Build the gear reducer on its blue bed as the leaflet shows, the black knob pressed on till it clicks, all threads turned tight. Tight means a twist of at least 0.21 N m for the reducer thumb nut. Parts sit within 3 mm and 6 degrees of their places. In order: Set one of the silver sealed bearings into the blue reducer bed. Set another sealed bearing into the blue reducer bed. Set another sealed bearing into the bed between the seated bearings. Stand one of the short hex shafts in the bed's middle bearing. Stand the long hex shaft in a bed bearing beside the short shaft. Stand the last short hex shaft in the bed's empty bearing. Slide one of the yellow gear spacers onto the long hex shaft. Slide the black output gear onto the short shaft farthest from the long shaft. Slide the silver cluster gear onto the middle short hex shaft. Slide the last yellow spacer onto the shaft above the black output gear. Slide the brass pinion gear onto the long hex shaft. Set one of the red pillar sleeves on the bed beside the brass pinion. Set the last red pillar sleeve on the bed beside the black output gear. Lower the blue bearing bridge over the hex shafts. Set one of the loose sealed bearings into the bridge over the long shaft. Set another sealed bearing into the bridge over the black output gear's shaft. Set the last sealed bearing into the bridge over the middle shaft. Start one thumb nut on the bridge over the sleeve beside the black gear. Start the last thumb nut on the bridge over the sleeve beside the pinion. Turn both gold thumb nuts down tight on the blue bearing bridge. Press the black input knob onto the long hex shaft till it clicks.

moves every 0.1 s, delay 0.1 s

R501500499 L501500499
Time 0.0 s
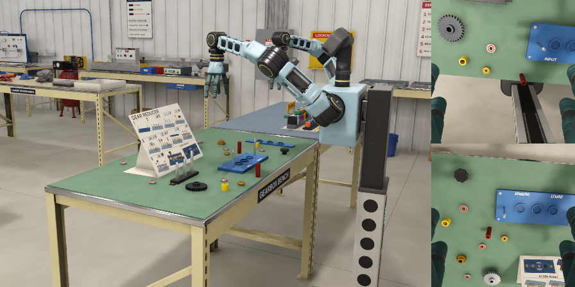C513 R579561813500600500460500409112t519434631i519566631m481566631r481434631e646525847 L504561745500600500540500592112t519566631i519434631m481434631r481566631e556525691

B500501499
B499503498
R501499499 B497507496
B495511494
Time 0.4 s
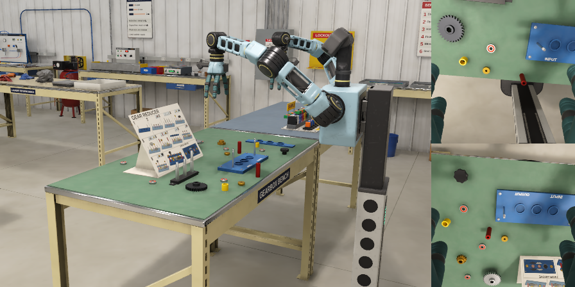C513 R579561813500600500459500409112t519434631i519566631m481566631r481434631e646525846 L504562745500600500540500591112t519566631i519434631m481434631r481566631e556525691

B494514492
L502499496 B493517490
B492521488
B490524486
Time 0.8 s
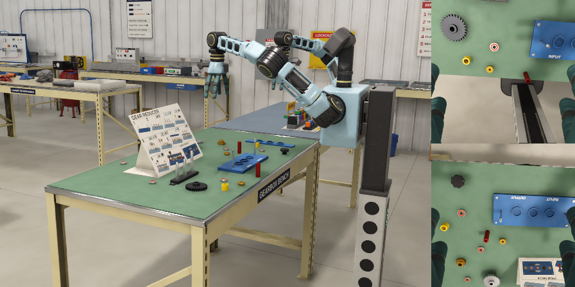C513 R582560807500600500457500410112t519434631i519566631m481566631r481434631e648525840 L504561741500600500543500590112t519566631i519434631m481434631r481566631e555525687

B489527484
B488530482
B487534480
B485537478
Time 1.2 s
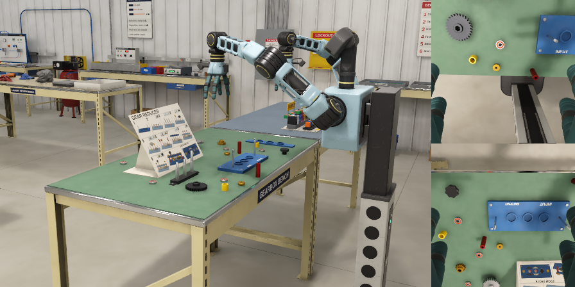C513 R584561799500600500453500412112t519434631i519566631m481566631r481434631e653525828 L504561737500600500547500588112t519566631i519434631m481434631r481566631e552525679

B484540476
B483543475
B482546473
B481548472
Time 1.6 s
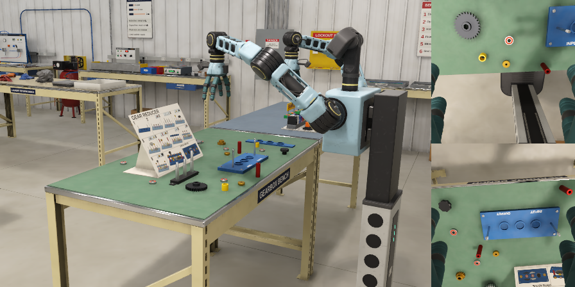C513 R588561783500600500446500416112t519434631i519566631m481566631r481434631e658525809 L503561727500600500553500585112t519566631i519434631m481434631r481566631e547525668

B481551470
B480553469
B479556467
B477558466
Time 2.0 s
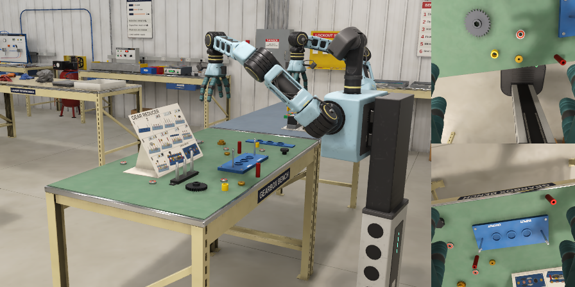C513 R591561765500600500439500421112t519434631i519566631m481566631r481434631e663525785 L502561717500600500561500579112t519566631i519434631m481434631r481566631e540525654

B477560465
B476562464
B476564462
B475566461
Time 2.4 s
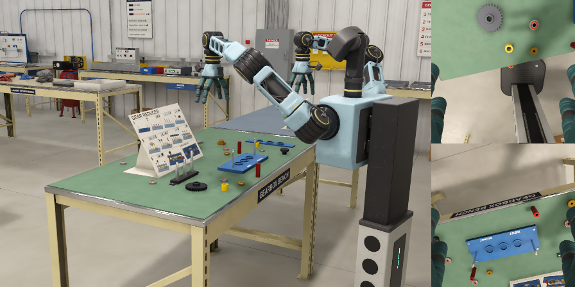C513 R593561743500600500431500428112t519434631i519566631m481566631r481434631e666525756 L499561704500600500569500572112t519566631i519434631m481434631r481566631e530525638

B475567461
B474568460
B474569459
B474571459
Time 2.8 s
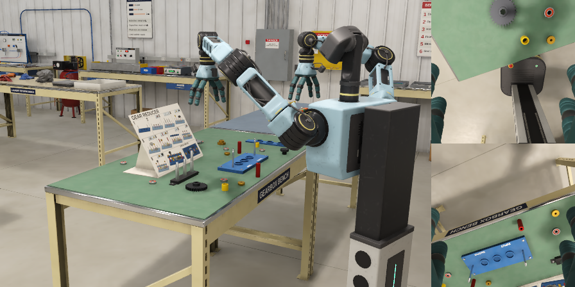C513 R592561718500600500423500437112t519434631i519566631m481566631r481434631e666525723 L493561691500600500577500564112t519566631i519434631m481434631r481566631e518525622

B473572459
B473572458
B473572457
B473573457
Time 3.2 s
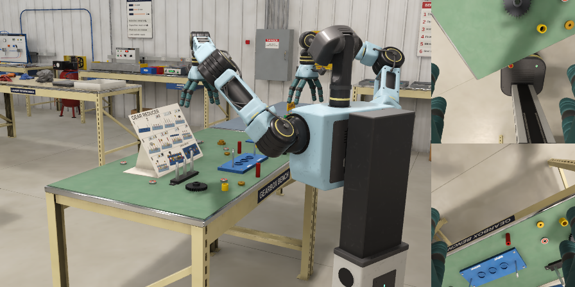C513 R587560693500600500415500447112t519434631i519566631m481566631r481434631e662525688 L486561678500600500584500554112t519566631i519434631m481434631r481566631e502525607

B473573457
B473573457
B473572458
B472572458
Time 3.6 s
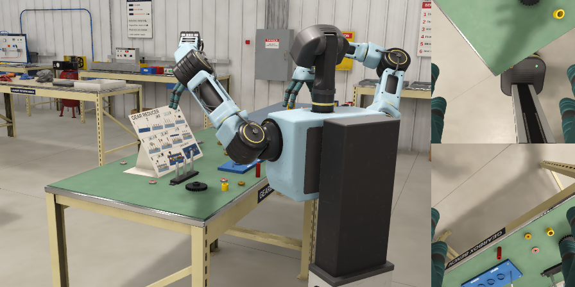C513 R580561668500600500409500458112t519434631i519566631m481566631r481434631e653525654 L478561666500600500591500542112t519566631i519434631m481434631r481566631e484525593

B473572458
B473572458
B474570459
B474569459
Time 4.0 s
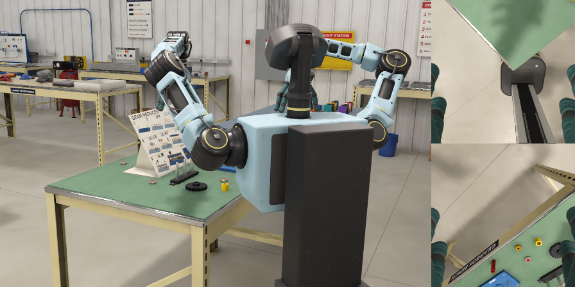C513 R569561644500600500405500469112t519434631i519566631m481566631r481434631e640525621 L468561655500600500595500531112t519566631i519434631m481434631r481566631e465525582

B475568460
B475567461
B475565462
B475563463
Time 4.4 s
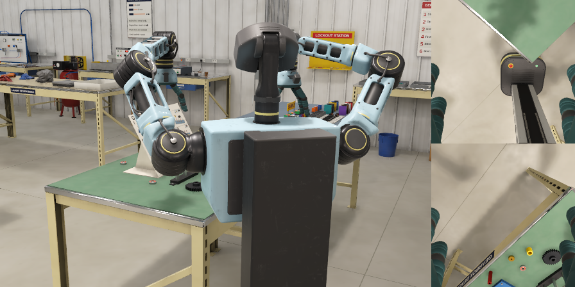C513 R556561623500600500402500481112t519434631i519566631m481566631r481434631e624525592 L457562646500600500598500519112t519566631i519434631m481434631r481566631e445525574

B476561464
B478560465
B478558466
B479555468
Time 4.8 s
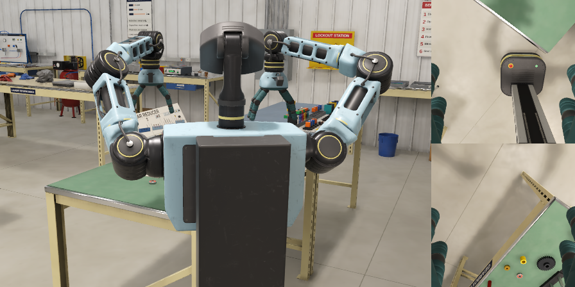C513 R545560607500600500400500490112t519434631i519566631m481566631r481434631e606525567 L448561639500600500599500510112t519566631i519434631m481434631r481566631e427525568

B480552469
B481550470
B481548472
B482545474
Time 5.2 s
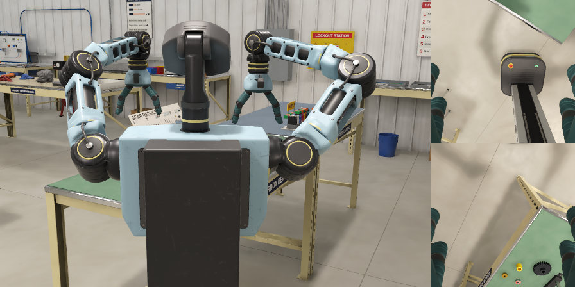C513 R530561592500600500400500501112t519434631i519566631m481566631r481434631e589525547 L437562634500600500600500500112t519566631i519434631m481434631r481566631e411525565

B483542475
B485539477
B486536479
B487533481
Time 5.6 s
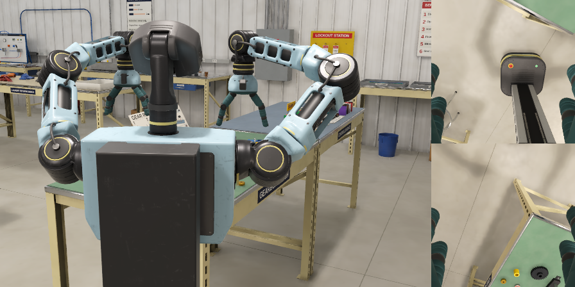C513 R519560582500600500400500508112t519434631i519566631m481566631r481434631e574525532 L429561630500600500600500493112t519566631i519434631m481434631r481566631e398525564

B488530482
B489527484
B491523486
B492520488
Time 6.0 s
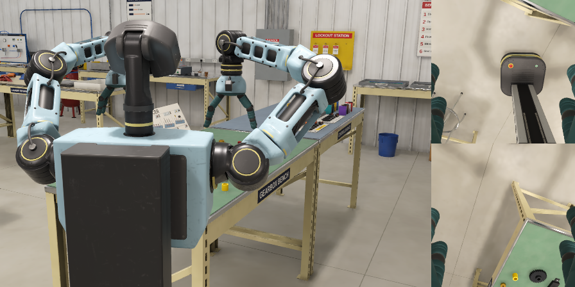C513 R511561576500600500401500512112t519434631i519566631m481566631r481434631e563525522 L424562629500600500599500488112t519566631i519434631m481434631r481566631e388525563

B493516490
B494513493
B496509495
B498506496
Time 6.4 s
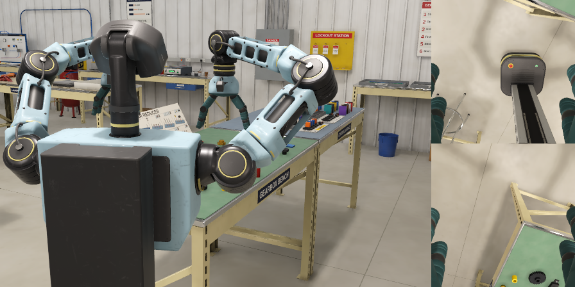C513 R506561572500600500401500516112t519434631i519566631m481566631r481434631e556525517 L420562627500600500599500485112t519566631i519434631m481434631r481566631e383525563

hold
hold
hold
hold
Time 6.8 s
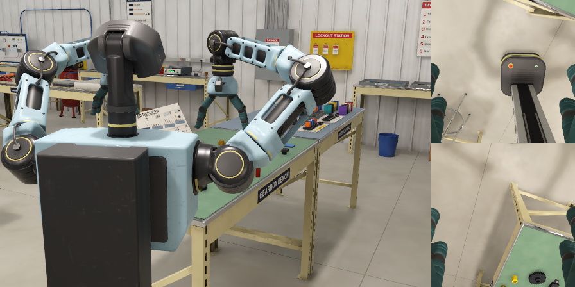C513 R505561572500600500401500516112t519434631i519566631m481566631r481434631e555525516 L420562627500600500599500484112t519566631i519434631m481434631r481566631e382525563

L499499498
hold
hold
hold
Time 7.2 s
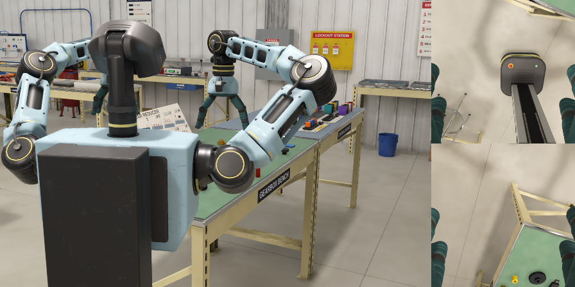C513 R505560571500600500401500516112t519434631i519566631m481566631r481434631e555525516 L420561627500600500599500484112t519566631i519434631m481434631r481566631e382525563

hold
hold
B500503498
B500506496
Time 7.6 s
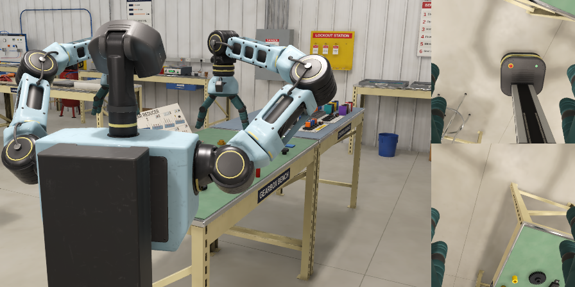C513 R506561571500600500401500516112t519434631i519566631m481566631r481434631e555525516 L420561627500600500599500484112t519566631i519434631m481434631r481566631e382525563

B499510494
B499513492
B499517489
B499520487
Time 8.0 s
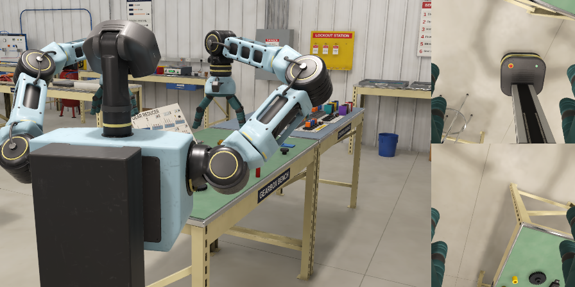C513 R503561571500600500402500518112t519434631i519566631m481566631r481434631e551525514 L419561628500600500598500482112t519566631i519434631m481434631r481566631e379525565

B498523485
B498526483
B499529481
B499533479
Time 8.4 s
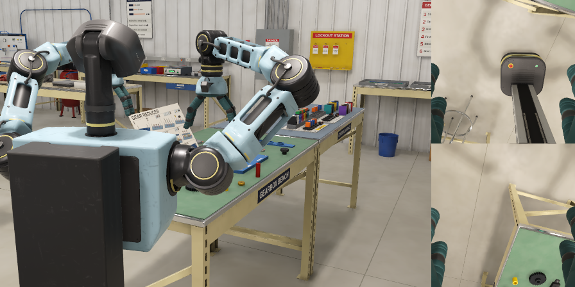C513 R498561569500600500402500522112t519434631i519566631m481566631r481434631e543525511 L416561630500600500598500478112t519566631i519434631m481434631r481566631e373525569

B498536477
B498539475
B498541474
B498544472
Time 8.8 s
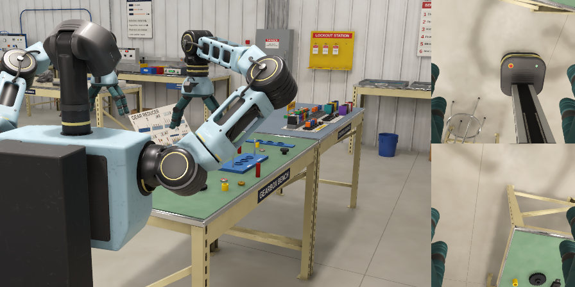C513 R487561567500600500404500529112t519434631i519566631m481566631r481434631e530525506 L410561634500600500596500471112t519566631i519434631m481434631r481566631e364525575

B498547470
B498550467
B498553466
B498555465
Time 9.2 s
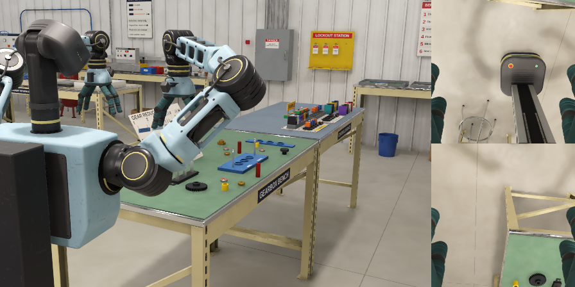C513 R474561566500600500408500538112t519434631i519566631m481566631r481434631e511525501 L403561640500600500593500462112t519566631i519434631m481434631r481566631e353525585

B498557464
B497559462
B497561460
B498563459
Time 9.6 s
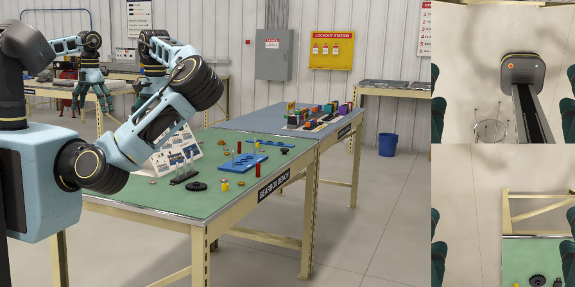C513 R458561566500600500412500548112t519434631i519566631m481566631r481434631e489525498 L396561647500600500588500452112t519566631i519434631m481434631r481566631e340525598

B498565458
B498567457
B498568456
B498569456
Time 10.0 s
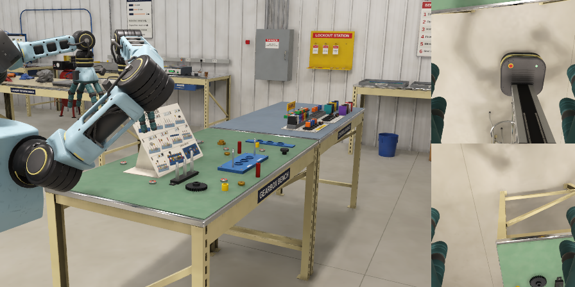C513 R440561568500600500419500559112t519434631i519566631m481566631r481434631e462525497 L389561657500600500581500442112t519566631i519434631m481434631r481566631e328525615

B498571455
B498572454
B498573453
B498573453
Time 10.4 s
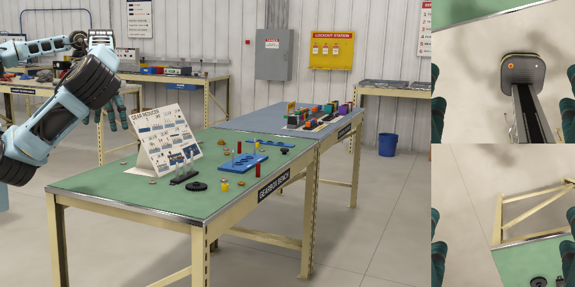C513 R421561573500600500428500569112t519434631i519566631m481566631r481434631e434525499 L383561668500600500572500431112t519566631i519434631m481434631r481566631e316525635

B498574452
B498574452
B498574452
B498575452
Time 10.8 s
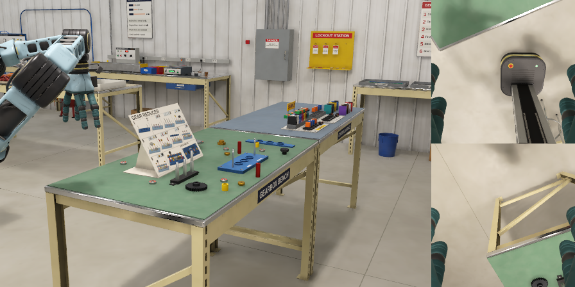C513 R403561581500600500438500579112t519434631i519566631m481566631r481434631e405525506 L378561680500600500562500422112t519566631i519434631m481434631r481566631e307525657

B498575452
B498574452
B498574453
B498574453
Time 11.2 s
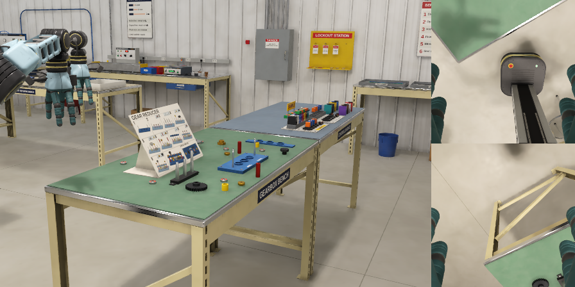C513 R385560592500600500450500587112t519434631i519566631m481566631r481434631e377525517 L375561693500600500550500413112t519566631i519434631m481434631r481566631e302525680

B498573453
B498571453
B498571454
B498570455
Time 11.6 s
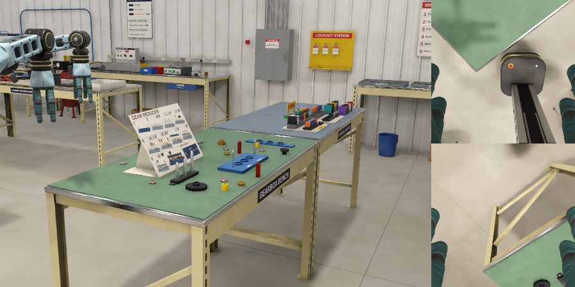C513 R370560605500600500463500593112t519434631i519566631m481566631r481434631e351525532 L374561706500600500538500407112t519566631i519434631m481434631r481566631e299525703

B498568456
B497567457
B497566458
B498564459
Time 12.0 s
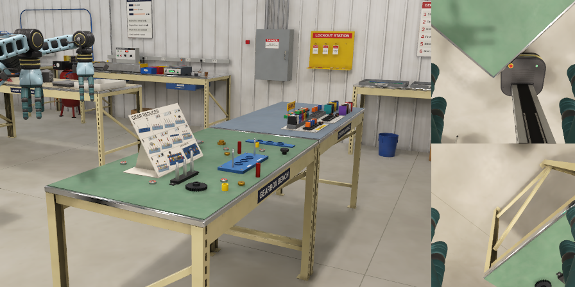C513 R357561618500600500475500597112t519434631i519566631m481566631r481434631e329525548 L374562719500600500525500403112t519566631i519434631m481434631r481566631e300525725

B498561461
B498559462
B498558463
B498556464
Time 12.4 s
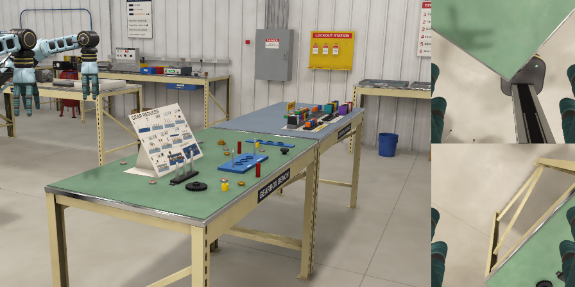C513 R347561632500600500487500599112t519434631i519566631m481566631r481434631e311525566 L376561730500600500514500401112t519566631i519434631m481434631r481566631e303525745

B498553466
B498550467
B498548469
B498545471
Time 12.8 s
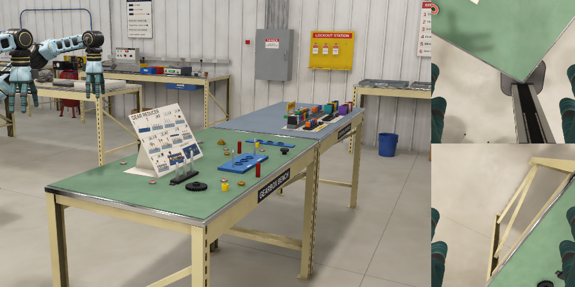C513 R340560644500600500497500600112t519434631i519566631m481566631r481434631e297525583 L379561739500600500504500400112t519566631i519434631m481434631r481566631e308525762

B498542473
B498539475
B498537476
B498534478
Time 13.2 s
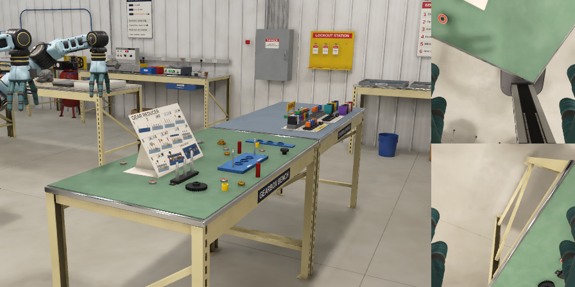C513 R336561654500600500505500600112t519434631i519566631m481566631r481434631e287525597 L381562746500600500496500400112t519566631i519434631m481434631r481566631e313525775

B498530480
B499527483
B499524485
B499521487
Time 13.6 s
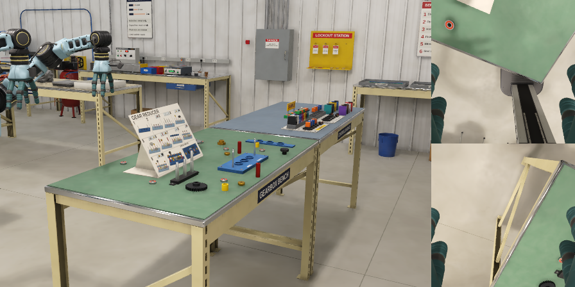C513 R333560662500600500510500599112t519434631i519566631m481566631r481434631e281525608 L383561751500600500490500400112t519566631i519434631m481434631r481566631e317525784

B499517489
B499513491
B499510493
B499507495
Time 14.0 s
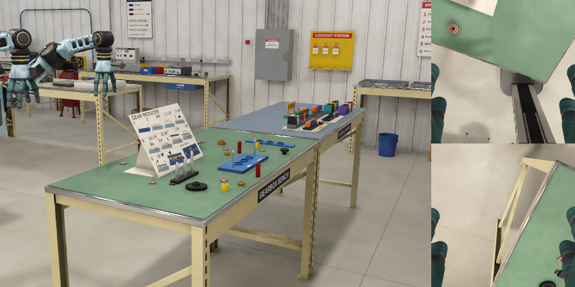C513 R332560666500600500513500599112t519434631i519566631m481566631r481434631e277525615 L385562753500600500487500401112t519566631i519434631m481434631r481566631e320525789

hold
hold
hold
hold
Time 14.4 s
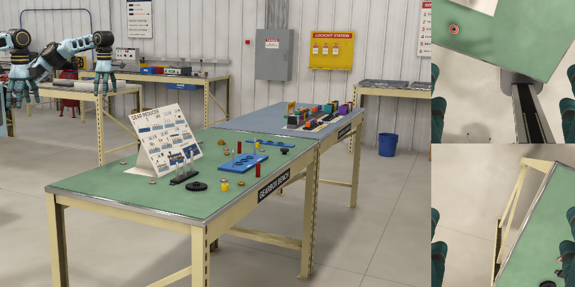C513 R331561667500600500514500599112t519434631i519566631m481566631r481434631e277525616 L385561753500600500486500401112t519566631i519434631m481434631r481566631e320525790

hold
hold
hold
R499497501 L498497501
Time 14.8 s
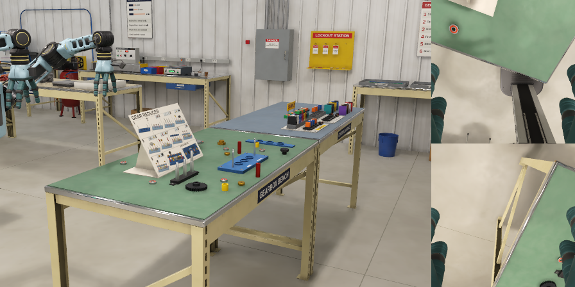C513 R331561667500600500514500599112t519434631i519566631m481566631r481434631e277525616 L385561753500600500486500401112t519566631i519434631m481434631r481566631e320525790

R499490500e501491501 L499490500e501492498
R499481500e501482501 L499481500e501483498
R498474500e501474501 L499474500e502476498
R498472501e501473500 L498472501e502474499
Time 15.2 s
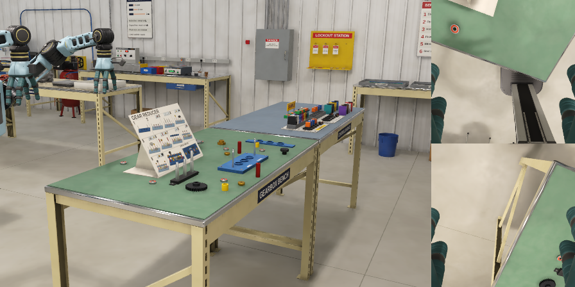C513 R331557666500600500514500599112t519434631i519566631m481566631r481434631e277522616 L385558753500600500486500401112t519566631i519434631m481434631r481566631e320523790

R498476501e502475500 L498476501e502476500
R499485501 Le501484499
hold
hold
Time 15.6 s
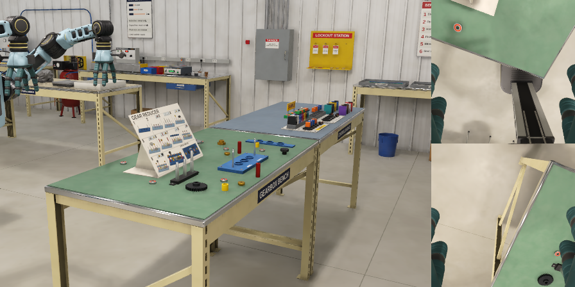C513 R331550667500600500514500599112t519434631i519566631m481566631r481434631e277514616 L385551753500600500486500401112t519566631i519434631m481434631r481566631e320515790

R499499500
hold
hold
R498499500
R499499496500501499500
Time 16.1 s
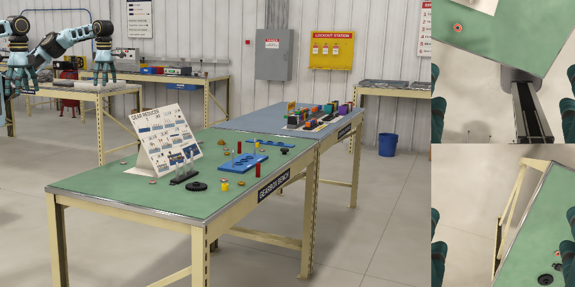C513 R331550667500600500514500599112t519434631i519566631m481566631r481434631e277514616 L385551753500600500486500401112t519566631i519434631m481434631r481566631e320514790

R500499489499503499500
R501498480498506498500e488498496
R500497470497509497500e481497494
R499497459497512495500e474498492 L498499500
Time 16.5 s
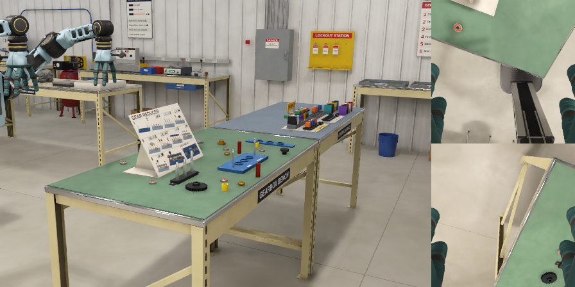C513 R331550665501600500516500599112t519434631i519566631m481566631r481434631e275514615 L385551753500600500486500401112t519566631i519434631m481434631r481566631e320514790

R497497449497515494500e469502488
R494499440497517494500e464506486
R490501433498519494500e461510485
R485506429500519495500e458515483
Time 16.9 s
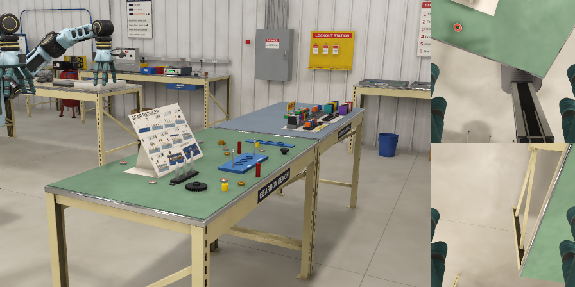C513 R331549648506600496532502595112t519434631i519566631m481566631r481434631e265515611 L385550753500600500486500401112t519566631i519434631m481434631r481566631e320514790

R481512428502519495500e457521482
R478519430504518496500e458527482
R476528436505516497500e462533482
R477537445507514498500e467539482
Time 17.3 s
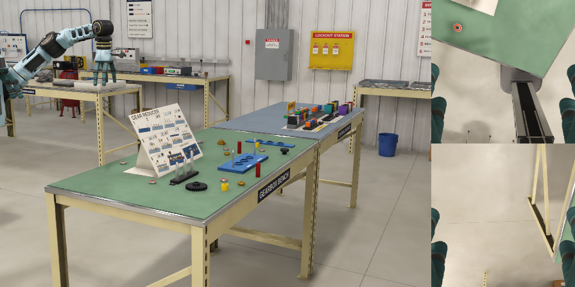C513 R327552624511599497551497586112t519434631i519566631m481566631r481434631e251521605 L385550753500600500486500401112t519566631i519434631m481434631r481566631e320514790

R481546456509510499500e475545482
R487552470510505501500e484547483
R494556484510501502500e494548485
R501558499508496502500e504546487
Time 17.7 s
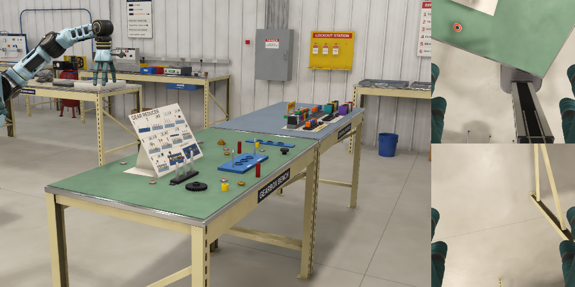C513 R320566608514599506562487577112t519434631i519566631m481566631r481434631e241536599 L385550753500600500486500401112t519566631i519434631m481434631r481566631e320514790

R508557513507492502500e513545488
R514552524505488502500e522543488
R517546531503484503500e530536490
R520539536500482502500
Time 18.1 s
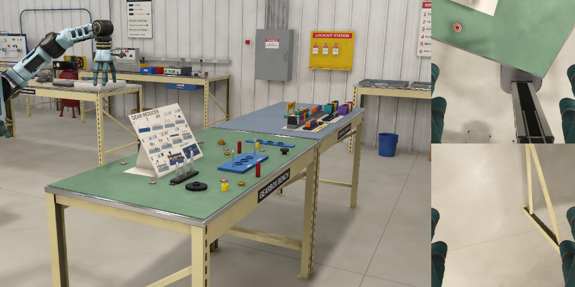C513 R322585609511598517557480580112t519434631i519566631m481566631r481434631e243551595 L385550753500600500486500401112t519566631i519434631m481434631r481566631e320515790

R519533538497481502500e537522497
R518527537495482501500e536514499 Le501499500
R515521534493482501500e535506501 Le501500500
R513516529492483501500e532500502 Le501502499
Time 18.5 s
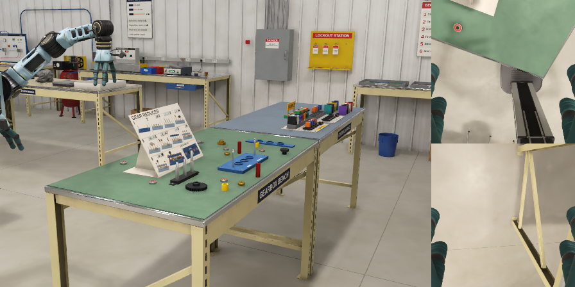C513 R329597621504598517540483590112t519434631i519566631m481566631r481434631e254559593 L385550753500600500486500401112t519566631i519434631m481434631r481566631e320514790

R510512524491485501500e529496503 Le501503498
R508510519491487501500e525495504
R506507515492489500500e520493504
R504505511493491500500e515492503
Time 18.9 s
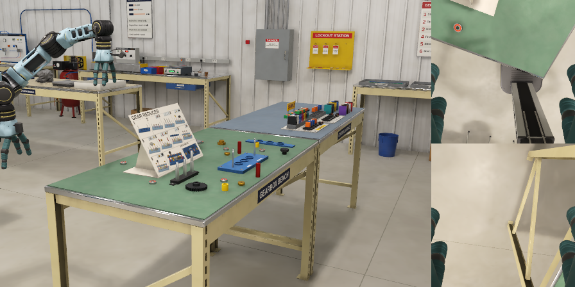C513 R333602629500600508523492597112t519434631i519566631m481566631r481434631e264558594 L385550753500600500486500401112t519566631i519434631m481434631r481566631e320514790

R502503507494494500500
R500502504496496500500
hold
R499500502
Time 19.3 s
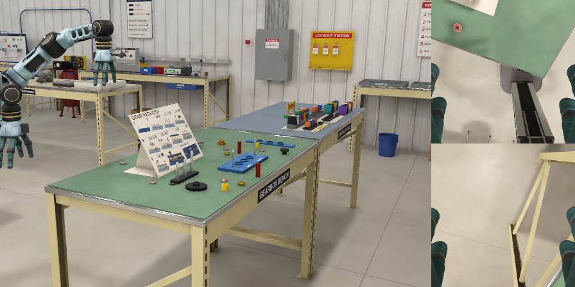C513 R334604632500600500515500599112t519434631i519566631m481566631r481434631e268556594 L385550753500600500486500401112t519566631i519434631m481434631r481566631e320514790

hold
hold
R499499501
hold
R498498501
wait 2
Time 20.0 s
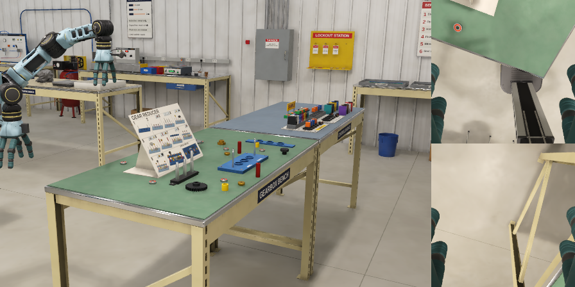C513 R334604632500600500514500599112t519434631i519566631m481566631r481434631e268556595 L385550753500600500486500401112t519566631i519434631m481434631r481566631e320514790

hold
L499506509500499500500t500494500i500506500m500506500r500494500
L500515516500498500500t500488500i500512500m500512500r500488500
R499499502 L501531524500496500500t500488500i500512500m500512500r500488500e502512528
L501546527500494500500t500489500i500511500m500511500r500489500e503518535
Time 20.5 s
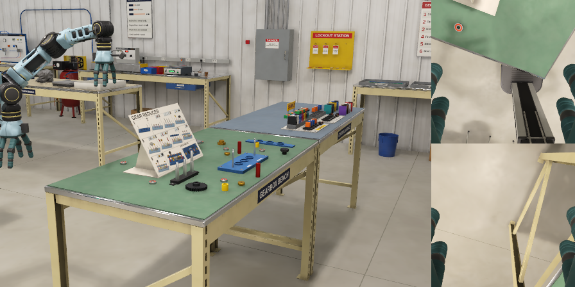C513 R334604632500600500514500599112t519434631i519566631m481566631r481434631e268556595 L385552755500600500487500401105t519560631i519439631m481439631r481561631e320515792

L501557529500493500500t500489500i500511500m500511500r500489500e505525539
L501562530500493500500t500489500i500511500m500511500r500489500e504528537
L501563529500494500500t500489500i500511500m500511500r500489500e504532535
L501563529500494499500t500489500i500511500m500511500r500489500e504533531
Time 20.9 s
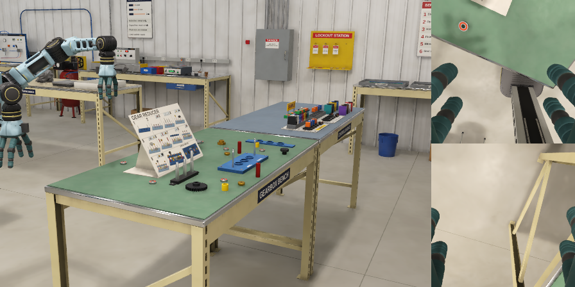C513 R334603632500600500514500599112t519434631i519566631m481566631r481434631e268556595 L386569764499600500494500400077t519546631i519452631m481452631r481548631e321521804

L501563528500493499500t500489500i500511500m500511500r500489500e503535529
L501563529500493499500t500488500i500511500m500511500r500489500e502533525
L501563529500493500500t500488500i500512500m500512500r500488500
L501563529500493500500t500494500i500512500m500512500r500488500
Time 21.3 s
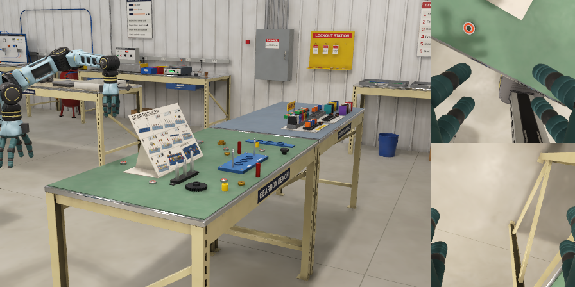C513 R334603632500600500514500599112t519434631i519566631m481566631r481434631e268556595 L387590773500600500502500400052t519532631i519465632m481465632r481535631e322532814

L501563529500493500500t500494500i500506500m500506500r500494500e501532516
L500563528500493499500i500506500m500506500r500494500
L500563528500493499500t500491498i500511497m500511497r500489497
L501563528500493499500t500498499i500502499m500502499r500498499
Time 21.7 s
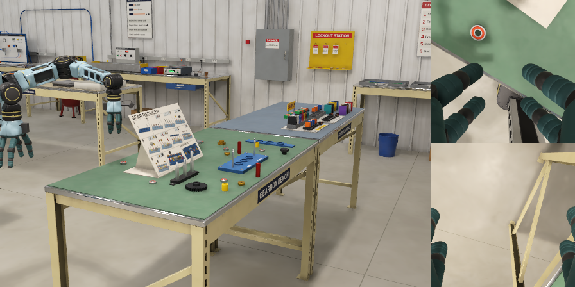C513 R334603632500600500514500599112t519434631i519566631m481566631r481434631e268556595 L388611782499600500510500401033t519524631i519474632m481474632r481526632e322542820

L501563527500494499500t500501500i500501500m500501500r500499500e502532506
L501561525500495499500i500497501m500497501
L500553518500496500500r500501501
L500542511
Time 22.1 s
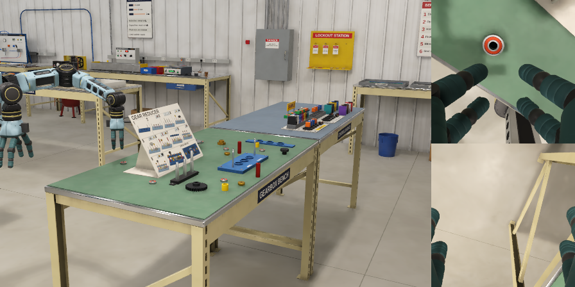C513 R334603632500600500514500599112t519434631i519566631m481566631r481434631e268556595 L388630790500600500517500401027t519522631i519478631m481478631r481522631e323552822

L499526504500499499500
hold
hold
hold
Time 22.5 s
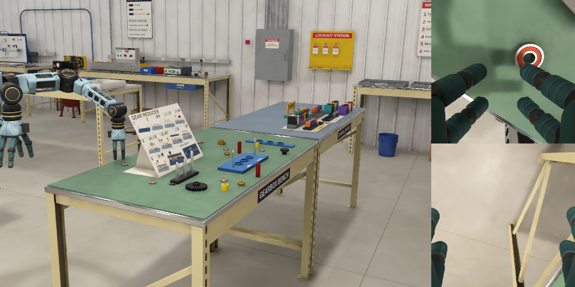C513 R334603632500600500514500599112t519434631i519566631m481566631r481434631e268556595 L389644794500600500519500402029t519523631i519477631m481477631r481522631e324557821

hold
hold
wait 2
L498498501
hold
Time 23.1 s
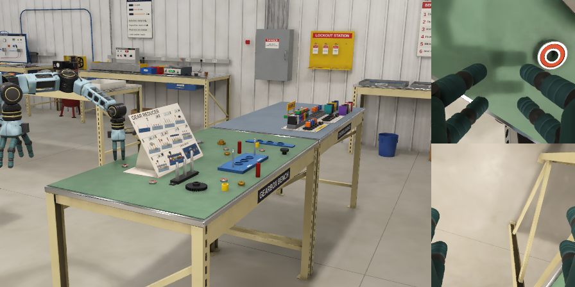C513 R334603632500600500514500599112t519434631i519566631m481566631r481434631e268556595 L389644794500600500519500402029t519523631i519477631m481477631r481522631e324557822

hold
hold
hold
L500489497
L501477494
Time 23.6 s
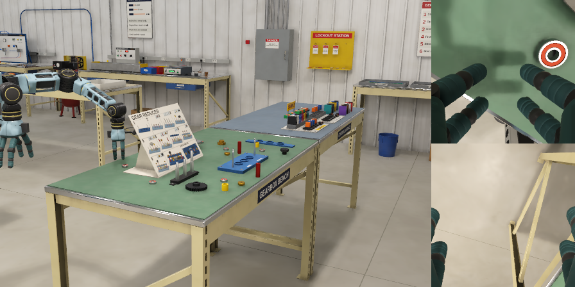C513 R334603632500600500514500599112t519434631i519566631m481566631r481434631e268556595 L388643794500600500519500402029t519523631i519477631m481477631r481522631e324557822

L503460490
L504447487
L504438484
L504434483e502475492
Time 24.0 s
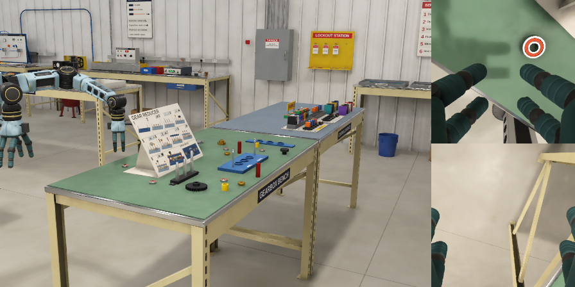C513 R334603632500600500514500599112t519434631i519566631m481566631r481434631e268556595 L390630791501600500519500402029t519523631i519477631m481477631r481522631e323554822

L505433483
L505436484500499501500
L505450484
L504469484
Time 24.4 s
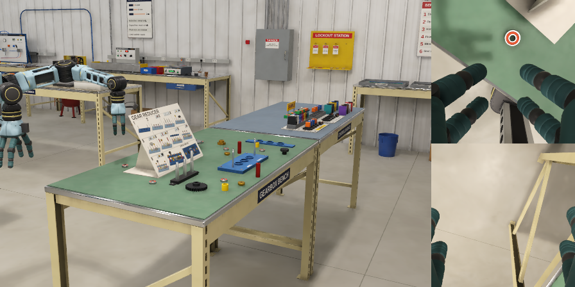C513 R334603632500600500514500599112t519434631i519566631m481566631r481434631e268556595 L391611786501600500520500402029t519523631i519477631m481477631r481522631e323546820

L503499488
L502524494
L500544498
L499553500
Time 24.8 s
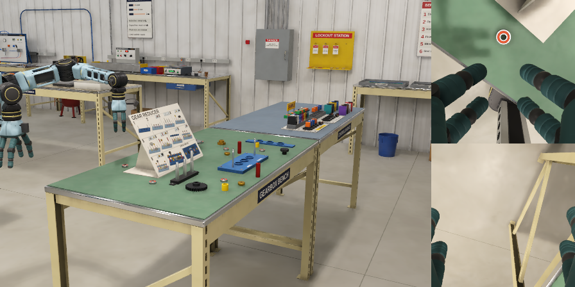C513 R334603632500600500514500599112t519434631i519566631m481566631r481434631e268556595 L393609781500600500520500402029t519523631i519477631m481477631r481522631e325544817

L498557501
L498558501e508521494
L498558501e507521493
L498556500e507520491
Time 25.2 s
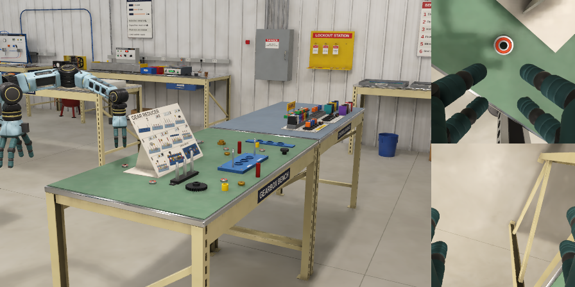C513 R334603632500600500514500599112t519434631i519566631m481566631r481434631e268556595 L393628781499600500520500402029t519523631i519477631m481477631r481522631e327551816

L498550500
L498542500
L499532500
L499524501
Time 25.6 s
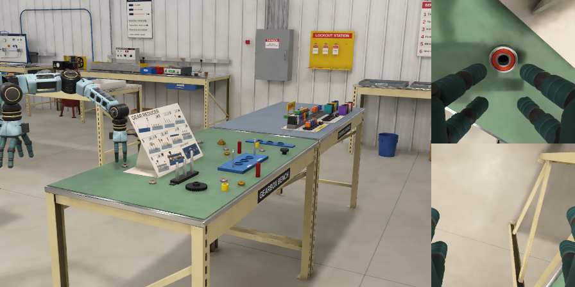C513 R334603632500600500514500599112t519434631i519566631m481566631r481434631e268556595 L393644781499600500520500402029t519523631i519477631m481477631r481522631e330558813

L499515501
hold
hold
hold
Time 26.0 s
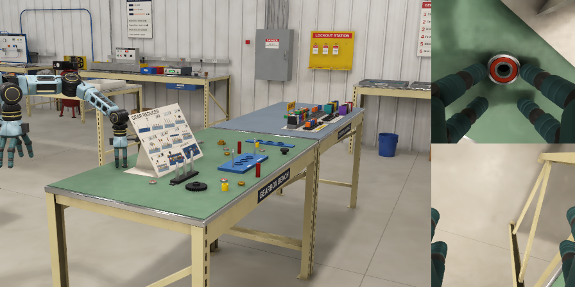C513 R334603632500600500514500599112t519434631i519566631m481566631r481434631e268556595 L393649781500600500520500402029t519523631i519477631m481477631r481522631e331561811

hold
Lt500489500i500511500m500511500r500494500
hold
Lt500500499i500501500m500505500r500494500
Lt500502499m500504500r500494500
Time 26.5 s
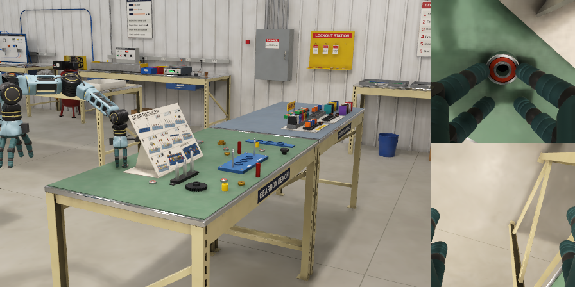C513 R334603632500600500514500599112t519434631i519566631m481566631r481434631e268556595 L393649781500600500520500402023t519519632i519480633m481485631r481518631e331561812

Lt500494498i500507497m500503499r500497499
Lt500490498i500513496m500508497r500494497
Lt500489498i500513497m500508497r500494497
hold
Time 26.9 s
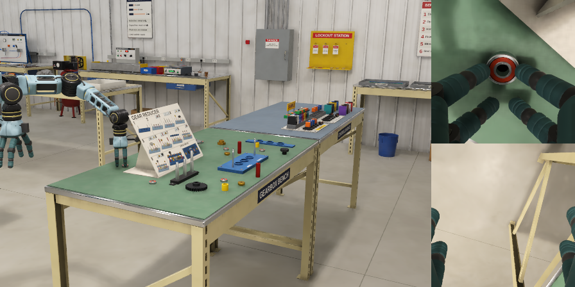C513 R334603632500600500514500599112t519434631i519566631m481566631r481434631e268556595 L393649781500600500520500402019t519517631i519482631m481490630r481512630e331561812

Li500510497m500504498r500496498
Lt500493498i500511497m500503499r500497499
Li500512495m500504498r500496498
Lt500492497i500513495m500505498r500495498
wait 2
L498497501
L498491501
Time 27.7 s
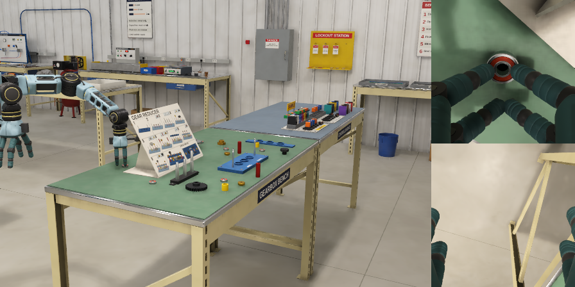C513 R334603632500600500514500599112t519434631i519566631m481566631r481434631e268556595 L393649781500600500520500402014t519514631i519484631m481495628r481508628e331561812

L497482500
L494475497
L486472486
L477472474
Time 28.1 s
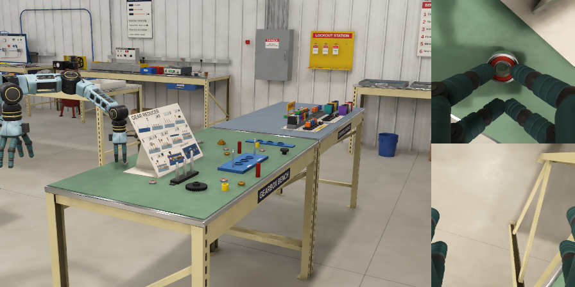C513 R334603632500600500514500599112t519434631i519566631m481566631r481434631e268556595 L392643781500600500520500402014t519514631i519484631m481495628r481508628e330558813

L471476461
L467479453
L467481448e505484488
L470481445
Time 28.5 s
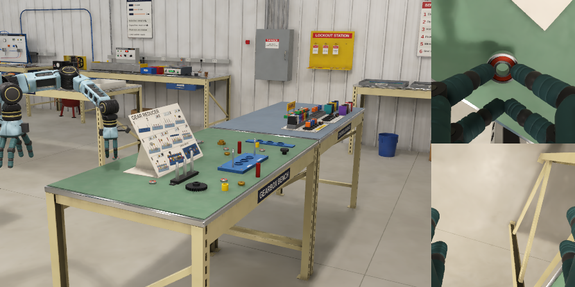C513 R334603632500600500514500599112t519434631i519566631m481566631r481434631e268556595 L385636770500600500520500402014t519514631i519484631m481495628r481508628e328553815

L477479443
L485477442
L495475441
L503473442
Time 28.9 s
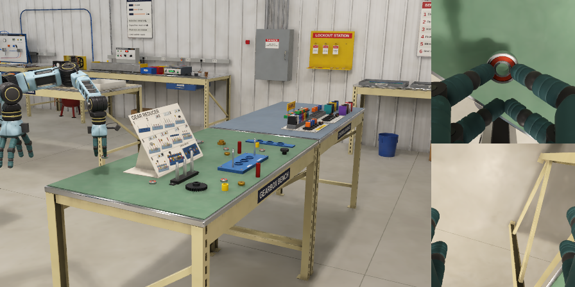C513 R334603632500600500514500599112t519434631i519566631m481566631r481434631e268556595 L376629749500600501520501402014t519514631i519484631m481495628r481508628e331548808

L510472443
L513473447
L512477455
L509482466
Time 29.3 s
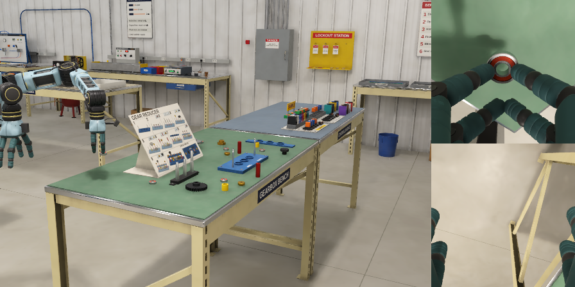C513 R334603632500600500514500599112t519434631i519566631m481566631r481434631e268556595 L380620731499600501520501402014t519514631i519484631m481495628r481508628e336546793

L505488480
hold
hold
hold
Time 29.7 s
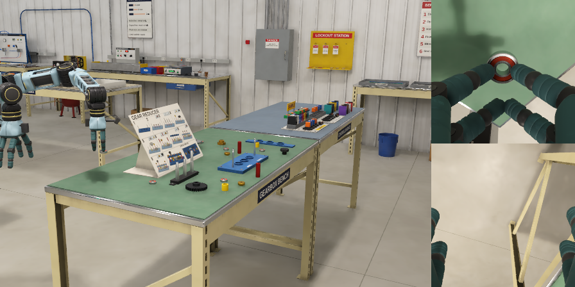C513 R334603632500600500514500599112t519434631i519566631m481566631r481434631e268556595 L382616723499600500520501402014t519514631i519484631m481495628r481508628e337546784

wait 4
L499500502
hold
hold
hold
L499499502
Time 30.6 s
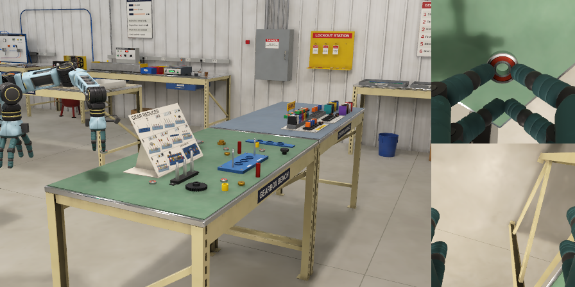C513 R334603632500600500514500599112t519434631i519566631m481566631r481434631e268556595 L382616724500600500520500402014t519514631i519484631m481495628r481508628e337546784

B500499501
B501496503
B501493504
B502490506
B502487508
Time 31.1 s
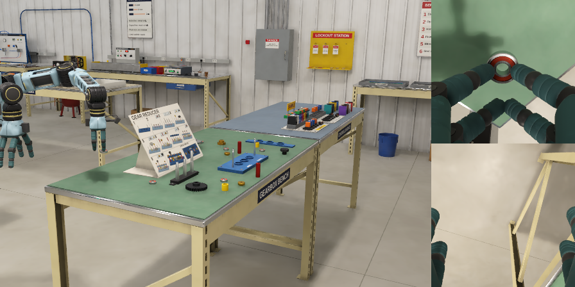C513 R335603632500600500513500599112t519434631i519566631m481566631r481434631e269556593 L382616724500600500521500402014t519514631i519484631m481495628r481508628e337546784

B503484510
B503481512
B504478514
B504476515
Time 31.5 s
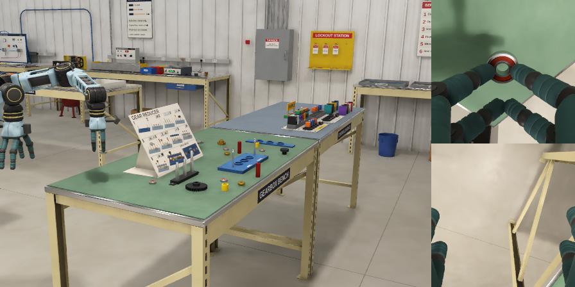C513 R338603627500600500510500599112t519434631i519566631m481566631r481434631e273556587 L382616721500600500524500403014t519514631i519484631m481495628r481508628e335546779

B505473517
B505471519
B506468521
B506465522
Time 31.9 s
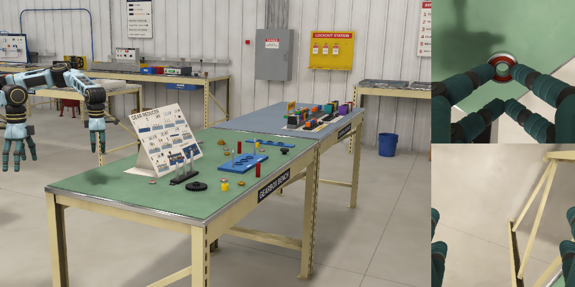C513 R343603621500600500505500600112t519434631i519566631m481566631r481434631e280556577 L383616716500600500528500404014t519514631i519484631m481495628r481508628e333546773

B507462523
B508460525
B508458527
B508456528
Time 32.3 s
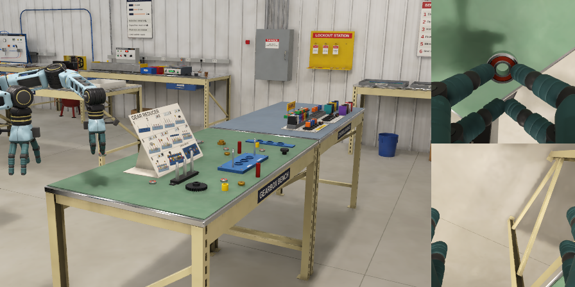C513 R351603612500600500498500600112t519434631i519566631m481566631r481434631e291556564 L384616710500600500535500406014t519514631i519484631m481495628r481508628e330546762

B509454529
B510452531
B510449533
B510447534
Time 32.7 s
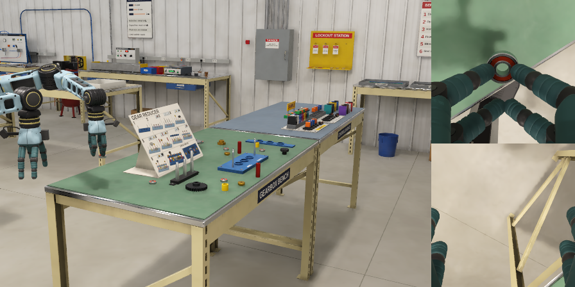C513 R361603601500600500490500599112t519434631i519566631m481566631r481434631e306556549 L386616702500600500543500410014t519514631i519484631m481495628r481508628e328546750

B511445534
B511444535
B512442537
B512441538
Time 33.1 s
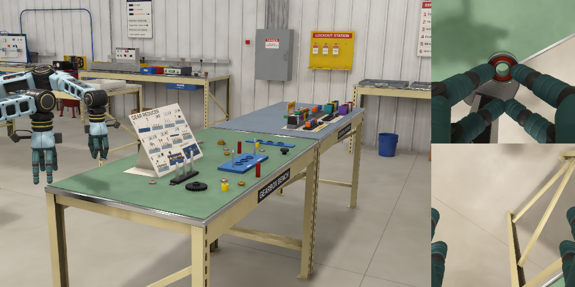C513 R375603590500600500480500598112t519434631i519566631m481566631r481434631e325556533 L389616693500600500552500415014t519514631i519484631m481495628r481508628e326546735

B512439539
B512438540
B513436541
B514435541
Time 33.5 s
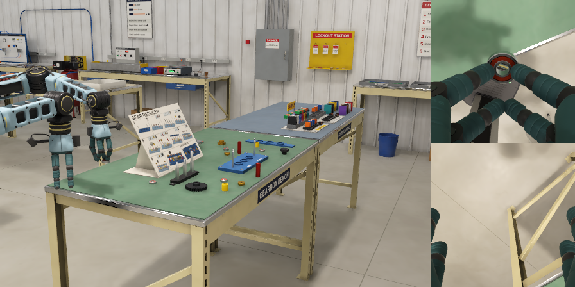C513 R389603581500600500470500595112t519434631i519566631m481566631r481434631e349556517 L393616685500600500560500420014t519514631i519484631m481495628r481508628e327546718

B514434542
B513434542
B513433543
B514432543
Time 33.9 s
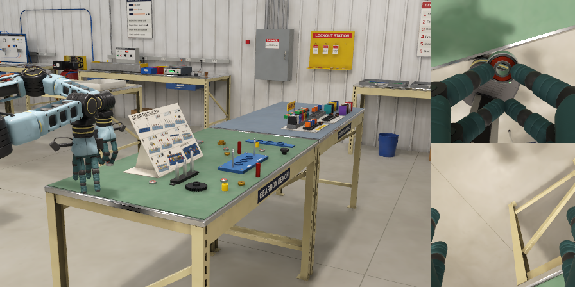C513 R411604571500600500457500590112t519434631i519566631m481566631r481434631e376556503 L400616674500600500571500429014t519514631i519484631m481495628r481508628e329546699

B515432544
B514431544
B514431544
B514431544
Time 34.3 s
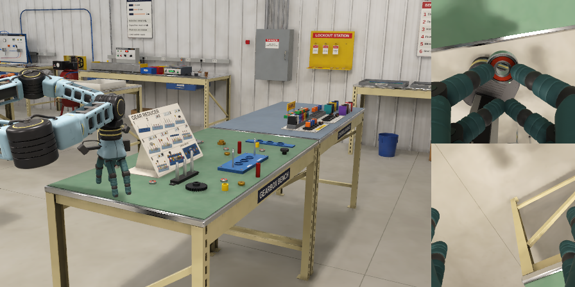C513 R432603564500600500445500584112t519434631i519566631m481566631r481434631e406556492 L408616665500600500579500439014t519514631i519484631m481495628r481508628e334546681

B515431544
B514431544
B514431544
L499500500 B514431544
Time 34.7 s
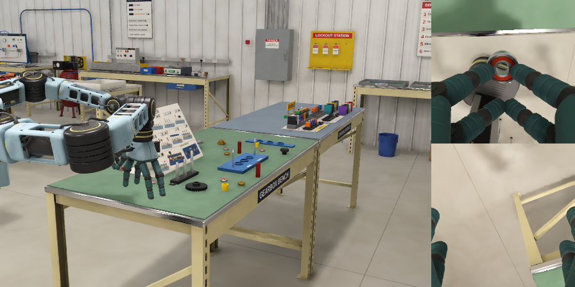C513 R454603560500600500435500576112t519434631i519566631m481566631r481434631e438556485 L417616657500600500587500450014t519514631i519484631m481495628r481508628e342546663

B514431544
B514432543
B514433542
B514434542
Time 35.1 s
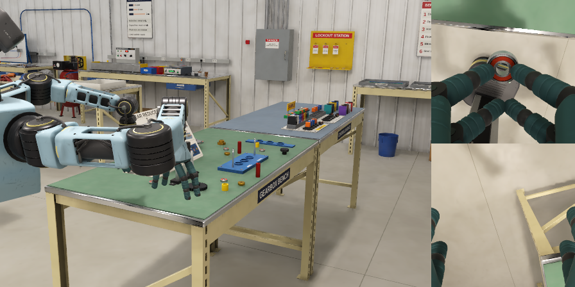C513 R476603558500600500426500567112t519434631i519566631m481566631r481434631e470556483 L427616650500600500592500462014t519514631i519484631m481495628r481508628e351546646

B513435542
B513436541
B513437540
B513438539
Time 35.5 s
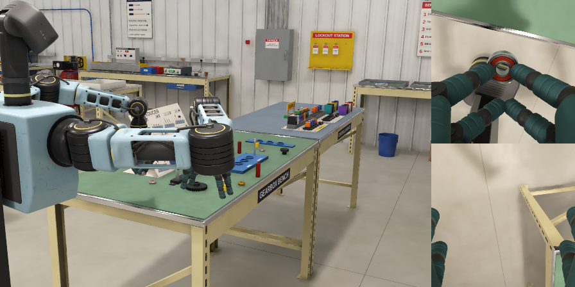C513 R494603560500600500419500558112t519434631i519566631m481566631r481434631e500556484 L436616645500600500596500472014t519514631i519484631m481495628r481508628e362546632

B512440539
B512441538
B511443537
B511444535
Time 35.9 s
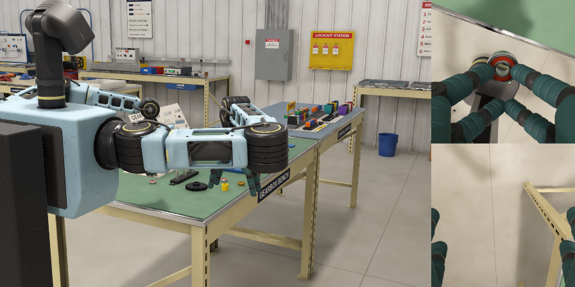C513 R516603564500600500412500547112t519434631i519566631m481566631r481434631e528556489 L447616641500600500599500485014t519514631i519484631m481495628r481508628e374546620

B510446534
B510448533
B510450532
B510452531
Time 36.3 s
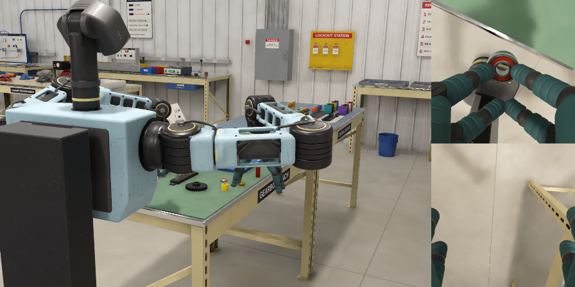C513 R531603568500600500408500539112t519434631i519566631m481566631r481434631e553556496 L455616639500600500600500494014t519514631i519484631m481495628r481508628e386546610

B509454529
B508457527
B508459526
B507461525
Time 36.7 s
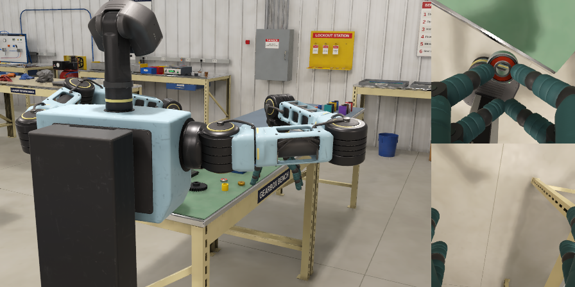C513 R547604575500600500405500530112t519434631i519566631m481566631r481434631e573556504 L464616637500600500600500504014t519514631i519484631m481495628r481508628e397546603

B507463523
B506466521
B506469520
B505472519
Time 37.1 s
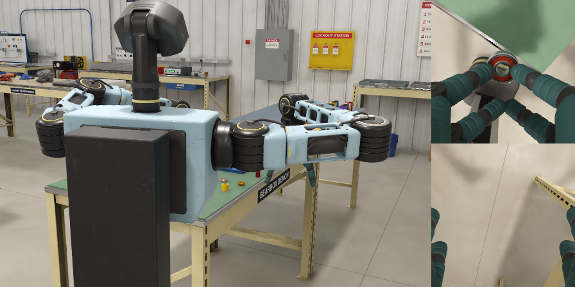C513 R558603580500600500403500523112t519434631i519566631m481566631r481434631e588556511 L471616637500600500599500511014t519514631i519484631m481495628r481508628e406546598

B505474517
B504477515
B504480513
B503483511
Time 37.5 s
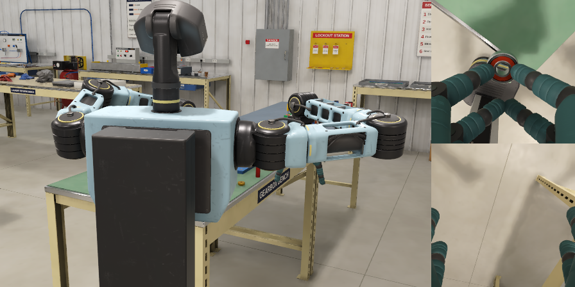C513 R564603585500600500402500518112t519434631i519566631m481566631r481434631e599556517 L475616637500600500599500516014t519514631i519484631m481495628r481508628e412546594

B502485509
B502488507
B502491505
B501494504
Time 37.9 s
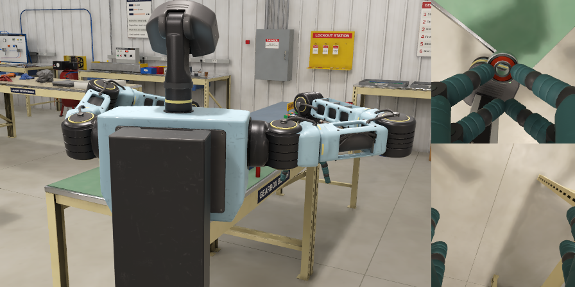C513 R568603587500600500401500515112t519434631i519566631m481566631r481434631e605556521 L477616637500600500598500519014t519514631i519484631m481495628r481508628e416546593

hold
hold
hold
B501499501
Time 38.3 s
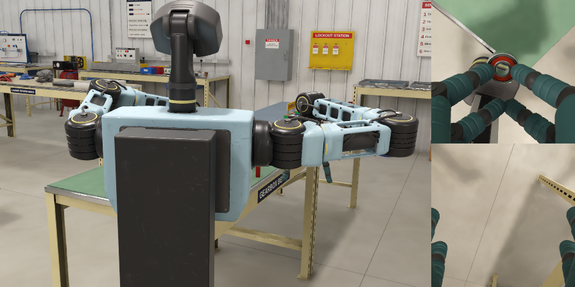C513 R570603588500600500401500514112t519434631i519566631m481566631r481434631e607556522 L478616637500600500598500520014t519514631i519484631m481495628r481508628e417546592

B502496503
B505493505
B508490507
B510486509
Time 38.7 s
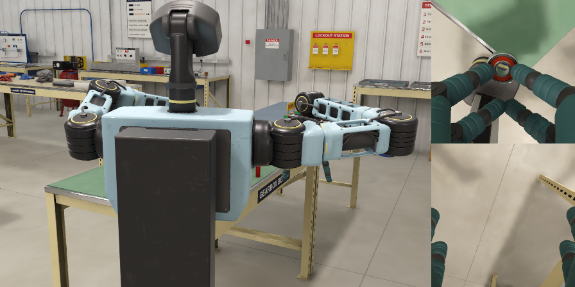C513 R570603589500600500401500514112t519434631i519566631m481566631r481434631e608556523 L478616637500600500598500520014t519514631i519484631m481495628r481508628e418546593

B512483512
B515480515
B518476517
B520473519
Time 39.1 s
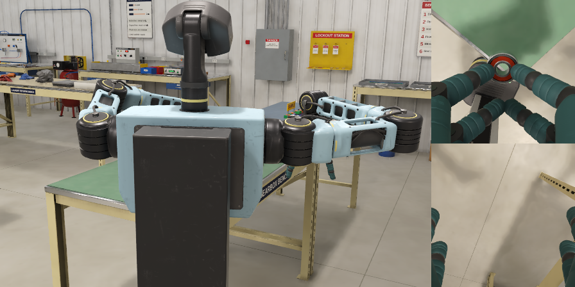C513 R575603597500600500401500510112t519434631i519566631m481566631r481434631e615556532 L481616642500600500597500524014t519514631i519484631m481495628r481508628e423546595

B522470521
B525468524
B527465526
B529462528
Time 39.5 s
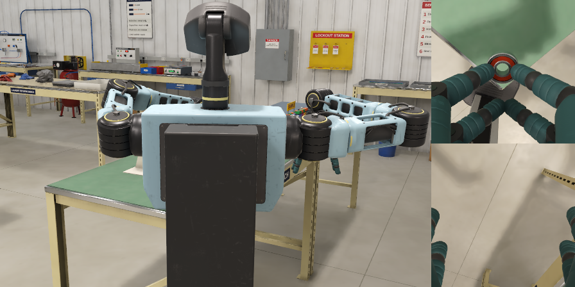C513 R582603610500600500400500504112t519434631i519566631m481566631r481434631e626556548 L486616649500600500596500530014t519514631i519484631m481495628r481508628e430546599

B531459529
B533457531
B535455533
B537452535
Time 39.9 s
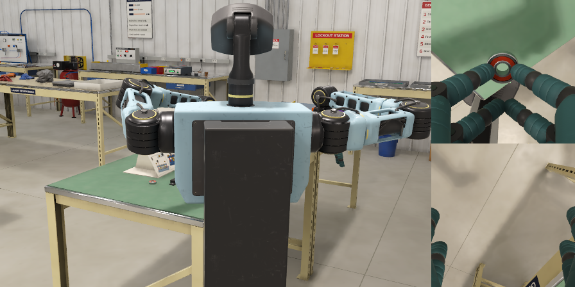C513 R591603630500600500400500495112t519434631i519566631m481566631r481434631e640556572 L492616660500600500593500538014t519514631i519484631m481495628r481508628e441546605

B538450536
B540448538
B541447539
B543445540
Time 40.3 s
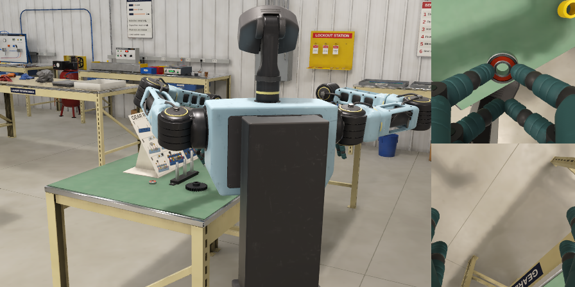C513 R599603655500600500401500485112t519434631i519566631m481566631r481434631e654556602 L497616674500600500588500547014t519514631i519484631m481495628r481508628e452546614

B544444541
B545443542
B546442543
B546441543
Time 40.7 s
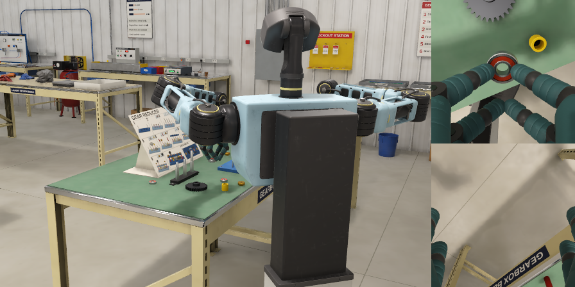C513 R605603680500600500403500474112t519434631i519566631m481566631r481434631e666556638 L501616689500600500582500557014t519514631i519484631m481495628r481508628e465546625

B547440544
B547439544
B548439545
B548439545
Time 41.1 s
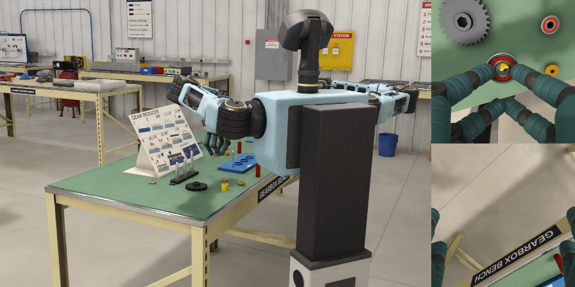C513 R608603715500600500408500460112t519434631i519566631m481566631r481434631e674556678 L505616709500600500573500568014t519514631i519484631m481495628r481508628e476546639

B548439545
B548439544
B547440544
B547441544
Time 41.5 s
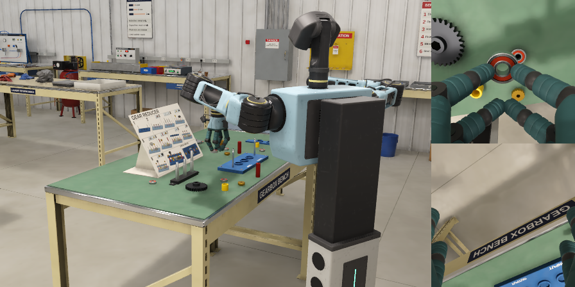C513 R607603744500600500413500450112t519434631i519566631m481566631r481434631e677556720 L505616726500600500565500576014t519514631i519484631m481495628r481508628e486546655

B546441543
B546442542
B544443542
B543444541
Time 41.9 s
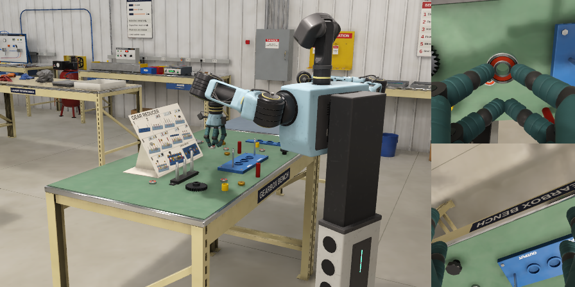C513 R601603775500600500421500439112t519434631i519566631m481566631r481434631e674556761 L503616744500600500555500584014t519514631i519484631m481495628r481508628e493546671

B542446540
B541448538
B540449537
B538451536
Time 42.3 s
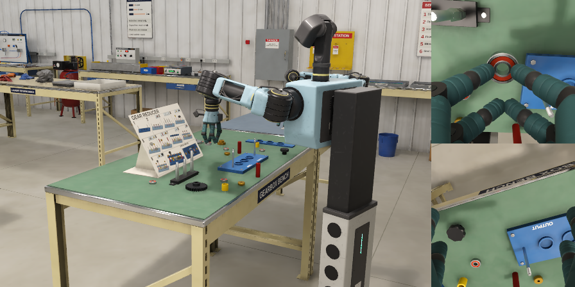C513 R592603807500600500429500429112t519434631i519566631m481566631r481434631e667556797 L498616763500600500543500590014t519514631i519484631m481495628r481508628e497546687

B536453535
B534455532
B532458530
B530461529
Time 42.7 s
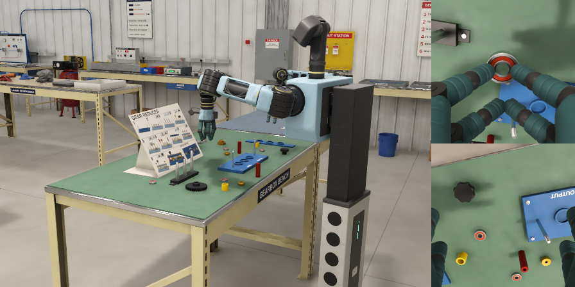C513 R581604830500600500437500422112t519434631i519566631m481566631r481434631e657556828 L493616776500600500533500594014t519514631i519484631m481495628r481508628e500546701

B528463527
B527465525
B524468523
B521472521
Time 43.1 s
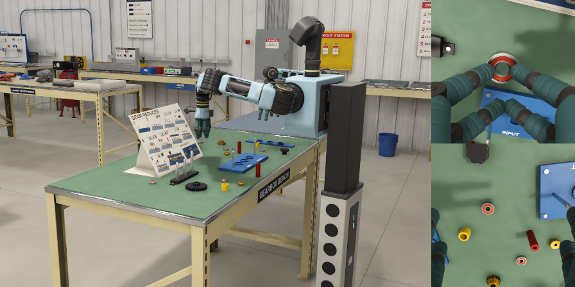C513 R572603847500600500444500417112t519434631i519566631m481566631r481434631e648556851 L488616786500600500525500597014t519514631i519484631m481495628r481508628e501546712

B519475518
B517478516
B514481514
B512484511
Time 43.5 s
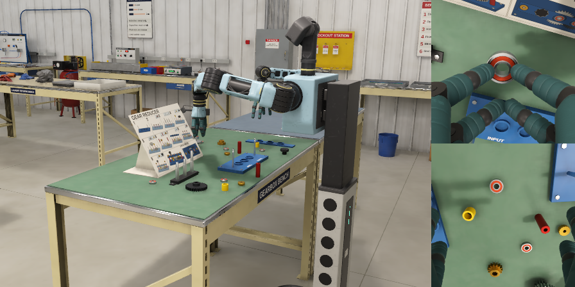C513 R564603859500600500448500414112t519434631i519566631m481566631r481434631e640556867 L484616793500600500520500598014t519514631i519484631m481495628r481508628e501546720

B509487509
B507491507
B504494504
hold
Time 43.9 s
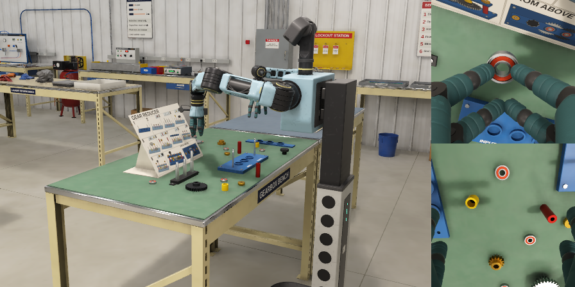C513 R560604864500600500451500413112t519434631i519566631m481566631r481434631e635556875 L482616797500600500517500598014t519514631i519484631m481495628r481508628e501546724

hold
hold
L510502496
L520505494
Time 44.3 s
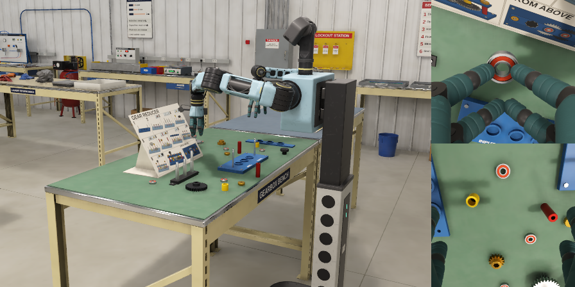C513 R560603865500600500451500413112t519434631i519566631m481566631r481434631e635556876 L482616797500600500517500599014t519514631i519484631m481495628r481508628e501546724

L535510489
L547512485
L556515482500499500500
L560515481
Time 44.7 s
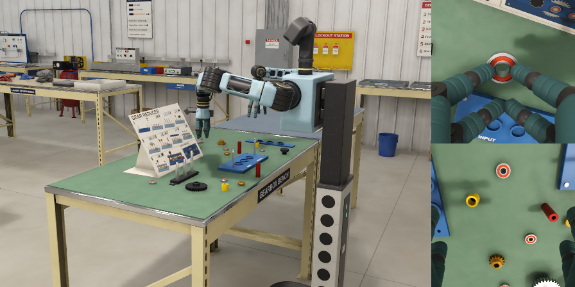C513 R560604865500600500451500413112t519434631i519566631m481566631r481434631e635556876 L491619795500600500517500599014t519514631i519484631m481495628r481508628e501545721

L562516481
L562517481e501495498
L562517481e502495503
L561517481500499499500
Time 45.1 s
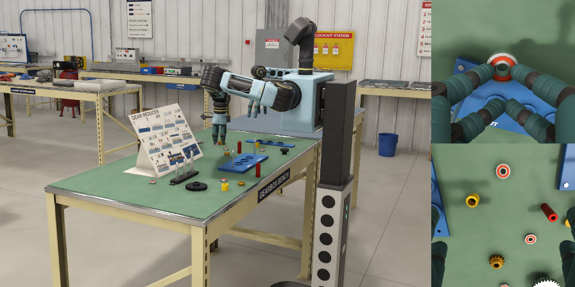C513 R560603865500600500451500413112t519434631i519566631m481566631r481434631e635556876 L510624789499600500516500599014t519514631i519484631m481495628r481508628e500543718

L559518481
L554520483
L540525487
L523529492
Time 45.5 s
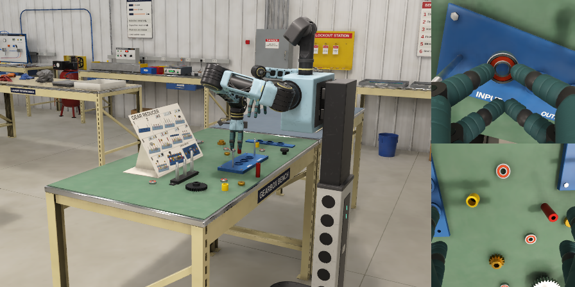C513 R560603865500600500451500413112t519434631i519566631m481566631r481434631e635556876 L530630784499600500515500599014t519514631i519484631m481495628r481508628e501542721

L510528496
L503524498
L501515498501500500500
hold
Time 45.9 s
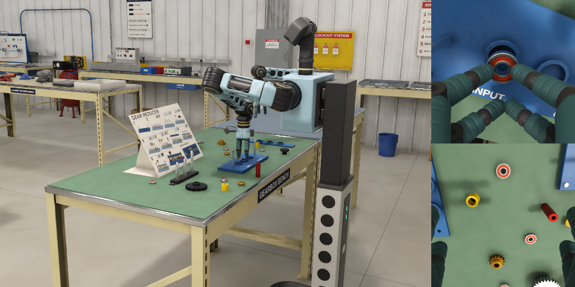C513 R560603865500600500451500413112t519434631i519566631m481566631r481434631e635556876 L535639782500600500515500599014t519514631i519484631m481495628r481508628e501547725

hold
hold
L500500499
hold
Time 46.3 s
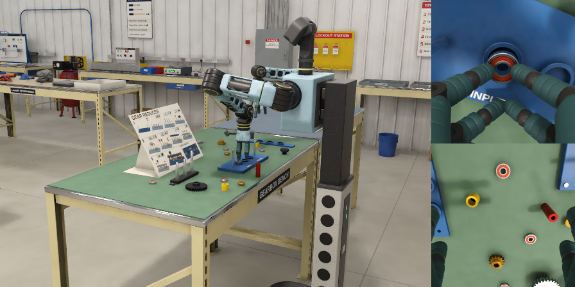C513 R560603865500600500451500413112t519434631i519566631m481566631r481434631e635556876 L536641782500600500515500599014t519514631i519484631m481495628r481508628e501548725

L500501499
L500502499
L500503499
L500504499
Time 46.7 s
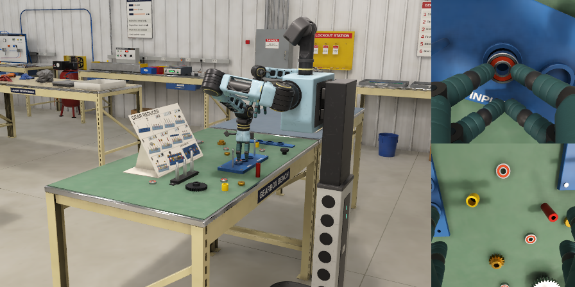C513 R560603865500600500451500413112t519434631i519566631m481566631r481434631e635556876 L535642782500600500515500599014t519514631i519484631m481495628r481508628e501548725

L500504499
hold
hold
L500505498t500490496i500516494m500506497r500493497
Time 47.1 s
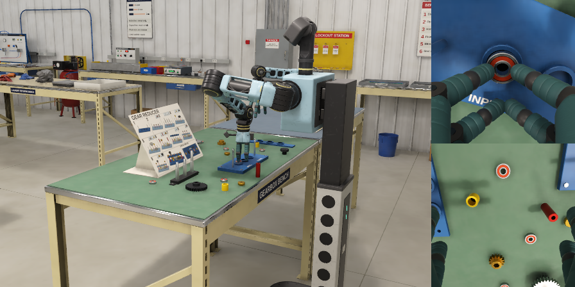C513 R560603865500600500451500413112t519434631i519566631m481566631r481434631e635556876 L535643782500600500515500599014t519514631i519484631m481495628r481508628e501549726

L500509498t500485493i500523489m500513492r500487493
L500513498i500524488m500514492r500486493
L500515498i500525488
L501515498500500499500
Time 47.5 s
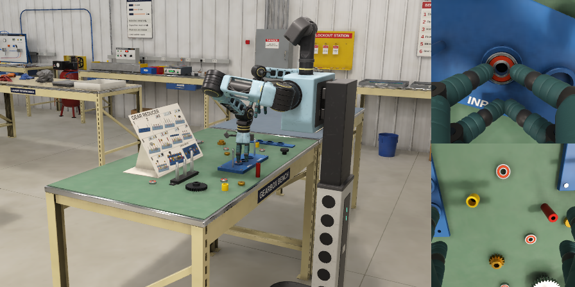C513 R560603865500600500451500413112t519434631i519566631m481566631r481434631e635556876 L535644782499600501515500599014t519514630i519484631m481496627r481507627e501549726

L500511498
L500506498
L500501498
L500500498
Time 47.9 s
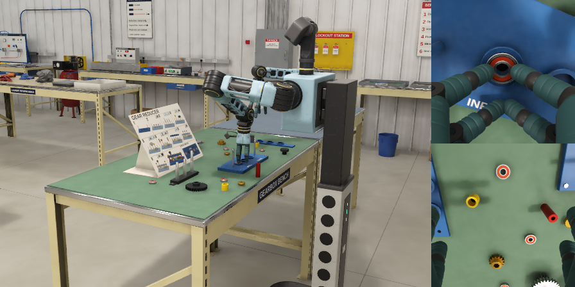C513 R560603865500600500451500413112t519434631i519566631m481566631r481434631e635556876 L535645782498600501515500599014t519514630i519484630m481496627r481507627e501550727

hold
L500500498
hold
hold
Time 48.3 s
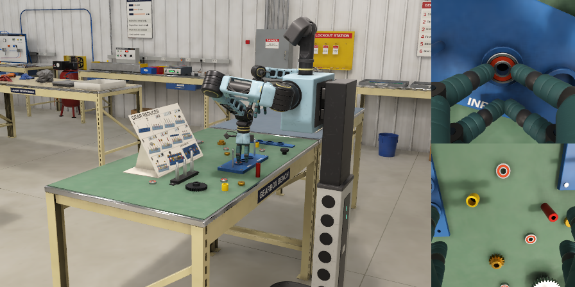C513 R560603865500600500451500413112t519434631i519566631m481566631r481434631e635557876 L535645782499600500515500599014t519514630i519484630m481496627r481507627e501550726

hold
Rt500512500i500488500m500488500r500512500 Lt500486494i500522490m500511494r500489494
L500500499t500494498i500512496m500500499r500498499
Rt500511500i500489500m500489500r500511500 Lt500503500i500499500m500488503r500509503
Rt500510499i500490499m500490499r500510499 Lt500506501i500495501m500484504r500513504
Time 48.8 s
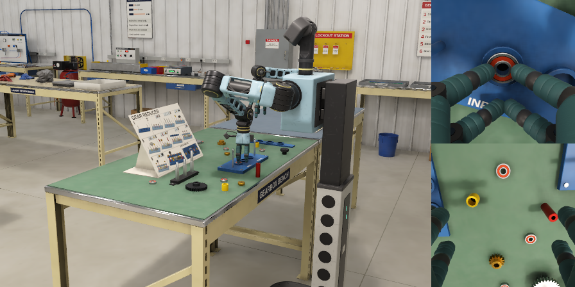C513 R560603865500600500451500413098t519443632i519558632m481558632r481442632e635556876 L535645782500600500515500599014t519514630i519485630m481495627r481507627e501550726

Rt500511500i500490500m500490500r500510500 Lt500507501i500494501
Rt500511500i500489500m500489500r500511500 Li500493501
Rt500512500i500489500m500489500r500511500 Lt500502500
Rt500512500i500489500m500489500r500511500 Li500496500r500502500
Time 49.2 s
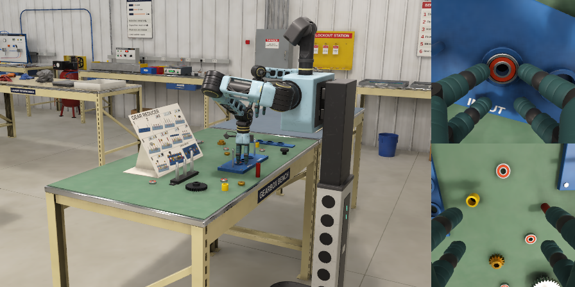C513 R560603865500600500451500413072t519457631i519545631m481545631r481455631e635556876 L535645782500600500515500599026t519521631i519479631m481481631r481519631e501550726

Rt500512500i500489500m500489500r500511500 Lt500499500i500499500m500499500
Rt500512500i500489500m500489500r500511500 Li500501500
Rt500511500i500488500m500488500r500512500 Li500502500
Rt500506500i500488500m500488500r500512500
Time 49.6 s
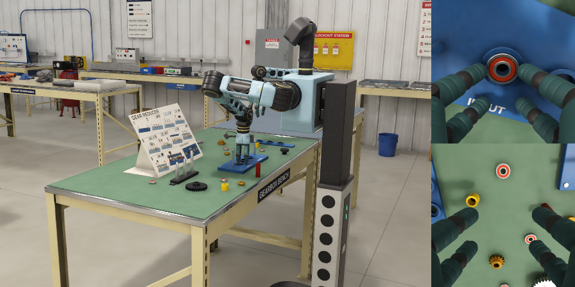C513 R560603865500600500451500413045t519472631i519533632m481533632r481467632e635556876 L535645782500600501515499599027t519520631i519478631m481479631r481521631e501550726

Rt500504500i500494500m500494500r500506500
Ri500498499m500498499r500502499
Rt500506499i500492498m500492498r500508498
Rt500501500i500498500m500498500r500502500
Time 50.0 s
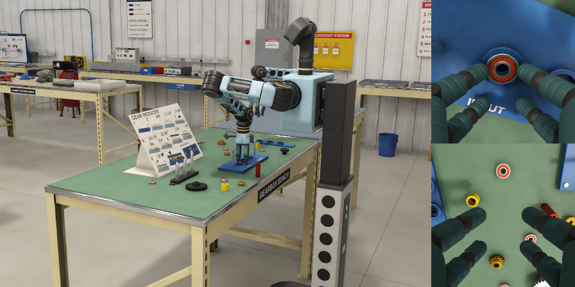C513 R560603865500600500451500413031t519477631i519525631m481525631r481475631e635556876 L535645782500600501515499599025t519520631i519479631m481479631r481521631e501550726

R496502499500499500500t500499500 L501495499e501494501
R489508499500497500500 L501486499
R478517499500495500500i500501500m500501500r500499500 L500473498
R466526499500492500500 L498459496
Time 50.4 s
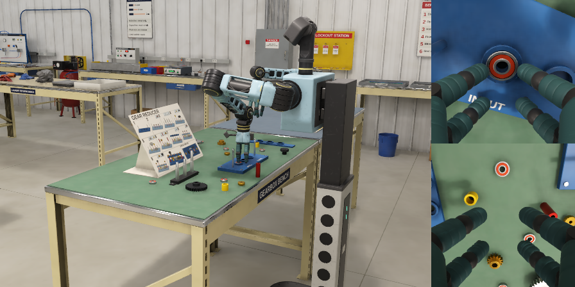C513 R558605865500600500453500412029t519478631i519522631m481522631r481478631e634556876 L535642782500600501515499599025t519520631i519479631m481479631r481521631e501548726

R457532499501490500500 L492449491
R452536499501489501500 L485445483
R449538500501489501500 L478444475
R449538500500488501500 L473444470
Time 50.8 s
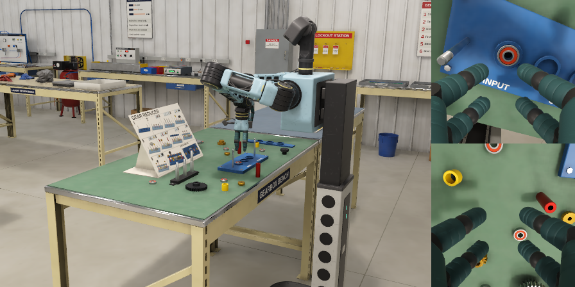C513 R544616866501600500462500407029t519477631i519523631m481523631r481477631e621558877 L532626779500600501515499599025t519520631i519479631m481479631r481521631e501541718

R449538500501488501500 L469447465
R449539500501488501500 L464454461499500500500
R450540500501489502500 L460465457e510498438
R453541500501489501500 L456477452e512506439
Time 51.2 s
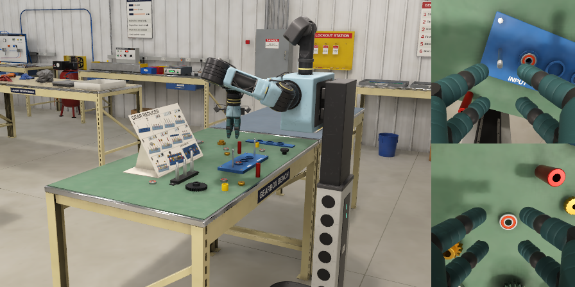C513 R527628866501600500475500403029t519477631i519523631m481523631r481477631e604562874 L522610768500600501515499599025t519520631i519479631m481479631r481521631e502535698

R462540500501491501500 L453487450e514513441
R476536499 L451494448
R488527499501497502500 L451498447
R496516500 L452500447
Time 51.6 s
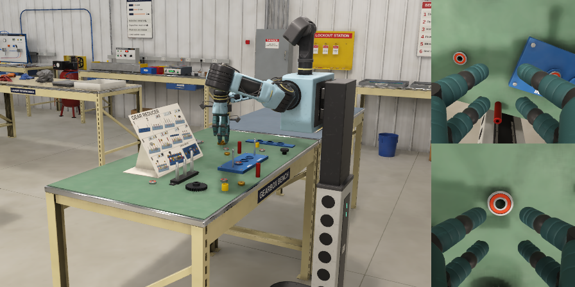C513 R515641866501600500484500401029t519477631i519523631m481523631r481477631e590568868 L506605752500600501515498599025t519520631i519479631m481479631r481521631e506538678

L453501448
L453503449
R501500500 L459510457
L471519469
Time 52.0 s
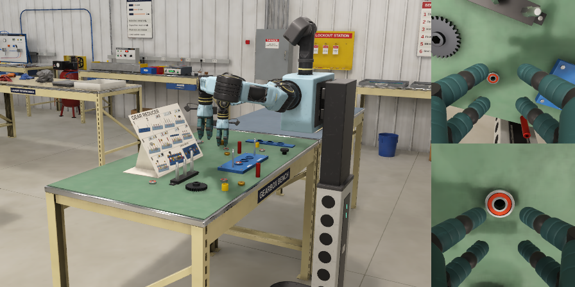C513 R514644866500600500485500401029t519477631i519523631m481523631r481477631e589570867 L490605736500600502515498599025t519520631i519479631m481479631r481521631e513547663

L484521482
L494515492
hold
R502499500
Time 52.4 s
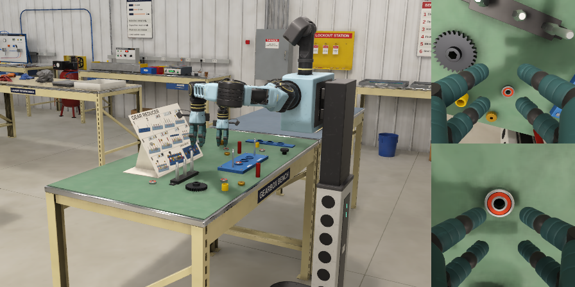C513 R514644866500600501485500401029t519477631i519523631m481523631r481477631e589570867 L484611730500600501515499599025t519520631i519479631m481479631r481521631e515551659

L501500499499500500500
hold
hold
hold
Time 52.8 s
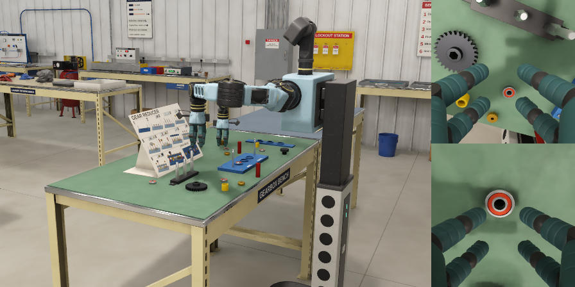C513 R514644866500600501485500401029t519477631i519523631m481523631r481477631e589570867 L484611729500600500515500599025t519520631i519479631m481479631r481521631e515551659

hold
L502499501
R502500501 L502499502
hold
hold
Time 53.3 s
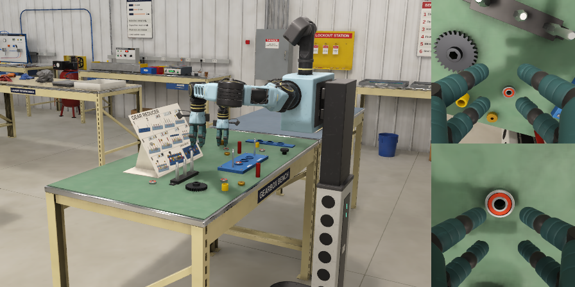C513 R514644866500600500485500401029t519477631i519523631m481523631r481477631e589570867 L484611730500600500515500599025t519520631i519479631m481479631r481521631e515551660

hold
hold
R502505500
R503510501
R503513501
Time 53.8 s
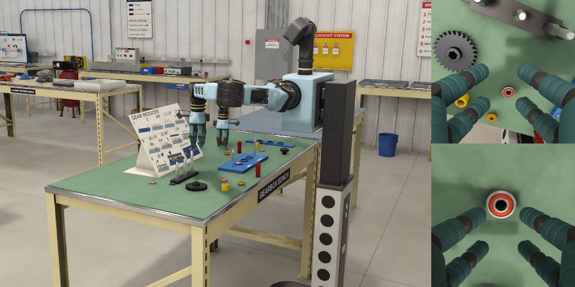C513 R514645867500600500485500401029t519477631i519523631m481523631r481477631e589570867 L484611730500600500515500599025t519520631i519479631m481479631r481521631e515551660

R502513501499500500500
R502509501
hold
R501501500
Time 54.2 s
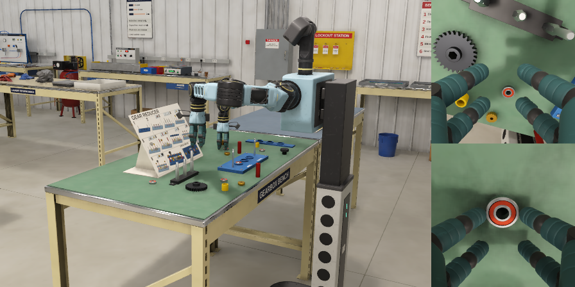C513 R515649867500600500485500401029t519477631i519523631m481523631r481477631e589572866 L484611730500600500515500599025t519520631i519479631m481479631r481521631e515551660

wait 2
Rt500506500i500494500m500494500r500506500
Rt500502499i500498499m500498499r500502499
Rt500505498i500492498m500492498r500508498
Rt500504498i500492497m500493498r500507498
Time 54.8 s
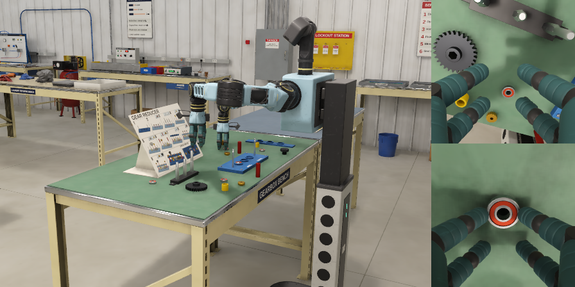C513 R515649867500600500485500401025t519480631i519521631m481520631r481480631e589573866 L484611730500600500515500599025t519520631i519479631m481479631r481521631e515551660

Rt500505499i500492498
Rm500496499r500504499
Rt500504499i500494499m500497499r500503499
Rt500505499i500494499m500496499r500504499
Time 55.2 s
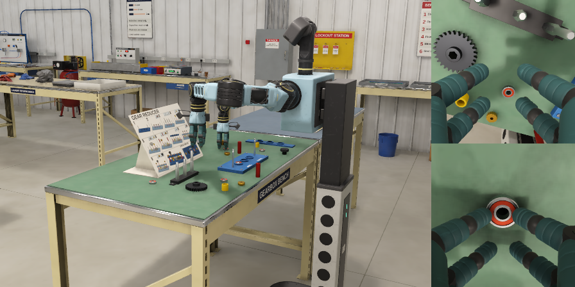C513 R515649867500600500485500401016t519483630i519515629m481513629r481487629e589573866 L484611730500600500515500599025t519520631i519479631m481479631r481521631e515551660

Rt500505499i500493498m500495499r500505499
Rt500505499i500492497m500495498r500505498
Rt500506498i500491497m500496498r500504498
hold
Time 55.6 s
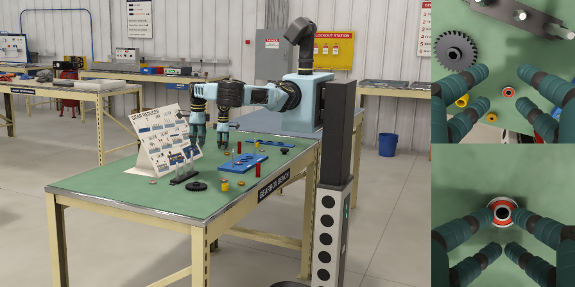C513 R515649867500600500485500401014t519484630i519515630m481508627r481492627e588573866 L484611730500600500515500599025t519520631i519479631m481479631r481521631e515551660

hold
R501496500
R502490500
R503482498
R505474493 L502499500
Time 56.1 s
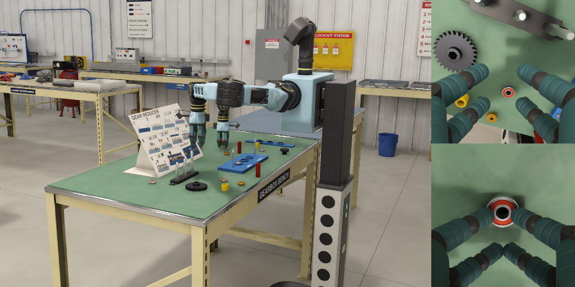C513 R515647867500600500485500401014t519485630i519515630m481507627r481493627e589572866 L484611730500600500515500599025t519520631i519479631m481479631r481521631e515551660

R510467482e507483507
R515462470t500504500i500494499m500497500r500503500
R521463459t500498503i500505504m500505504r500495504
R525468451t500495502i500505503m500505503r500495503
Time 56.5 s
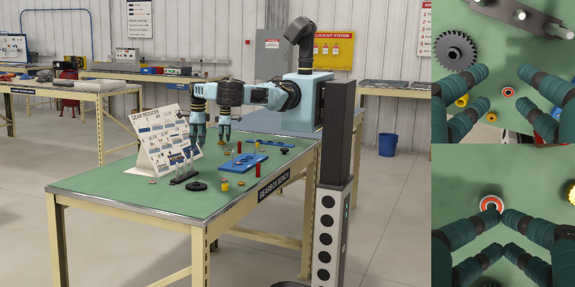C513 R518637861499600500485500401000t519491628i519506627m481507627r481493627e592567869 L484611730500600500515500599025t519520631i519479631m481479631r481521631e515551660

R527478446500500499500t500500501i500498500m500498500r500502500
R525488449t500500501i500501501m500501501r500499501
R518495465t500504499i500496499m500496499r500504499
Rt500506498i500492497m500492497r500508497
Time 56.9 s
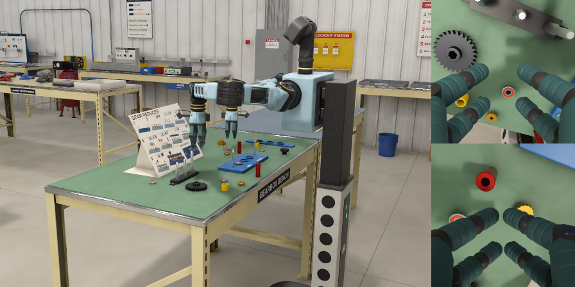C513 R525630844500600501485501401003t519489630i519508629m481509629r481491629e596563871 L484611730500600500515500599025t519520631i519479631m481479631r481521631e515550660

Rt500499501i500504502m500503502r500497502
Ri500506502
hold
R500500502t500492501i500510501m500509501r500491501
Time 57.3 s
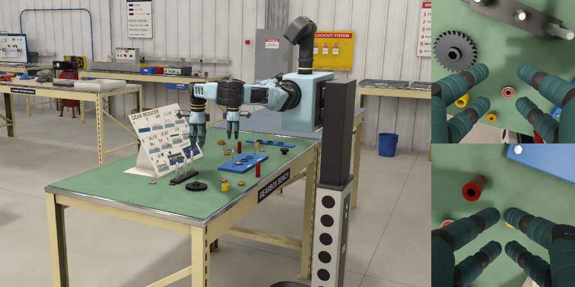C513 R527630842500600500485500401005t519489631i519510630m481510631r481490631e597563871 L484611730500600500515500599025t519520631i519479631m481479631r481521631e515550660

R496503510t500489500i500512500m500512500r500488500
R491507521i500510500
R484512535
R478516546
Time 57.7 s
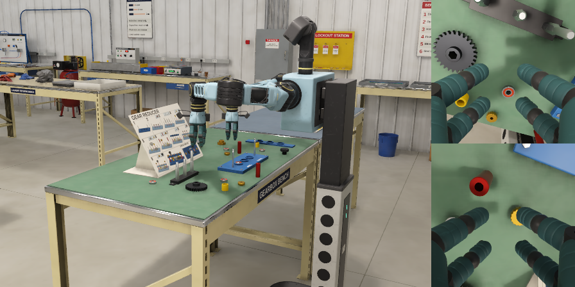C513 R525631846501600500485500401026t519479631i519521631m481521631r481479631e596564871 L484611730500600500515500599025t519520631i519479631m481479631r481521631e515550660

R474521552
R476525551
R483528538
R490527523
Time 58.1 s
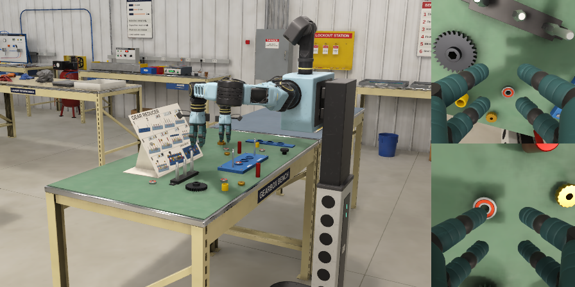C513 R516638862501600499485499401028t519478631i519522631m481523631r481477631e592567869 L484611730500600500515500599025t519520631i519479631m481479631r481521631e515550660

R496519511
R500510504
R501503501
hold
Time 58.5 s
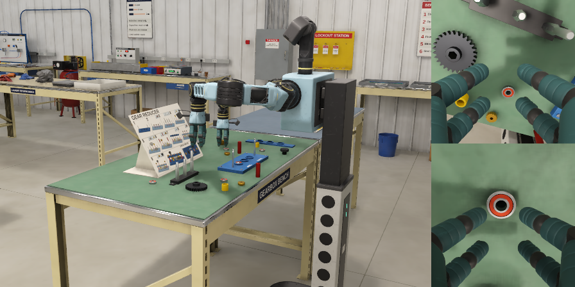C513 R515644866501600500485500401028t519478631i519522631m481523631r481477631e589570867 L484611730500600500515500599025t519520631i519479631m481479631r481521631e515550660

hold
R501505500
R502510501500500501500
R502513501
R502513501
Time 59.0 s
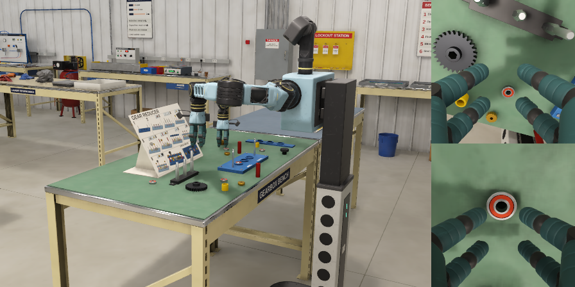C513 R515646866500600500485500401028t519478631i519522631m481523631r481477631e589571866 L484611730500600500515500599025t519520631i519479631m481479631r481521631e515550660

hold
R501504500
R501501500
hold
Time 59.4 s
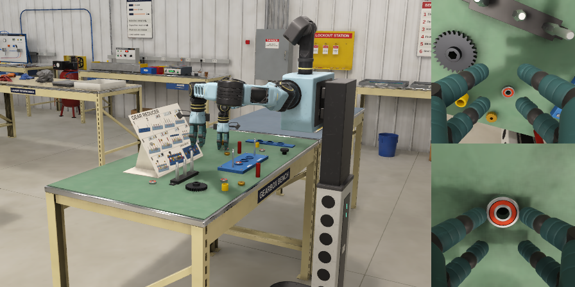C513 R515649866500600500485500401028t519478631i519522631m481523631r481477631e589572866 L484611730500600500515500599025t519520631i519479631m481479631r481521631e515550660

hold
Rt500506500i500495500m500494500r500506500
Rt500502500i500498500m500498500r500502500
Rt500504498i500493498m500493498r500506498
Rt500504498i500492498m500494498r500506498
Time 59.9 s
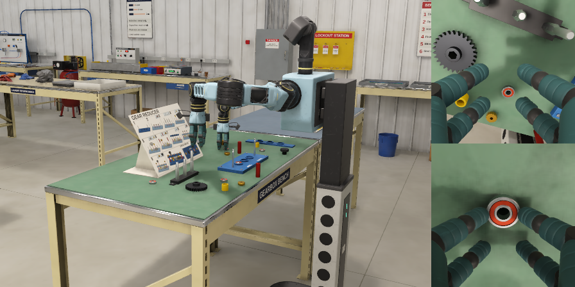C513 R515649866500600500485500401025t519480631i519521631m481520631r481480631e589573866 L484611730500600500515500599025t519520631i519479631m481479631r481521631e515550660

Rt500506498i500491497m500493498r500507498
Ri500492498
hold
Rt500504499i500494498m500496499r500504499
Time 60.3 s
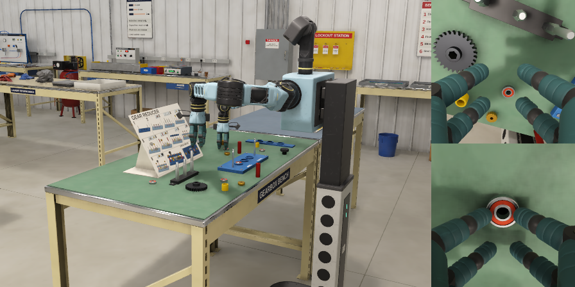C513 R515649866500600500485500401019t519483630i519517630m481514629r481486629e589572866 L484611730500600500515500599025t519520631i519479631m481479631r481521631e515550660

Rt500504499i500493498m500496499r500504499
Rt500505499i500492497m500495498r500505498
Ri500491497m500495498r500505498
Rm500497499
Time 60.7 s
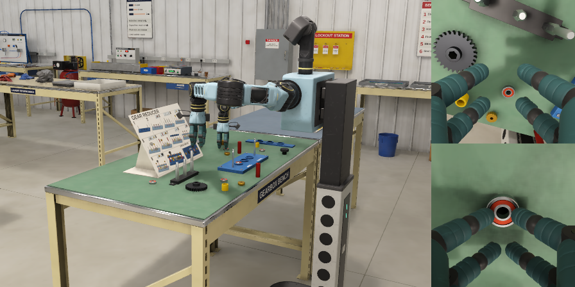C513 R515649866500600500485500401014t519485629i519515629m481509628r481491628e589572866 L484611730500600500515500599025t519520631i519479631m481479631r481521631e515550660

hold
R501499500
R501494500
R502487499
R503478496
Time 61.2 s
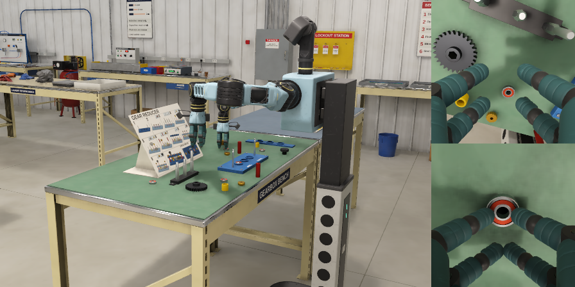C513 R515649866500600500485500401014t519485630i519515629m481508627r481493627e589572866 L484611730500600500515500599025t519520631i519479631m481479631r481521631e515550660

R507470488
R513464476
R519462465
R523465455
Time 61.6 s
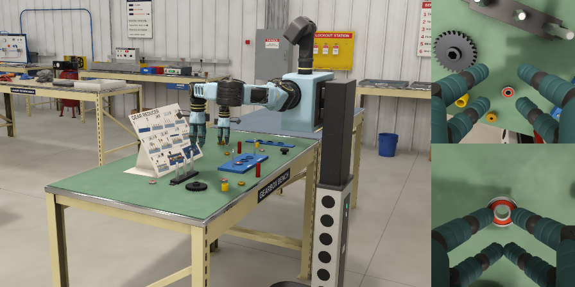C513 R516640863499600500485500401014t519484630i519514629m481508627r481493627e592568868 L484611730500600500515500599025t519520631i519479631m481479631r481521631e515550660

R526473449
R528483444e507491504
R530492442e504495502
R530498440e500499500
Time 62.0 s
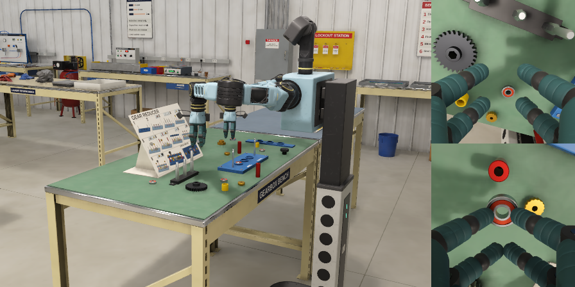C513 R524631848499600501485500401014t519484630i519514629m481508627r481493627e596564871 L484611730500600500515500599025t519520631i519479631m481479631r481521631e515550660

R530501439e495500498
R530503439
R530504441
R529506443
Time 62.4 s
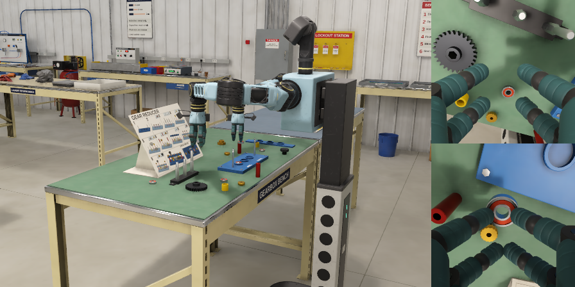C513 R533630828499600501485501401014t519484630i519514629m481508627r481493627e596564871 L484611730500600500515500599025t519520631i519479631m481479631r481521631e515551660

R524513454
R515523471
R508528486
R504527495
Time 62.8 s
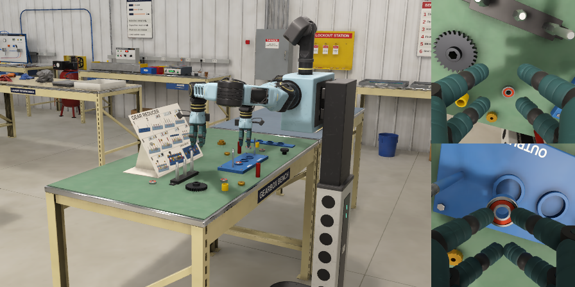C513 R541634812499600501485501401014t519484630i519514629m481508627r481493627e591567868 L484611730500600500515500599025t519520631i519479631m481479631r481521631e515551660

R502520499
R501511500
hold
hold
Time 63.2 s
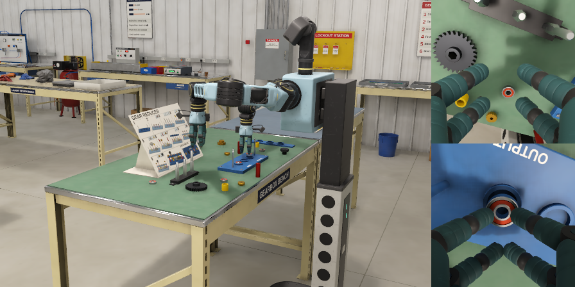C513 R541642811500600500485500401014t519484630i519514629m481508627r481493627e590570867 L484611730500600500515500599025t519520631i519479631m481479631r481521631e515551660

hold
R502501500501500500500
R503502500
R503503500502500500500
R502503500
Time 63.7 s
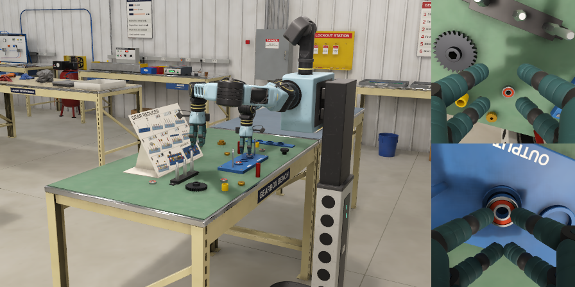C513 R541642811500600501485501401014t519484630i519514629m481508627r481493627e590571867 L484611730500600500515500599025t519520631i519479631m481479631r481521631e515551660

hold
R501501500
hold
hold
R501504500t500510496i500485494m500493497r500507497
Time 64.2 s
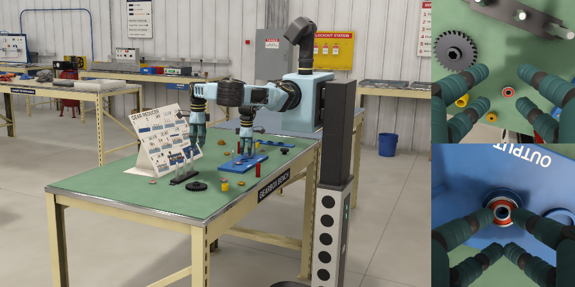C513 R542643811500600502485502401014t519484630i519514629m481508627r481493627e590571867 L484611730500600500515500599025t519520631i519479631m481479631r481521631e515551660

R501509500t500513495i500481492m500489495r500510495
R501512500r500510495
R501514501i500481491m500490495
R501514501
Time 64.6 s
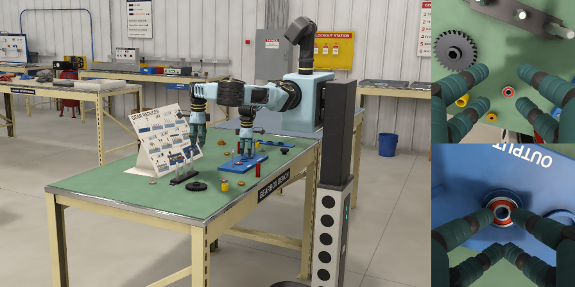C513 R542644811500600502485502401014t518484630i519514629m481506627r481494626e590571867 L485611730500600500515500599025t519520631i519479631m481479631r481521631e515551660

R501511501
R502505501
R502501501
R502500501
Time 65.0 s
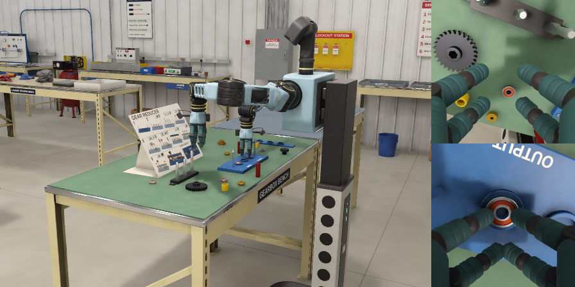C513 R542645811501600502485502401014t518484629i519514629m481506627r481494626e589572866 L484611730500600500515500599025t519520631i519479631m481479631r481521631e515551660

hold
hold
R502500500
hold
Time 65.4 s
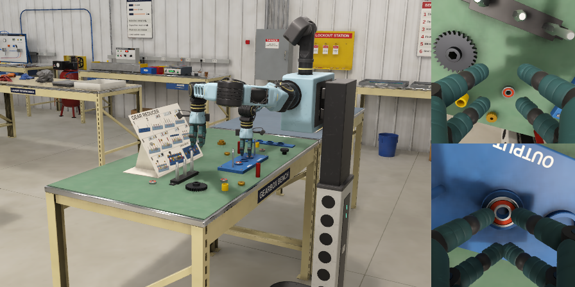C513 R542645811500600502485502401014t518485630i519515629m481506627r481494626e590572867 L484611730500600500515500599025t519520631i519479631m481479631r481521631e515551660

hold
Rt500511495i500482492m500493496r500507496 Lt500502500i500498500m500498500r500502500
R501499500t500505498i500491497m500501500r500499500
Rt500497501i500502501m500511504r500489504
Rt500495502i500506502m500514505r500486505
Rt500494502i500507502m500513504
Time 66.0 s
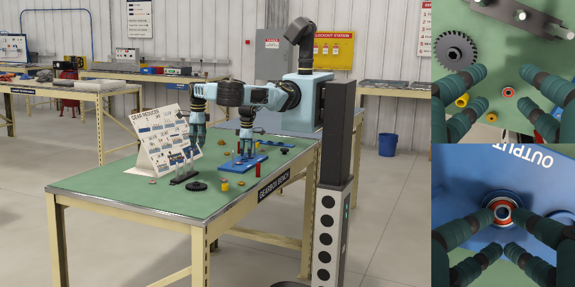C513 R542645811500600502485502401014t518485630i519515629m481508627r481492627e590572867 L484611730500600500515500599028t519522631i519478631m481478631r481522631e515551660

Rt500496501i500507502 L501499500
Ri500503500
Rm500501500
R501495500i500499500r500499500 L495499499
R502488500 L485500497
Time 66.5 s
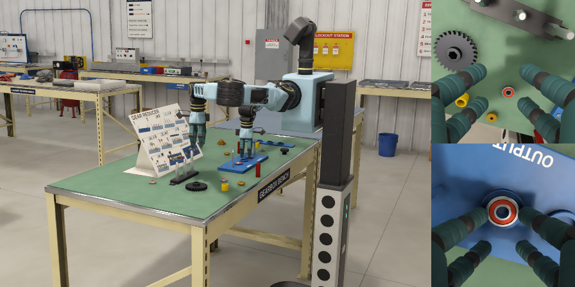C513 R542645811500600502485502401026t518479631i519521631m481520631r481480631e590572867 L484611730500600500515500599029t519522631i519477631m481477631r481523631e515551660

R502475501 L469502493
R502462502e503479505 L453507490
R504453509 L443515488
R507448519499500500500 L441526487
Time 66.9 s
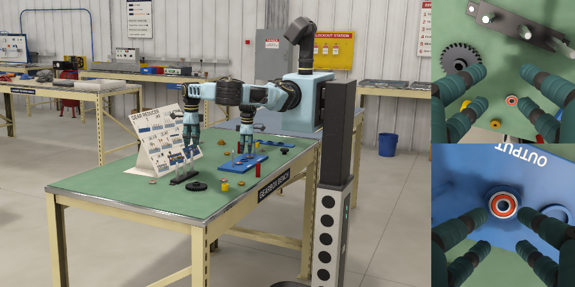C513 R542638811500600502485502401025t518479631i519521631m481520631r481480631e590569868 L476612728501600500515500599029t519522631i519477631m481477631r481523631e513550662

R511447529 L444537487
R514447536 L448545488
R516450542 L452549489
R518454546 L455552489e480517535
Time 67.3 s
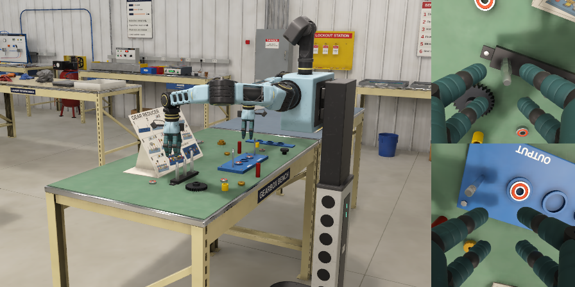C513 R544621819499600501485501401025t518479631i519520631m481520631r481479631e599560872 L456623724502600500515500599029t519522631i519477631m481477631r481523631e507551670

R519461551 L463551491e483518534
R521471556 L475546494
R522482560 L487534497
R523490563 L496520499
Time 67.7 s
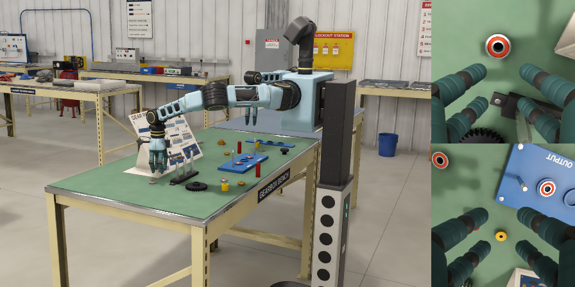C513 R549608832499600501485500401025t518479631i519520631m481520631r481479631e614556876 L444637721502600500515500599029t519522631i519477631m481477631r481523631e502557680

R524497563
R523503562
R520510552
R513518537
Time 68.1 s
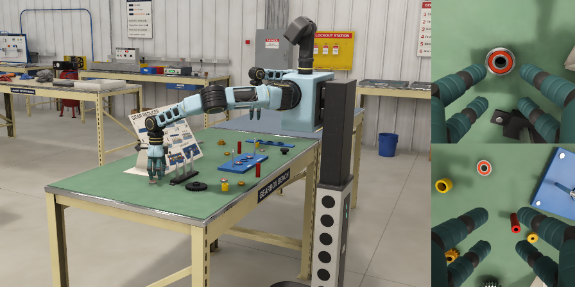C513 R557605855499600500485500401025t518479631i519520631m481520631r481479631e630557876 L442644721500600500515500599029t519522631i519477631m481477631r481523631e501559682

R508520520
hold
hold
R502502500500500500500 L501499499
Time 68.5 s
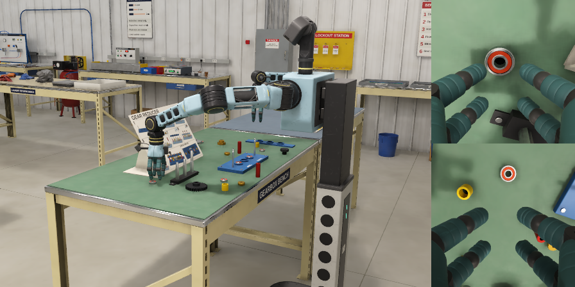C513 R560611865500600500485500401025t518479631i519520631m481520631r481479631e636559876 L442645721500600500515500599029t519522631i519477631m481477631r481523631e501559682

hold
R501500500
L501500499
L501504498
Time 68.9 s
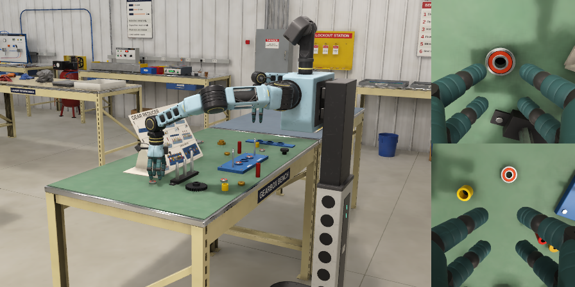C513 R560611865500600500485500401025t518479631i519520631m481520631r481479631e636559876 L442644721500600500515500599029t519522631i519477631m481477631r481523631e501559682

L501509498
L501512498
L501513498
hold
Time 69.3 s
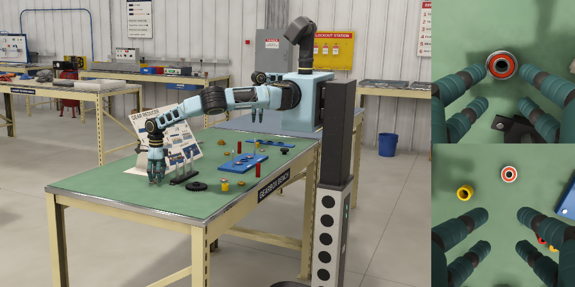C513 R560611865500600500485500401025t518479631i519520631m481520631r481479631e636559876 L442647720500600500515500599029t519522631i519477631m481477631r481523631e501560683

L501504499
hold
hold
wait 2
Lt500494500i500506500m500506500r500494500
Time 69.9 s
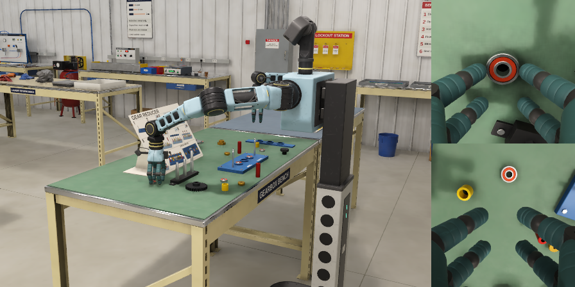C513 R560611865500600500485500401025t518479631i519520631m481520631r481479631e636559876 L442649720500600500515500599029t519522631i519477631m481477631r481523631e501561683

Lt500490500i500511500
Lt500495500i500505500m500506500
Lt500501500i500499500m500506500r500494500
Lm500505500r500495500
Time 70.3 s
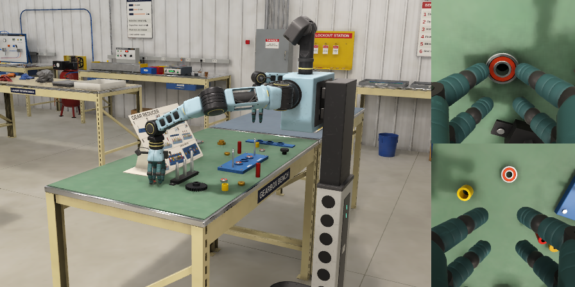C513 R560611865500600500485500401025t518479631i519520631m481520631r481479631e636559876 L442649720500600500515500599023t519519632i519479632m481483631r481517631e501561683

Lt500494498i500509497m500505498r500495498
Lt500490497i500513496m500507497r500494497
Lm500505497
hold
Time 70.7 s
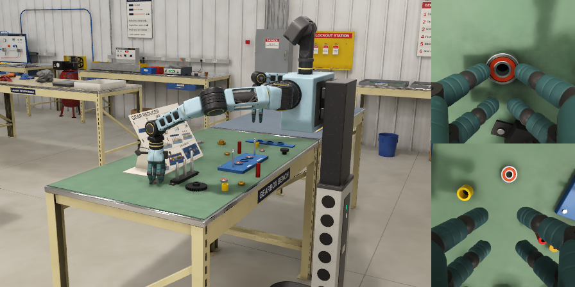C513 R560611865500600500485500401025t518479631i519520631m481520631r481479631e636559876 L442649720500600500515500599018t519516630i519482631m481490630r481511629e501561683

Li500509498m500502499r500497499
Lt500494499i500510497m500503499r500497499
Lt500493498i500511496m500504498r500496498
Li500512495m500504498r500496498
L501502499
hold
L501499499
L501494499
L502486500
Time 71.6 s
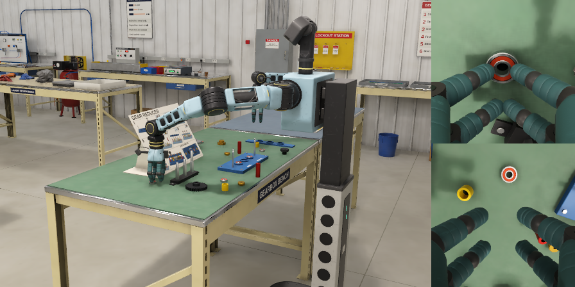C513 R560611865500600500485500401025t518479631i519520631m481520631r481479631e636559876 L442649720500600500515500599014t519514630i519484630m481493627r481507628e501561683

L505476502
L512467508
L523459516
L531454522
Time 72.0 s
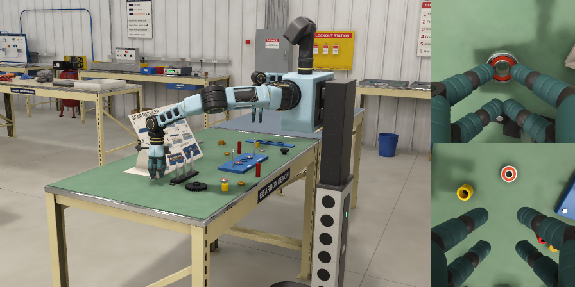C513 R560611865500600500485500401025t518479631i519520631m481520631r481479631e636559876 L443643721500600500515500599014t519514630i519484630m481493627r481507628e502558680

L536450526
L540451528e507479490
L543455530e505480495
L547463533
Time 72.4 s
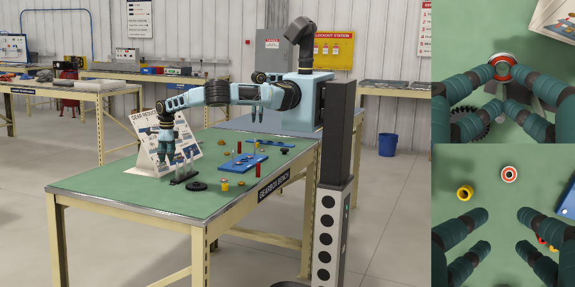C513 R560611865500600500485500401025t518479631i519520631m481520631r481479631e636559876 L452629728499600500515500599014t519514630i519484630m481493627r481507628e505552675

L551473536
L554483539
L556491540
L557497541
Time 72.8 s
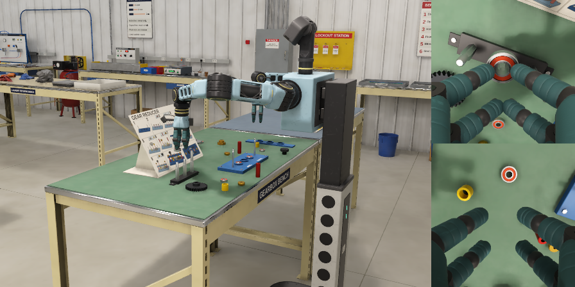C513 R560611865500600500485500401025t518479631i519520631m481520631r481479631e636559876 L469617741499600500515500599014t519514630i519485630m481493627r481507628e505547675

L557499541e492490524
L557500541e491489530
L558500541e491488534
L558502541e491490538
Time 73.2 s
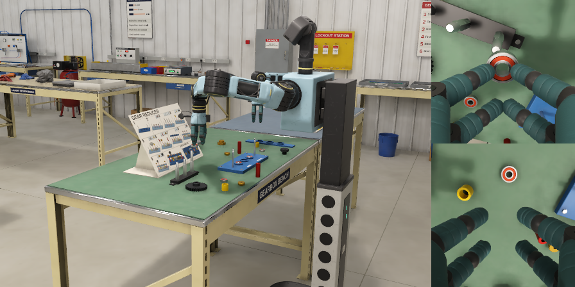C513 R560611865500600500485500401025t518479631i519520631m481520631r481479631e636559876 L487616754499600499515501599014t519514630i519485630m481493627r481507628e503544681

L558504540e492492543
L557508540e493495547
L556513540e495497552
L555519539
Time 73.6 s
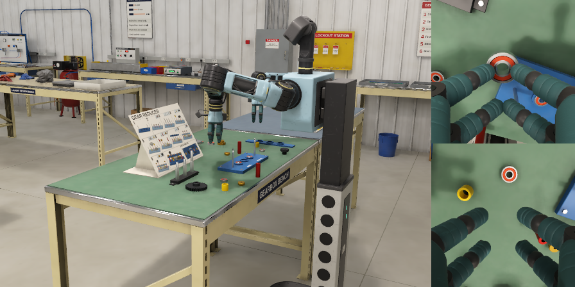C513 R560611865500600500485500401025t518479631i519520631m481520631r481479631e636559876 L505617768499600499515501599014t519514630i519485630m481493627r481507628e500541695

L554523538
L554526538
L554527537
L552527537
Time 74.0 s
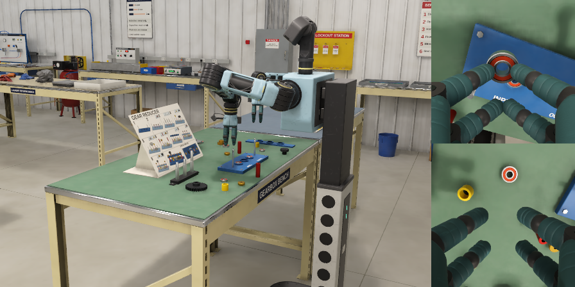C513 R560611865500600500485500401025t518479631i519520631m481520631r481479631e636559876 L522624781499600499515501599014t519514630i519485630m481493627r481507628e500541713

L550527535
L543526529
L532525521
L520523512
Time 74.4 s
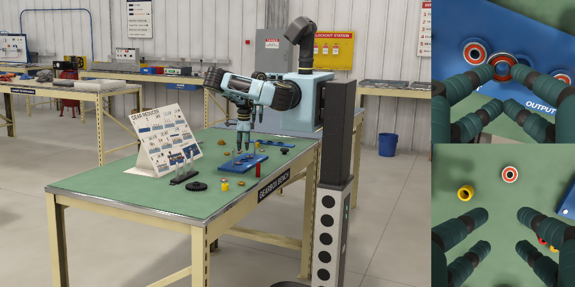C513 R560611865500600500485500401025t518479631i519520631m481520631r481479631e636559876 L538633792500600499515501599014t519514630i519485630m481493627r481507628e504547732

L511522506
L505517502
L502511500
hold
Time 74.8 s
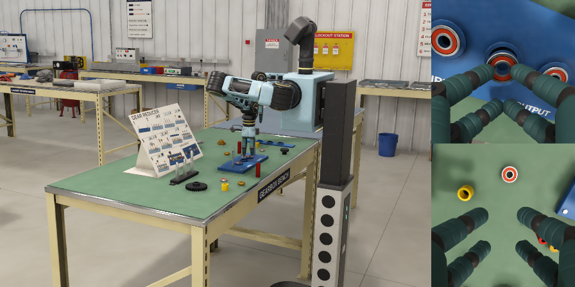C513 R560611865500600500485500401025t518479631i519520631m481520631r481479631e636559876 L543640796500600499515501599014t519514630i519485630m481493627r481507628e506552738

L501501499
hold
hold
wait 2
L500499498
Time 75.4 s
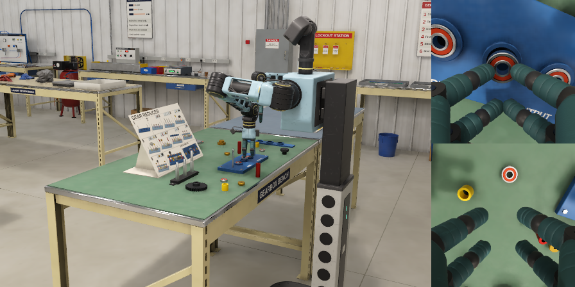C513 R560611865500600500485500401025t518479631i519520631m481520631r481479631e636559876 L543642796500600500515500599014t519514630i519485630m481493627r481507628e506552739

L500499497
hold
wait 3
L500501499
L500503499501500500500
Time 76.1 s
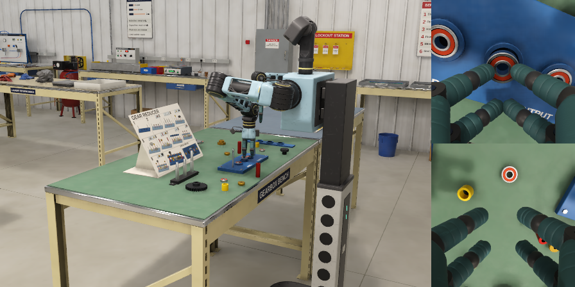C513 R560611865500600500485500401025t518479631i519520631m481520631r481479631e636559876 L543642796500600500515500599014t519514630i519485630m481493627r481507628e506552738

L500504499
L500504499
L500503499
hold
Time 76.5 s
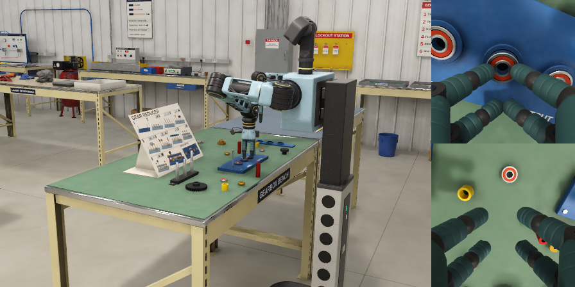C513 R560611865500600500485500401025t518479631i519520631m481520631r481479631e636559876 L543643796500600500515500599014t519514630i519485630m481493627r481507628e506553738

hold
L501505499t500491497i500515495m500506498r500494498
L501509499t500486494i500522490m500512494r500488494
L501513499i500523489m500513493r500487493e501505503
L500515499t500485493e501506503
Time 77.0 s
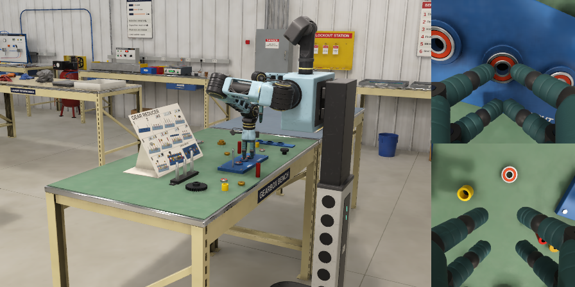C513 R560611865500600500485500401025t518479631i519520631m481520631r481479631e636559876 L543643796500600500515500599014t519514630i519484630m481494627r481506628e506553739

L500514499e501507503
Le500507501
L500505498
L500500498
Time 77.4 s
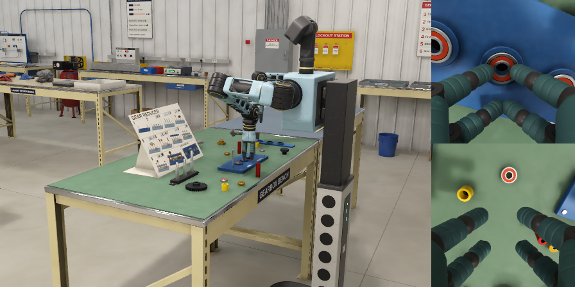C513 R560611865499600500485500401025t518479631i519520631m481520631r481479631e636558876 L543645796498600501515500599014t519514630i519484630m481495627r481506627e507553740

L500499498
hold
hold
hold
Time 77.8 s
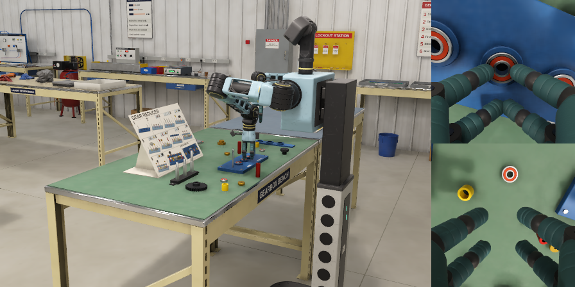C513 R560612865500600500485500401025t518479631i519520631m481520631r481479631e636559876 L543645796500600500515500599014t519514630i519484630m481495627r481506627e507553739

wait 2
Lt500487495i500521491m500510495r500490495
Lt500495498i500511496m500500499r500500499
Lt500503500i500499500m500489503r500511503
Lt500506501i500495501m500485504r500514504
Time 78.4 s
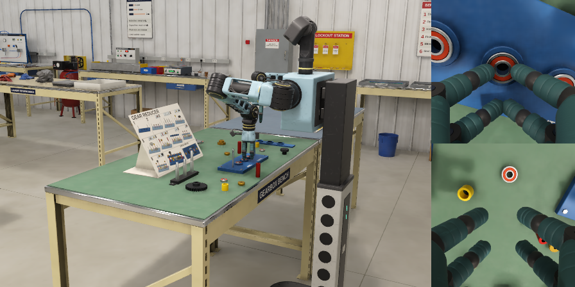C513 R560611865500600500485500401025t518479631i519520631m481520631r481479631e636559876 L543645796500600500515500599014t519514630i519485630m481494627r481506627e506553739

Lt500507501i500494501
Lt500507502i500493502
Lt500502500i500495501
Li500499500r500502500
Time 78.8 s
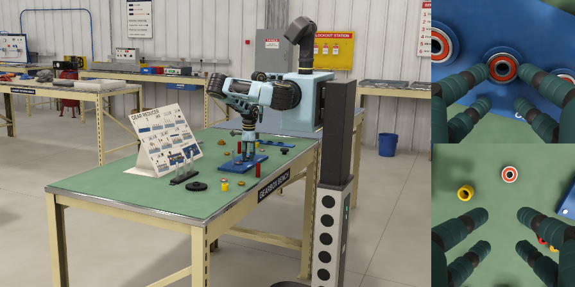C513 R560611865500600500485500401025t518479631i519520631m481520631r481479631e636559876 L543645796500600500515500599026t519522631i519479631m481480631r481519631e506553739

L500494498
L500486498
L494475493500504500500i500501500
L483468483500510500500
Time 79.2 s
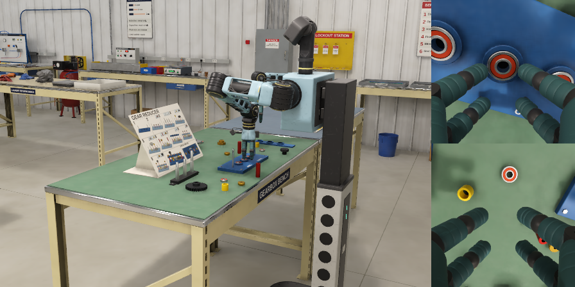C513 R560611865500600500485500401025t518479631i519520631m481520631r481479631e636559876 L543643796500600500515500599026t519521631i519479631m481480631r481521631e506552738

L472463472500516500500
L464461464500520500500
L460462460500523500500
L457464458499524500500
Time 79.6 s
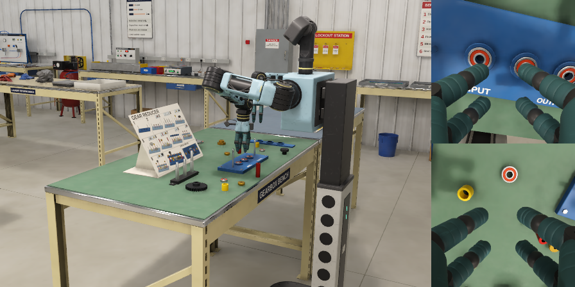C513 R560611865500600500485500401025t518479631i519520631m481520631r481479631e636559876 L534630787500600501532499595025t519521631i519479631m481480631r481521631e502546727

L456469457499525501500e495486438
L455475456499525501500e499491438
L453483454499525501500e502498439
L451490452499524500500e505505440
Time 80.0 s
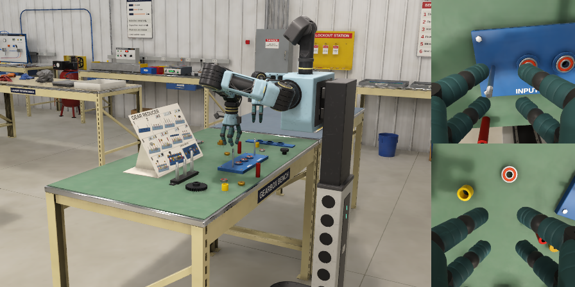C513 R560611865500600500485500401025t518479631i519520631m481520631r481479631e636559876 L519620774500600501557499582025t519521631i519479631m481480631r481521631e500541706

L449496450499524500500e508509442
L449499450499524500500
L449500450499525501500
L449500450499525501500
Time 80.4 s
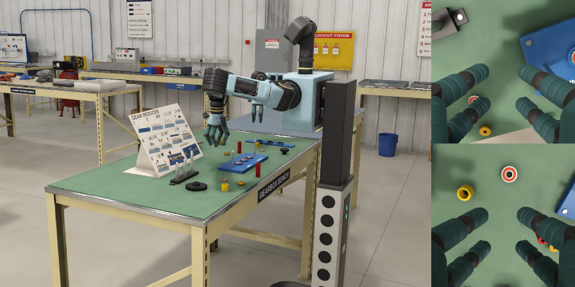C513 R560611865500600500485500401025t518479631i519520631m481520631r481479631e636559876 L502619758501600501577499563025t519521631i519479631m481480631r481521631e502543686

L449501450499525501500
L448501450499524501500
L448501450499524501500
L448501450499525501500
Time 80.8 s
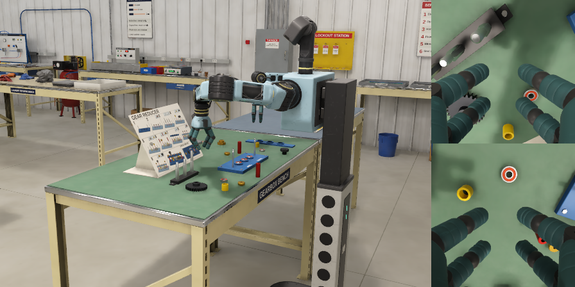C513 R560611865500600500485500401025t518479631i519520631m481520631r481479631e636559876 L486619742500600501592499539025t519521631i519479631m481480631r481521631e507548671

L449502450499525501500e510507484
L450503451499524500500e508504488
L457509458499520501500
L471518470499514501500
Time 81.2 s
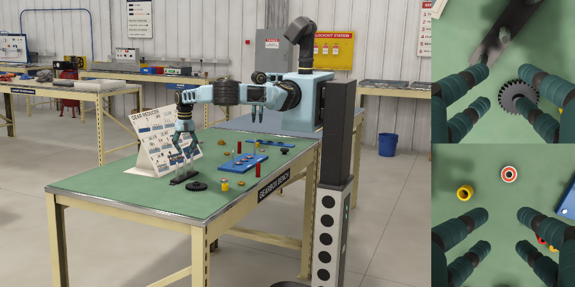C513 R560611865500600500485500401025t518479631i519520631m481520631r481479631e636559876 L471619729501600501599499516025t519521631i519479631m481480631r481521631e511551664

L484520483499508501500
L493515492
hold
hold
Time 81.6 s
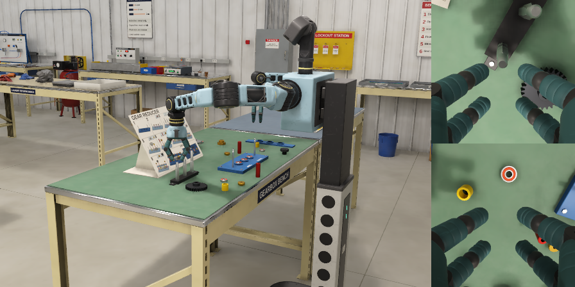C513 R560611865500600500485500401025t518479631i519520631m481520631r481479631e636559876 L463625721501600501600499503025t519521631i519479631m481480631r481521631e511553664

hold
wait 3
L502499501
hold
hold
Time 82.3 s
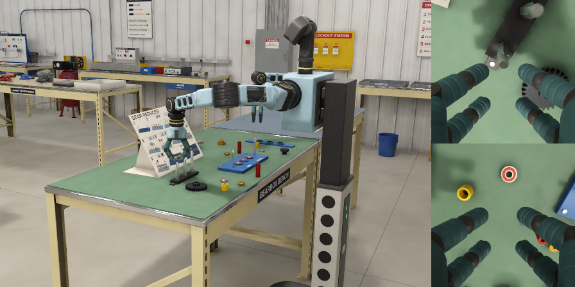C513 R560611865500600500485500401025t518479631i519520631m481520631r481479631e636559876 L463625721500600500600500503025t519521631i519479631m481480631r481521631e511553664

hold
hold
L500509498t500502500i500497500m500497500r500502500
L500518497
L500527497499501500500i500498500m500498500r500502500
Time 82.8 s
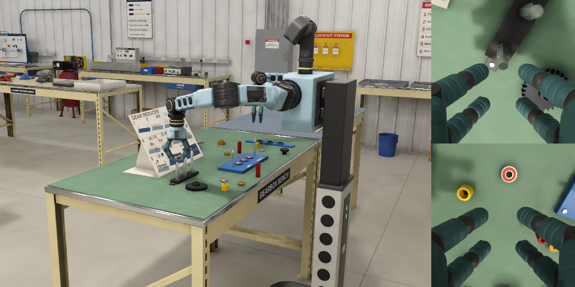C513 R560611865500600500485500401025t518479631i519520631m481520631r481479631e636559876 L463626721500600500600500503027t519522631i519478631m481478631r481521631e511553664

L501530498
L501528499
L501522499
L502514499
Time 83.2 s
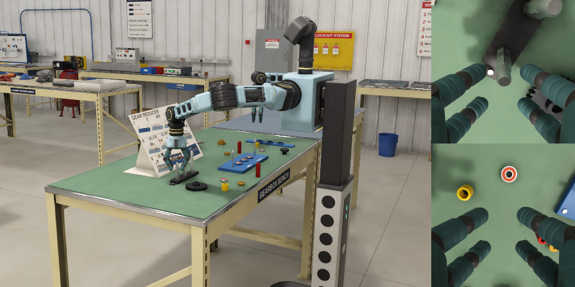C513 R560611865500600500485500401025t518479631i519520631m481520631r481479631e636559876 L463636720500600499600500502030t519523631i519477631m481477631r481523631e510555666

hold
hold
hold
hold
Lt500489500i500511500m500511500r500489500
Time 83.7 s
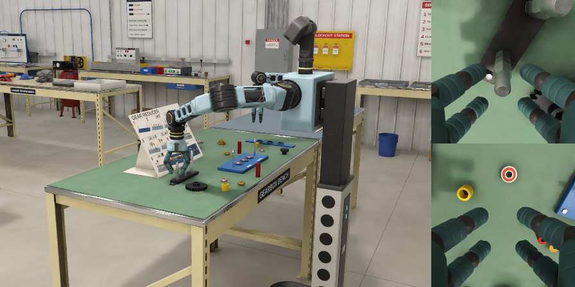C513 R560611865500600500485500401025t518479631i519520631m481520631r481479631e636559876 L463639720500600500600500502030t519523631i519477631m481477631r481523631e509556666

Lt500496499i500508498m500508498r500492498
Lt500497500i500504500m500504500r500496500
Lt500496500i500505500m500505500r500495500
Lt500497501i500503501m500503501r500497501
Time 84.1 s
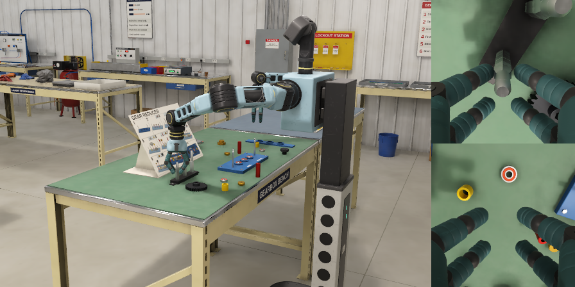C513 R560611865500600500485500401025t518479631i519520631m481520631r481479631e636559876 L463639720500600500600500502018t519518630i519484630m481484631r481516630e509556666

Lt500496500i500504500m500504500r500496500
Lt500496498i500508497m500508497r500493497
Lt500488494i500519491m500518491r500482491
Lt500483491i500528484m500525485r500475485
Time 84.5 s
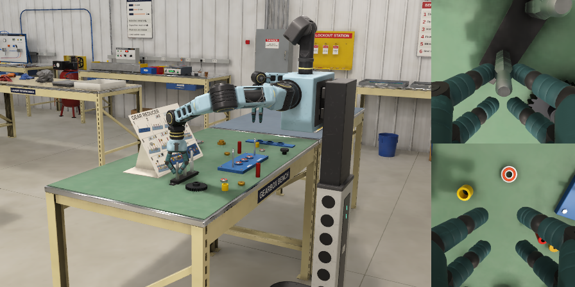C513 R560611865500600500485500401025t518479631i519520631m481520631r481479631e636559876 L463639720500600500600500502012t519514631i519486631m481488631r481512631e509556666

Lt500483492r500479488
L501499500t500483492i500528484m500520488r500480488
L501498500m500520488
L501495500
L501490500
L502483501
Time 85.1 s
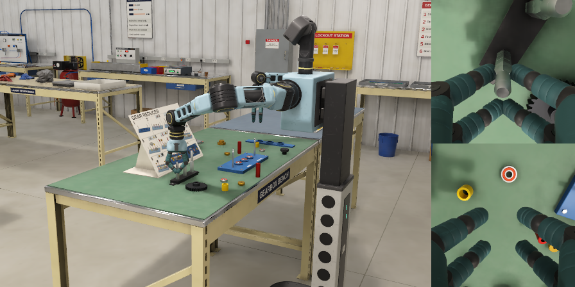C513 R560611865500600500485500401025t518479631i519520631m481520631r481479631e636559876 L463638720500600499600500502009t519512630i519488630m481495627r481505627e509556666

L503474502i500528483
L509463507
L518453515
L529451525
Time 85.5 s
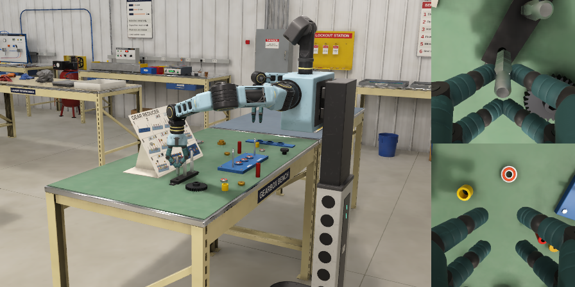C513 R560611865500600500485500401025t518479631i519520631m481520631r481479631e636559876 L463631721500600500600500502009t519513630i519488630m481495627r481505627e511554664

L538455533
L544466540
L549480545
L552491548
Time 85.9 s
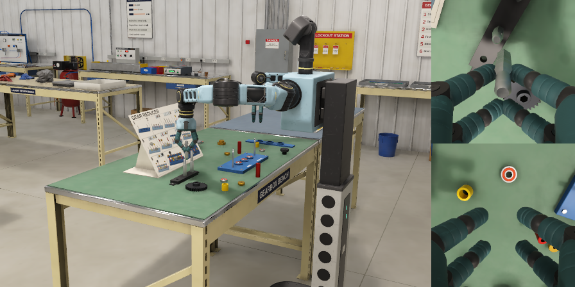C513 R560611865500600500485500401025t518479631i519520631m481520631r481479631e636559876 L474617731499600500600501502009t519513630i519488630m481495627r481505627e511551664

L554498549
L555502548501500499500e484487534
L555505548e483488540
L555508548e483489546
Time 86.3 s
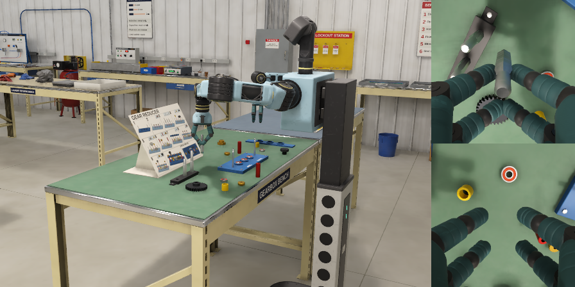C513 R560611865500600500485500401025t518479631i519520631m481520631r481479631e636559876 L488614745499600499600501502009t519513630i519488630m481495627r481505627e506548673

L555511548
L554513548
L554513548
L554514548
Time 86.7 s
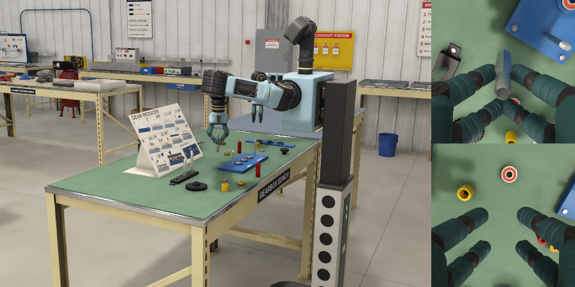C513 R560611865500600500485500401025t518479631i519520631m481520631r481479631e636559876 L508618763499600499600501502009t519513630i519488630m481495627r481505627e501545689

L554514548e497501566
L554514547e503503569
L553514546e508505568
L547515540
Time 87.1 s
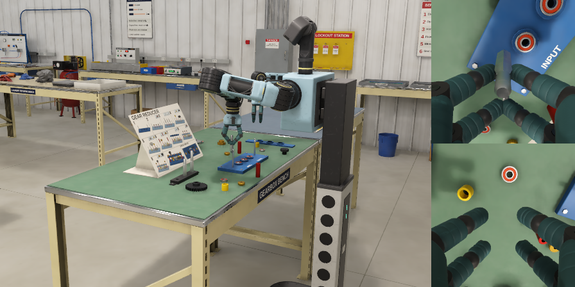C513 R560611865500600500485500401025t518479631i519520631m481520631r481479631e636559876 L524622779499600499600501502009t519513630i519488630m481495627r481505627e499545711

L536517530
L524519519
L513520510
L507517504
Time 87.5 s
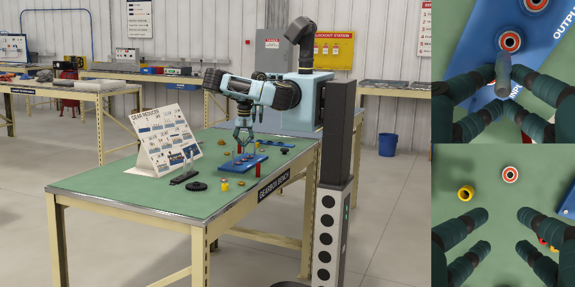C513 R560611865500600500485500401025t518479631i519520631m481520631r481479631e636559876 L537628790500600499600500502009t519513630i519488630m481495627r481505627e502547727

hold
hold
L501501499
hold
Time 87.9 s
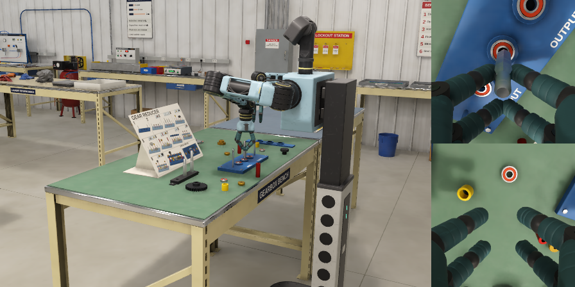C513 R560611865500600500485500401025t518479631i519520631m481520631r481479631e636559876 L539632791500600499600500502009t519513630i519488630m481495627r481505627e502550730

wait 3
L500499498
hold
hold
L500502498500500501500
L499506499500500502500
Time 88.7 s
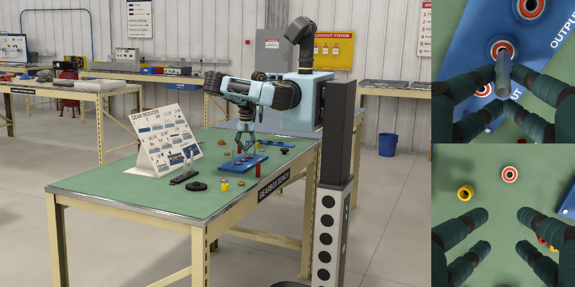C513 R560611865500600500485500401025t518479631i519520631m481520631r481479631e636559876 L539632791500600500600500502009t519513630i519488630m481495627r481505627e502550730

L500509499
L500510499
hold
hold
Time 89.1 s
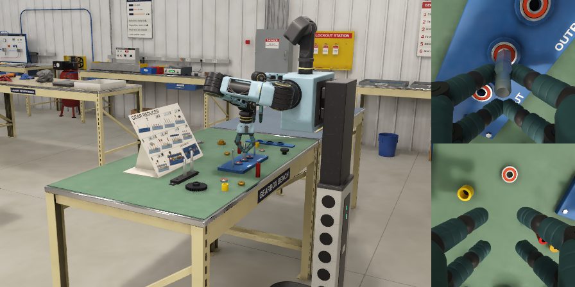C513 R560611865500600500485500401025t518479631i519520631m481520631r481479631e636559876 L538635791498600499600502502009t519513630i519488630m481495627r481505627e503551731

L500500499500500500500
hold
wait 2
L501500498t500492497i500516493m500510495r500489495
L501499498t500500499i500501500m500499500r500499500
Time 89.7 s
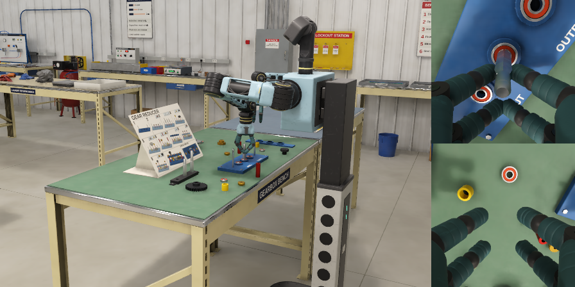C513 R560611865500600500485500401025t518479631i519520631m481520631r481479631e636559876 L538636792499600499600501502009t519513630i519488630m481495627r481505627e503551731

Lt500502500i500498500m500498500r500502500
Lt500504500i500496500m500496500r500504500
Lt500508501i500492500m500490501r500511501
Lt500509501i500491500m500488502r500512502
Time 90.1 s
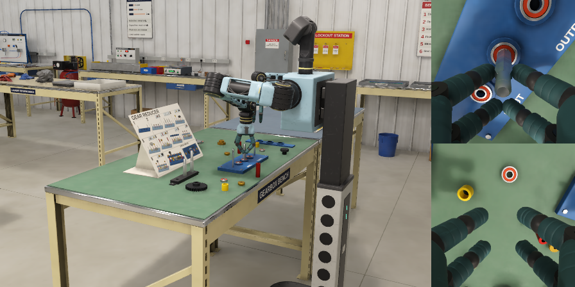C513 R560611865500600500485500401025t518479631i519520631m481520631r481479631e636559876 L538636791498600499600502502013t519515630i519486631m481492628r481507628e503551731

Lt500505501i500493500m500489502r500511502
Li500497500m500492502r500508502
L500495499
L500486499m500497501r500503501
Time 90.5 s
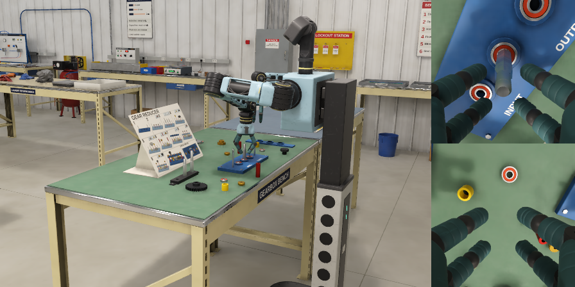C513 R560611865500600500485500401025t518479631i519520631m481520631r481479631e636559876 L538636791498600499600502502030t519523631i519477631m481480630r481520630e503551731

L498474497500498500500
L495463495500494500500
L490462492500489500500m500499500r500501500
L484471488500483500500
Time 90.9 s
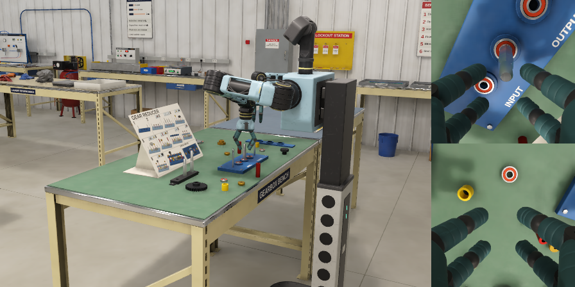C513 R560611865500600500485500401025t518479631i519520631m481520631r481479631e636559876 L538629791498600499600502504029t519523631i519477631m481478631r481522631e502548729

L480481485500479500500
L478489484500476500500e495491475
L477492484500476500500e496493477
L477494484500475500500e497494478
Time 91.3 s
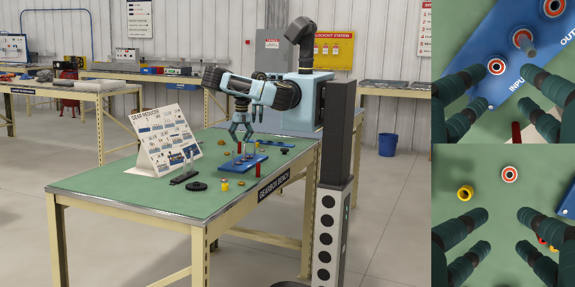C513 R560611865500600500485500401025t518479631i519520631m481520631r481479631e636559876 L532621787499600499597501525029t519523631i519477631m481477631r481523631e501544721

L477494484500475500500
L478494484500475500500
L477494483501476500500
L477494483501476500500
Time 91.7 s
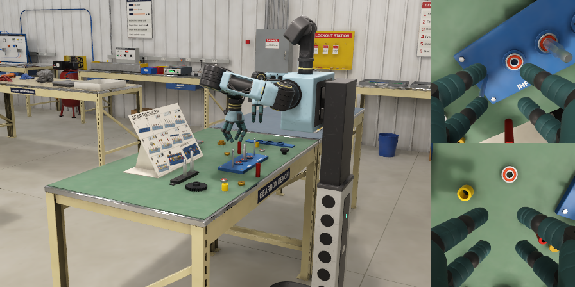C513 R560611865500600500485500401025t518479631i519520631m481520631r481479631e636559876 L524619782499600499586501552029t519523631i519477631m481477631r481523631e500542713

L477494483500475500500
L477494484500475500500
L477494484500475501500
L477494484500476501500
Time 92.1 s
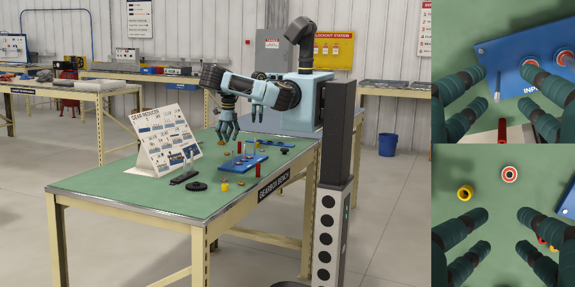C513 R560611865500600500485500401025t518479631i519520631m481520631r481479631e636559876 L516617777500600500568500574029t519523631i519477631m481477631r481523631e499542705

L478494484500476501500
L478494484500475500500
L477494484500475500500e503496484
L477495484500475500500e503497483
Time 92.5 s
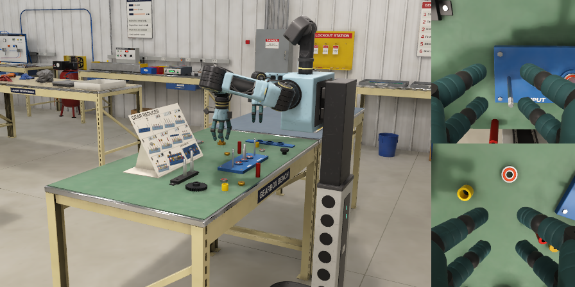C513 R560611865500600500485500401025t518479631i519520631m481520631r481479631e636559876 L509615772499600500545500590029t519523631i519477631m481477631r481523631e500542699

L477495484500476500500
L477496484500476500500
L477496484500476500500
L477497484500475500500
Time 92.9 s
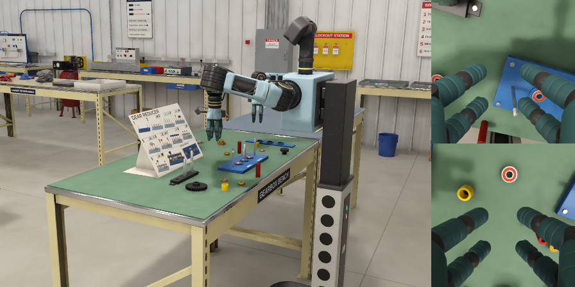C513 R560611865500600500485500401025t518479631i519520631m481520631r481479631e636559876 L501614768500600500518500598029t519523631i519477631m481477631r481523631e501541693

L477498484500475500500
L477498484500475500500
L477499483500476501500
L477499483500475501500
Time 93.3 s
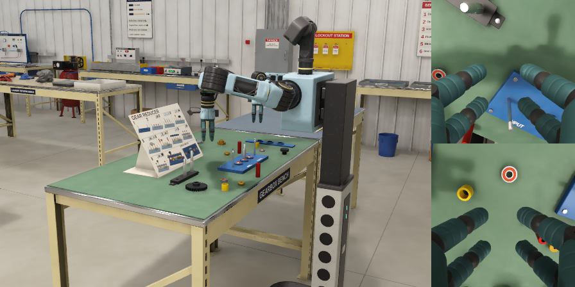C513 R560611865500600500485500401025t518479631i519520631m481520631r481479631e636559876 L493613763500600500489500599029t519523631i519477631m481477631r481523631e502542688

L477501483500476500500
L477503484500476500500
L480510486500479500500e501502495
L485518489500483500500
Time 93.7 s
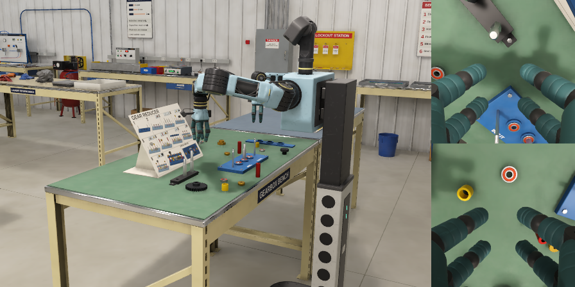C513 R560611865500600500485500401025t518479631i519520631m481520631r481479631e636559876 L485613757500600500462500593029t519523631i519477631m481477631r481523631e502543684

L491519493500489500500
L496513496
L499506498500498501500
hold
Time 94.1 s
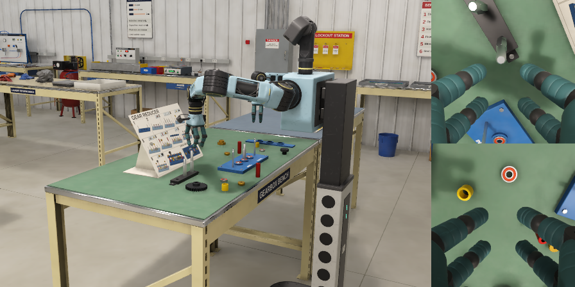C513 R560611865500600500485500401025t518479631i519520631m481520631r481479631e636559876 L481619755501600500448500585029t519523631i519477631m481477631r481523631e502545683

hold
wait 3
L501499500
hold
hold
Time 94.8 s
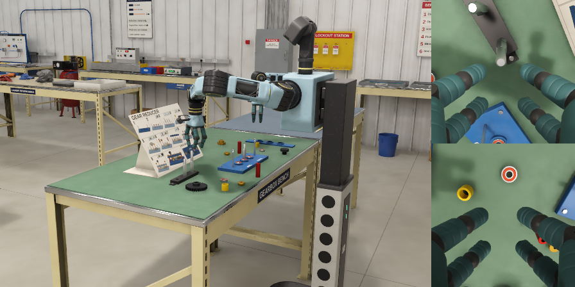C513 R560611865500600500485500401025t518479631i519520631m481520631r481479631e636559876 L481619755500600500448500585029t519523631i519477631m481477631r481523631e502545683

hold
L501508498
L502518497
L502528496
L501534497
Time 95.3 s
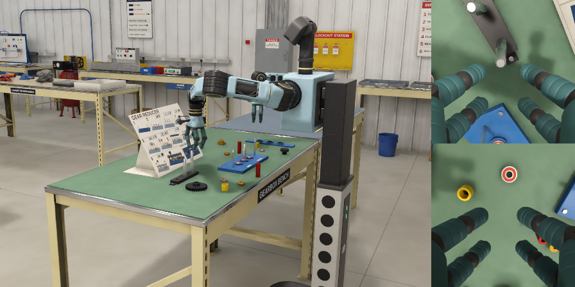C513 R560611865500600500485500401025t518479631i519520631m481520631r481479631e636559876 L481621755500600500448500585029t519523631i519477631m481477631r481523631e502546684

L501535498
L501533499
L501528499
L501522499
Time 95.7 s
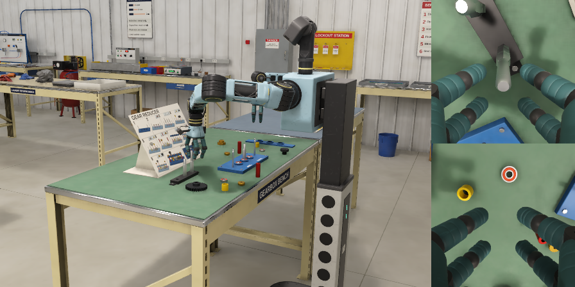C513 R560611865500600500485500401025t518479631i519520631m481520631r481479631e636559876 L481632754500600500448500585029t519523631i519477631m481477631r481523631e501550685

L501514499
hold
hold
hold
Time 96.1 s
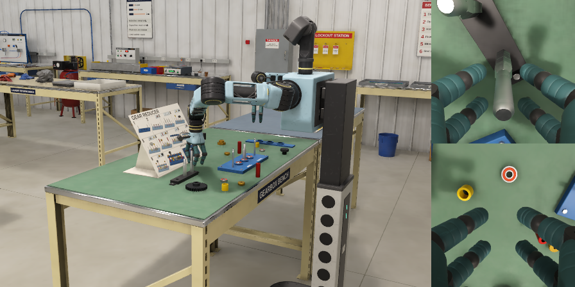C513 R560611865500600500485500401025t518479631i519520631m481520631r481479631e636559876 L481638754500600500448500585029t519523631i519477631m481477631r481523631e500552686

hold
Lt500489500i500511500m500511500r500489500
Lt500495498i500507498m500507498r500493498
Lt500497500i500503500m500503500r500497500
Lt500496500i500504500m500504500r500496500
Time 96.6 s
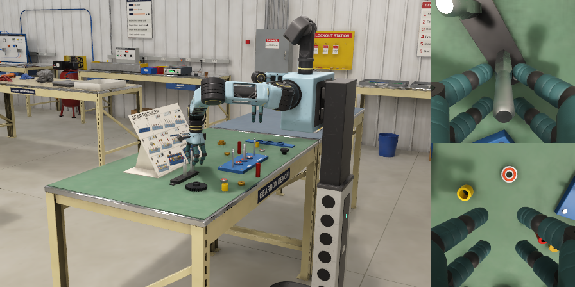C513 R560611865500600500485500401025t518479631i519520631m481520631r481479631e636559876 L481639754500600500448500585016t519516630i519484630m481484630r481516630e500552686

Lt500498501i500502501m500503501r500497501
Lt500496501i500503501
Lt500497499i500504499m500504499r500496499
Lt500490495i500515493m500515493r500485493
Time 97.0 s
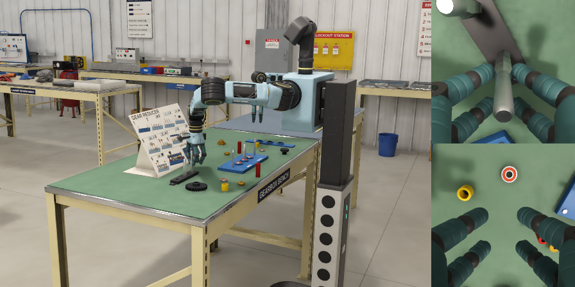C513 R560611865500600500485500401025t518479631i519520631m481520631r481479631e636559876 L481638754500600500448500585014t519515631i519485631m481486631r481514631e500552686

Lt499483491i500526486m500524486r500476486
Li500526485m500522487r500478487
Lt500483492i500527485m500519489r500481489
L501498499i500528484m500519489r500481489
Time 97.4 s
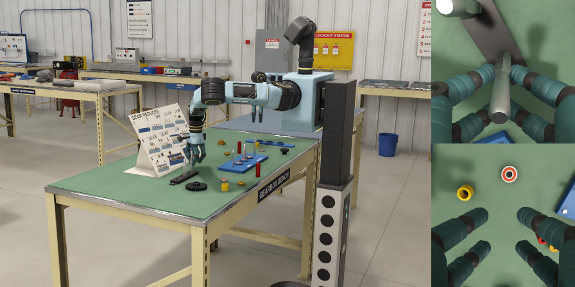C513 R560611865500600500485500401025t518479631i519520631m481520631r481479631e636559876 L481639754500600500448500585009t518512630i519487630m481495627r481505627e500552686

L501495499
L501490500
L503483501
L506476503500499500500e502488499
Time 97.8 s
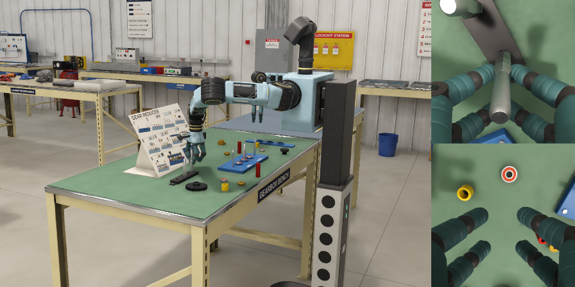C513 R560611865500600500485500401025t518479631i519520631m481520631r481479631e636559876 L481637754500600500448500585009t519512630i519487630m481495627r481505627e500552686

L517472509500498500500
L533474518500497500500
L548477526500496500500
L557479532500495500500
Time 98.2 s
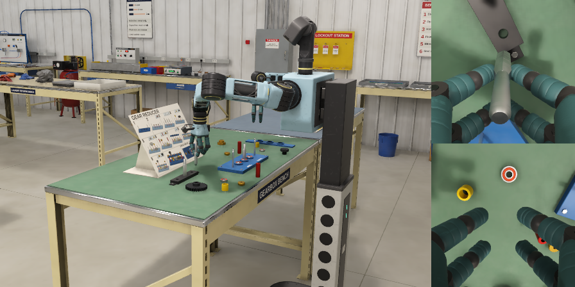C513 R560611865500600500485500401025t518479631i519520631m481520631r481479631e636559876 L487629758500600500446500584009t519512630i519487630m481495627r481505627e501548686

L560480534500495499500
L561480535500494499500e497485537
L562483535500494499500e499484543
L563487535500494499500e501485548
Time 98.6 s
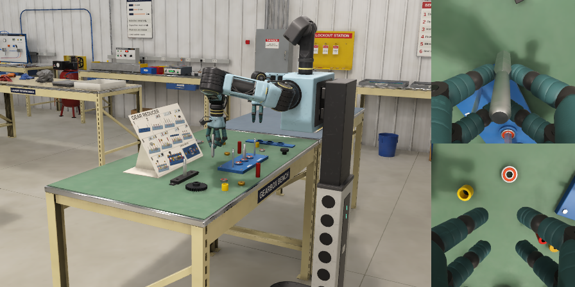C513 R560611865500600500485500401025t518479631i519520631m481520631r481479631e636559876 L504623768500600500442500581009t519512630i519487630m481495627r481505627e500544695

L563494535500494499500
L562502535501495499500
L553513530501496499500
L539524521501497499500
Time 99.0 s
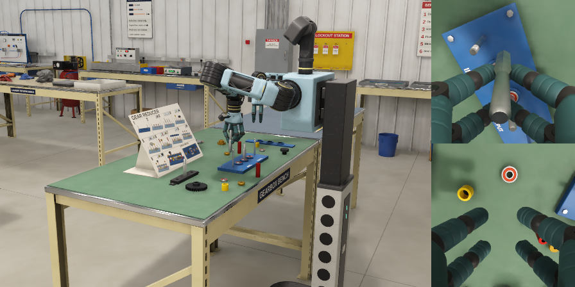C513 R560611865500600500485500401025t518479631i519520631m481520631r481479631e636559876 L526621781500600500436500577009t519512630i519487630m481495627r481505627e500539712

L524529512
L511529504
L504522500501499500500
hold
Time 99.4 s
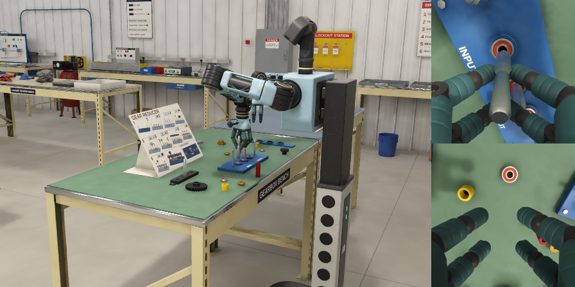C513 R560611865500600500485500401025t518479631i519520631m481520631r481479631e636559876 L534630786500600500434500575009t519512630i519487630m481495627r481505627e502543723

hold
hold
hold
hold
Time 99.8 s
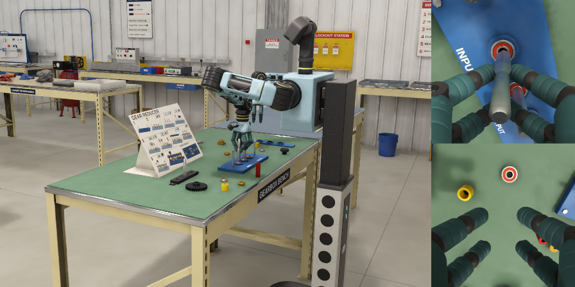C513 R560611865500600500485500401025t518479631i519520631m481520631r481479631e636559876 L534632786500600500434500575009t519512630i519487630m481495627r481505627e501545724

hold
hold
hold
L500499498
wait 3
L500503499499500499500
L500506499498500498500
L501510499
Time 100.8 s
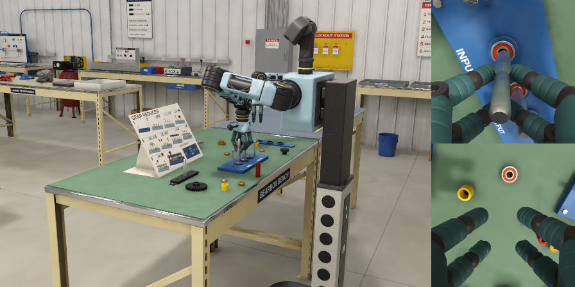C513 R560611865500600500485500401025t518479631i519520631m481520631r481479631e636559876 L534632786500600500434500575009t519512630i519487630m481495627r481505627e501545724

L501510498
L500508498i500528483
hold
hold
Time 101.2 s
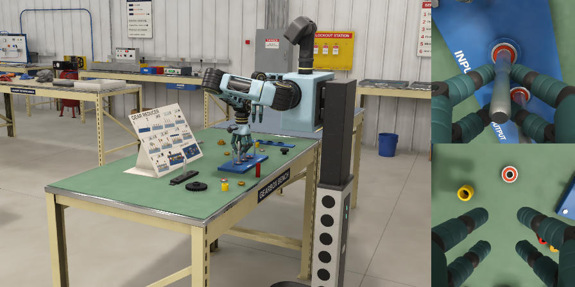C513 R560611865500600500485500401025t518479631i519520631m481520631r481479631e636559876 L534635786502600498434502575009t519512630i519487630m481495627r481505627e501547725

hold
Lt500487495i500522489m500515492r500485492
Lt500496499i500508497m500505498r500495498
L501499499t500501500i500499500m500499500r500501500
Lt500503500i500497500m500497500r500503500
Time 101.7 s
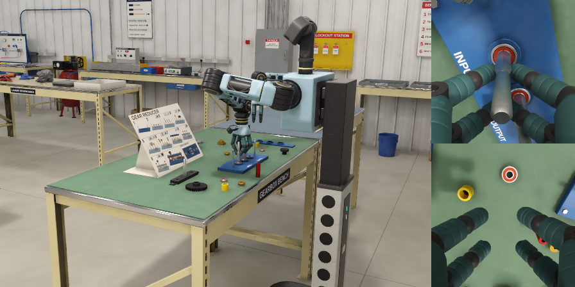C513 R560611865500600500485500401025t518479631i519520631m481520631r481479631e636559876 L534636785502600498434502575010t519513630i519487630m481494627r481506627e501547725

Lt500505500i500495500m500495500r500505500
Lt500509500i500491500m500489502r500511502
Lm500488503r500512503
Lt500505501i500495501m500489503r500511503
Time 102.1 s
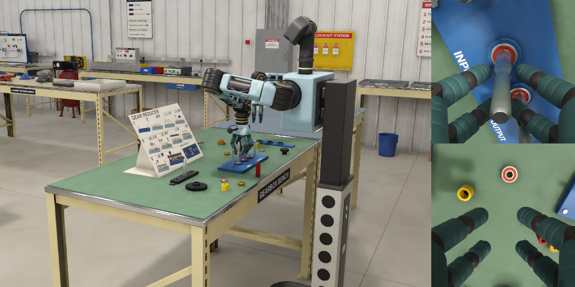C513 R560611865500600500485500401025t518479631i519520631m481520631r481479631e636559876 L534636786502600498434502575024t519520630i519480630m481487629r481513629e501547725

hold
Lm500496501r500504501
L500498499m500497500r500503500
L500491499m500498500r500502500
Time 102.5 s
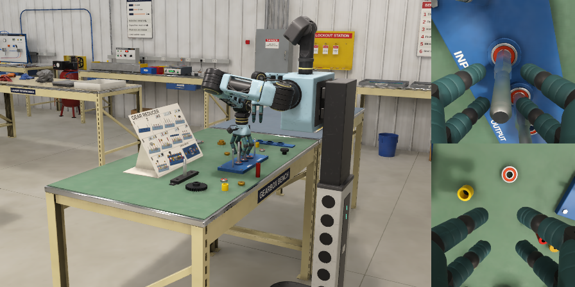C513 R560611865500600500485500401025t518479631i519520631m481520631r481479631e636559876 L534636786502600498434502575031t519523631i519477631m481479631r481521631e501547725

L500482498
L500468498
L499457497
L490456491500501500500e501477479
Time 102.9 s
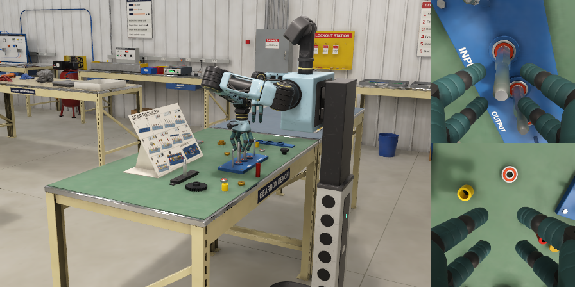C513 R560611865500600500485500401025t518479631i519520631m481520631r481479631e636559876 L534631786502600499434502575031t519523631i519477631m481477631r481523631e501545724

L479462483500502500500
L465476473500503500500
L455488465500504500500
L448497460500504501500
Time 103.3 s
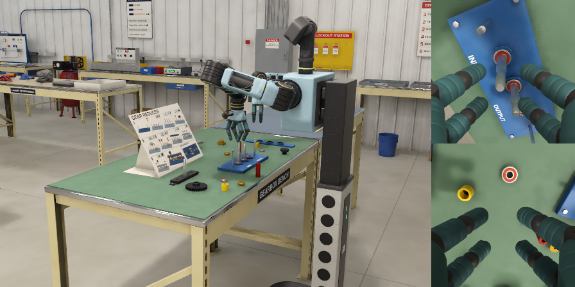C513 R560611865500600500485500401025t518479631i519520631m481520631r481479631e636559876 L527617780502600499436502576031t519523631i519477631m481477631r481523631e501539714

L446500459500505501500
L446502458500505501500
L446502458500505501500
L445502458500504501500
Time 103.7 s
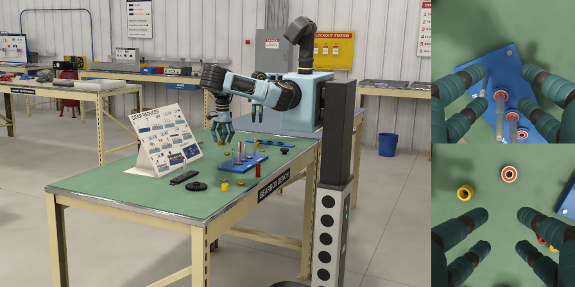C513 R560611865500600500485500401025t518479631i519520631m481520631r481479631e636559876 L509617767502600500440501580031t519523631i519477631m481477631r481523631e500541696

L445502458499504501500e509507461
L445502458499504501500
L445503458499505501500
L446505459500505501500
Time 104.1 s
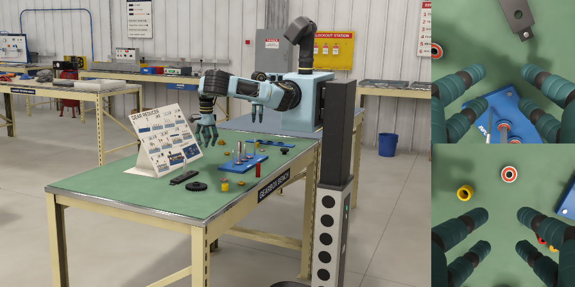C513 R560611865500600500485500401025t518479631i519520631m481520631r481479631e636559876 L491618754501600500444501583031t519523631i519477631m481477631r481523631e503544682

L450508462500504501500
L463515471500503502500
L477521481
L489518491
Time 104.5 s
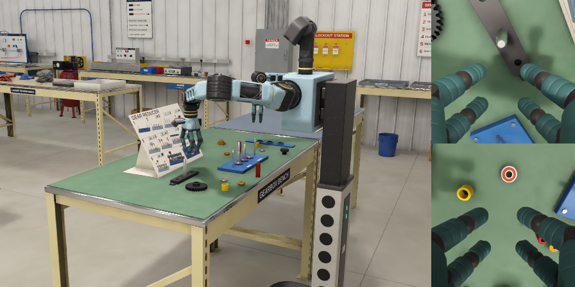C513 R560611865500600500485500401025t518479631i519520631m481520631r481479631e636559876 L477620743501600501447500585031t519523631i519477631m481477631r481523631e505548674

hold
hold
hold
hold
L501500499
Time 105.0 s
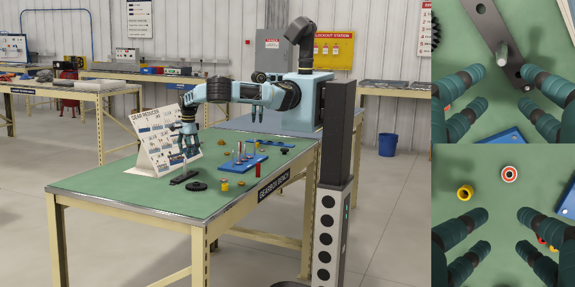C513 R560611865500600500485500401025t518479631i519520631m481520631r481479631e636559876 L474625741500600500448500585031t519523631i519477631m481477631r481523631e505550674

hold
L501500500
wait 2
L502509499
L502519498
L502528498
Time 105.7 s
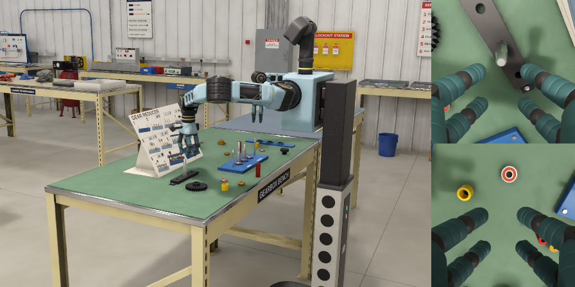C513 R560611865500600500485500401025t518479631i519520631m481520631r481479631e636559876 L474626741500600500448500585031t519523631i519477631m481477631r481523631e505550674

L501530498500500500500e495505509
L501528499e495506509
L502522499e496506507
L502514499e498505503
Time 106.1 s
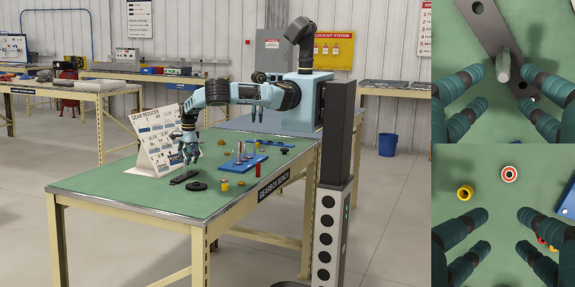C513 R560611865500600500485500401025t518479631i519520631m481520631r481479631e636559876 L474635741500600500448500585031t519523631i519477631m481477631r481523631e504552676

Le499501502
L501502499
hold
hold
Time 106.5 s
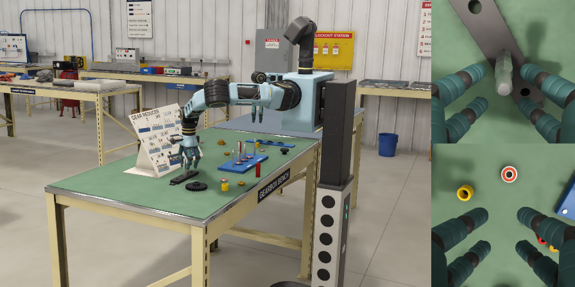C513 R560611865500600500485500401025t518479631i519520631m481520631r481479631e636559876 L474639741500600500448500585031t519523631i519477631m481477631r481523631e503553677

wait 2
Lt500489500i500511500m500511500r500489500
Lt500495499i500508498m500507498r500493498
Lt500496500i500504500m500503500r500497500
Lt500495500i500505500m500504500r500496500
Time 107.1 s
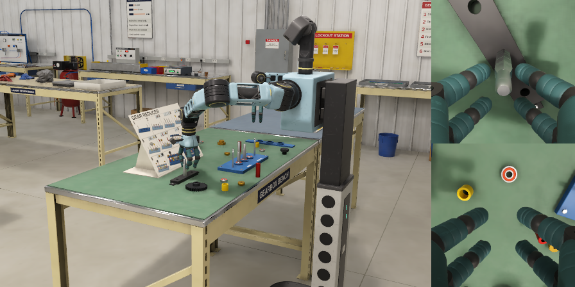C513 R560611865500600500485500401025t518479631i519520631m481520631r481479631e636559876 L474639741500600500448500585018t519517631i519483631m481483631r481517631e503553677

Lt500496500m500503501r500497501
Lt500496500
Lt500496498i500506497m500505498r500495498
Lt500488495i500517492m500515493r500485493
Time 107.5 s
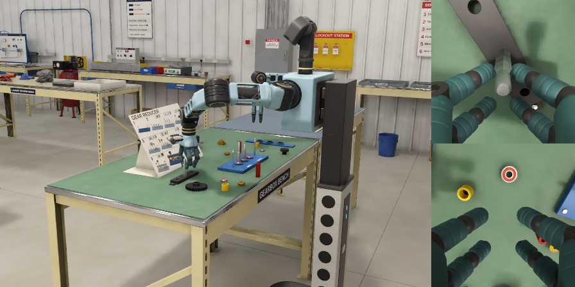C513 R560611865500600500485500401025t518479631i519520631m481520631r481479631e636559876 L474639741500600500448500585013t519514631i519485631m481486631r481514631e503553677

Lt500482490i500527485m500524486r500476486
Lt500482491m500521488r500479488
Li500527485
L501498500t500482491i500530483m500519489r500481489
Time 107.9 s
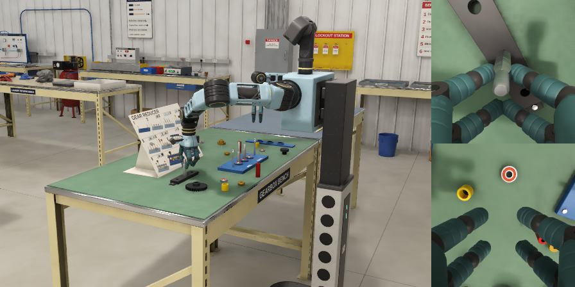C513 R560611865500600500485500401025t518479631i519520631m481520631r481479631e636559876 L474639741500600500448500585009t519512630i519487631m481495627r481505627e503553677

L501496500t500481491
L501493500i500530482
L501488499
L501484499
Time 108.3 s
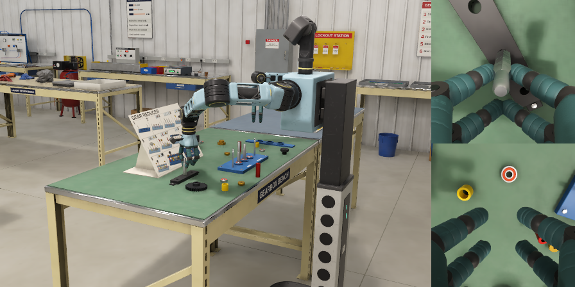C513 R560611865500600500485500401025t518479631i519520631m481520631r481479631e636559876 L474638741500600500448500585009t519512630i519487631m481495627r481505627e504553677

L500481499
L501478499
L501481499
L501487500
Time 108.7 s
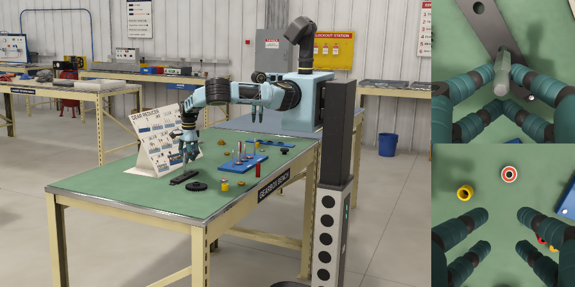C513 R560611865500600500485500401025t518479631i519520631m481520631r481479631e636559876 L474631741500600500448500585009t519512630i519487630m481495627r481505627e504551675

Lt499482492i500530483
hold
hold
Lt500482492i500528484m500518490r500482490
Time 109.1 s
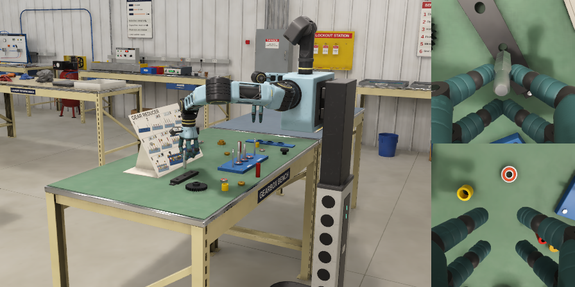C513 R560611865500600500485500401025t518479631i519520631m481520631r481479631e636559876 L474629741500600500448500585009t518512630i519487630m481495627r481505627e505550675

B500494506
Lt500483492i500527485m500516491r500484491 B501484518
Lt500484493i500526486 B503472531
Lt500485493i500525487m500515492r500485492 B504461542
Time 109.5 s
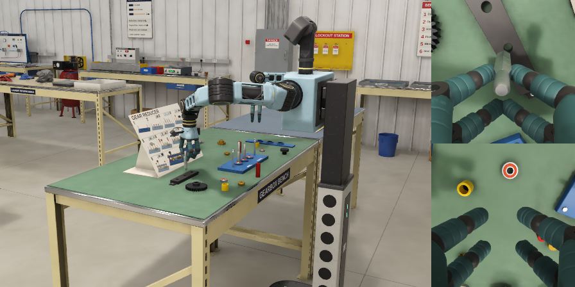C513 R557611866500600501488501401025t518479631i519520631m481520631r481479631e634559879 L476630739500600500445500583009t518512630i519487630m481495627r481505627e508550675

Lm500514492r500486492 B505452551
Lt500486494i500524488m500513493r500487493 B506446559
B507441564
B508439567
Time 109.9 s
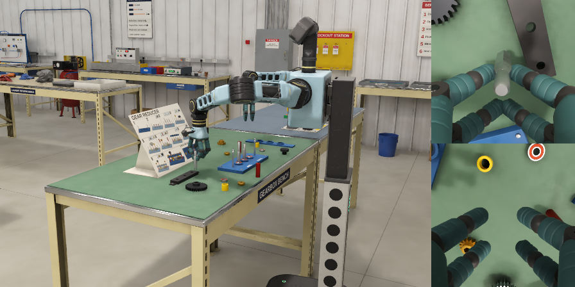C513 R548611877500600500504500400025t518479631i519520631m481520631r481479631e622559899 L487629739500600500433500574009t518512630i519487631m481495627r481505627e526550679

B508438567
B508441565
Li500523488m500512493r500488493 B507445560
Lm500512494r500488494 B506452553
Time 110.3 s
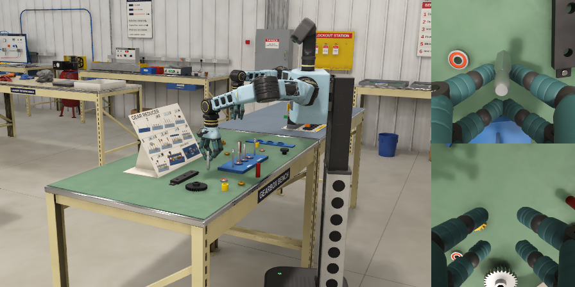C513 R532611887500600500523500403025t518479631i519520631m481520631r481479631e601559923 L500629740500600500419500559009t518512630i519487631m481495627r481505627e550550689

B504461543
B503471532
Lt500487495i499523489 B501482520
hold
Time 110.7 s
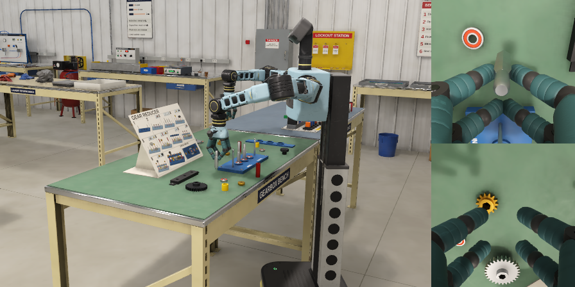C513 R522611891500600500535500406025t518479631i519520631m481520631r481479631e584559936 L507629742500600500413500549009t518512630i519487631m481494628r481506628e565551697

hold
Li499522489m500511494r500489494
Lt500487495i499521490
Lt500488495i499520490m500510495r500490495
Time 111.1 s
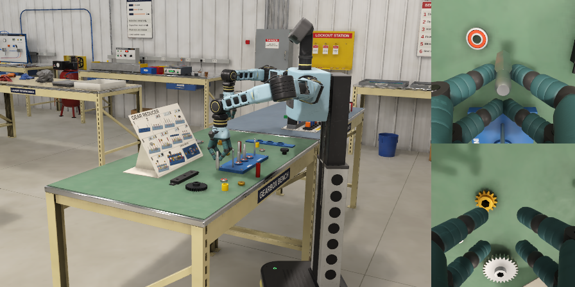C513 R522611890500600500535500406025t518479631i519520631m481520631r481479631e583559938 L508629740500600500413500549009t518513631i519487631m481494628r481506628e567550698

Li499519491
Li499519491m500509496r500491496
Li499519491
Lt500489495i499518491
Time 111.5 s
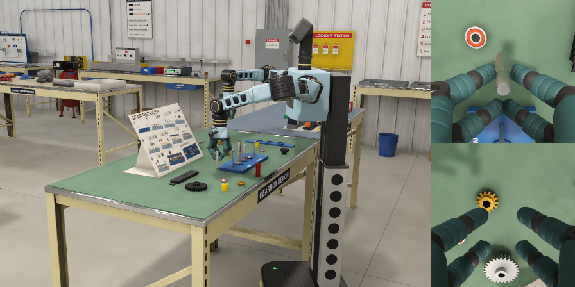C513 R522611891500600500535500406025t518479631i519520631m481520631r481479631e583559938 L508629741500600500413500549009t518513631i519487631m481494628r481506628e567550698

Li499518492m500508496r500492496
Lt500489496i499518492
Li499518492
Lt500488495i499519491m500509495r500491495
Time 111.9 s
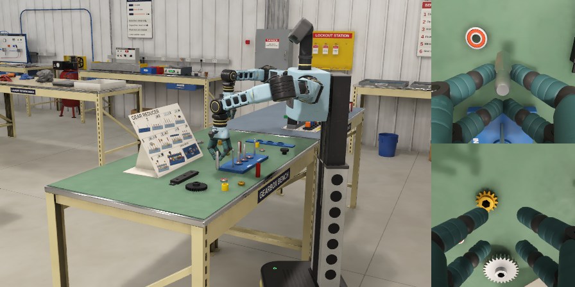C513 R522611891500600500535500406025t518479631i519520631m481520631r481479631e583559938 L508629741500600500413500549010t518513631i519487631m481494628r481506628e567550698

L502498502i499519491
L506493509t500489496i499518492m500508496r500492496
L512487519i498518492
L519478532i498518491
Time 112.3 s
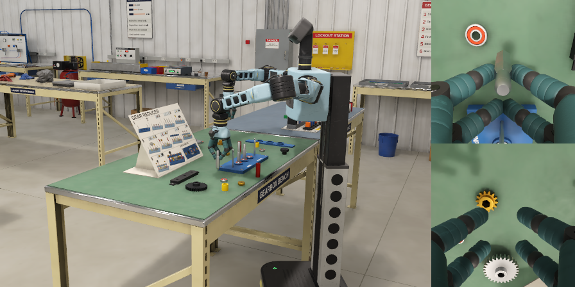C513 R522611891500600500535500406025t518479631i519520631m481520631r481479631e583559938 L508628742500600500413500549010t518513631i519487631m481494628r481506628e567550698

L525471543i498518491
L529467550i498517492m500507497r500493497
L531465552t500490496i498517493
L532465553i498516493m500506497r500494497e486479517
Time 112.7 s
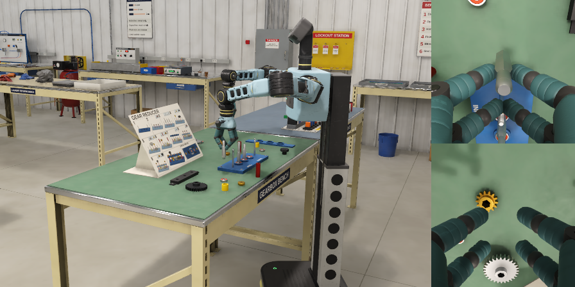C513 R522611891500600500535500406025t518479631i519520631m481520631r481479631e583559938 L516619756499600500413500549010t518513631i519487631m481494628r481506628e566547700

L532466554i498516493e484477520
L533469555t500491496i498515493e481476526
L534474557i498515493m500505497r500495497e478478531
L534481559i498515493e476479536
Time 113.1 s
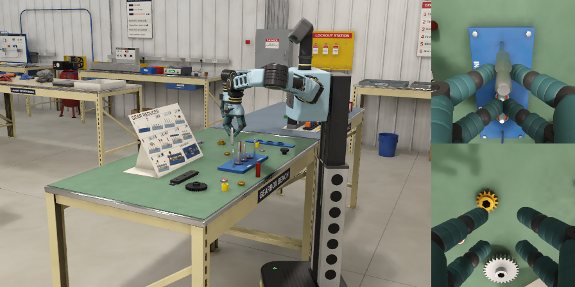C513 R522611891500600500535500406025t518479631i519520631m481520631r481479631e583559938 L525610772499600499413500549010t518513631i519487631m481494628r481506628e561540706

L535490560t500490496i498516493m500507497r500494497
L535501560t500488495i498519491m500510495r500490495
L534513558t500486494i498522489m500512494r500488494
L532527554i498522489
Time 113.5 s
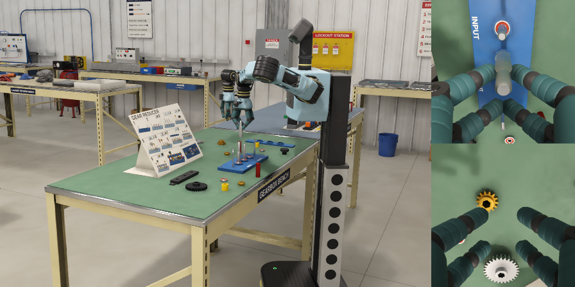C513 R522611891500600500535500406025t518479631i519520631m481520631r481479631e583559938 L537606794500600499413500549010t518513631i519487631m481494628r481506628e552534719

L529538548i498522489
L525545541i498521489
L521546534502499500500t501487495i498521490m500511495r500489495
L516540524i498521490e487516534
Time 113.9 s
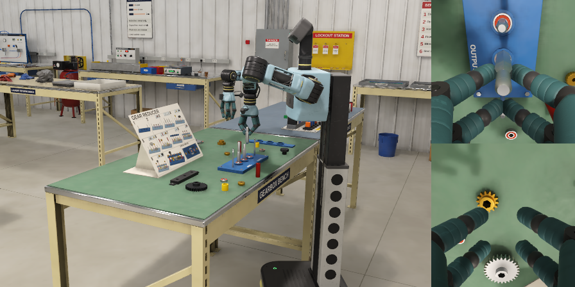C513 R522611891500600500535500406025t518479631i519520631m481520631r481479631e583559938 L545618809500600499413501549009t518513631i519487631m481494628r481506627e543536736

L511533515i498520490m500510495e491514523
L506527507501500500500t500488495i498520490r500490495e494511516
L503522503i498519491m500509495r500491495
L502514500t500489496i498518492m500508496r500492496
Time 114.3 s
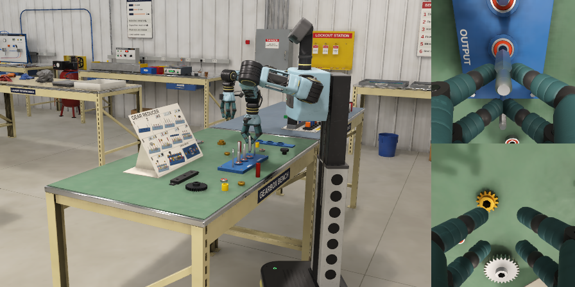C513 R522611891500600500535500406025t518479631i519520631m481520631r481479631e583559938 L548628815500600500412500548009t519513631i519487631m481494628r481506628e540540746

Lt500490496i498517492m500507496r500493496
Li498517492
Li498516493m500506497r500494497
Li498516493
Lt500489496i498517492m500508497r500492497
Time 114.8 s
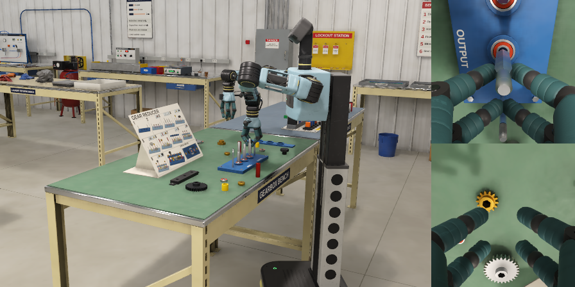C513 R522611891500600500535500406025t518479631i519520631m481520631r481479631e583559938 L548632815500600500412500548010t519513631i519487631m481494628r481506628e539542747

Li498518491m500508496r500492496
Li498518492
Li498517492m500507496r500493496
Lt500490496i498516493m500506497r500494497
Li498515493
Li498515493
Li498516493
Li498516493
Li498516493
L501501498500500501500i498516493
L501504498500500502500i498516493
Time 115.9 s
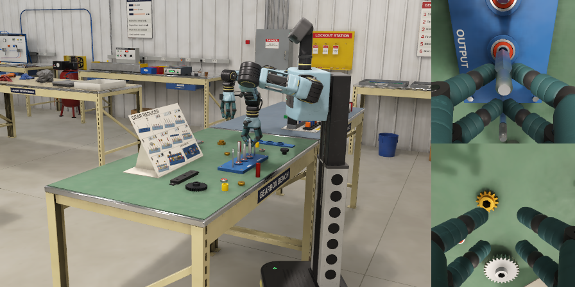C513 R522611891500600500535500406025t518479631i519520631m481520631r481479631e583559938 L548632815500600500412500548010t519513631i519487631m481494628r481506628e539542747

L501508498500500503500i498516493
L502510499i498516493
L502509499i498516493
Li498516493
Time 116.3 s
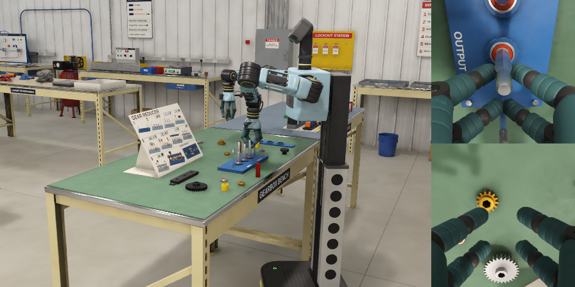C513 R522611891500600500535500406025t518479631i519520631m481520631r481479631e583559938 L548634815498600500412498548010t519513631i519487631m481494628r481506628e539543748

Li498516493
Li498516493
Li498516493
Li498516493
Lt500493497i499511495m500505498r500495498
Lt500498499i500503499m500501499r500499499
L501499499t500501500i500499500m500499500r500501500
Lt500503500i500497500m500497500r500503500
Lt500505500i500495500m500494501r500506501
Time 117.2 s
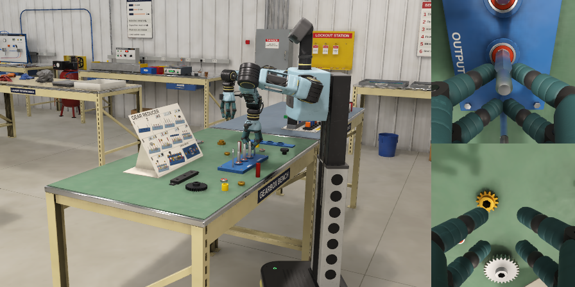C513 R522611891500600500535500406025t518479631i519520631m481520631r481479631e583559938 L548636815497600500412498548012t519514631i519486631m481493628r481507628e539543749

Lt500516500i500484500m500483502r500517502
Lt499513500i500487500m500482502r500517502
Li500491500m500485502r500515502
hold
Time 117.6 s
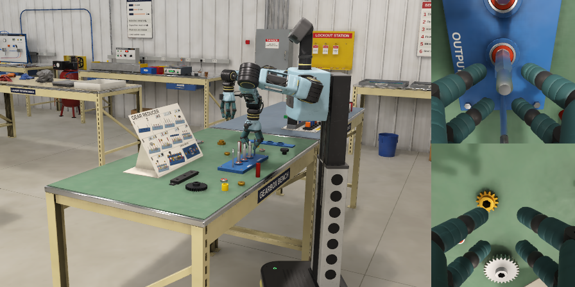C513 R522611891500600500535500406025t518479631i519520631m481520631r481479631e583559938 L548636815497600500412498548036t519527631i519475631m481480630r481519630e539543749

hold
L501498499
L501490498t500499500m500499500
L500481495m500499500r500501500
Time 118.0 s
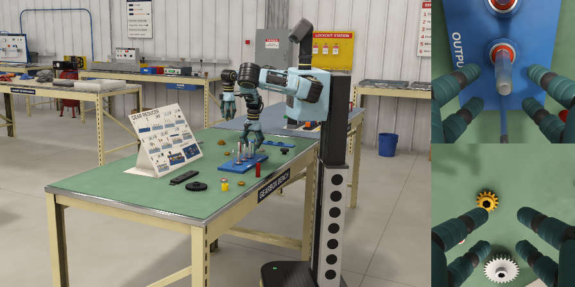C513 R522611891500600500535500406025t518479631i519520631m481520631r481479631e583559938 L548635815497600500412498548041t518529631i519472631m481473631r481527631e539543749

L496472483
L492466470
L488463457500500499500
L486464449
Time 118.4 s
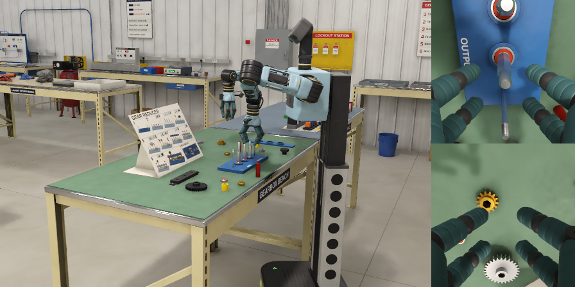C513 R522611891500600500535500406025t518479631i519520631m481520631r481479631e583559938 L548629812497600500412497548041t518528631i519472631m481472631r481528631e541539742

L484469444
L483476440
L482486437
L482495435e540509445
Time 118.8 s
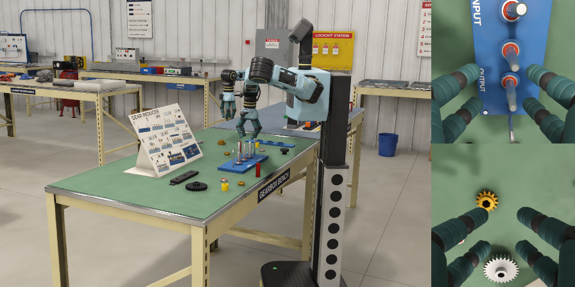C513 R522611891500600500535500406025t518479631i519520631m481520631r481479631e583559938 L543618796498600501412498548040t518528631i519472631m481472631r481528631e550535721

L481502435e541513450
L481508434
L481512435499500499500
L482515435e538530466
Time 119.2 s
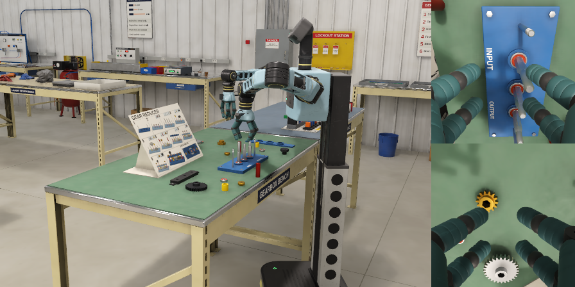C513 R522611891500600500535500406025t518479631i519520631m481520631r481479631e583559938 L535616772498600501412498548040t518528631i519472631m481472631r481528631e564540704

L482516436e537531471
L482518435e534532477
L482518435
L482518435
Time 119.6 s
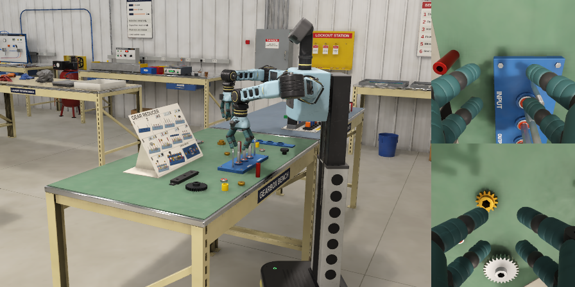C513 R522611891500600500535500406025t518479631i519520631m481520631r481479631e583559938 L530621754499600501412499548040t518528631i519472631m481472631r481528631e576549693

L482518435
L481517435
L481517435
L482518436499500500500
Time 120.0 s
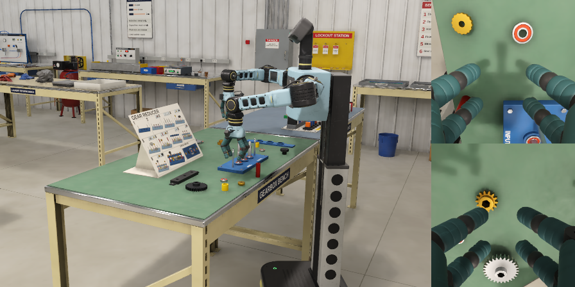C513 R522611891500600500535500406025t518479631i519520631m481520631r481479631e583558938 L523627731499600501412499548040t518528631i519472631m481472631r481528631e585555689

L483520438
L484522443
L488526458498500500500
L493526475
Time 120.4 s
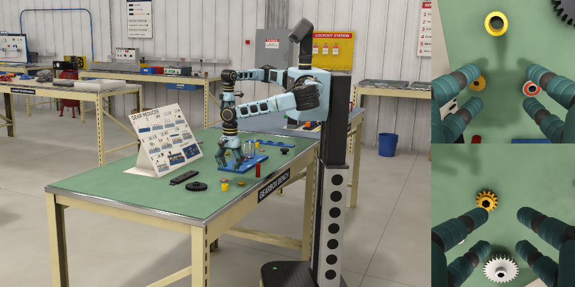C513 R522611891500600500535500406025t518479631i519520631m481520631r481479631e583558938 L517633713500600502412499548040t518528631i519472631m481472631r481528631e587557688

L498519489
L500510496
hold
hold
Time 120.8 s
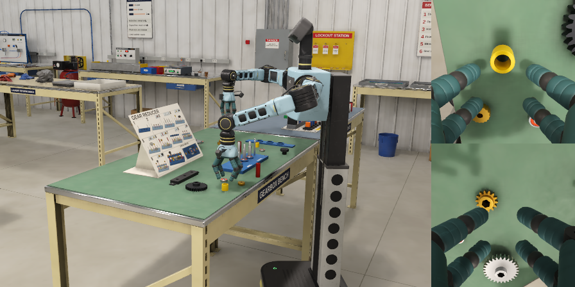C513 R522611891500600500535500406025t518479631i519520631m481520631r481479631e583558938 L515640705500600500412500548040t518528631i519472631m481472631r481528631e585558689

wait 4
L501499501
hold
hold
L501501501
L501507501
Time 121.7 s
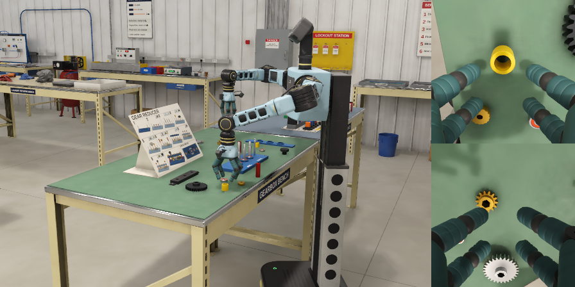C513 R522611891500600500535500406025t518479631i519520631m481520631r481479631e583558938 L515641705500600500412500548040t518528631i519472631m481472631r481528631e585558689

L502514501
L502519501
L502519501
L501513500
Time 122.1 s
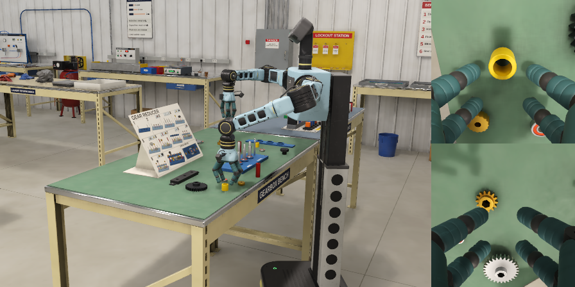C513 R522611891500600500535500406025t518479631i519520631m481520631r481479631e583558938 L515645705500600500412500548040t518528631i519472631m481472631r481528631e584559689

hold
hold
hold
hold
Lt500488500i500512500m500512500r500489500
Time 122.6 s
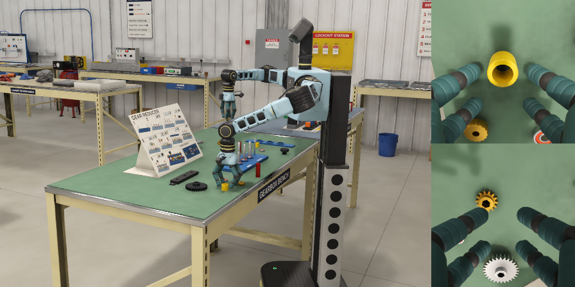C513 R522611891500600500535500406025t518479631i519520631m481520631r481479631e583558938 L515648705500600500412500548040t518528631i519472631m481472631r481528631e582560690

Lr500488500
Lt500492500i500508500m500508500r500492500
Lt500497499i500506499m500505499r500495499
Lt500494497i500511496m500509497r500491497
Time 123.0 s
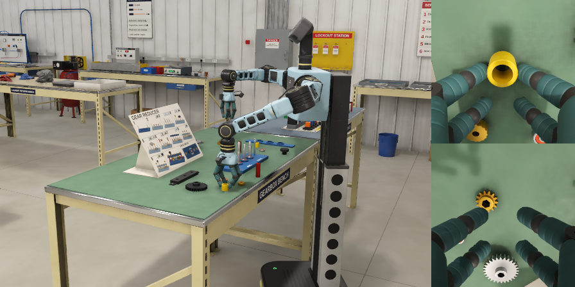C513 R522611891500600500535500406025t518479631i519520631m481520631r481479631e583558938 L515648705500600500412500548024t518519632i519479632m481482631r481518631e582560690

Lt500490495i500517493m500514494r500486494
Lt500490496r500488495
Lt500489497i500517494m500509497r500491497
L501493502m500504499r500496499
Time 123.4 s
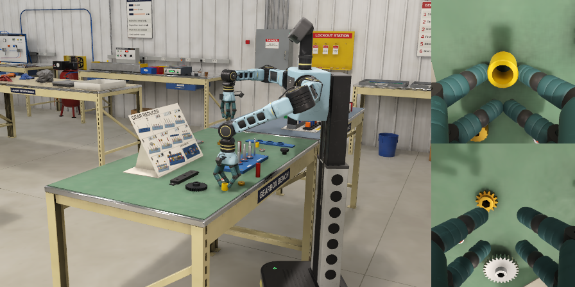C513 R522611891500600500535500406025t518479631i519520631m481520631r481479631e583558938 L515648705500600500412500548021t518518630i519481631m481493626r481507626e582560690

L502484505
L505475517
L509471535
L513470550
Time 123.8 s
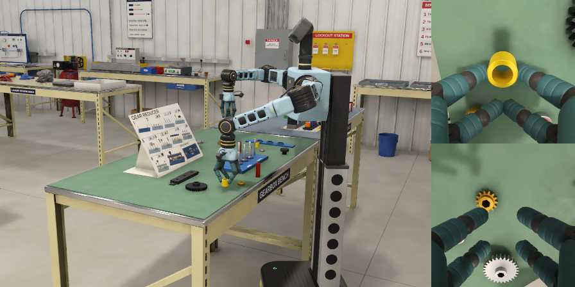C513 R522611891500600500535500406025t518479631i519520631m481520631r481479631e583558938 L515643708500600500412500548021t518518631i519481631m481494627r481507627e584559689

L514471560
L516472564
L516473566
L516474566e478488509
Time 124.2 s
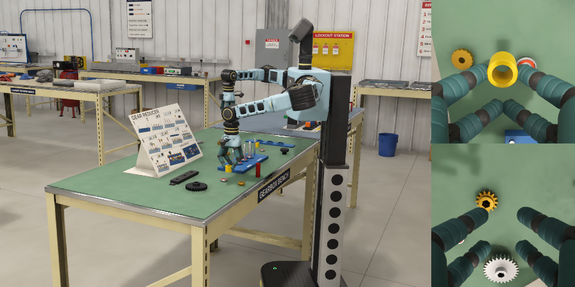C513 R522611891500600500535500406025t518479631i519520631m481520631r481479631e583558938 L519633727499600499412500548021t518518631i519481631m481494627r481507627e584558689

L516474565e473486512
L517473565e470483515
L517473566e467482518
L517473566e463481524
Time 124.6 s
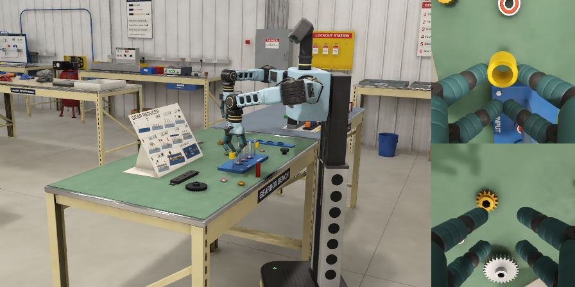C513 R522611891500600500535500406025t518479631i519520631m481520631r481479631e583559938 L524624748499600499412500548021t518518631i519481631m481494627r481507627e576554693

L516474566e461480528
L516474566e461479532
L516474565e462479536
L516479559e466483536
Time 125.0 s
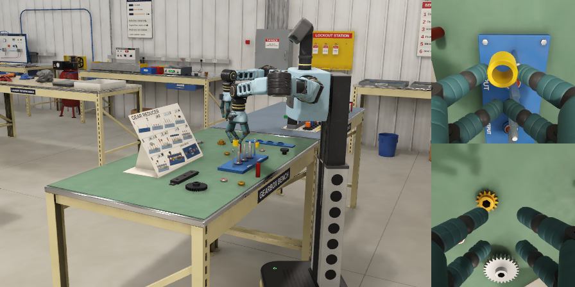C513 R522611891500600500535500406025t518479631i519520631m481520631r481479631e583559938 L529616770499600499412500548021t518518631i519481631m481494627r481507627e564547701

L513487550e471488534
L510499536e479494525
L506509521
L504513510
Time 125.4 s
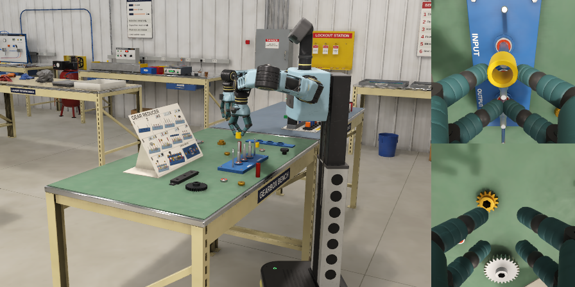C513 R522611891500600500535500406025t518479631i519520631m481520631r481479631e583559938 L532612784500600499412500548021t518518631i519481631m481494627r481507627e554542713

hold
L502505500501500500500
hold
L501500499501500500500
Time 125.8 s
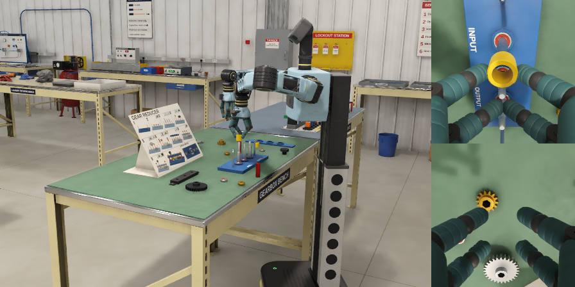C513 R522611891500600500535500406025t518479631i519520631m481520631r481479631e583559938 L533615787500600500412500548021t518518631i519481631m481494627r481507627e551543715

hold
hold
L501503500
L501507499499500500500
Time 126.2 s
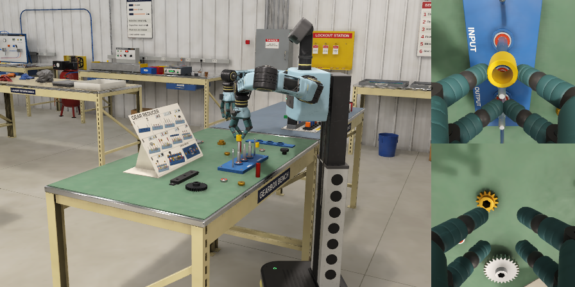C513 R522611891500600500535500406025t518479631i519520631m481520631r481479631e583559938 L533615787500600500412500548021t518518631i519481631m481494627r481507627e552543715

L502513499
L502519499
L501525499
L501528499
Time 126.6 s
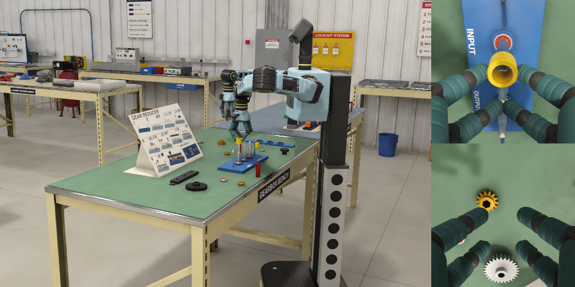C513 R522611891500600500535500406025t518479631i519520631m481520631r481479631e583559938 L533619787500600499412501548021t518518631i519481631m481494627r481507627e551545715

L501527499
L501524499
L502524500
L502526500
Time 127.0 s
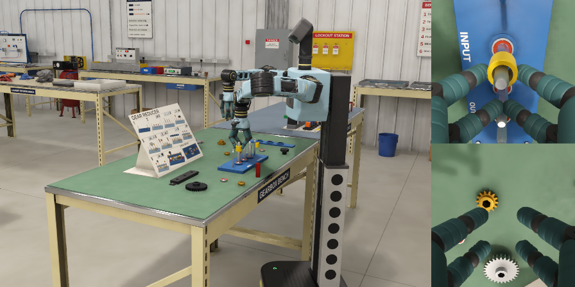C513 R522611891500600500535500406025t518479631i519520631m481520631r481479631e583559938 L533629787500600499412501548021t518518631i519481631m481494627r481507627e549549717

L501528500e494511507
L501527499
L501523499
L501517499
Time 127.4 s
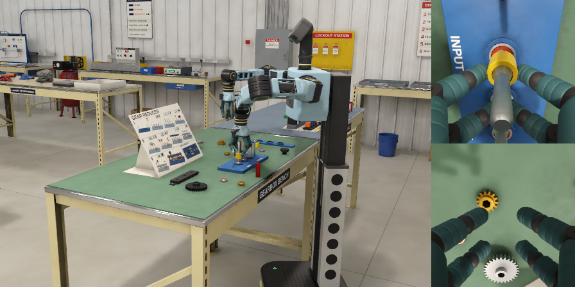C513 R522611891500600500535500406025t518479631i519520631m481520631r481479631e583559938 L533638787500600499412501548021t518518631i519481631m481494627r481507627e547553718

L501510500
hold
hold
L501500499
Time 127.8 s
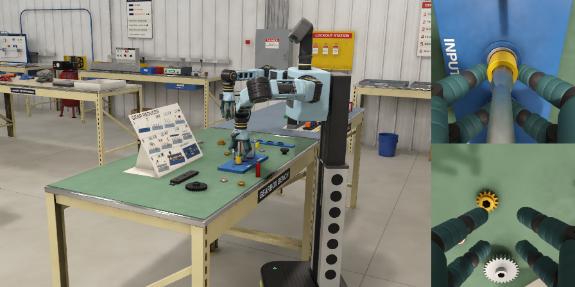C513 R522611891500600500535500406025t518479631i519520631m481520631r481479631e583559938 L533641787500600499412501548021t518518631i519481631m481494627r481507627e546555719

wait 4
L501500498
hold
hold
hold
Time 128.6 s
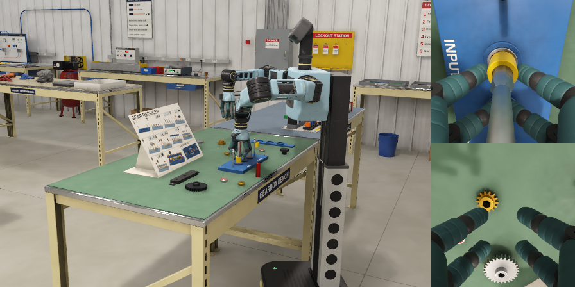C513 R522611891500600500535500406025t518479631i519520631m481520631r481479631e583559938 L533641787500600499412501548021t518518631i519481631m481494627r481507627e547555719

Lt500492498i500514495m500502499r500498499
Lt500497500i500505499m500501500r500499500
Lt500501500i500499500m500499500r500501500
Lt500503500i500497500m500497500r500503500
Lt500505499i500495499m500495500r500505500
Lt500517500i500483500m500478503r500522503
Lt500527500i500473500m500465504r500534504
Lt500532500i500467500m500458503r500542503
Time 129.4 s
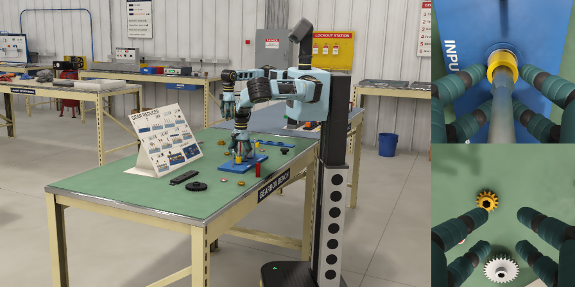C513 R522611891500600500535500406025t518479631i519520631m481520631r481479631e583559938 L533642787500600499412501548035t518525631i519475631m481487628r481513628e547555719

Li500477499m500468501r500532501
Li500487499
Lm500491499r500509499
hold
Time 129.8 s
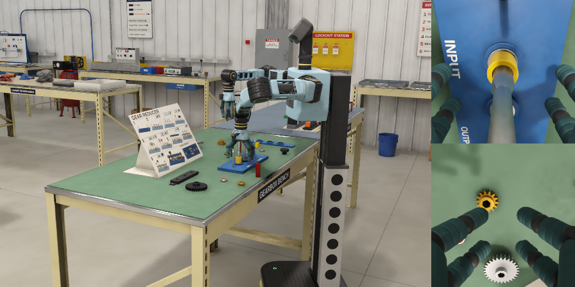C513 R522611891500600500535500406025t518479631i519520631m481520631r481479631e583559938 L533642787500600499412501548093t518555631i519446631m481449632r481551632e547555719

L501498499
L501490498
L499483494
L490483481
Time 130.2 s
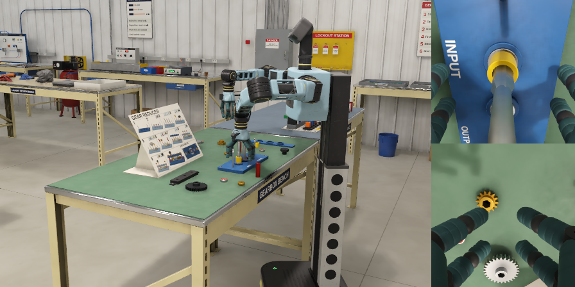C513 R522611891500600500535500406025t518479631i519520631m481520631r481479631e583559938 L533641787500600499412501548098t518557631i519443631m481444631r481556631e547554719

L480488465
L471494451
L466497442
L464498439e526500472
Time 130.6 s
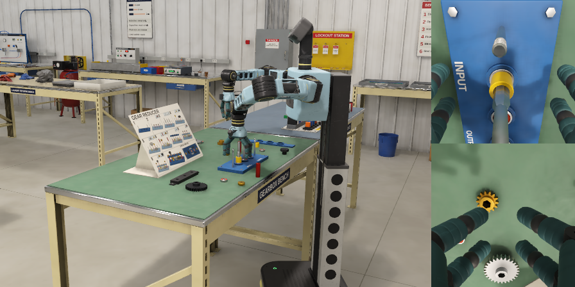C513 R522611891500600500535500406025t518479631i519520631m481520631r481479631e583559938 L528636778500600499412501548098t518557631i519443631m481444631r481556631e552553711

L464498437e524499477
L464498438
L464498438
L464498438
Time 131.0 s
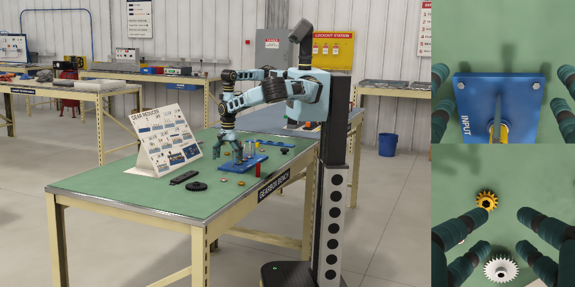C513 R522611891500600500535500406025t518479631i519520631m481520631r481479631e583559938 L515636758501600500412501548098t518557631i519443631m481444631r481556631e561553703

L464498437500500501500
L463498437
L464498437
L463498438
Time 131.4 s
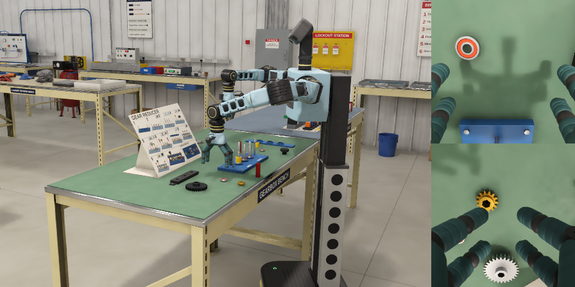C513 R522611891500600500535500406025t518479631i519520631m481520631r481479631e583559938 L503635737501600501412500548098t518557631i519443631m481444631r481556631e565554699

L464498439e488502509
L464500439
L465503443
L474512456
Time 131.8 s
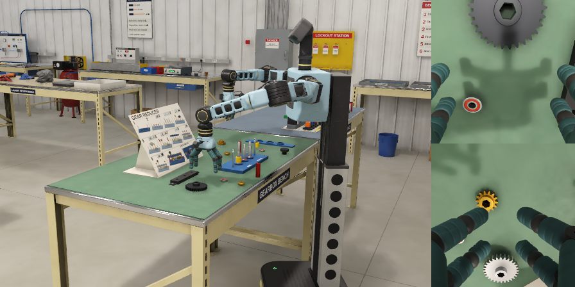C513 R522611891500600500535500406025t518479631i519520631m481520631r481479631e583559938 L491635717501600501412500548098t518557631i519443631m481444631r481556631e562556701

L483519473
L492517487
hold
L500504500
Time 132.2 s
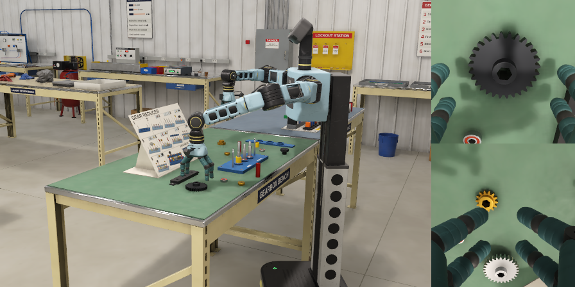C513 R522611891500600500535500406025t518479631i519520631m481520631r481479631e583559938 L484640705500600501412500548098t518557631i519443631m481444631r481556631e557560706

hold
hold
hold
hold
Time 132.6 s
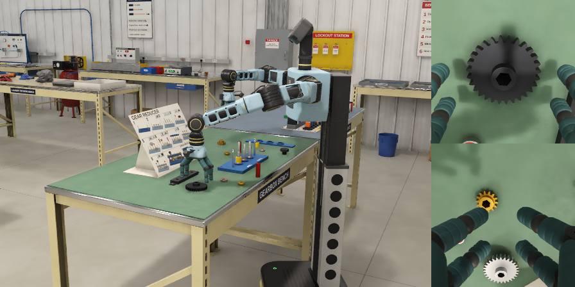C513 R522611891500600500535500406025t518479631i519520631m481520631r481479631e583559938 L483641705500600500412500548098t518557631i519443631m481444631r481556631e556561706

hold
L501499501
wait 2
L502505501
L502512501
L502518501
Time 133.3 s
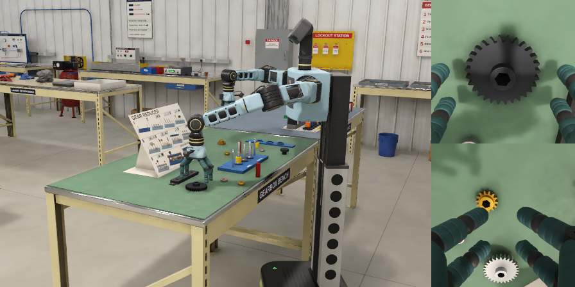C513 R522611891500600500535500406025t518479631i519520631m481520631r481479631e583559938 L483642705500600500412500548098t518557631i519443631m481444631r481556631e556561706

L501520501
L501518501
L501515501
L502510500
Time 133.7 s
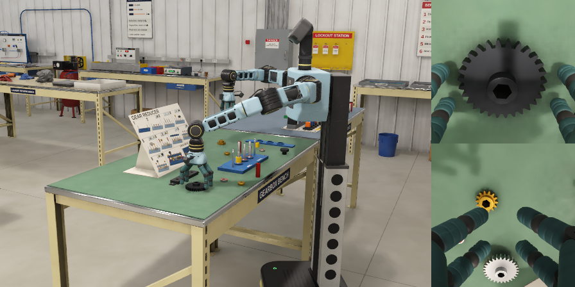C513 R522611891500600500535500406025t518479631i519520631m481520631r481479631e583559938 L483648705500600500412500548098t518557631i519443631m481444631r481556631e555564708

hold
hold
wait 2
Lt500488500i500512500m500513500r500488500
hold
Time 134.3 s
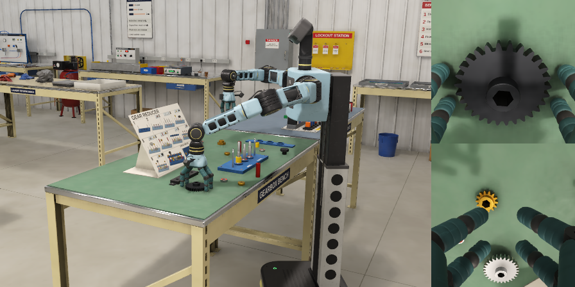C513 R522611891500600500535500406025t518479631i519520631m481520631r481479631e583559938 L484650705500600500412500548098t518557631i519443631m481444631r481556631e555565708

Lt500488500i500512500m500512500r500488500
Lt500497500i500505500m500505500r500495500
Lt500485500i500524499m500523499r500477499
Lt500472497i500544492m500542492r500458492
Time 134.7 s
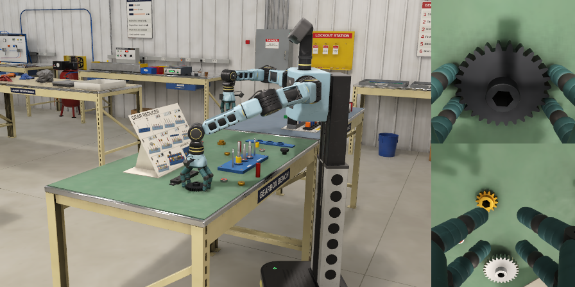C513 R522611891500600500535500406025t518479631i519520631m481520631r481479631e583559938 L483650705500600500412500548080t518548631i519452631m481453631r481547631e555565708

Lt500465494i500553486m500550486r500450486
Lm500548487r500453487
hold
L501498500m500546487r500455488
L502493502t497470496i500548488m500544488r500456489
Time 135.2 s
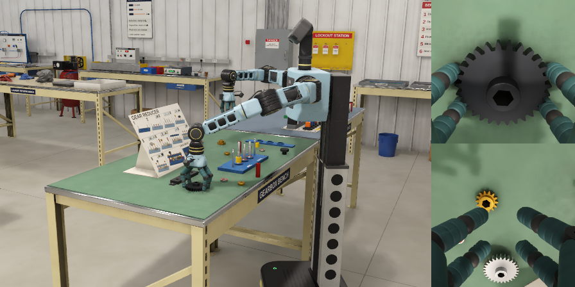C513 R522611891500600500535500406025t518479631i519520631m481520631r481479631e583559938 L484650705500600500412500548074t521544631i519454631m481458631r481542631e555565708

L503484504t497475497i500544491m500539491r500460491
L509475514500501500500t497477498i501540493m501536493r501464493
L518469528500503500500t497479498i501538494m501534494r501466494
L527467542500505500500i501537494m501532494r501467494
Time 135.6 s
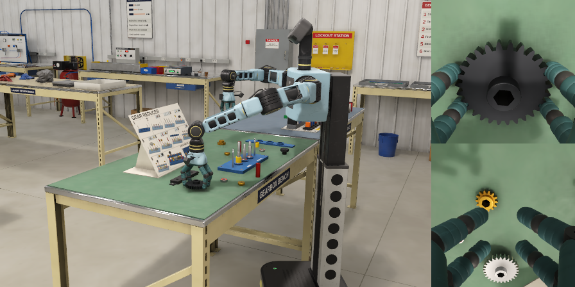C513 R522611891500600500535500406025t518479631i519520631m481520631r481479631e583559938 L484647706500600500412500548073t521543631i519454631m481458632r481543631e556563707

L532468551500506500500t497478498i501539493m501534494r501465494
L533470555500507500500t497477498i501541492m501536493r501464493
L534472556500507500500t497476498i501541492m501536493r501463493e511485492
L534473556501507500500i501541491m502536492r502463492e508485495
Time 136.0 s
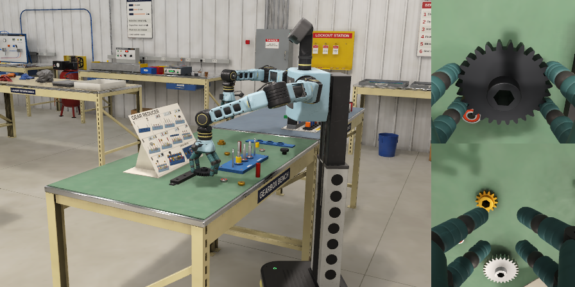C513 R522611891500600500535500406025t518479631i519520631m481520631r481479631e583559938 L493637721500600500415500553073t521544631i519454631m481458632r481543631e563556701

L535473556501506499500t497475497i502542491m502537492r502462492
L535473555501506499500i502543491m502538492r502461492
L535473556500506499500i502544490m502539491r502460491
L535474556500507500500i502544490m502538491r502460491
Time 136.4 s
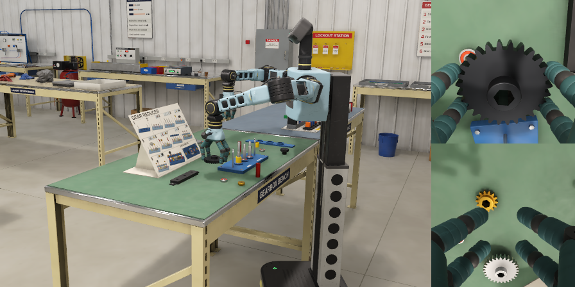C513 R522611891500600500535500406025t518479631i519520631m481520631r481479631e583559938 L504629739500600500419500559073t521543631i519454631m481458632r481543631e565552699

L535474556500507500500i502544490m502538491r502461491
L535474556501507500500i502543490m502538491r502461491e488485513
L535474556501507499500t496475497i503543491m503538492r503461492
L535477556501506499500i503543491m503538492r503461492
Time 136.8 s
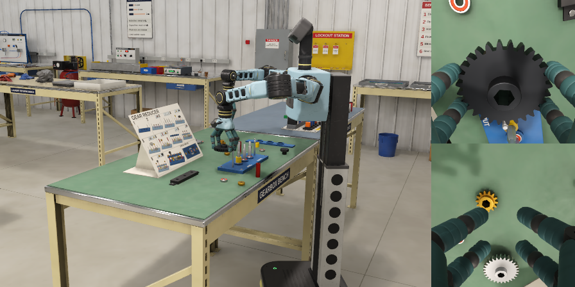C513 R522611891500600500535500406025t518479631i519520631m481520631r481479631e583559938 L514621757499600500424500565073t521543631i519454631m481458632r481543631e564548701

L536481557500506499500i503543491m503538492r503461492
L536487558500507500500i503543490m503538491r503461491
L537493559500507500500t496474497i503543491m503538491r503460491
L537498559501507500500i503543491m503538491r503460491e471491542
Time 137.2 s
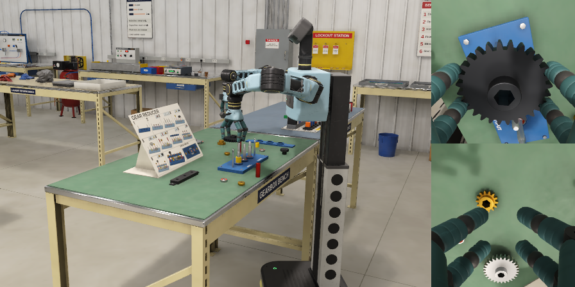C513 R522611891500600500535500406025t518479631i519520631m481520631r481479631e583559938 L525615776499600499429500570073t521543631i519455631m481458632r481543631e557543708

L537501559501507499500i503543490m504538491r503460491e471492546
L537502559501506499500i504543490m504538491r504461491e472494550
L536504557501506499500i504543490m504538491r504461491e475496553
L532506549501505500500i504543490m504538491r504461491
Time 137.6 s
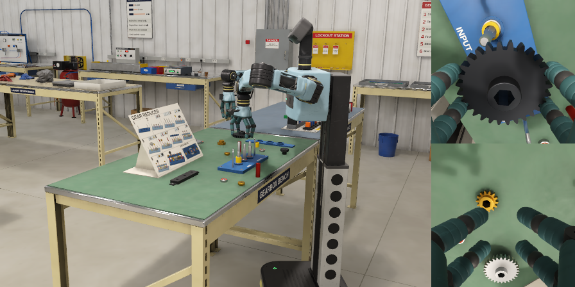C513 R522611891500600500535500406025t518479631i519520631m481520631r481479631e583559938 L535615793500600499434500575073t521543631i519454631m481458632r481543631e547540723

L524510537501504500500t496475497i504543491m504537492r504461492
L516514524501503500500i504543491m504537492r504461492
L510517513i504543491m504537492r504461492
L505515505i504543490m505538491r505461491
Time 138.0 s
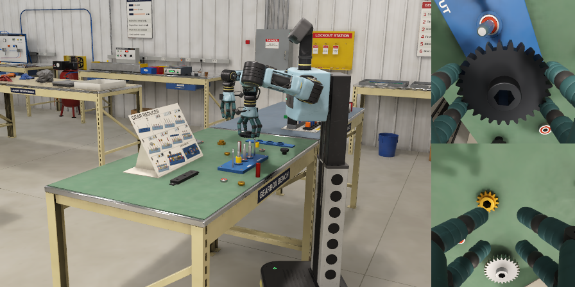C513 R522611891500600500535500406025t518479631i519520631m481520631r481479631e583559938 L545619809500600499438500579073t521543631i519454631m481458632r481543631e542541737

L503509501i505543490m505538491r505461491
Li505543490m505538491r505461491
Li505543490m505538491r505461491
Li505543490m505537491r505461491
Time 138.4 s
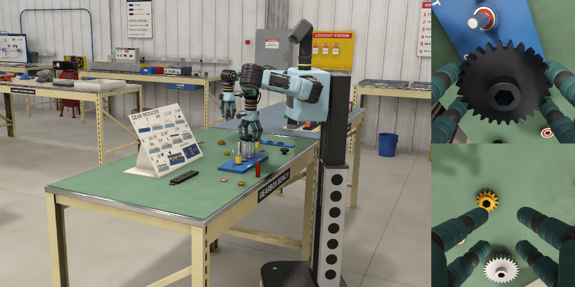C513 R522611891500600500535500406025t518479631i519520631m481520631r481479631e583559938 L546623811500600500439500579073t521543631i519455631m481458632r481543631e540543739

Li505543490m505537491r505461491
Li505543491m505537492r505461492
Li506543491m506537492r506461492
L501498498i506543491m506537492r506461492
Li506543490m506537491r506461491
Li506543490m506538491r506461491
Li506543490m506538491r506461491
Li506543490m506537491r506461491
Li506543490m506537491r506461491
Li507543490m507537491r507461491
Li507543490m507537491r507461491
L503501498500501500500i507543490m507537491r507461491
L503505498i507543490m507537491r507461491
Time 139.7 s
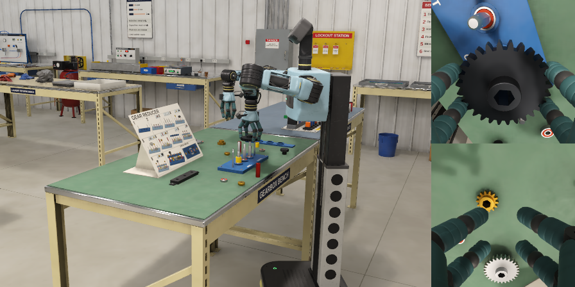C513 R522611891500600500535500406025t518479631i519520631m481520631r481479631e583559938 L546623811500600500439500579073t521543631i519454631m481458632r481543631e540543739

L503512498i507543490m507537491r507461491
L502516498501501500500i507542491m507537491r507461491
L502518499i507542491m508537491r508461491
L502518499i508542491m508537491r508461491
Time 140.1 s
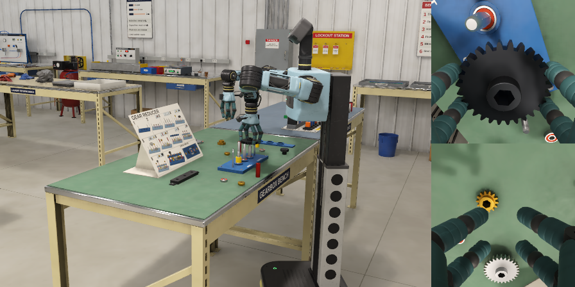C513 R522611891500600500535500406025t518479631i519520631m481520631r481479631e583559938 L546628810500600500440500580073t521543631i519454631m481458632r481543631e540545739

L502521499i508543491m508537491r508461491
L501523499i508543491m508537491r508461491
L502525499i508543491m508537491r508461491
L501524499i508543491m508537491r508461491
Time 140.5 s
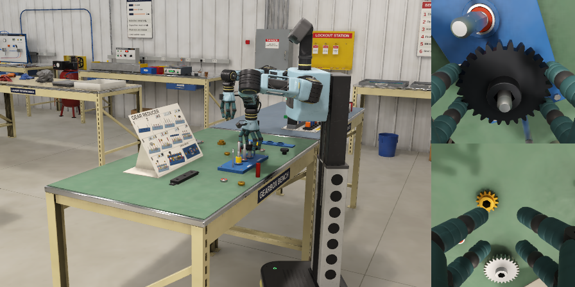C513 R522611891500600500535500406025t518479631i519520631m481520631r481479631e583559938 L547635810500600500440500580073t521543631i519454631m481458632r481543631e539549740

L501521499i508543491m508537491r508461491
L501515499i508543491m509537491r509461491
L502509499i509543491m509537491r509461491
Li509543491m509537491r509461491
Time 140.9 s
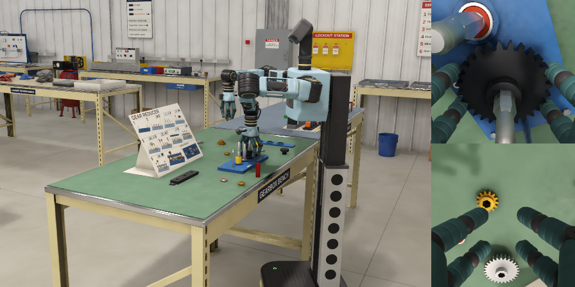C513 R522611891500600500535500406025t518479631i519520631m481520631r481479631e583559938 L546643810500600500440500580073t521543631i519454631m481458632r481543631e538553742

Li509543491m509537491r509461491
Li509543491m509537491r509461491
Li509543491m509537491r509461491
Li509543491m509537491r509461491
Rt500489500i500511500m500512500r500489500 L501499499t498487499i503522498m503519498r503480498
Rt500477500i500523500m500523500r500477500 Lt500501500i500501500m500500499r500501500
Rt500467500i500534500m500534500r500466500 Lt500502500i500498500m500498500r500502500
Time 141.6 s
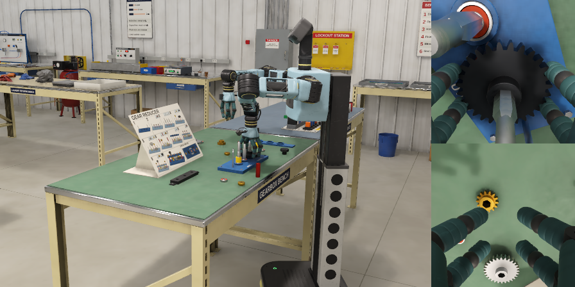C513 R522611891500600500535500406029t518477631i519522631m481522631r481478631e583559938 L547644810500600501440500580073t521544631i519454631m481458632r481543631e538554742

Rt500474499i500528499m500528499r500472499 Lt500503500i500496500m500496500r500504500
Ri500518499m500518499r500482499 Lt499510500i500490500m500489500r500509500
Lt498511500i500489500m500487500r500511500
Lt497509500i500494500m500490500
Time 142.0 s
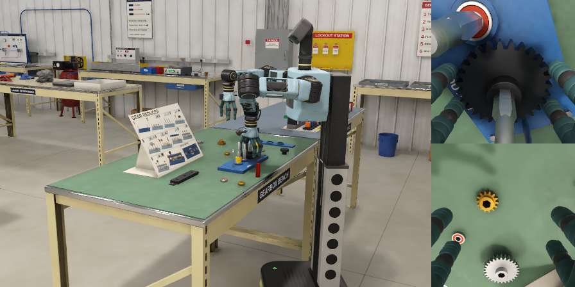C513 R522611891500600500535500406093t518445631i519554631m481554632r481446632e583559938 L547644810500600500440500580083t522549631i519449631m481453631r481549631e538554742

R501498499 Lt497502500i500499500m500496500r500503500
R496501497500499500500 L501495499t498499500i500502500e500493500
R487504494500496500500 L501487499m500501500e501490498
R473510489500492500500 L499478493t500499500
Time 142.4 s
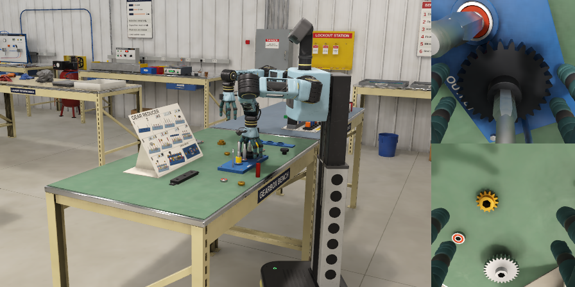C513 R522611891500600500535500406097t518443631i519556631m481557631r481443631e582559938 L547643810500600501440500580096t519556631i519444631m481444632r481556632e538553742

R458515484500488500500 L495470481
R447519480500485500500 L490467467
R441520478500483501500 L485467454
R440521477500483501500 L483469447
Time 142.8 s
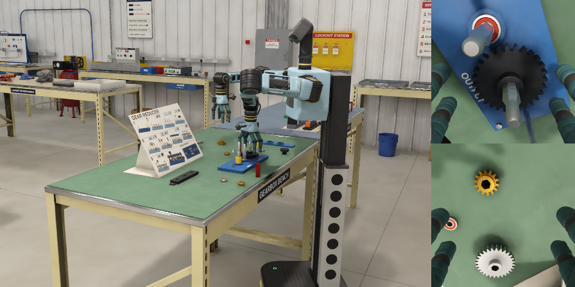C513 R510616887501600500546499411097t518443631i519556631m481557631r481443631e571560932 L545635806500600501440499580094t519555631i519445631m481445632r481555632e540548736

R439521477500483502500 L483470443
R440522477500483502500 L483470442499500500500
R442525478500483502500 L483471442
R452527482501486502500 L483471442
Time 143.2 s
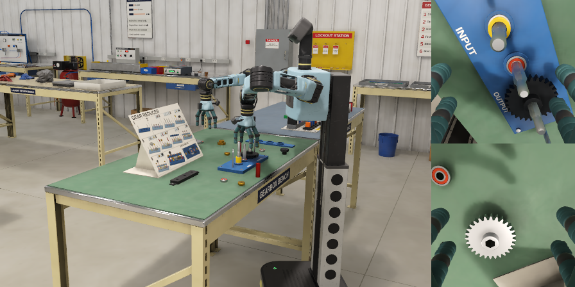C513 R489623880501600499562499422097t518443631i519556631m481557631r481443631e555563919 L539625788500600501440499580094t519555631i519445631m481445632r481555632e550543716

R468530488501490501500 L482471442e544499459
R483525493 L482471442e543501465
R494516497 L483471442
L483471442
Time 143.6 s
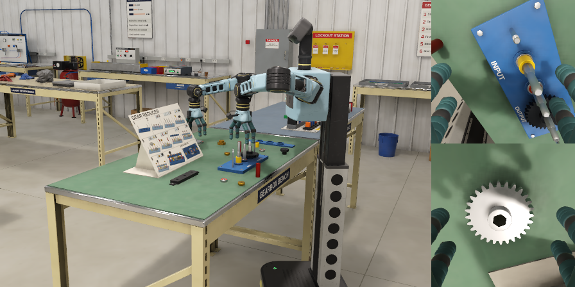C513 R476632875501600500572499430097t518443631i519556631m481557631r481443631e546567906 L533615769500600501440499580094t519555631i519445631m481445632r481555632e565543701

L482474441
R501500501500500501500 L481482440
L481492440
L484504449
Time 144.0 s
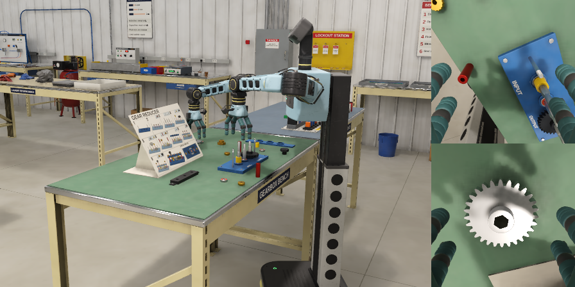C513 R476634875501600500572500431097t518443631i519556631m481557631r481443631e545568905 L528607753500600502440499580094t519555631i519445631m481445632r481555632e578547693

R501499500 L490515465
L495518481
L498514492
L500506497
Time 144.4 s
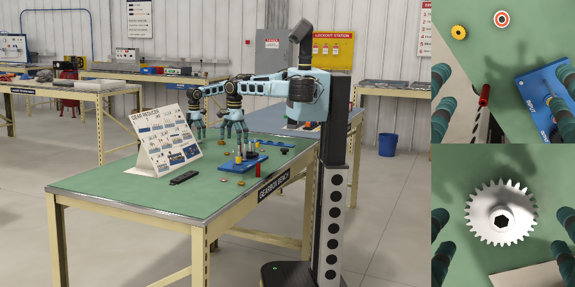C513 R476634875500600500572500431097t518443631i519556631m481557631r481443631e545568906 L522610737500600502440499580094t519555631i519445631m481445632r481555632e584551690

hold
hold
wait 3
L501499502
hold
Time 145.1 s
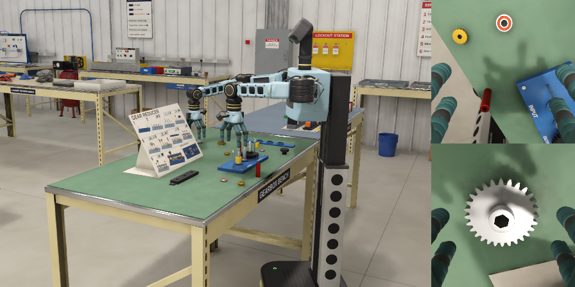C513 R476634875500600500572500431097t518443631i519556631m481557631r481443631e545568906 L522611736500600501440500580094t519555631i519445631m481445632r481555632e584551690

L501499502
hold
hold
R501507501
R501515502
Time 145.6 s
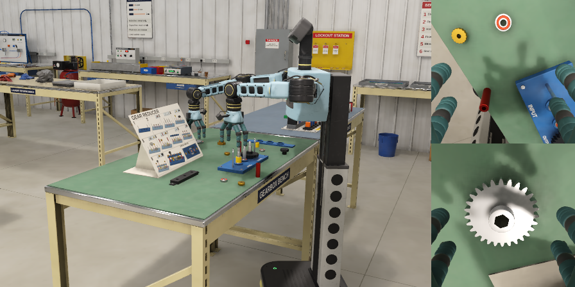C513 R475634875500600500572500431097t518443631i519556631m481557631r481443631e545568905 L522611736500600501440500580094t519555631i519445631m481445632r481555632e583551690

R501522501
R501524501
R501522501
R501518501
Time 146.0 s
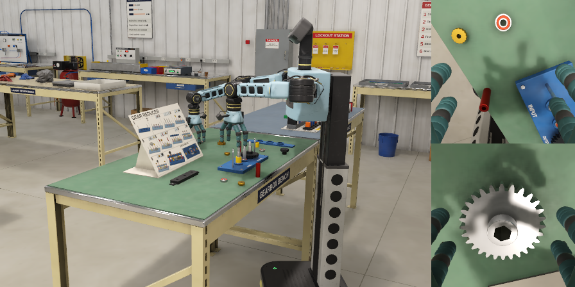C513 R475641875500600500572500431097t518443631i519556631m481557631r481443631e545570904 L522611736500600501440500580094t519555631i519445631m481445632r481555632e583551690

R501511501
R501505500
hold
hold
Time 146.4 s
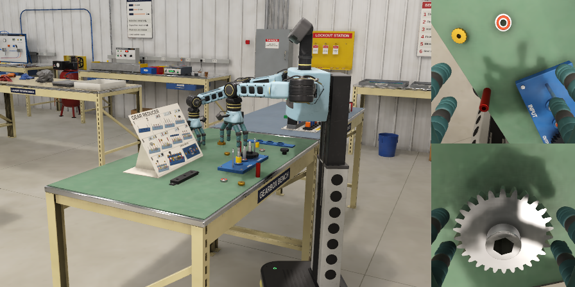C513 R475645875500600500572500431097t518443631i519556631m481557631r481443631e545573903 L522611736500600501440500580094t519555631i519445631m481445632r481555632e583551690

hold
Rt500507500i500494500m500494500r500505500
Rt500513500i500488500m500488500r500511500
Rt500513500r500511500
Rt500505500i500489500m500489500r500511500
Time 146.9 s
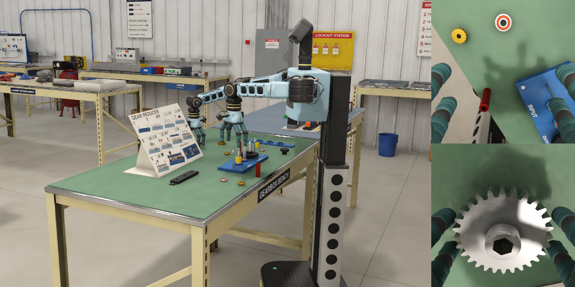C513 R475645875500600500572500431081t518452631i519550631m481550631r481449631e545573903 L522611736500600501440500580094t519555631i519445631m481445632r481555632e583551690

Rt500503500i500497500m500497500r500503500
Rt500516499i500477499m500477499r500521499
Rt500530496i500458492m500458492r500541493
Rt500536493i500449486m500449486r500550487
Ri500449486
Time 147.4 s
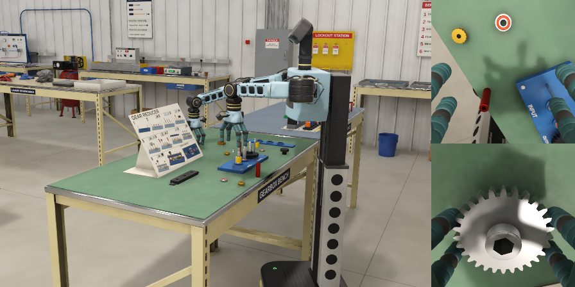C513 R475645875500600500572500431076t518455631i519546631m481546631r481454631e545573903 L522611736500600501440500580094t519555631i519445631m481445632r481555632e583551690

Rt500533494i500451487m500450487r500547488
R502497501t500530495i500454488m500453488r500544489
R502493501t500529496i500456490m500455490r500541491
R502488501t500528496i500457491m500457491r500540492
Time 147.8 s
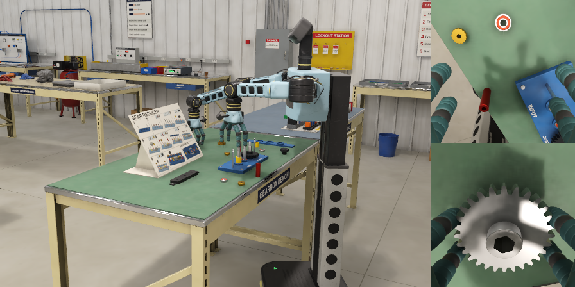C513 R475645875500600500572500431072t519457630i519545631m481545631r481457632e545573903 L522611736500600501440500580094t519555631i519445631m481445632r481555632e583551690

R501478500t499527496i500458491r500539492
R501470500m500458491
R502465500
R502464500
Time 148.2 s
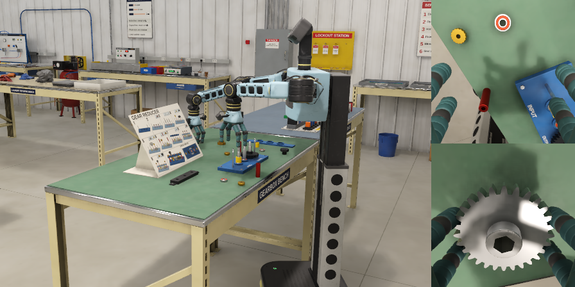C513 R475640875500600500572500431072t519457630i519545631m481545631r481456632e545571905 L522611736500600501440500580094t519555631i519445631m481445632r481555632e583551690

R502473500
hold
hold
hold
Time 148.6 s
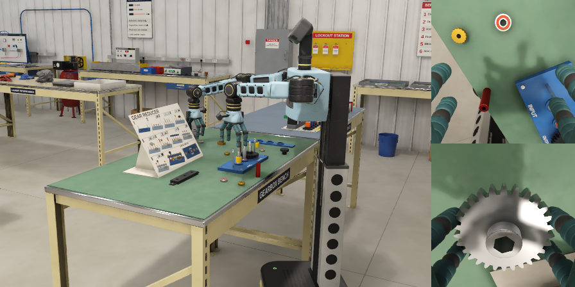C513 R475632875500600500572500431072t519457630i519545631m481545631r481456632e545567906 L522611736500600501440500580094t519555631i519445631m481445632r481555632e583551690

hold
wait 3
R503497499
hold
hold
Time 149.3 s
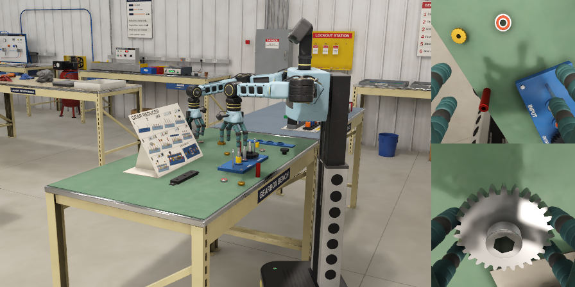C513 R475632875500600500572500431072t519457630i519545631m481545631r481456632e545567906 L522611736500600501440500580094t519555631i519445631m481445632r481555632e583551690

hold
B500501499
B500505492
B499512479
B499521464
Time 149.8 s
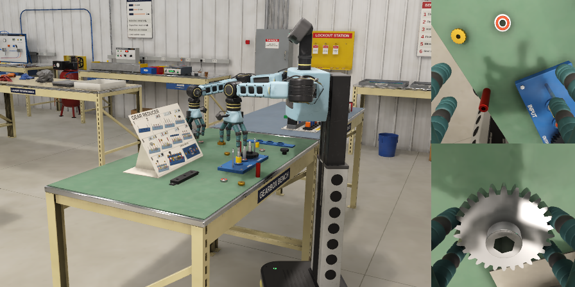C513 R476632876500600500572500430072t519457630i519545631m481545631r481456632e546567906 L521611737500600500441500581094t519555631i519445631m481445632r481555632e582551689

R502496498 B499529450
B500535439
B500539432
B500542428
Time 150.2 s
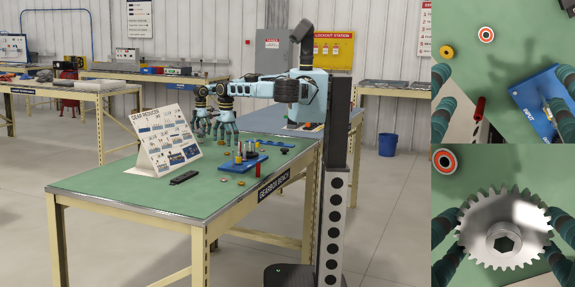C513 R486632884500600500561500421072t519457630i519545631m481545631r481456632e560567904 L512611740500600500452500588094t519555631i519445631m481445632r481555632e566551685

L501500500 B500542427
Ri501459491m501458491r501538492 B500540429
B500536436
B500531446
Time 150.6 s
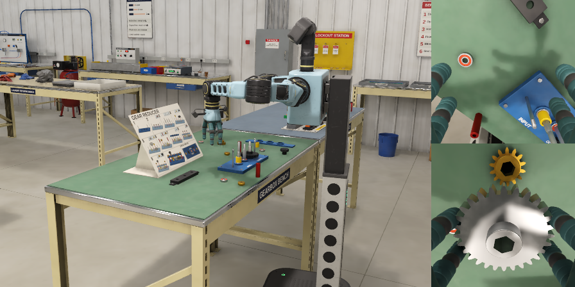C513 R501632893500600500546500411072t519457630i519545631m481545631r481456632e580567898 L499611746500600501470500595094t519555631i519445631m481445632r481555632e539551682

B499524459
B499516473
Ri501459491m501458491r501538492 B500507487
Ri501459491m501458491r501538492
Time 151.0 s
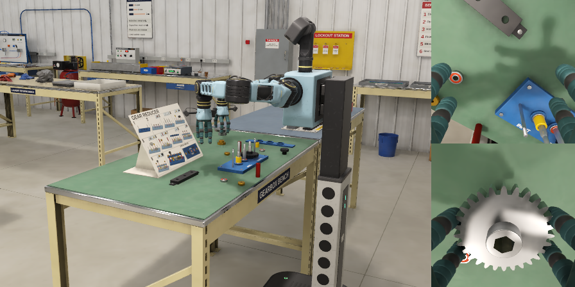C513 R514632897500600500531500405072t519457630i519545631m481545631r481456632e591567892 L490612753501600501485500599094t519555631i519445631m481445632r481555632e523551684

Ri501459491m501458491r501538492
Ri501459491m501458491r501538492
Ri501459491m501458491r501538492
Ri501459491m501458491r501538492
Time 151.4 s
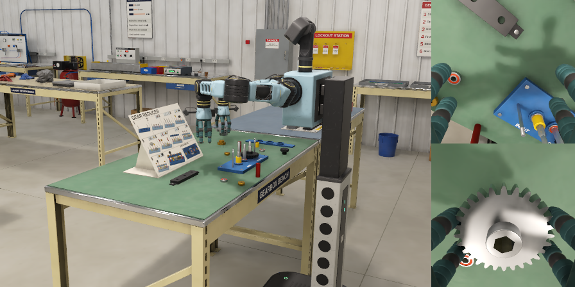C513 R515632898500600500531500405072t519457630i519545631m481545631r481456632e591567892 L490611754500600500485500599094t519555631i519445631m481445632r481555632e522551684

Ri501459491m501458491r501538492
Ri501459491m501458491r501538492
Ri502459491m502458491r502538492
Ri502459491m502458491r502538492
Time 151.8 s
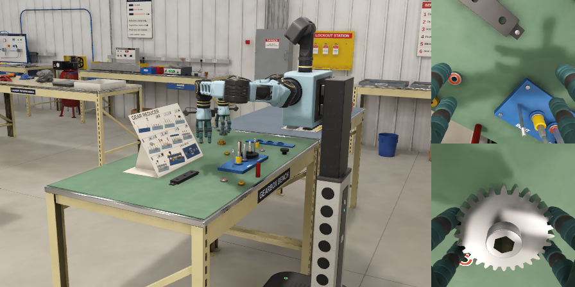C513 R515632898500600500531500405072t519457630i519545631m481545631r481456632e591567892 L490611754500600501485500599094t519555631i519445631m481445632r481555632e522551684

Ri502459491m502458491r502538492
Ri502459491m502458491r502538492
Ri502459491m502458491r502538492
R502497498i502459491m502458491r502538492
R504495489500499500500i502459491m502458491r502538492
R507493478500497500500t499527497i502459491m502458491r502538492
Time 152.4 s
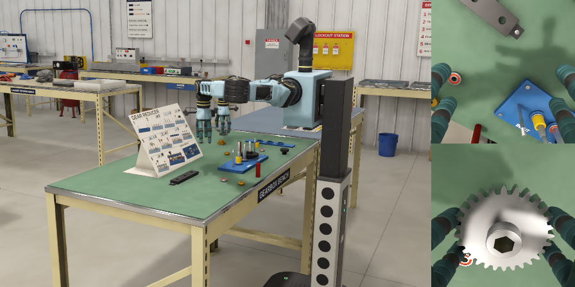C513 R515632898500600500531500405072t519457630i519545631m481545631r481456632e591567892 L490611754500600500485500599094t519555631i519445631m481445632r481555632e522551684

R510489460500495500500i502459491m502458491r502538492
R514487446500494500500i502459491m502458491r502538492
R516485436500493500500i502459491m502459491r502538492
R517484432500492500500t499528496i502458491m502458491r502539492
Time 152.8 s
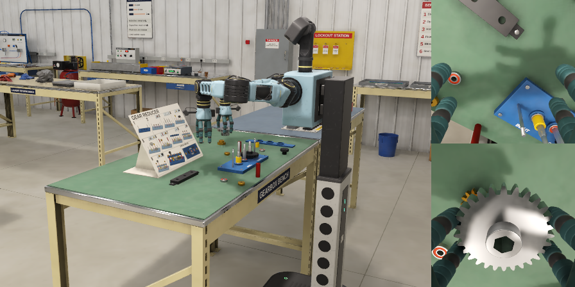C513 R518629885500600500536500407072t519456630i519545631m481545631r481456632e594566894 L490611754500600500485500599094t519555631i519445631m481445632r481555632e522551684

R517484431500491500500i502458491m502457491r502539492
R518484431499491500500i502458491m502457491r502539492
R518484430499491499500i502458491m502458491r502539492
R518484430499492499500i502458491m502458491r502539492
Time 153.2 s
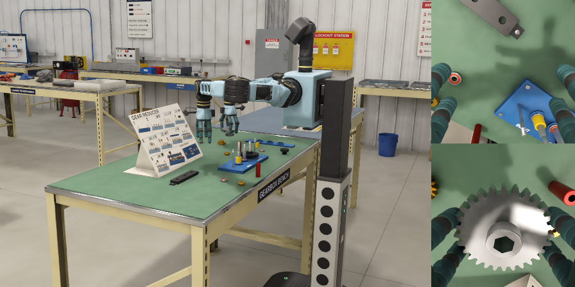C513 R523625863499600501544501410072t519457630i519545631m481545631r481456632e594565894 L490611754500600500485500599094t519555631i519445631m481445632r481555632e522551684

R518484430499492499500i502458491m502458491r502539492
R518484430499491500500i502458491m502458491r502539492
R517484430499491500500i502458491m502458491r502539492
R517484430499491500500i502458491m502458491r502539492
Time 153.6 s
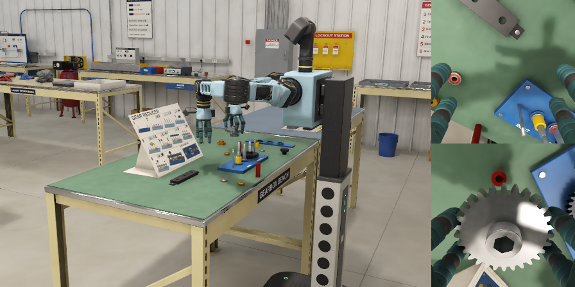C513 R529620840500600501553501415072t519457630i519545631m481545631r481456632e588564890 L490611754500600500485500599094t519555631i519445631m481445632r481555632e522551684

R518485430499492500500i502458491m502458491r502539492
R518485431499492500500i502458491m502458491r502539492e468494468
R518485432500492500500i502458491m502458491r502539492e467492463
R517485434500492500500i502458491m502458491r502539492e469491462
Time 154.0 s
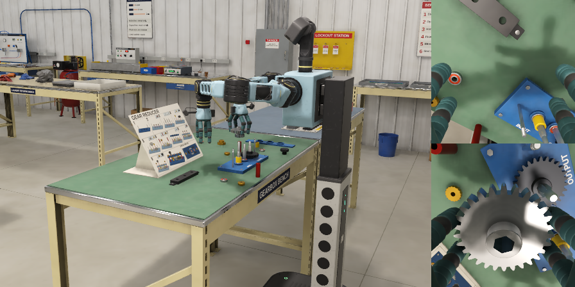C513 R534616817500600500560500420072t519457630i519545631m481545631r481456632e578563881 L490611754500600500485500599094t519555631i519445631m481445632r481555632e522551684

R515491444499493500500i502458491m502458491r502539492
R512499456499494500500i502458491m502458491r502539492
R509508473i502458491m502458491r502539492
R505513486i502458491m502458491r502539492
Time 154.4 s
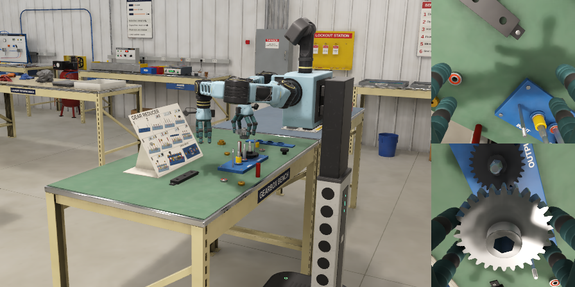C513 R538615799500600501566501425072t519457630i519545631m481545631r481456632e569561870 L490612753500600501485499599094t519555631i519445631m481445632r481555632e522552684

R503511495i502458491m502458491r502539492
R502506498i502458491m502458491r502539492
Ri502458491m502458491r503539492
Ri503458491m503458491r503539492
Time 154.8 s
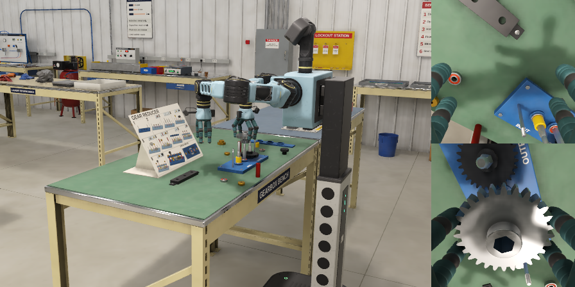C513 R538619796500600500567500426072t519457630i519545631m481545631r481456632e568563867 L490611754500600501485500599094t519555631i519445631m481445632r481555632e522552684

Ri503458491m503458491r503539492
Ri503458491m503458491r503539492
R502497501i503458491m503458491r503539492
Ri503458491m503458491r503539492
R502497502i503458491m503458491r503539492
R502497502i503458491m503458491r503539492
R502497502i503458491m503458491r503539492
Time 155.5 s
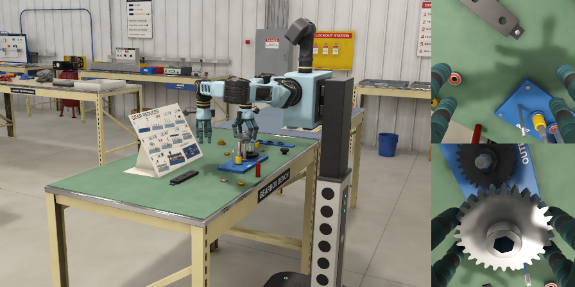C513 R539619796500600500567500426072t519457630i519545631m481545631r481456632e568563867 L490612754500600501485500599094t519555631i519445631m481445632r481555632e522552684

Ri503458491m503458491r503539492
Ri503458491m503458491r503539492
Ri503458491m503458491r503539492
Ri503458491m503458491r503539492
R501498500i503458491m503458491r503539492
R499501500499501501500i503458491m503458491r503539492
R499506500499501502500i503458491m503458491r503539492
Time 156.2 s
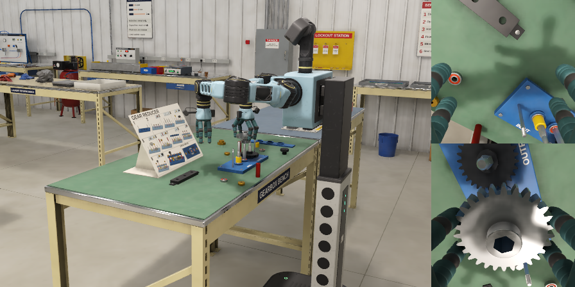C513 R539619797500600500567500426072t519457630i519545631m481545631r481456632e568563867 L490612754500600501485499599094t519555631i519445631m481445632r481555632e522552684

R500512500i503458491m503458491r503539492
R501516500i503458491m503458491r503539492
R501517500i503458491m503458491r503539492
R502519501i503458491m503458491r503539492
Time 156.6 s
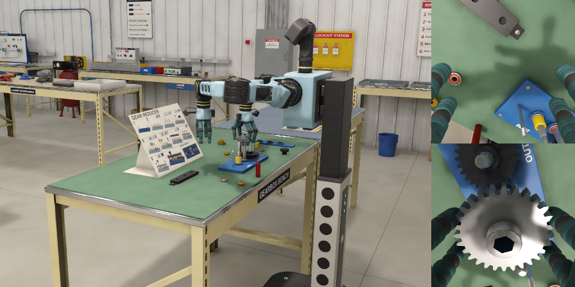C513 R538623797498600499566501425072t519457630i519545631m481545631r481456632e568565868 L490612754500600501485500599094t519555631i519445631m481445632r481555632e522552684

R502521501i503458491m503458491r503538492
R502524500i503458491m503458491r503538492
R502526501i503458491m503458491r503538492
R502524500i503458491m503458491r503538492
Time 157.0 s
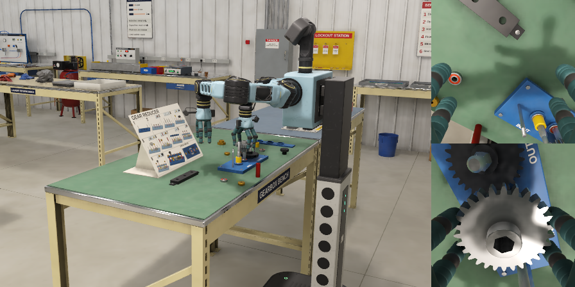C513 R538630797498600499567501425072t519457630i519545631m481545631r481456632e568569867 L490612754500600501485499599094t519555631i519445631m481445632r481555632e522552684

R502519501i503458491m503458491r503538492
R502512500i503458491m503458491r503538492
Ri503458491m503458491r503538492
R502501500i503458491m503458491r503538492
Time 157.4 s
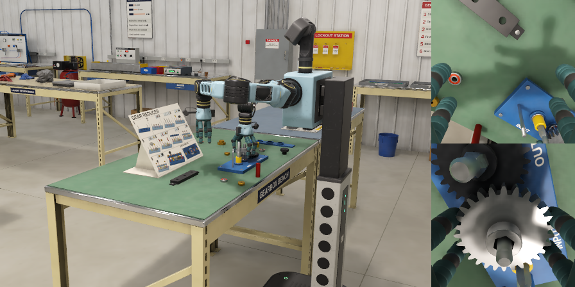C513 R538638797498600499567501425072t519457630i519545631m481545631r481456632e569572867 L490612754500600501485500599094t519555631i519445631m481445632r481555632e522552684

Ri503458491m503458491r503538492
Ri503458491m503458491r503538492
Ri503458491m503458491r503538492
R501500501t499523498i503466495m503466495r503531495
Rt499509500i501487500m501487500r501512500
R501499501t500499500i500501500m500501500r500499500
Rt500497500i500503500m500503500r500497500
Rt500496500i500504500m500504500r500496500
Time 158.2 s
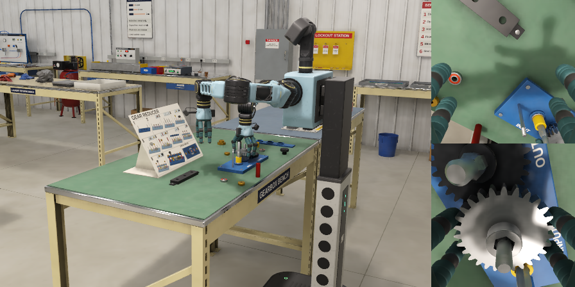C513 R538639797498600499567501425076t519455630i519547631m481547631r481455632e569573867 L490611754500600501485499599094t519555631i519445631m481445632r481555632e522552684

Rt500488500i500510500m500510500r500489500
Rt500488500i500511500m500511500
Rt500493500i500507499m500505499r500494499
R501499500t499500500i500500499m500500499
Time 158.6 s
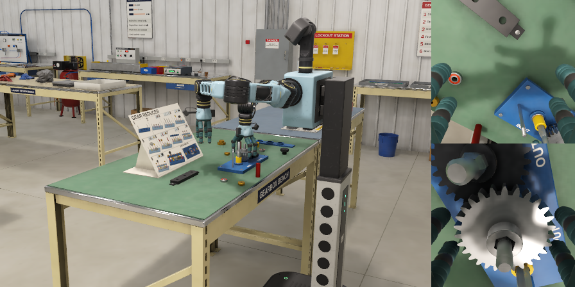C513 R538639797498600499567501425097t519443631i519557632m481557632r481445632e569573867 L490612754500600501485499599094t519555631i519445631m481445632r481555632e522552684

R502491500m500498500
R502483501t500502500i500498500
R505476512500496500500
R509474524500490500500
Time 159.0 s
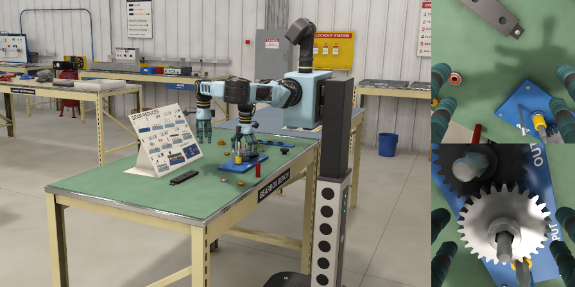C513 R538636797498600499567501425095t518444631i519555631m481556631r481445631e568572867 L490612754500600501485499599094t519555631i519445631m481445632r481555632e522552684

R513480539500484500500
R517489549501480500500
R518496555501477500500
R519499557501476499500
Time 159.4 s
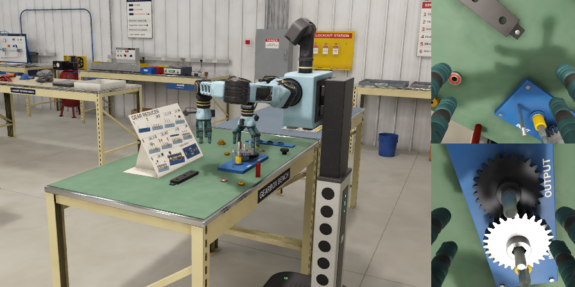C513 R541630807498600499577501436094t519445631i519555631m481555631r481445631e574568877 L490612754500600501485499599094t519555631i519445631m481445632r481555632e522552684

R519501558501476499500
R520502558501476499500
R520503558501476499500
R520504558501476499500e550492528
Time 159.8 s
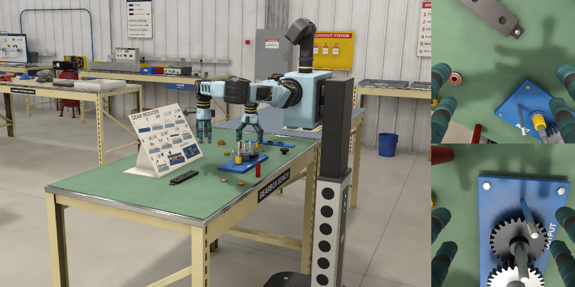C513 R547630828498600499592501462094t519445631i519555631m481555631r481445631e588566890 L490612754500600501485499599094t519555631i519445631m481445632r481555632e522552684

R520504557502476500500
R519505557502476500500
R519505557501475500500
R519505557501475499500
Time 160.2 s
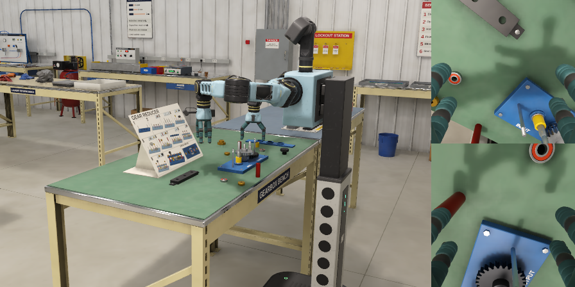C513 R553631845499600499599501485094t519445631i519555631m481555631r481445631e606563899 L490611754500600501485499599094t519555631i519445631m481445632r481555632e522551684

R519504557501476499500
R519505557501476499500
R519507556501476500500
R518510554501477500500
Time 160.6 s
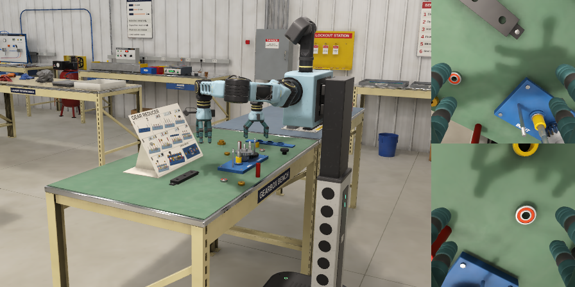C513 R559633866500600499599500516094t519445631i519555631m481555631r481445631e623563903 L490611754500600501485499599094t519555631i519445631m481445632r481555632e522551684

R515516542501482500500
R510522527501488500500
R505519514
R502511505501497500500
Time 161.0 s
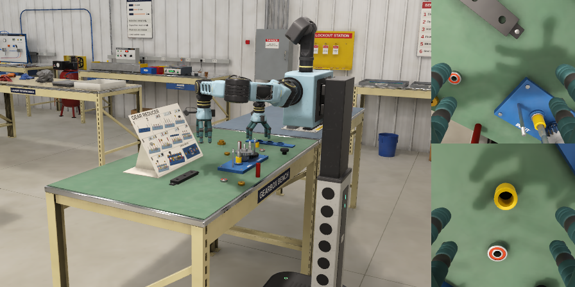C513 R564639879500600499594500535094t519445631i519555631m481555631r481445631e634563903 L490611754500600501485500599094t519555631i519445631m481445632r481555632e522551684

R501504501
hold
hold
hold
hold
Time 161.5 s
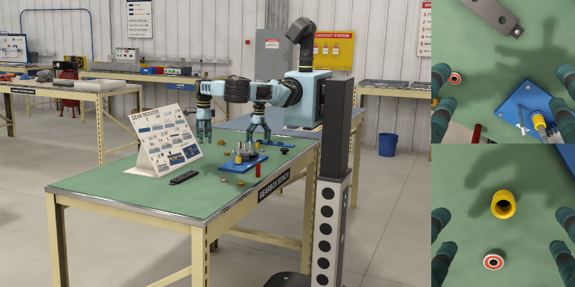C513 R564641880500600500593500537094t519445631i519555631m481555631r481445631e634564903 L490611754500600501485500599094t519555631i519445631m481445632r481555632e522551684

hold
R500500498
hold
R500500498
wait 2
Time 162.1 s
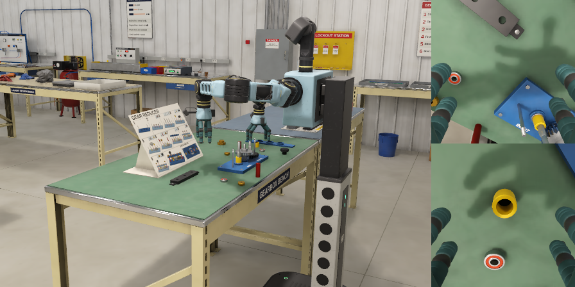C513 R564641879500600500593500537094t519445631i519555631m481555631r481445631e633564903 L490611754500600500485500599094t519555631i519445631m481445632r481555632e522551684

hold
Rt500511500i500490500m500491499r500510500
Rt500513500i500488500m500489499r500513500
Rt500513500i500488500m500489500r500512500
Rt500513500i500488500m500488500r500512500
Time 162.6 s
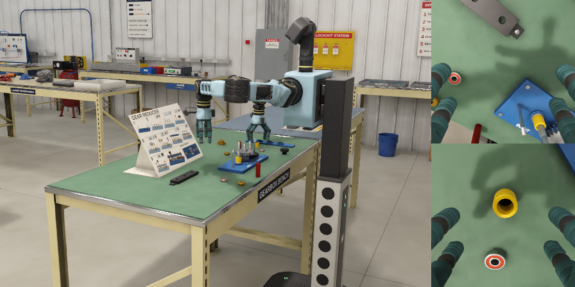C513 R563641879500600500593500537076t519455631i519547631m481548631r481454631e633564903 L490611754500600500485500599094t519555631i519445631m481445632r481555632e522551684

Rt500513500i500488500m500487500r500512500
Rt500511500i500488500m500488500r500512500
Rt500505500i500489500m500489500r500510500
Rt500503500i500495500m500495500r500505500
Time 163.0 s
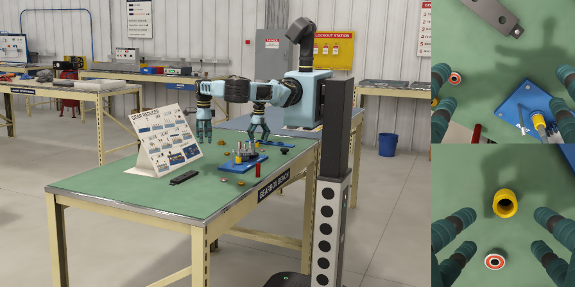C513 R563641879500600500593500537049t519469631i519534631m481534631r481467631e633564903 L490611754500600500485500599094t519555631i519445631m481445632r481555632e522551684

Rt500500501i500499500m500499500r500501500
Rt500506499i500493499m500493499r500508499
R501501500500499500500t500501500i500498500m500498500r500502500
R502504500500496500500m500498500
R504508500500493500500
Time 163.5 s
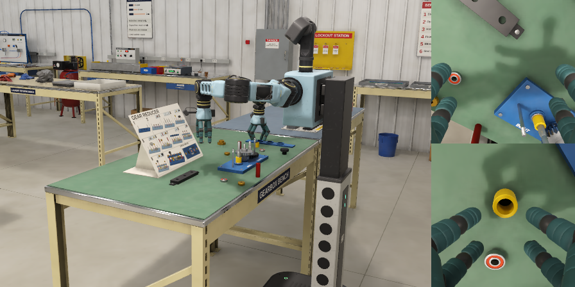C513 R563641879500600500593500537040t519473631i519528631m481529631r481472631e633564903 L490611754500600500485500599094t519555631i519445631m481445632r481555632e522551684

R504512500500493500500
R503514500500495500500
R502515500
R501513500e495499501
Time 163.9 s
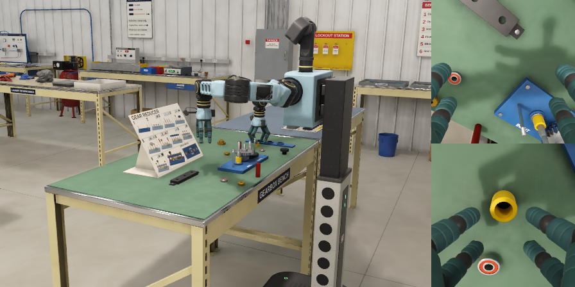C513 R564644879500600500590500543040t519472631i519528631m481528631r481472631e633565903 L490611754500600500485500599094t519555631i519445631m481445632r481555632e522551684

Re495500500
hold
hold
hold
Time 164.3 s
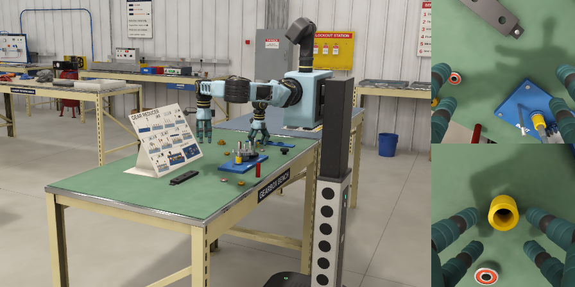C513 R564648880500600500590500544040t519472631i519528631m481528631r481472631e632565903 L490611754500600501485500599094t519555631i519445631m481445632r481555632e522551684

hold
Rt500509500i500490500m500491500r500510500
Rt500512500i500488500m500488500r500512500
Rt500511500i500489500m500488500r500511500
Rt500503499i500494499m500494499r500506499
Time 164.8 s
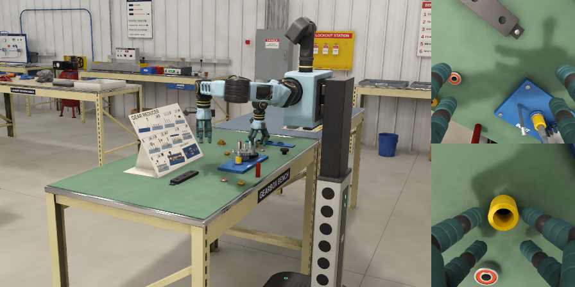C513 R564648880500600500590500544028t519478631i519522631m481523631r481478631e632565903 L490611754500600500485500599094t519555631i519445631m481445632r481555632e522551684

Rt500506498i500489496m500491497r500509497
Rt500509496i500483493m500487494r500513494
Rt500510496r500512495
Rt500512496i500483494m500491496r500510496
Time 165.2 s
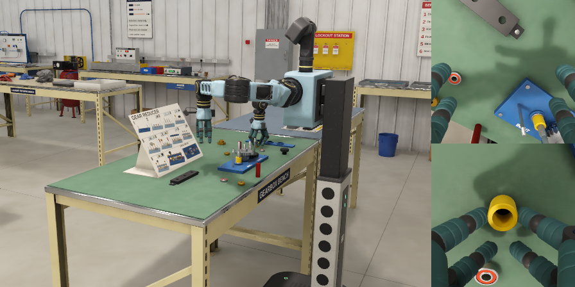C513 R564648880500600500590500544021t519481631i519519631m481512629r481489629e632565903 L490611754500600500485500599094t519555631i519445631m481445632r481555632e522551684

R501495499500499500500m500495499
R500486496500497500500m500496499r500504499
R499479491500493500500
R498476482500487500500
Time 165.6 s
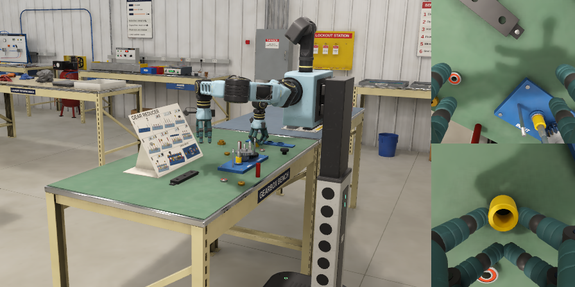C513 R564647880500600500590500544021t519482630i519519631m481507627r481494627e632565903 L490611754500600500485500599094t519555631i519445631m481445632r481555632e522551684

R496478476500482500500
R495481471500478500500
R494484469500476500500
R494485468500476500500
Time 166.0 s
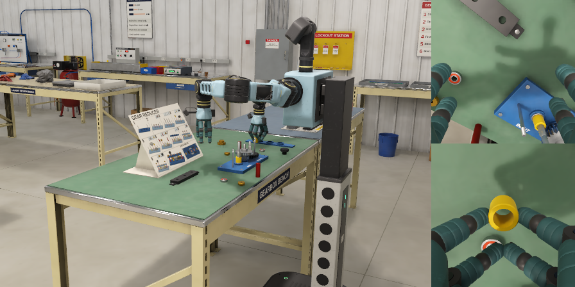C513 R563640874500600500582500557021t519482630i519519631m481507627r481494627e630563903 L490611754500600500485500599094t519555631i519445631m481445632r481555632e522551684

R494485468500476500500
R494485468500476500500e475493499
R494485468499476500500
R494486468499476500500
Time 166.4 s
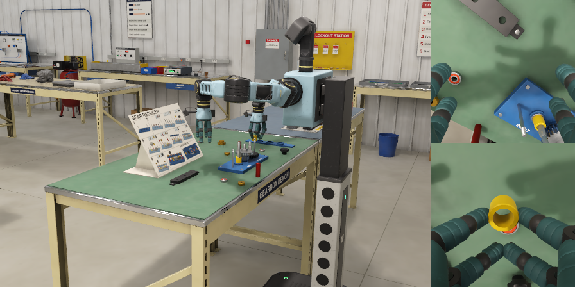C513 R561635864500600501563500577021t519482630i519519631m481507627r481494627e623563903 L490611754500600500485500599094t519555631i519445631m481445632r481555632e522551684

R494486468499476500500
R494486468500476500500
R494485468500476500500
R494485468500476500500
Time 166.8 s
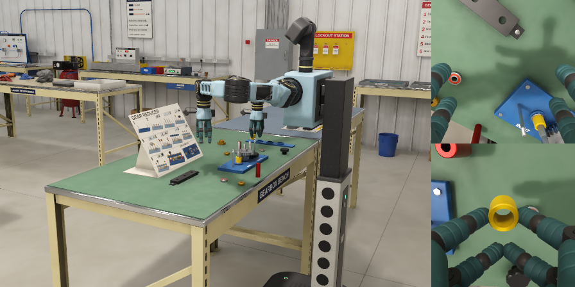C513 R558629852500600500536500593021t519482630i519519631m481507627r481494627e614560902 L490611754500600500485500599094t519555631i519445631m481445632r481555632e522551684

R494485468499476500500
R494486468499476500500
R495486469499476500500
R495486469500476500500
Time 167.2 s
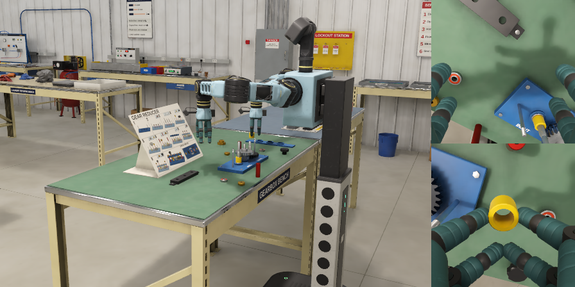C513 R556625843500600500513500599021t519482630i519519631m481507627r481494627e604559899 L490611754500600500485500599094t519555631i519445631m481445632r481555632e522551684

R495485469500476500500
R494485468500476500500
R494485468499476500500
R495486468499476500500
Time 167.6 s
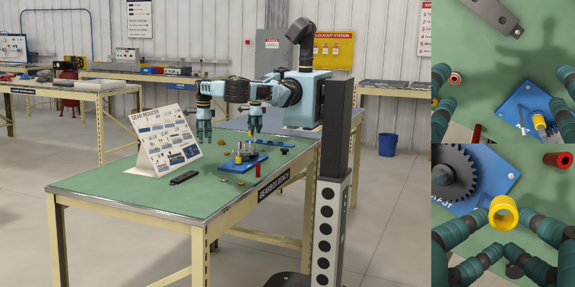C513 R554621832500600501485499599021t519482630i519519631m481507627r481494627e594557894 L490611754500600500485500599094t519555631i519445631m481445632r481555632e522551684

R495487469499476500500e474491481
R495490469499477500500
R495495471499479501500
R496503476499483501500
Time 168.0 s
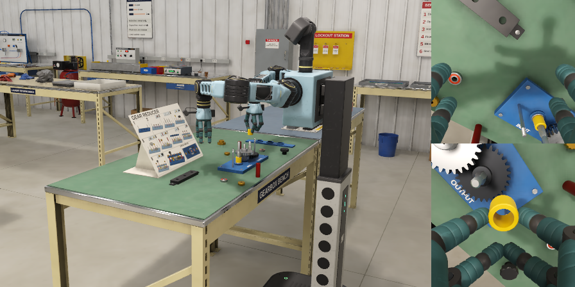C513 R551616820501600500456500590021t519482630i519519631m481507627r481494627e585554888 L490611754500600500485500599094t519555631i519445631m481445632r481555632e522551684

R497510483500487501500
R499516491
R501517496t500510497i500482493r500504498
hold
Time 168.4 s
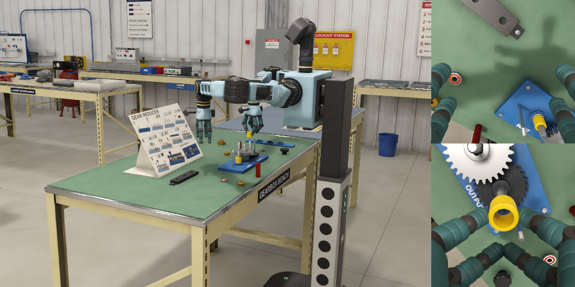C513 R549618814500600500442500581021t519482630i519519631m481507627r481494627e580555883 L490611753500600501485500599094t519555631i519445631m481445632r481555632e522551684

R502506500
hold
hold
hold
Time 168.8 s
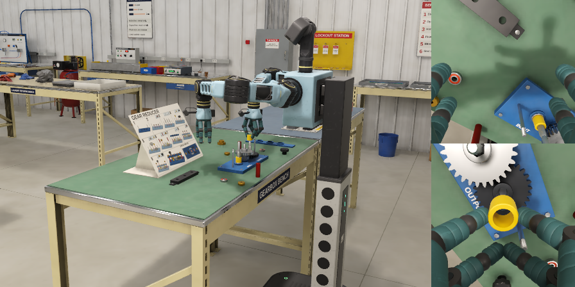C513 R550621813500600500441500581021t519482631i519519631m481507627r481494627e579557883 L490611754500600501485500599094t519555631i519445631m481445632r481555632e522551684

hold
hold
R502500502
hold
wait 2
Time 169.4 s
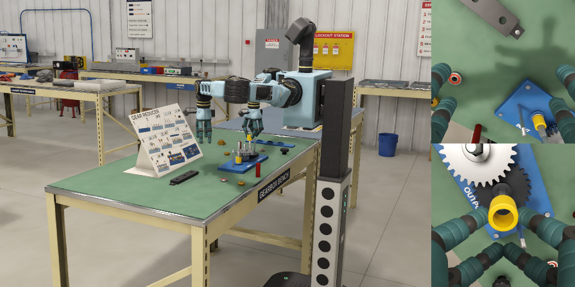C513 R550621814500600500441500581021t519482631i519519631m481507627r481494627e580557883 L490611754500600501485499599094t519555631i519445631m481445632r481555632e522551684

hold
R502502500
R502506500
R502513500
R502517500
R502519500
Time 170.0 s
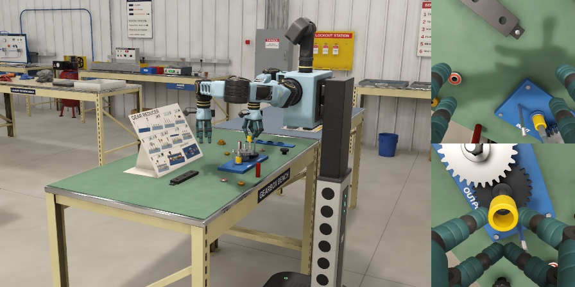C513 R550623814500600500441500581021t519482631i519519631m481507627r481494627e579558883 L490611754500600501485499599094t519555631i519445631m481445632r481555632e522551684

R502518500
R502518500
R501518501
R501517501
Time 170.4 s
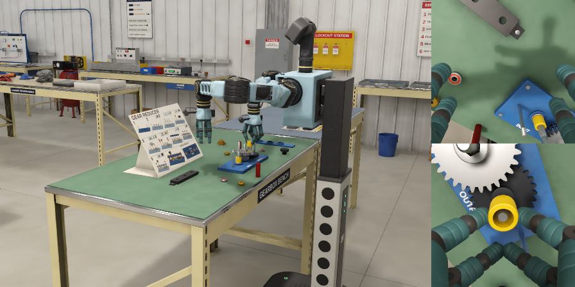C513 R550629813500600500441500581021t519482631i519519631m481507627r481494627e579561883 L490611754500600501485499599094t519555631i519445631m481445632r481555632e522551684

R501514500
R502509500
hold
hold
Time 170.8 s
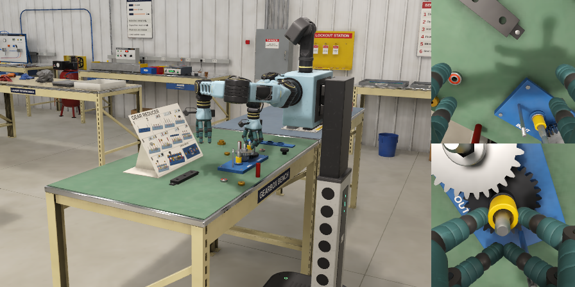C513 R550634813500600500441500581021t519482631i519519631m481507627r481494627e579563882 L490611754500600501485499599094t519555631i519445631m481445632r481555632e522551684

hold
Rt500508498i500486495m500497499r500503499
Rt500503500i500495499m500499500r500501500
Rt500499500i500501500m500501500r500499500
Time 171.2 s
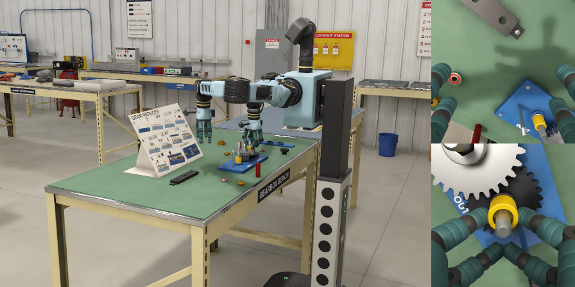C513 R550635813500600500441500581021t519481631i519519631m481507627r481494627e579564882 L490611754500600501485499599094t519555631i519445631m481445632r481555632e522551684

R501499500t500497500i500503500m500503500r500497500
Rt500495500i500505500m500505500r500495500
Rt500488499i500511499m500516502r500483502
Rt500492500i500508500m500517503r500482503
Rt500496500i500505500m500515503r500485503
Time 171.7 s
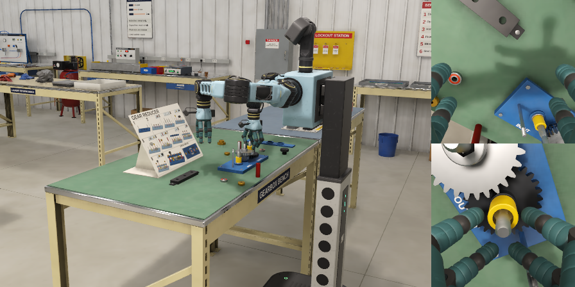C513 R550635813500600500441500581037t519473631i519526631m481516628r481484629e579564882 L490611754500600501485500599094t519555631i519445631m481445632r481555632e522551684

Rm500509502r500491502
Rm500505501r500495501
R502498501
R502491501m500502500r500498500
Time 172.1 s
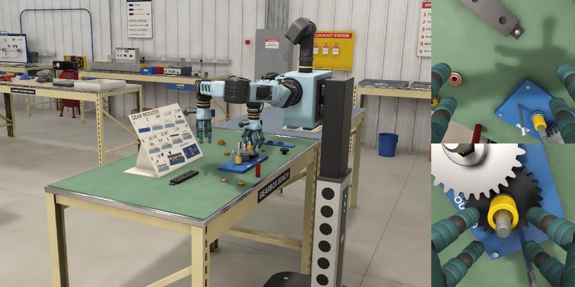C513 R550635813500600500441500581042t519471631i519529631m481527631r481473631e579563882 L490611754500600501485499599094t519555631i519445631m481445632r481555632e522551684

R501481502
R500469504500502500500
R497461510500504500500
R492466522500510500500
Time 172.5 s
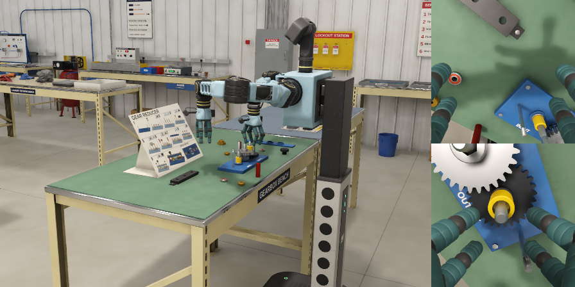C513 R550628814500600500442500581042t519471631i519529631m481529631r481471631e579561883 L490611754500600501485499599094t519555631i519445631m481445632r481555632e522551684

R487478534500516500500
R484490544500521500500
R483497548500523500500
R482499549500524500500
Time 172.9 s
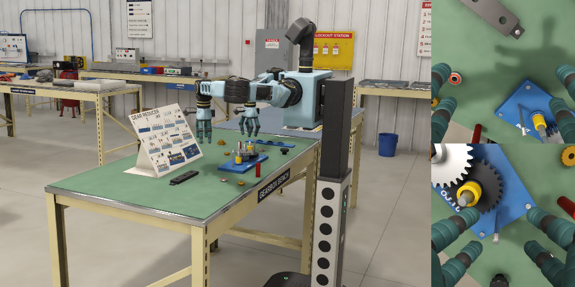C513 R545621825500600500457500590042t519471631i519529631m481529631r481471631e585557888 L490611754500600501485499599094t519555631i519445631m481445632r481555632e522551684

R482500549501524500500
R482499549501524500500
R482500549501523500500
R482500549500523500500e513498507
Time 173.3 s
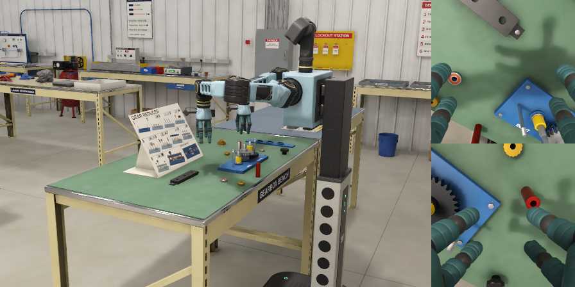C513 R539621841500600500483500599042t519471631i519529631m481529631r481471631e593558893 L490611754500600501485499599094t519555631i519445631m481445632r481555632e522551684

R482502548500523500500
R482504548500524501500
R482506547501524501500
R482509547501523501500
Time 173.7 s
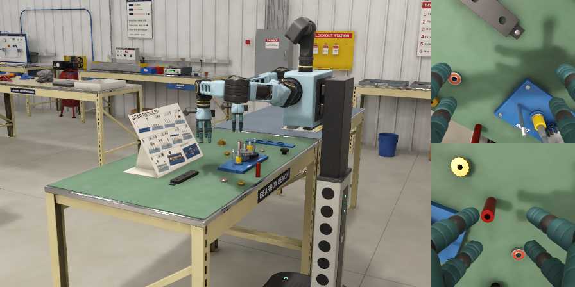C513 R532622857501600499510501599042t519471631i519529631m481529631r481471631e597557896 L490611754500600501485499599094t519555631i519445631m481445632r481555632e522551684

R482512546501523500500
R483515545500523500500
R483517545500523500500
R483518545501524501500
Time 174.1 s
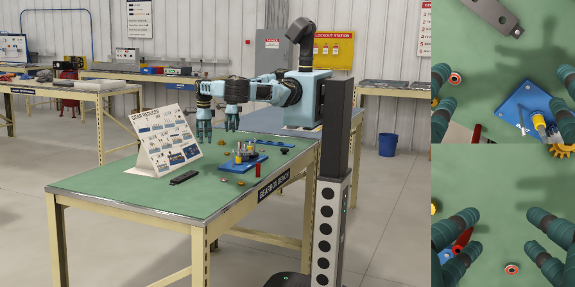C513 R526626872501600499536501593042t519471631i519529631m481529631r481471631e598559896 L490611754500600501485499599094t519555631i519445631m481445632r481555632e522551684

R483519545501523501500
R483521544501523501500
R484524541501522500500
R488527530501516500500
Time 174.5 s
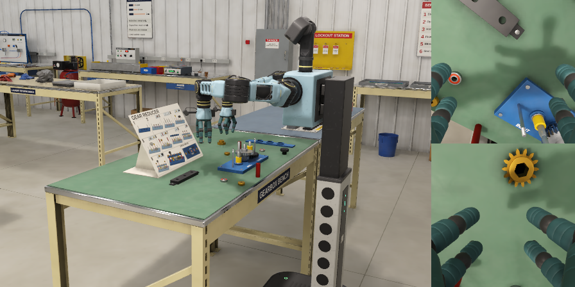C513 R521631885501600499557500582042t519471631i519529631m481529631r481471631e595563895 L490611754500600501485500599094t519555631i519445631m481445632r481555632e522551684

R493527519501510501500
R497520509501505501500
hold
hold
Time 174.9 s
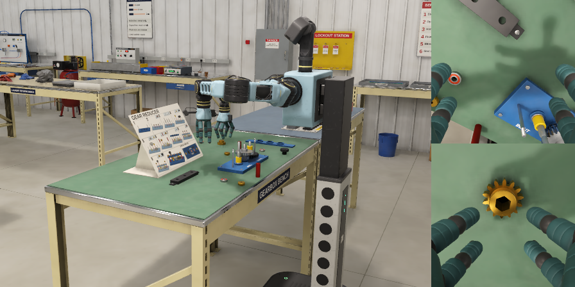C513 R517640894501600499569500572042t519471631i519529631m481529631r481471631e592567892 L490611754500600501485500599094t519555631i519445631m481445632r481555632e522551684

hold
R501500499
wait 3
R501499499
hold
hold
R501499499500503500500
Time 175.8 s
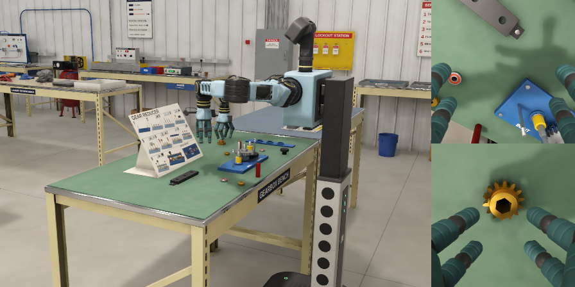C513 R517641894500600500569500572042t519471631i519529631m481529631r481471631e591567892 L490611754500600501485500599094t519555631i519445631m481445632r481555632e522551684

R500499499500508500500
R500499498500514500500
R499500498500519500500
R499500498500521500500
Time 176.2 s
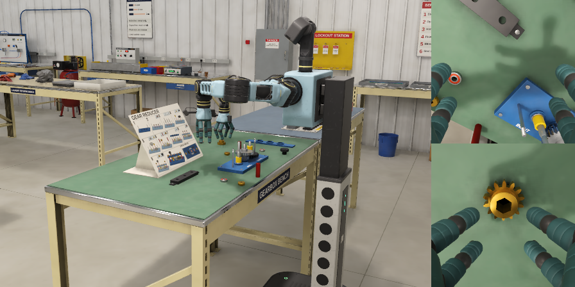C513 R517641893500600500574500567042t519471631i519529631m481529631r481471631e591567892 L490611754500600501485500599094t519555631i519445631m481445632r481555632e522551684

R498500498500522500500
R498501498500522501500
R498502498500521501500
R499505498500518500500
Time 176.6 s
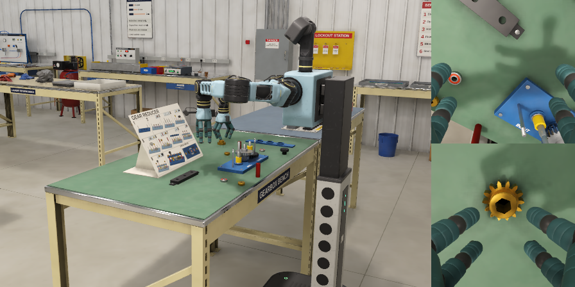C513 R516641893500600500588500547042t519471631i519529631m481529631r481471631e590568891 L490611754500600501485500599094t519555631i519445631m481445632r481555632e522551684

R499509499500515500500
R500513499500510500500
R501515500
R501512500
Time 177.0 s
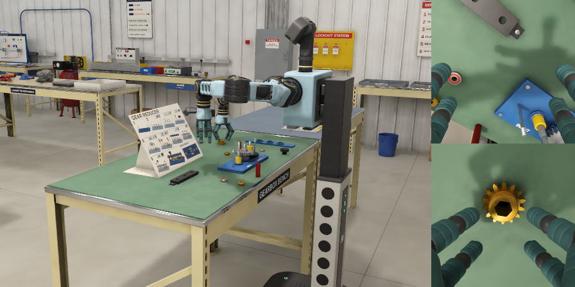C513 R515644892500600500595500530042t519471631i519529631m481529631r481471631e589569890 L490611754500600501485500599094t519555631i519445631m481445632r481555632e522551684

hold
hold
hold
hold
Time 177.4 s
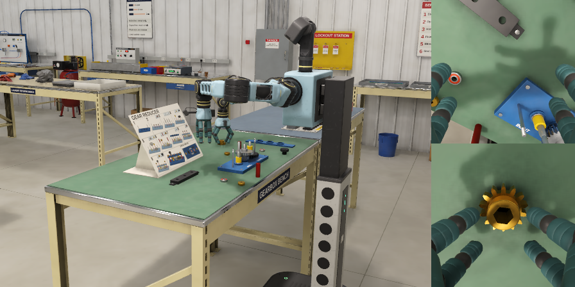C513 R515647892500600500596500528042t519471631i519529631m481529631r481471631e589570890 L490611754500600501485500599094t519555631i519445631m481445632r481555632e522551684

Rt500512500i500488500m500489500r500512500
hold
Rt500511500i500489500m500489500r500511500
Rt500503499i500493498m500494499r500506498
Rt500509496i500484494m500488495r500512495
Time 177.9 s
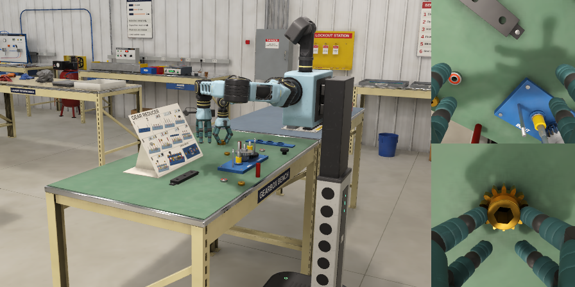C513 R515647892500600500596500528027t519480632i519522632m481519631r481482631e589570890 L490611754500600501485500599094t519555631i519445631m481445632r481555632e522551684

Rt500515493i500475489m500481491r500519491
hold
Rt500517494i500474489m500487494r500513494
R502496499m500491496r500509496
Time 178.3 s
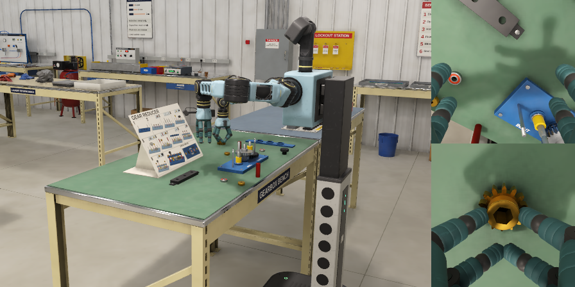C513 R515647892500600500596500528023t519481630i519520631m481506626r481494626e589570890 L490611754500600501485500599094t519555631i519445631m481445632r481555632e522551684

R502492500
R502488500
R501484500
R501477500
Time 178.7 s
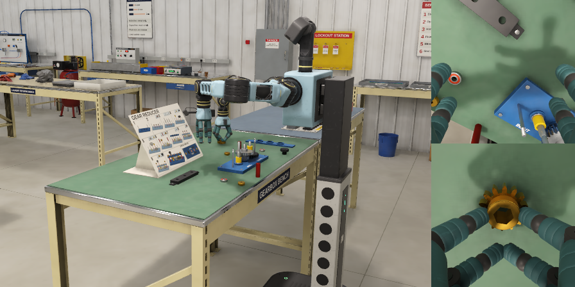C513 R515645892500600500596500528023t519481630i519520631m481506626r481495626e589570890 L490611754500600501485500599094t519555631i519445631m481445632r481555632e522551684

R501469500
R501466500e501483503
R502468500
R502476499
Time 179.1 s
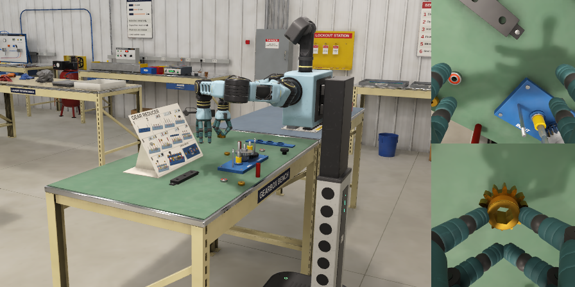C513 R515637893500600500596500528023t519481630i519520631m481506626r481495626e590566891 L490611754500600501485500599094t519555631i519445631m481445632r481555632e522551684

hold
hold
R501497500
hold
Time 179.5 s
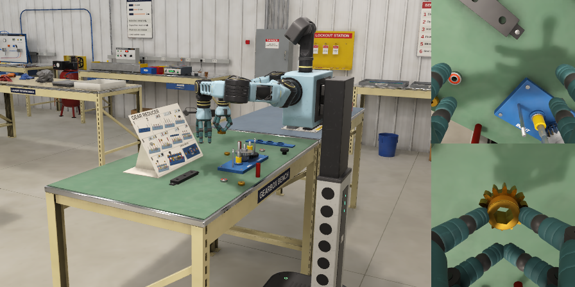C513 R515631892500600500596500528023t519481630i519520631m481506626r481495626e591563892 L490611754500600501485500599094t519555631i519445631m481445632r481555632e522551684

hold
hold
B496506500
B489517500
B480530500
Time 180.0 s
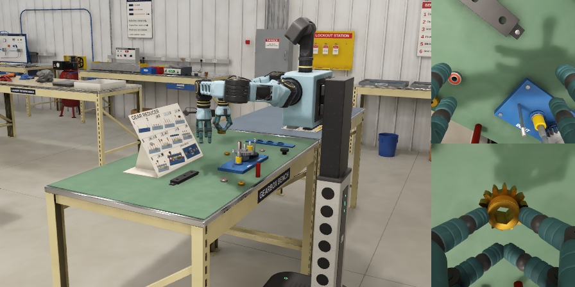C513 R515631892500600500596500528023t519481630i519520631m481506626r481495626e591563891 L490611754500600500485500599094t519555631i519445631m481445632r481555632e522551683

B474540500
B469547500
B467551500
B467550499
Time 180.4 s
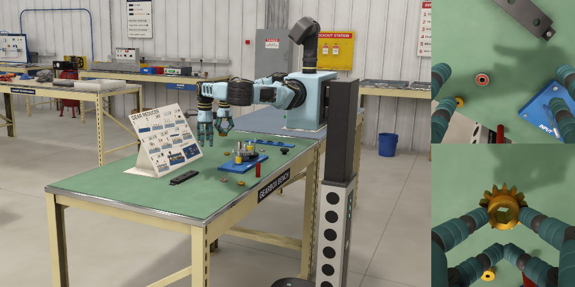C513 R517631873500600500596500528023t519481630i519520631m481506626r481495626e593562873 L492611734500600501485499599094t519555631i519445631m481445632r481555632e524552664

B470546499
B475539500
B481529500
B489517500
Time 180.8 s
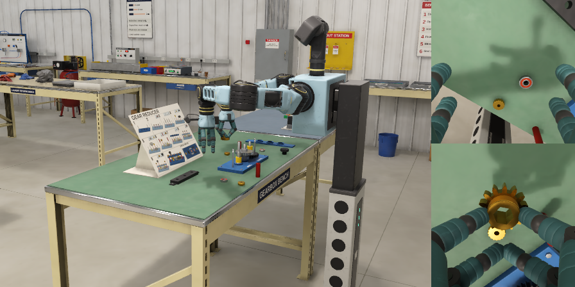C513 R519631849500600500596500528023t519481630i519520631m481506626r481495626e594563849 L494612710500600501486499599094t519555631i519445631m481445632r481555632e525551641

hold
hold
R501501503
hold
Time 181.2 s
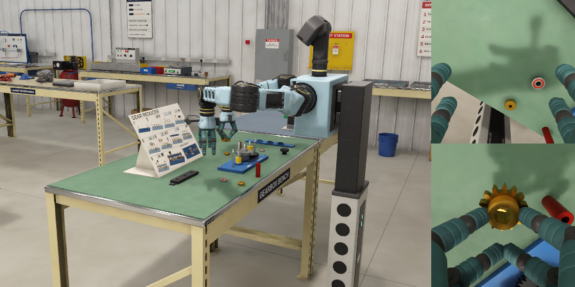C513 R519631844500600500596500528023t519481630i519520631m481506626r481495626e595563844 L494611706500600501486499599094t519555631i519445631m481445632r481555632e525551637

hold
hold
hold
hold
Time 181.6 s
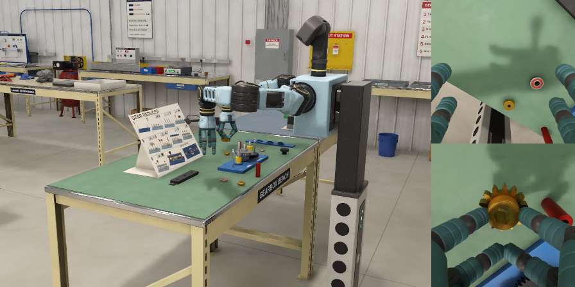C513 R519631844500600500596500528023t519481630i519520631m481506626r481495626e595563844 L494611706500600501486499599094t519555631i519445631m481445632r481555632e526551636

hold
hold
hold
hold
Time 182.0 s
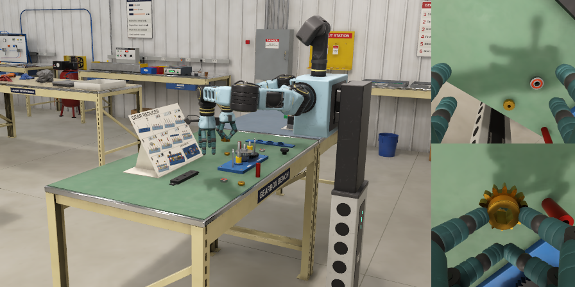C513 R519631845500600500596500528023t519481630i519520631m481506626r481495626e595563844 L494611706500600500486500599094t519555631i519445631m481445632r481555632e526551636

R503495489500502500500
R505491477500505500500
R508485459500508500500
R511481446500510500500
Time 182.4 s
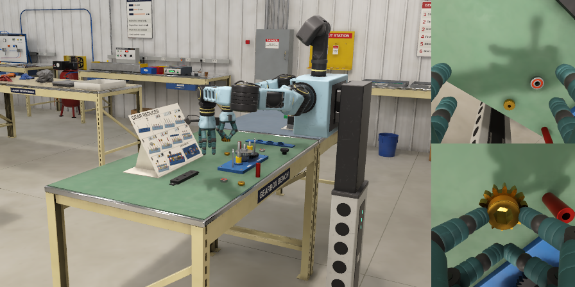C513 R519630842500600500596500526023t519481630i519520631m481506626r481495626e595562844 L494611706500600501486500599094t519555631i519445631m481445632r481555632e526551636

R512478437500512500500
R512476433500513500500
R512476432500513500500
R513476432500513500500
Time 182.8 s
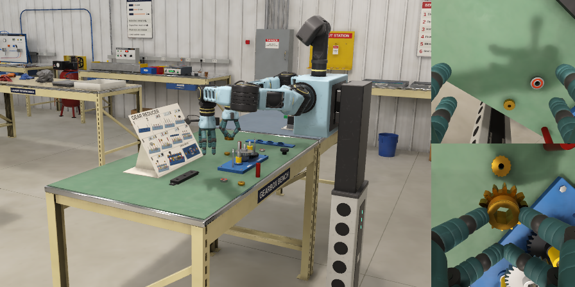C513 R523624823500600500599500514023t519481630i519520631m481506626r481495626e596559845 L494611706500600500486500599094t519555631i519445631m481445632r481555632e526551636

R513477432499513500500
R513476432499513499500
R513476432499513499500
R513478434500513499500e475487478
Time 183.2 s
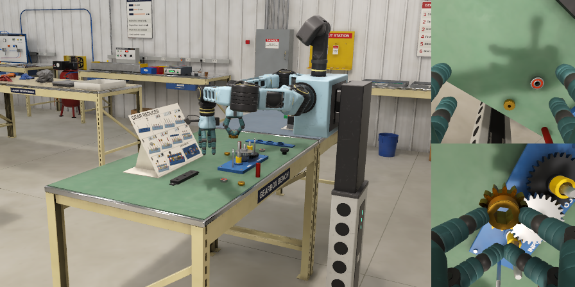C513 R526616801499600500600501499023t519481630i519520631m481506626r481495626e591556842 L494611706500600500486500599094t519555631i519445631m481445632r481555632e526551636

R511485443500511500500e478488479
R509494456500509500500
R506506472
R504512485499503500500
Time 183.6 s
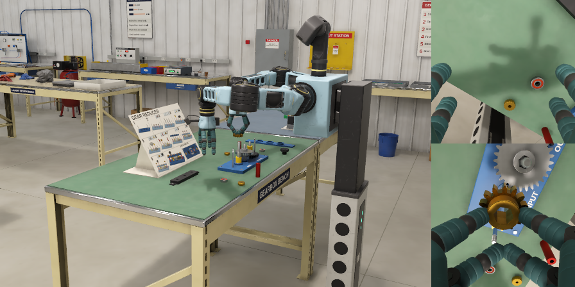C513 R529611782500600501599500486023t519481630i519520631m481506626r481495626e584552835 L494612706500600501486500599094t519555631i519445631m481445632r481555632e526551636

R503512494
hold
Rt500515495i500473488
hold
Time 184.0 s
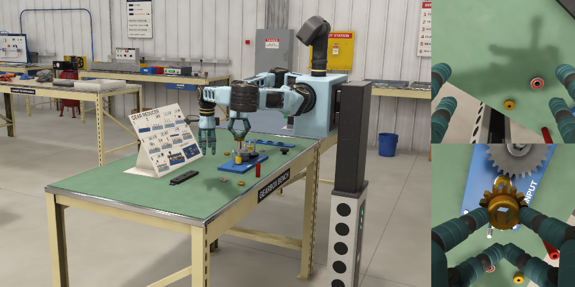C513 R530615778500600500599500483023t519481630i519520631m481506626r481495626e582553833 L494611706500600501486500599094t519555631i519445631m481445632r481555632e526551636

hold
R502501501499492500500
R503503501499486499500
R504508501499486499500
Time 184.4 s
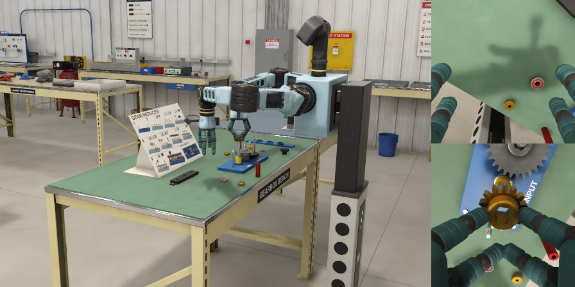C513 R530615778500600500599500487023t519481631i519520631m481506626r481495626e582553833 L494611706500600501486499599094t519555631i519445631m481445632r481555632e526551636

R503513501499491499500
R502521501
R502527501500498500500
R502528500
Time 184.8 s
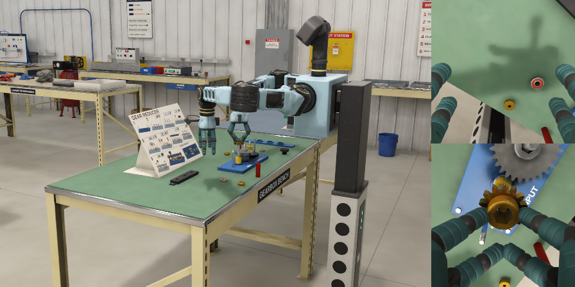C513 R531619778501600499600499497023t519481631i519520631m481506626r481495626e582556834 L494611706500600501486500599094t519555631i519445631m481445632r481555632e526551636

R502526500
R502523500500497501500
R502522501500495501500
R503519501500495501500
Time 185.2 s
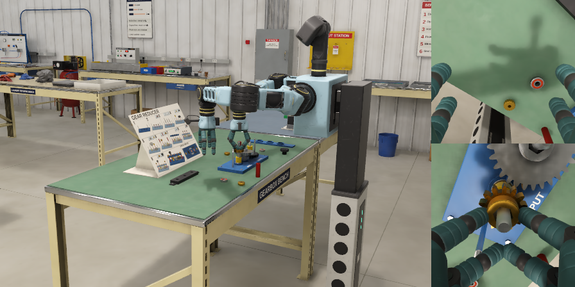C513 R531629778501600499600499500023t519481631i519520631m481506626r481495626e582560833 L494611706500600501486499599094t519555631i519445631m481445632r481555632e526551636

R502515500
R502509500
R502504500500499500500
R502501500
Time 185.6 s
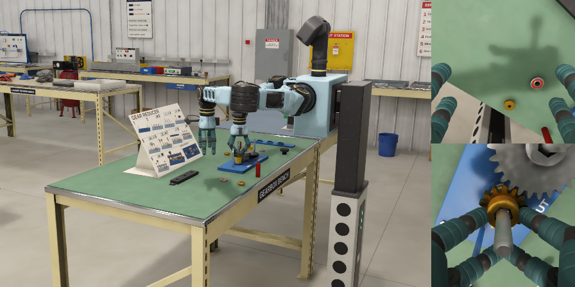C513 R531634778501600499600499503023t519481631i519520631m481506626r481495626e582563833 L494611706500600501486499599094t519555631i519445631m481445632r481555632e526551636

hold
hold
Rt500512496i500480492m500493497r500507497
Rt500504499i500493498m500498499r500502499
Rt500499500i500501500m500501500r500499500
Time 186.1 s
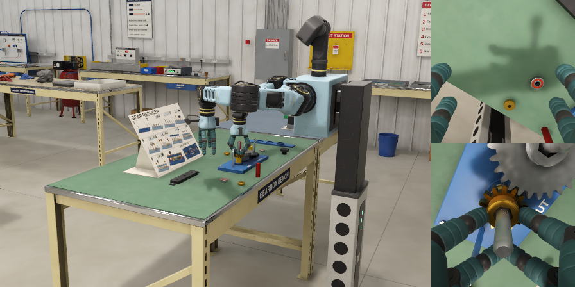C513 R531634778501600499600499504023t519481631i519520631m481506626r481494626e582563833 L494611706500600501486500599094t519555631i519445631m481445632r481555632e526551636

Rt500497500i500503500m500503500r500497500
Rt500495500i500505500m500505500r500495500
Rt500491500i500508500m500513503r500486503
Rt500491501i500504500m500515504r500484504
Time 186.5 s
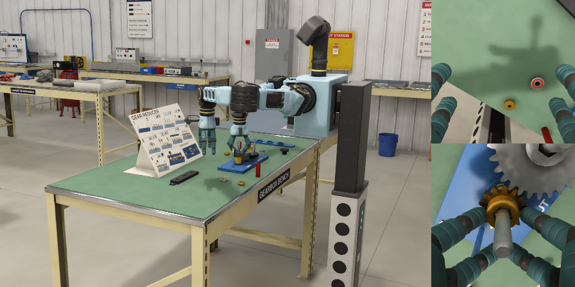C513 R531634778501600499600499504031t519477631i519524631m481510626r481491626e582563833 L494611706500600501486499599094t519555631i519445631m481445632r481555632e526551636

Rt500496501m500514504r500486504
R501498501t500501500r500491502
R501491501m500505501r500495501
R501482500
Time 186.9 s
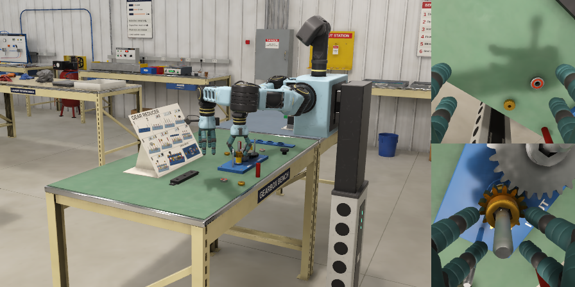C513 R531634778501600499600499504040t519472631i519528631m481525631r481476631e582563833 L494611706500600501486500599094t519555631i519445631m481445632r481555632e526551636

R502470499m500502500
R505461495r500499500
R512464481
R520475466501501500500r500499500
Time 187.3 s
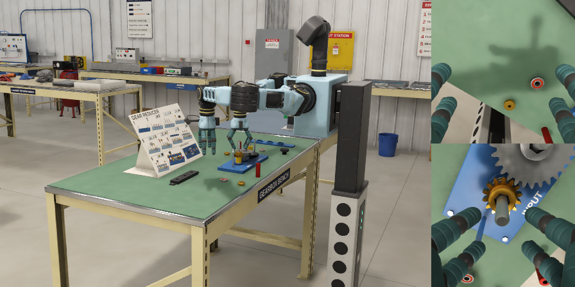C513 R531625777501600499600499504039t519473631i519528631m481527631r481474631e582559834 L494611706500600501486500599094t519555631i519445631m481445632r481555632e526551636

R526488453
R529496447
R530503444
R531508444
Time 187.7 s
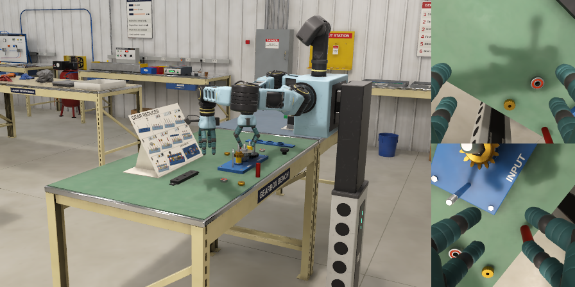C513 R539620762500600500600500503039t519473631i519528631m481527631r481473631e578556829 L494611706500600501486500599094t519555631i519445631m481445632r481555632e526551636

R530515447
R528520452
R521524465500501501500
R513525479
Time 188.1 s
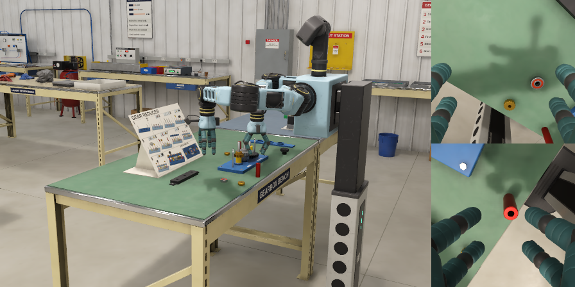C513 R548625745501600500600499503039t519473631i519528631m481527631r481473631e571559818 L494611706500600501486500599094t519555631i519445631m481445632r481555632e526551636

R506518491
R503510498499500500500
R502503500
hold
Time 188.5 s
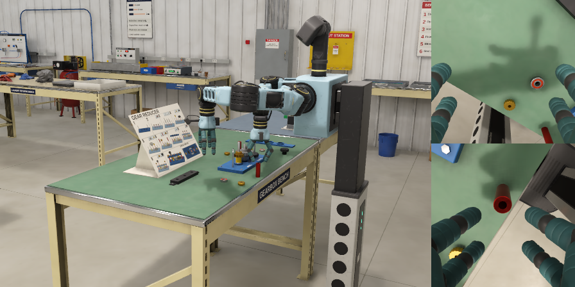C513 R550631741500600500600500502039t519473631i519528631m481527631r481473631e569562813 L494611706500600501486500599094t519555631i519445631m481445632r481555632e526551636

hold
hold
R501506501t500502500i500496499m500497500r500503500
R501513501t500507499i500488497m500489498r500511498
R501519501t500503499i500495499m500496499r500504499
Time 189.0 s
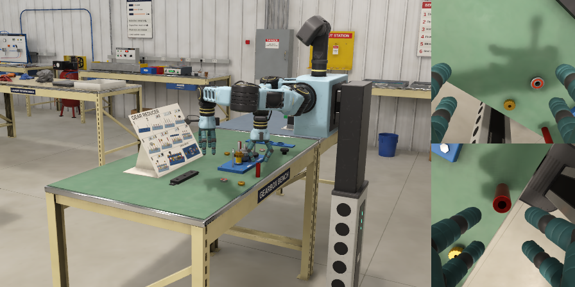C513 R550631741500600500600500502038t519473631i519527631m481527631r481474631e569562813 L494611706500600501486499599094t519555631i519445631m481445632r481555632e526551636

R501521501t500509498i500487497m500488497r500512497e499508496
R501520501t500498501i500505501m500504501r500495501e499507496
R501516501e499505496
R502510500i500508502
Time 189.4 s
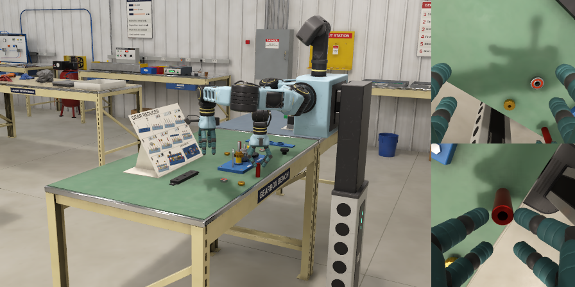C513 R550638741500600500600500502021t519480630i519517629m481518629r481482629e569565813 L494611706500600501486500599094t519555631i519445631m481445632r481555632e526551636

R502505500m500504501
hold
hold
hold
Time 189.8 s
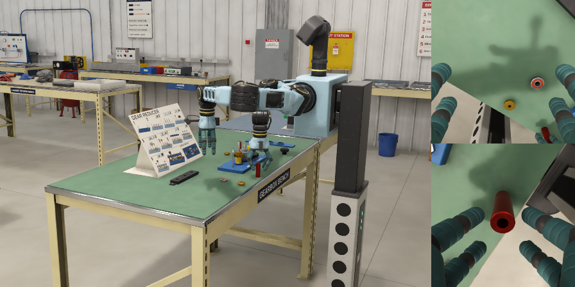C513 R550641741500600500600500502033t519476631i519525631m481524631r481475631e569566812 L494611706500600501486499599094t519555631i519445631m481445632r481555632e526551636

hold
hold
R501499501
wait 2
Rt500510500i500489500m500490500r500511500
Rt500503499i500495499m500496499r500504499
Rt500504500i500496500m500496500r500503500
Rt500505500i500495500m500495500r500504500
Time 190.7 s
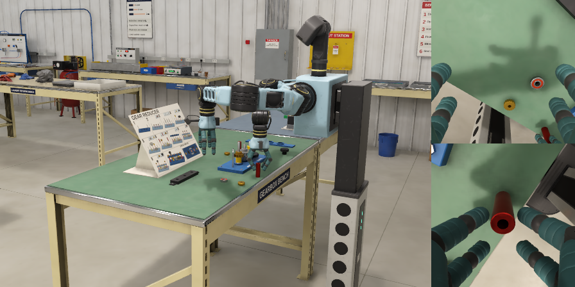C513 R550641741500600500600500502022t519481631i519519631m481520631r481480631e569566812 L494611706500600501486499599094t519555631i519445631m481445632r481555632e526551636

Rt500504500i500496500m500496500r500503500
Rt500504500i500496500m500496500r500504500
Rt500501500i500499500m500499500
Rt500505498i500493497m500495498r500505498
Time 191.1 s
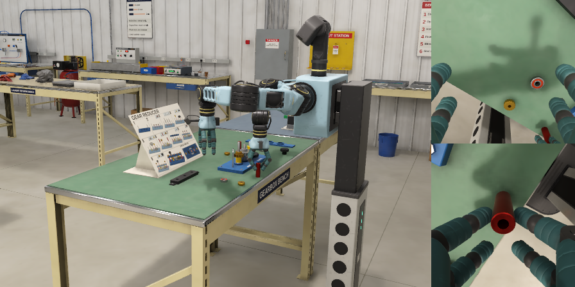C513 R550641741500600500600500502017t519484631i519517631m481516631r481483631e569565812 L494611706500600501486499599094t519555631i519445631m481445632r481555632e526551636

Rt500509497i500487495m500489496r500511496
Rt500511495i500483493m500485494r500514494
Rm500489495r500511496
Rt500511496i500483493m500493497
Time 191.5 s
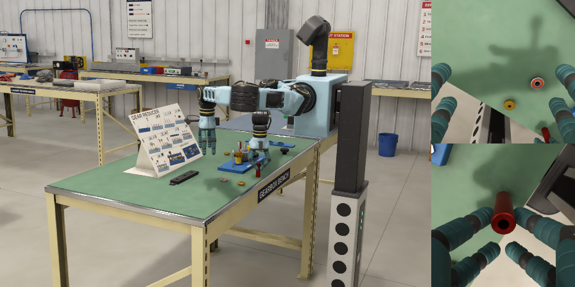C513 R550641741500600500600500502014t519486631i519515631m481507628r481492628e569566812 L494611706500600501486499599094t519555631i519445631m481445632r481555632e526551636

R501493502
R499483503
R491471510
R479461520
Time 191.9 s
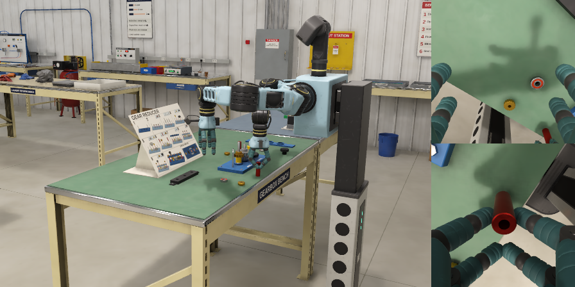C513 R550640741500600500600500502013t519486630i519515631m481506627r481493627e569565813 L494611706500600501486499599094t519555631i519445631m481445632r481555632e526551636

R469456530
R462454535
R460454537
R459455538
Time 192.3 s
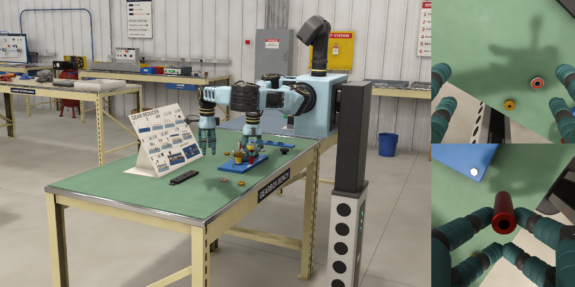C513 R541626749500600500600500502013t519486630i519515631m481506627r481493627e571558819 L494611706500600501486499599094t519555631i519445631m481445632r481555632e526551636

R462460535
R467469531
R476483523
R486500515
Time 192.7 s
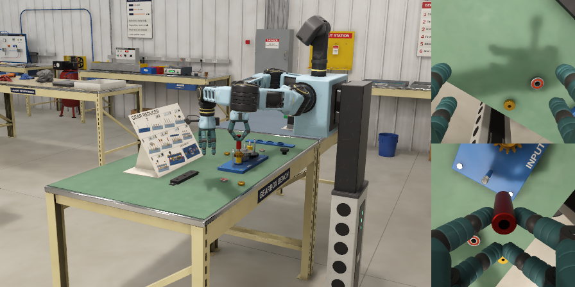C513 R528612761500600499600500502013t519486630i519515631m481506627r481493627e574553822 L494611706500600501486499599094t519555631i519445631m481445632r481555632e526551636

R493509508
hold
hold
hold
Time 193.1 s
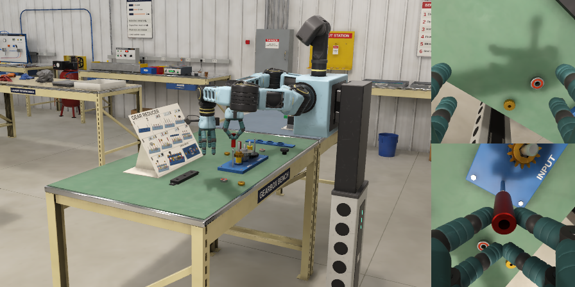C513 R524613765500600500600500502013t519486630i519515631m481506627r481493627e574553822 L494611706500600501486499599094t519555631i519445631m481445632r481555632e526551636

hold
R502503501500500499500
R501507501
R501514501
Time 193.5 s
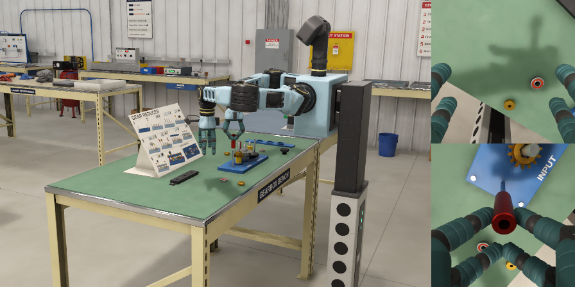C513 R524614765501600500600499502013t519486630i519515631m481506627r481493627e574554822 L494611706500600501486499599094t519555631i519445631m481445632r481555632e526551636

R501520500
R502526500
R502530500
R502531500
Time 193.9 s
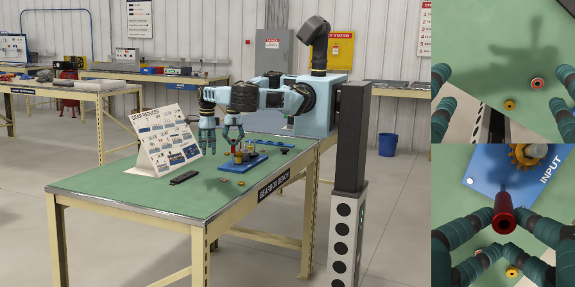C513 R523621765501600500600499502013t519486630i519515631m481506627r481493627e573557822 L494611706500600501486500599094t519555631i519445631m481445632r481555632e526551636

R501532500
R502530501
R501528501
R502522501
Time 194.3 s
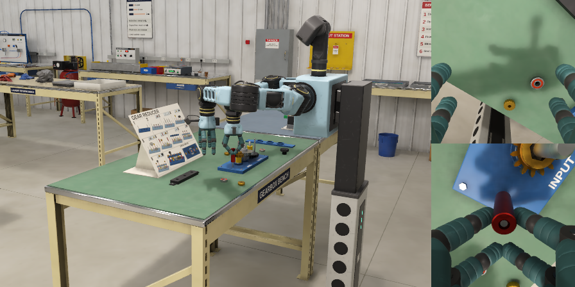C513 R523631765501600500600499502013t519486630i519515631m481506627r481493627e573562821 L494611706500600501486499599094t519555631i519445631m481445632r481555632e526551636

R502516500
R502509500
hold
hold
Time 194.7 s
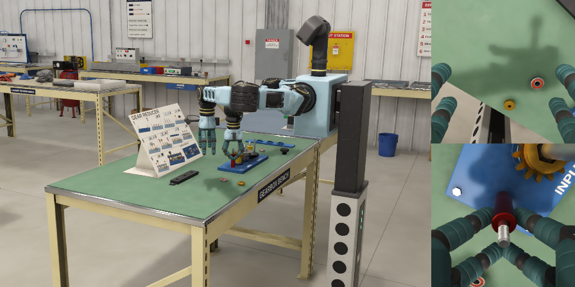C513 R524637765501600500600499502013t519486630i519515631m481506627r481493627e573565821 L494611706500600501486499599094t519555631i519445631m481445632r481555632e526551636

hold
Rt500507497i500487495m500496498r500504498
Rt500502499i500495498m500499499r500501499
Rt500499500i500501500m500501500r500499500
Rt500497500i500503500m500503500r500497500
Rt500495500i500505500m500505500r500495500
Rt500490500i500510500m500513502r500488502
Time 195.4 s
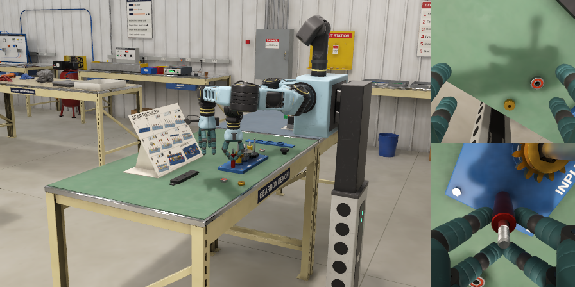C513 R523637765501600500600499502016t519484631i519517631m481507627r481492627e573565821 L494611706500600501486499599094t519555631i519445631m481445632r481555632e526551636

Rt500492500i500507500m500514503r500487503
Rm500512503r500488503
Rm500508502
hold
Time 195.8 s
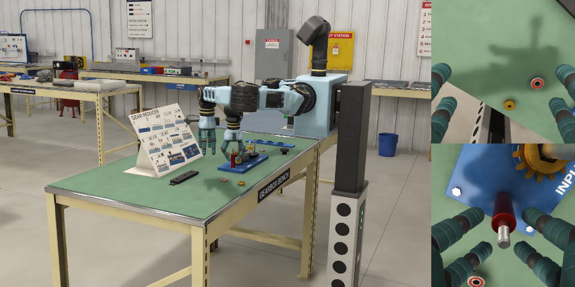C513 R523637765501600500600499502034t519475631i519525631m481520630r481480630e573565821 L494611706500600501486500599094t519555631i519445631m481445632r481555632e526551636

R501498501m500503501r500498501
R501491501
R502481502r500499500
R503467507r500499500
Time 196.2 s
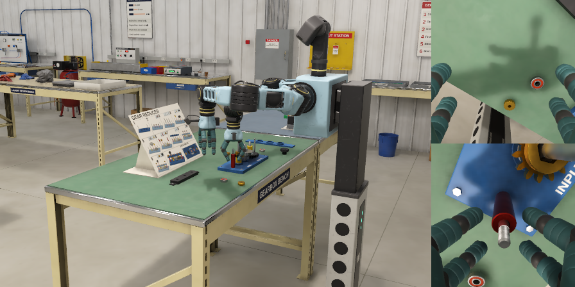C513 R523636765501600500600499502034t519475631i519525631m481524631r481476631e573565821 L494611706500600501486499599094t519555631i519445631m481445632r481555632e526551636

R504456514500501500500
R505451527500502500500
R507454540500503500500
R509467553500504500500
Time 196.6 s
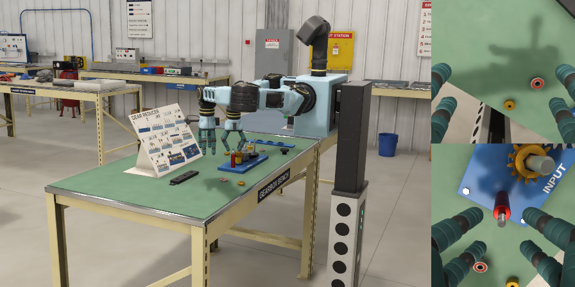C513 R524624769501600500600499501034t519475631i519525631m481525631r481475631e575559825 L494611706500600501486499599094t519555631i519445631m481445632r481555632e526551636

R511483562500504500500
R512497567500504499500
R512505568500504499500
R512509568501504500500
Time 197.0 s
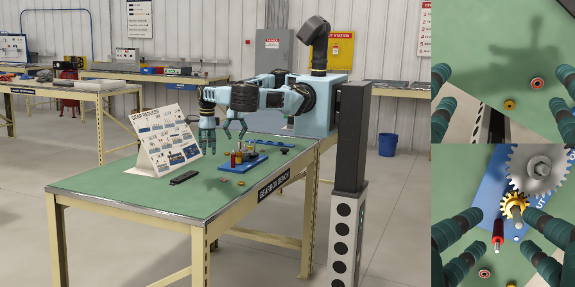C513 R527616787500600499600500497034t519475631i519525631m481525631r481475631e585555837 L494611706500600501486499599094t519555631i519445631m481445632r481555632e526551636

R512510568501504500500
R512511568501504500500e533503521
R511511568501504500500e532503518
R511511568501504500500e530502515
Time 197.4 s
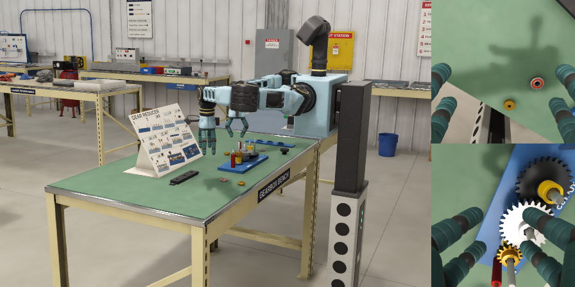C513 R530619809500600499600499492034t519475631i519525631m481525631r481475631e597557846 L494611706500600501486499599094t519555631i519445631m481445632r481555632e526551636

R511511568501504500500
R511512566501504500500
R511515562501504500500
R509521546
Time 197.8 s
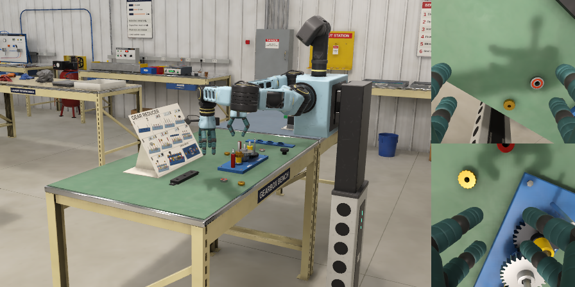C513 R533623829500600499599500488034t519475631i519525631m481525631r481475631e607558850 L494611706500600501486499599094t519555631i519445631m481445632r481555632e526551636

R506524528501502501500
R503519512
hold
hold
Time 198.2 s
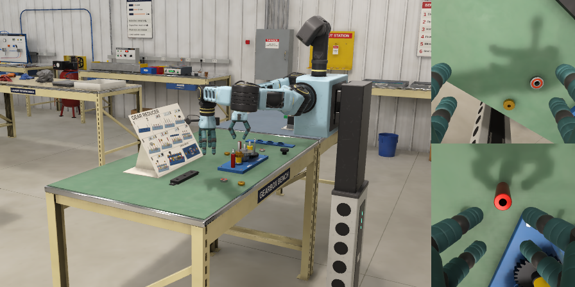C513 R535630844500600500599500485034t519475631i519525631m481525631r481475631e610561851 L494611706500600501486500599094t519555631i519445631m481445632r481555632e526551636

R501500500500500500500
hold
hold
hold
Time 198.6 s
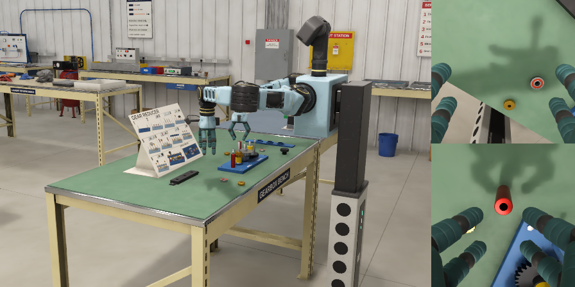C513 R535631845500600500599500485034t519475631i519525631m481525631r481475631e610561851 L494611706500600501486500599094t519555631i519445631m481445632r481555632e526551636

hold
hold
R501499498
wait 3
R501507500
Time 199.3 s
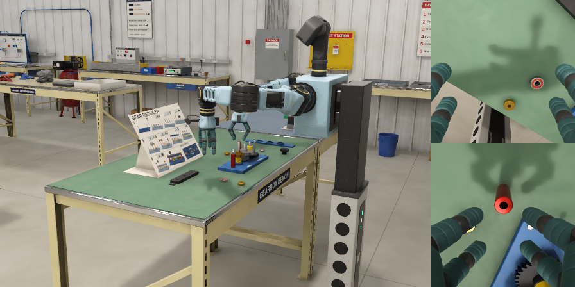C513 R535631844500600500599500485034t519475631i519525631m481525631r481475631e610561851 L494611706500600501486500599094t519555631i519445631m481445632r481555632e526551636

R502514500
R502520500
R502521500
R501520500
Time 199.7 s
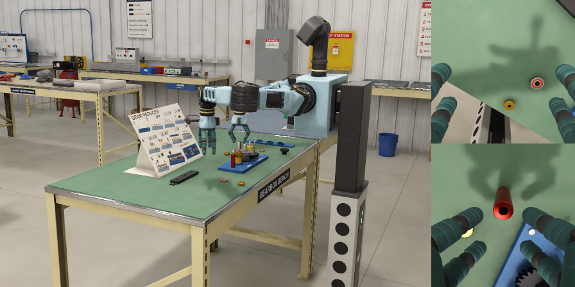C513 R535636844500600500599500485034t519475631i519525631m481525631r481475631e610563851 L494611706500600501486500599094t519555631i519445631m481445632r481555632e526551636

R501516500
R501511499
hold
hold
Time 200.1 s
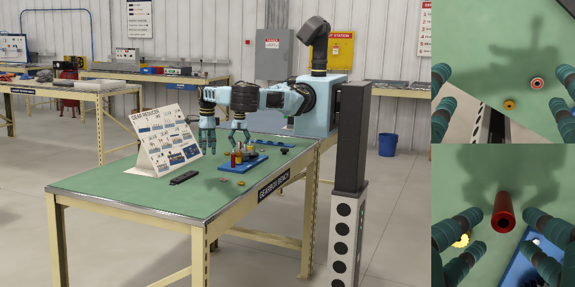C513 R535641844500600500599500485034t519475631i519525631m481525631r481475631e609565851 L494611706500600501486500599094t519555631i519445631m481445632r481555632e526551636

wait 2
Rt499511500i500489500m500489500r500511500
hold
Rt500501500i500498500m500497499r500502500
Rt500504499i500492498m500491497r500508498
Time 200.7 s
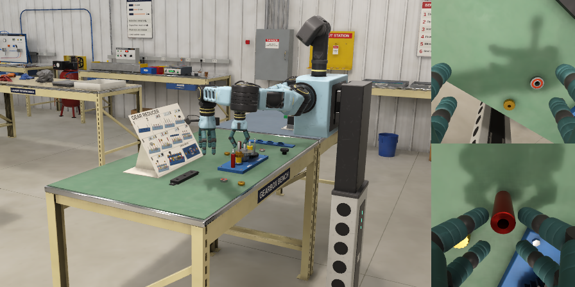C513 R535641844500600500599500485025t519480631i519521631m481521631r481479631e609565851 L494611706500600501486500599094t519555631i519445631m481445632r481555632e526551636

Rt500508497i500487495m500486495r500513495
Rt500512496i500483493m500482493r500518493
Ri500485494m500487495r500513495
hold
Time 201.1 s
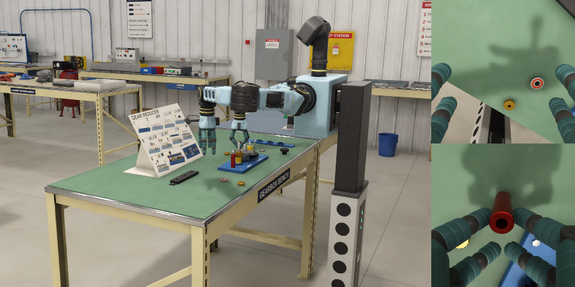C513 R535641844500600500599500485014t519484630i519515630m481506627r481493628e609565851 L494611706500600501486500599094t519555631i519445631m481445632r481555632e526551636

hold
hold
R502493499
R503484498500501500500
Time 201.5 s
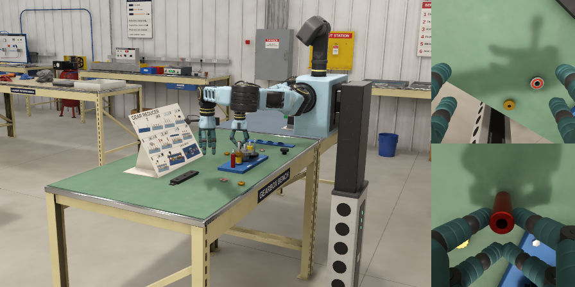C513 R535641844500600500599500485014t519485630i519515630m481505627r481493628e609565851 L494611706500600501486500599094t519555631i519445631m481445632r481555632e526551636

R507472491500504500500
R514462481500508500500
R520456470500512500500
R525453464500515500500e517480505 Le499500501
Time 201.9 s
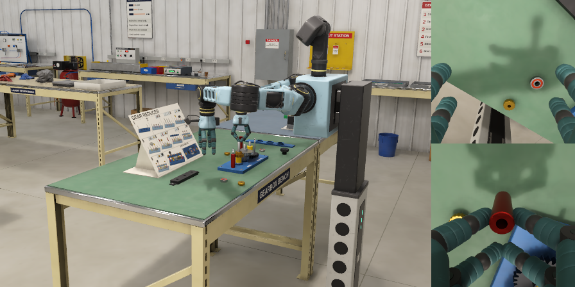C513 R537634842500600500598500481014t519485630i519515630m481505627r481493628e611562852 L494611706500600500486500599094t519555631i519445631m481445632r481555632e526551636

R527452461500516500500
R528453460500517499500
R526459462499516499500
R523470467499514499500
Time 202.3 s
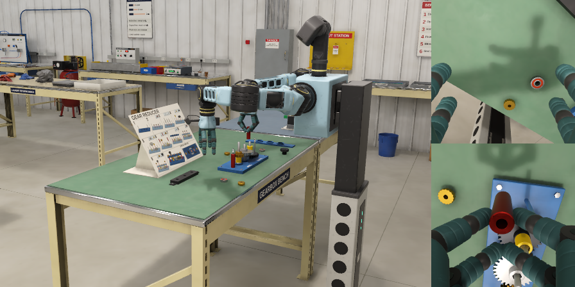C513 R546617828499600501593501462014t519485630i519515630m481505627r481493628e618556853 L494611706500600500486500599094t519555631i519445631m481445632r481555632e526551636

R517485476499510499500
R511500485
R506508492
R503508497
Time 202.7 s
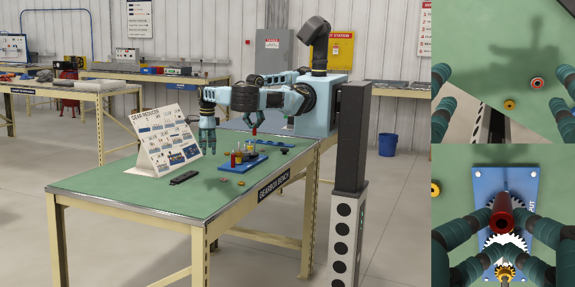C513 R551612820500600500588501453014t519485630i519515630m481505627r481493628e620554854 L494611706500600501486500599094t519555631i519445631m481445632r481555632e526551636

Rt500506498i500490497m500498499r500502499
Rt500503500i500495499m500502501r500498501
R501500499500501500500
Ri500494498
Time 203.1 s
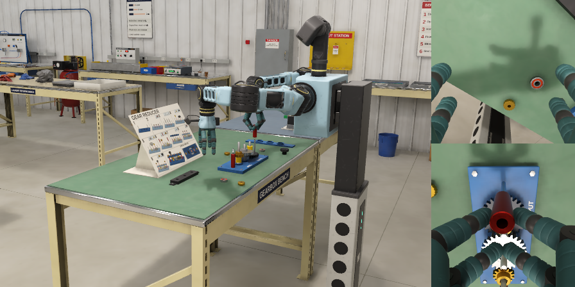C513 R551614820500600500588500453015t519484630i519515630m481506628r481493628e620555854 L494611706500600500486500599094t519555631i519445631m481445632r481555632e526551636

Rt500505499i500493498
hold
R502500500
R502503500502500500500
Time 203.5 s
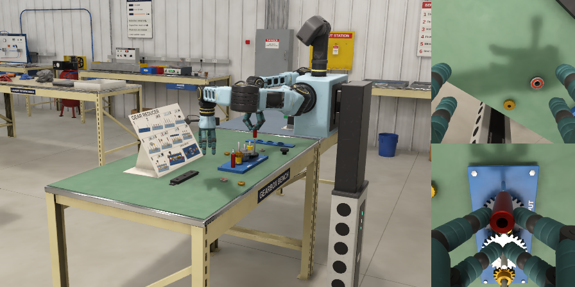C513 R551614820500600500588500452015t519484631i519516631m481507628r481492628e620555854 L494611706500600501486500599094t519555631i519445631m481445632r481555632e526551636

R502507499503500501500
R502513499
R502519499
R502525500501500500500
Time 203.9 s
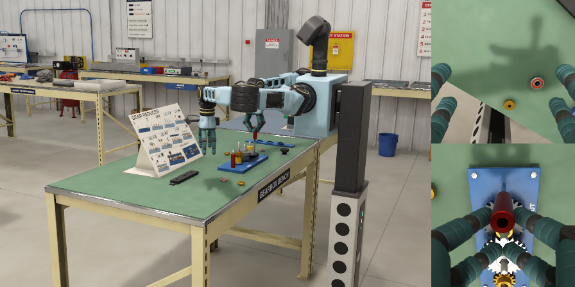C513 R551617820500600502588502452015t519484631i519516631m481507628r481492628e619555854 L494611706500600501486500599094t519555631i519445631m481445632r481555632e526551636

R501529500
R501532500
R501532500t500505498i500490497m500498500r500502500
R501531499t500506498i500489496m500496499r500504499e495509499
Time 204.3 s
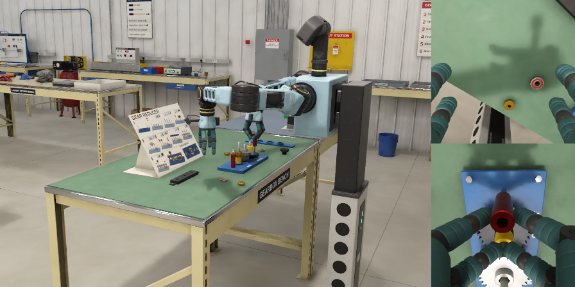C513 R551626820500600503588501452015t519484631i519516631m481507628r481492628e618559854 L494611706500600501486500599094t519555631i519445631m481445632r481555632e526551636

R502529499t500508497i500487495m500495498r500506498e495506499
R501523500i500486494m500494497r500506497e496506499
R502517500t500509496m500494497r500506497
Rt500508497i500487495m500495498r500504498
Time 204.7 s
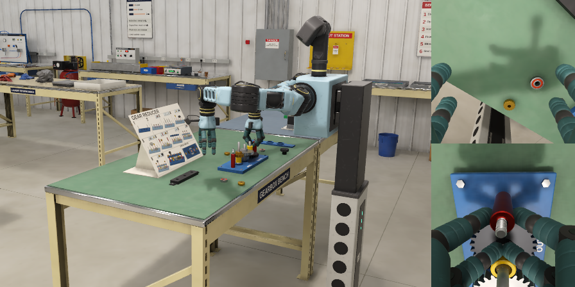C513 R551636820500600503588502452014t519485631i519515631m481506628r481493628e617561853 L494611706500600501486500599094t519555631i519445631m481445632r481555632e526552636

Rt500505498i500492497m500500501r500500501
R501501500t500504499i500493498
Rt500505499i500492498
hold
Ri500493498
Rt500502499i500496499m500500499r500500499
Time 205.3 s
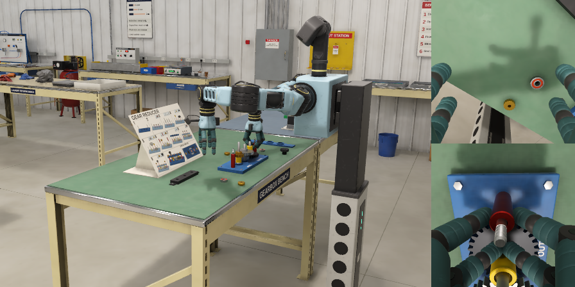C513 R551637820500600503588502452015t519484631i519515631m481507629r481492629e617562853 L494611706500600501486500599094t519555631i519445631m481445632r481555632e526552636

R501500500t500500499i500500499m500500499r500500499
Rt500498500i500502500m500502500r500498500
Rt500496500i500504500m500504501r500496501
Rt500489500i500511500m500515501r500486501
Rt500483500i500517500m500523502r500478502
Rt500488500i500513500m500521501r500480501
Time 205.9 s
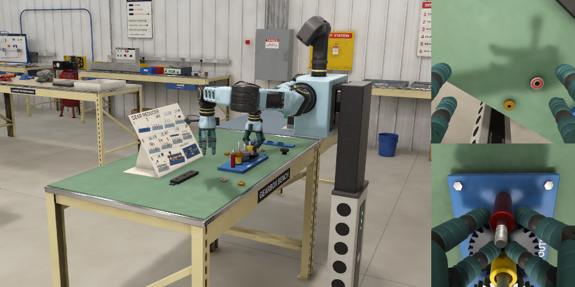C513 R551637820500600503588502452024t519479631i519520631m481511630r481488630e617562853 L494611706500600500486500599094t519555631i519445631m481445632r481555632e526552636

Ri500508500m500514501
Rr500493500
hold
R501494500
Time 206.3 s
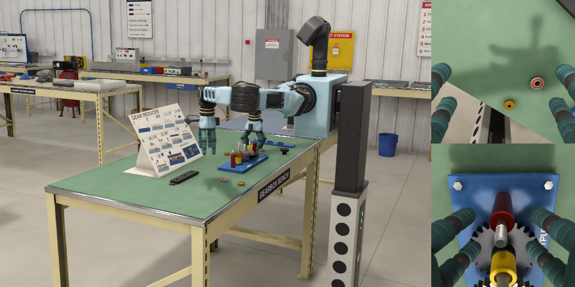C513 R551637820500600503588502452048t519468631i519532631m481531631r481469631e617562853 L494611706500600501486500599094t519555631i519445631m481445632r481555632e526552636

R502486501
R504477507500505500500
R509473518500512500500
R512474528499518501500
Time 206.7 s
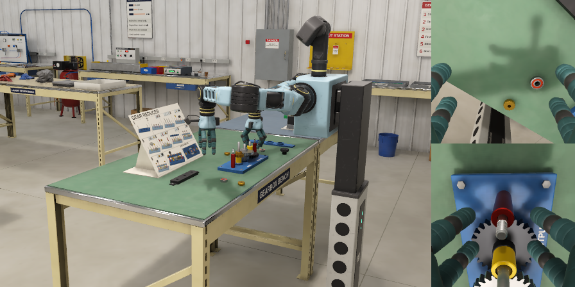C513 R552634820500600503587502451049t519468631i519532631m481532631r481468631e618561854 L494611706500600501486500599094t519555631i519445631m481445632r481555632e526552636

R515478536499522501500
R517486541499524501500
R518494543500524500500
R518501544500524500500
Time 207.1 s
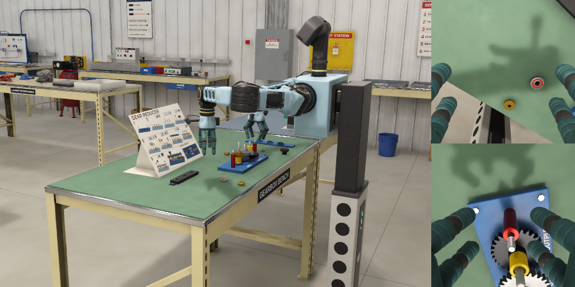C513 R556626831499600502574502433049t519468631i519532631m481532631r481468631e628559855 L494611706500600501486499599094t519555631i519445631m481445632r481555632e526552636

R518505545500524500500
R518507545500525500500
R519507546500525500500
R519508545500525500500
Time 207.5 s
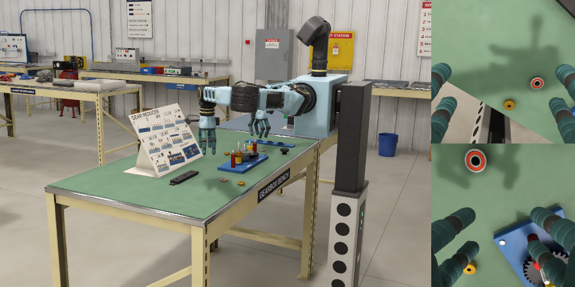C513 R561627846499600502552502415049t519468631i519532631m481532631r481468631e637560855 L494611706500600501486500599094t519555631i519445631m481445632r481555632e526552636

R519507545500524500500e516499499
R519507545500524500500e512498499
R518507545500524500500
R518507545500524500500
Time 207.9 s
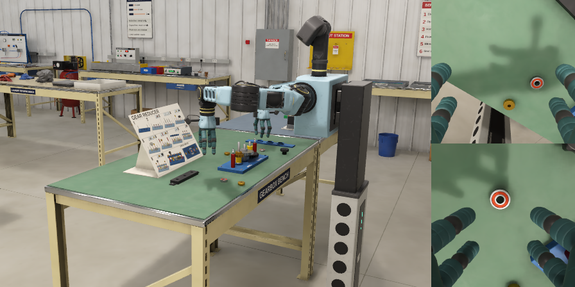C513 R566630859500600501530501405049t519468631i519532631m481532631r481468631e642560854 L494611706500600501486500599094t519555631i519445631m481445632r481555632e526551636

R519508545500525500500
R519508545500525500500
R518507545501525500500
R518507545501524500500
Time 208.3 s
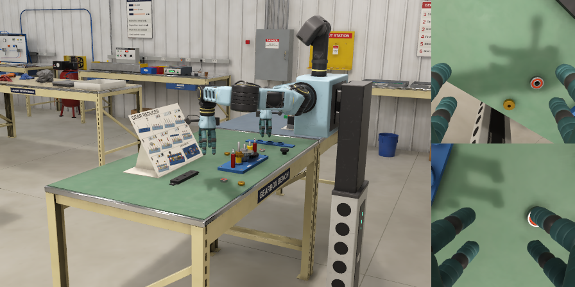C513 R572632874500600500502500400049t519468631i519532631m481532631r481467631e644561854 L494611706500600501486500599094t519555631i519445631m481445632r481555632e526551636

R518507545501524500500
R518509545500524500500
R518510544500524500500
R516515538501521500500
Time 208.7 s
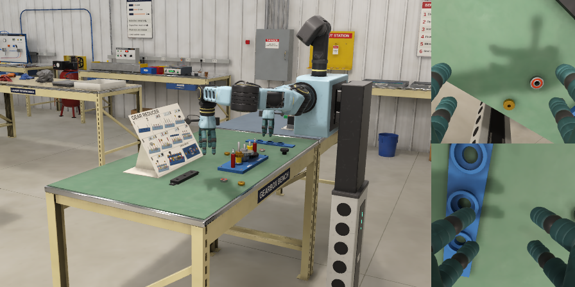C513 R579635891500600500471500404049t519468631i519532631m481532631r481467631e643562854 L494611706500600501486500599094t519555631i519445631m481445632r481555632e526551636

R512522527501515500500
R507522515
R503515506501504500500
hold
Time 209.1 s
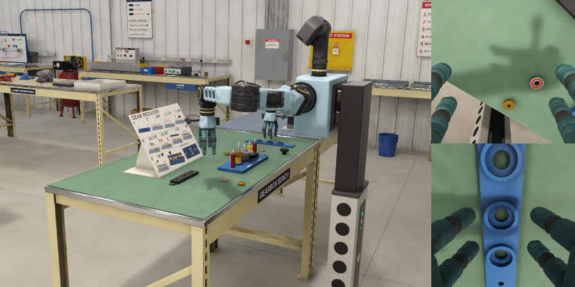C513 R583642902500600499453500412049t519468631i519532631m481532631r481467631e639564855 L494611706500600500486500599094t519555631i519445631m481445632r481555632e526551636

hold
hold
hold
R501505498
R500512497
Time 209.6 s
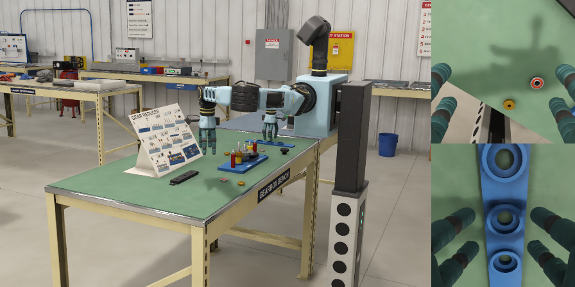C513 R583643902500600500452500412049t519468631i519532631m481532631r481467631e638564855 L494611706500600500486500599094t519555631i519445631m481445632r481555632e526551636

R500516497
R500516498
R501511499
hold
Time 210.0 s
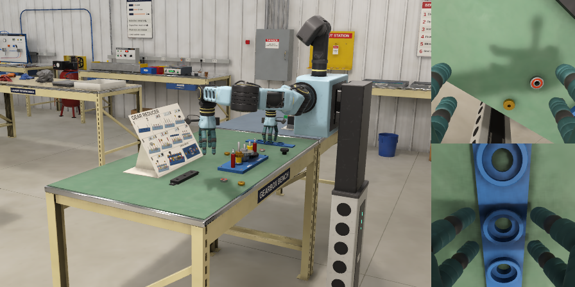C513 R583647902500600500452500412049t519468631i519532631m481532631r481467631e637566855 L494611706500600500486500599094t519555631i519445631m481445632r481555632e526551636

hold
hold
hold
Rt500512500i500488500m500488500r500512500
hold
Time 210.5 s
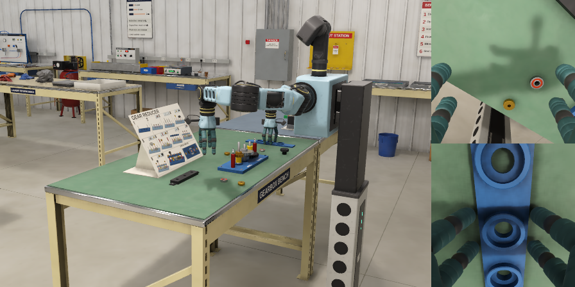C513 R583649902500600500452500412049t519468631i519532631m481532631r481467631e636566855 L494611706500600500486500599094t519555631i519445631m481445632r481555632e526551636

Rt500512500i500488500m500488500r500512500
Rt500504499i500492498m500491498r500507498
Rt500506498i500489497m500489497r500510497
Rt500507498i500490497m500489497r500510497
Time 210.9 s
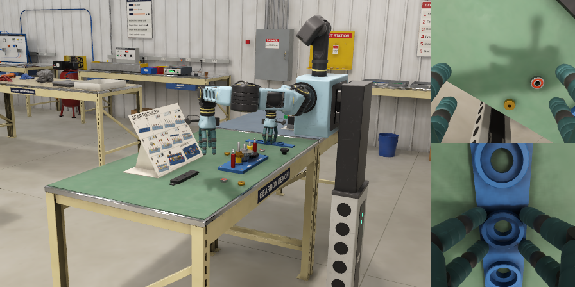C513 R583649902500600500452500412029t519477631i519523631m481523632r481477631e637566855 L494611706500600501486499599094t519555631i519445631m481445632r481555632e526551636

Rt500508498i500488497m500488497r500512497
Rt500509497i500487496m500487496r500513496
Rt500510497i500486495m500485495r500515495
Rt500511497i500484495m500484495r500516495
Ri500483494m500483494r500517494
Rt500512496i500482493m500481493r500519493
R501501499t500513496i500480493m500480493r500520493
R501496499t500514495i500479492m500479492r500521492
R501490499500499500500t500515495i500478492m500478492r500522492
R500482496500498500500t500516495i500477491m500476491r500524491
R497475490500496500500t500517494i500475490m500475490r500525490
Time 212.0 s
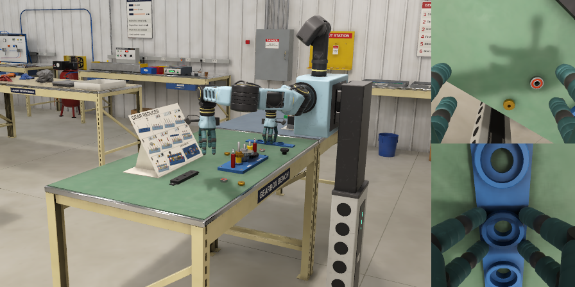C513 R583648902500600500452500412029t519477631i519522631m481522631r481477631e637566855 L494611706500600500486500599094t519555631i519445631m481445632r481555632e526551636

R491474476500490500500i500474489m500474489r500526489
R485475462500485500500t500518493i500473488m500473488r500527488
R480478451500480500500t500519493i500472488m500472488r500528488e512491499
R478479446500477500500t500520492i500471487m500470486r500529487e509491499
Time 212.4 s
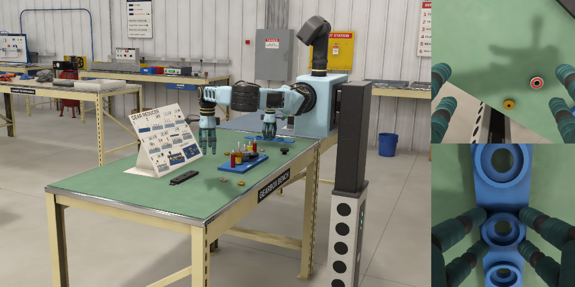C513 R581641896500600500460500408029t519478631i519522631m481522631r481478631e641564854 L494611706500600500486500599094t519555631i519445631m481445632r481555632e526551636

R478480444500476500500t500521492i500469486m500469486r500530486
R478479443500476500500i500468485m500468485r500532485
R477479443499476500500t500522491i500467484m500467484r500533484
R477479443499476500500t500523490i500466483m500466483r500534483
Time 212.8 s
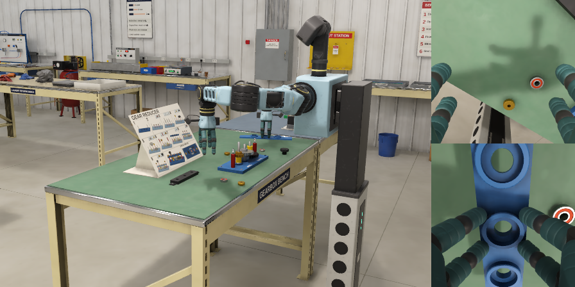C513 R574636881500600501482501402029t519478631i519522631m481522631r481478631e644561854 L494611706500600500486500599094t519555631i519445631m481445632r481555632e526551636

R477480443499476500500t500524490i500465482m500465482r500535482
R477480443499476500500t500525489i500464481m500464481
R477480443499476500500i500463480m500463480r500537481
R477480443500476500500t500526488i500462479m500462479r500538480e476493502 Le499501501
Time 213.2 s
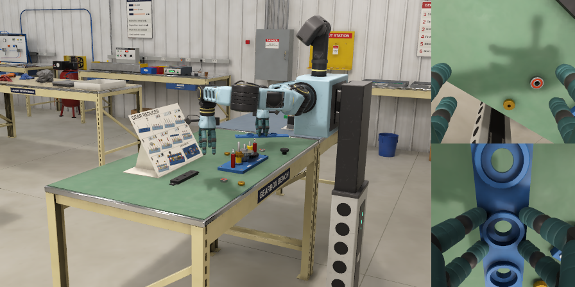C513 R565628860500600501512501401029t519478631i519522631m481522631r481478631e641560854 L494611706500600500486500599094t519555631i519445631m481445632r481555632e526551636

R477479443500476501500t500527488i500461478m500461478r500539479e472491501
R478479443499476500500t500528487i500460477m500460477r500540477
R478480443499476500500i500459476m500459476
R478480443499476500500t500529486i500458475m500458475r500541475
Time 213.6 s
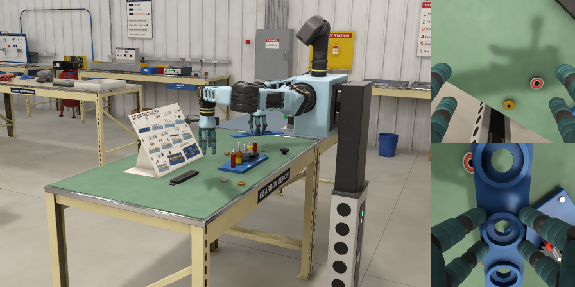C513 R558623844500600501536501407029t519478631i519522631m481522631r481478631e633558855 L494611706500600500486500599094t519555631i519445631m481445632r481555632e526552636

R478480443500476500500t500530485i500458474m500457474r500542474
R478480444500476500500i500457473m500457473r500543474
R478480444499476500500t500531484i500456472m500456471r500544472
R478481444499476500500t500532484i500455471m500455471e455489487
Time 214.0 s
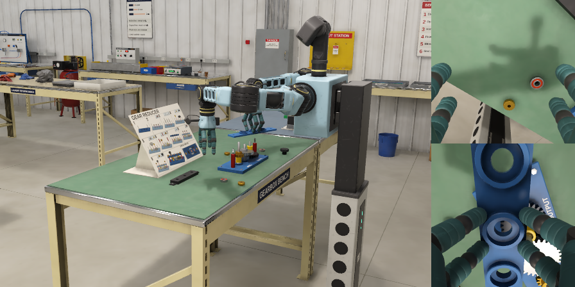C513 R550616824500600501563501422028t519478631i519522631m481522631r481478631e620555854 L494611706500600500486500599094t519555631i519445631m481445632r481555632e526552636

R478484444499477501500t500532483i500454470m500454469r500545470
R479489447499478501500t500533482i500454468m500454468r500546469
R483498456499482501500i500453468m500453467r500547468
R488507467499487500500t500534481i500452466m500452466r500547467
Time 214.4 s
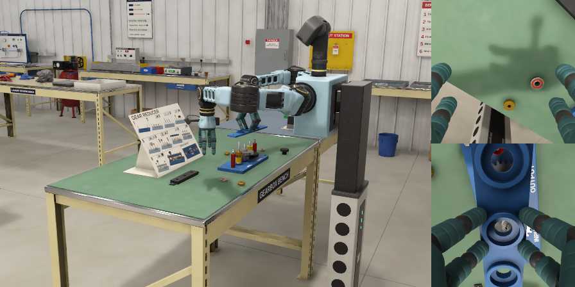C513 R542611805500600501581500441028t519478631i519522631m481522631r481478631e605552849 L494611706500600500486500599094t519555631i519445631m481445632r481555632e526552636

R493514480500492500500t500535481i500452465m500451465r500548466
R497517490t500535480i500451464m500451464r500549465
R500513496t500536479i500450463m500450462r500549463
hold
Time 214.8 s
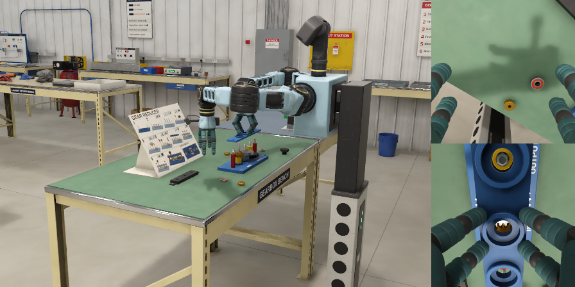C513 R538614796500600501588500452028t519478631i519522631m481522631r481478631e597554845 L494612706500600501486500599094t519555631i519445631m481445632r481555632e526552636

hold
hold
hold
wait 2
R502499501
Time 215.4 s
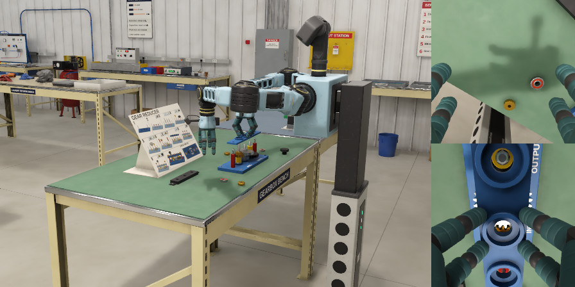C513 R538616796500600501588500452028t519478631i519522631m481522631r481478631e597555845 L494611706500600501486500599094t519555631i519445631m481445632r481555632e526552636

hold
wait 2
R501502501499500500500
R501506502
R501512502
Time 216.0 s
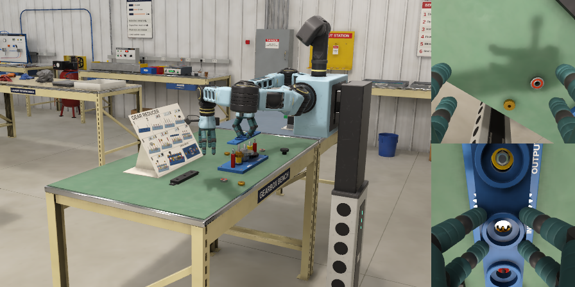C513 R538617796500600500588500452028t519478631i519522631m481522631r481478631e597555845 L494611706500600501486500599094t519555631i519445631m481445632r481555632e526552636

R502516501
R502515500
R502512500
R501507500
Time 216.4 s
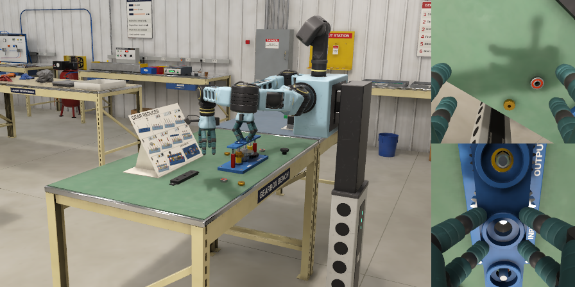C513 R539622797500600500588500452028t519478631i519522631m481522631r481478631e597557845 L494611706500600501486500599094t519555631i519445631m481445632r481555632e526552636

hold
hold
hold
hold
R502505500
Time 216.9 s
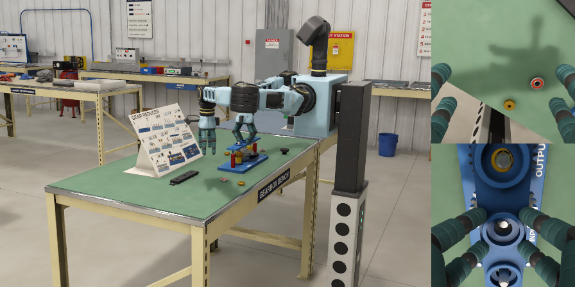C513 R538624797500600500588500452028t519478631i519522631m481522631r481478631e597558845 L494611706500600501486500599094t519555631i519445631m481445632r481555632e526552636

R502512500
R502515500
R501513500
R501508500
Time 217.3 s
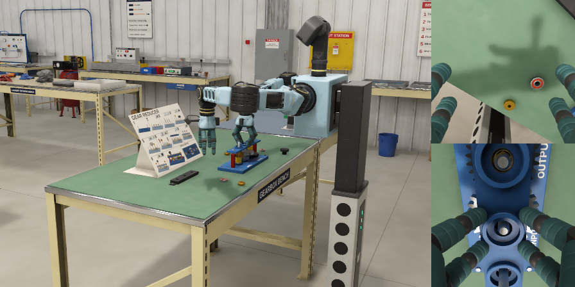C513 R539628797500600500588499452028t519478631i519522631m481522631r481478631e597559845 L494611706500600501486500599094t519555631i519445631m481445632r481555632e526552636

hold
hold
hold
Rt500533482i500454468m500453467r500546468 Lt500488500i500511500m500511500r500489500
Rt500518493i500471487m500471487r500528487
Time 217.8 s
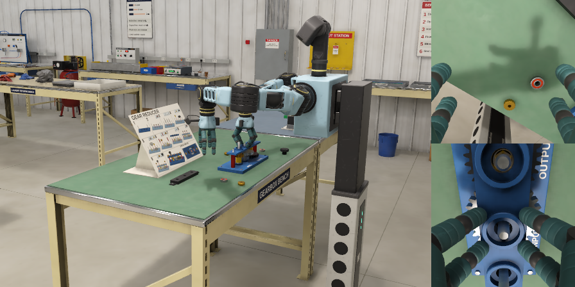C513 R538629797500600500588500452028t519478631i519522631m481522631r481478631e596560845 L494611706500600501486499599094t519555631i519445631m481445632r481555632e526552636

Rt500498500i500499499m500499499r500501499 Lt500488500i500511500m500510500r500490500
Rt500490500i500510500m500510500r500490500 Lt500488500i500511500m500510500r500490500
Rt500489500i500512500m500512500r500489500 Lt500488500i500511500m500510500r500489500
Rt500488500r500489500 Lt500488500i500511500m500511500r500489500
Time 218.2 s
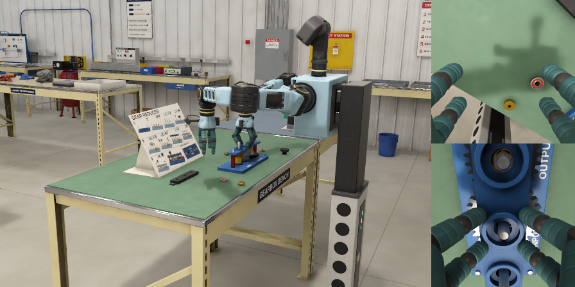C513 R538629797500600500588500452029t519477630i519522631m481522631r481477631e596560845 L494611706500600501486500599071t519543631i519455631m481455632r481545632e526552636

Rt500496500i500505500m500505500r500495500 Lt500488500i500511500m500511500r500489500
Rt500500501i500501500m500501500r500499500 Lt500490500i500512500m500512500r500488500
Lt500495500i500511500m500512500r500488500
Rt500502500i500499500m500499500 Lt500497499i500506499m500506499r500494499
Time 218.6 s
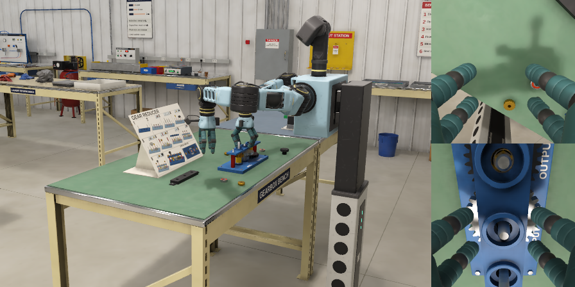C513 R538629797500600500588500452051t519466631i519533631m481533631r481467631e596560845 L494611706500600501486500599040t519526631i519470632m481469632r481531632e526552636

Lt500498500m500503499r500497499
Lt500493499i500508498m500508498r500492498
R502495500 L505503504t500501500i500501500m500501500r500499500
R502487501 L511510510t500495499i500510498m500510498r500490498
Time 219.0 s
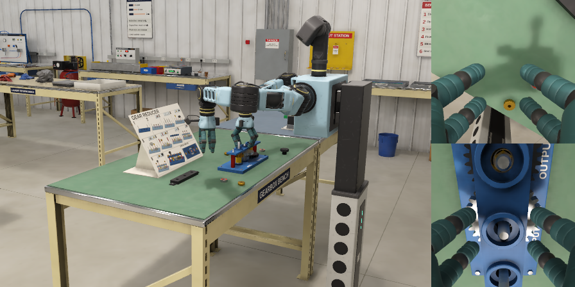C513 R538629797500600500588500452048t519468631i519532631m481532631r481468631e596560845 L494611706500600501486500599029t519522631i519477631m481476631r481524631e526552636

R507479508 L520521519500501500500t500502501i500498501m500499501r500501501
R515475522 L529531528e485495519
R524475536 L536539535500502500500m500496501r500504501
R531476548e549487520 L540542540
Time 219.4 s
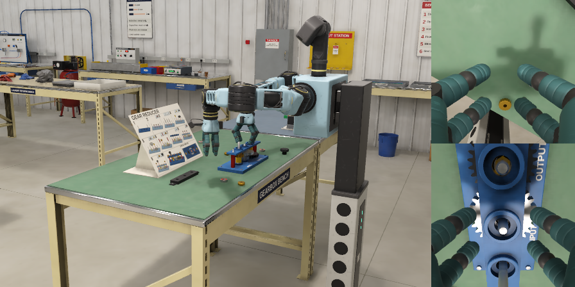C513 R540624799500600500588500452048t519468631i519532631m481532631r481468631e599558847 L499617711501600500486500599025t519521631i519480631m481480631r481520631e523551639

R535477553 L541545540500502500500i500499500
R537478555 L540547539
R537478555 L534546532501502500500
R537478555 L524542522
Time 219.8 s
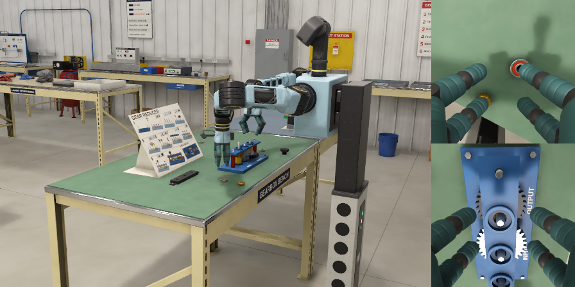C513 R549617813499600499588500452048t519468631i519532631m481532631r481468631e617555853 L509630722500600499488501599028t519522632i519477631m481478631r481522631e515551652

R536478555 L513532511
R536480554 L506519504
R531490546
R523504533
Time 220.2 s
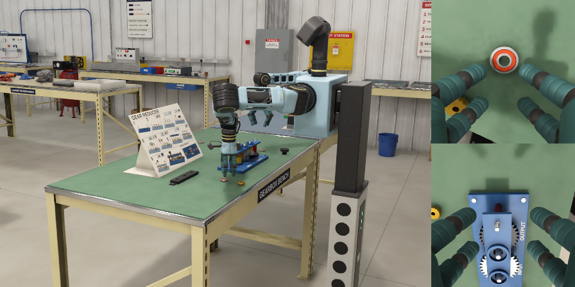C513 R560610831499600499588500452048t519468631i519532631m481532631r481468631e636555855 L517643729500600499489501599029t519522632i519477631m481477631r481522631e511555661

R513513519
R506512508
R502506502501500500500
hold
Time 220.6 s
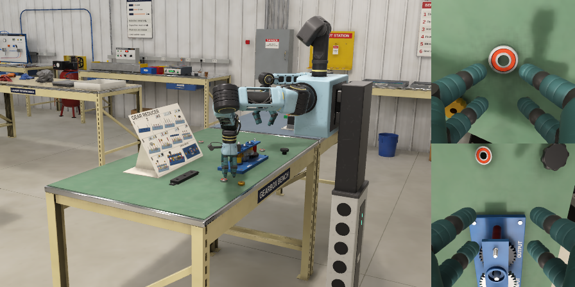C513 R567611842500600499588500452048t519468631i519532631m481532631r481468631e643557854 L517644730500600500489500599029t519522632i519477631m481477631r481522631e511556661

hold
L501499499
hold
hold
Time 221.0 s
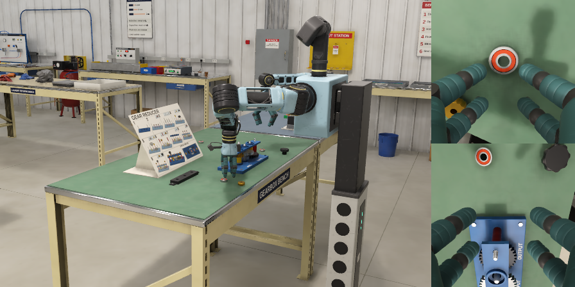C513 R568612842500600500588500452048t519468631i519532631m481532631r481468631e643557854 L517644729500600500489500599029t519522632i519477631m481477631r481522631e511556661

R500499499
R499499498 L499500499
hold
hold
hold
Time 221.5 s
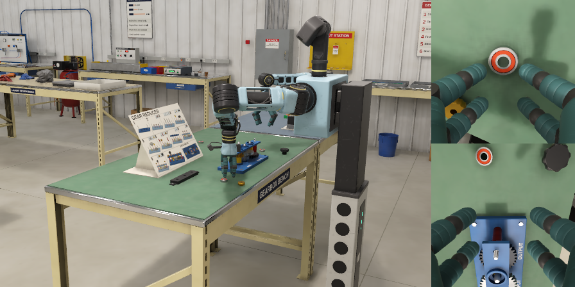C513 R567612842500600500588500452048t519468631i519532631m481532631r481468631e643557854 L517644729500600500489500599029t519522632i519477631m481477631r481522631e511556661

L501499499
hold
L501500499
L501505499
L501510499500500501500
L501513499e498504506
L501513499e498504507
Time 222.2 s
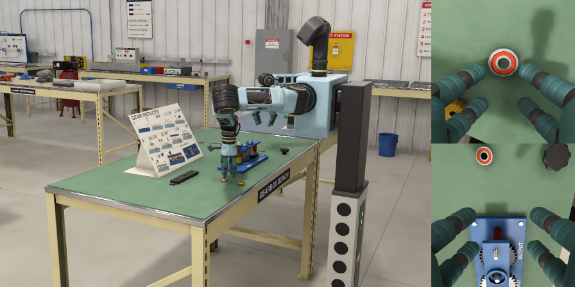C513 R567612842500600500588500452048t519468631i519532631m481532631r481468631e643557854 L517645729500600500489500599029t519522632i519477631m481477631r481522631e511556661

L500509500e498501506
hold
hold
hold
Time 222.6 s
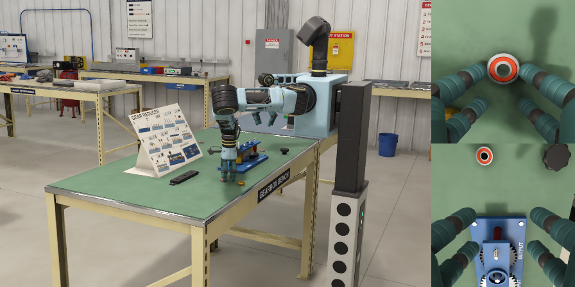C513 R567611842500600500588500452048t519468631i519532631m481532631r481468631e643557854 L517649730500600500489500599029t519522632i519477631m481477631r481522631e510557663

L501500499
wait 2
Lt500494500i500506500m500506500r500494500
Li500511500m500511500r500490500
Lt500499500i500505500m500505500r500495500
Lt500500499i500499499m500506500r500494500
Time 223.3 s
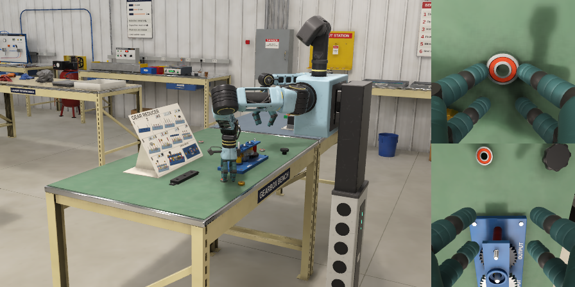C513 R567612842500600500588500452048t519468631i519532631m481532631r481468631e643557854 L517649730499600500489500599024t519520632i519479632m481482631r481518631e510557663

Lt500494498i500506498m500503499r500497499
Lt500490497i500511496m500508497r500492497
Li500512497
Lt500493498
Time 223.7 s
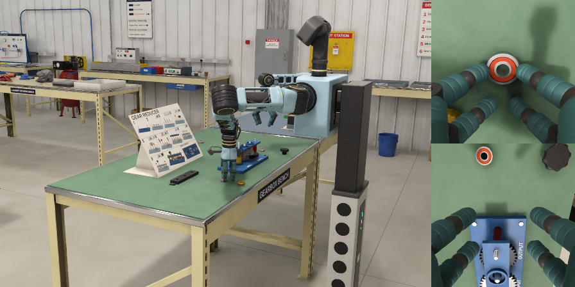C513 R567612842500600500588500452048t519468631i519532631m481532631r481468631e643557854 L517649730499600500489500599022t519518631i519480631m481488631r481513630e510557663

Lt500495499i500509498m500503499r500497499
Li500509497m500503499r500497499
Lt500494498i500510496m500504498r500496498
Lt500493498i500512496m500504498r500496498
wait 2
L501496499
L501490499
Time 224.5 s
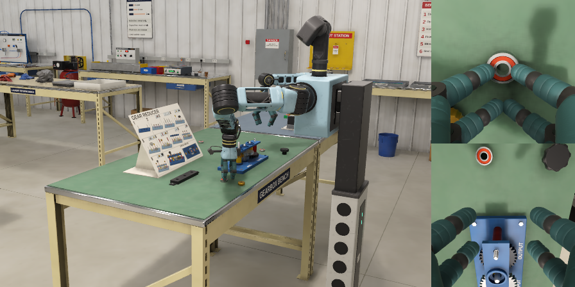C513 R567612842500600500588500452048t519468631i519532631m481532631r481468631e643557854 L517649730499600500489500599014t519514630i519484631m481493628r481507628e510557663

L502480504
L505473511
R502499499 L511467526
L516464540
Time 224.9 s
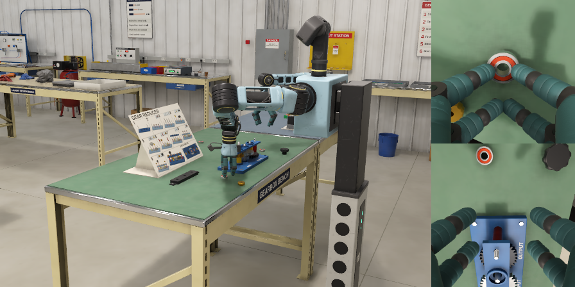C513 R567612842500600500588500452048t519468631i519532631m481532631r481468631e643557854 L517645730499600500489500599014t519515631i519485631m481493628r481507628e510555662

L519461551
L520460556e496482554
L521460557e499481553
L522460556
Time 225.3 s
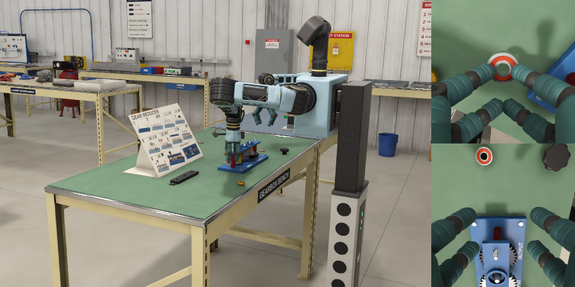C513 R567612842500600500588500452048t519468631i519532631m481532631r481468631e643557854 L522632746499600500489500599014t519515631i519485631m481493628r481507628e508550676

L523460556
L522460556
L522463556
L521469554
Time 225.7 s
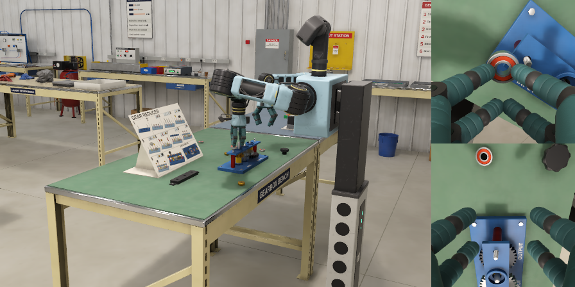C513 R567612842500600500588500452048t519468631i519532631m481532631r481468631e643557854 L528620762499600499489501599014t519515631i519485631m481493628r481507628e510544694

L517484544
L513499531
L507512517
L503517506
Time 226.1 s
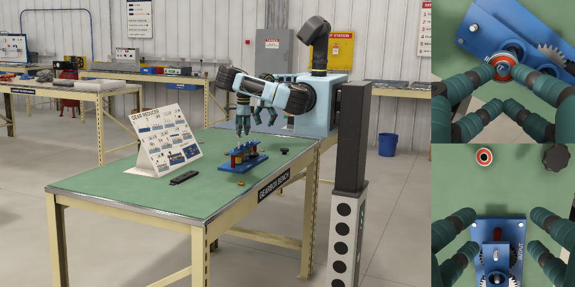C513 R567612842500600500588500452048t519468631i519532631m481532631r481468631e643557854 L534611780500600499489501599014t519515631i519485631m481494628r481507628e515543708

L500514501
hold
hold
hold
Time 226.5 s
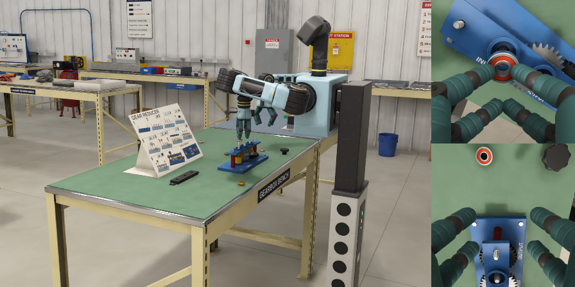C513 R567612842500600500588500452048t519468631i519532631m481532631r481468631e643557854 L535616783500600500489500599014t519515631i519485631m481493628r481507628e515545711

L501500498
hold
L500501498
L500502498
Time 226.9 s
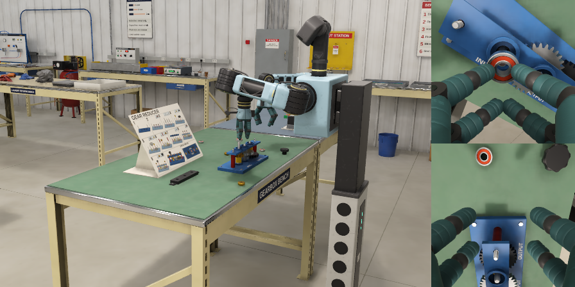C513 R567612842500600500588500452048t519468631i519532631m481532631r481468631e643557854 L535616783499600500489500599014t519515631i519485631m481493628r481507628e515545711

L500504498
L501505498
L501505499500500501500
L501505499
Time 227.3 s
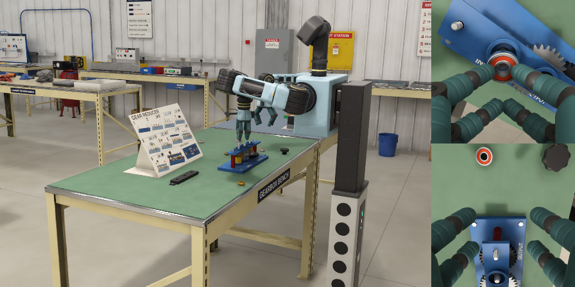C513 R567612842500600500588500452048t519468631i519532631m481532631r481468631e643557854 L535618783499600500489500599014t519515631i519485631m481493628r481507628e515546711

L500504499
hold
L500501498
hold
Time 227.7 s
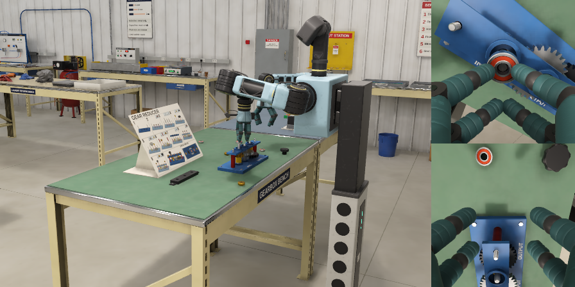C513 R567612842500600500588500452048t519468631i519532631m481532631r481468631e643557854 L535619783499600500489500599014t519515631i519485631m481493628r481507628e515546711

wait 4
L501499498
hold
hold
hold
L500503498t500488495i500518492m500510495r500490495
L500507498t500486494i500522490m500514493r500486493
L501511498t500485493i500523489
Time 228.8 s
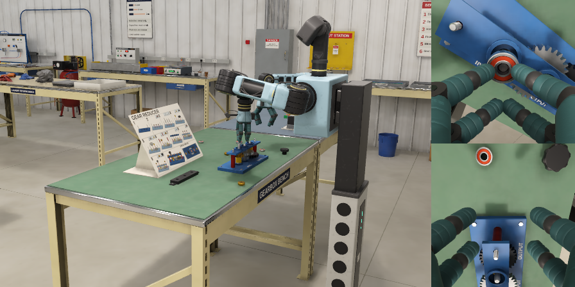C513 R567612842500600500588500452048t519468631i519532631m481532631r481468631e643557854 L535620783499600500489500599014t519515631i519485631m481494628r481506628e515547711

L501512499m500513493r500487493
L501512499
L501512499
L500512498
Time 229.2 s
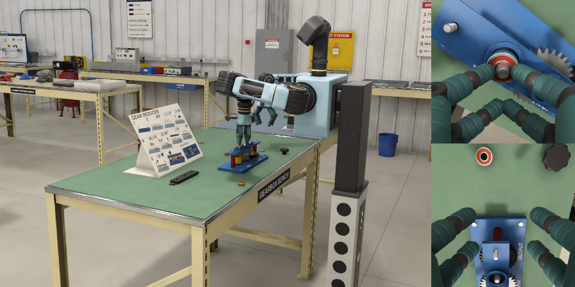C513 R567612842500600500588500452048t519468631i519532631m481532631r481468631e643557854 L535623783499600500489500599014t519514630i519485631m481495628r481506627e515548712

L500512498501500500500
L500512498
L501511498
L501511498
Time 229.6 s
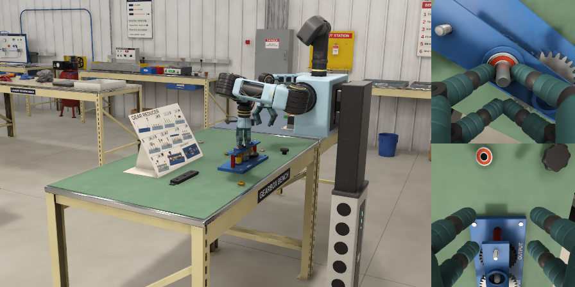C513 R567611842500600500588500452048t519468631i519532631m481532631r481468631e643557854 L535627783498600500489500599014t519515630i519485631m481495628r481506627e515550712

L500510499
L500505499e501500502
L500500499
hold
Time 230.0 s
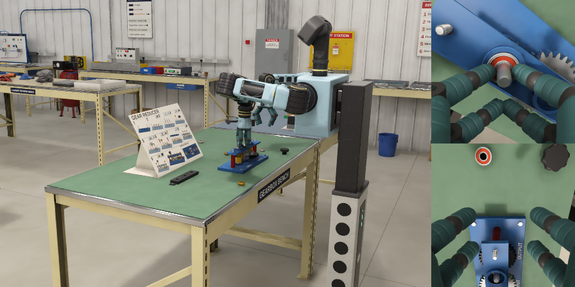C513 R568612842500600500588500452048t519468631i519532631m481532631r481468631e643557854 L535627783497600500489499599014t519515630i519485630m481495628r481506627e515550713

hold
hold
L501500498
hold
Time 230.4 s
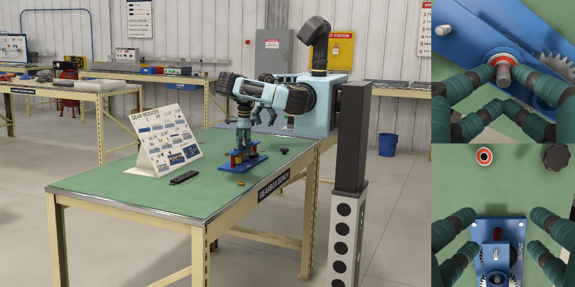C513 R567612842500600500588500452048t519468631i519532631m481532631r481468631e643557854 L535627783498600500489500599014t519515630i519485630m481495628r481506627e515549713

hold
Rt500505500i500495500m500495500r500510500 Lt500487495i500520491m500511494r500489494
Lt500494498i500510496m500501499r500499499
Ri500495500m500495500r500504500 L500499499t500503501i500499500m500489503r500511503
Rt500505500i500495500m500495500r500504500 Lt500506501i500494501m500485503r500515503
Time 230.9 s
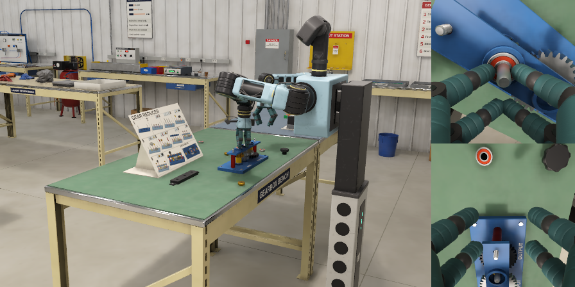C513 R567612842500600500588500452042t519472631i519529631m481529631r481474631e643557854 L535627783499600500489500599014t519515630i519485630m481494628r481506628e515549712

Ri500495500m500495500 Li500493501m500487503r500513503
Rt499500500i500499500m500499500r500501500 Lt499506501i500494501
Rt500508498i500487497m500486497r500513497 Lt500502501i500498501
Rt500501500i500499500m500499500r500501500 Lt499500500
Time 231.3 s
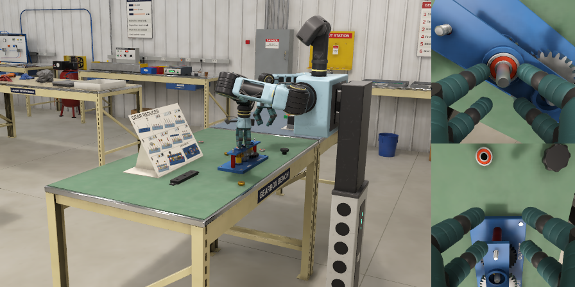C513 R567612842500600500588500452033t519476631i519525631m481525631r481477631e643557854 L535627783499600500489500599025t519521631i519480631m481481631r481519631e515549712

Rt500509498i500486496m500486496r500513496 Lt500499500
Rt500498501i500503501m500504501r500495501
R500503501 L501495498
R499510504 L501486498
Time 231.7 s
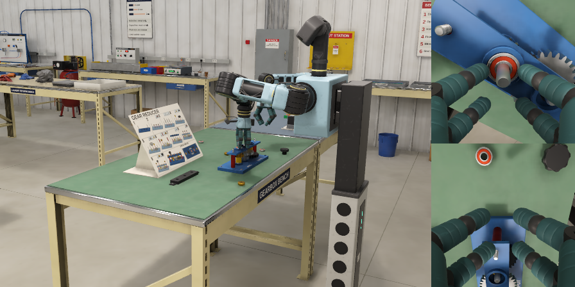C513 R567612842500600500588500452018t518482630i519516629m481516629r481485629e643557854 L535627783499600500489499599025t518521631i519479632m481480631r481520631e515549712

R499522510 L498476493
R498533516r500498501 L493467485
R497542521 L486468471
R496547524 L478475456
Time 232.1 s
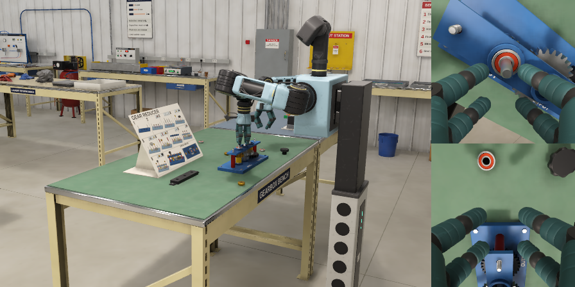C513 R567616845500600499588500452028t518478631i519522631m481522631r481478630e643558854 L535622782499600501489499599025t518521631i519479632m481480631r481520631e514546710

R496550524 L471484444
R497550523e488506502 L468489438499500499500
R498545519e487507501 L468491436
R499537513 L468492436
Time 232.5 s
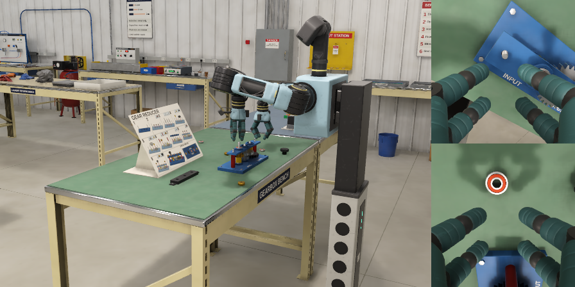C513 R565634854500600499588499452028t518478631i519522631m481522631r481477631e640561855 L526613766499600501489499599025t518521631i519479632m481480631r481520631e510542692

R500526506 L468492436
R500515502 L468492436e509503434
L468491436e514504435
L468492435
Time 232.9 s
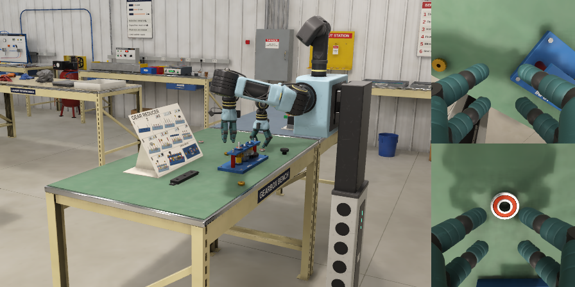C513 R565644857500600499588499452028t518478631i519522631m481522631r481477631e637563855 L516611746499600501489499599025t518521631i519479632m481480631r481520631e511543669

L468492436
R501499499 L468492436
R501499499 L468493437
L469495437
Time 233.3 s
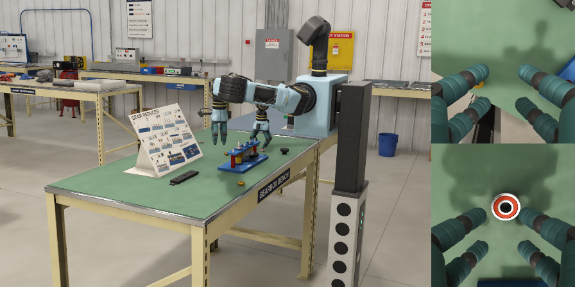C513 R565645857500600500588500452028t518478631i519522631m481523631r481477631e637563855 L505608725500600501489499599025t518521631i519479632m481480631r481520631e517547649

L473502446
L481513462
L490518478
L496514490
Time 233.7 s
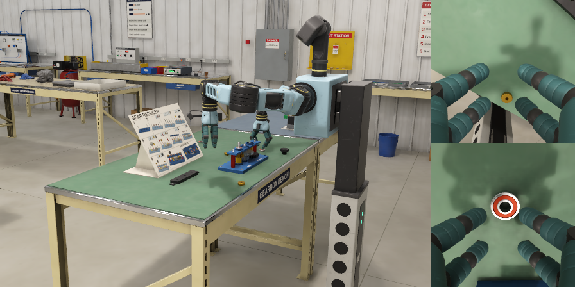C513 R565644857500600500588500452028t518478631i519522631m481523631r481477631e637563855 L496607709500600501489499599025t518521631i519479632m481480631r481520631e526552636

L499506496499500500500
hold
hold
hold
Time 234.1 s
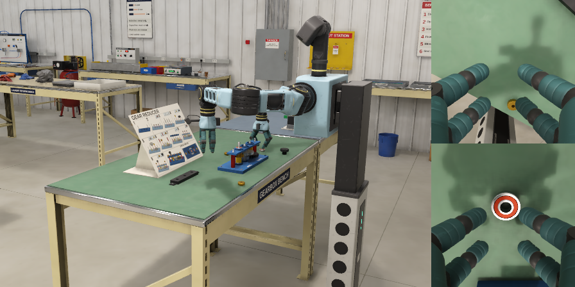C513 R565645857500600500588500452028t518478631i519522631m481523631r481477631e637563855 L494611705500600500489500599025t518521631i519479632m481480631r481520631e526554635

hold
L501500500
hold
L501500501
hold
L501500500
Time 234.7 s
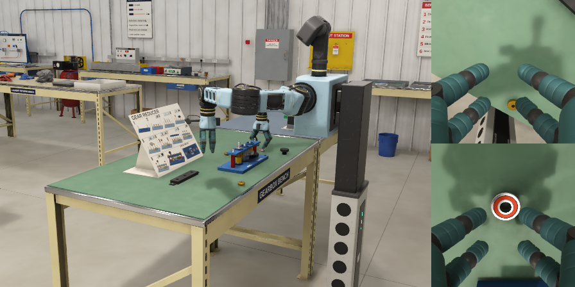C513 R565644857500600500588500452028t518478631i519522631m481523631r481477631e637563855 L494612705500600500489500599025t518521631i519479632m481480631r481520631e526554635

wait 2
R502504498
R502509498
R502513498
R502513499
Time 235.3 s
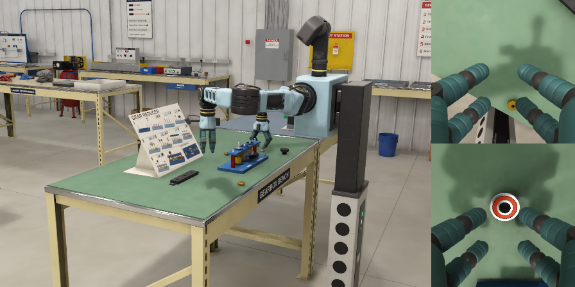C513 R565645857500600500588500452028t518478631i519522631m481523631r481477631e637563855 L494612705500600500489500599025t518521631i519479632m481480631r481520631e526554635

R501509499
hold
hold
hold
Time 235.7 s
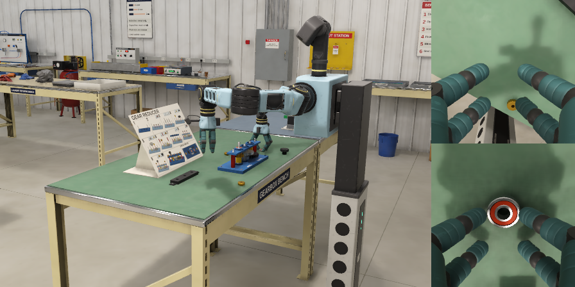C513 R565649857500600500588500452028t518478631i519522631m481523631r481477631e636564855 L494612705500600500489500599025t518521631i519479632m481480631r481520631e526554635

hold
Rt500510500i500490500m500490500r500511500
Rt500503499i500496499m500495499r500505499
Rt500504499i500492498m500492498r500508498
hold
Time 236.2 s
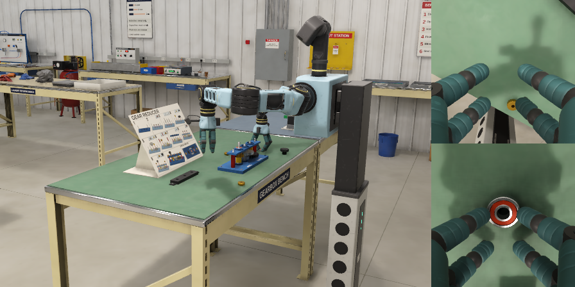C513 R565649857500600500588500452023t518481631i519520631m481517631r481483631e636564855 L494612705500600500489500599025t518521631i519479632m481480631r481520631e526554635

Rt500507499i500490498m500493498r500507498
Ri500492498
Ri500493498
Rt500505499i500493498m500496499r500504499
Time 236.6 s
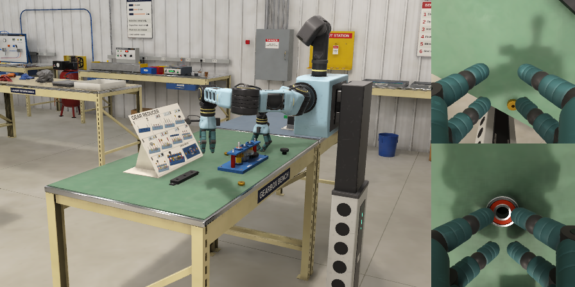C513 R565649857500600500588500452014t518485630i519515630m481511629r481489629e636564855 L494612705500600500489500599025t518521631i519479632m481480631r481520631e526554635

Rt500505498i500491497m500496498r500504498
Rt500506498i500490497m500496498r500505498
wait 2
R502497500
R501490499
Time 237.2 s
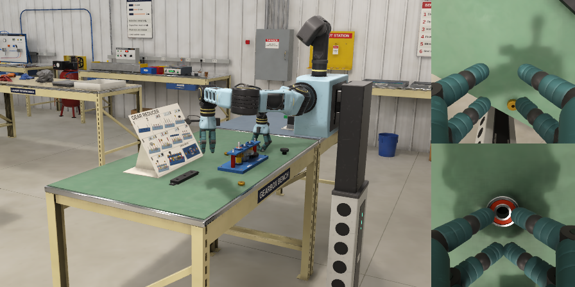C513 R565649857500600500588500452014t518485630i519515630m481507627r481493627e636564855 L494612705500600500489500599025t518521631i519479632m481480631r481520631e526554635

R500481496
R497473491
R492466478i500489495m500497499
R486462465
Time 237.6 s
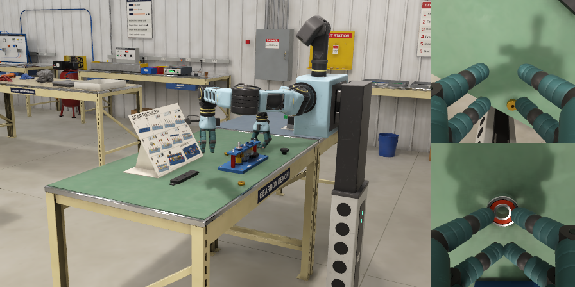C513 R565644856500600500588500452014t518485630i519515630m481507627r481493627e637563855 L494612705500600500489500599025t518521631i519479632m481480631r481520631e526554635

R482458455
R480457451
R479457450e473486500 Le499501501
R480458449 Le500498500
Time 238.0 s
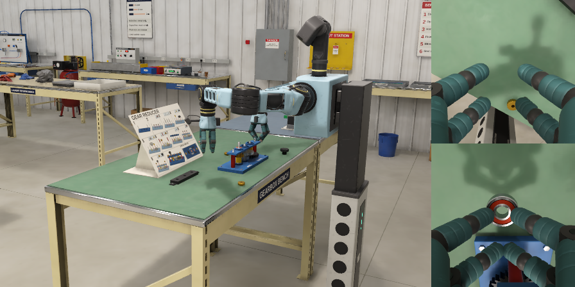C513 R560633845499600500588501452014t518484630i519514630m481507627r481493627e634561855 L494612705500600500489500599025t518521631i519479632m481480631r481520631e526554635

R479463446
R478470443
R476481441
R476490442
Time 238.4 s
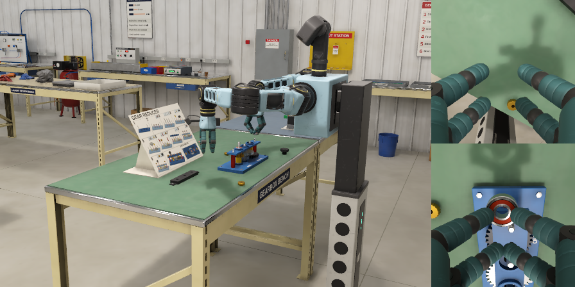C513 R552619826500600500588500452014t518484630i519514630m481507627r481493627e623556854 L494612705500600500489500599025t518521631i519479632m481480631r481520631e526553635

R481501452
R487509464
R493515479
R497517489
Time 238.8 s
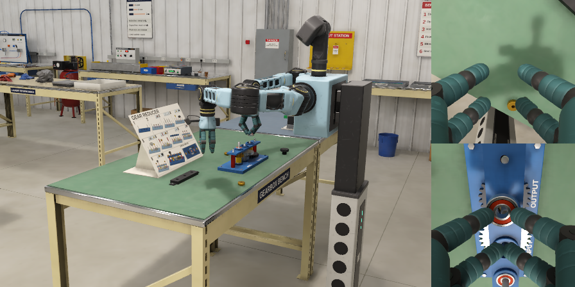C513 R545617810500600501588500452014t518484630i519514630m481507627r481493627e609555851 L494612705500600500489500599025t518521631i519479632m481480631r481520631e526553635

R500513496
hold
hold
hold
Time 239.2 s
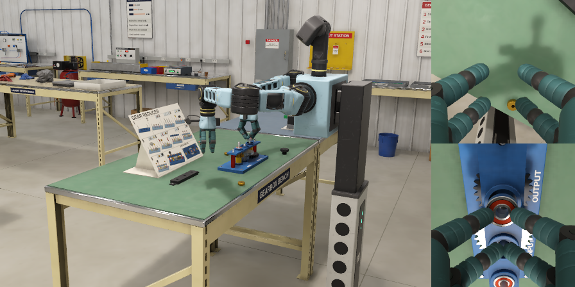C513 R544622806500600500588500452014t518484630i519514630m481507627r481493627e606557850 L494612705500600500489500599025t518521631i519479632m481480631r481520631e526553635

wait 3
R502500501
hold
R502500501
hold
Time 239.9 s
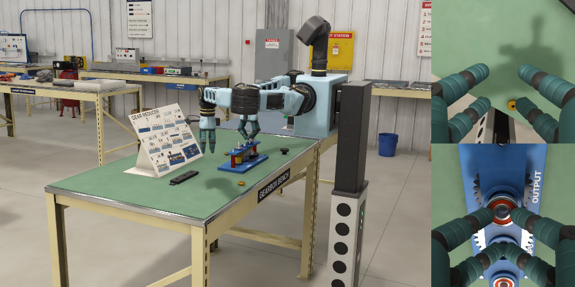C513 R544622807500600500588500452014t518484630i519514630m481507627r481493627e606557850 L494612705500600500489500599025t518521631i519479632m481480631r481520631e526553635

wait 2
R501502500
R501504500
R501507500
R502507500
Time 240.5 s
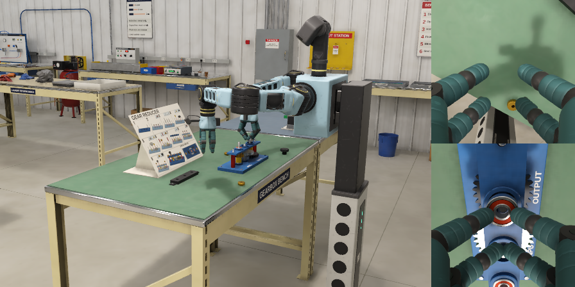C513 R544623807500600500588500452014t518484630i519514630m481507627r481493627e606558850 L494612705500600500489500599025t518521631i519479632m481480631r481520631e526553635

R502505500
hold
hold
R501502500
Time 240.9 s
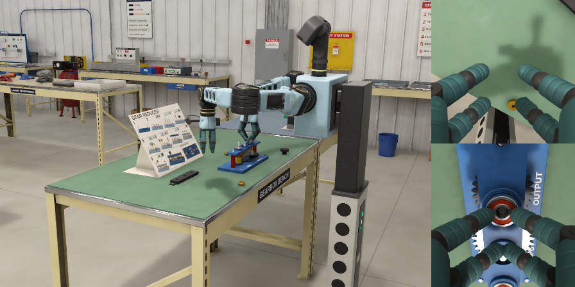C513 R544624807500600500588500452014t518484630i519514630m481507627r481493627e606558850 L494612705500600500489500599025t518521631i519479632m481480631r481520631e526553635

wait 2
R501505500t500511495i500483493m500492496r500508496
R501508500t500514494i500480491m500488494r500512494
R501511500i500479490
R501514501
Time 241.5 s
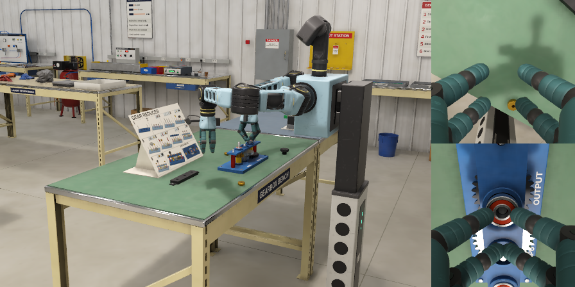C513 R544624806500600501588500452014t519484630i519514630m481506627r481494627e606558850 L494612705500600500489500599025t518521631i519479632m481480631r481520631e526553636

R501515501
R501515501e499503500
hold
hold
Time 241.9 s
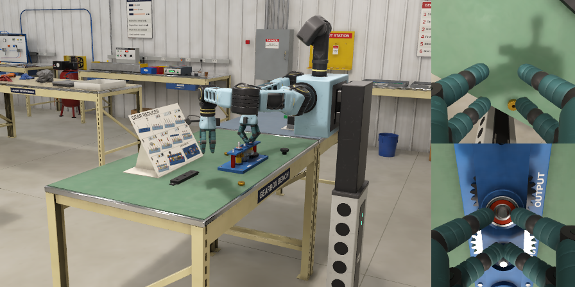C513 R544627806500600501588500452014t519485630i519515630m481506627r481494627e605559850 L494612705500600500489500599025t518521631i519479632m481480631r481520631e526553636

R502505501
R502500501
R502499501
hold
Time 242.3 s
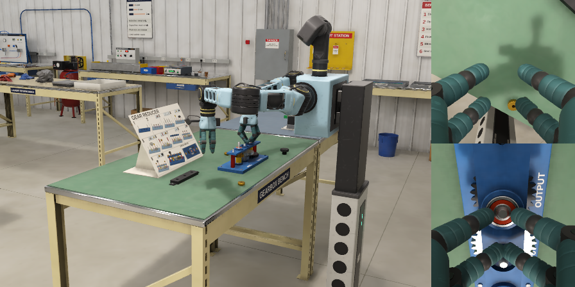C513 R544627806500600501588500452014t519485630i519515630m481506627r481494627e605559850 L494612705500600500489500599025t518521631i519479632m481480631r481520631e526553636

hold
hold
hold
hold
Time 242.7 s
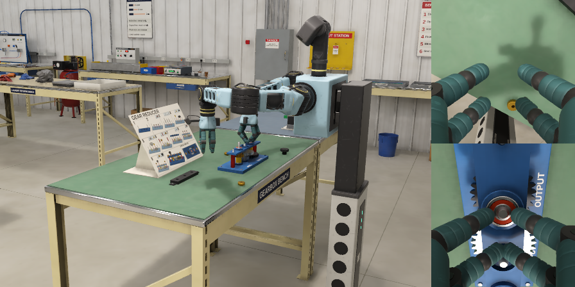C513 R544627807500600500588500452014t519485630i519515630m481506627r481494627e606559850 L494612705500600500489500599025t518521631i519479632m481480631r481520631e526553635

Rt500512495i500481491m500491495r500509495
R501499500t500504498i500491497m500501500r500499500
Rt500496500i500503500m500513503r500488503
Rt500493501i500508501m500516504r500484504
Rt500492502i500510502m500514504
Rt500495501i500507501r500491502
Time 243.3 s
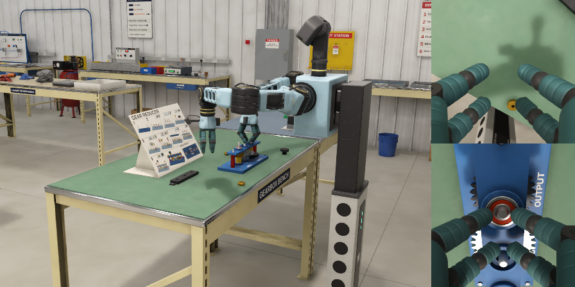C513 R544627807500600500588500452018t519482630i519516630m481514629r481486629e606558850 L494612705500600500489500599025t518521631i519479632m481480631r481520631e526553635

Ri500503501m500504501
hold
R502496500
R502488500
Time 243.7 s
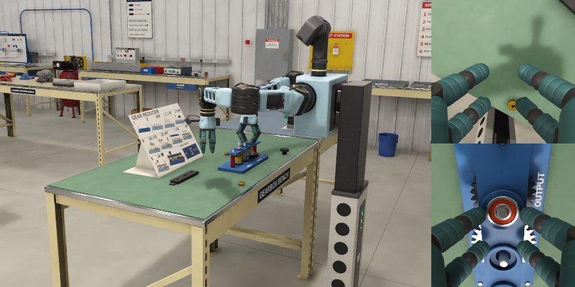C513 R544627807500600500588500452030t519477631i519523631m481522631r481478631e606558850 L494612705500600500489500599025t518521631i519479632m481480631r481520631e526553635

R502481500
R501475500
R501477500
hold
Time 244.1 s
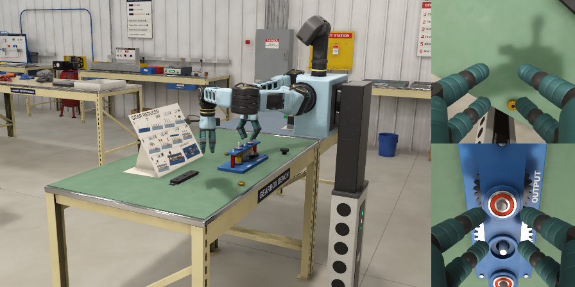C513 R544621807500600500588500452030t519477631i519523631m481522631r481478631e607557850 L494612705500600500489500599025t518521631i519479632m481480631r481520631e526553635

hold
hold
hold
B500499501
B502494508
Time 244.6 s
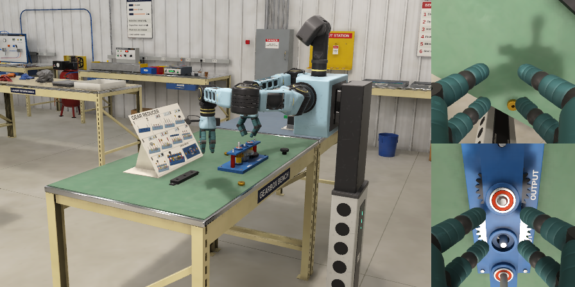C513 R544618807500600500588500452030t519477631i519523631m481522631r481478631e607555850 L494612705500600500489500599025t518521631i519479632m481480631r481520631e526553635

B506483521
B511470537
B515459551
B518451561
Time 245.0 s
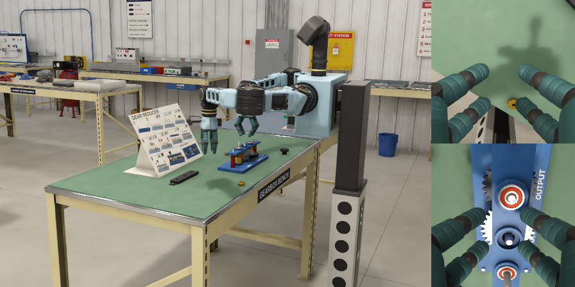C513 R541618807500600500590500456030t519477631i519523631m481522631r481478631e601555856 L496612704500600501485499599025t518521631i519479632m481480631r481520631e532553637

B521445568
R501499499 B522442573
B523442573
B521445570
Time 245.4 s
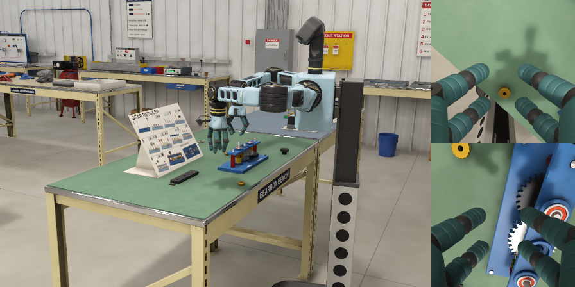C513 R528618816500600500597500476030t519477631i519523631m481522631r481478631e578555874 L506611706500600500465500594025t518521631i519479632m481480631r481520631e554553646

B519450562
B516458552
B512469540
B507481525
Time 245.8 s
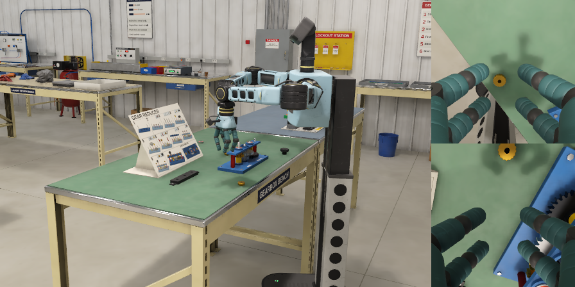C513 R515618821500600500600500494030t519477631i519523631m481522631r481478631e553555886 L513612708500600500448500585025t518521631i519479632m481480631r481520631e572553658

B502492510
hold
hold
hold
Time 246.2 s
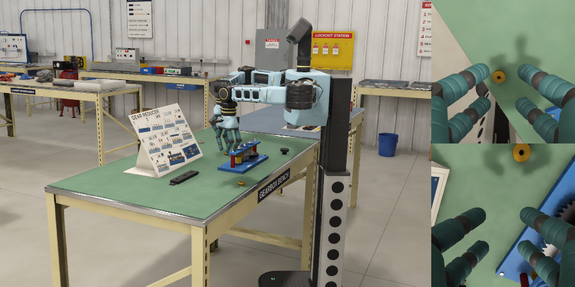C513 R512618821500600500600500499030t519477631i519523631m481522631r481478631e547555889 L515612708500600500444500583025t518521631i519479632m481480631r481520631e577553661

hold
R499501504
R497502512
R494505523
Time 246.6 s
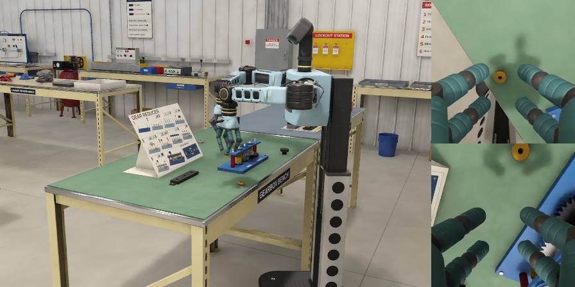C513 R512618821500600500600500499030t519477631i519523631m481522631r481478631e547555889 L515612708500600500444500583025t518521631i519479632m481480631r481520631e576553661

R489509539
R484513552500499500500
R480515562
R479516566
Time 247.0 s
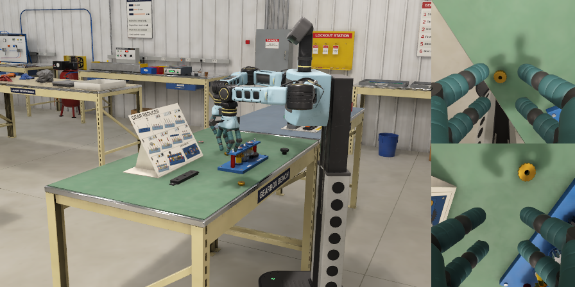C513 R509620829500600500600500499030t519477631i519523631m481522631r481478631e552557894 L516612708500600500444500583025t518521631i519479632m481480631r481520631e576553661

R479516567
R479516567501499501500
R479516567
R479516566e511502508
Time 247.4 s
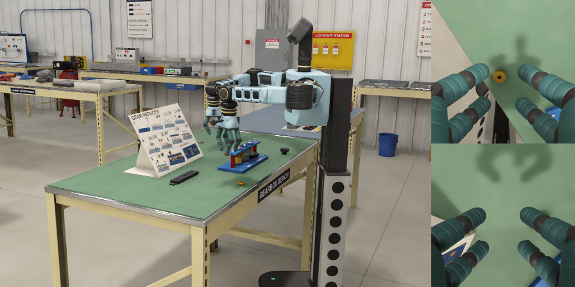C513 R501626853501600499600499500030t519477631i519523631m481522631r481478631e560559901 L515612708500600500444500583025t518521631i519479632m481480631r481520631e576553661

R479516567
R479515566
R479515567501499500500
R479516566
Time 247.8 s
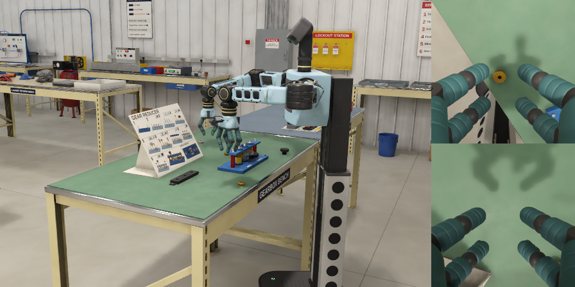C513 R494631874500600499600500501030t519477631i519523631m481522631r481478631e563561903 L516612708500600500444500583025t518521631i519479632m481480631r481520631e576553661

R479518565
R480520560501499501500
R485524545
R491527527
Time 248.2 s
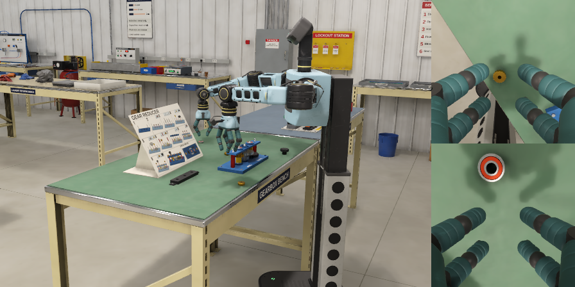C513 R488637894501600499600499502030t519477631i519523631m481522631r481478631e561564901 L516612708500600500444500583025t518521631i519479632m481480631r481520631e576553661

R496520512
hold
R500503500
hold
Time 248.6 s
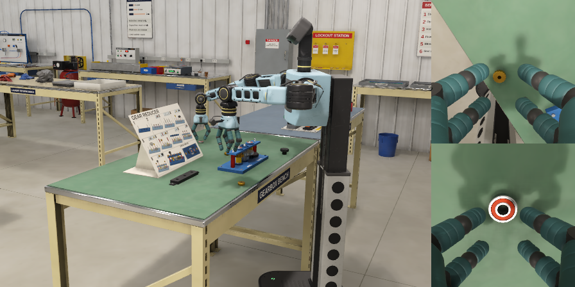C513 R484645903501600500600499502030t519477631i519523631m481522631r481478631e557567898 L515612708500600500444500583025t518521631i519479632m481480631r481520631e576553661

hold
hold
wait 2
R501499498
hold
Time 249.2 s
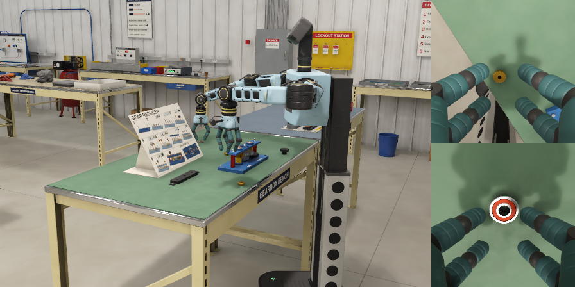C513 R484645903500600500600500502030t519477631i519523631m481522631r481478631e557567898 L515612708500600500444500583025t518521631i519479632m481480631r481520631e576553661

R501499498
hold
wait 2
R502504499
R502508498
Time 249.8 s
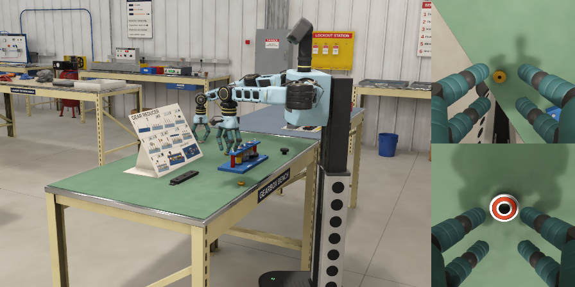C513 R484645903500600500600500502030t519477631i519523631m481522631r481478631e557567898 L516612708500600500444500583025t518521631i519479632m481480631r481520631e576553661

R502512498
R502512499
hold
R501504500
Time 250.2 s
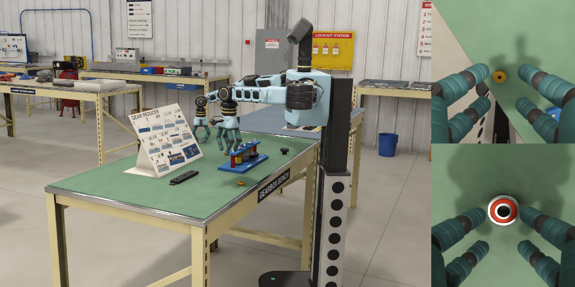C513 R484648902500600500600500502030t519477631i519523631m481522631r481478631e557568897 L516612708500600500444500583025t518521631i519479632m481480631r481520631e576553661

hold
hold
hold
Rt500505501i500493500m500494500r500506500
Rt500503500i500497499m500498499r500502499
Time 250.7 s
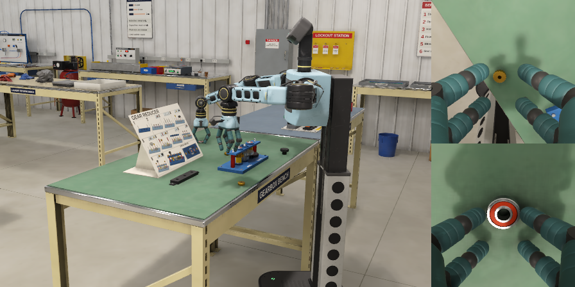C513 R484649902500600500600500502030t519477631i519523631m481522631r481478631e557569897 L516612708500600500444500583025t518521631i519479632m481480631r481520631e576553661

Rt500504499i500492498m500492498r500508498
Rt500504498i500491497m500493498r500507498
Rt500506498i500490497m500492498r500508498
hold
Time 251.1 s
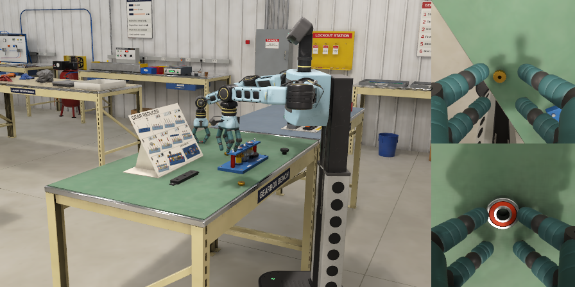C513 R484649902500600500600500502024t519480631i519520631m481516630r481484630e557569897 L516612708500600500444500583025t518521631i519479632m481480631r481520631e576553661

hold
Rt500504499i500492498m500498499r500502499
Rt500504499i500492498m500497499r500503499
R501501500499500500500t500504499i500492498m500496499r500504499
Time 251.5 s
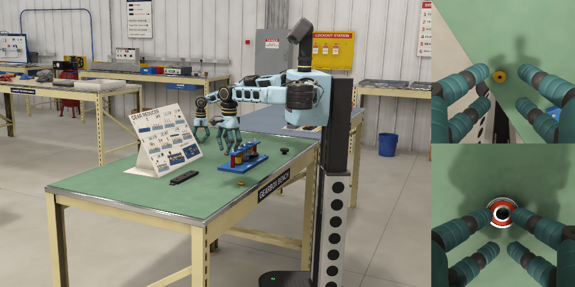C513 R484649902500600500600500502016t519483630i519515629m481511629r481489629e557569897 L516612708500600500444500583025t518521631i519479632m481480631r481520631e576553661

Rt500505499i500491497m500495498r500505498
Ri500490497m500495499r500505499
hold
hold
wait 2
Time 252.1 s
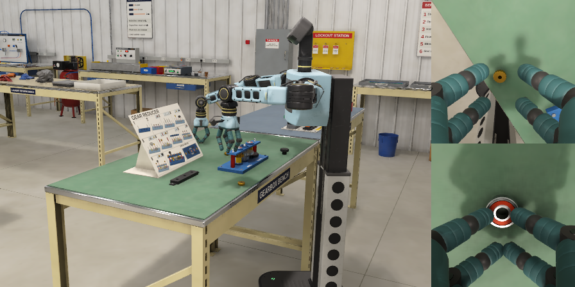C513 R484649902500600500600500502014t519484630i519514630m481507628r481493628e557569897 L516612708500600500444500583025t518521631i519479632m481480631r481520631e576553661

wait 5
R501496500
R501490499
R503483495500499500500i500492497m500500499r500500499
R508478487500498501500t500502500i500496499m500504501r500496501
R516478472500496501500t500501500i500498500m500502501r500497501
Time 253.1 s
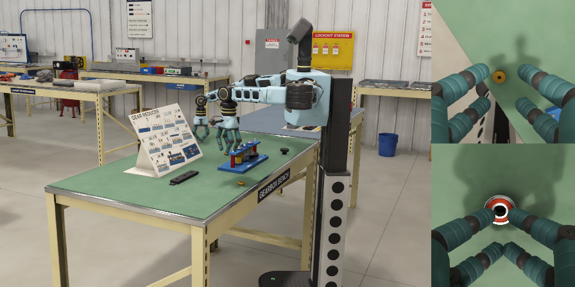C513 R484646902500600500600500503006t519487629i519509628m481507628r481493628e557568898 L515612708500600500444500583025t518521631i519479632m481480631r481520631e576553661

R524481457500494500500t500501501i500499501m500500501r500500501
R529483446500493500500t500501502i500503503m500503503r500497503e517488512
R532484440500492499500t500499501i500501501m500501501r500499501
R533484438499492499500t500503499i500495499m500495499r500505499
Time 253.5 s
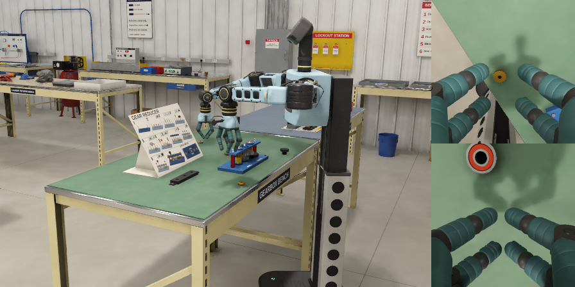C513 R492639888499600500600501509007t519487631i519510630m481510630r481490630e564564903 L516612708500600500444500583025t518521631i519479632m481480631r481520631e576553661

R534484437499491499500t500501500i500502501m500502501r500498501
R526488452
R516493472
Rr500498501
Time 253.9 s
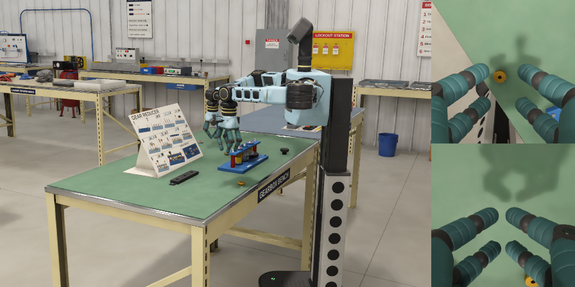C513 R501635870499600500598501517006t519488631i519511631m481511631r481489631e567562905 L516612708500600500444500583025t518521631i519479632m481480631r481520631e576553661

hold
R501500499
hold
hold
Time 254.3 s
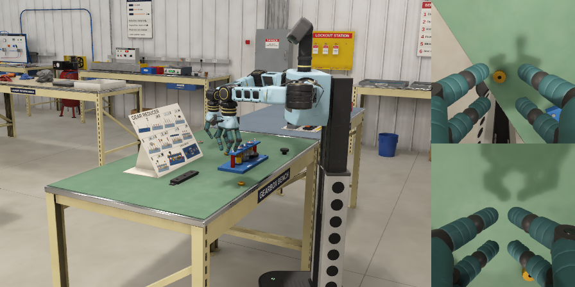C513 R502635868500600500598500518008t519488631i519512631m481512631r481488631e567562905 L515612708500600500444500583025t518521631i519479632m481480631r481520631e576553661

R497500509t500489500i500510500m500511500r500490500
R491501519
R483503534i500509500m500509500r500491500
R477504545500499500500t500497500
R473505554
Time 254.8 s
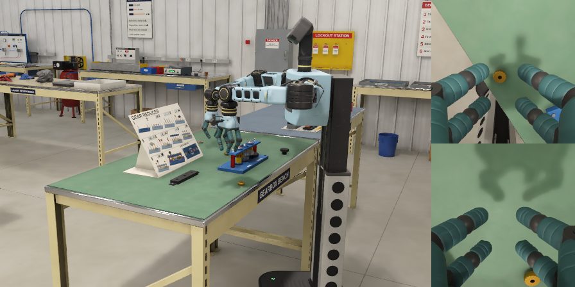C513 R499635873500600499598500518026t519478631i519521631m481521631r481479631e567562905 L516612708500600500444500583025t518521631i519479632m481480631r481520631e576553661

R472506557501499501500
R472508557501499501500
R474511552
R481517539
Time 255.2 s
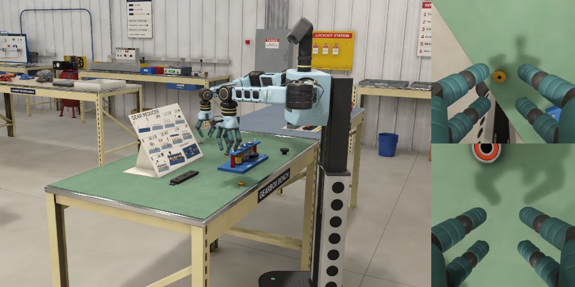C513 R490637891501600499598499519029t519478631i519523631m481522631r481478631e563563902 L515612708500600500444500583025t518521631i519479632m481480631r481520631e576553661

R489522524
R495518511
hold
hold
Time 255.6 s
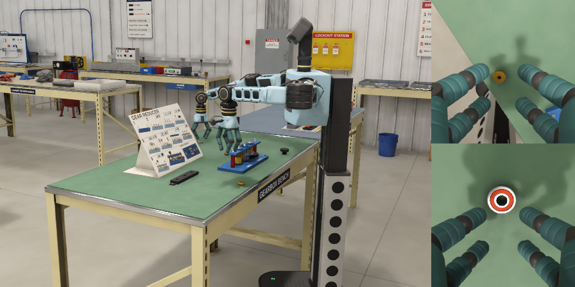C513 R485643901501600499598500519029t519478631i519523631m481523631r481478631e558567899 L515612708500600500444500583025t518521631i519479632m481480631r481520631e576553661

hold
hold
hold
R501505500
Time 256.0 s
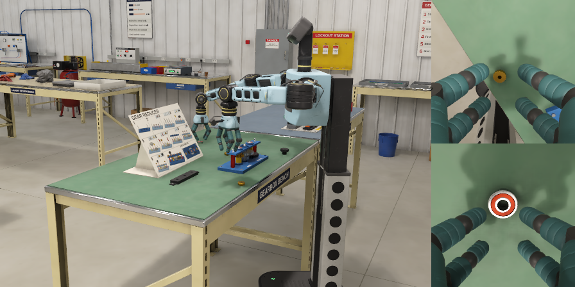C513 R484644902500600500598500519029t519478631i519523631m481523631r481478631e558567898 L516612708500600500444500583025t518521631i519479632m481480631r481520631e576553661

R501510501
R501513501
R501513501
hold
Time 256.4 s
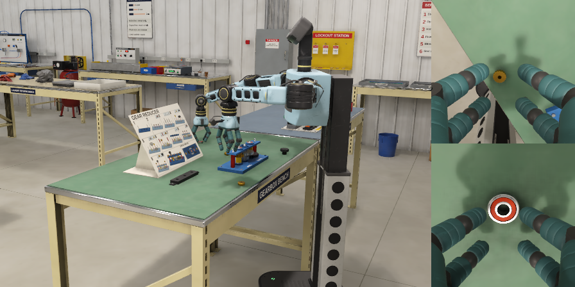C513 R484647902500600500598500519029t519478631i519523631m481523631r481478631e557568898 L516612708500600500444500583025t518521631i519479632m481480631r481520631e576553661

hold
hold
R501500499
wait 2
Rt500510500i500494500m500490500r500506500
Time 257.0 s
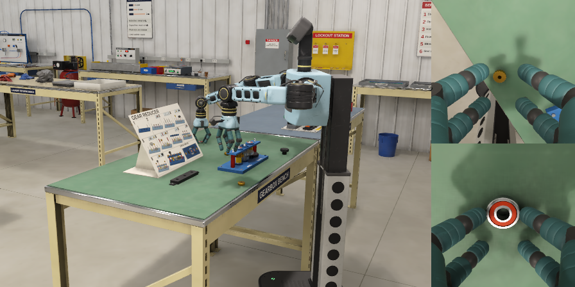C513 R484649902500600500598500519029t519478631i519523631m481523631r481478631e557569897 L516612708500600500444500583025t518521631i519479632m481480631r481520631e576553661

hold
Rt500499500i500499500m500495500r500506500
Rt500497499i500499499m500495500r500506500
Rt500504499i500494498m500498499r500502499
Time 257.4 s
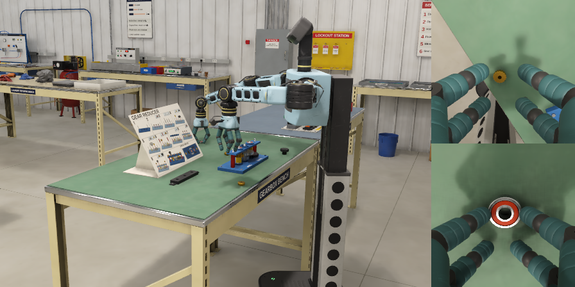C513 R484649902500600500598500519025t519481632i519523632m481515631r481483631e557569897 L516612708500600500444500583025t518521631i519479632m481480631r481520631e576553661

Rt500510498i500490497m500493497r500506497
Rt500511498i500489497m500492497r500507497
Rr500506498
Rr500503499
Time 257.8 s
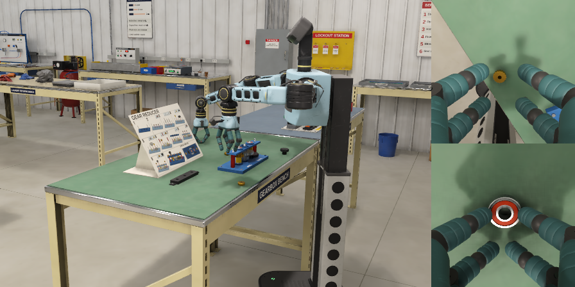C513 R484649902500600500598500519022t519483631i519521631m481508629r481490629e557569897 L516612708500600500444500583025t518521631i519479632m481480631r481520631e576553661

Rm500499499
Rt500506498i500490497m500499499r500501499
Rt500505498i500491497m500497499r500503499
hold
Rt500507497i500489496m500495498r500505498
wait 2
R502496501
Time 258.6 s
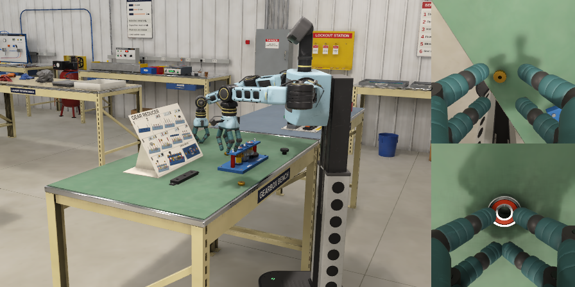C513 R484649902500600500598500519014t519486630i519516630m481505628r481492628e557569897 L516612708500600500444500583025t518521631i519479632m481480631r481520631e576553661

R502490500
R504483496500499500500
R508478488
R516478472500497500500
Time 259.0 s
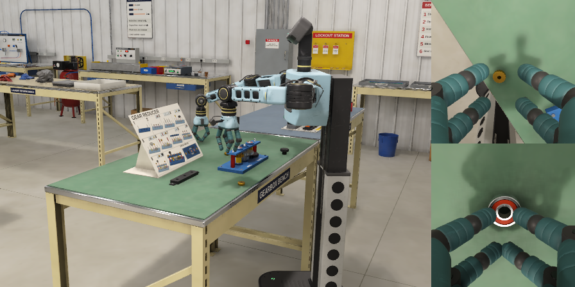C513 R485646901500600500598500520014t519486630i519516630m481505628r481492628e558568898 L515612708500600500444500583025t518521631i519479632m481480631r481520631e576553661

R523480457500496500500e517487513
R529483445500495500500e517488512
R532484440499494500500
R534484438499494499500
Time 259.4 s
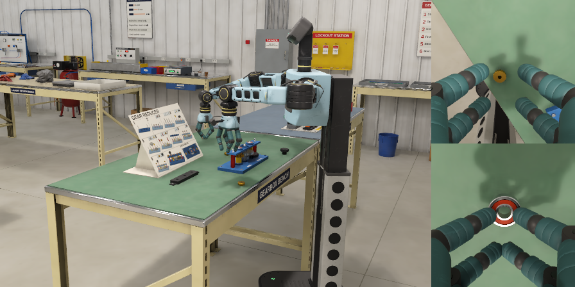C513 R490640890499600501597500523014t519486630i519516630m481505628r481492628e563564902 L516612708500600500444500583025t518521631i519479632m481480631r481520631e576553661

R534484437499494499500
R534484437499494499500
R534485437499494499500
R534484438499494500500
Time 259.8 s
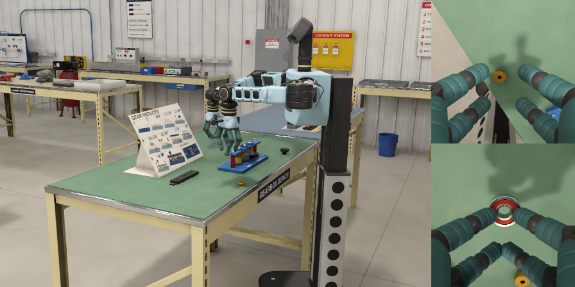C513 R502634867499600501595500531014t519486630i519516630m481505628r481492628e567562905 L516612708500600500444500583025t518521631i519479632m481480631r481520631e576553661

R534484438499494500500e487494493
R534484437500494499500e483495490
R534485437500494499500t500505499i500492498m500495498r500505498e477496486
R534485437499495499500m500494498r500506498e473496482
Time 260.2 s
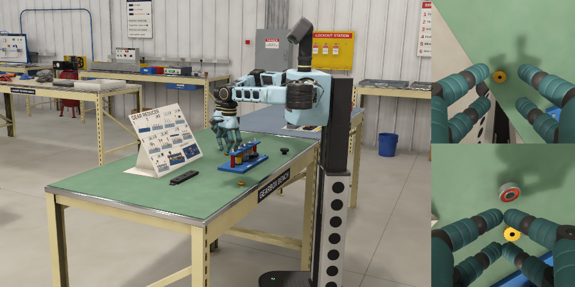C513 R511630849499600501593501536000t519492628i519508627m481505628r481492628e564561903 L516612708500600500444500583025t518521631i519479632m481480631r481520631e576553661

R534485437499495499500t500494503i500507504m500505503r500496503
R534484438499494499500t500498502i500502502m500501501r500501501
R533485440499494499500t500496502i500504503m500507502r500496502
R524489458t500498501
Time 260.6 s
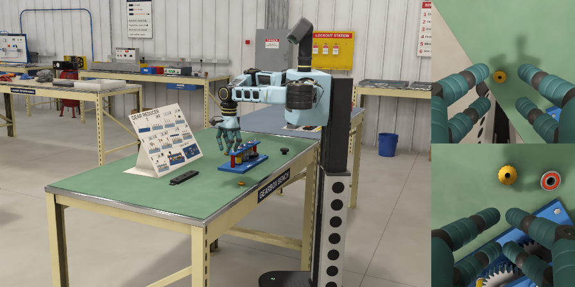C513 R523624826499600501590500543004t519490630i519510629m481507630r481491630e555559897 L516612708500600500444500583025t518521631i519479632m481480631r481520631e576553661

hold
Rm500502501
R502500499
hold
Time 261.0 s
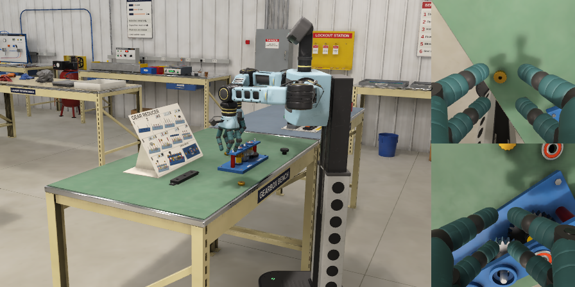C513 R528622818500600500589500545007t519488631i519512631m481512631r481488631e549559891 L515612708500600500444500583025t518521631i519479632m481480631r481520631e576553661

hold
hold
R498497510t500490500i500510500m500510500r500490500
R494494521t500478500i500522500m500522500r500478500
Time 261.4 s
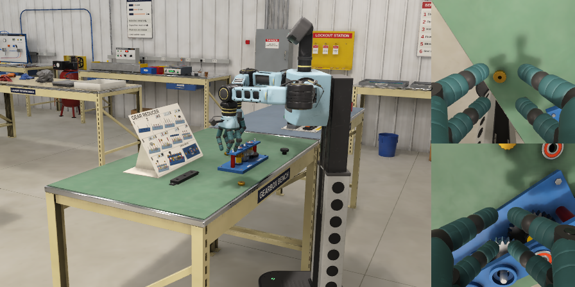C513 R528622818500600500589500545008t519488631i519512631m481512631r481488631e549559891 L516612708500600500444500583025t518521631i519479632m481480631r481520631e576553661

R489490537t500476500i500525500m500525500r500475500
R485487549
R482485557
R481484561
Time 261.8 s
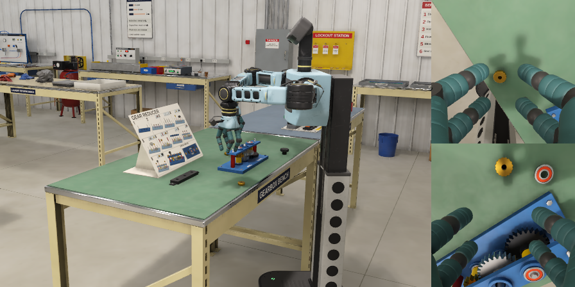C513 R524619830500600499589500545055t519464631i519535631m481536631r481464631e556558897 L516612708500600500444500583025t518521631i519479632m481480631r481520631e576553661

R480484562
R480484562
R480483562
R480483562
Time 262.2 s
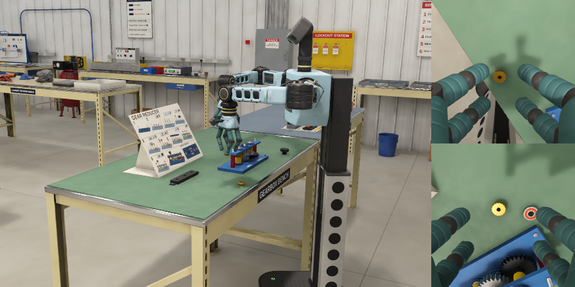C513 R517614850500600499589500545059t519462631i519538631m481538631r481462631e568558905 L516612708500600500444500583025t518521631i519479632m481480631r481520631e576553661

R480486561
R481490558
R486502544
R492513528
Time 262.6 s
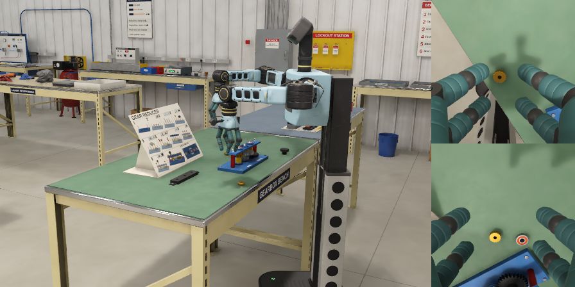C513 R510610870500600499589500545059t519462631i519538631m481538631r481462631e576557909 L516612708500600500444500583025t518521631i519479632m481480631r481520631e576553661

R496514513
R499509505
R500503501501500501500
hold
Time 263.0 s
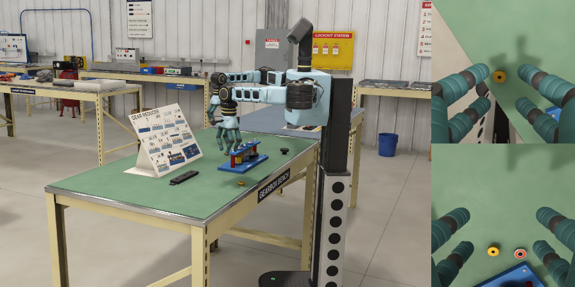C513 R508614875500600499589500545059t519462631i519538631m481538631r481462631e577558909 L515612708500600500444500583025t518521631i519479632m481480631r481520631e576553661

hold
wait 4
R501499501
hold
hold
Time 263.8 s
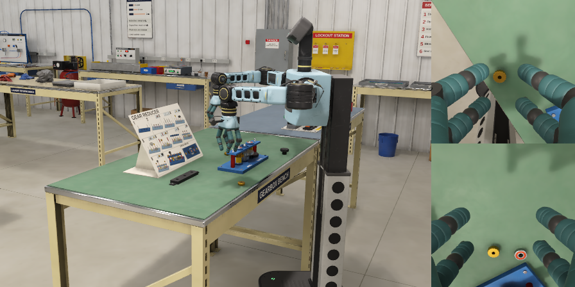C513 R508614875500600500589500545059t519462631i519538631m481538631r481462631e577558909 L516612708500600500444500583025t518521631i519479632m481480631r481520631e576553661

hold
R503502497500504500500t500506500i500494500m500494500r500506500
R505504494500508500500t500512500i500488500m500488500r500512500
R508507490500514500500t500512500i500488500m500488500r500512500
R510508488500519500500t500507500i500492500e500498500 Le500500500
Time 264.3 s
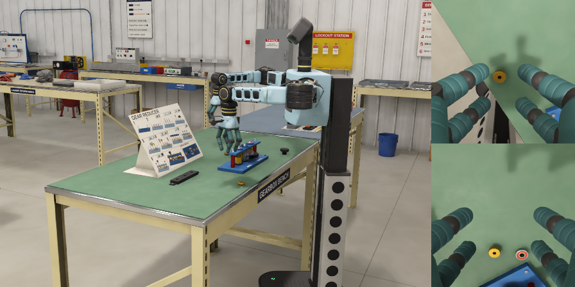C513 R509614874500600500591500542050t519468631i519533631m481534631r481466631e577559909 L516612708500600500444500583025t518521631i519479632m481480631r481520631e576553661

R512510486500522500500t500504499i500494499m500494499r500506499
R512510485500523500500t500503500i500496500m500495500r500504500
R512511484500524500500i500496499m500496499r500503500
R512511484500524500500t500505499i500492498m500492498r500508498
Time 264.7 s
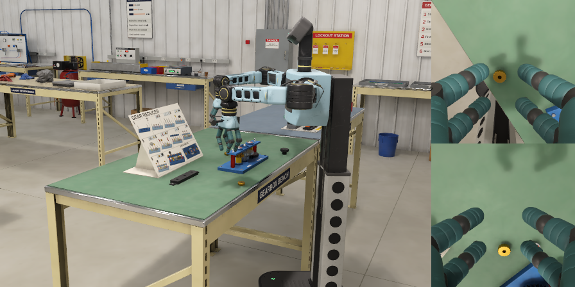C513 R512618870500600500598500520033t519476631i519525631m481525631r481475630e578558909 L516612708500600500444500583025t518521631i519479632m481480631r481520631e576553661

R512511484499524500500t500501500i500498500m500498500r500502500
R512511485499524500500t500504499i500494499m500493499r500506499
R512511485499523500500t500499501i500503501m500503501r500498501
R512511485500523500500m500503501
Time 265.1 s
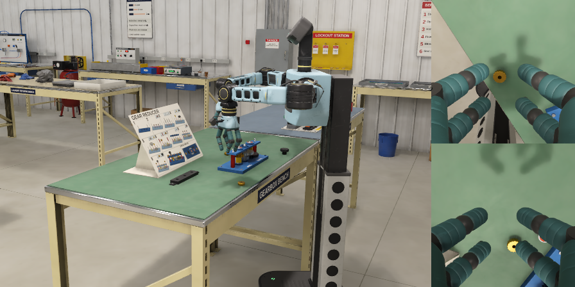C513 R515621866500600500600500496025t519479630i519520630m481520630r481480630e578559909 L515612708500600500444500583025t518521631i519479632m481480631r481520631e576553661

R512511484500524500500t500498501
R512511484500524500500
R512511484500524500500
R512511485500524500500
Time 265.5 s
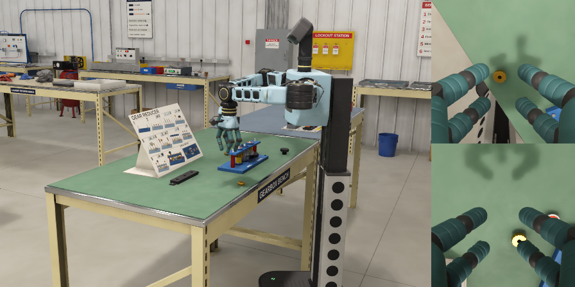C513 R519625860500600500594500466028t519478631i519522631m481522631r481478631e577560909 L516612708500600500444500583025t518521631i519479632m481480631r481520631e576553661

R513511485499524500500
R512511485499524500500
R512511484499524500500
R512511484500524500500
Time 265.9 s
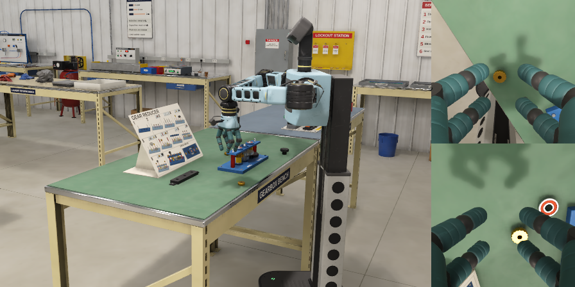C513 R523629855500600500581500442028t519478631i519522631m481522631r481478631e576561909 L516612708500600500444500583025t518521631i519479632m481480631r481520631e576553661

R512511485500524500500
R513511485500524500500e492500497
R512511485500524500500
R512511484499524500500
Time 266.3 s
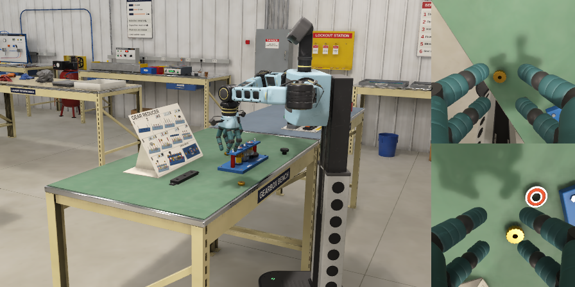C513 R526633850500600501562500422028t519478631i519522631m481522631r481478631e574563908 L515612708500600500444500583025t518521631i519479632m481480631r481520631e576553661

R512514485499523500500
R511518485499522500500
R509523488500518500500
R507525492500513500500
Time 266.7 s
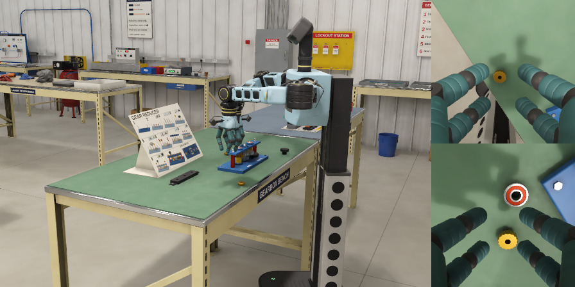C513 R530637844500600500539500408028t519478631i519522631m481522631r481478631e571564906 L516612708500600500444500583025t518521631i519479632m481480631r481520631e576553661

R505519495500508500500
hold
hold
hold
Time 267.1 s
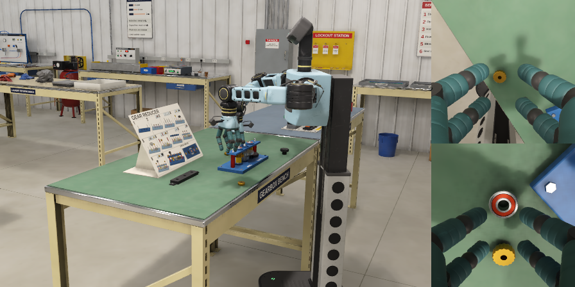C513 R532644842500600500528500404028t519478631i519522631m481522631r481478631e568566905 L515612708500600500444500583025t518521631i519479632m481480631r481520631e576553661

hold
R500505501
R500510501
R501514501
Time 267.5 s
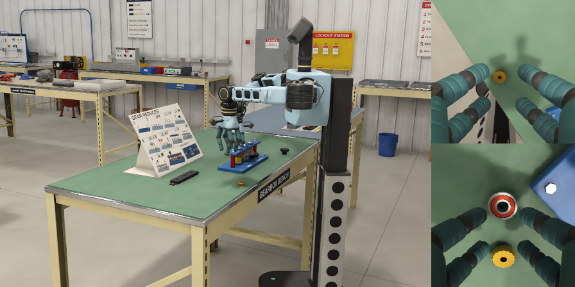C513 R532645842500600500528500404028t519478631i519522631m481522631r481478631e568566905 L516612708500600500444500583025t518521631i519479632m481480631r481520631e576553661

R501513500
R502509500
hold
hold
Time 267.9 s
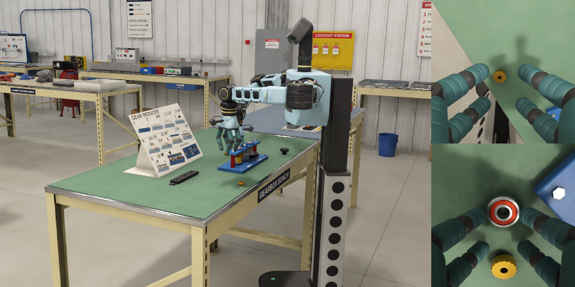C513 R532649842500600500528500404028t519478631i519522631m481522631r481478631e568568904 L515612708500600500444500583025t518521631i519479632m481480631r481520631e576553661

hold
Rt500505500i500495500m500495500r500505500
Ri500490500r500510500
Rt500505500m500495500r500506500
Rt500500499i500501500m500495500r500504500
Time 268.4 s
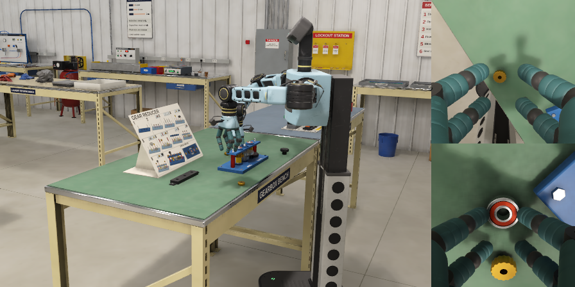C513 R532649842500600500528500404024t519480632i519520632m481519631r481484631e568568904 L516612708500600500444500583025t518521631i519479632m481480631r481520631e576553661

Ri500502499m500495500r500503500
R500501501t500503499i500496499m500499500r500501500
Rt500506499i500490497m500496498r500505498
Rt500507499i500487497m500494497r500506498
R501500500500499501500
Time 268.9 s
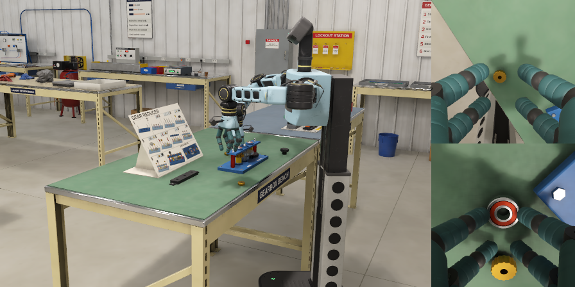C513 R532649842500600500528500404023t519481631i519520631m481514631r481487631e568568904 L516612708500600500444500583025t518521631i519479632m481480631r481520631e576553661

hold
R501501501r500502499
Rt500506498i500491497m500497499r500503498
Rt500506498i500490497m500496499r500504498
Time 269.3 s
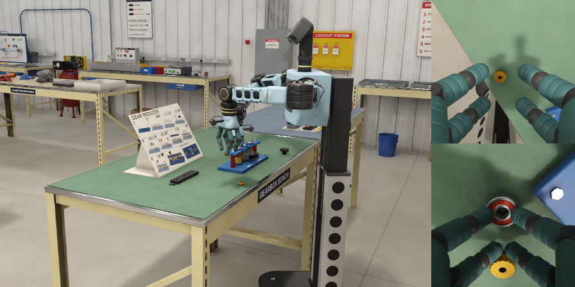C513 R532649842500600500528500404014t519484630i519515630m481508628r481493628e568568904 L516612708500600500444500583025t518521631i519479632m481480631r481520631e576553661

Rt500507498i500489496m500495498r500505498
Ri500488495m500495498r500505498
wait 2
R501497501
R501492501
R501484499
R501478495500498500500
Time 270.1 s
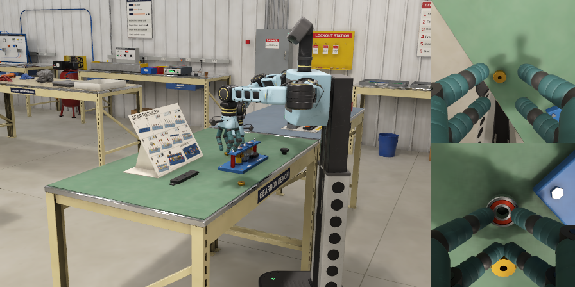C513 R532648842500600500528500404014t519485631i519515630m481507628r481494628e568568905 L515612708500600500444500583025t518521631i519479632m481480631r481520631e576553661

R502473485500493500500
R504471473500487500500
R504468463500482500500e472491485
R505467457500479500500e465491477
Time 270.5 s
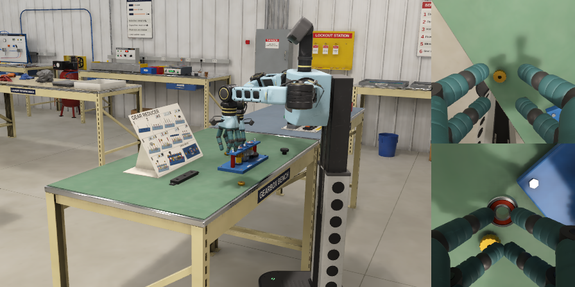C513 R532639837500600500537500407014t519485631i519515630m481507628r481494628e566566904 L516612708500600500444500583025t518521631i519479632m481480631r481520631e576553661

R505465454500478500500e463488475
R506465453500477500500e462487470
R507465453500477500500
R507465453499477500500
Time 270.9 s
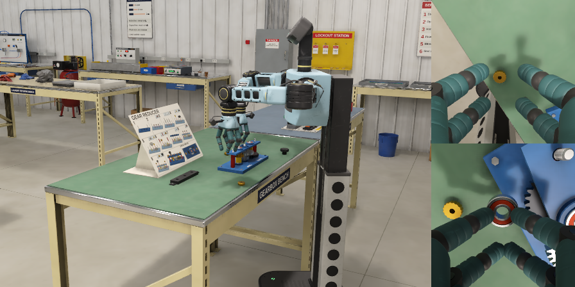C513 R533628822499600501559501419014t519484631i519515630m481507628r481494628e554562896 L515612708500600500444500583025t518521631i519479632m481480631r481520631e576553661

R507469452499477499500
R506473452499478499500
R506482453500479500500
R505491456500482500500
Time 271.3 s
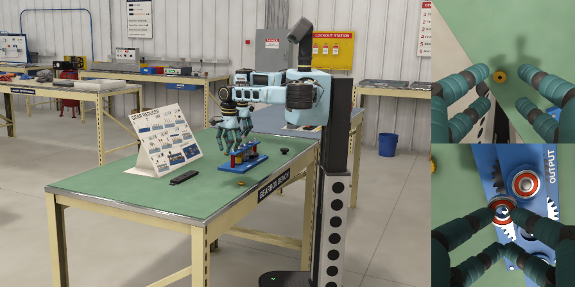C513 R535618806500600500578500437014t519484631i519515630m481507628r481494628e543558883 L516612708500600500444500583025t518521631i519479632m481480631r481520631e576553661

R505502464499485500500
R504510474499490500500
R503515485499494500500
R502516493
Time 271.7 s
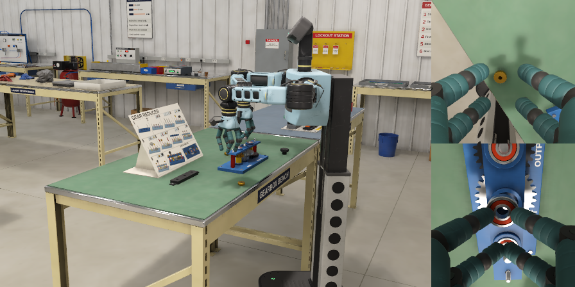C513 R536618794500600501587500450014t519484631i519515630m481507628r481494628e536558871 L515612708500600500444500583025t518521631i519479632m481480631r481520631e576553661

R502512498
hold
R501502501
hold
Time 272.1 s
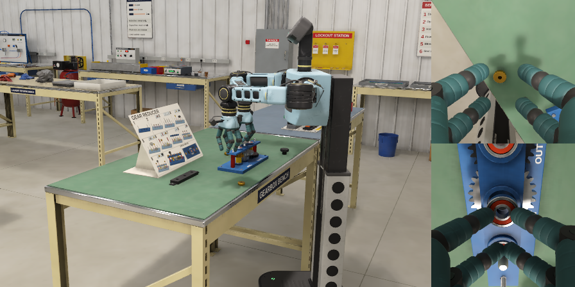C513 R536622793500600500588500452014t519484631i519515630m481507628r481494628e535560869 L515612708500600500444500583025t518521631i519479632m481480631r481520631e576553661

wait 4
R501500502
hold
hold
hold
R501501501501499500500
R501503500
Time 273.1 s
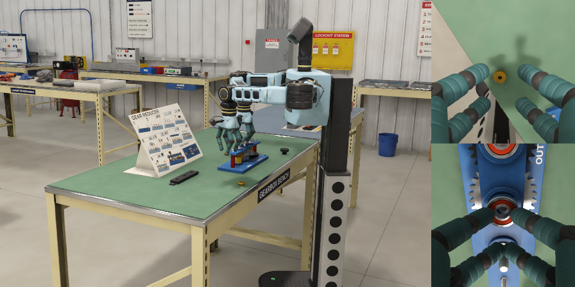C513 R536622793500600500588500452014t519484631i519515630m481507628r481494628e535561869 L516612708500600500444500583025t518521631i519479632m481480631r481520631e576553661

R501504500
R501505501501500500500
R501505501
R501505501
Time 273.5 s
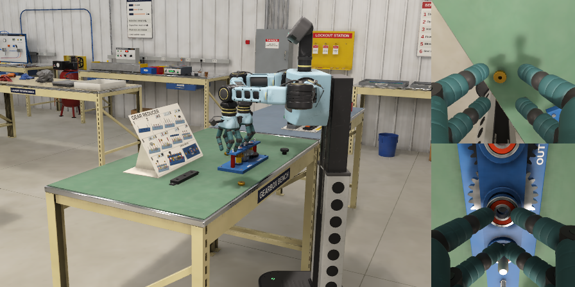C513 R536624793500600501588500452014t519484631i519515630m481507628r481494628e535561868 L515612708500600500444500583025t518521631i519479632m481480631r481520631e576553661

R501504501
hold
hold
hold
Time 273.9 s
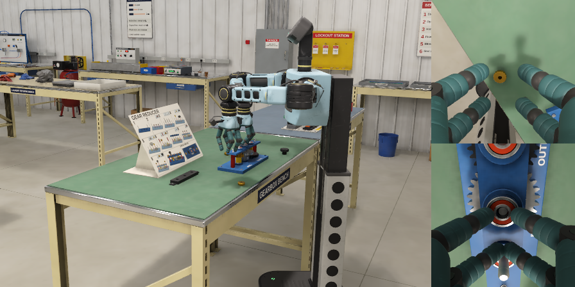C513 R536625793500600502588501452014t519485631i519515630m481507628r481494628e535562868 L516612708500600500444500583025t518521631i519479632m481480631r481520631e576553661

hold
R501502501t500509496i500485494m500493497r500507497
R501505501t500514494i500478490m500487493r500513493
R501508501t500515494m500486493r500514493
R501509501i500477489
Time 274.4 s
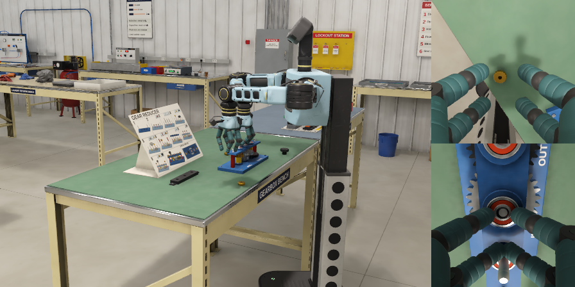C513 R536626793500600502588501452014t519485630i519515630m481506628r481495627e535562868 L516612708500600500444500583025t518521631i519479632m481480631r481520631e576553661

R501509501
R501511501
hold
hold
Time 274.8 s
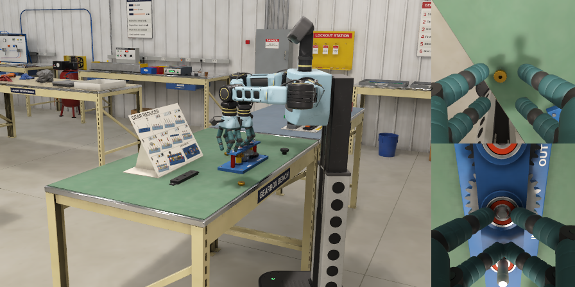C513 R536627793500600502588501452014t519484630i519514630m481506628r481495628e535563867 L516612708500600500444500583025t518521631i519479632m481480631r481520631e576553661

R500506502
R501501502
R501500502
hold
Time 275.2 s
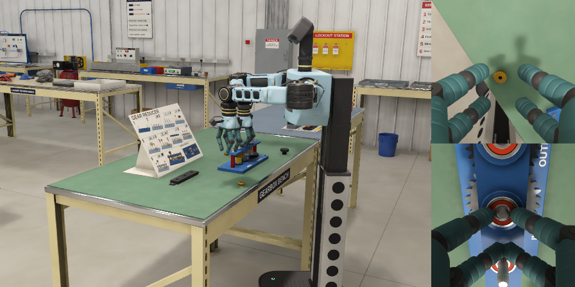C513 R536627793501600503588501452014t519485630i519515630m481506628r481495628e535563867 L516612708500600500444500583025t518521631i519479632m481480631r481520631e576553661

hold
R501500501
hold
R501500501
Rt500513495i500479491m500489494r500511494
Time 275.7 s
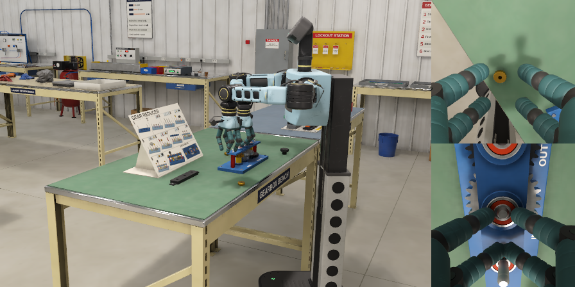C513 R536627793500600502588501452014t519485630i519515630m481506628r481495628e535563868 L516612708500600500444500583025t518521631i519479632m481480631r481520631e576553661

Rt500506498i500489496m500499499r500500499
Rt500497500i500502500m500510503r500488503
Rt500494501i500506501m500514504r500484504
Rt500493501i500507501m500513503r500486503
Rt500494501i500508501
Rt500498500
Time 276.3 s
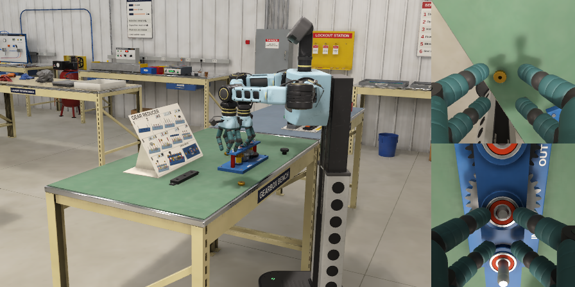C513 R536627793500600502588501452022t519480631i519518631m481517631r481483631e535563868 L516612708500600500444500583025t518521631i519479632m481480631r481520631e576553661

R501499501i500501500
R501495501t500501500
R501487501
R498482509500497500500
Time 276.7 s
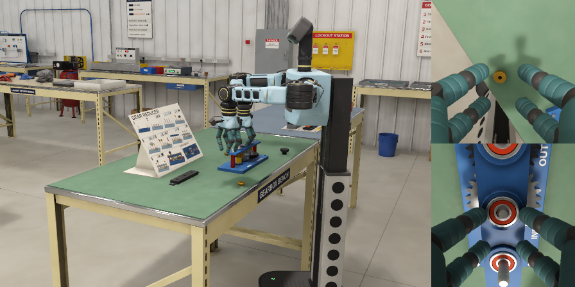C513 R536627793500600502588501452028t519478631i519522631m481521631r481479631e535563868 L516612708500600500444500583025t518521631i519479632m481480631r481520631e576553661

R493483523500492500500
R487492539500487500500e516492537
R483504551499482500500e525497545
R481514557499479500500e530501548
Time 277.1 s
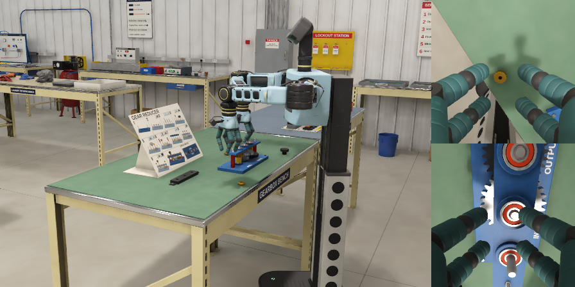C513 R534622798500600501591501459027t519479631i519522631m481521631r481479631e537560874 L516612708500600500444500583025t518521631i519479632m481480631r481520631e576553661

R480521559500478500500
R480524559500477500500
R480526559500477501500
R480527558500478501500
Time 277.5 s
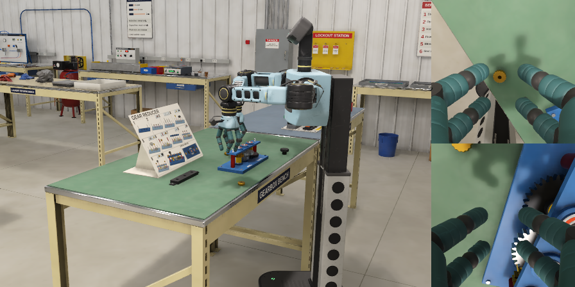C513 R527627817500600500598500482027t519479631i519522631m481521631r481479631e548561890 L516612708500600500444500583025t518521631i519479632m481480631r481520631e576553661

R481529556500479501500
R485531546501482501500
R490531531501488501500
R496526516
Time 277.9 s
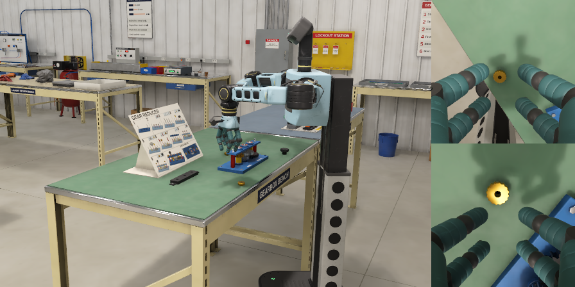C513 R521637835500600499600500506027t519479631i519522631m481521631r481479631e559564899 L516612708500600500444500583025t518521631i519479632m481480631r481520631e576553661

hold
R500507502500499500500
hold
R501500500
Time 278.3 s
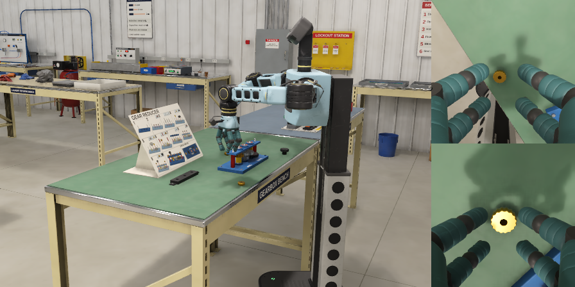C513 R519643839500600500599500511027t519479631i519522631m481521631r481479631e560566900 L515612708500600500444500583025t518521631i519479632m481480631r481520631e576553661

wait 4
R501499499
hold
hold
hold
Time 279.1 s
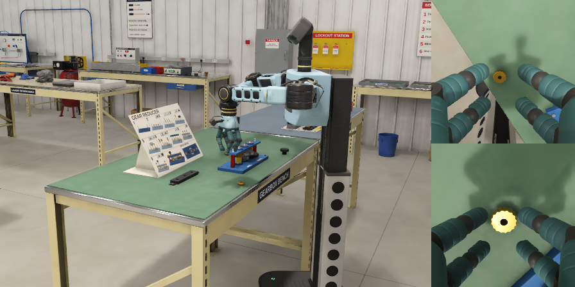C513 R519643839500600500599500511027t519479631i519522631m481521631r481479631e560566900 L516612708500600500444500583025t518521631i519479632m481480631r481520631e576553661

R501507500
R501513500
R502518501
R502518501e496502497
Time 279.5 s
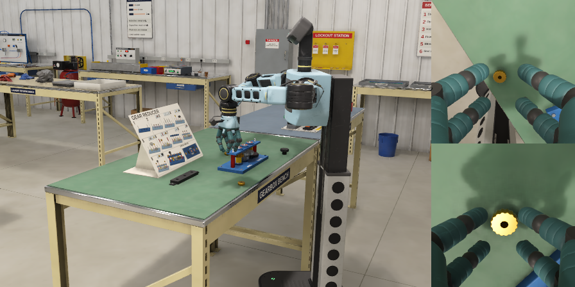C513 R519646839500600500599500511027t519479631i519522631m481521631r481479631e559566899 L516612708500600500444500583025t518521631i519479632m481480631r481520631e576553661

R501513500e496501497
hold
hold
hold
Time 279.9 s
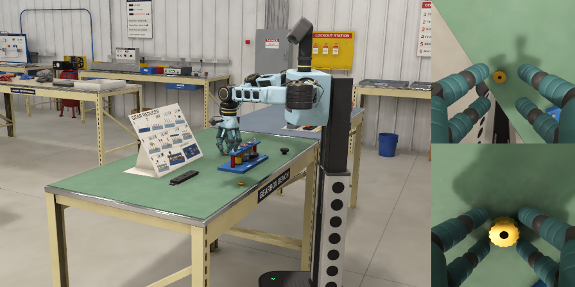C513 R519650839500600500599500511027t519479631i519522631m481521631r481479631e558567899 L515612708500600500444500583025t518521631i519479632m481480631r481520631e576553661

hold
Rt500505500i500495500m500495500r500505500 Lm500499500
hold
Rt500505500i500495500m500495500r500505500
Rt500505500i500495500m500495500r500505500
Rt500505500i500495500m500495500r500505500
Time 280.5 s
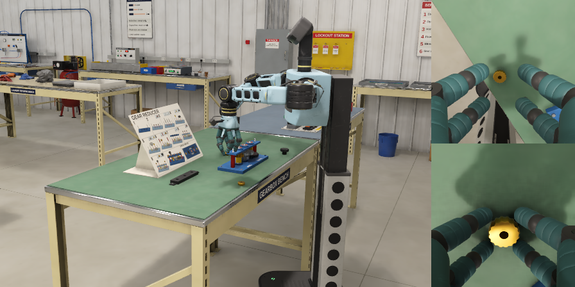C513 R519650839500600500599500511018t519483631i519517631m481517631r481483631e558567899 L516612708500600500444500583025t518521631i519479632m481479631r481520631e576553661

Rt500505500i500495500m500495500r500505500
Rt500505500i500495500m500495500r500505500
Rt500505500i500495500m500495500r500505500
Rt500500499i500500499m500499500r500505500
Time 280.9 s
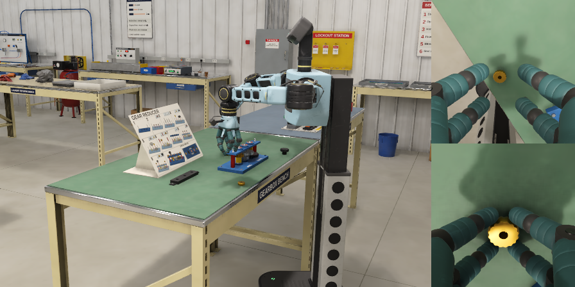C513 R519650839500600500599500511008t519489631i519513631m481512631r481488631e558567899 L516612708500600500444500583025t518521631i519479632m481479631r481520631e576553661

Rt500499500i500501500m500501500r500506500
Rr500506499
Rt500505499i500492498m500492497r500505498
Rt500509497i500486495m500486495r500510495
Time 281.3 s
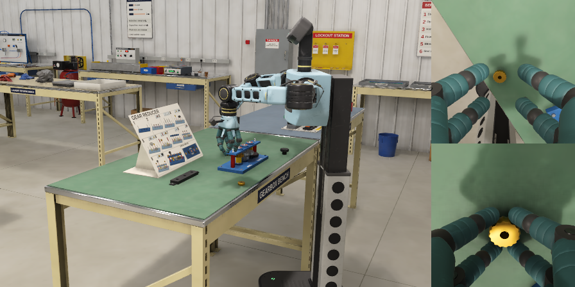C513 R519650839500600500599500511007t519489631i519513631m481512632r481491632e558567899 L516612708500600500444500583025t518521631i519479632m481479631r481520631e576553661

Rt500511495i500483492m500482492r500514492
Ri500485493m500486493
R501499501t499509496m500487494r500514493
R501493501i500486494m500486494r500513494
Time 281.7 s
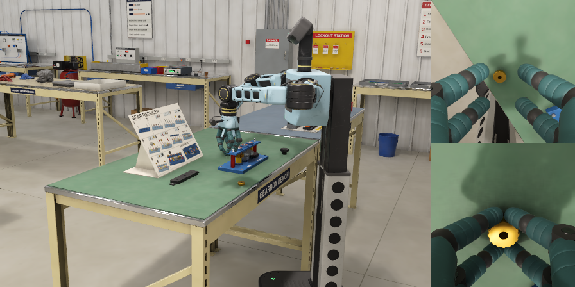C513 R519650839500600500599500511001t519492630i519509631m481508631r481494631e558567899 L516612708500600500444500583025t518521631i519479632m481479631r481520631e576553661

R501484502
R500472508
R499459517
R498450525
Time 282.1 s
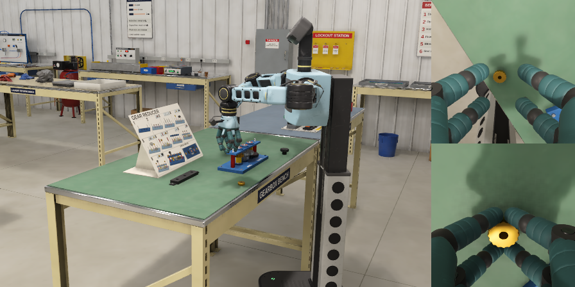C513 R519646839500600500599500511000t519493630i519509631m481507631r481493631e559566900 L515612708500600500444500583025t518521631i519479632m481479631r481520631e576553661

R497445531
R497444534
R497443535
R497443535
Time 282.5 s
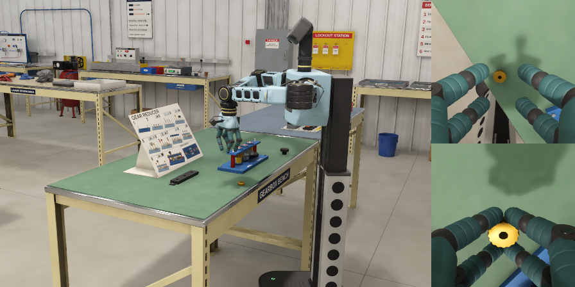C513 R518629848500600499599501511000t519493630i519509631m481507631r481493631e568560905 L516612708500600500444500583025t518521631i519479632m481479631r481520631e576553661

R497444534501500500500
R497458530
R498480523
R499498515
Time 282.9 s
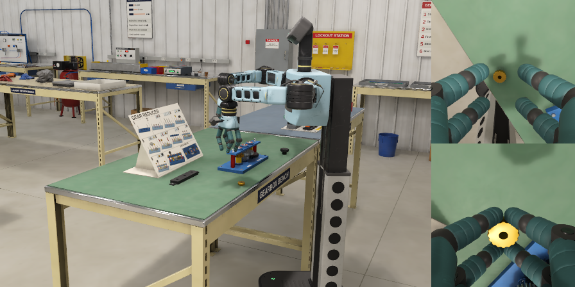C513 R517613858499600500599501511000t519493630i519509631m481507631r481493631e576557909 L516612708500600500444500583025t518521631i519479632m481479631r481520631e576553661

hold
hold
hold
hold
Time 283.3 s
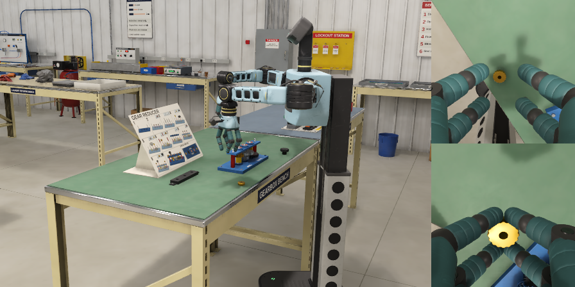C513 R516611863500600500599500511000t519493630i519509631m481507631r481493631e577557909 L515612708500600500444500583025t518521631i519479632m481479631r481520631e576553661

B499500499
B495505493
B487513481
B478522467
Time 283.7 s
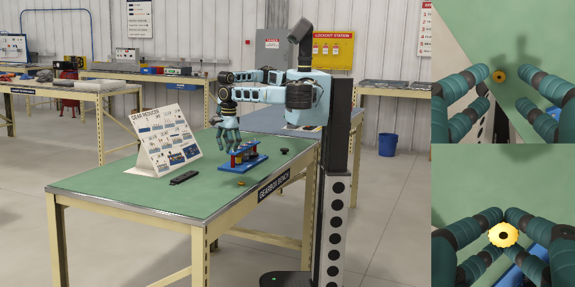C513 R518612864500600500600500510000t519493630i519509631m481507631r481493631e579557909 L515612709500600500445500584025t518521631i519479632m481479631r481520631e576553661

B470530455
R505497496 B463538445
B458543437
B456546432
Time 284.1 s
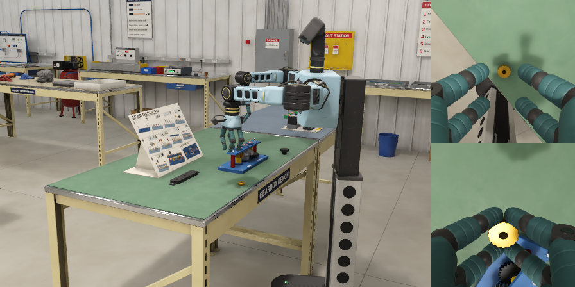C513 R544611862500600500600500496000t519493630i519509631m481507631r481493631e607557900 L519611709500600500458500591025t518521631i519479632m481479631r481520631e573553654

B456547431
B457546433
B460542438
B465536446
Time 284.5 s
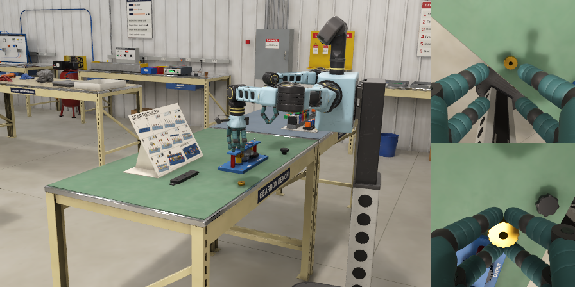C513 R578611855500600500597500476000t519493630i519509631m481507631r481493631e647557879 L524612709500600500477500597025t518521631i519479632m481479631r481520631e565553646

B471529457
B479521469
B488512482
hold
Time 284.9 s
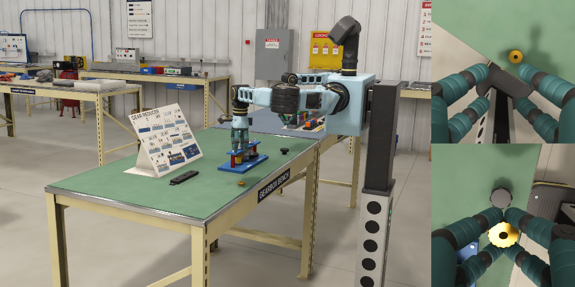C513 R598611846499600501594501465000t519493630i519509631m481507631r481493631e672557861 L527612708500600500488500599025t518521631i519479632m481479631r481520631e559553640

hold
hold
hold
hold
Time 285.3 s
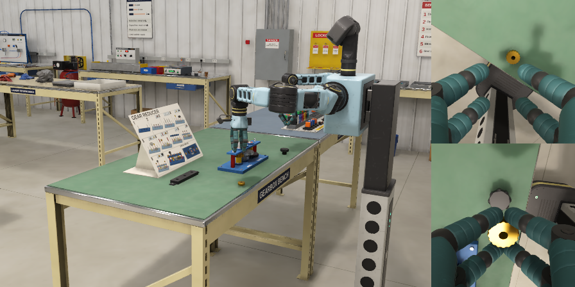C513 R598612847500600500593500464000t519493630i519509631m481507631r481493631e674557859 L526612710500600500489500599025t518521631i519479632m481479631r481520631e558553640

hold
hold
hold
hold
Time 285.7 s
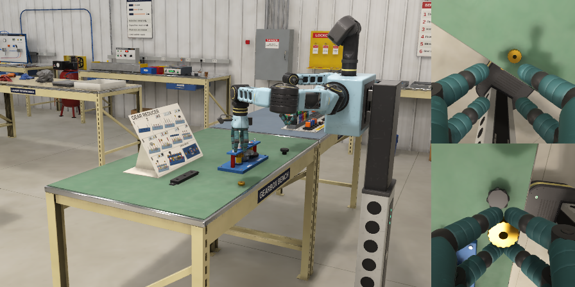C513 R598611846500600500593500464000t519493630i519509631m481507631r481493631e674557859 L526612709500600500488500599025t518521631i519479632m481479631r481520631e559553640

hold
hold
hold
L502510501500499500500
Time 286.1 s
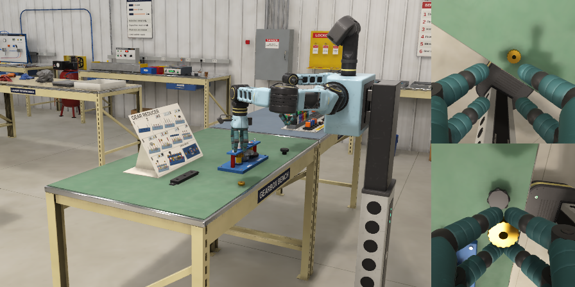C513 R598611847500600500593500464000t519493630i519509631m481507631r481493631e674557859 L526612709500600500489500599025t518521631i519479632m481479631r481520631e559553640

L504522504500498500500
L506539508500497500500
L507551511500496500500
L508558513501496500500
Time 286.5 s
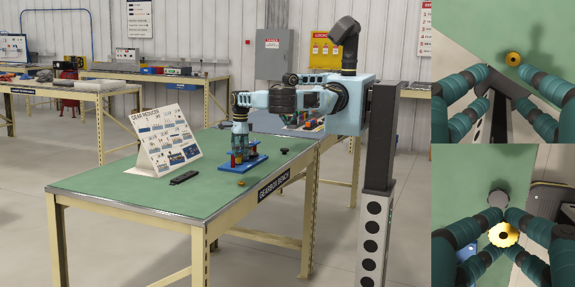C513 R598611847500600500593500464000t519493630i519509631m481507631r481493631e674557859 L527620711500600500486500599025t518521631i519479632m481479631r481520631e558554641

L509560512501495500500
L508553510e487508517
L506542507
L504526504500499501500
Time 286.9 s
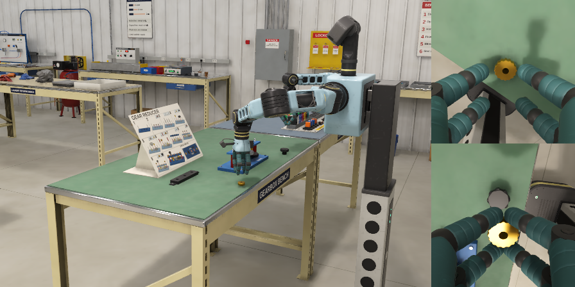C513 R598611847500600500593500464000t519493630i519509631m481507631r481493631e674557859 L530639715501600500482500598025t518521631i519479632m481479631r481520631e553557646

L502512501500499501500
hold
hold
hold
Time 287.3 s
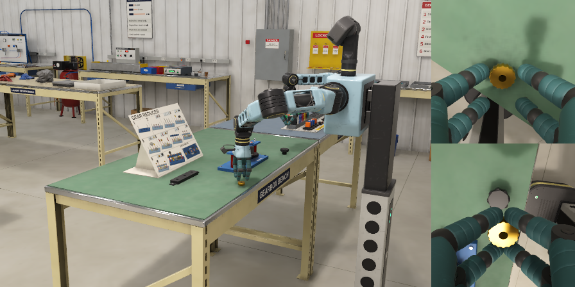C513 R598611847500600500593500464000t519493630i519509631m481507631r481493631e674557859 L530643716500600500480500598025t518521631i519479632m481479631r481520631e551558649

L501506499
L501513499
L501518499
L501518499501500500500
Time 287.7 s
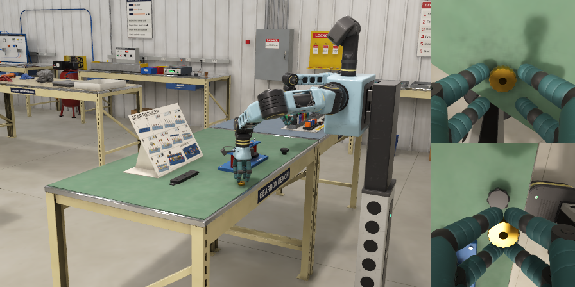C513 R598611847500600500593500464000t519493630i519509631m481507631r481493631e674557859 L530646716500600500480500598025t518521631i519479632m481479631r481520631e551559649

L501512499
L501506499
hold
hold
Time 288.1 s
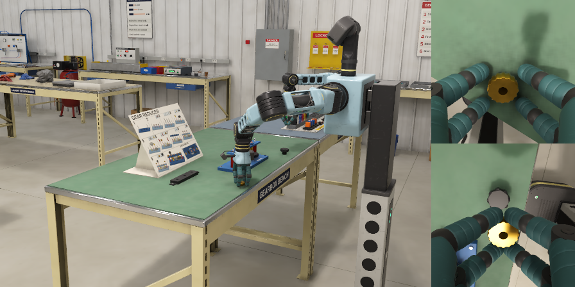C513 R598611847500600500593500464000t519493630i519509631m481507631r481493631e674557859 L530650716500600501480499598025t518521631i519479632m481479631r481520631e550560650

hold
Lt500494500i500506500m500505500r500495500
hold
Lt500494499i500506499m500505500
Lt500494499i500506499m500505500r500495500
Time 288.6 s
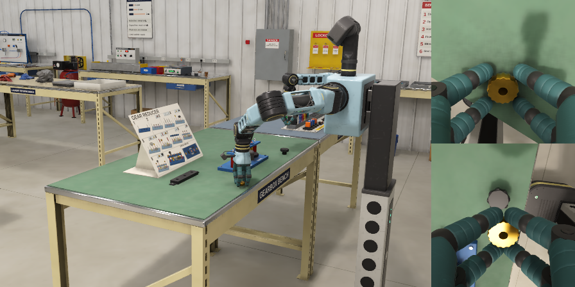C513 R598611847500600500593500464000t519493630i519509631m481507631r481493631e674557859 L530650716500600501480499598016t518516631i519484632m481483631r481517631e550560650

Lt500494500i500506500m500505500r500495500
Li500505500m500505500r500495500
Lt500496500i500505500m500505500r500495500
Lt500495500i500506500m500505500r500495500
Lt500494500i500501500m500506500r500501500
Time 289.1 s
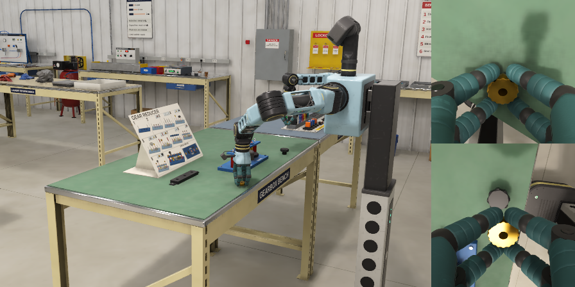C513 R598611847500600500593500464000t519493630i519509631m481507631r481493631e674557859 L530650716500600501480499598005t518510631i519489631m481487631r481512631e550560650

Li500500499m500506499
Lm500507499r500501499
Lt500495497i500509497m500507497r500492497
Lt500492495i500515494m500512494r500486495
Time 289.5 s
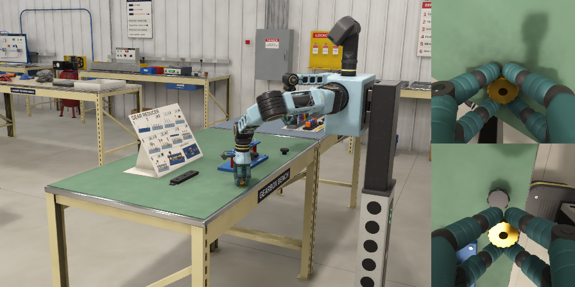C513 R598611847500600500593500464000t519493630i519509631m481507631r481493631e674557859 L530650716500600501480499598002t519507632i519489632m481490632r481513631e550560650

Lt499490494i500519492m500515492r500483493
hold
hold
R500499499 L501497500
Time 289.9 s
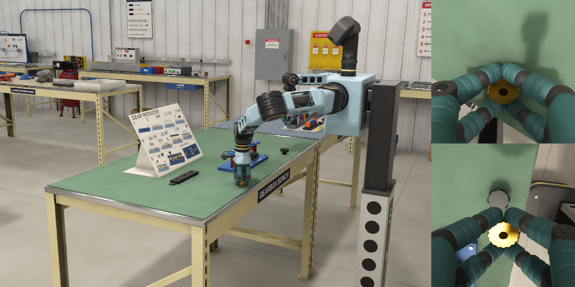C513 R598611847500600500593500464000t519493630i519509631m481507631r481493631e674557859 L530650716500600501480499598000t519505631i519492631m481493631r481509630e550560650

R492500495500498500500 L500488502500499500500
R482502489500495500500 L499478508500497500500
R468503482500492500500 L497470524500492500500
R456505476500489500500 L495466541500486500500
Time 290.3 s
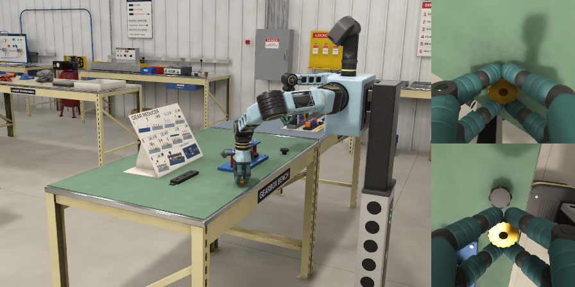C513 R596612846500600500594500466000t519493630i519509631m481507631r481493631e671557860 L530647716500600501479499598000t519505631i519492631m481493631r481509630e550559650

R447506472500487500500 L494465554500482500500
R444507470500486500500 L494465560500480500500e479485550
R443506469500485501500 L494465562500480500500e481485555
R444506468500485501500 L495465562500480500500e485485556
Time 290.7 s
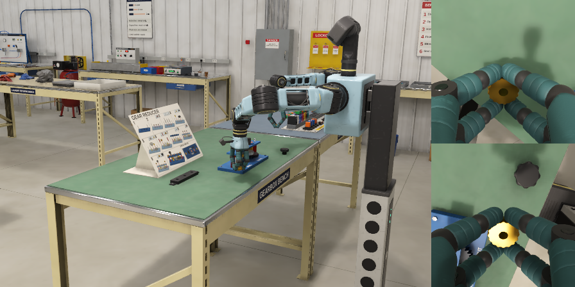C513 R580614838501600500598499479000t519493630i519509631m481507631r481493631e653557859 L528636732500600500462500593000t519505631i519492631m481493631r481509630e545556661

R446506469500486501500 L495465562501480500500e489487557
R449507471500487501500 L495466562501479500500
R460510478500490501500 L495467560501480500500
R472513484500493501500 L496471555501482500500
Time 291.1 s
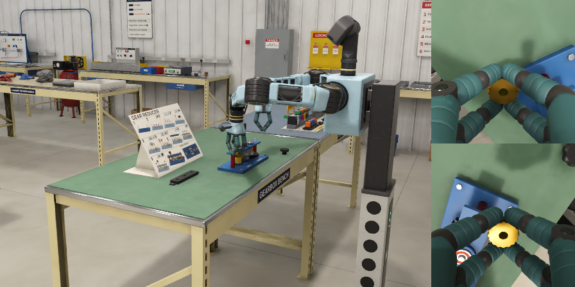C513 R564616829501600500600499493000t519493630i519509631m481507631r481493631e633557853 L525626750500600500444500583000t519505631i519492631m481493631r481509630e540551680

R485517491500496501500 L498483541501487500500
R494517495 L500496526501491501500
R498512498 L500509512
R500506498 L500515504
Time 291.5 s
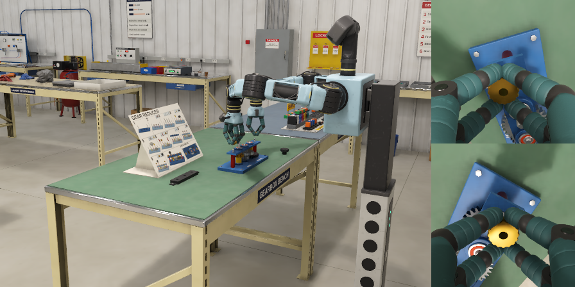C513 R554621824501600500600499502000t519493630i519509631m481507631r481493631e626559849 L524618768501600500429500570000t519505631i519492631m481493631r481509630e540549694

L500513500
R501500499500500501500 L500508499500500500500
hold
hold
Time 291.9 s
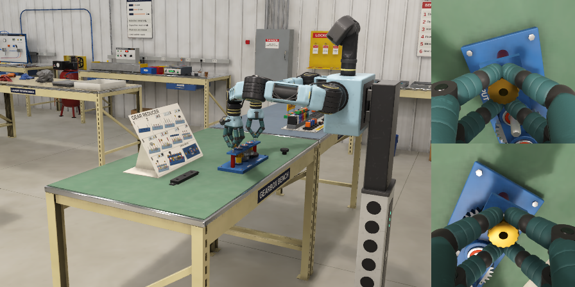C513 R553623824500600500600500502000t519493630i519509631m481507631r481493631e626560849 L523622769500600500428500569000t519505631i519492631m481493631r481509630e540551695

hold
hold
R501501499 L502501499
R501504500 L502503499
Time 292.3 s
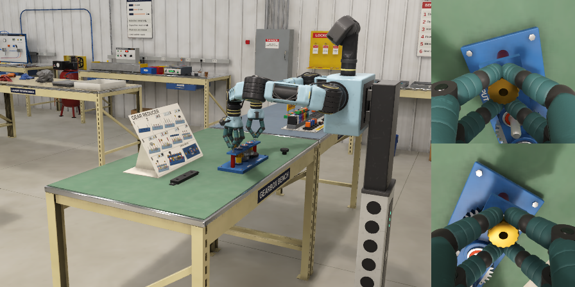C513 R554623824500600500600500502000t519493630i519509631m481507631r481493631e626560849 L523623769500600500428500569000t519505631i519492631m481493631r481509630e540551696

R501506500 L502506499
R501507500 L502507499
R501508499 L502508499
R501508499 L502509499
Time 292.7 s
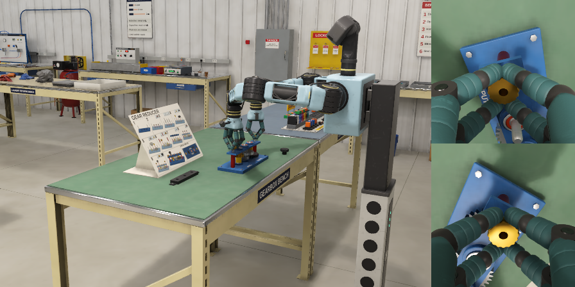C513 R553625824500600500600500502000t519493630i519509631m481507631r481493631e626561849 L524625769500600500428500569000t519505630i519492631m481493631r481509630e540552696

R501506499
hold
hold
hold
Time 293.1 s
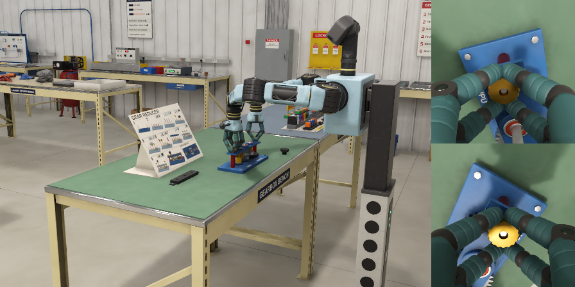C513 R553627824500600500600500502000t519493630i519509631m481507631r481494631e626562849 L524627769500600500428500569000t519506631i519492631m481493630r481509630e540553696

R501500499500509500500 L502500500500511500500
R501500499500521500500 L502500500500524500500
R501500499500537500500 L502500500500542500500
R501500499500549500500e499498499 L502500500500556500500
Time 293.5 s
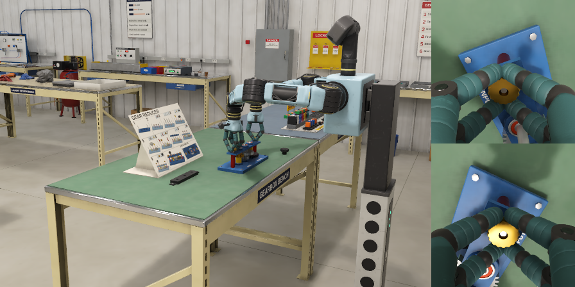C513 R553627824500600500599500489000t519492630i519509631m481507631r481494631e626562849 L524627769500600500439500579000t520505630i519492631m481494630r481509630e540553696

R501500499500558500500 L502500500500565500500
R501500499500561500500 L502500500500569500500
R501500499500562500500 L502500500500571500500
R502500499500563500500 L502500500500571500500
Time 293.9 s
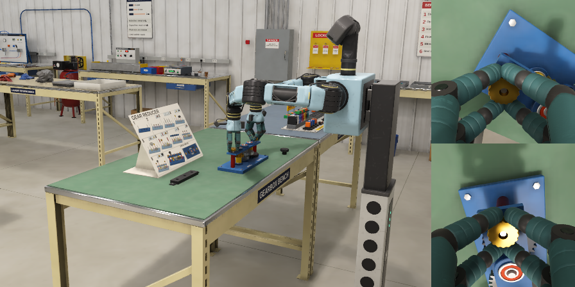C513 R553627824500600500574500432000t519492630i519509631m481507631r481494631e625562849 L523627769500600500505500600000t520505630i519492631m481494630r481508630e540554696

R502500499500563500500 L502500500500571500500e500503502
R502500499500563500500 L502500500500571500500
R502500499499562500500 L502500500500571500500
R502500499499562500500 L503500500500571500500
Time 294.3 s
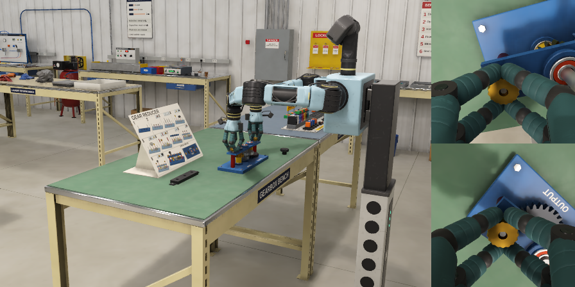C513 R553627824500600501512501401000t519492630i519508631m481507631r481494631e626562849 L523627769500600500575500566000t520505630i519492631m481494630r481508630e540555696

R502500499500563500500e498498499 L503500499500571500500
R502500499500561500500 L503500499500571500500e500502502
R502500499500553500500 L502500499500571500500
R502500499500542500500 L502500499500571500500
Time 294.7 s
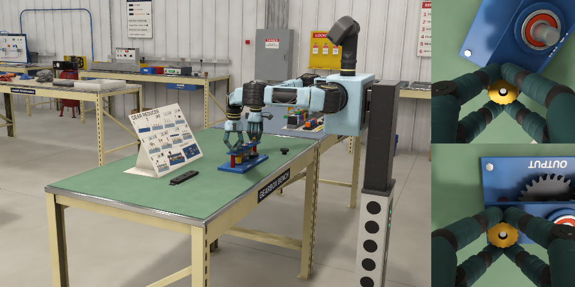C513 R553627824500600500445500416000t519492630i519508631m481507631r481494631e626562849 L523627769500600500600500492000t520504630i519492631m481494630r481508630e540556695

R502500498500526500500 L503500499500571500500
R502500498500513500500 L503500499499570500500
L503500499499560500500
L503500499500548500500
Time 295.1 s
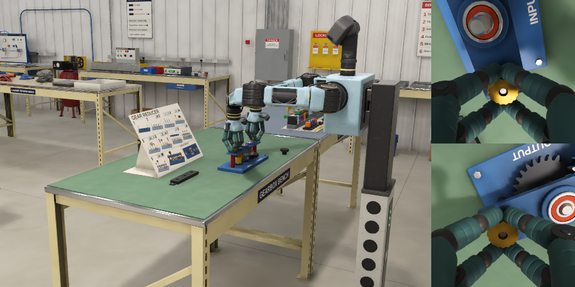C513 R553627824500600500423500436000t519492630i519508631m481507631r481494631e625561849 L523627769500600500565500424000t520504630i519492631m481494630r481508630e540557695

L503500499500530500500
hold
hold
L502500499500502500500
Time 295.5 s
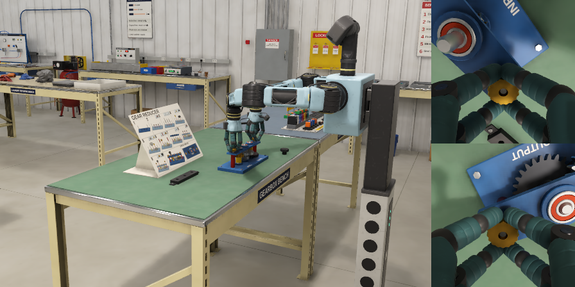C513 R553627824500600500423500437000t519492630i519508631m481507631r481494631e626561849 L523627769500600500536500407000t520504630i519492631m481494630r481508630e540557695

hold
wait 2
R501500498500499500500t499507496i500489494m500489494r500511494 L503500499500499500500t499494497i500513494m500509495r500489495
R501500498500496500500t499501498i500497497m500497497r500502497 L503500499500497500500t499501499i500504497m500501498r500497498
R502500498500487500500t499493500i500506500m500507500r500492500 L503500499500488500500t499510501i500494500m500492501r500506501
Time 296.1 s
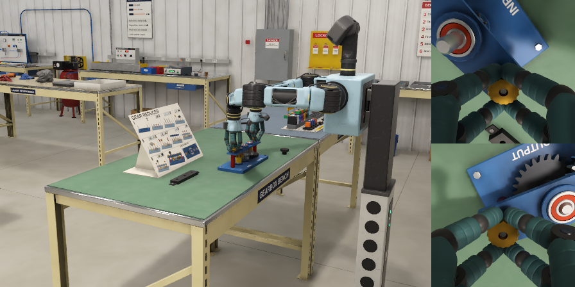C513 R553627824500600500423500436000t519492630i519508631m481507631r481494631e625561849 L523627769500600500536500407000t520505630i519492631m481494630r481508630e540557695

R502500499500476500500t499491501i500509501m500511501r500490501 L502500499500477500500t499512501i500490500m500489501r500509501
R502499499500460500500t500491501i500509501m500512501r500490501 L502500499500460500500t499513501i500490500m500488501r500510501
R502499499500446500500t500493501m500510501r500491501 L502500499500447500500i500491500m500489501e501496503
R501499500500437500500t500498500i500502500m500503500r500496500 L501499500500438500500t500502500i500497500m500494500r500503500
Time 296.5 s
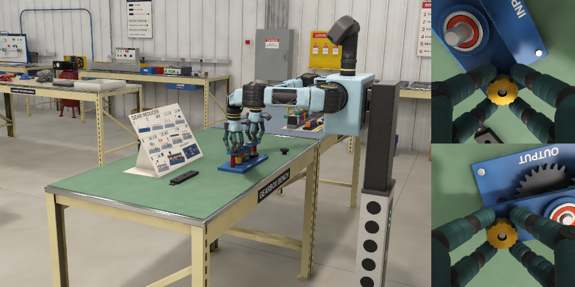C513 R554627824500600500439500421016t518484631i519516631m481515631r481485631e625561849 L524627769500600500555500417015t519516631i519485631m481485631r481515631e540557695

R500500500500434500500r500499500 L501499500500434500500m500499500
R500499500500433500500t500501500m500498500r500502500 L501499499500432500500i500502500m500502500r500499500
R501500499500433500500t500501500e499498499 L501499499501432500500
R501499499500432500500r500501500 L501500499501432500500i500501500
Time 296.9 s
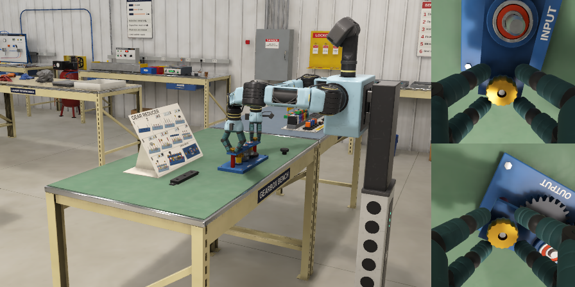C513 R553627824500600500507500400020t518482631i519518631m481519631r481481631e626562849 L524627769500600500597500474021t519518631i519481631m481481631r481518631e540556695

R501500499501432500500 L501500499501433500500
R501500499501432500500 L501500499500433500500
R501500499500432500500 L501499499500433500500
R501499499500432500500 L501499499500432500500
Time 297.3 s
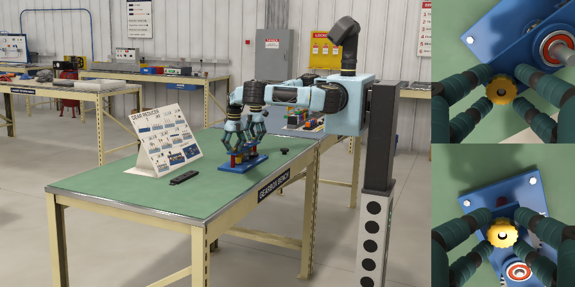C513 R553627824500600500575500434020t518482631i519518631m481518631r481482631e625562849 L524627769500600500587500549019t519518631i519482631m481482631r481518631e540555695

R501499499500433500500 L501500499500432500500
R501499499500433501500 L501500499501432500500
R501499499500433501500 L501499499501432500500
R501500500500432500500 L501499499500433500500
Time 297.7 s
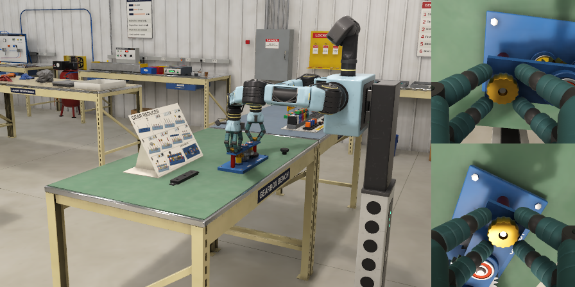C513 R553627824500600500600500504020t518482631i519518631m481518631r481482631e625562849 L524628769500600500529500596019t519518631i519482631m481482631r481518631e540555696

R502500500500432500500e498497499 L501499499500433500500e501494504
R501500500500432500500 L501499500500433500500
R501499499500432500500 L501499500500432500500
R501499499500432500500 L501499499500432500500
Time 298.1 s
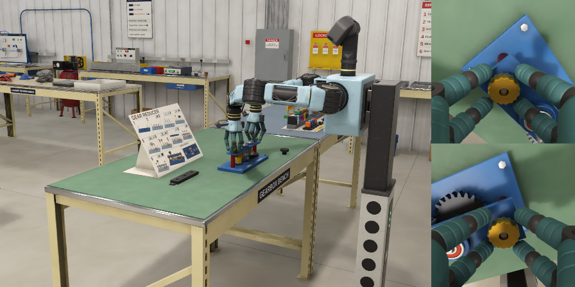C513 R553627824500600500575500566020t518482631i519518631m481518631r481482631e625562849 L524627769500600500463500593019t519518631i519482631m481482631r481518631e540553696

R501499499500432500500 L501500499501432500500
R501499499500433501500 L501500499501433500500
R501499499500433501500 L501500499501433500500
R501499500500433500500 L501499499500432499500
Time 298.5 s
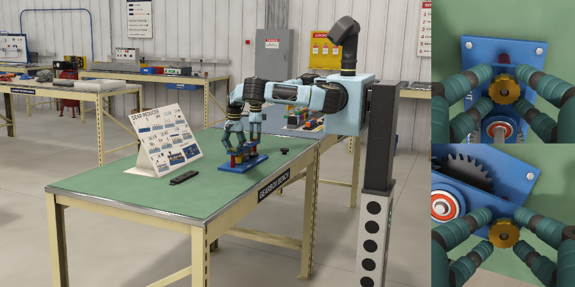C513 R553627824500600500508500600020t518482631i519518631m481518631r481482631e625562849 L524627769499600500409499541019t519518631i519482631m481482631r481518631e540552696

R501500500500432500500 L501499499500432499500
R501500500500432500500 L501499500500432499500e501496506
R501500499500432500500 L501499499500433500500
R501499499500432500500 L501499499500433500500
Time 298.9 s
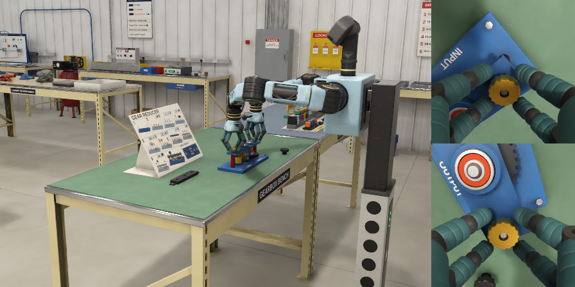C513 R553627824500600500437500577020t518482631i519518631m481518631r481482631e625562849 L524627769500600500406500466019t519518631i519482631m481482631r481518631e540552697

R501499499500434500500 L502500499500434500500
R501499499500443500500 L501500499501443500500
R501499499500455500500 L501500499500455500500
R501499499500472500500 L501499499500472500500
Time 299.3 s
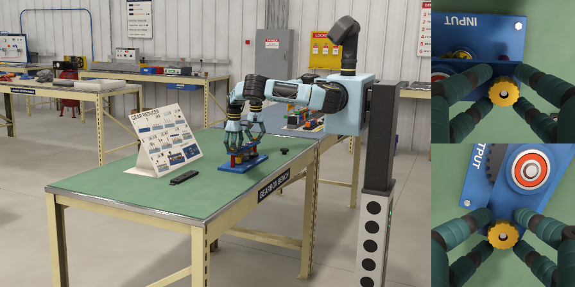C513 R553627824500600500400500505020t518482631i519518631m481518631r481482631e625562849 L524627769500600500462500407019t519518631i519482631m481482631r481518631e541550697

hold
hold
hold
hold
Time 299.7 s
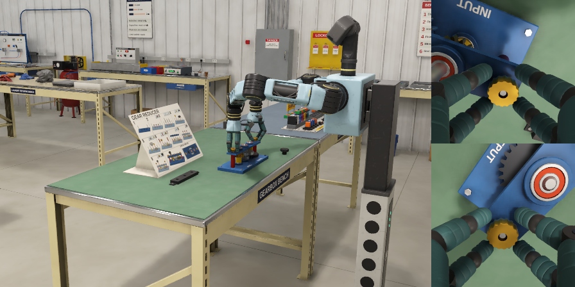C513 R553627824500600500402500480020t518482631i519518631m481518631r481482631e625562849 L524627769500600500486500401019t519518631i519482631m481482631r481518631e541549697

R502499500500501500500t500505500i500495500m500495500r500506500 L500499499501501500500t500496500i500504500m500505500r500495500
R502498500501502500500 L499498499501502500500
R502498500501503500500m500495500r500506500 L500498499500503500500t500496500i500504500r500495500
R501498500500503500500t500505500i500495500m500495500r500506500 L500498499500503500500t500496500i500505500m500505500r500495500
R501499500500503500500i500495500m500495500r500506500 L501499500500503500500t500496500m500505500r500495500
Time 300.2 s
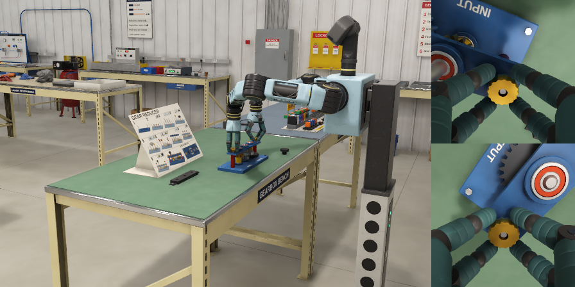C513 R554627824500600500402500482011t518487631i519514631m481514631r481487631e625562849 L523627769500600500484500401012t519514631i519486631m481486631r481513631e541549697

R501499500500505500500t500505500m500499500r500506500 L501499499500505500500t500496500i500504500m500505500r500495500
R501500499500513500500t500499500i500495500r500506499e498496499 L501499499500513500500t500500499i500501499m500502499r500498499
R501500499500524500500t500499500i500494500 L501499499500525500500t500496498i500507497m500506497r500493496e500501503
R501500499500540501500 L501500499500542501500t500493497i500512495m500511495r500487494
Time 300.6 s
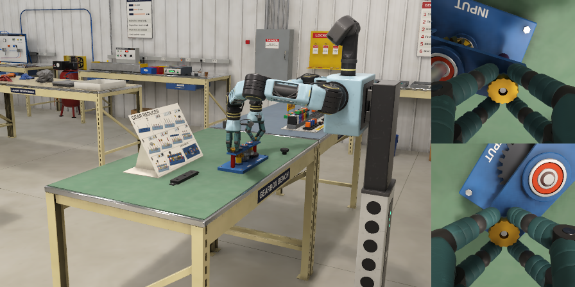C513 R554627824500600500401500488005t518490631i519511632m481512632r481491632e625562849 L523627769500600500478500402007t519511631i519488631m481489632r481511632e541550697

R501500499500553500500t500503499i500497498m500496498r500505498 L501499499500557501500t500495498i500510496m500509496r500490495
R501500499500562500500t500507497i500492495m500490496r500510495 L502499499500566501500t500496499r500492497
R501500499500565500500t500510496i500486493m500485494r500516493 L501499499500570500500t499495498i500510495m500509496r500491496
R501499500500567501500t500510496i500484493m500485494r500517492 L501499499500571500500i500512495m500510495r500490496
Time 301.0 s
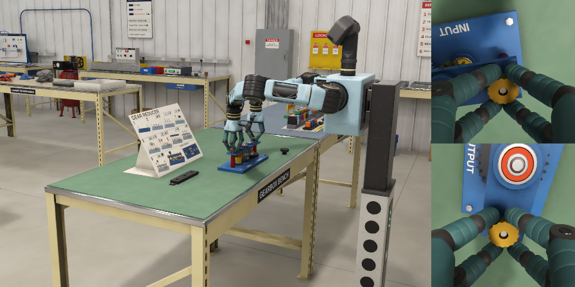C513 R554627824500600500408500539003t519490631i519509631m481511631r481493632e625560849 L523627769500600500430500429002t519509630i519491630m481492630r481508630e541550697

R501499500500567501500i500486493 L501499499500572500500t499494498i500513495m500512495r500488495
R501499500500568500500m500487494 L501499499500572501500
R501499499500568500500 L501499499500572501500i500512495m500511495r500489495
R501499499500568500500i500487494 L501499499500572501500t500494497r500488494e500502502
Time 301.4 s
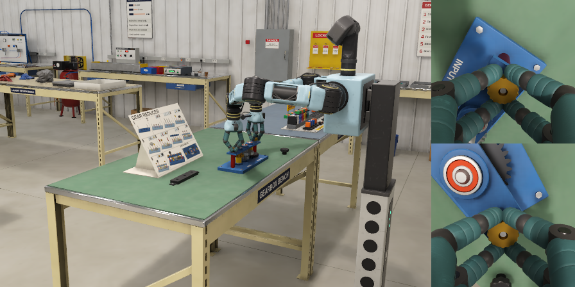C513 R554627824500600500461500592000t519493630i519506630m481508630r481495631e626561849 L523627769500600500400500502001t519508630i519492630m481492630r481507630e540552696

R501499499500567500500 L501499499500572501500
R501499499500567500500 L501499499500572501500
R501499499500567500500 L501499499500572501500
R501499499501567500500 L501499499500572500500t499493497m500512494
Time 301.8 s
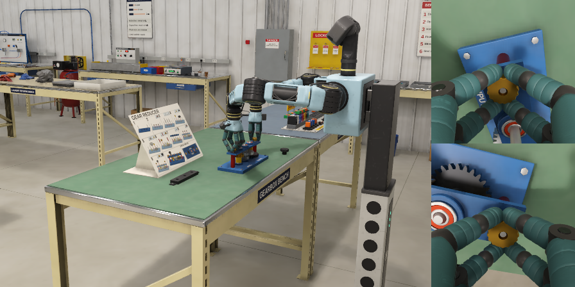C513 R554627824500600500526500596000t519493630i519506630m481508630r481495631e625561849 L523627769500600500426500567000t519508630i519492630m481492630r481507630e540553696

R502499500501568500500 L501499499500572500500
R502499500500568500500 L501499499500572500500
R502499500500568500500 L501499499500572501500
R501499499500567500500e499499499 L501499499500572501500
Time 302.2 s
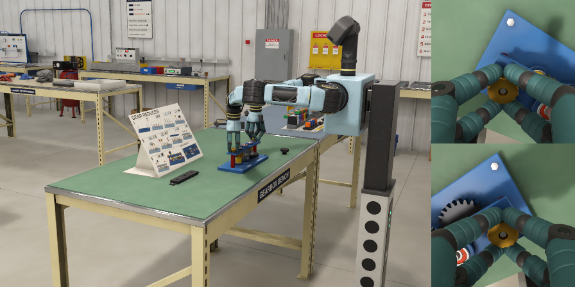C513 R554627824500600500590500543000t519493630i519506630m481508630r481495631e626562849 L523627769500600500508500600000t519508630i519492630m481492630r481507630e540555696

R501499499500567500500 L501499499500572501500
R501499499500567500500 L501499499500572500500
R501499499500568500500 L501499499500572500500e500501503
R501499499500568500500 L501499499500572500500
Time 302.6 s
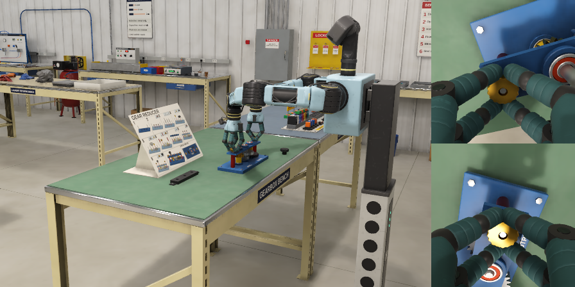C513 R554627824500600500597500477000t519494630i519506630m481508630r481495631e626562849 L523627769500600500572500570000t519508630i519492630m481492630r481507630e540556695

R501499500500568500500 L501499500500572500500
R501499500500567500500e498499499 L501499500500572500500
R501499500500567500500 L501499500500572501500
R502499500500567500500 L501499500500572501500
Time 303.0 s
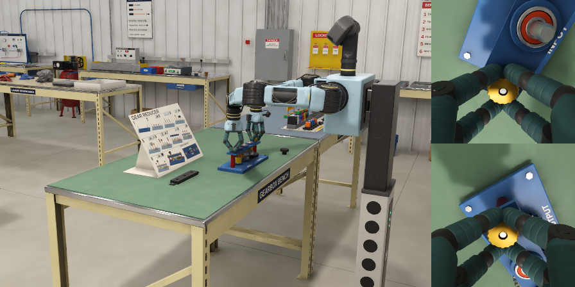C513 R553627824500600500546500411000t519494630i519506630m481508630r481495631e626562849 L523627769500600500599500485000t519508630i519492630m481493630r481507630e540556695

R502499500500567500500 L501499500500570501500
R502499499500568500500 L501499500500561500500e500501503
R502499499500566500500 L501499499500548500500
R501499499500557500500 L501499499500530500500
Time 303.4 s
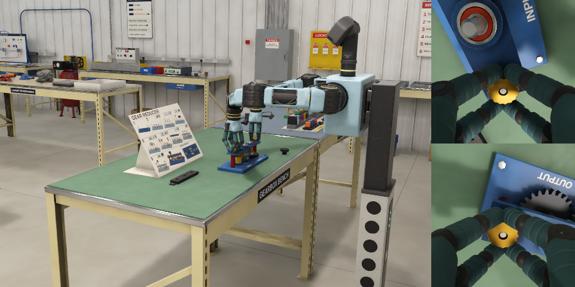C513 R553627824500600500472500404000t519494630i519506630m481508630r481495631e626562849 L523627769500600501559501420000t519508630i519492630m481493630r481507630e540558695

R502499499500545500500
R502499499500528500500
hold
hold
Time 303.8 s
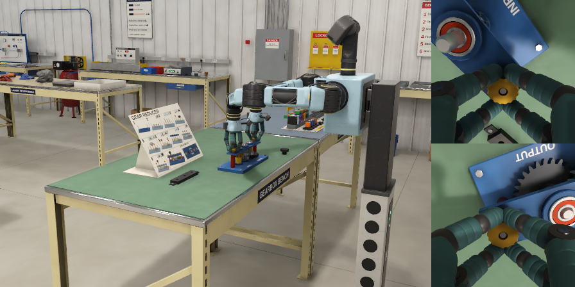C513 R553627824500600501427500431000t519494630i519506630m481508630r481495631e625562849 L523627769500600501537501407000t519508630i519492630m481493630r481507630e540557695

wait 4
L502498499
hold
hold
R502499500500499500500 Li500512494
R502499500500497500500t499502499i500493496m500492496r500509495 L502498499500497500500t499497499i500507497m500507497r500493497
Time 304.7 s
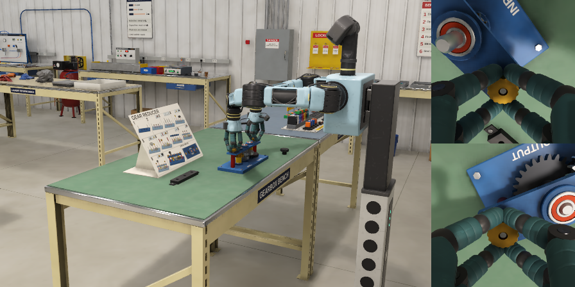C513 R553627824500600501422500437000t519494629i519506630m481508630r481495631e626562849 L523627769500600501537501407000t519508630i519492630m481493630r481507630e540557695

R502499499500488500500t499494500i500504499m500502499r500497498 L502498499500488500500t499504501i500498500m500497500r500503500
R502499499500476500500t499489502i500510501m500509501r500489500 L502498499500476500500t499509502i500492501m500491501r500510501
R501499499500460500500t499489502i500511501m500510501r500488500 L502498499500460500500t500509501i500491501m500491501r500511501
R501498499500446500500t499490502i500511501m500509501r500488501 L502499499500447500500t500508501i500491501m500491501r500511501
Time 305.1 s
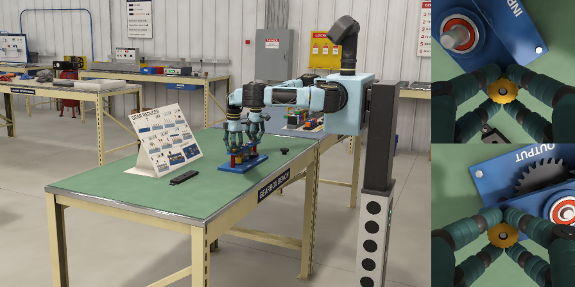C513 R553627824500600501427500432000t519492629i519508630m481509630r481492631e626562849 L523627769500600501543500410004t519510630i519490631m481490630r481508630e540557695

R501499499500437500500t500496500i500506500r500493500 L501499499500438500500t500503500i500495500m500495500r500506500
R501499500500434500500t500499500i500502500m500501500r500498500 L500500499500434500500i500499500m500499500r500501500e501496503
R501500500500433500500t500501500i500499500r500501500e498499499 L500500499500433500500t500499500
R501499500500432500500 L501499500500432500500
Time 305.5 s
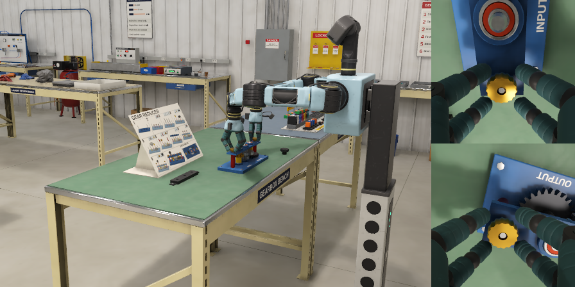C513 R554627824500600500478500402022t518481631i519519631m481519631r481481631e626562849 L524627769500600500586500449021t519519631i519481631m481481631r481519631e540557695

R501499499500432500500t500501500m500499500 L501499499500432500500
R501500499500432500500r500501500 L501500499501432500500
R501500499500432500500 L501500499501433500500
R501499499500432500500 L501499499501433500500
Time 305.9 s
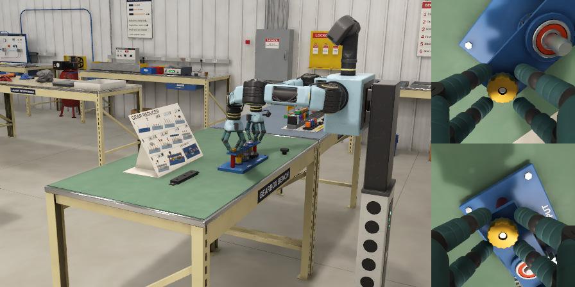C513 R554627824500600500560500420020t518482631i519518631m481518631r481482631e626562849 L524627769500600500595500533020t519518631i519482631m481482631r481518631e540555696

R501499499501432500500 L501499499500433500500
R501499499501433500500 L501499499500433500500
R501499499500433501500 L501499499500432500500
R501499499500432500500 L501500499500432500500
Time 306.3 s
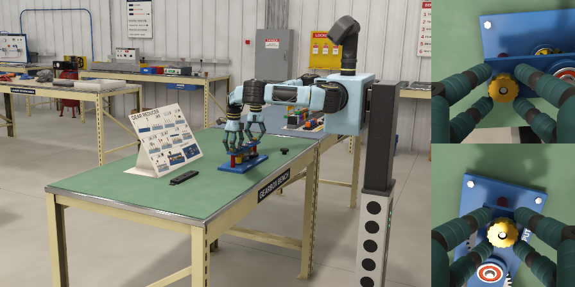C513 R554627824500600500597500476019t518482631i519518631m481518631r481482631e625562849 L523627769500600500554500584020t519518631i519482631m481482631r481518631e540554695

R501499500500432500500 L501500499501432500500
R501499500500432500500e498496499 L501500500501433500500
R501500500500432500500 L501499499501433500500e501495502
R501499499500432500500 L501499499500433499500
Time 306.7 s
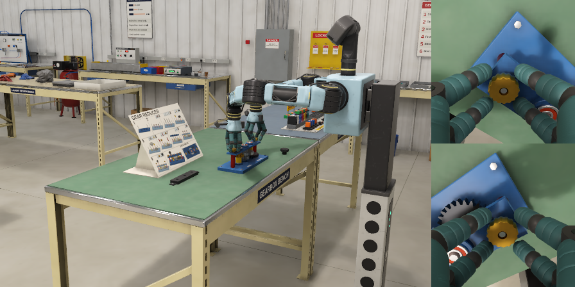C513 R554627824500600500581500558019t518482631i519518631m481518631r481482631e625562849 L523627769500600501471499596020t519518631i519482631m481482631r481518631e540554695

R501499499500432500500 L501499499500433499500
R501499499500433500500 L501499500500432499500
R501500499500433500500 L501499499500432500500
R501500499500432500500 L501499499500432500500
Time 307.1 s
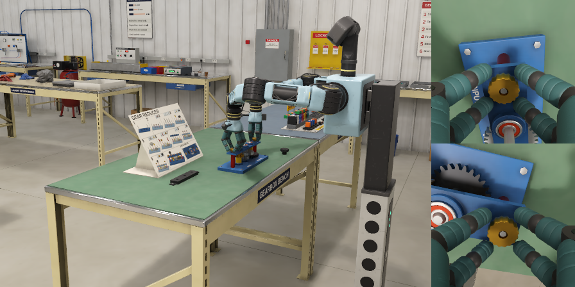C513 R554627824500600500527500596019t518482631i519518631m481518631r481482631e625561849 L523627769500600500418500557020t519518631i519482631m481482631r481518631e540553696

R501499500500432500500 L501499499500433500500
R501499500500432500500 L501499499500433500500
R501499500500432500500 L501500499500433500500
R501500499500432500500e499498499 L501500499500433500500e501495504
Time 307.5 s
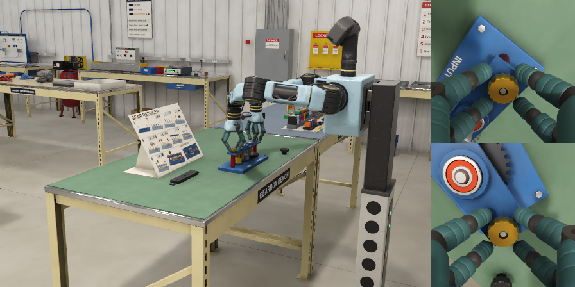C513 R554627824500600500444500583019t518482631i519518631m481518631r481482631e625562849 L523627769500600500403500475020t519518631i519482631m481482631r481518631e540552696

R501500499500432500500 L501500499501432500500
R501499499500434500500 L501499500501434500500
R501499499500443500500 L501499500501443500500
R501499499500455500500 L501499499500455499500
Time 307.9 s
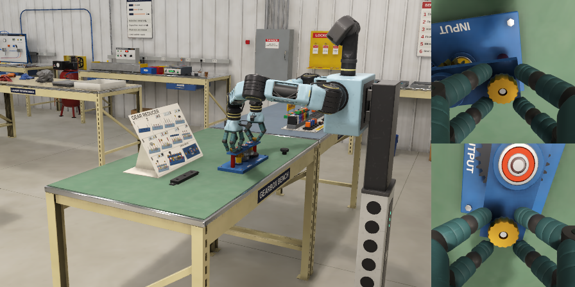C513 R554627824500600500402500521019t518482631i519518631m481518631r481482631e625561849 L523627769499600500448500415020t519518631i519482631m481482631r481518631e541550697

R501500500500472500500 L501499499500472499500
hold
hold
R501499499
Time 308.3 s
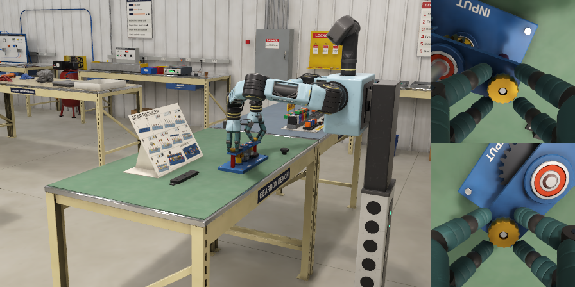C513 R554627824500600500402500481019t518482631i519518631m481518631r481482631e626561849 L523627769500600500486500401020t519518631i519482631m481482631r481518631e541549697

hold
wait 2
R501499499500501500500t500506500i500495500m500495500r500505500 L501500499500501501500t500494500i500506500m500505500r500495500
R501499499500502500500 L501500499500502501500
R501499499500503500500t500506500i500495500m500495500r500505500 L501500499500503501500t500494500m500505500
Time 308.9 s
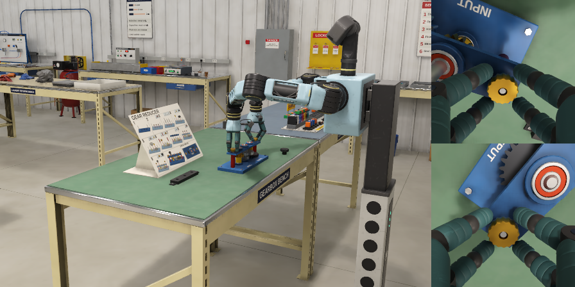C513 R554627824500600500402500480018t518483631i519517631m481517631r481483631e625561849 L523627769500600500486500401018t519517631i519483631m481483631r481517631e541549697

R501499499500503500500t500506500i500495500m500495500r500505500 L501500499500503500500t500494500i500506500m500505500r500495500
R501499499500503500500t500506500i500495500m500495500r500505500 L501500499500503500500t500494500i500506500m500505500r500495500
R501499499500505500500t500501500i500495500m500499500r500505500 L501500499500504500500t500494500i500506500m500505500
R501499499500513500500t500504498i500495498m500495498r500505498 L501500499500513500500i500500499m500506500r500501500
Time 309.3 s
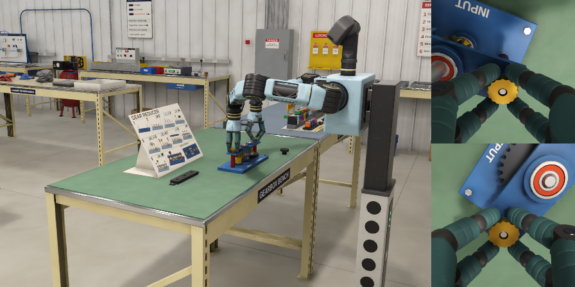C513 R554627824500600500401500484005t518490632i519512632m481512632r481489632e625561849 L524627769500600500483500402003t519509632i519490632m481488632r481511631e541549697

R501500499500524500500t500507496i500490495m500489495r500510495 L501500499500525500500t500496499m500507499r500501500
R501500499500540500500t500508496m500488494 L501500499500543500500t500496498i500505498m500504498r500496499
R501499499500553500500m500490496 L501500499500557500500t500493496i500512496m500509495r500490496
R501499499500562500500i500492496m500491496r500508496 L501499499500566500500t499490495i500517493m500513493r500485494
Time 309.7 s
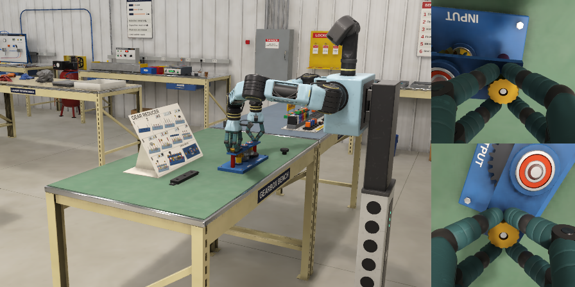C513 R554627824500600500400500507000t519493630i519508630m481510630r481491630e625562849 L523627769500600500460500408001t519506632i519489631m481491632r481512631e541550697

R501499499500565500500t500506498i500491496m500490496r500510496e498498499 L501499499500570501500t499490495i500518492m500515493r500484493e500502501
R501499499500567500500t500507497i500490495m500488495r500511495 L501499499500571501500
R501498499500567500500i500489495r500512495 L501499498500572501500
R501498499500568500500 L501499498499572501500
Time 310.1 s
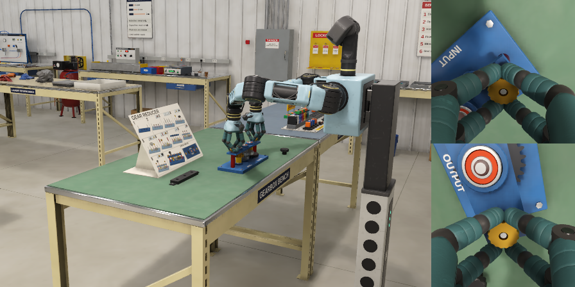C513 R553627824500600500429500570000t519494630i519508630m481509630r481491630e625561849 L523627769500600500408500462000t520504630i519492631m481493630r481508630e541551696

R502498499500568500500 L501499498499572501500
R502499499501568500500r500512494 L501499499500572501500
R502499499501567500500t499507497i500488495m500488495 L501499499500572500500
R502499499501567500500 L501499499500572500500
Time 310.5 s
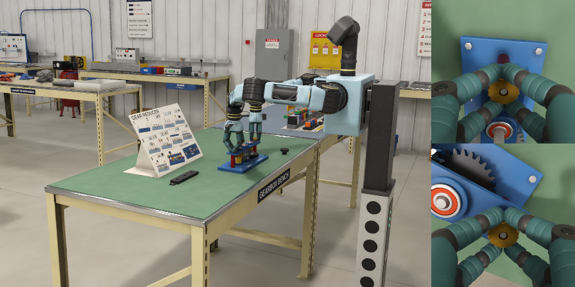C513 R553627824500600500508500600000t519494630i519508630m481508630r481491630e625562849 L524628769500600500414500551000t520504630i519492631m481494630r481508630e540553696

R502498499500567500500 L501499499500572500500
R502499499500568500500 L501499499500572501500
R502499499500568500500e498498499 L501499499500572501500e500501501
R502499499500567500500 L501499499500572501500
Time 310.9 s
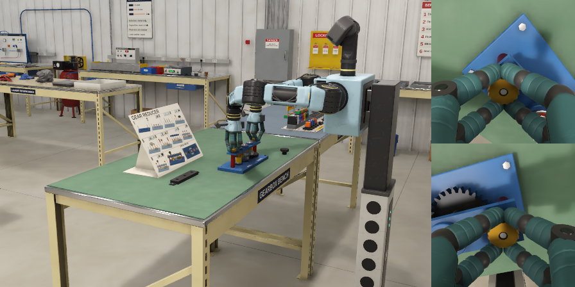C513 R553627824500600500575500567000t519494630i519508630m481508630r481492630e626562849 L523628769500600500478500598000t520504630i519492631m481494630r481508630e540555695

R501499499500567500500 L501499499500572500500
R501499499500567500500 L501499499499572500500
R501499499500568500500 L501499499500572500500
R502499499500568500500 L501499499500572501500
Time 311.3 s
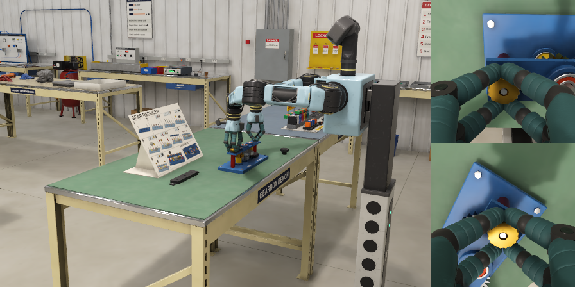C513 R553628824500600500600500496000t519494630i519508630m481508630r481491630e626562849 L523628769500600500556500583000t520504630i519492631m481494630r481508630e540555695

R502499499500568500500 L501499499500572500500
R501499499500567500500 L502499499500572500500
R501499499500567500500 L502499499500571500500
R501499499500567500500e497499498 L502499499500572501500e500501503
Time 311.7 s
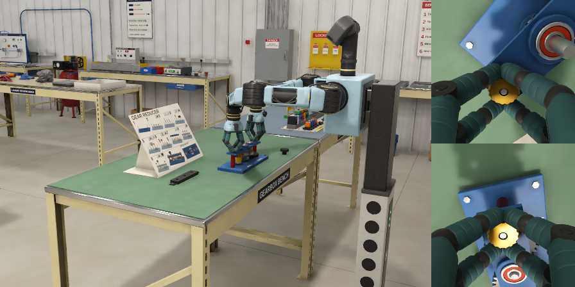C513 R554628824500600500576500435000t519494630i519508630m481508630r481491630e626562849 L523628769500600500597500526000t520504630i519492631m481494630r481508630e540556695

R501499499500568500500 L502499499500572501500
R501499499500568500500 L502499499499572501500
R501499499500568500500 L502499499499570500500
R501499499500567500500 L502499499499560500500
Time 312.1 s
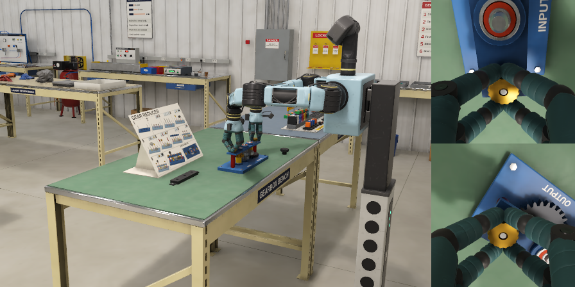C513 R554628824500600500500500400000t519494630i519508630m481508630r481491630e626562849 L523628769499600500579501439000t520504630i519492631m481494630r481507630e540557695

R501499499500566500500 L502499499500548500500
R501499499500557500500 L502499498500530500500
R501499499500545500500e499499499
R501499499500528500500
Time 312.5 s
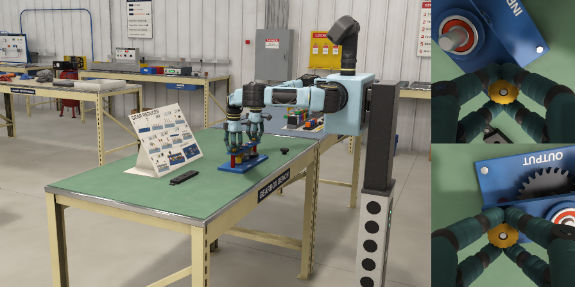C513 R554628824500600500435500424000t519494630i519508630m481508630r481491630e626563849 L523628769500600501539501408000t520504630i519492631m481494630r481507630e540557695

Rt499506498i500490496m500490496r500511496
Rt499504499i500493497m500493497r500508497
hold
Rt500505498i500492496m500492496r500509496
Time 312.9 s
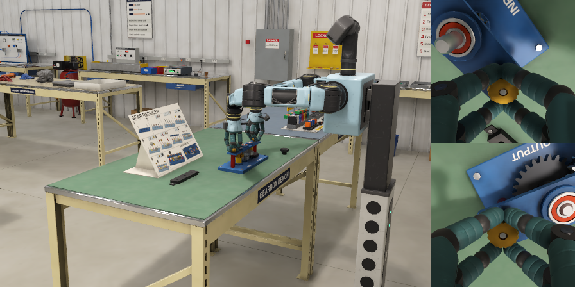C513 R553628824500600500422500437000t519494630i519508630m481508630r481491631e625562849 L523628769500600500537501407000t520504630i519492631m481494630r481507630e540557695

hold
Rt499504498i500493497m500493497r500508497 Lt499493496i500514493m500510494r500491495
R502499499500499501500t499498500i500500499m500500499r500501499 L501499499500498500500t499501499i500505497m500502498r500498498
R502499499500492501500t499491500i500507500m500507500r500494500 L501499499500492500500t499510500i500494499m500492500r500507500
R501499499500482500500t499489501i500509501m500509501r500492501 L501498499500482500500t499513501i500491500m500489501r500510501
R501499499500468500500t500489501i500509501m500509501r500492501 L502498498500468500500t499513501i500490500m500489501r500511501
R501499499500453500500m500508501r500495500 L502499498500453500500t499510501i500492500m500490501r500510501
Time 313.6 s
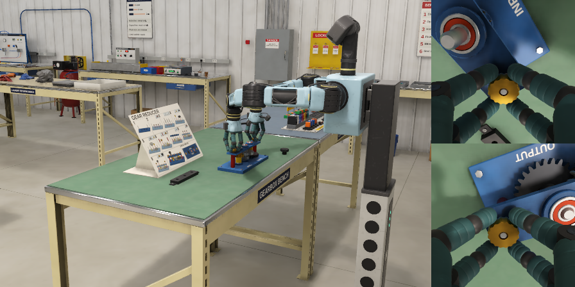C513 R554628824500600500430500428013t518485631i519514631m481514630r481485631e626562849 L523628769500600500547500412012t519514631i519486631m481487631r481513630e540558695

R501499499500442500500t500498500i500502500m500503500r500498500 L501500499500441500500t499503500i500497500m500497500r500504500e501497502
R501499500500436500500t500501500e498499499 L500500499500435500500t500499500r500500501
R501499500500433500500m500499500 L500499500501433500500i500501500r500498500
R501499499501432500500 L501499499501433500500m500501500
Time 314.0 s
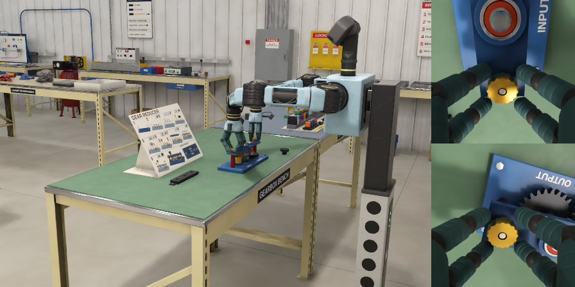C513 R554627824500600500487500401020t519482631i519518631m481519631r481482631e626562849 L523628769500600500591500458021t518519631i519481631m481481631r481519631e540557695

R501500499501432500500 L502499499501433500500m500501500
R501500499501432500500 L501499499500433500500
R501499499500432500500 L501499499500433500500
R501499499500432500500 L501499499500433500500
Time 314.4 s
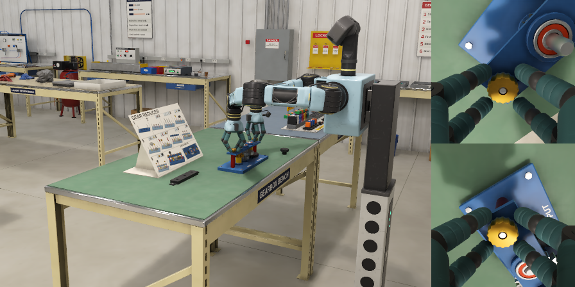C513 R554628824500600500560500420019t519482631i519518631m481518631r481482631e625562849 L523627769500600500595500533020t519518631i519482631m481482631r481518631e540556695

R501499499500433500500 L501499499501433500500e500498503
R501500499500433500500 L501499499501432500500
R501499499500433500500 L501499499501432500500
R501499499500432500500e499498499 L501500499501432500500
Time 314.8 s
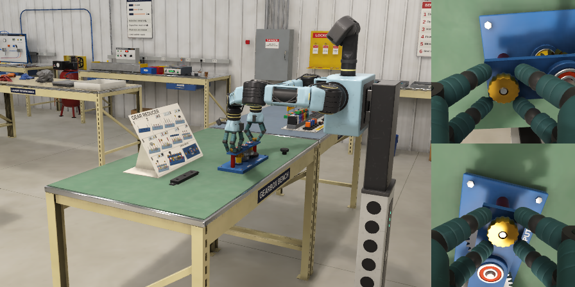C513 R554627824500600500599500484019t519482631i519518631m481518631r481482631e625562849 L523627769500600500545500589020t519518631i519482631m481482631r481518631e540555695

R501499499500432500500 L501500499500433500500
R501500500500432500500 L501500500500433500500
R501500500500432500500 L501500500500433499500
R501499500500432501500 L501499499501433500500
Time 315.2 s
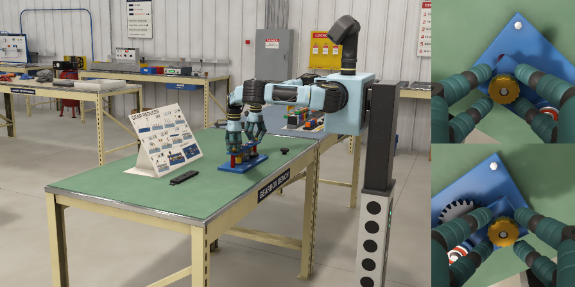C513 R554628824501600500582499558019t519482631i519518631m481518631r481482631e625562849 L523628769499600500471500596020t519518631i519482631m481482631r481518631e540554696

R501499499500432501500 L501499499501433500500e501495502
R502499499500433500500e500498500 L501499499500432500500
R502499499500433500500 L501499499500432500500
R501499500500433500500 L501499499500432500500
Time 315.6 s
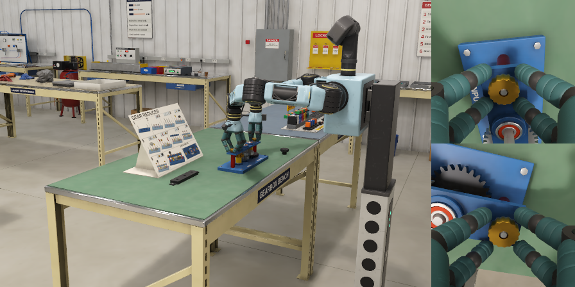C513 R554627824500600500519500598019t519482631i519518631m481518631r481482631e626562849 L523627769499600500413499549020t519518631i519482631m481482631r481518631e540553696

R501500499500432500500 L501500499501433500500
R501500499500432500500 L501499499501433500500
R501499499500432500500 L501499499501433499500
R501499500500432500500 L501499499501433499500
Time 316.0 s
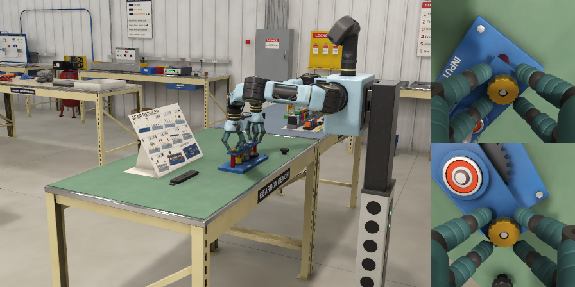C513 R554628824500600500445500583019t519482631i519518631m481518631r481482631e625561849 L523627769499600500403499474020t519518631i519482631m481482631r481518631e540552696

R501499500500433500500 L501500500500433499500
R501500500500433500500 L501500500500432500500e502493505
R501500499500438500500 L501500500500438500500
R501499499500448500500 L501499499501448500500
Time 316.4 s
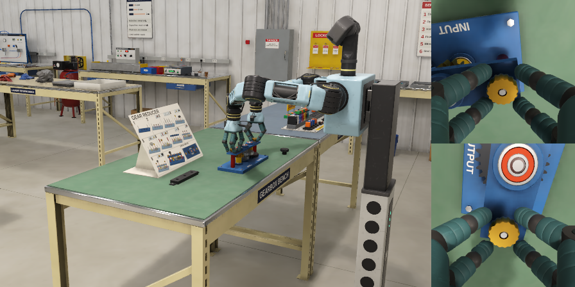C513 R554628824500600500402500522019t519482631i519518631m481518631r481482631e626562849 L523628769500600500448500414020t519518631i519482631m481482631r481518631e541551697

R501499499500463500500 L501499499500464500500
L501499499500480500500
L501499499500491500500
hold
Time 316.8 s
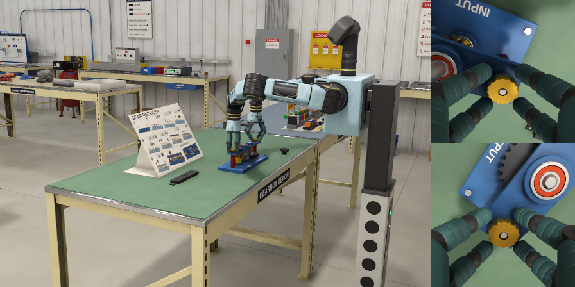C513 R554627824500600500401500483019t519482631i519518631m481518631r481482631e626562849 L523628769500600500484500401020t519518631i519482631m481482631r481518631e541549698

hold
hold
Rt500505500i500495500m500495500r500505500 L501499499500501500500t500495500i500504500m500505500r500495500
R501499499500502500500 L501499499500502500500
Rt500505500m500495500r500505500 L501500499500503500500t500495500i500504500
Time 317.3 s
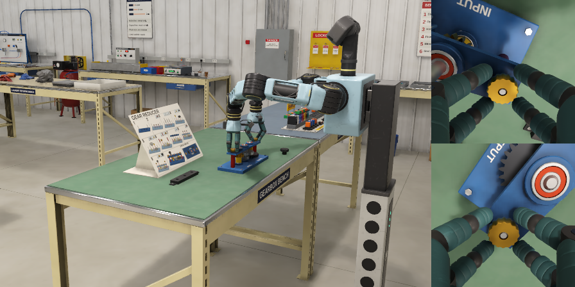C513 R554627824500600500402500481015t519485631i519516631m481516631r481484631e625562849 L523627769500600500487500401016t519516631i519484631m481484631r481516631e541549697

R501499499500503500500t500505500i500495500m500495500r500505500 L501500499500503500500t500495500i500504500m500505500r500495500
R501499499500503500500t500505500i500495500m500495500r500505500 L501500499500503500500t500495500i500504500m500505500r500495500
R501499499501505501500t500505500m500500499r500505500 L501499499500505500500t500495500i500504500
R501499499501514501500t500506500i500495500m500501500r500500499 L501499499500514500500t500499500i500501500m500501500r500499500
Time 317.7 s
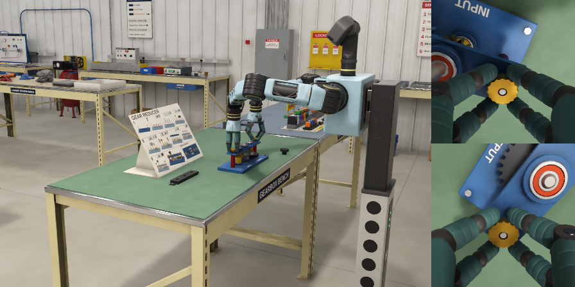C513 R554627824500600500401500484005t519490631i519511631m481512632r481488631e625562849 L523628769500600500484500401008t519511631i519487631m481488631r481512631e541549697

R501500499500525500500t500502499i500497499m500495498r500504498e499498499 L501499499500526500500t500496498i500506498m500507497r500494497
R501500500500542500500t500505497i500492496m500489496r500509496 L501500499500543500500t500493496i500511495m500512494r500488494
R501500500500557500500t500506496i500490495m500487495r500512495 L501500499500557500500t500492496i500514494m500515493r500485493
R501499499500567500500t500508496i500489495m500488495r500512495 L501499499500566500500m500512494r500488494
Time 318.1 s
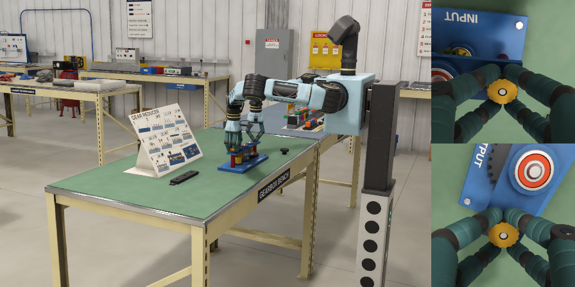C513 R554627824500600500400500508000t519492631i519509631m481511631r481490631e625561849 L523628769500600500460500409002t519508630i519490630m481491630r481509630e541550697

R501499499500571500500t499508497m500488496r500513495 L502499499500570500500t499493497m500512495r500488495
R501499499500572501500t499509496i500488494m500487495r500514494 L502499499500571501500
R501499499500572501500i500487494m500485494r500514494 L502499499500572501500
R502499499500572501500e500498500 L501499499500572501500
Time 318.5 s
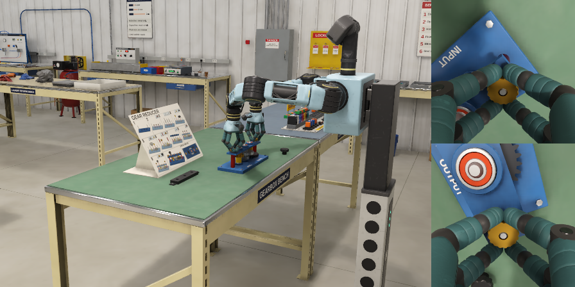C513 R553628824500600500443500582000t519494630i519507630m481509631r481492631e625562849 L523628769500600500404500472000t519507630i519491630m481492630r481508630e540552697

R502499499500572500500 L501499499500572500500
R502499499500572500500 L501499498500572500500
R502499499500572500500 L501499498500572501500
R502499499500572501500 L501499498500572501500
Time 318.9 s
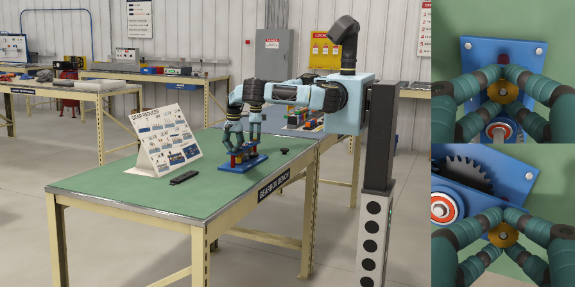C513 R553628824500600500521500598000t519494630i519507630m481509631r481492631e625561849 L523628769500600500414500551000t519507630i519491630m481492630r481508630e540553696

R502499499500572500500 L501499498500572501500
R502499499500572500500 L501499498500572501500
R502499499500572500500e498499499 L501499498500572501500
R501499499500572500500 L501499499500572501500e500502504
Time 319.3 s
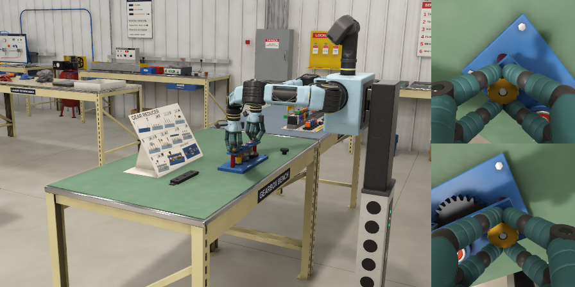C513 R553628824500600500585500552000t519493630i519507630m481508631r481492631e626562849 L523628769500600500478500598000t519507630i519491630m481493630r481508630e540555695

R501499499500572500500 L501499499499572500500
R501499499500573500500 L501499499500572500500
R501499499500573500500 L501499499500572500500
R501499499500572500500 L501499499500572501500
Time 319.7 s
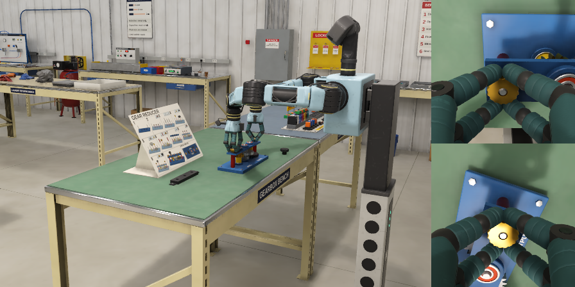C513 R553628824500600500599500483000t519494630i519507630m481508631r481492631e625562849 L523628769500600500547500588000t519507630i519491630m481493630r481508630e540555696

R501499499500572500500 L501499499500572501500
R501499499500572500500 L501499499500572500500
R501499499500572500500 L501499499500572500500
R501499499500572500500 L501499499500572500500
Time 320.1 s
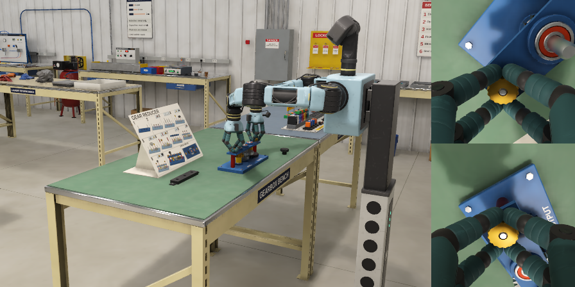C513 R554628824500600500546500411000t519494630i519507630m481508631r481492631e626562849 L523628769500600500599500516000t519507630i519491630m481493630r481508630e540557695

R501499499500572500500e498498499 L501499499500572500500e500501502
R501499499500572500500 L501499499500572500500
R501499499500571500500 L501499499500570500500
R501499499500561500500 L501499499500561500500
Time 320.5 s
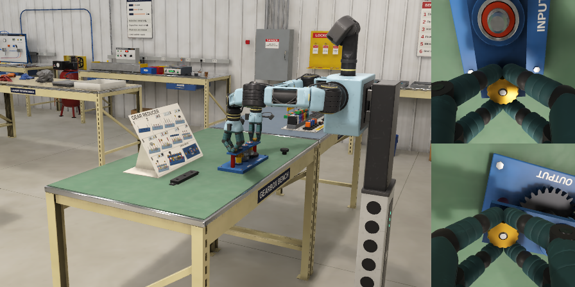C513 R554628824500600500476500403000t519494630i519507630m481508631r481492631e626562849 L523628769500600500585500447000t519507630i519491630m481493630r481508630e540557695

R501499499500548500500 L501499499500548500500
R501499499500530500500 L501499499500530500500
hold
Rt499506498i500492497m500490496r500510496
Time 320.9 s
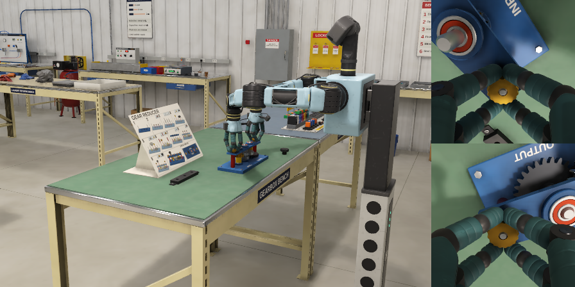C513 R554628824500600501426500433000t519494630i519507630m481508631r481492631e626562849 L523628769500600500540500409000t519507630i519491630m481493630r481508630e540558695

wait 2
Ri500491496
Rt499505497i500493496m500492496r500509496 Lt499495497i500509495m500510495r500490495
R501499499500499500500t499498499i500500498m500498498r500502498 L501499499500499500500t499501499i500502498m500502498r500498498
R501499499500493500500t499492500i500507500m500506500r500494500 L501499499500493500500t499508501i500494500m500493500r500507500
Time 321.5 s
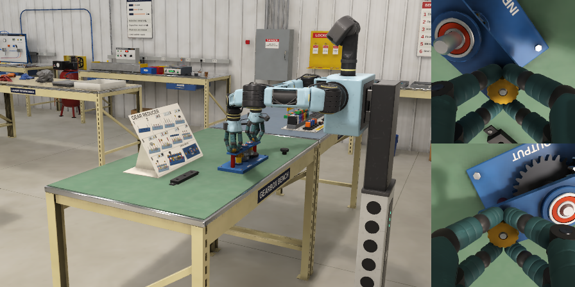C513 R554628824500600500423500436000t519493631i519508630m481509631r481492631e626562849 L523628769500600500536500407000t519507629i519491630m481492630r481508630e540558695

R501499499500483500500t500490501i500509501m500508500r500491500 L501499499500483500500t499510501i500492501m500490501r500510501
R501499499500468500500t500490500i500510501m500509500r500491500 L501499499500468500500t500510502i500491502m500490502r500510502
R501499499500452500500t500494500r500493500 L501499499501453500500t500506501i500493502m500493501e500498503
R501500499500441500500t500498500i500503500m500502500r500498500 L501499499501441500500t500502501i500497501m500497501r500502501
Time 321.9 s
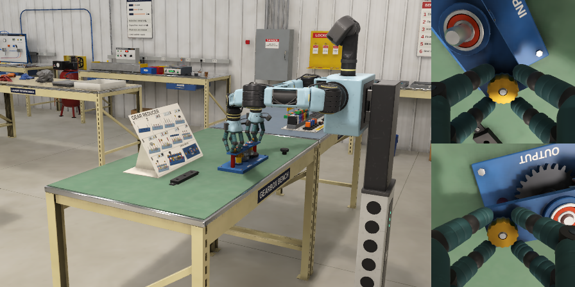C513 R554628824500600500439500421018t519482631i519517631m481517631r481483631e626562849 L523628769500600500556500417018t519517631i519483631m481483631r481517631e540558695

R501500500500435500500t500501500 L501499499500436500500m500499500
R501499500500433500500i500499500 L501499499500433500500t500499500i500501500m500501500
R501499500500433500500t500501500 L501499499500433500500
R501499499501433500500e499498499 L501499499500432500500
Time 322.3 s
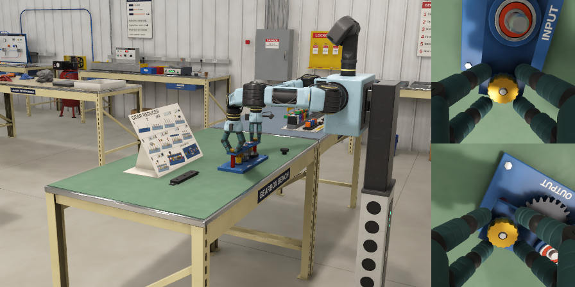C513 R553628824500600500507500400020t519482631i519518631m481518631r481482631e626563849 L523628769500600500597500475020t518518631i519482631m481482631r481518632e540557695

R501499499501433500500 L501499499500433500500
R501499499501432500500 L501500499500433500500
R501500499500432500500 L501500499500433500500e501495502
R501500499500432500500 L501500499500432500500
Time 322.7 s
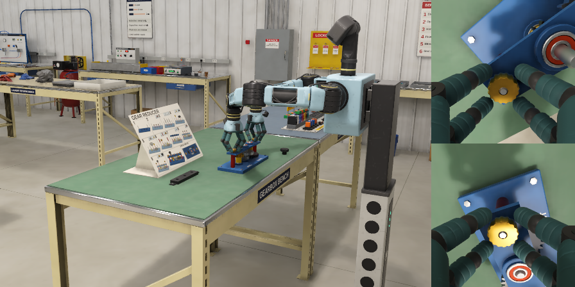C513 R554628824500600500574500433019t519482631i519518631m481518631r481482631e625562849 L523628769500600500587500549019t519518631i519482631m481482631r481518632e540557695

R501499499500432500500e498498499 L501499499500432500500
R501499499500432500500 L501499499500432501500
R501499499500433500500 L501499499500433500500
R501499499500433500500 L502499499501433500500
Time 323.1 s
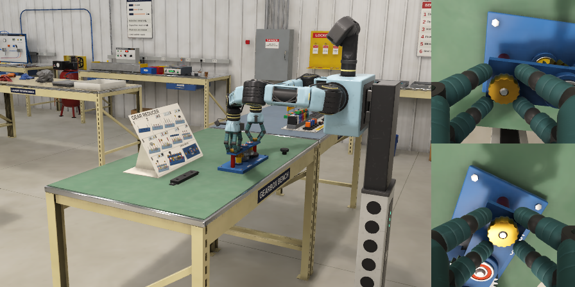C513 R554628824500600500600500495019t519482631i519518631m481518631r481482631e625562849 L523628769500600500537500593019t519518631i519482631m481482631r481518632e540555696

R501499500500433501500 L501499499501433500500
R501499500500432501500 L501499499500432500500
R501500500500432501500 L501499499500432500500
R501500499501432500500 L501499500500432500500
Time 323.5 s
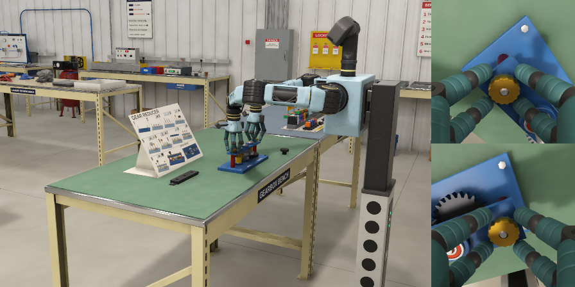C513 R553628824500600500569500572019t519482631i519518631m481518631r481482631e625562849 L523628769500600500453500589019t519518631i519482631m481482631r481518632e540555695

R501500499501432500500 L501500500500433500500e501495504
R501499499500432500500 L501500499500433500500
R502499499500432500500 L501500499500433500500
R502499499500433500500 L501500499500432500500
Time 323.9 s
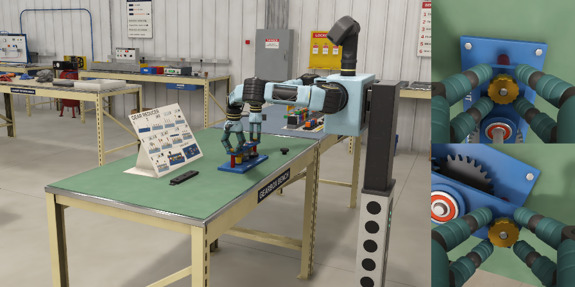C513 R553628824500600500499500600019t519482631i519518631m481518631r481482631e625562849 L523628769500600500405500531019t519518631i519482631m481482631r481518632e540553696

R501499499500433500500 L501499499500432500500
R501499500500433500500 L501499499501432500500
R501500500500432500500 L501499500501433500500
R501500500500432500500e498497499 L501499499501433500500e501494504
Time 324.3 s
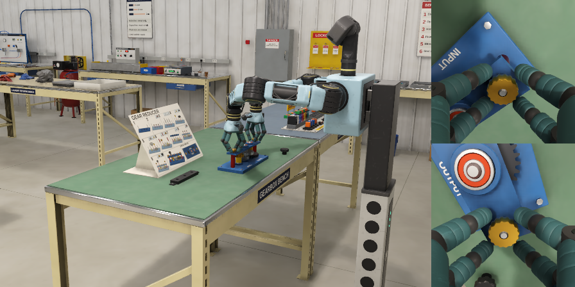C513 R554628824500600500437500578019t519482631i519518631m481518631r481482631e625562849 L523628769500600500406500465019t519518631i519482631m481482631r481518632e540552696

R501499499500432500500 L501499499500433499500
R501499499500438500500 L501499499500438499500
R501499499501448500500 L501499499500448500500
R501500499501464500500 L501499499500464500500
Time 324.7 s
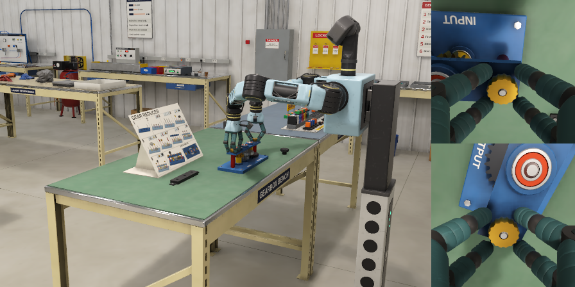C513 R554628824500600500401500513019t519482631i519518631m481518631r481482631e625561849 L523628769500600500456500410019t519518631i519482631m481482631r481518632e541550697

R501499499500480500500 L501500499501480500500
R501499499500491500500 L501500499501491500500
hold
hold
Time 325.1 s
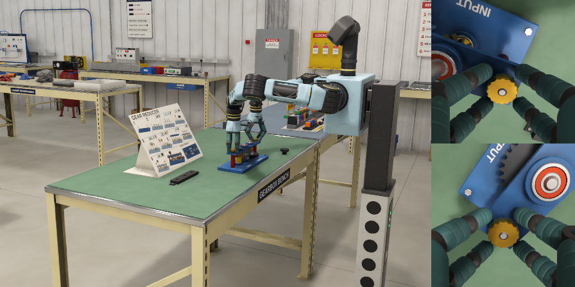C513 R554628824500600500402500480019t519482631i519518631m481518631r481482631e625561849 L523628769500600500487500401019t519518631i519482631m481482631r481518632e541550697

hold
R501500500500502500500t500504500i500495500m500496500r500505500 L501499500499501500500t500494500i500506500m500506500r500494500
L501499500499502500500
R501500500500503500500t500504500m500496500 L501499500499503500500t500494500i500506500r500494500
R501499499500503500500t500504500i500495500m500496500r500505500 L502499499500503500500t500494500i500506500m500506500r500494500
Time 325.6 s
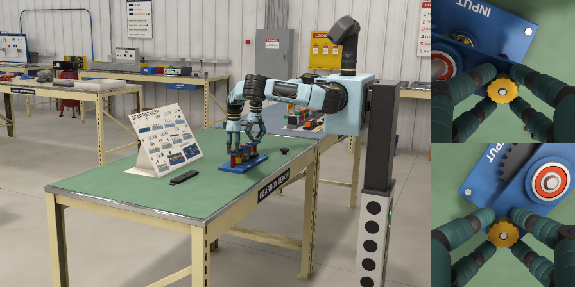C513 R554628824500600500402500481012t519486631i519514631m481515631r481486631e625561849 L523628769500600500486500401010t518513631i519487631m481487631r481513632e541550698

R501499499500503500500t500504500i500495500m500496500r500505500 L501499499500503500500t500494500i500506500m500506500r500494500
R501499499500505500500t500504500i500495500m500496500r500505500 L501499499500505500500t500494500i500503500m500506500r500498500
R501499499500513500500t500505500i500495500m500496500r500505500 L501500499500514500500t500494499i500500499m500507499r500499499
R501500499500524500500t500499500i500494500m500501500r500506500 L501500499500526500500t500495498i500508497m500507497r500492497
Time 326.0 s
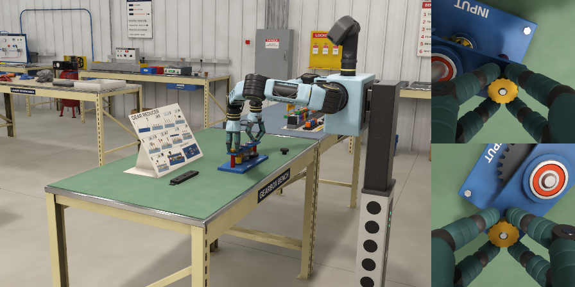C513 R554628824500600500401500485005t519489631i519511631m481512631r481489631e625561849 L523628769500600500482500402003t519509632i519490632m481490632r481510632e541550698

R501500499500540500500t500501499i500496499m500499499r500504499 L501500499500542500500t500492496i500513494m500512494r500486494
R501500499500553500500t500504498i500494497m500493497r500506497 L501500499500556500500t500491495i500517492m500515492r500482492
R501500499500562500500t500509496i500490494m500487494r500511494 L501499499500566500500
R501500500500565501500t500511496i500486493m500484494r500514493 L501499499500570500500t499491495i500517492m500515492
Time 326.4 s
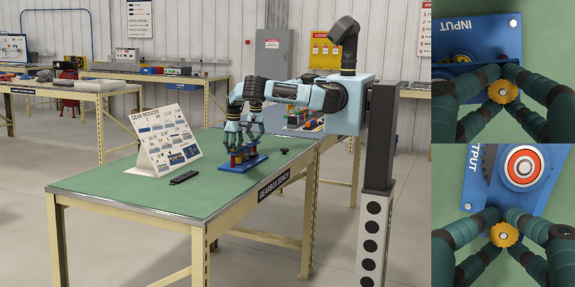C513 R554628824500600500405500531001t519490631i519508631m481511631r481491631e625562849 L523628769500600500437500422000t519506631i519491631m481493631r481508631e541551697

R501499500500567501500t500509496i500486493r500514493 L502499499500572500500m500514493
R501499499500567500500e499499499 L501499499500572500500t499492496
R501499499500568500500m500487494r500514493 L501499499500572500500
R501499499500568500500 L501499499500572500500
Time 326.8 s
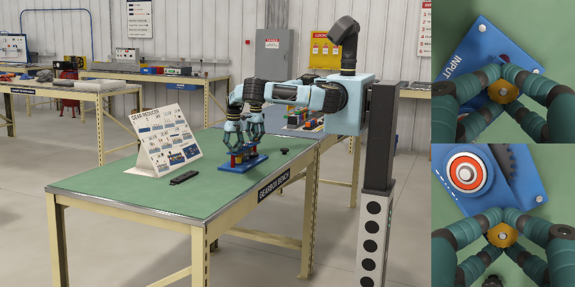C513 R553628824500600500452500588000t519494630i519506630m481508630r481493631e626562849 L523628769500600500400500492000t520505630i519491631m481494630r481507631e540553697

R501499499500567500500 L501499499500572501500
R501499499500567500500 L501499499500572501500
R501499499500567500500 L501499499500572500500
R501499499500568500500e498498499 L501499499500572500500
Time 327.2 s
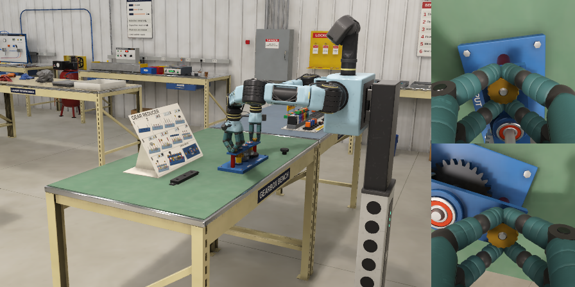C513 R553628824500600500526500596000t519495629i519506630m481508630r481493630e625562849 L524628769500600500426500567000t520505630i519491631m481494630r481507631e540554696

R501499499500568500500 L501499499500572500500e500502502
R501499499500567500500 L501499499500572500500
R501499499500567500500 L501499499500572500500
R501499499501567500500 L501499499500572500500
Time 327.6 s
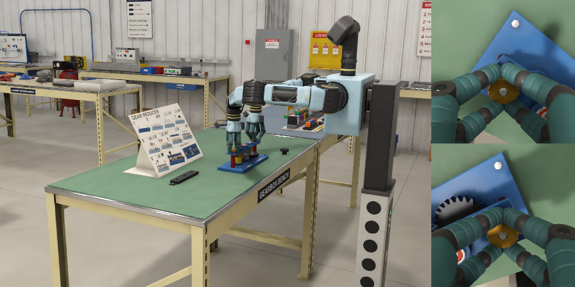C513 R554628824500600500581500559000t519495629i519506630m481508630r481493630e625562849 L523628769500600500488500599000t520505630i519491631m481494630r481507631e540555696

R501499499501568500500 L501499499500572500500
R501499499500568500500 L501499499500572500500
R501499499500568500500 L501499499500572500500
R501499499500567500500 L501499499500572500500
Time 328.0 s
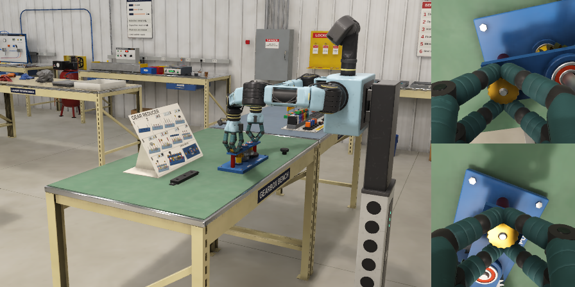C513 R554628824500600500597500477000t519495629i519506630m481508630r481493630e625562849 L523628769500600500572500570000t520505630i519491631m481494630r481507631e540556696

R501499499500567500500 L501499499500572500500e500501503
R501499499500567500500 L501499499500572500500
R501499499500568500500 L501499499500572500500
R501499499500568500500 L501499499500572500500
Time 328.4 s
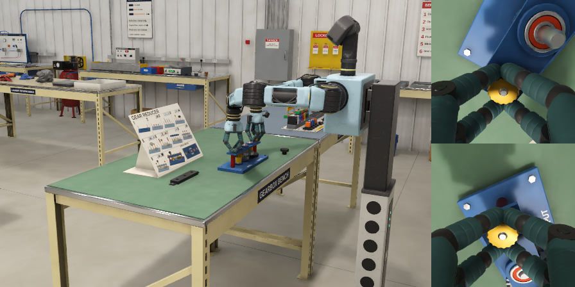C513 R554628824500600500554500416000t520495629i519506630m481508630r481493630e626562849 L523628769500600500600500495000t520505630i519491631m481494630r481507631e540557695

R501499499500567500500e498497499 L502499499500572500500
R501499500500567500500 L502499499500570500500e500501503
R501499500500567500500 L502499499500561500500
R501499500500566500500 L502498499499548500500
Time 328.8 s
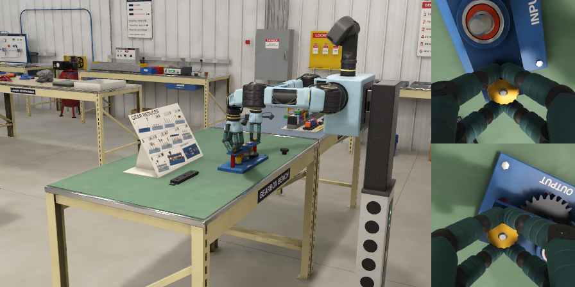C513 R553628824500600500481500402000t520495629i519505630m481508630r481493630e626562849 L523628769500600500566500425000t520504630i519492631m481496630r481506631e540558695

R501499500500557500500 L502498499499530500500
R501499500500545500500
R501499499500528500500 L502498499500506500500
hold
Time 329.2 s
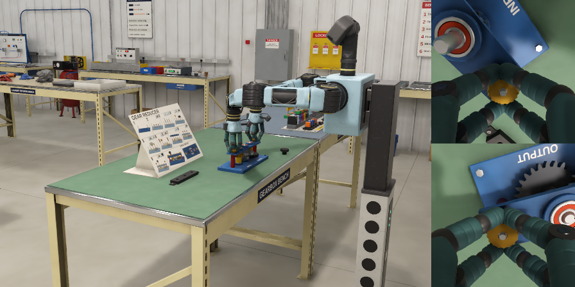C513 R553628824500600500428500431000t520495629i519505630m481508630r481493630e625562849 L523628769500600500537500407000t520503629i519492631m481496630r481506630e540557695

hold
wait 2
Rr500513494
R502498500500497500500t499501499i500494496m500493496r500507496
R502498500500488500500t499494501i500504499m500503499r500497499
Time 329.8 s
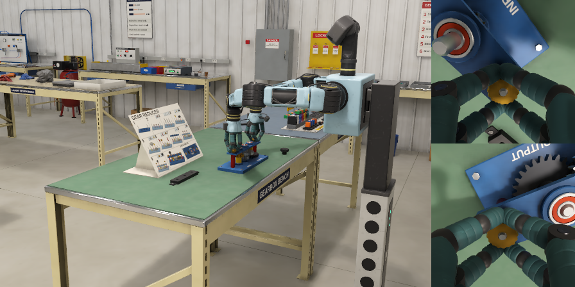C513 R553628824500600500423500437000t520495629i519505630m481508630r481493630e625562849 L523628769500600500536500407000t520503629i519492631m481496630r481506630e540557695

R502499500500476500500t499489502i500511501m500509501r500490501
R501499499500460500500t499488502i500512501m500509501r500490501
R501499499500446500500t499489502i500511502m500509502r500490501
R501499499500438500500t500495501i500507501m500504501r500495500
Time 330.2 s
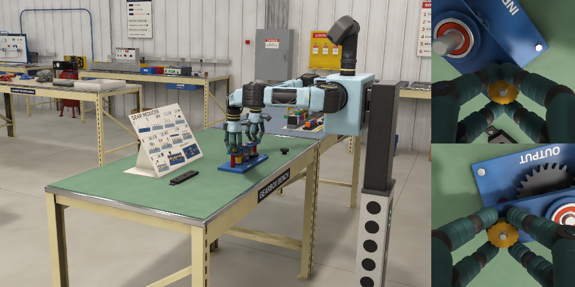C513 R553628824500600500439500421012t519486631i519513630m481514630r481486631e626562849 L523628769500600500536500407000t520503629i519492631m481496630r481506630e540557695

R502499499500434500500t500499500i500502500r500499500
R502499499500433500500t500501500i500499500
R502499499500432500500t500502500
R501499499500432501500
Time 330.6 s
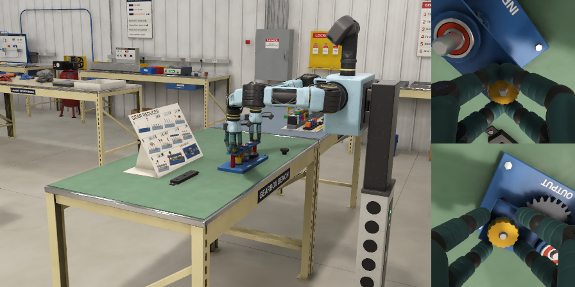C513 R553628824500600500506500400022t519481631i519519631m481518631r481482631e625562849 L523628769500600500536500407000t520503629i519492631m481496630r481506630e540557695

R501499499500432501500
R502499499501432501500
R502499499501432500500
R502499499501433500500
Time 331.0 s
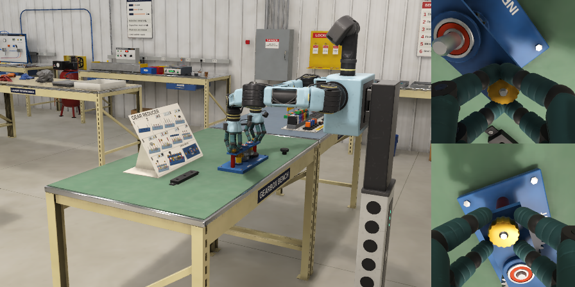C513 R553628824500600500574500433019t519483631i519518631m481518631r481482631e626562849 L523628769500600500536500407000t520503629i519492631m481496630r481506630e540557695

R501499499500433500500
R502499499500433500500
R502499499500432500500e498496499
R502499499500432500500
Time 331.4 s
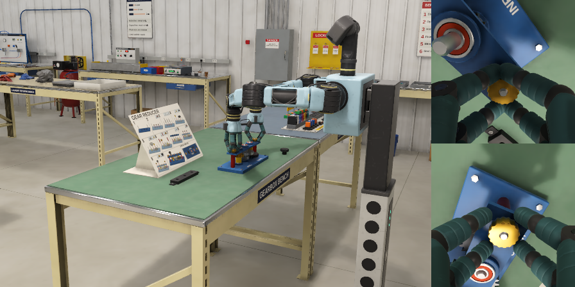C513 R553628824500600500600500494019t519483631i519518631m481518631r481482631e626563849 L523628769500600500536500407000t520503629i519492631m481496630r481506630e540557695

R501499499500432501500
R501499499500432501500
R501499499500432501500
R502499499500433500500
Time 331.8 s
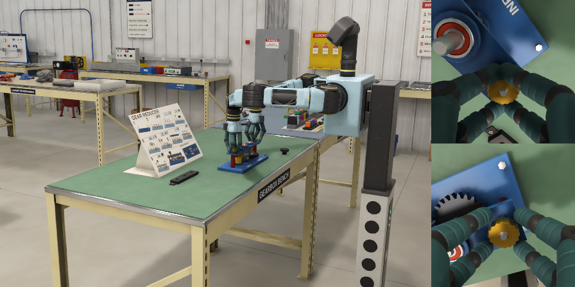C513 R553628824500600500569500572019t519483631i519518631m481518631r481482631e625562849 L523628769500600500536500407000t520503629i519492631m481496630r481506630e540558695

R502499499501433500500
R502499499501433500500
R501499499500432500500
R501499500500432500500
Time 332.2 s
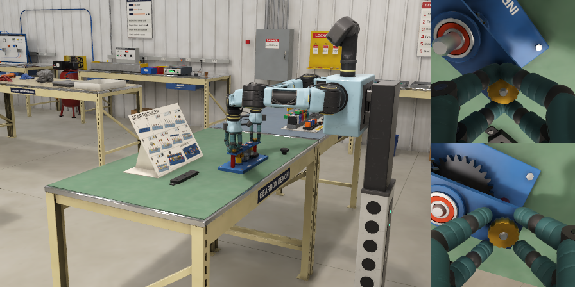C513 R553628824500600500500500600019t519483631i519518631m481518631r481482631e625562849 L523628769500600500536500407000t520503629i519492631m481496630r481506630e540558695

R501499500500432500500
R502499499500432500500e499498499
R502499499500432500500
R502499499500432500500
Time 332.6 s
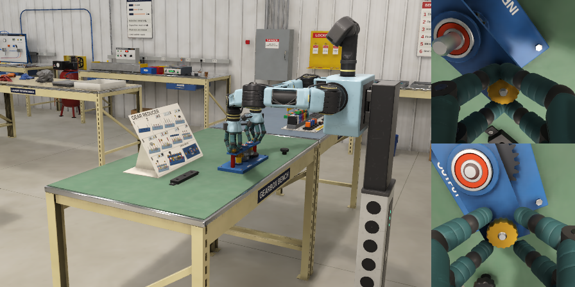C513 R553628824500600500430500571019t519483631i519518631m481518631r481482631e625562849 L523628769500600500536500407000t520503629i519492631m481496630r481506630e540558695

R501499499500434500500
R501499499500443500500
R501499499500455500500
R502499499500472500500
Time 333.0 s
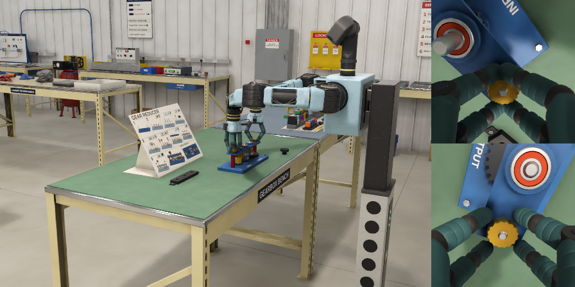C513 R553628824500600500400500505019t519483631i519518631m481518631r481482631e625562849 L523628769500600500536500407000t520503629i519492631m481496630r481506630e540557695

hold
hold
hold
hold
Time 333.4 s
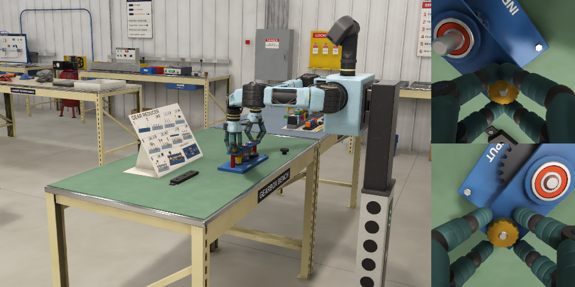C513 R553628824500600500402500481019t519483631i519518631m481518631r481482631e625562849 L523628769500600500536500407000t520503629i519492631m481496630r481506630e540557695

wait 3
R502499499
hold
hold
R502499498500501501500t500506500i500495500m500494500r500505500
R502499498500502501500
R502498498500503501500t500506500i500495500r500505500
R502499499500503500500t500506500i500495500m500494500r500505500
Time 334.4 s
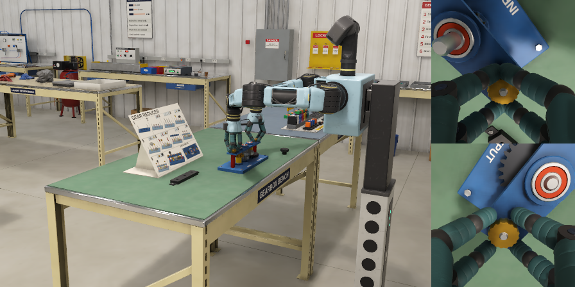C513 R554628824500600500402500482010t519488631i519514631m481514631r481486631e626562849 L523628769500600500536500407000t520503629i519492631m481496630r481506630e540557695

R501499499500503500500t500506500i500495500m500499500r500505500
R501499499500504500500t500504500i500495500r500501500
R501499499500511500500t500500499i500494499
R502499499500521500500i500494499
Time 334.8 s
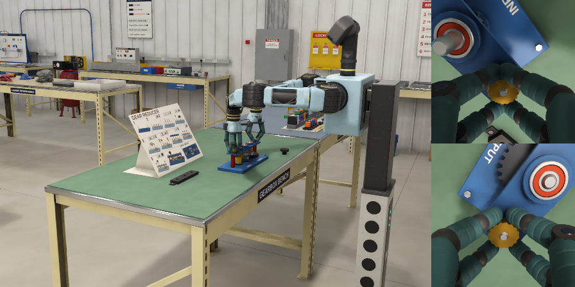C513 R554628824500600500401500485002t519492632i519510632m481513632r481488632e626562849 L523628769500600500536500407000t520503629i519492631m481496630r481506630e540557695

R502499499500535500500t500506498i500494497m500492497r500507497
R502499499500547500500t500510497i500490495m500487495r500512495
R502499499500554500500t500512495i500486493m500482492r500516493e499499499
R502499499500557500500i500487493m500484493
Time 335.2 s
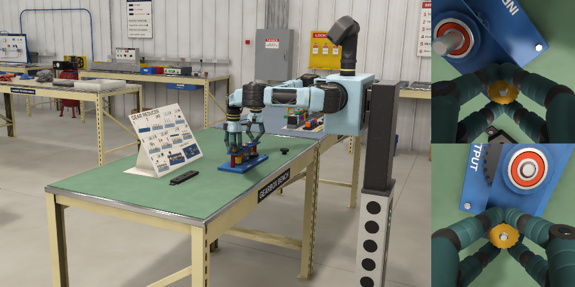C513 R554628824500600500402500518000t519494631i519507631m481512631r481490631e626562849 L523628769500600500536500407000t520503629i519492631m481496630r481506630e540557695

R502499499500558500500
R502499499500558500500
R502498500500550500500
R502498500500539500500
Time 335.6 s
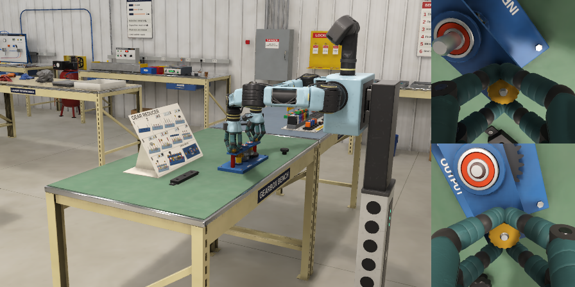C513 R554628824500600500439500579000t519495630i519507630m481511631r481492630e626562849 L523628769500600500536500407000t520503629i519492631m481496630r481506630e540557695

R502498500500524501500
R502498500500513501500
hold
hold
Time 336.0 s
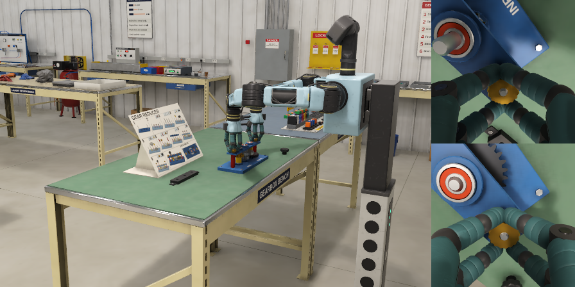C513 R553628824499600500463500593000t519495630i519507630m481510631r481492630e626562849 L523628769500600500536500407000t520503629i519492631m481496630r481506630e540557695

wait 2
R502498499500499500500t499506497i500490495m500489494r500510495 L502498499500499500500t499497498i500512494m500508495r500490494
R502498499500496500500t499495500i500502499m500500498r500498499 L502498499500496500500t499508500i500500498m500495499r500502498
R502498499501487500500t499482501i500515501m500513500r500485501 L502498499500488500500t499520502i500485500m500481501r500517500
R502498499501476500500t500479501i500520501m500517501r500481501 L502498499500478500500t499523502i500481501m500477502r500521501
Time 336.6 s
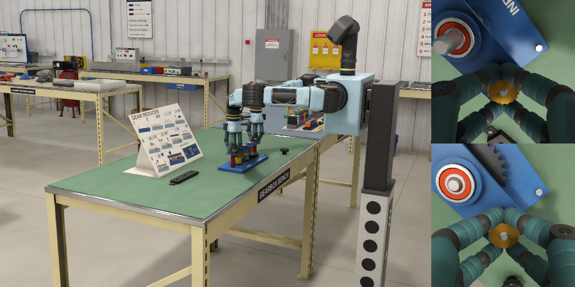C513 R553628824499600500463500593000t519494630i519508630m481511630r481491630e626562849 L523628769500600500537500407000t520505629i519492631m481495629r481507630e540557695

R502498499501469500500t500481501i500521501m500518501r500481501 L502498499500464500500t499521502i500479501m500477502r500522502
R502500500500467500500t500491500i500512500m500510500r500490500 L501499499500453500500t499510500i500488500m500487500r500513500
R502500501500476500500i500504500m500504500 L500500500500445500500t499502500i500495500m500495500r500505500
R502500502 L500500500500442501500t500499500i500500499m500499500r500501500
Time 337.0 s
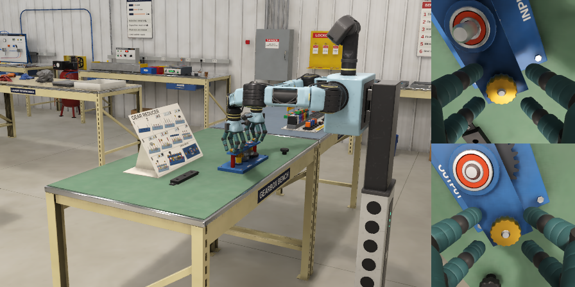C513 R554628824499600500437499578039t519472631i519528631m481528631r481473631e626562849 L524628769500600500566499425040t519529631i519472631m481472631r481528631e540557696

R504499503500495500500t500501500m500499500 L501500499500440501500i500501500m500501500r500499500
R506499504 L501499499500440501500
R507499505 L501499499501440500500
R507499505 L501499499501441500500e500498503
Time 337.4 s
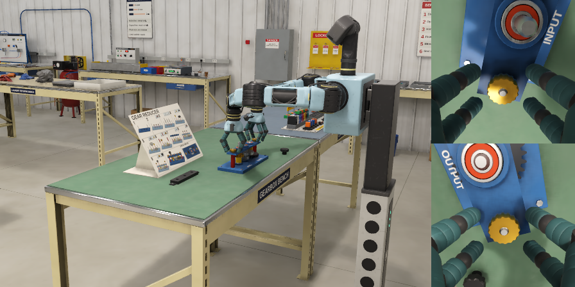C513 R554628825499600500428499570040t519472631i519528631m481528631r481472631e627562850 L523628769500600499597500474040t519528631i519472631m481471631r481528631e540557696

R507499505 L501499499501449500500
R506499504 L501499499500460500500
L502499498500475500500
R502499501 L502499496
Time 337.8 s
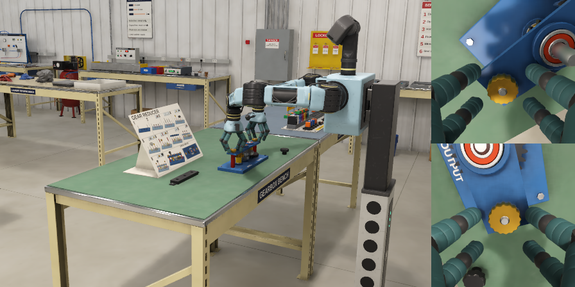C513 R557628827499600500428500570039t519473631i519528631m481528631r481472631e629562851 L523628769500600500591500541039t519528631i519472631m481472631r481528631e540556696

L503500495
R501499500 L504500493
L505499492
L506499491
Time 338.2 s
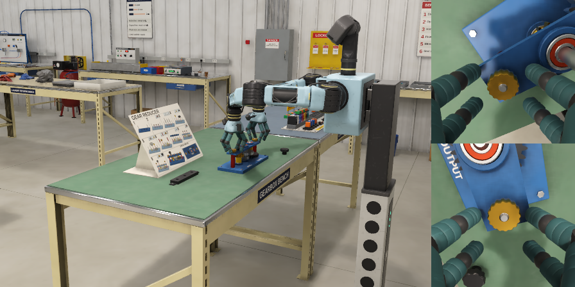C513 R557628827500600500428500570039t519473631i519528631m481528631r481472631e629562851 L524628768500600500586500551039t519528631i519472631m481472631r481528631e540556694

L505499492
L505499493
hold
hold
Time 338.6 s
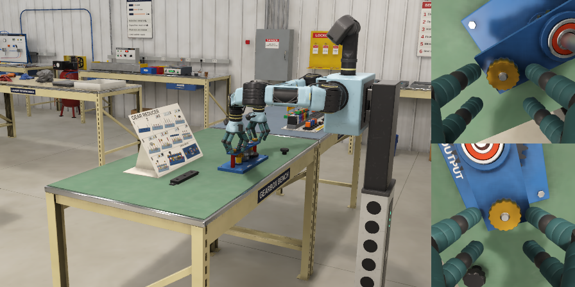C513 R557628827499600500428500570039t519473631i519528631m481528631r481472631e629562851 L526628765500600500586500551039t519528631i519472631m481472631r481528631e540556692

hold
hold
Rt500512500i500488500m500488500r500512500 Lt500488500i500512500m500512500r500488500
R500500500500501499500 L501499499500501501500
Rt500513500i500487500m500488500r500512500 Lt500487500i500512500m500512500r500488500
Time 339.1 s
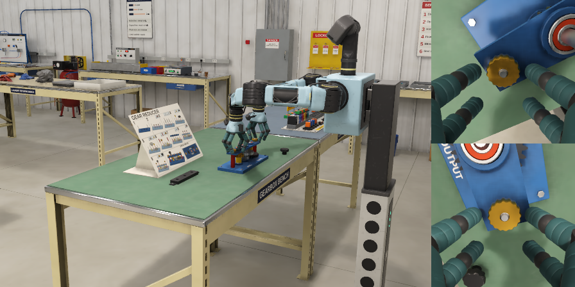C513 R557628827500600500428500570035t519475631i519526631m481526631r481474631e629562851 L526628765500600500586500551035t519526631i519474631m481474631r481526631e540556691

Rt500501499i500500499m500495500r500505500 Lt500493497i500510496m500508497r500492497
R501500500500501500500m500495500r500505500 L500500499500501500500t500480490i500531484m500526486r500474486
Rt500511496i500485495m500490497r500509497 Lt500468480i500547467m500539471r500461471
R501500500500502500500t500526489i500464483m500471484r500529484 L500500499500502500500t500465478i500549461m500537469r500463469
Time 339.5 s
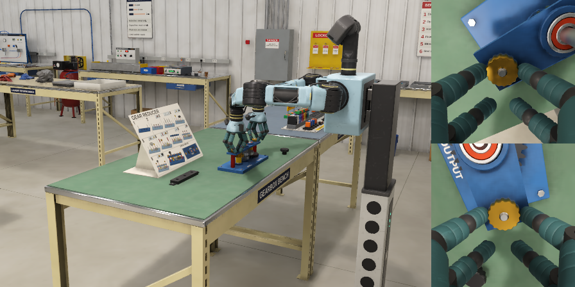C513 R557628827500600500429500570026t519480632i519522632m481515631r481484631e629562851 L526628765499600500587501550025t519520632i519479632m481486630r481514630e540556691

R501499499500502500500t500537479i500451466m500459467r500541467 L501499499500502500500t499463478i500550461m500532473r500467473
R501499499500505500500t500539475i500448459m500463465r500537466 L500499499500505500500i500550460r500468473
R501499499500509500500m500465467r500536468 L499499499500509500500
R502499498501516500500t500538476r500535468 L499499498500515500500t500464478
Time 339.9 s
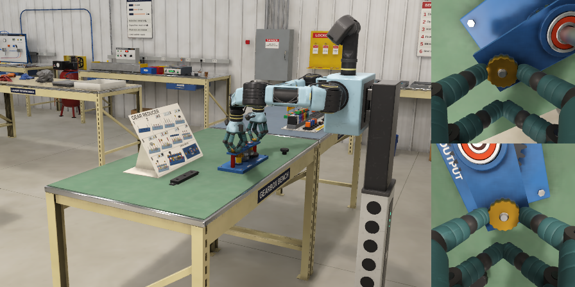C513 R557628827500600500431500572022t518482631i519520631m481504627r481495627e629562851 L526628765500600500588500548022t518518630i519480631m481495625r481504625e540556691

R502499497501521500500 L498499498500520500500
R502499497500524500500e500498500 L497499498500523500500
R502499497500525501500 L497499498500524500500
R502499497500526501500 L497499498500525500500
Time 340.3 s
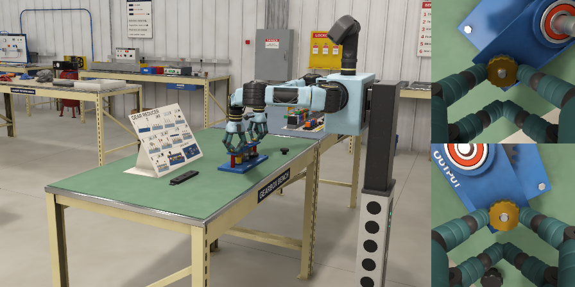C513 R557628826501600500446500584022t518482631i519520631m481504627r481495627e629562851 L525628764500600500596501529022t518518630i519480631m481495625r481504625e540556691

R502499497500526500500 L497499499500525500500e500499503
R502499497500526500500 L497499499500525500500
R502499496500526500500 L497499499500525500500
R502499496500527500500 L497499500500525500500
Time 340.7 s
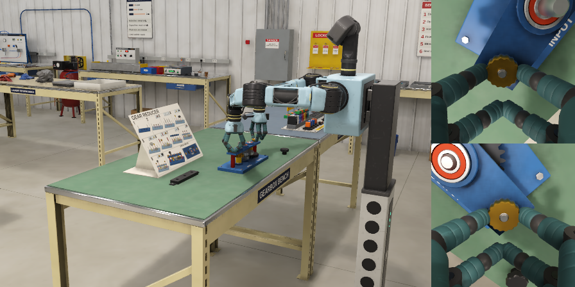C513 R558628825500600500471500596022t517482631i519520631m481504627r481495627e629561851 L524628764499600500600501501022t518518630i519480631m481495625r481504625e540556691

R502499496500527500500 L497499500500525500500
R501499496500527500500 L497499500500525500500
R501499497500526500500 L497499500500525500500
R501499497500522501500 L497499501500525500500
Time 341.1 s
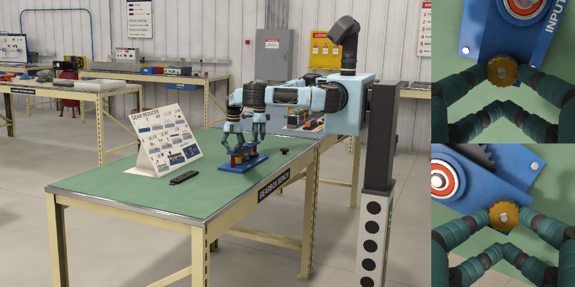C513 R558628824500600500500500600022t517482631i519520631m481504627r481495627e629562851 L522628764499600500596501473022t519518630i519480631m481495625r481504625e540556691

R501499498500518501500 L497499501500525500500
R500499499500512501500 L497499501500525500500
R499499500 L498499502500525499500
L498499502500526499500
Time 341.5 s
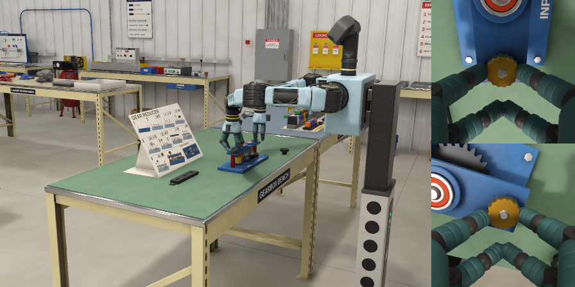C513 R559628823500600500519500598021t517482631i519520631m481504627r481495627e629562851 L521628765499600500587501451022t519518630i519480631m481495625r481504625e540557692

L498499502500526500500
Rt503538476i499449458 L499499503500526500500
Ri499449458 L500499504500525500500
Ri499449458 L501499505500522500500t500466479i500550459
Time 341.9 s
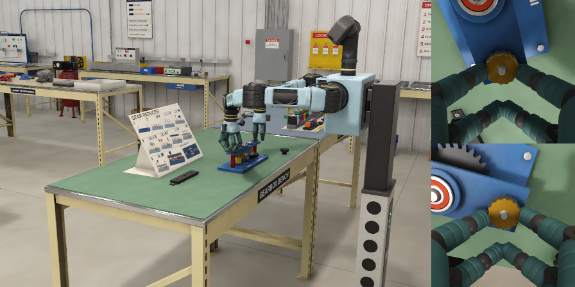C513 R559628823500600500522499598021t517482631i519520631m481504627r481495627e629562851 L520628765500600500568500426021t519517630i519480631m481495625r481504625e540558693

Ri498449458 L502499504500518500500
Ri498449458 L502499502500512500500
Ri498449458
Ri498449458
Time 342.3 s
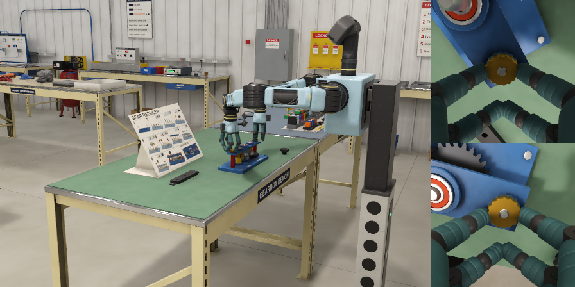C513 R559628823500600500522500598021t518482631i519520631m481504627r481495627e629562851 L519628766499600500552500415022t520518630i519480631m481495625r481504625e540558694

Ri498449458
Ri498449458
Ri498449458
Rt500521491i499469485m500479487r500521487 Lt499481492i500531485m500518489r500482489
Rt500499500i500499500m500499500r500499500 Lt500499500i500499500m500499500r500499500
R498498501t500498500i500502500m500502500r500498500 Lt500502500i500498500m500498500r500502500
Rt501496500i500504500m500504500r500496500 L502499501t500504500i500496500m500496500r500504500
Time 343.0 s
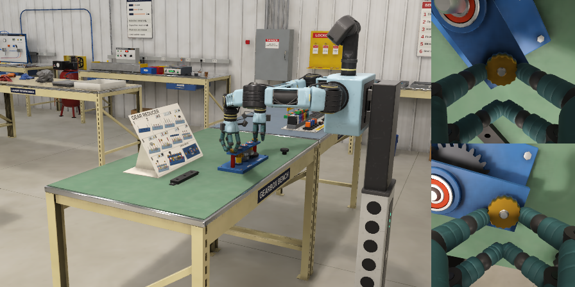C513 R559628823500600500522500598023t517481631i519520631m481505628r481494627e629562851 L519628766499600500549500413023t520518630i519479631m481494626r481505626e540558694

Rt501491499i500510499m500515501r500487501 Lt500508500i500494499m500489502r500512502
R501499500t501488499i500512499m500520502r500482502 Lt499510501i500493500m500485504r500515504
Rt500492500i500506500m500518503r500483503 Lt499506500i500497499m500485504r500515504
Rt500498500m500512502r500488502 Lt499502500i500499500m500489503r500512503
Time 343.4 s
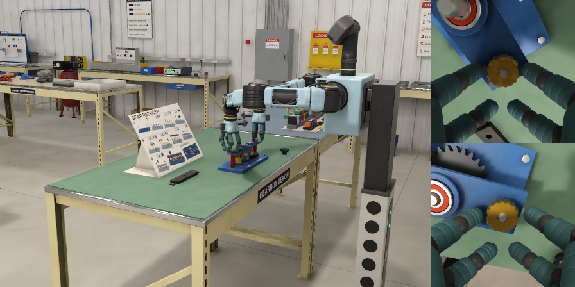C513 R558628823500600500523500597041t518472631i519529631m481517629r481483629e629562851 L519628767500600500549500413037t520526631i519473631m481485627r481515628e540558694

Ri500499500m500507501r500493501 Li500501500m500493502
Rr500496501 Lr500505501
R501495499 L501495499m500497501
R501486499 L501488499
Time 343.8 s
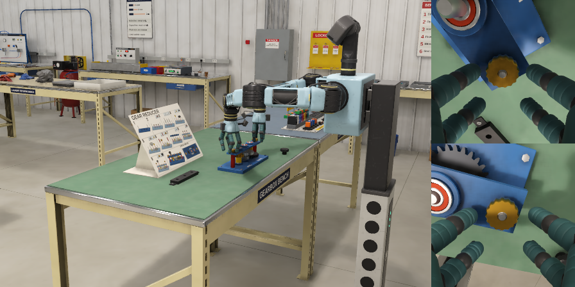C513 R558628823500600500523500597045t518470631i519531631m481528631r481472630e629562851 L520628767500600500549500413040t519528631i519472631m481474631r481526630e540558694

R510480505r500499500 L502480493500499500500
R525481513 L503474482500498500500
R542487523 L505472467500497500500
R554495530 L506475453500496500500e502486456
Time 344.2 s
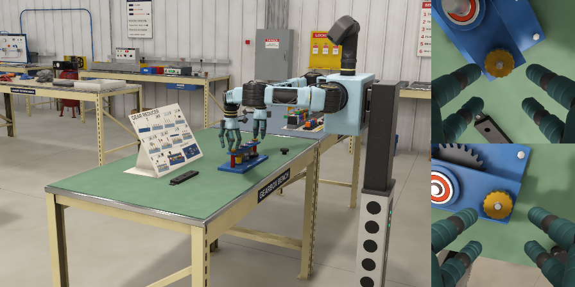C513 R559624824500600500523500597045t518470631i519530631m481529631r481470631e632560853 L519624766500600500549500413040t519528631i519472631m481473631r481527631e540556691

R559504533e559499519 L507479444499495500500e506487447
R560514534500501499500e562501514 L508482439499494500500
R558524532 L508484438499494499500
R554533530 L507484437499494499500
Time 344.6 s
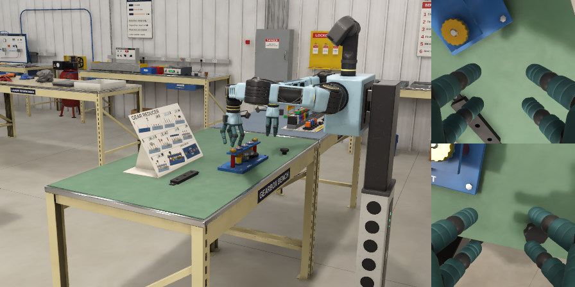C513 R578623835499600500523500597044t518470631i519530631m481529631r481470631e651559859 L522615748499600500554501416040t519528631i519472631m481473631r481527631e541551674

R544538524 L507484437499494499500
R530538516 L507483437499494499500
R516530508 L508486438499494499500
R507518503 L507489439499494499500
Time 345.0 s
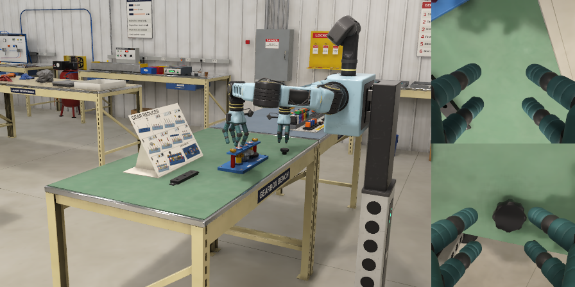C513 R593635844500600500524500597044t518470631i519530631m481529631r481470631e666562860 L524610728499600500559501419040t519528631i519472631m481473631r481527631e548551655

L506498449499495499500
L504509465
L503514480499498500500
hold
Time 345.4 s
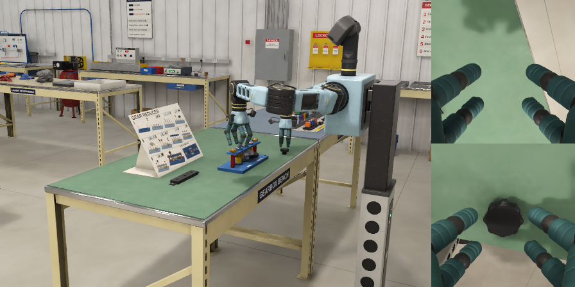C513 R595639845500600500524500597044t518470631i519530631m481529631r481470631e667563860 L526608711500600500564500423040t519528631i519472631m481473631r481527631e557554641

hold
L501502499500500500500
hold
hold
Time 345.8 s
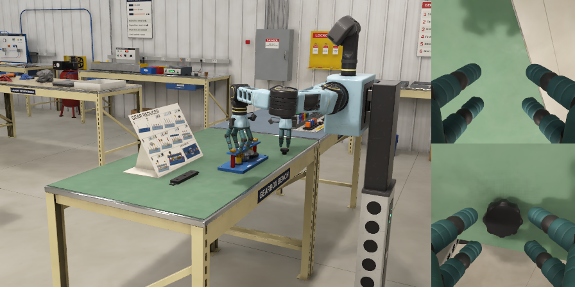C513 R595639845500600500524500597044t518470631i519530631m481529631r481470631e667563860 L526611709500600500564500423040t519528631i519472631m481473631r481527631e558555640

R501507499
R500514499
R500519500 L501499500
R500519500
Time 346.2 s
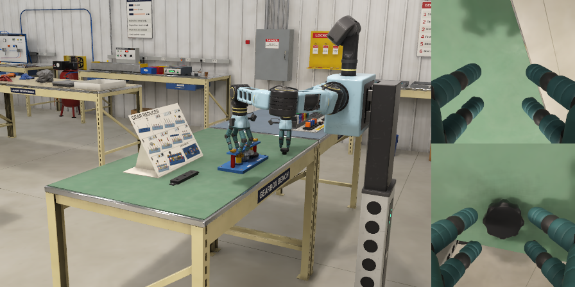C513 R595641845500600500524500597044t518470631i519530631m481529631r481470631e666564860 L526611709500600500564500423040t519528631i519472631m481473631r481527631e559555640

R501514500
hold
hold
hold
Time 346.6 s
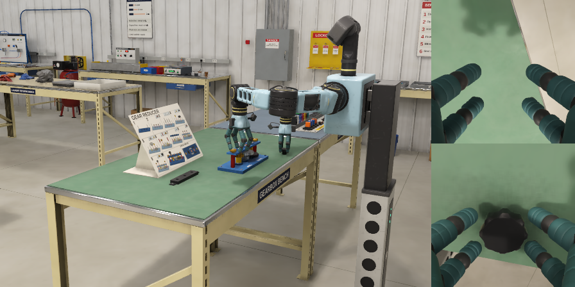C513 R595646845500600500524500597044t518470631i519530631m481529631r481470631e665565860 L526611709500600500564500423040t519528631i519472631m481473631r481527631e559555640

hold
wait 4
Rt500511500i500488500m500489500r500512500
hold
Rt500511500i500488500m500489500r500512500
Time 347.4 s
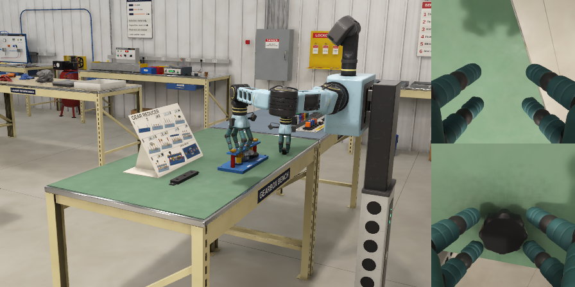C513 R595646845500600500524500597035t518475631i519526631m481525631r481475631e665565860 L526611709500600500564500423040t519528631i519472631m481473631r481527631e558555640

Rt500502500i500496499m500497499r500504499
Rt500513495i500479491m500479491r500521491
Rt500523488i500464479m500463479r500536479
Rt500521490i500468483m500467483r500532483
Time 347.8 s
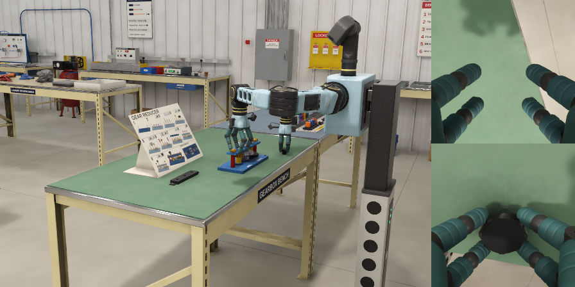C513 R595646845500600500524500597023t519480630i519519631m481520630r481480631e665565860 L526611709500600500564500423040t519528631i519472631m481473631r481527631e558555640

R500499500
R499494499t499518493
R498484497
R490476489
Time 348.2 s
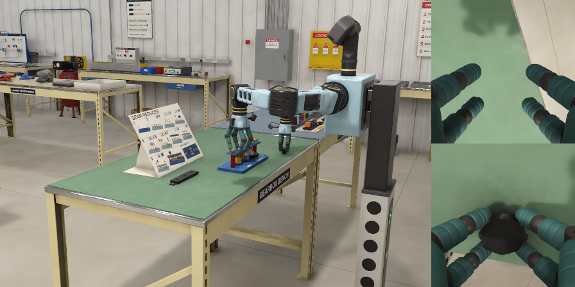C513 R594646845500600500524500597021t519482629i519519630m481519630r481481630e665565860 L526611709500600500564500423040t519528631i519472631m481473631r481527631e558555640

R478471477
R466470465e462494499
R459471458e451493496
R456472455e446493492
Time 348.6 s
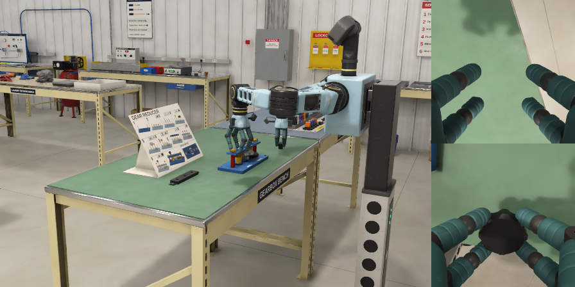C513 R587637837500600500524500597021t519482629i519519630m481519630r481481630e660564860 L526611709500600500564500423040t519528631i519472631m481473631r481527631e558555640

R455472455e444491488
R456472455
R456472455
R456473455
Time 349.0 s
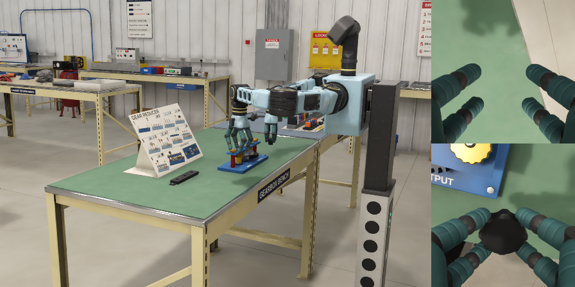C513 R572628823501600501524499597021t519482629i519519630m481519630r481481630e642561857 L526611709500600500564500423040t519528631i519472631m481473631r481527631e558555640

R456473455
R456473455499500501500t500521490i500465480m500465480r500535480
R456473455t500524488i500462476m500461476r500538476
R456472455t499527486i500459472m500458472r500542472
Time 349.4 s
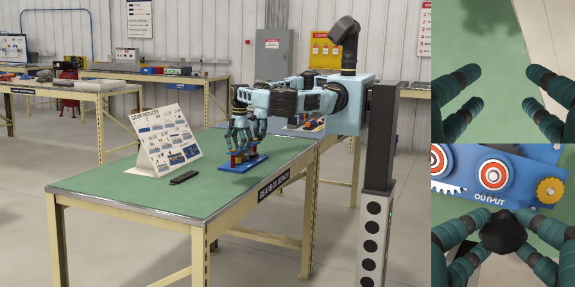C513 R558620810501600501524499597021t519482629i519519630m481519630r481481630e624559848 L526611709500600500564500423040t519528631i519472631m481473631r481527631e559555640

R456473455t499526486
R457476455r500542471
R457481456
R462490461
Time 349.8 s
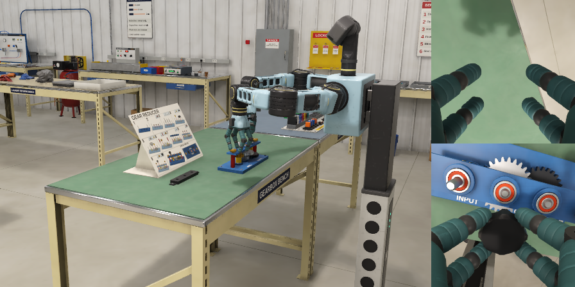C513 R541610793501600500524500597020t519482629i519518630m481519630r481481630e609556834 L526611709500600500564500423040t519528631i519472631m481473631r481527631e559555640

R470501470
R481511481
R490517491
R496516497
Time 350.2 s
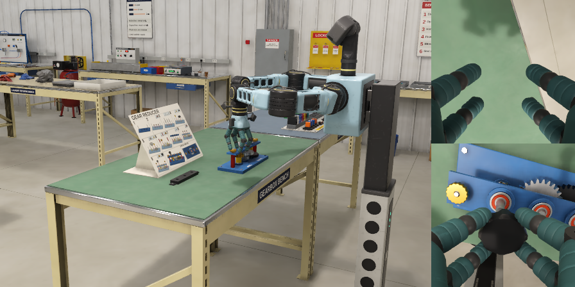C513 R532610784501600500524500597020t519482629i519518630m481519630r481481630e600555819 L526611709500600500564500423040t519528631i519472631m481473631r481527631e559555640

R500510500t499523488i501461475m501461475r501539474
Rt499518493i501468483m501468483r501532482
Rt499517493i501470484m501470484r501531483
Ri501470484m501470484r501531483
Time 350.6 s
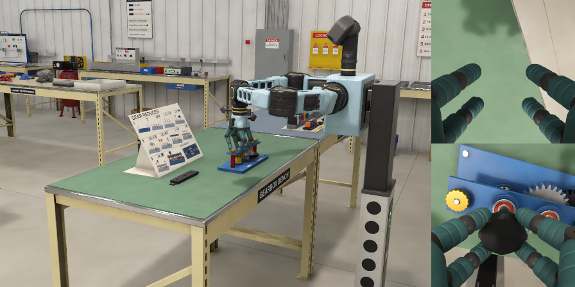C513 R531614783500600500524500597020t519482629i519519630m481519630r481481630e599557817 L526611709500600500564500423040t519528631i519472631m481473631r481527631e559555640

Ri501470484m501470484r501531483
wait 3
R503499502
hold
hold
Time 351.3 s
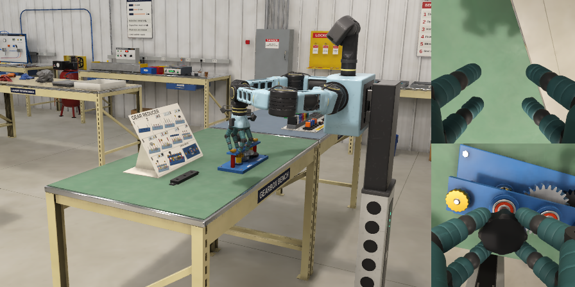C513 R531614783500600500524500597021t519482629i519519630m481519630r481481630e600557817 L526611709500600500564500423040t519528631i519472631m481473631r481527631e559555640

hold
hold
R501503500500500499500i501470484m501469484r501531483
R501506500
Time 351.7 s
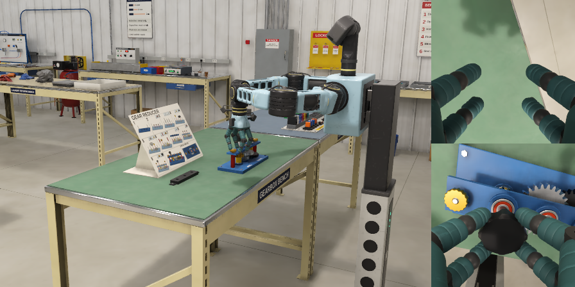C513 R531614783500600500524500597021t519482629i519519630m481519630r481481630e600557818 L526611709500600500564500423040t519528631i519472631m481473631r481527631e559555640

R501510500
R501511500i501470484m501469484r501531483
R502511501i501470484m501469483r501531483
R502511501i501470484m501469483r501531483
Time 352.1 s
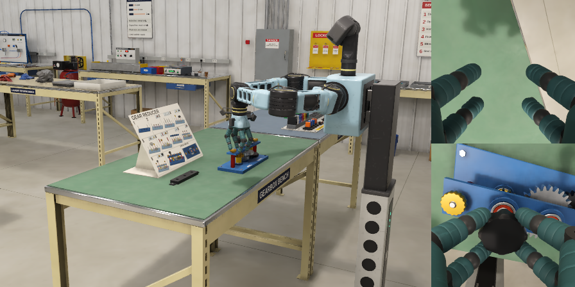C513 R530618783501600500524500597021t519482629i519519630m481519630r481481630e599559817 L526611709500600500564500423040t519528631i519472631m481473631r481527631e559555640

R502511501i501470484m501469483r501531483
R502510500i501470484m501469483r501531483
R502512500t499519492i501468482m501467482r501533481
R501515501t499522490i501464478m501464478r501537477
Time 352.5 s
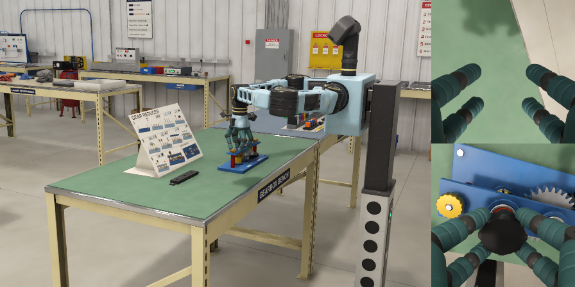C513 R531620783500600500524500597021t519482629i519518630m481519630r481481630e599560817 L526611709500600500564500423040t519528631i519472631m481473631r481527631e559555640

Rt499525487i500461474m500461475r500540474
Rt499527486i500459472m500459473r500541472
Rm500460473
Rt499526486
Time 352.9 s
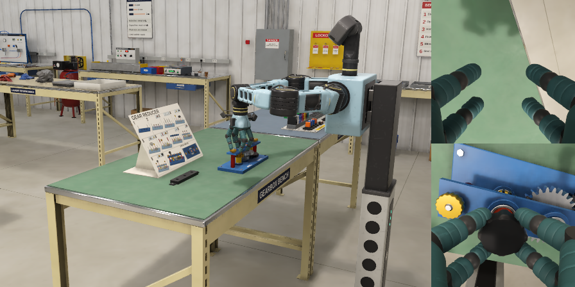C513 R531620783500600500524500597020t519482629i519518629m481518629r481481630e599561816 L526611709500600500564500423040t519528631i519472631m481473631r481527631e558555640

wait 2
R501509501
R501505501
R501500501
R501497501
R501496501500500500500
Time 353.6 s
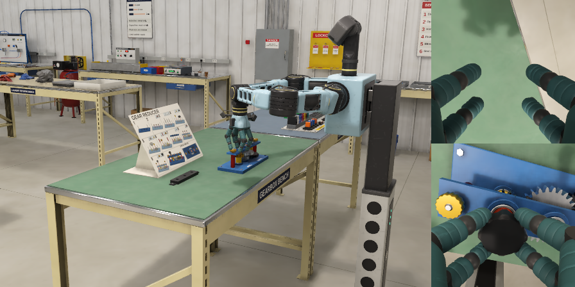C513 R531620783501600500524499597020t519482629i519518629m481518629r481481630e599560816 L526611709500600500564500423040t519528631i519472631m481473631r481527631e558555640

hold
Rt499524488i500462475m500462476r500539475
Ri500461474m500461475
Ri500462476m500462476
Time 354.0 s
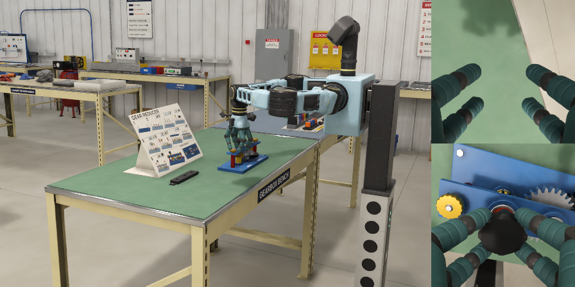C513 R531619783501600500524499597020t519482629i519518630m481518629r481481630e599560816 L526611709500600500564500423040t519528631i519472631m481473631r481527631e559555640

Rt499519492i500469483m500469483r500532483
Rt499518493i500470485m500470485r500530485
R502501501i500470484r500530484
R502503501r500531484
R502504501
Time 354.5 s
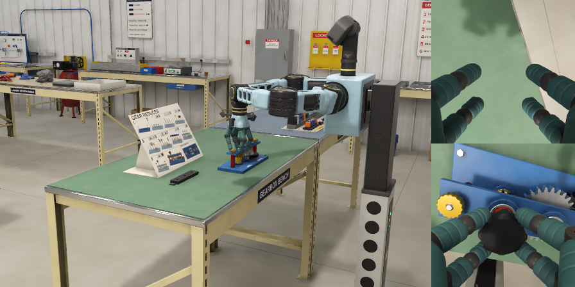C513 R531619783501600500524499597021t519482629i519518630m481519630r481481630e599560817 L526611709500600500564500423040t519528631i519472631m481473631r481527631e559555640

hold
Rt499520491i500468482m500468482r500533482
Rt499523489i500464478m500464478r500537478
Rt499525487i500461474m500461474r500540474
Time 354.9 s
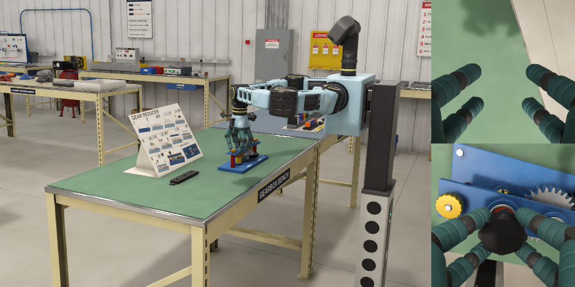C513 R531620783501600500524499597020t519482629i519518630m481518630r481481630e599560817 L526611709500600500564500423040t519528631i519472631m481473631r481527631e559555640

Rt499527486i500459472m500459472r500542472
Rt499521490i500467481m500467481r500533481
Rt500507498i500488496m500488496r500512496
Rt500499500i500501500m500501500r500499500
Rt500497500i500503500m500503500r500497500
Rt500495500i500505500m500505500r500495500
Rt499490501i500511500m500510500r500490500
Rt499488502i500512501m500512501r500489501
R502500500t499492502i500508501m500508501r500492501
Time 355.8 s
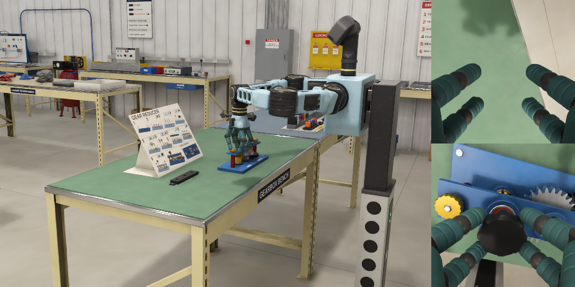C513 R531620783501600500524499597032t519476629i519524630m481524630r481475630e599560817 L526611709500600500564500423040t519528631i519472631m481473631r481527631e558555640

Rt500498501i500503501m500503501r500497501
hold
R502498500t500501500r500501500
R502493501
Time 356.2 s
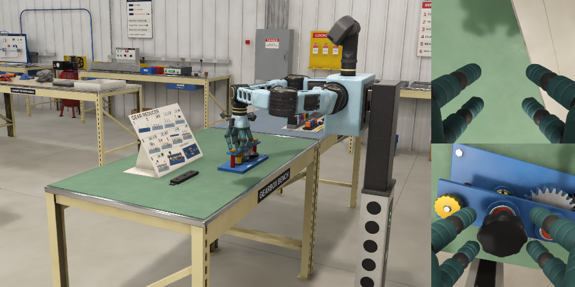C513 R531621783501600500524499597047t519469631i519532631m481531631r481468631e599560817 L526611709500600500564500423040t519528631i519472631m481473631r481527631e559555640

R502485501
R504473505
R508463511
R514459524
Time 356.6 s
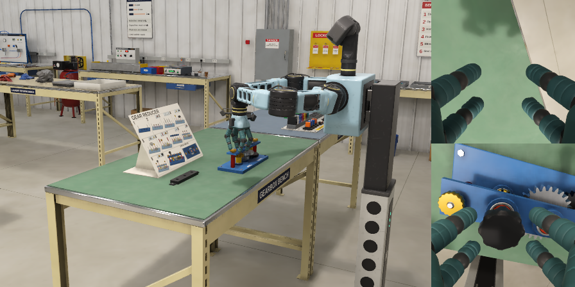C513 R531617783501600500524499597046t519469631i519531631m481531631r481469631e600559817 L526611709500600500564500423040t519528631i519472631m481473631r481527631e559555640

R521459537
R525460545
R526462547
R523468541
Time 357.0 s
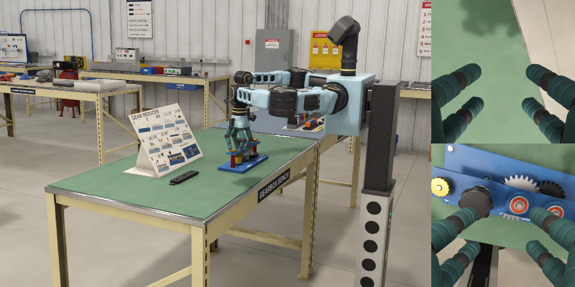C513 R535605791500600500524500597046t519469631i519531631m481531631r481469631e605552827 L526611709500600500564500423040t519528631i519472631m481473631r481527631e559555640

R518475532
R512485519
hold
R503497503
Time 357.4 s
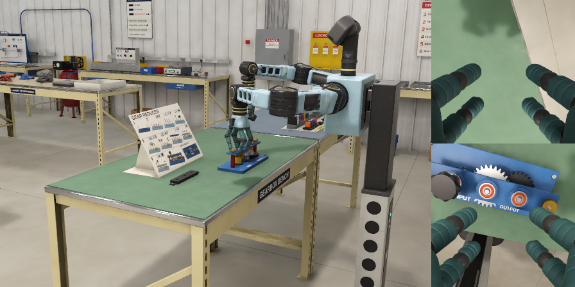C513 R542594805500600500524500597046t519469631i519531631m481531631r481469631e611549835 L526611709500600500564500423040t519528631i519472631m481473631r481527631e559555640

hold
hold
R502500501
hold
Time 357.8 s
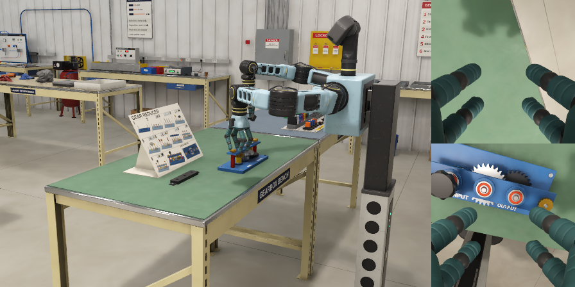C513 R542594805501600500524499597046t519469631i519531631m481531631r481469631e612548836 L526611709500600500564500423040t519528631i519472631m481473631r481527631e559555640

hold
hold
hold
hold
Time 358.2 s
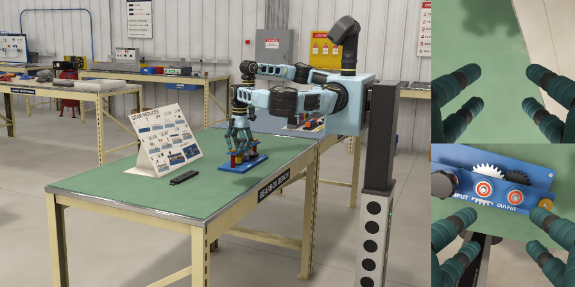C513 R542594805501600500524499597046t519469631i519531631m481531631r481469631e612548836 L526611709500600500564500423040t519528631i519472631m481473631r481527631e559555640

hold
hold
hold
hold
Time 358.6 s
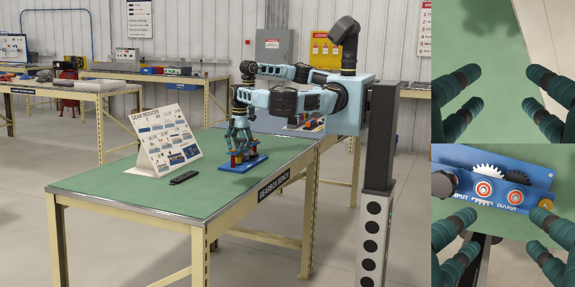C513 R542594805501600500524499597046t519469631i519531631m481531631r481469631e612548836 L526611709500600500564500423040t519528631i519472631m481473631r481527631e559555640

done
